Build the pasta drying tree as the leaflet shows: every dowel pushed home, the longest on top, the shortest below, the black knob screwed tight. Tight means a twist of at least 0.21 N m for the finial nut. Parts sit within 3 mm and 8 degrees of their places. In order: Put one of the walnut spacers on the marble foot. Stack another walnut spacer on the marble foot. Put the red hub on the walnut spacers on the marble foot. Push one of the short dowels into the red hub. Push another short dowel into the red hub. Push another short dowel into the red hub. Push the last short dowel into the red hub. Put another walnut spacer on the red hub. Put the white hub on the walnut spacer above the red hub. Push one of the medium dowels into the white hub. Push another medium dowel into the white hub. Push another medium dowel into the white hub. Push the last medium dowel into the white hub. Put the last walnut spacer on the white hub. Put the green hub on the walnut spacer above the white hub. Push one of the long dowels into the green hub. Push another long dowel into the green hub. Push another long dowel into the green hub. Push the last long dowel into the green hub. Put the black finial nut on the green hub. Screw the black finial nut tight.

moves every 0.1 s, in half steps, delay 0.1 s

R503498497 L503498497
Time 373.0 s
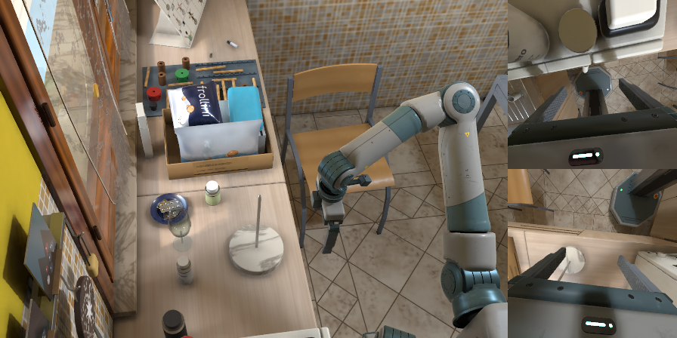C552 R557807434500600500510500401128e630724474 L574805329500600500490500599128e555747247

R503492497 L503494497
R503480497e496482499 L503480497e499484501
R504460498e497464500 L504462498e499466501
R504444498e497450500 L504446498e499450501
R504436498e499446499 L504438498e501446501
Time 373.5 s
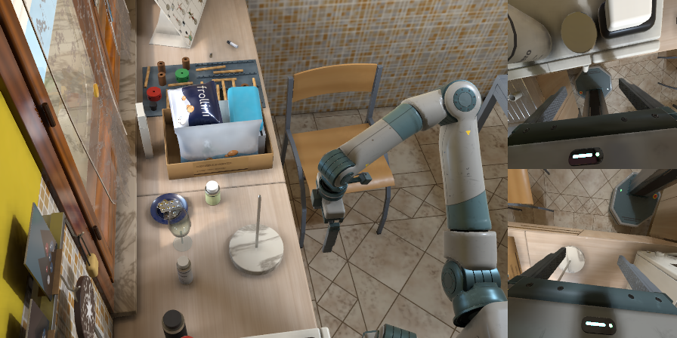C552 R556804434500600500510500401128e630721474 L573802329500600500490500599128e555744247

R503440497e496448499 L503440497e501448501
R501444499e496450499 L501446499e500452500
R501452499e494452500 L501452499e499456501
R501458499e493454502 L501458499e497460500
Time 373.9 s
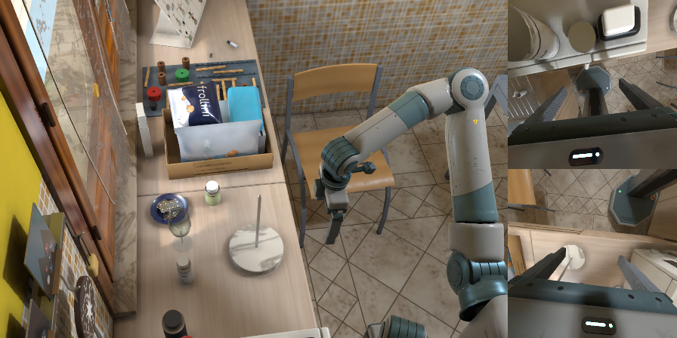C552 R557795434500600500510500401128e631711474 L574793329500600500490500599128e555734247

R504472498e492464503 L503472497e496470502
R504486498
hold
hold
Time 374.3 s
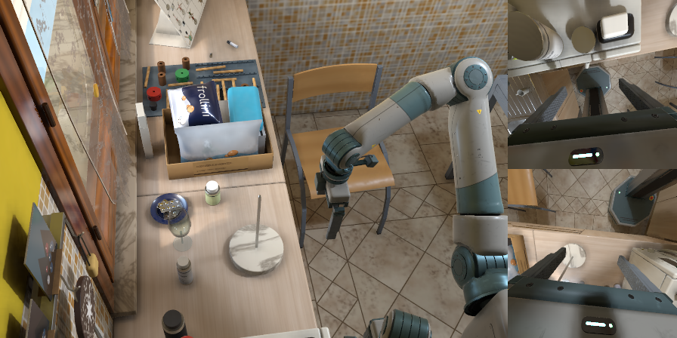C552 R557788434500600500510500401128e630704474 L574786329500600500490500599128e555728247

hold
hold
L504498493
L508498467500506500500
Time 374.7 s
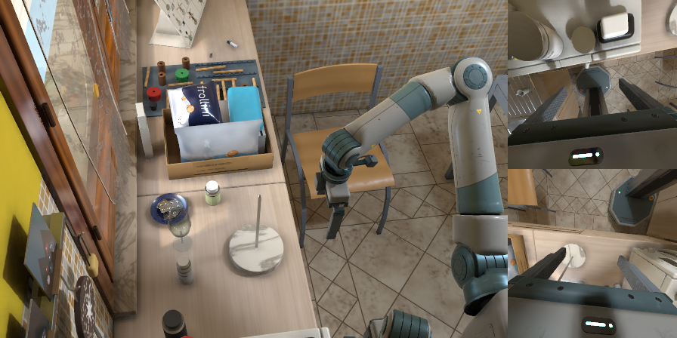C552 R557788434500600500510500401128e630704474 L574786329500600500490500599128e555728247

L511498434500514500500
L515498397500522500500
L518498373500528500500e531530380
L519500360500530500500e543534366
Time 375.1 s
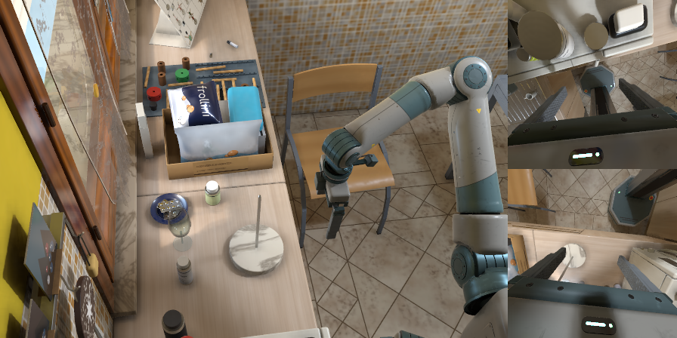C552 R557788435500600500510500401128e630704474 L575786317500600500499500600128e556730237

L522500357500532500500e554538363
L522500357499532499500e564542364
L522500360497532500500e587522360
L520498359497530500500e602522361
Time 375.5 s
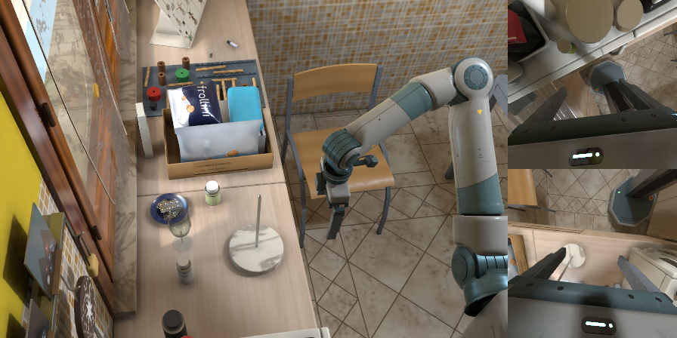C552 R557788434500600500510500401128e630705474 L578786291500600501519499598128e566737212

L522498357497530500500e611532366
L521498355499530499500e629532374
L520500356499532499500e639532383
L520500356499532499500e642540397
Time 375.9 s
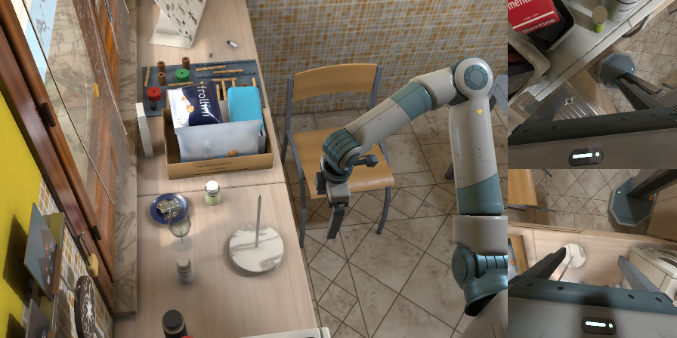C552 R557788434500600500510500401128e630705475 L581786265500600501538499593128e586742187

L520498359497532500500e639550410
L520498359497530500500e639554424
L519500366497528500500e632548441
L516500387497524500500
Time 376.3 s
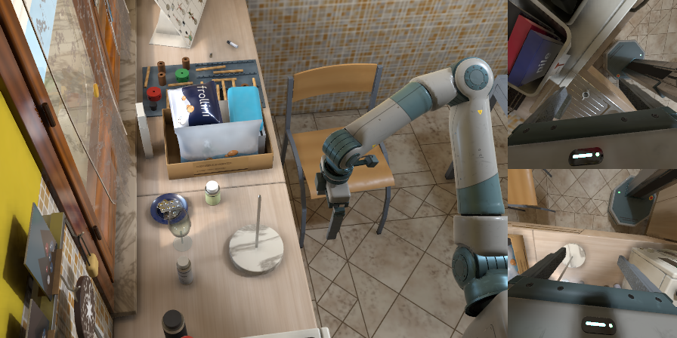C552 R557788434500600500510500401128e630705474 L585787240500600501555499583128e613750169

L513498414497518500500
L508498450497512500500
L503498479
hold
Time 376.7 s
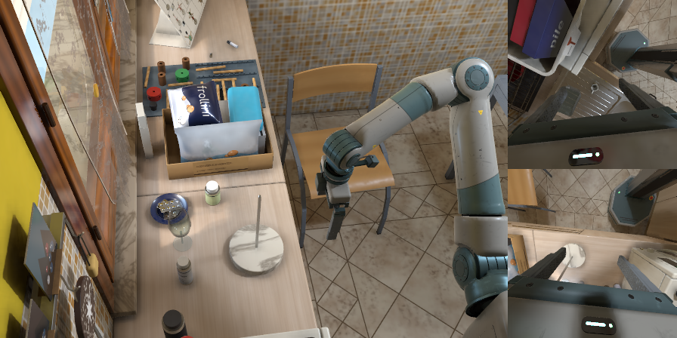C552 R557788434500600500510500401128e630705474 L587787226500600501564499577128e630756163

hold
hold
hold
hold
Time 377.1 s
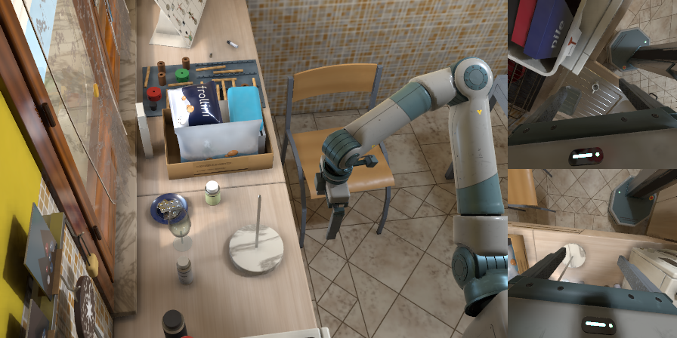C552 R556788434500600500510500401128e630705474 L586787226500600500564500577128e630756163

L504498498
L506496500
hold
hold
hold
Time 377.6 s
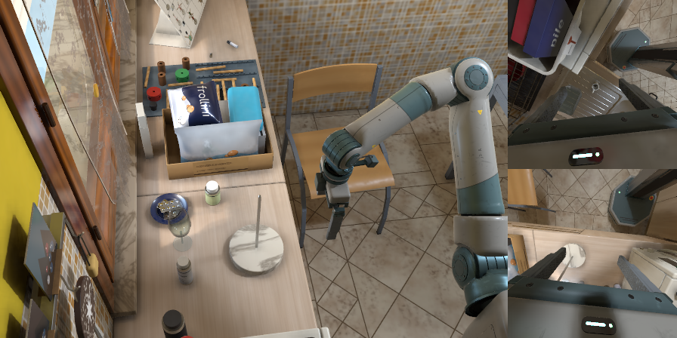C552 R557788434500600500510500401128e630705474 L587786225500600500564500577128e630756163

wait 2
R504500501500502500500
R507500504499504501500
R512500508497508500500
R516502509497510500500e512518514
R517504511497512500500e513522515
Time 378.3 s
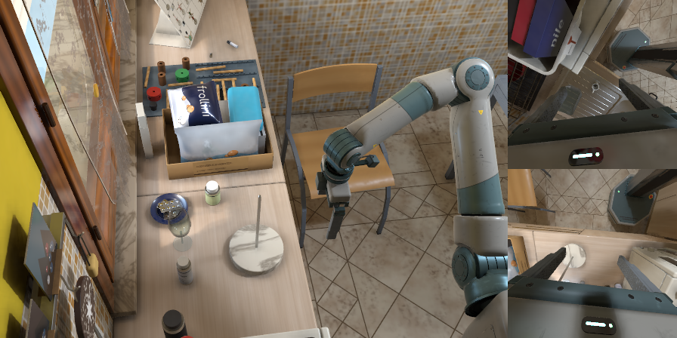C552 R557788435500600499508499400128e631705475 L587786225500600500564500577128e630756163

R520506510497514500500e516526518
R523508513496516499500e521528519
R525510512494518497500e521534522
R525510512494520497500e521540524
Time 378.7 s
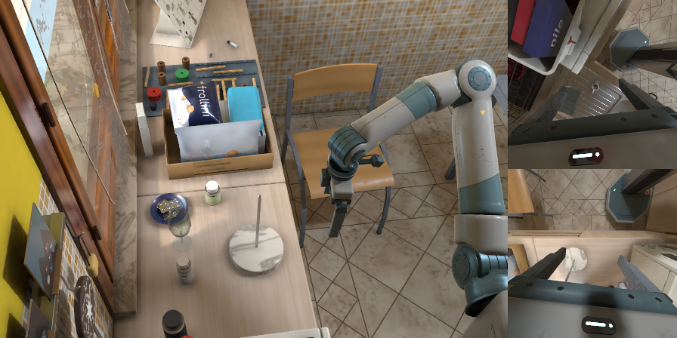C552 R560789436500600497499497400128e635710478 L587786225500600500564500577128e630756163

R527514509493522499500e521546524
R527516506493522499500e522548526
R527518503491522498500e520554526
R527520500493522496500e514558526
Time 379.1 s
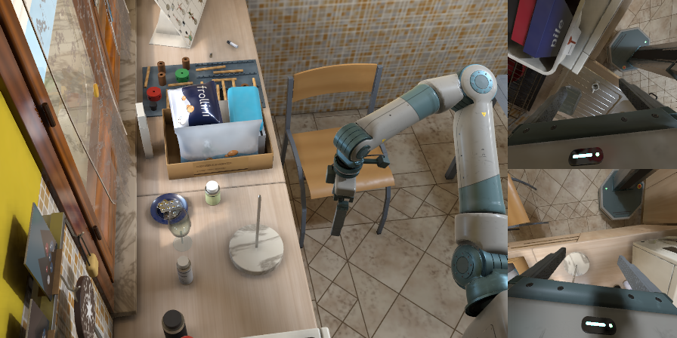C552 R564792438500600493488493401128e640718483 L587786225500600500564500577128e630756163

R525522496491522495500e510562525
R524524492491522495500e503568524
R521524489493522493500e500570524
R519524485493520493500e494570522
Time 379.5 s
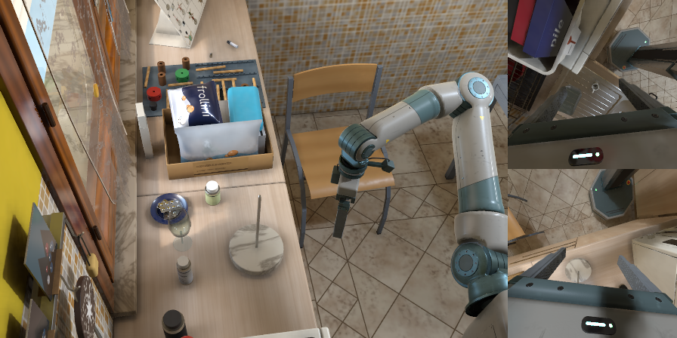C552 R568796438501599487474488404128e643729488 L587786225500600500564500577128e630756163

R517524481494520495500e488570519
R513524477494518495500e481572518
R510522474495516493500e474572517
R507520471495514493500e465568512
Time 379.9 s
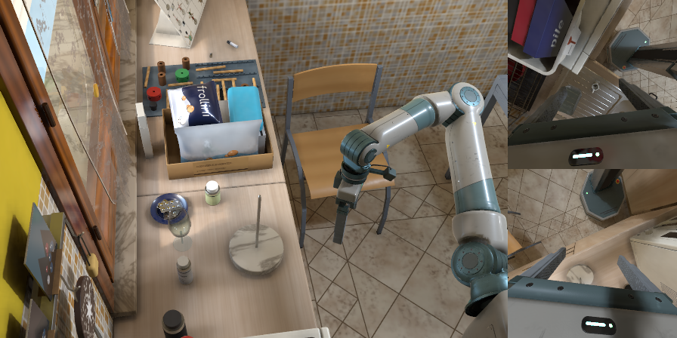C552 R572801434502598482459484410128e642742491 L587786226500600500564500577128e630756163

R504518469498514493500e461564510 L501500499
R503514467500512494500e454562506
R500512467501512496500e451556504
R497508468503510497500e448546501
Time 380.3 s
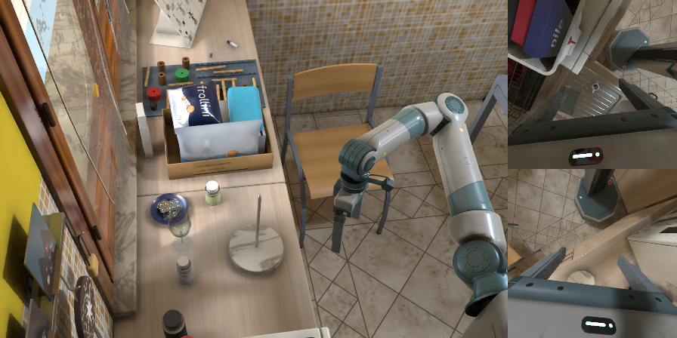C552 R572805429505598480451485414128e636753493 L587786225500600500564500577128e630756163

R496506469504510496500e445538498
R496504469506508497500e443530494
R494500471507508498500
R494498473508506500500
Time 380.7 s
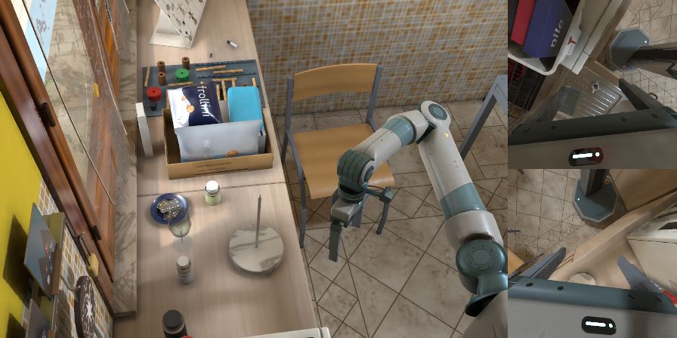C552 R571806423506598482445488417128e627761493 L587786225500600500564500577128e630756163

R495496476508506500500e444514490 Le499500501
R492494479508506500500e448506488 Le499500501
R492492482509506502500e451500488
R494490483510506504500e454498488 Le501500501
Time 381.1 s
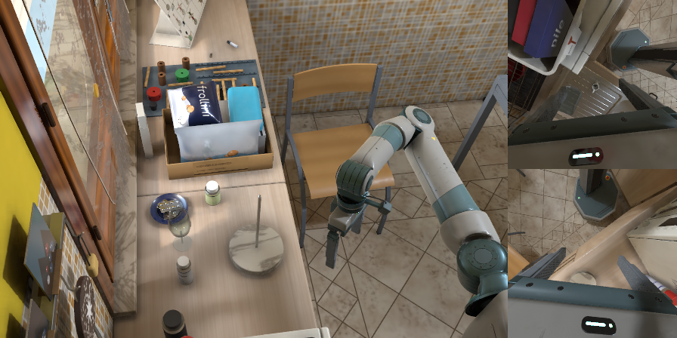C552 R569806419505599487441492419128e617764491 L587786225500600500564500577128e630756163

R495490485510506504500e457496488
R494488489510506504500e457494485
R494488489509504502500e461492486
R494490492509504502500e467490489
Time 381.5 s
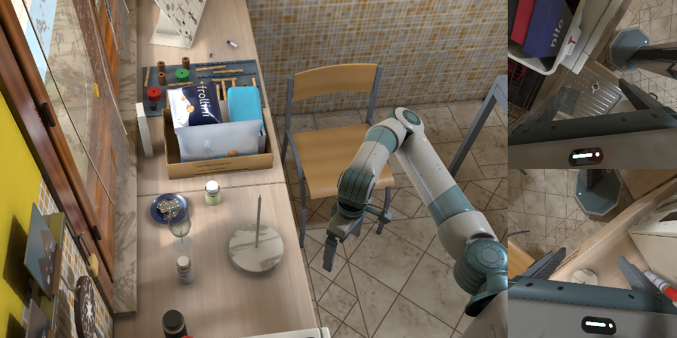C552 R568805416503600492439496421128e609763489 L587786225500600500564500577128e631755163

R497490494507504504500
R498490496506504503500
R500494497506502503500
R500494497
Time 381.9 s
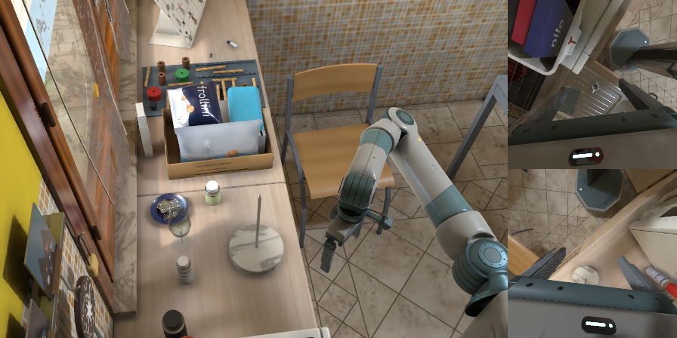C552 R566803415501600498436499423128e604761487 L587786225500600500564500577128e631755163

hold
hold
hold
hold
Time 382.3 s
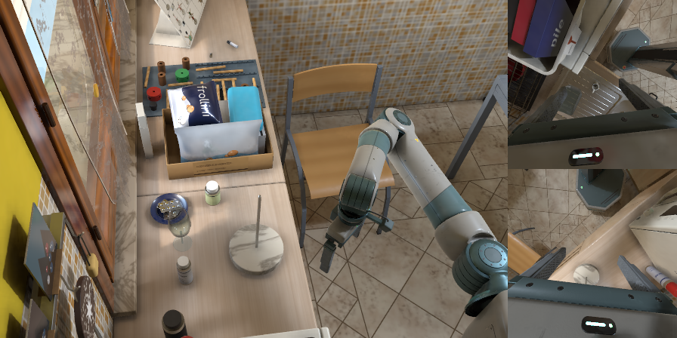C552 R566802415500600500436500423128e602761487 L587786225500600500564500577128e631755163

hold
hold
R504498501
hold
hold
R503498500
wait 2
B500499500
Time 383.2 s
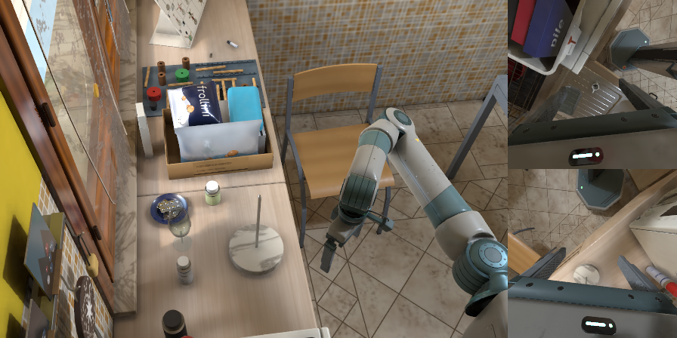C552 R566802415500600500436500423128e603761487 L587786225500600500564500577128e631755163

B500495502
B499489504
B498483506
B498478507
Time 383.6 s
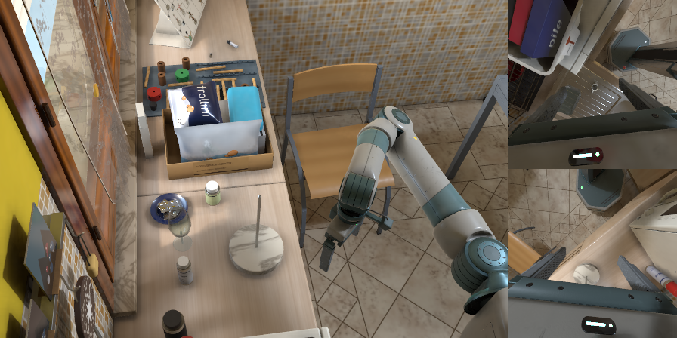C552 R566802416500600500437500422128e602761489 L587787227500600500564500577128e632755165

B497472509
B497466511
B497461513
B496456515
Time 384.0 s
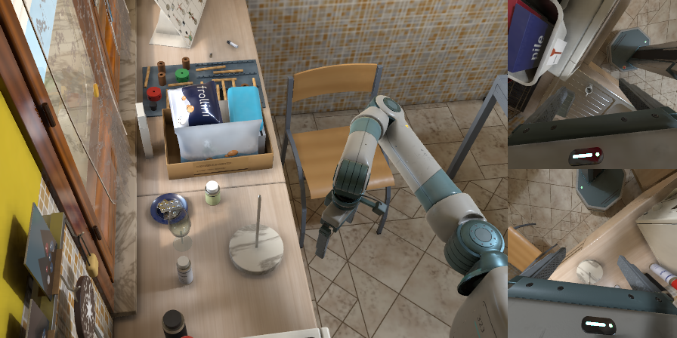C552 R563802427500600500439500421128e597761499 L590786238500600500561500579128e636755176

B496451516
B496447518
B495443519
B495439520
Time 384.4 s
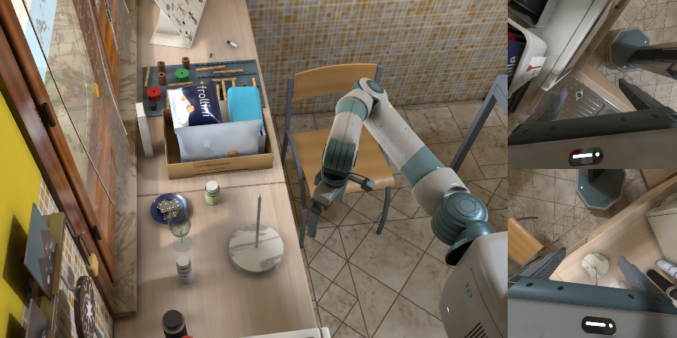C552 R558802441500600500443500418128e588761516 L594787254500600500558500582128e643755196

B495436521
B495433522
B494431523
B494429524
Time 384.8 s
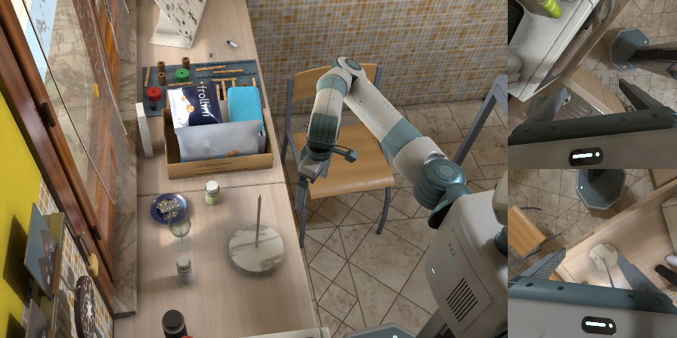C552 R549802465500600500449500414128e575761539 L598786281500600500552500586128e650755222

B495428524
B495427524
B494427525
B494427525
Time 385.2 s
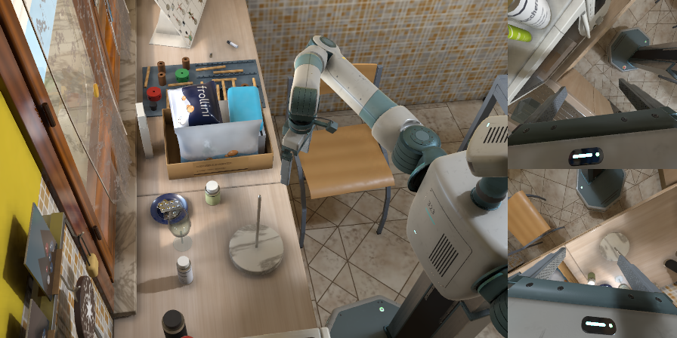C552 R538802488500600500455500411128e559761563 L600786308500600500545500589128e657755253

B494427524
B495428524
B495430524
B495432523
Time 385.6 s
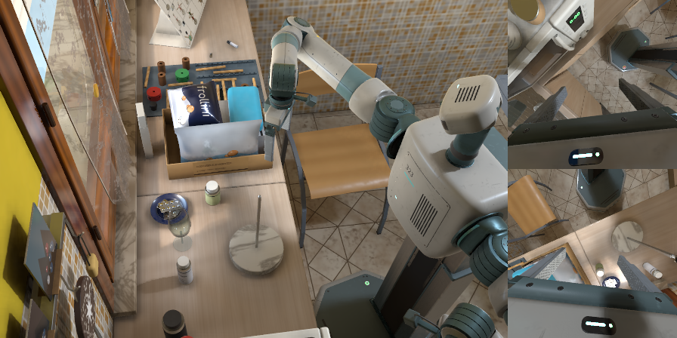C552 R527802507500600500461500408128e540761587 L601786332500600500539500592128e661755285

B495435521
B495438520
B495441520
B495445519
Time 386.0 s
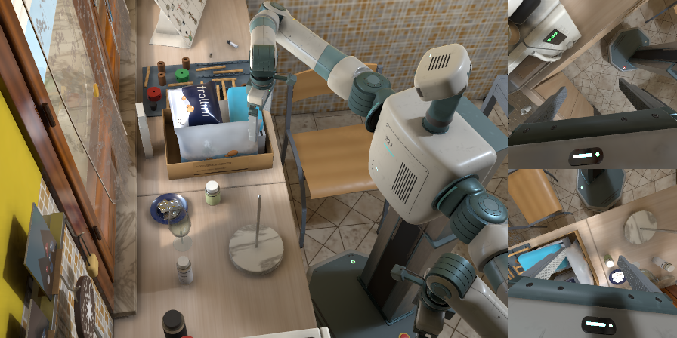C552 R512802529501600500468500405128e522761607 L599786359500600500533500595128e663755313

B496449517
B496454515
B496458514
B497463512
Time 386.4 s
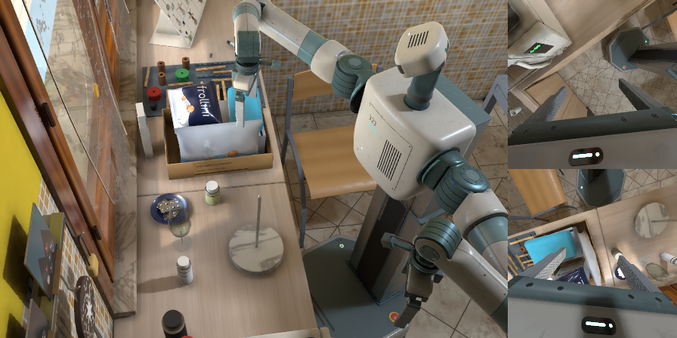C552 R502802543501600500473500404128e507761621 L597786378500600500528500596128e663755336

B497469510
B498475509
B498481507
B499486505
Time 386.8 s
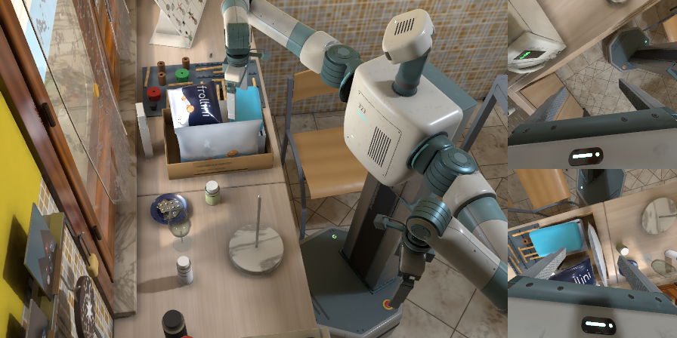C552 R495802550501600500476500403128e497761630 L595786389500600500525500597128e662755350

B499492502
hold
hold
hold
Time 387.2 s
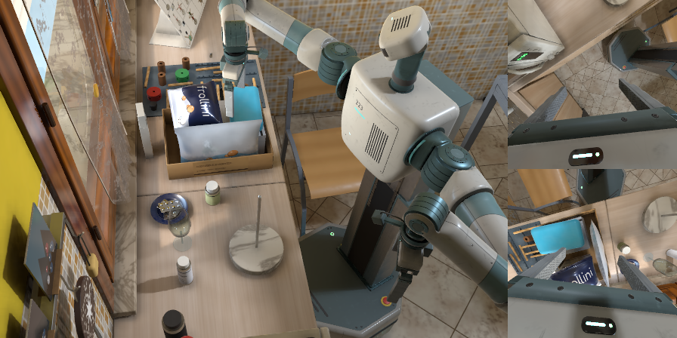C552 R494802552501600500477500403128e495761633 L595786391500600500524500597128e662755354

hold
hold
hold
R504512528498508493460
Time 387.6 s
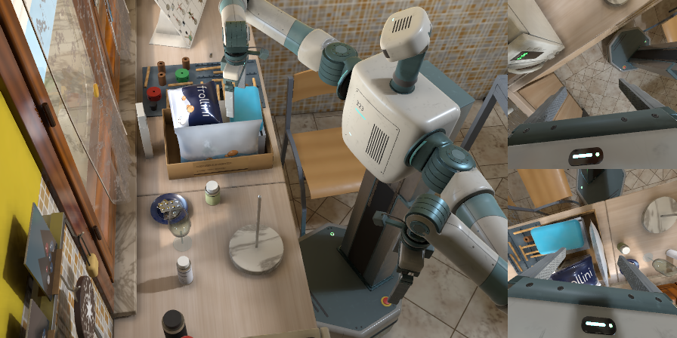C552 R494802552500600500477500403128e495761633 L595786390500600500524500597128e662755354

R505528554497516486460
R508544586492524479460
R509550606490528478460
R509544621490528478466
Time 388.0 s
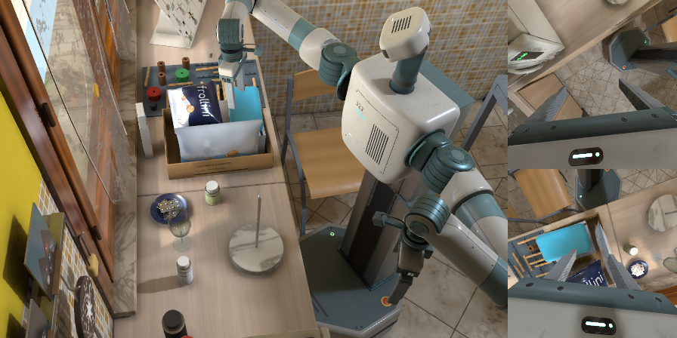C552 R494808562510599496467500406064e504763642 L595786390500600500524500597128e662755354

R507532626490528478500
R506522627489528479500e633490564
R506516627489526479500e620494550
R506518627488526481500
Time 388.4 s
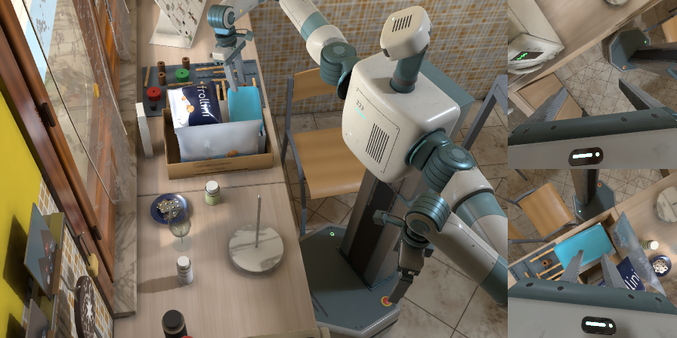C552 R495814585523596486450499413044e531761658 L595786391500600500524500597128e662755354

R505520629488526481500
R506530627488526481500
R504540623488524484500
R504552617488524484500e546502509
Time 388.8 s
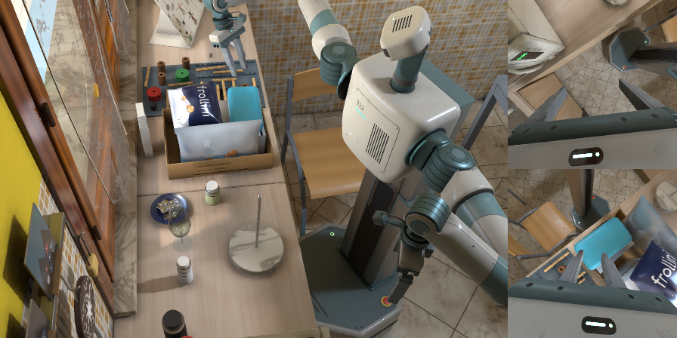C552 R496818605531592475438499421044e549759664 L595786391500600500524500597128e662755354

R502562610488522486500e530508506
R502572605488522486500e516514504
R502580599488520486500
R500590592488520489500
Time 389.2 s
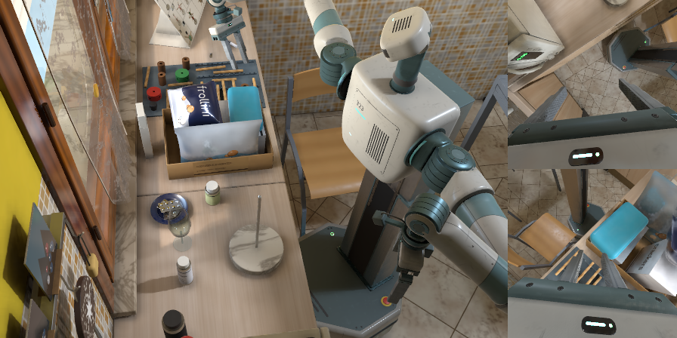C552 R496830628535585460426499433044e556760665 L595786391500600500524500597128e662756354

R500598584488520489500
R501602574490518491500
R500602562491516492500e453536489 Le500500500
R499590543496510496500
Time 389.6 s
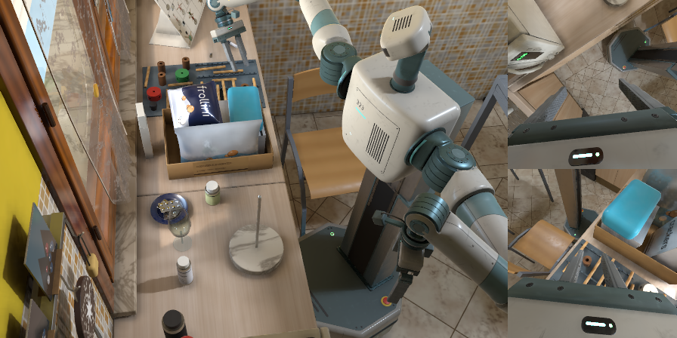C552 R497848643536578448418500443044e552764664 L595786391500600500524500597128e662755354

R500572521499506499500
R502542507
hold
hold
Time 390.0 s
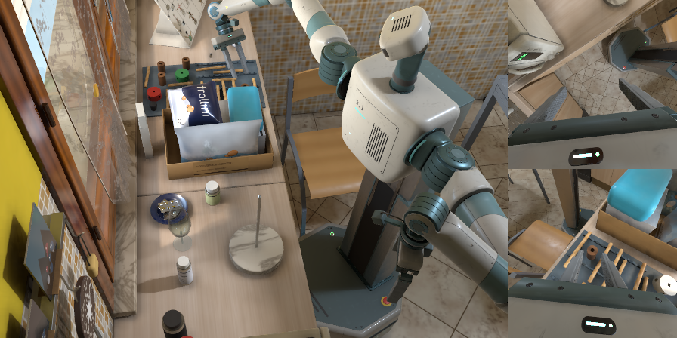C552 R496860648535576445416500446044e545769663 L595786391500600500524500597128e662755354

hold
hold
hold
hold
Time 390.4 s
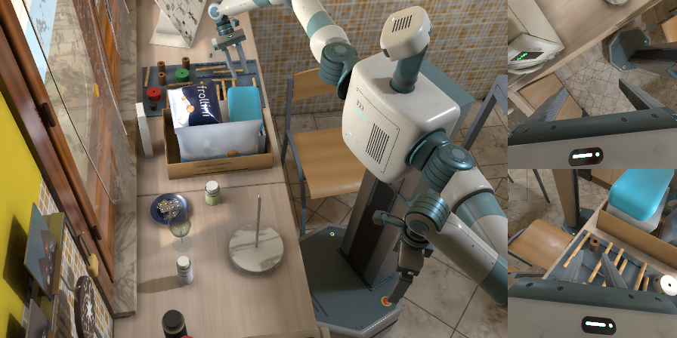C552 R496860648535576446416500446044e545769663 L595786391500600500524500597128e662755354

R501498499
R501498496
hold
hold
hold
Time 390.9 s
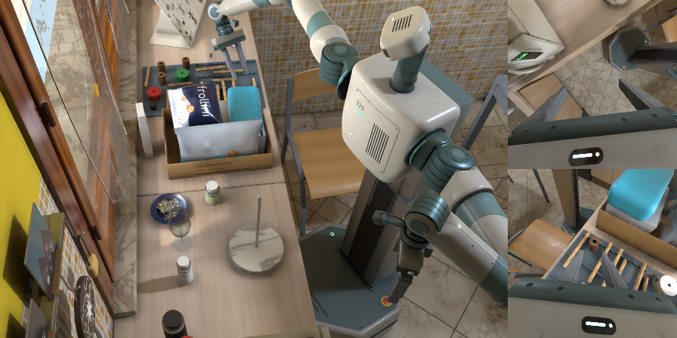C552 R496861647535576446416500446044e545769663 L595786391500600500524500597128e662755354

R512482481500498500500
R520470464500496500500
R522484458500494500500
R517510467
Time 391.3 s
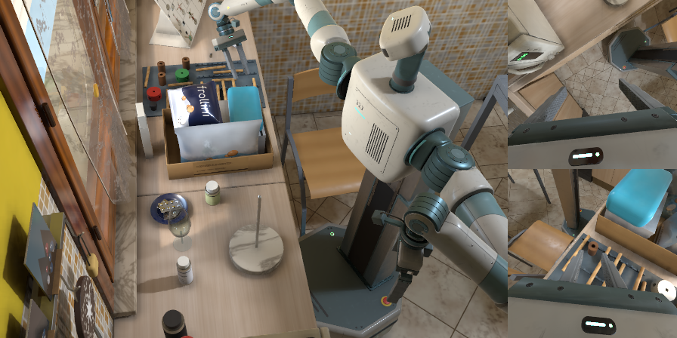C552 R497858644535576446416500445044e547768663 L595786391500600500524500597128e662755354

R511518483
R504512493
hold
hold
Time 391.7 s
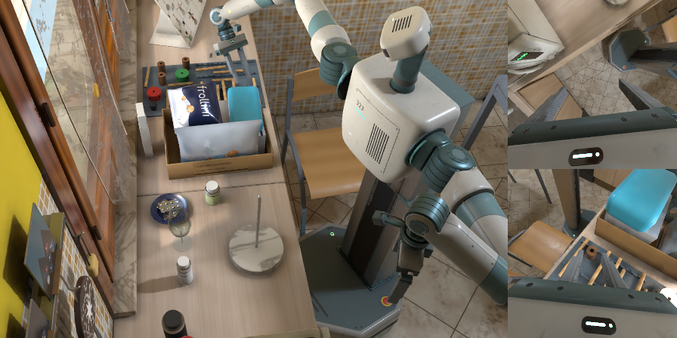C552 R499860640537576447418500443044e548767663 L595786391500600500524500597128e662755354

hold
hold
hold
R509520490
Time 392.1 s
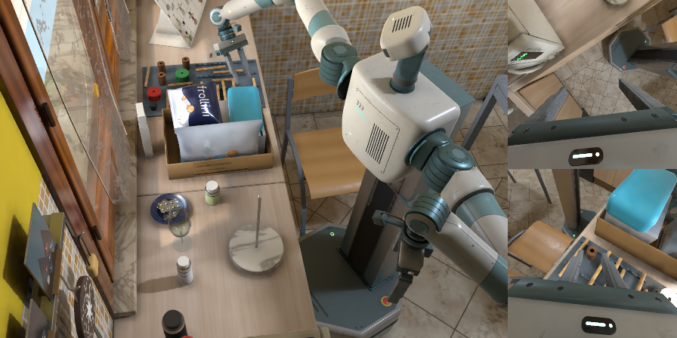C552 R499860640536576447418500443044e548767664 L595786391500600500524500597128e662755354

R517540481e503514500
R523552472
R524550471
R524544471
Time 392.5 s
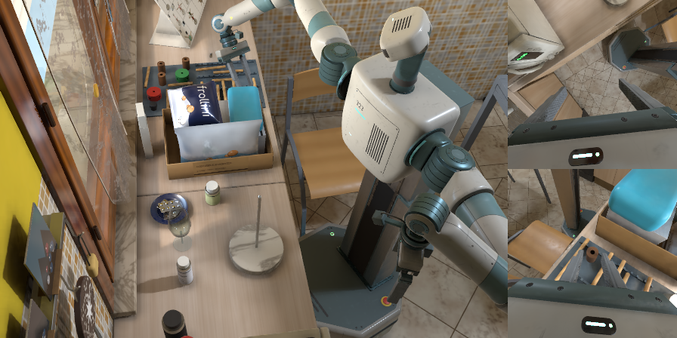C552 R502867636537576447418500443044e548769663 L595786391500600500524500597128e662756354

R523538472
R515524481
hold
hold
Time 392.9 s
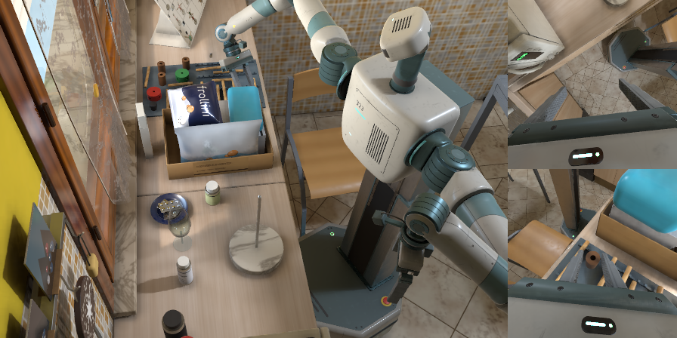C552 R505874632537576447418500443044e547770663 L595786391500600500524500597128e662756354

R503498500500500500460
R503498500500500500460
R503498500500500500463
hold
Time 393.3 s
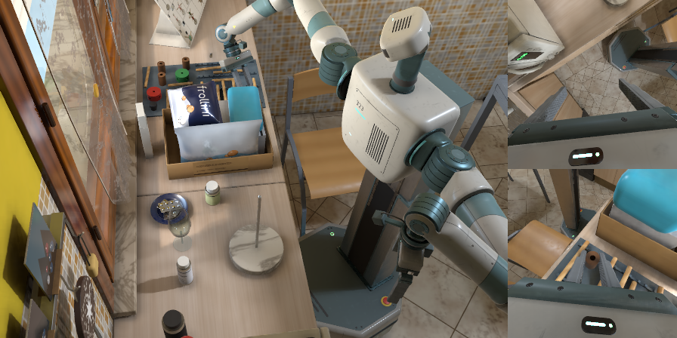C552 R505874632537576447418500443030e547770663 L595786391500600500524500597128e662756354

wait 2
R503468500
R501436499
R498410493e543476509
R496398483e537476510
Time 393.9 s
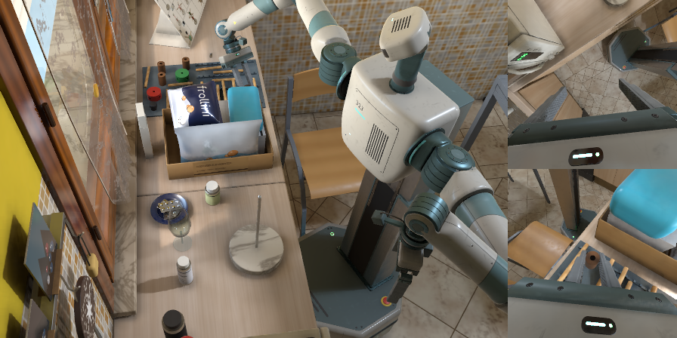C552 R505869632536577447418500443030e550769664 L595786391500600500524500597128e662756354

R489386468e529478507
R481380453
R473376440499502499500
R471376433
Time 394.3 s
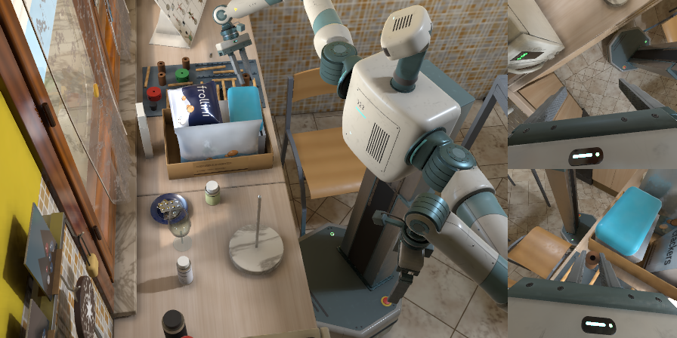C552 R502847626536577447417500444030e556764665 L595786391500600500524500597128e662755354

R470376429e491486498
R472378426497502500500e484490496
R472382423497504500500e477494495
R472382421499506499500e470496494
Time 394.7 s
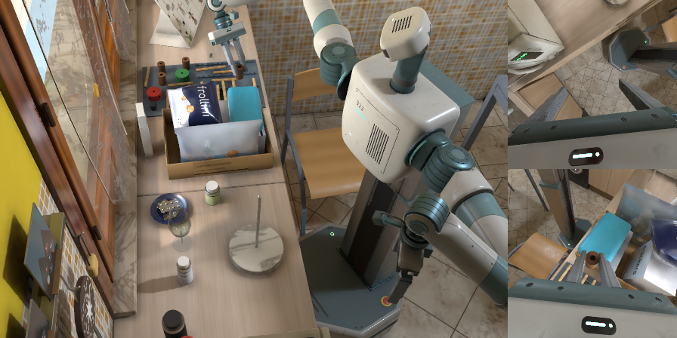C552 R496825613535577447417500445030e555761665 L595786391500600500524500597128e662756354

R472386415497506497500
R474388409497508497500
R476394402497510500500
R478400396497512500500
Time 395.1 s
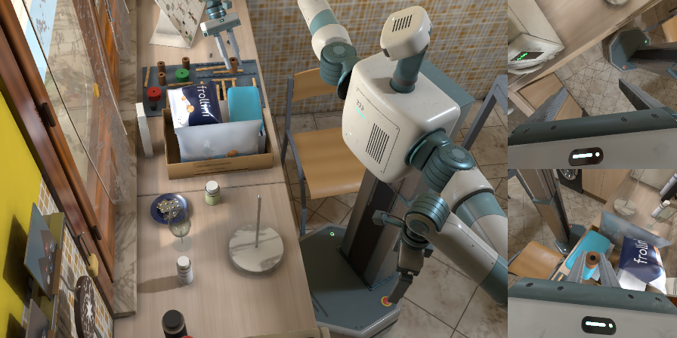C552 R491805598533577446414501449030e549760664 L595786391500600500524500597128e662755354

R482408389497512500500
R485414383497514500500
R487422377497518500500
R491428373497522500500
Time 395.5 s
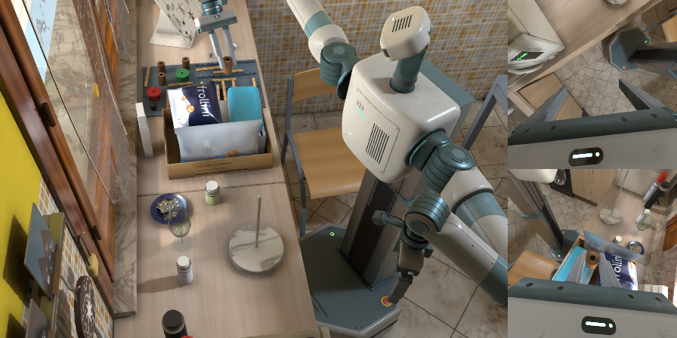C552 R487789578528577443410500456030e539759661 L595786391500600500524500597128e662755354

R495438369496524499500
R499448364497526500500
R503460363497530500500
R508470361497534500500
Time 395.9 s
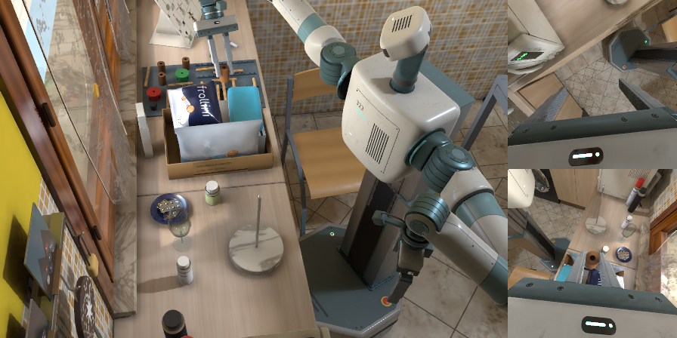C552 R485779554519577439405500470030e525760655 L595786391500600500524500597128e662755354

R512480359497538500500
R516488358497538500500
R519494358497542500500e401504421
R519496358497544500500
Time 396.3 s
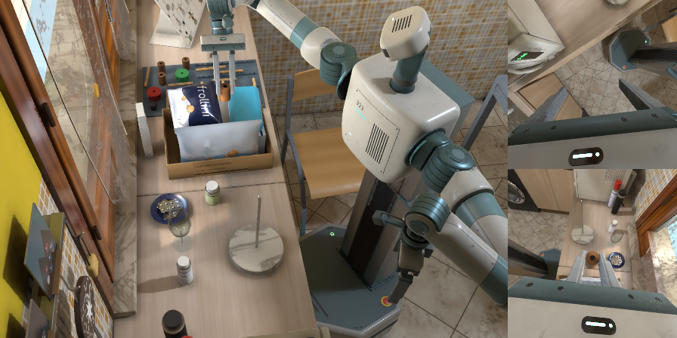C552 R487776529505577437400500493030e509761646 L595786391500600500524500597128e662755354

R517496359497548500500
R516498360497550500500
R516498363497554503500
R516496366497556503500e392448307
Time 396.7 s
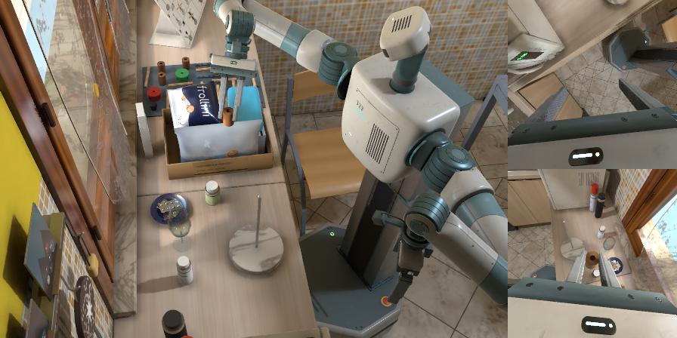C552 R489776503486577438403501523030e488760625 L595786391500600500524500597128e662755354

R518496370499558501500e411428289
R520498377499560501500e434418278
R523502383499562501500e465400274
R527506387499568501500e501368276
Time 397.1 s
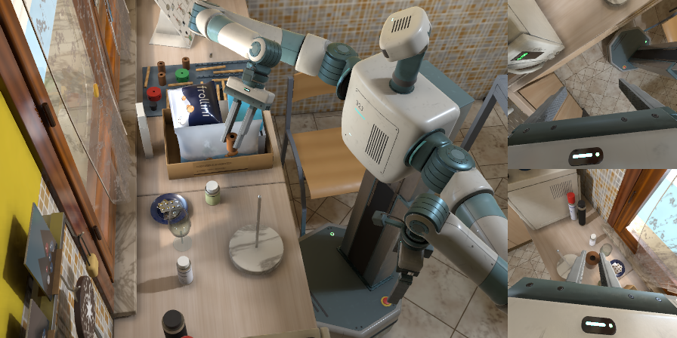C552 R492776482467577445415500552030e471748588 L595786390501600500524500597128e662755354

R536512398499572501500e538348280
R547520410499574501500e565358280
R563532428500572500500e588376291
R583550454500566500500e608390307
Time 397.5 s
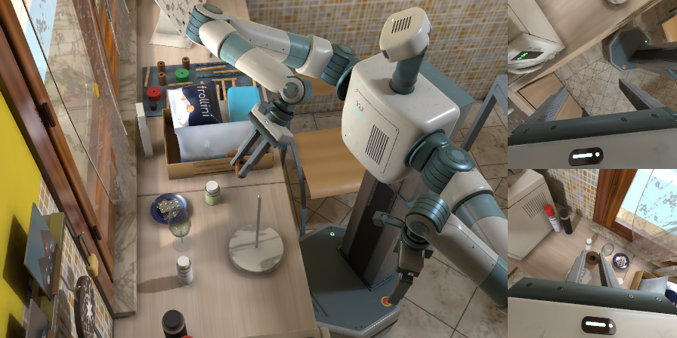C552 R499779461444576467449500586030e475724547 L595786390500600500524500597128e662755354

R600564483500558500500e609426326
R608572509499544501500e608448352
R603570521500532500500e592474378
R583558524499522499500e572492406
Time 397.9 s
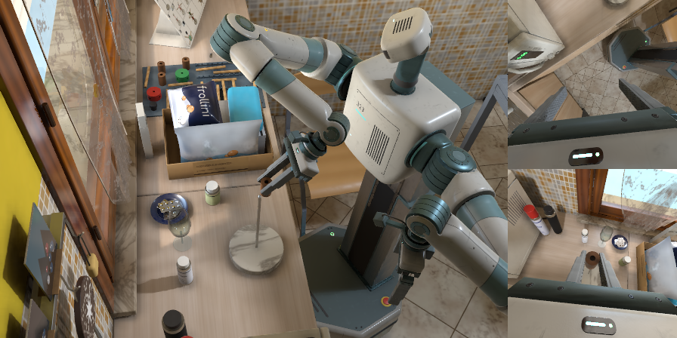C552 R514789456436576486479500598030e494708514 L596787390500600500524500597128e662755354

R559540518500516497500
R533522511
hold
hold
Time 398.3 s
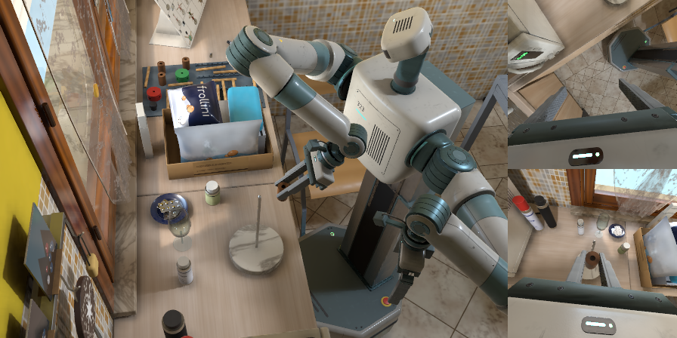C552 R527798459435576494490500599030e505707500 L595787390500600500524500597128e662755354

hold
hold
hold
hold
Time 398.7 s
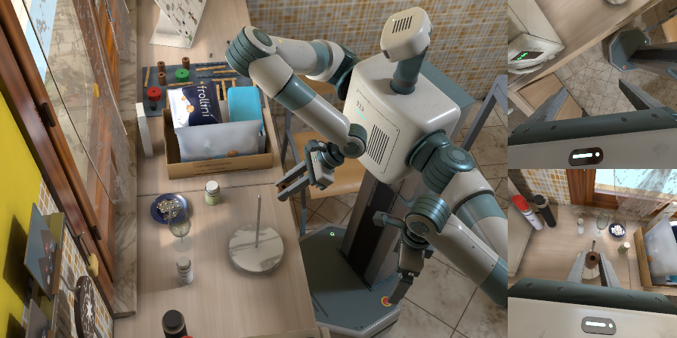C552 R527798459436576494490500599030e505707500 L595786390500600500524500597128e662755354

R500498506
hold
hold
R500498506
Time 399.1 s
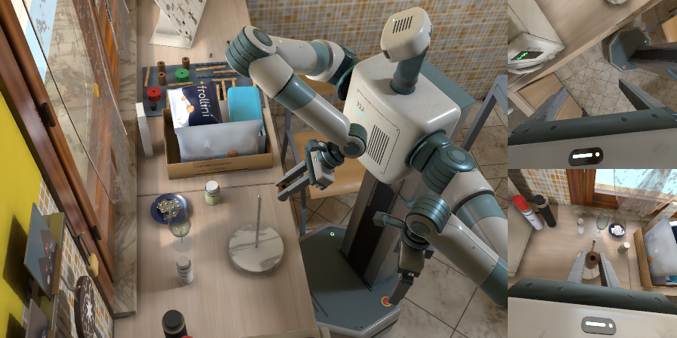C552 R527798459436576494490500599030e505707500 L595787390500600500524500597128e662755354

hold
hold
R482482502
R462466500
R436460499
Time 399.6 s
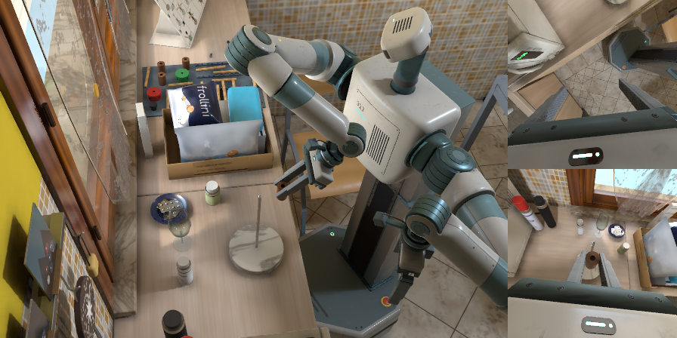C552 R525796459436576494490500599030e504706501 L596787390500600500524500597128e662755354

R423468498
R433488499
R455506499
R479512500
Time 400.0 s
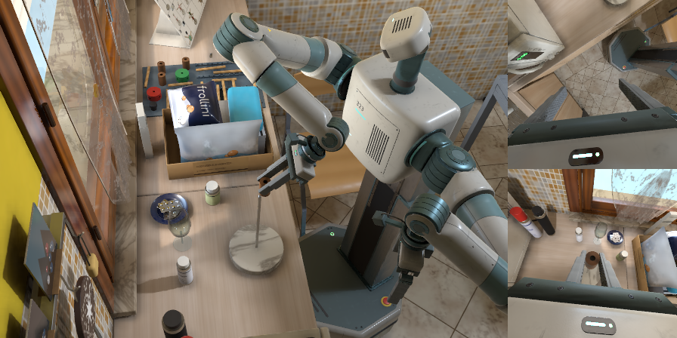C552 R513792458436577494490500599030e497706512 L595786391500600500524500597128e662755354

hold
hold
hold
hold
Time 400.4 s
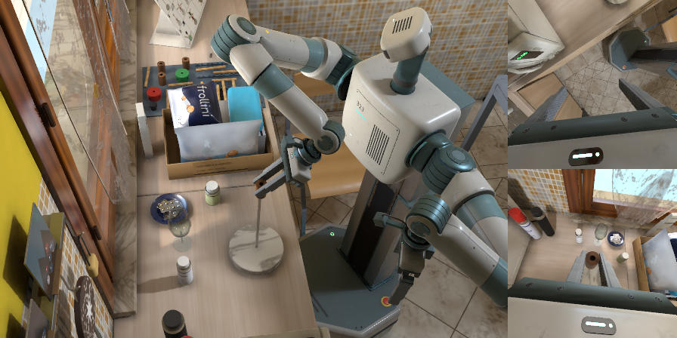C552 R511794458436576494490500599030e495708513 L596787390500600500524500597128e662755354

hold
hold
R500500503
R501506501
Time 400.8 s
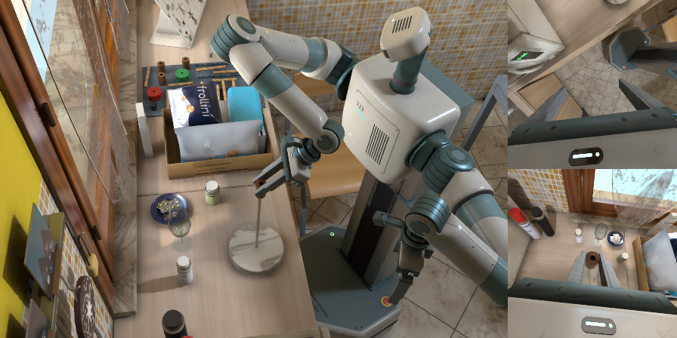C552 R511794458436576494490500599030e495708513 L595786390500600500524500597128e662755354

R500510503
R502512504
R500512506
R502512504
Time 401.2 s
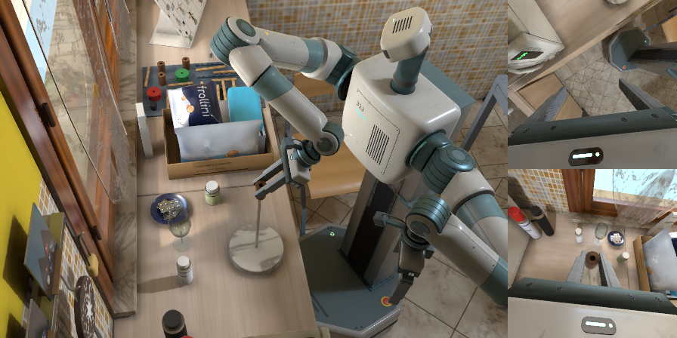C552 R511796458436576494490500599030e495709512 L595787390500600500524500597128e662755354

R500512503
R500512503
R500512503
R502512504
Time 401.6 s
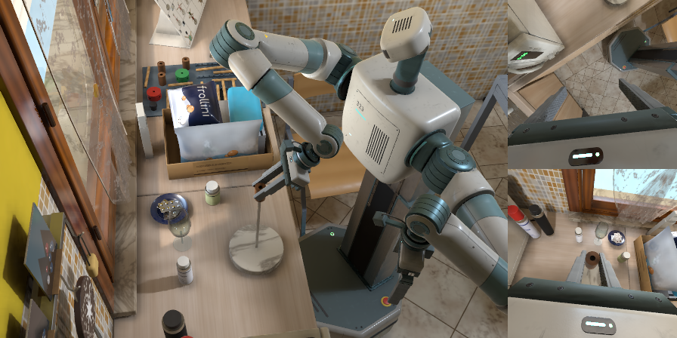C552 R511798458435576493490500599030e494710511 L595786390500600500524500597128e662755354

R502510504
Re503500497
hold
hold
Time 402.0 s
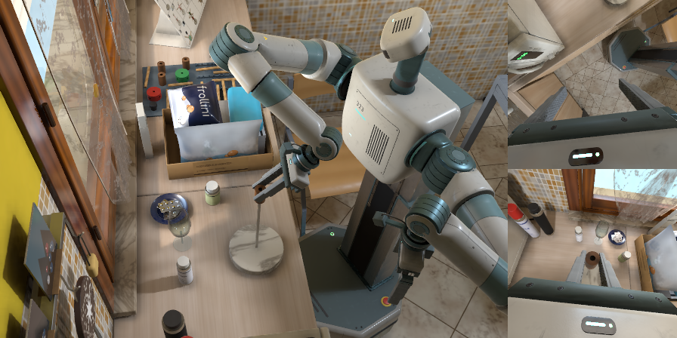C552 R510800458436576493490500599030e494711510 L595787390500600500524500597128e662755354

hold
R503526506
R503556506
R503590506
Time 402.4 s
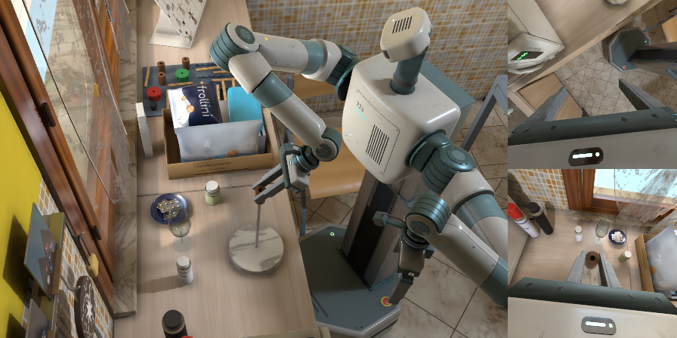C552 R511802458435576493490500599030e494711509 L595786390500600500524500597128e662755354

R503608506
R503620506e488590448
R503626506e493594448
R503628506e496598451
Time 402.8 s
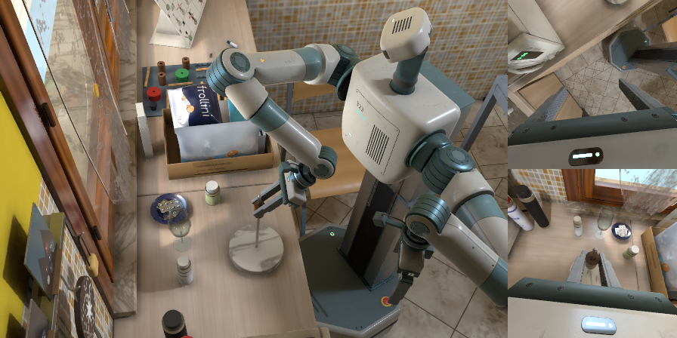C552 R511819458435576493490500599030e492725501 L595787390500600500524500597128e662755354

R503628506e497602456
R503628506e497604462
R503628506e494610471
R503624506e488636486
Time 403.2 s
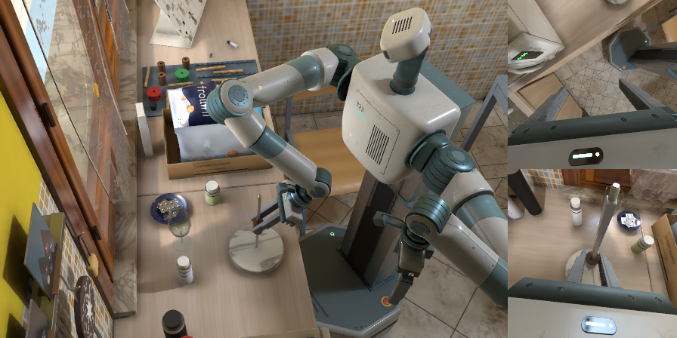C552 R510846458435576493490500599030e492742493 L595786390500600500524500597128e662755354

R503618506e486636498
R503596506e488618508
R503570506e489596515
R503540506
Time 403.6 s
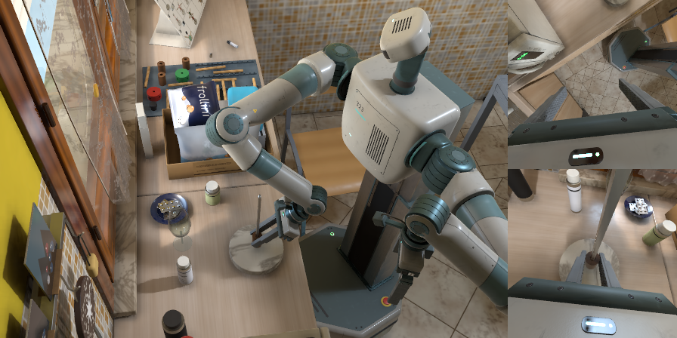C552 R510866458435576493490500599030e490765491 L595787390500600500524500597128e662755354

hold
R503504506
hold
hold
R500498503500500500500
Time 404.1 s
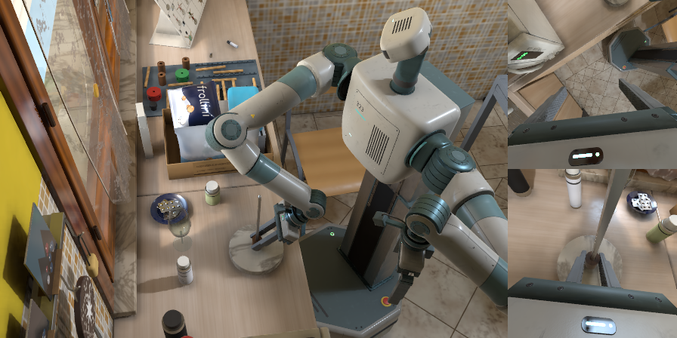C552 R511869458435576493490500599030e489773492 L595787390500600500524500597128e662755354

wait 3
R502500504500500500518
R506496505
R526480507
R547458508
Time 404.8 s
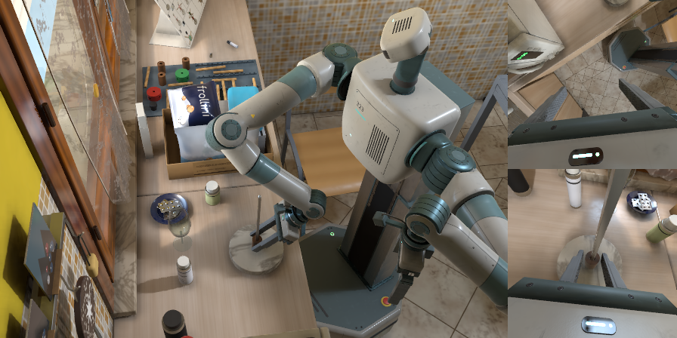C552 R511869458435576493490500599044e489773492 L595787390500600500524500597128e662755354

R561436507
R563420508e527462468
R549400509e517440478 Le500500500
R531382507500502500503e511422491
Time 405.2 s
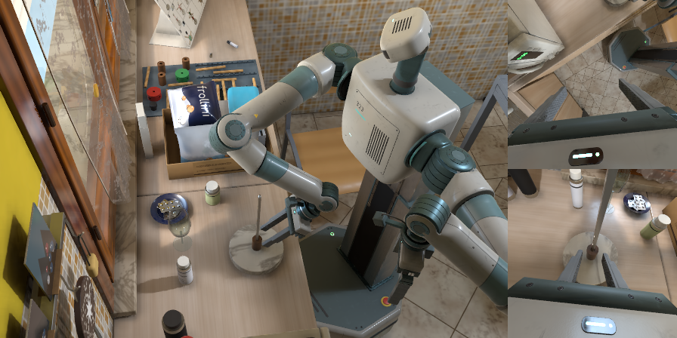C552 R519861459436576493490500599048e493769488 L595787390500600500524500597128e662755354

R513366504e496408510
R502358504e495396520
R497354506e496392529
R496354504e495394536
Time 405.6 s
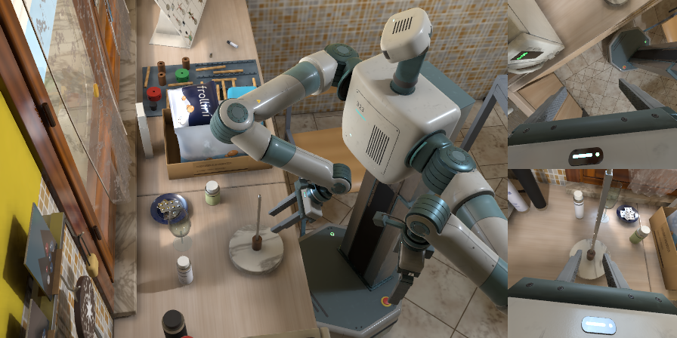C552 R524836459436576493490501599051e493753488 L595786390500600500524500597128e662755354

R493358507e499382545
R486360509e510356558
R478362515e528324577
R471366520e538318594
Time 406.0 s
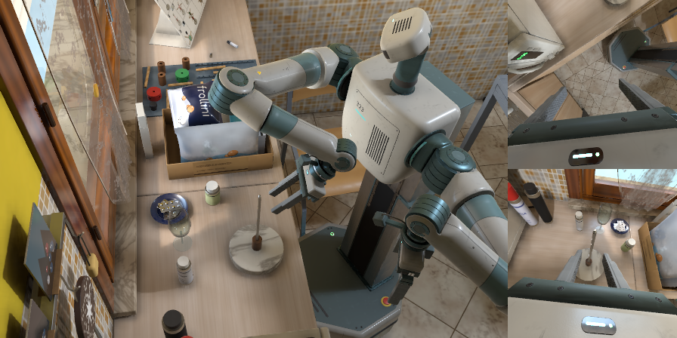C552 R523811460436576493490500599051e493731496 L595787390500600500524500597128e662755354

R453376533500504500500e534336620
R432392549500506500500e506386636
R410416564500508500500e473442643
R394438574500510500500e453484641
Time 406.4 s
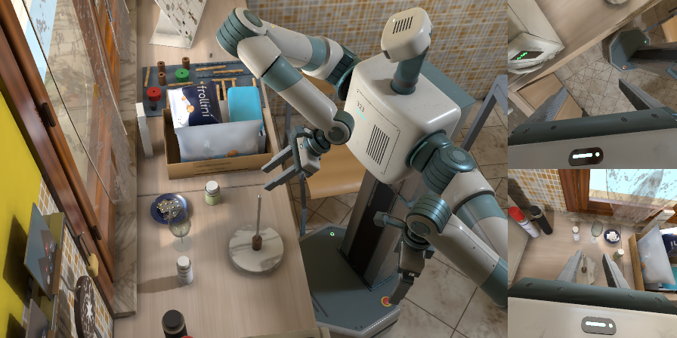C552 R515788465435576495492500600051e498701517 L596787390500600500524500597128e662755354

R388462585500512500500e446508637
R387478592500516500500e450520633
R391490599500518500500e455530630
R394494601500518503500e462536628
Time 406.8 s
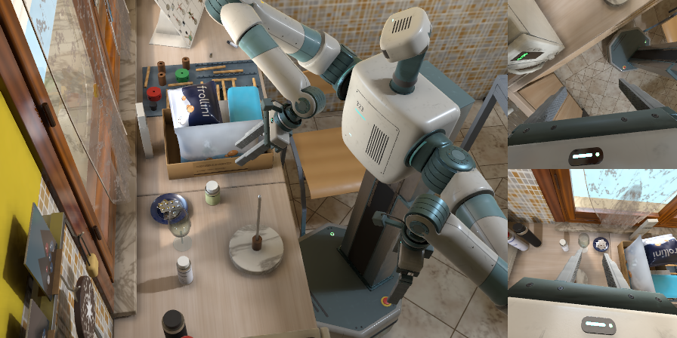C552 R495780479436577499499500600051e489700543 L595786390500600500524500597128e662755354

R397498604500518503500e469540626
R397498607500520503500e476542624
R399498608501522501500e484544621
R401498612501524501500e493546618
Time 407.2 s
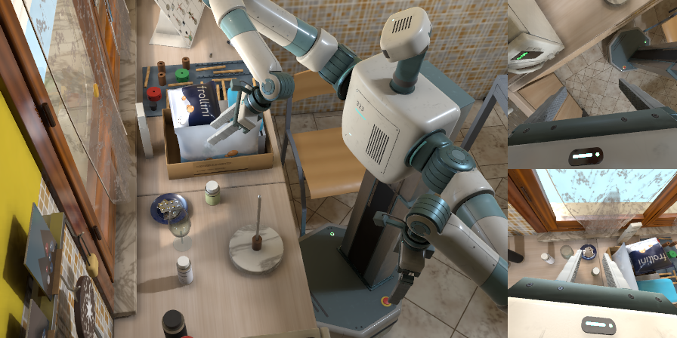C552 R476779497436576506510500599051e483707567 L595786390500600500524500597128e663755354

R406500615500524500500e498548615
R409498618499526501500e504548609
R412500620500526503500e508550602
R415500623501528501500e513550593
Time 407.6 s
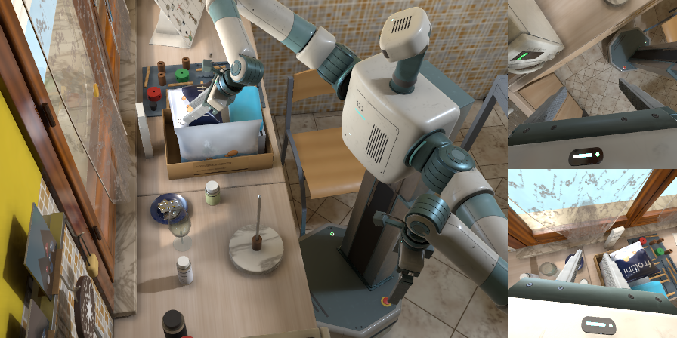C552 R458779518438577516525500597051e483715590 L595786390500600500524500597128e662755354

R418504623501530501500e514550586
R422508624501530501500e515550579
R427518625500532503500e516550571
R430524628500532503500
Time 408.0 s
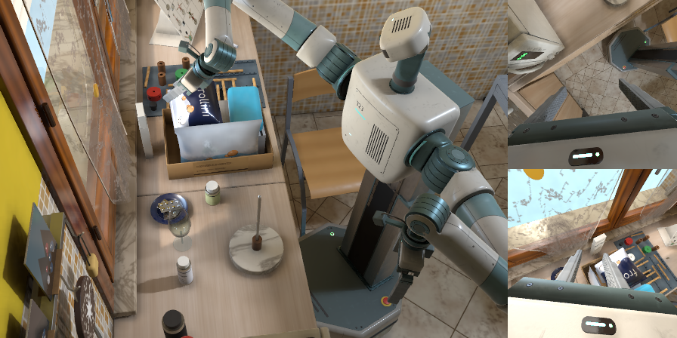C552 R443780540442577527542500591051e486725607 L595786391500600500524500597128e662755354

R437532629501534501500
R440538629501534501500
R445546629501536501500
R449552627501538501500
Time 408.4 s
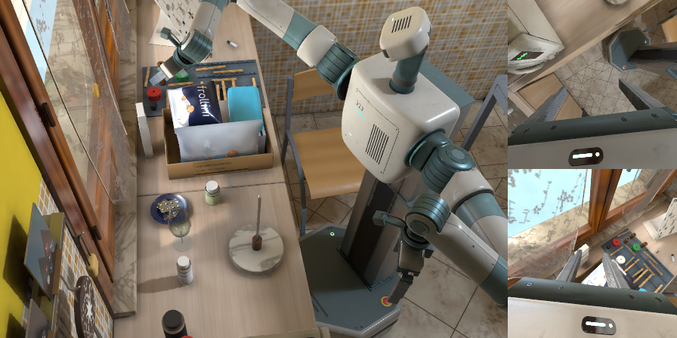C552 R430786563449577538560500580051e489735619 L595786391500600500524500597128e662755354

R454558625501538501500
R458562624501538501500
R462568622500538503500
R467572619500538503500e508532518
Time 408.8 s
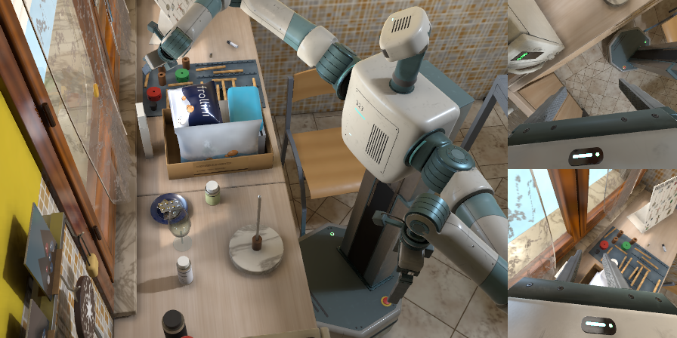C552 R421797586460577549577499564051e492745626 L595786391500600500524500597128e662755354

R472578617503540503500e505528513
R476584613503540503500
R480590609501540501500
R484592604500540503500
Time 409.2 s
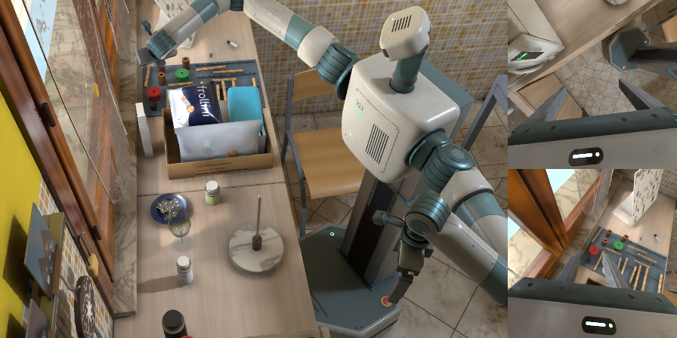C552 R416812608473577558590499543051e493751629 L595786391500600500524500597128e662755354

R488596603500542503500
R491598600500542503500
R493602597501542501500
R494604592501544501500
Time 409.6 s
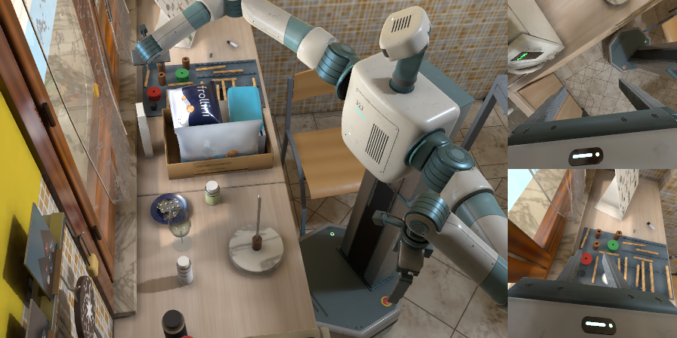C552 R413830627489577563598499518051e491757628 L595786391500600500524500597128e662755354

R498606588500544503500
R498606579500540503500
R500596557500530503500
R499582531500516503500e472560456
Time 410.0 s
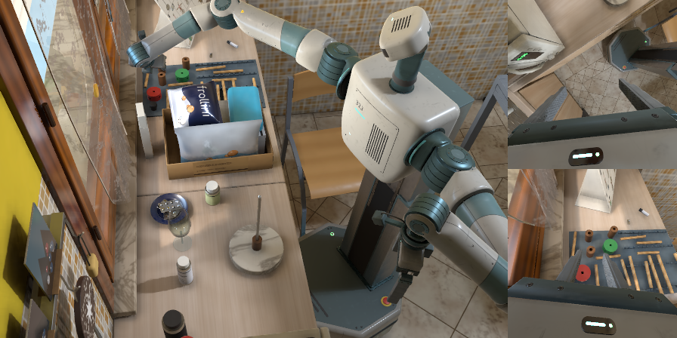C552 R413849644507576564600499490051e484764620 L595786391500600500524500597128e662755354

R500552508
R501524501499502501500
hold
hold
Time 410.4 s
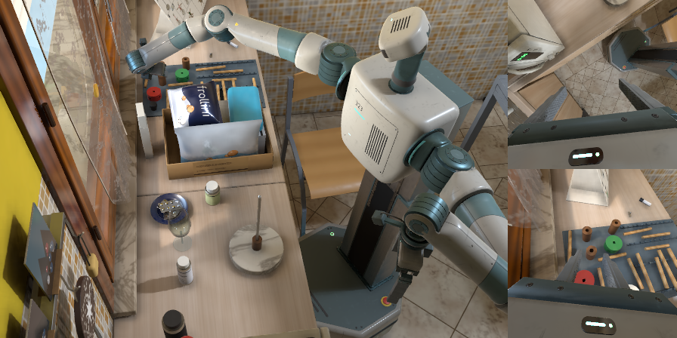C552 R412861648512576564598499483051e481772614 L595786391500600500524500597128e662755354

hold
hold
hold
R503498497
R504496496
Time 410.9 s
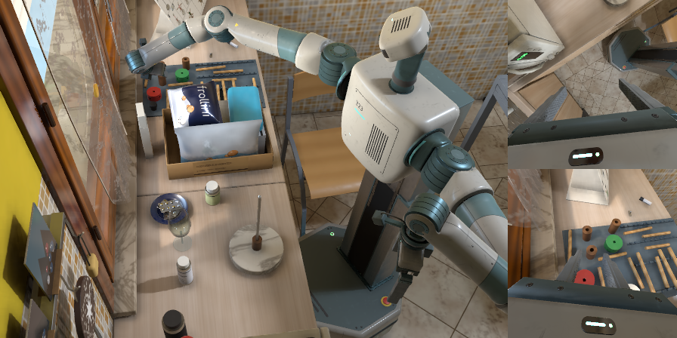C552 R412861648512577563598499482051e481772614 L595786391500600500524500597128e662755354

hold
hold
hold
R503518511
R504538525
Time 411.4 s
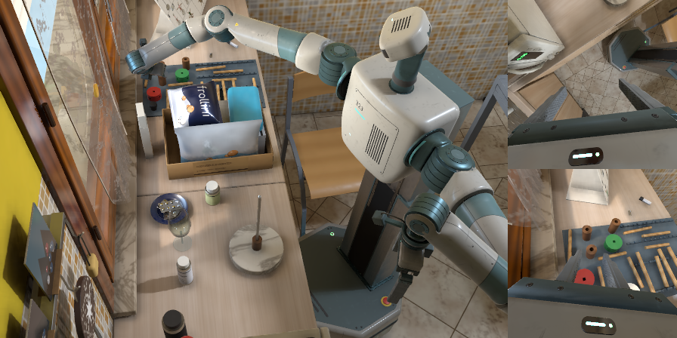C552 R412861648512577563598500482051e481772614 L595786391500600500524500597128e662755354

R506550535
R506550538
R507544536
R509538532
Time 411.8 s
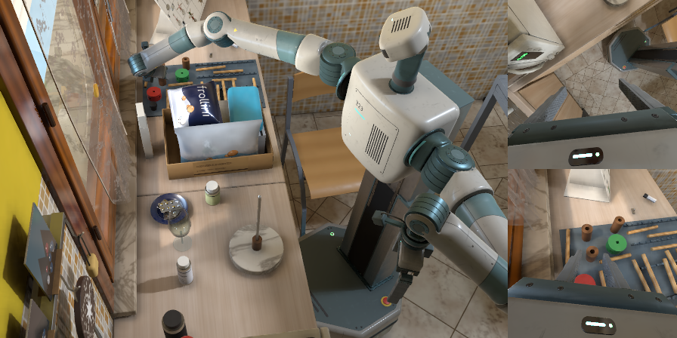C552 R413869653512576563598499482051e480777612 L595786391500600500524500597128e662755354

R508522521
R505508510
hold
R503498500500500503460
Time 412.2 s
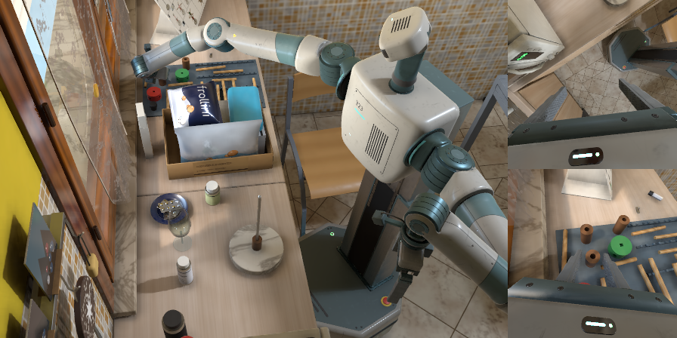C552 R413874657512576563598499482051e480781611 L595786391500600500524500597128e662755354

R503498500501500501460
R504496501500500500460
R503496500500500500490
R503496500500500500490
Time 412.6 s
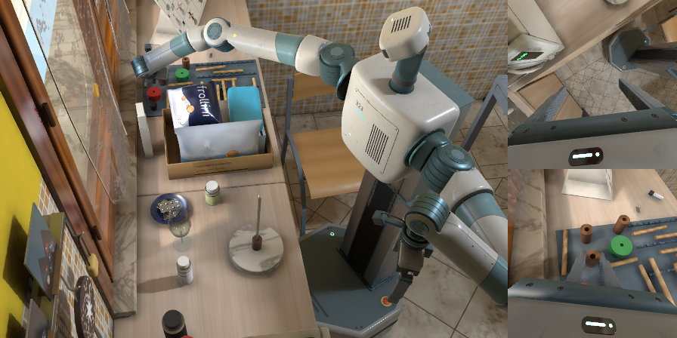C552 R413874657511576564598500483029e480781611 L595786391500600500524500597128e662755354

R503498500500500500490
hold
hold
hold
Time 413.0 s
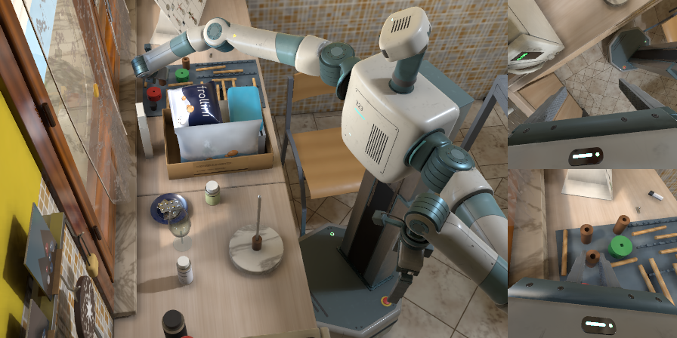C552 R413874657512576563598500482029e480781611 L595786391500600500524500597128e662755354

hold
hold
hold
hold
R506496500
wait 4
R501468499
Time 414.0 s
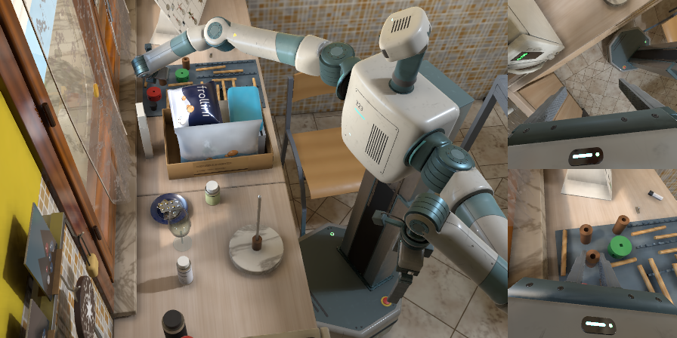C552 R414874658512576563598500482029e481781612 L595786391500600500524500597128e662755354

R503436497
R502408489500494500500
R502398477500486500500
R498392452500472500500
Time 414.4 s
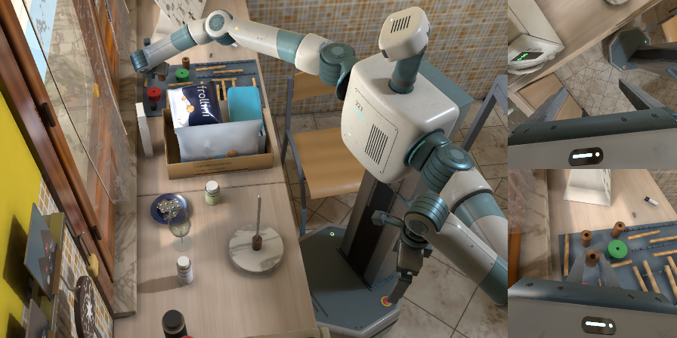C552 R413865657511577563599500484029e483775617 L595786391500600500524500597128e662755354

R494390430500460500500
R492390411500452500500
R493394401501448499500
R494396394501446499500e528474531
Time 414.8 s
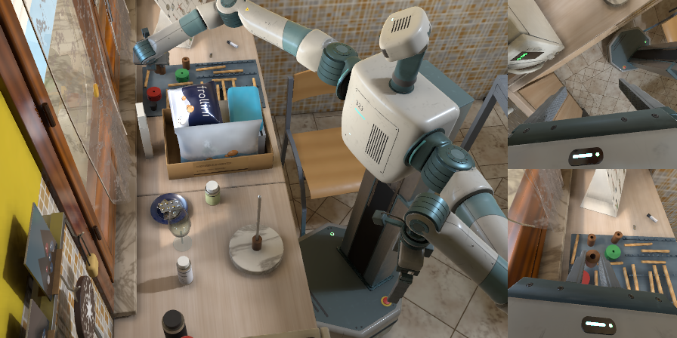C552 R412846646496577564600500506029e491765628 L595786391500600500524500597128e662755354

R496400391501444499500e525478526
R496404388500442500500e521482522
R499410385500442500500e516486515
R501414380500440500500
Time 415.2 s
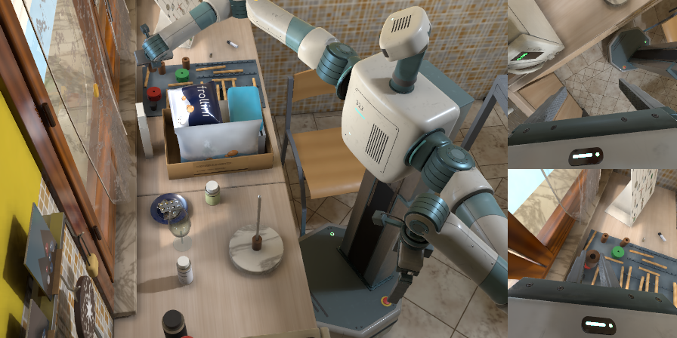C552 R411828626474576559592500540029e497761635 L595786391501600500524500597128e662755354

R507420374500438500500
R511426369500436500500
R515432365500434500500
R520440362500432500500
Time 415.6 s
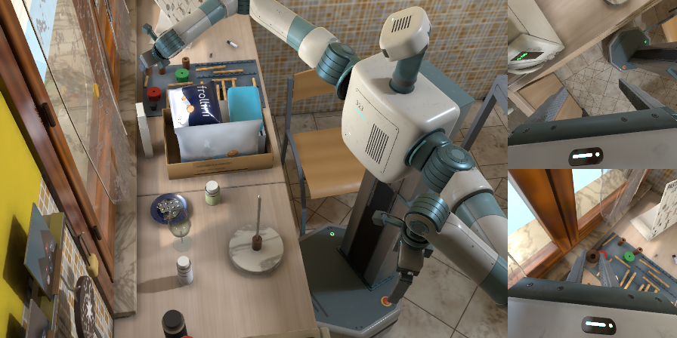C552 R411813604453576545570500572029e499759637 L595786391500600500524500597128e662755354

R523446359500430497500
R529454356500428497500e495480493
R537462352499426499500
R545470352499424499500
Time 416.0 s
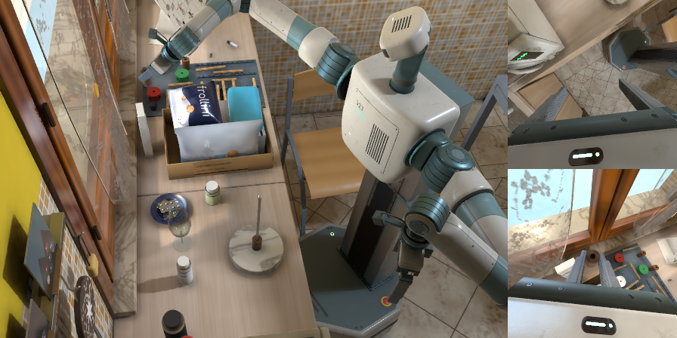C552 R415803578439576522533499594029e499757637 L595786391500600500524500597128e662755354

R551478352499422499500
R557484351499422499500
R564490353499420499500
R572494355499420499500e488486486
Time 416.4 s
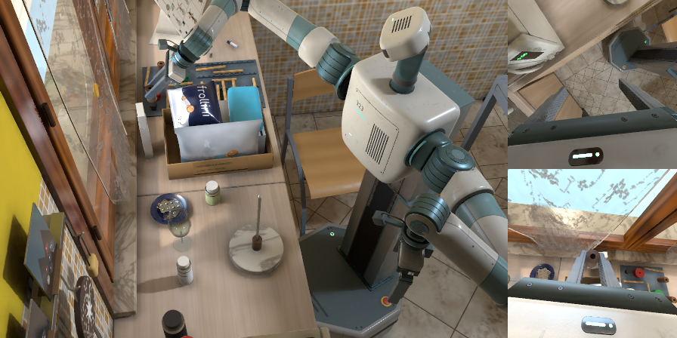C552 R423799552436576492487499599029e498755636 L595786391500600500524500597128e662755354

R577498359499420499500e485480481
R584500363499420499500
R590502366499420499500
R596502371497422497500
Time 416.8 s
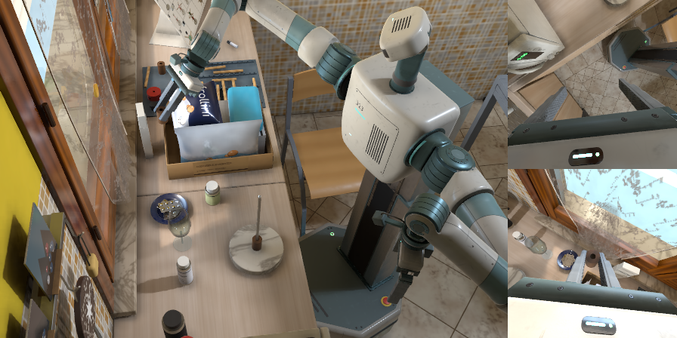C552 R436798526447577463441498581029e496753632 L595786391500600500524500597128e662755354

R599502374497422497500e465480455
R605500379499422499500e462474449
R608498384499422499500e459470438
R614494390499424499500
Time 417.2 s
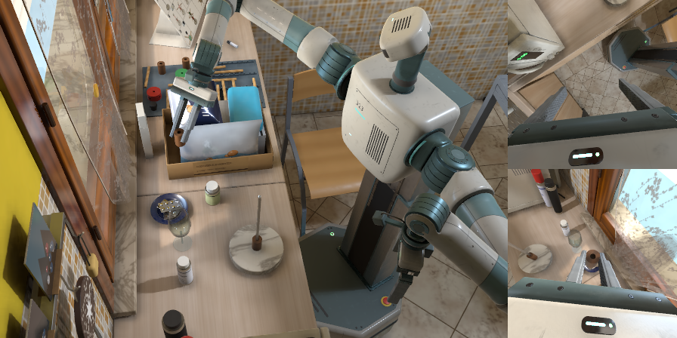C552 R453799503471577443410499544029e490749625 L595786391500600500524500597128e662755354

R617490393497424497500
R620482398499424499500
R620476404499426499500
R623470409499426499500e452478392
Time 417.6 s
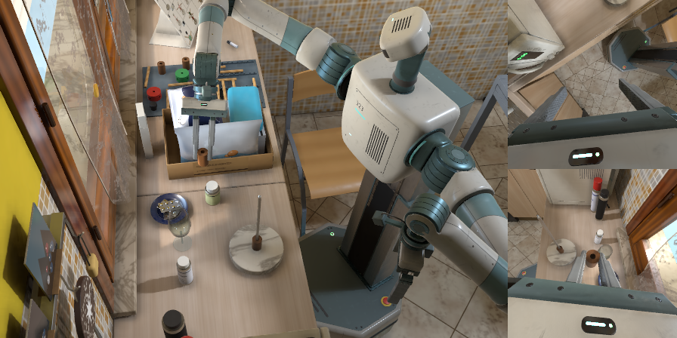C552 R471798486496577436400499504029e482744612 L595786391500600500524500597128e662755354

R625464416500426497500e455480383
R628462422500426497500e459482373
R625462428500426497500e463490366
R615474437499432499500e470498370
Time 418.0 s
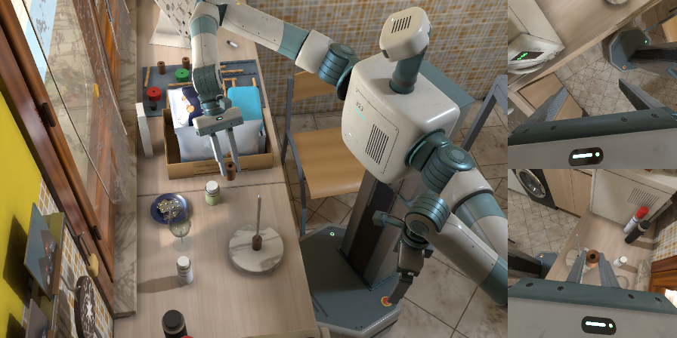C552 R493792470526577442409499459029e474740591 L595786390500600500524500597128e662755354

R599492447499444499500e476508384
R571518464499462499500e483518414
R544536478499480499500e489522447
R521530492
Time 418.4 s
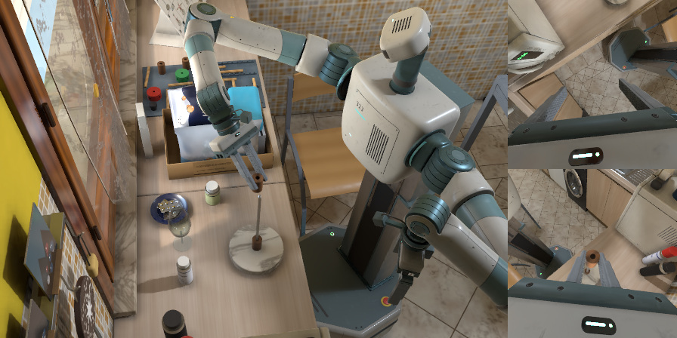C552 R514790457548577458434500425029e469740570 L595787390500600500524500597128e662755354

hold
R502502504
hold
hold
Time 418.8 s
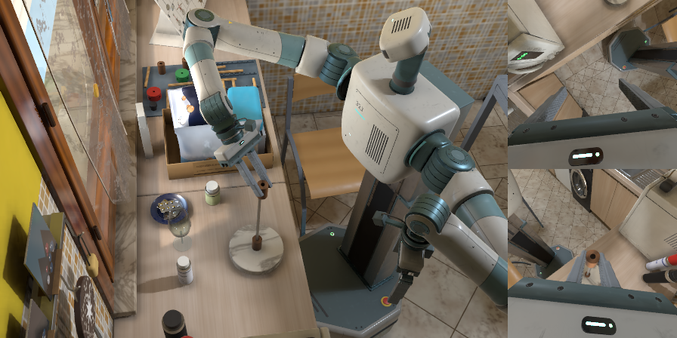C552 R517794456550577459437500423029e468742567 L595786390500600500524500597128e662755354

hold
hold
R499500504
R497500506
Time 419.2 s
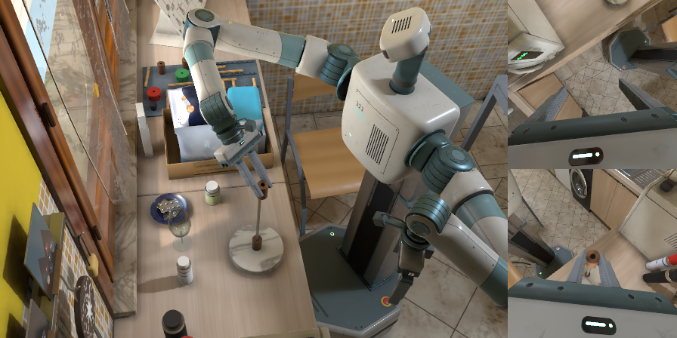C552 R517794456550577459437500423029e468742567 L595787390500600500524500597128e662755354

hold
hold
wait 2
R499502504
R497506506
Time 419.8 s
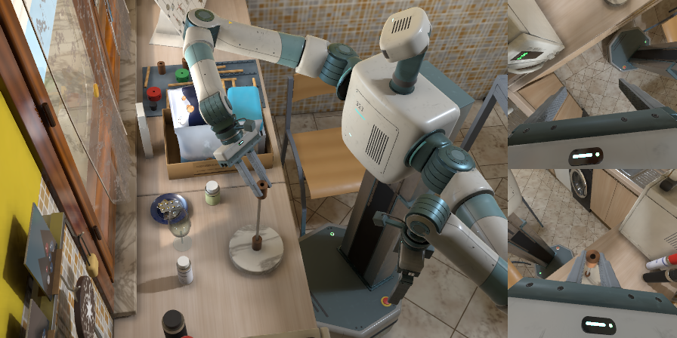C552 R516794456550577459437500423029e468742568 L595786390500600500524500597128e662755354

R496510507
R499510507
R500512506
R502512504
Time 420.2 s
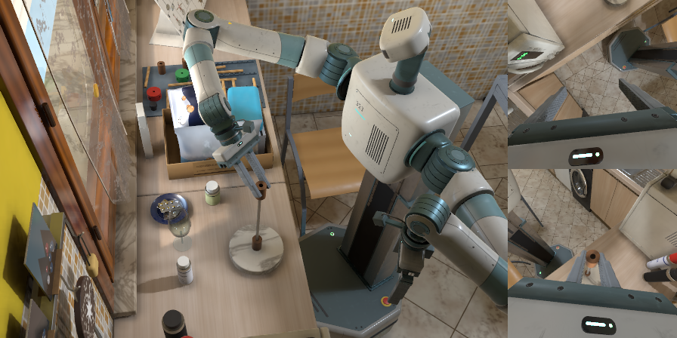C552 R516796457550577459437500423029e468744568 L595786390500600500524500597128e662755354

R500512503
R500512503
R502512504
R503512503
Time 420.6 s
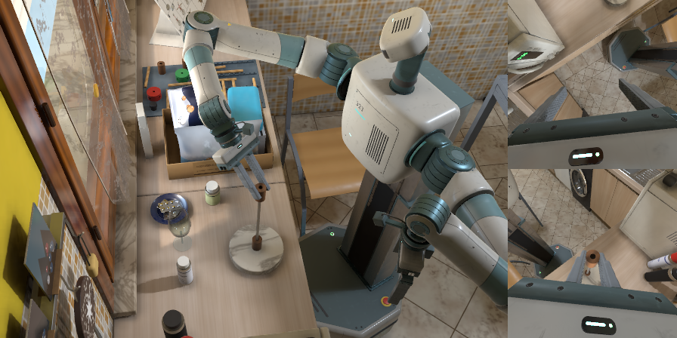C552 R515798457550577459437500423029e468745568 L595786390500600500524500597128e662755354

hold
R502502504
hold
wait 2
R504526504
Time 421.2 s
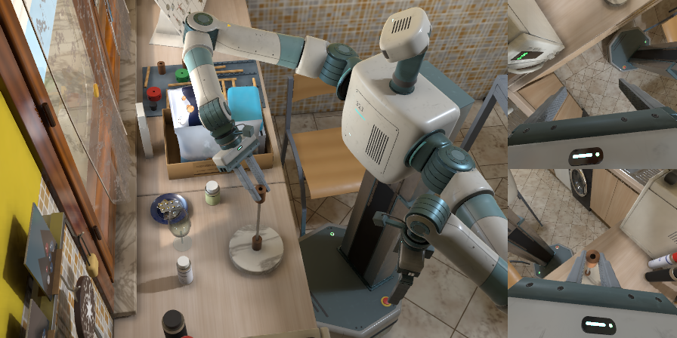C552 R515800457550577459437500423029e468746568 L595787390500600500524500597128e662755354

R504556504
R504588504e492546490
R503608506e492556488
R503620506e492566488
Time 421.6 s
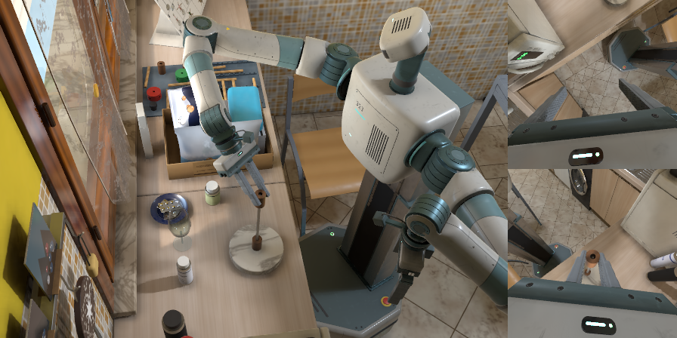C552 R515808457549577459436500423029e467750568 L595786390500600500524500597128e662755354

R503626506e494568489
R504628504e495570485
R504628504e498570482
R504624504e499570483
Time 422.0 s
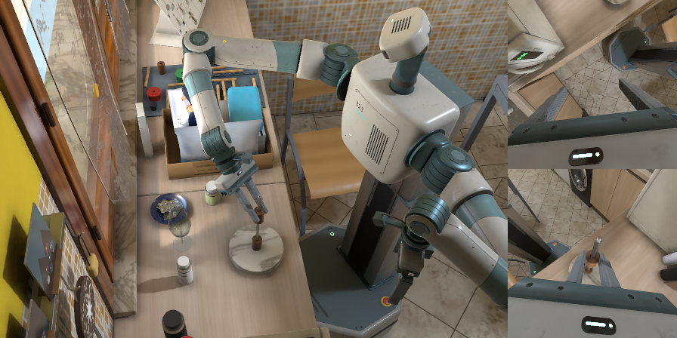C552 R515831457550576459436500423029e466762566 L595787390500600500524500597128e662755354

R503618506e502572483
R503598506e502560489
R503572506e504544484
R504542504
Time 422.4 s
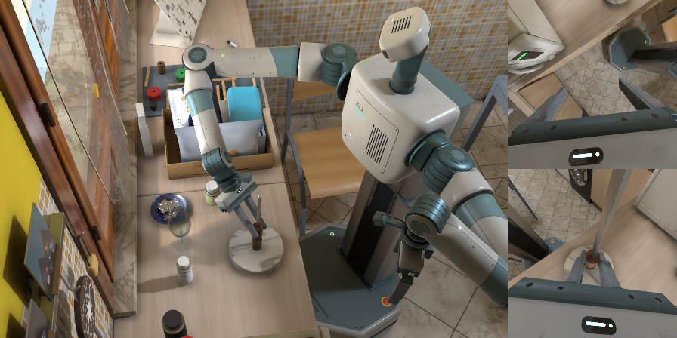C552 R515851457550576459436500423029e466774564 L595787390500600500524500597128e663755354

R504518504
hold
hold
hold
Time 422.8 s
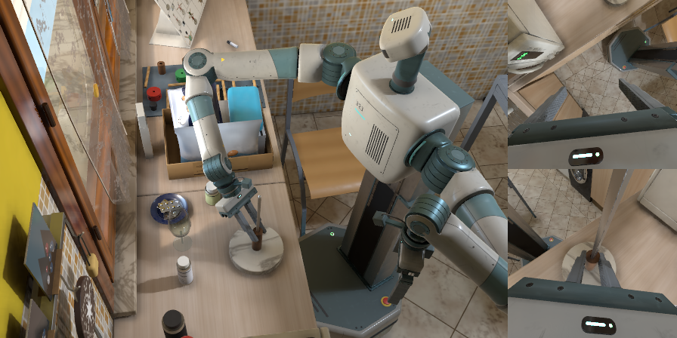C552 R515857457550577459436500423029e466776563 L595787390500600500524500597128e663755354

R501498501500500500500
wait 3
R503500503500500500519
R500498506
R485480519
R468460533
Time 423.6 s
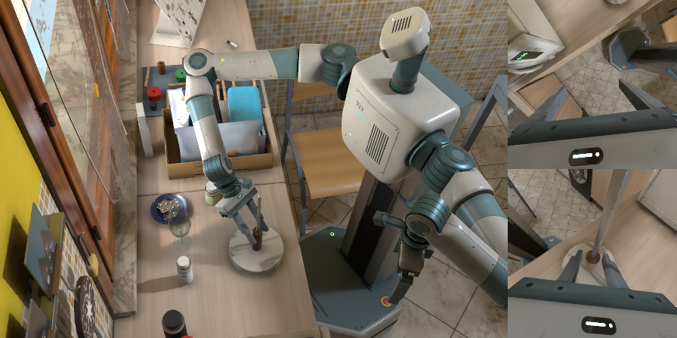C552 R516857457550577459436500423048e466777563 L595786390500600500524500597128e663755354

R451442545500502500500
R443436551500506500500
R428436559500518500500
R417438565500530500520e518464603
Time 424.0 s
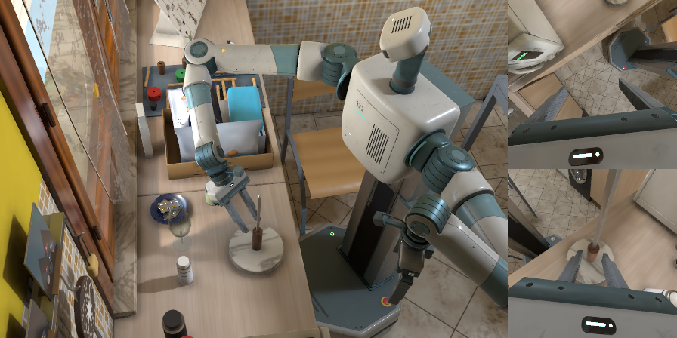C552 R508848463549577458435500424048e467772573 L595786390500600500524500597128e663755354

R404442572500542500500e525460615
R399444578500548500500e534466617
R398446583500550500500e542472620
R396446584500550500500e546476610
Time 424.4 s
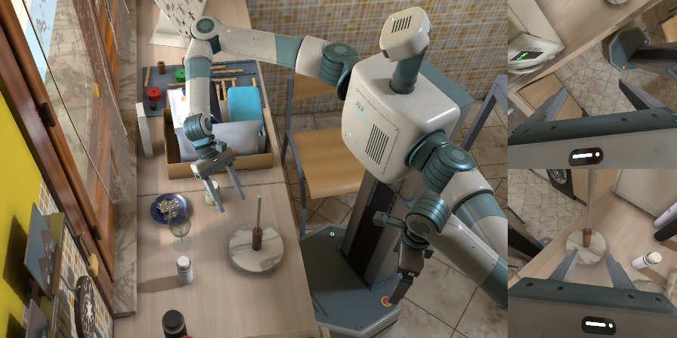C552 R491838476538577448419500441068e471765593 L595787390500600500524500597128e663755354

R397448587500548500500e550480605
R398450588500548500500e553482597
R398452591500548500500
R401454594500548500500
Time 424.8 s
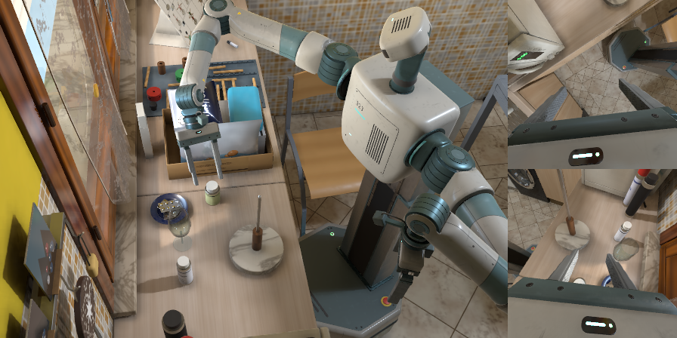C552 R472828491520577439405500469068e481761614 L595786391500600500524500597128e662755354

R403454598500548500500
R403456601500548500500
R401456602501548501500
R406460604501548501500
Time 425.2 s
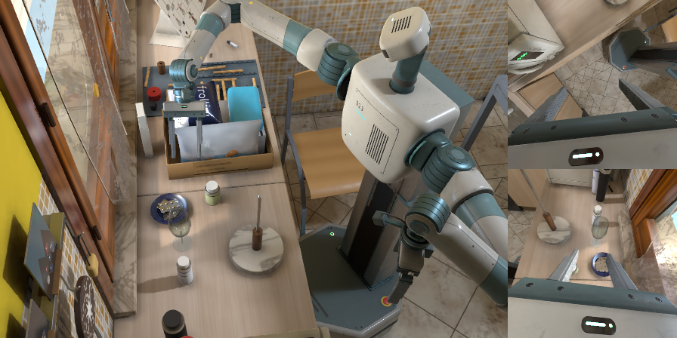C552 R454820509501576435400500499068e491761629 L595786391500600500524500597128e662755354

R409460606501548501500
R409464609500550500500
R410466613500550500500
R412470617500550500500
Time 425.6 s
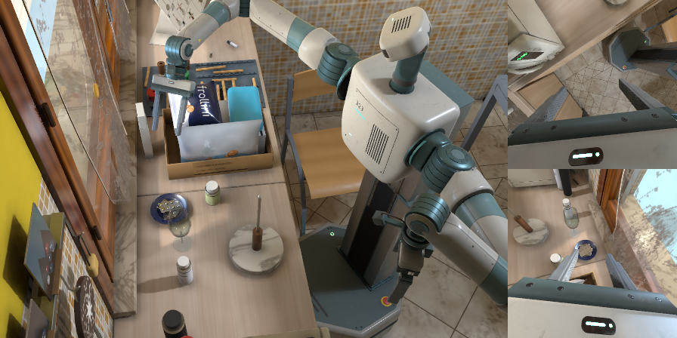C552 R436813528481577438404500529068e500763638 L595786391500600500524500597128e662755354

R417476621501550501500
R419482624501552501500
R425488627501552501500
R430494631501552501500
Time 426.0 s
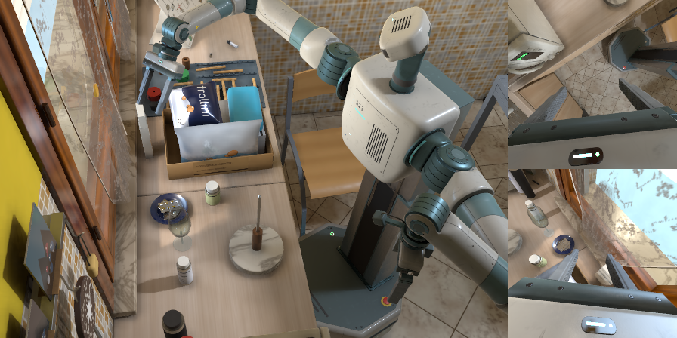C552 R420809550463577447418501558068e507764644 L595786391500600500524500597128e662755354

R437502635501554501500
R441508636501554501500
R447520638500554500500
R456530638501552501500e523514516 Le496500499
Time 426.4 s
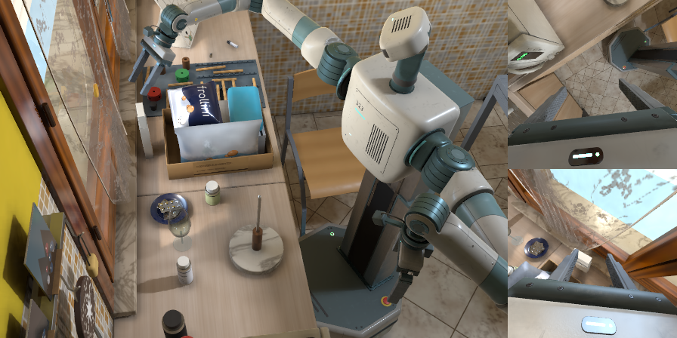C552 R408809574448577462442500581068e513766648 L595786391500600500524500597128e662755354

R468544636501550501500e529516516
R481556631501550501500e529516516
R496572626501546501500e531514517
R507582617501544501500e535514518
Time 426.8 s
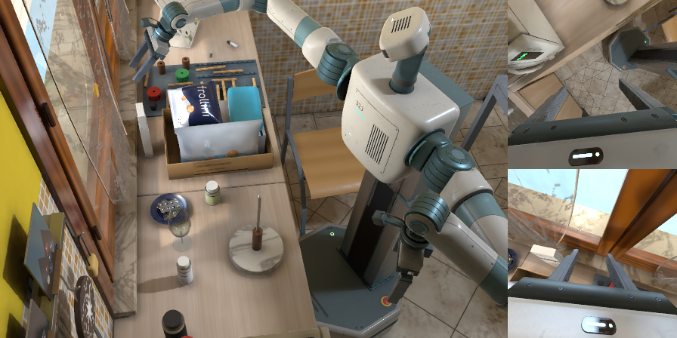C552 R401817599439577481470501596068e518768651 L595786391500600500524500597128e662755354

R522594607501538501500e535514518
R533600592500534500500e533512517
R545608581500530500500e532512515
R549610571500526500500e530508514
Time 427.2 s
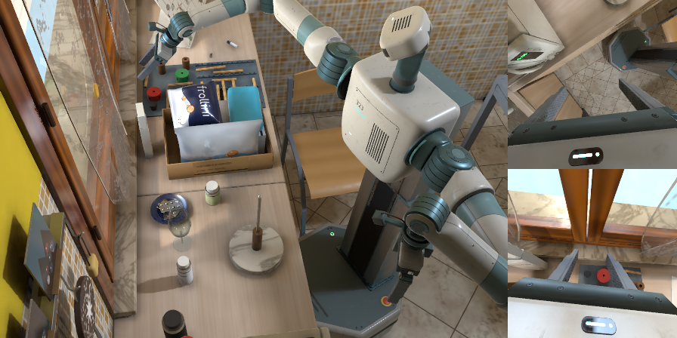C552 R403833619436577497495500600068e524771655 L595786391500600500524500597128e662755354

R552612561501522501500e523508510
R551610551500518500500e516508506
R540596534500512500500
R524574519
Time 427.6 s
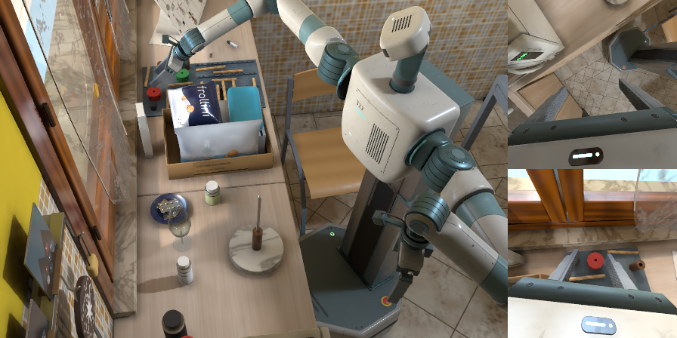C552 R411852630436576505509500600068e529772657 L595786391500600500524500597128e662755354

R510544507
hold
hold
hold
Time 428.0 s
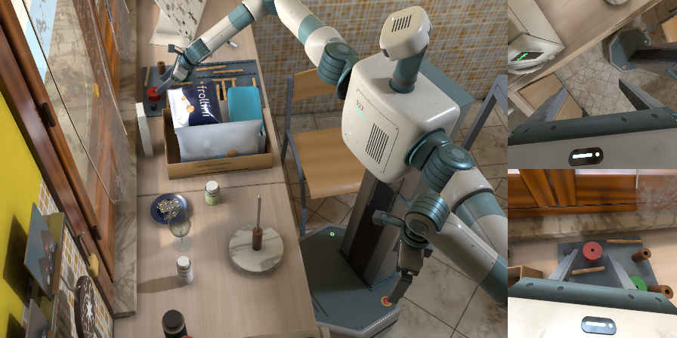C552 R414865634436576508512500599068e527773656 L595786391500600500524500597128e662755354

hold
hold
R503496497
R504496496
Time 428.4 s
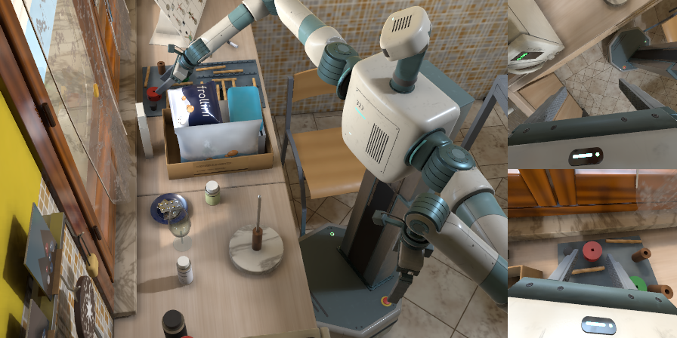C552 R415865634436577508512500599068e527773656 L595786391500600500524500597128e662755354

hold
hold
hold
R487516502e467484486
R475536504500502500500e442480472
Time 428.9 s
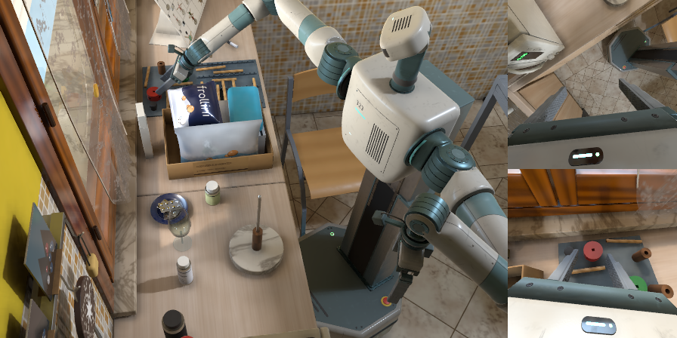C552 R415864633436577508512500599068e528773656 L595786391500600500524500597128e662755354

R465550503e429484462
R465550503
R466544504
R472536504
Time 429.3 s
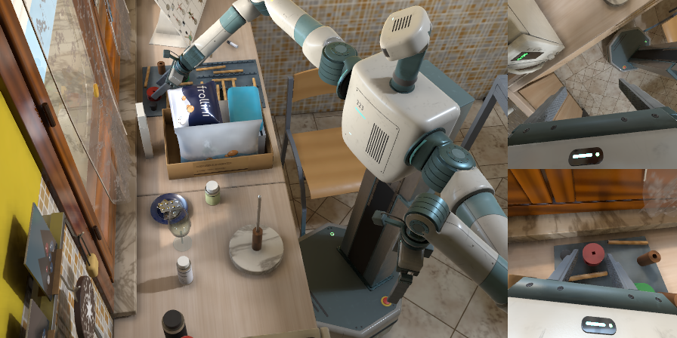C552 R409872634436577508513500599068e517770651 L595786391500600500524500597128e662755354

R483522504
hold
hold
R503498500501500501460
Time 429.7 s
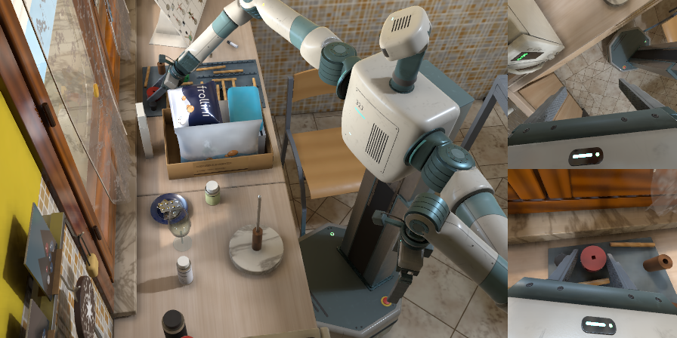C552 R405878634436577508513500599068e510771646 L595786391500600500524500597128e662755354

R503498500501500501460
R501498499500500500460
R501498499500500500490
R501498499500500500490
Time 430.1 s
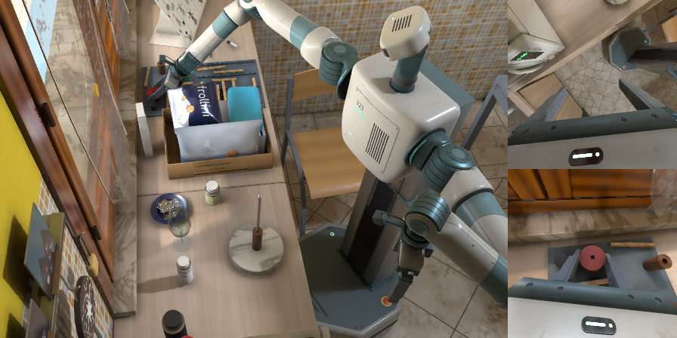C552 R405878635436576509513500599057e510771646 L595786391500600500524500597128e662755354

R501498499500500500490
hold
hold
hold
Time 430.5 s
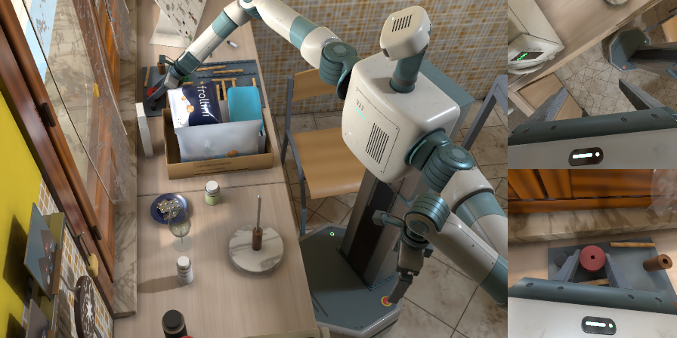C552 R405878634436577509513500599057e510771646 L595786391500600500524500597128e662755354

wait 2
R503468500
R503434497
R505404491500496500500
R508390480500490500500
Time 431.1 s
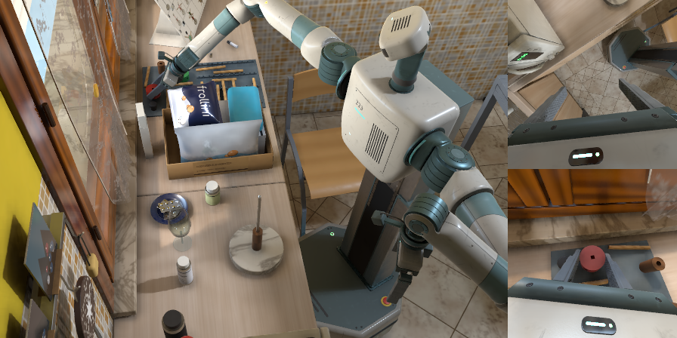C552 R405873634436577509514500599057e513770648 L595786391501600500524500597128e662755354

R512382460500480500500
R516374441500472500500
R519372425499464501500
R520372418499462501500
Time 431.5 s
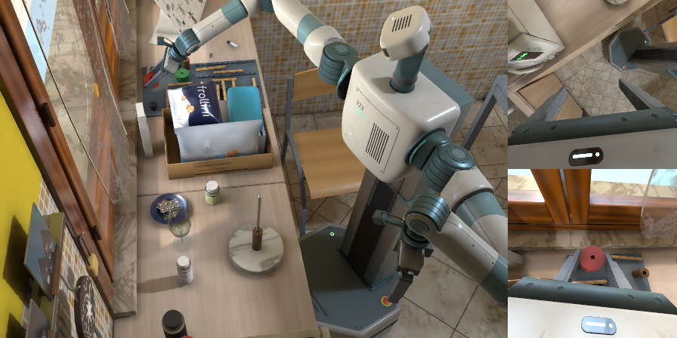C552 R407850626436577501501499600057e523769654 L595786391500600500524500597128e662755354

R524376414499460501500
R525378410500460500500
R530380408500458500500
R531382404499458499500
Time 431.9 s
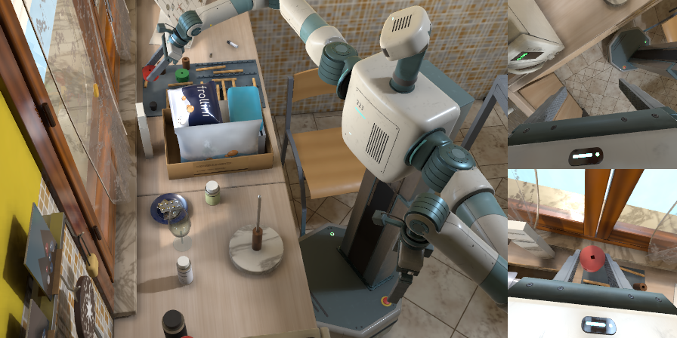C552 R411828611437576485476499597057e529768657 L595786391500600500524500597128e662755354

R534386401499456499500
R536390395499454499500
R540396391500452500500e469500483
R544402386500450500500e458498481
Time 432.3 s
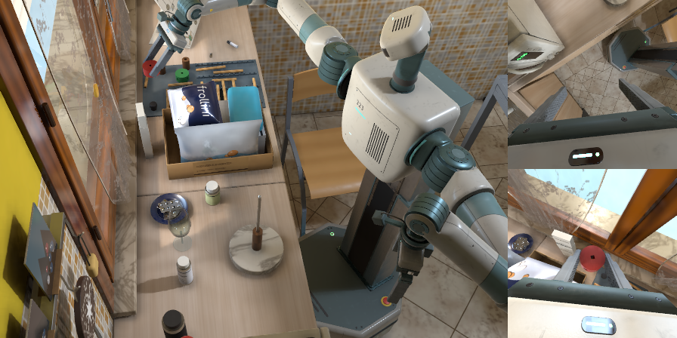C552 R417807593444577468450500587057e528767657 L595786391500600500524500597128e662755354

R548408382500448500500e452494475
R551414379499448499500
R558424374499444499500
R562432372499442499500
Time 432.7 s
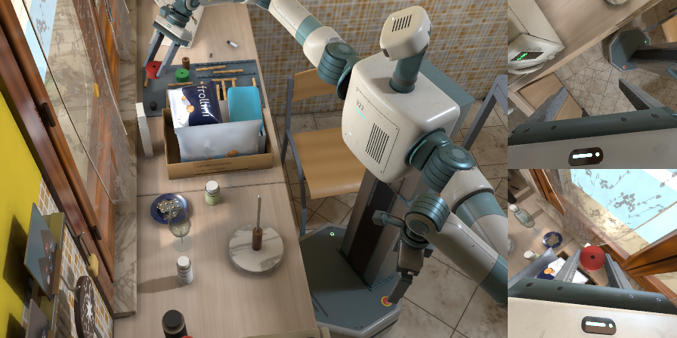C552 R425791572457577452425499567057e521766653 L595786391500600500524500597128e662755354

R567444369499440499500
R573456366499438499500
R579470366499438499500
R582478369500436500500
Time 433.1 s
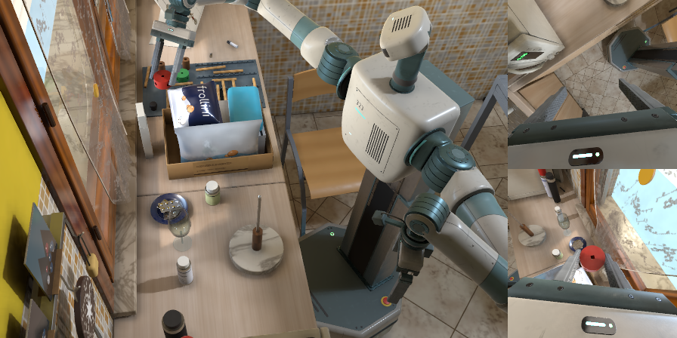C552 R437782548478577440406500534057e509762646 L595786391500600500524500597128e662755354

R586488370500436500500e433478439
R589496373499436499500e430476431
R590504377499436499500e431480427
R591510380499436499500e428484416
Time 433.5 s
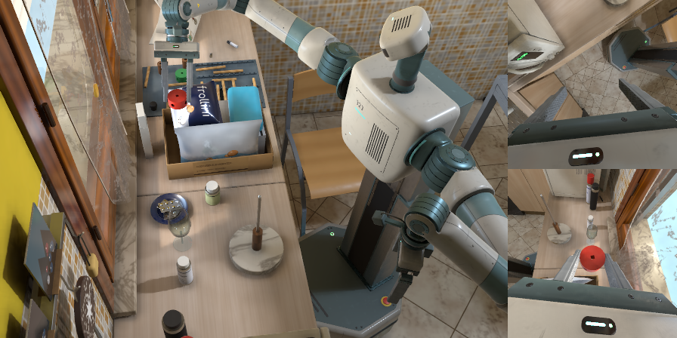C552 R452780524504577436400500494057e497758635 L595786391500600500524500597128e662755354

R594516382499436499500e429484408
R597518385499436499500e427492396
R598520389500436500500e431494391
R598522392500436500500e432500379
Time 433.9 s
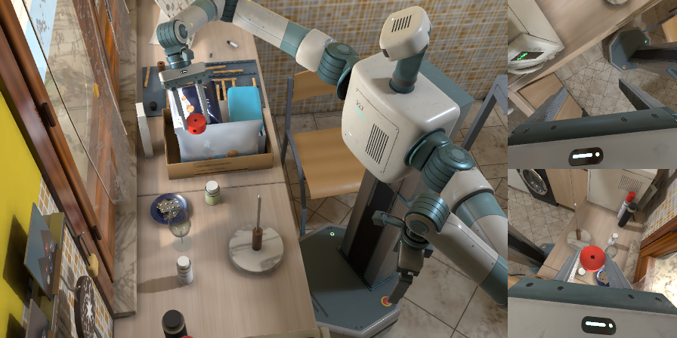C552 R467783505526577441408500460057e484755619 L595786391500600500524500597128e662755354

R601522395500438500500e437500370
R601520398499438499500e442500355
R603518399499436499500e450502349
R603514402497434500500e458504335
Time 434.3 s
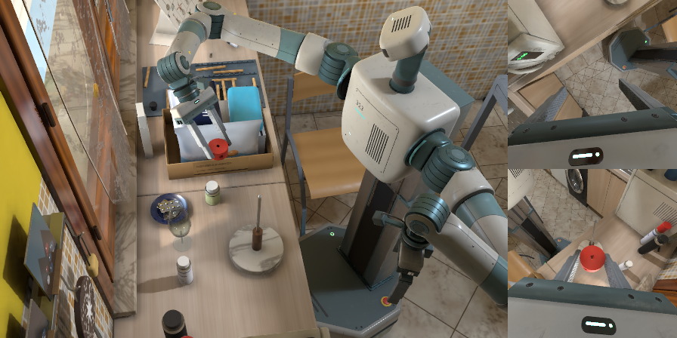C552 R487788483549577459435501424057e472755595 L595786391500600500524500597128e663755354

R606508404497434500500e469502326
R605504409499434501500e483496320
R598508422500440500500
R586518438500450500500
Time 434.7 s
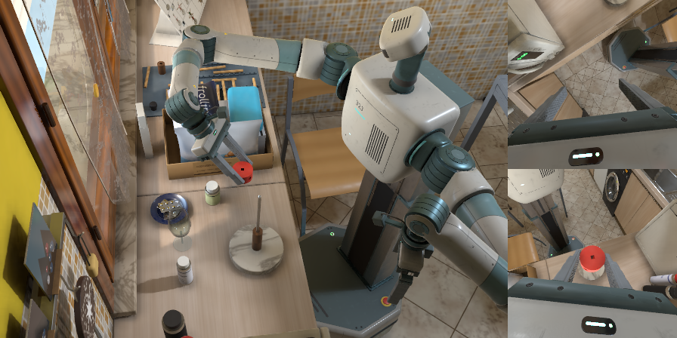C552 R505790465562577483473500404057e466754565 L595787390500600500524500597128e663755354

R563532460499466499500
R540542483497482500500
R520534499
R507516504
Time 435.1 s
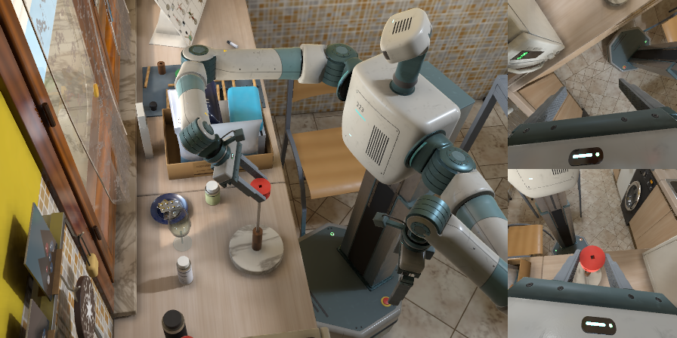C552 R516796458564576495493500400057e467757546 L595787390500600500524500597128e662755354

R502504504500500500500
hold
R503498500
R501498501
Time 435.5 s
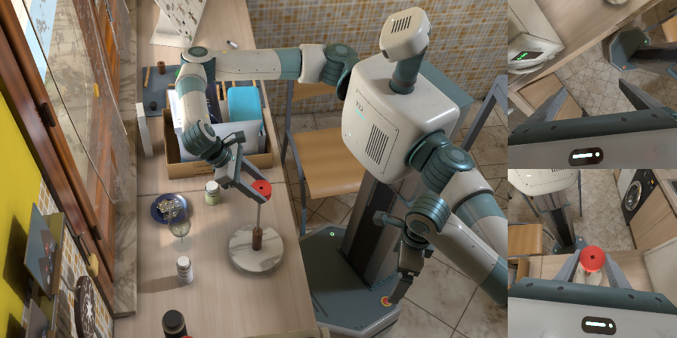C552 R516797458564576495493500400057e467759545 L595786391500600500524500597128e662755354

R500502503
R499508504500502500500
R499510504
R499512504
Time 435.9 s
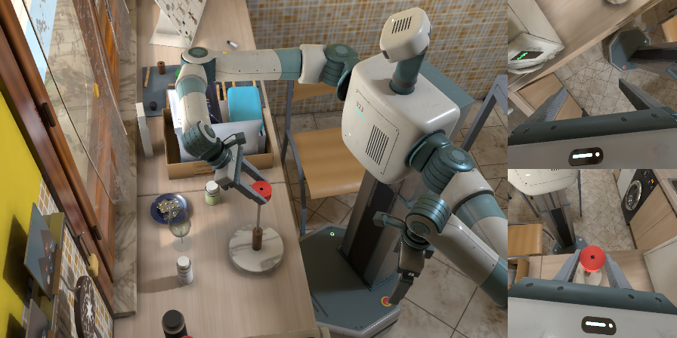C552 R517798458564576495492500400057e467759545 L595786390500600500524500597128e663755354

R500512503
R502514504
R502512504
R502512504
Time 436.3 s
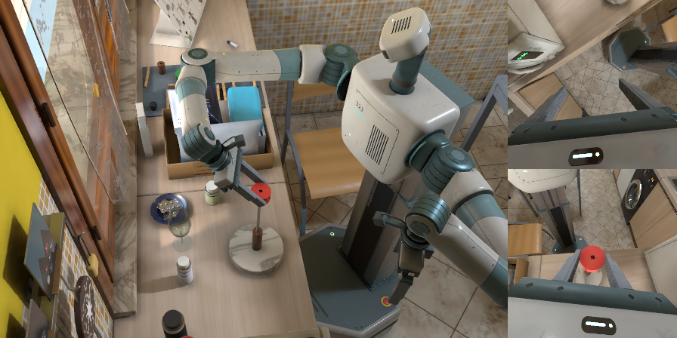C552 R516801458564577495492500400057e467761545 L595787390500600500524500597128e663755354

R502512504
R503514503
R501498501
hold
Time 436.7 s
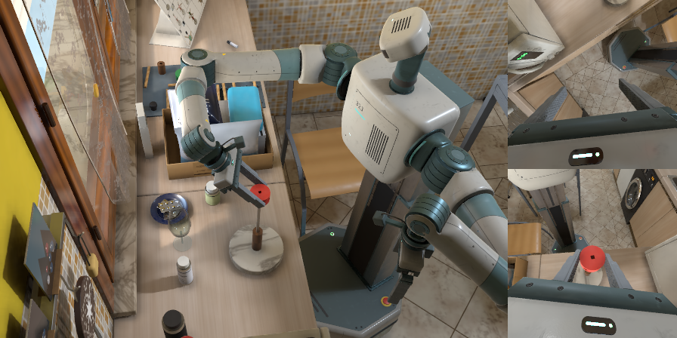C552 R516803458564577495492500400057e466762546 L595786390500600500524500597128e662755354

R504488501
hold
hold
hold
hold
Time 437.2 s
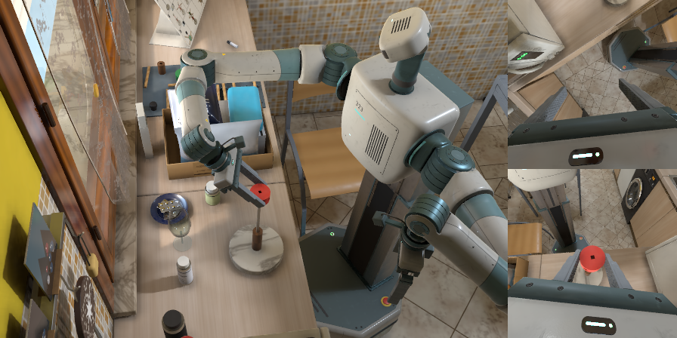C552 R516802458564577495492500400057e467761545 L595786390500600500524500597128e663755354

R503494503
R503492503
hold
hold
R499500504
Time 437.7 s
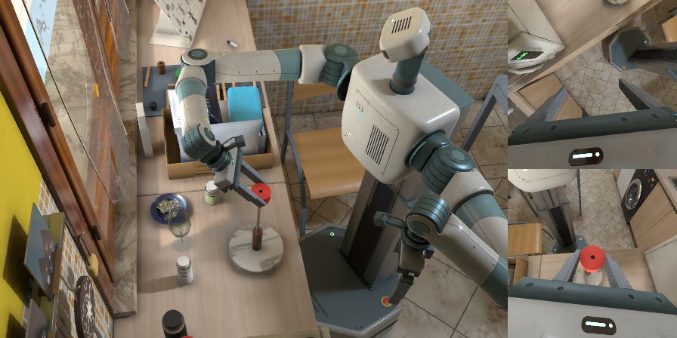C552 R516801458564577495492500400057e466761545 L595786390500600500524500597128e663755354

R499506504
R502510504
R502512504
hold
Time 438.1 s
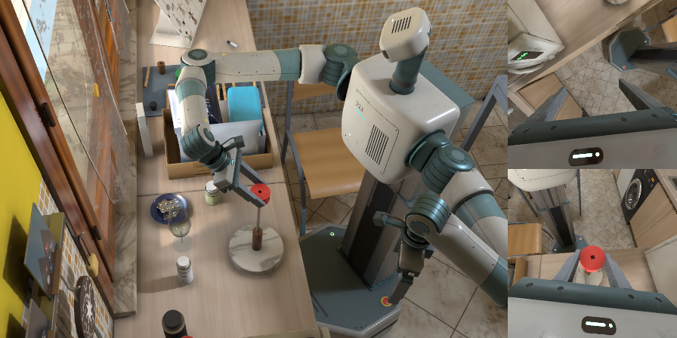C552 R516802458564577495492500400057e466762546 L595786390500600500524500597128e662755354

hold
hold
R503504503
R503526503
R503554503
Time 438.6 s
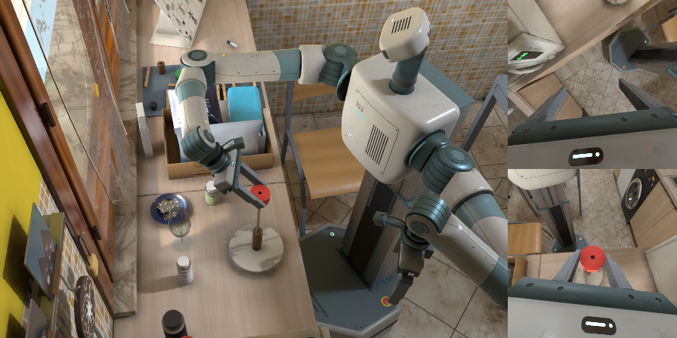C552 R516803458564577495492500400057e466762546 L595787390500600500524500597128e663755354

R503584503
R503606503e501560501
R503620503e503564506
R503624503e506566500
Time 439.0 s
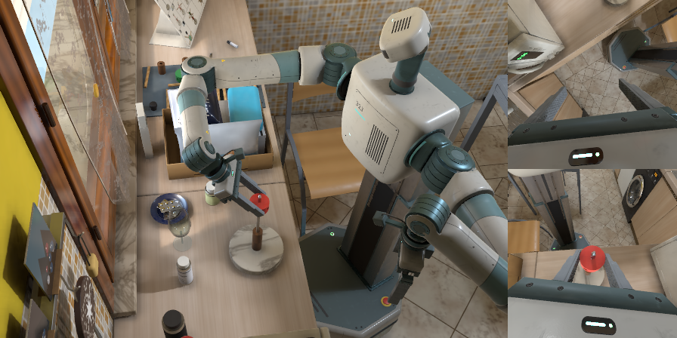C552 R516816458564576495492500400057e466770546 L595786390500600500524500597128e663755354

R503622503e508570497
R503616503e510566495
R503594503e508550497
R503570503e507536495
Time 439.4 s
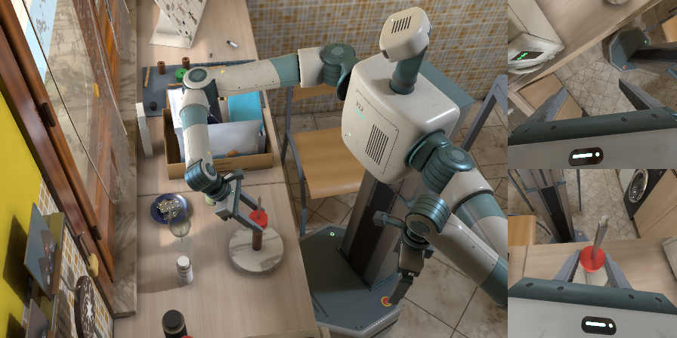C552 R516839458564576495492500400057e468782546 L595786390500600500524500597128e663755354

R503538503e506524497
R503516503e503512497
hold
hold
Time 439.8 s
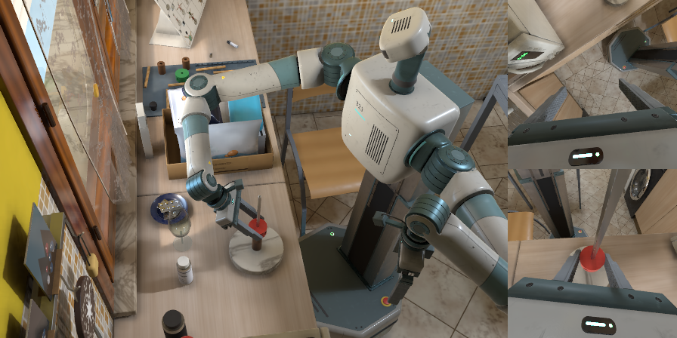C552 R516848458564576495492500400057e468787546 L595786390500600500524500597128e663755354

hold
R500498503
hold
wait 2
R503500503500500500517
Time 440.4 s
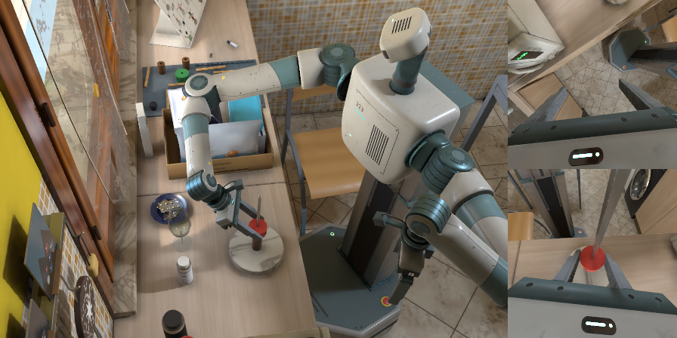C552 R516848458564576495492500400057e468787546 L595787390500600500524500597128e662755354

R500496503
R480478504
R456456506
R437436510
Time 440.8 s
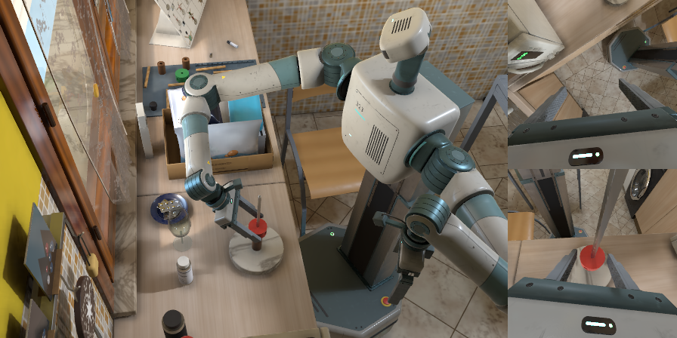C552 R514846458564576495492500400074e468786546 L595787390500600500524500597128e662755354

R434426519499502501500
R454422545500508503500
R477424573500514506460
R505428602502518507460e494452616
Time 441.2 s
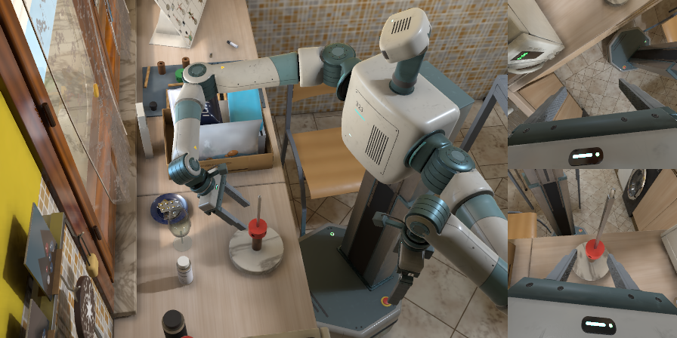C552 R504835461564577494490500400074e467779551 L595787390500600500524500597128e662755354

R520430618502520510460e502450634
R529434626502520510480e511448642
R527436628503522508500
R525438631503522508500
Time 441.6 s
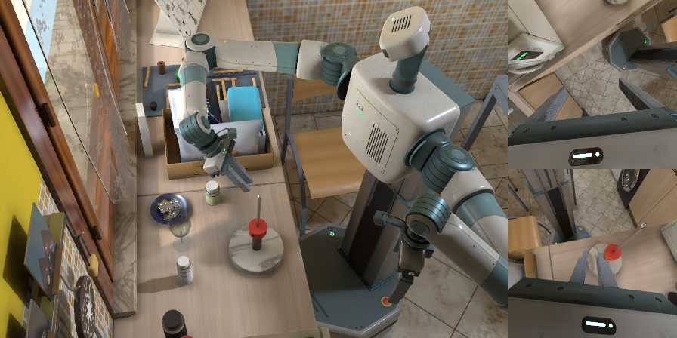C552 R507821483556581486476499403022e467770575 L595787391500600500524500597128e663755354

R519438631505522507500
R516444634505520507500
R512446635505520507500
R507450638505522507500e579478642
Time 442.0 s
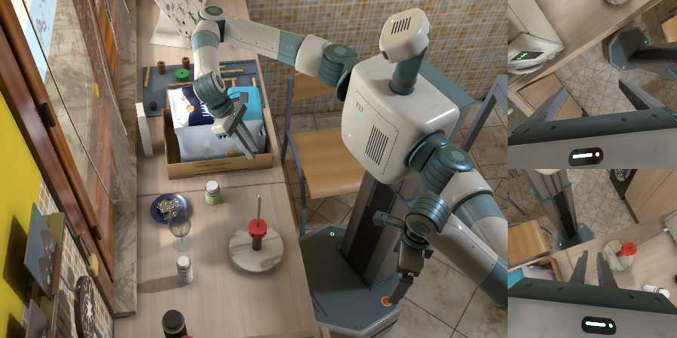C552 R510810507549585480463499407022e474763602 L595786390500600500524500597128e662756354

R502452640506522508500
R497458640506522508500
R493464642506522508500
R484472642509524508500
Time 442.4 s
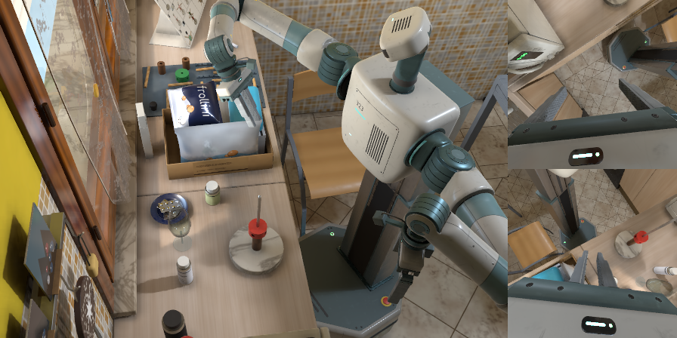C552 R510803529542587476451499413022e491760628 L595786391500600500524500597128e662755354

R478478643509524508500
R471488644509524508500
R466496645509524508500
R459506644509524508500e609528564 Le497498500
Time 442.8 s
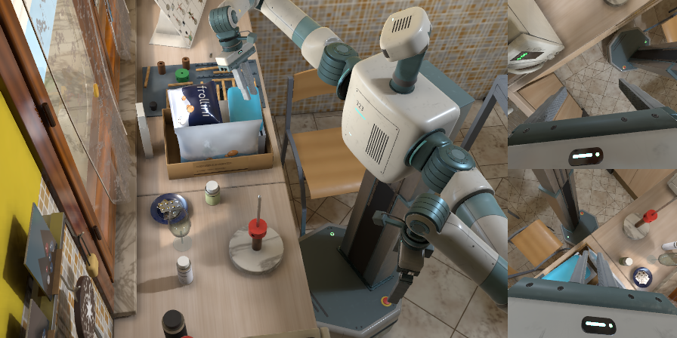C552 R505799558532591473437499423022e513763648 L595786391500600500524500597128e662755354

R454514642510524507500
R447526638512524508500
R443536634512524508500
R440548629512524508500e568516524
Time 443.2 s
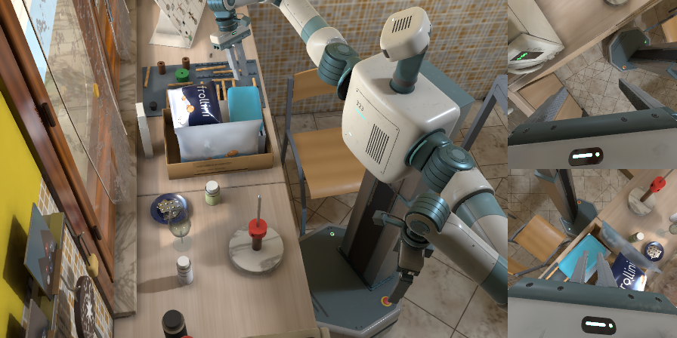C552 R498801580525593472427500432022e533768659 L595786391500600500524500597128e662755354

R435554625510524507500e550514516
R432562619510522507500e539510511
R430570615510522507500e530506508
R430576609512520508500
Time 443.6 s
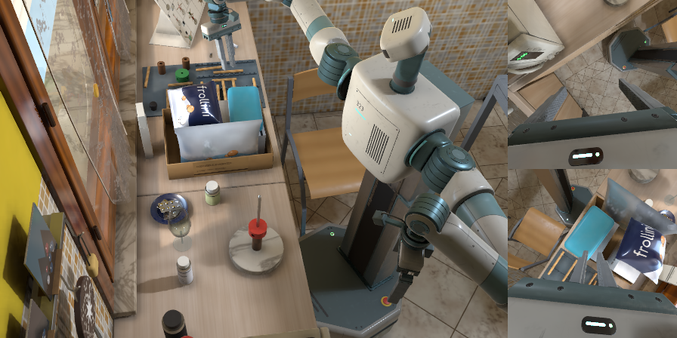C552 R485812605517595474417500445022e543770662 L595786391500600500524500597128e662755354

R430584607512520508500
R428586600512520505500
R427592595512520505500e483498495
R426596590512520505500e473504491
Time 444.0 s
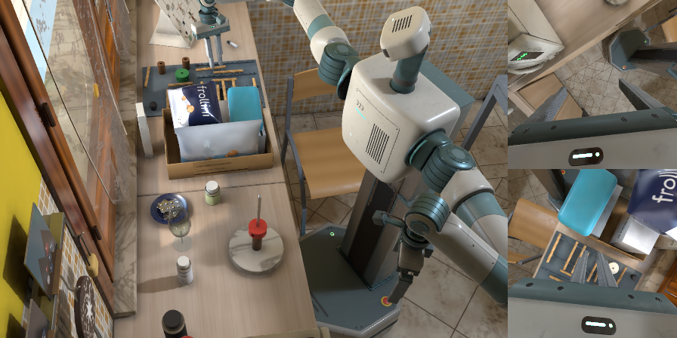C552 R472827623512597478410501456022e545770663 L595786391500600500524500597128e662755354

R426598587510518507500e464504489
R428600586510518507500e454500485
R429604581512518505500e442500480
R430606577510518504500e432502473
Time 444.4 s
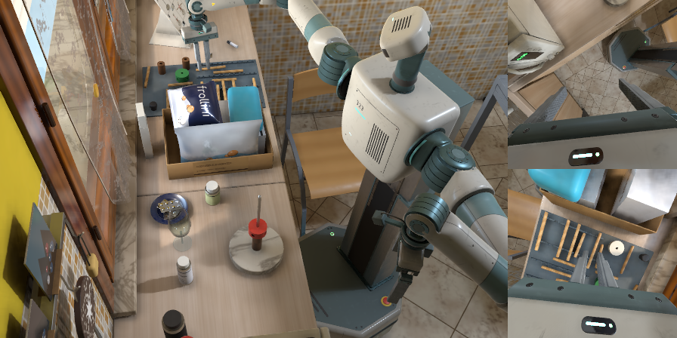C552 R460843637508598481406501465022e539770661 L595786391500600500524500597128e662755354

R435606568510516504500
R454594550509512505500
R475578531
R492546515
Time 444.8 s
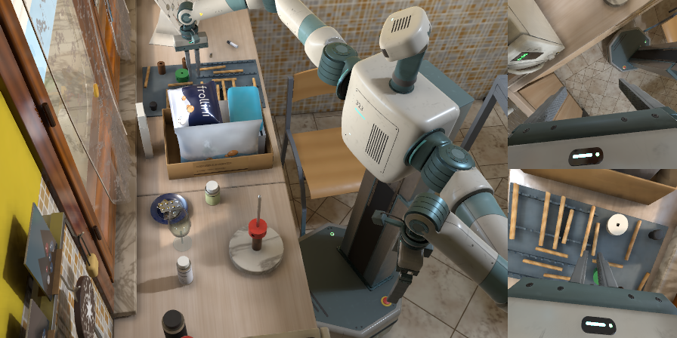C552 R448862648505599485403501475022e527770656 L595786391500600500524500597128e662755354

hold
R501502501
hold
hold
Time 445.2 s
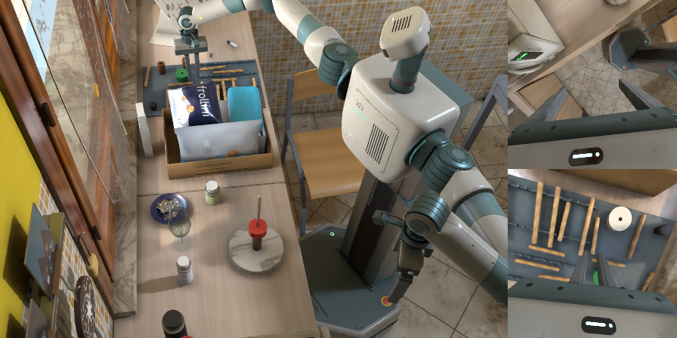C552 R447868650503599486403500476022e524770655 L595786391500600500524500597128e662755354

hold
hold
R502522491
R502546486500502500500
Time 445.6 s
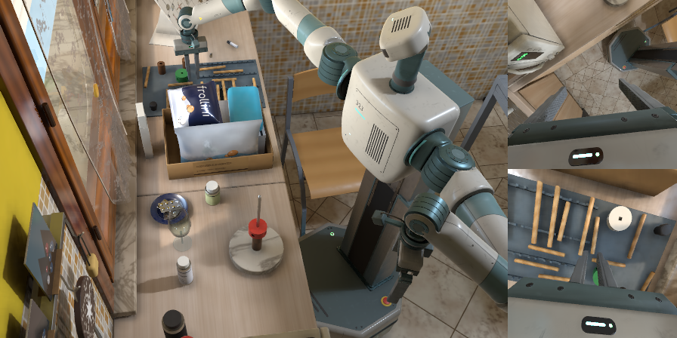C552 R447868650503599486403500476022e524770655 L595786391500600500524500597128e662755354

R504560484
R502554489
R503534494
hold
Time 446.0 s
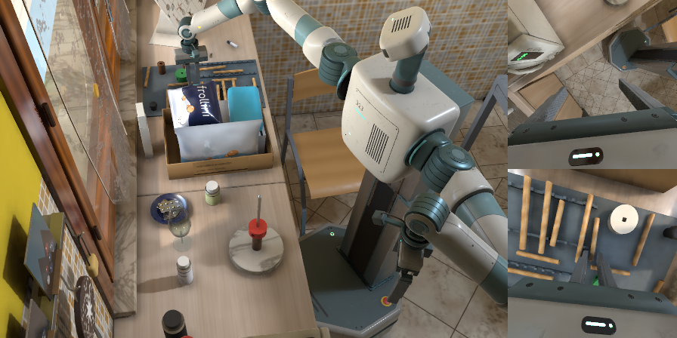C552 R447879648504599486403500477022e520770652 L595786391500600500524500597128e662755354

hold
hold
hold
R503498500
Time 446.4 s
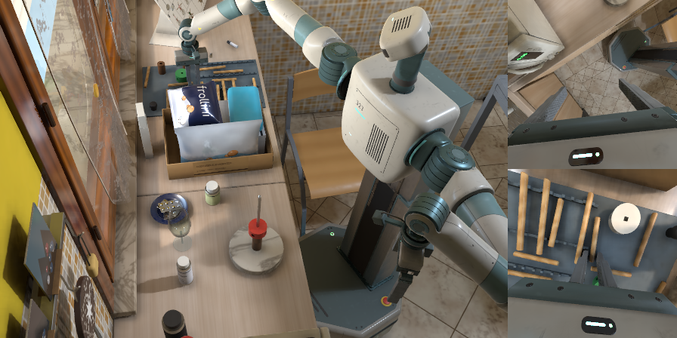C552 R447879648503599486403500477022e519770652 L595786391500600500524500597128e662755354

R503502500
R503508500
R504510498
R504508498
R503498500
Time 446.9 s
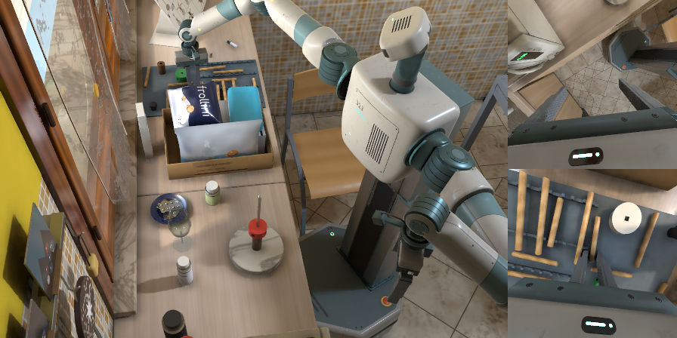C552 R447880648503599486403500477022e518770651 L595786391500600500524500597128e662755354

hold
hold
hold
hold
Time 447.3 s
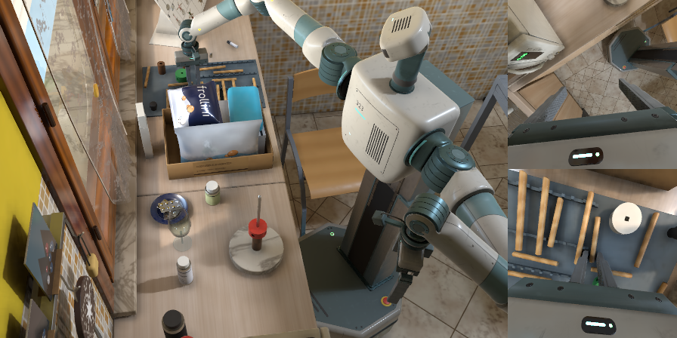C552 R447880648503599486403500477022e518770651 L595786391500600500524500597128e662755354

hold
R501496499
R501496499500500500478
hold
hold
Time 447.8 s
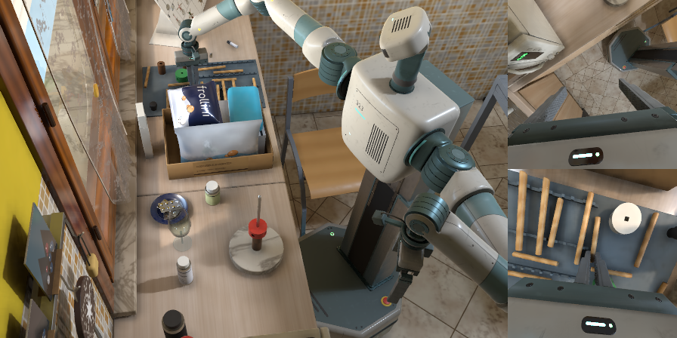C552 R447880648504599486403500477011e518770651 L595786391500600500524500597128e662755354

hold
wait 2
R503466503
R503434506500498500500
R511404499500494500500
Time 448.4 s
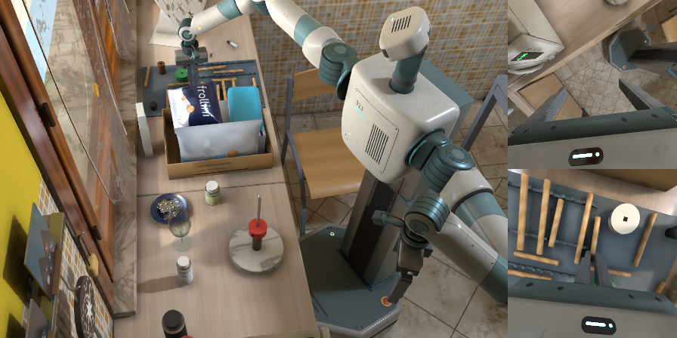C552 R447879648503599486403500477011e519770652 L595786391500600500524500597128e662755354

R524392489500488500500
R541384470500478500500
R554382452500470500500e568500529
R564382439499468499500e563504525
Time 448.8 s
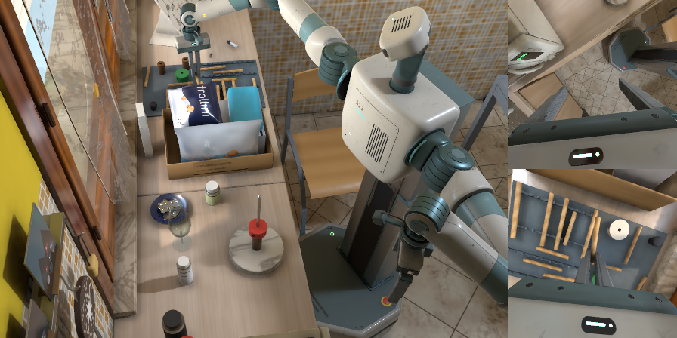C552 R451858645504599487405499468011e529769657 L595786391500600500524500597128e662755354

R568384435500470497500
R569386430500474497500
R569388427500478497500
R569390422497482497500e523496507
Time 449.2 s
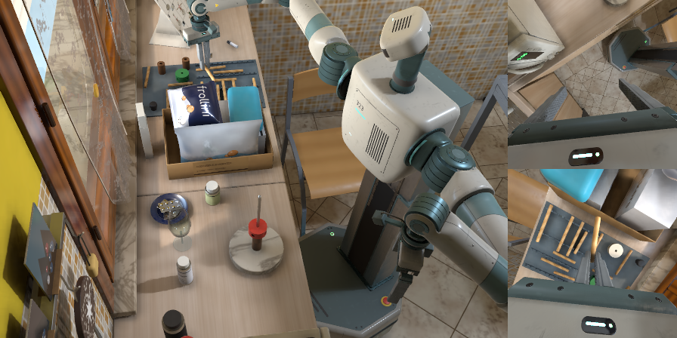C552 R461840635505599488412499453011e541769661 L595786391500600500524500597128e662755354

R568392419497484497500e513502504
R568396413500486497500e501494501
R566400409500486497500e496468499 Le500498500
R566408403500486497500e488450495
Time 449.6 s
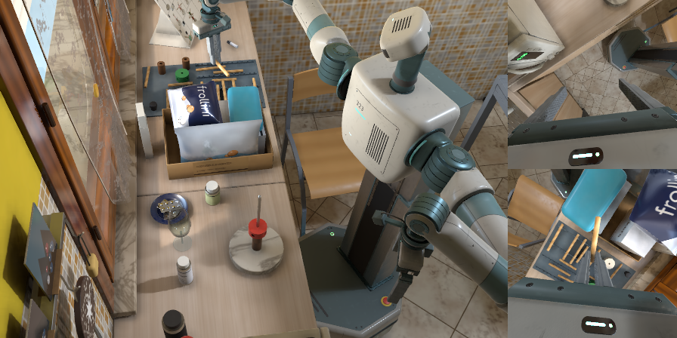C552 R474818619507599489418499443011e545768663 L595786391500600500524500597128e662755354

R566412398497486497500e478450491
R566420389497486497500e458480486
R562428381497488497500e434500478
R558442374497488497500
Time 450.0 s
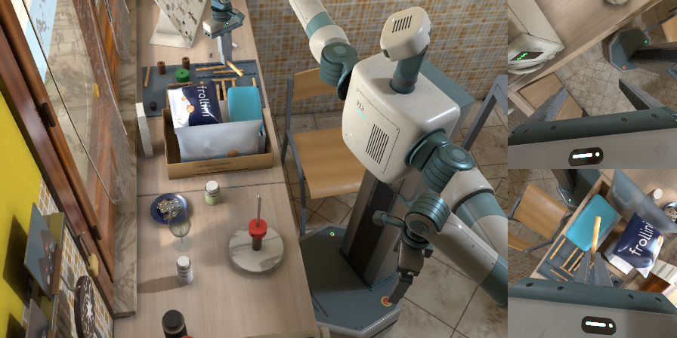C552 R484804603507599490422500438011e542761662 L595786391500600500524500597128e662755354

R552454369498486496500
R546468363498486496500
R540482358498486496500
R534498355497488497500
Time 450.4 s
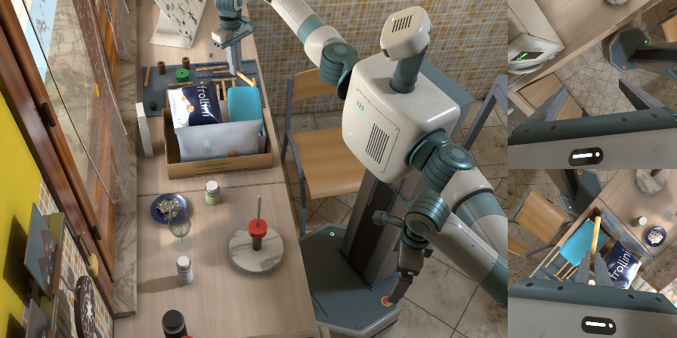C552 R494795576509599491428500431011e524761655 L595786391500600500524500597128e662755354

R527512354499488499500
R517528356499490499500
R510540358499490499500
R502552361497490497500e395518380
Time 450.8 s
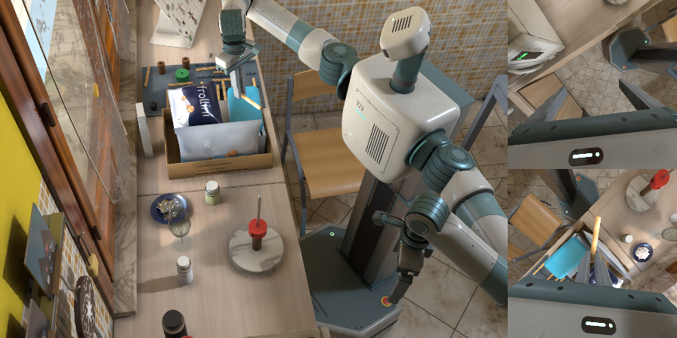C552 R497798551510599492433501426011e499762637 L595786391500600500524500597128e662755354

R498562366496490499500
R491568370497492500500
R487574375497492500500
R481580378
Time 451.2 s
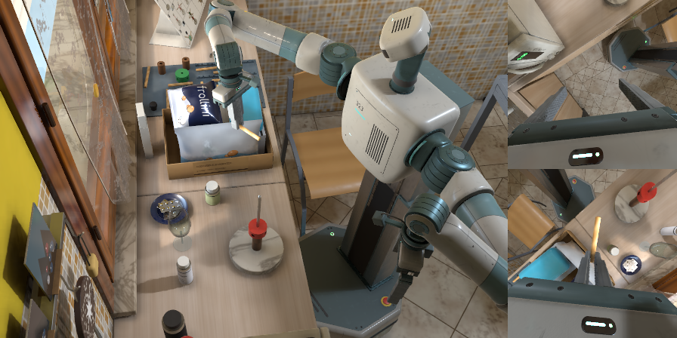C552 R496807529511599492436501423011e482766616 L595786390500600500524500597128e662755354

R476584381497494500500
R472588385499494501500
R471592390499492501500e470552399
R468594392
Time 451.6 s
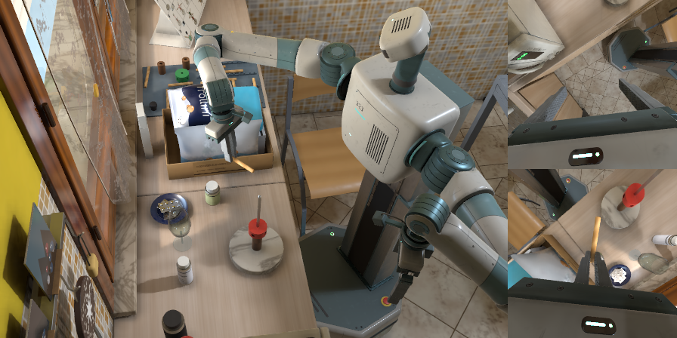C552 R491824505512599492440501420011e472775595 L595786390500600500524500597128e662755354

R467594394499494501500
R468592398499494501500
R476586405499494501500
R498564422497496503500
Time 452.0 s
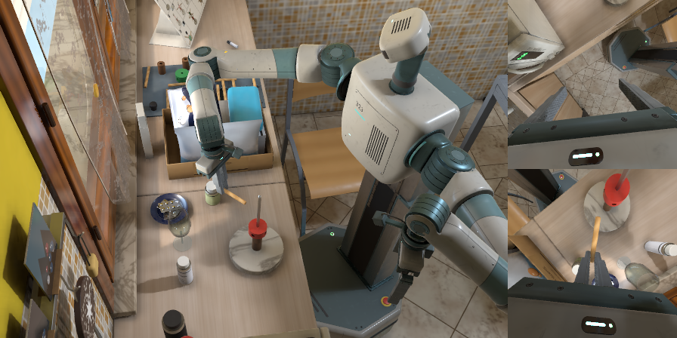C552 R484841486512599493443501418011e469784577 L595786390500600500524500597128e662755354

R520536442
R525514469
R516504488
hold
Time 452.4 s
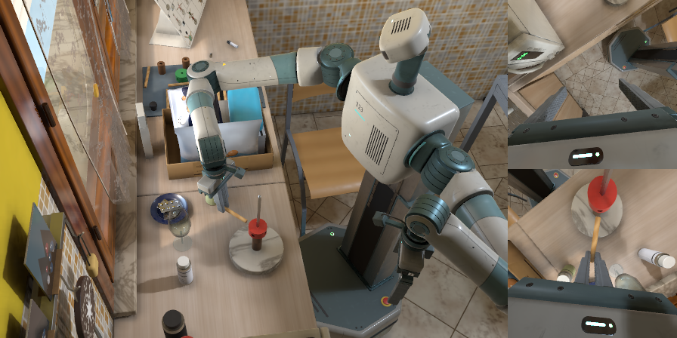C552 R487847476511599492444500417011e468790566 L595787390500600500524500597128e662755354

hold
hold
hold
hold
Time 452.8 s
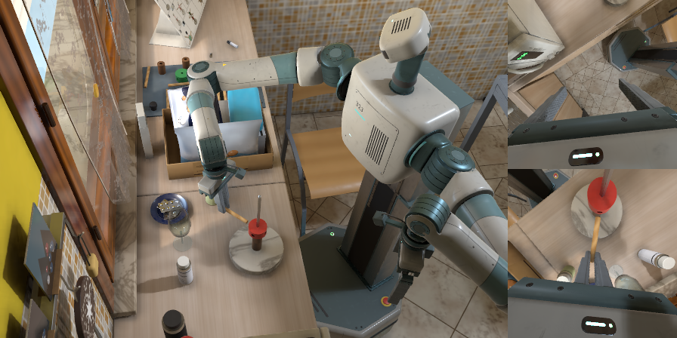C552 R487848476511599492444500417011e468790565 L595786390500600500524500597128e662755354

R502500504
R500500506
hold
hold
hold
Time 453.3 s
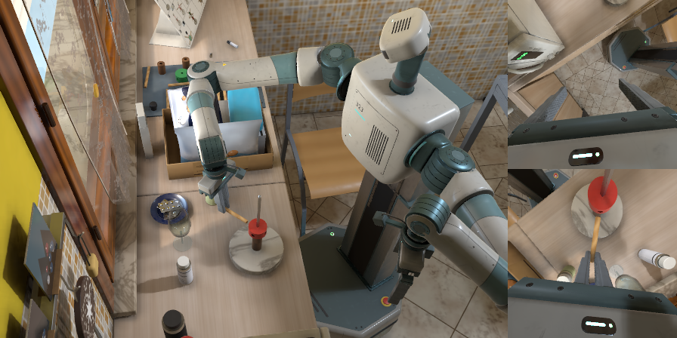C552 R487848476511599492444500417011e468790566 L595786390500600500524500597128e662755354

hold
R504498498
R507498495
R510498495
R510498495
R513498495
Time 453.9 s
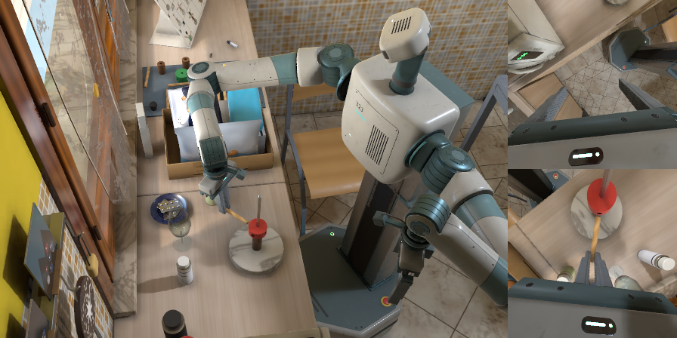C552 R487848476511599492444500417011e468790565 L595786390500600500524500597128e662755354

R513500495
R514500497
R514498497
R514498497
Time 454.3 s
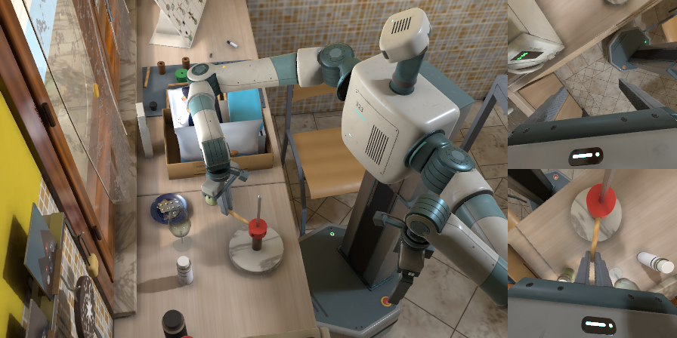C552 R489848474511599492444500417011e468791563 L595786390500600500524500597128e662755354

R514498497
R513498495
R513498495
R511498497
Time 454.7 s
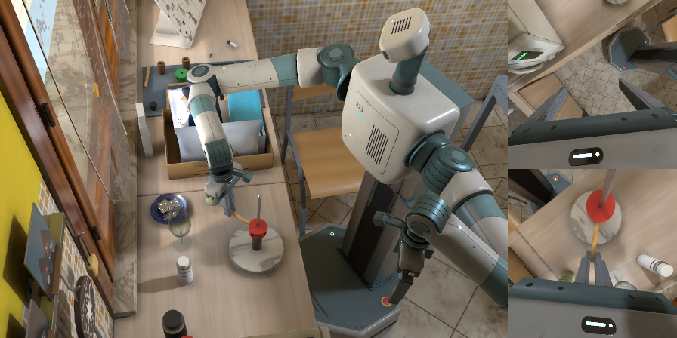C552 R492848473511599492444500417011e469791561 L595786390500600500524500597128e662755354

hold
hold
hold
hold
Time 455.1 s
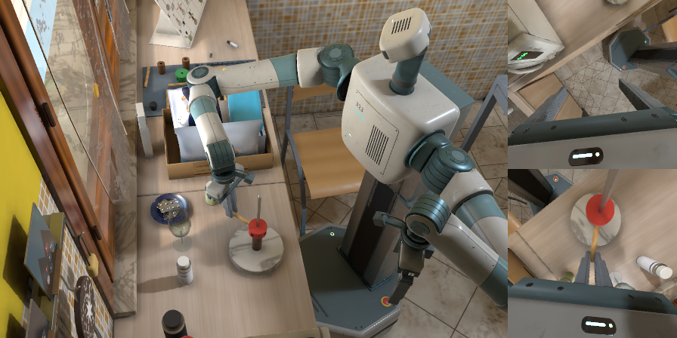C552 R493848472511599492444500417011e469791560 L595786390500600500524500597128e662755354

R501498501
R503498500
hold
hold
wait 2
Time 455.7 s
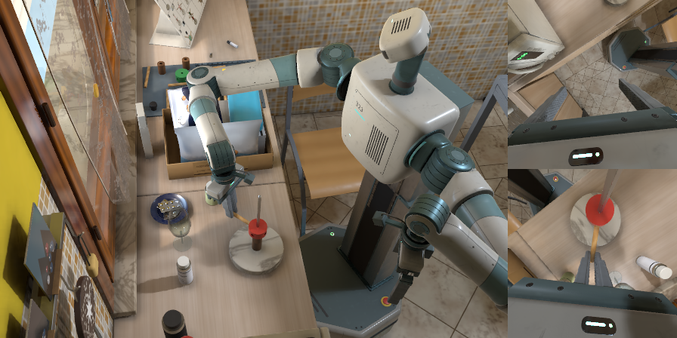C552 R493848472511599492444500417011e469791560 L595786390500600500524500597128e662755354

R504500501499500499517
R503494503
R497470506
R489440515500502500500
R486418536500510500500
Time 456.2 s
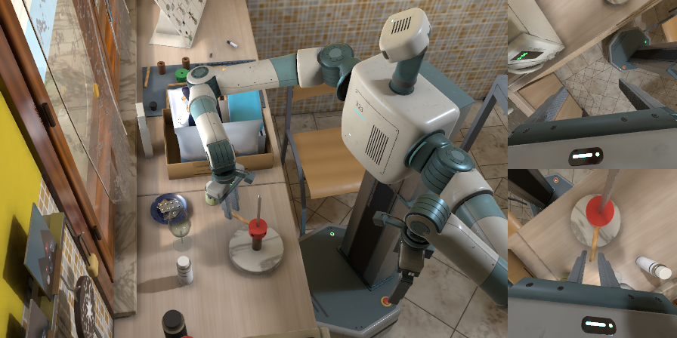C552 R493848472512599492444500417028e468791560 L595786390500600500524500597128e662755354

R489412563500522500492
R490414591500534500500
R493420612501544499500e506450606
R495424625501548499500e514448624
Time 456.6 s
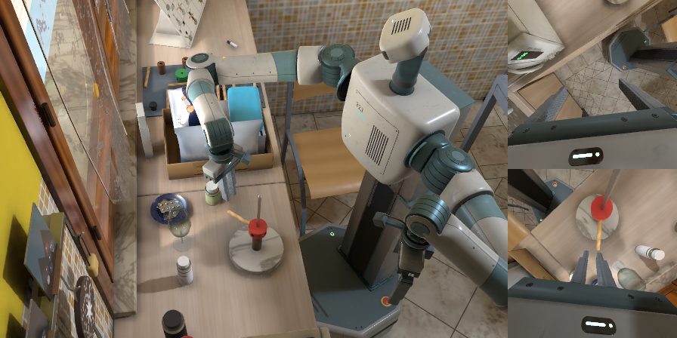C552 R491832481510599490435499424020e467782570 L595787390500600500524500597128e662755354

R495426628501548499500
R496430629501548499500
R496434629501548499500
R495438633501548499500
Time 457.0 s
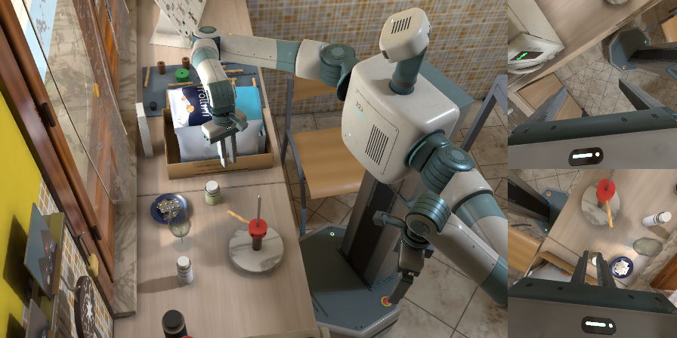C552 R490818504507599487415499447020e471773593 L595786391500600500524500597128e662755354

R495442636501548499500
R497446637501548499500
R495452639501548499500
R494460640501548499500
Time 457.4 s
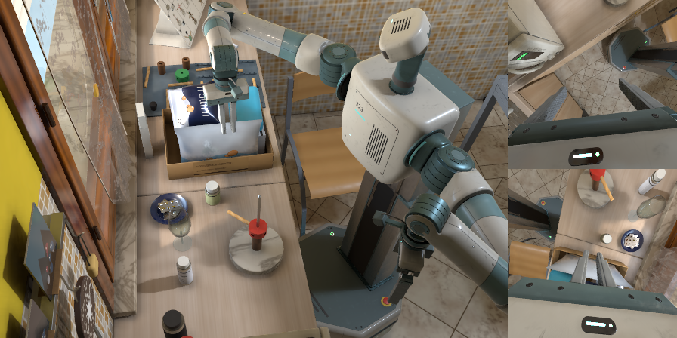C552 R489809524504599486404499471020e483767618 L595786390500600500524500597128e662755354

R494466643501550499500
R496474645503550500500
R496482645503550500500
R496492645503550500500
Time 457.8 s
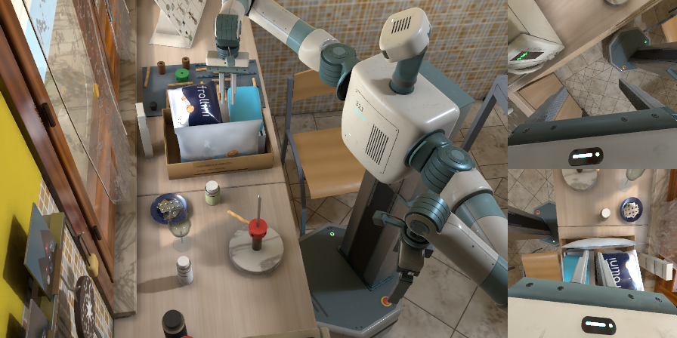C552 R487801553499599485400500506020e504763641 L595786391500600500524500597128e662755354

R496502645501552499500
R497514643501552499500e644492571
R497524643503550500500e642494558
R497536640501548501500e635498545
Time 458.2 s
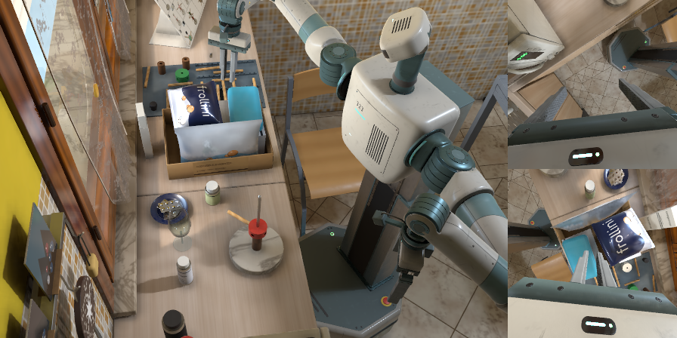C552 R486801580496599486407501537020e531760658 L595786391500600500524500597128e662755354

R497546637501548501500e625498532
R495554633501546501500
R496562629501546501500
R496572626501544501500
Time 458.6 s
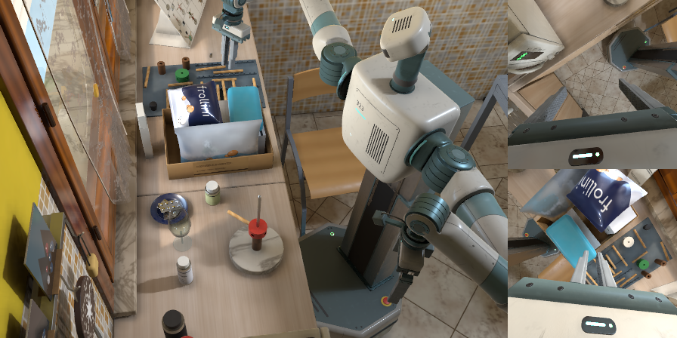C552 R485809605492599488423501563020e555760665 L595786391500600500524500597128e662755354

R497578622503544500500e570506507
R498586618503542500500e558512504
R498590612501540501500e547514502
R497596608501538501500e534516501
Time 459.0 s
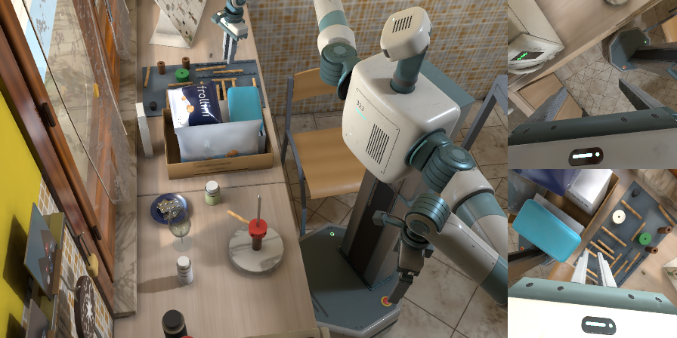C552 R484823627490599491443501582020e569761666 L595786391500600500524500597128e662755354

R496600605501538501500e528518501
R496604599501538501500e513522501
R497606595503538503500e507524501
R498608588503536503500e497528500 Le499502499
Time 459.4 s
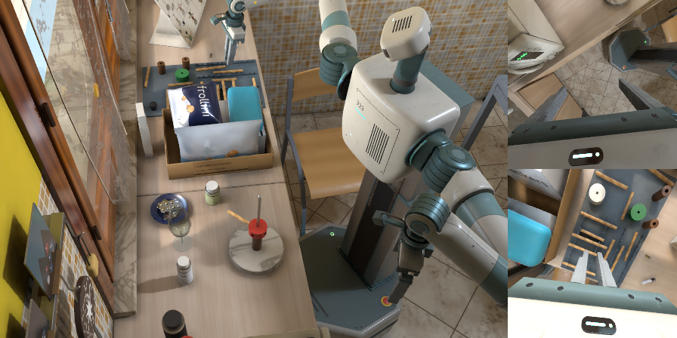C552 R484842646488599494465502594020e574764666 L595786391500600500524500597128e662755354

R498608579501532501500e490532499 Le499504499
R498596555501524501500e487530499
R499578531e487526499
R499546510
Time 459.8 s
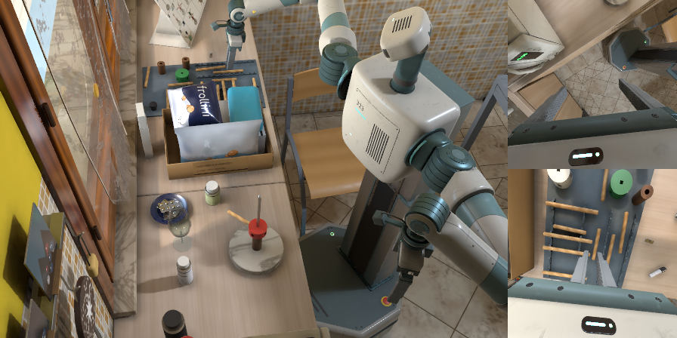C552 R483862661487599497485501599020e573769666 L595786391500600500524500597128e662756354

R500518500501502501500
hold
R501498499
hold
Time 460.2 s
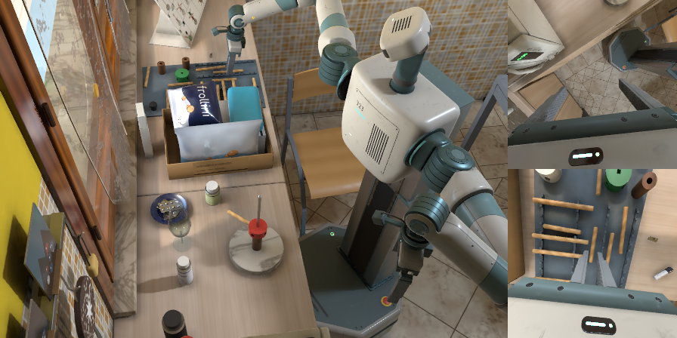C552 R483868662487599498487500599020e572771666 L595786391500600500524500597128e662756354

R500502500
R499516499
R497532497
R496544499
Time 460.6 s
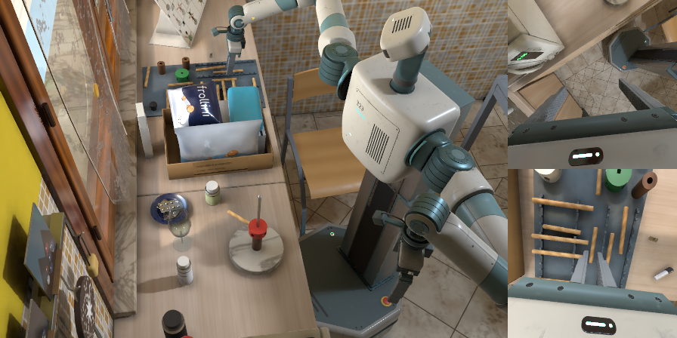C552 R483868662486599498487500599020e571772666 L595786391500600500524500597128e662756354

R496546499e483518498
R496542499e483516498
R496536499e486516498
R499522499
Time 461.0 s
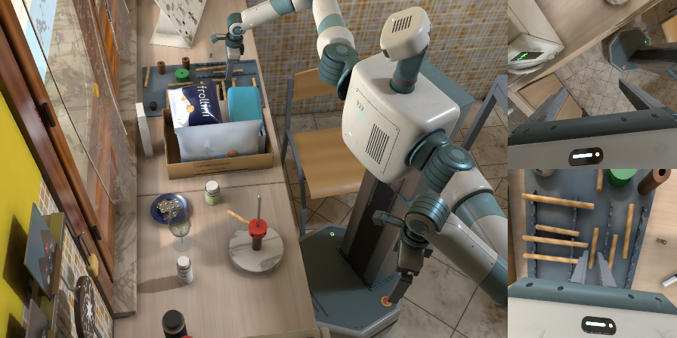C552 R482877662487599498487500599020e568774666 L595786391500600500524500597128e662756354

hold
R503500500
R503498500500500500480
hold
hold
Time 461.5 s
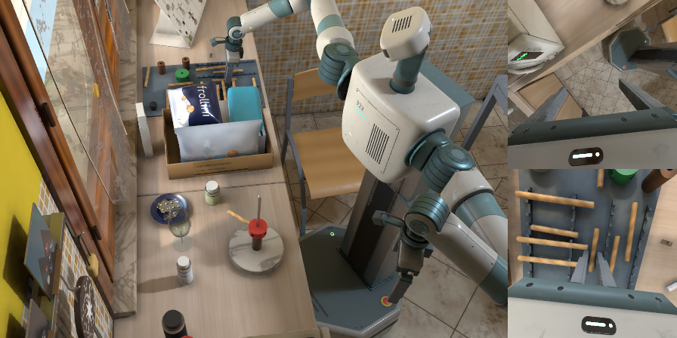C552 R481880662487599498487500599020e566776666 L595786391500600500524500597128e662756354

hold
hold
hold
hold
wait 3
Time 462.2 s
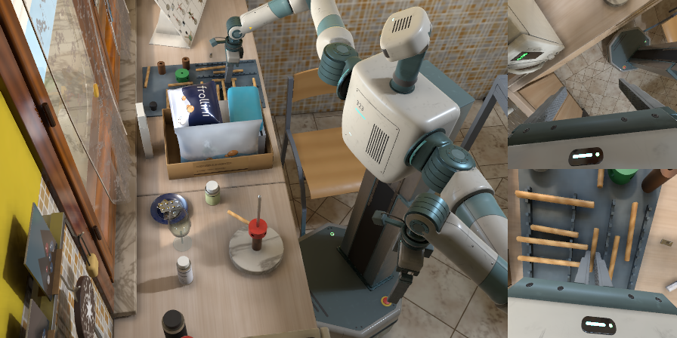C552 R481880662487599498487500599011e566776666 L595786391500600500524500597128e662756354

R503498497
hold
hold
hold
R507466501
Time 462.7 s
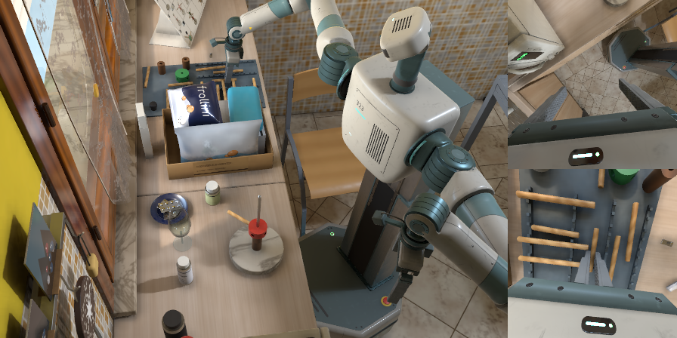C552 R481880662487599498487500599011e566775666 L595786391500600500524500597128e662756354

R510434501
R510404498500496500500e530472503
R504390493500492500500e530470503
R492376485500484500500e514468502 Le504496501
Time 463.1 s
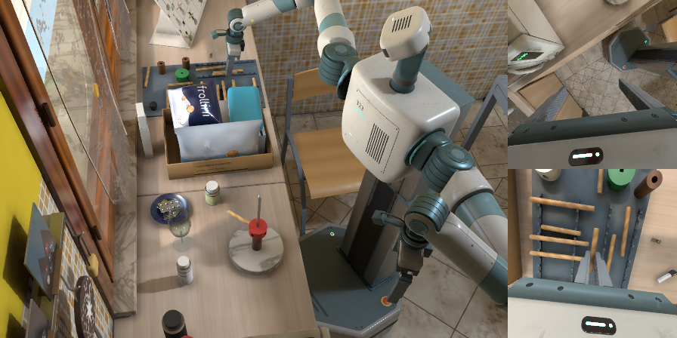C552 R482868662486599498486500599011e570772666 L595786391500600500524500597128e662756354

R483366480499480499500e501466501
R476360470499474499500e489464501 Le506488503
R476362464499470499500e480466498
R475364453500466500500e474470498
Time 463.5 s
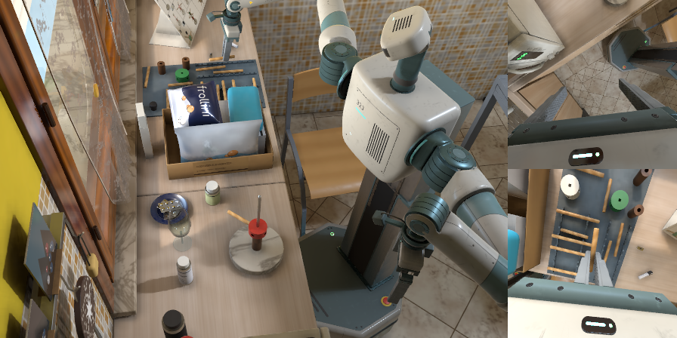C552 R479844658487599496473500596011e572766666 L595786391501600500524500597128e662754354

R479366443500462500500e464476497
R480370430500458500500e462480498
R482378419499452499500e447482495
R484388404499448499500e440488494
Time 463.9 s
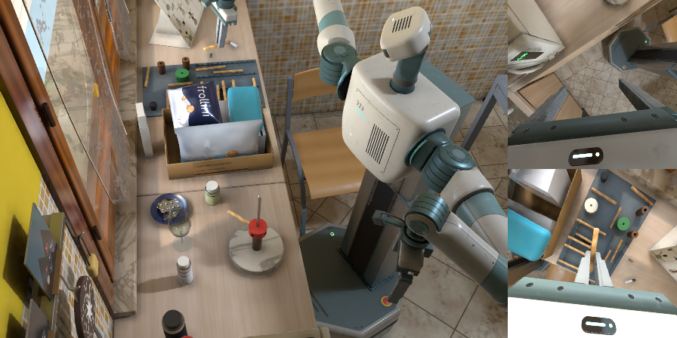C552 R475820647488599493451500587011e567761666 L595786391500600500524500597128e662755354

R488400392499444499500e432494492
R491414379500440500500e420494487
R495426371500436500500e413496483
R499440364499434499500e413488480
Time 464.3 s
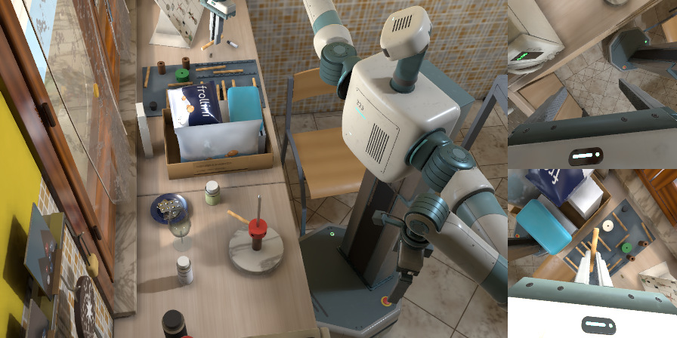C552 R472803627491599490424499565011e556759665 L595786391500600500524500597128e663754354

R503452360499434499500e407488475
R507468355499434499500
R509478354499434499500
R510488355499434499500
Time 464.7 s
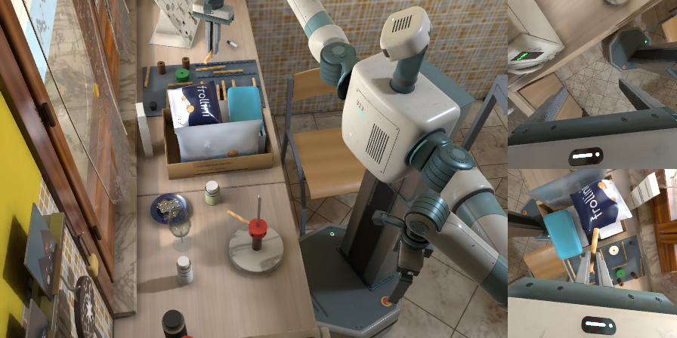C552 R472795602496599488404500528011e539757661 L595786391500600500524500597128e663754354

R510494355499434499500
R513500355499434499500
R516506355499434499500
R517512356499436499500
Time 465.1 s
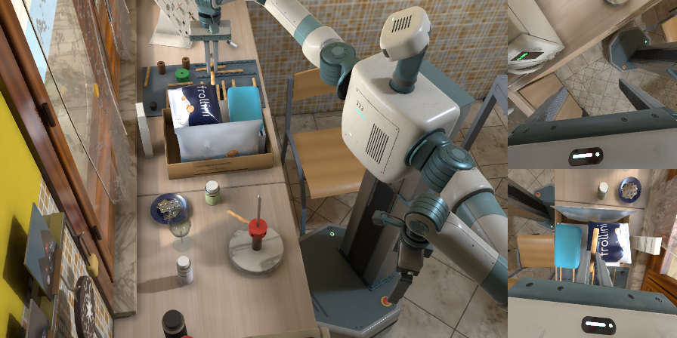C552 R473794575502599488401500486011e517760651 L595786391500600500524500597128e663754354

R517518356497436500500e385520403 Le500500500
R519524358497436500500e392518396
R520530362497436500500e398518389
R522534363497438500500e405522381
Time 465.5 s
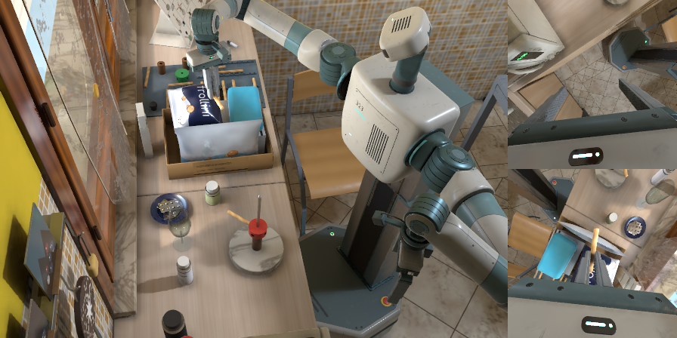C552 R476798549507599489415501448011e496764634 L595786391500600500524500597128e663754354

R522538363499438501500
R522540363500438500500e419522369
R523544364499438499500e430510363
R522546366497440500500e443500370
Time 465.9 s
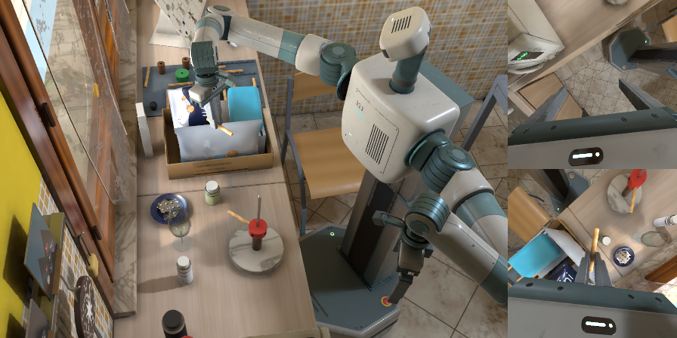C552 R479806524512599493442501419011e479769611 L595786391500600500524500597128e663754354

R522548369497440500500e450510365 Le494506497
R524548370499440501500e458510365
R524552370499440501500e467506361
R524550370499440501500e476508357
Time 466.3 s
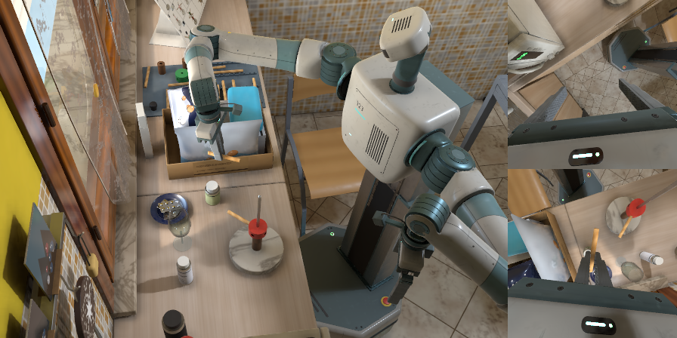C552 R484815499514599498477501403011e469770586 L595787391500600500524500597128e663755354

R522554372497440500500e486518358
R524556373497438500500
R522560374497438500500
R524560376496438502500
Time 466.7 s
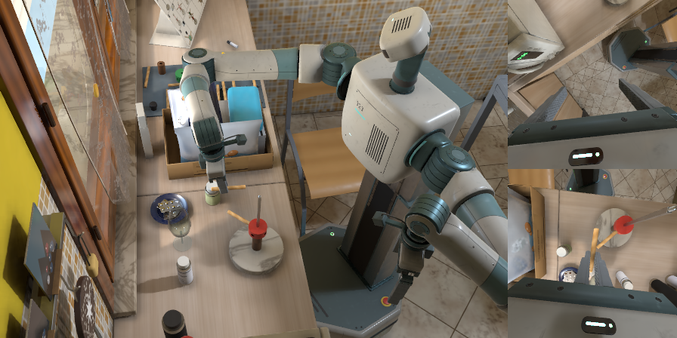C552 R488825475514599503516501401011e466772559 L595787390500600500524500597128e663755354

R523562377496436502500
R524564379497436503500
R524564379499434501500
R524564381499434501500
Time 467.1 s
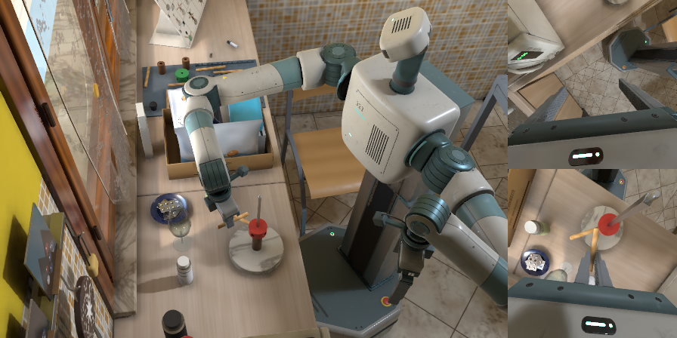C552 R492837452512599508554501416011e469778534 L595787390500600500524500597128e663755354

R525560393497436500500
R529546435496450502500
R532530483496466502500
R522514509
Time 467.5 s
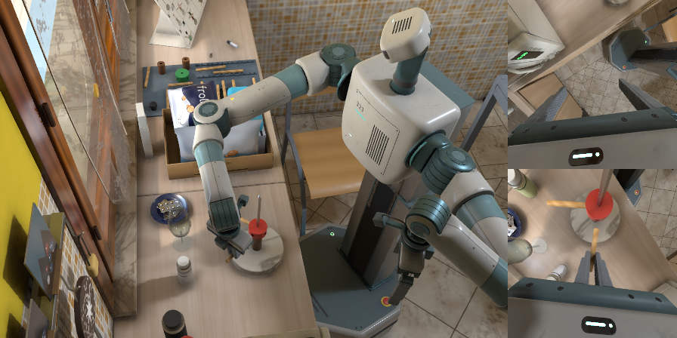C552 R497847435508599512580500441011e478782512 L595787390500600500524500597128e662755354

R510504512
hold
hold
hold
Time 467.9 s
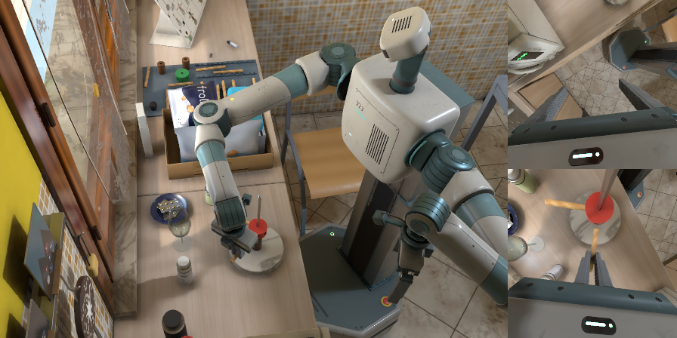C552 R499848436508599511583500444011e478783512 L595786391500600500524500597128e662755354

R502498504
R502498510
R502498515
R504498517
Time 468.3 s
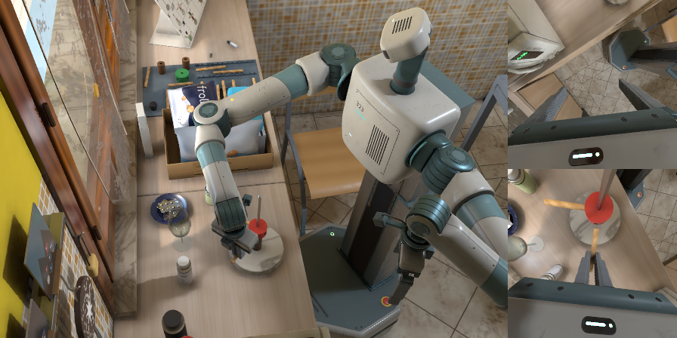C552 R500848437508599511583500444011e478783513 L595787390500600500524500597128e663755354

R506498514
R509498514
R509498514
R509498514
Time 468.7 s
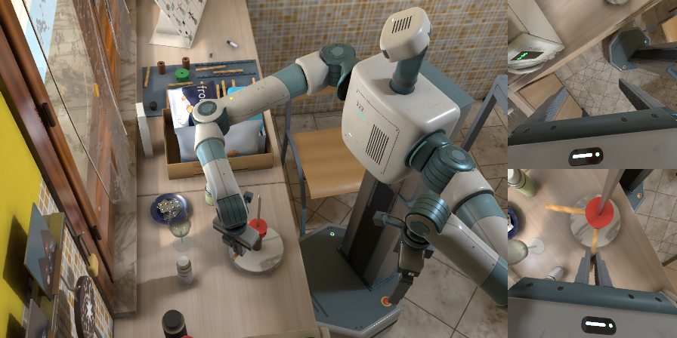C552 R500848439508599511583500444011e477783514 L595787390500600500524500597128e662755354

R508498515
R508498515
R508498515
R509498514
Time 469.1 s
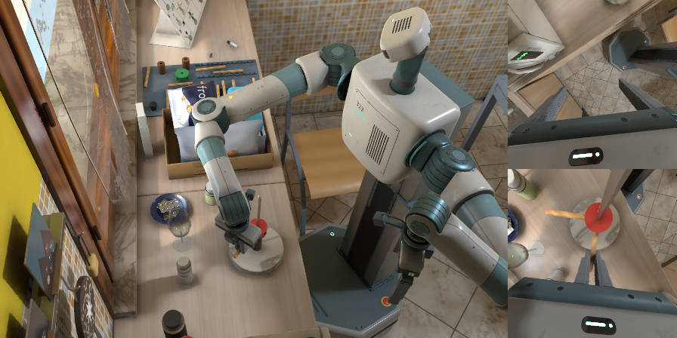C552 R502848441508599511583500444011e476784516 L595787390500600500524500597128e663755354

R509498514
R509498514
hold
hold
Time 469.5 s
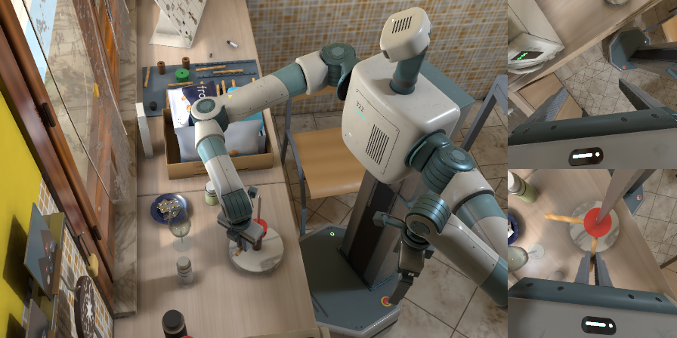C552 R503848443508599511583500444011e476784517 L595787390500600500524500597128e663755354

hold
R503498506501498499517
R503498506500500500500
R502494504
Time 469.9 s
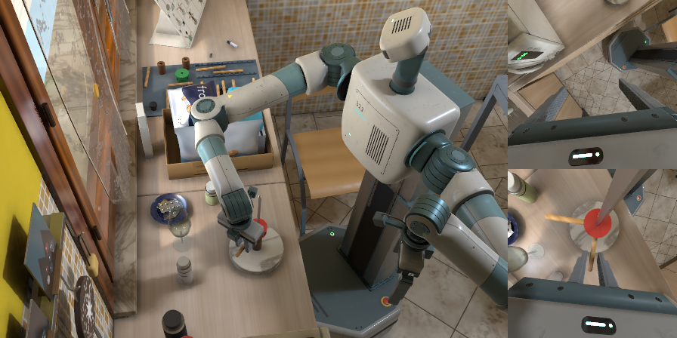C552 R503848443508599511583500445028e476784518 L595787390500600500524500597128e663755354

R497468497
R493440496500504500500
R486422509500524500500
R482424532500546500491e479450535
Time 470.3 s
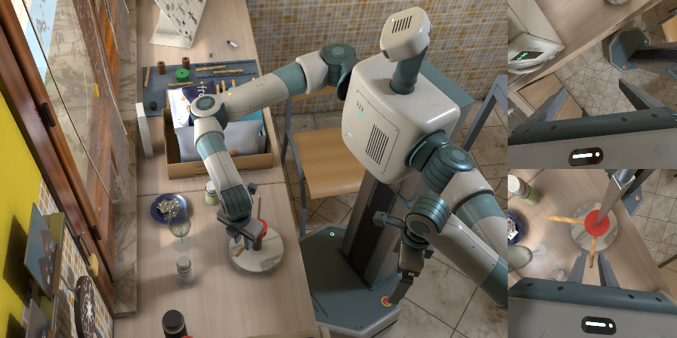C552 R503841442508599511582500443028e475781517 L595787390500600500524500597128e663755354

R477438555500566500500e471458565
R475450569500578500500
R474460579500582500500
R475462580500584500500
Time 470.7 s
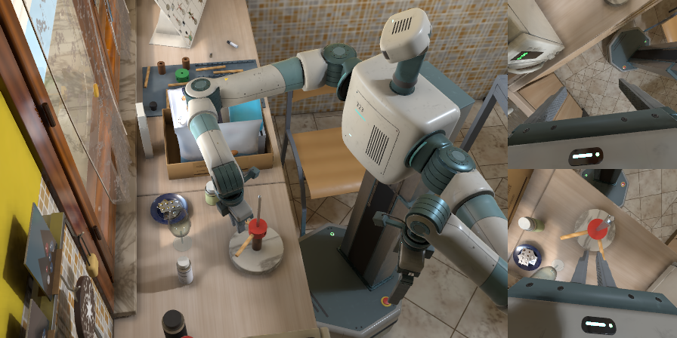C552 R498831452511599507551500414019e471774527 L595786390500600500524500597128e662755354

R476460583500584500500
R474458585500584500500
R473458589501584499500
R472460593501584499500
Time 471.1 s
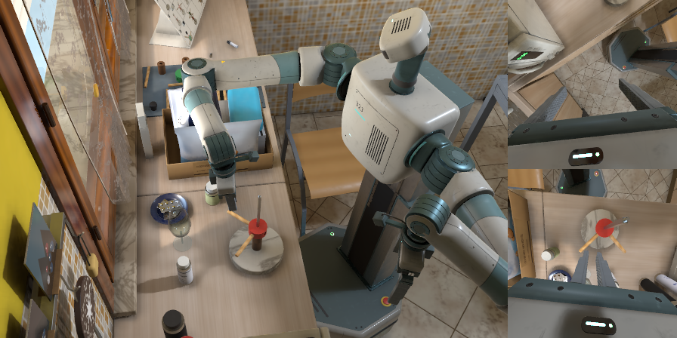C552 R493824466512599500501499400019e466771546 L595787390500600500524500597128e663755354

R471462598501586499500
R469462602500586500500
R470460605501584501500e511472621
R471460606503584500500e517472621
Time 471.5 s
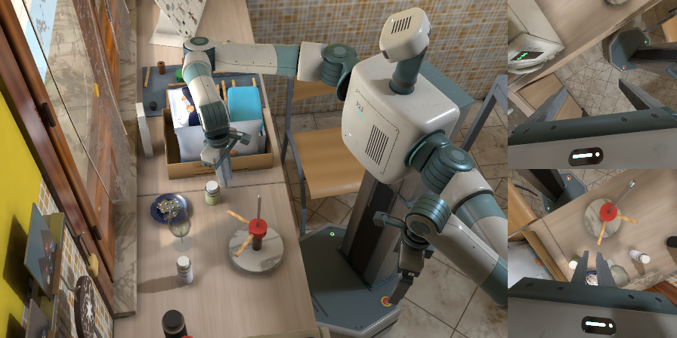C552 R488817484510599493449499414019e466767568 L595786390500600500524500597128e663755354

R473462607501584499500e525470618
R471464609501584499500e531480617
R474464612503584500500e537484617
R474466614503584500500e544484615
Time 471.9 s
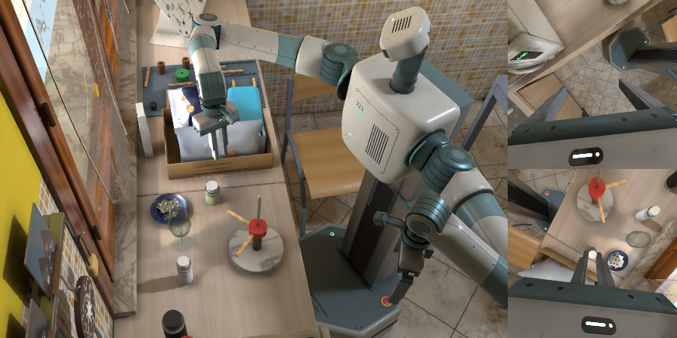C552 R483811501506599489416500446019e470762590 L595787390500600500524500597128e663755354

R479468616501584501500
R479468619500584500500
R483470620501584499500
R483472623501584499500
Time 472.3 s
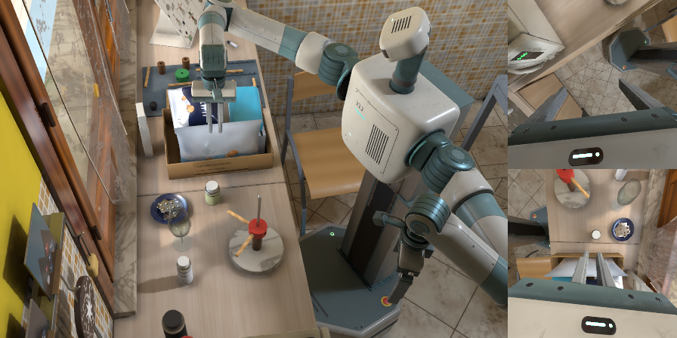C552 R478804524499599488400500504019e480760612 L595786391500600500524500597128e663755354

R486476622503584500500
R489480622503584500500
R492484622503584500500
R495488625503584500500
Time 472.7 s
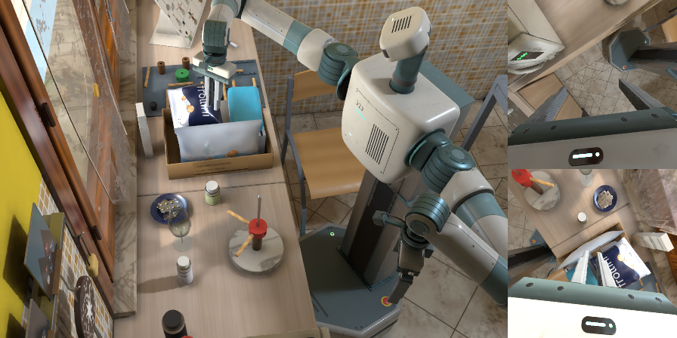C552 R475800546494599490416500554019e493760630 L595786391500600500524500597128e663755354

R497492625503584500500
R502496626503584500500
R505500626500584500500
R506504624500584500500
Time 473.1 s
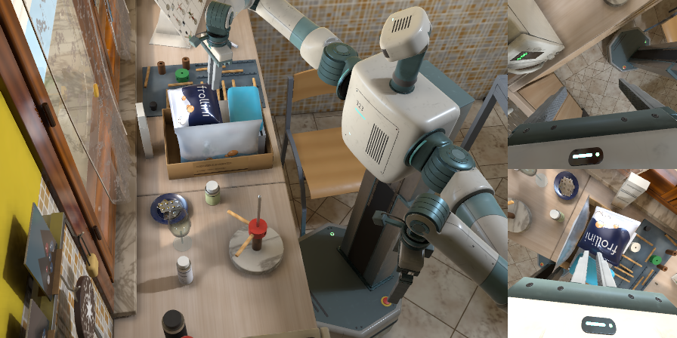C552 R475799569490599495456500590019e508762645 L595786391500600500524500597128e662755354

R509510621501584499500e585518553
R508518619503584500500e580518546
R511528613503584500500e584516541
R511536610503584500500e591500537
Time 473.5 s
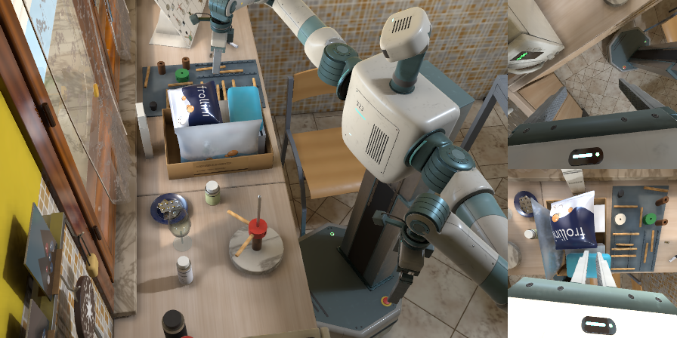C552 R475802591489599500508500600019e525765655 L595786391500600500524500597128e662755354

R515546605501584499500e594478534
R515556600500584500500
R512572594501584501500
R508590586501582501500
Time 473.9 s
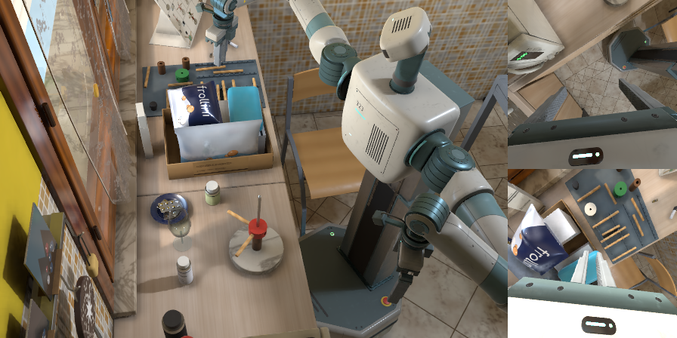C552 R478811610492600505558500581019e542763662 L595786391500600500524500597128e662755354

R502610575501578501500e539494508
R497624562501574501500e520504505
R489634547501566501500e497506500
R486638536500556500500e481508497
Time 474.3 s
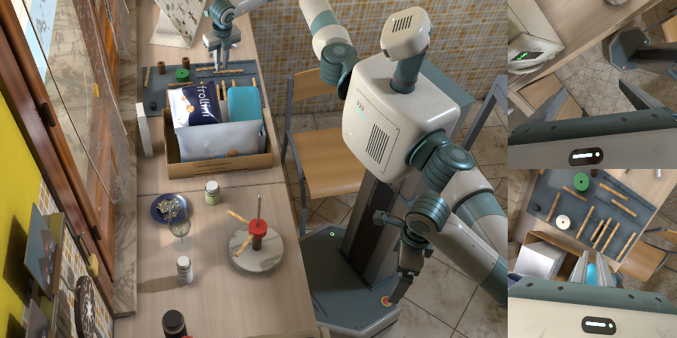C552 R477832623496599509590499544019e551761664 L595786391500600500524500597128e662755354

R484640523500548500500e461510492
R482634516500540503500e454512488
R488612508500526503500e458510489
R494588503500514503500
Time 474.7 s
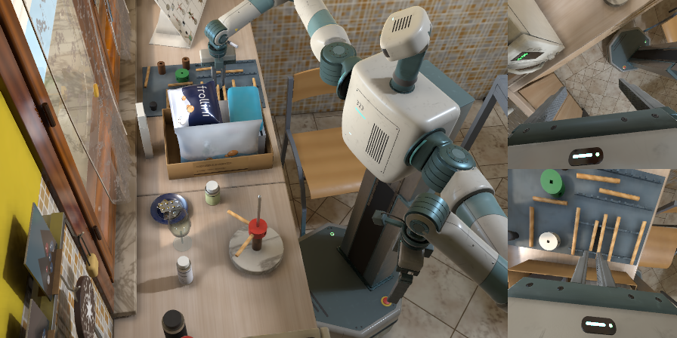C552 R474857628499599510599499515019e545763663 L595786391500600500524500597128e662755354

R499548499
hold
hold
R503498500
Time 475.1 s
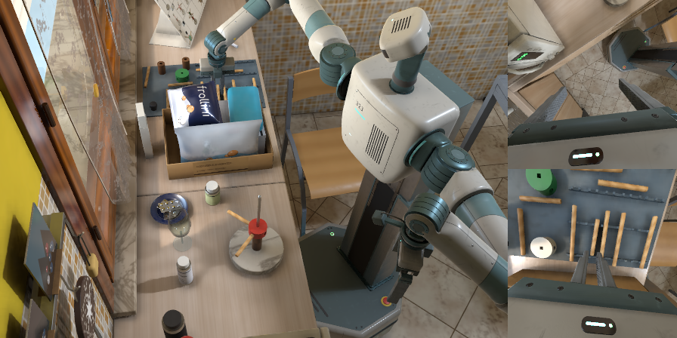C552 R474866628499599510599500511019e541764662 L595786391500600500524500597128e662755354

hold
R500502500
R500520500
R501538499500502500500
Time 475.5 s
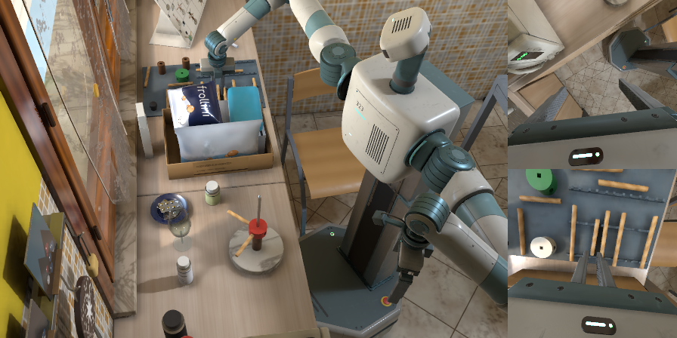C552 R474866628499599510599500512019e541764662 L595786391500600500524500597128e662755354

R503542500
R501536501
R503528503
R503526503
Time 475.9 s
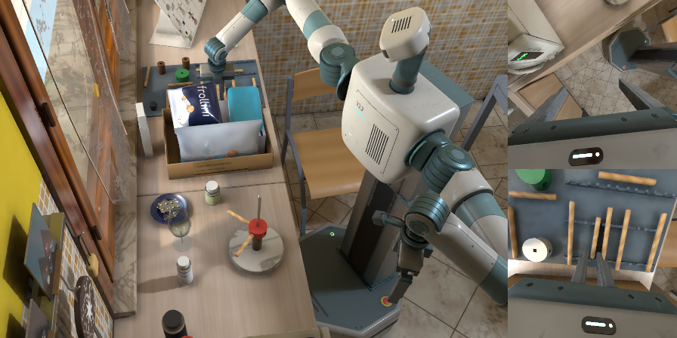C552 R473874628499599510599500511019e537765660 L595786391500600500524500597128e662755354

R501526501
R501524501500500500481
R501514501
R504506501
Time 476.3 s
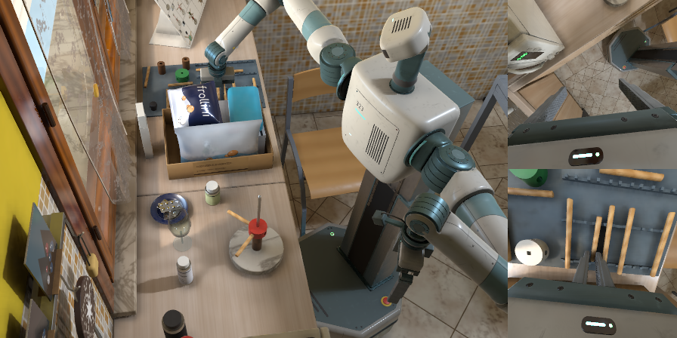C552 R474878628499599510599499511007e535765659 L595786391500600500524500597128e662755354

hold
hold
hold
hold
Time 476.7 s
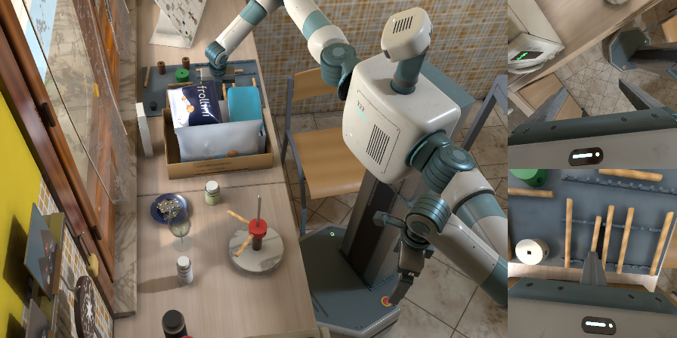C552 R474878628499599510599500511000e535765659 L595787390500600500524500597128e662755354

hold
R501498501
R501486501500500500519
R499478504506500500500
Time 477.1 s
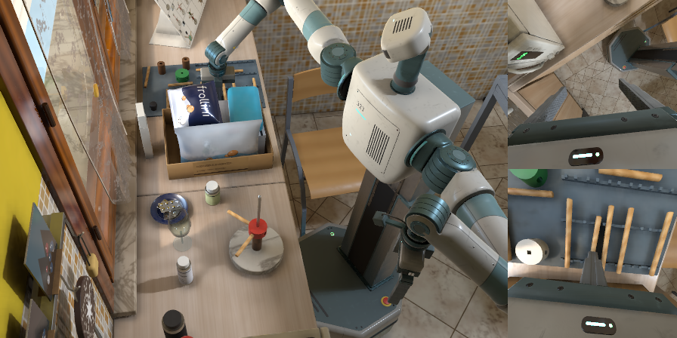C552 R474878628499599510599500511000e535765659 L595787390500600500524500597128e662755354

R499476507510500501500
R500482506509500502500
hold
hold
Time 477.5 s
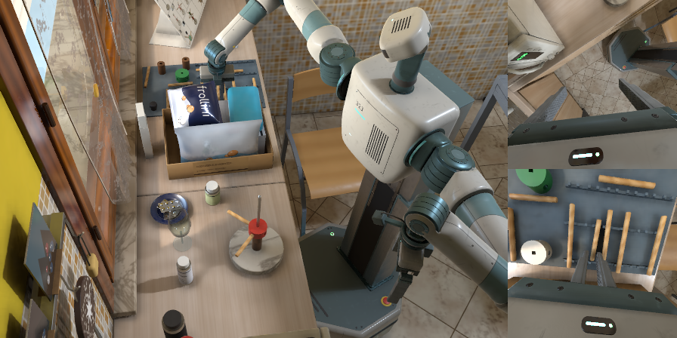C552 R473875629499599514599500511019e535764660 L595786391500600500524500597128e662755354

hold
hold
R503506503e499506501
R503514503e496508499
R503518503500502500500
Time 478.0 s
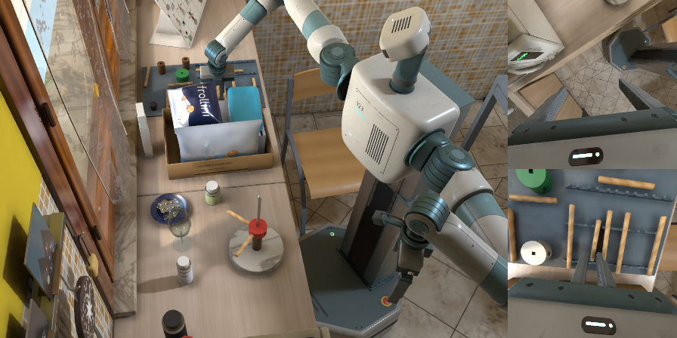C552 R473875630498599515599500511019e536764660 L595786391500600500524500597128e662755354

R502520504
R503520506
R502518504500502500481
R506512503
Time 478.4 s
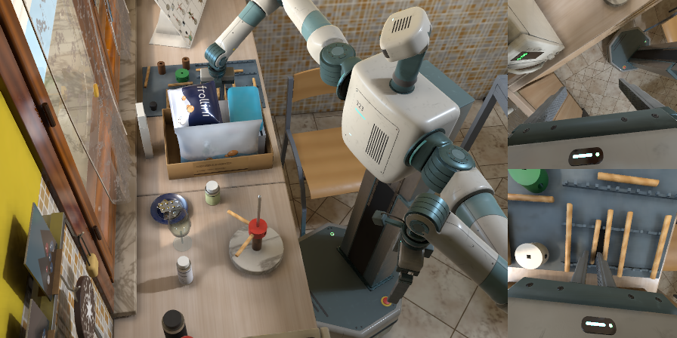C552 R473879630499599515600500510018e534765659 L595786391500600500524500597128e662755354

hold
hold
hold
hold
R504472496
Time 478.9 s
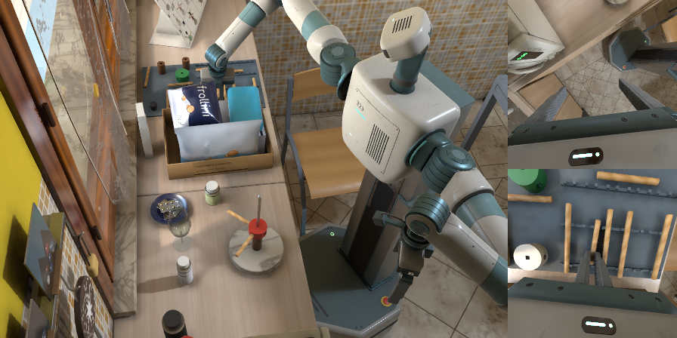C552 R473879630499599515600500509011e534765659 L595786391500600500524500597128e662755354

R502438491
R498406487500498500500
R495392487e535494513
R488378486500496500500e527500509
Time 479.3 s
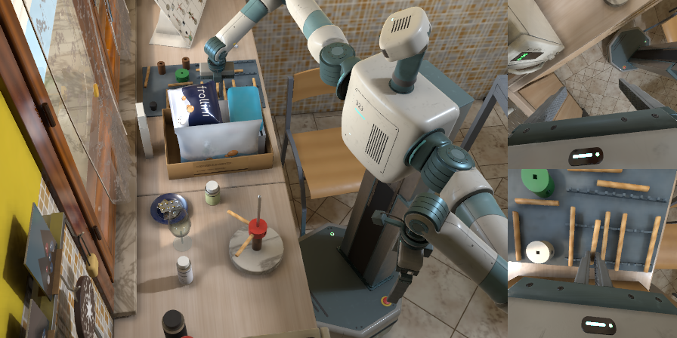C552 R473868629499599515600500510011e537764660 L595786391500600500524500597128e662755354

R480368487500494500500e516500504
R475362486501492499500e499500499
R474362484500490497500e488498495
R471360479500488497500e477500493
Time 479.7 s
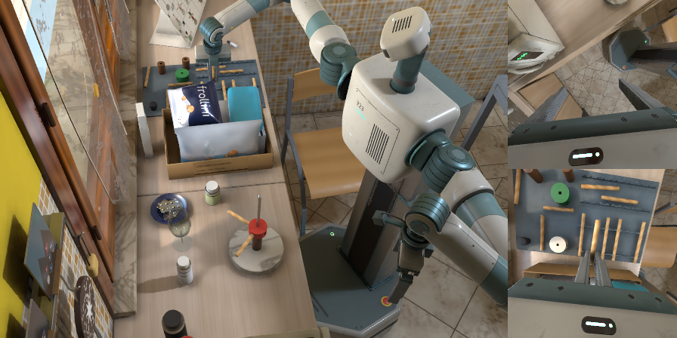C552 R469845626498599515599500513011e541764662 L595786391500600500524500597128e662755354

R472362474500484497500e460502485
R473364462500480497500
R474370449501476496500
R477386425501468496500
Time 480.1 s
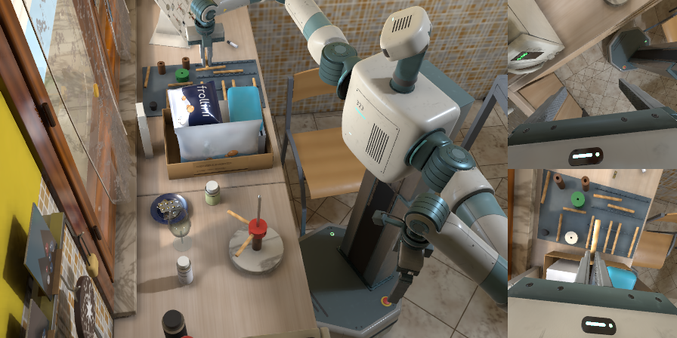C552 R464823622498599514598499522011e536764660 L595786391500600500524500597128e662755354

R481406402503460494500
R492430381501452493500
R500450370501448493500
R511468364501446493500
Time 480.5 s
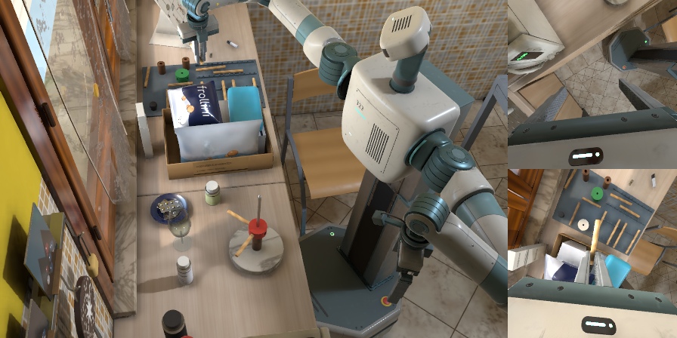C552 R460805603498599514588495548011e521763653 L595786391500600500524500597128e662755354

R520482362503448494500
R529492361503448494500
R536496362504448493500e411492419
R540498364504448493500e414486416
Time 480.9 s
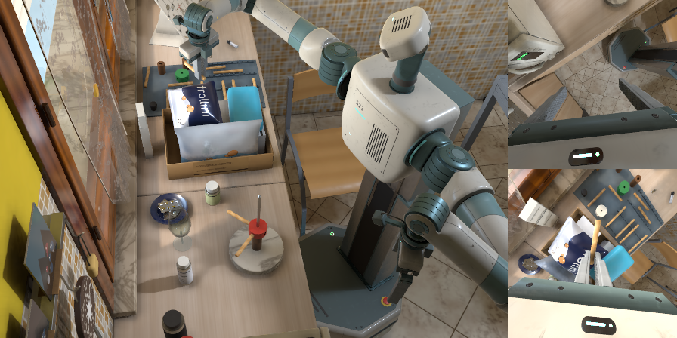C552 R463802581496599516570492571011e504762641 L595786391500600500524500597128e662755354

R542498365503448494500e416482408
R548498368503448494500e423466403
R552500369503448494500e432444400
R559500373504448496500e440424394
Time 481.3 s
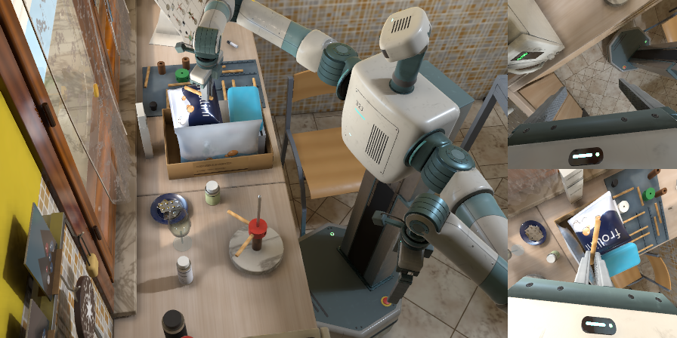C552 R471802553494598517539486591011e488759625 L595786391500600500524500597128e662755354

R563500374504446496500e447418386
R569506379504446496500e452426378
R574516383504446496500e454446369
R580528389506446497500e455468362
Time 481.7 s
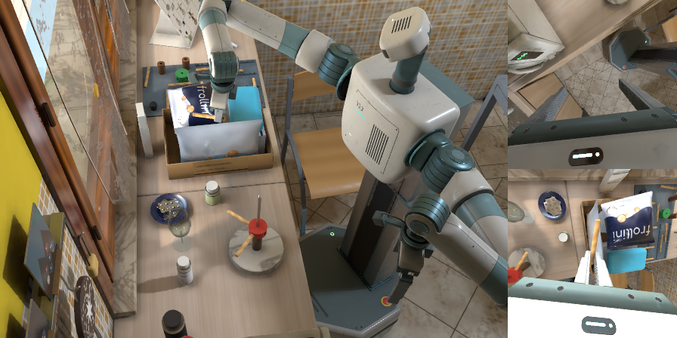C552 R482803530490598519506482598011e478745604 L595786390500600500524500597128e662755354

R584538396504446498500e461484356
R589546402504446498500
R593552409504446498500
R595560416504446498500
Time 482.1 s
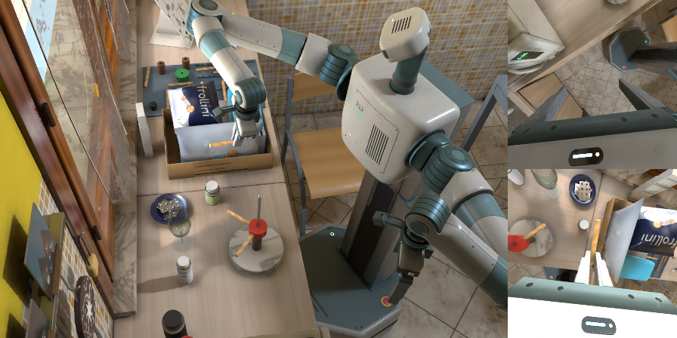C552 R497810511484597519473477593011e470740578 L595786390500600500524500597128e662755354

R598568425504448498500
R599574433506448500500
R599578442504448501500e514544337
R598582449504448501500e526550340
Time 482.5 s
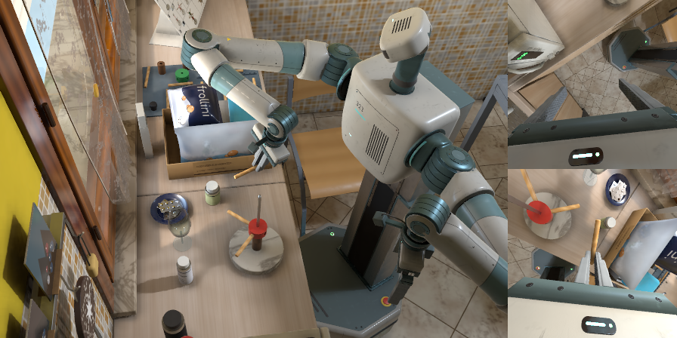C552 R514822497478596517444473578011e468745547 L595786390500600500524500597128e662755354

R594584453504450501500
R575584460503458500500
R551578465501470501500
R523570472500482500500
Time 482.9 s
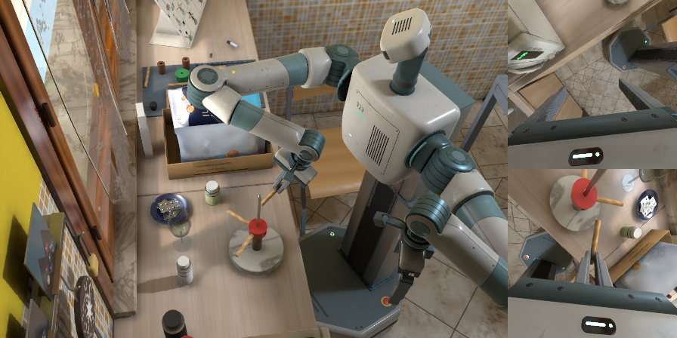C552 R530838488473595513424470557011e474755519 L596787390500600500524500597128e662755354

R503560479
R495538487
R496516496497498500500
hold
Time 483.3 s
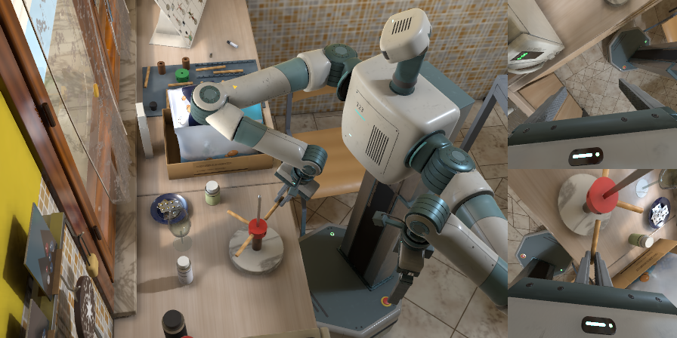C552 R531847484472595512421470553011e476765513 L595786390500600500524500597128e662755354

hold
hold
hold
hold
hold
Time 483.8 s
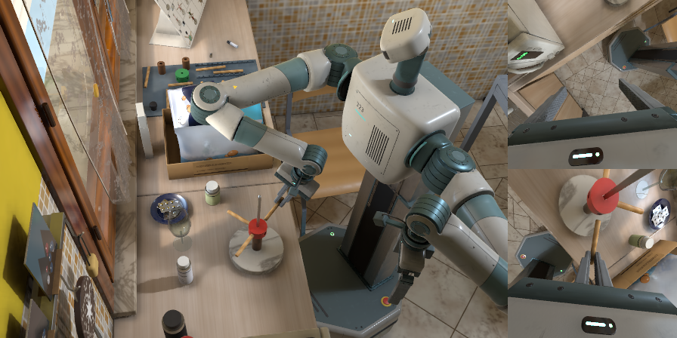C552 R531848484472595511420470553011e476765513 L595787390500600500524500597128e662755354

R500498506
hold
hold
hold
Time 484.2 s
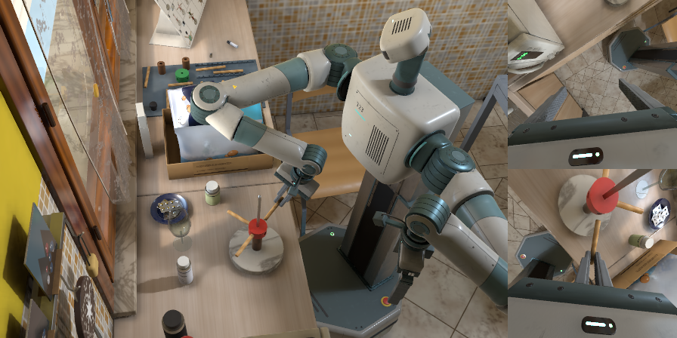C552 R531848484472595511420470553011e476765513 L595787390500600500524500597128e662755354

hold
R499498499
R497498494
R495498490
R495498490
R494498492
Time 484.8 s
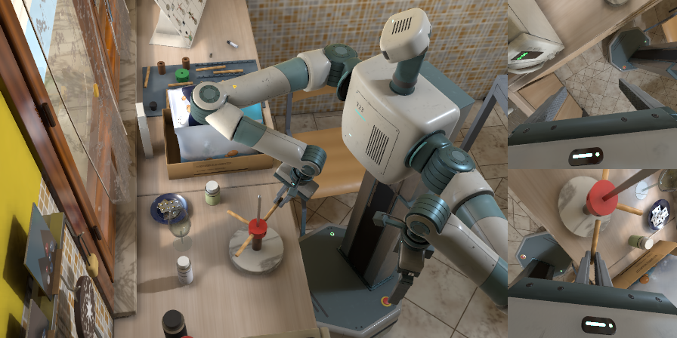C552 R530848483472595511420470553011e476765513 L595786390500600500524500597128e662755354

R494498492
R492500490
R492500490
R491500492
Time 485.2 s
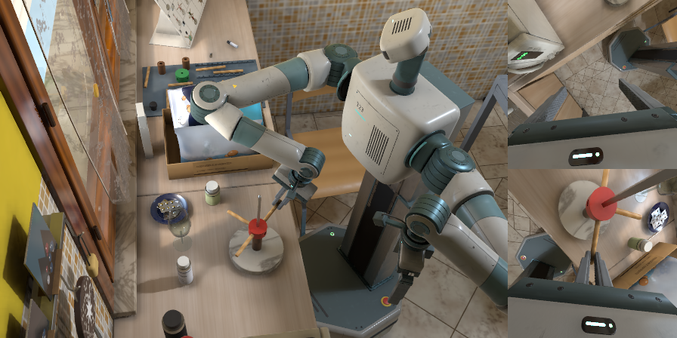C552 R529848481472595511420470553011e476765513 L595787390500600500524500597128e662755354

R491500492
R493498493e499490501
R494498492
R494500492
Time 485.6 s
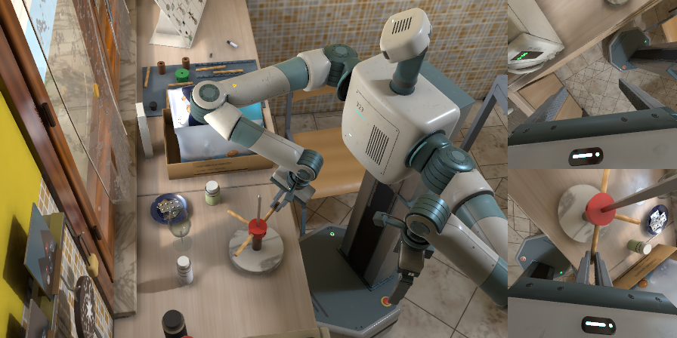C552 R527848479472595511420470553011e476764514 L595787390500600500524500597128e662755354

R495500493
hold
hold
hold
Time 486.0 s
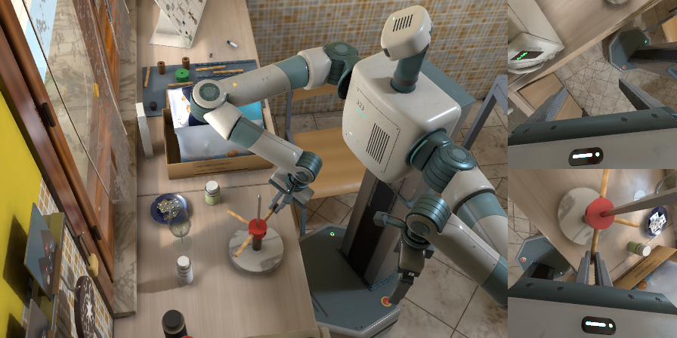C552 R526848477472595511420470553011e476763514 L595787390500600500524500597128e663754354

hold
R499500501500500500517
R501494501
R509470502
R515440508500506500500
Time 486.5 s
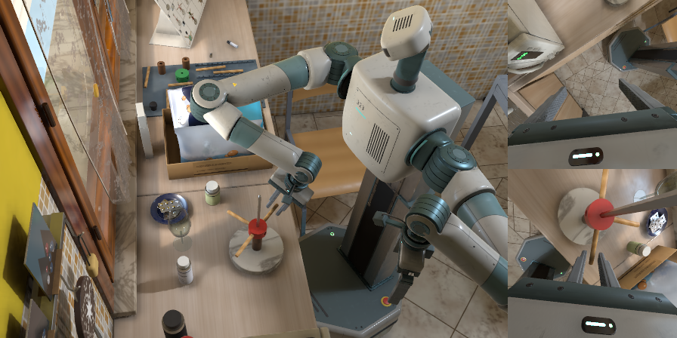C552 R526848477472595511420470553028e476763514 L595786390500600500524500597128e663754354

R499422528497522500500
R474422555496544499496
R445432585497562497500
R424442601496574496500e458462653
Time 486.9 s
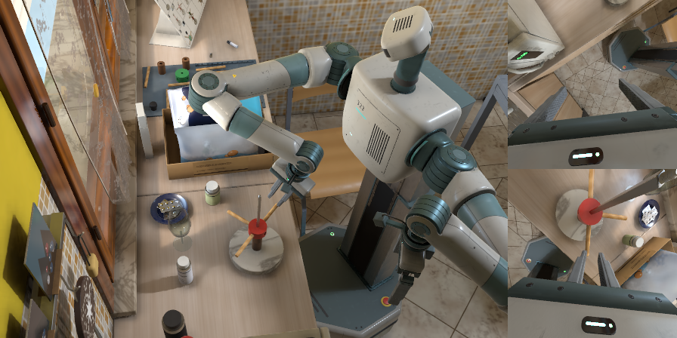C552 R526836481473596513428471563025e474755518 L596787390500600500524500597128e663754354

R415448609494578497500e463464677
R413450610496578499500e476468684
R416450610496574499500e492476687
R417450609496572502500e506480684
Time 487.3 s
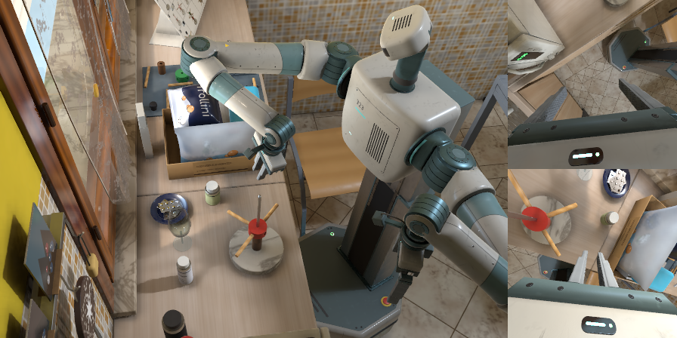C552 R511826499484597520464476590024e467749549 L595787391500600500524500597128e663754354

R417454609496572502500e520490677
R416454610496570502500e532498670
R416456610496570502500e542502662
R415456612497568503500e549502648
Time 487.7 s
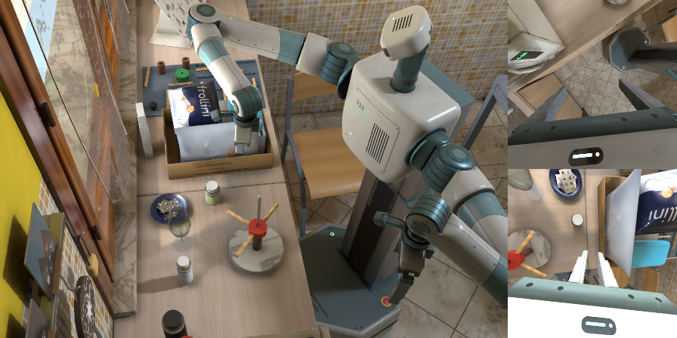C552 R496817519494597522508479597024e470746583 L596786390500600500524500597128e663754354

R417458611499568504500
R417460611497568506500
R417460611497570506500
R416462613497570506500
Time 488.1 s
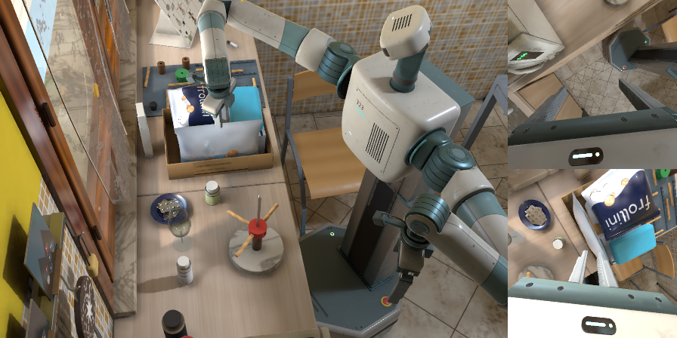C552 R480810539502598520549482585024e480748610 L595786391500600500524500597128e663754354

R418464614500570506500
R418468614500570506500
R418472614502570507500
R418476617502570507500e539512546
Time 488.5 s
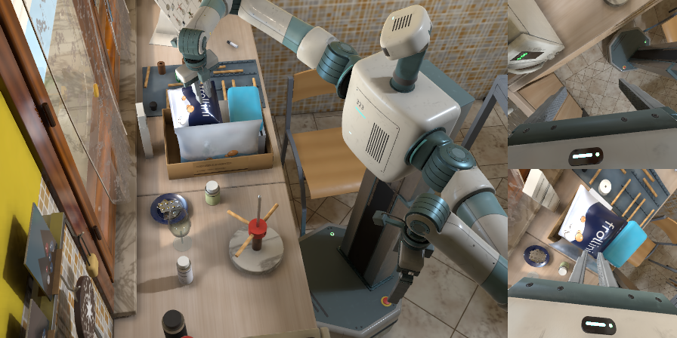C552 R465803559508598516581484556024e490752627 L595786391500600500524500597128e663754354

R419482618503570508500e534512539
R421488620503572508500e528512531
R422494621503572508500e524508524
R424500623505572507500e515510516
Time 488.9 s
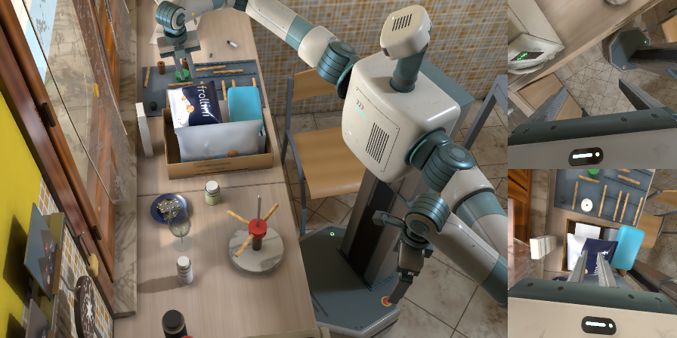C552 R450800581511599511598488515024e497755635 L595786391500600500524500597128e663754354

R424506623506572508500e510504509
R425516624507572507500e504506504
R429526622507572507500
R435540622507572507500
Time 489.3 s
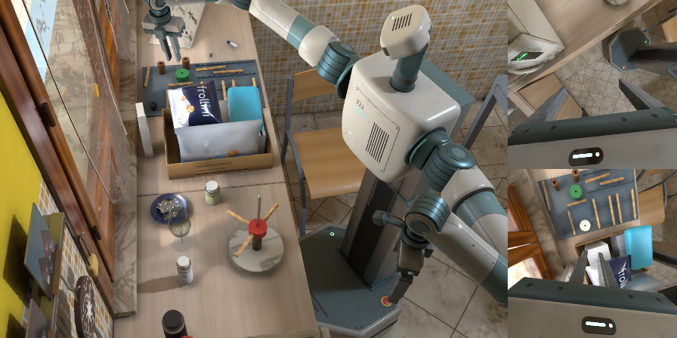C552 R438801600512599508596490475024e500756638 L595786391500600500524500597128e663754354

R442556617507570507500
R447570612509568505500
R457586604509564505500
R465598595509560505500
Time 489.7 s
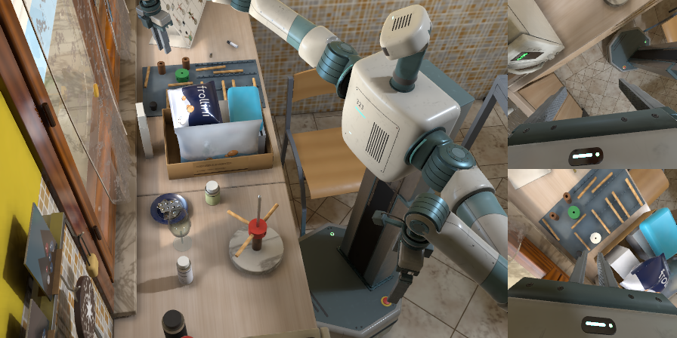C552 R426811625514599504572493431024e499758637 L595786391500600500524500597128e663754354

R477612585507554504500
R488622573507548504500
R499630561506542503500
R502632551506536503500
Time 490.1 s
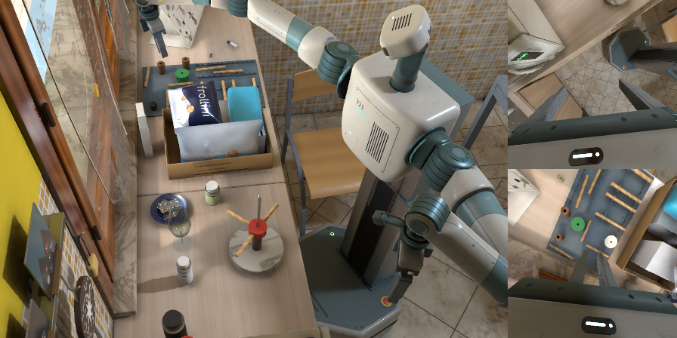C552 R421831641514599503543496410024e497762635 L595786391500600500524500597128e663754354

R508634542506532503500e481534480
R510630534506526503500
R510610522503518503500
R508586512
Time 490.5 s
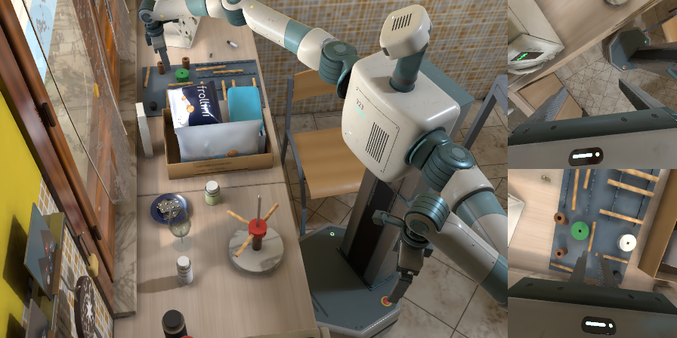C552 R422856650515599503522499403024e494768631 L595786391500600500524500597128e663754354

R506548505
R504520501
hold
hold
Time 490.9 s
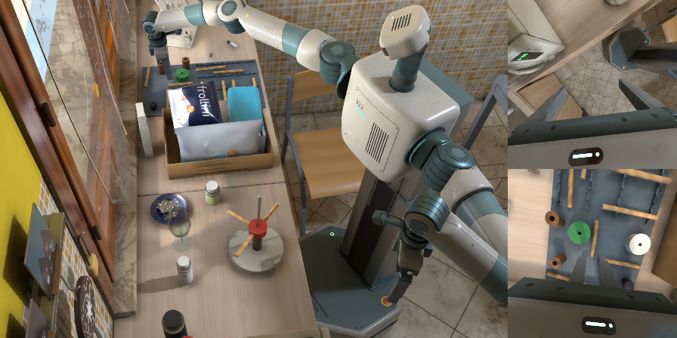C552 R423867652514599502519500402024e492774629 L595786391500600500524500597128e663754354

hold
R501496499
hold
R504506498
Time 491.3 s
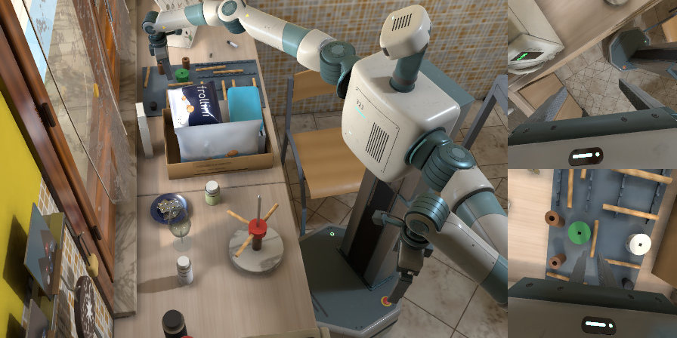C552 R423868652514599502519500402024e492774629 L595786391500600500524500597128e663754354

R510524498
R513538498
R511544499
R508544500
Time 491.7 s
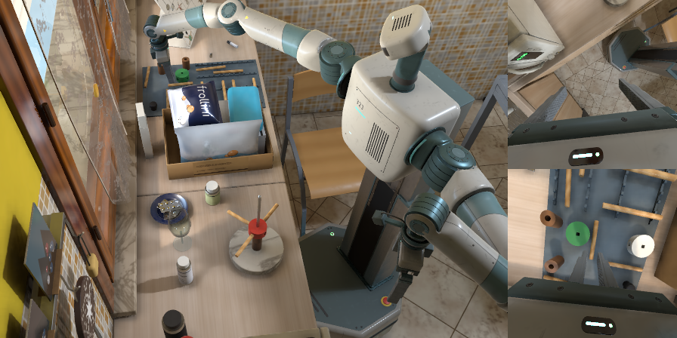C552 R424873651514599502519500402024e491775628 L595786391500600500524500597128e663754354

R508540500
R508530500
hold
hold
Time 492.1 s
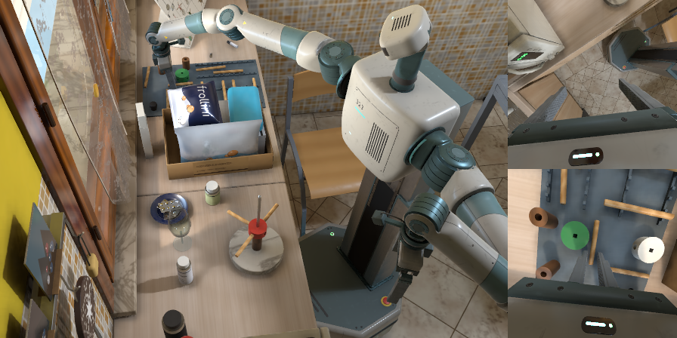C552 R425880651514599502519500402024e491779626 L595786391500600500524500597128e663754354

hold
R503498500500502500476
hold
hold
hold
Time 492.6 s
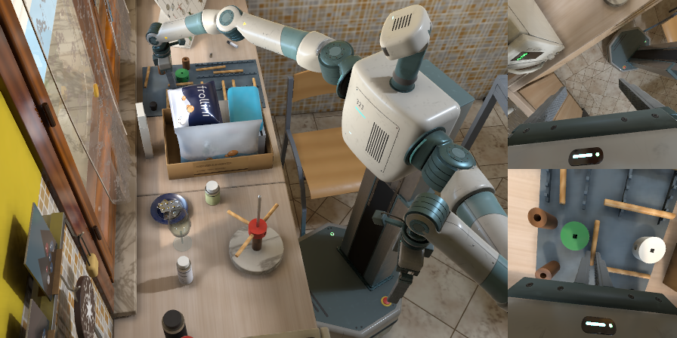C552 R425880652514599502518500402011e490780626 L595786391500600500524500597128e663754354

hold
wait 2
R504496498
R504496496
hold
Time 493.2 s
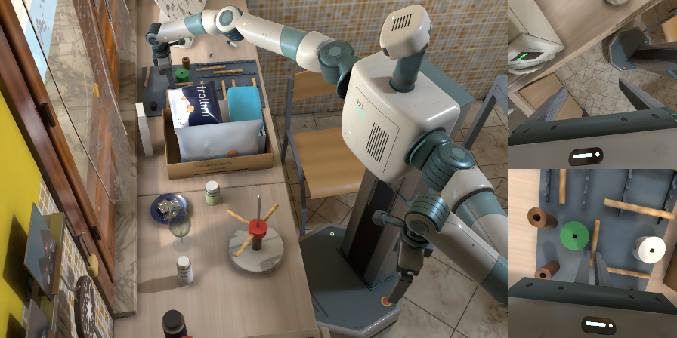C552 R425880651514599502518500402011e490780626 L595786391500600500524500597128e663754354

R506496497
hold
hold
hold
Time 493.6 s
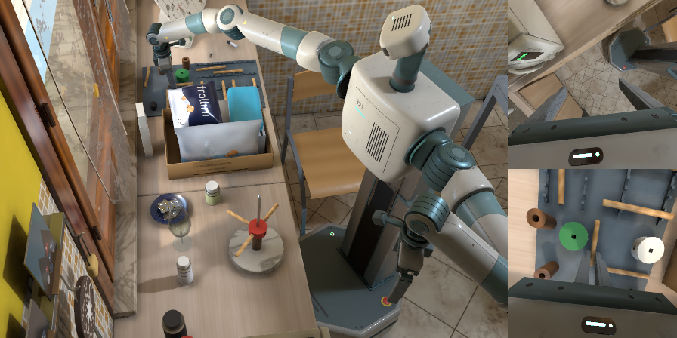C552 R425880651514599502518500402011e491779627 L595786391500600500524500597128e663754354

R499466499
R496434496500496500500
R498404487497486500500
R504394474496470499500
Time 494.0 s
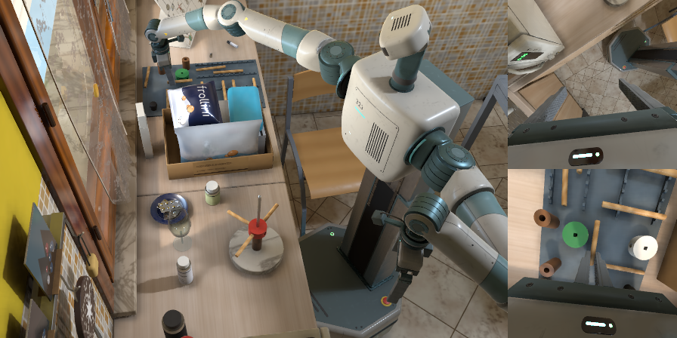C552 R424873651514599503519500402011e492776628 L595786391500600500524500597128e663754354

R515390460494450497500
R524392446493432496500
R532392438491422495500
R536390430491420492500
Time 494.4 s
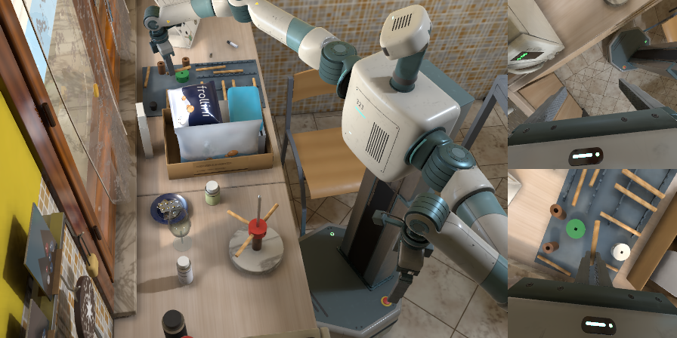C552 R427854643514599504550496414011e499768637 L595786391500600500524500597128e663754354

R540386423492424490500
R543384420494432492500
R546386417494440492500
R547388416497450492500
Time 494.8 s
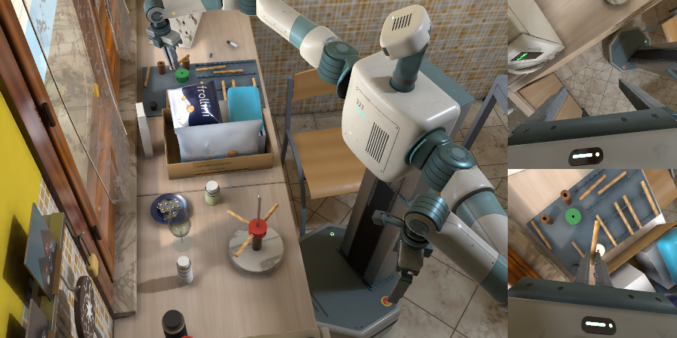C552 R433834630515599507583491445011e506764643 L595786391500600500524500597128e663754354

R548392411497458492500
R547398413498464493500
R538422432498474493500
R527450452498484496500
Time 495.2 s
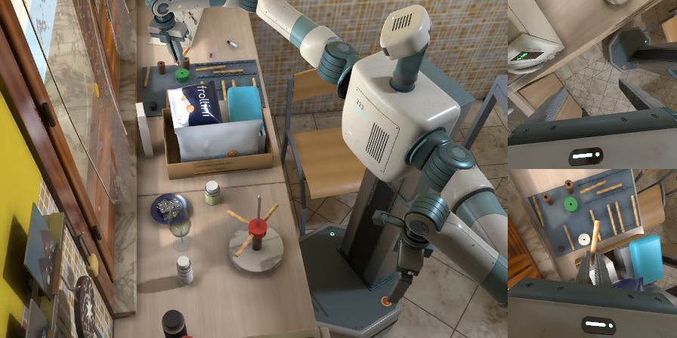C552 R441815614516598510594488469011e507762644 L595786391500600500524500597128e663754354

R520470469498490496500
R516476477499492499500
R515478478500492497500
R516476477499492499500
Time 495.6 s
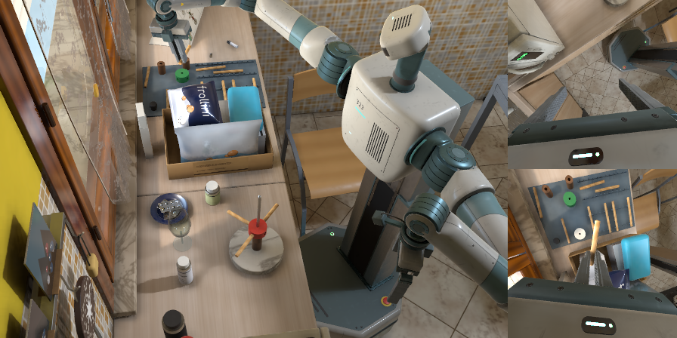C552 R444809609517598510596486475011e505761643 L595786391500600500524500597128e663754354

R514476475500492497500e493484493 Le499500501
R514476475499492499500e494480492
R516474471499492499500
R521472468499492499500
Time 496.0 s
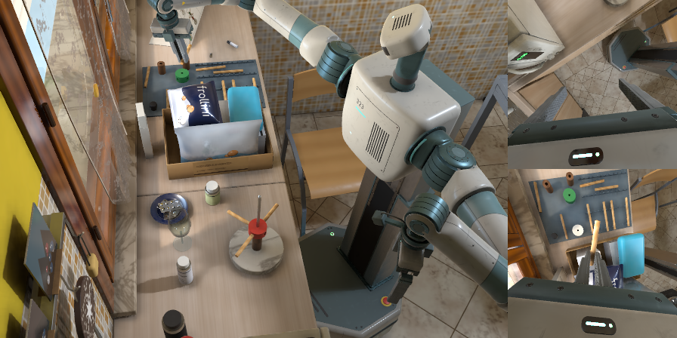C552 R446805604517598511597485480011e504759642 L595786391500600500524500597128e663754354

R522468464500490497500e492466490 Le499500501
R524464462500488497500e494458489
R526462459500488497500e494456489
R533452446501486499500e494448486
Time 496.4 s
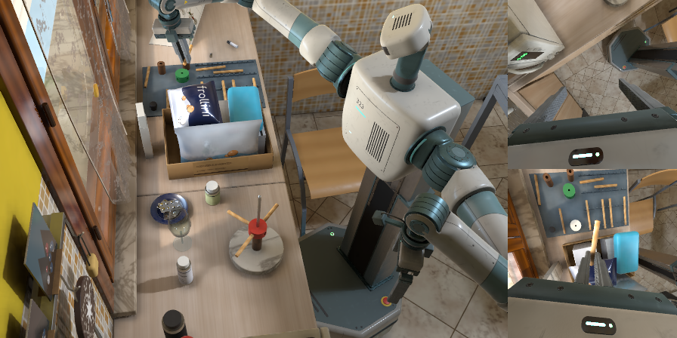C552 R449801598518598511598484486011e503756641 L595786391500600500524500597128e663754354

R545436424500480497500e486438477
R555432407500476497500e480436468
R563430392498474496500e474430457
R565434386498474496500e472426450
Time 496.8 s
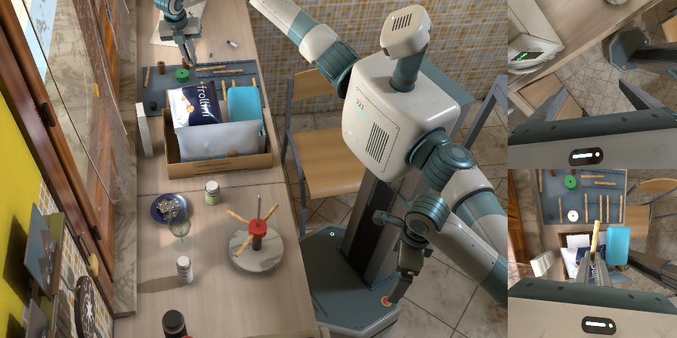C552 R457790584517598514599483499011e501746637 L595786391500600500524500597128e663754354

R568440384500474494500e470422441
R572448382500474494500e470424435
R574456380498474496500e471424428
R575464379498476496500e472426423
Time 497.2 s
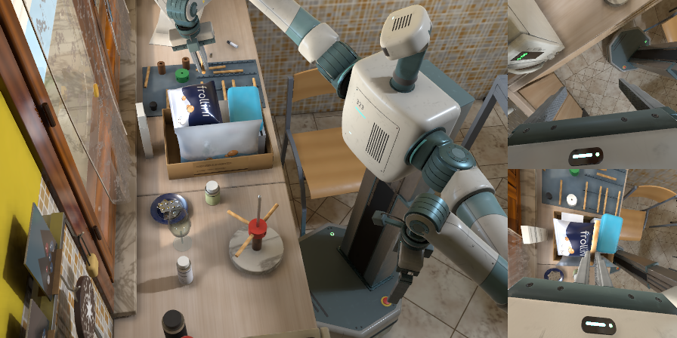C552 R469780563516597518597481515011e496732627 L595786391500600500524500597128e663755354

R576472377497476494500e472426412
R578482376498476493500
R578490376498476496500
R578500376498476496500
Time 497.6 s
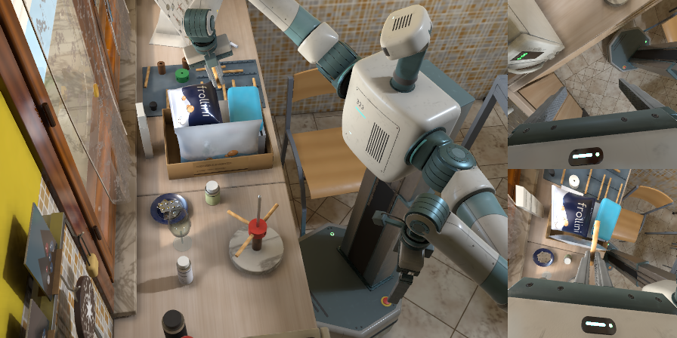C552 R482775541516597521593479529011e492718612 L595786391500600500524500597128e663754354

R578508376498476496500
R579518377498478496500e478452372
R581526379498478496500e482460365
R579534380498480496500e485470362
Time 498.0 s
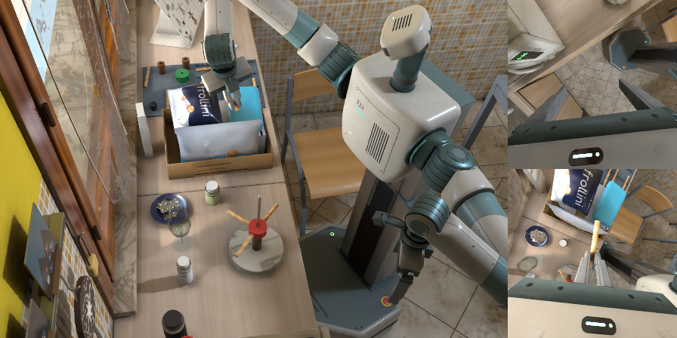C552 R496777519514596524588477542011e487708591 L595786390500600500524500597128e663754354

R577544383498480496500e485484356
R575552385498480496500
R574560389498480496500
R573566390498480496500
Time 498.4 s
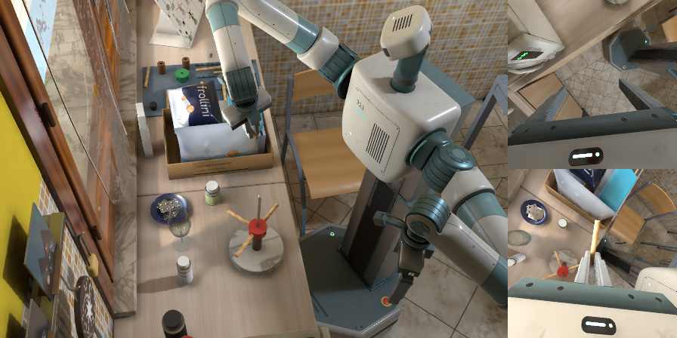C552 R509785498512596527581475553011e485702565 L595786390500600500524500597128e663754354

R570572393498480496500
R567576396497482497500
R565582399497482497500
R563588404497482497500
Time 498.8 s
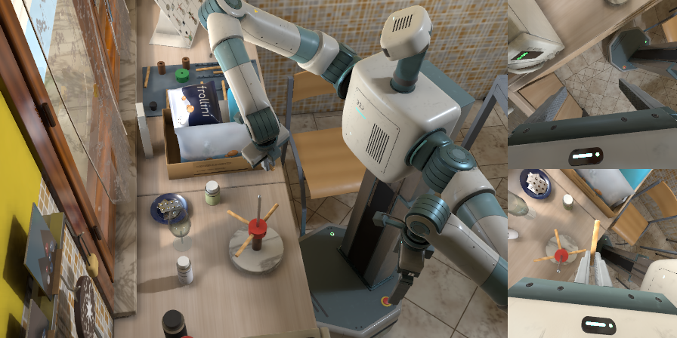C552 R521798478510595529574473562011e486705538 L595787390500600500524500597128e663754354

R561596407498482496500
R558600407498482496500
R555604410497482497500
R553606413497484497500
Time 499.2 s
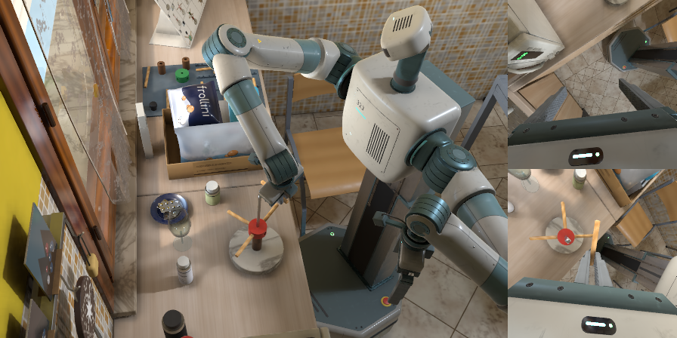C552 R531815461508595531566471569011e489715513 L595787390500600500524500597128e663754354

R551610417497484497500
R547612421497484497500
R543612426499484499500
R528600439499484499500
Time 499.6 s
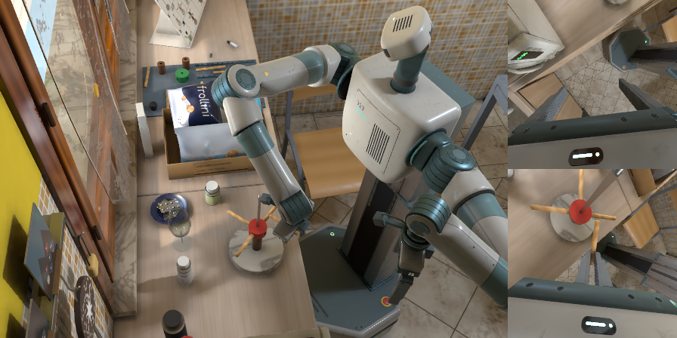C552 R539835446506594532559470575011e496730492 L595787390500600500524500597128e662754354

R501574469
R483544495496494499500
R482520508
R493506507499498499500
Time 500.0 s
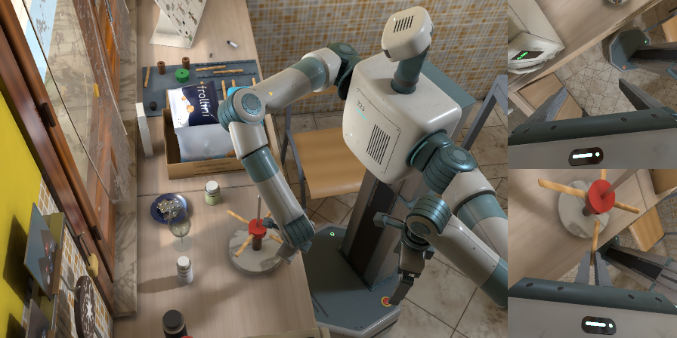C552 R539847441505595532554470579011e500742484 L595787390500600500524500597128e662754354

hold
hold
hold
hold
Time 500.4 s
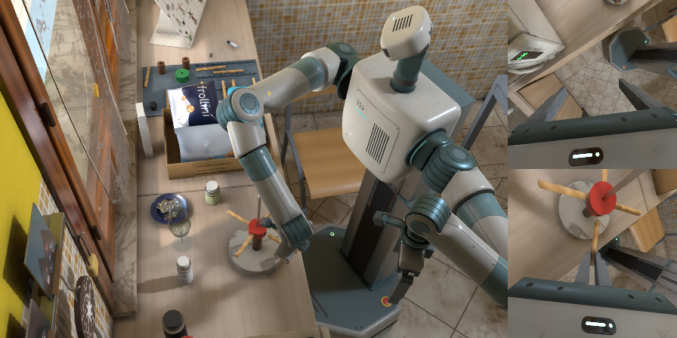C552 R539848441505595532553470579011e499742484 L595787390500600500524500597128e662754354

hold
R499498507
R498500509
hold
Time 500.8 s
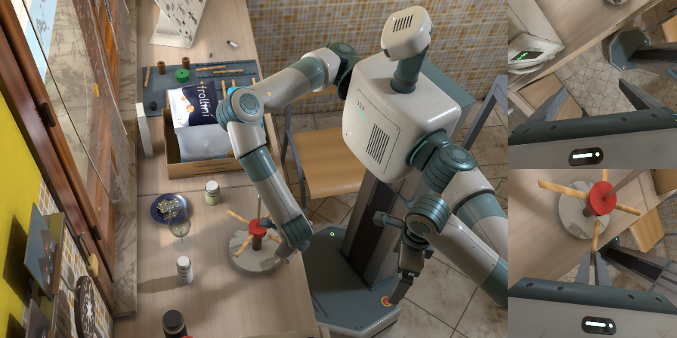C552 R539848441505595532553470579011e499742484 L595787390500600500524500597128e662754354

hold
hold
R500498503
R496496504
R492496506
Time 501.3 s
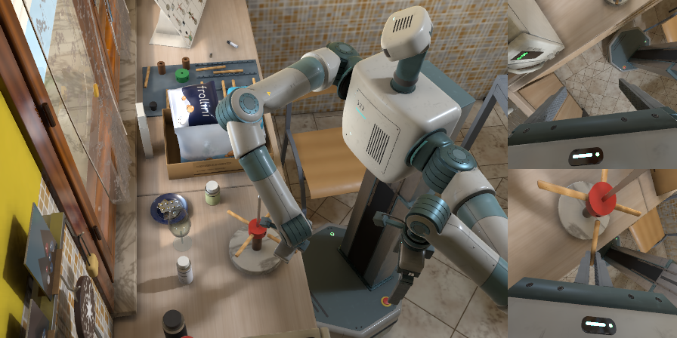C552 R539848442505594532553470579011e499742485 L595787390500600500524500597128e662754354

R489496509
R488496510
R488496510
R489498512
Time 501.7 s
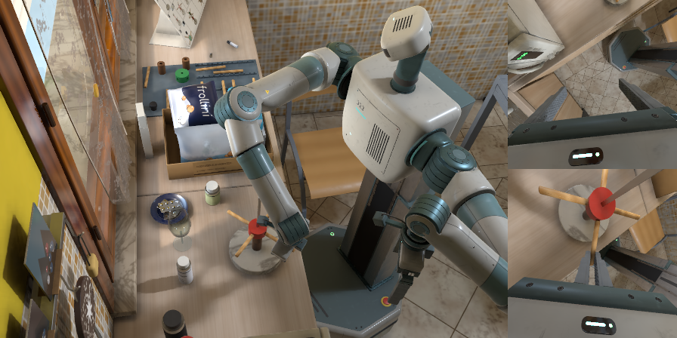C552 R537848443505595532553470579011e498742486 L595787390500600500524500597128e662754354

R491500510
R489498512
R489498512
R489498512
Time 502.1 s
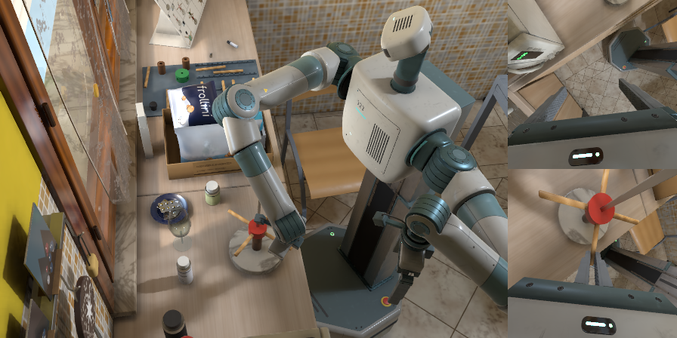C552 R535848444505595532553470579011e496742487 L595787390500600500524500597128e662754354

R491498510
R491498510
R491498510
R493498507
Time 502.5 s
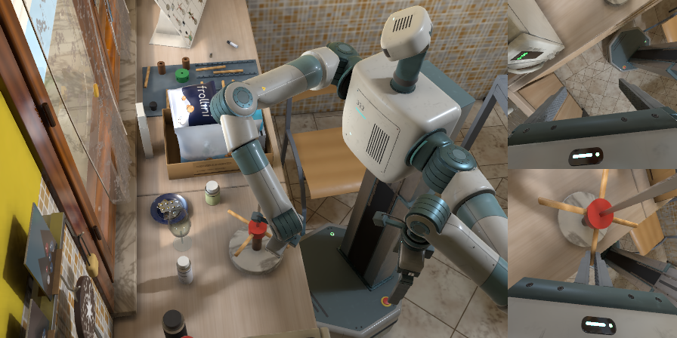C552 R533848446505595532553470579011e495741489 L595787390500600500524500597128e662754354

hold
hold
hold
hold
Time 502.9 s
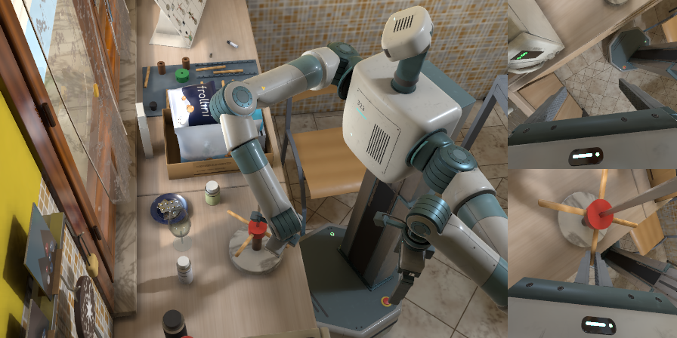C552 R533848446505595532553470579011e494741490 L596787390500600500524500597128e662754354

R499498504500500500500
hold
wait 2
R497500506501500501517
R496494504
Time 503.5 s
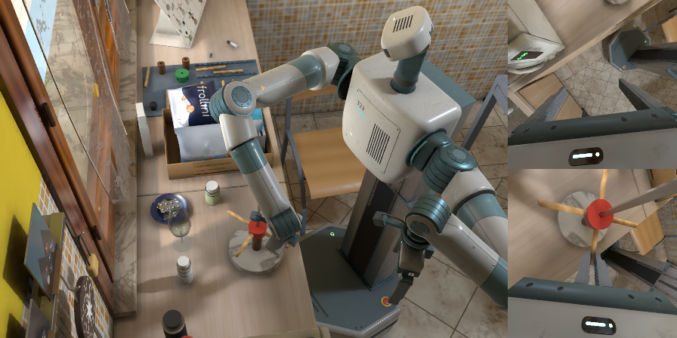C552 R533847445506595532553470579011e494741490 L595787390500600500524500597128e662754354

R497470494
R499440483499500501500
R496412475499504504500
R490394475500510508522
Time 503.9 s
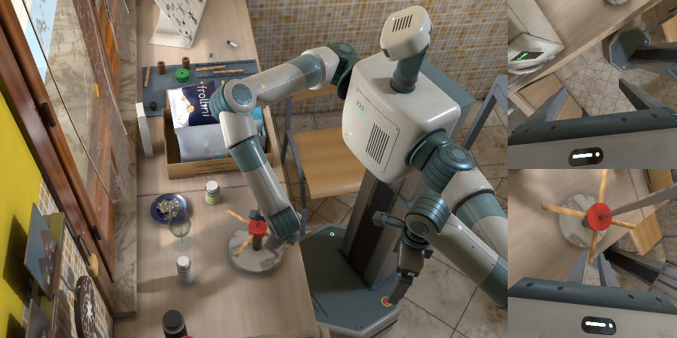C552 R532845445505594532553470579028e495739490 L595786390500600500524500597128e662754354

R481378480502516513500
R472366483503520514500
R466362490504524517500
R460360496504524517500
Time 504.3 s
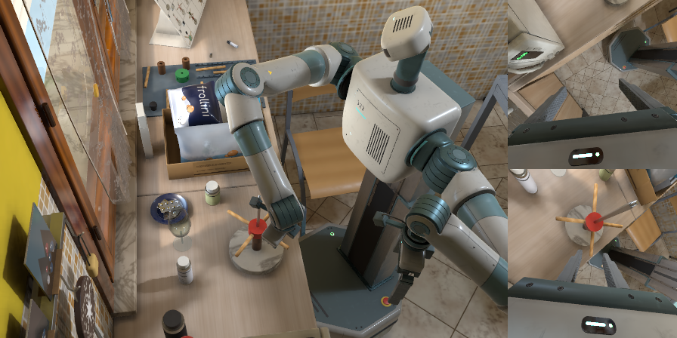C552 R528822440502595533562473574050e499726492 L595787390500600500524500597128e662754354

R454364512504524517500
R448370528505524515500
R439388555506522514500
R430408580508522515500
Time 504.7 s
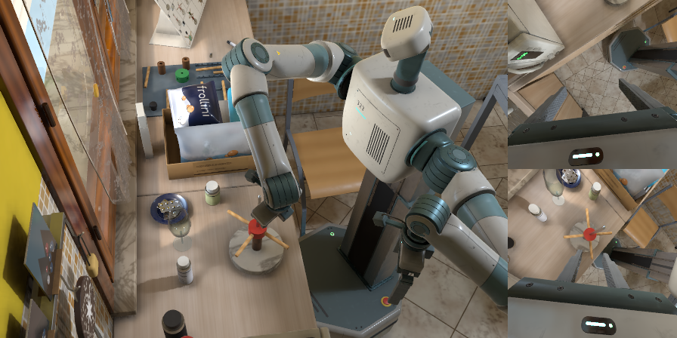C552 R521800440497594534573478564050e503711497 L595787390500600500524500597128e662754354

R426434603508520515500e485444581
R423454617506518514500e493438588
R427468625506516511500e487448594
R427476628508516510500e480464596
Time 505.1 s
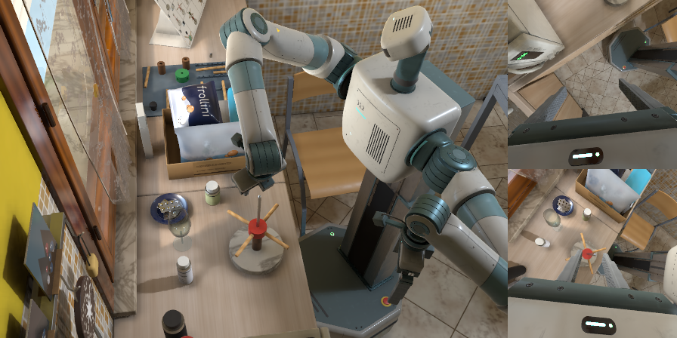C552 R507784457494592539584484552050e501699513 L595786390500600500524500597128e662754354

R428484629508514510500
R428490629508514510500
R430494631506512508500
R431496632506510505500
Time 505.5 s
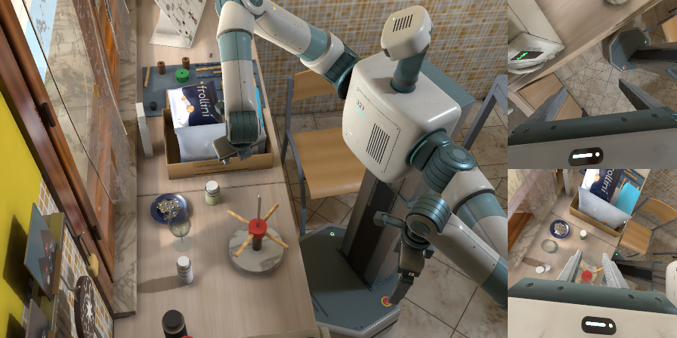C552 R494781479492590543589487543050e497693532 L595786390500600500524500597128e663754354

R431498632506510505500
R433498631507510507500e472516605
R433498631507510507500e475522607
R433498631506510505500
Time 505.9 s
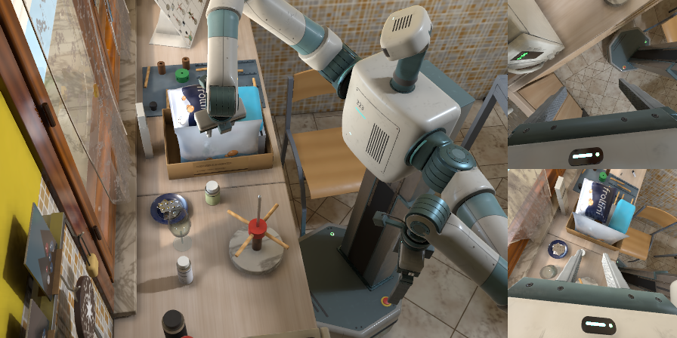C552 R481780503492588546593490536050e492694553 L595786390500600500524500597128e663754354

R430498631506508505500
R431498629505508507500
R433498631506508505500
R433496631506508505500
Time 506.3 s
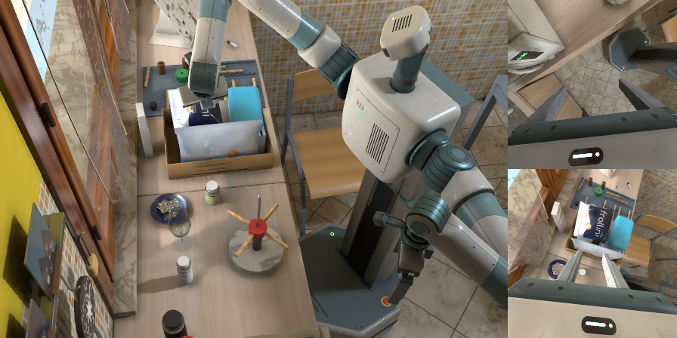C552 R468780526492587549595491531050e490698574 L595786390500600500524500597128e663755354

R431498632506508505500e504530593
R430500631506508505500e508530589
R433506631506506505500
R434512629506506505500e503554586
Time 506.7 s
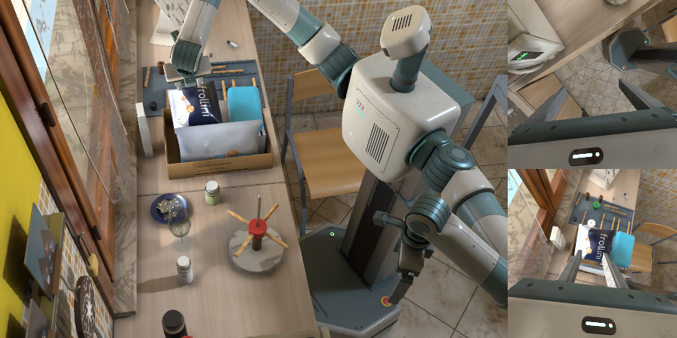C552 R456780550492585552597493525050e491704593 L595786390500600500524500597128e663754354

R437520629506506505500e496578588
R438526630506506505500e497584584
R440534629506506505500e501584576
R442538629506506505500e503584571
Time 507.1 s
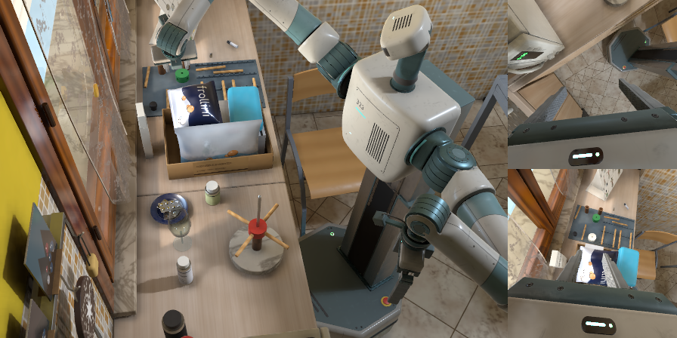C552 R444784573493584554598495521050e491716610 L595786390500600500524500597128e663754354

R444544627507506504500e506586565
R447548627507506504500e507586558
R449554624506506505500e510590555
R451558623506506505500e509586546
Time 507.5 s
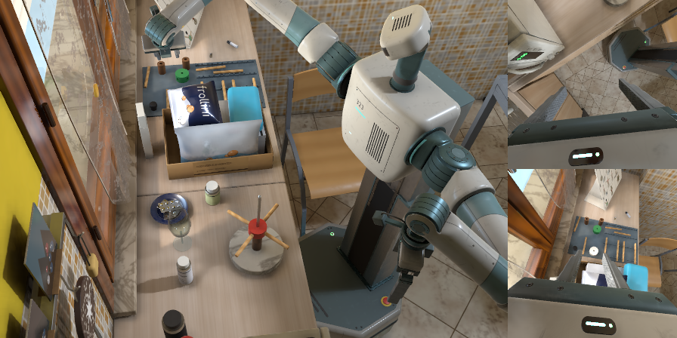C552 R434792596494582557598496517050e493732623 L595786391500600500524500597128e663755354

R453566620e510578539
R456572617504504504500e513570533
R459578614504504504500e513562528
R461584611506504505500e507558520
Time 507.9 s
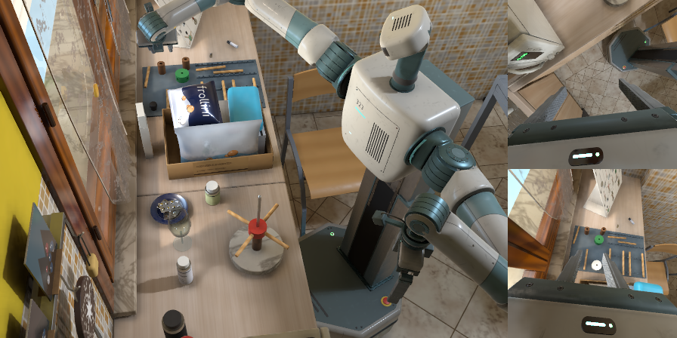C552 R425804617495581559599497513050e495747631 L595786391500600500524500597128e663755354

R465588606506504505500e502550513
R468592603504504504500e503542508
R469596602504504504500e499534501
R471598598
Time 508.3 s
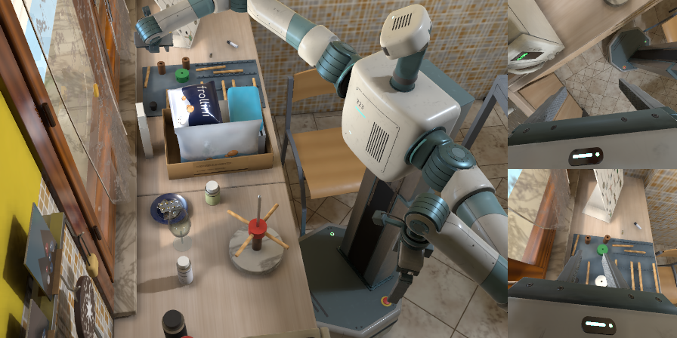C552 R419818635496579561599498510050e497756634 L595786391500600500524500597128e663754354

R472602593504502504500
R475604590504502504500
R476606586504502504500
R478604577
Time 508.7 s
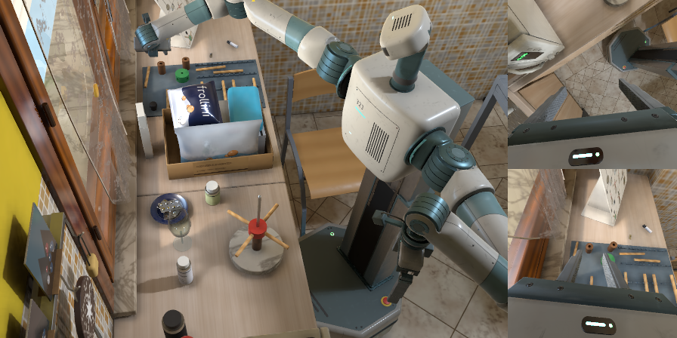C552 R413839655497577563600499507050e494761632 L595786391500600500524500597128e663755354

R484592553502500504500
R490576529500500503500e477542469
R496546507e485534481
hold
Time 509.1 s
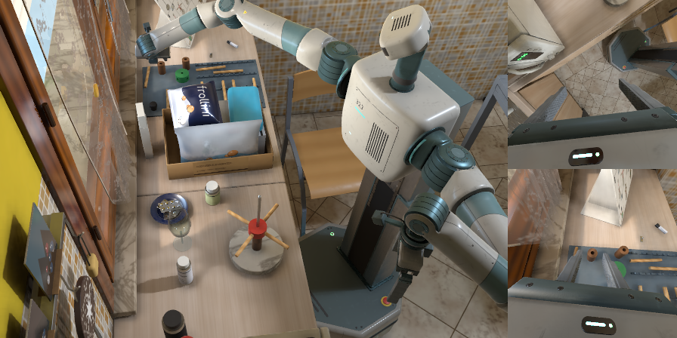C552 R410857666497576565600500505050e489768626 L595786391500600500524500597128e663755354

hold
R503496500
hold
hold
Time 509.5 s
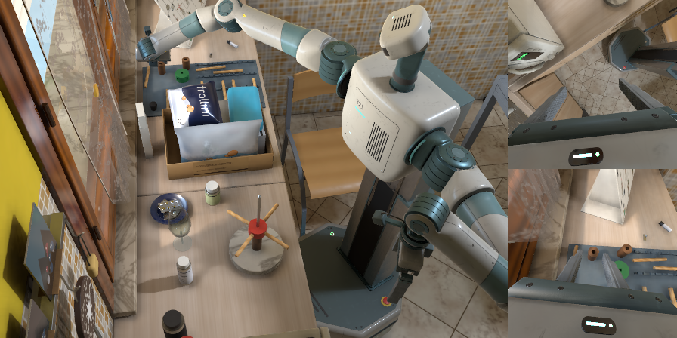C552 R410860666496576564600500506050e489770625 L595786391500600500524500597128e663754354

R501498499
R503498497
R503496494
R503496494
hold
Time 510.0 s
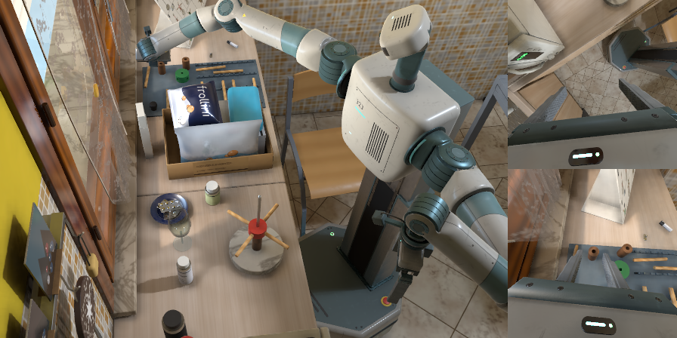C552 R410860666496576564600500506050e489770625 L595786391500600500524500597128e663754354

hold
hold
R506520511
R508542524
R507554534
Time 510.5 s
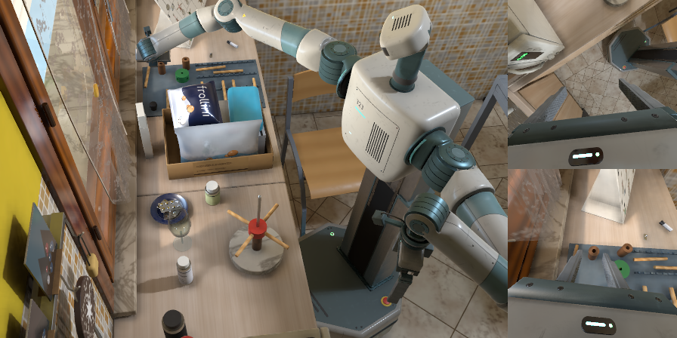C552 R410861666496577564600500506050e488770625 L595786391500600500524500597128e663754354

R505552537
R502546537
R502538534
R502522521
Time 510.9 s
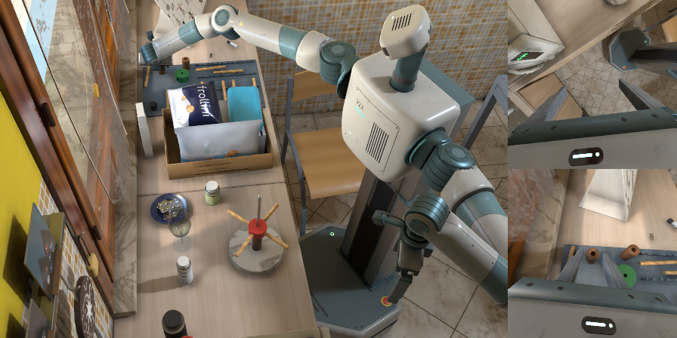C552 R410871672497576564600500506050e486777621 L595786391500600500524500597128e663754354

R503508508
hold
R503496500501500501460
R503496500501500501460
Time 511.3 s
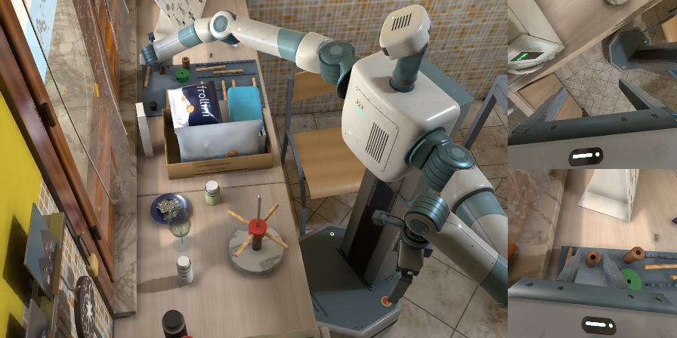C552 R410874675496576564600500506050e486780620 L595786391500600500524500597128e663754354

R503496500500500500469
hold
hold
hold
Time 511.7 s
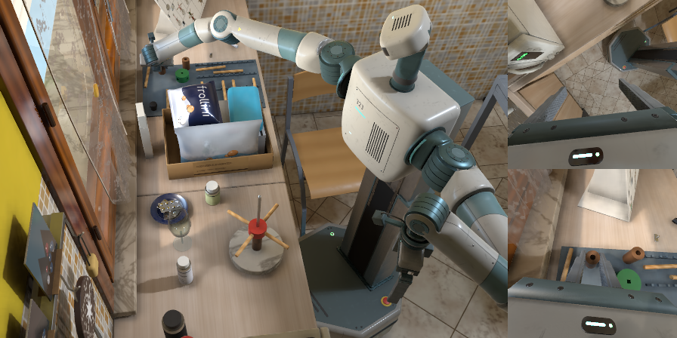C552 R410874675496576565600500506031e486780620 L595786391500600500524500597128e663754354

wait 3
R506496500
hold
hold
R503496500
hold
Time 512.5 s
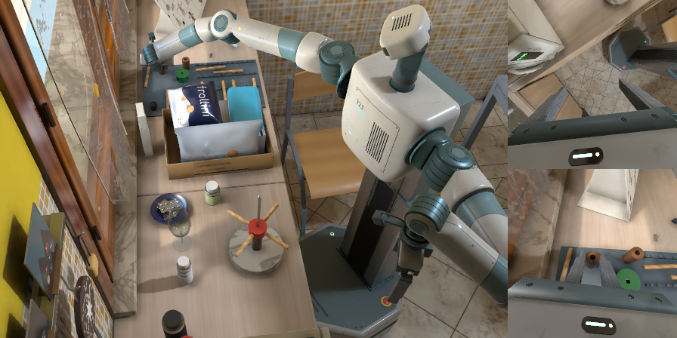C552 R411874675496576564600500506031e486779620 L595786391500600500524500597128e663754354

hold
R503466500
R503434497
R505406488500498500500
R507396477500496500500
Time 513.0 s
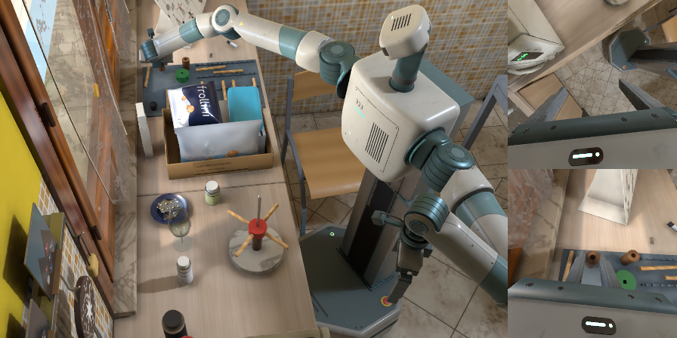C552 R410867675496576564600500506031e487776623 L595786391501600500524500597128e663754354

R511388453500490500500
R512384433500486500500
R514384416500484500500
R518386409500484500500
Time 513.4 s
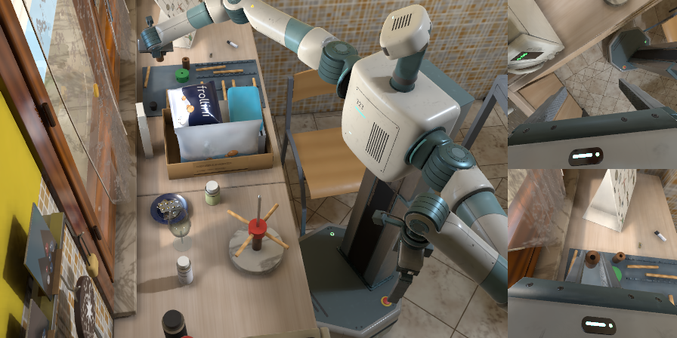C552 R412847666491577564599500513031e496767634 L595786391500600500524500597128e663754354

R521392403501482499500
R522394401501482499500
R523398397501482499500
R526400394500482500500
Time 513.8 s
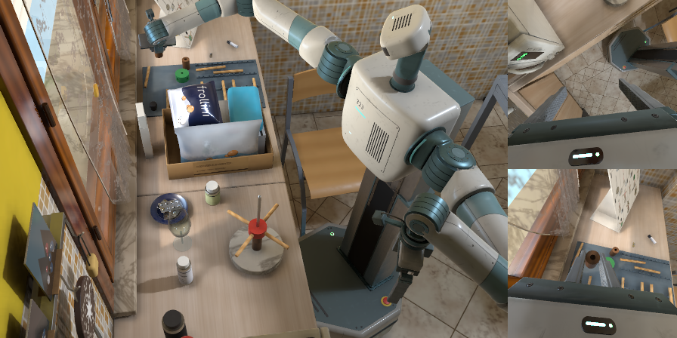C552 R414830651485576563597501523031e503764640 L595786391500600500524500597128e663754354

R529406391501480499500
R532410388501480499500e490478488
R536416384501480499500e484474482
R538422381500480500500
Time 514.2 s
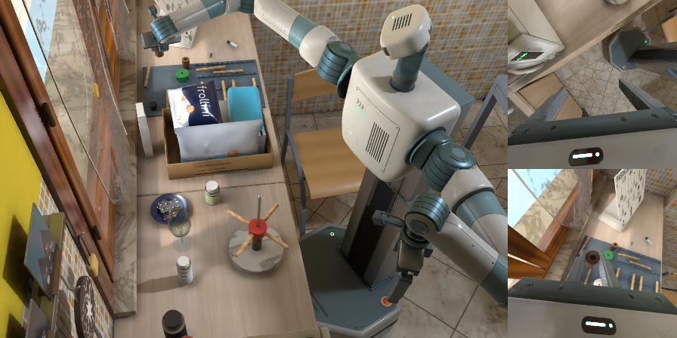C552 R420811629476576560593501537031e503762641 L595786391500600500524500597128e663754354

R542428379500480497500
R544434375500480497500
R545440373500478497500e464462462
R548446370500478497500e464442456
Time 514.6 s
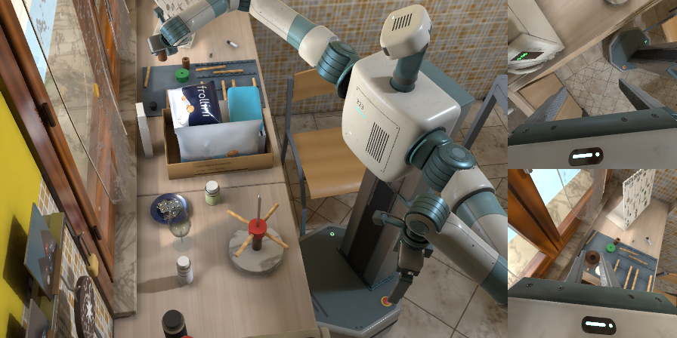C552 R426800610469576557588501547031e500757637 L595786391500600500524500597128e663754354

R553452370500478497500e464428448
R556456370500478497500e463422442
R559466370499478499500e463428437
R562472367499476499500e463428428
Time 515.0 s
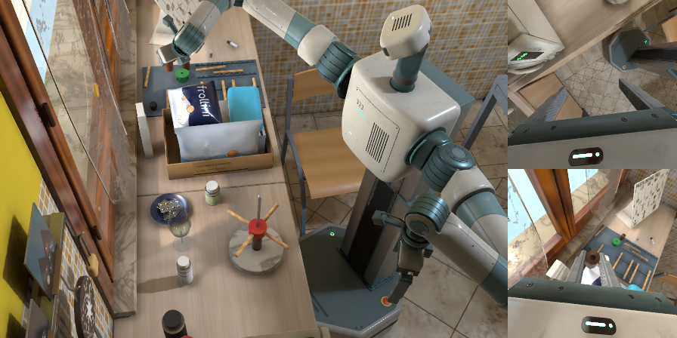C552 R434791586461576552581500559031e493746629 L595786391500600500524500597128e663754354

R564480367500476497500e464422418
R566484368500476497500e465422408
R569490368500476497500e471412401
R572494368499474499500e475414394
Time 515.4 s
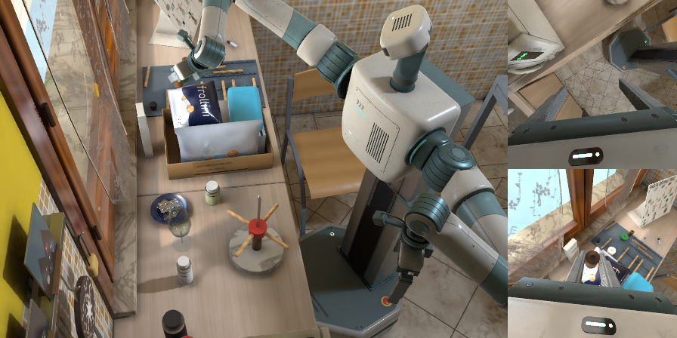C552 R446786560453575545570500572031e487733616 L595786391500600500524500597128e663754354

R575498370499474499500e476424386
R576504372500474497500e479434381
R578508373498474496500e491428367
R580512373498474496500e496432364
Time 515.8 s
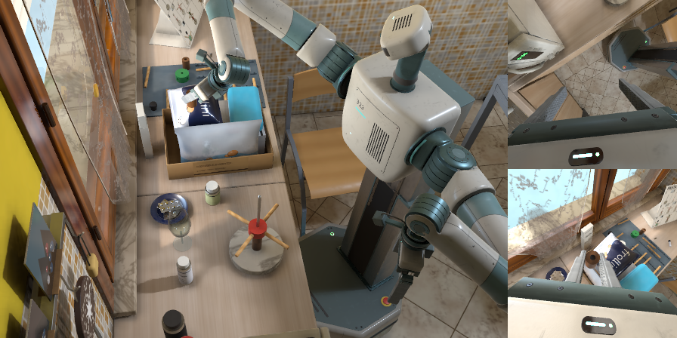C552 R459786536446575537557500582031e483718596 L595786390500600500524500597128e663754354

R582512374500474497500e496444361
R583514376500472497500e499462358
R585514377499472499500e505470358
R586514378497472497500e512480356
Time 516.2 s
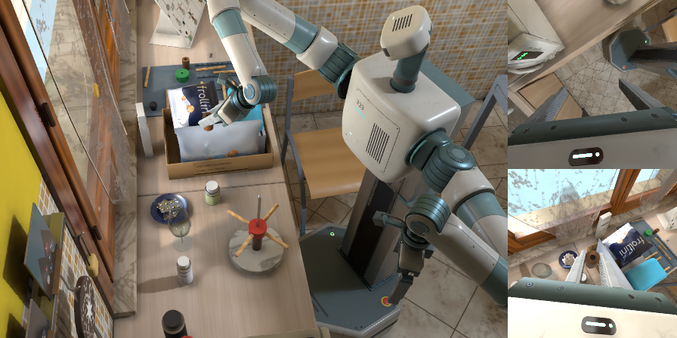C552 R473787513440575528543500590031e483707571 L595786390500600500524500597128e663754354

R588514380500470497500e517482359
R589512378500470497500e523486362
R591508380500468497500e532488367
R591502380499468499500e539490376
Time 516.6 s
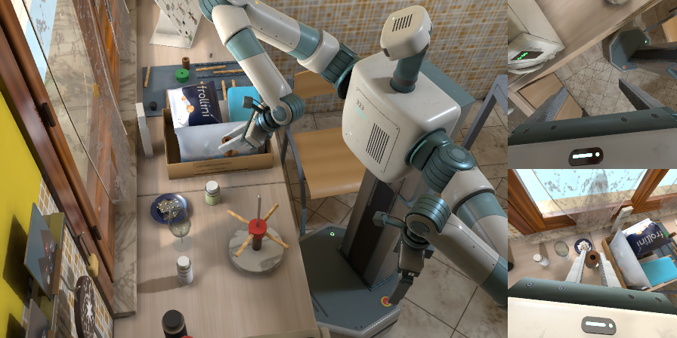C552 R486789494437575518528500596031e486703545 L595786390500600500524500597128e663754354

R592496381499466499500e544492386
R591492385499464499500e546494396
R583492394500464497500e543496412
R569498406500466497500
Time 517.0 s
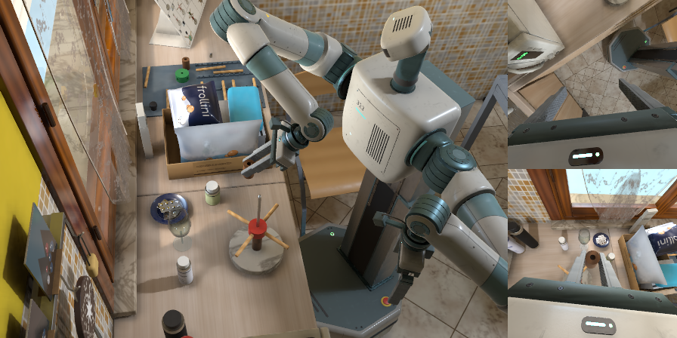C552 R504788469434575503504500600031e494700524 L595786390500600500524500597128e663754354

R539520436499476499500
R513538465499486499500
R498536490
hold
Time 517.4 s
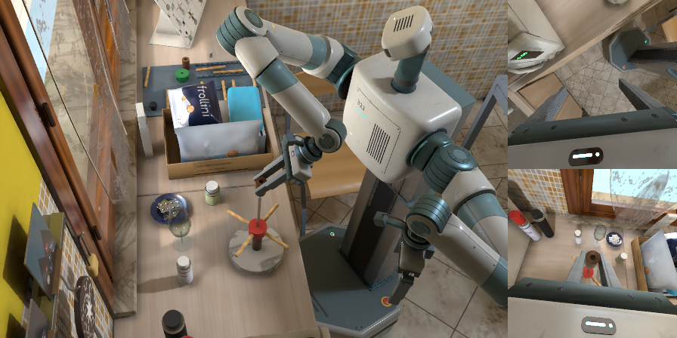C552 R511792458435576495491499600031e498702513 L596787390500600500524500597128e662754354

R500504503
hold
hold
hold
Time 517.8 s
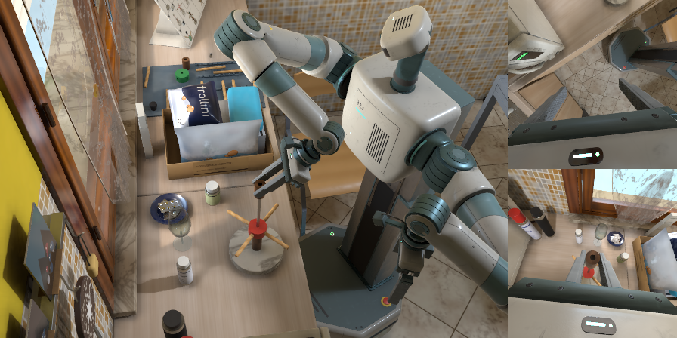C552 R511794457436576494490500600031e498704512 L595786390500600500524500597128e663754354

hold
R497500506
R498500509
hold
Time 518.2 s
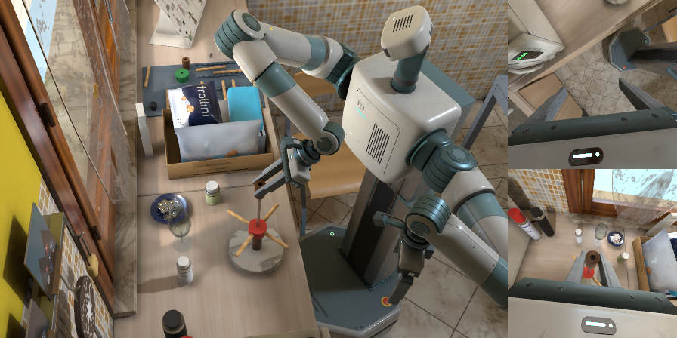C552 R510794457436576494490500600031e497704512 L595787390500600500524500597128e662754354

hold
hold
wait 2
R500502503
R502506504
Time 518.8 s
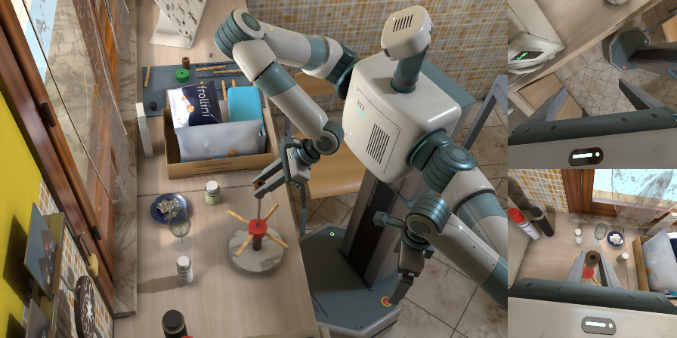C552 R510794458436576494490500600031e497704512 L595787390500600500524500597128e663754354

R502510504
R503512506
R503512506
R502512504
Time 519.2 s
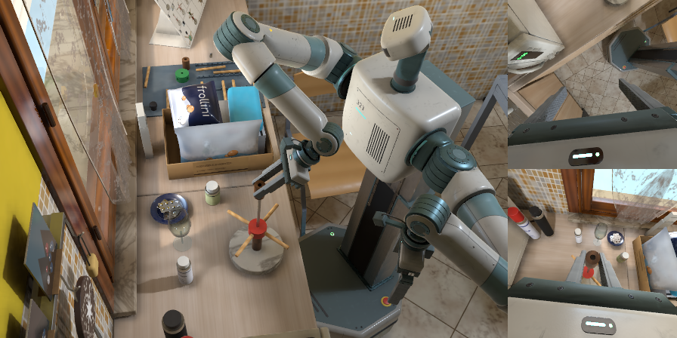C552 R510796458436576494491500600031e497705511 L595786390500600500524500597128e662754354

R502512504
R502512504
R502512504
R500512503
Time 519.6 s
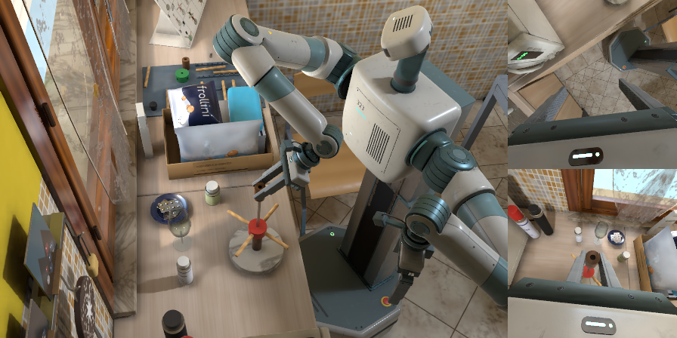C552 R511798458436576494490500600031e497707510 L595787390500600500524500597128e663754354

hold
hold
hold
R500520506
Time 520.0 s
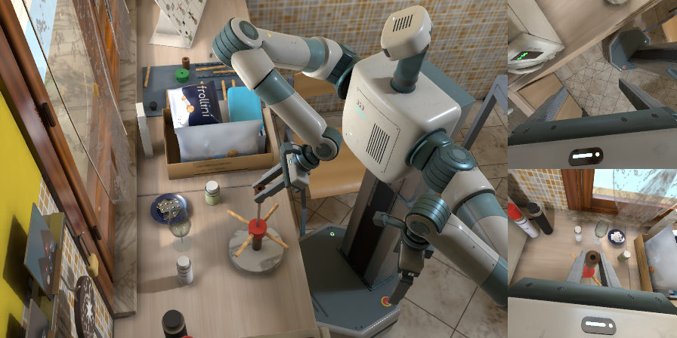C552 R511800458436576494490500600031e496708509 L595787390500600500524500597128e662754354

R500546506e496528478
R500572506e493548464
R500586506e491560457
R502598504e489570452
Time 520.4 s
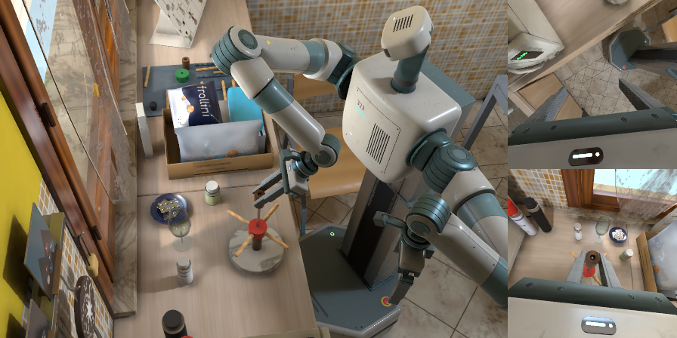C552 R511809458436576494491500600031e496712506 L596786390500600500524500597128e662754354

R502604504e489576452
R500602506e492578455
R500594506e494574462
R500574506
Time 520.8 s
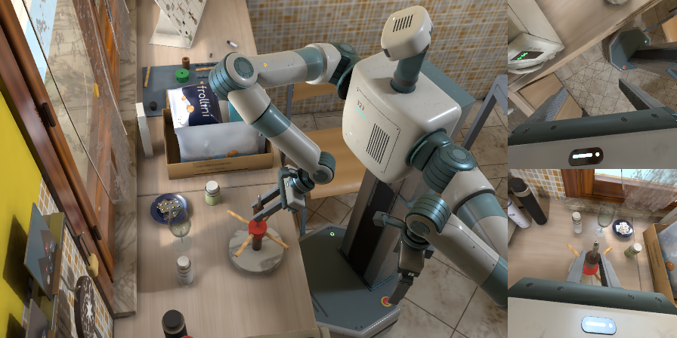C552 R511825458436576494490500600031e494725498 L595786390500600500524500597128e662754354

R502556504
R500530506
hold
hold
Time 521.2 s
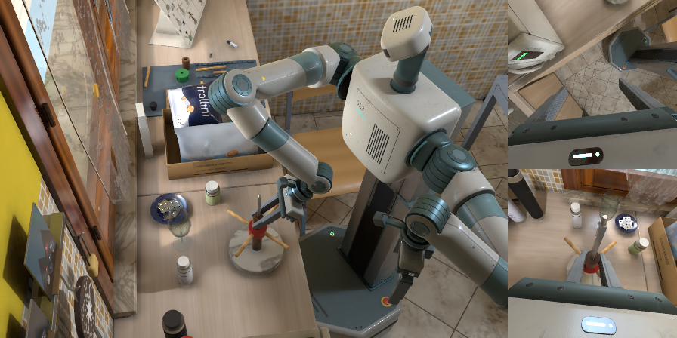C552 R511837458436576494490500600031e494734493 L595787390500600500524500597128e662754354

hold
R499498504500500500517
R503496506
R522478506
R546456506
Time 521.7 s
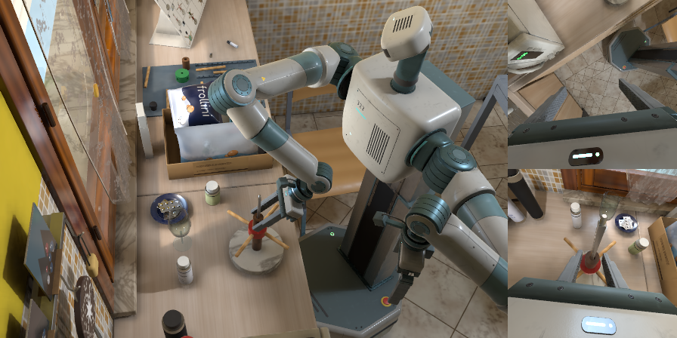C552 R511837458436576494490500600048e493734493 L595786390500600500524500597128e662754354

R561434507500498500500e536454481
R561420507500496500528e535440491
R538400505500490500500e521424522
R510384504501484499500e499412561
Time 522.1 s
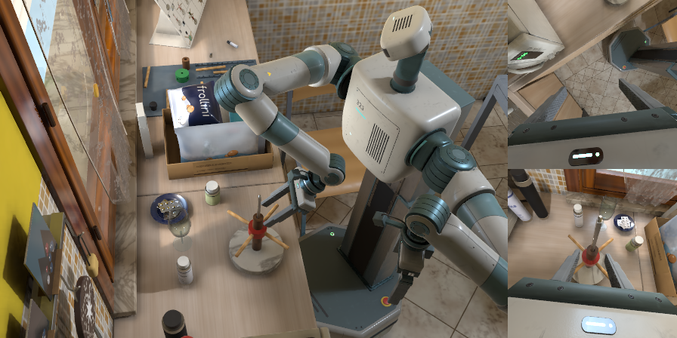C552 R520826459436576493489500599076e499727491 L595787390500600500524500597128e663754354

R473374503500474497500e471408606
R443378503501466496500e450420641
R418392507501460496500e432444673
R402408513501454496500e424474696
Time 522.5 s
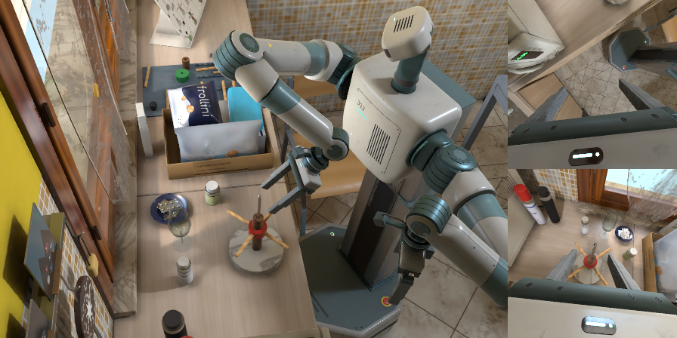C552 R517805459439577484475500597076e495711507 L595786390500600500524500597128e662754354

R388430525500452497500e421506712
R381448538501450499500e428532721
R381464551503450497500e443554724
R383474561503452497500e464566721
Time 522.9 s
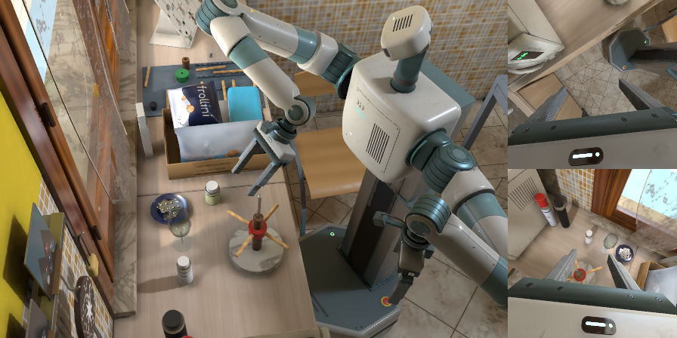C552 R498791462448579468448500585076e482709545 L595786390500600500524500597128e663754354

R386480572501454499500e483574712
R392486583501456499500e502580697
R400492593501456499500e518580679
R404498599503458500500
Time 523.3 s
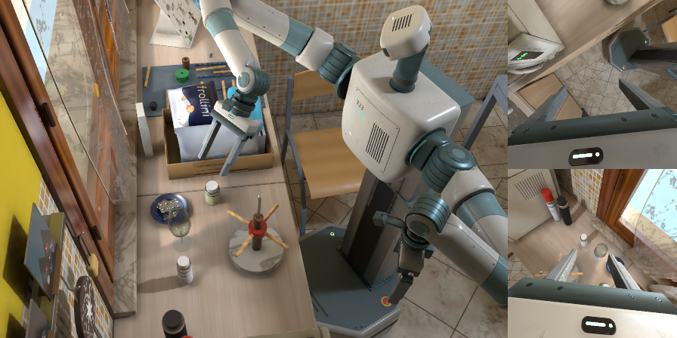C552 R477788474461581456425500566076e477722584 L595786390500600500524500597128e663754354

R410498605503460500500
R416500610503460500500
R425498615503462500500
R431500621503464500500e545556590
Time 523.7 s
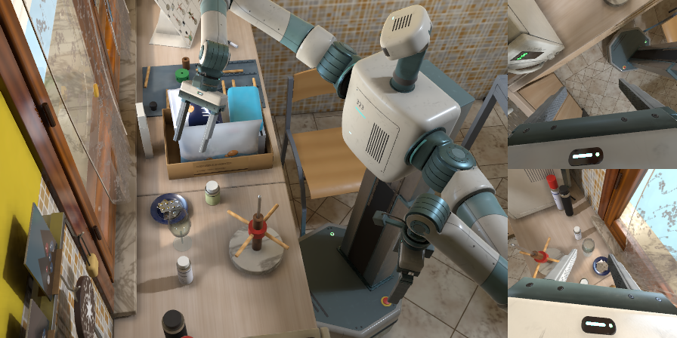C552 R462787490473582449412500547076e484737612 L595786391500600500524500597128e663754354

R438498625503464500500
R444498627504466501500
R451500631504466501500
R454502634504466501500
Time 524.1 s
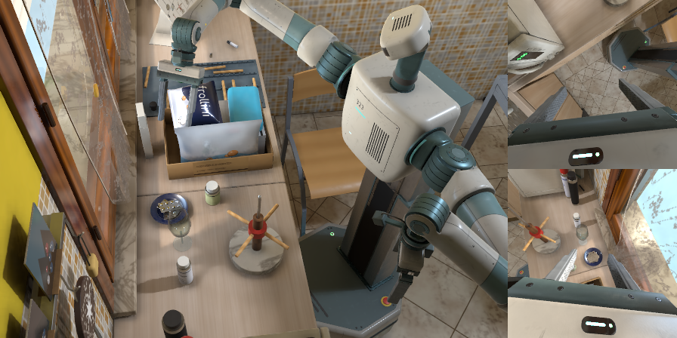C552 R447787515487583445403500523076e492747628 L595786391500600500524500597128e663755354

R458504635506468500500
R463508636506468500500
R467512637506468500500
R473516640504470501500
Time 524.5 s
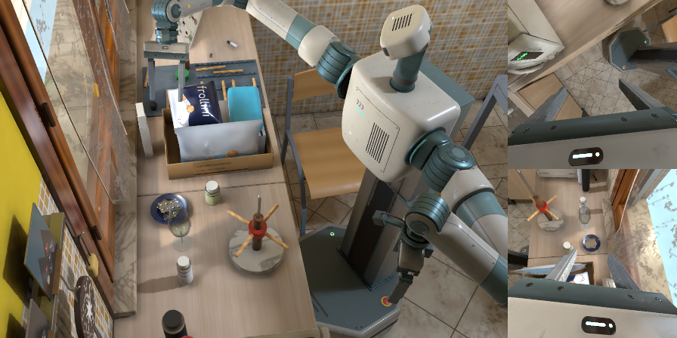C552 R439788540499584446400500503076e498753635 L595786391500600500524500597128e663755354

R478522640504470501500
R484526640506470503500e513508512
R490530639506470503500e510504509
R492534639507472501500
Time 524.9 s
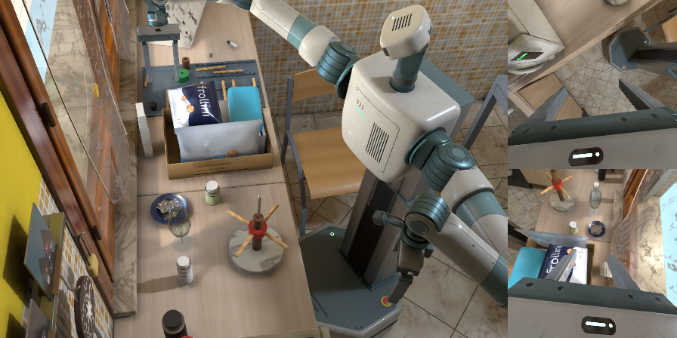C552 R435791562507584447401500486076e502757639 L595786391500600500524500597128e663754354

R494542638506472500500
R496552635506472500500
R500566627506472503500
R504580620506474503500
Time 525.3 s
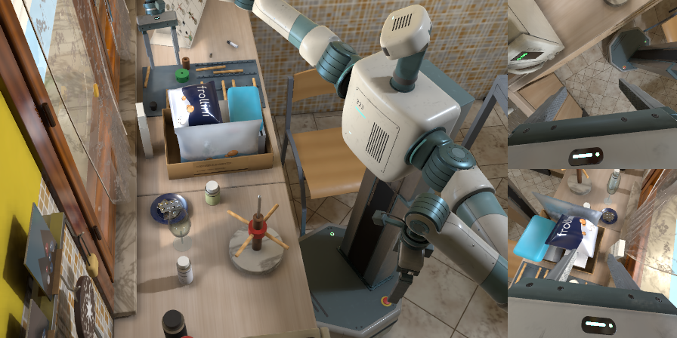C552 R433800591517585451406500467076e503758641 L595786391500600500524500597128e663755354

R507592612506476503500
R509602603507476501500
R510612587507478501500
R509620576506480503500
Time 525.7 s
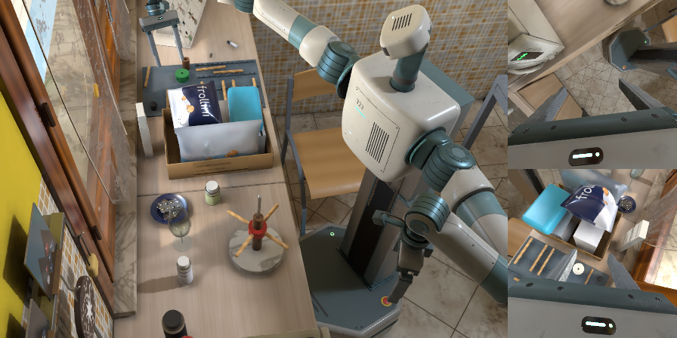C552 R433816611524586455412499452076e503761640 L595786391500600500524500597128e663755354

R508628559504482501500
R508632548503484503500e466522469
R507634536503486503500e460528461
R506628529503488503500
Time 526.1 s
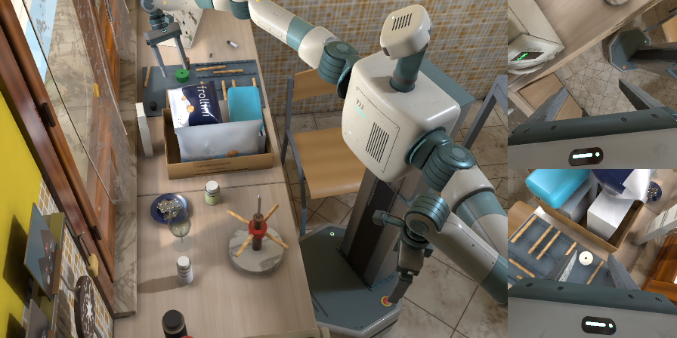C552 R435839623529587459419500442076e498765636 L595786391500600500524500597128e663754354

R505610518
R505584510
R502548504503498503500
R501518501
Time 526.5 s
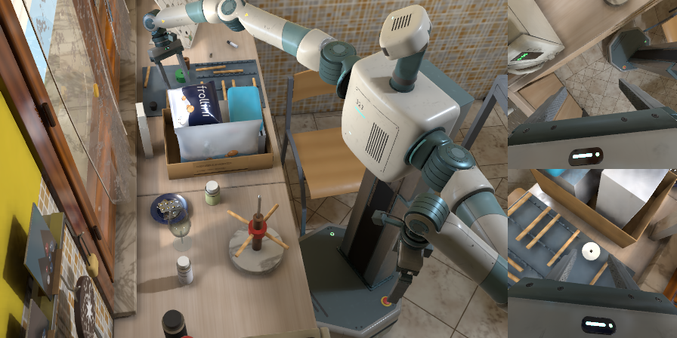C552 R435860627530587462422500438076e491772628 L595786391500600500524500597128e663755354

R503500500501500501500
hold
hold
hold
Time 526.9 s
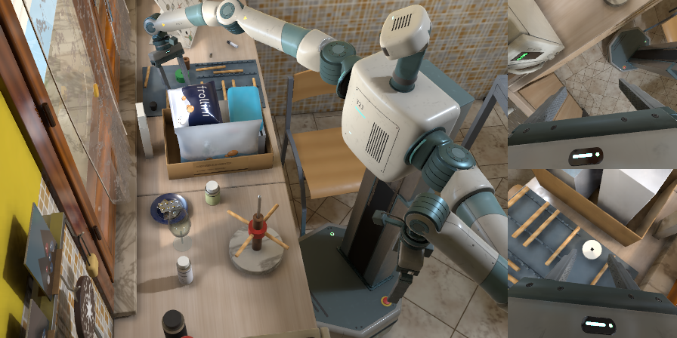C552 R435863628530588462422500437076e491774628 L595786391500600500524500597128e663755354

hold
R503496497
R504496496
R505496494
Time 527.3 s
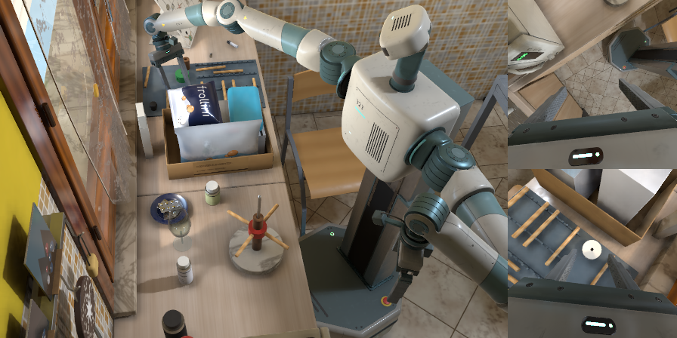C552 R435863627530588462422500437076e491774628 L595786391500600500524500597128e663755354

R506496497
hold
hold
R503500497
R510520492
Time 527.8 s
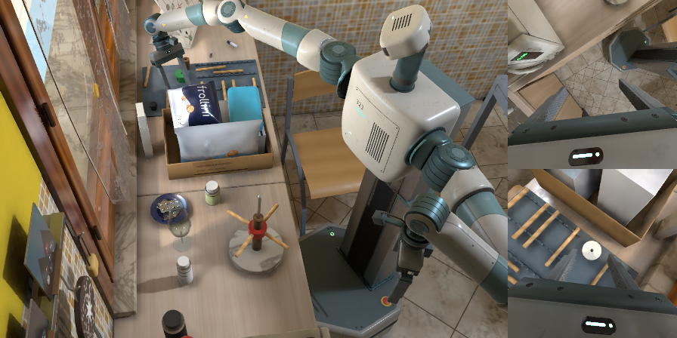C552 R436863627530588462422500437076e491773628 L595786391500600500524500597128e663755354

R516542485
R520554481
R523554478
R520550478
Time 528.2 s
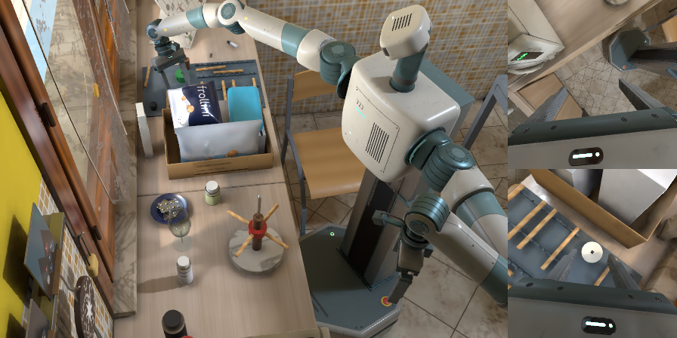C552 R437869625530588462422500437076e492775629 L595786391500600500524500597128e663755354

R519544479
R512528487
hold
hold
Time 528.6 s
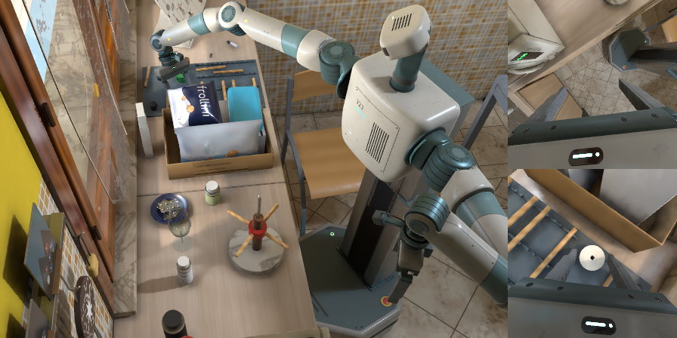C552 R440878621530588462422500437076e492777629 L595786391500600500524500597128e663755354

R503496500500500500460
R503496500500500500460
R503498500500500500460
R504498498500500500490
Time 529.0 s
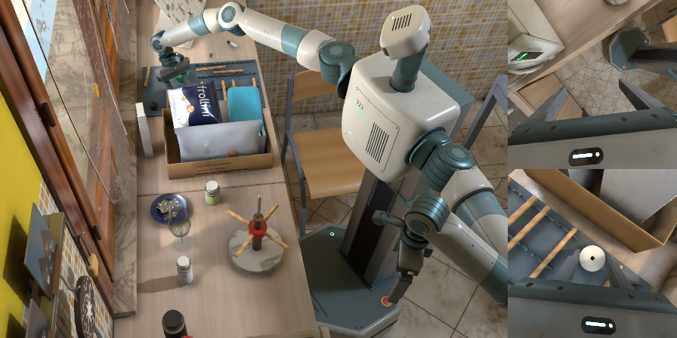C552 R440878621530588462422500437057e492777629 L595786391500600500524500597128e663755354

R504498498500500500490
R504498498500500500490
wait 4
R503466500
R503434500
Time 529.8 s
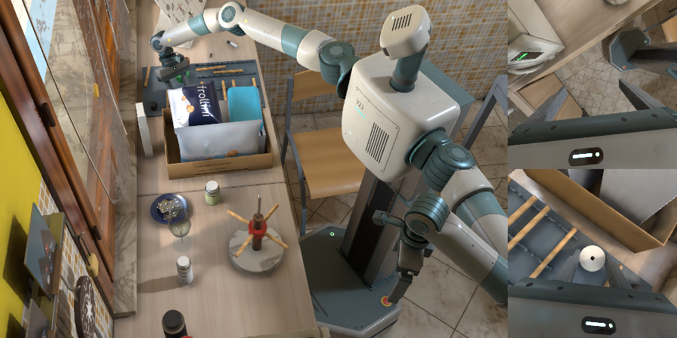C552 R440878621530588462422500437056e492777629 L595786391500600500524500597128e663755354

R503404497
R507390495
R508374491
R508362488
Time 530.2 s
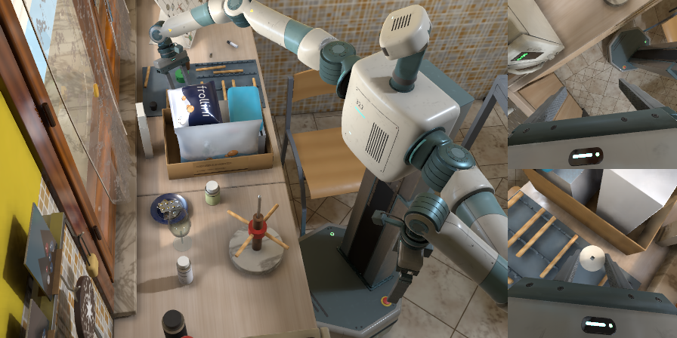C552 R440867621530588463422500437056e498770636 L595786391500600500524500597128e663755354

R509354484
R513354480499498499500
R517356472
R521358462
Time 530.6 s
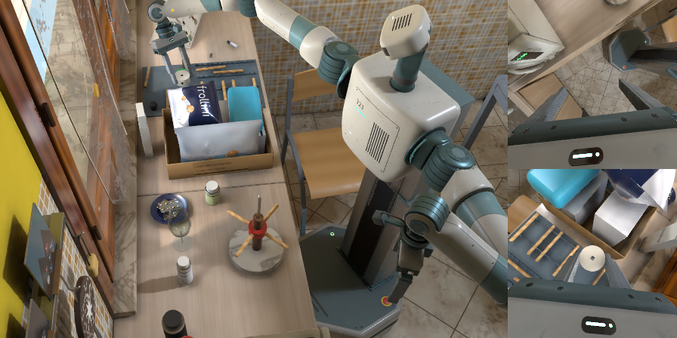C552 R442839618529588463422500437056e506765643 L595786391500600500524500597128e663755354

R526362451
R531366439
R538376426
R543388412499498499500
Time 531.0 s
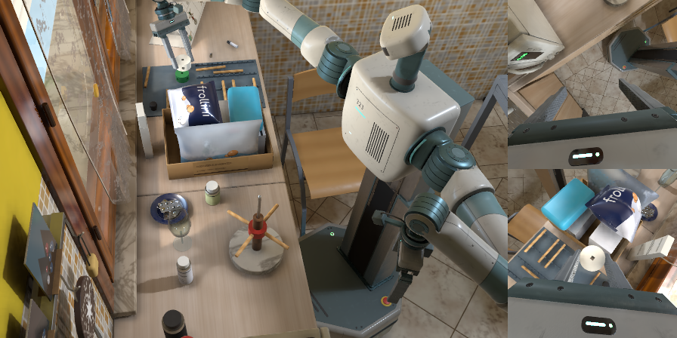C552 R445814611529588463422500437056e510763646 L595786391500600500524500597128e663755354

R550408397
R554424384
R559440375
R562452370497498497500
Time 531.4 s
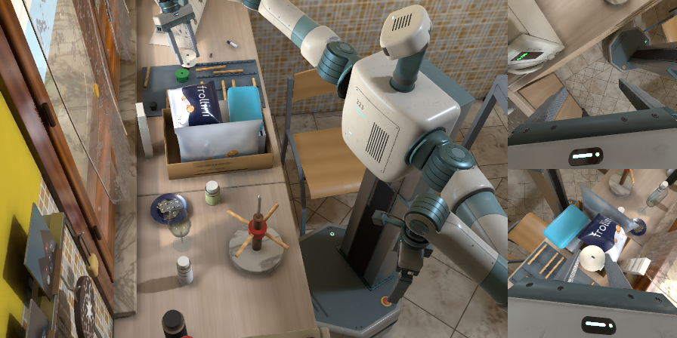C552 R452798596529588463422500437056e510762646 L595786391500600500524500597128e663755354

R564466367
R563476365497498497500
R564486364497498497500
R563492363e464468468 Le500500500
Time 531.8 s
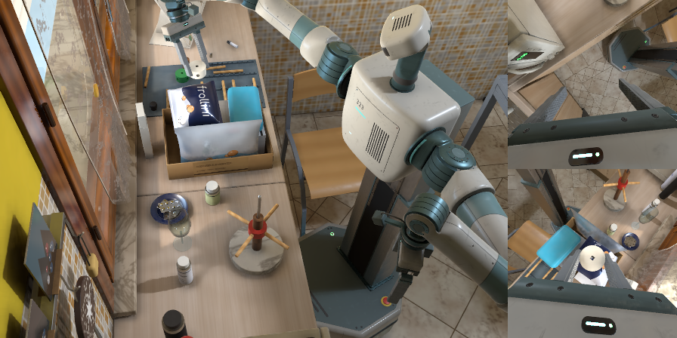C552 R462790573529588464423500436056e507760643 L595786391500600500524500597128e663755354

R566498362e461464462
R566498362e457460455
R566500362499498499500e449464446
R564498364e445460436
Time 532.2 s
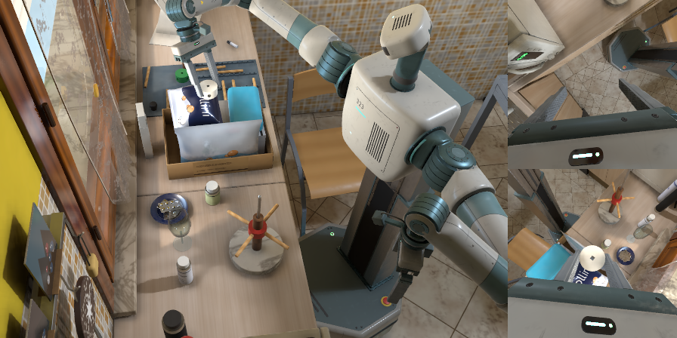C552 R474789546530588464423500436056e500755637 L595786391500600500524500597128e662755354

R564498364
R564500364
R564500364
R564500364497498497500e441454398
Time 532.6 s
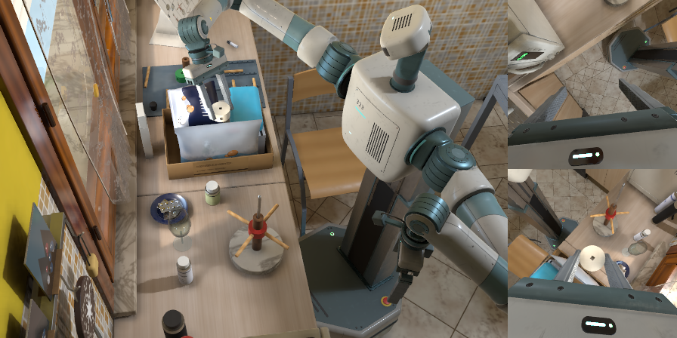C552 R485789521530588465424500435056e490747625 L595786391500600500524500597128e662755354

R564500364e444454389
R564502364e448454379
R564506364e451460372
R566506365e458462365
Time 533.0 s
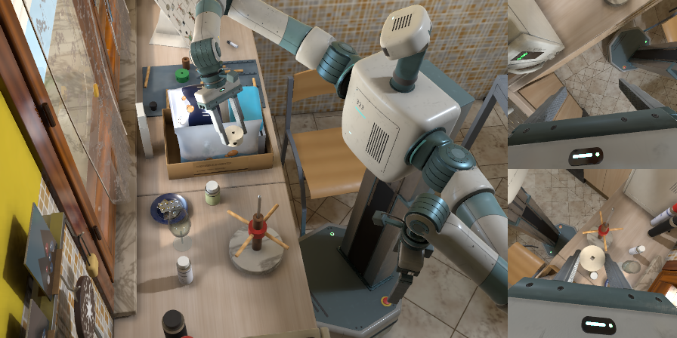C552 R496789497531588465425500434056e479739605 L595786391500600500524500597128e662755354

R564502364497498500500e466462359
R564500367e475466355
R558508380e482476365
R552520398e488488386
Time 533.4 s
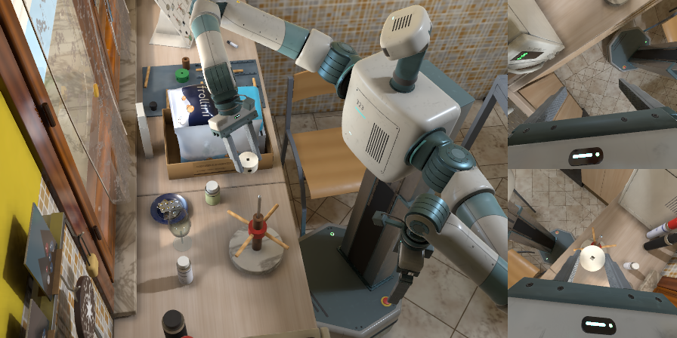C552 R507790473531588465425500434056e473731581 L595787390500600500524500597128e662755354

R539536430e490504416
R528546458e490516445
R516536482e493518472
Re497512486
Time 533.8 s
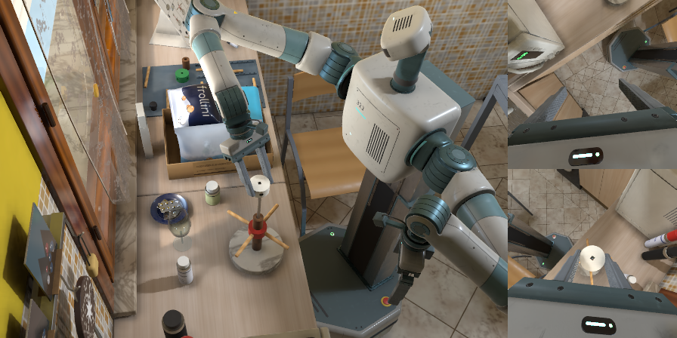C552 R514794458531588465425500434056e471730564 L595787390500600500524500597128e662755354

R501504501
hold
hold
hold
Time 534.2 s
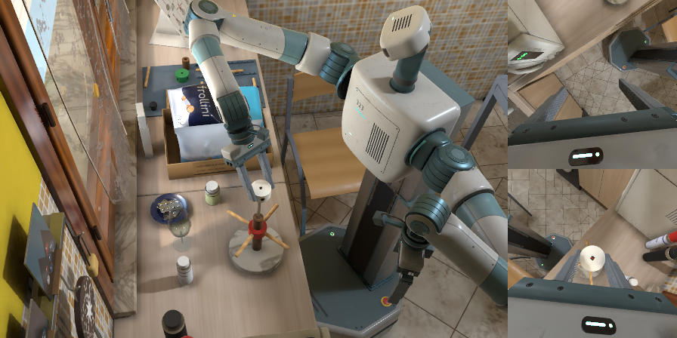C552 R515798457531588464425499434056e471731563 L595786390500600500524500597128e662755354

hold
R500500506
R499500507
R499500507
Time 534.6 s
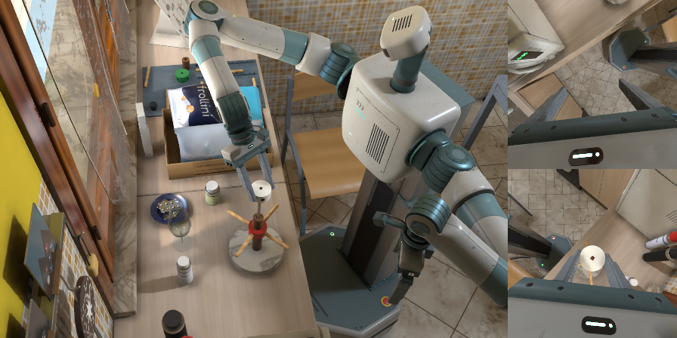C552 R515798456531588464425500434056e471731563 L595787390500600500524500597128e662755354

hold
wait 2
R502500504
R500504503
R500508503
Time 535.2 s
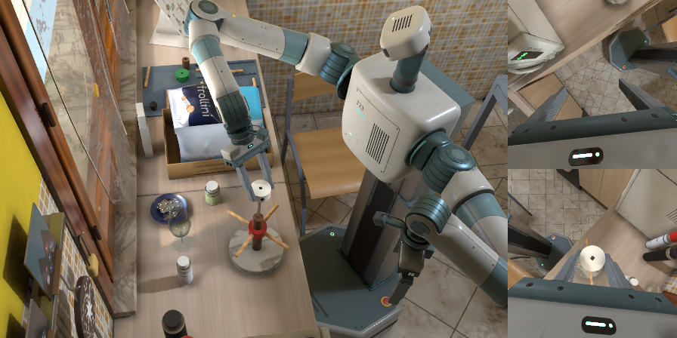C552 R515798457531588464425500434056e471731563 L595787390500600500524500597128e662755354

R500512503
R500512503
R500512503
R500512503
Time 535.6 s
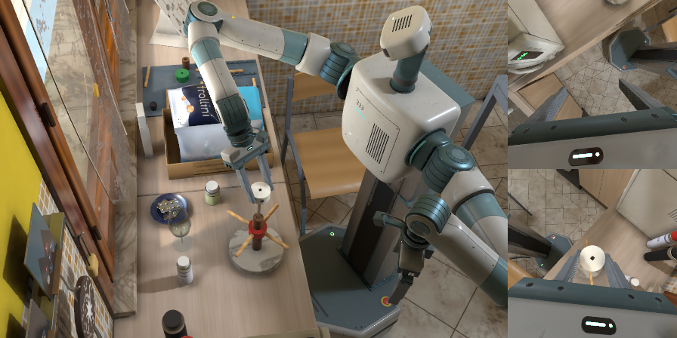C552 R515800457531588464425500434056e470733563 L595786390500600500524500597128e662755354

R500512503
R502512504
R500510506
R500508506
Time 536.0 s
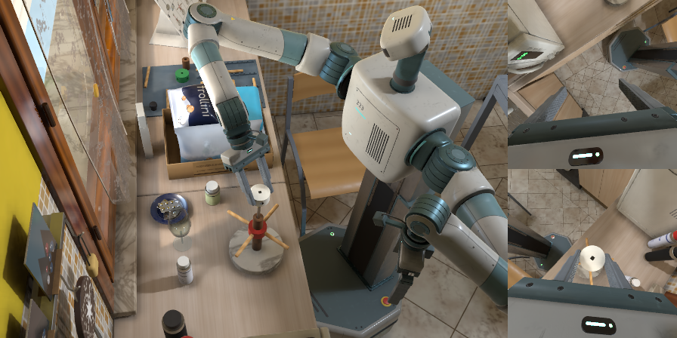C552 R515803457531588464425499434056e470734563 L595787390500600500524500597128e662755354

R500504506501498499500
hold
hold
hold
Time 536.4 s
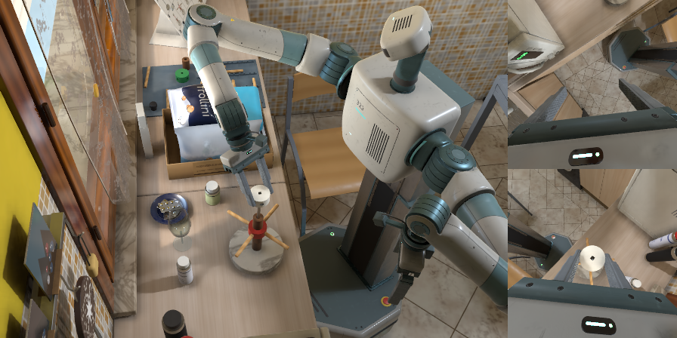C552 R515804457532588464426500433056e470735563 L595787390500600500524500597128e662755354

R500520506e498504496
R500542506
R500566506
R499578504
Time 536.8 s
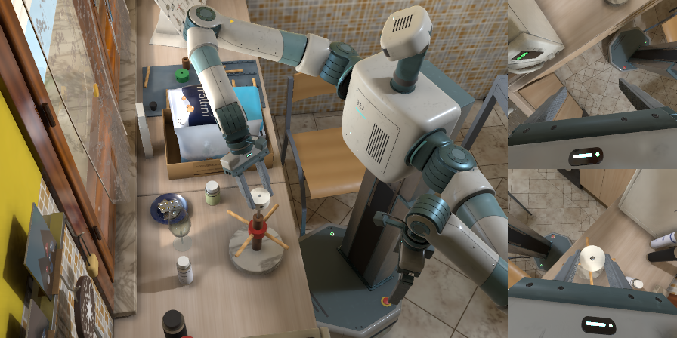C552 R515807457533588464426500433056e469736562 L595786390500600500524500597128e662755354

R499582504
R500580506
R500566506e492532490
R500550506e495522490
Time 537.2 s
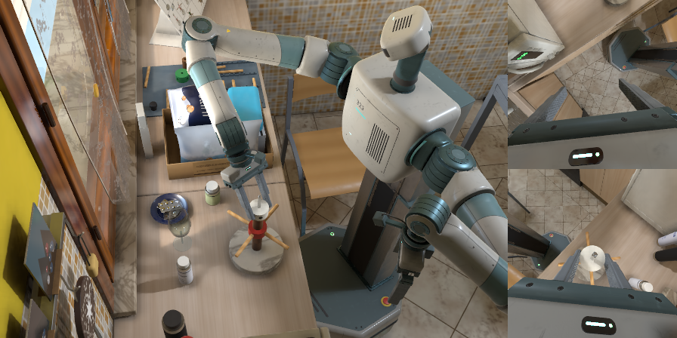C552 R515823457533587464426500433056e467744560 L595786390500600500524500597128e662755354

R500528506
hold
hold
hold
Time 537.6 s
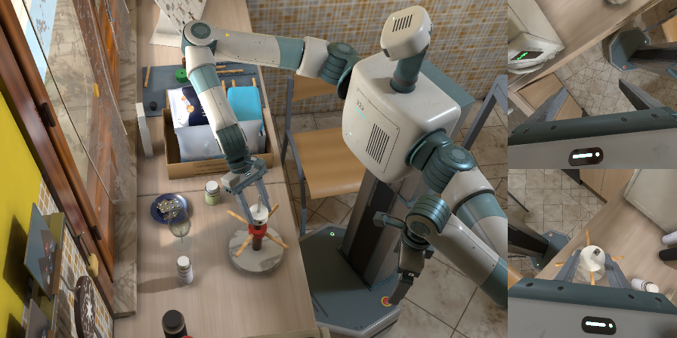C552 R515828457532588464426500433056e467747559 L595787390500600500524500597128e662755354

R502498504500500500500
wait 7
R502498504500500500518
hold
R499496507
R488476516
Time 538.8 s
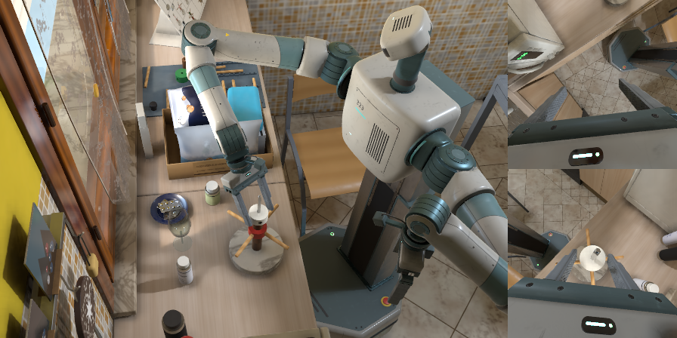C552 R515828457532588464426500433074e467747559 L595786390500600500524500597128e662755354

R476450529
R465428541
R459424554
R452438573501504501500e514478586
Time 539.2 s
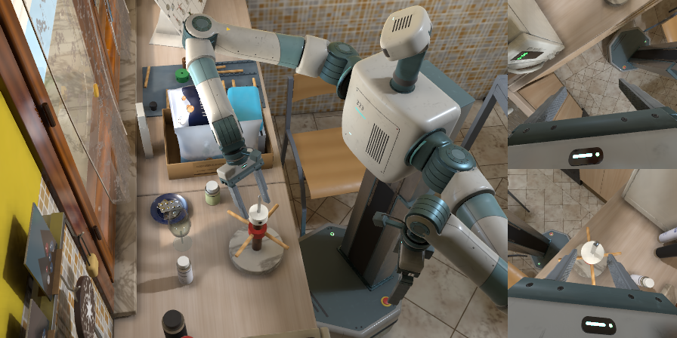C552 R511821461532588464426500433074e468744566 L595787390500600500524500597128e663755354

R445458593504508504460e519486601
R439480612506510505460e524500616
R435494625506512505475e531510623
R434498632507514504500e539516627
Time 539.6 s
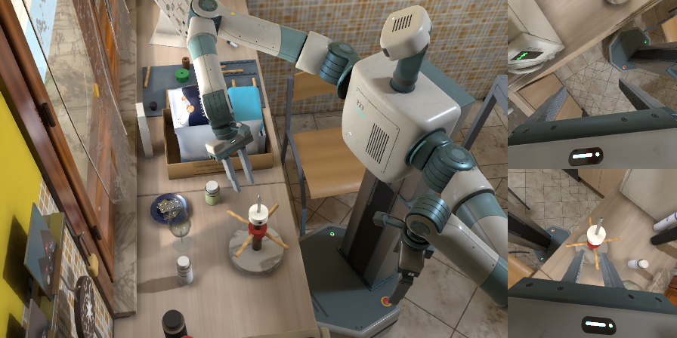C552 R501812476529589464423499436034e471742584 L595787390500600500524500597128e663755354

R434496635507514504500e545518622
R434492632509512505500
R434488632509512505500
R434486632509512505500
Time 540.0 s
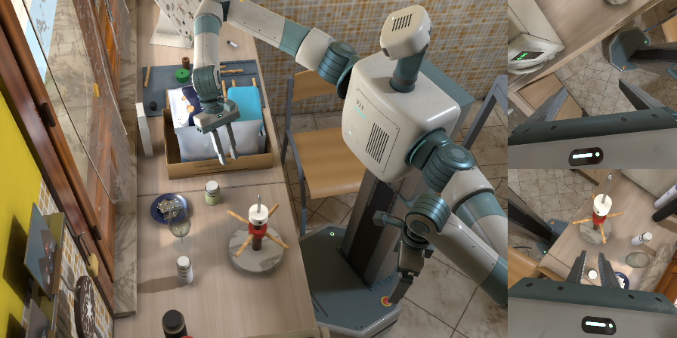C552 R490812497524590465418500442030e479745608 L595786391500600500524500597128e663755354

R434484632507512504500
R434482632507512504500e559526584
R434482629510512504500e554522571
R434480629510512504500e551520560
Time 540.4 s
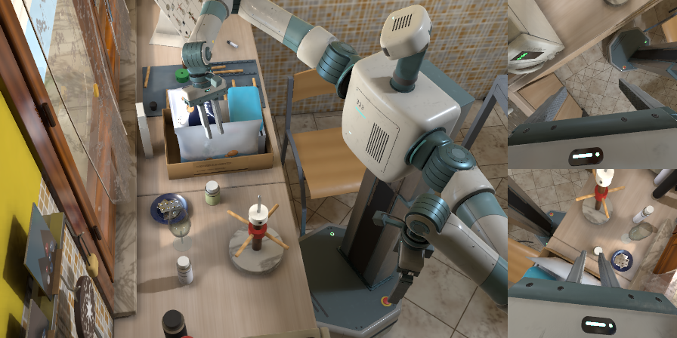C552 R477809523519592467414500449030e491751627 L595786391500600500524500597128e663755354

R434480629510512504500
R434480632509512505500
R434480632509512505500
R434482632509512505500
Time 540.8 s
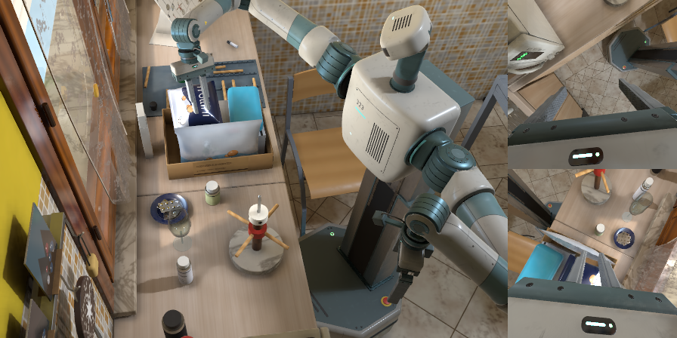C552 R465805547515594470410500456030e500756638 L595786391500600500524500597128e662755354

R434486632510512504500
R434492632510514504500
R433496631509514502500
R434502632509512502500
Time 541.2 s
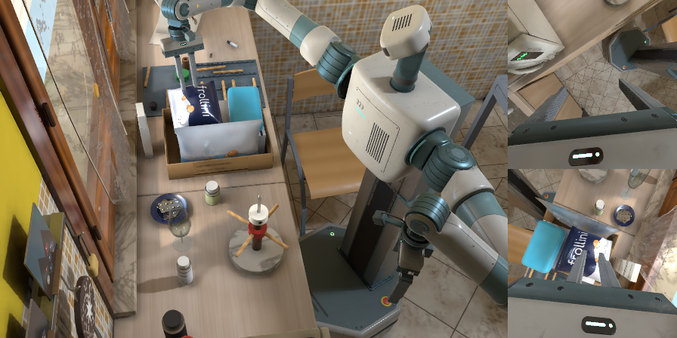C552 R453803571511596473407500463030e507760644 L595786391500600500524500597128e662755354

R434506632510512504500
R435518630510512504500
R435530628510514504500
R438548625510512504500
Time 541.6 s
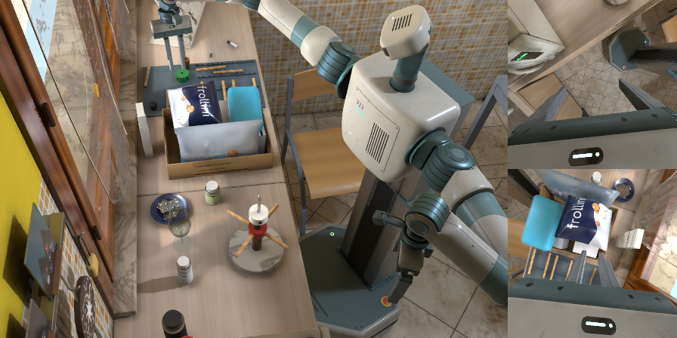C552 R441804594508597476405500470030e510762646 L595786391500600500524500597128e662755354

R442562617510512504500
R447580606510512504500
R452596594510512504500
R459612581510510504500
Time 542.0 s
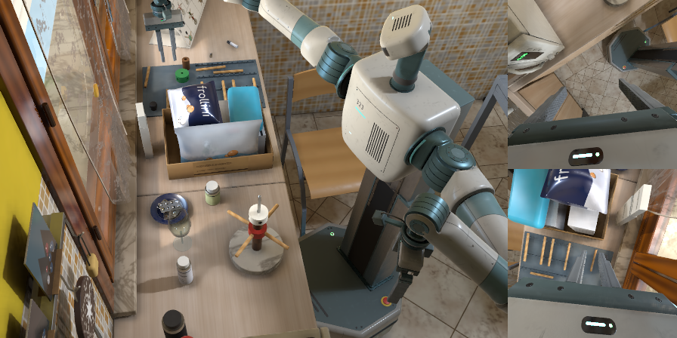C552 R430815616505598479403501478030e509763645 L595786391500600500524500597128e662755354

R466622567509508502500
R474630552507508504500e476504481
R479636541507506504500e472504477 Le501496501
R486638530504506504500e466510475
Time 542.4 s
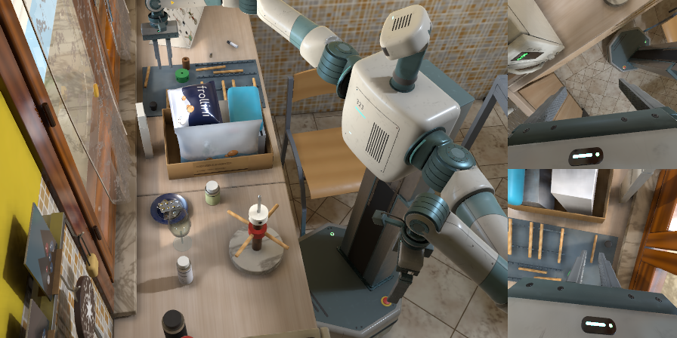C552 R423837629504598483401501483030e506764643 L595786391500600500524500597128e662755354

R490634523504504504500e463516469
R492612515e467522468
R496586507503502503500
R500548503
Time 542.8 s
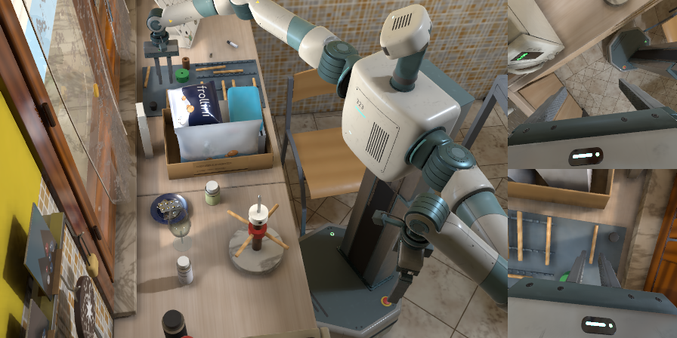C552 R421861633503599485401500485030e500766638 L595786391500600500524500597128e662755354

hold
R503502500
hold
hold
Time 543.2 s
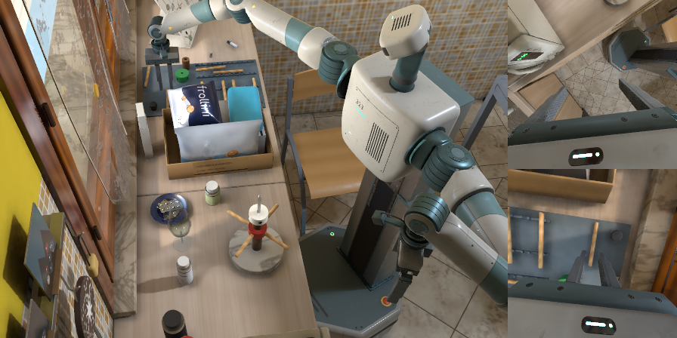C552 R421868634502599486401500486030e498768636 L595786391500600500524500597128e662755354

hold
hold
R503496497
R504494496
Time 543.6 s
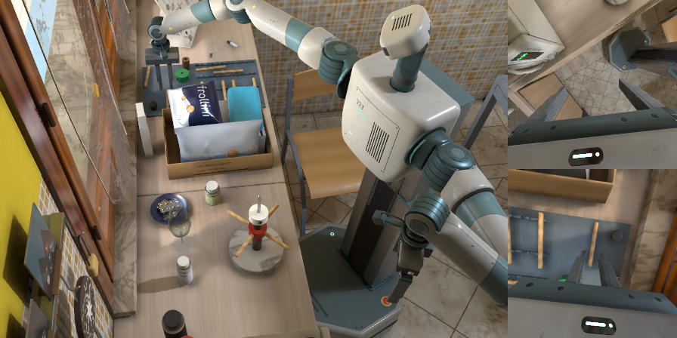C552 R421868634502599486401500486030e498768636 L595786391500600500524500597128e662755354

hold
hold
hold
R503516497
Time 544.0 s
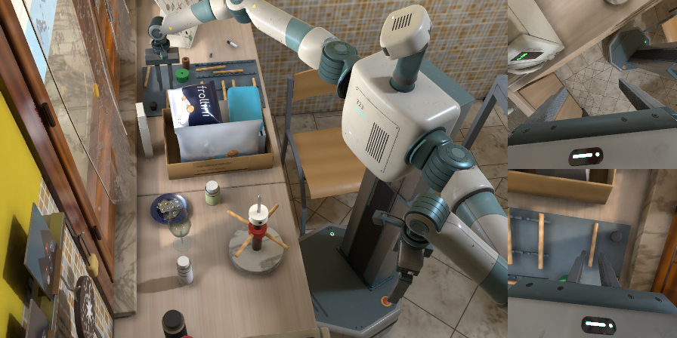C552 R421867633502599486401500486030e498768636 L595786391500600500524500597128e662755354

R503534494500502500500
R504546493
R502546491
R504542493
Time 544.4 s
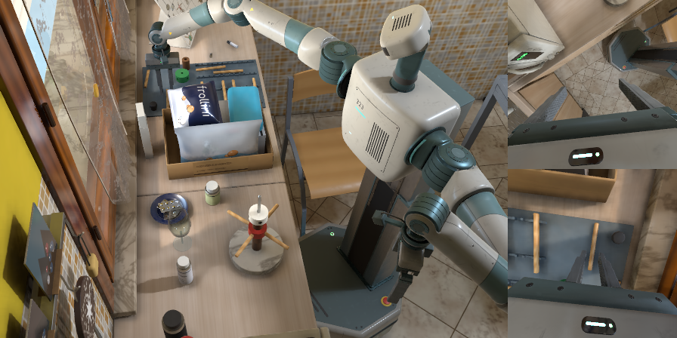C552 R421874632502599486401500487030e497770634 L595786391500600500524500597128e662755354

R505536494
R504522496
hold
hold
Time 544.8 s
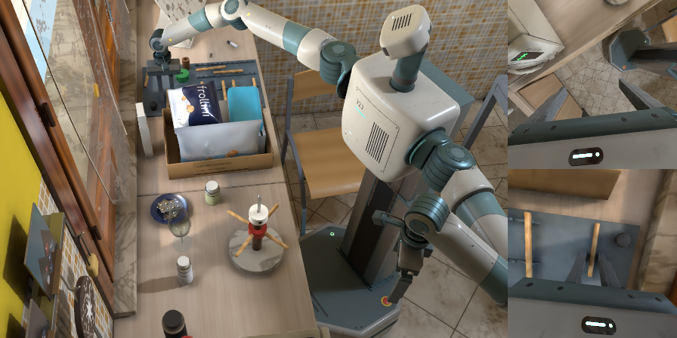C552 R421880631502599486401500487030e494772632 L595786391500600500524500597128e662755354

R503496500501500501470
hold
hold
hold
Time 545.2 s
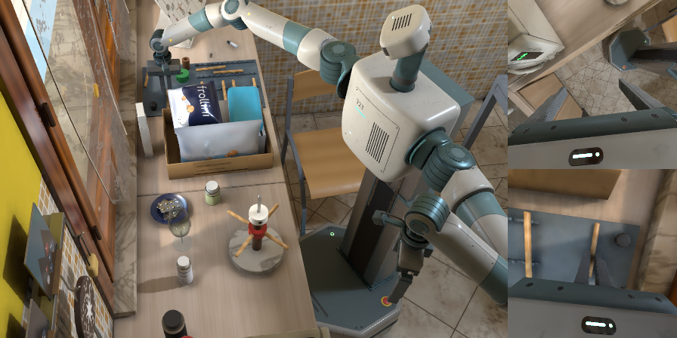C552 R421880631502599486401500487011e495772632 L595786391500600500524500597128e662755354

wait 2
R502468504
R502436507
R505406510
R510392507
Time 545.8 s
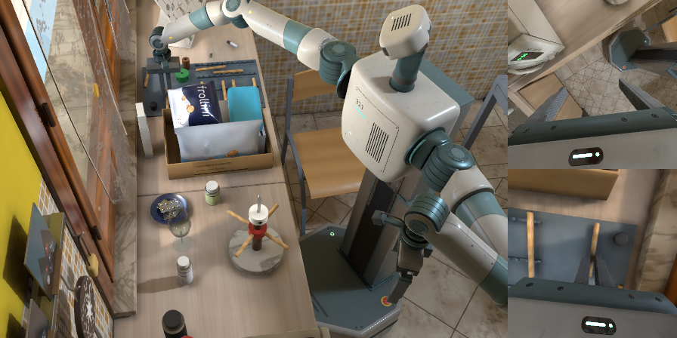C552 R421877632501599486401500487011e496770634 L595786391500600500524500597128e662755354

R519378503
R523368499
R527362494
R531360490
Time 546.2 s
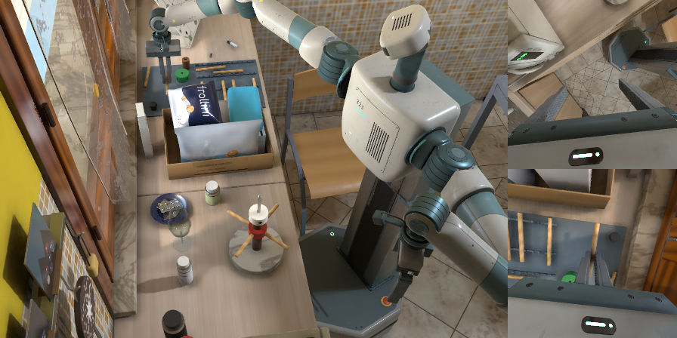C552 R423855633501599486401499487011e505766642 L595786391500600500524500597128e662755354

R532360483
R533362476500498497500
R535366464
R537368453
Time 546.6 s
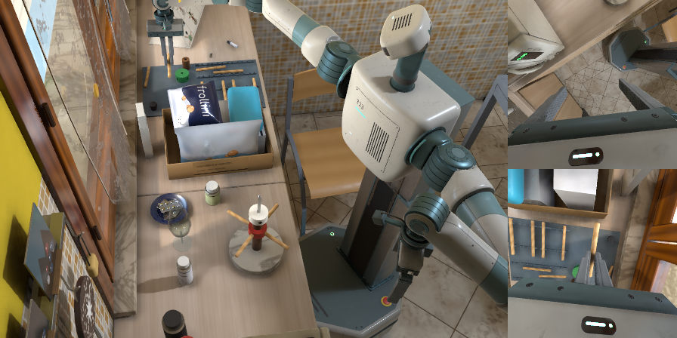C552 R428830630501599486401499487011e512765648 L595786391500600500524500597128e662755354

R540376439
R543384426
R547398410
R550412397499498499500
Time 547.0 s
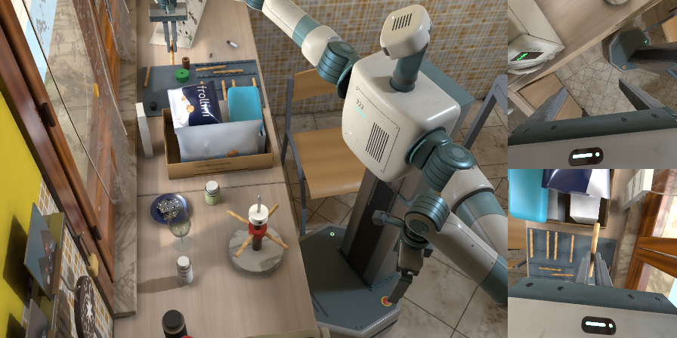C552 R434807621501599487401499487011e513764649 L595786391500600500524500597128e662755354

R555430386
R558446377499496499500
R560466371
R560480368
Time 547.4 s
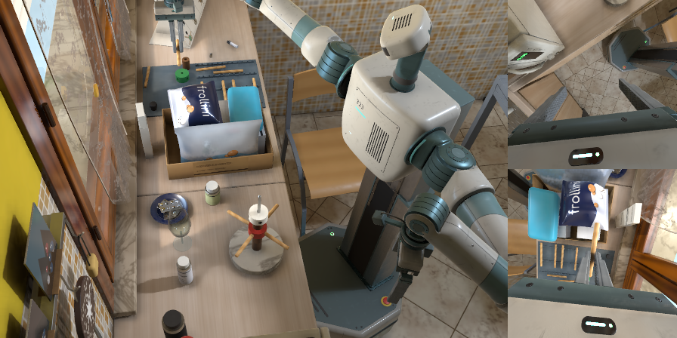C552 R443794601500599487401498486011e511762647 L595786391500600500524500597128e662755354

R563492368498498496500
R564500367e468476473 Le500500500
R566512368497498497500e467474470
R567520369e466470466
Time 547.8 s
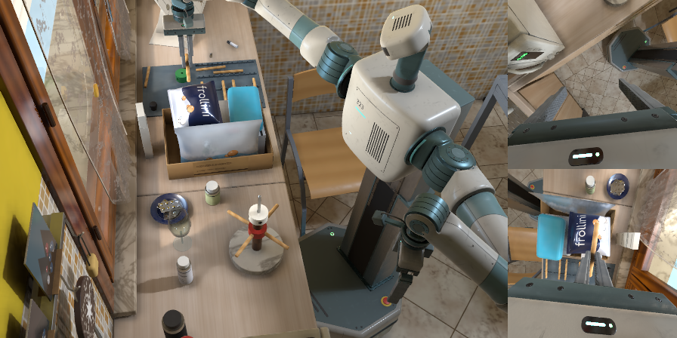C552 R454791578501599488401499485011e506759643 L595786391500600500524500597128e662755354

R569530374497498497500e461474462
R569534376
R571542378497498497500
R574546380497496497500
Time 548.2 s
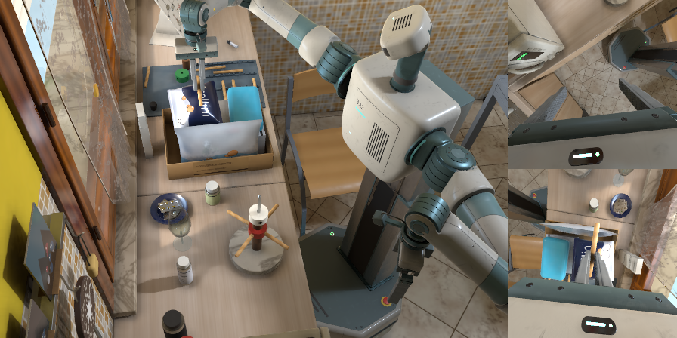C552 R465796555501599487401499485011e500754637 L595786391500600500524500597128e662756354

R575550382
R575552385
R577554386e439474415
R577556389
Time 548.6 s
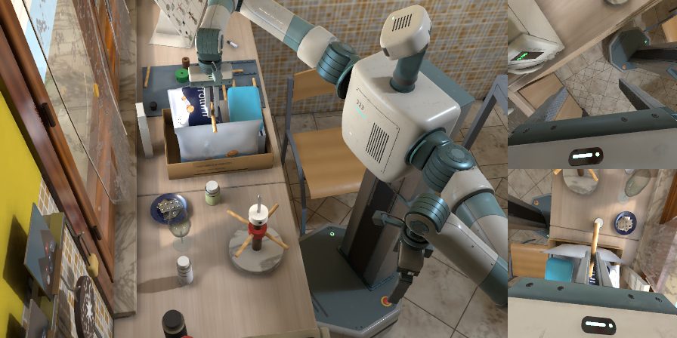C552 R477804534501599487401499483011e490750626 L595786391500600500524500597128e662755354

R580558391499498499500
R581560393
R583562394e439494371
R581562396497496497500e445498364
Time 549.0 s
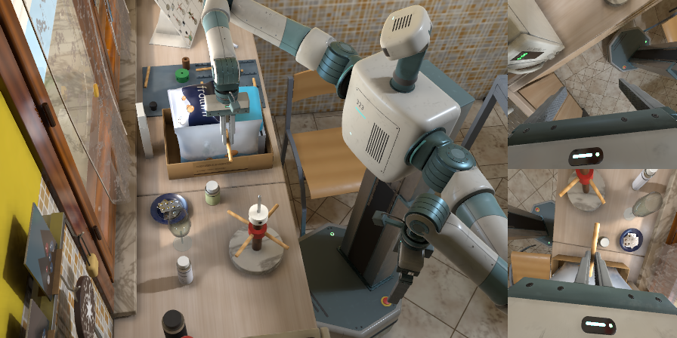C552 R488813517501599487402499483011e479746607 L595786391500600500524500597128e662755354

R577558400
R571550407
R554534420
R538520434
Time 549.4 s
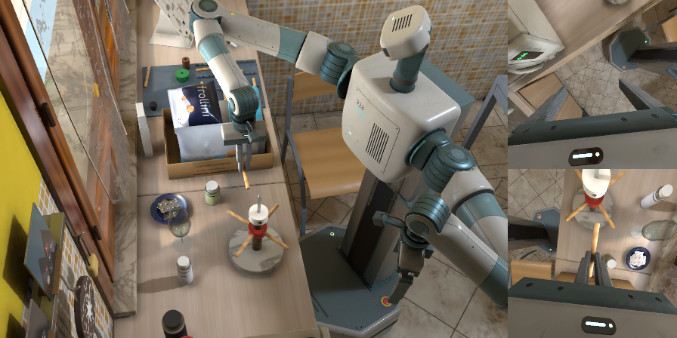C552 R502824498501599487402499481011e470746583 L595786390500600500524500597128e662755354

R519508461
hold
hold
hold
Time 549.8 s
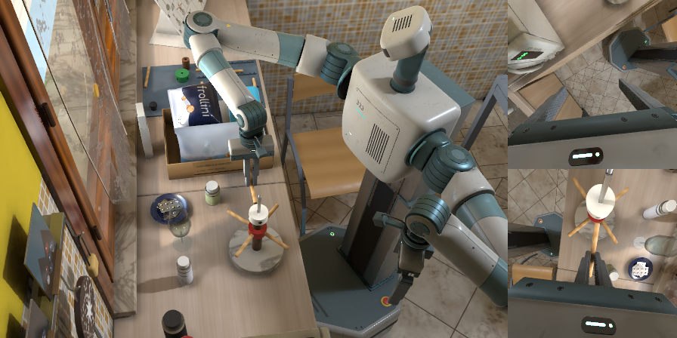C552 R508828487502599486402500481011e468747571 L595787390500600500524500597128e662755354

hold
hold
hold
R502500504
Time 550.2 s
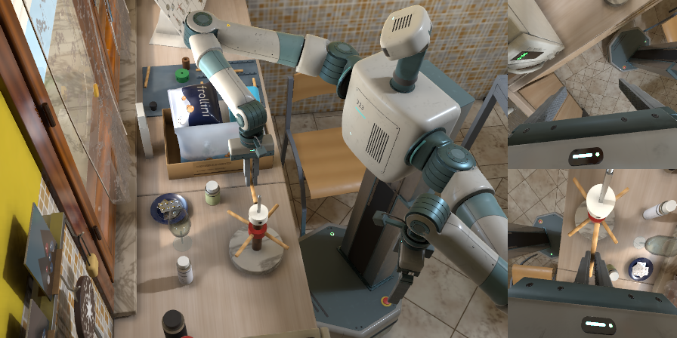C552 R508828487502599486402500481011e468747571 L595786390500600500524500597128e662755354

R500500506
hold
hold
hold
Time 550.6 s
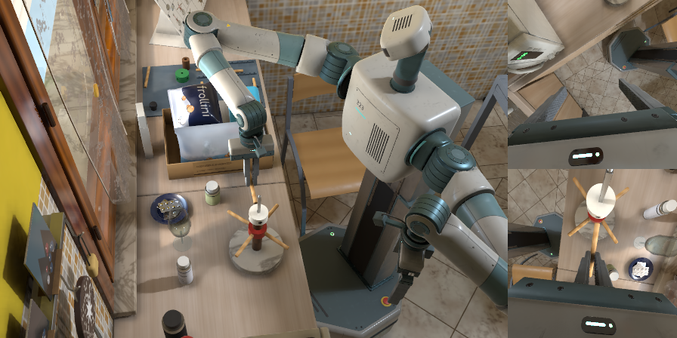C552 R508828487502599486402500481011e468747571 L595786390500600500524500597128e662755354

hold
R503500500
R501500496
R502500491
R502500489
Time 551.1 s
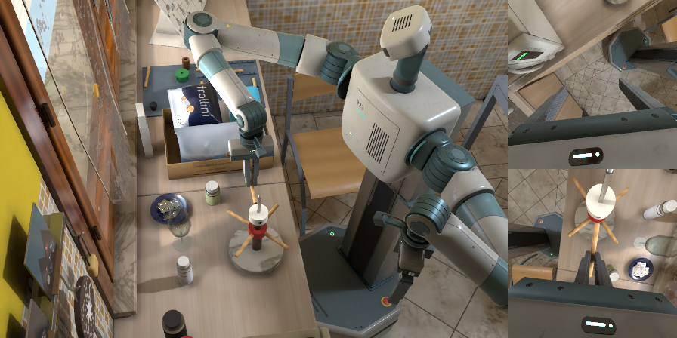C552 R508828487502599486402500481011e468747571 L595786390500600500524500597128e662755354

R504498490
R504498490
R504498490500500500500e501492482
R505498488
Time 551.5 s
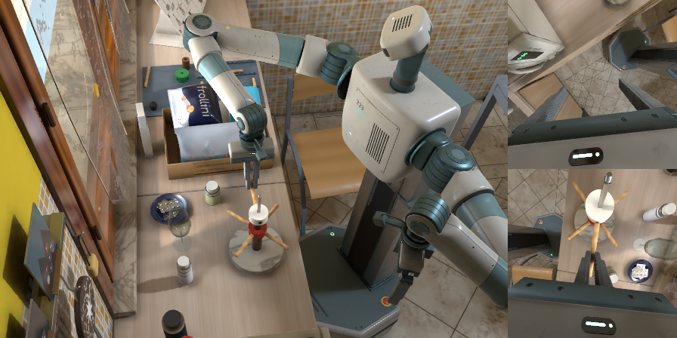C552 R508828484503599486402500481011e467747568 L595786390500600500524500597128e662755354

R505498488
R507500490
R504500490
R504498490
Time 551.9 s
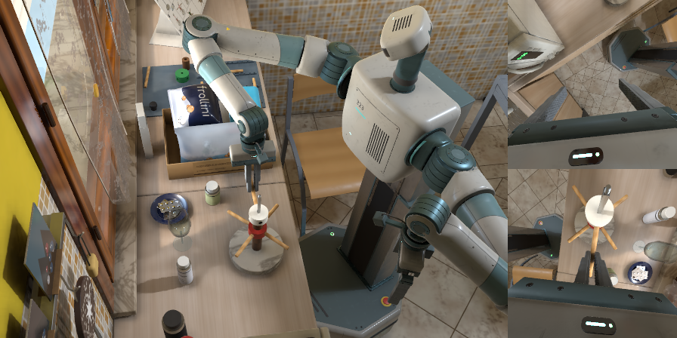C552 R509828482503599486402500481011e467746565 L595786390500600500524500597128e662755354

R504498490
R504498490
hold
hold
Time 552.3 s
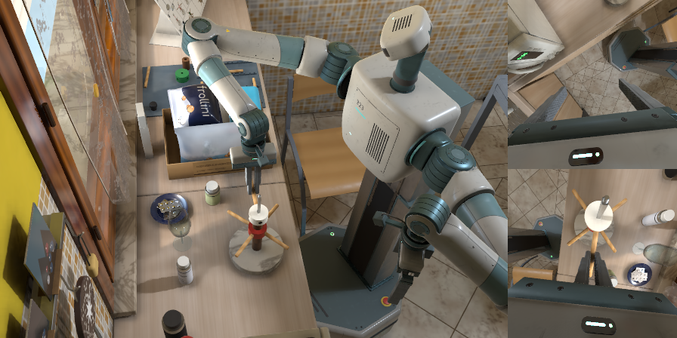C552 R509828479503599487402500481011e467746562 L595786390500600500524500597128e662755354

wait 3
R501500501
R503498500
hold
R501498499
hold
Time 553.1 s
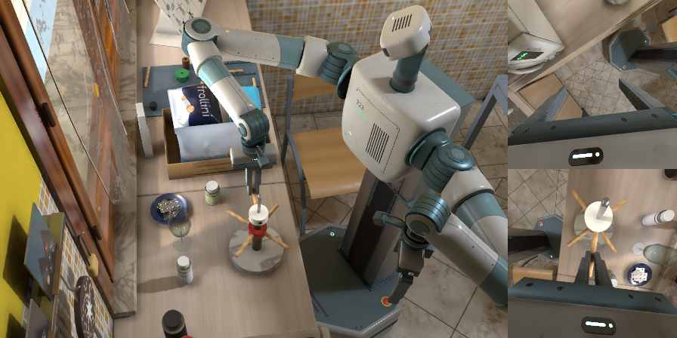C552 R509828479503599487402500481011e467746561 L595786390500600500524500597128e662755354

hold
R501498501
hold
hold
R501498501500500500500
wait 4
R501500501500500500517
R501494501
R500470506
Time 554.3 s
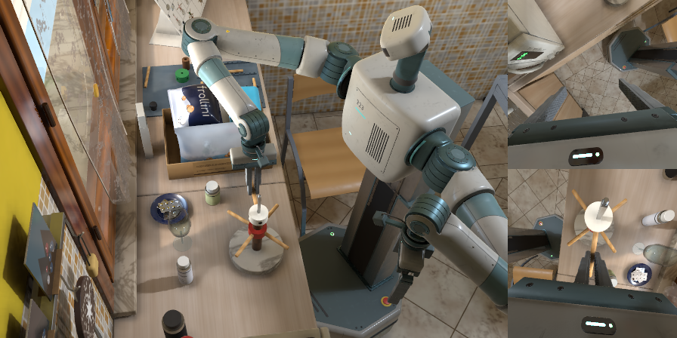C552 R509828479503599487402500481018e467746561 L595786390500600500524500597128e662755354

R495442517500504500500
R479426543497516500500
R462426568494532500496
R441438592493550499500e525480636
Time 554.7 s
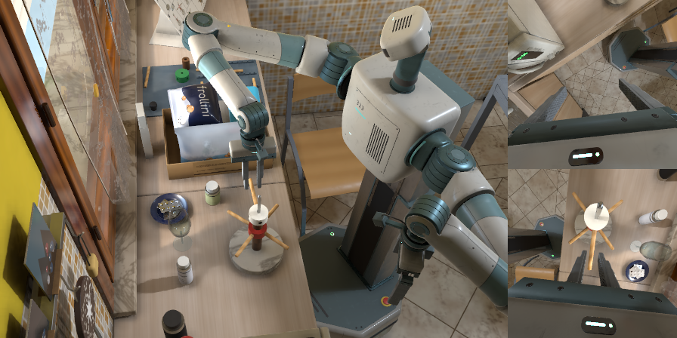C552 R508820481502599487401500484028e468742566 L595787390500600500524500597128e662755354

R426450608493560499500e535492651
R419456616494564500500e543504658
R419458616493564502500e552512650
R418458614494564503500
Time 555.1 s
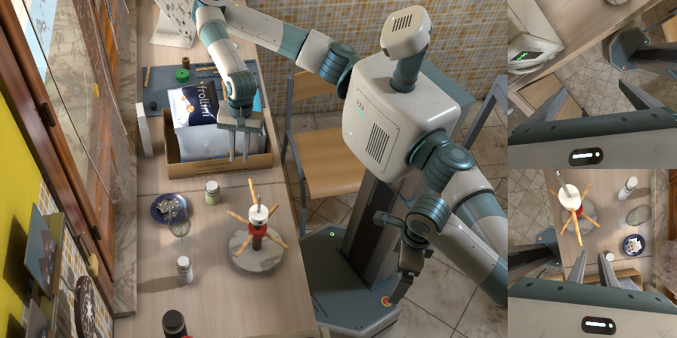C552 R496810499497598482402501518028e474740593 L595786391500600500524500597128e662755354

R418458614494564503500
R418458617496562504500
R416460619497562506500
R415464620497562506500
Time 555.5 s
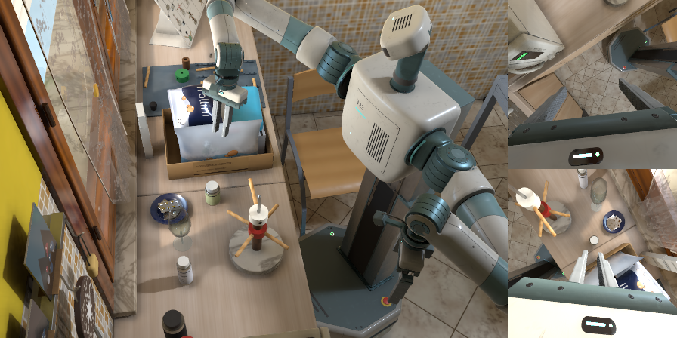C552 R481802520488597480417501555024e485744618 L595786391500600500524500597128e662755354

R414468622497562506500
R414472622496562507500
R414476622498562509500
R414484624500564508500
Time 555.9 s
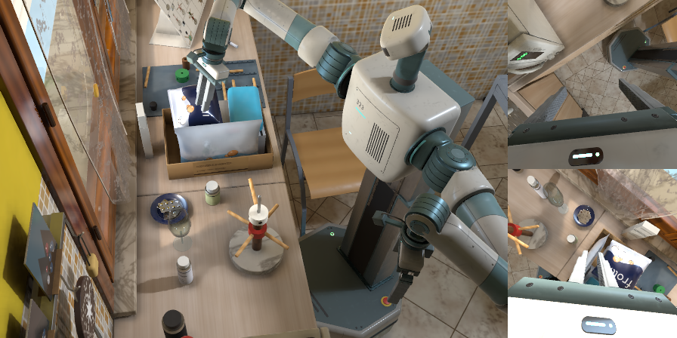C552 R465796542478596484444501583024e497752634 L595786391500600500524500597128e662755354

R413490626500564508500
R413500626500564508500
R414508624500564508500
R415518626502562510500
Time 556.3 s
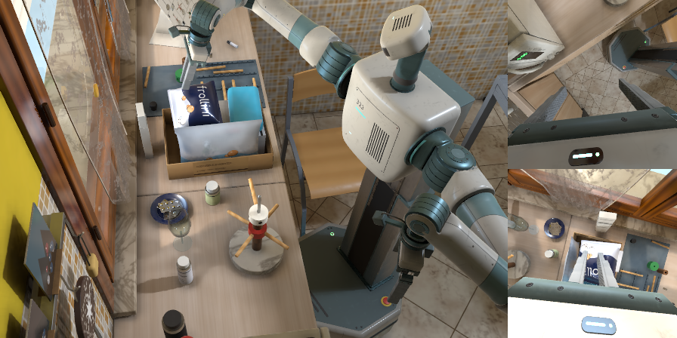C552 R449795564470595493480501598024e505758642 L595786391500600500524500597128e662755354

R417528624503562508500
R419540621505560510500
R422550618505560510500
R426560614505558510500
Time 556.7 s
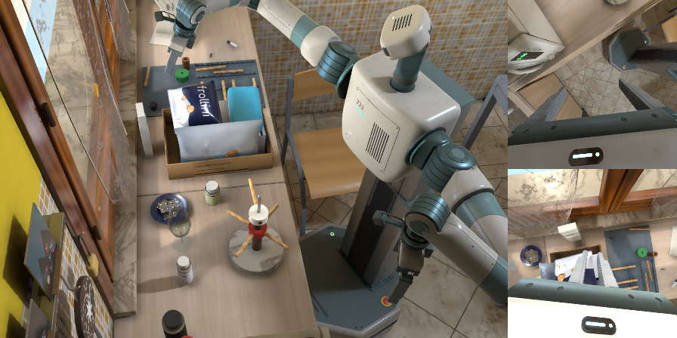C552 R434800587466594506519501598024e509762645 L595786391500600500524500597128e662755354

R429568611506556508500
R431576608506554508500
R434584602505552507500
R438590598505548507500
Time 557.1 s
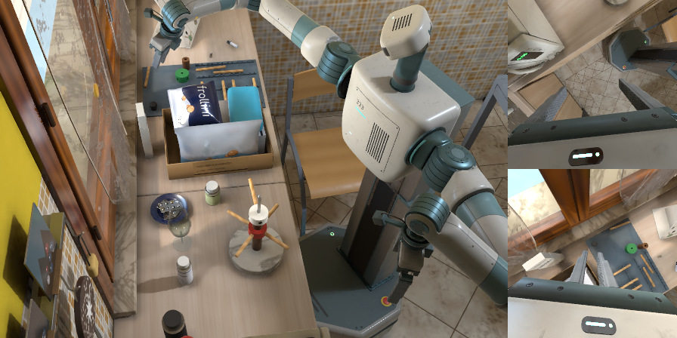C552 R421812607467592520552500585024e510763646 L595786391500600500524500597128e662755354

R442596593506548505500e465494473 Le499500501
R446600589507546507500e457492464 Le500500500
R447602585507546507500
R450606582507544507500
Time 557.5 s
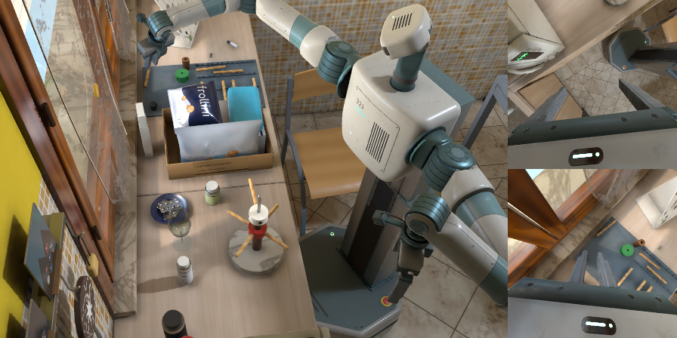C552 R410830625473591532576500565024e504763642 L595786391500600500524500597128e662755354

R453610576507542504500
R455612570507540504500
R460612561507538504500e423536409
R474598544504526504500e438538422
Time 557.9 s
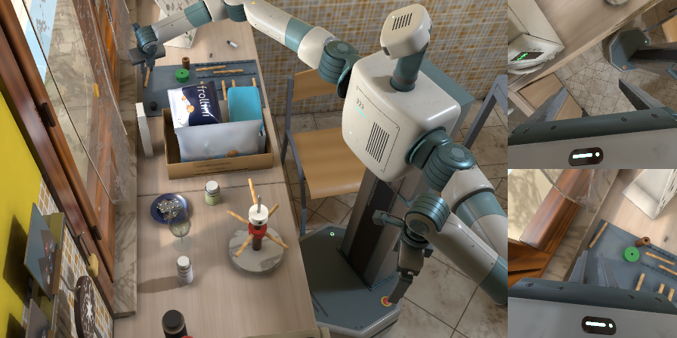C552 R401850640482589542591499542024e493764631 L595786391500600500524500597128e662755354

R484578523503514503500
R493544507
R500518500
hold
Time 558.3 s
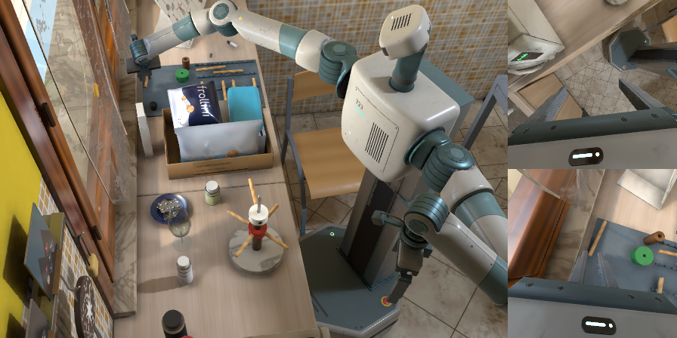C552 R397866646487588545595499530024e485771620 L595786391500600500524500597128e662755354

hold
hold
hold
R501498499
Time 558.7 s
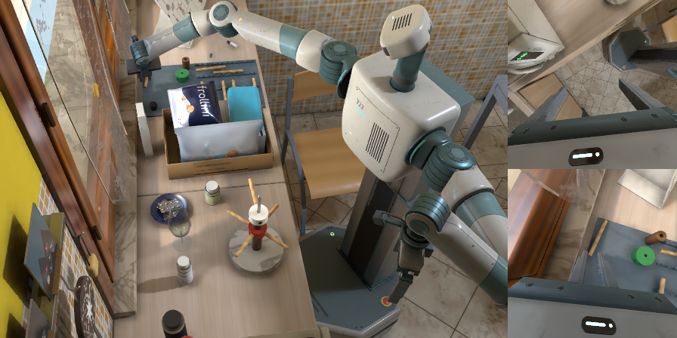C552 R397866646486588546595500530024e485771620 L595786391500600500524500597128e662755354

R503498497
hold
hold
hold
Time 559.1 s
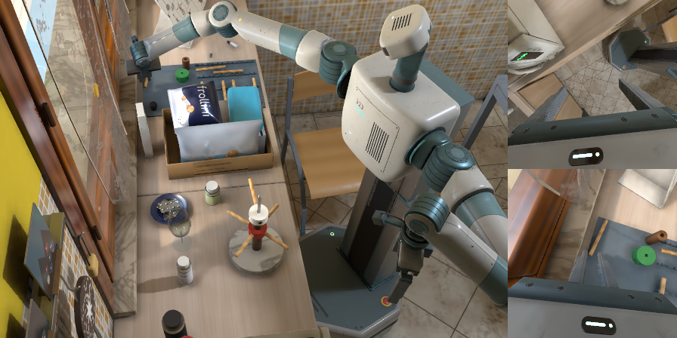C552 R397866645486588546595500530024e484771620 L595786391500600500524500597128e662755354

R500512508
R499530518
R498544526
R497546527
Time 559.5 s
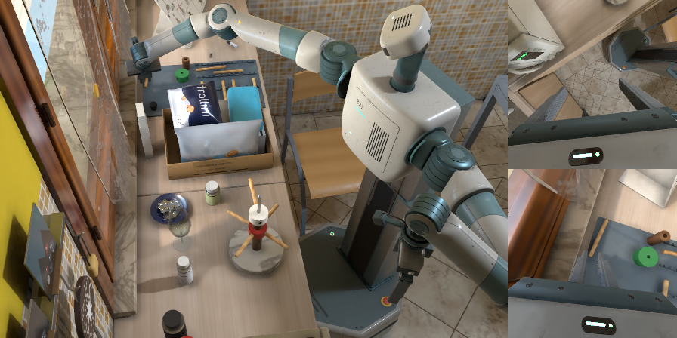C552 R397869647486588546595500530024e484773618 L595786391500600500524500597128e662755354

R495542523
R498534520
R501520511
hold
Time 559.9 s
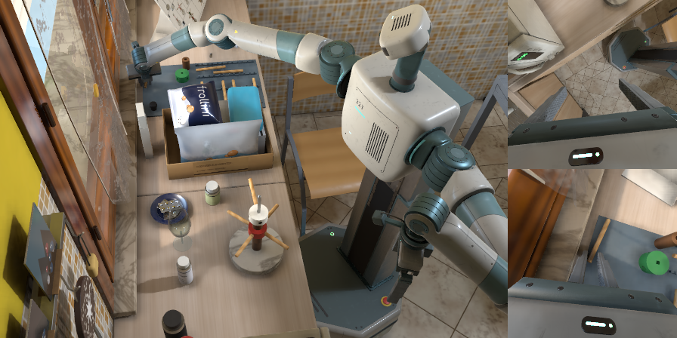C552 R396878651486588545595499530024e482780614 L595786391500600500524500597128e662755354

hold
hold
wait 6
R504498501
R503504500
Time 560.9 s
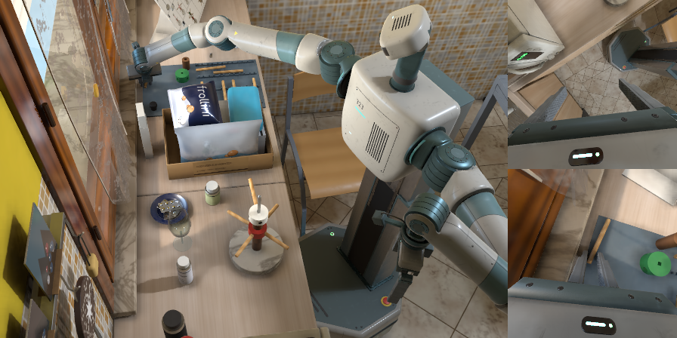C552 R396878652486588546595500530024e482781613 L595786391500600500524500597128e662755354

R503508500
R503510500
hold
R503496500
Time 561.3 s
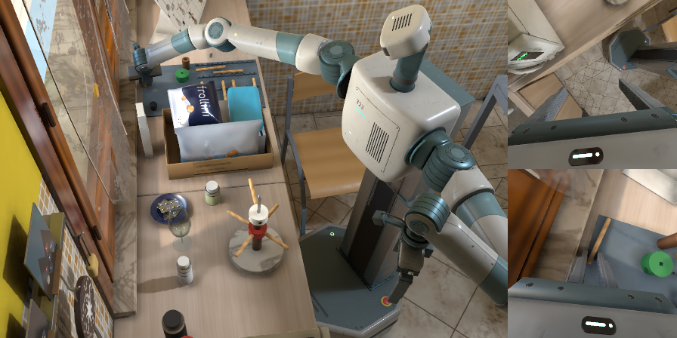C552 R396879652486588546595500530024e481782612 L595786391500600500524500597128e662755354

hold
hold
hold
hold
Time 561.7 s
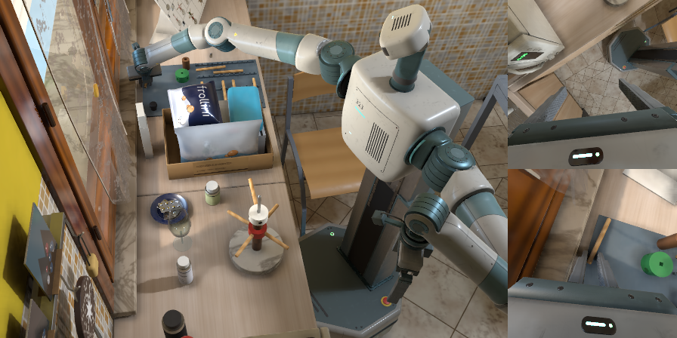C552 R396879652486588546595500530024e481782612 L595786391500600500524500597128e662755354

hold
hold
R503496497501500501476
hold
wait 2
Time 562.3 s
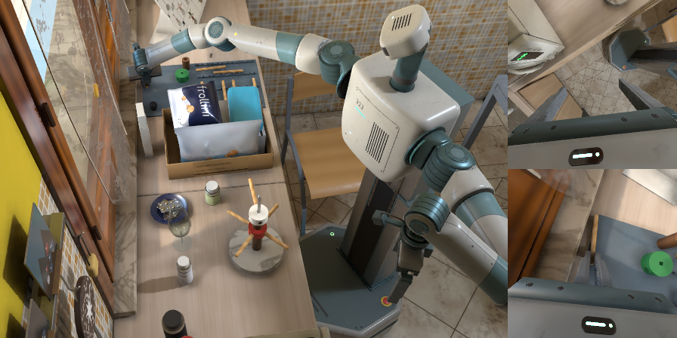C552 R396879652485588546595500530011e481781613 L595786391500600500524500597128e662755354

hold
hold
R506472487
R511444473500498500500
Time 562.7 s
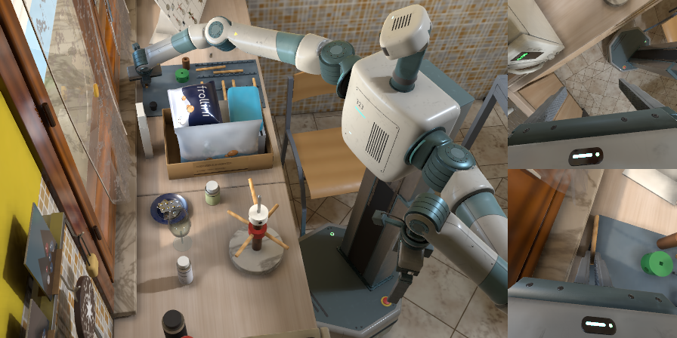C552 R396879652485588546595500530011e481781613 L595786391500600500524500597128e662755354

R518418457500492500500
R520406448500484500500
R521394438500470500500
R522386431499458499500
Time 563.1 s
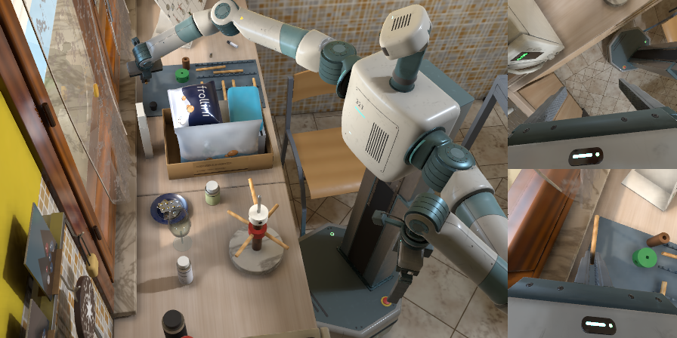C552 R398865644482587545593500537011e486771622 L595786391500600500524500597128e662755354

R523384424499448499500
R523384418499442499500
R524384414500440500500
R527386411500440500500
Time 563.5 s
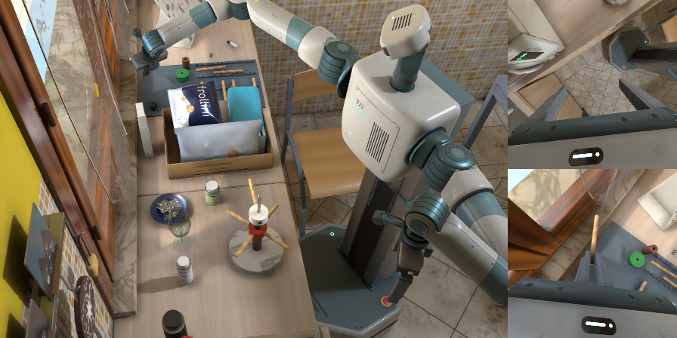C552 R401847632470587538579500561011e498764636 L595786391500600500524500597128e662755354

R527388408500440500500
R528392404501438499500
R529396400501434499500
R533400395499432499500
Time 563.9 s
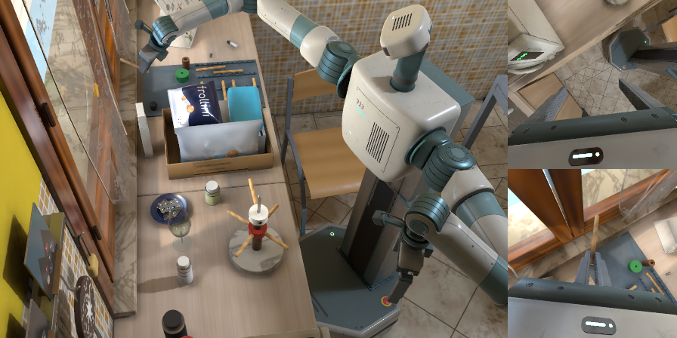C552 R406824613457587523546500589011e507763644 L595786391500600500524500597128e662755354

R536406389499430499500
R538410384499430499500
R541418378500426500500
R544422372500424500500
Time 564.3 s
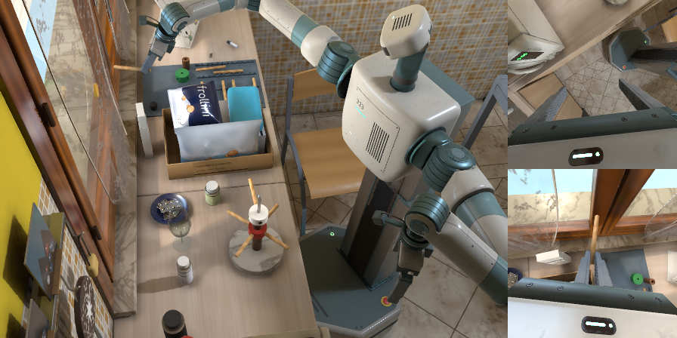C552 R413808593451587503505500600011e510763646 L595786391500600500524500597128e662755354

R546432369500420497500
R549440366500418497500
R550450365499418499500e470474473
R553460364499418499500e466472469
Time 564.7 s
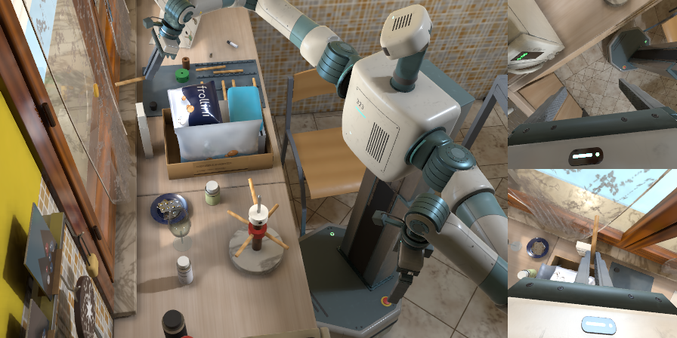C552 R420796570456588480457499590011e507760644 L595786391500600500524500597128e662755354

R555470366499416499500e463464464
R557480366499416499500e457470458
R555488366499416499500e452470451
R556498367499416499500e443470438
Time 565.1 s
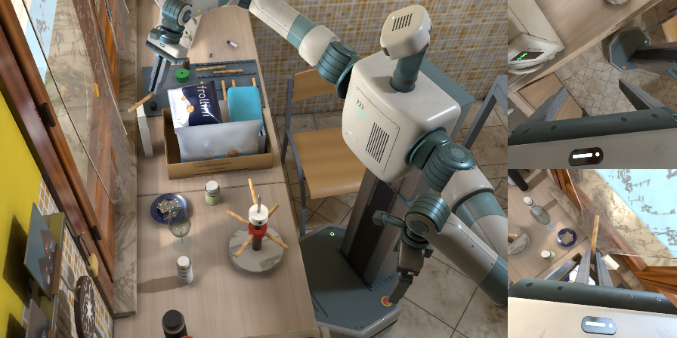C552 R430791546472588461418499557011e500755638 L595786391500600500524500597128e662756354

R556508370499418499500e442470431
R559514373499418499500
R558522374497418500500
R558528377497418500500
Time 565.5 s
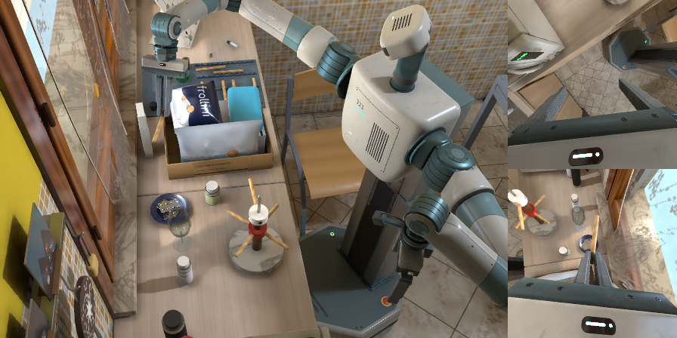C552 R440793522496588453400500509011e490750626 L595786391500600500524500597128e662756354

R558534380499418499500
R558538380500418500500e435496378
R557544381500420500500e437500364
R557548384499420501500e442508355
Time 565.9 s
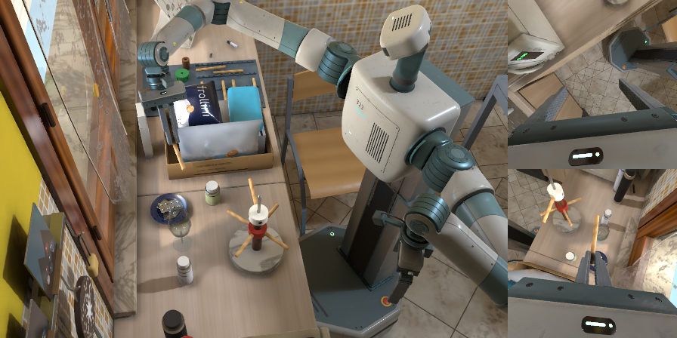C552 R450800500520588457409500458011e478748607 L595786391500600500524500597128e662756354

R556554388500420500500e449520345
R554556390499418501500e457526334
R552558393499420501500e468530327
R550560394499420501500e480534317
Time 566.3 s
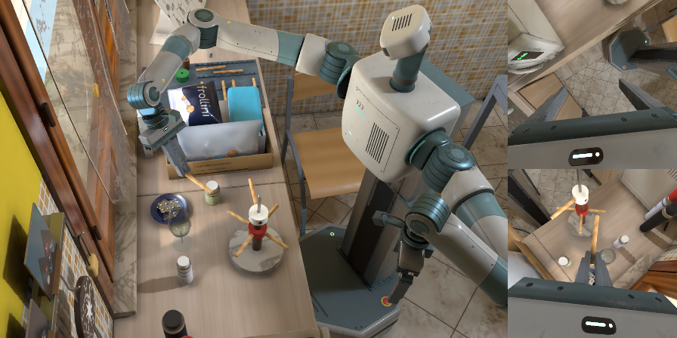C552 R459810479539588472442500419011e468751579 L595786390500600500524500597128e662755354

R548560397500420500500e495536309
R545558403500420500500e511534310
R545554411499422501500
R546548423499430501500
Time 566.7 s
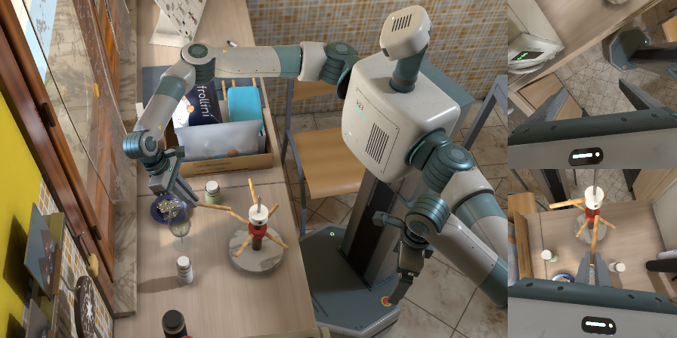C552 R467821460549587495489501401011e467757546 L595786390500600500524500597128e662755354

R552534452499450501500
R553518481500472503500
R537506501499488501500
hold
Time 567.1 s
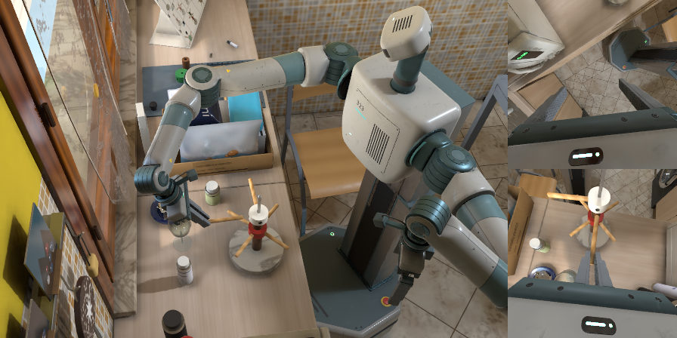C552 R476827451547588509519501402011e471761526 L595787390500600500524500597128e662755354

hold
hold
hold
hold
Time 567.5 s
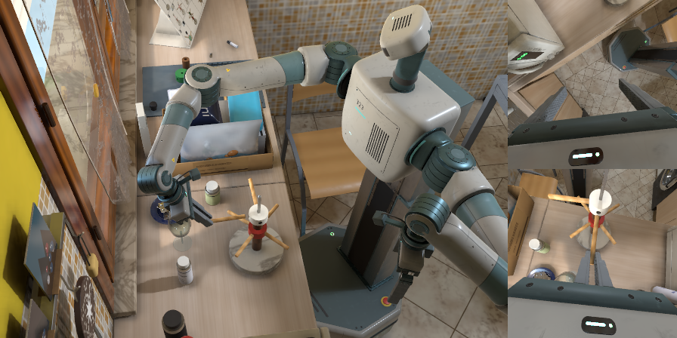C552 R477827451547588509519500402011e471761526 L595786391500600500524500597128e662755354

hold
R502498507
R500500508
hold
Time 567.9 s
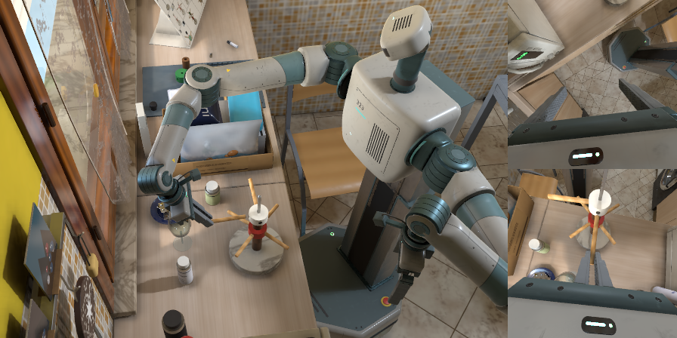C552 R477827451547588509519500402011e471761527 L595786390500600500524500597128e662755354

hold
R500498503
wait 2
R503498503
R507496501
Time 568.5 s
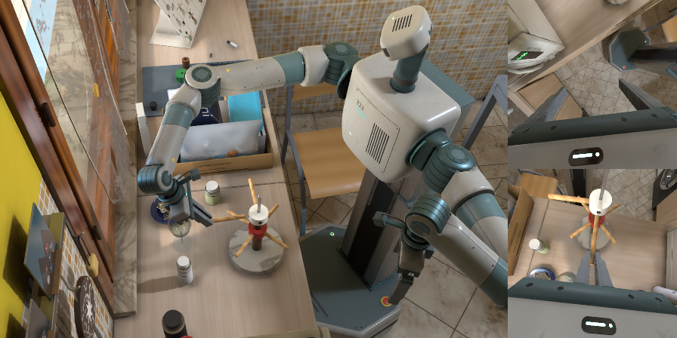C552 R477827451547588509519500402011e471761527 L595787390500600500524500597128e662755354

R511496499
R514496502
R514498505
R516498506
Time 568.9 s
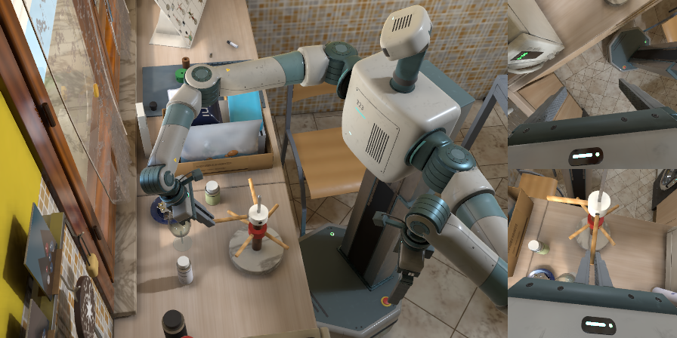C552 R479827451547588509519500402011e471761527 L595787390500600500524500597128e662755354

R515498508
R516498506
R514498505
R514498505
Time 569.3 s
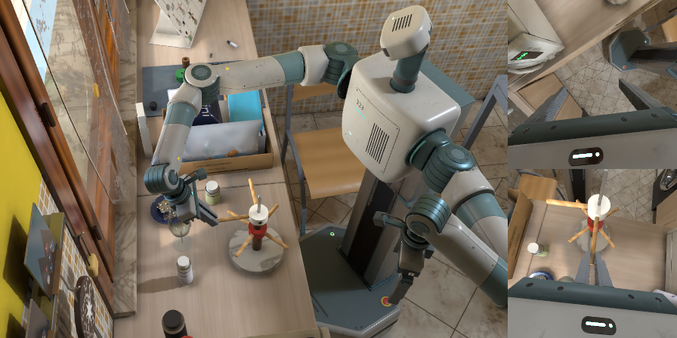C552 R482827452547588509519500402011e470761528 L595786390500600500524500597128e662755354

R514498505
R516498506
R513498506
R510498507
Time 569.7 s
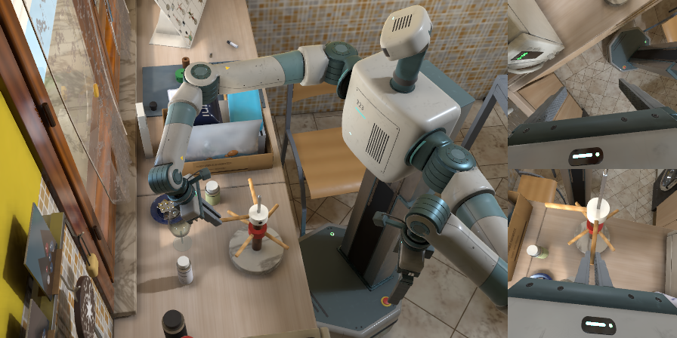C552 R484827452547588509519500402011e470761529 L595787390500600500524500597128e662755354

R506498505
hold
hold
R503498503500500500517
R500494503
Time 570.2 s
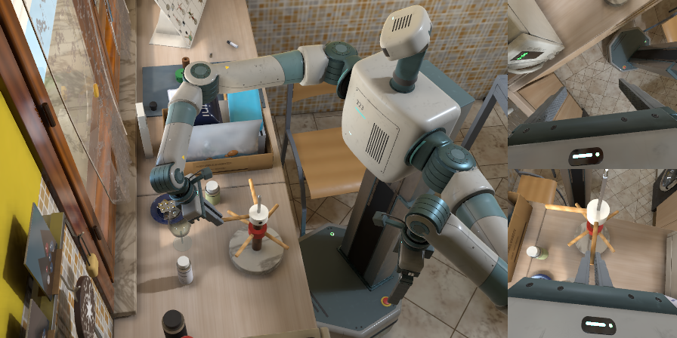C552 R485827452547588509519500402011e470761530 L595787390500600500524500597128e662755354

R487474502
R475450504
R482440529
R503446565500502500491e487466564
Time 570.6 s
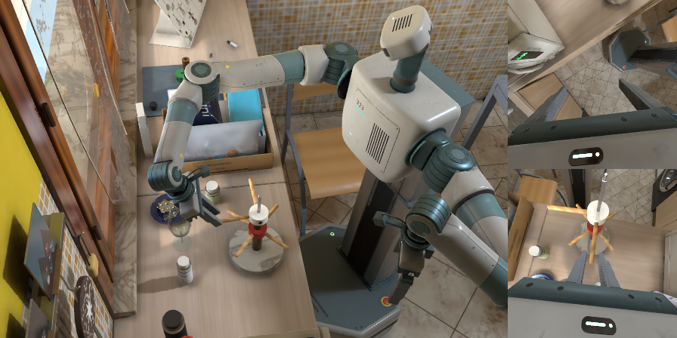C552 R483823452547588509519500402028e470759529 L595787390500600500524500597128e662755354

R526464602499506501500e480470606
R541476624499508501500
R546484637500510500500
R543484637500512500500
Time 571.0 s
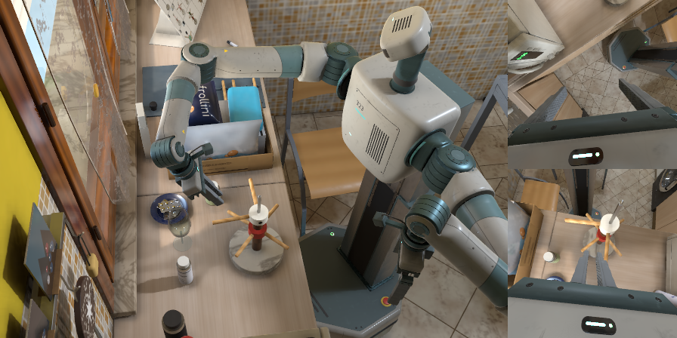C552 R485816467546588507516500401019e467753547 L595787390500600500524500597128e662756354

R538484637500516500500
R532482637501518501500e516492649
R526482638501522501500e526496653
R522482639503524500500e537498655
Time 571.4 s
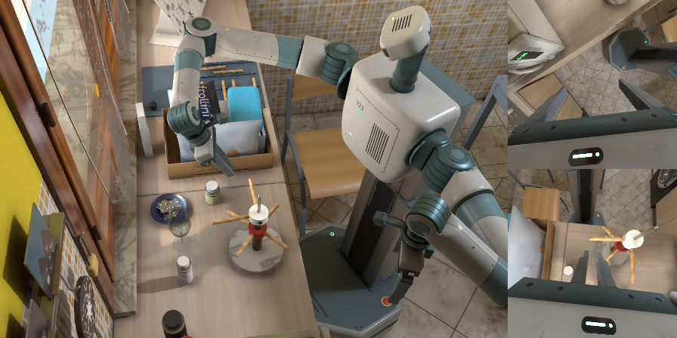C552 R492813488546589503509499400019e467752575 L595786390500600500524500597128e662756354

R518482641500526500500e550502656
R512484641501528501500
R509484641501530501500
R505486640501532501500
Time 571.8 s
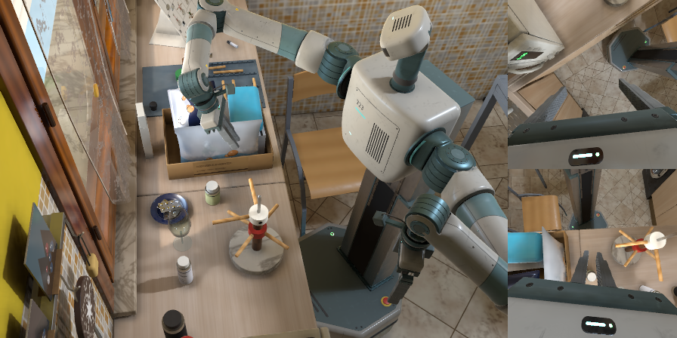C552 R495810516544590495491499400019e476752604 L595786391500600500524500597128e662756354

R502488640503534503500
R500490640503536503500
R497494640503540503500
R492496639503542503500
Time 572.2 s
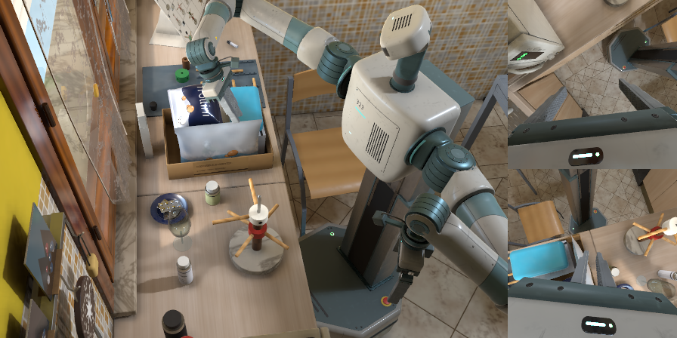C552 R496808541541590486470499405019e493757631 L595786391500600500524500597128e662756354

R490500639504544504500
R488502641506546505500
R487506639506550505500e628548573
R484510640506552505500e623550561
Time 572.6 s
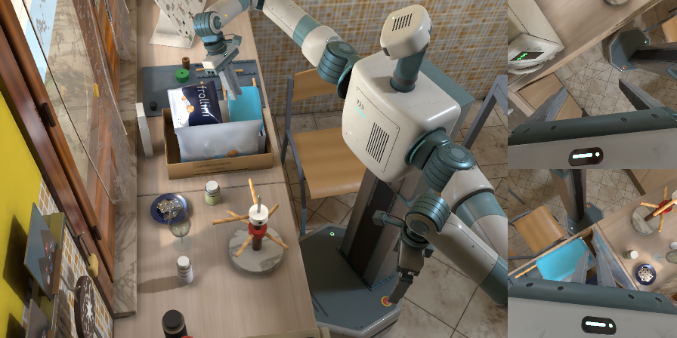C552 R494808563535591478448499414019e517765651 L595786391500600500524500597128e662756354

R481518637504554504500
R480524638506556503500e617522541
R477528638509560502500e614492536
R475530640510562504500e609484529
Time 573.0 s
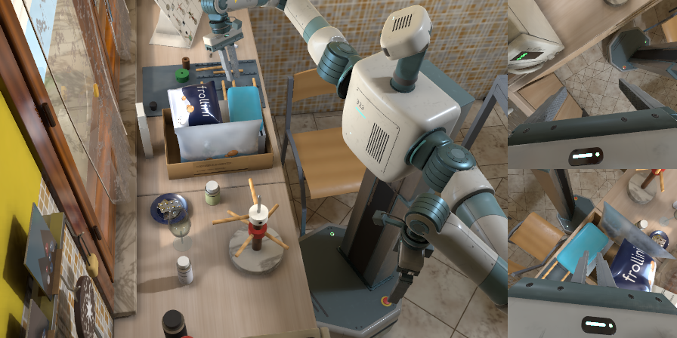C552 R490811591522593470421499439019e540773661 L595786391500600500524500597128e662756354

R474536639510564504500
R472540637510566504500
R471548636510570504500
R470552635511572502500e557506506
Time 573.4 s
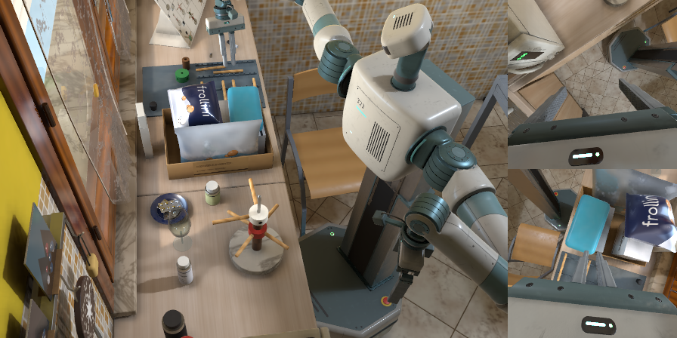C552 R485817615509594468403500475019e558771665 L595786391500600500524500597128e662755354

R468560633511574499500e545512504
R468566630511576499500e534512501
R466570626511578499500e526504502
R468574625511580499500e513502501
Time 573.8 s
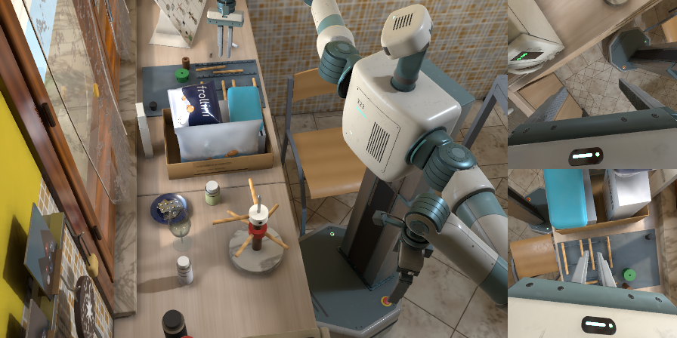C552 R480828639495596473402501520019e567772666 L595786391500600500524500597128e662755354

R467580619511582497500e500506500
R468580612510582495500e489512498
R468584603510584495500e476514497
R469584596508582494500e469512496
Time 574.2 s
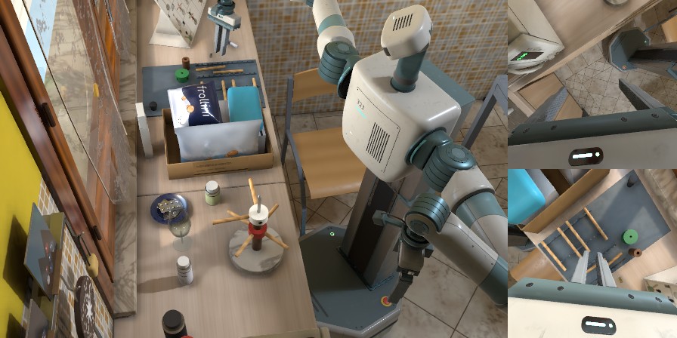C552 R474842660487598483424501565019e567774666 L595786391500600500524500597128e662756354

R472586591508580494500e459512495
R475586580507574493500e449512494
R483580557505554494500e459514492
R492570533504532498500
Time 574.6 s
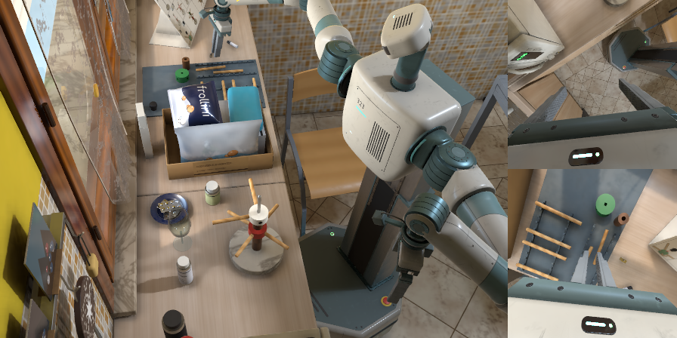C552 R468858676486599493464501593019e560776665 L595786391500600500524500597128e662755354

R498542514
hold
hold
hold
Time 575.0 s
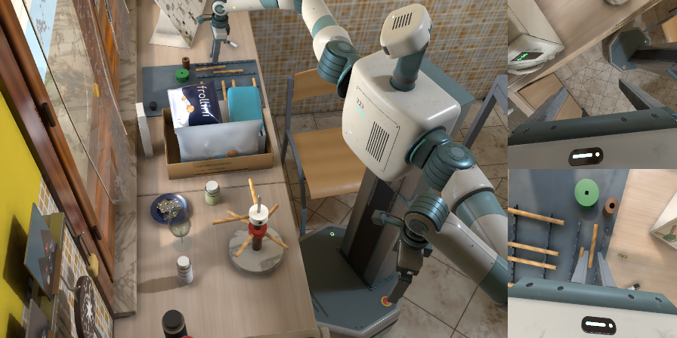C552 R467867680486599496477501597019e556778664 L595786391500600500524500597128e662755354

R501498501
R500502500
R499518499
R497534497
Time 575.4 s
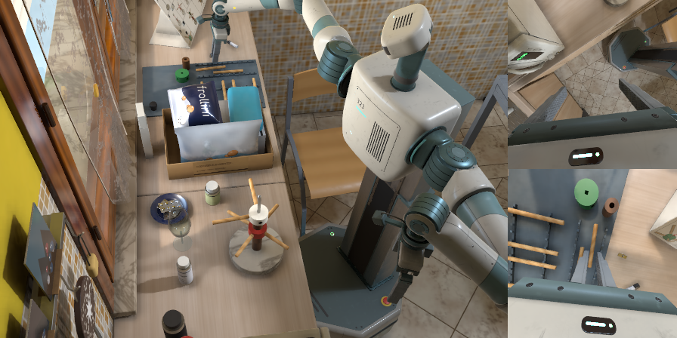C552 R467867681486599497477500597019e556778664 L595786391500600500524500597128e662755354

R497540497
R497534497
R499528499
R499526499
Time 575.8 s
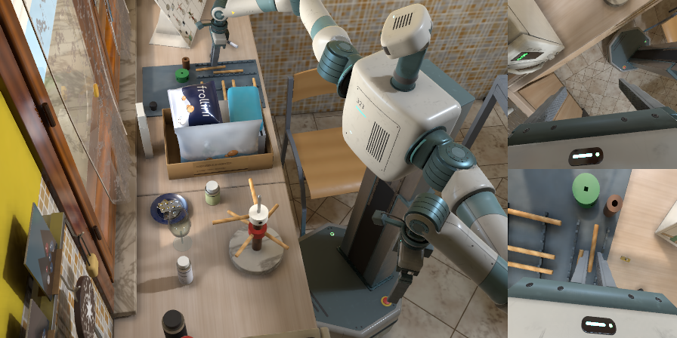C552 R466874680486599497477500597019e553779663 L595786391500600500524500597128e662755354

R500524500e490516496
R499522499
R500514500500500500500
hold
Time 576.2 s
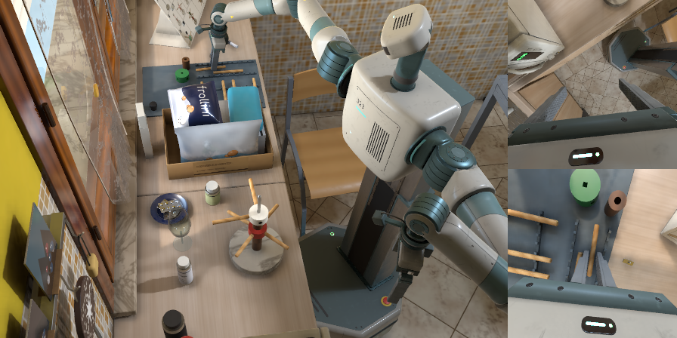C552 R465879680486599497477500597019e551782663 L595786391500600500524500597128e662755354

hold
R501498499500500500481
hold
hold
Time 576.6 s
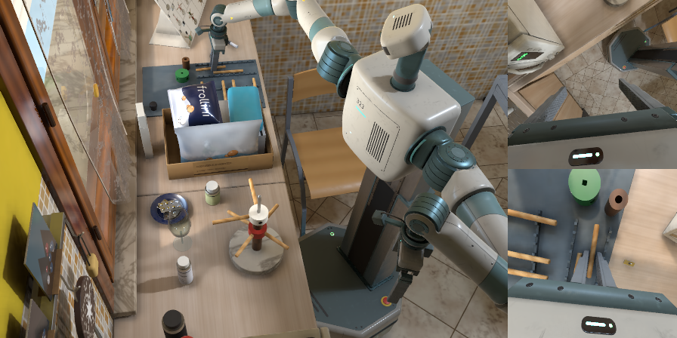C552 R465880680486599497477500597012e551782663 L595786391500600500524500597128e662755354

R503498500
hold
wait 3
R503496497
R504498496
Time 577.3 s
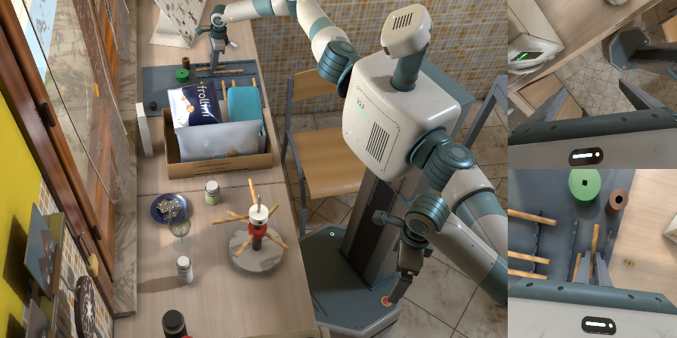C552 R465880680486599497477500597011e551782663 L595786391500600500524500597128e662755354

hold
R503498497
hold
hold
R506468500
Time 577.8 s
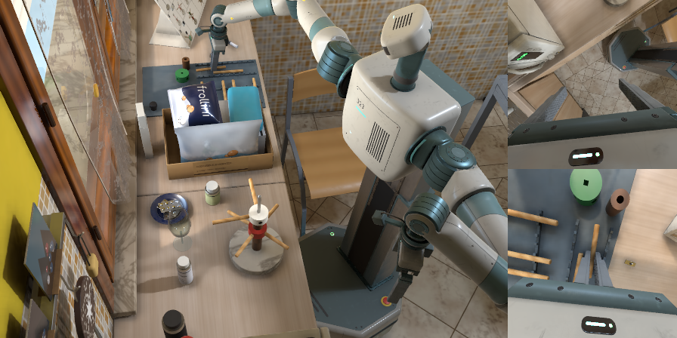C552 R465880680486599497477500597011e551782663 L595786391500600500524500597128e662755354

R510436498
R509408490e532472510
R504398474e527472509
R492392449e516472506
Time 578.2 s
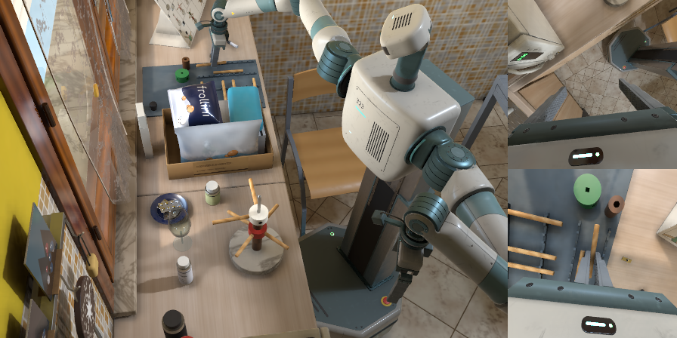C552 R466871679486599497477500597011e555778664 L595786391500600500524500597128e662755354

R482392427e502470504
R476394411e496474502
R477396403e484478499
R480398400e480478498
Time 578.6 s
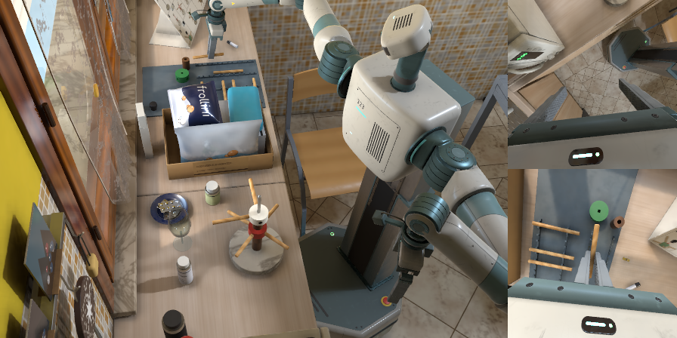C552 R464855670486599497477500597011e557773665 L595786391500600500524500597128e662756353

R482398397e469482496
R485402395e464482495
R485404392e459488492
R488410389e454486491
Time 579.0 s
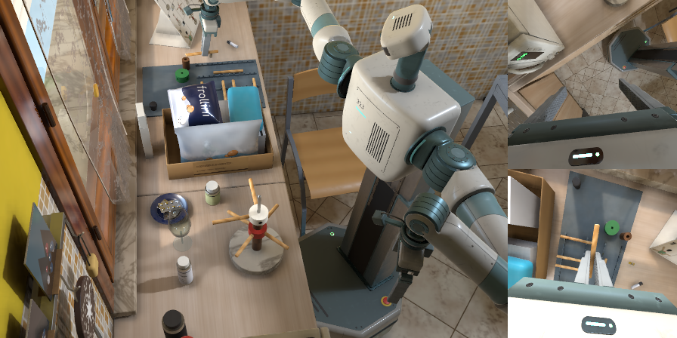C552 R459834649486599497477499597011e552770664 L595786391500600500524500597128e662756354

R490412386e443490486
R496418383499502499500
R501420380
R505428375
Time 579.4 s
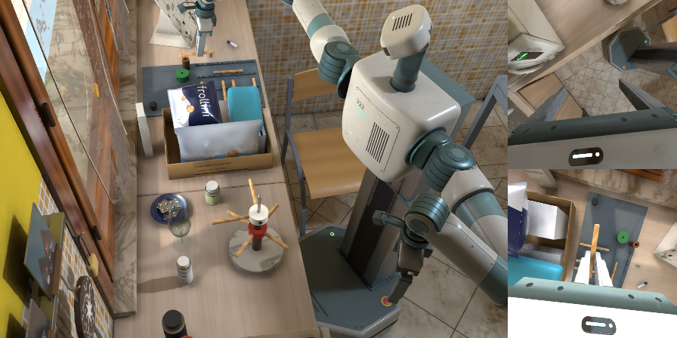C552 R457818629486599497478500598011e543768662 L595786391500600500524500597128e662756354

R508432375
R511438372
R515442370
R519448369
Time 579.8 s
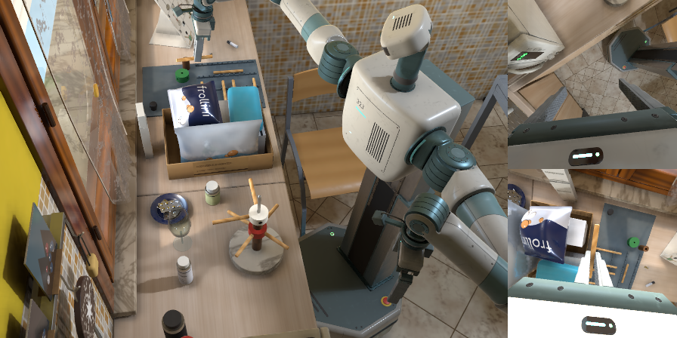C552 R457806606486599497479500598011e531765658 L595786391500600500524500597128e662756354

R525452369500500500500
R530458365
R535464367
R540470366499500499500
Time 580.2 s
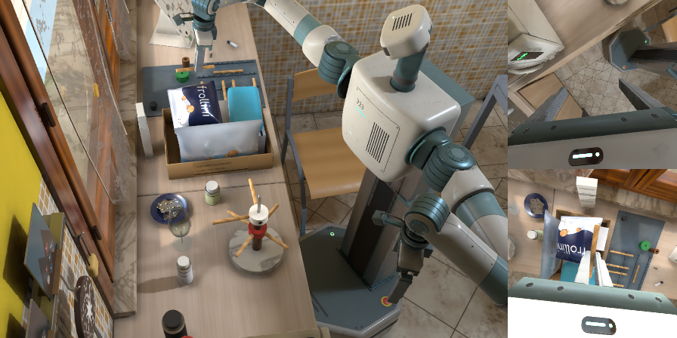C552 R461797582486599498479499598011e514761649 L595786391500600500524500597128e662755354

R545478368e410472421
R550484367e412466415
R555488369
R559494370
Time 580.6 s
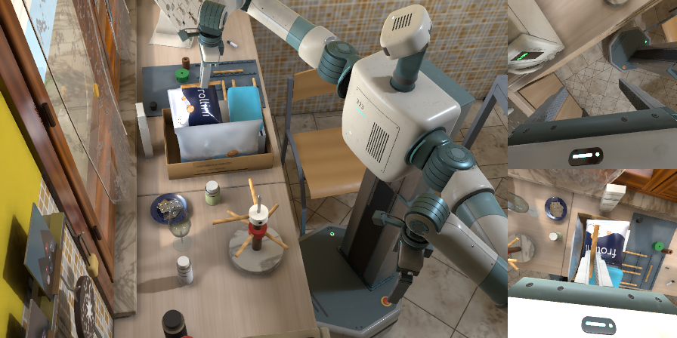C552 R468793557486599498479499598011e498757635 L595786391500600500524500597128e662755354

R565500372499500499500
R568508375
R572514379e432470376
R577520383e439472368
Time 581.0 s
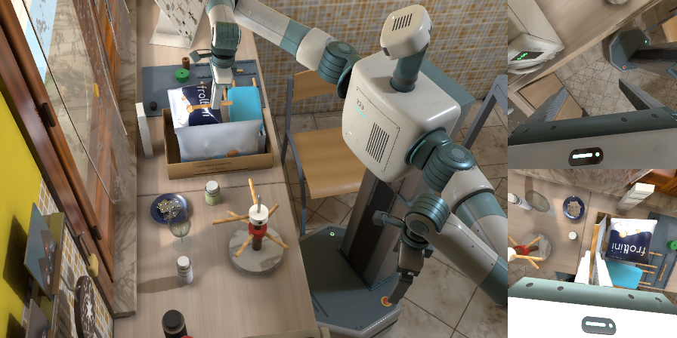C552 R479793534486599498479499598011e483751616 L595786391500600500524500597128e662755354

R581524384e444476362
R585528388e452480354
R587534393499502499500e459488349
R589538397e469492344
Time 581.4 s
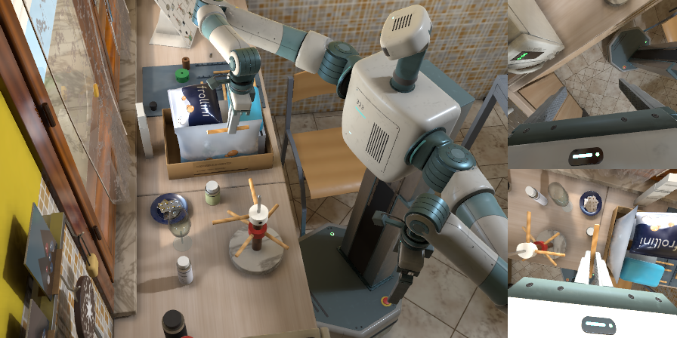C552 R493797512486599498479499598011e472746591 L595786390500600500524500597128e662755354

R590542401e478498342
R595546405e488502341
R596550409
R599554415
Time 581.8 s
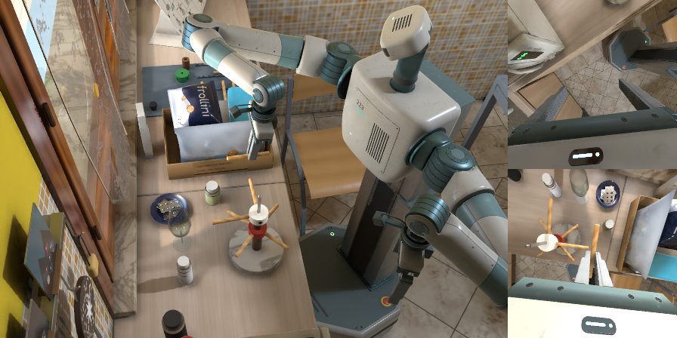C552 R509805493486599498480499598011e467745561 L595787390500600500524500597128e662755354

R600558420
R601560424
R603562429
R602562436
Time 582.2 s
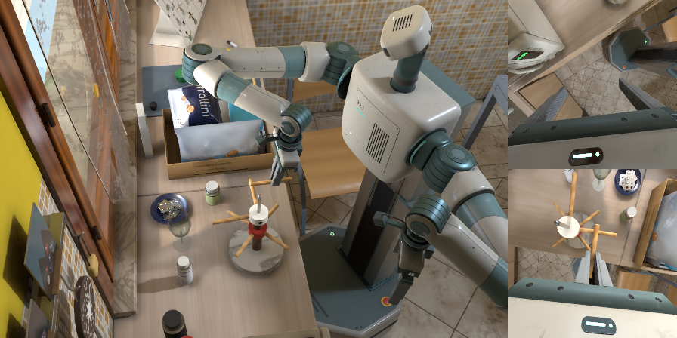C552 R527815477486599498480499598011e470749531 L595787390500600500524500597128e662755354

R591560442e552538377
R550546454
R508532467
R488514484499502499500
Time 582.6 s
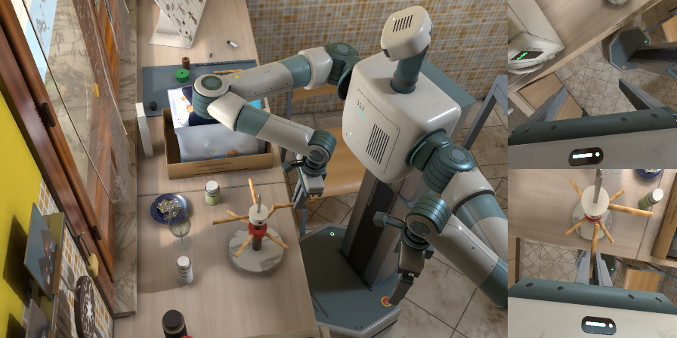C552 R543826466486599498480499598011e479755508 L596787390500600500524500597128e662756354

hold
R496500502
hold
hold
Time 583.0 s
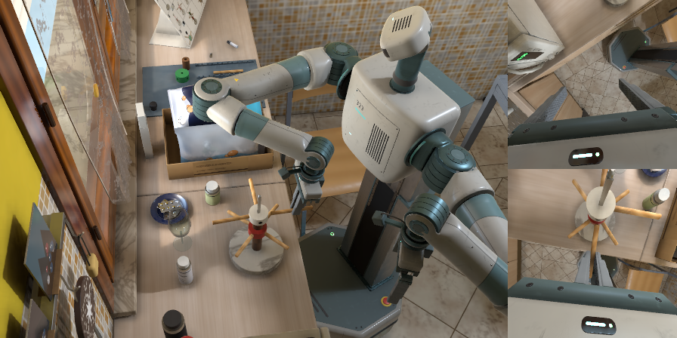C552 R541828463486599498481500598011e478757509 L595786391500600500524500597128e661756353

hold
hold
R499498507
R498498509
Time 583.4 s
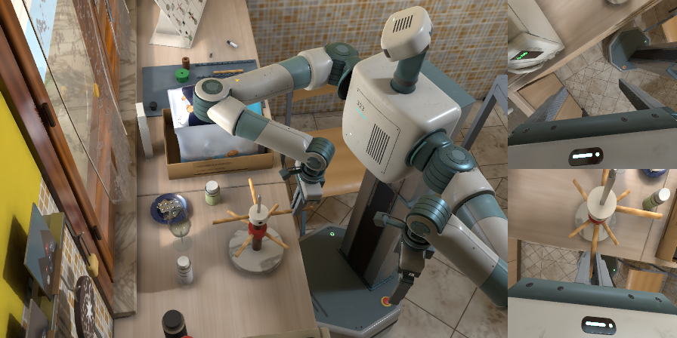C552 R541828463486599498481499598011e478757509 L596787390500600500524500597128e662756354

hold
hold
hold
hold
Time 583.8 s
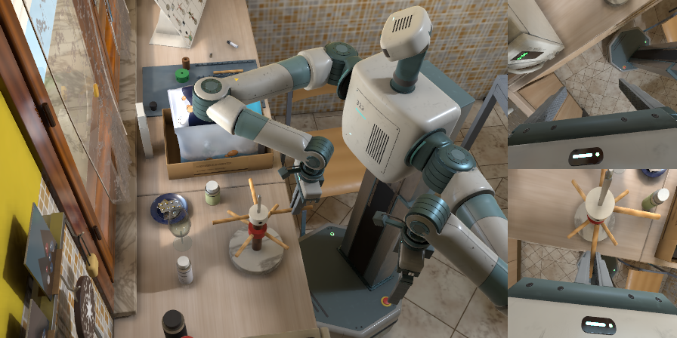C552 R541828464486599498481499598011e478757509 L595786390500600500524500597128e662756354

R497496503
R492496503
R489496503
R487498502
R489498501
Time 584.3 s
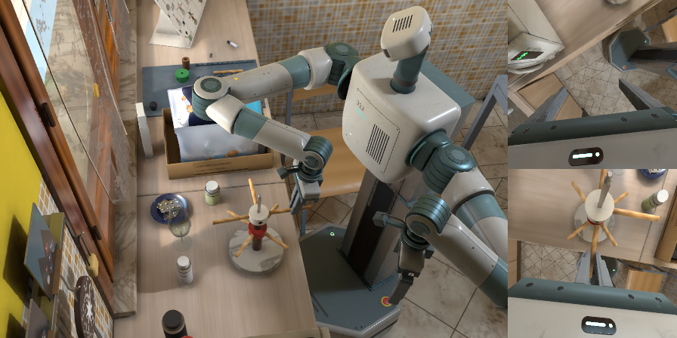C552 R540828464486599498481499598011e478757510 L595787390500600500524500597128e662756354

R487498499
R486498501
R486498501
R487500502
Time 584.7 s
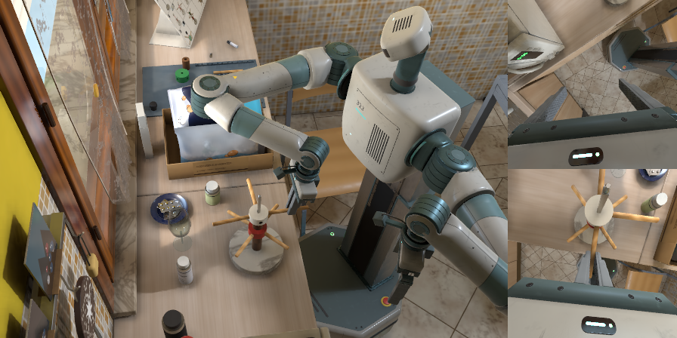C552 R537828463486599498481499598011e477757512 L595787390500600500524500597128e662756354

R487500502
R489498501
R486498501499500501500
R487498502
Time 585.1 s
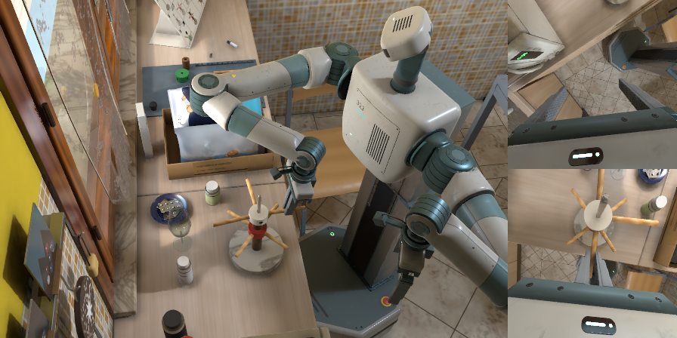C552 R535828463486599498481500598011e476757514 L595786390500600500524500597128e662756354

hold
hold
R500498503500500500500
hold
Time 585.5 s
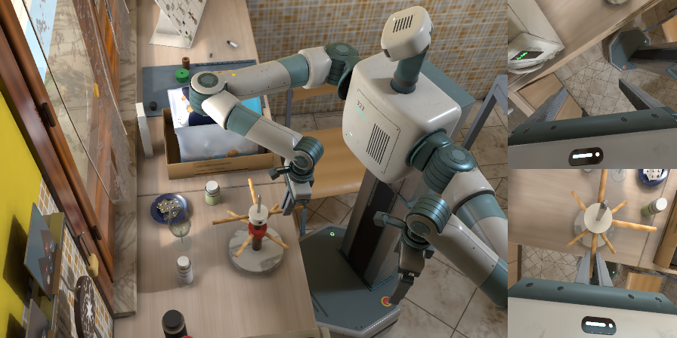C552 R534828462486599497480500598011e475757515 L596787390500600500524500597128e662756354

hold
hold
hold
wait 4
R499498504500500500517
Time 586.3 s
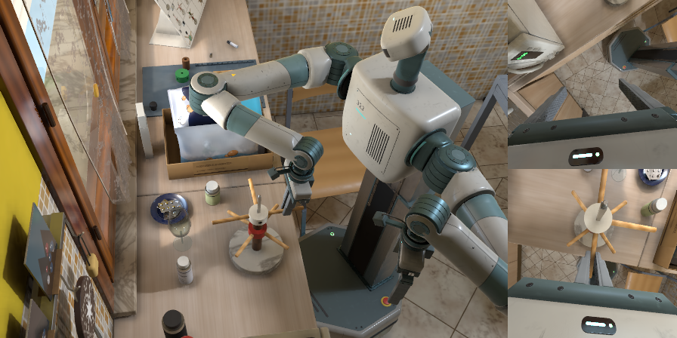C552 R534828462487599497480500598011e475757515 L595787390500600500524500597128e662756354

R499494504
R503470506
R506442511
R487424529
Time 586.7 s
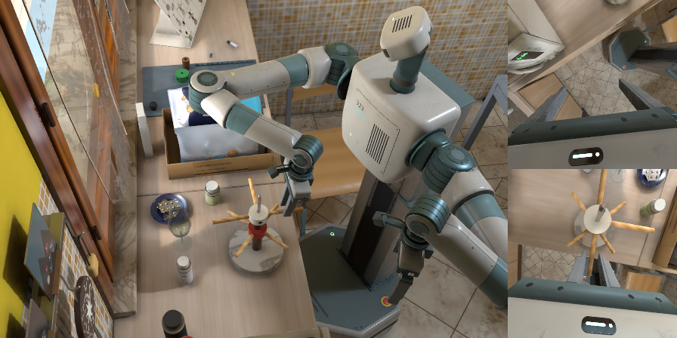C552 R534825463487599497480500598028e475756516 L595787390500600500524500597128e662756354

R460424550499502501493
R428438573
R409450591
R403458601
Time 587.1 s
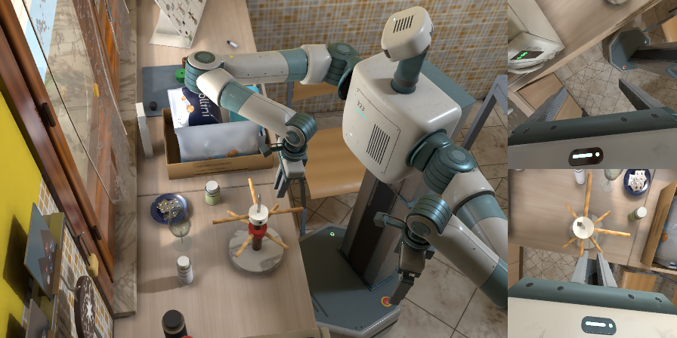C552 R526813472486599497481501598021e472748527 L596787390500600500524500597128e662756354

R404460605
R410462608503502500500e489492663
R413462610
R418462614
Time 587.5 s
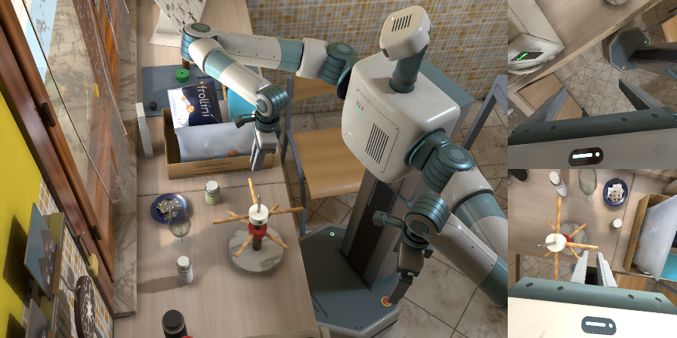C552 R508806491487599497481501598021e467746557 L595786390500600500524500597128e662756354

R419464618
R424468623
R427470625
R432474628501502501500e554520655
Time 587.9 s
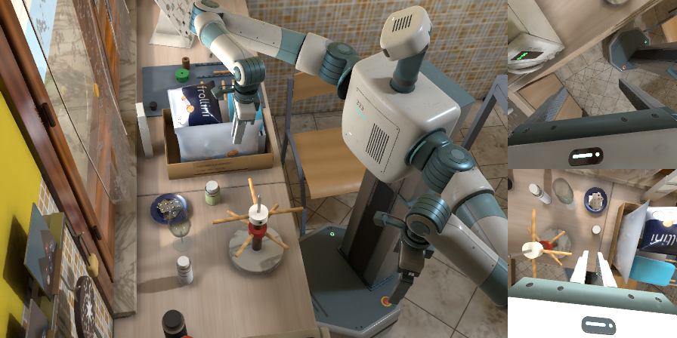C552 R493799512487599497481500598021e471748588 L595786390500600500524500597128e662756354

R438478630e565518646
R441482633
R447484636501502501500
R451490637
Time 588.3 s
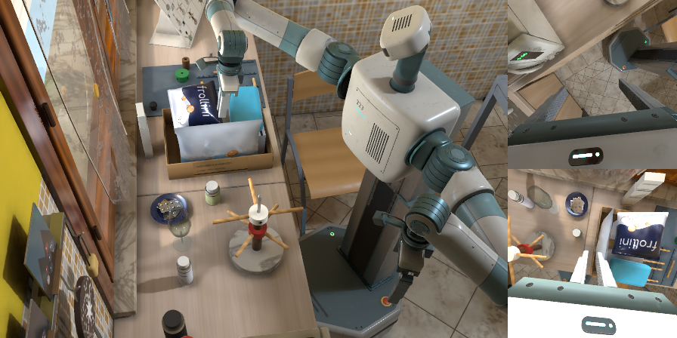C552 R482796535487599497482500598021e482752616 L595786391500600500524500597128e662756354

R457494639
R461500641
R467504643
R474512641501502501500
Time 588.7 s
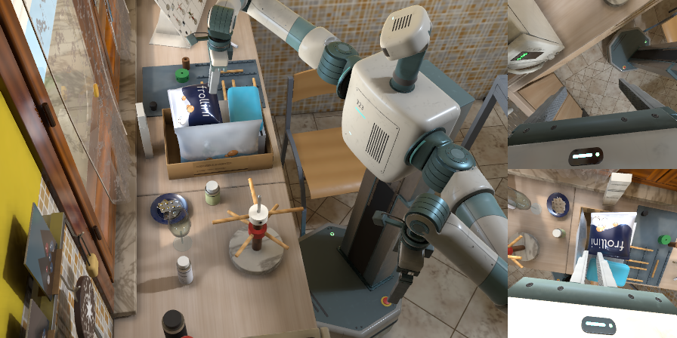C552 R473795561487599497483501598021e500758637 L595786391500600500524500597128e662756354

R478518643
R484524642e605528569
R488528641e607528557
R495536639e606530550
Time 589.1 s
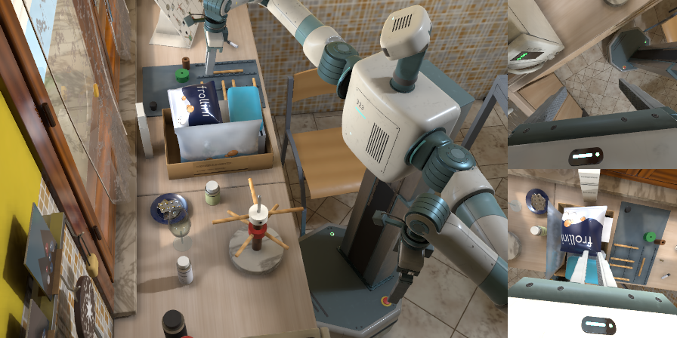C552 R469799587487599497483501599021e520763652 L595786391500600500524500597128e662756354

R499542637501502501500e602528542
R504548636
R509554633
R513560631
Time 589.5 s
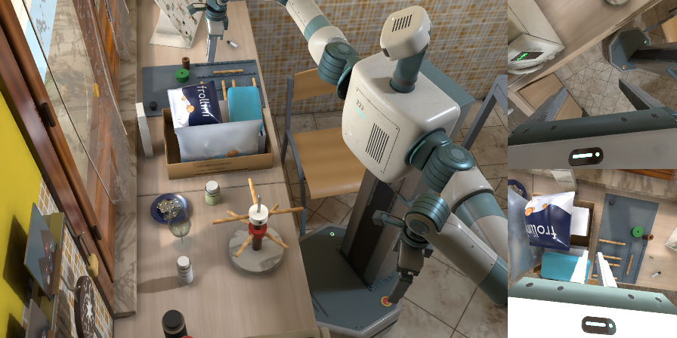C552 R469807612487599497484501599021e539768661 L595786391500600500524500597128e661756353

R516564628e589520518
R520570624e583526513
R524576619501502501500
R527582616
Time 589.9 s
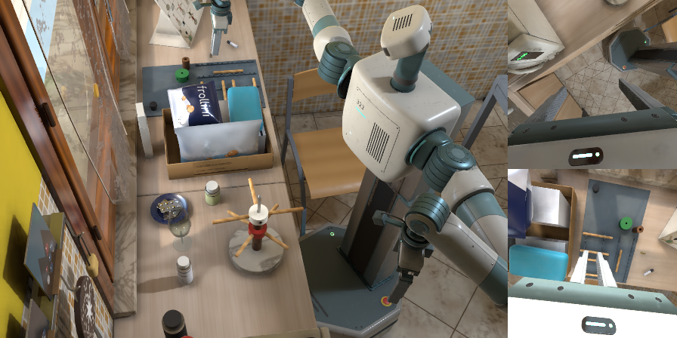C552 R471817632487599497484501599021e556772665 L595786391500600500524500597128e662756354

R531586612e567520504
R533590609e561524501
R536592603e555528499
R537596599e548526498
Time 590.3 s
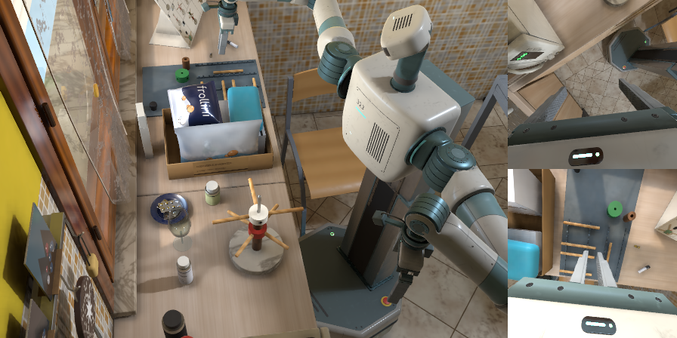C552 R477836655487599498485500599021e569776666 L595786391500600500524500597128e662756354

R538600594501502501500e542532495
R540602590e535534494
R536602579e525534493
R528592555e514532494
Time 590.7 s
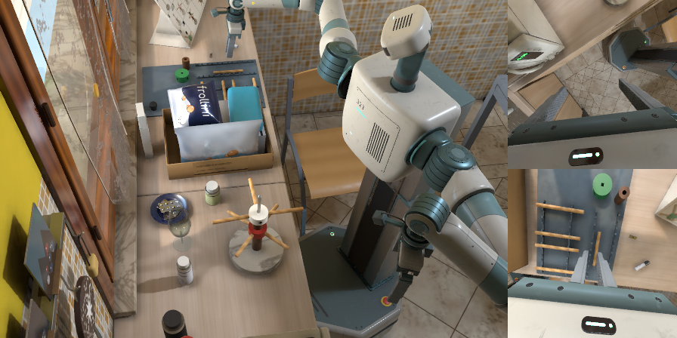C552 R484854672486599498485500599021e576781665 L595786391500600500524500597128e662756353

R517574532e505528494
R508544512
hold
R501502499
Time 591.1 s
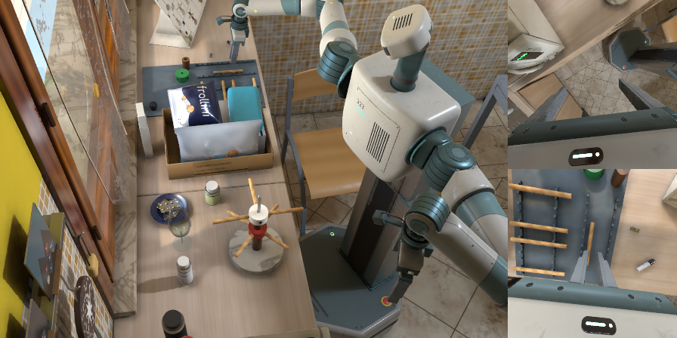C552 R486867678486599498486500599021e578786664 L595786391500600500524500597128e662756354

hold
hold
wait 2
R503498497
hold
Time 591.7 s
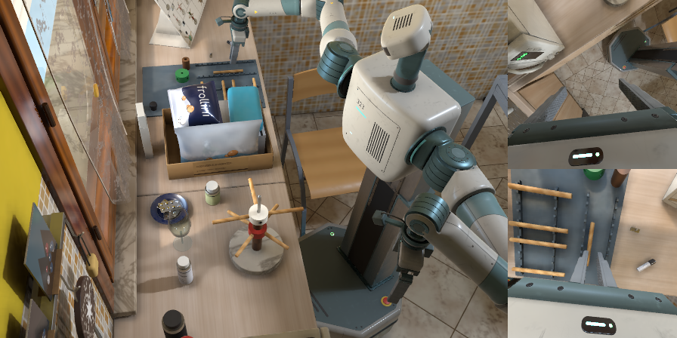C552 R486867678486599498486500599021e578787664 L595786391500600500524500597128e662756353

hold
hold
R494508492501500493479
R487520485502500486500
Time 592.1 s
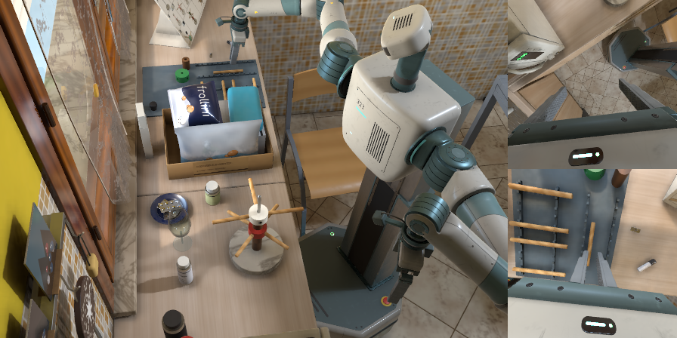C552 R486867678486599498486500599021e578787664 L595786391500600500524500597128e662756353

R479528478502500480500
R479532478502500480500
R487530485502500486500
R494528492
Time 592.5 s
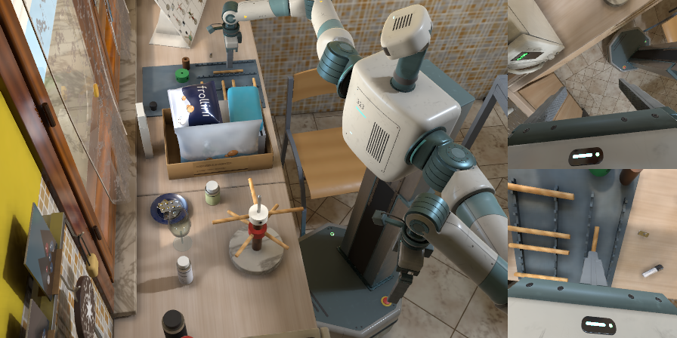C552 R483873674498600499486500599000e567785664 L595786391500600500524500597128e662756354

R501526496e486510498
R504522498500500500500e494514497
R503514500
hold
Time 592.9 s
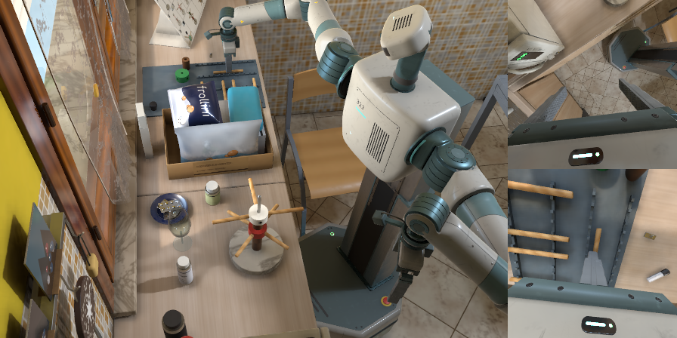C552 R482878674500600500486500599000e563786664 L595786391500600500524500597128e662756354

R500502506
R498502511
R498502517
R498502517
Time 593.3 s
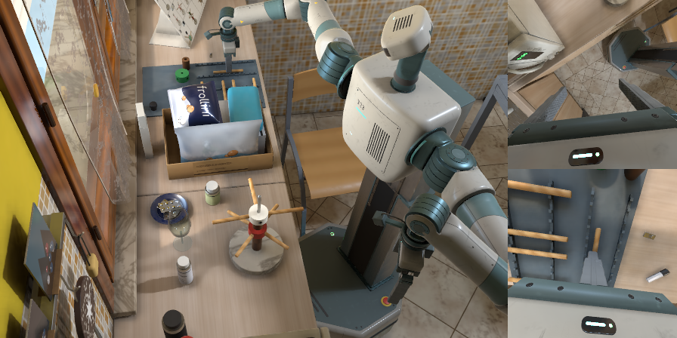C552 R482878675500600500486500599000e563786664 L595786390500600500524500597128e661756353

R498502517
R498502517
hold
hold
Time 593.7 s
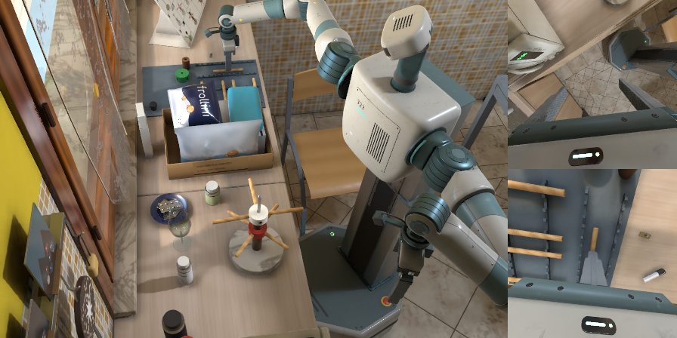C552 R482878678500600500486500599000e562786664 L595786391500600500524500597128e661756353

R500498503
R501492501
R511484499498500509500
R524476497498500517500e568512502
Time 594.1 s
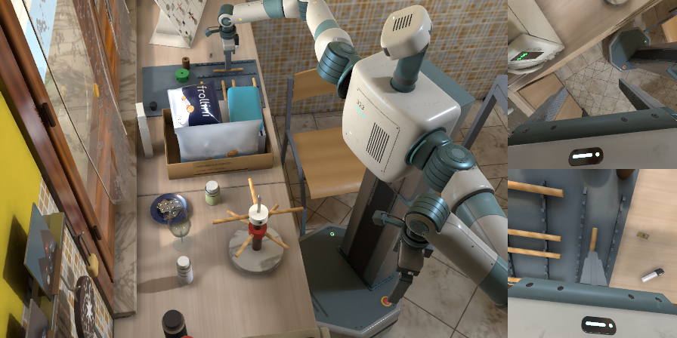C552 R481877678500600500485500599000e562786664 L595786391500600500524500597128e661756353

R531472499497500521500e586516500
R530472497497500521500
R520482499
hold
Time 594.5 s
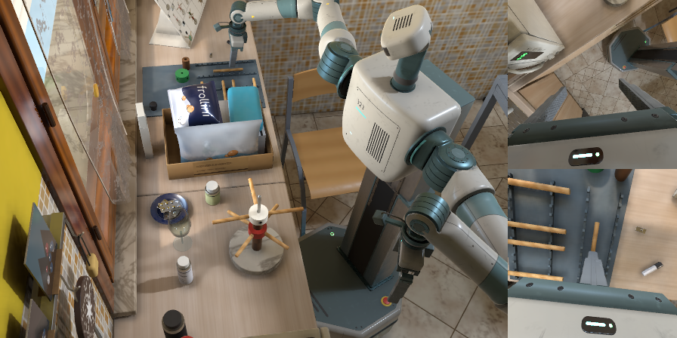C552 R486873678487599498486500599000e575788664 L595786391500600500524500597128e661756354

hold
R500500500500500500500
hold
R503500500500500500522
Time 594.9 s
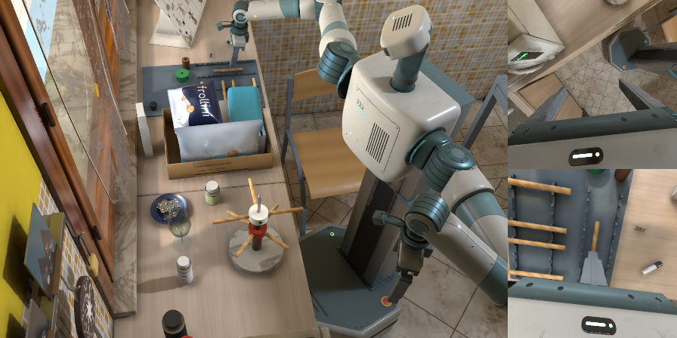C552 R486873678486599498485500599000e577788664 L595786391500600500524500597128e661756353

R497514500
R493528499
R490538499
R493536499e488520495
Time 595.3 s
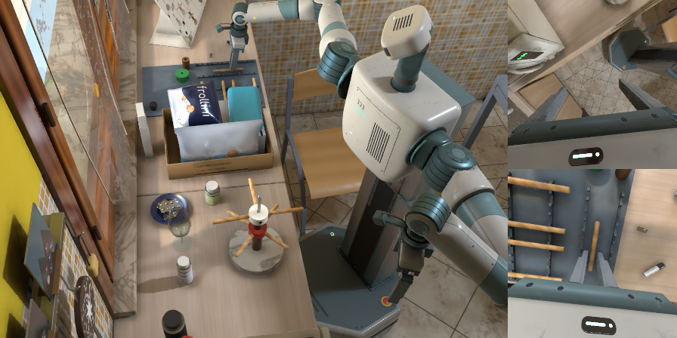C552 R486875678487599498486500599022e576789664 L595786391500600500524500597128e661756353

R497522500
hold
hold
R503498500501500501478
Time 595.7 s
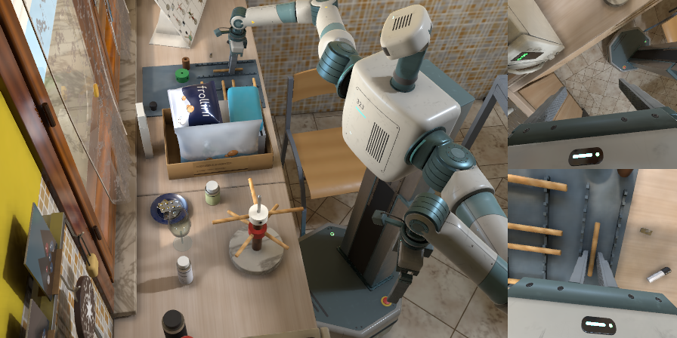C552 R485880678487599498485500599022e574791663 L595786391500600500524500597128e662756353

hold
hold
hold
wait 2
R506468500
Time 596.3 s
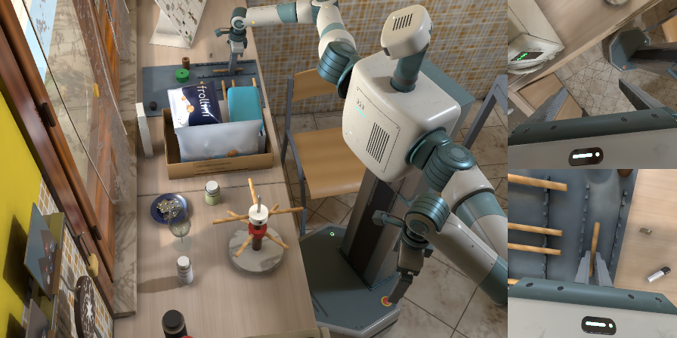C552 R485880678486599498485500599011e575791663 L595786391500600500524500597128e662756353

R510436498
R514406488500492500500e526464507
R517396472500482500500e529462507
R516388447500468500500e527462506
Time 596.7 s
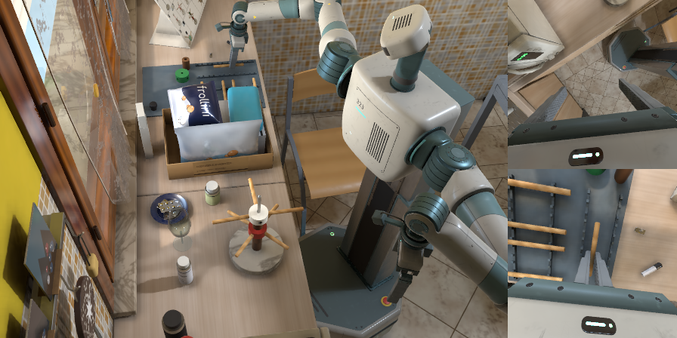C552 R485873678486599499485499599011e577787664 L595786391500600500524500597128e661756353

R515386427499458499500e522456506
R513384412499450499500e516454506
R515386406499446499500e506458505
R517388402499444499500e502464504
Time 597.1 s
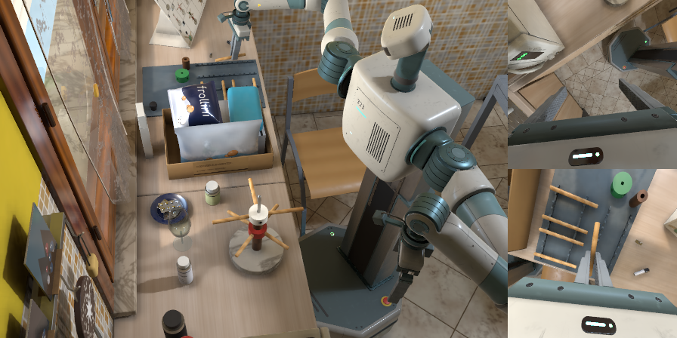C552 R488851666486599496462499592011e582779665 L595786391500600500524500597128e662756353

R516392399499442499500e489468503
R516396396497442497500e485470505
R518398392497442497500e472476504
R519402387499440499500
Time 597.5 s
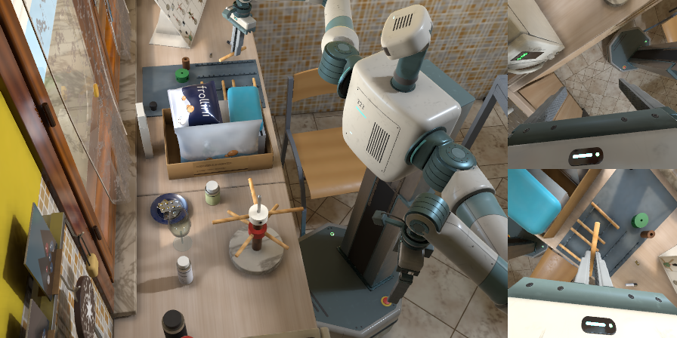C552 R491831648489599492432499573011e581773666 L595786391500600500524500597128e662756353

R519408384499440499500
R520416380499438499500e448458504
R521422376497436497500e438454500 Le499506499
R522428372497436497500e429442498 Le499506499
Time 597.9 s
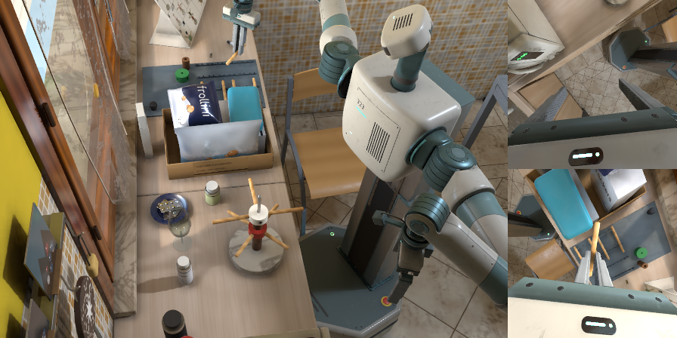C552 R494814627493599489410499544011e574768666 L595786391500600500524500597128e662756353

R521434367499434499500e412452493
R522442363499434499500
R522448363497434500500
R523454362496434499500
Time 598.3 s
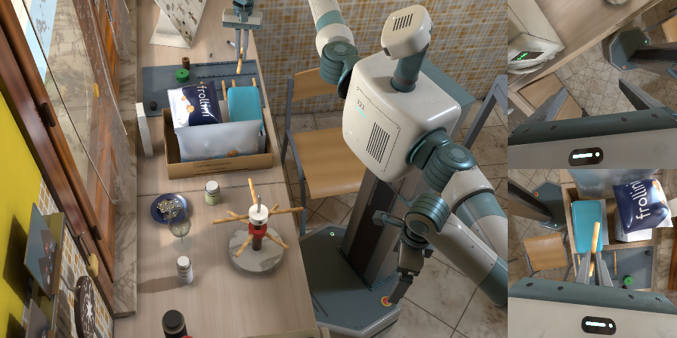C552 R497802603499599488400499504011e559759665 L595786391500600500524500597128e661756353

R523458362497432497500
R523464359497432497500
R524470357499432499500
R524476354499432499500
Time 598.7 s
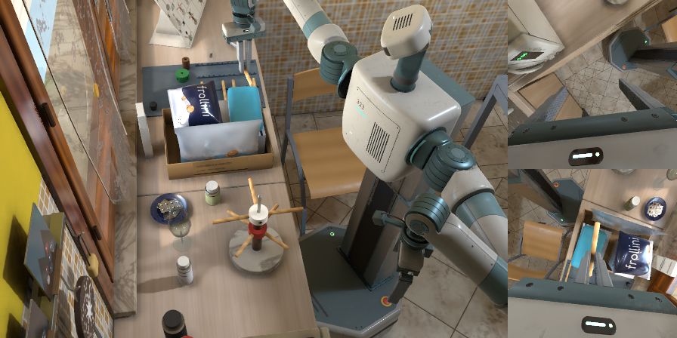C552 R501794579504599488407499463011e532759658 L595786391500600500524500597128e661756353

R524480354499430499500
R523486356499430499500e327500348
R524490357499432499500e346494336
R524494357499432499500e367486325
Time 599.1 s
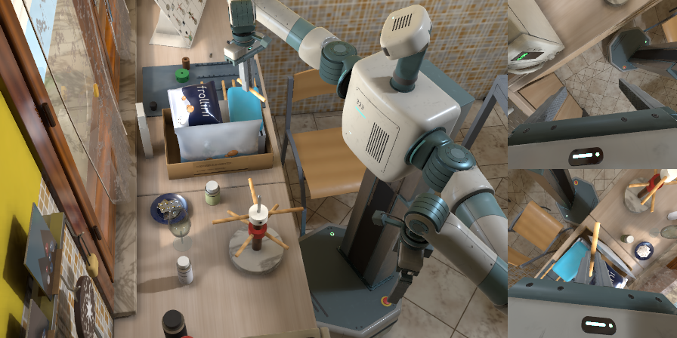C552 R504791552510599491431500427011e497760635 L595786391500600500524500597128e661756353

R526496359499432499500e385490320
R523498359499432499500e410476323
R523498359497434500500e431468326
R522498360497432500500e450458332
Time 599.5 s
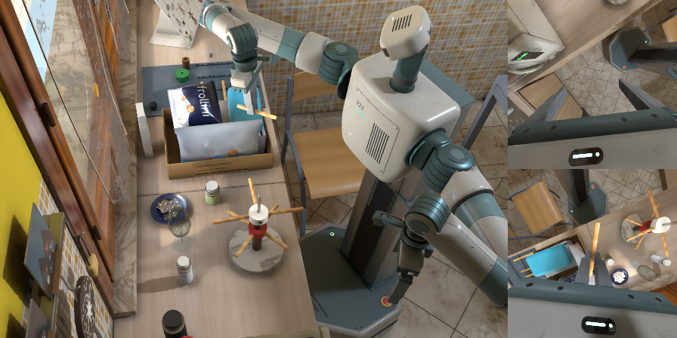C552 R508790526514599496468501405011e475757603 L595786390500600500524500597128e661756353

R522498360497432500500e465456333
R520498359497432500500e480450338
R519498360497432500500e491458340
R519498360496432502500e504458344
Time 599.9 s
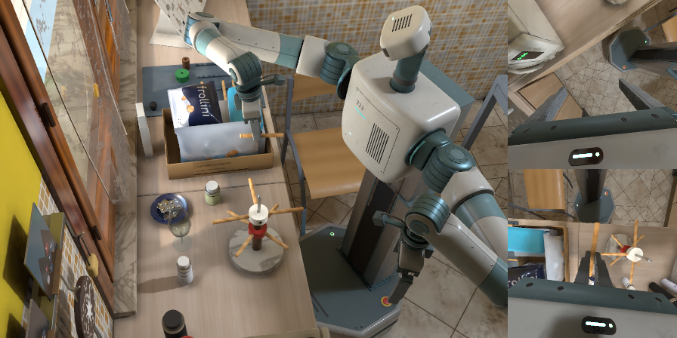C552 R512790500515599503511501401011e467749572 L595786390500600500524500597128e662756353

R518500362496432502500e514468345
R516500360496432502500e525462350
R516502360497430500500e534468353
R516504360497428500500e544462359
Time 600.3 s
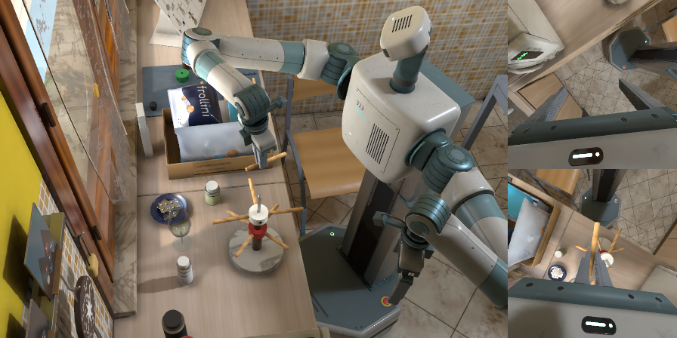C552 R515790474512599508552501415011e469742543 L595787390500600500524500597128e662756353

R515510362497426500500e550480362
R515514362496424502500e560478365
R513522363496422502500e565492370
R511540372496422502500e564514377
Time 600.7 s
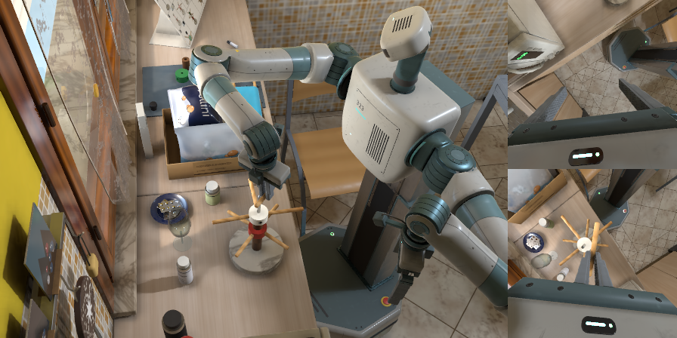C552 R518792448508599513585500447011e478736517 L595787390500600500524500597128e661756353

R509564386496422502500e557540390
R504596415496430502500
R500618443496440502500
R496630478497454500500
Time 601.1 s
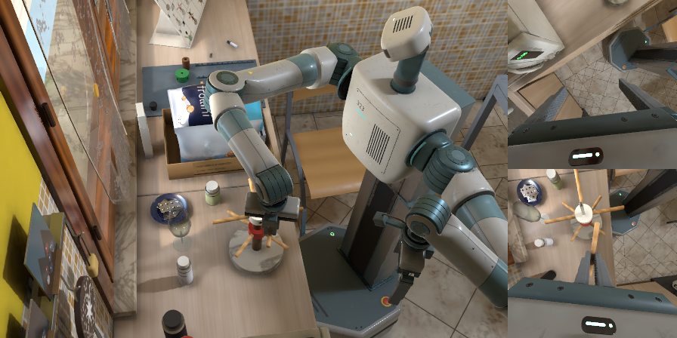C552 R521803426501599515600500493011e489741496 L596787390500600500524500597128e661756353

R493624502497466500500
R491592527497478500500
R491552543499488501500
R492520539
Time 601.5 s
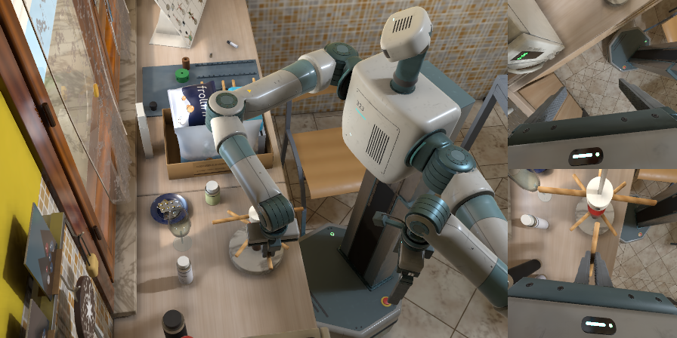C552 R520825424498599514599500517011e488755494 L595787390500600500524500597128e661756353

hold
R499500507
hold
hold
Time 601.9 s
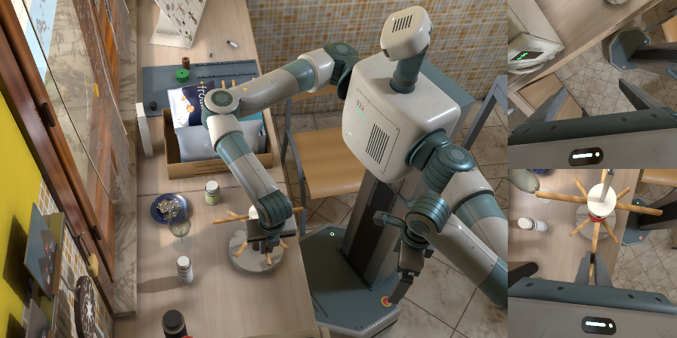C552 R519828429497599514598501519011e486756497 L595786390500600500524500597128e661756353

hold
hold
R499498507
R499496507
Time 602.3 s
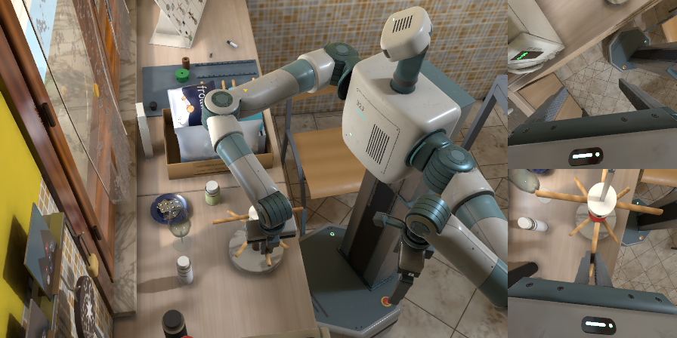C552 R519828429497599514598500519011e486756497 L595787390500600500524500597128e661756353

R499498507
hold
R502498504
hold
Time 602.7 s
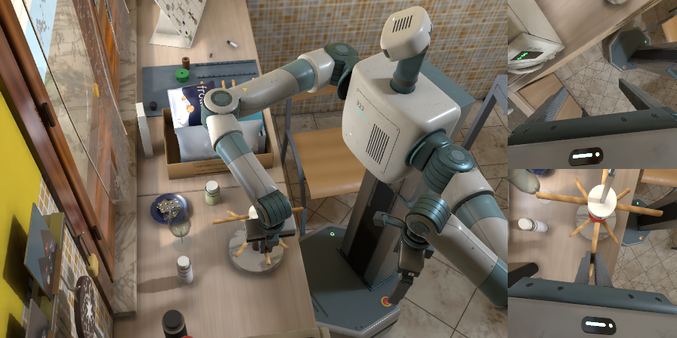C552 R518828429497599514598500519011e485756498 L595787390500600500524500597128e661756353

hold
R502498504
R502500510
R502500513499500499500
R501500517
R501498517
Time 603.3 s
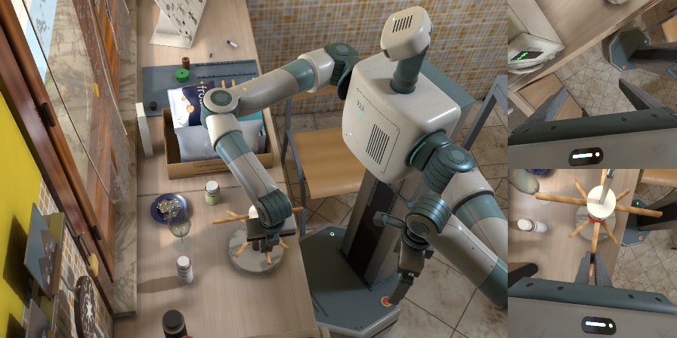C552 R519828430497599514598501519011e485756498 L595787390500600500524500597128e661756353

R498498517
R499498516
R498498517
R499498516
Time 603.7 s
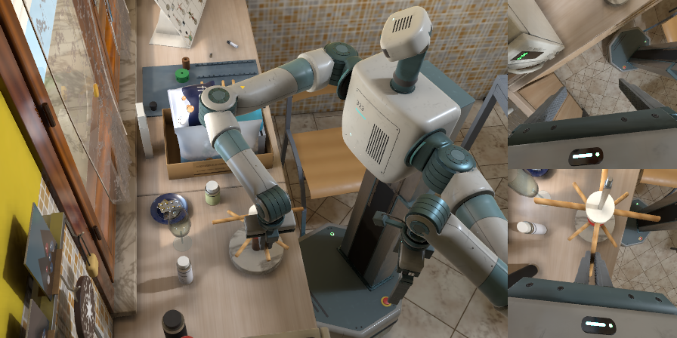C552 R518828433497599513598500519011e483757501 L595786390500600500524500597128e661756353

R498498517
R498498517
R498498517
R498498517
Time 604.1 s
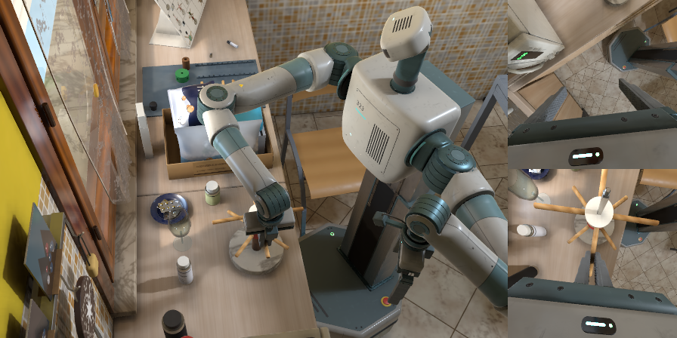C552 R518828435497599513598500519011e482757503 L595787390500600500524500597128e661756353

R499498513
R500498508
hold
hold
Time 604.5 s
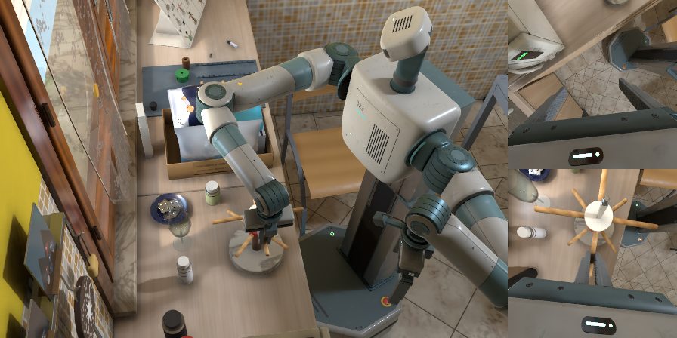C552 R518828437498599513598500519011e481757504 L595787390500600500524500597128e661756353

hold
R500498506500500500517
R500494506
R500468500
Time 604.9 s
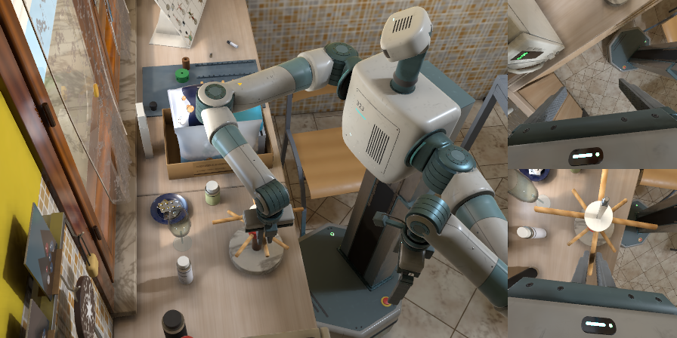C552 R518828437497599513598500519028e481757504 L595787390500600500524500597128e661756353

R497442497500504500500
R475426510501522501500
R448432534503542500516
R418446561504562498500e467466572
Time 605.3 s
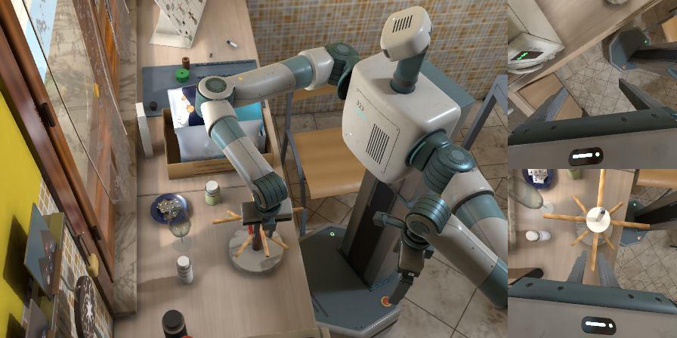C552 R515818437498599514599500512041e481752505 L595787390500600500524500597128e661756353

R399462581506574500500
R391468590506580500500
R394470593506580500500
R398470591506580497500
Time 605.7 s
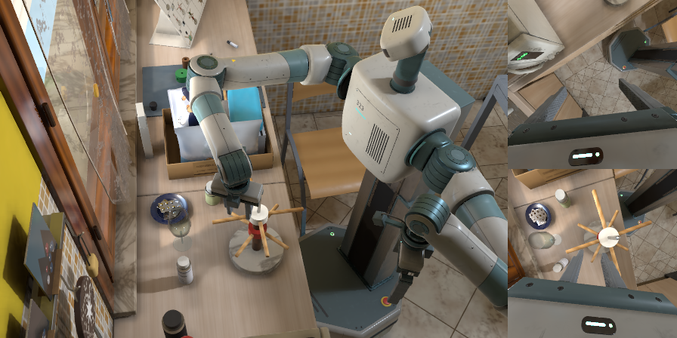C552 R497811451506599516594500466044e474747521 L595786391500600500524500597128e661756353

R401470594506580497500
R403470595506578497500e480490609
R404470599504578496500e485488608
R407470602503580497500e491488611
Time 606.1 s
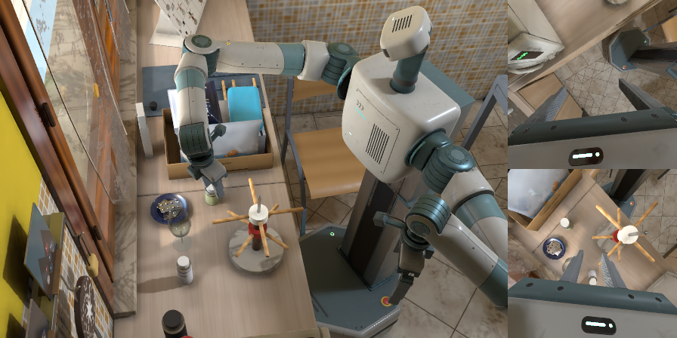C552 R481806465514598514570500429044e469745542 L595787390500600500524500597128e662756354

R410470605503580497500
R413470607503580497500
R416472607503580494500
R419474610500582494500
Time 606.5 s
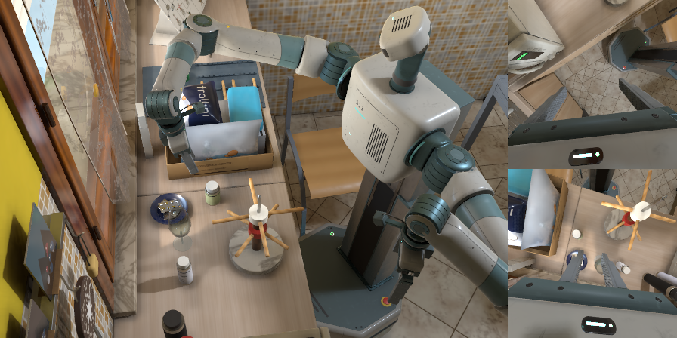C552 R462801486523597505520500402044e468744563 L595786390500600500524500597128e662756354

R423476611500582494500e515500605
R426478614500582494500e522498607
R432480614500582494500
R436482615498582496500
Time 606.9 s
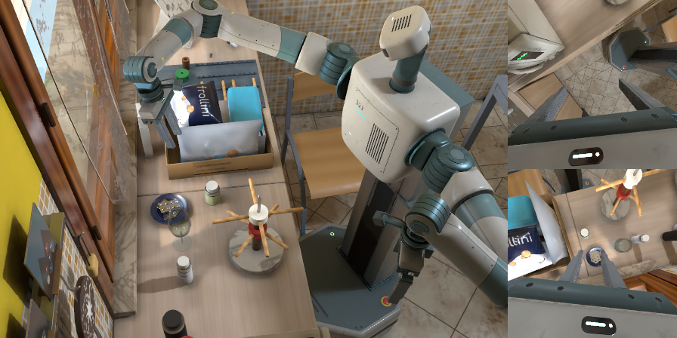C552 R448797506526596491469500405044e470744584 L595786391500600500524500597128e662756354

R439486618498582496500
R443488619497582497500
R449492621497582497500
R453498623497580497500e550516597
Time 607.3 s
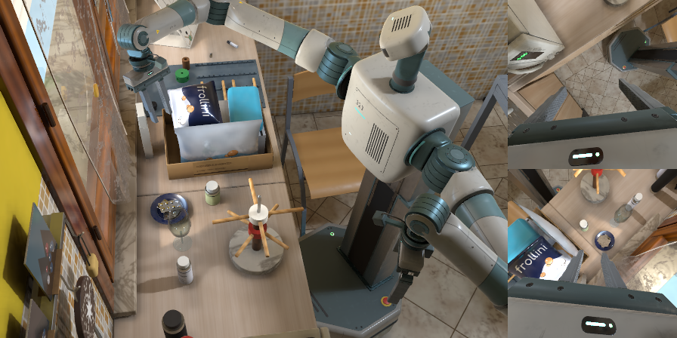C552 R436794527520595477425500434044e477746604 L595786391500600500524500597128e662756354

R458500624496582499500e554518595
R461504626496582499500e558526594
R466508629496582499500e564530590
R472516632496582499500
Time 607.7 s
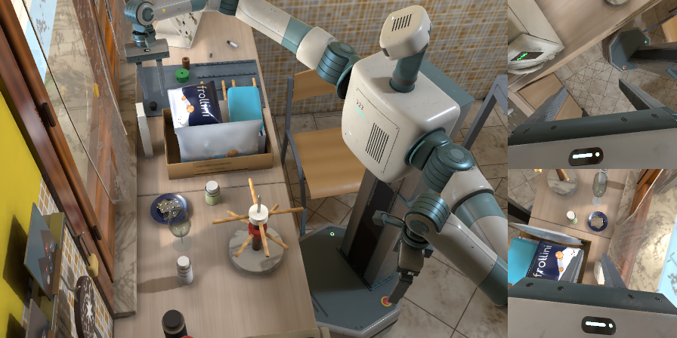C552 R428795550507594467402500480044e487750622 L595786391500600500524500597128e662756354

R475520634496582502500
R479524635496582502500
R485530638496580502500
R492536639494580503500
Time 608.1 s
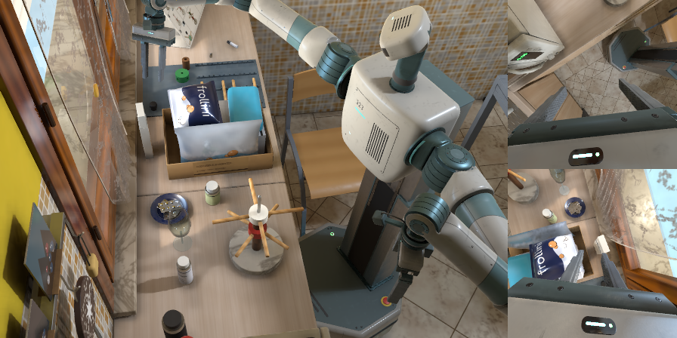C552 R423799575489593465405500532044e500757638 L595786391500600500524500597128e662756353

R497542640496580504500
R502544640497578503500
R507548638497576503500
R509554635499576504500e578540542
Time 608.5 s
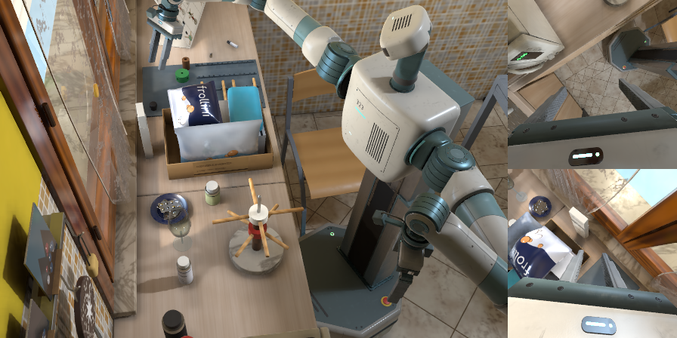C552 R422807600471592473432501573044e516765650 L595786391500600500524500597128e661756353

R513558634499574504500e575542536
R518562632499572504500
R523566632500570506500
R527570630500570506500
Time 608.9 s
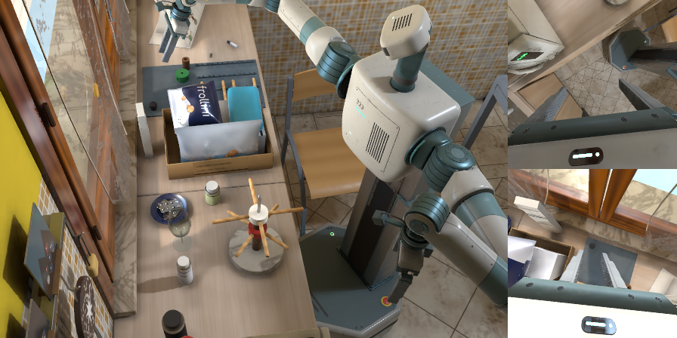C552 R425818625460591488473501596044e530773657 L595786391500600500524500597128e661756353

R530570627500568506500e559526518
R533572624502568504500
R534576623502568504500
R538580621503568506500
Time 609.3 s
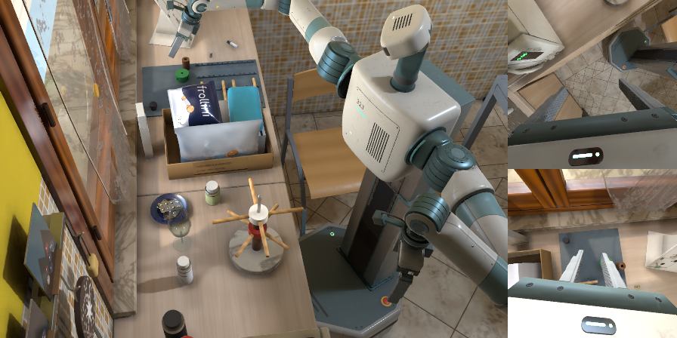C552 R430832648456590507516500599044e541777661 L595786391500600500524500597128e661756353

R541582618503566506500e530520506
R542584614503564506500
R540584601503560503500
R530578574503542503500
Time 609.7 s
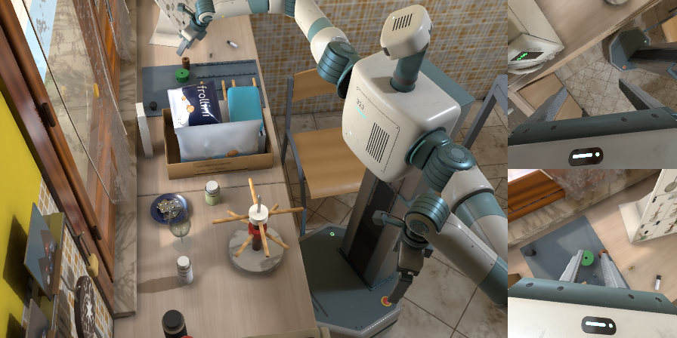C552 R436846667460588523550500587044e547780662 L595786391500600500524500597128e661756353

R519566542501524501500e494508497
R509542517501510501500e494510497
hold
hold
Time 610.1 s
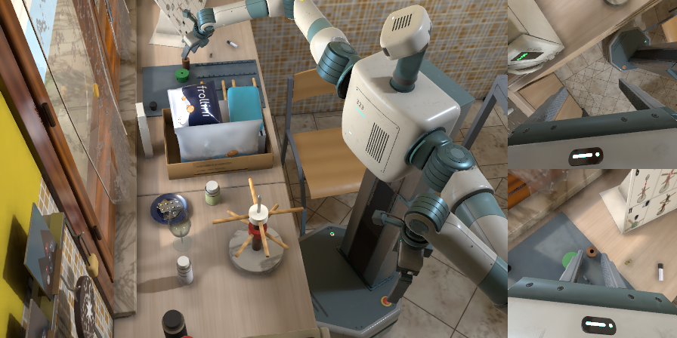C552 R439859678464588532567500574044e547782662 L595786391500600500524500597128e661756353

hold
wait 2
R504498498
R505498494
hold
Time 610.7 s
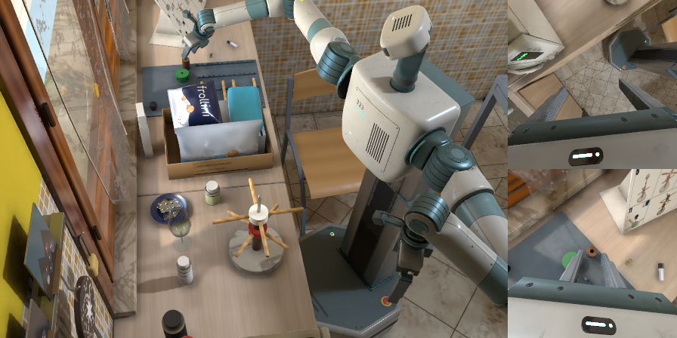C552 R440859677464588532567500574044e547782662 L595786391500600500524500597128e661756353

hold
hold
hold
R496520504
R488542510
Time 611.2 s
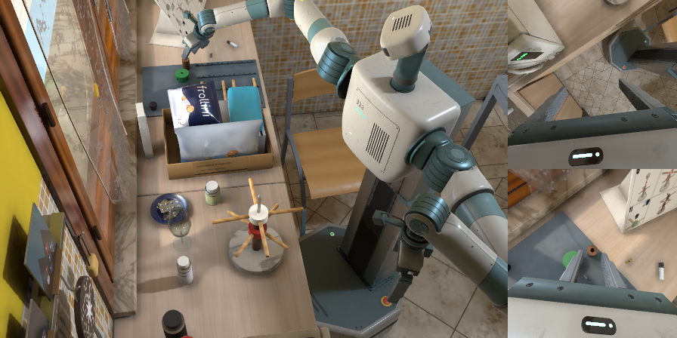C552 R440859677464588532567500574044e547782662 L595786391500600500524500597128e661756353

R481556515
R481556518e460502488
R482552516e463504488
R485544516e463502488
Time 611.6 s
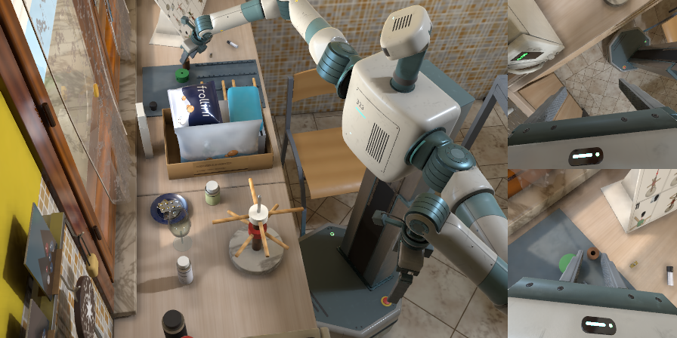C552 R437868679464588532567500574044e541781660 L595786391500600500524500597128e661756353

R491526510e473500491
Re490500496
hold
R503496500500500500460
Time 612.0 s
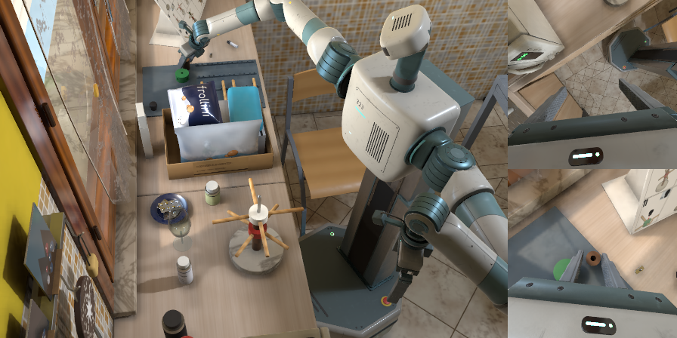C552 R434875681464588532567500574044e537782659 L595786391500600500524500597128e661756353

R503496500500500500460
R503496500500500500463
hold
hold
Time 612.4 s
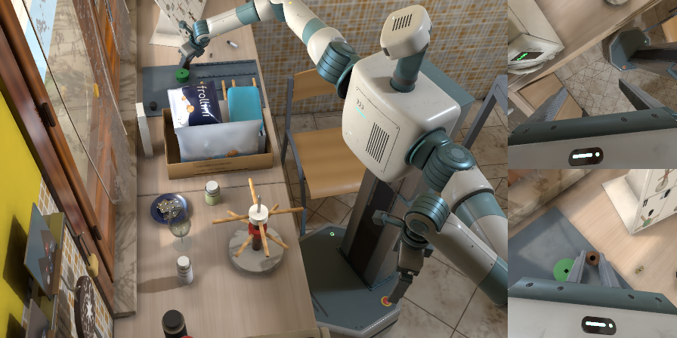C552 R434874681464588532567500574029e537782659 L595786391500600500524500597128e661756353

hold
R503466500
R503434497
R505406486500496500500e530496511
R508396470500490500500e537496512
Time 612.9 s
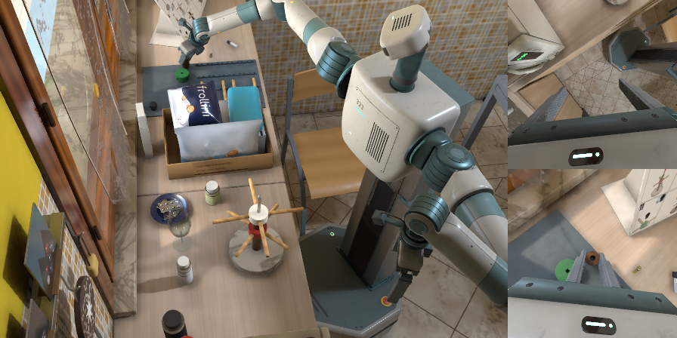C552 R434870681464588532567500575029e539781659 L595786391500600500524500597128e661756353

R511392443500482500500e540498512
R515390419500474500500e536496511
R517392402500468500500e532492510
R519394393500466500500e526494507
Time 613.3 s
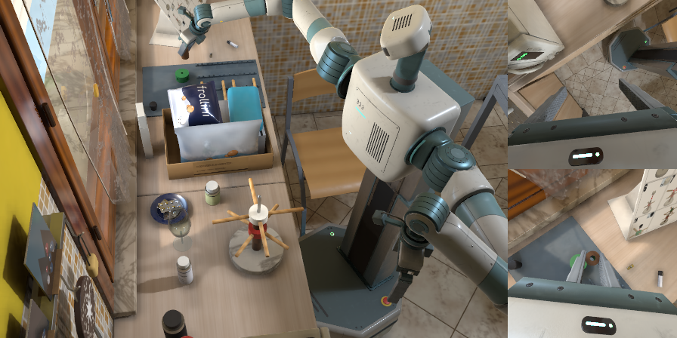C552 R436851672461588528559500581029e546781662 L595786391500600500524500597128e661756353

R520398389500466500500e513494504
R522402387499466499500e504496501
R521404384499464499500e499488501
R523408380499464499500e486488498
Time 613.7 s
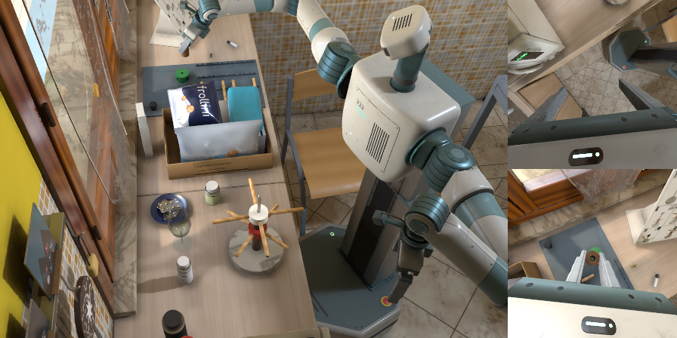C552 R439832653456588520541500591029e550780663 L595786391500600500524500597128e661756353

R524414376499464499500e477490495
R527418373499464499500e469488493
R528424368500464500500e466488493
R530428365500464500500e456486489
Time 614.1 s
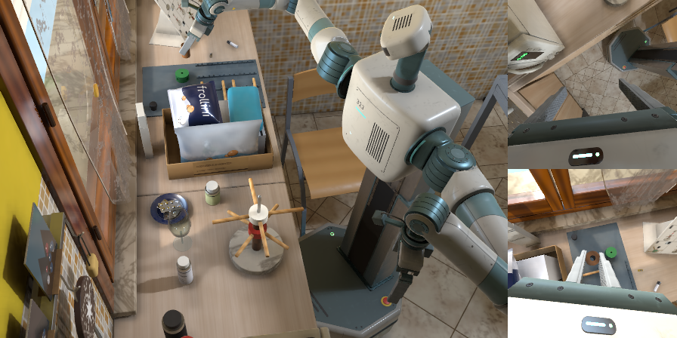C552 R443816631453588510520500598029e547778663 L595786391500600500524500597128e661756353

R532432364499464499500e451482488
R533434363499462499500e444476484
R533438363499462499500e438474482
R534442361499462499500e430472476
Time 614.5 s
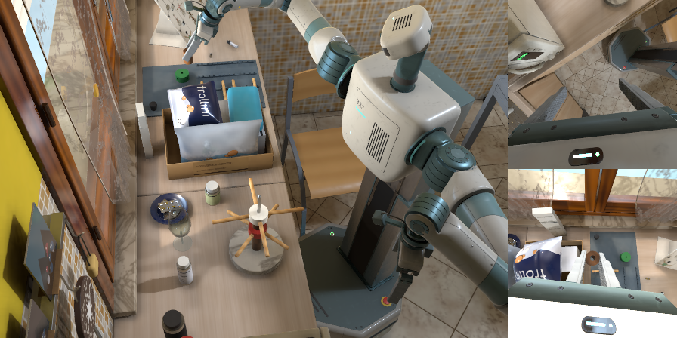C552 R448804607452588499497499600029e540775661 L595786391500600500524500597128e661756353

R537448358499462499500e422468470
R539452357499460499500e418466463
R541458356499460499500
R543464355499460499500
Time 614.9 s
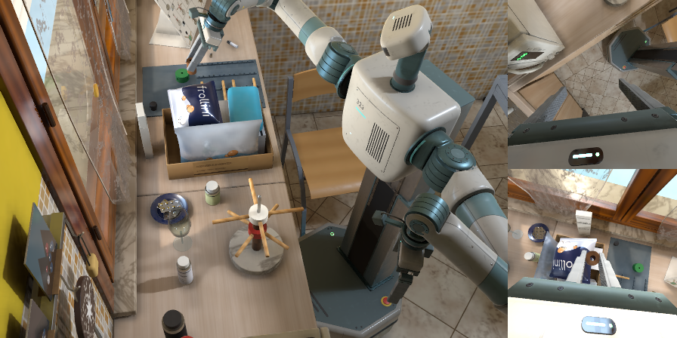C552 R454794582454588488474499597029e526769656 L595786391500600500524500597128e661756353

R546470355499460499500
R547474353499460499500
R548476352499460499500
R550480353499458499500
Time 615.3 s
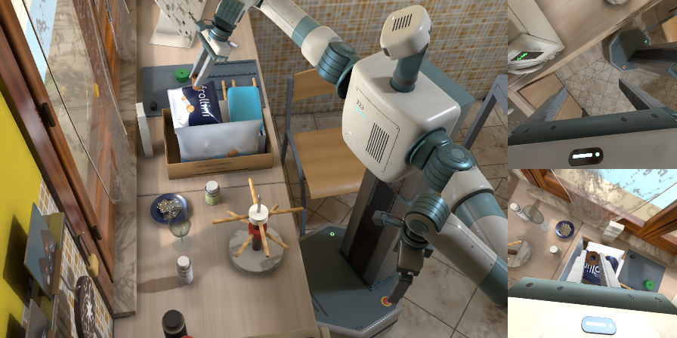C552 R460789559457588479454499589029e511761647 L595786391500600500524500597128e661756353

R553486353499458499500e415448418
R554490354497458500500e422446413
R555494356497460500500
R558498358497460500500
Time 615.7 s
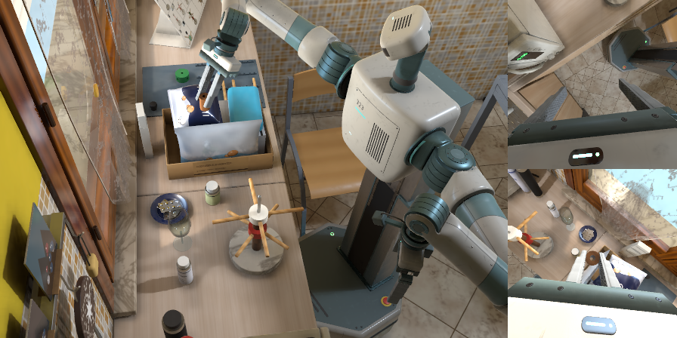C552 R470786529465588468431499572029e495751632 L595786391500600500524500597128e661756353

R560500360499458499500
R561500358499458499500e434460383
R564502361499458499500
R569502362497456500500
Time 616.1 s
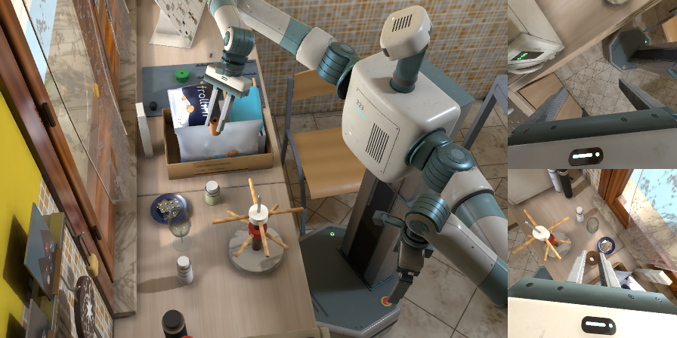C552 R479786507473588461416499555029e482743612 L595786391500600500524500597128e661756353

R573502366497454500500
R580502370499452499500e460482369
R591498380499450499500e470480370
R600498391499450499500e477484374
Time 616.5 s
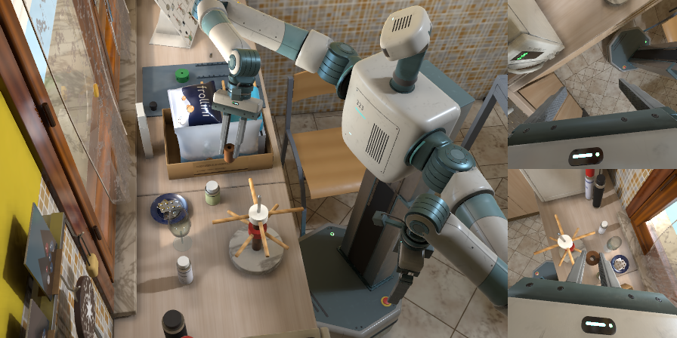C552 R491787482485588455405499530029e473739589 L595786390500600500524500597128e661756353

R599504406497452500500e483496385
R588516424497458500500e487508402
R561534448497472500500
R534544466499484499500
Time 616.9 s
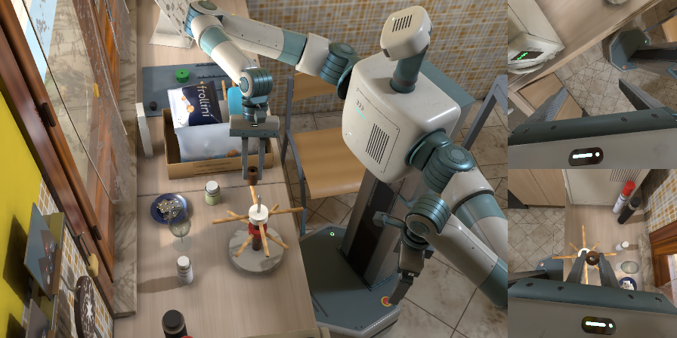C552 R510788460501588453400500497029e470736567 L595787390500600500524500597128e662756353

R513534485
hold
hold
hold
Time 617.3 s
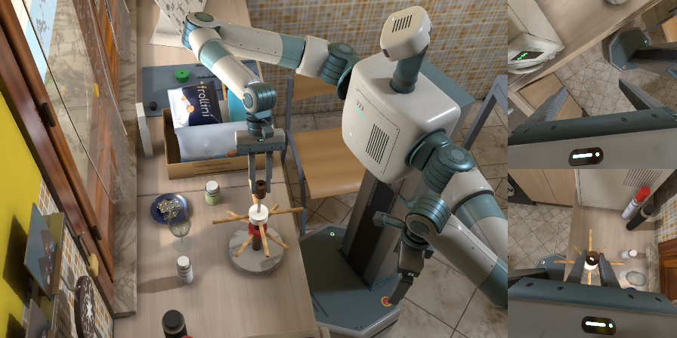C552 R514794456505588453401500490029e468740561 L595786390500600500524500597128e662756353

hold
hold
hold
R499500504
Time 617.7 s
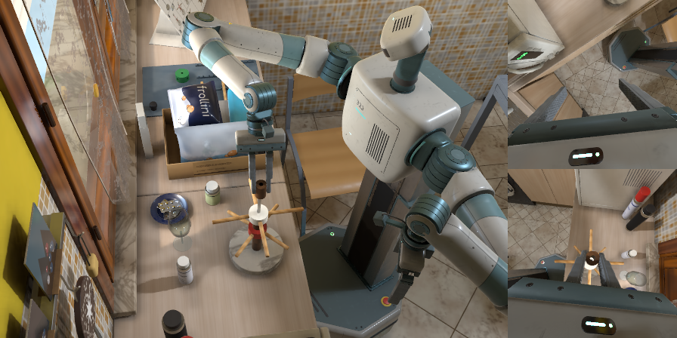C552 R514794456505588453401500490029e468740561 L595786390500600500524500597128e662756354

R497500506
hold
hold
hold
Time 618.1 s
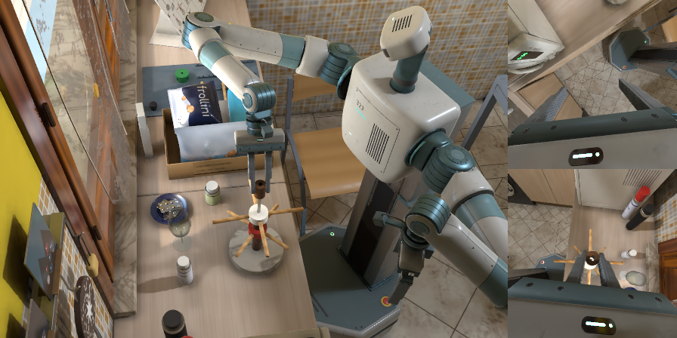C552 R514794456505588453401500490029e468740561 L595786390500600500524500597128e662756354

hold
R500502506
R500508506
R502512507
R502512507
R500512506
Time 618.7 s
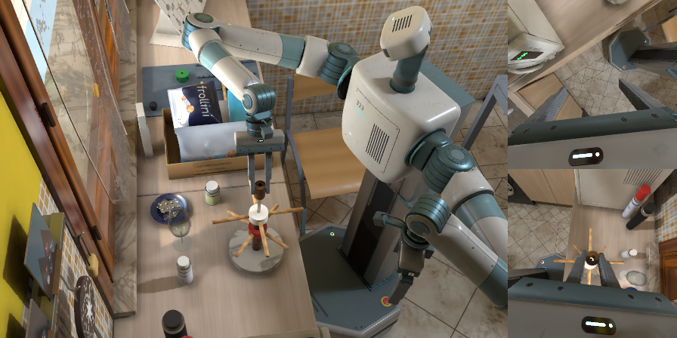C552 R513796456505588453401500490029e468741562 L595786390500600500524500597128e662756354

R502512504
R500512503
R500510503
R500512503
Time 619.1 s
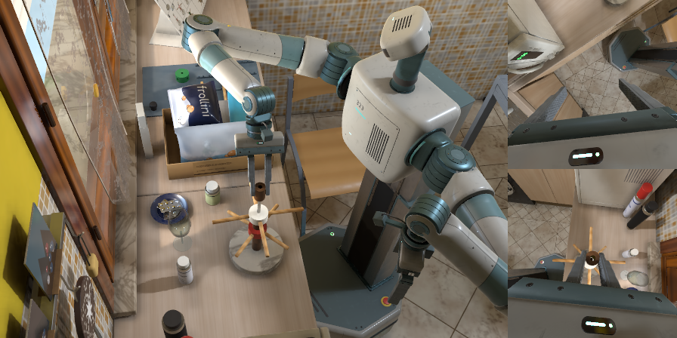C552 R514798456505588453401500490029e468743562 L595786390500600500524500597128e662756354

R499512504
R500508506
hold
hold
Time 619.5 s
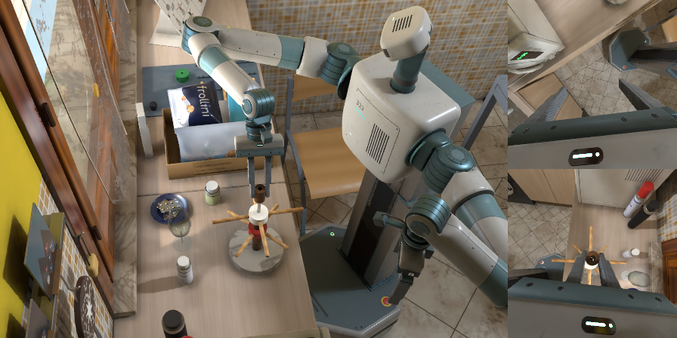C552 R514800456505588453401500490029e467745562 L595787390500600500524500597128e662756353

hold
R500522503
R499546504
R499566504e494538495
R499572504e494540497
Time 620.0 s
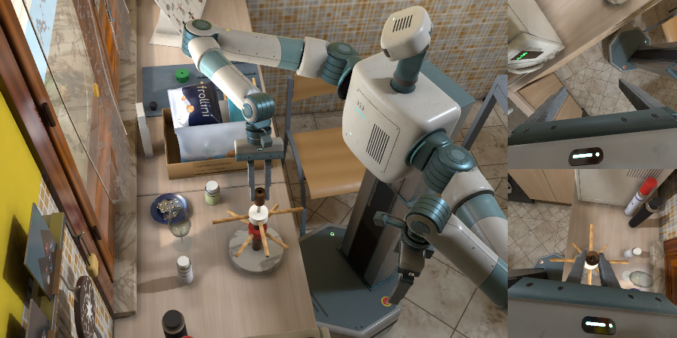C552 R514805456505588453401500490029e467747561 L595786390500600500524500597128e662756353

R499564504
R499552504
R499528504
hold
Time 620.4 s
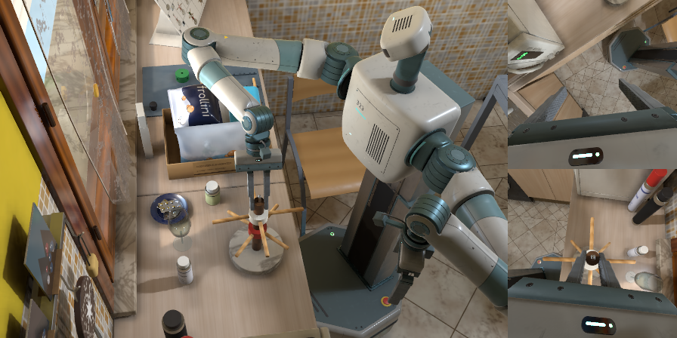C552 R514816456505588453401500490029e466754561 L595787390500600500524500597128e662756353

hold
hold
R500498503500500500500
hold
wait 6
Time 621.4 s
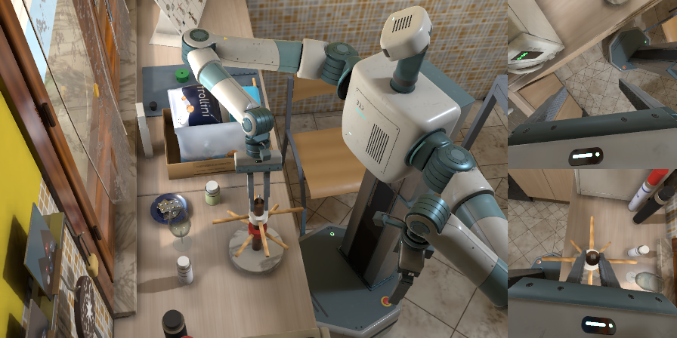C552 R514817456505588453401500490029e466755561 L595786390500600500524500597128e662756353

R500500503500500500519
R499496507
R498476523
R496452540
R491434557
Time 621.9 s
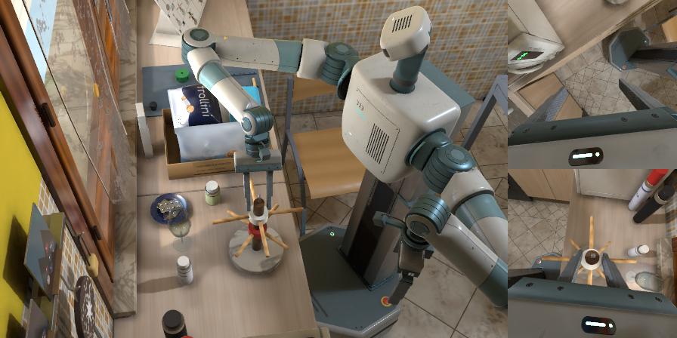C552 R513816457505588453401500490048e466754562 L595787390500600500524500597128e662756353

R481432569500502500528
R451450577500504500500e518480603
R425470586500504500500e524498622
R405490595500506500500e531520639
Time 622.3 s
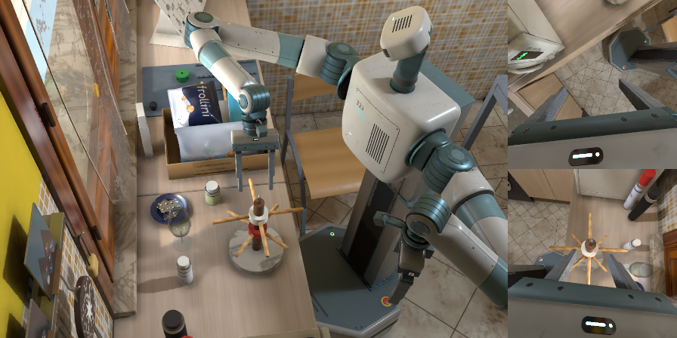C552 R509805468504588452400500491076e468749576 L596786390500600500524500597128e662756354

R403498604500510500500e539526638
R412500612500512500500e549524636
R422498618500516500500
R432496625499518501500
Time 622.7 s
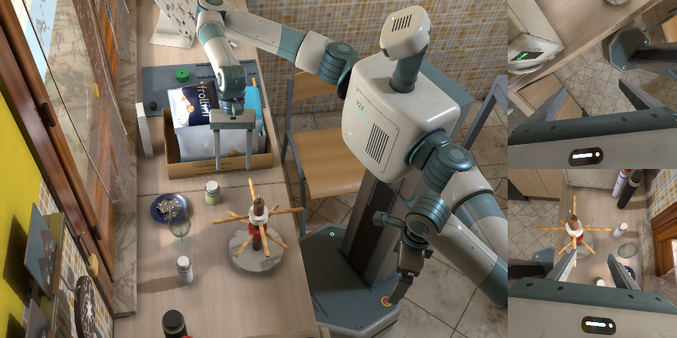C552 R492804486502588452400500496076e475752602 L595786390500600500524500597128e662756354

R438494628499520501500
R440496629499524501500
R441496630500526500500
R442498632500530500500
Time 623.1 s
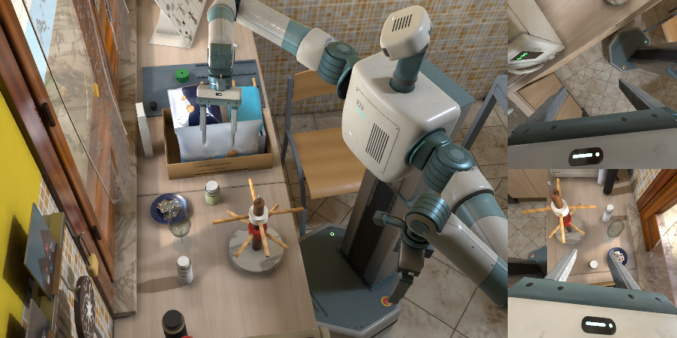C552 R480803509496587451400500509076e489757626 L595786391500600500524500597128e662756354

R442496632499532501500
R445498631499536501500
R447498633499538501500
R445498634499540501500
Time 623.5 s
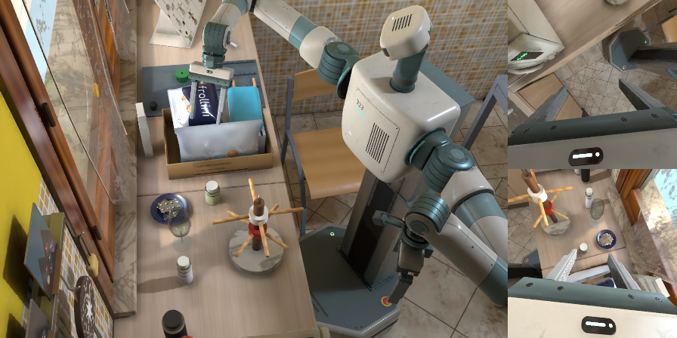C552 R469803533486586451404500528076e507762644 L595786391500600500524500597128e662756353

R443498634499542501500e589524554 Le499500499
R443498634497546503500e584524547
R443498634497550503500e578524539
R446498637497554503500e574520532
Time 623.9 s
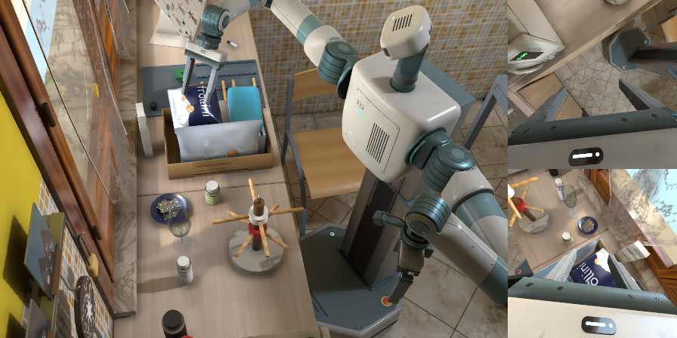C552 R458803557473585455415500552076e524766655 L595786391500600500524500597128e662756353

R446498637497556503500e562516524
R446500637499560504500e555512520
R447504638499562504500e552510517
R449508640500566506500e546508515
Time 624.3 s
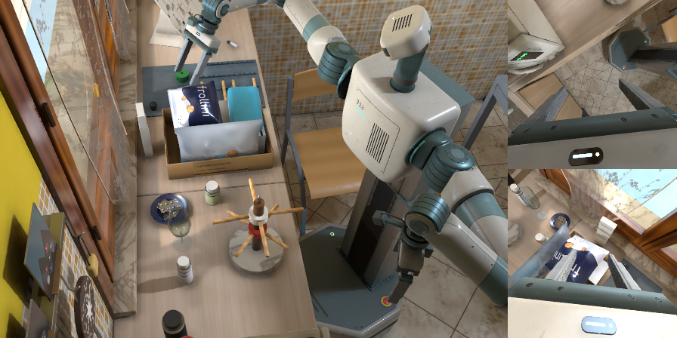C552 R448803582458584465438501578076e537769660 L595786391500600500524500597128e661757353

R450514641499570507500e539504511
R453524644500574506500e532502510
R457530645500578506500e517500505
R463540642502580507500e509498502
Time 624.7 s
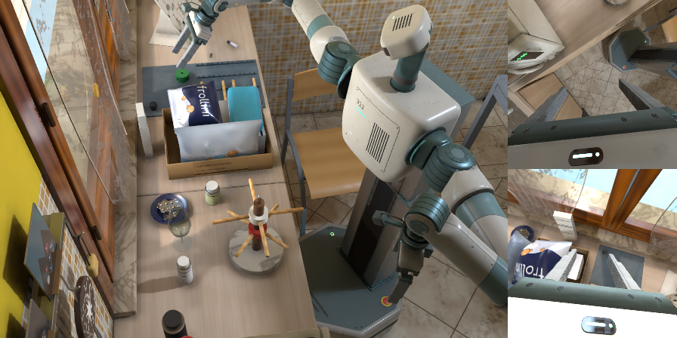C552 R439806608445582486476501597076e545771663 L595786391500600500524500597128e661756353

R470552637502582507500
R479568627503580508500
R489584617505578507500e478502494
R499600602505572507500e473508491
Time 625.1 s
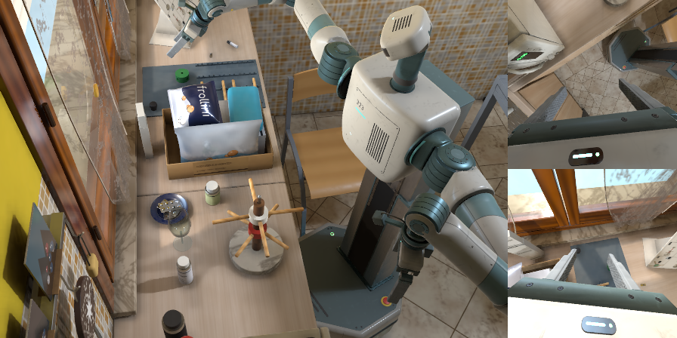C552 R432815634442580515526501597076e546770663 L595786391500600500524500597128e661756353

R508612589503566506500
R516620571503558506500
R524626557504552504500
R528628544504544504500
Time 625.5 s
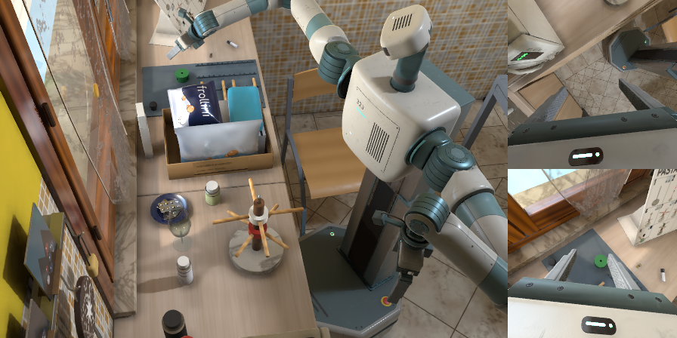C552 R433835651452578539564501577076e541771662 L595786391500600500524500597128e661756353

R529624534504536501500e444502479
R522604523501524501500e452502481
R513578512500512500500e457498482
R507544504
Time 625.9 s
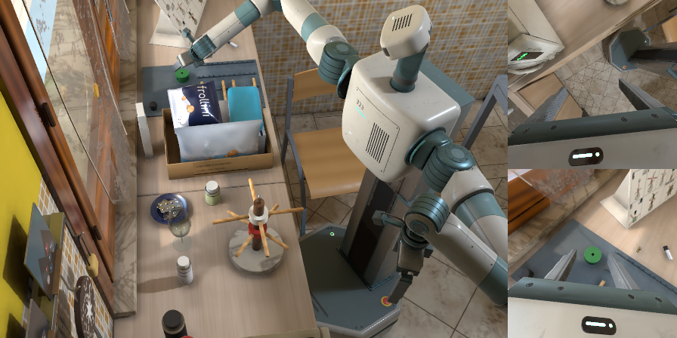C552 R437856657461576551579500561076e532771658 L595786391500600500524500597128e661756353

R506518500500502500500
R504502498
hold
hold
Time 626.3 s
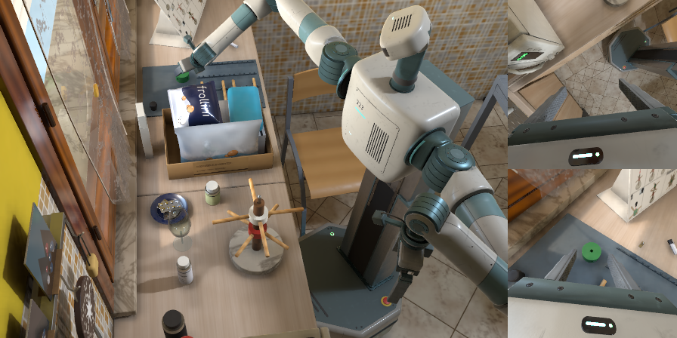C552 R438864658462576553582500558076e529770657 L595786391500600500524500597128e661756353

hold
hold
R503496497
R504496496
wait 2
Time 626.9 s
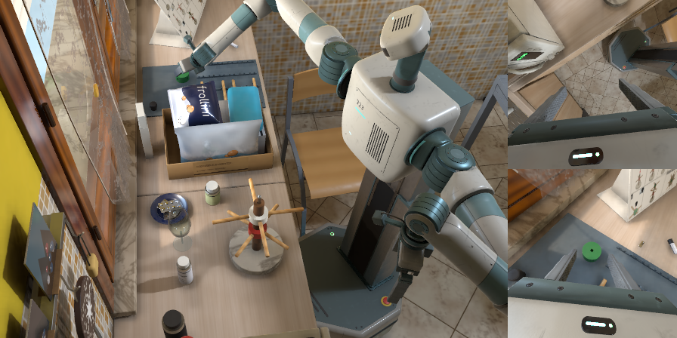C552 R438864658462576553582500558076e528770657 L595786391500600500524500597128e661756353

hold
R493520510
R485540519e464492483
R480552528
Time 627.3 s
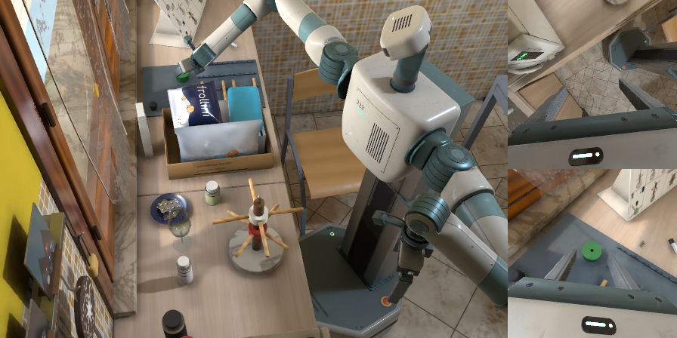C552 R437866659463576553582500558076e528770656 L595786391500600500524500597128e661756353

R479550529
R480544528
R483538525500498500500
R489522517
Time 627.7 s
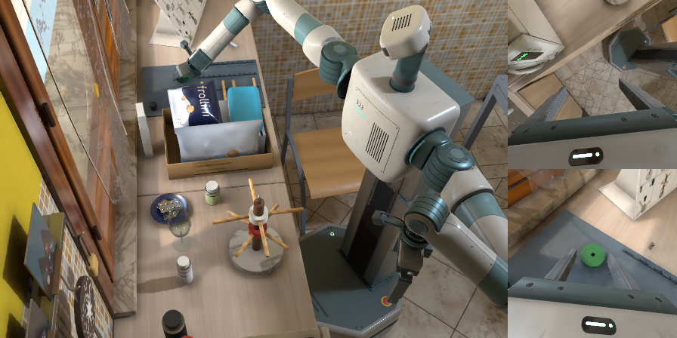C552 R433876664463576553582500558076e520769652 L595786391500600500524500597128e661756353

R498508509
hold
R503496500500500500460
R503496500500500500460
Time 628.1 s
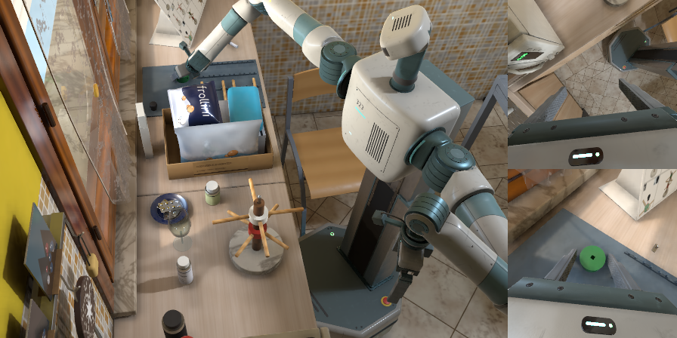C552 R432878666462576552581500558076e517769651 L595786391500600500524500597128e661756353

R501498499500500500460
R501498499500500500490
R503498500500500500490
R503498500500500500490
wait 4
R503468500
R503438497
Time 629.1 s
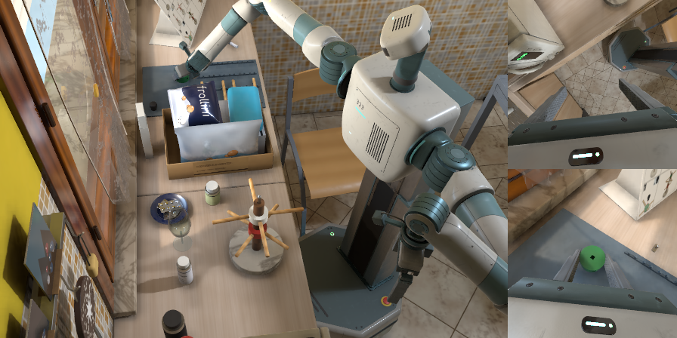C552 R432878666462576552581500558057e517769651 L595786391500600500524500597128e661756353

R502408491500496500500
R503396479500490500500
R505388459501482501500
R504384436500472503500
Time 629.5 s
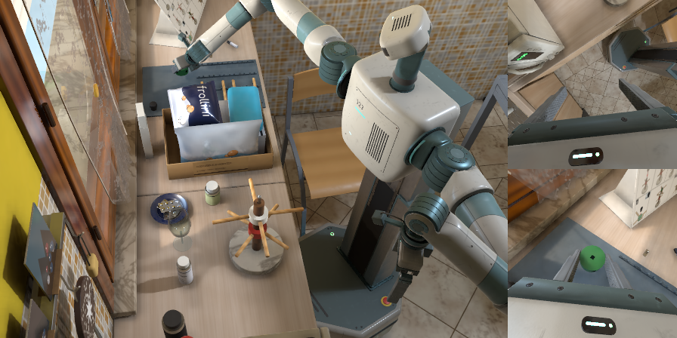C552 R432864664462577551580500560057e526768656 L595786391500600500524500597128e661756353

R506382422500466500500
R506382413500462500500
R508386408500460500500
R508390405500458500500
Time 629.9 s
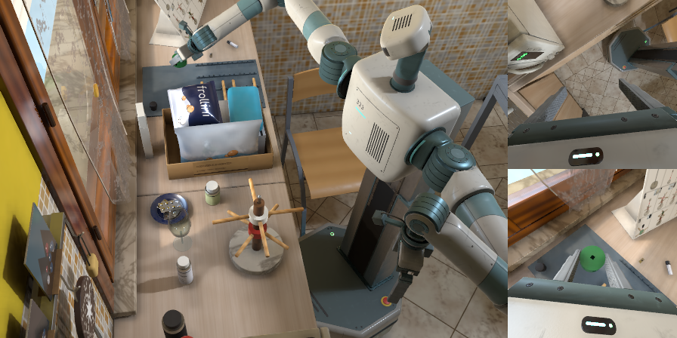C552 R433844651452577543567500575057e537766660 L595786391500600500524500597128e661756353

R511392402500458500500
R512394397500458500500
R515400392500456500500
R517404386500456500500e501504501
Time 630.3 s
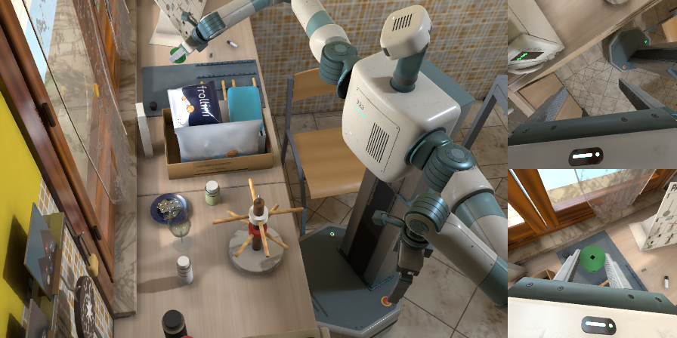C552 R434824634443576529545500589057e543764662 L595786391500600500524500597128e661756353

R521410381499454501500
R523416377499452501500
R527424373500448500500
R529430367499448499500
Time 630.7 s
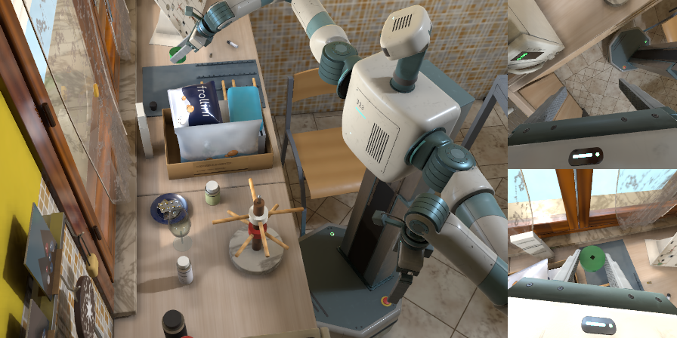C552 R437807613436576512518500598057e543765662 L595786391500600500524500597128e661756353

R532438364499446499500e460502488
R534444361499446499500e454506485
R540454358499444501500
R544462356500442500500
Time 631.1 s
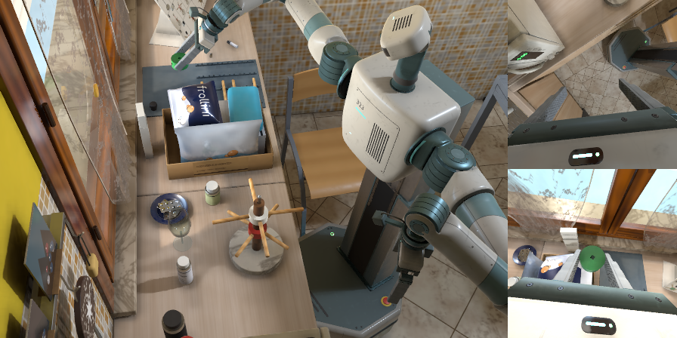C552 R443796589436576491485499599057e536765660 L595786391500600500524500597128e661756353

R548472355499440499500
R553480353499440499500
R557488354499440499500
R560494357499440499500
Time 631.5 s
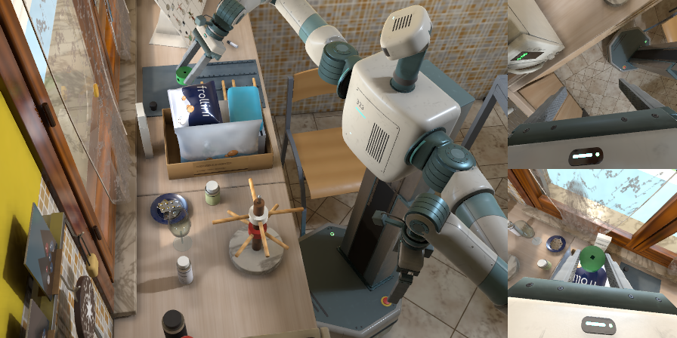C552 R451790563443577469451499587057e526763656 L595786391500600500524500597128e661756353

R563500357499440499500
R566504360497440500500
R569508362497440500500
R571510365499440499500
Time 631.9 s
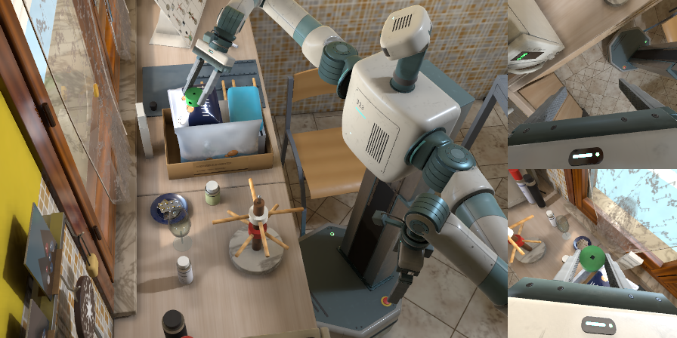C552 R461790537459577451423499564057e513762648 L595786391500600500524500597128e661756353

R573510366499440499500e413494426
R577510368499442499500e411490414
R579510372499442499500e414488411
R580508373499442499500e412496398
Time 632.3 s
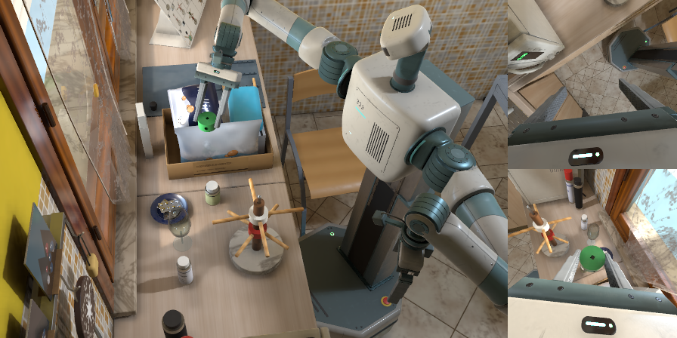C552 R474792513480577439405499531057e498761636 L595786391500600500524500597128e662756353

R582504377499440499500e414498387
R585502380500440500500e417500381
R586498381499440501500e423496368
R589494384497440500500
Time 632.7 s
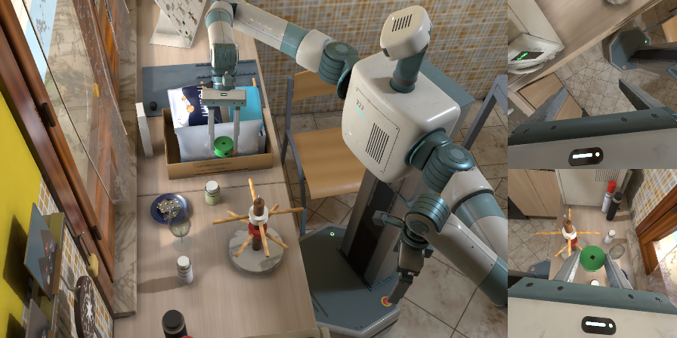C552 R488794490504577436400500494057e482760616 L595786391500600500524500597128e661756353

R590484387499440499500
R590480392499440499500
R583488403500444500500
R571504419499454501500e473510372
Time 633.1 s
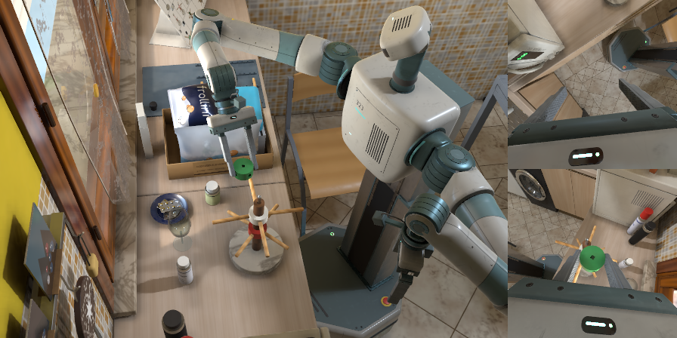C552 R504792469528577442410500457057e470759589 L595786390500600500524500597128e661756353

R551524444497470500500e486516411
R534536469499484499500
R515530489
R506514500
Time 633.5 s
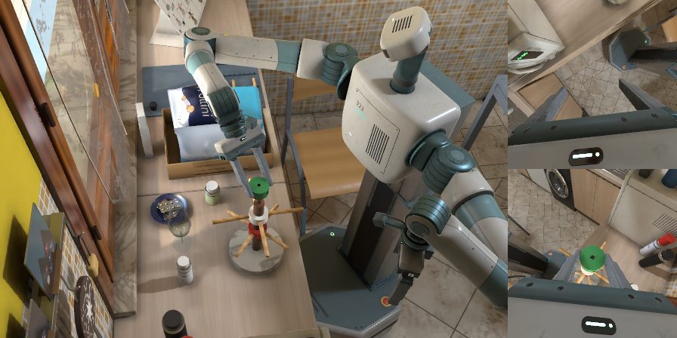C552 R514795456540577450422500438057e466761571 L595787390500600500524500597128e662756354

hold
hold
hold
hold
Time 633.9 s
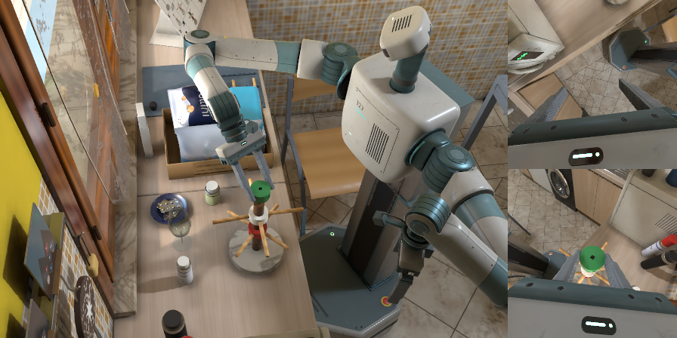C552 R515797456541577450422500437057e466763570 L595786390500600500524500597128e662756354

hold
R500498506
hold
R500498506
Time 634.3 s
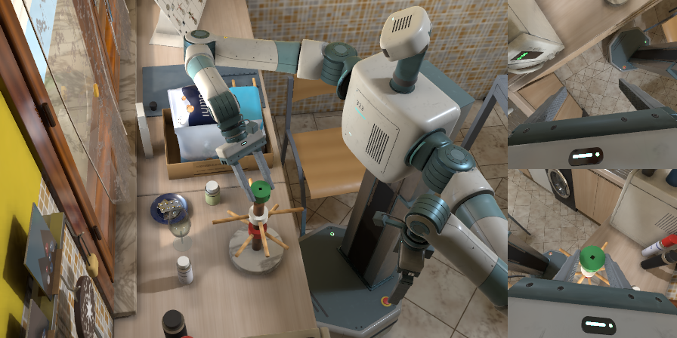C552 R515797456541577450422500437057e466763570 L595786390500600500524500597128e662756354

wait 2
R502500504
R502504504
R500508506
R500510506
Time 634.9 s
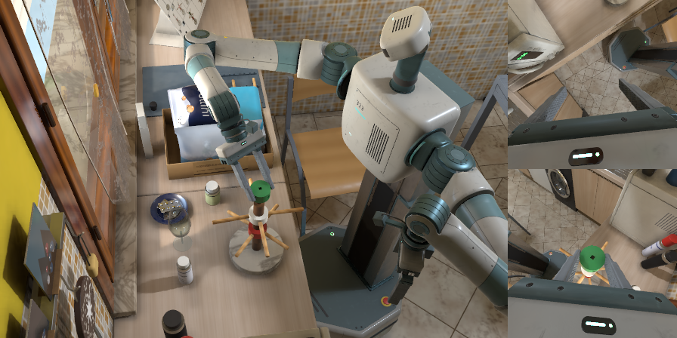C552 R515798456541577450422500437057e466763570 L595786390500600500524500597128e662756354

R500512506
R500512506
R500512503
R500512503
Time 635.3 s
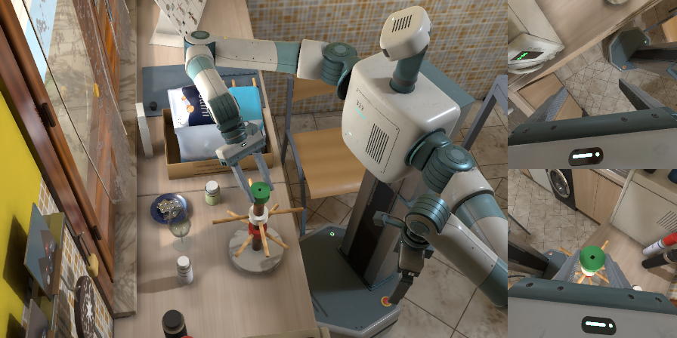C552 R515800457541577450422500437057e466764571 L595786390500600500524500597128e662756354

R501512501
R502512504
R502512504
R500508503
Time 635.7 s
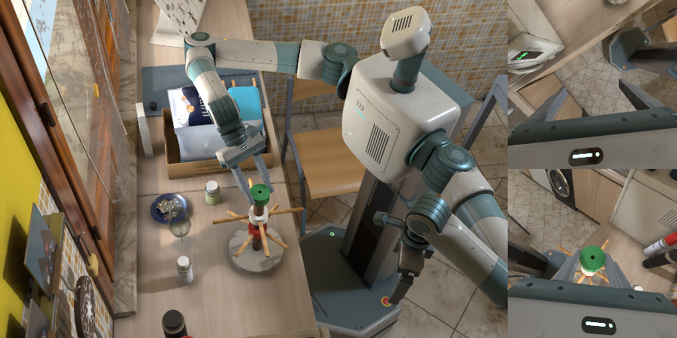C552 R515802456541576450422500437057e466766571 L595786390500600500524500597128e662756354

hold
hold
R502498504499500501500
hold
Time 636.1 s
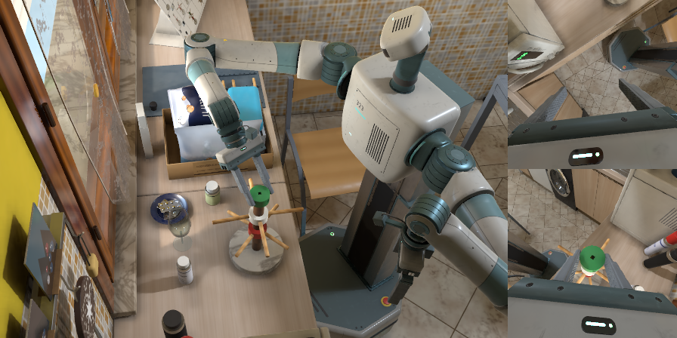C552 R515804456541577450422500437057e466767571 L595786390500600500524500597128e662756354

hold
R499514504
R499528504
R499528504
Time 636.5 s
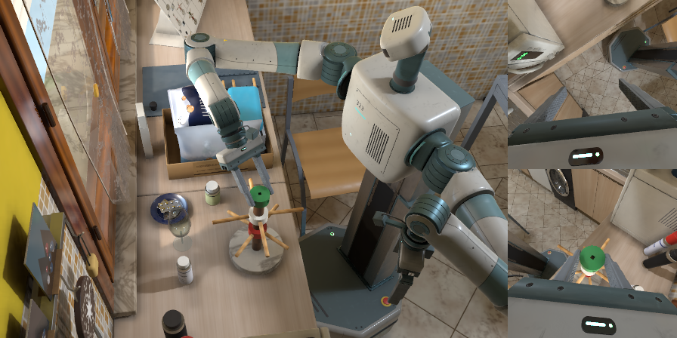C552 R515805456540576450422500437057e466767571 L595786390500600500524500597128e662756354

hold
hold
hold
R500498503
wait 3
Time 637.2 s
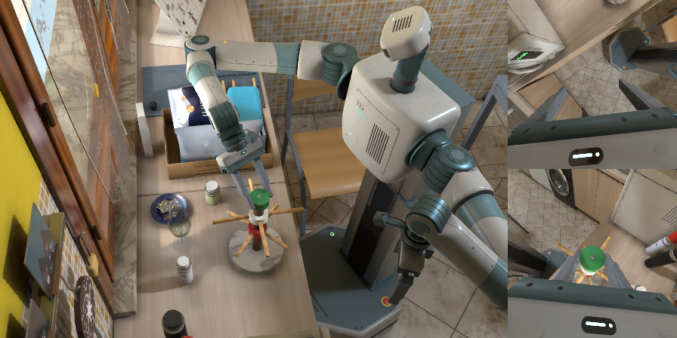C552 R515808456540576450422500437057e466769572 L595787390500600500524500597128e662756354

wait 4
R500498503500500500517
R496496507
R485478522
R472456540
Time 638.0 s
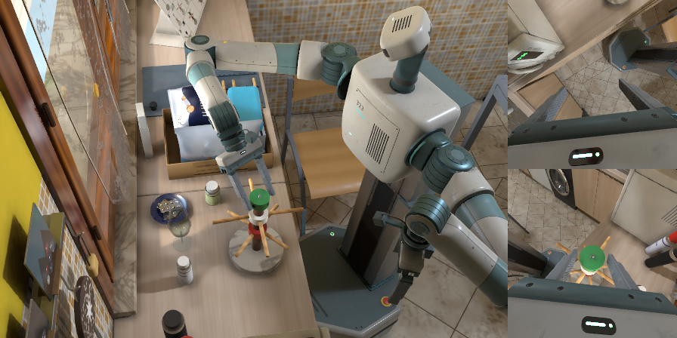C552 R514808457541576450422500437074e466769572 L595787390500600500524500597128e662756353

R463438556
R459436568
R472458588501504501500
R485486608504506504460
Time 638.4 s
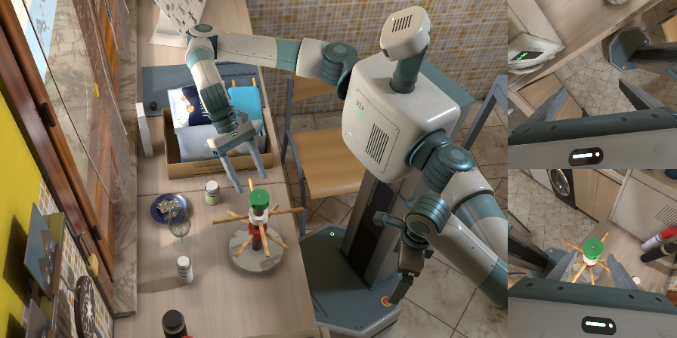C552 R507797467540576450422500437074e468765581 L595786390500600500524500597128e662756354

R502518626509510505460e538496621
R511536634509510505460e549502631
R514544640509512505485e562504634
R514542642509512505500e574504635
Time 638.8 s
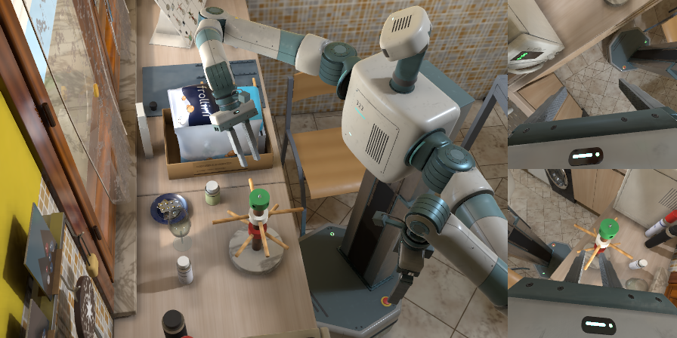C552 R507801489534580450418499443033e475764602 L595786390500600500524500597128e662756354

R510534644512512505500e586500638
R507524647512510505500
R504514647510510504500
R500506649510510504500
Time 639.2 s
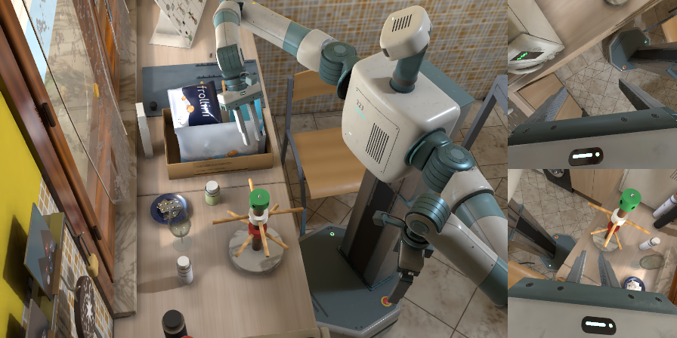C552 R509807515528583452414499449030e490764628 L595786391500600500524500597128e662756354

R496502647510512504500
R493500648512512505500
R489500649512512505500
R484500648512512505500e639498573
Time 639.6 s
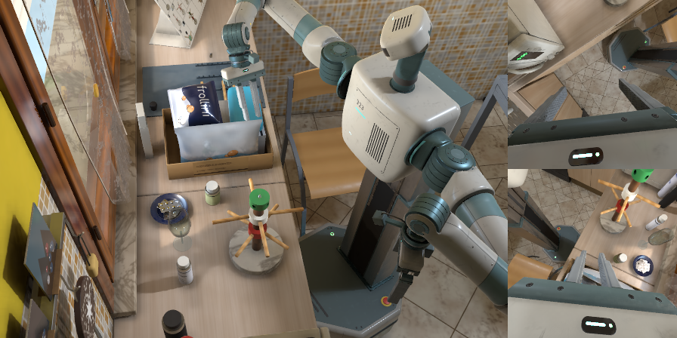C552 R508807542521587455410499456030e516762650 L595786391500600500524500597128e662756353

R480504647512512505500
R477508647511512502500
R473516646511512502500
R469524644513512504500
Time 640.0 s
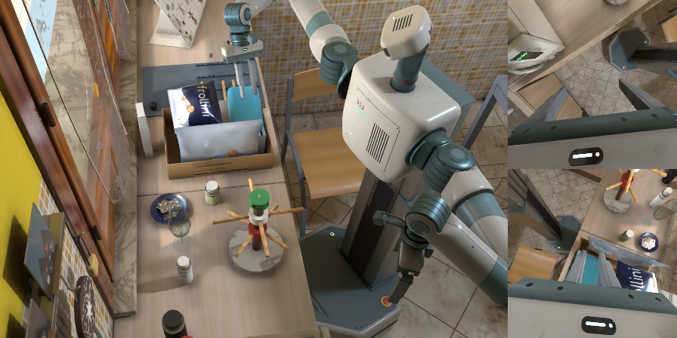C552 R504808568516590459407500463030e542762662 L595786391500600500524500597128e661756353

R466534642513512504500e584496517
R463544639513510504500e566502511
R461556635511510502500e554506509
R459566631511510502500
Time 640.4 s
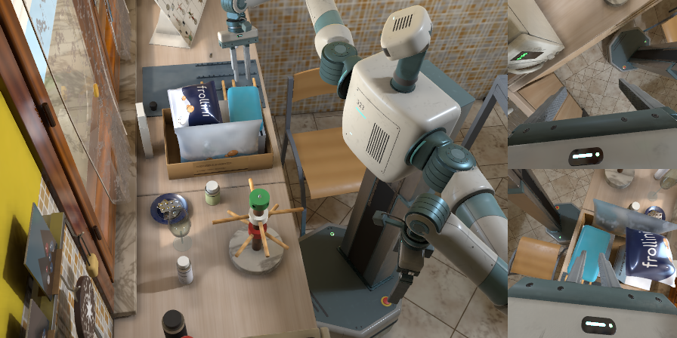C552 R498815593511592463405500470030e559761665 L595786391500600500524500597128e661756353

R458576624510512504500
R457584618512510505500
R459592611512510505500e500508500
R460598607511510502500e492516500
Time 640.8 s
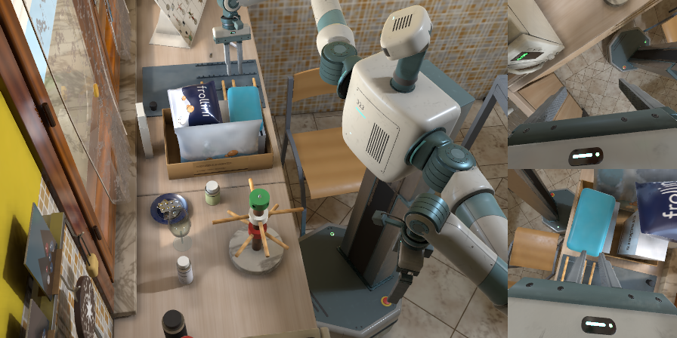C552 R490829615508594467403500476030e565761666 L595786391500600500524500597128e661756353

R458604600511510502500
R459608595511510502500
R462612587510508504500
R465612577509508502500e459522495 Le500500500
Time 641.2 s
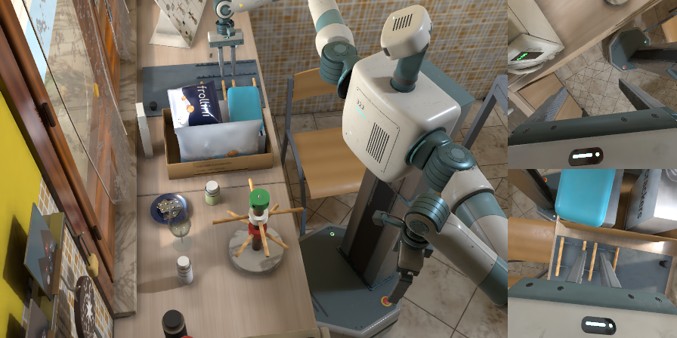C552 R483848633506596472402501482030e561764666 L595786391500600500524500597128e661756353

R474600555
R485580532506502503500
R494548513
hold
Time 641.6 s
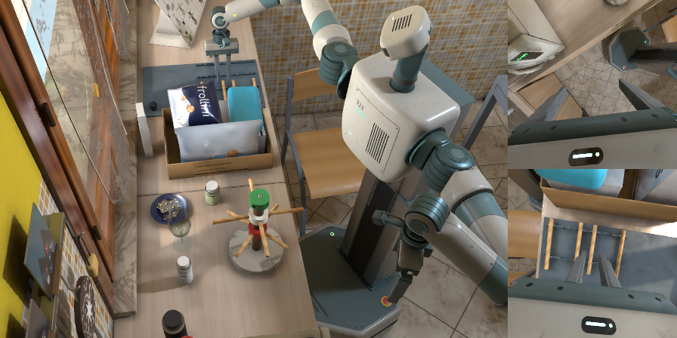C552 R479865642505597475401501485030e554767665 L595786391500600500524500597128e661756353

R501504501
hold
hold
hold
hold
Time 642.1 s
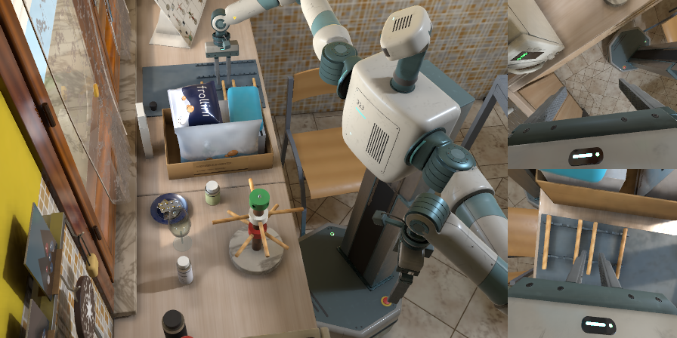C552 R478867642504597476401500485030e554767665 L595786391500600500524500597128e661756353

R503496497
hold
R503498497
hold
hold
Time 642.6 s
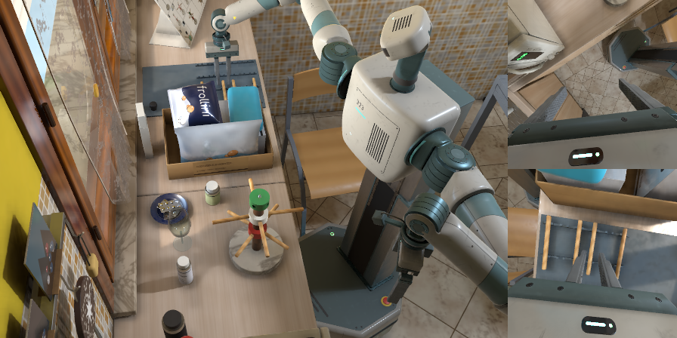C552 R478867642504597476401500485030e554767665 L595786391500600500524500597128e661756353

hold
R505514494
R508532491
R509544487e491512498
R506546487
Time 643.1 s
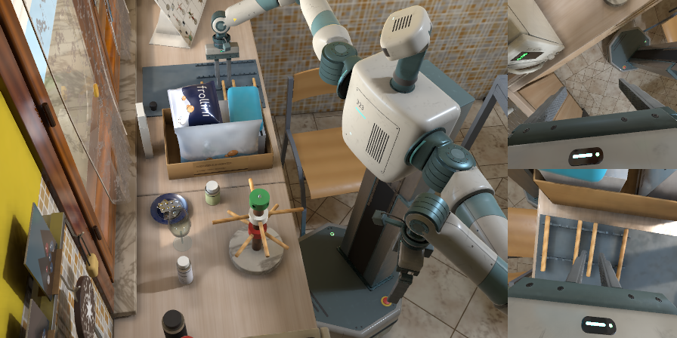C552 R479869641504597476401500485030e553768665 L595786391500600500524500597128e661756353

R505542488
R505538491
R504524496
hold
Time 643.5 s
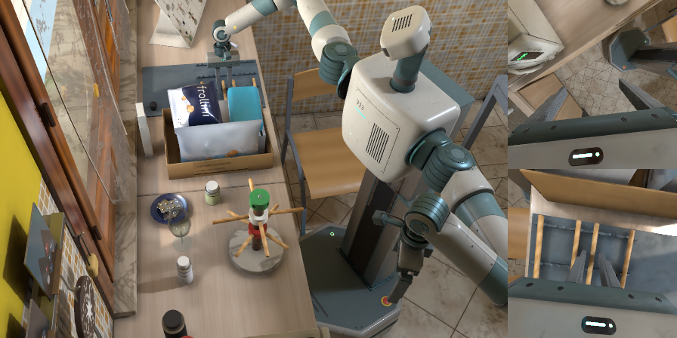C552 R480878639504597476401500485030e550769664 L595786391500600500524500597128e661756353

hold
R503496500500502500470
hold
hold
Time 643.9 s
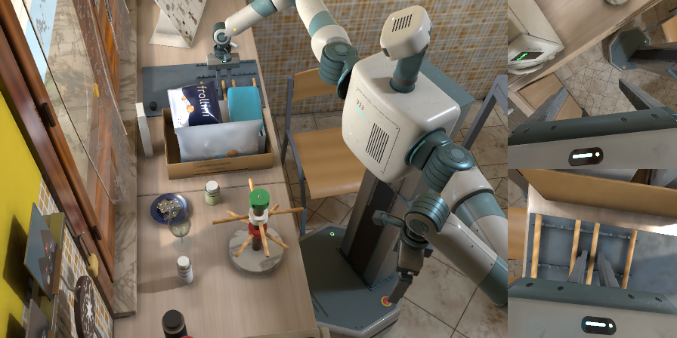C552 R480879639504597476401500485011e549770664 L595786391500600500524500597128e661756353

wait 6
R504498498
hold
hold
R503468508
R503436514e531488507
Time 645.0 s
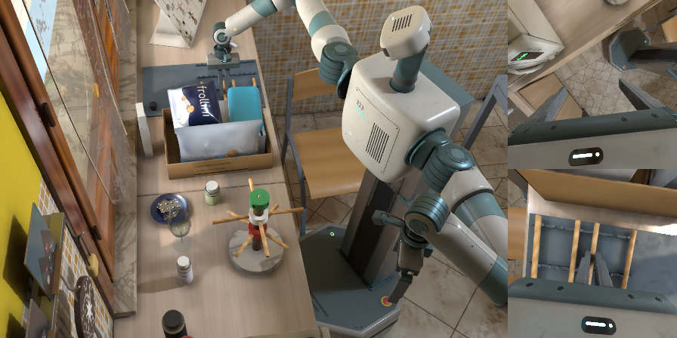C552 R480879639504597476401500485011e549770664 L595786391500600500524500597128e661756353

R506406517e546484509
R512390511e546480509
R521376500e553474510
R529368489e556472507 Le500500500
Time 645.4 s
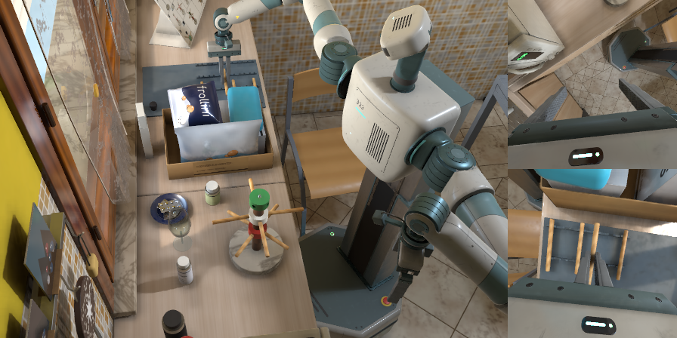C552 R481862641503597476401500486011e556767665 L595786391500600500524500597128e661756353

R536362476e555470504
R538362464e548472503
R539366449499498499500
R538372434
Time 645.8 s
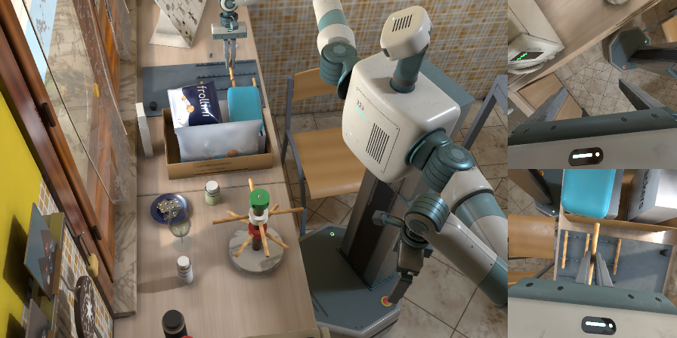C552 R486841638503597476401500486011e567762666 L595786391501600500524500597128e661756353

R536388416499496499500
R532400399499496499500e496484499
R527420381499494499500e474492498
R522438369499492499500e452496497
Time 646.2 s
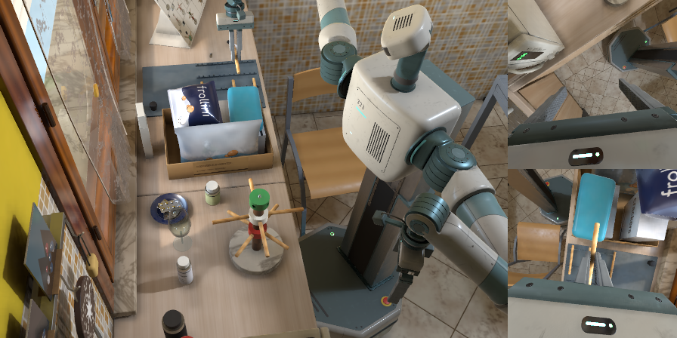C552 R492818621503597477401500484011e570756666 L595786391500600500524500597128e661756353

R518456362499492499500e430496493
R516466358497490500500e417498490
R513476355496490499500e400504485
R513484352496488499500e381510476
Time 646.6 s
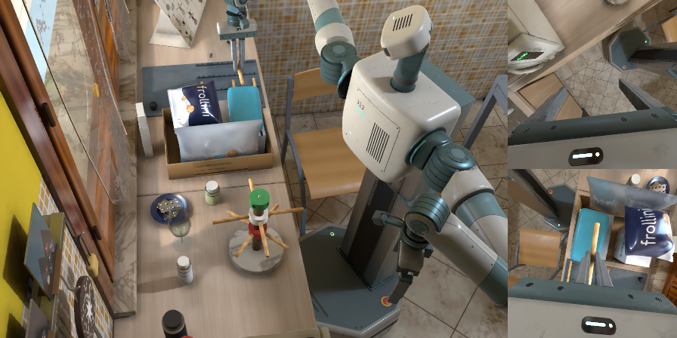C552 R495810597505597477402500479011e559756665 L595786391500600500524500597128e661756353

R509492351497486500500
R509496351497486500500
R506498351497484500500
R507498352499482499500
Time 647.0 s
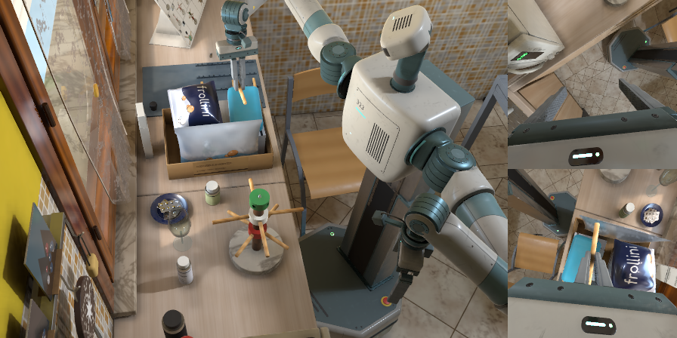C552 R496809573507597477404500472011e536757660 L595786391500600500524500597128e661756353

R507500352499480499500
R507498352497480500500
R509498354497478500500e347532368
R507498355497478500500e361522355
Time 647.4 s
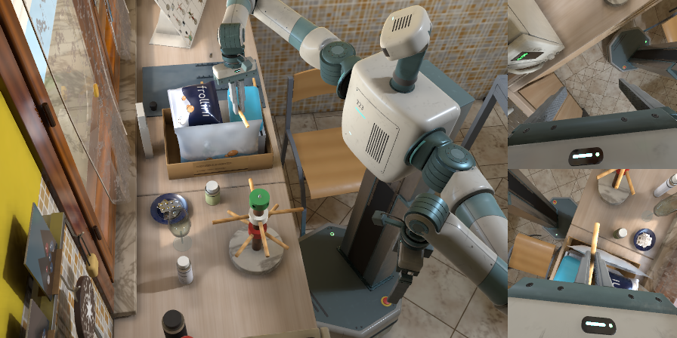C552 R497809543510597478409500459011e505763642 L595786391500600500524500597128e661756353

R506500357499476501500
R502500356499474501500
R499502356499470501500
R492502357497468500500
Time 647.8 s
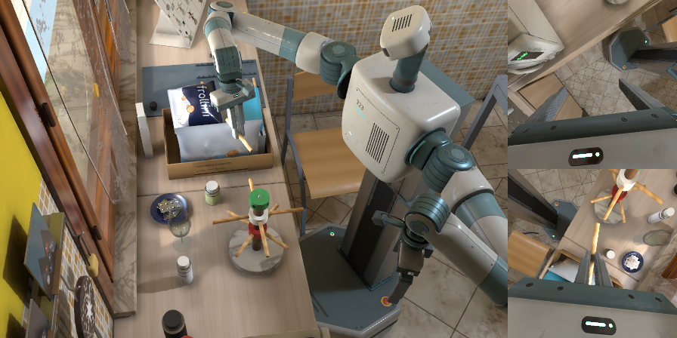C552 R497809517514597480416500445011e481767615 L595786391500600500524500597128e662756354

R481500361499466501500
R467498367499464501500
R453496376499460501500e468502360
R449494389499462501500
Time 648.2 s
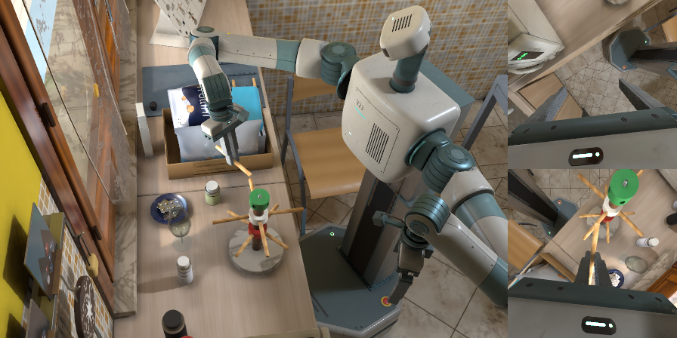C552 R493809491518597484431501428011e469770585 L595786390500600500524500597128e662756354

R473494413499470501500
R503496438497482503500
R515498468
hold
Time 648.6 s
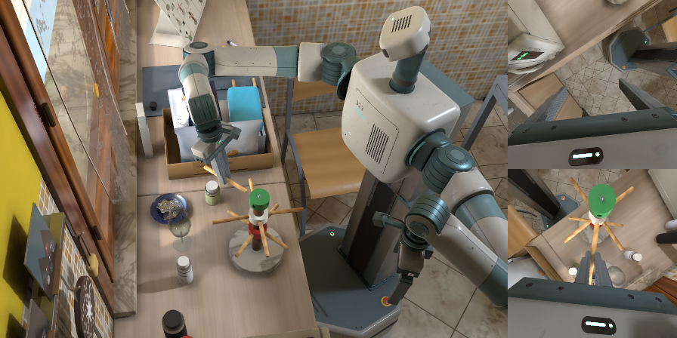C552 R488809476521597487444501417011e466770565 L595787390500600500524500597128e662756354

R503498503
hold
hold
hold
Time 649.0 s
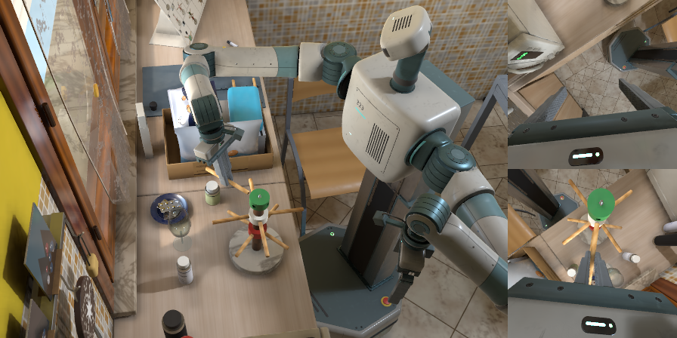C552 R490809474520597486444500417011e466770564 L595786390500600500524500597128e662756354

hold
R499498504
hold
hold
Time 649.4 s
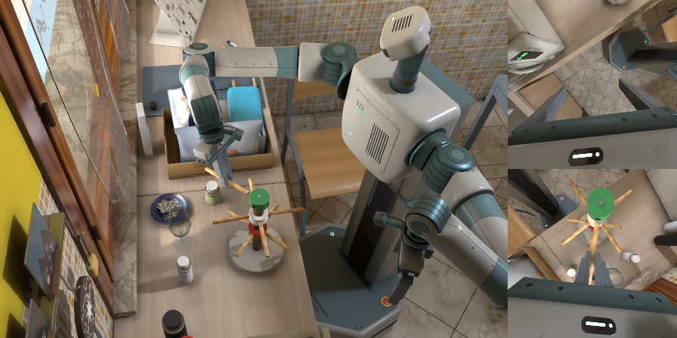C552 R489809474520597486444500417011e466770564 L595787390500600500524500597128e662756354

hold
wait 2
R506500500
R508500497
R511498497
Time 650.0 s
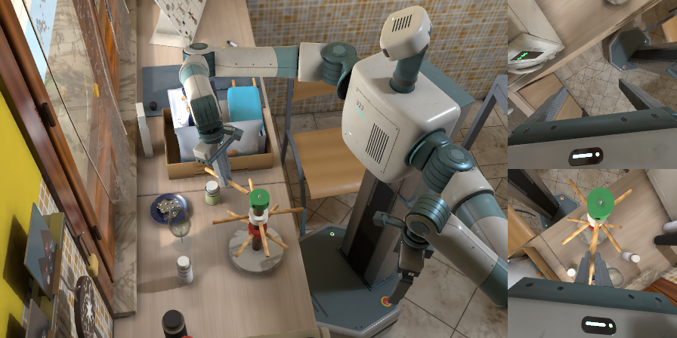C552 R489809474520597486444500417011e466770564 L595786390500600500524500597128e662756354

R513498495
R513498495
R513498495
R513498495
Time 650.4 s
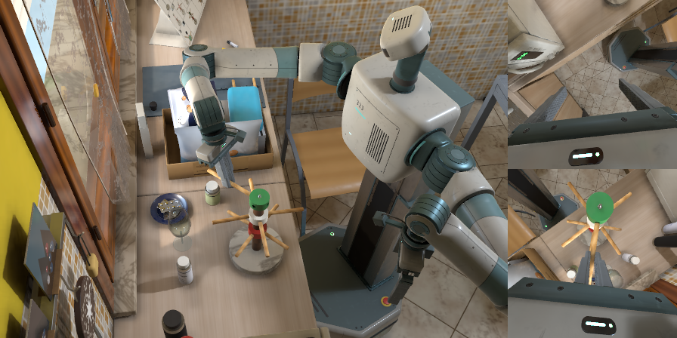C552 R491809473520597486444500417011e466770562 L595786390500600500524500597128e662756354

R513498495
R514498497
R514498497
R513498495
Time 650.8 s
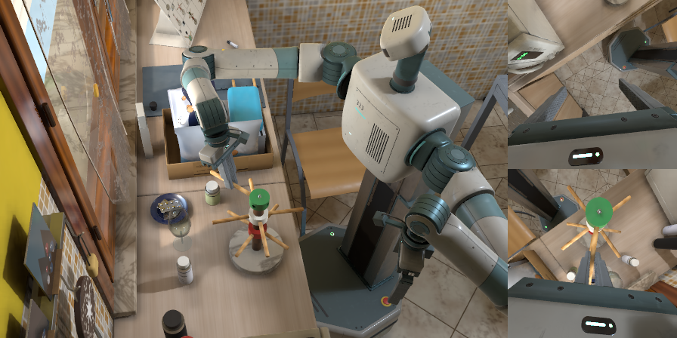C552 R494809471520597486444500417011e466770560 L595786390500600500524500597128e662756354

R511498497
hold
R504500501
hold
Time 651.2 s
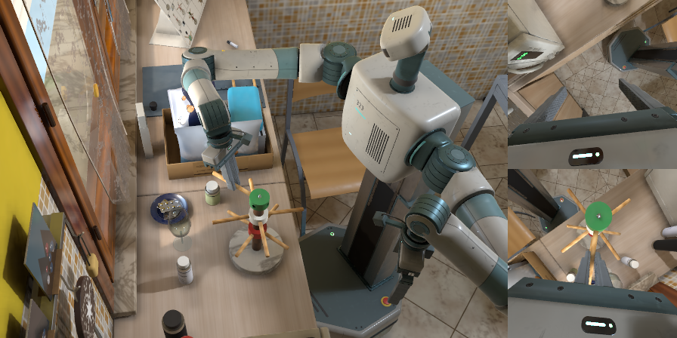C552 R495809470520597486444500417011e466770559 L595787390500600500524500597128e662756354

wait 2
R503498503
hold
R504496501
R503496500500500497500
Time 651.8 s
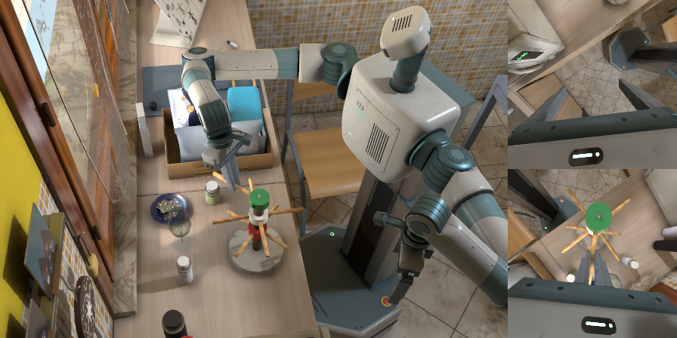C552 R495809470520597486444500417011e466770559 L595786390500600500524500597128e662756354

hold
hold
hold
R503498503500500500517
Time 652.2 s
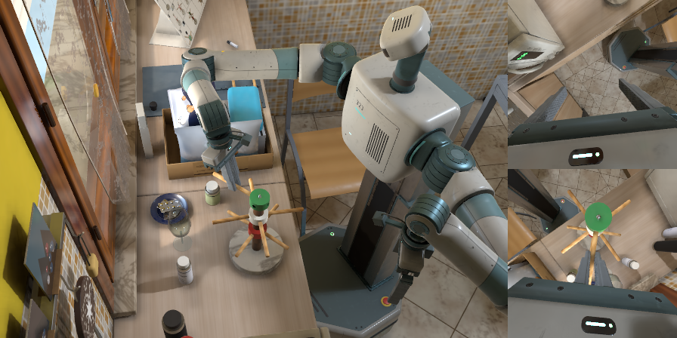C552 R495809470521597487444501417011e466770558 L595786390500600500524500597128e662756354

R502494504
R493470510
R485446519500502500500
R482438549500508500500
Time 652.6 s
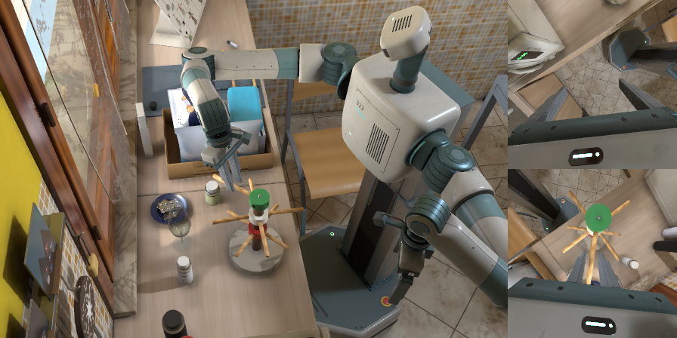C552 R495806471521597487445501417028e466769558 L595787390500600500524500597128e662756354

R483450582500514503500
R490472615502520504500
R494486635503522503503e516490631
R498494644503522503500e526494640
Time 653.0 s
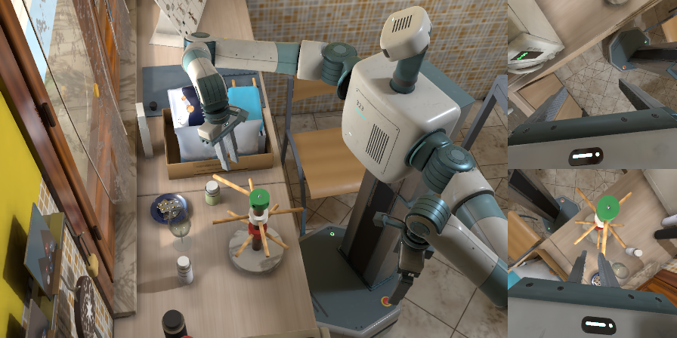C552 R492798485518597485437500422029e466764570 L595787390500600500524500597128e662756354

R498496644503522503500e537494644
R501496644504520501500e546494642
R500496643504518501500
R500498643504518501500
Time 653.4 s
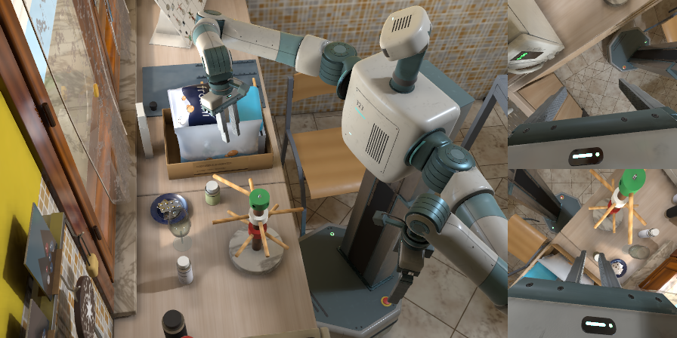C552 R492797511514598484427500432031e472763597 L595786391500600500524500597128e662756354

R500502646504518501500
R500506646504518501500
R501512644504518501500
R501518642504518501500
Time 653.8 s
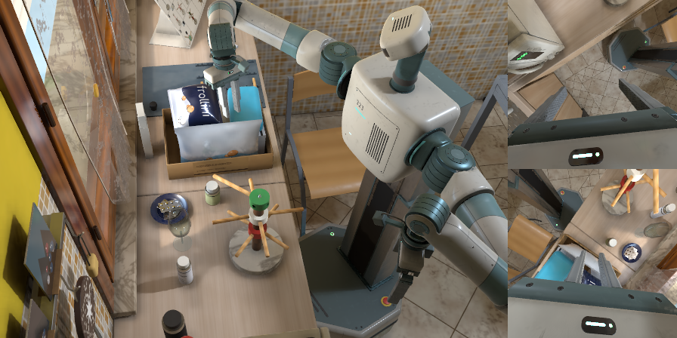C552 R491798537511598484420500441031e487763624 L595786391500600500524500597128e662756354

R501522642504518501500
R500528640504518501500
R501534639504518501500
R501544636504516501500e641482580
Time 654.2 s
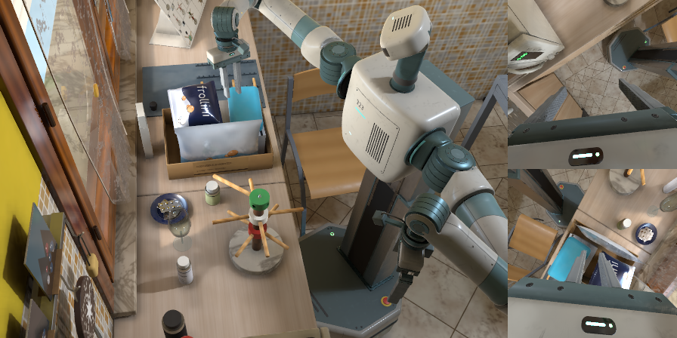C552 R491803563509598485413500450031e511761647 L595786391500600500524500597128e662756354

R501550633504516501500e636484564
R500556627503516503500e631486552
R500562627503516503500e624484539
R500568625503516503500e609490529
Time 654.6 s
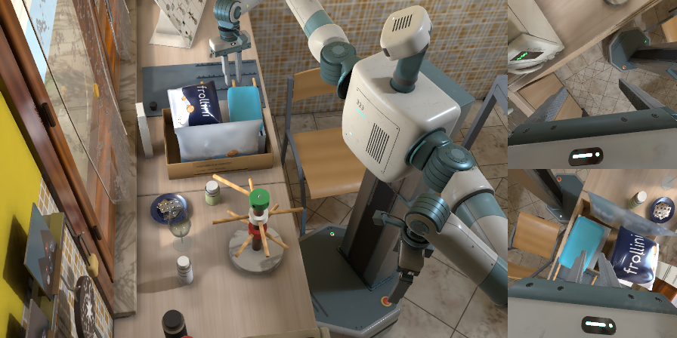C552 R491812587507599486409500459031e537758660 L595786391500600500524500597128e662756353

R502572623504516501500
R501578617506516503500
R503584613506516503500
R501588609504516501500
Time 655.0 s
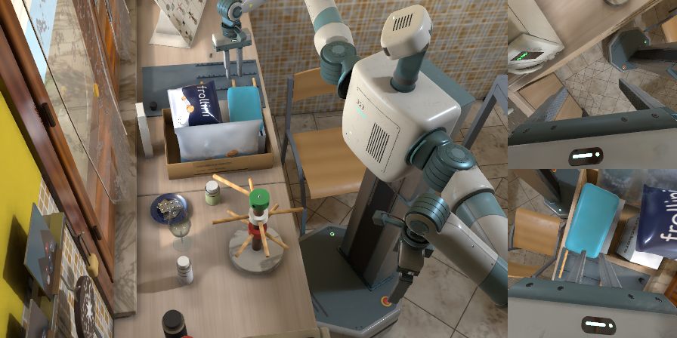C552 R491827609505599487405501469031e556756665 L595786391500600500524500597128e662756353

R501594606503514503500e544506505
R500598600503514503500e530510503
R502602596504514504500e524516503
R501604591504514501500e509518502
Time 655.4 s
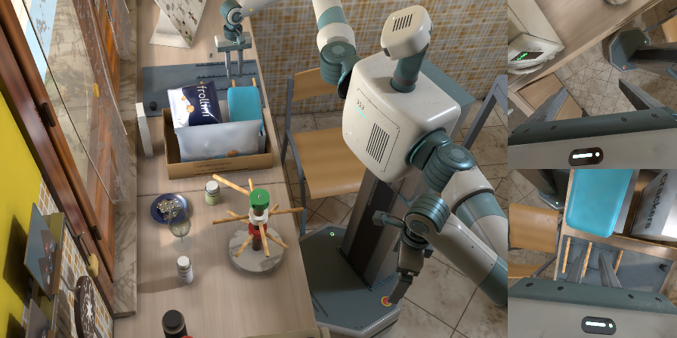C552 R490844628503599488403500478031e565756666 L595786391500600500524500597128e661756353

R501602582504514501500e499520501
R500592557e489520501
R501574531
R502544510501502501500
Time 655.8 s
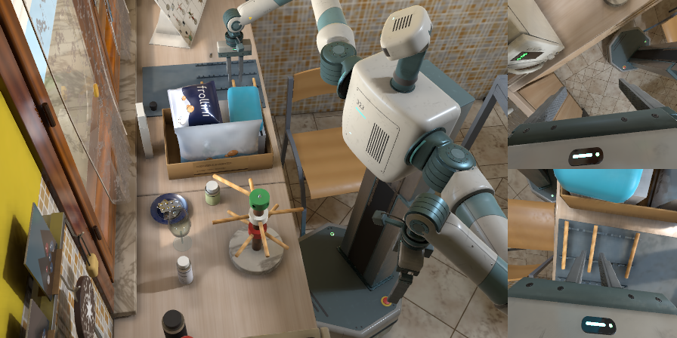C552 R490863641502599489401501485031e565760666 L595786391500600500524500597128e661756353

hold
hold
R503498500501500501500
hold
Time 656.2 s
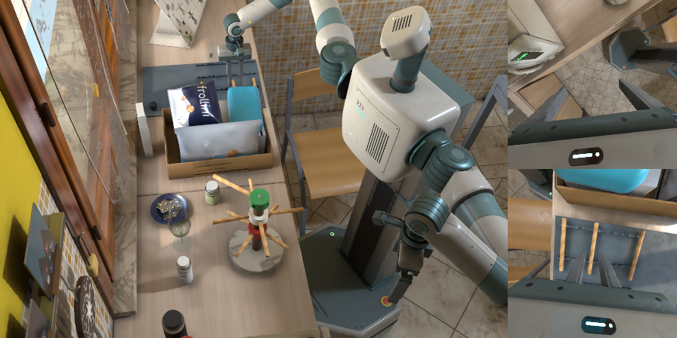C552 R490867642502599490401500485031e563761666 L595786391500600500524500597128e661756353

hold
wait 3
R503496497
hold
R504498498
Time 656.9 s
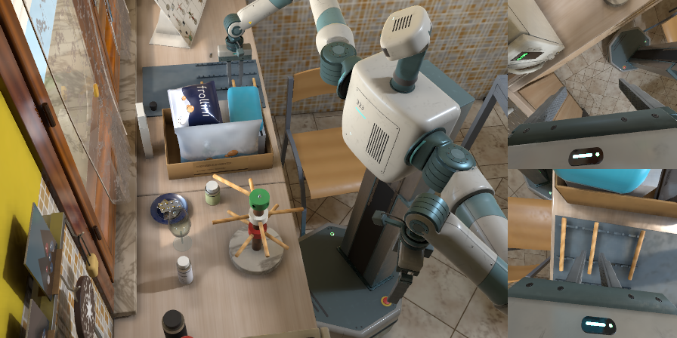C552 R490867642502599490401500485031e563761666 L595786391500600500524500597128e661756353

hold
hold
R503516500
R501534499
R501546496
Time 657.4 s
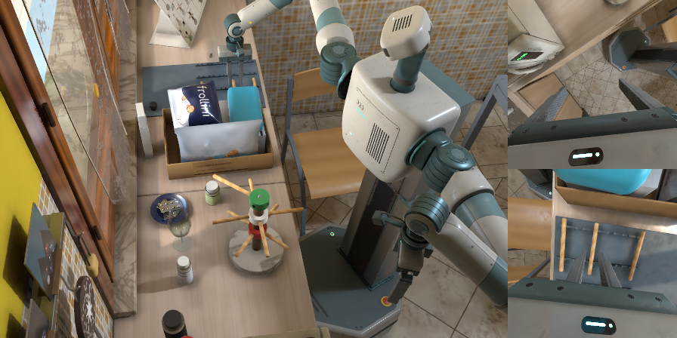C552 R491867642502599490401500485031e563761666 L595786391500600500524500597128e661756353

R501548496e477518498
R503544497
R503538497
R504522498
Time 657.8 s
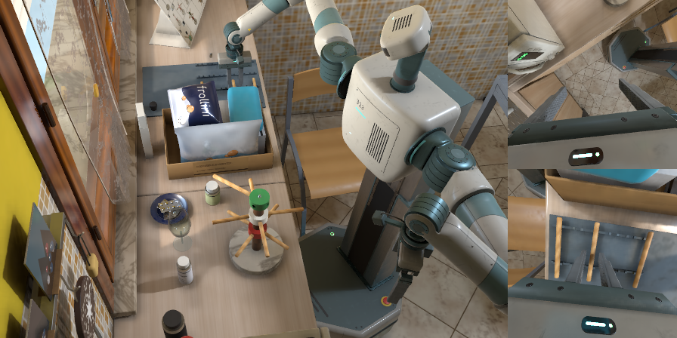C552 R490875641502599490401500486031e559764666 L595786391500600500524500597128e661756353

R503508500
hold
R501498501500500500469
hold
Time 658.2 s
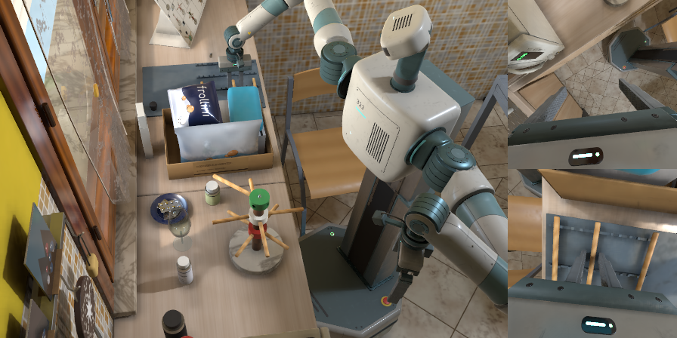C552 R491879641502599490401500485031e557764665 L595786391500600500524500597128e661756353

hold
hold
hold
hold
R501468501
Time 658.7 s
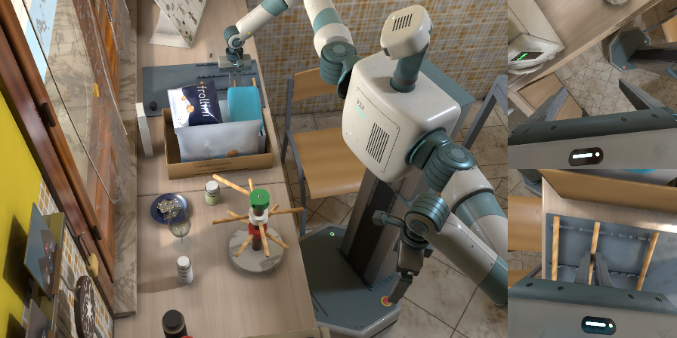C552 R490879641502599490401500485011e557764665 L595786391500600500524500597128e661756353

R502436504e527484503
R502406504e540482504
R501392501e543478504
R500378497e534474501
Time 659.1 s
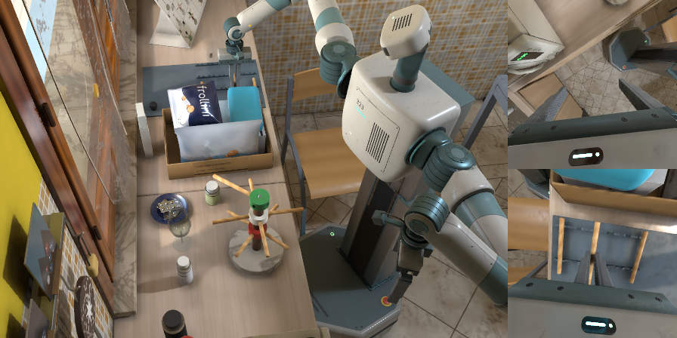C552 R490868641501599490401500486011e562762666 L595786391500600500524500597128e661756353

R498366490e530466500
R496358483e527470500
R496356478e520472499
R494358471e507474498
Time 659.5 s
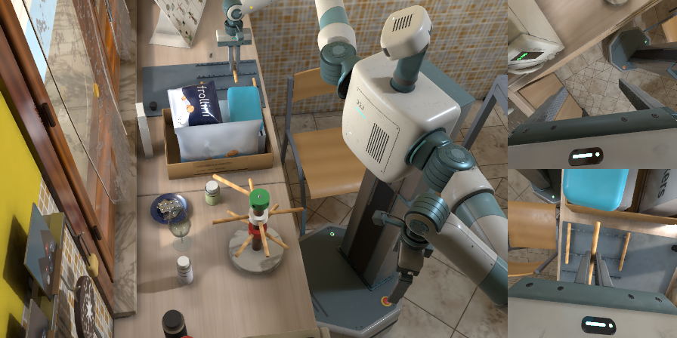C552 R489844640501600490401500486011e568757666 L595786391500600500524500597128e661756353

R492362461e491476498
R490366448e479476497
R489372438499502499500e466482496
R486382423
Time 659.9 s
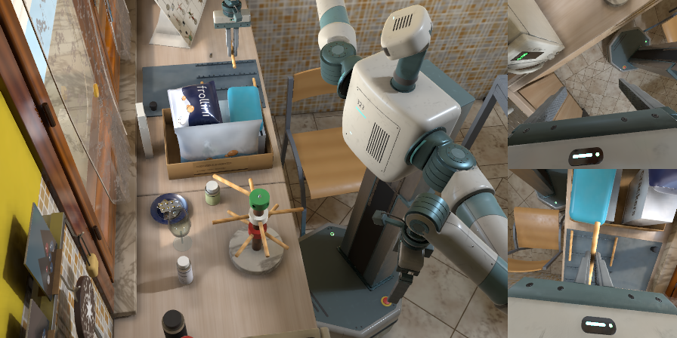C552 R488819632501600490401500486011e568752666 L595786391500600500524500597128e661756353

R487392407499502499500
R489406390499502499500
R491422379499504499500
R494438370499506499500e399508481
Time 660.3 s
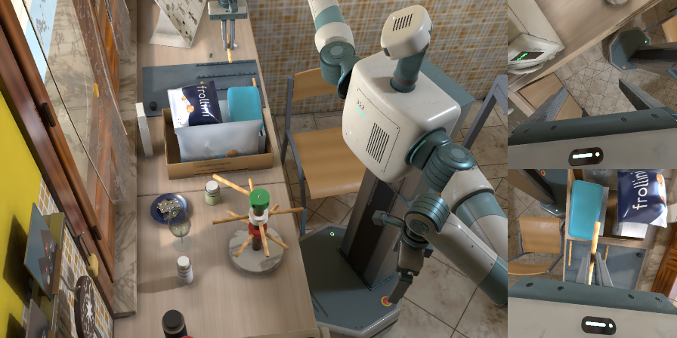C552 R485800615501600490401500487011e558749664 L595786391500600500524500597128e661756353

R499452364499506499500e386520474
R505464361499506499500
R510472358499508499500
R519482358497510500500
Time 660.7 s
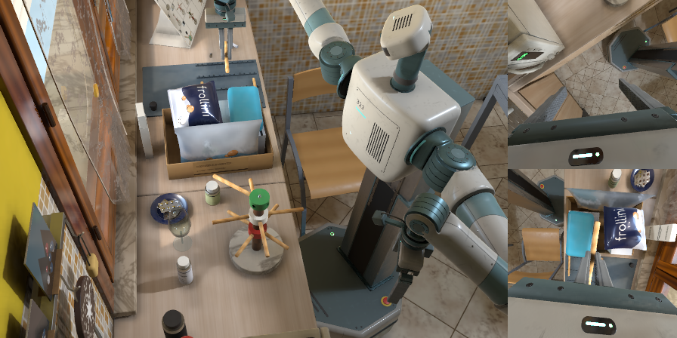C552 R484792591501600491400500491011e538751660 L595786391500600500524500597128e661756353

R524490357497510500500
R529496358497510500500
R533498360499512499500
R539498362499514499500
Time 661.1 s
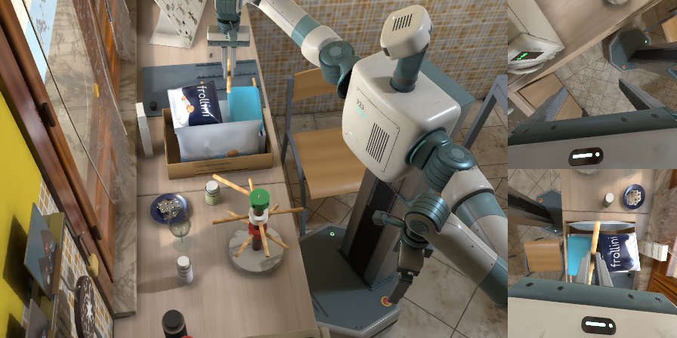C552 R488790565500599490400500498011e512759647 L595786391500600500524500597128e662756353

R544498362499514499500e362528358
R552498366500516500500e389486364 Le499504499
R559498367500516500500e410448370
R565496370499518499500e427428372
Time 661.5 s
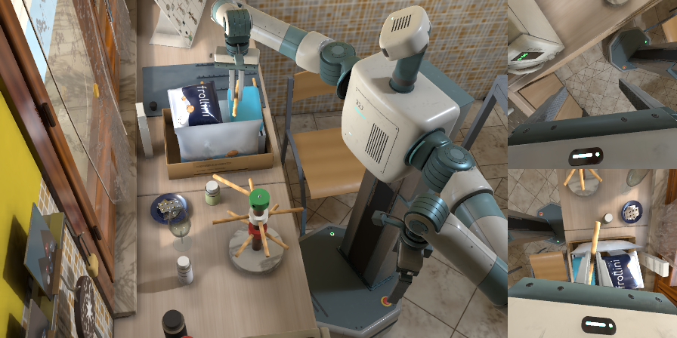C552 R496790540499600490400500508011e486765622 L595786391500600500524500597128e661756353

R569500374497520500500e435434363
R572502376497524500500e440446348
R576506380497526500500e448458334
R581510384497528497500e462462330
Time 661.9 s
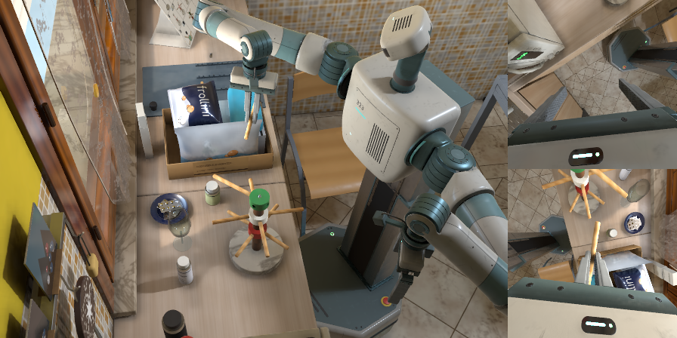C552 R508790516497600491402499521011e473753596 L595786391500600500524500597128e661756353

R588518388497530497500e478462325
R590528395499536499500
R590540404497540500500
R571552419496538499500
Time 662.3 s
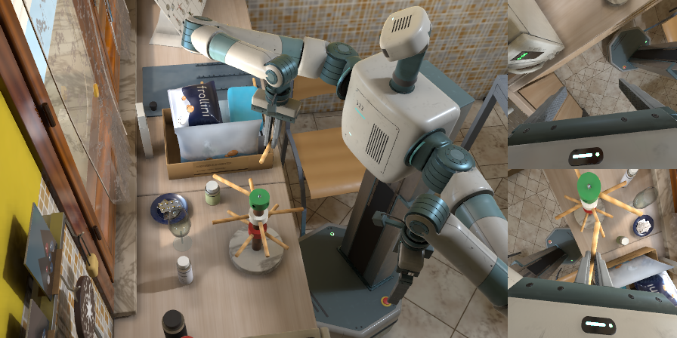C552 R523794496495600492408499540011e468745564 L595786390500600500524500597128e661756353

R548562435497530497500
R519564455497520497500
R500558470
R494538486
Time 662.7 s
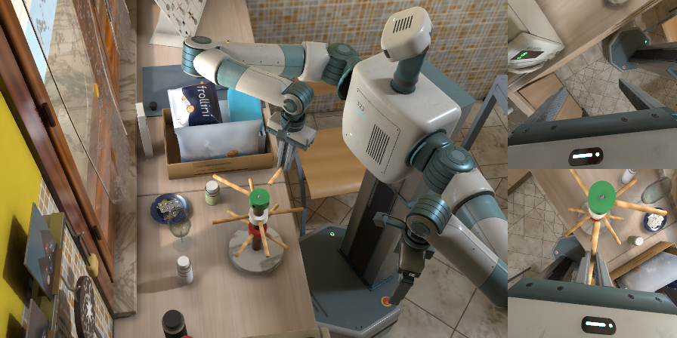C552 R531805484494600492417499555011e469746542 L596787390500600500524500597128e661756353

hold
hold
hold
hold
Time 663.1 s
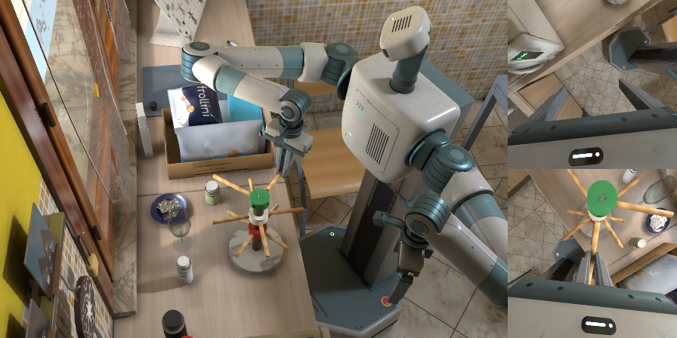C552 R530809483494599491417500556011e468751541 L595786390500600500524500597128e661756353

hold
hold
hold
R499498507
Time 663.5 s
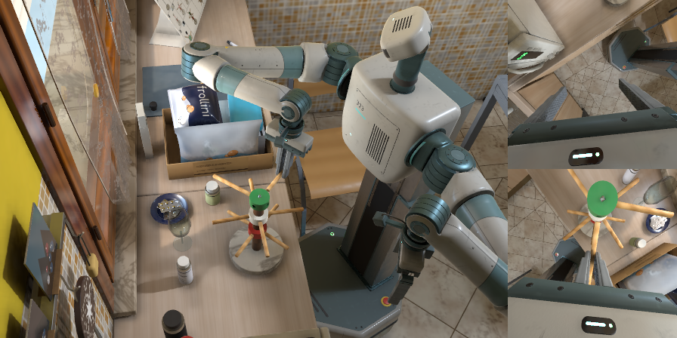C552 R530809483494599491417500556011e468751541 L595787390500600500524500597128e661756353

R499498507
hold
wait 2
R499500501
R497500497
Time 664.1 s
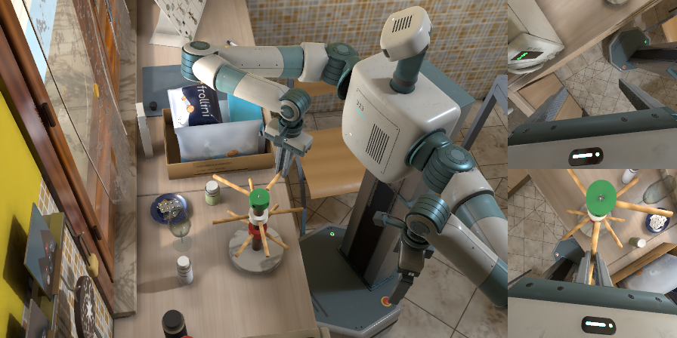C552 R530809483494599491417500556011e468751541 L595786390500600500524500597128e661756353

R497500494
R495500493
R494500492
R491498492
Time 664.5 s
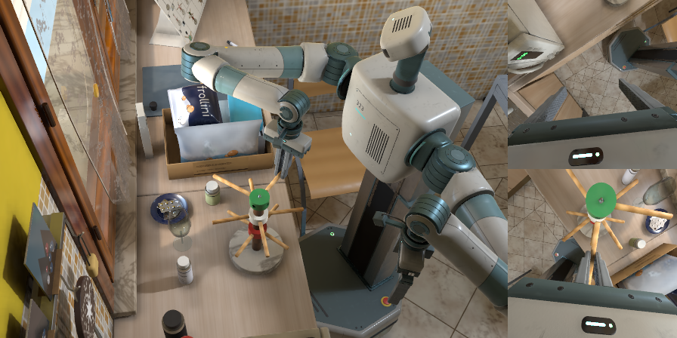C552 R529809482494599491417500556011e468751541 L595786390500600500524500597128e661756353

R491498492
R493498493
R494498492
R494498492
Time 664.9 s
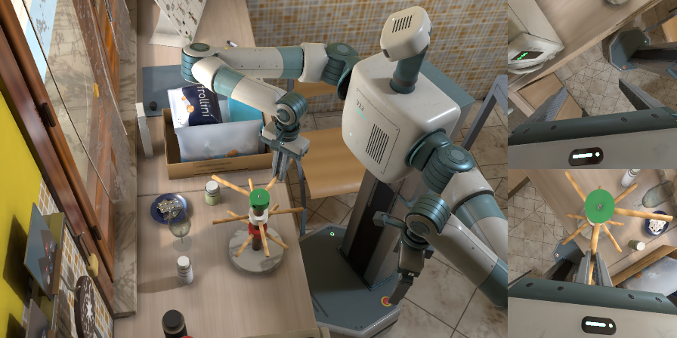C552 R528809480494599491417500556011e468752541 L595787390500600500524500597128e661756353

R494500492
R493500493
R493498493
R493498493
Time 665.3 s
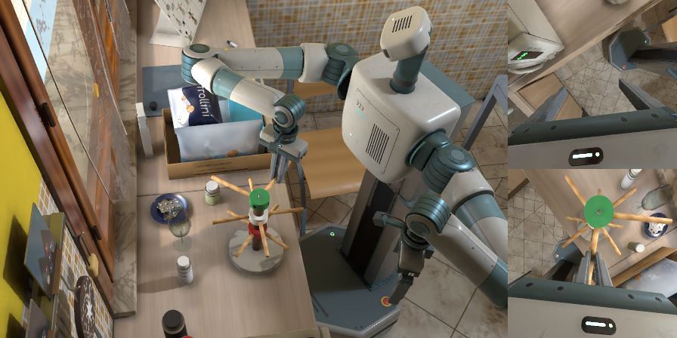C552 R526809478494599491417500556011e468752540 L595787390500600500524500597128e661756353

hold
hold
hold
R500498503500500500500
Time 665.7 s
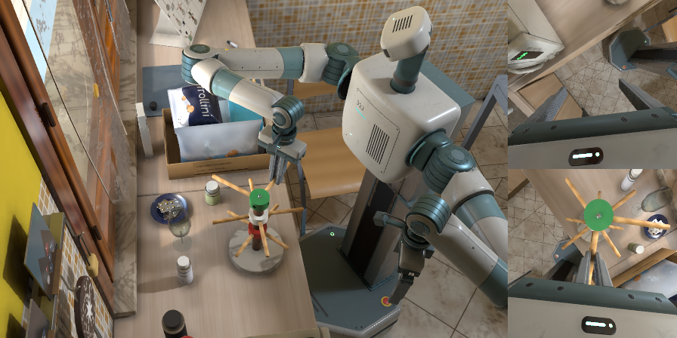C552 R526809477495599491417500555011e468753540 L595786390500600500524500597128e661756353

hold
hold
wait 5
R500498503500500500517
R500494503
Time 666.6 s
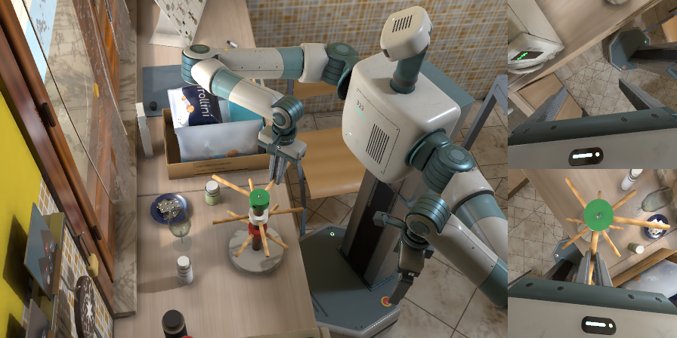C552 R525809477495600492417500555011e468753540 L595786390500600500524500597128e661756353

R503470506
R502446515499500501500
R485438538497494503500
R461448564497486503500
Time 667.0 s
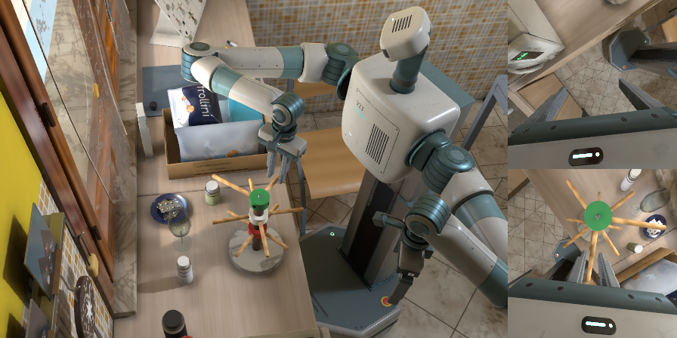C552 R525806477495600492416500555028e468749540 L595787390500600500524500597128e661756353

R436470591496480502500
R424486607497480500503
R422496618497480500500
R425496621499482501500
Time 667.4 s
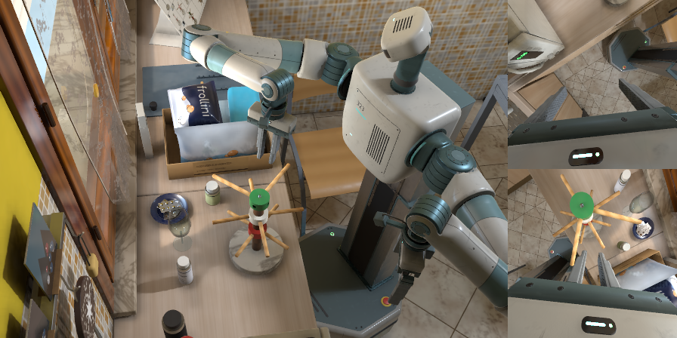C552 R516798491494599489411500546029e467749562 L595786390500600500524500597128e661756353

R435496625497482503500e537532682
R442496626497484503500e554526682
R447498630499484501500e569526682
R451500631499486501500
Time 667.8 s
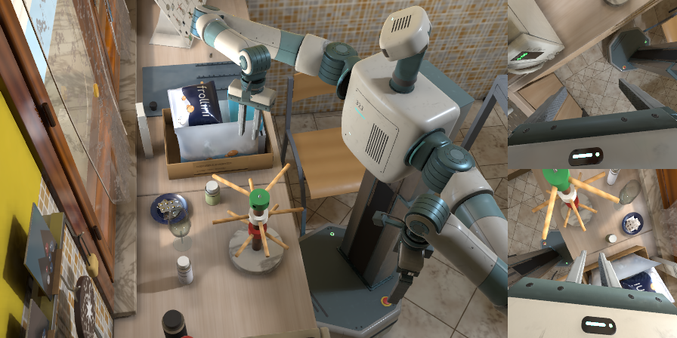C552 R504797510495599486407501537031e473755596 L595786390500600500524500597128e662756354

R455506635499486501500
R461510635499486501500
R470516637499486501500
R475520637499486501500
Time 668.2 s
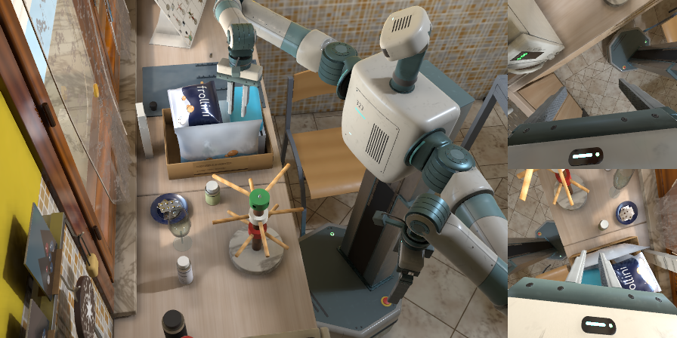C552 R494798537496599483404501527031e491760628 L595786391500600500524500597128e662757353

R484524637499486501500
R488528635499486501500
R495536633499486501500e654492586
R499542635499486501500e653496572
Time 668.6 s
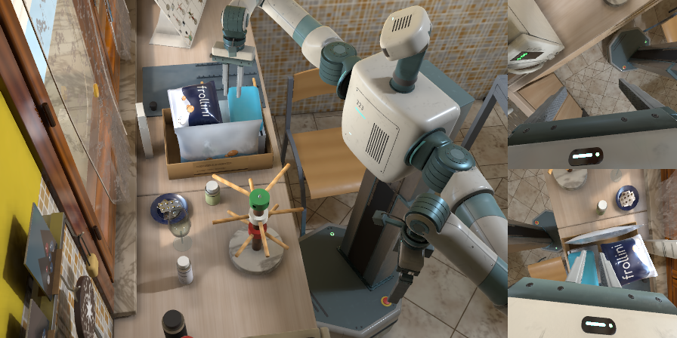C552 R490803562497598481402501518031e518761652 L595786391500600500524500597128e661757353

R506548633499486501500e650498558
R512552630499488501500e642502546
R517558627499488501500
R521560625500488503500
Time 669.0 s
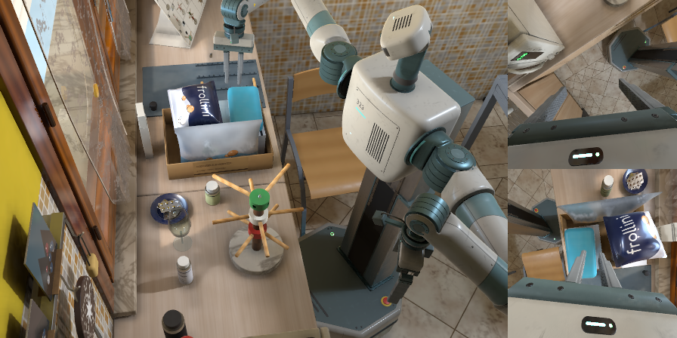C552 R491812586499598479400501510031e546760663 L595786391500600500524500597128e661756353

R524564622499488501500
R527568619499488501500
R532574613499488501500e589514503
R536578609499488501500e581520500
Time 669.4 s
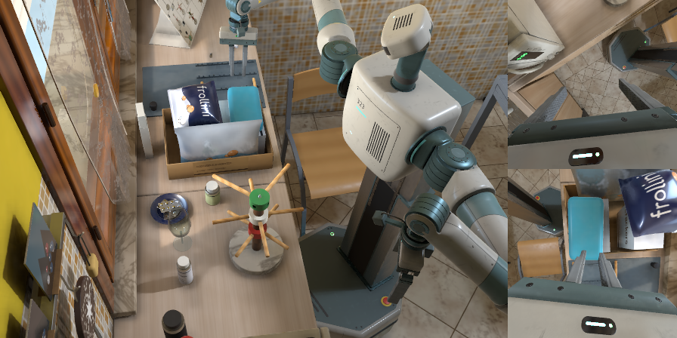C552 R495823608500597478400500502031e568761666 L595786391500600500524500597128e662756353

R540582604500488500500e574524499
R543586601500488500500e564522496 Le499502499
R546592598500488500500e556524495 Le499504499
R548594593499490501500e549526493
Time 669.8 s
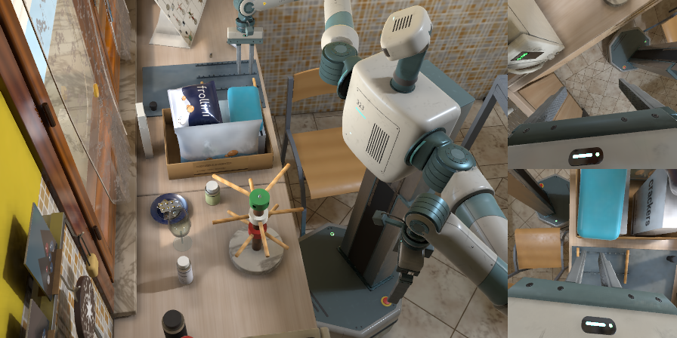C552 R501839628502597476400500494031e582765666 L595786391500600500524500597128e661757353

R548598584500490500500e541532494
R545598573500490500500
R532588551
R518572530501496501500
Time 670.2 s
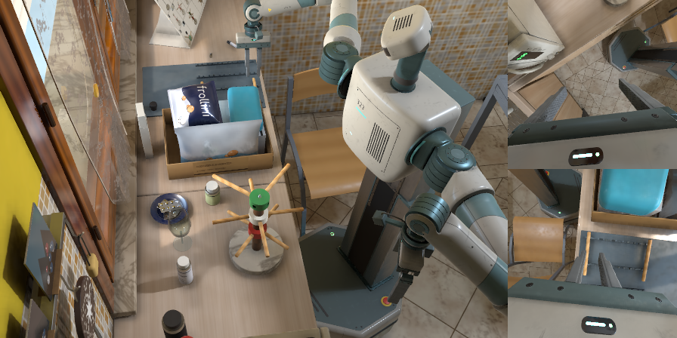C552 R509857643503597475401500487031e589771665 L595786391500600500524500597128e661757353

R508544512
hold
hold
hold
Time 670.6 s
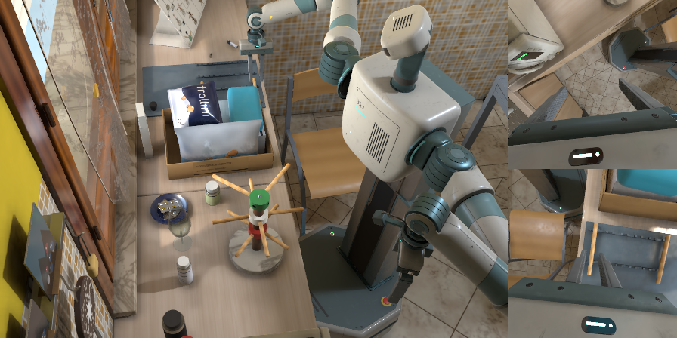C552 R512867647503597475401500486031e590774665 L595786391500600500524500597128e661757353

hold
hold
R501498499
R503498497
hold
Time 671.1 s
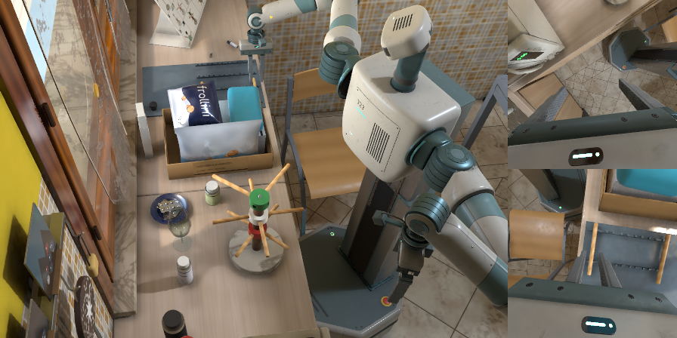C552 R512867647503597476401500486031e590774665 L595786391500600500524500597128e661757353

hold
hold
R501518496e499516499
R502536491
R502548489
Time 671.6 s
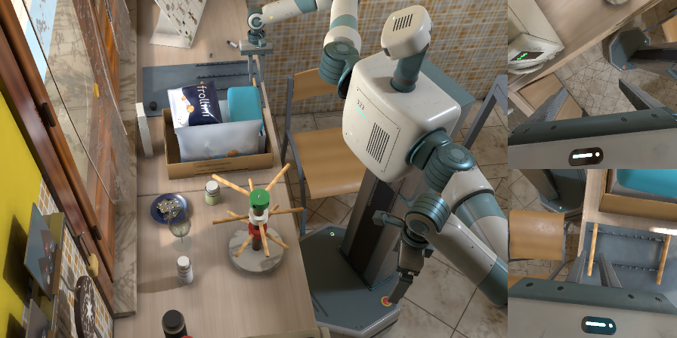C552 R512867647503597476401500486031e590774665 L595786391500600500524500597128e661757353

R504548490
R504544490
R502536491
R503522494
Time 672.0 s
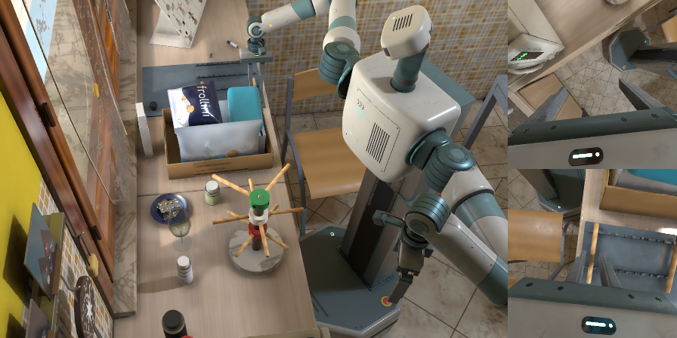C552 R512875645503597475401500486031e588778665 L595786391500600500524500597128e661757353

hold
hold
R501498499500500500469
hold
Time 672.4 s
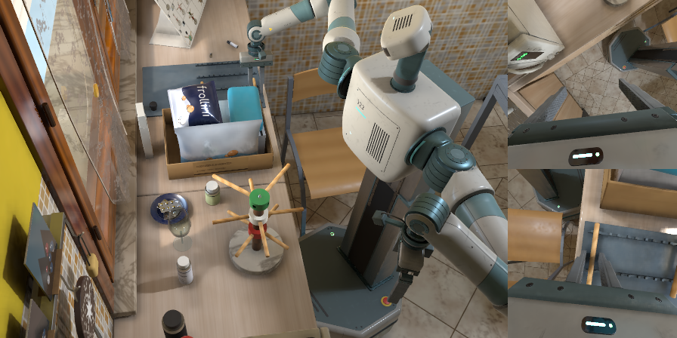C552 R512879644503597476401500486031e587779665 L595786391500600500524500597128e661757353

hold
R501500501
Re501508499
hold
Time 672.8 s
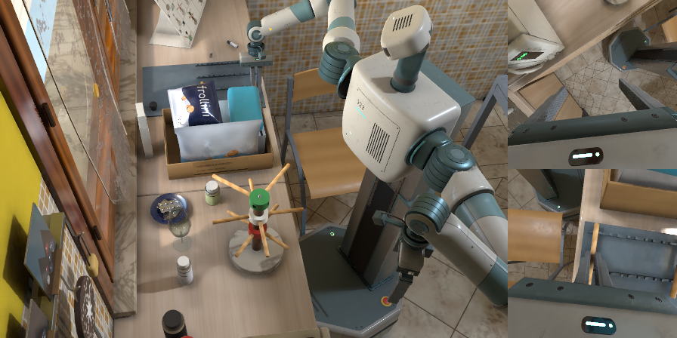C552 R512879644503597476401500486011e587779665 L595786391500600500524500597128e661757353

hold
hold
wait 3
R504500501
hold
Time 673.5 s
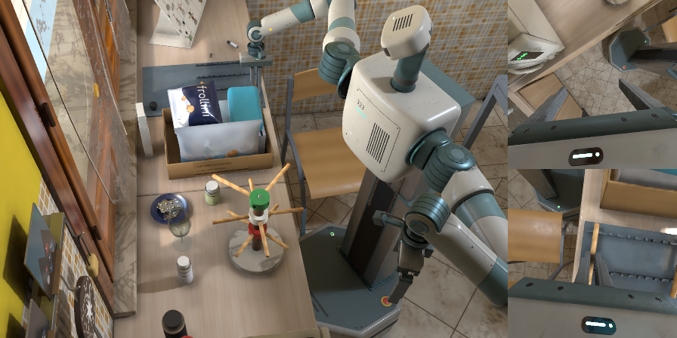C552 R512879644503597476401500486011e587780664 L595786391500600500524500597128e661757353

hold
hold
R502470507
R499438513500496500500
R498410509500482503500e509464502
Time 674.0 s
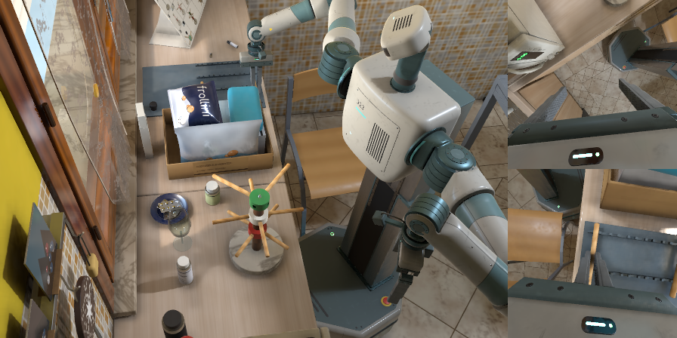C552 R512878644504597476401500486011e588779664 L595786391500600500524500597128e661757353

R496404496499464504500
R493410478496444507500
R493420464496428507500e479472505
R491424454495418509500e473478506
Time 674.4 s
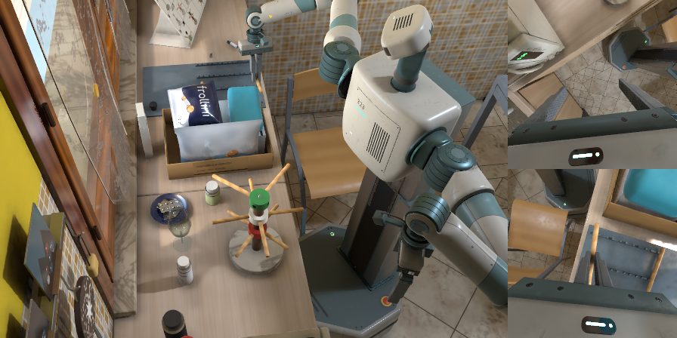C552 R512864645505597476404498472011e589772665 L595786391500600500524500597128e661757353

R490422448493416507500e465480506 Le501496501
R490412434492418506500e455480505
R486402420492424506500e446476505
R486398409492432503500e436480504
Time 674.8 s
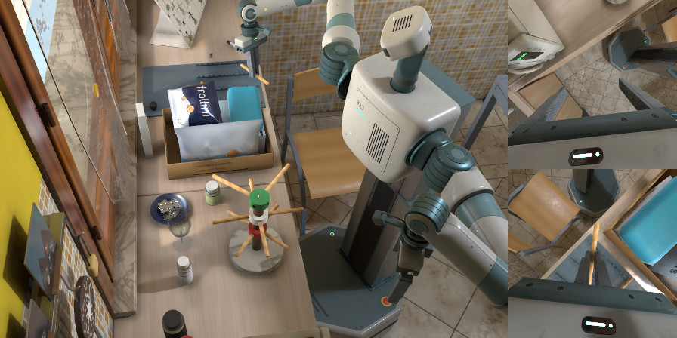C552 R509848635512597478434491425011e583768666 L595786391500600500524500597128e661757353

R487396402493442502500e427484503
R485398395493450502500e417488503
R485406392494456500500e406492496 Le503500500
R485412386494460500500
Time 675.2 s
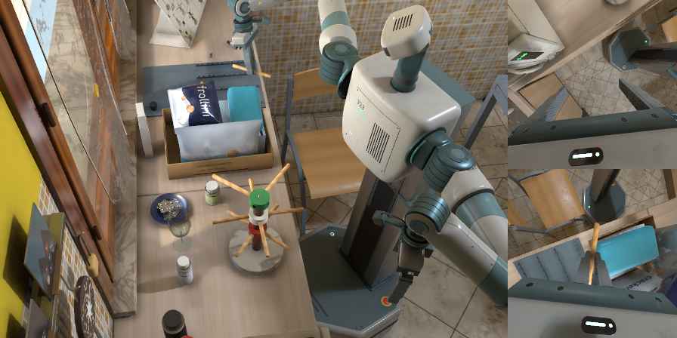C552 R506829618518596480468487406011e571765666 L595786391500600500524500597128e661756353

R486418382493464499500
R486422376493466499500
R488426373494468497500
R488432370496470499500
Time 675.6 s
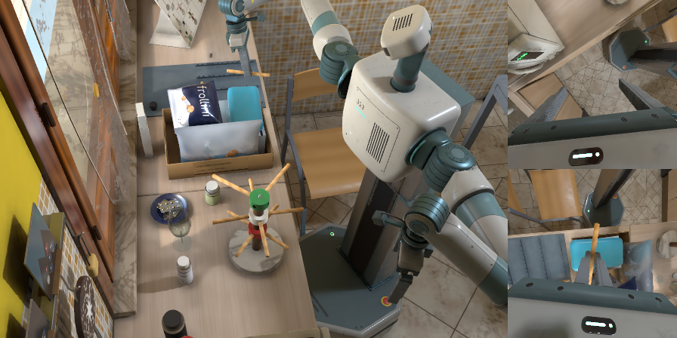C552 R503814597523596482492484402011e550763664 L595786391500600500524500597128e661756353

R492436369496472499500
R492440366493472499500
R495442366494472497500
R498448363494472497500
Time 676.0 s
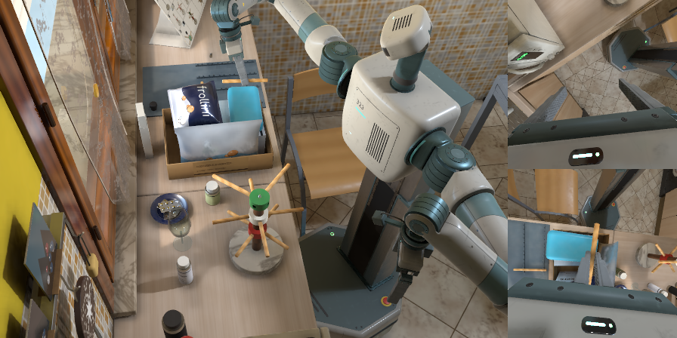C552 R501802573526595485511482402011e523762654 L595786391500600500524500597128e661756353

R502454361496474499500
R503460360496476499500e367484373
R506464360496476499500e380476367
R507468358496476499500
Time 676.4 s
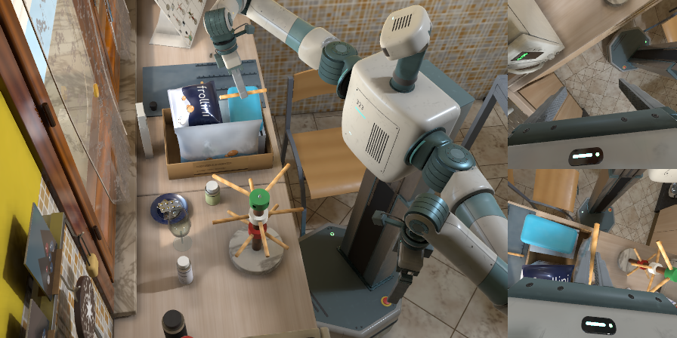C552 R500793548529595488527480406011e496760633 L595786391500600500524500597128e661756353

R509472359494478500500
R510478358494478500500
R513484358496478499500e431480348
R516490358496478499500
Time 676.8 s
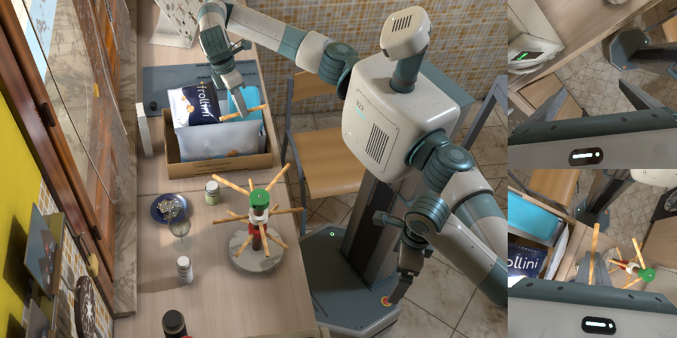C552 R501788522531594491541478411011e477756607 L595786390500600500524500597128e661756353

R516494358496480499500
R517498359496480499500
R517500359496480499500e477494344
R517504359496480499500e487494351
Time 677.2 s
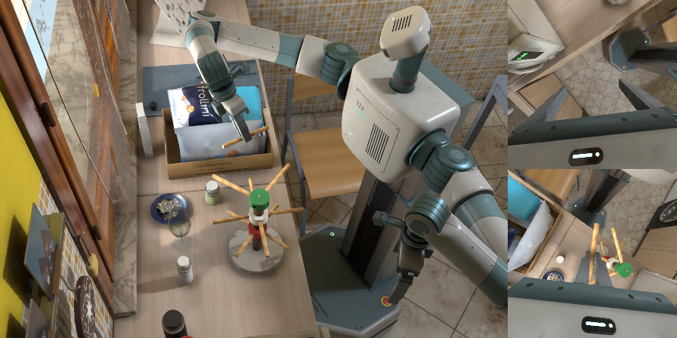C552 R503787498534594494551476417011e468753578 L595786390500600500524500597128e662756353

R517508359494480500500
R519512360494480500500
R516518360496480499500
R513524363496478499500
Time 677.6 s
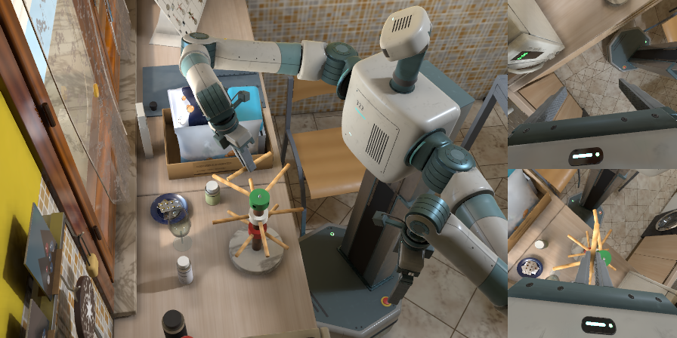C552 R507788469536593497562474426011e467752550 L595786390500600500524500597128e662756353

R508532364496478499500e532514364
R493546372496478499500
R472558382496478499500
R445570409496480499500
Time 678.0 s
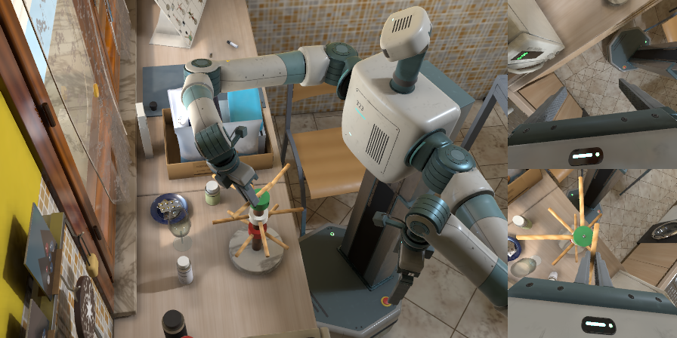C552 R508794443538593502572472436011e472755524 L595787390500600500524500597128e662756353

R428574440496482502500
R443562486496488502500
R470542521
R490520532497498503500
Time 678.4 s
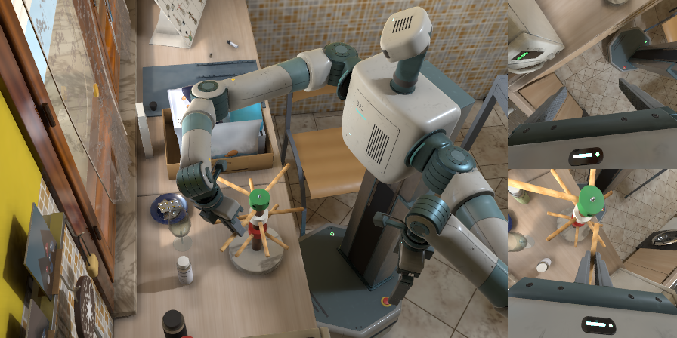C552 R500805430539592505578470445011e477761511 L595787390500600500524500597128e661756353

hold
hold
hold
hold
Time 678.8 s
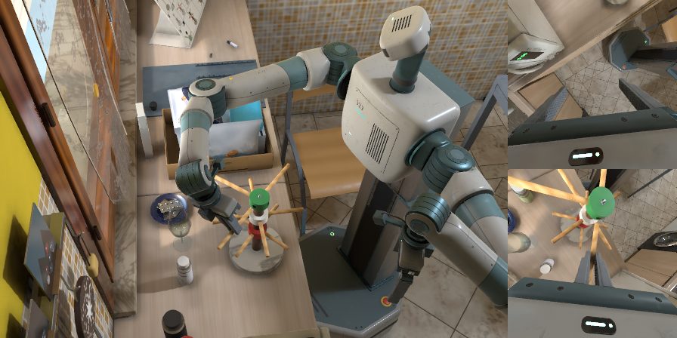C552 R497809434537593504579471447011e475763514 L595786391500600500524500597128e662756354

hold
R500498506
R500496508
R500496508
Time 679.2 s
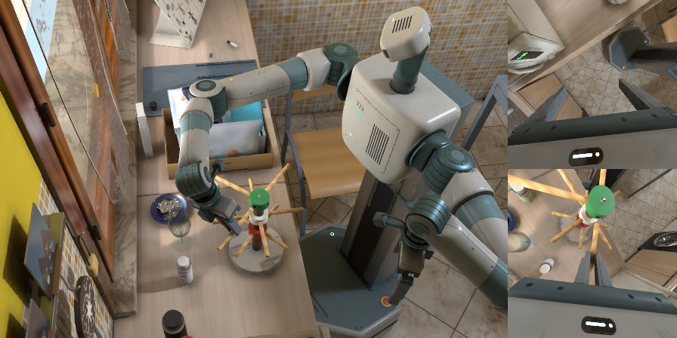C552 R497809433537593504579471446011e475763514 L595787390500600500524500597128e662756353

hold
R500498506
hold
hold
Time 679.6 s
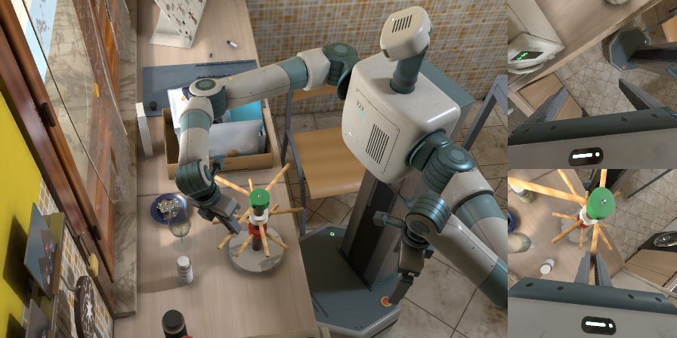C552 R497809434537593504579471446011e475763515 L595786390500600500524500597128e662756353

hold
R503498506
R506498508
R509498511
R510498512
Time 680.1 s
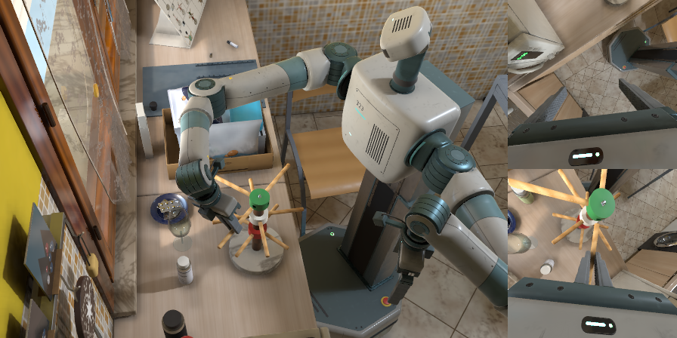C552 R498809434537593504579471446011e475763515 L595787390500600500524500597128e662756353

R511498515
R511498515501498499500
R509496514
R509496514
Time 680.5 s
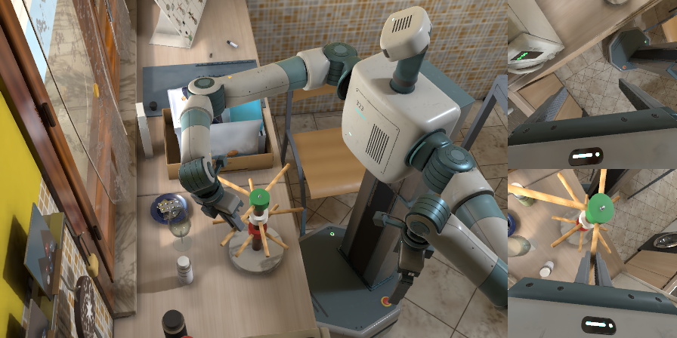C552 R499809436537593505579471447011e474763517 L595786390500600500524500597128e662756353

R508498515
R509498517
R508498515
R508498515
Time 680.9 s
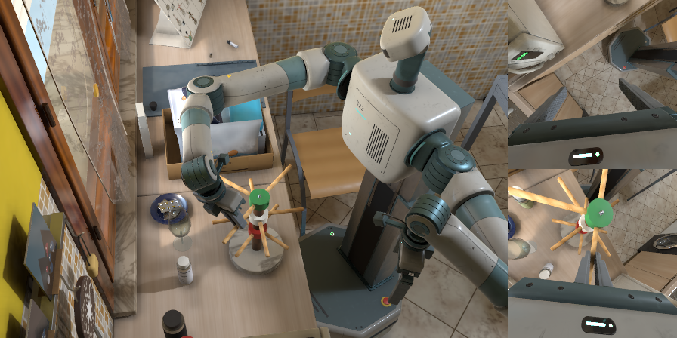C552 R501809438538593505579471447011e474764518 L595787390500600500524500597128e662756353

R508498515
R508498512
hold
hold
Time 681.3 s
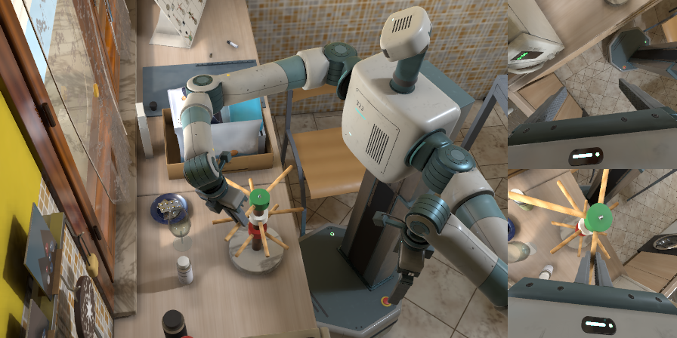C552 R502809440538593505579471447011e473764520 L595787390500600500524500597128e662756353

hold
R502498507500500500517
R500492506
R489470503
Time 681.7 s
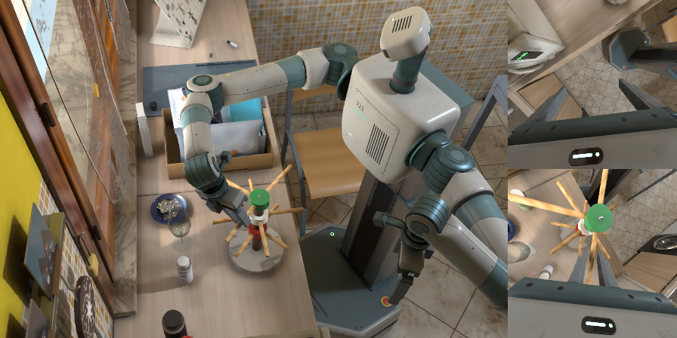C552 R502809440538593505579471447028e473764520 L595787390500600500524500597128e662756353

R475448504500504500500e503450497
R465442530501518501500e490434537
R462450566502534504500e477446579
R465470604502546504500e466474626
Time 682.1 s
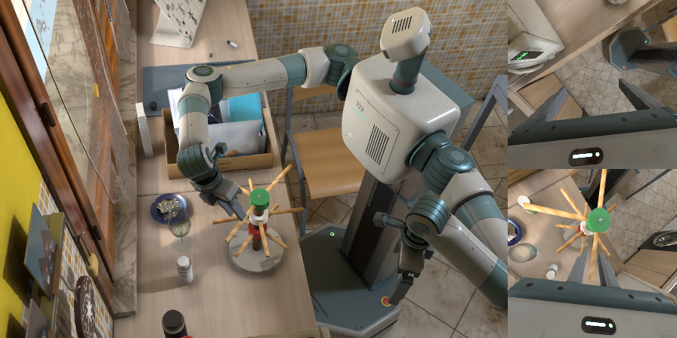C552 R497801443537593503576472442028e472757522 L595787390500600500524500597128e661756353

R469488629504554504503e468494652
R473498640506554503500e476498660
R474498639506552503500
R475498637506548503500
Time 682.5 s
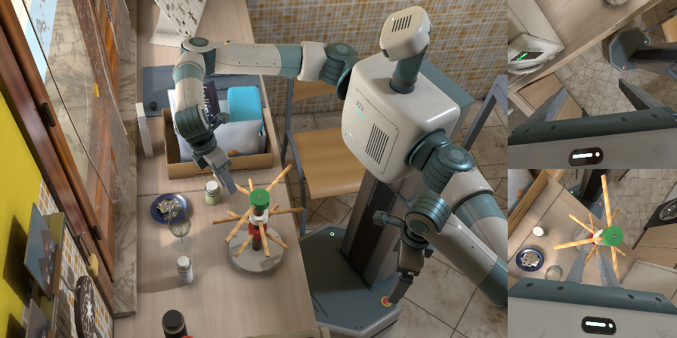C552 R492798465534594494554475420031e467753549 L595786391500600500524500597128e661756353

R474496639506546503500
R474496641507544501500
R473496643506542500500e530500649
R473498643506542500500
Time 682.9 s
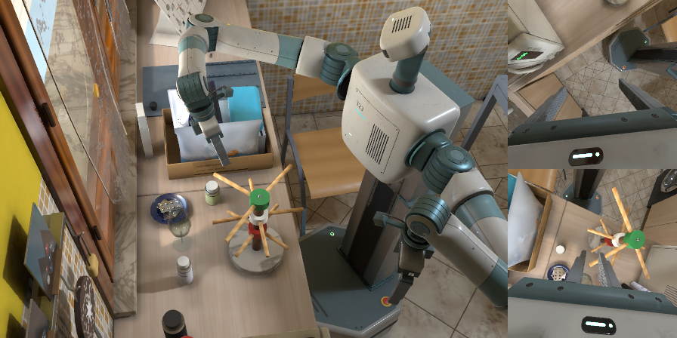C552 R487798490529595487529478407031e468754578 L595786390500600500524500597128e662757354

R473498643506542500500
R474498641507542501500
R475498640508542500500
R474500639507542498500
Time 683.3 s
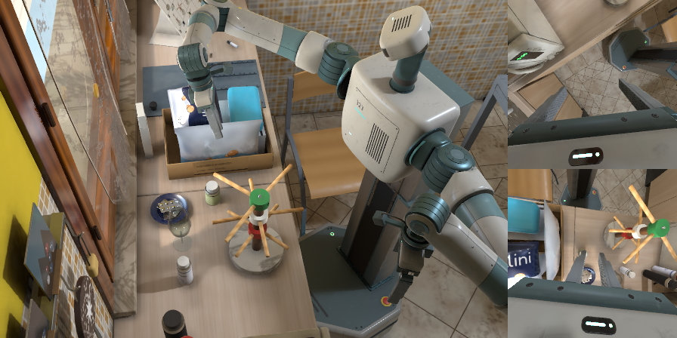C552 R481798515525595483503481402031e477755605 L595786391500600500524500597128e662756354

R474500639507542498500
R474500641506542500500
R474498641506542500500
R474500641507542498500
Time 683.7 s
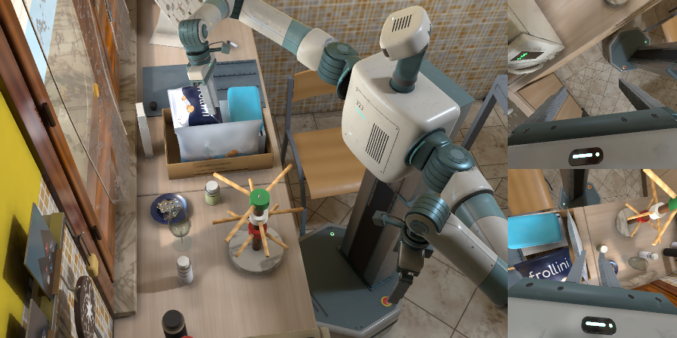C552 R476798541521596479476484404031e491758628 L595786391500600500524500597128e662756353

R474500639507542498500
R474500639507542498500
R474500639507542498500
R475506640506542497500
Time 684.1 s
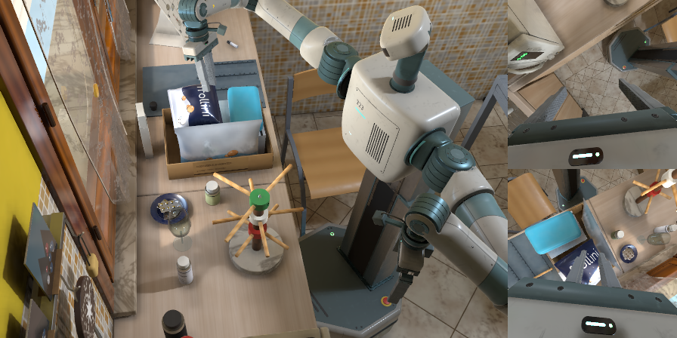C552 R472798563517596478454487412031e507761644 L595786391500600500524500597128e662756353

R475510640506542497500e572518546 Le496500499
R475518637506542497500
R475524637506542497500
R475532634506542497500
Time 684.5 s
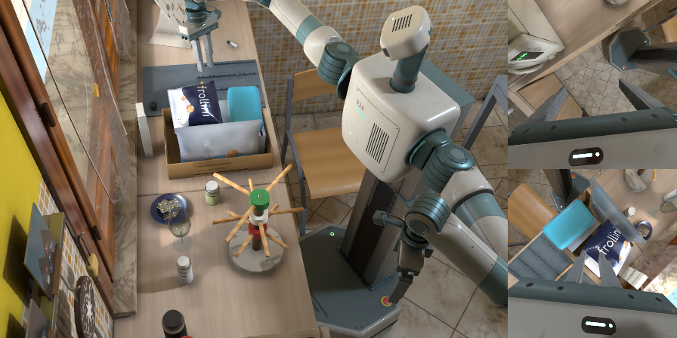C552 R467800588513596476432491427031e521764653 L595786391500600500524500597128e661756353

R475540634506542497500e551510522
R476554627506542497500e545512519
R479568619506540497500e542512516
R481586607504538496500
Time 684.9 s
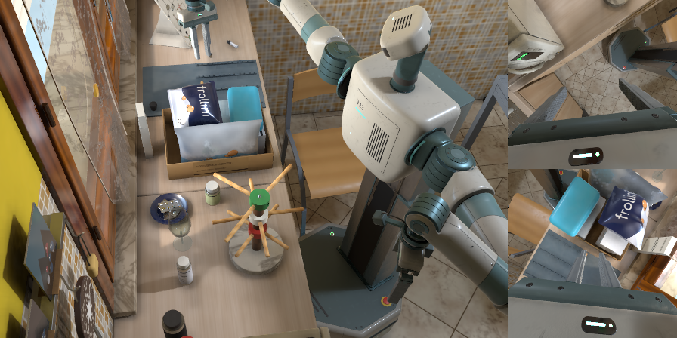C552 R462809615509596475413495451031e532767658 L595786391500600500524500597128e661756353

R482600594504534496500
R485614579504530498500
R487624564503528500500e517508505
R491630549503524500500e504512501
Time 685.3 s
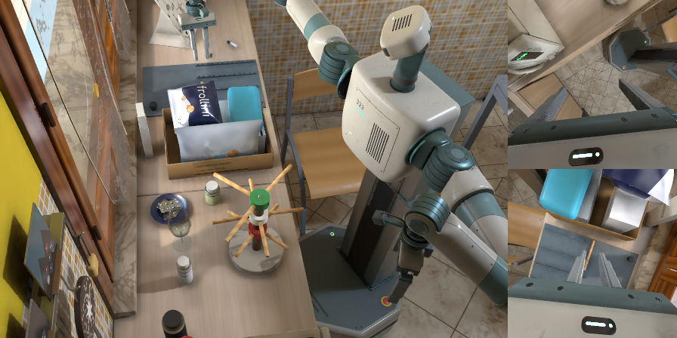C552 R459828632507597475405499470031e538767661 L595786391500600500524500597128e661756353

R493634537503520500500e494514497
R496636526503516500500
R497630519501514501500
R498610511501510501500
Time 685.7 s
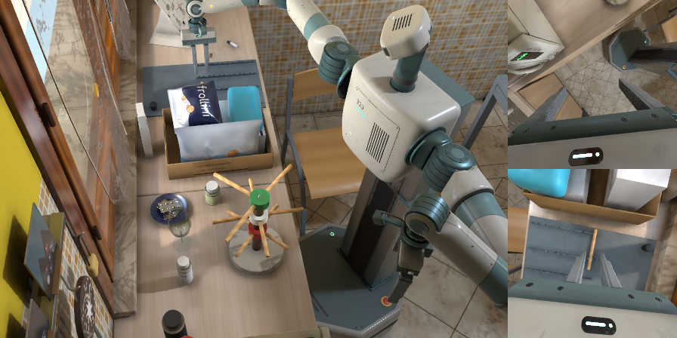C552 R457853639505597475402501482031e538769660 L595786391500600500524500597128e661756353

R500584506
R500548500
hold
hold
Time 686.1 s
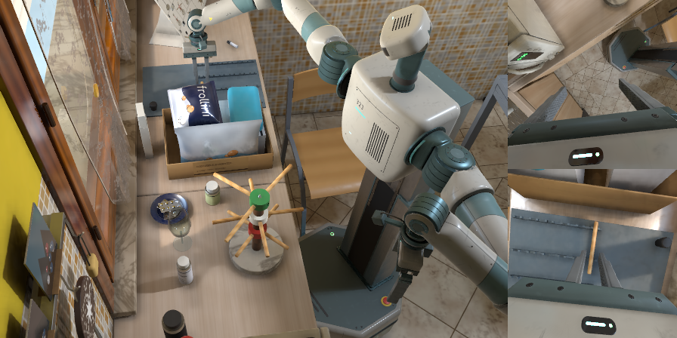C552 R457867640504597475401501486031e533770659 L595786391500600500524500597128e661756353

hold
hold
hold
R503498497
R505496494
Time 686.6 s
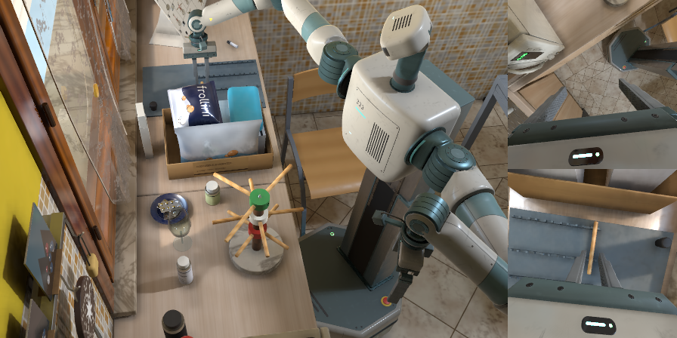C552 R457867640504597475401500486031e533770659 L595786391500600500524500597128e661756353

R505496494
R504496496
hold
hold
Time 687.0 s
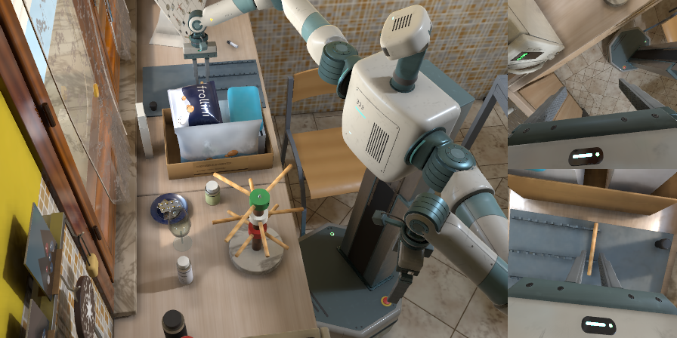C552 R457867639504597476401500486031e534770659 L595786391500600500524500597128e661756353

R503516494
R504534490e484508494
R505546488e483508492
R504544490
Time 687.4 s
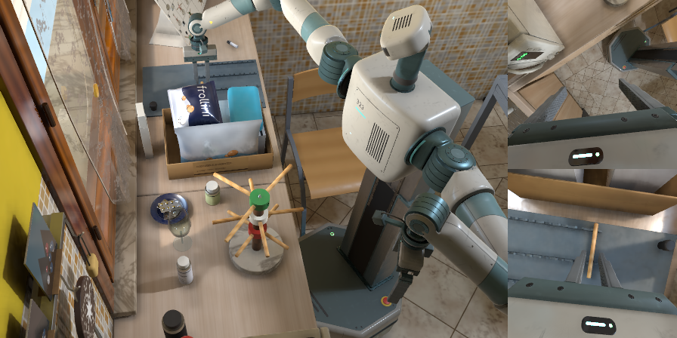C552 R457871638504597475401500485031e532770658 L595786391500600500524500597128e661756353

R504540490
R504534490
R504522493
hold
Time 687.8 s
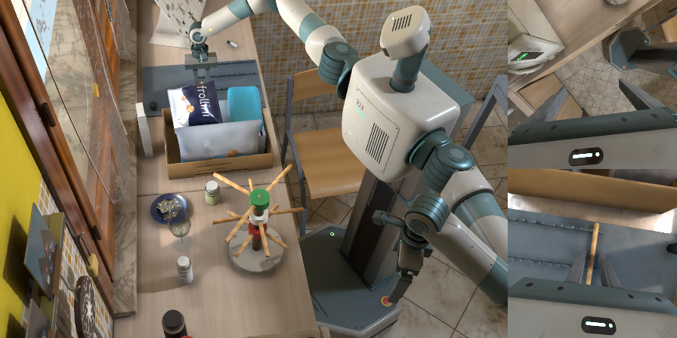C552 R457878637504597475401500485031e529771657 L595786391500600500524500597128e661756353

R503500500
R503498500500500500469
hold
hold
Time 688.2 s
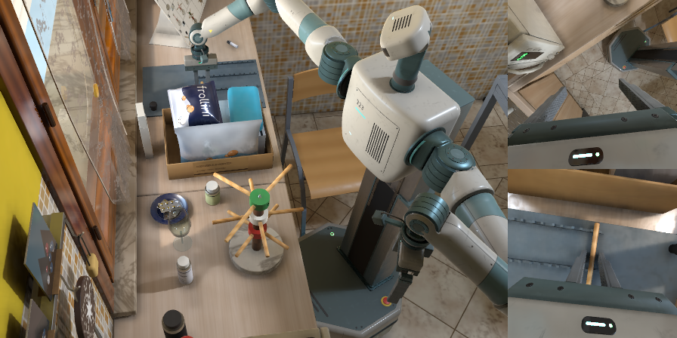C552 R458879636504597475401500486014e528771657 L595786391500600500524500597128e661756353

hold
hold
hold
R502468507
R499436513
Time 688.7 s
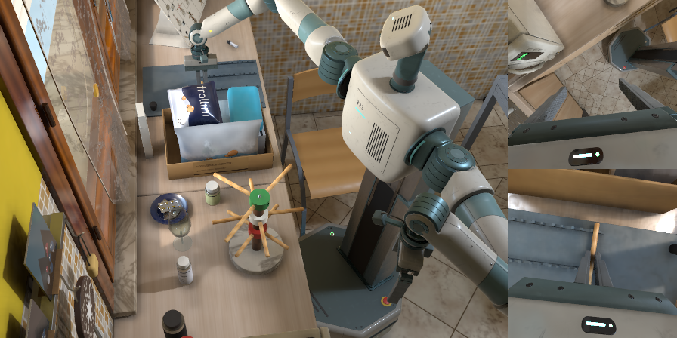C552 R457879636504597475401500485011e528771657 L595786391500600500524500597128e661756353

R498406514500502500500
R495392509500504500500e533498514
R491378495500506500500e527498511
R488366484499510499500e520498508
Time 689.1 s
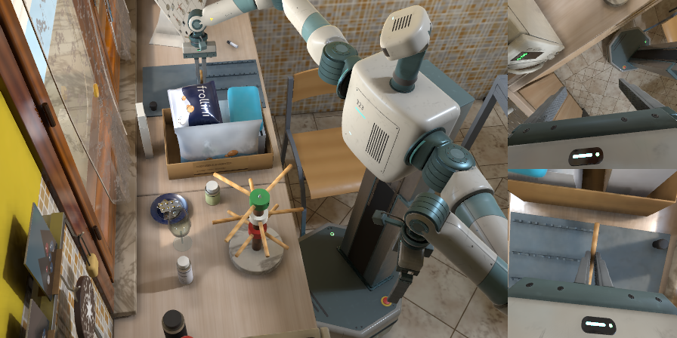C552 R457865638503597476401500487011e534770659 L595786391500600500524500597128e661756353

R486360474499512499500e510494504
R487358467499514499500e501490501
R491360459501514499500e496490499
R496362451501516499500e490496496
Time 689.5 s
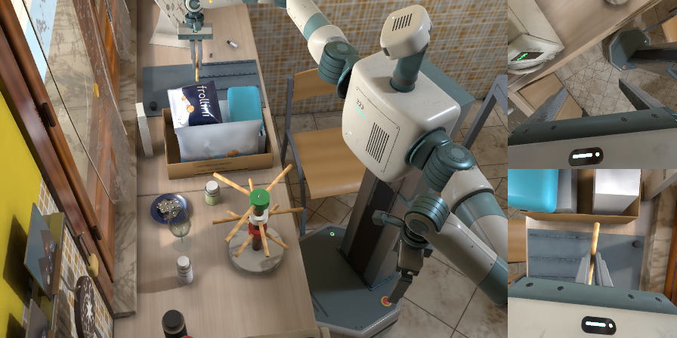C552 R453838634501597475400500495011e537769660 L595786391500600500524500597128e661756353

R500366441500520500500
R504372430499522499500
R510378420499524499500
R516386409499528499500
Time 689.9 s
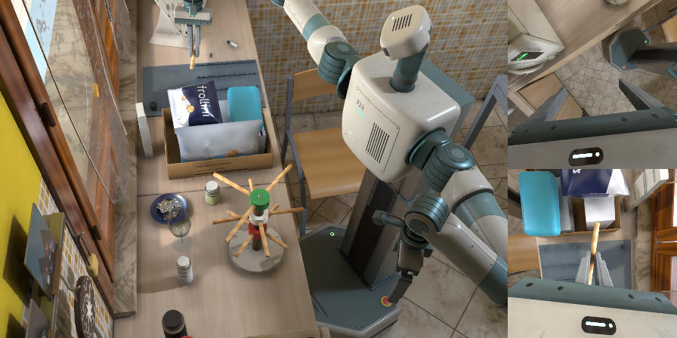C552 R453817625498597476400500506011e536768660 L595786391500600500524500597128e661756353

R523400397499530499500
R532414388499534499500e465494485
R540430379499534499500e461496483
R544442375499536499500e458494481
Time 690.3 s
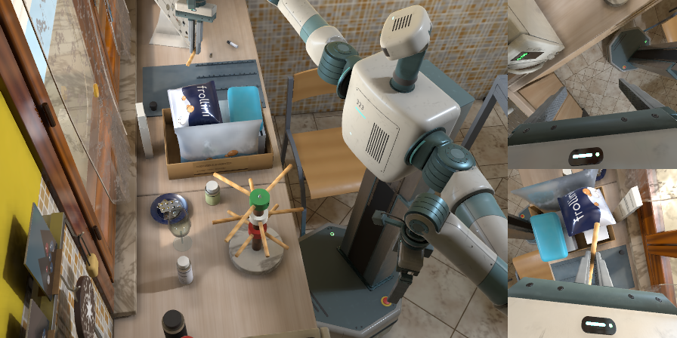C552 R456798607494597476403500525011e531766658 L595786391500600500524500597128e661756353

R546454372497536500500e451488477
R549462369497538500500
R550470367497538500500
R553478367499538499500
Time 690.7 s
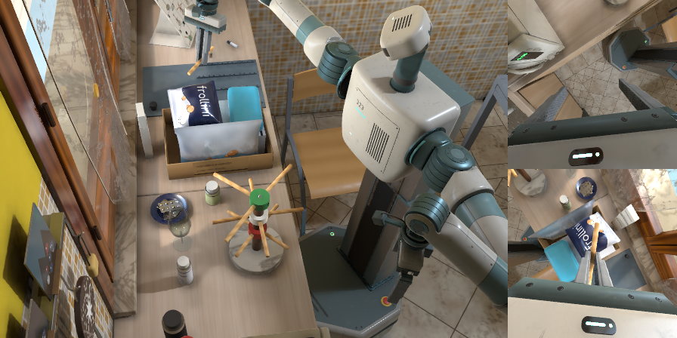C552 R465789582487597479413499549011e523764654 L595786391500600500524500597128e661756353

R556486367499538499500
R557492366499538499500
R557494366499536499500
R559496367497536497500e396462403
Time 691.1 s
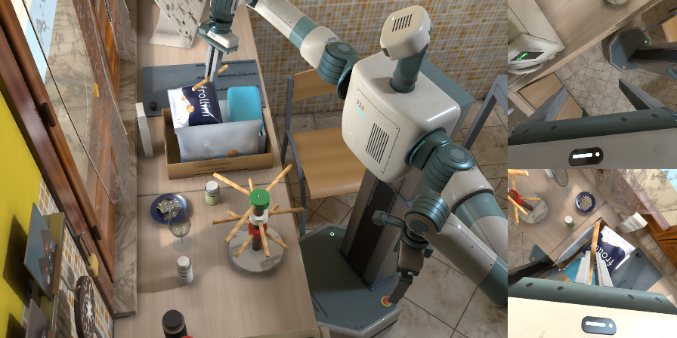C552 R473786561483597482426499567011e508759644 L595786391500600500524500597128e661756353

R558498368497538497500e396454386
R559498370499538499500e398446369
R560498368499538499500
R560498368499538501500
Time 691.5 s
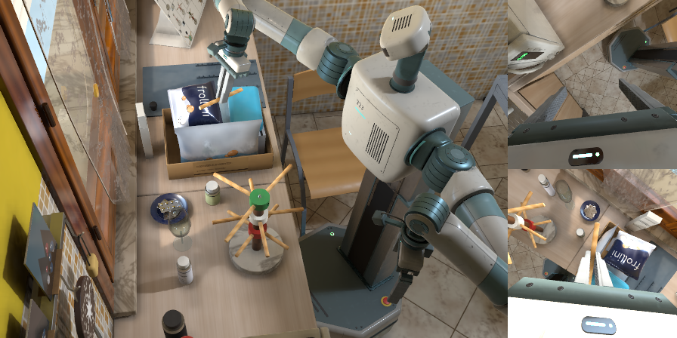C552 R484786534479597487446500584011e489751624 L595786391500600500524500597128e661756353

R560498371499538499500
R559498373499538499500e445434323
R559498373499538499500e468418327
R561500374499538501500e485416327
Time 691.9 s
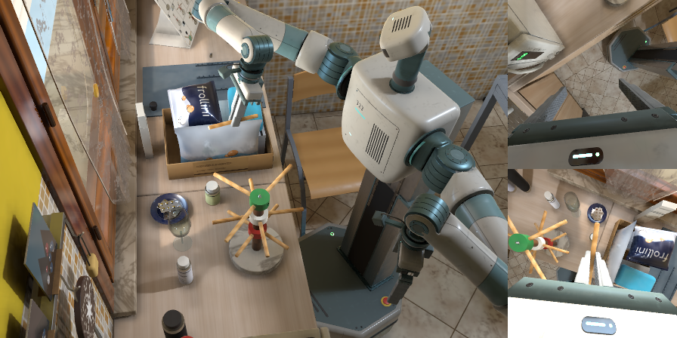C552 R494786510477597493468500595011e474740593 L595786390500600500524500597128e661756353

R561502374499538501500e495434325
R562504375497538500500e506452324
R562508375497538500500e516464328
R564512377497538500500e528472333
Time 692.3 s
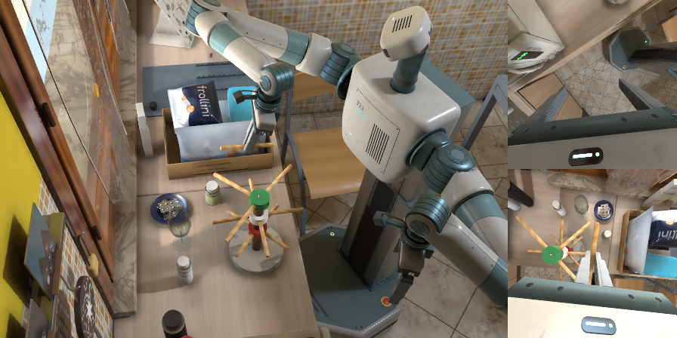C552 R505787486475597499492499600011e473727560 L595786390500600500524500597128e661756353

R565514378497538500500e539480338
R567516379497538500500e546486345
R571520383497540500500
R574526386497540500500
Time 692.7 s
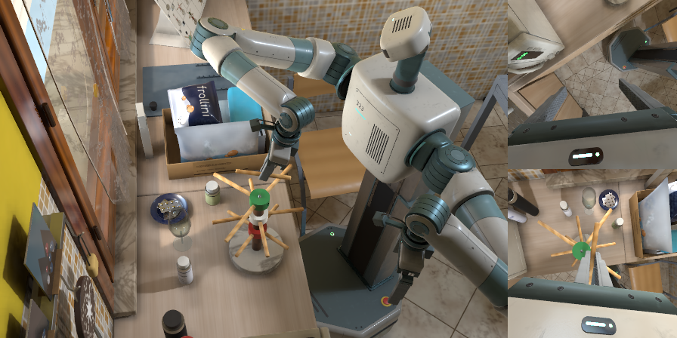C552 R517790463475597505516499599011e479722529 L595786390500600500524500597128e661756353

R578538393497542500500
R583548403499542499500
R584564425499540499500
R578574452497536500500
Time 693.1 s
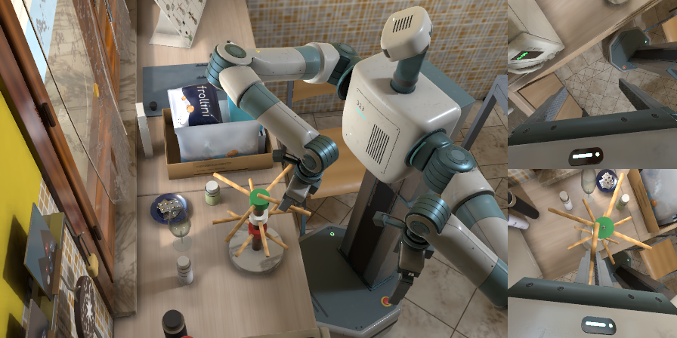C552 R532797443477597512542499591011e491722504 L595787390500600500524500597128e661756353

R545564487497526500500
R508544515497516500500
R488522522497508497500
hold
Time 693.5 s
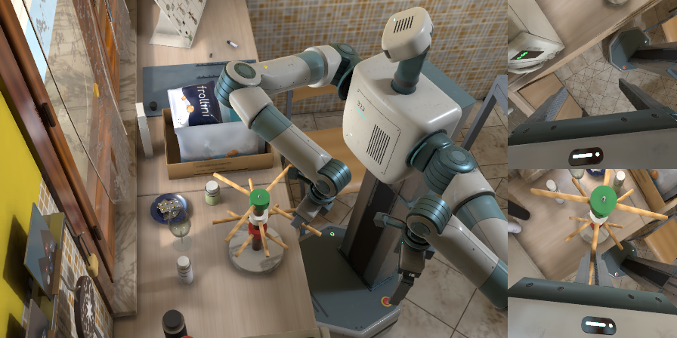C552 R539808440479597514555500584011e497728493 L596787390500600500524500597128e661756353

hold
hold
R504498501501500501500
hold
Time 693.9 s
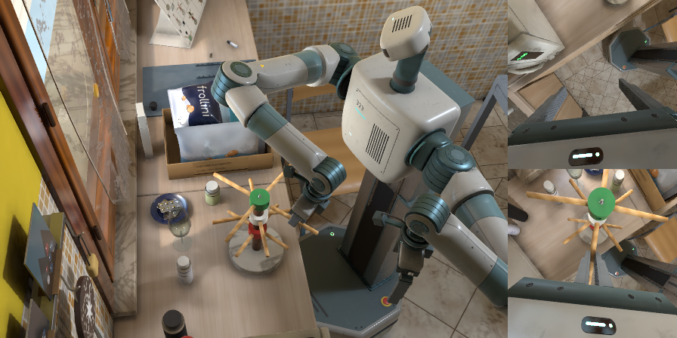C552 R538809441480597514556500583011e495728494 L595787390500600500524500597128e661756353

hold
R495500509
R492500512
R492500512
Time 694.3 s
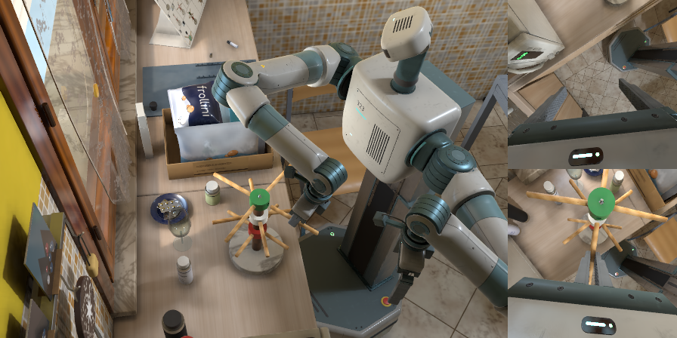C552 R537809442479597514556500583011e495728494 L595786390500600500524500597128e661756353

R492498512
R492498512
R489498512
R488498510
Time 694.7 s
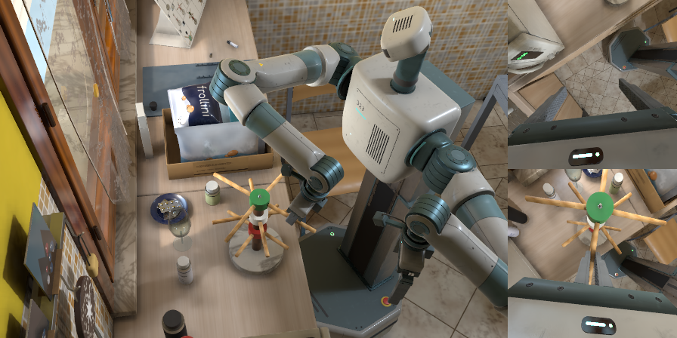C552 R536809443479597514556500583011e494728496 L595787390500600500524500597128e661756353

R488498510
R489500509
R491500510
R491498510
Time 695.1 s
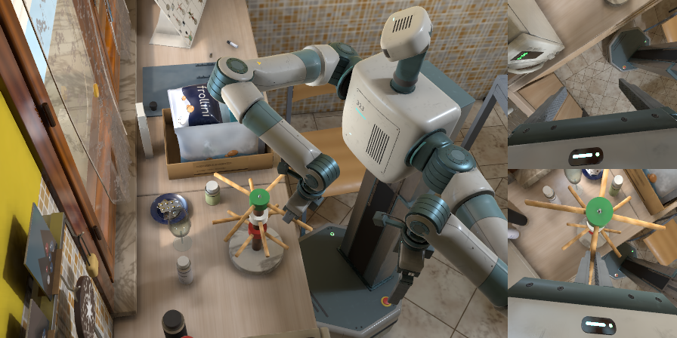C552 R533809444479597514556500583011e492728498 L595786390500600500524500597128e661756353

R489498512
R491498510
hold
hold
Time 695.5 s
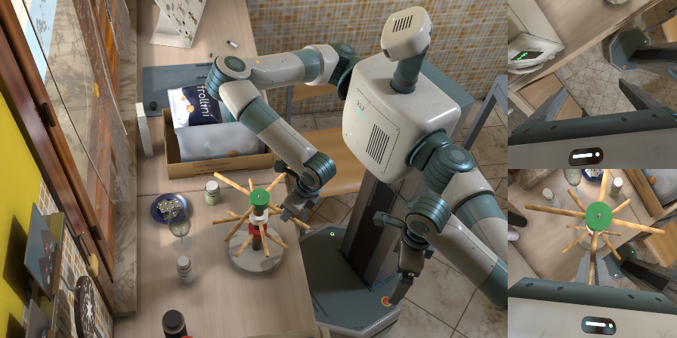C552 R532809446479597514556500583011e491728500 L595787390500600500524500597128e661756353

hold
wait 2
R500498506
R500498508
hold
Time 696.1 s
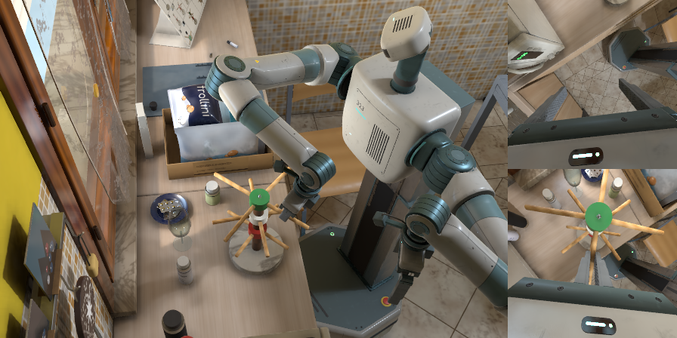C552 R531809446479597514556500583011e491729500 L595787390500600500524500597128e661756353

hold
hold
R499498504500500500517
R502494504
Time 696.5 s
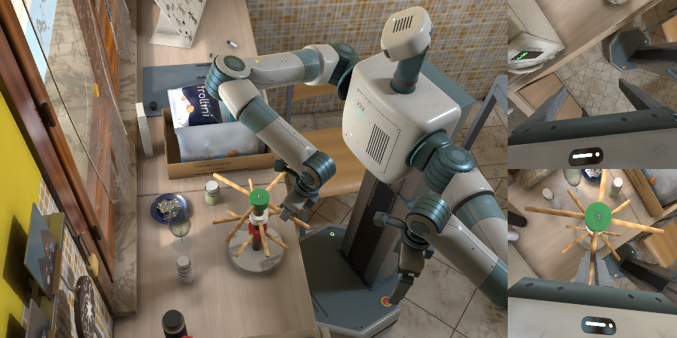C552 R532809446479597514555500583013e491728500 L595787390500600500524500597128e661756353

R508470500
R516444501500498500500e523452502
R514436532499488499500e514430532
R506448573499478499522
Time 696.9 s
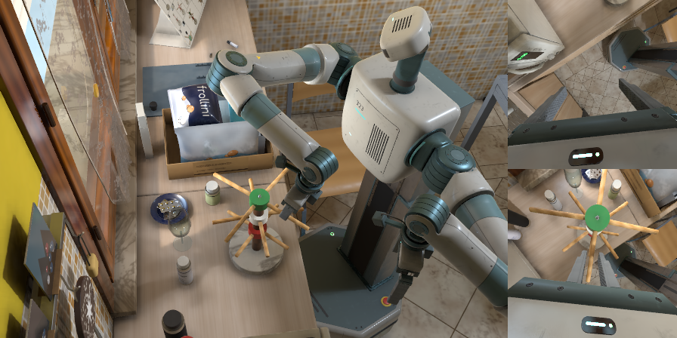C552 R533803446479597514555500584028e492725501 L595787390500600500524500597128e661756353

R490470612498468496500
R472488634497464494500
R456498641498464493500
R447500638500466494500
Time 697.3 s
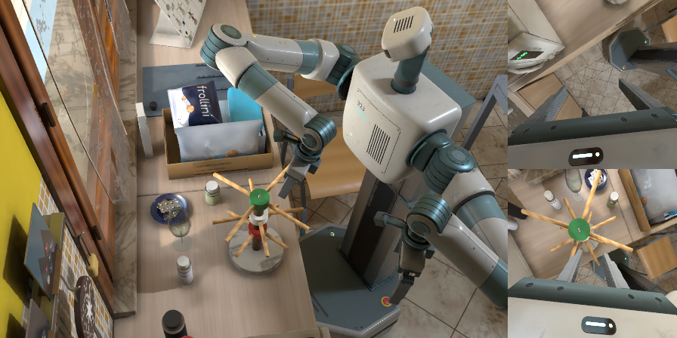C552 R531798465479598507537501593050e487717516 L596786390500600500524500597128e661756353

R437498632501466496500
R432496628501468496500
R427496625501468496500
R422498627501470496500e475552691
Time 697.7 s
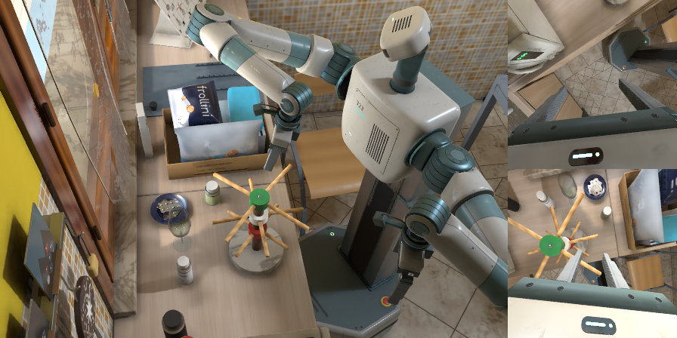C552 R520798486481598503519501598050e476722545 L595787390500600500524500597128e662756354

R418500626501470496500e491558697
R417500624501470496500e509564698
R418498623501470496500e526570691
R417498621503470497500e541570684
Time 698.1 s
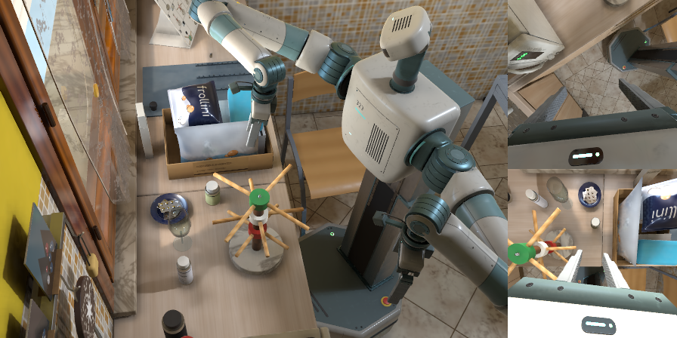C552 R504797511484599499497501600050e473732581 L595786390500600500524500597128e662756354

R417500621503470497500
R415500620503470497500
R415500620503470497500
R415498620503470497500
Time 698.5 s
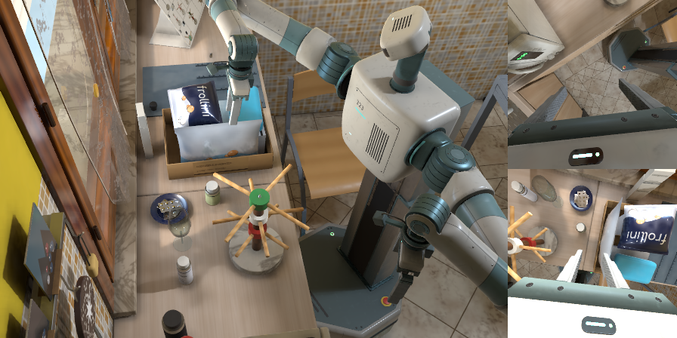C552 R489797532488599496478501598050e483745614 L595786391500600500524500597128e662756354

R415500620503472497500
R415498620503472497500
R415500620504470498500
R415500620504470498500
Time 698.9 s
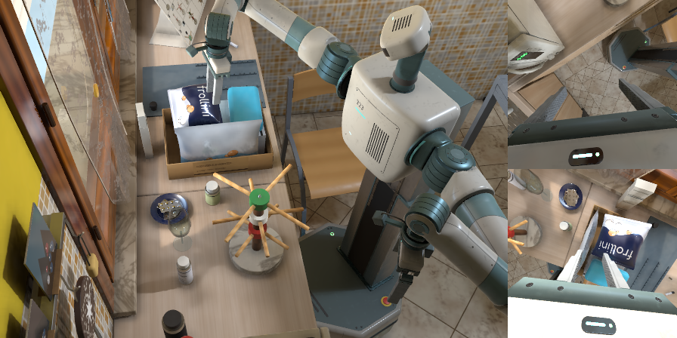C552 R475797551491599495462501593050e497755634 L595786391500600500524500597128e662756353

R415502620504470498500
R414506619504470498500
R412512617504470498500
R411518616504470498500
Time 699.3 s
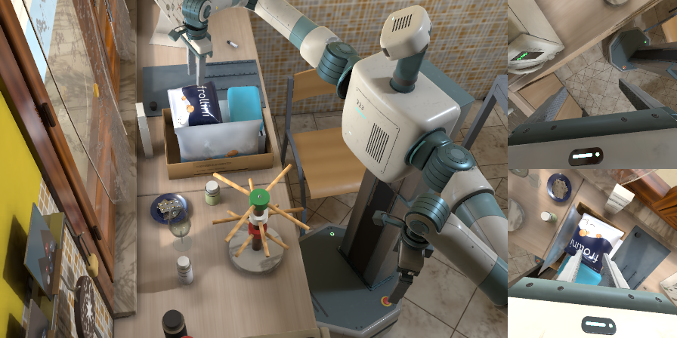C552 R460798573494600495445501584050e506760643 L595786391500600500524500597128e662756353

R409522615504470498500
R409528612504470498500
R410538608506470500500
R410550602504472501500
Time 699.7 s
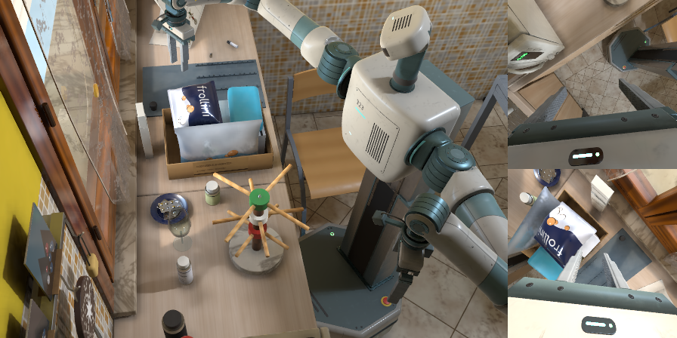C552 R441803596498600495428502570050e509762645 L595786391500600500524500597128e661756353

R412568591504472501500
R415584579506474500500
R421602563507474501500e463500469 Le499500501
R425612550506478503500
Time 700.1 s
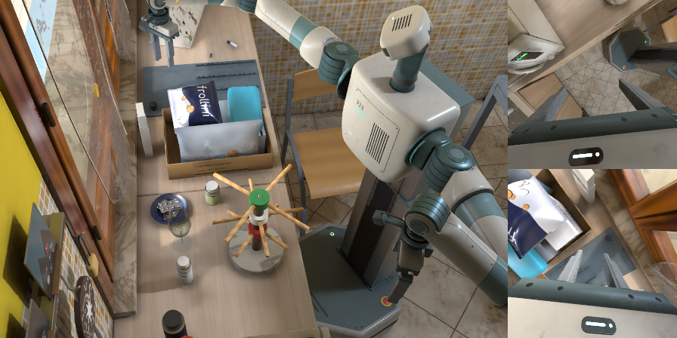C552 R427814611500600496418502558050e506763643 L595786391500600500524500597128e661756353

R435622536506480503500
R444630522504484501500
R451634509503486503500
R459630501503488503500
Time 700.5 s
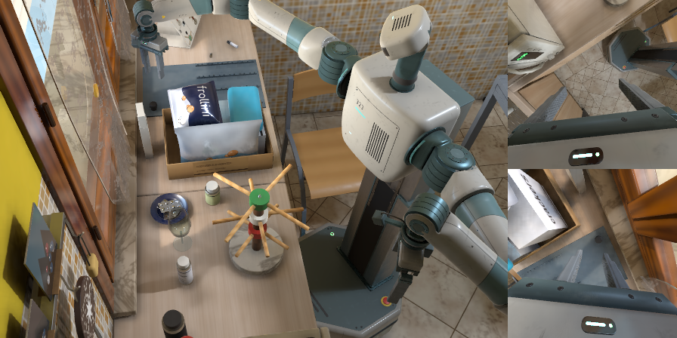C552 R414839618501600499411501546050e498764636 L595786391500600500524500597128e662756353

R473614497503492503500
R484588496e473520467
R494552497
hold
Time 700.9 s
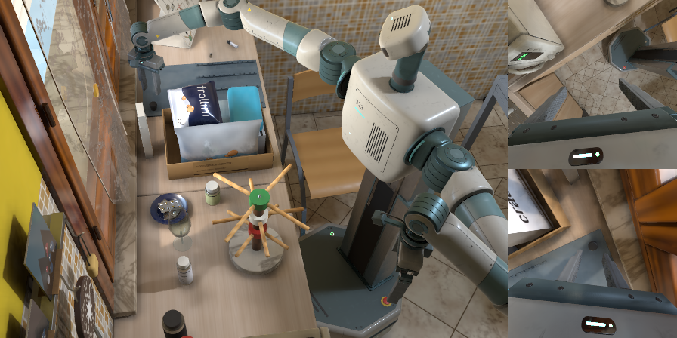C552 R409858619501600500409501541050e491769629 L595786391500600500524500597128e662756353

hold
hold
hold
hold
hold
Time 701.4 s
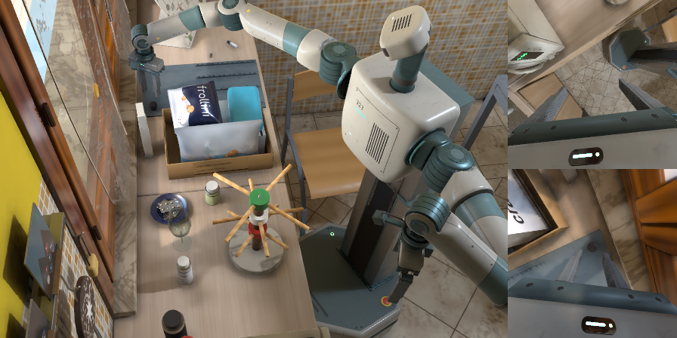C552 R409860619500600500409500541050e491770628 L595786391500600500524500597128e661756353

R504498498
R504496496
R504496496
hold
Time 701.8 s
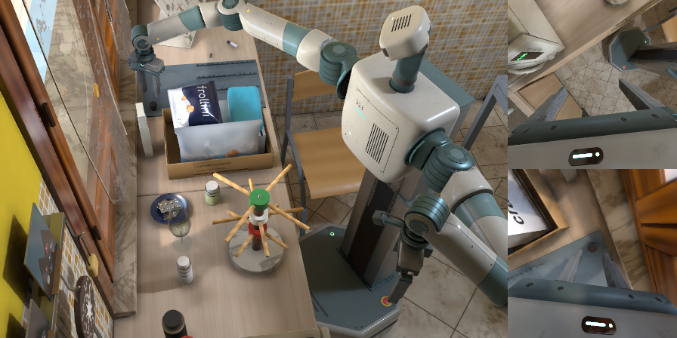C552 R409860618500600500409500541050e491770628 L595786391500600500524500597128e661756353

hold
hold
R503524497500498500500
R504548496
R504564496
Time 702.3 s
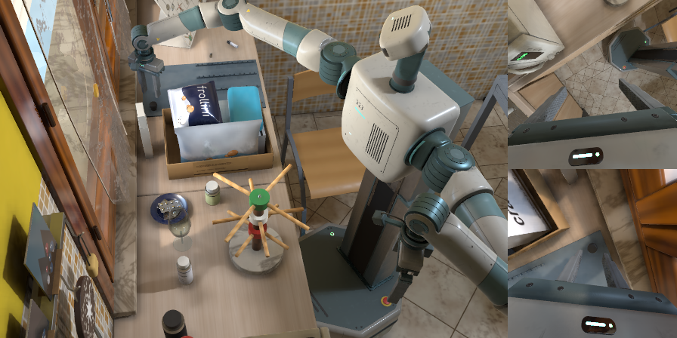C552 R409861618500600500409500541050e490770628 L595786391500600500524500597128e661756353

R503564497
R501558499
R501550499
R503532500
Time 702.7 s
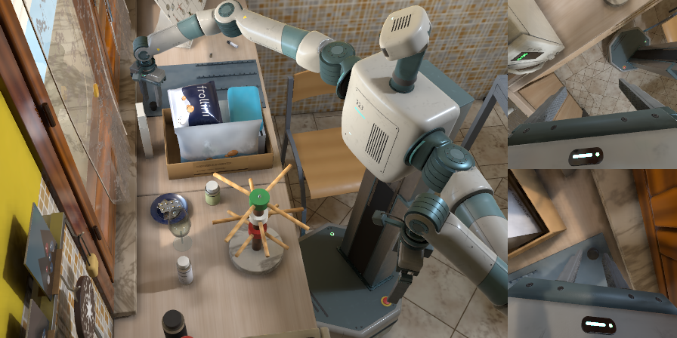C552 R409873617500600500409500541050e488775624 L595786391500600500524500597128e661756353

hold
R503500500
R503496500500500500460
R503496500500500500460
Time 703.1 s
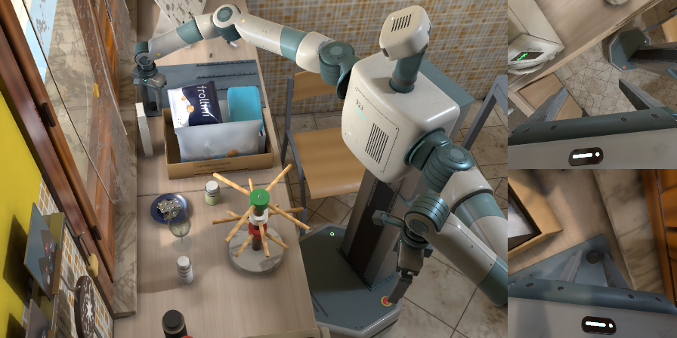C552 R409877617500600500409500541050e487777623 L595786391500600500524500597128e661756353

R501496499500500500460
R501498499500500500490
R503498500500500500490
R503498500499500501490
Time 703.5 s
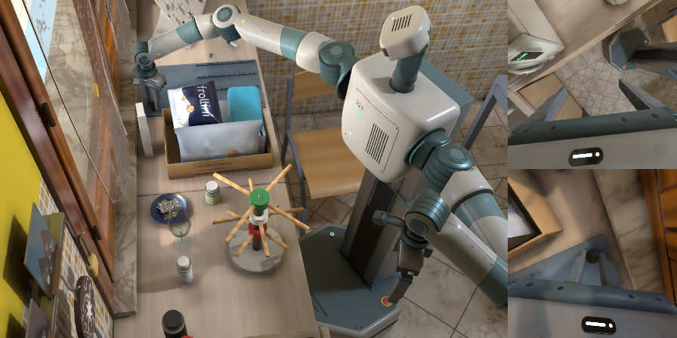C552 R409877617500600500409500541030e487777623 L595786391500600500524500597128e661756353

hold
hold
hold
hold
hold
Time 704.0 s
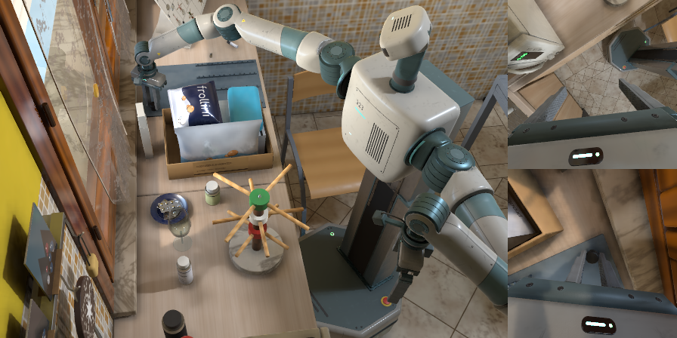C552 R409877617500600500409500541030e487777623 L595786391500600500524500597128e661756353

R503466500
R503434500
R503402500500498500500
R506388500500496500500
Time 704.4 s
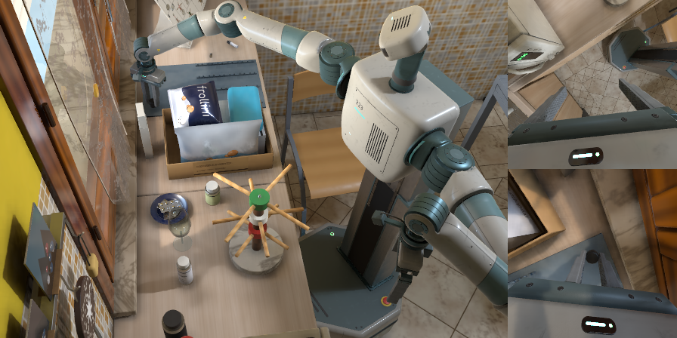C552 R409870617500600500409500541030e489775625 L595786391500600500524500597128e661756353

R504374498500494500500
R504362498500490500500
R503356500501486499500
R504352496500484497500
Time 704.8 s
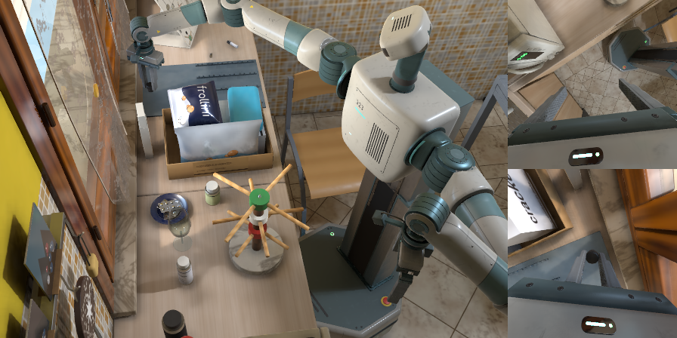C552 R409847617499600499407499536030e493768630 L595786391500600500524500597128e661756353

R508352491500480497500e500460497
R515354481500474500500e499462499
R527362465500462500500e500464500
R539372449501452499500e501470499
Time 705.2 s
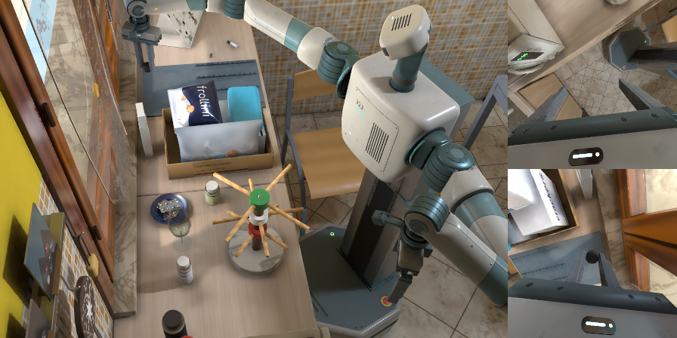C552 R410821615499600499403499523030e494761632 L595786391500600500524500597128e661756353

R554396422501438499500
R566422401501430499500
R577450386500424497500
R581468379500424497500
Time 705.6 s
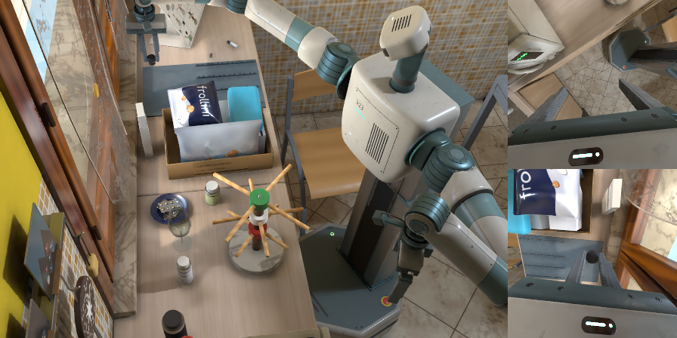C552 R419803601499600500401499484030e496757633 L595786391500600500524500597128e661756353

R583484376498424496500
R585492374497426497500
R585498374497426497500e485492484
R585498374499426499500e479488476
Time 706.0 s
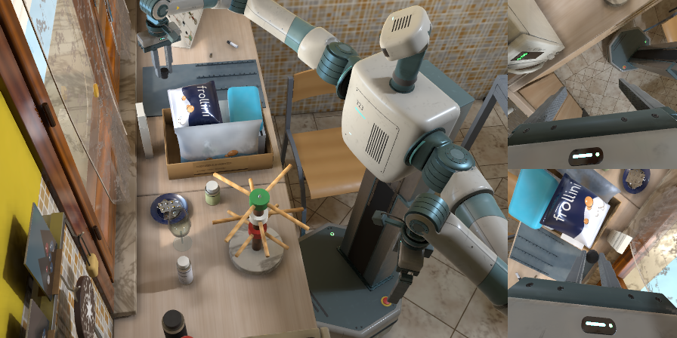C552 R434800579499600500419500441030e496757633 L595786391500600500524500597128e661756353

R585500374500428497500e471482466
R586500373500428497500
R586500373498428496500
R585502374498428496500
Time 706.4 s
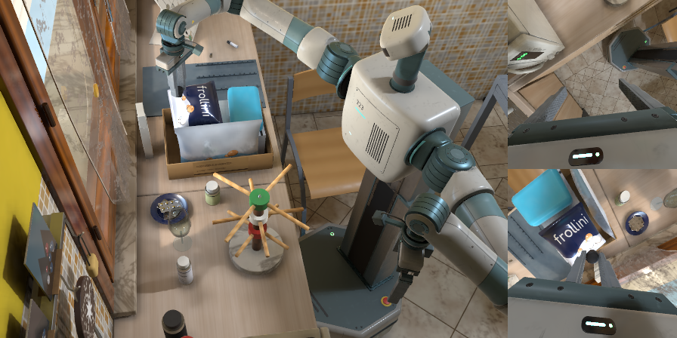C552 R446800559499600501448500415030e491754628 L595786391500600500524500597128e661756353

R586502376498428496500e454476431
R586500376499428499500
R586500376499428499500
R585500374497428497500
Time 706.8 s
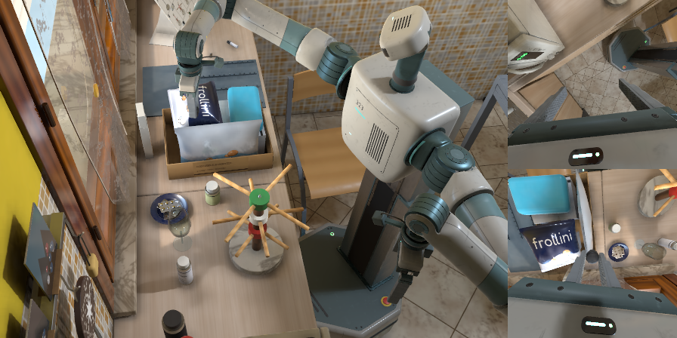C552 R461800537500600501490501400030e483750616 L595786391500600500524500597128e661756353

R585502374498428496500
R585502374500428497500e452480378
R586504376499428499500e459478373
R583502379499428499500e465480369
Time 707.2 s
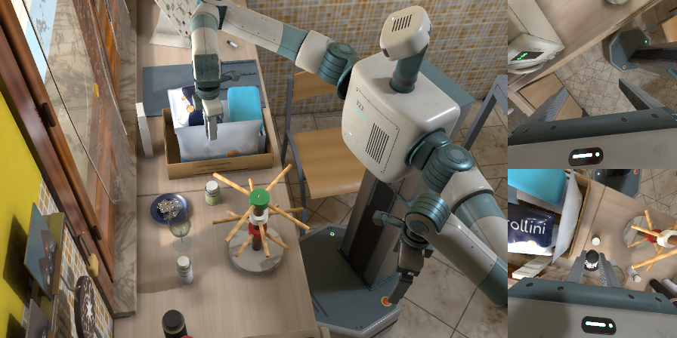C552 R476801514500600501535501406030e474746597 L595786391500600500524500597128e661756353

R583498379499428499500e472482361
R582490380499426499500e479484357
R582480380499426499500e489482355
R582470383499424499500e499480356
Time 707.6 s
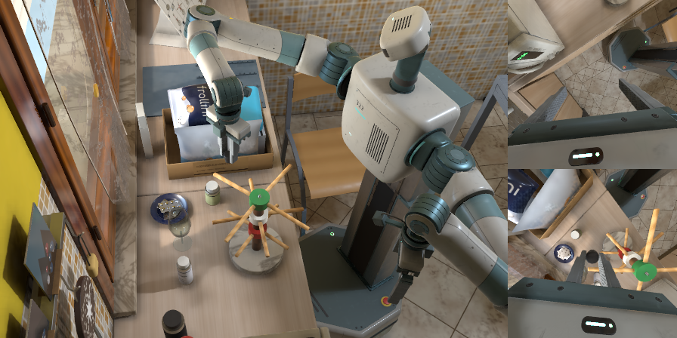C552 R492800488500600501577501436030e469742572 L595786390500600500524500597128e661756353

R580462386499422499500e510478355
R577456389497422500500e519478360
R572462398497426500500e524482373
R564476412497432500500
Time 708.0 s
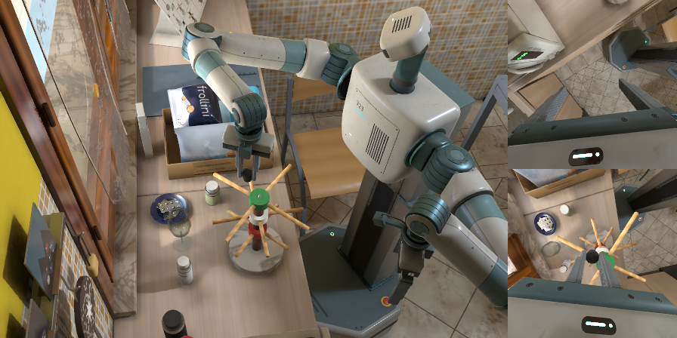C552 R504794469500600501597500475030e470738546 L595787390500600500524500597128e661756353

R544508448499450499500
R525534482499472499500
R509532502499488499500
R500516508
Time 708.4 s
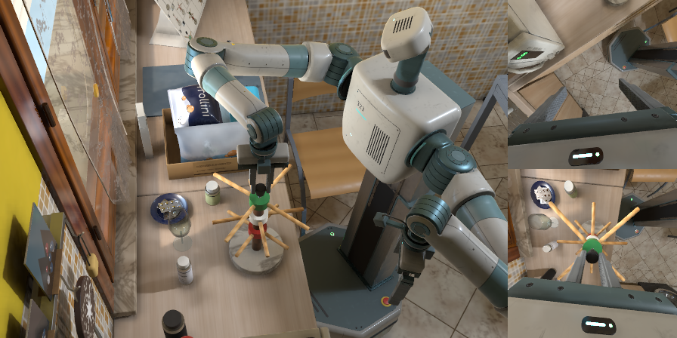C552 R514794457500600501600500508030e473739531 L596787390500600500524500597128e661756353

R500502506
hold
hold
hold
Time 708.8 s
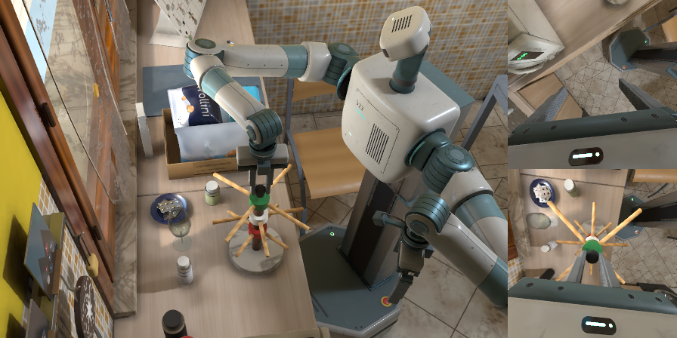C552 R514797458500600500599500510030e472740531 L595786391500600500524500597128e661756353

hold
R499498507
R498500509
hold
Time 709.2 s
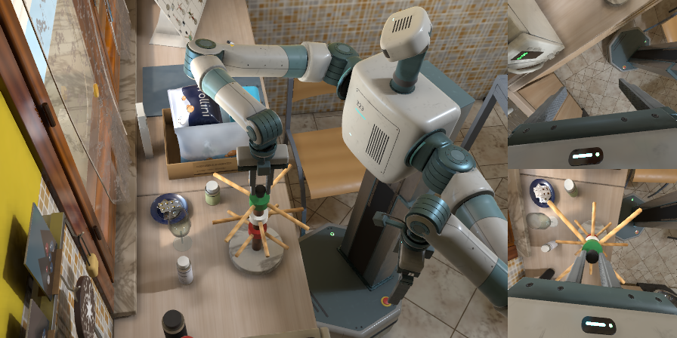C552 R514797458500600501599500510030e472740531 L595787390500600500524500597128e661756353

R500500506
R502498504
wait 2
R500500506
R500502506
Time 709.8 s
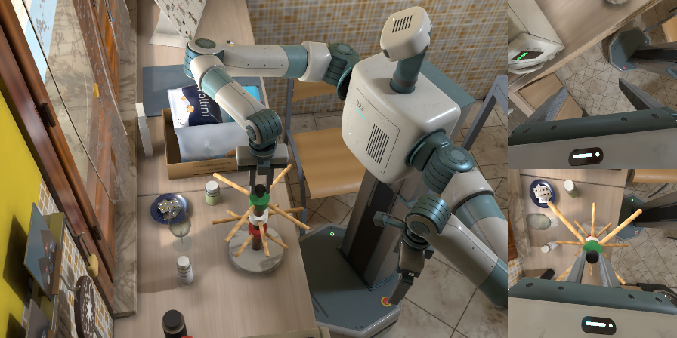C552 R513797458500600501599500510030e472740531 L595787390500600500524500597128e661756353

R500504506
R502506504
R502508504
R500510503
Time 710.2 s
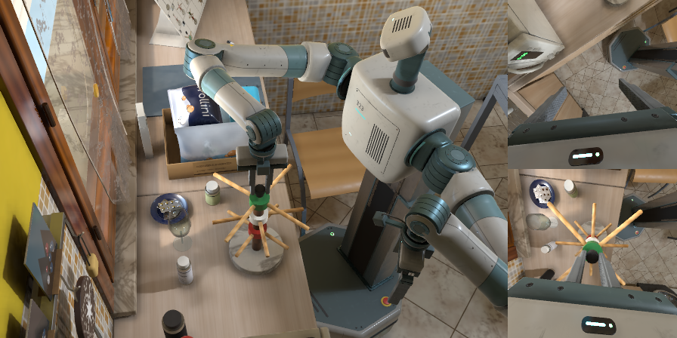C552 R513798459500600501599500510030e472741532 L595786390500600500524500597128e661756353

hold
hold
hold
R500502503
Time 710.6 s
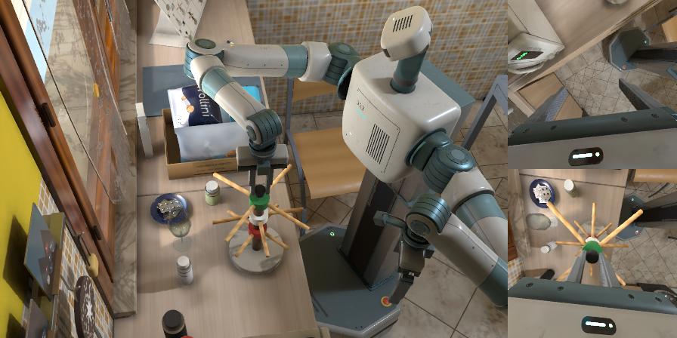C552 R513798459500600500599500510030e472741532 L596786390500600500524500597128e661756353

R500496503
R500494506
R500494508
R502498510499500501500
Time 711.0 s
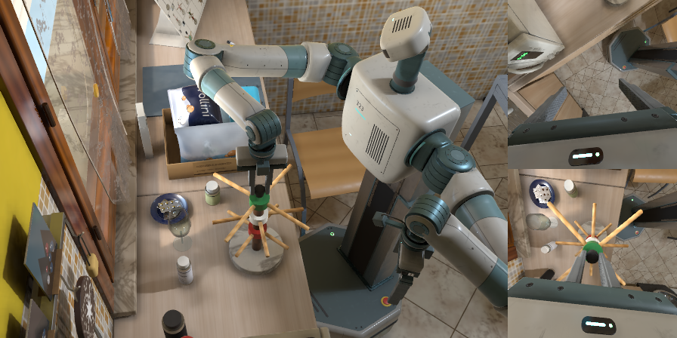C552 R513797459500600501599499510030e472741532 L595787390500600500524500597128e661756353

R502504507
R502508504
R500510503
hold
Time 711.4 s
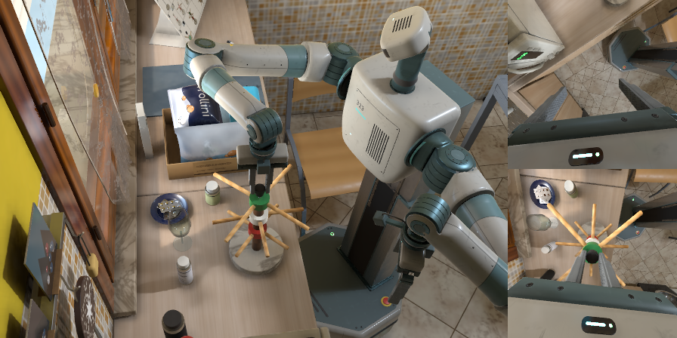C552 R513798459500600500599500510030e472741532 L595786390500600500524500597128e661756353

hold
R500502503
R501496501
R501494499
R503494494
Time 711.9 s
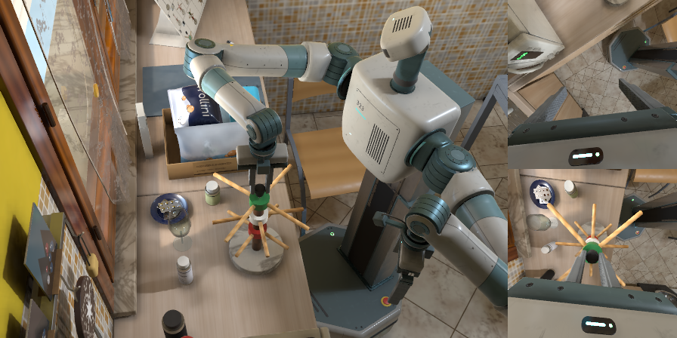C552 R513798459500600500599500510030e472741532 L595787390500600500524500597128e661756353

R501498496
R503504500
R500508503
R500510503
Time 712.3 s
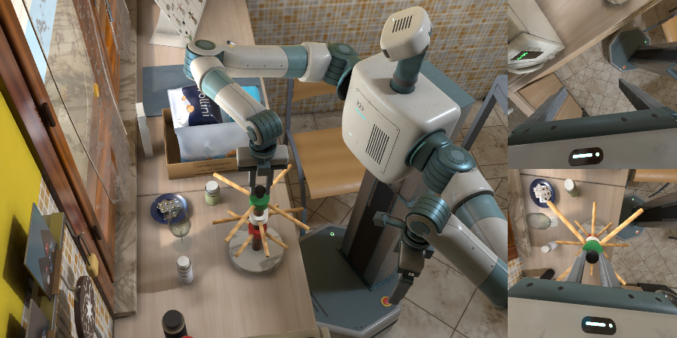C552 R513798458500600500599500510030e472741531 L595786390500600500524500597128e661756353

R500506503
hold
hold
R500502503500544500500e503486503
R502502504500588500500
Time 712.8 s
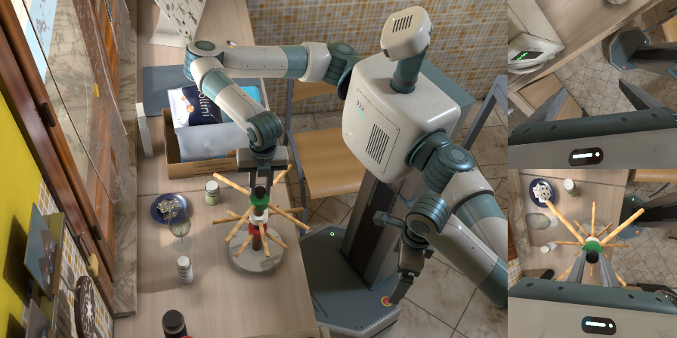C552 R513799458500600500599500510030e472742531 L595786390500600500524500597128e661756353

R502502504500616500500
R502502504500622500500
R502502504500624500500e507470504
R502502504500626500500
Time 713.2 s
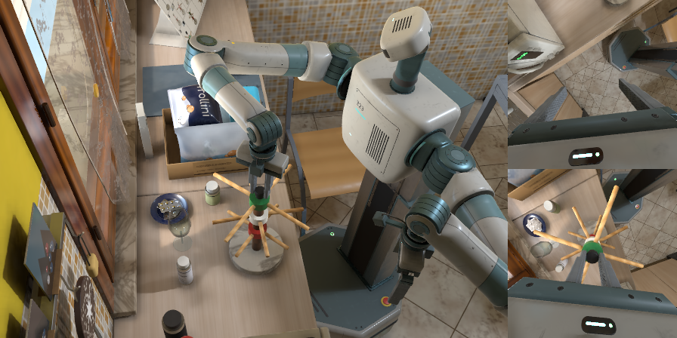C552 R513799458500600500591500459030e473738532 L595787390500600500524500597128e661757353

R502502504500626500500
R502502504501624501500e509470502
R502502504501624501500
R502502504501624501500
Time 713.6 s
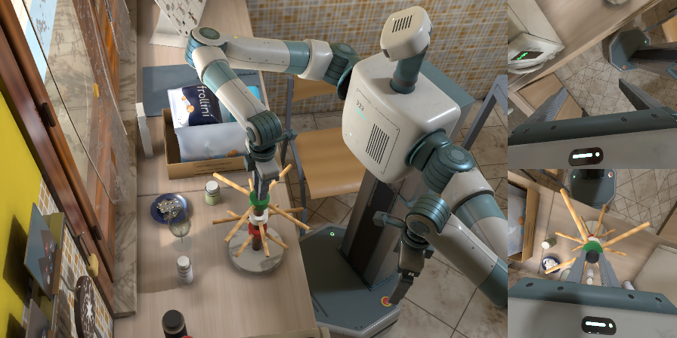C552 R513799458500600500527500404030e474732533 L595786390500600500524500597128e661756353

R502502504501626501500e513464501
R502502504501624501500
R502502504501624501500
R502502504500624500500e517464499
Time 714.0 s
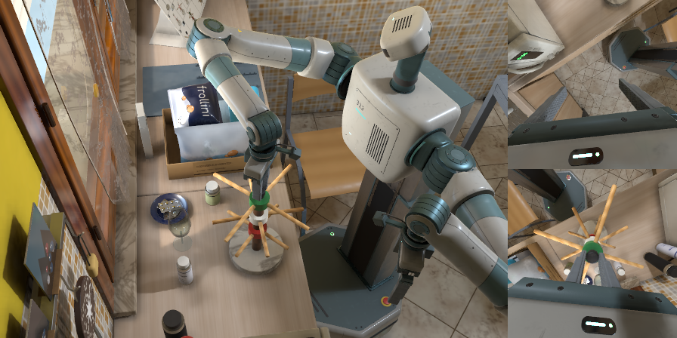C552 R513799458500600500451500413030e476725534 L595786390500600500524500597128e661756353

R502502504500624500500
R502502504500624500500
R502502504500624500500e521462498
R502502504500624500500
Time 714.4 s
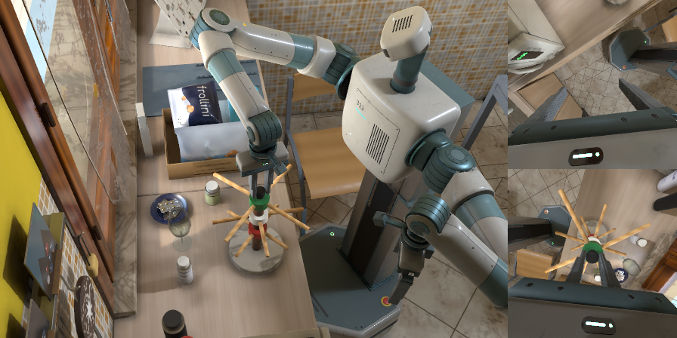C552 R513799458500600500404500473030e479718535 L595787390500600500524500597128e661756353

R502502504501624501500
R502502504501624501500
R502502504501624501500e529456492
R502502504500624503500
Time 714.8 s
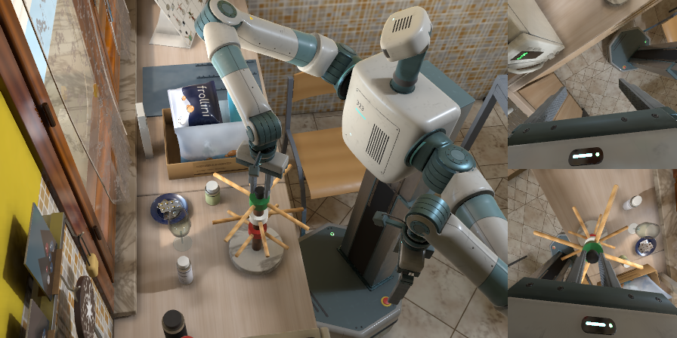C552 R513799458500600500413500549030e483711535 L595786390500600500524500597128e661756353

R502502504500624503500
R502502504501624501500e538452488
R502502504501624501500
R502502504501624501500
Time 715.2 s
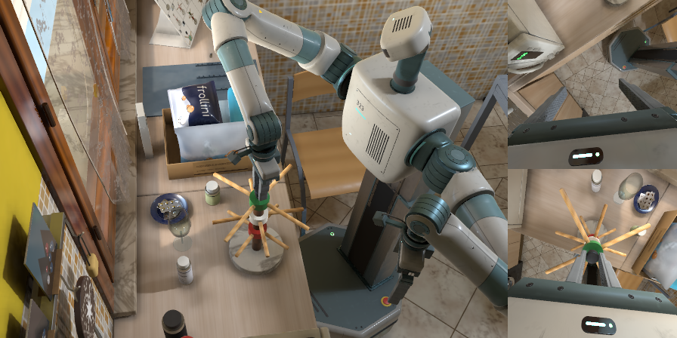C552 R513799458500600500472500596030e489702535 L595786390500600500524500597128e661756353

R502502504501624501500
R502502504501616501500
R502502504501580501500
hold
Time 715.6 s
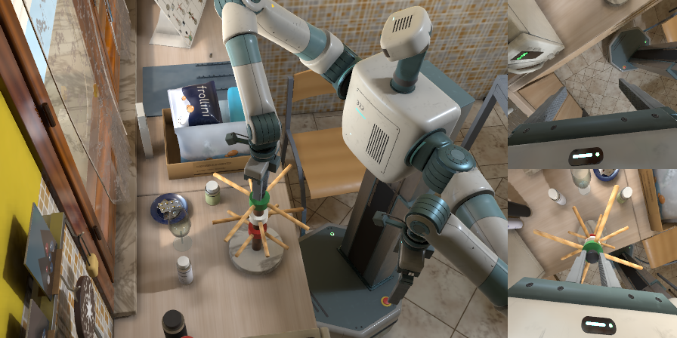C552 R513799458500600500547500588030e498693533 L595786390500600500524500597128e661756353

hold
R502502504500502500500
hold
hold
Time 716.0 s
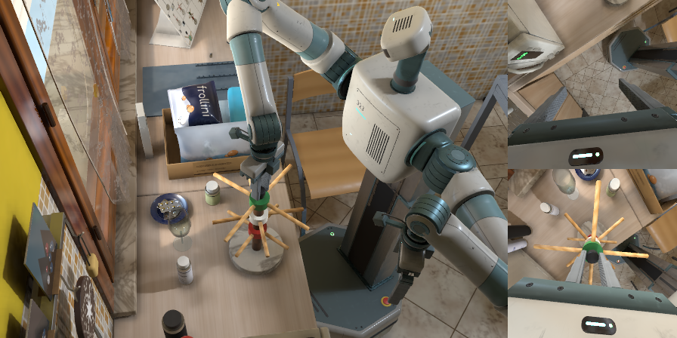C552 R513799458499600500562500579030e500691532 L595786390500600500524500597128e661756353

R502502504500536500500
R502502504500566500500
R502502504500562500500
hold
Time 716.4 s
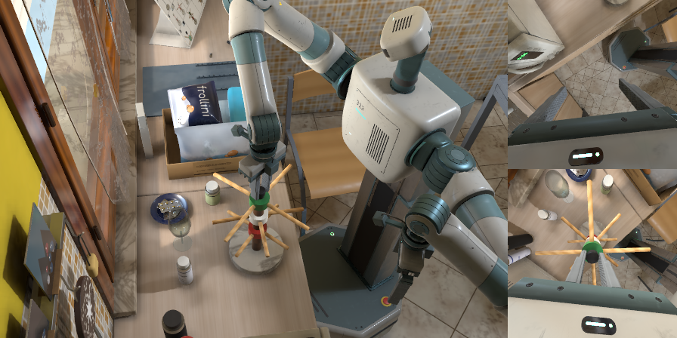C552 R513799458500600500576500565030e503689531 L595786390500600500524500597128e661756353

hold
hold
hold
R500498503500500500500
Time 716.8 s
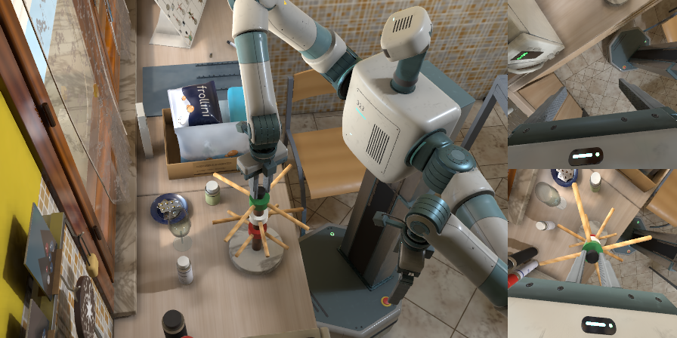C552 R513799458500600500584500554030e505687531 L595786390500600500524500597128e661756353

hold
hold
hold
R502498504500500500511
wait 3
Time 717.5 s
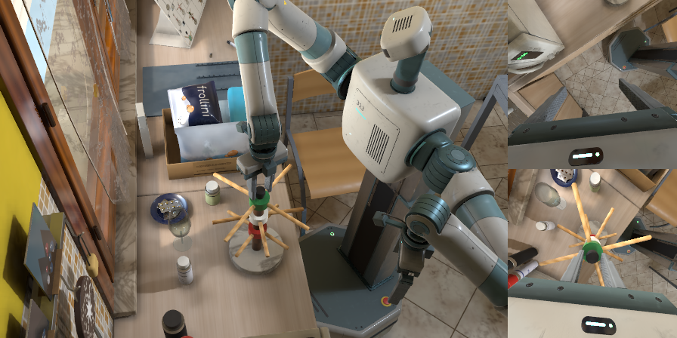C552 R513799458500600500585500553041e505687530 L595786390500600500524500597128e661756353

R500498503500496500500
R500500503500462500500
R500502503500418500500
R502502504500386500500
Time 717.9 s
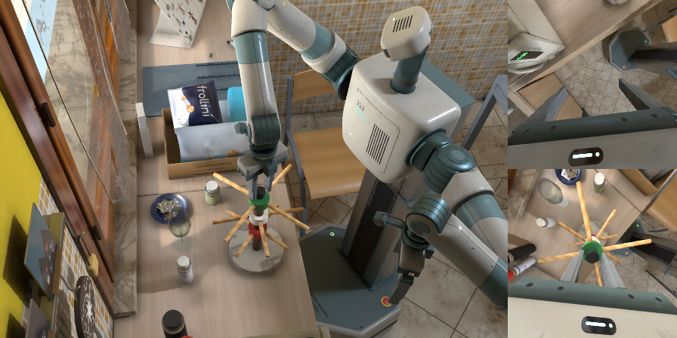C552 R514799458500600501577500564041e504688531 L596786390500600500524500597128e661756353

R500500506500376500500
R500500506501374499500
R502500504501374499500
R501500501499372499500
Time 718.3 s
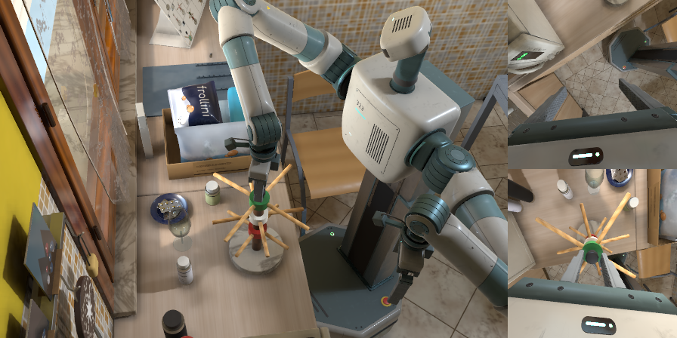C552 R513799458500600501520499598041e494697533 L595786390500600500524500597128e661756353

R501498501499372499500e461552505
R500498503500372500500
R500498506500372500500
R502500504500374500500
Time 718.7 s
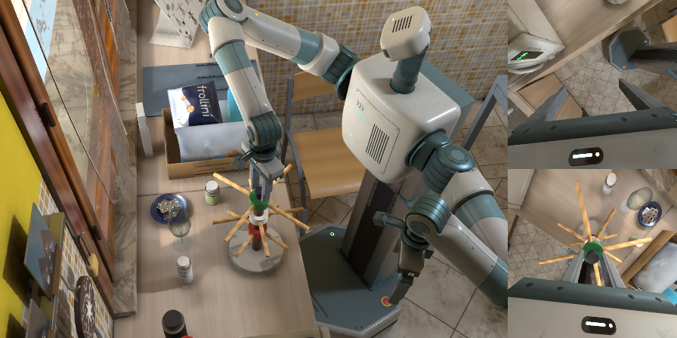C552 R513799458499600501434499575041e486706534 L595786390500600500524500597128e661756353

R502500504501374499500e472548499
R500500503501372499500
R500498503500372500500
R502498504499372499500e479544497
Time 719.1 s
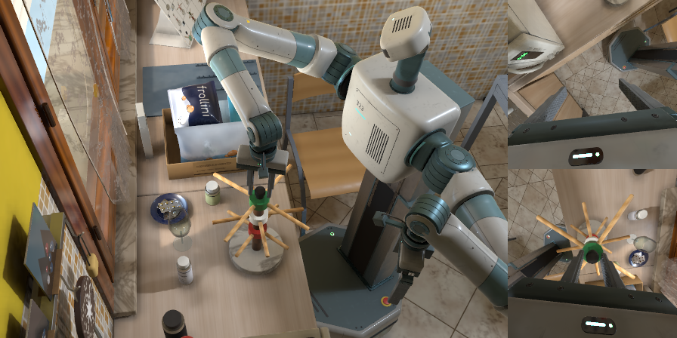C552 R513799458500600501400500505041e481715535 L595786390500600500524500597128e661756353

R502498504499372499500
R502500504501372499500
R500500503500374500500e485540492
R500500503500374500500
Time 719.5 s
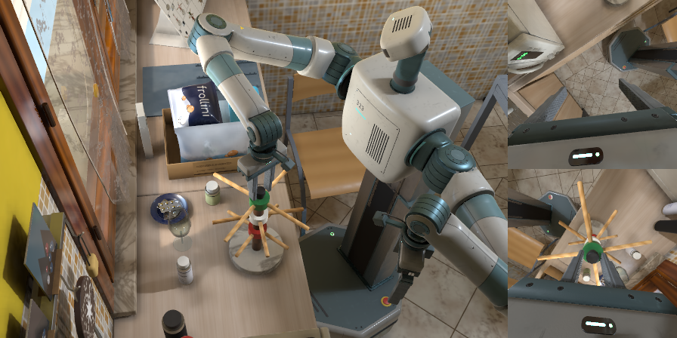C552 R514799458500600500428500431041e477723535 L595786390500600500524500597128e661756353

R500498503500372500500
R502498504501372499500e488536492
R502498504501372499500
R500498503500372500500
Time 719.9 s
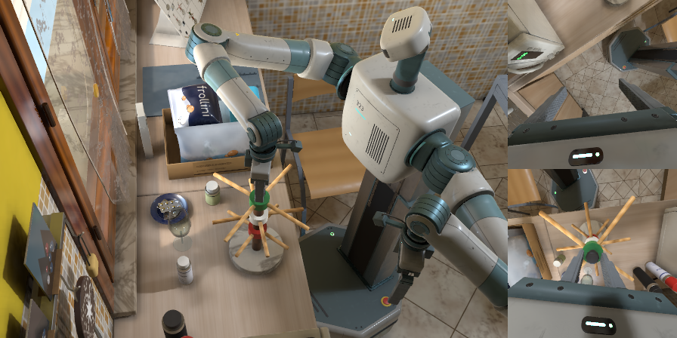C552 R514799458500600500500500400041e475729534 L595786390500600500524500597128e661756353

R500500503500372500500
R502500504500374500500e491534492
R502500504500374500500
R502498504500372500500
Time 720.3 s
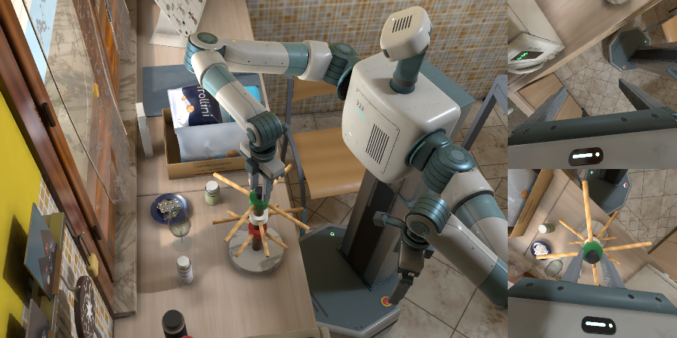C552 R513799458500600500572500430041e473736533 L595786390500600500524500597128e661756353

R502498504500374500500e495530490
R500498503500408500500
R500500503500452500500
hold
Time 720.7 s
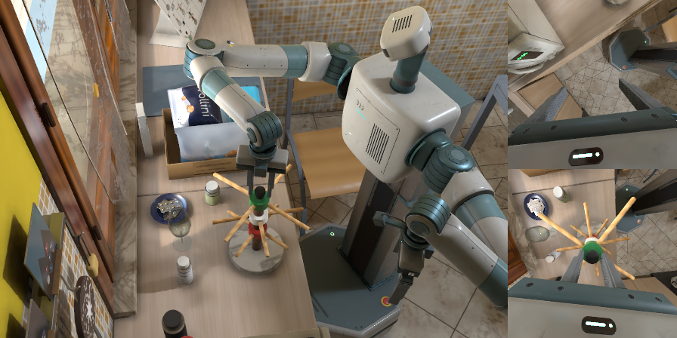C552 R513799458500600500600500491041e472741532 L595787390500600500524500597128e662756353

R502498504500498500460
hold
hold
hold
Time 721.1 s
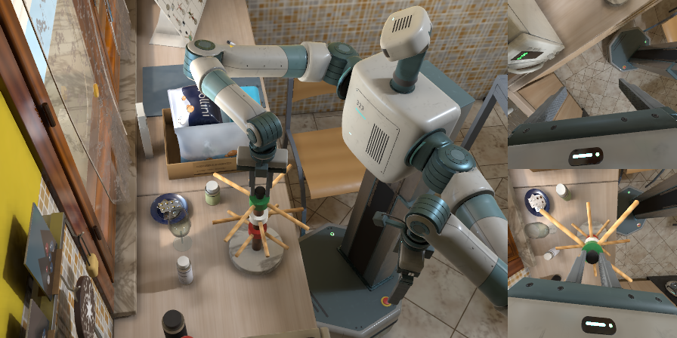C552 R513799458500600500600500494030e472741531 L595787390500600500524500597128e662756353

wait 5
R502496504
hold
hold
R502496504500546500500
R502496504500592500500
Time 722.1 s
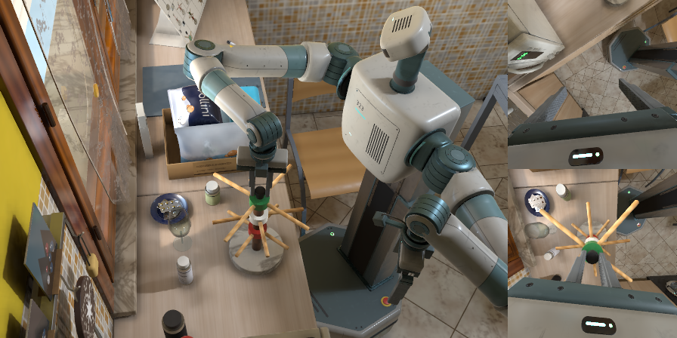C552 R513799458500600500600500494030e472741531 L595787390500600500524500597128e662756353

R502496504500622500500e507470504
R502496504499628501500
R502496504500628503500
R502496504501628501500e510464501
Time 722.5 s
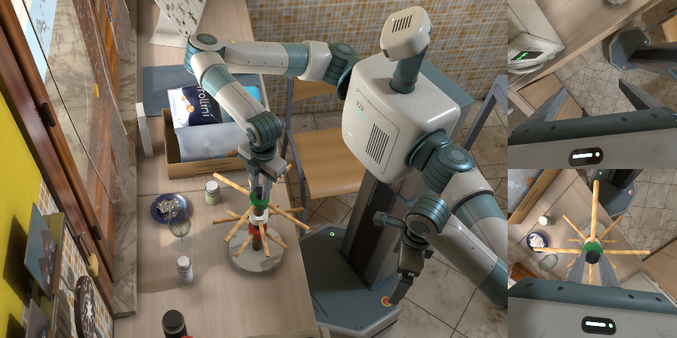C552 R514799458500600500569500427030e473737533 L595787390500600500524500597128e662756353

R502496504501630501500
R502496504501630501500
R502496504501630501500e513464501
R502496504501630501500
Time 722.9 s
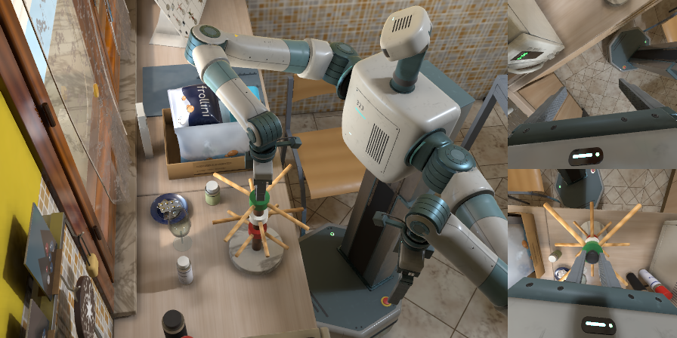C552 R514799458500600500504500400030e474731534 L595786390500600500524500597128e662756353

R502496504501630501500
R502496504501630501500e516460501
R502496504500628500500
R502496504500628500500
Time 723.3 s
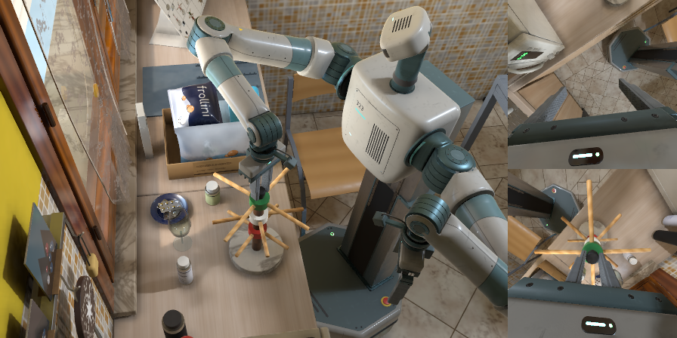C552 R514799458500600500430500429030e477724534 L595786390500600500524500597128e662756353

R502496504500630500500e521458500
R502496504500630500500
R502496504500630500500
R502496504501630501500
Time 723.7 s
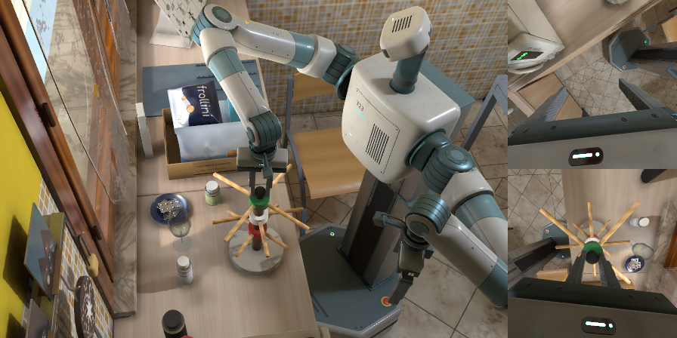C552 R513800458500600500401500512030e480716535 L595787390500600500524500597128e661756353

R502496504501630501500e529452494
R502496504501630501500
R502496504500628503500
R502496504500628503500
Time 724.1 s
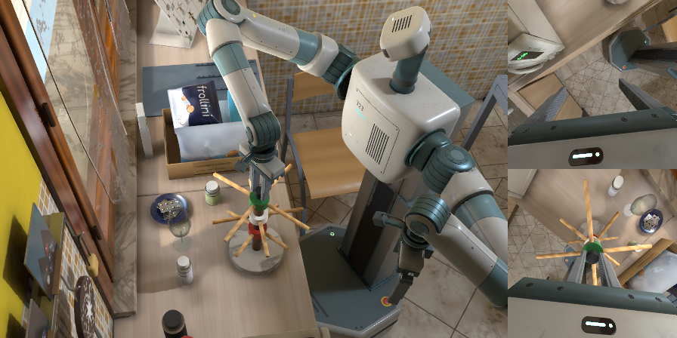C552 R513800458501600500441500581030e485708535 L595786390500600500524500597128e661756353

R502496504500628503500e542448490
R503496506501630501500
R502496504501630501500
R502496504501622501500
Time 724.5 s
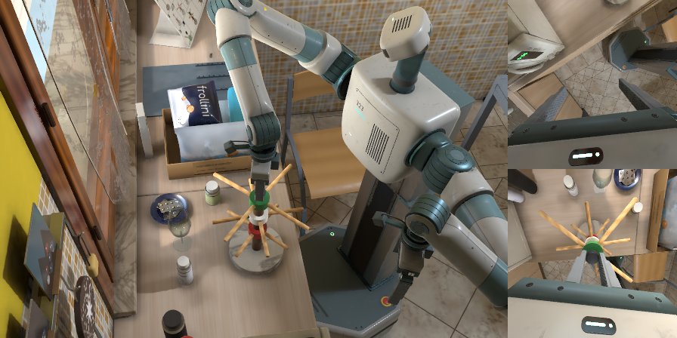C552 R513800458500600500519500598030e492699534 L595787390500600500524500597128e661756353

R502496504501584501500
hold
R502496504500512500500
hold
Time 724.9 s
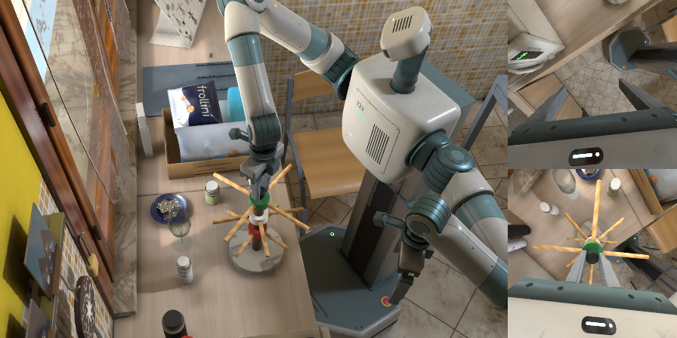C552 R513800458500600500561500579030e499692532 L595787390500600500524500597128e661756353

hold
R503496503500534500500
R503496503500564500500
R503496503500560500500
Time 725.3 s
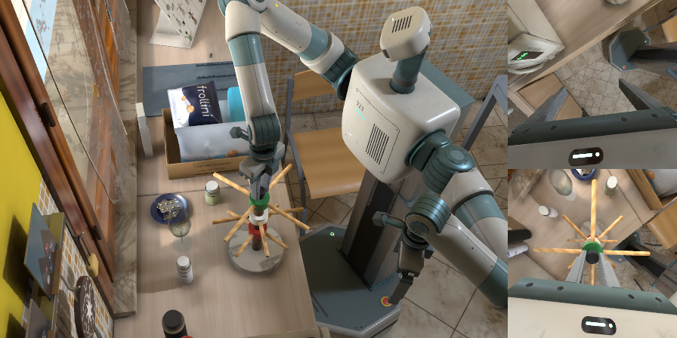C552 R513800458500600500571500571030e499691532 L595786390500600500524500597128e661756353

hold
hold
hold
hold
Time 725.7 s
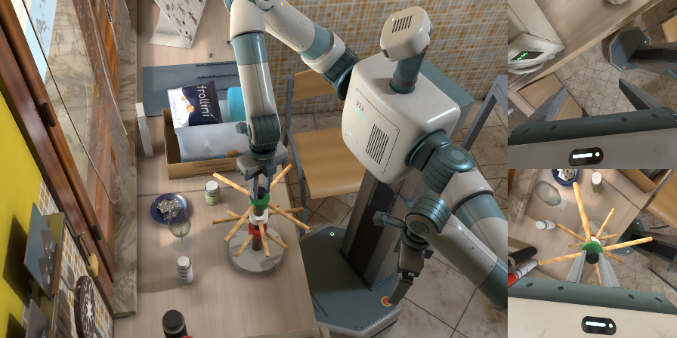C552 R513800458500600500583500555030e503688531 L595787390500600500524500597128e661756353

R502496504500500500511
hold
R502498504500492500500
R502500504500454500500
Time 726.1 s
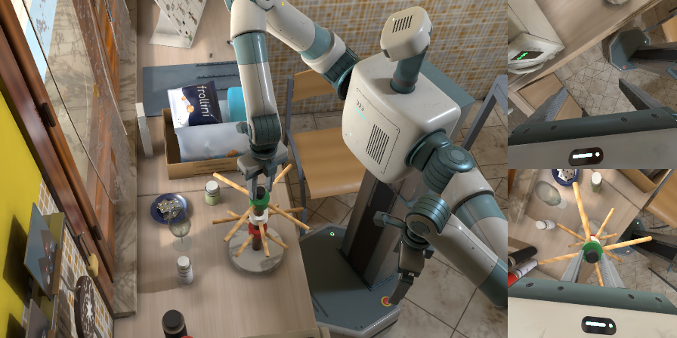C552 R514799458500600500583500555041e503688531 L596786390500600500524500597128e661756353

R499500504500412500500
R499500504501384499500
R499498504501374499500e448552510
R500498503499372499500
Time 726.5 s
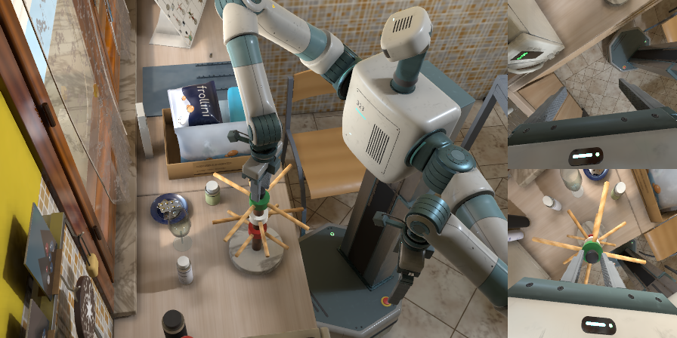C552 R514799458500600501543499590041e497694533 L595787390500600500524500597128e661756353

R503498503499372499500
R503500503500372500500
R503500503500372500500e463552499
R500498503500372500500
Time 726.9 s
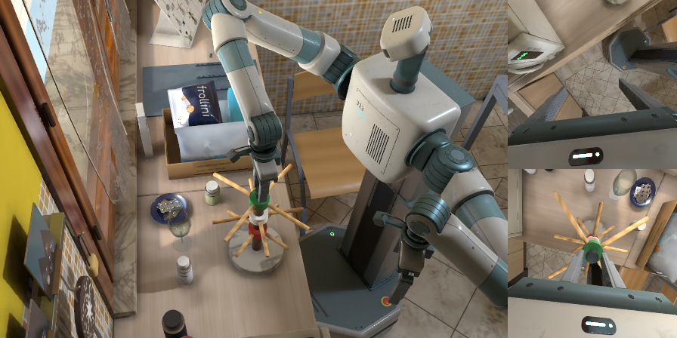C552 R514799458500600501474499596041e489703534 L595786390500600500524500597128e661756353

R500498503500372497500
R502498504501372499500e470548500
R502500504500374500500
R500498503500374500500
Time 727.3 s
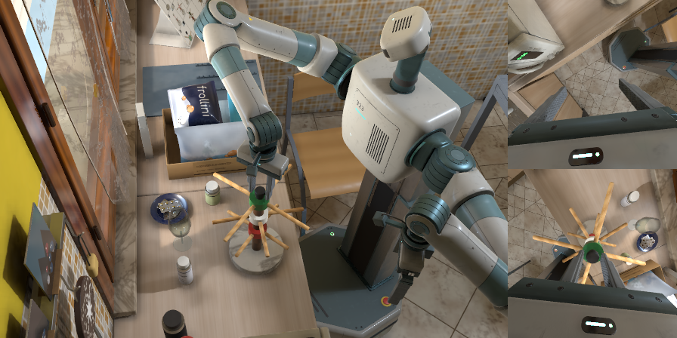C552 R514799458500600501408500538041e483712535 L595787390500600500524500597128e661756353

R502498504499372499500e476546500
R500498503500372497500
R502500504501372499500
R500500503500372500500e484542491
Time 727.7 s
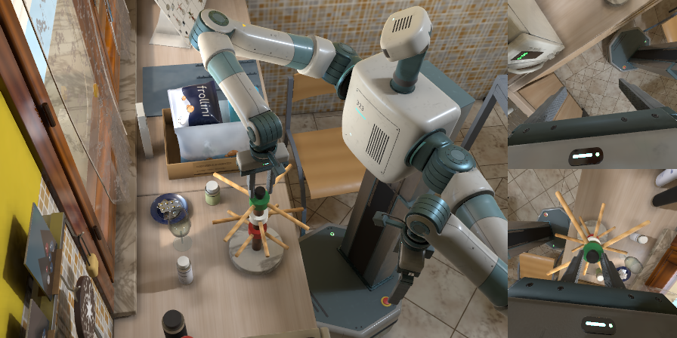C552 R514799458500600500409500460041e478720535 L595786390500600500524500597128e661756353

R500500503500372500500
R502498504500372500500
R502498504500372500500e487538494
R502498504501372499500
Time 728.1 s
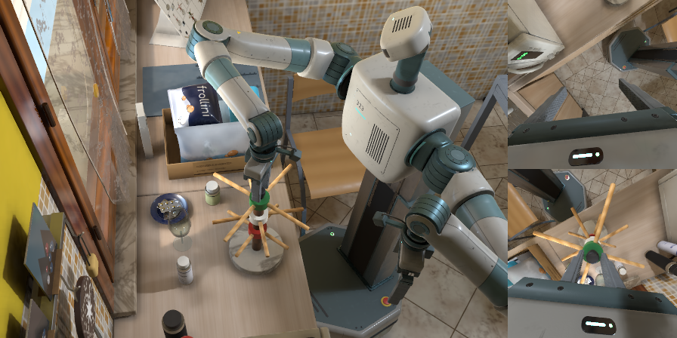C552 R514799458500600500466500406041e475727534 L595787390500600500524500597128e661756353

R500498503501372499500
R500500503501372499500e491536492
R500500503500372500500
R502498504500372500500
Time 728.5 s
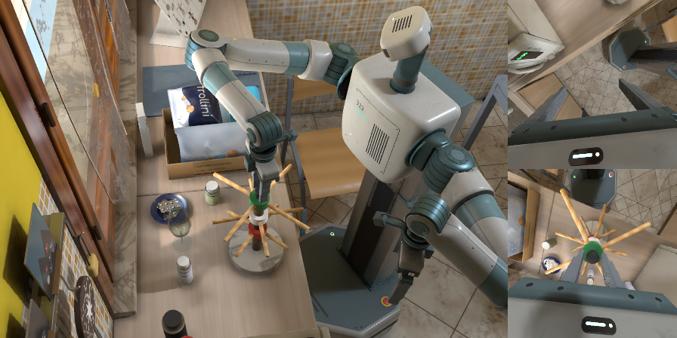C552 R514799458500600501545501411041e473734533 L595787390500600500524500597128e661756353

R502498504500374500500e493530493
R502498504500374500500
R502500504500380500500
R502500504500416500500
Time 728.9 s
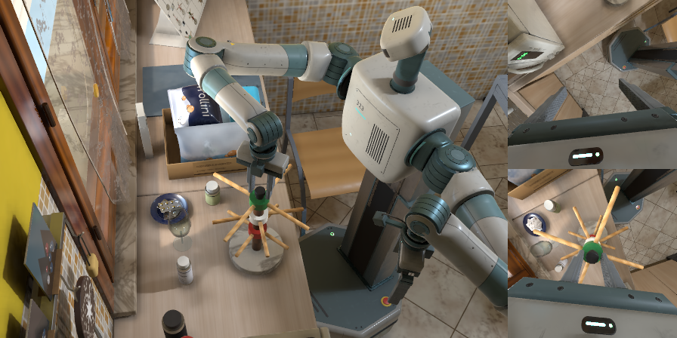C552 R514799458500600500595500470041e472739532 L595786390500600500524500597128e661756353

hold
R500498503500488500500
R501498501500498500460
hold
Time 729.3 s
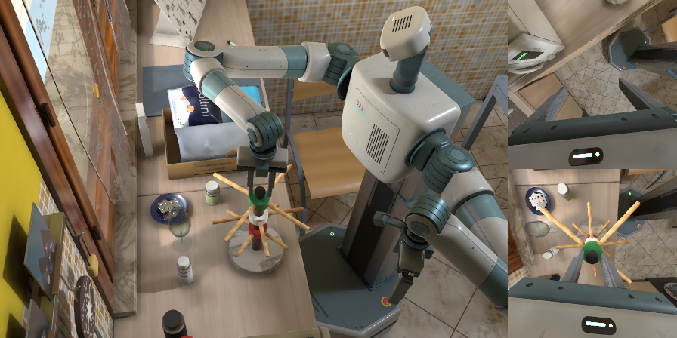C552 R514799458500600501600500497041e472742531 L595787390500600500524500597128e661756353

hold
R502498504
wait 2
R502498504500542500500e502488504
R502498504500586500500
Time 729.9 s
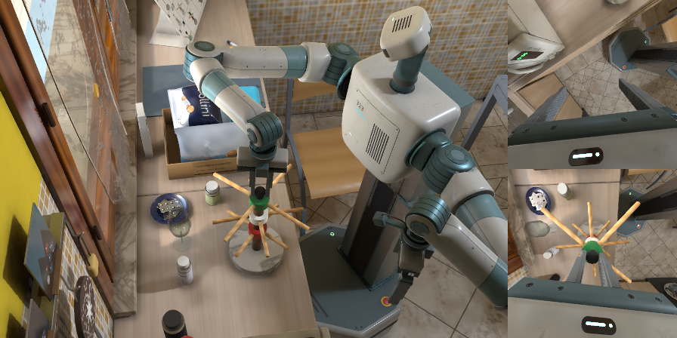C552 R513799458500600501600500497030e472742531 L595787390500600500524500597128e662756353

R502498504500614500500
R502498504500620500500e506472505
R502498504499620501500
R502498504499620501500
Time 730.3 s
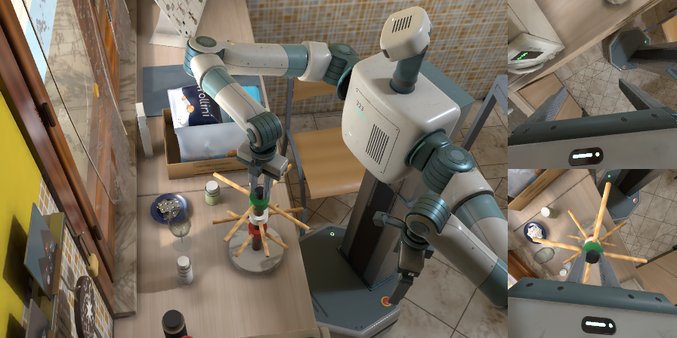C552 R514799458500600501580500441030e473738532 L595786390500600500524500597128e661756353

R502498504500620500500
R502498504500622500500e509470502
R502498504500622500500
R502498504500620500500
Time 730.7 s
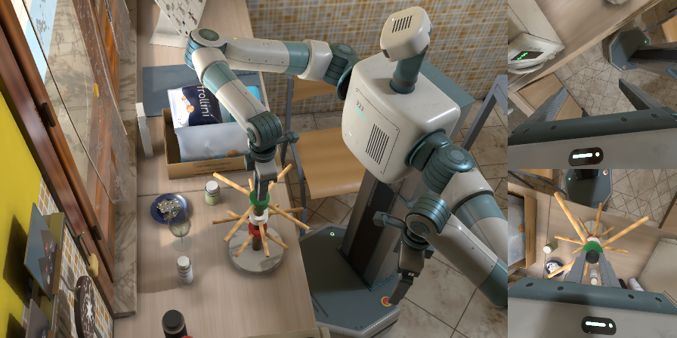C552 R514799458500600500517500401030e474733533 L595786390500600500524500597128e661756353

R502498504501620501500e513466501
R502498504501620501500
R502498504501622501500
R502498504500622500500e516462501
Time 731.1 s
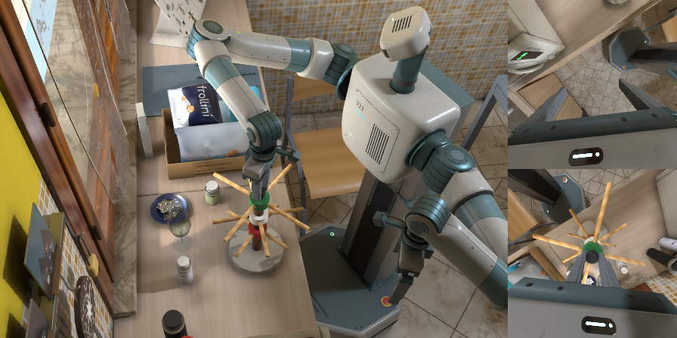C552 R514799458500600500444500417030e476726534 L595787390500600500524500597128e661756353

R502498504500620500500
R502498504500620500500
R502498504500620500500
R502498504501622501500e521460498
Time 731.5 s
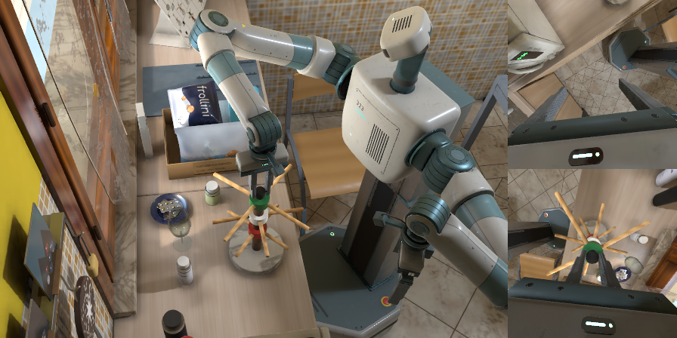C552 R513799458500600500402500479030e479719535 L595787390500600500524500597128e661756353

R502498504501620501500
R502498504501620501500
R502498504500620503500
R502498504500622503500e531454493
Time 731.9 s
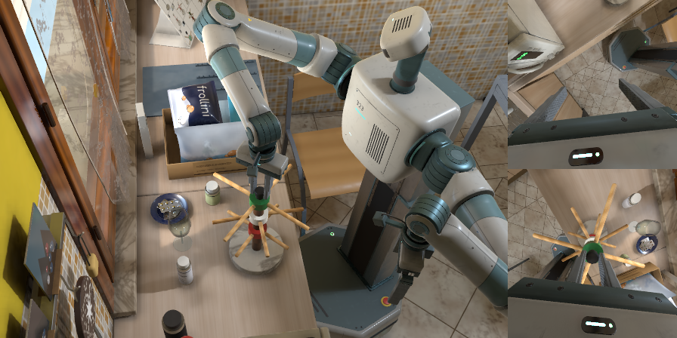C552 R513799458501600501415500552030e482712535 L595787390500600500524500597128e661756353

R502498504500622503500
R502498504501620501500
R502498504501620501500e539452487
R502498504501620501500
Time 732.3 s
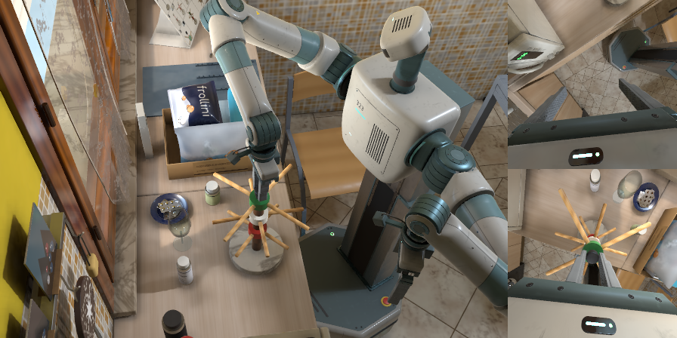C552 R513799458500600500475500597030e488704535 L595786390500600500524500597128e661756353

R502498504501620501500
R502498504501614501500
R502498504501578501500
R502498504501538501500
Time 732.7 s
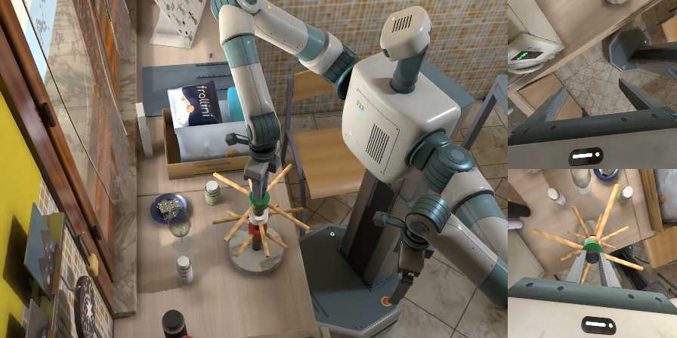C552 R513800458500600500547500588030e496695533 L595787390500600500524500597128e661756353

hold
hold
hold
R502498504500534500500
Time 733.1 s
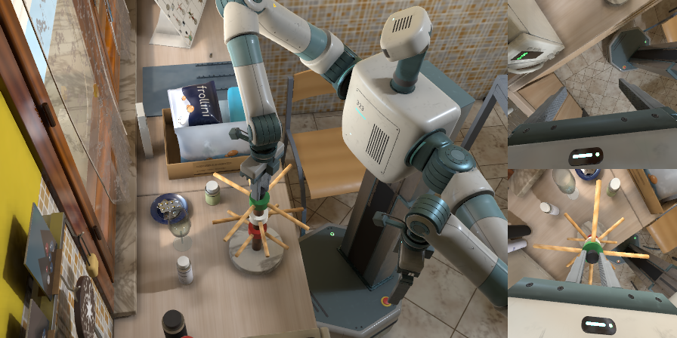C552 R513800458499600500562500579030e498693532 L595787390500600500524500597128e661756353

R502498504500564500500
R502498504500558500500
R502498504500530500500
hold
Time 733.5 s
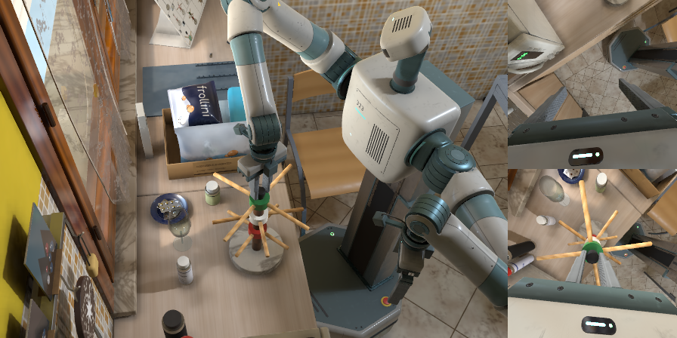C552 R513800458500600500581500559030e501690531 L595786390500600500524500597128e661756353

hold
hold
R502498504500500500511
hold
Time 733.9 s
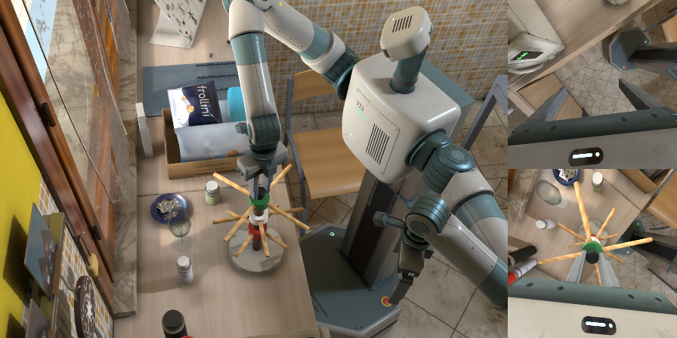C552 R513800458500600500583500556030e502689531 L595787390500600500524500597128e661756353

hold
hold
R500500503500492500500
R501500501500454500500
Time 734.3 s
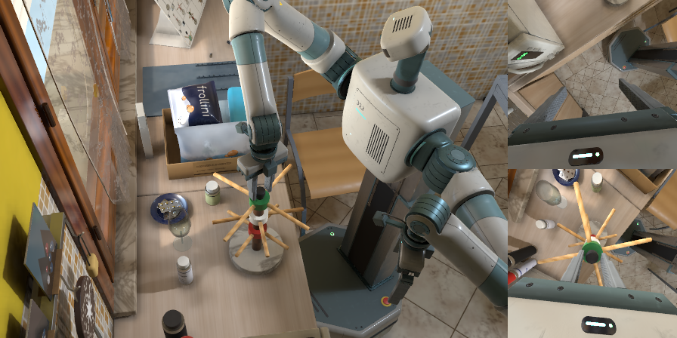C552 R514799458500600500583500556041e502689531 L595786390500600500524500597128e661756353

R500498503500412500500
R499498504501384499500
R499498504501376499500
R500500503500374500500e454554506
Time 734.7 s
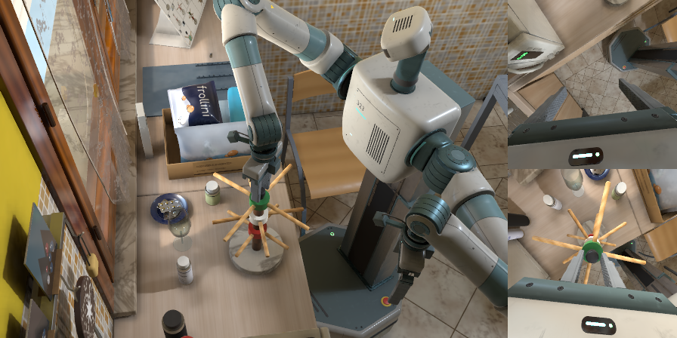C552 R514799458500600501550500586041e496695533 L595787390500600500524500597128e661756353

R502500504499372499500
R502498504499372499500
R502498504500372500500e463550502
R502498504500372500500
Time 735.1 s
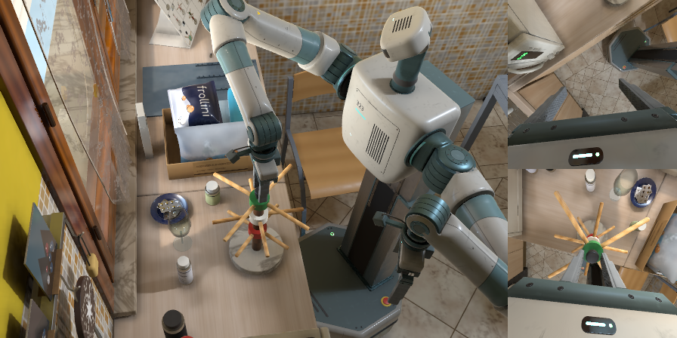C552 R514799458500600501463499593041e488704534 L595786390500600500524500597128e661756353

R502500504500372500500
R500500503501372499500e473548497
R500500503501372499500
R500498503500372500500
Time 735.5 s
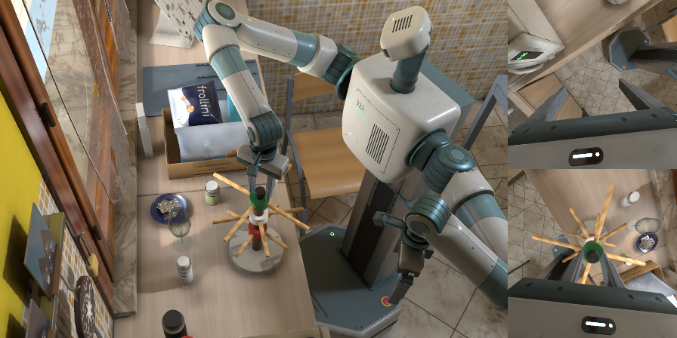C552 R514800458500600501407499537041e482713535 L595787390500600500524500597128e661756353

R502498504499372499500
R502498504499372499500e481542497
R502500504501372499500
R500500503500372500500
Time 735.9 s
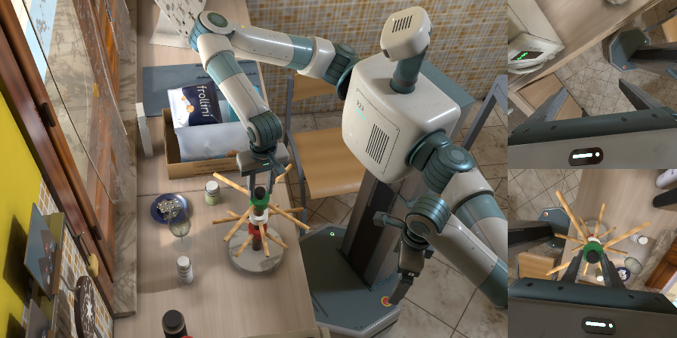C552 R514799458500600500409500458041e478721535 L595786390500600500524500597128e661756353

R501500501500374500500e485540492
R500498503500374500500
R502498504501372499500
R502500504501372499500e488538492
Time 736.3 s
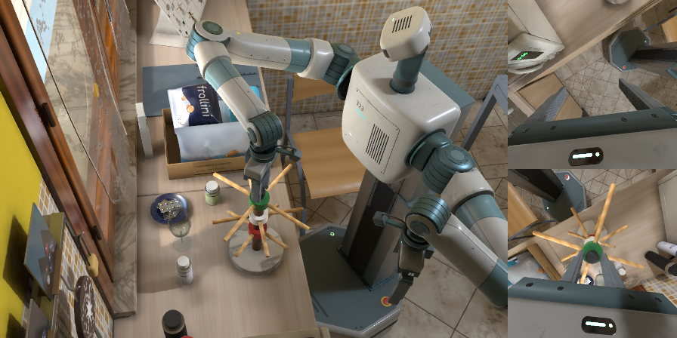C552 R514799458499600500457500409041e475728534 L595786390500600500524500597128e661756353

R500500503500372500500
R500498503500372500500
R502498504500372500500e492534490
R502498504500372500500
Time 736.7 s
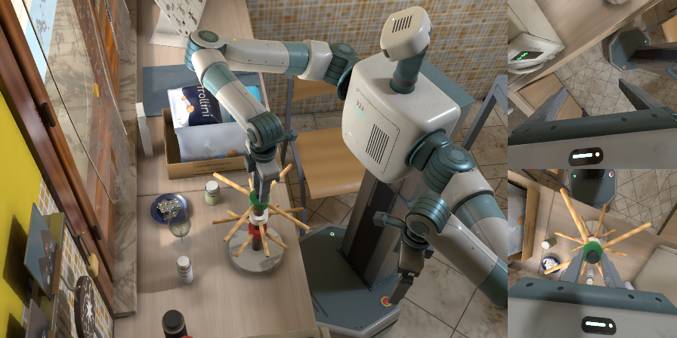C552 R514799458500600500546500411041e473735533 L595786390500600500524500597128e661756353

R502500504500372500500
R502500504501372499500e494532492
R500498503500380500500
R500498503500418500500
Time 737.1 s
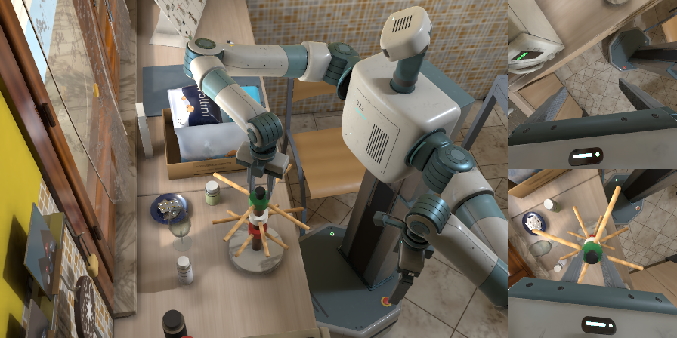C552 R514800458500600501596500471041e472741532 L595787390500600500524500597128e661756353

R502498504500460500500
R502498504
R502498504500498500460
hold
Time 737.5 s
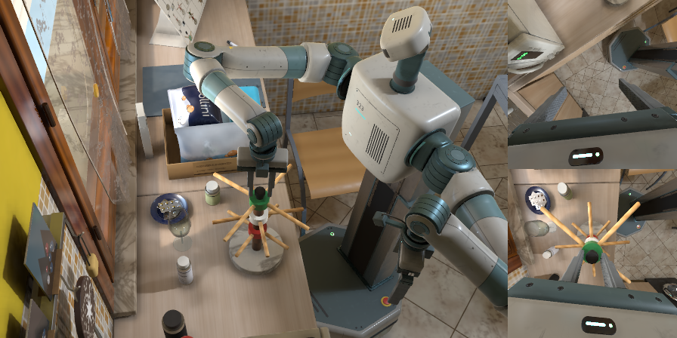C552 R514800458500600501600500498041e472743531 L595787390500600500524500597128e661756353

hold
hold
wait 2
R503498503500542500500
R503498503499586501500e503478506
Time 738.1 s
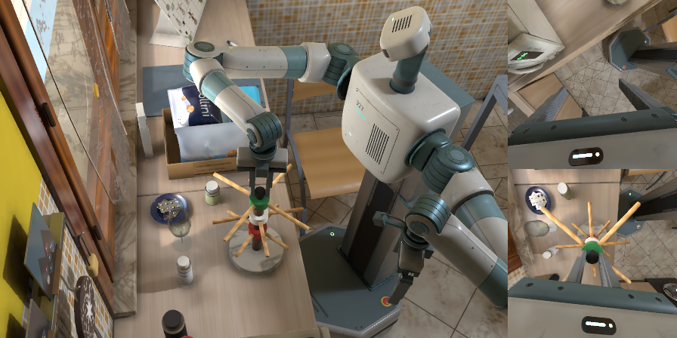C552 R513800458500600501600500498030e472743531 L595787390500600500524500597128e661756353

R502498504499614501500
R502498504499620501500
R502498504501620501500e506470505
R502498504501620501500
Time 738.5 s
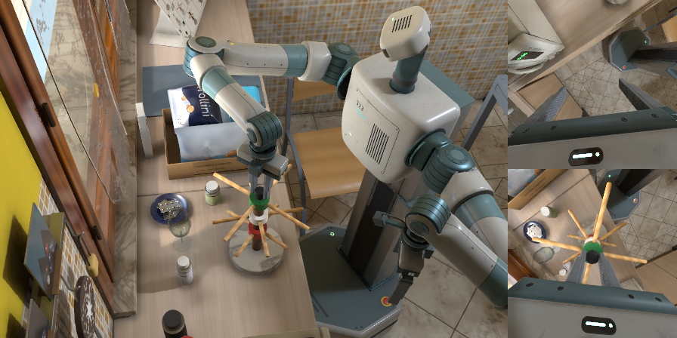C552 R514800458500600500581500441030e472739532 L595787390500600500524500597128e662756353

R502498504501620501500
R502498504501622501500
R502498504501622501500e510468501
R502498504501622501500
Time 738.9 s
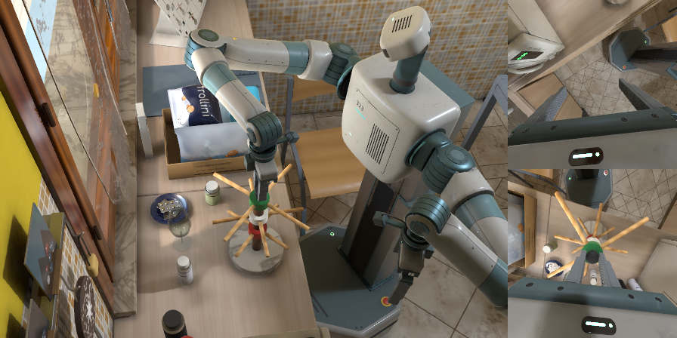C552 R514800458500600500518500402030e474733533 L595787390500600500524500597128e662756353

R502498504501620501500
R502498504501620501500e513464501
R502498504500620500500
R502498504500622500500
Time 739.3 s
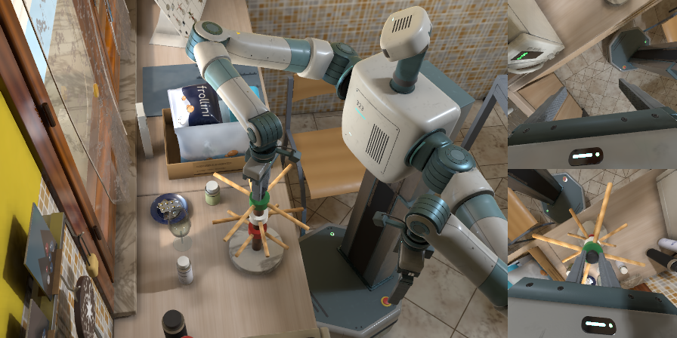C552 R514800458500600500445500416030e476727534 L595787390500600500524500597128e662756353

R502498504500622500500e516464501
R502498504500622500500
R502498504500620500500
R502498504500620500500e520462499
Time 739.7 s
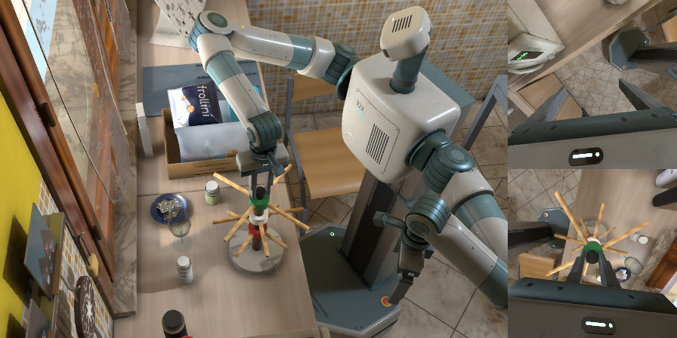C552 R514800458500600500405500469030e478720535 L595787390500600500524500597128e661756353

R503498506501620501500
R503498506501622501500
R503498506501622501500
R503498506501620501500e528456493
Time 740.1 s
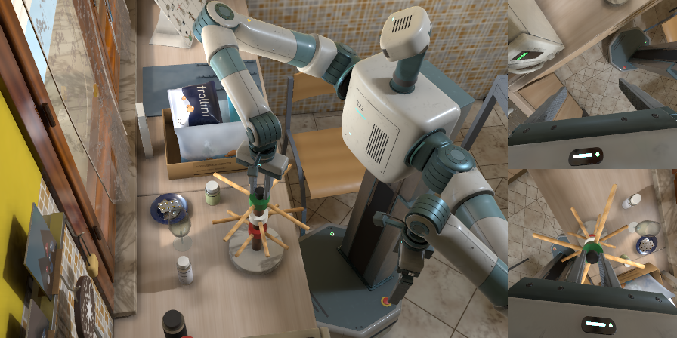C552 R513800458500600500414500552030e482713535 L595787390500600500524500597128e661756353

R503498506501620501500
R503498506501620501500
R503498506501620501500
R503500506501620501500
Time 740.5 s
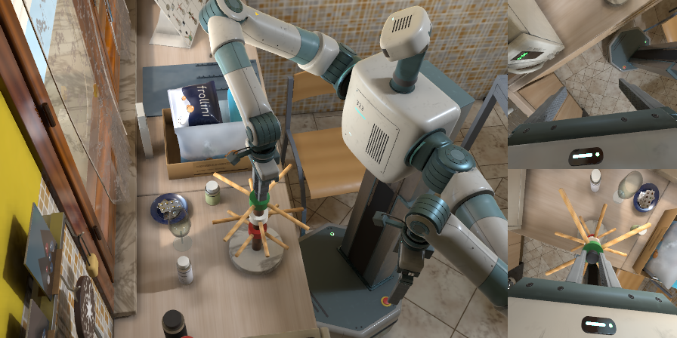C552 R513800458500600500465500594030e487705535 L595786390500600500524500597128e662756353

R504500504501622501500e545450484
R504500504501614501500
R503498503501578501500
R503498503501538501500
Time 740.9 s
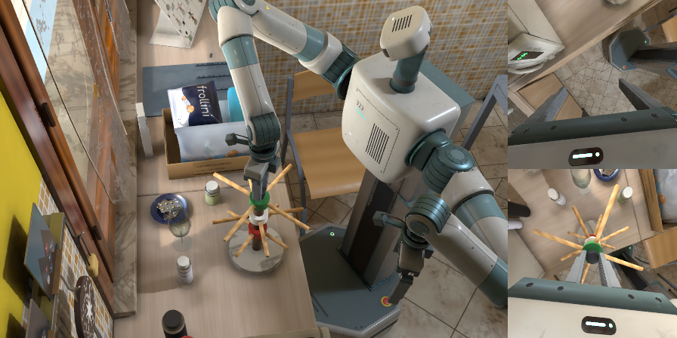C552 R513800458500600500547500588030e495696533 L595786390500600500524500597128e662756353

hold
hold
hold
R503498503499532499500
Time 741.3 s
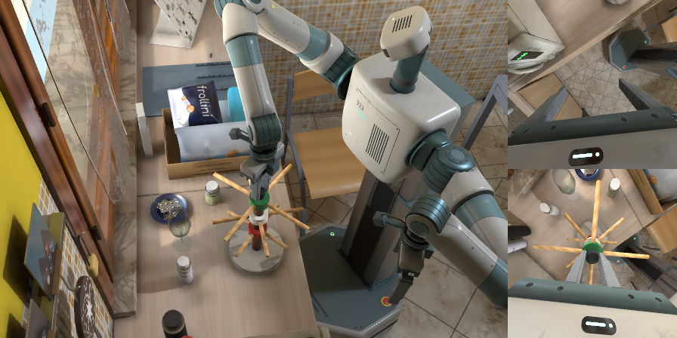C552 R513800458499600501562500579030e497693532 L595787390500600500524500597128e661756353

R503498503499560499500
R503498503500554500500
R503498503500528500500
hold
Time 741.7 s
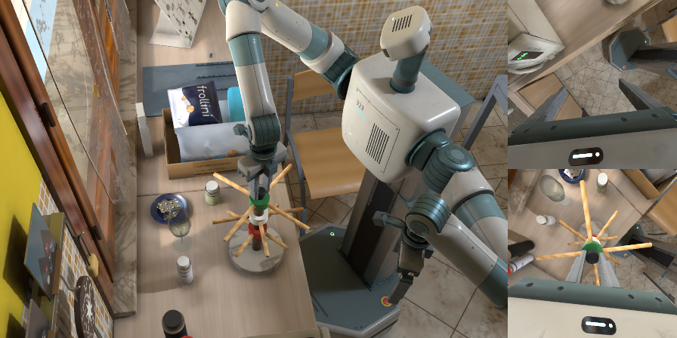C552 R513800458500600500580500560030e500691531 L595786390500600500524500597128e662756353

hold
hold
R503498503500500500511
hold
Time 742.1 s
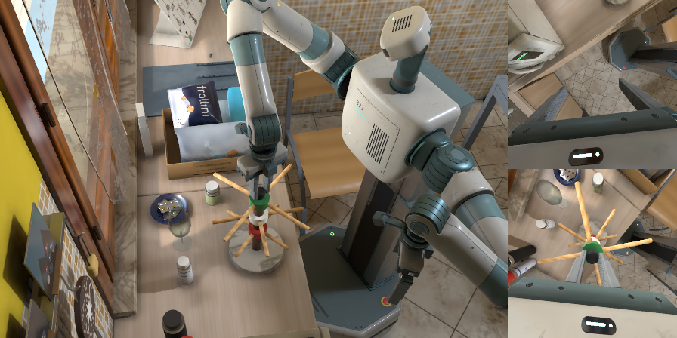C552 R513800458499600501582500557030e501690531 L595786390500600500524500597128e661756353

hold
hold
R499500504499492499500
R499500504499454499500
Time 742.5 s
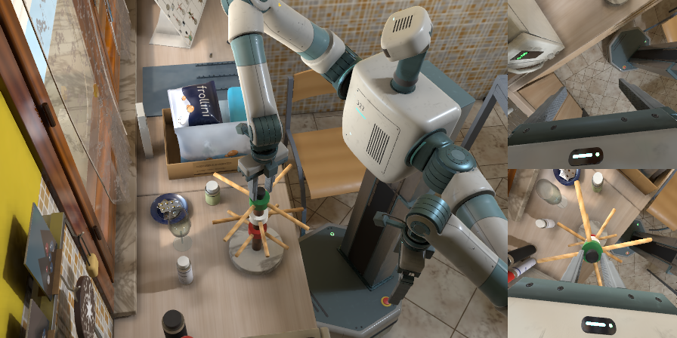C552 R514800458499600501582500557041e501690531 L596787390500600500524500597128e661756353

R500500506500412500500
R502498504500384500500
R502498504500374500500
R500498503501374499500
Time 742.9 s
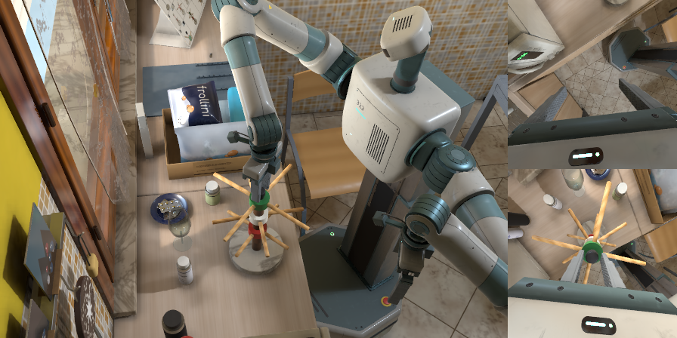C552 R514800458500600500541500591041e495696533 L595786390500600500524500597128e661756353

R500500503501374499500e459552503
R500500503500374500500
R502498504499372499500
R502498504499372499500
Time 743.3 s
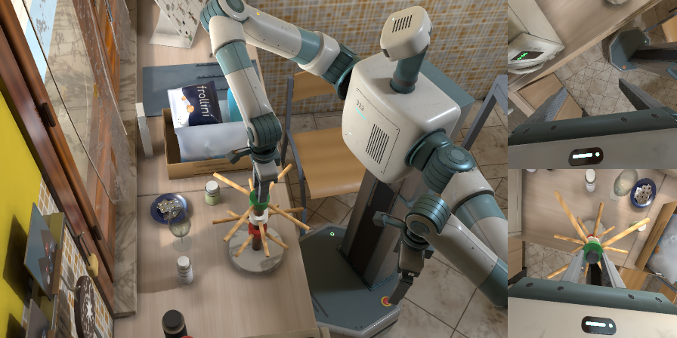C552 R514800458500600501472499596041e487705534 L595787390500600500524500597128e661756353

R502498504500372500500
R500500503500374500500e476546497
R500500503500374500500
R502500504501374499500
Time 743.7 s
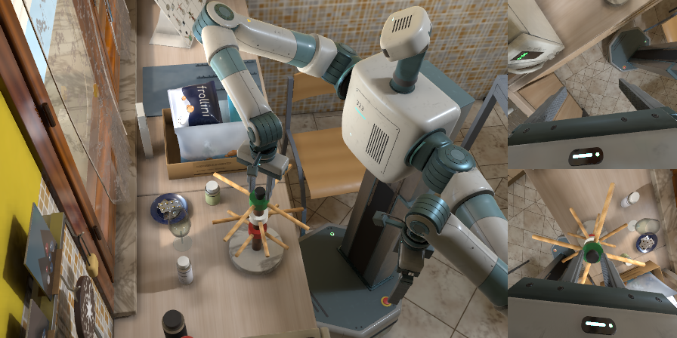C552 R514800458500600500407499537041e481714535 L595787390500600500524500597128e661756353

R502498504501372499500e480542495
R502498504501372499500
R500498503499374499500
R500500503499374499500e484540494
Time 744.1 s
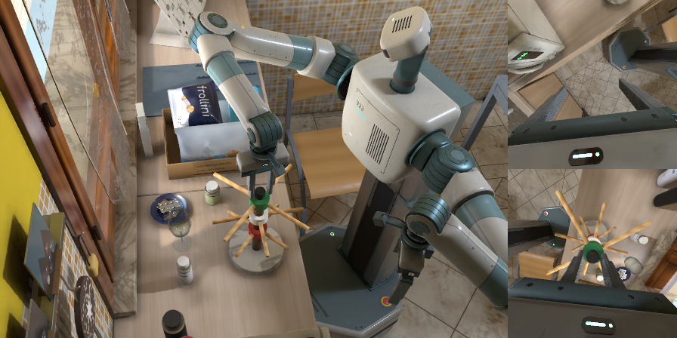C552 R514800458500600501409500459041e478721534 L595786390500600500524500597128e661756353

R500500503500374500500
R502498504500372500500
R502498504500372500500
R502498504500372500500e490536493
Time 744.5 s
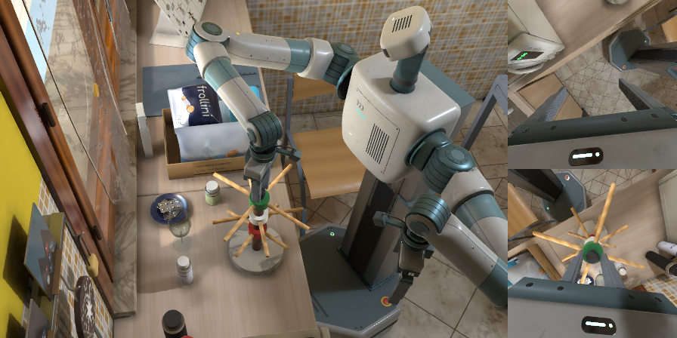C552 R514800458500600500467500406041e475728534 L595787390500600500524500597128e661756353

R500500503500374500500
R502500504501374499500
R502500504501374499500e492534490
R501498501500372500500
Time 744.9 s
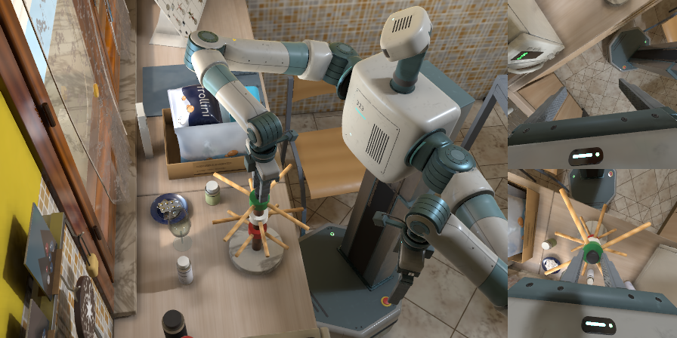C552 R514800458500600500544500410041e473735533 L595786390500600500524500597128e661756353

R500498503500372500500
R502500504500372500500e495530490
R502498504500380500500
R500498503500418500500
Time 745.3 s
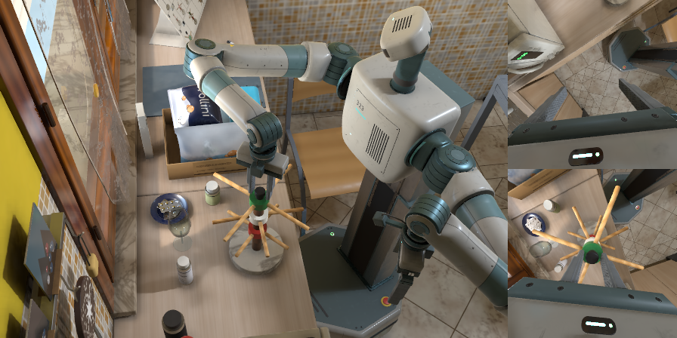C552 R514800458500600501592500461041e472741532 L595787390500600500524500597128e661756353

R500498503500460500500
hold
R502498504500498500460
hold
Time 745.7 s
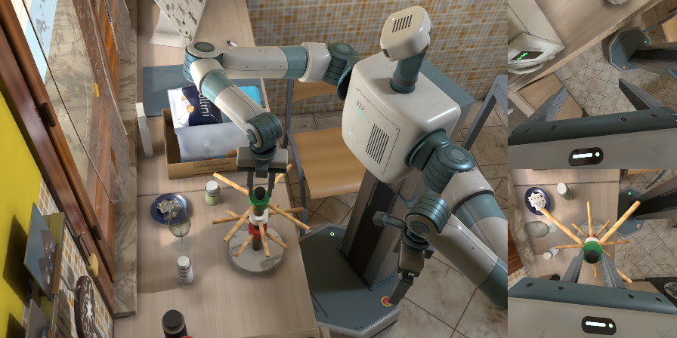C552 R514800458500600501600500497041e472743531 L595787390500600500524500597128e662756353

hold
hold
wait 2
R502498504500544500500
R502500504499586501500
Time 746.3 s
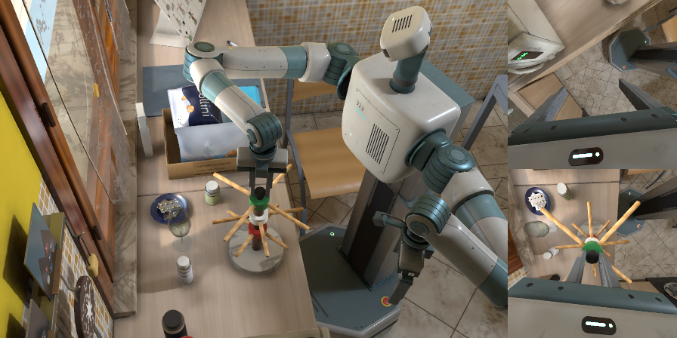C552 R514800458500600501600500495030e472743531 L595787390500600500524500597128e662756353

R502500504499614501500e506472505
R502500504499618501500
R502500504501620501500
R502500504501620501500
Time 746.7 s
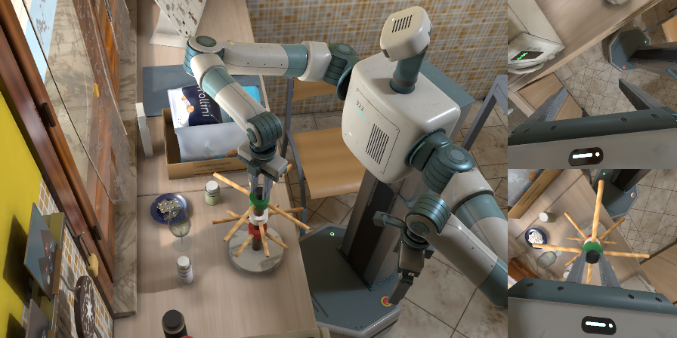C552 R514800458500600500574500433030e472739532 L595787390500600500524500597128e661756353

R502500504501622501500e509466502
R502498504501620501500
R502500504501620501500
R502500504501620501500
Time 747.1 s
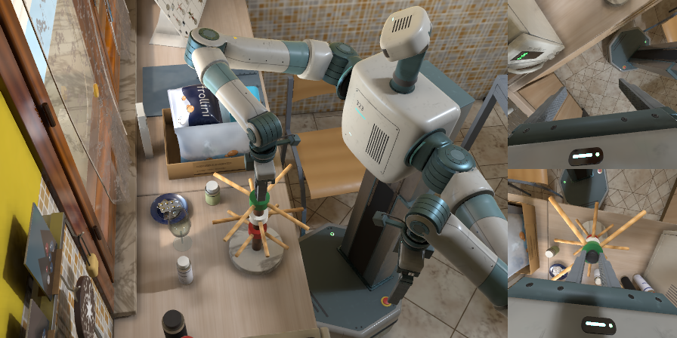C552 R514800458500600500507500400030e474733533 L595786390500600500524500597128e661756353

R502500504500622500500e511470499
R502500504500622500500
R502500504500620500500
R502500504500620500500e514466499
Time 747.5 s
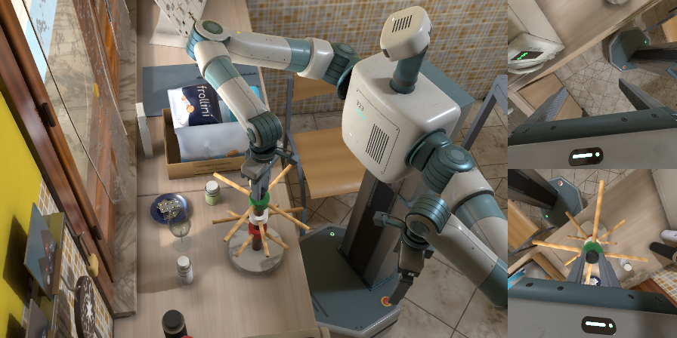C552 R514800458500600500436500423030e475727534 L595787390500600500524500597128e661756353

R502500504500620500500
R502500504500622500500
R502500504500622500500e518464498
R502500504501618501500
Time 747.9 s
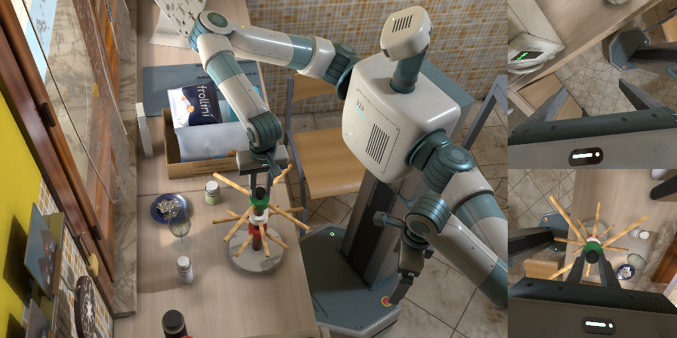C552 R513800458500600500401500488030e478721535 L595787390500600500524500597128e661756353

R502498504500466500500
hold
hold
hold
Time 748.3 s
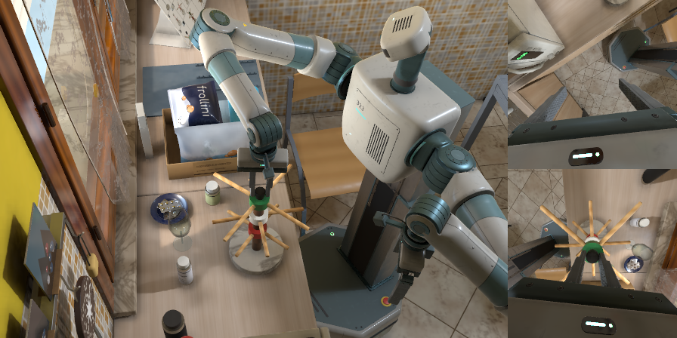C552 R513800458500600501400500491030e479719534 L595787390500600500524500597128e661756353

R501498501
R501498501499496499516
hold
hold
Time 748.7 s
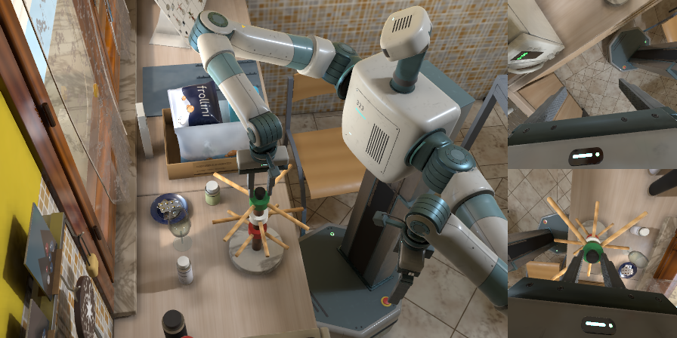C552 R514800458500600500401500483047e478721534 L595786390500600500524500597128e662756353

hold
R500486503
R502462504
R502434507
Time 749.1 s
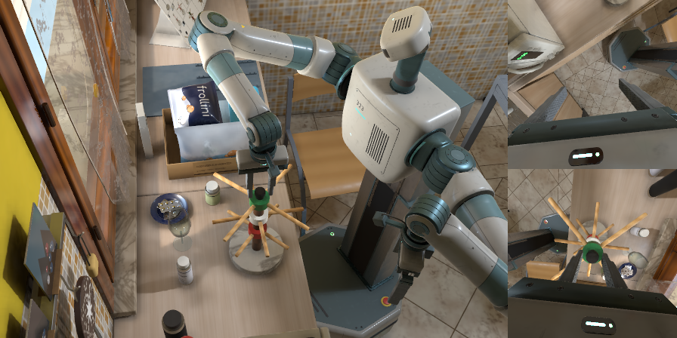C552 R513799458500600500402500482046e478721535 L595787390500600500524500597128e661756353

R506418514
R516416533e517454529
R530426559
R542442584
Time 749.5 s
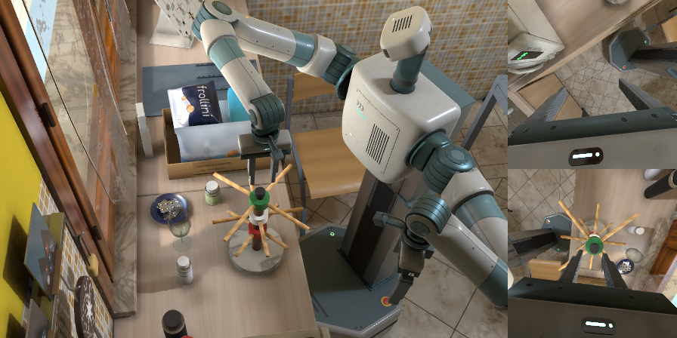C552 R515785461500600500402500482046e480714538 L595787390500600500524500597128e661756353

R551458598
R550470597
R542480582
R530486557e507486536
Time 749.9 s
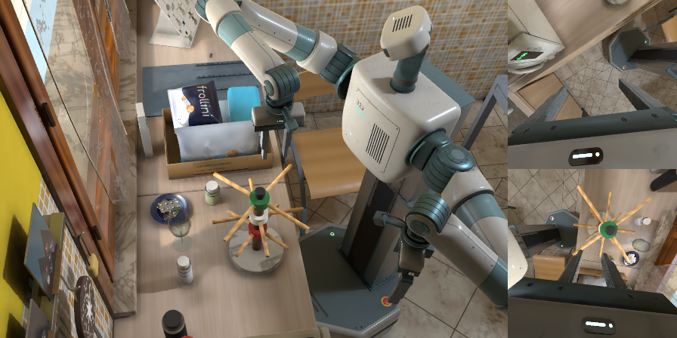C552 R524777477500600499402499482046e482708551 L595786391500600500524500597128e661756353

R517494532
R508498512
hold
hold
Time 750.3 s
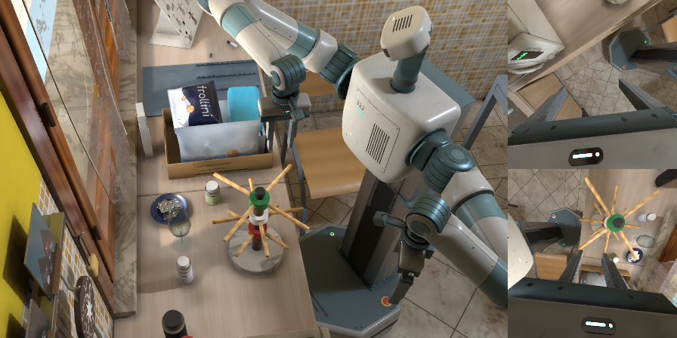C552 R526776482500600500402500482046e483706556 L595787390500600500524500597128e662756353

hold
hold
hold
hold
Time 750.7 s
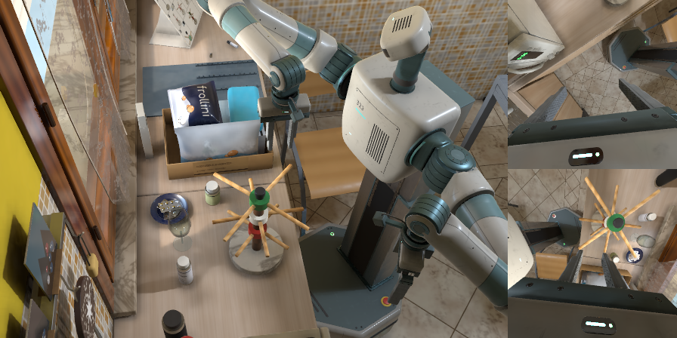C552 R526776482500600500402500482046e483706556 L595786390500600500524500597128e661756353

hold
hold
hold
hold
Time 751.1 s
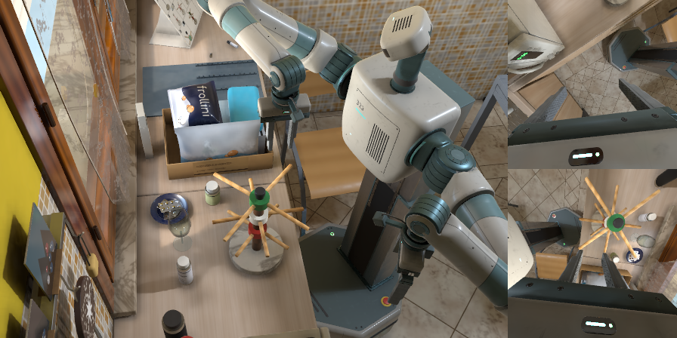C552 R526776482500600500402500482046e483706556 L595786390500600500524500597128e661756353

hold
hold
hold
hold
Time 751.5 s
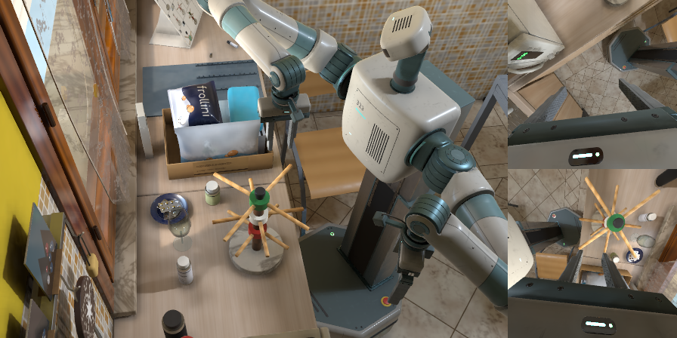C552 R526776482500600500402500482046e483706556 L595787390500600500524500597128e661756353

done
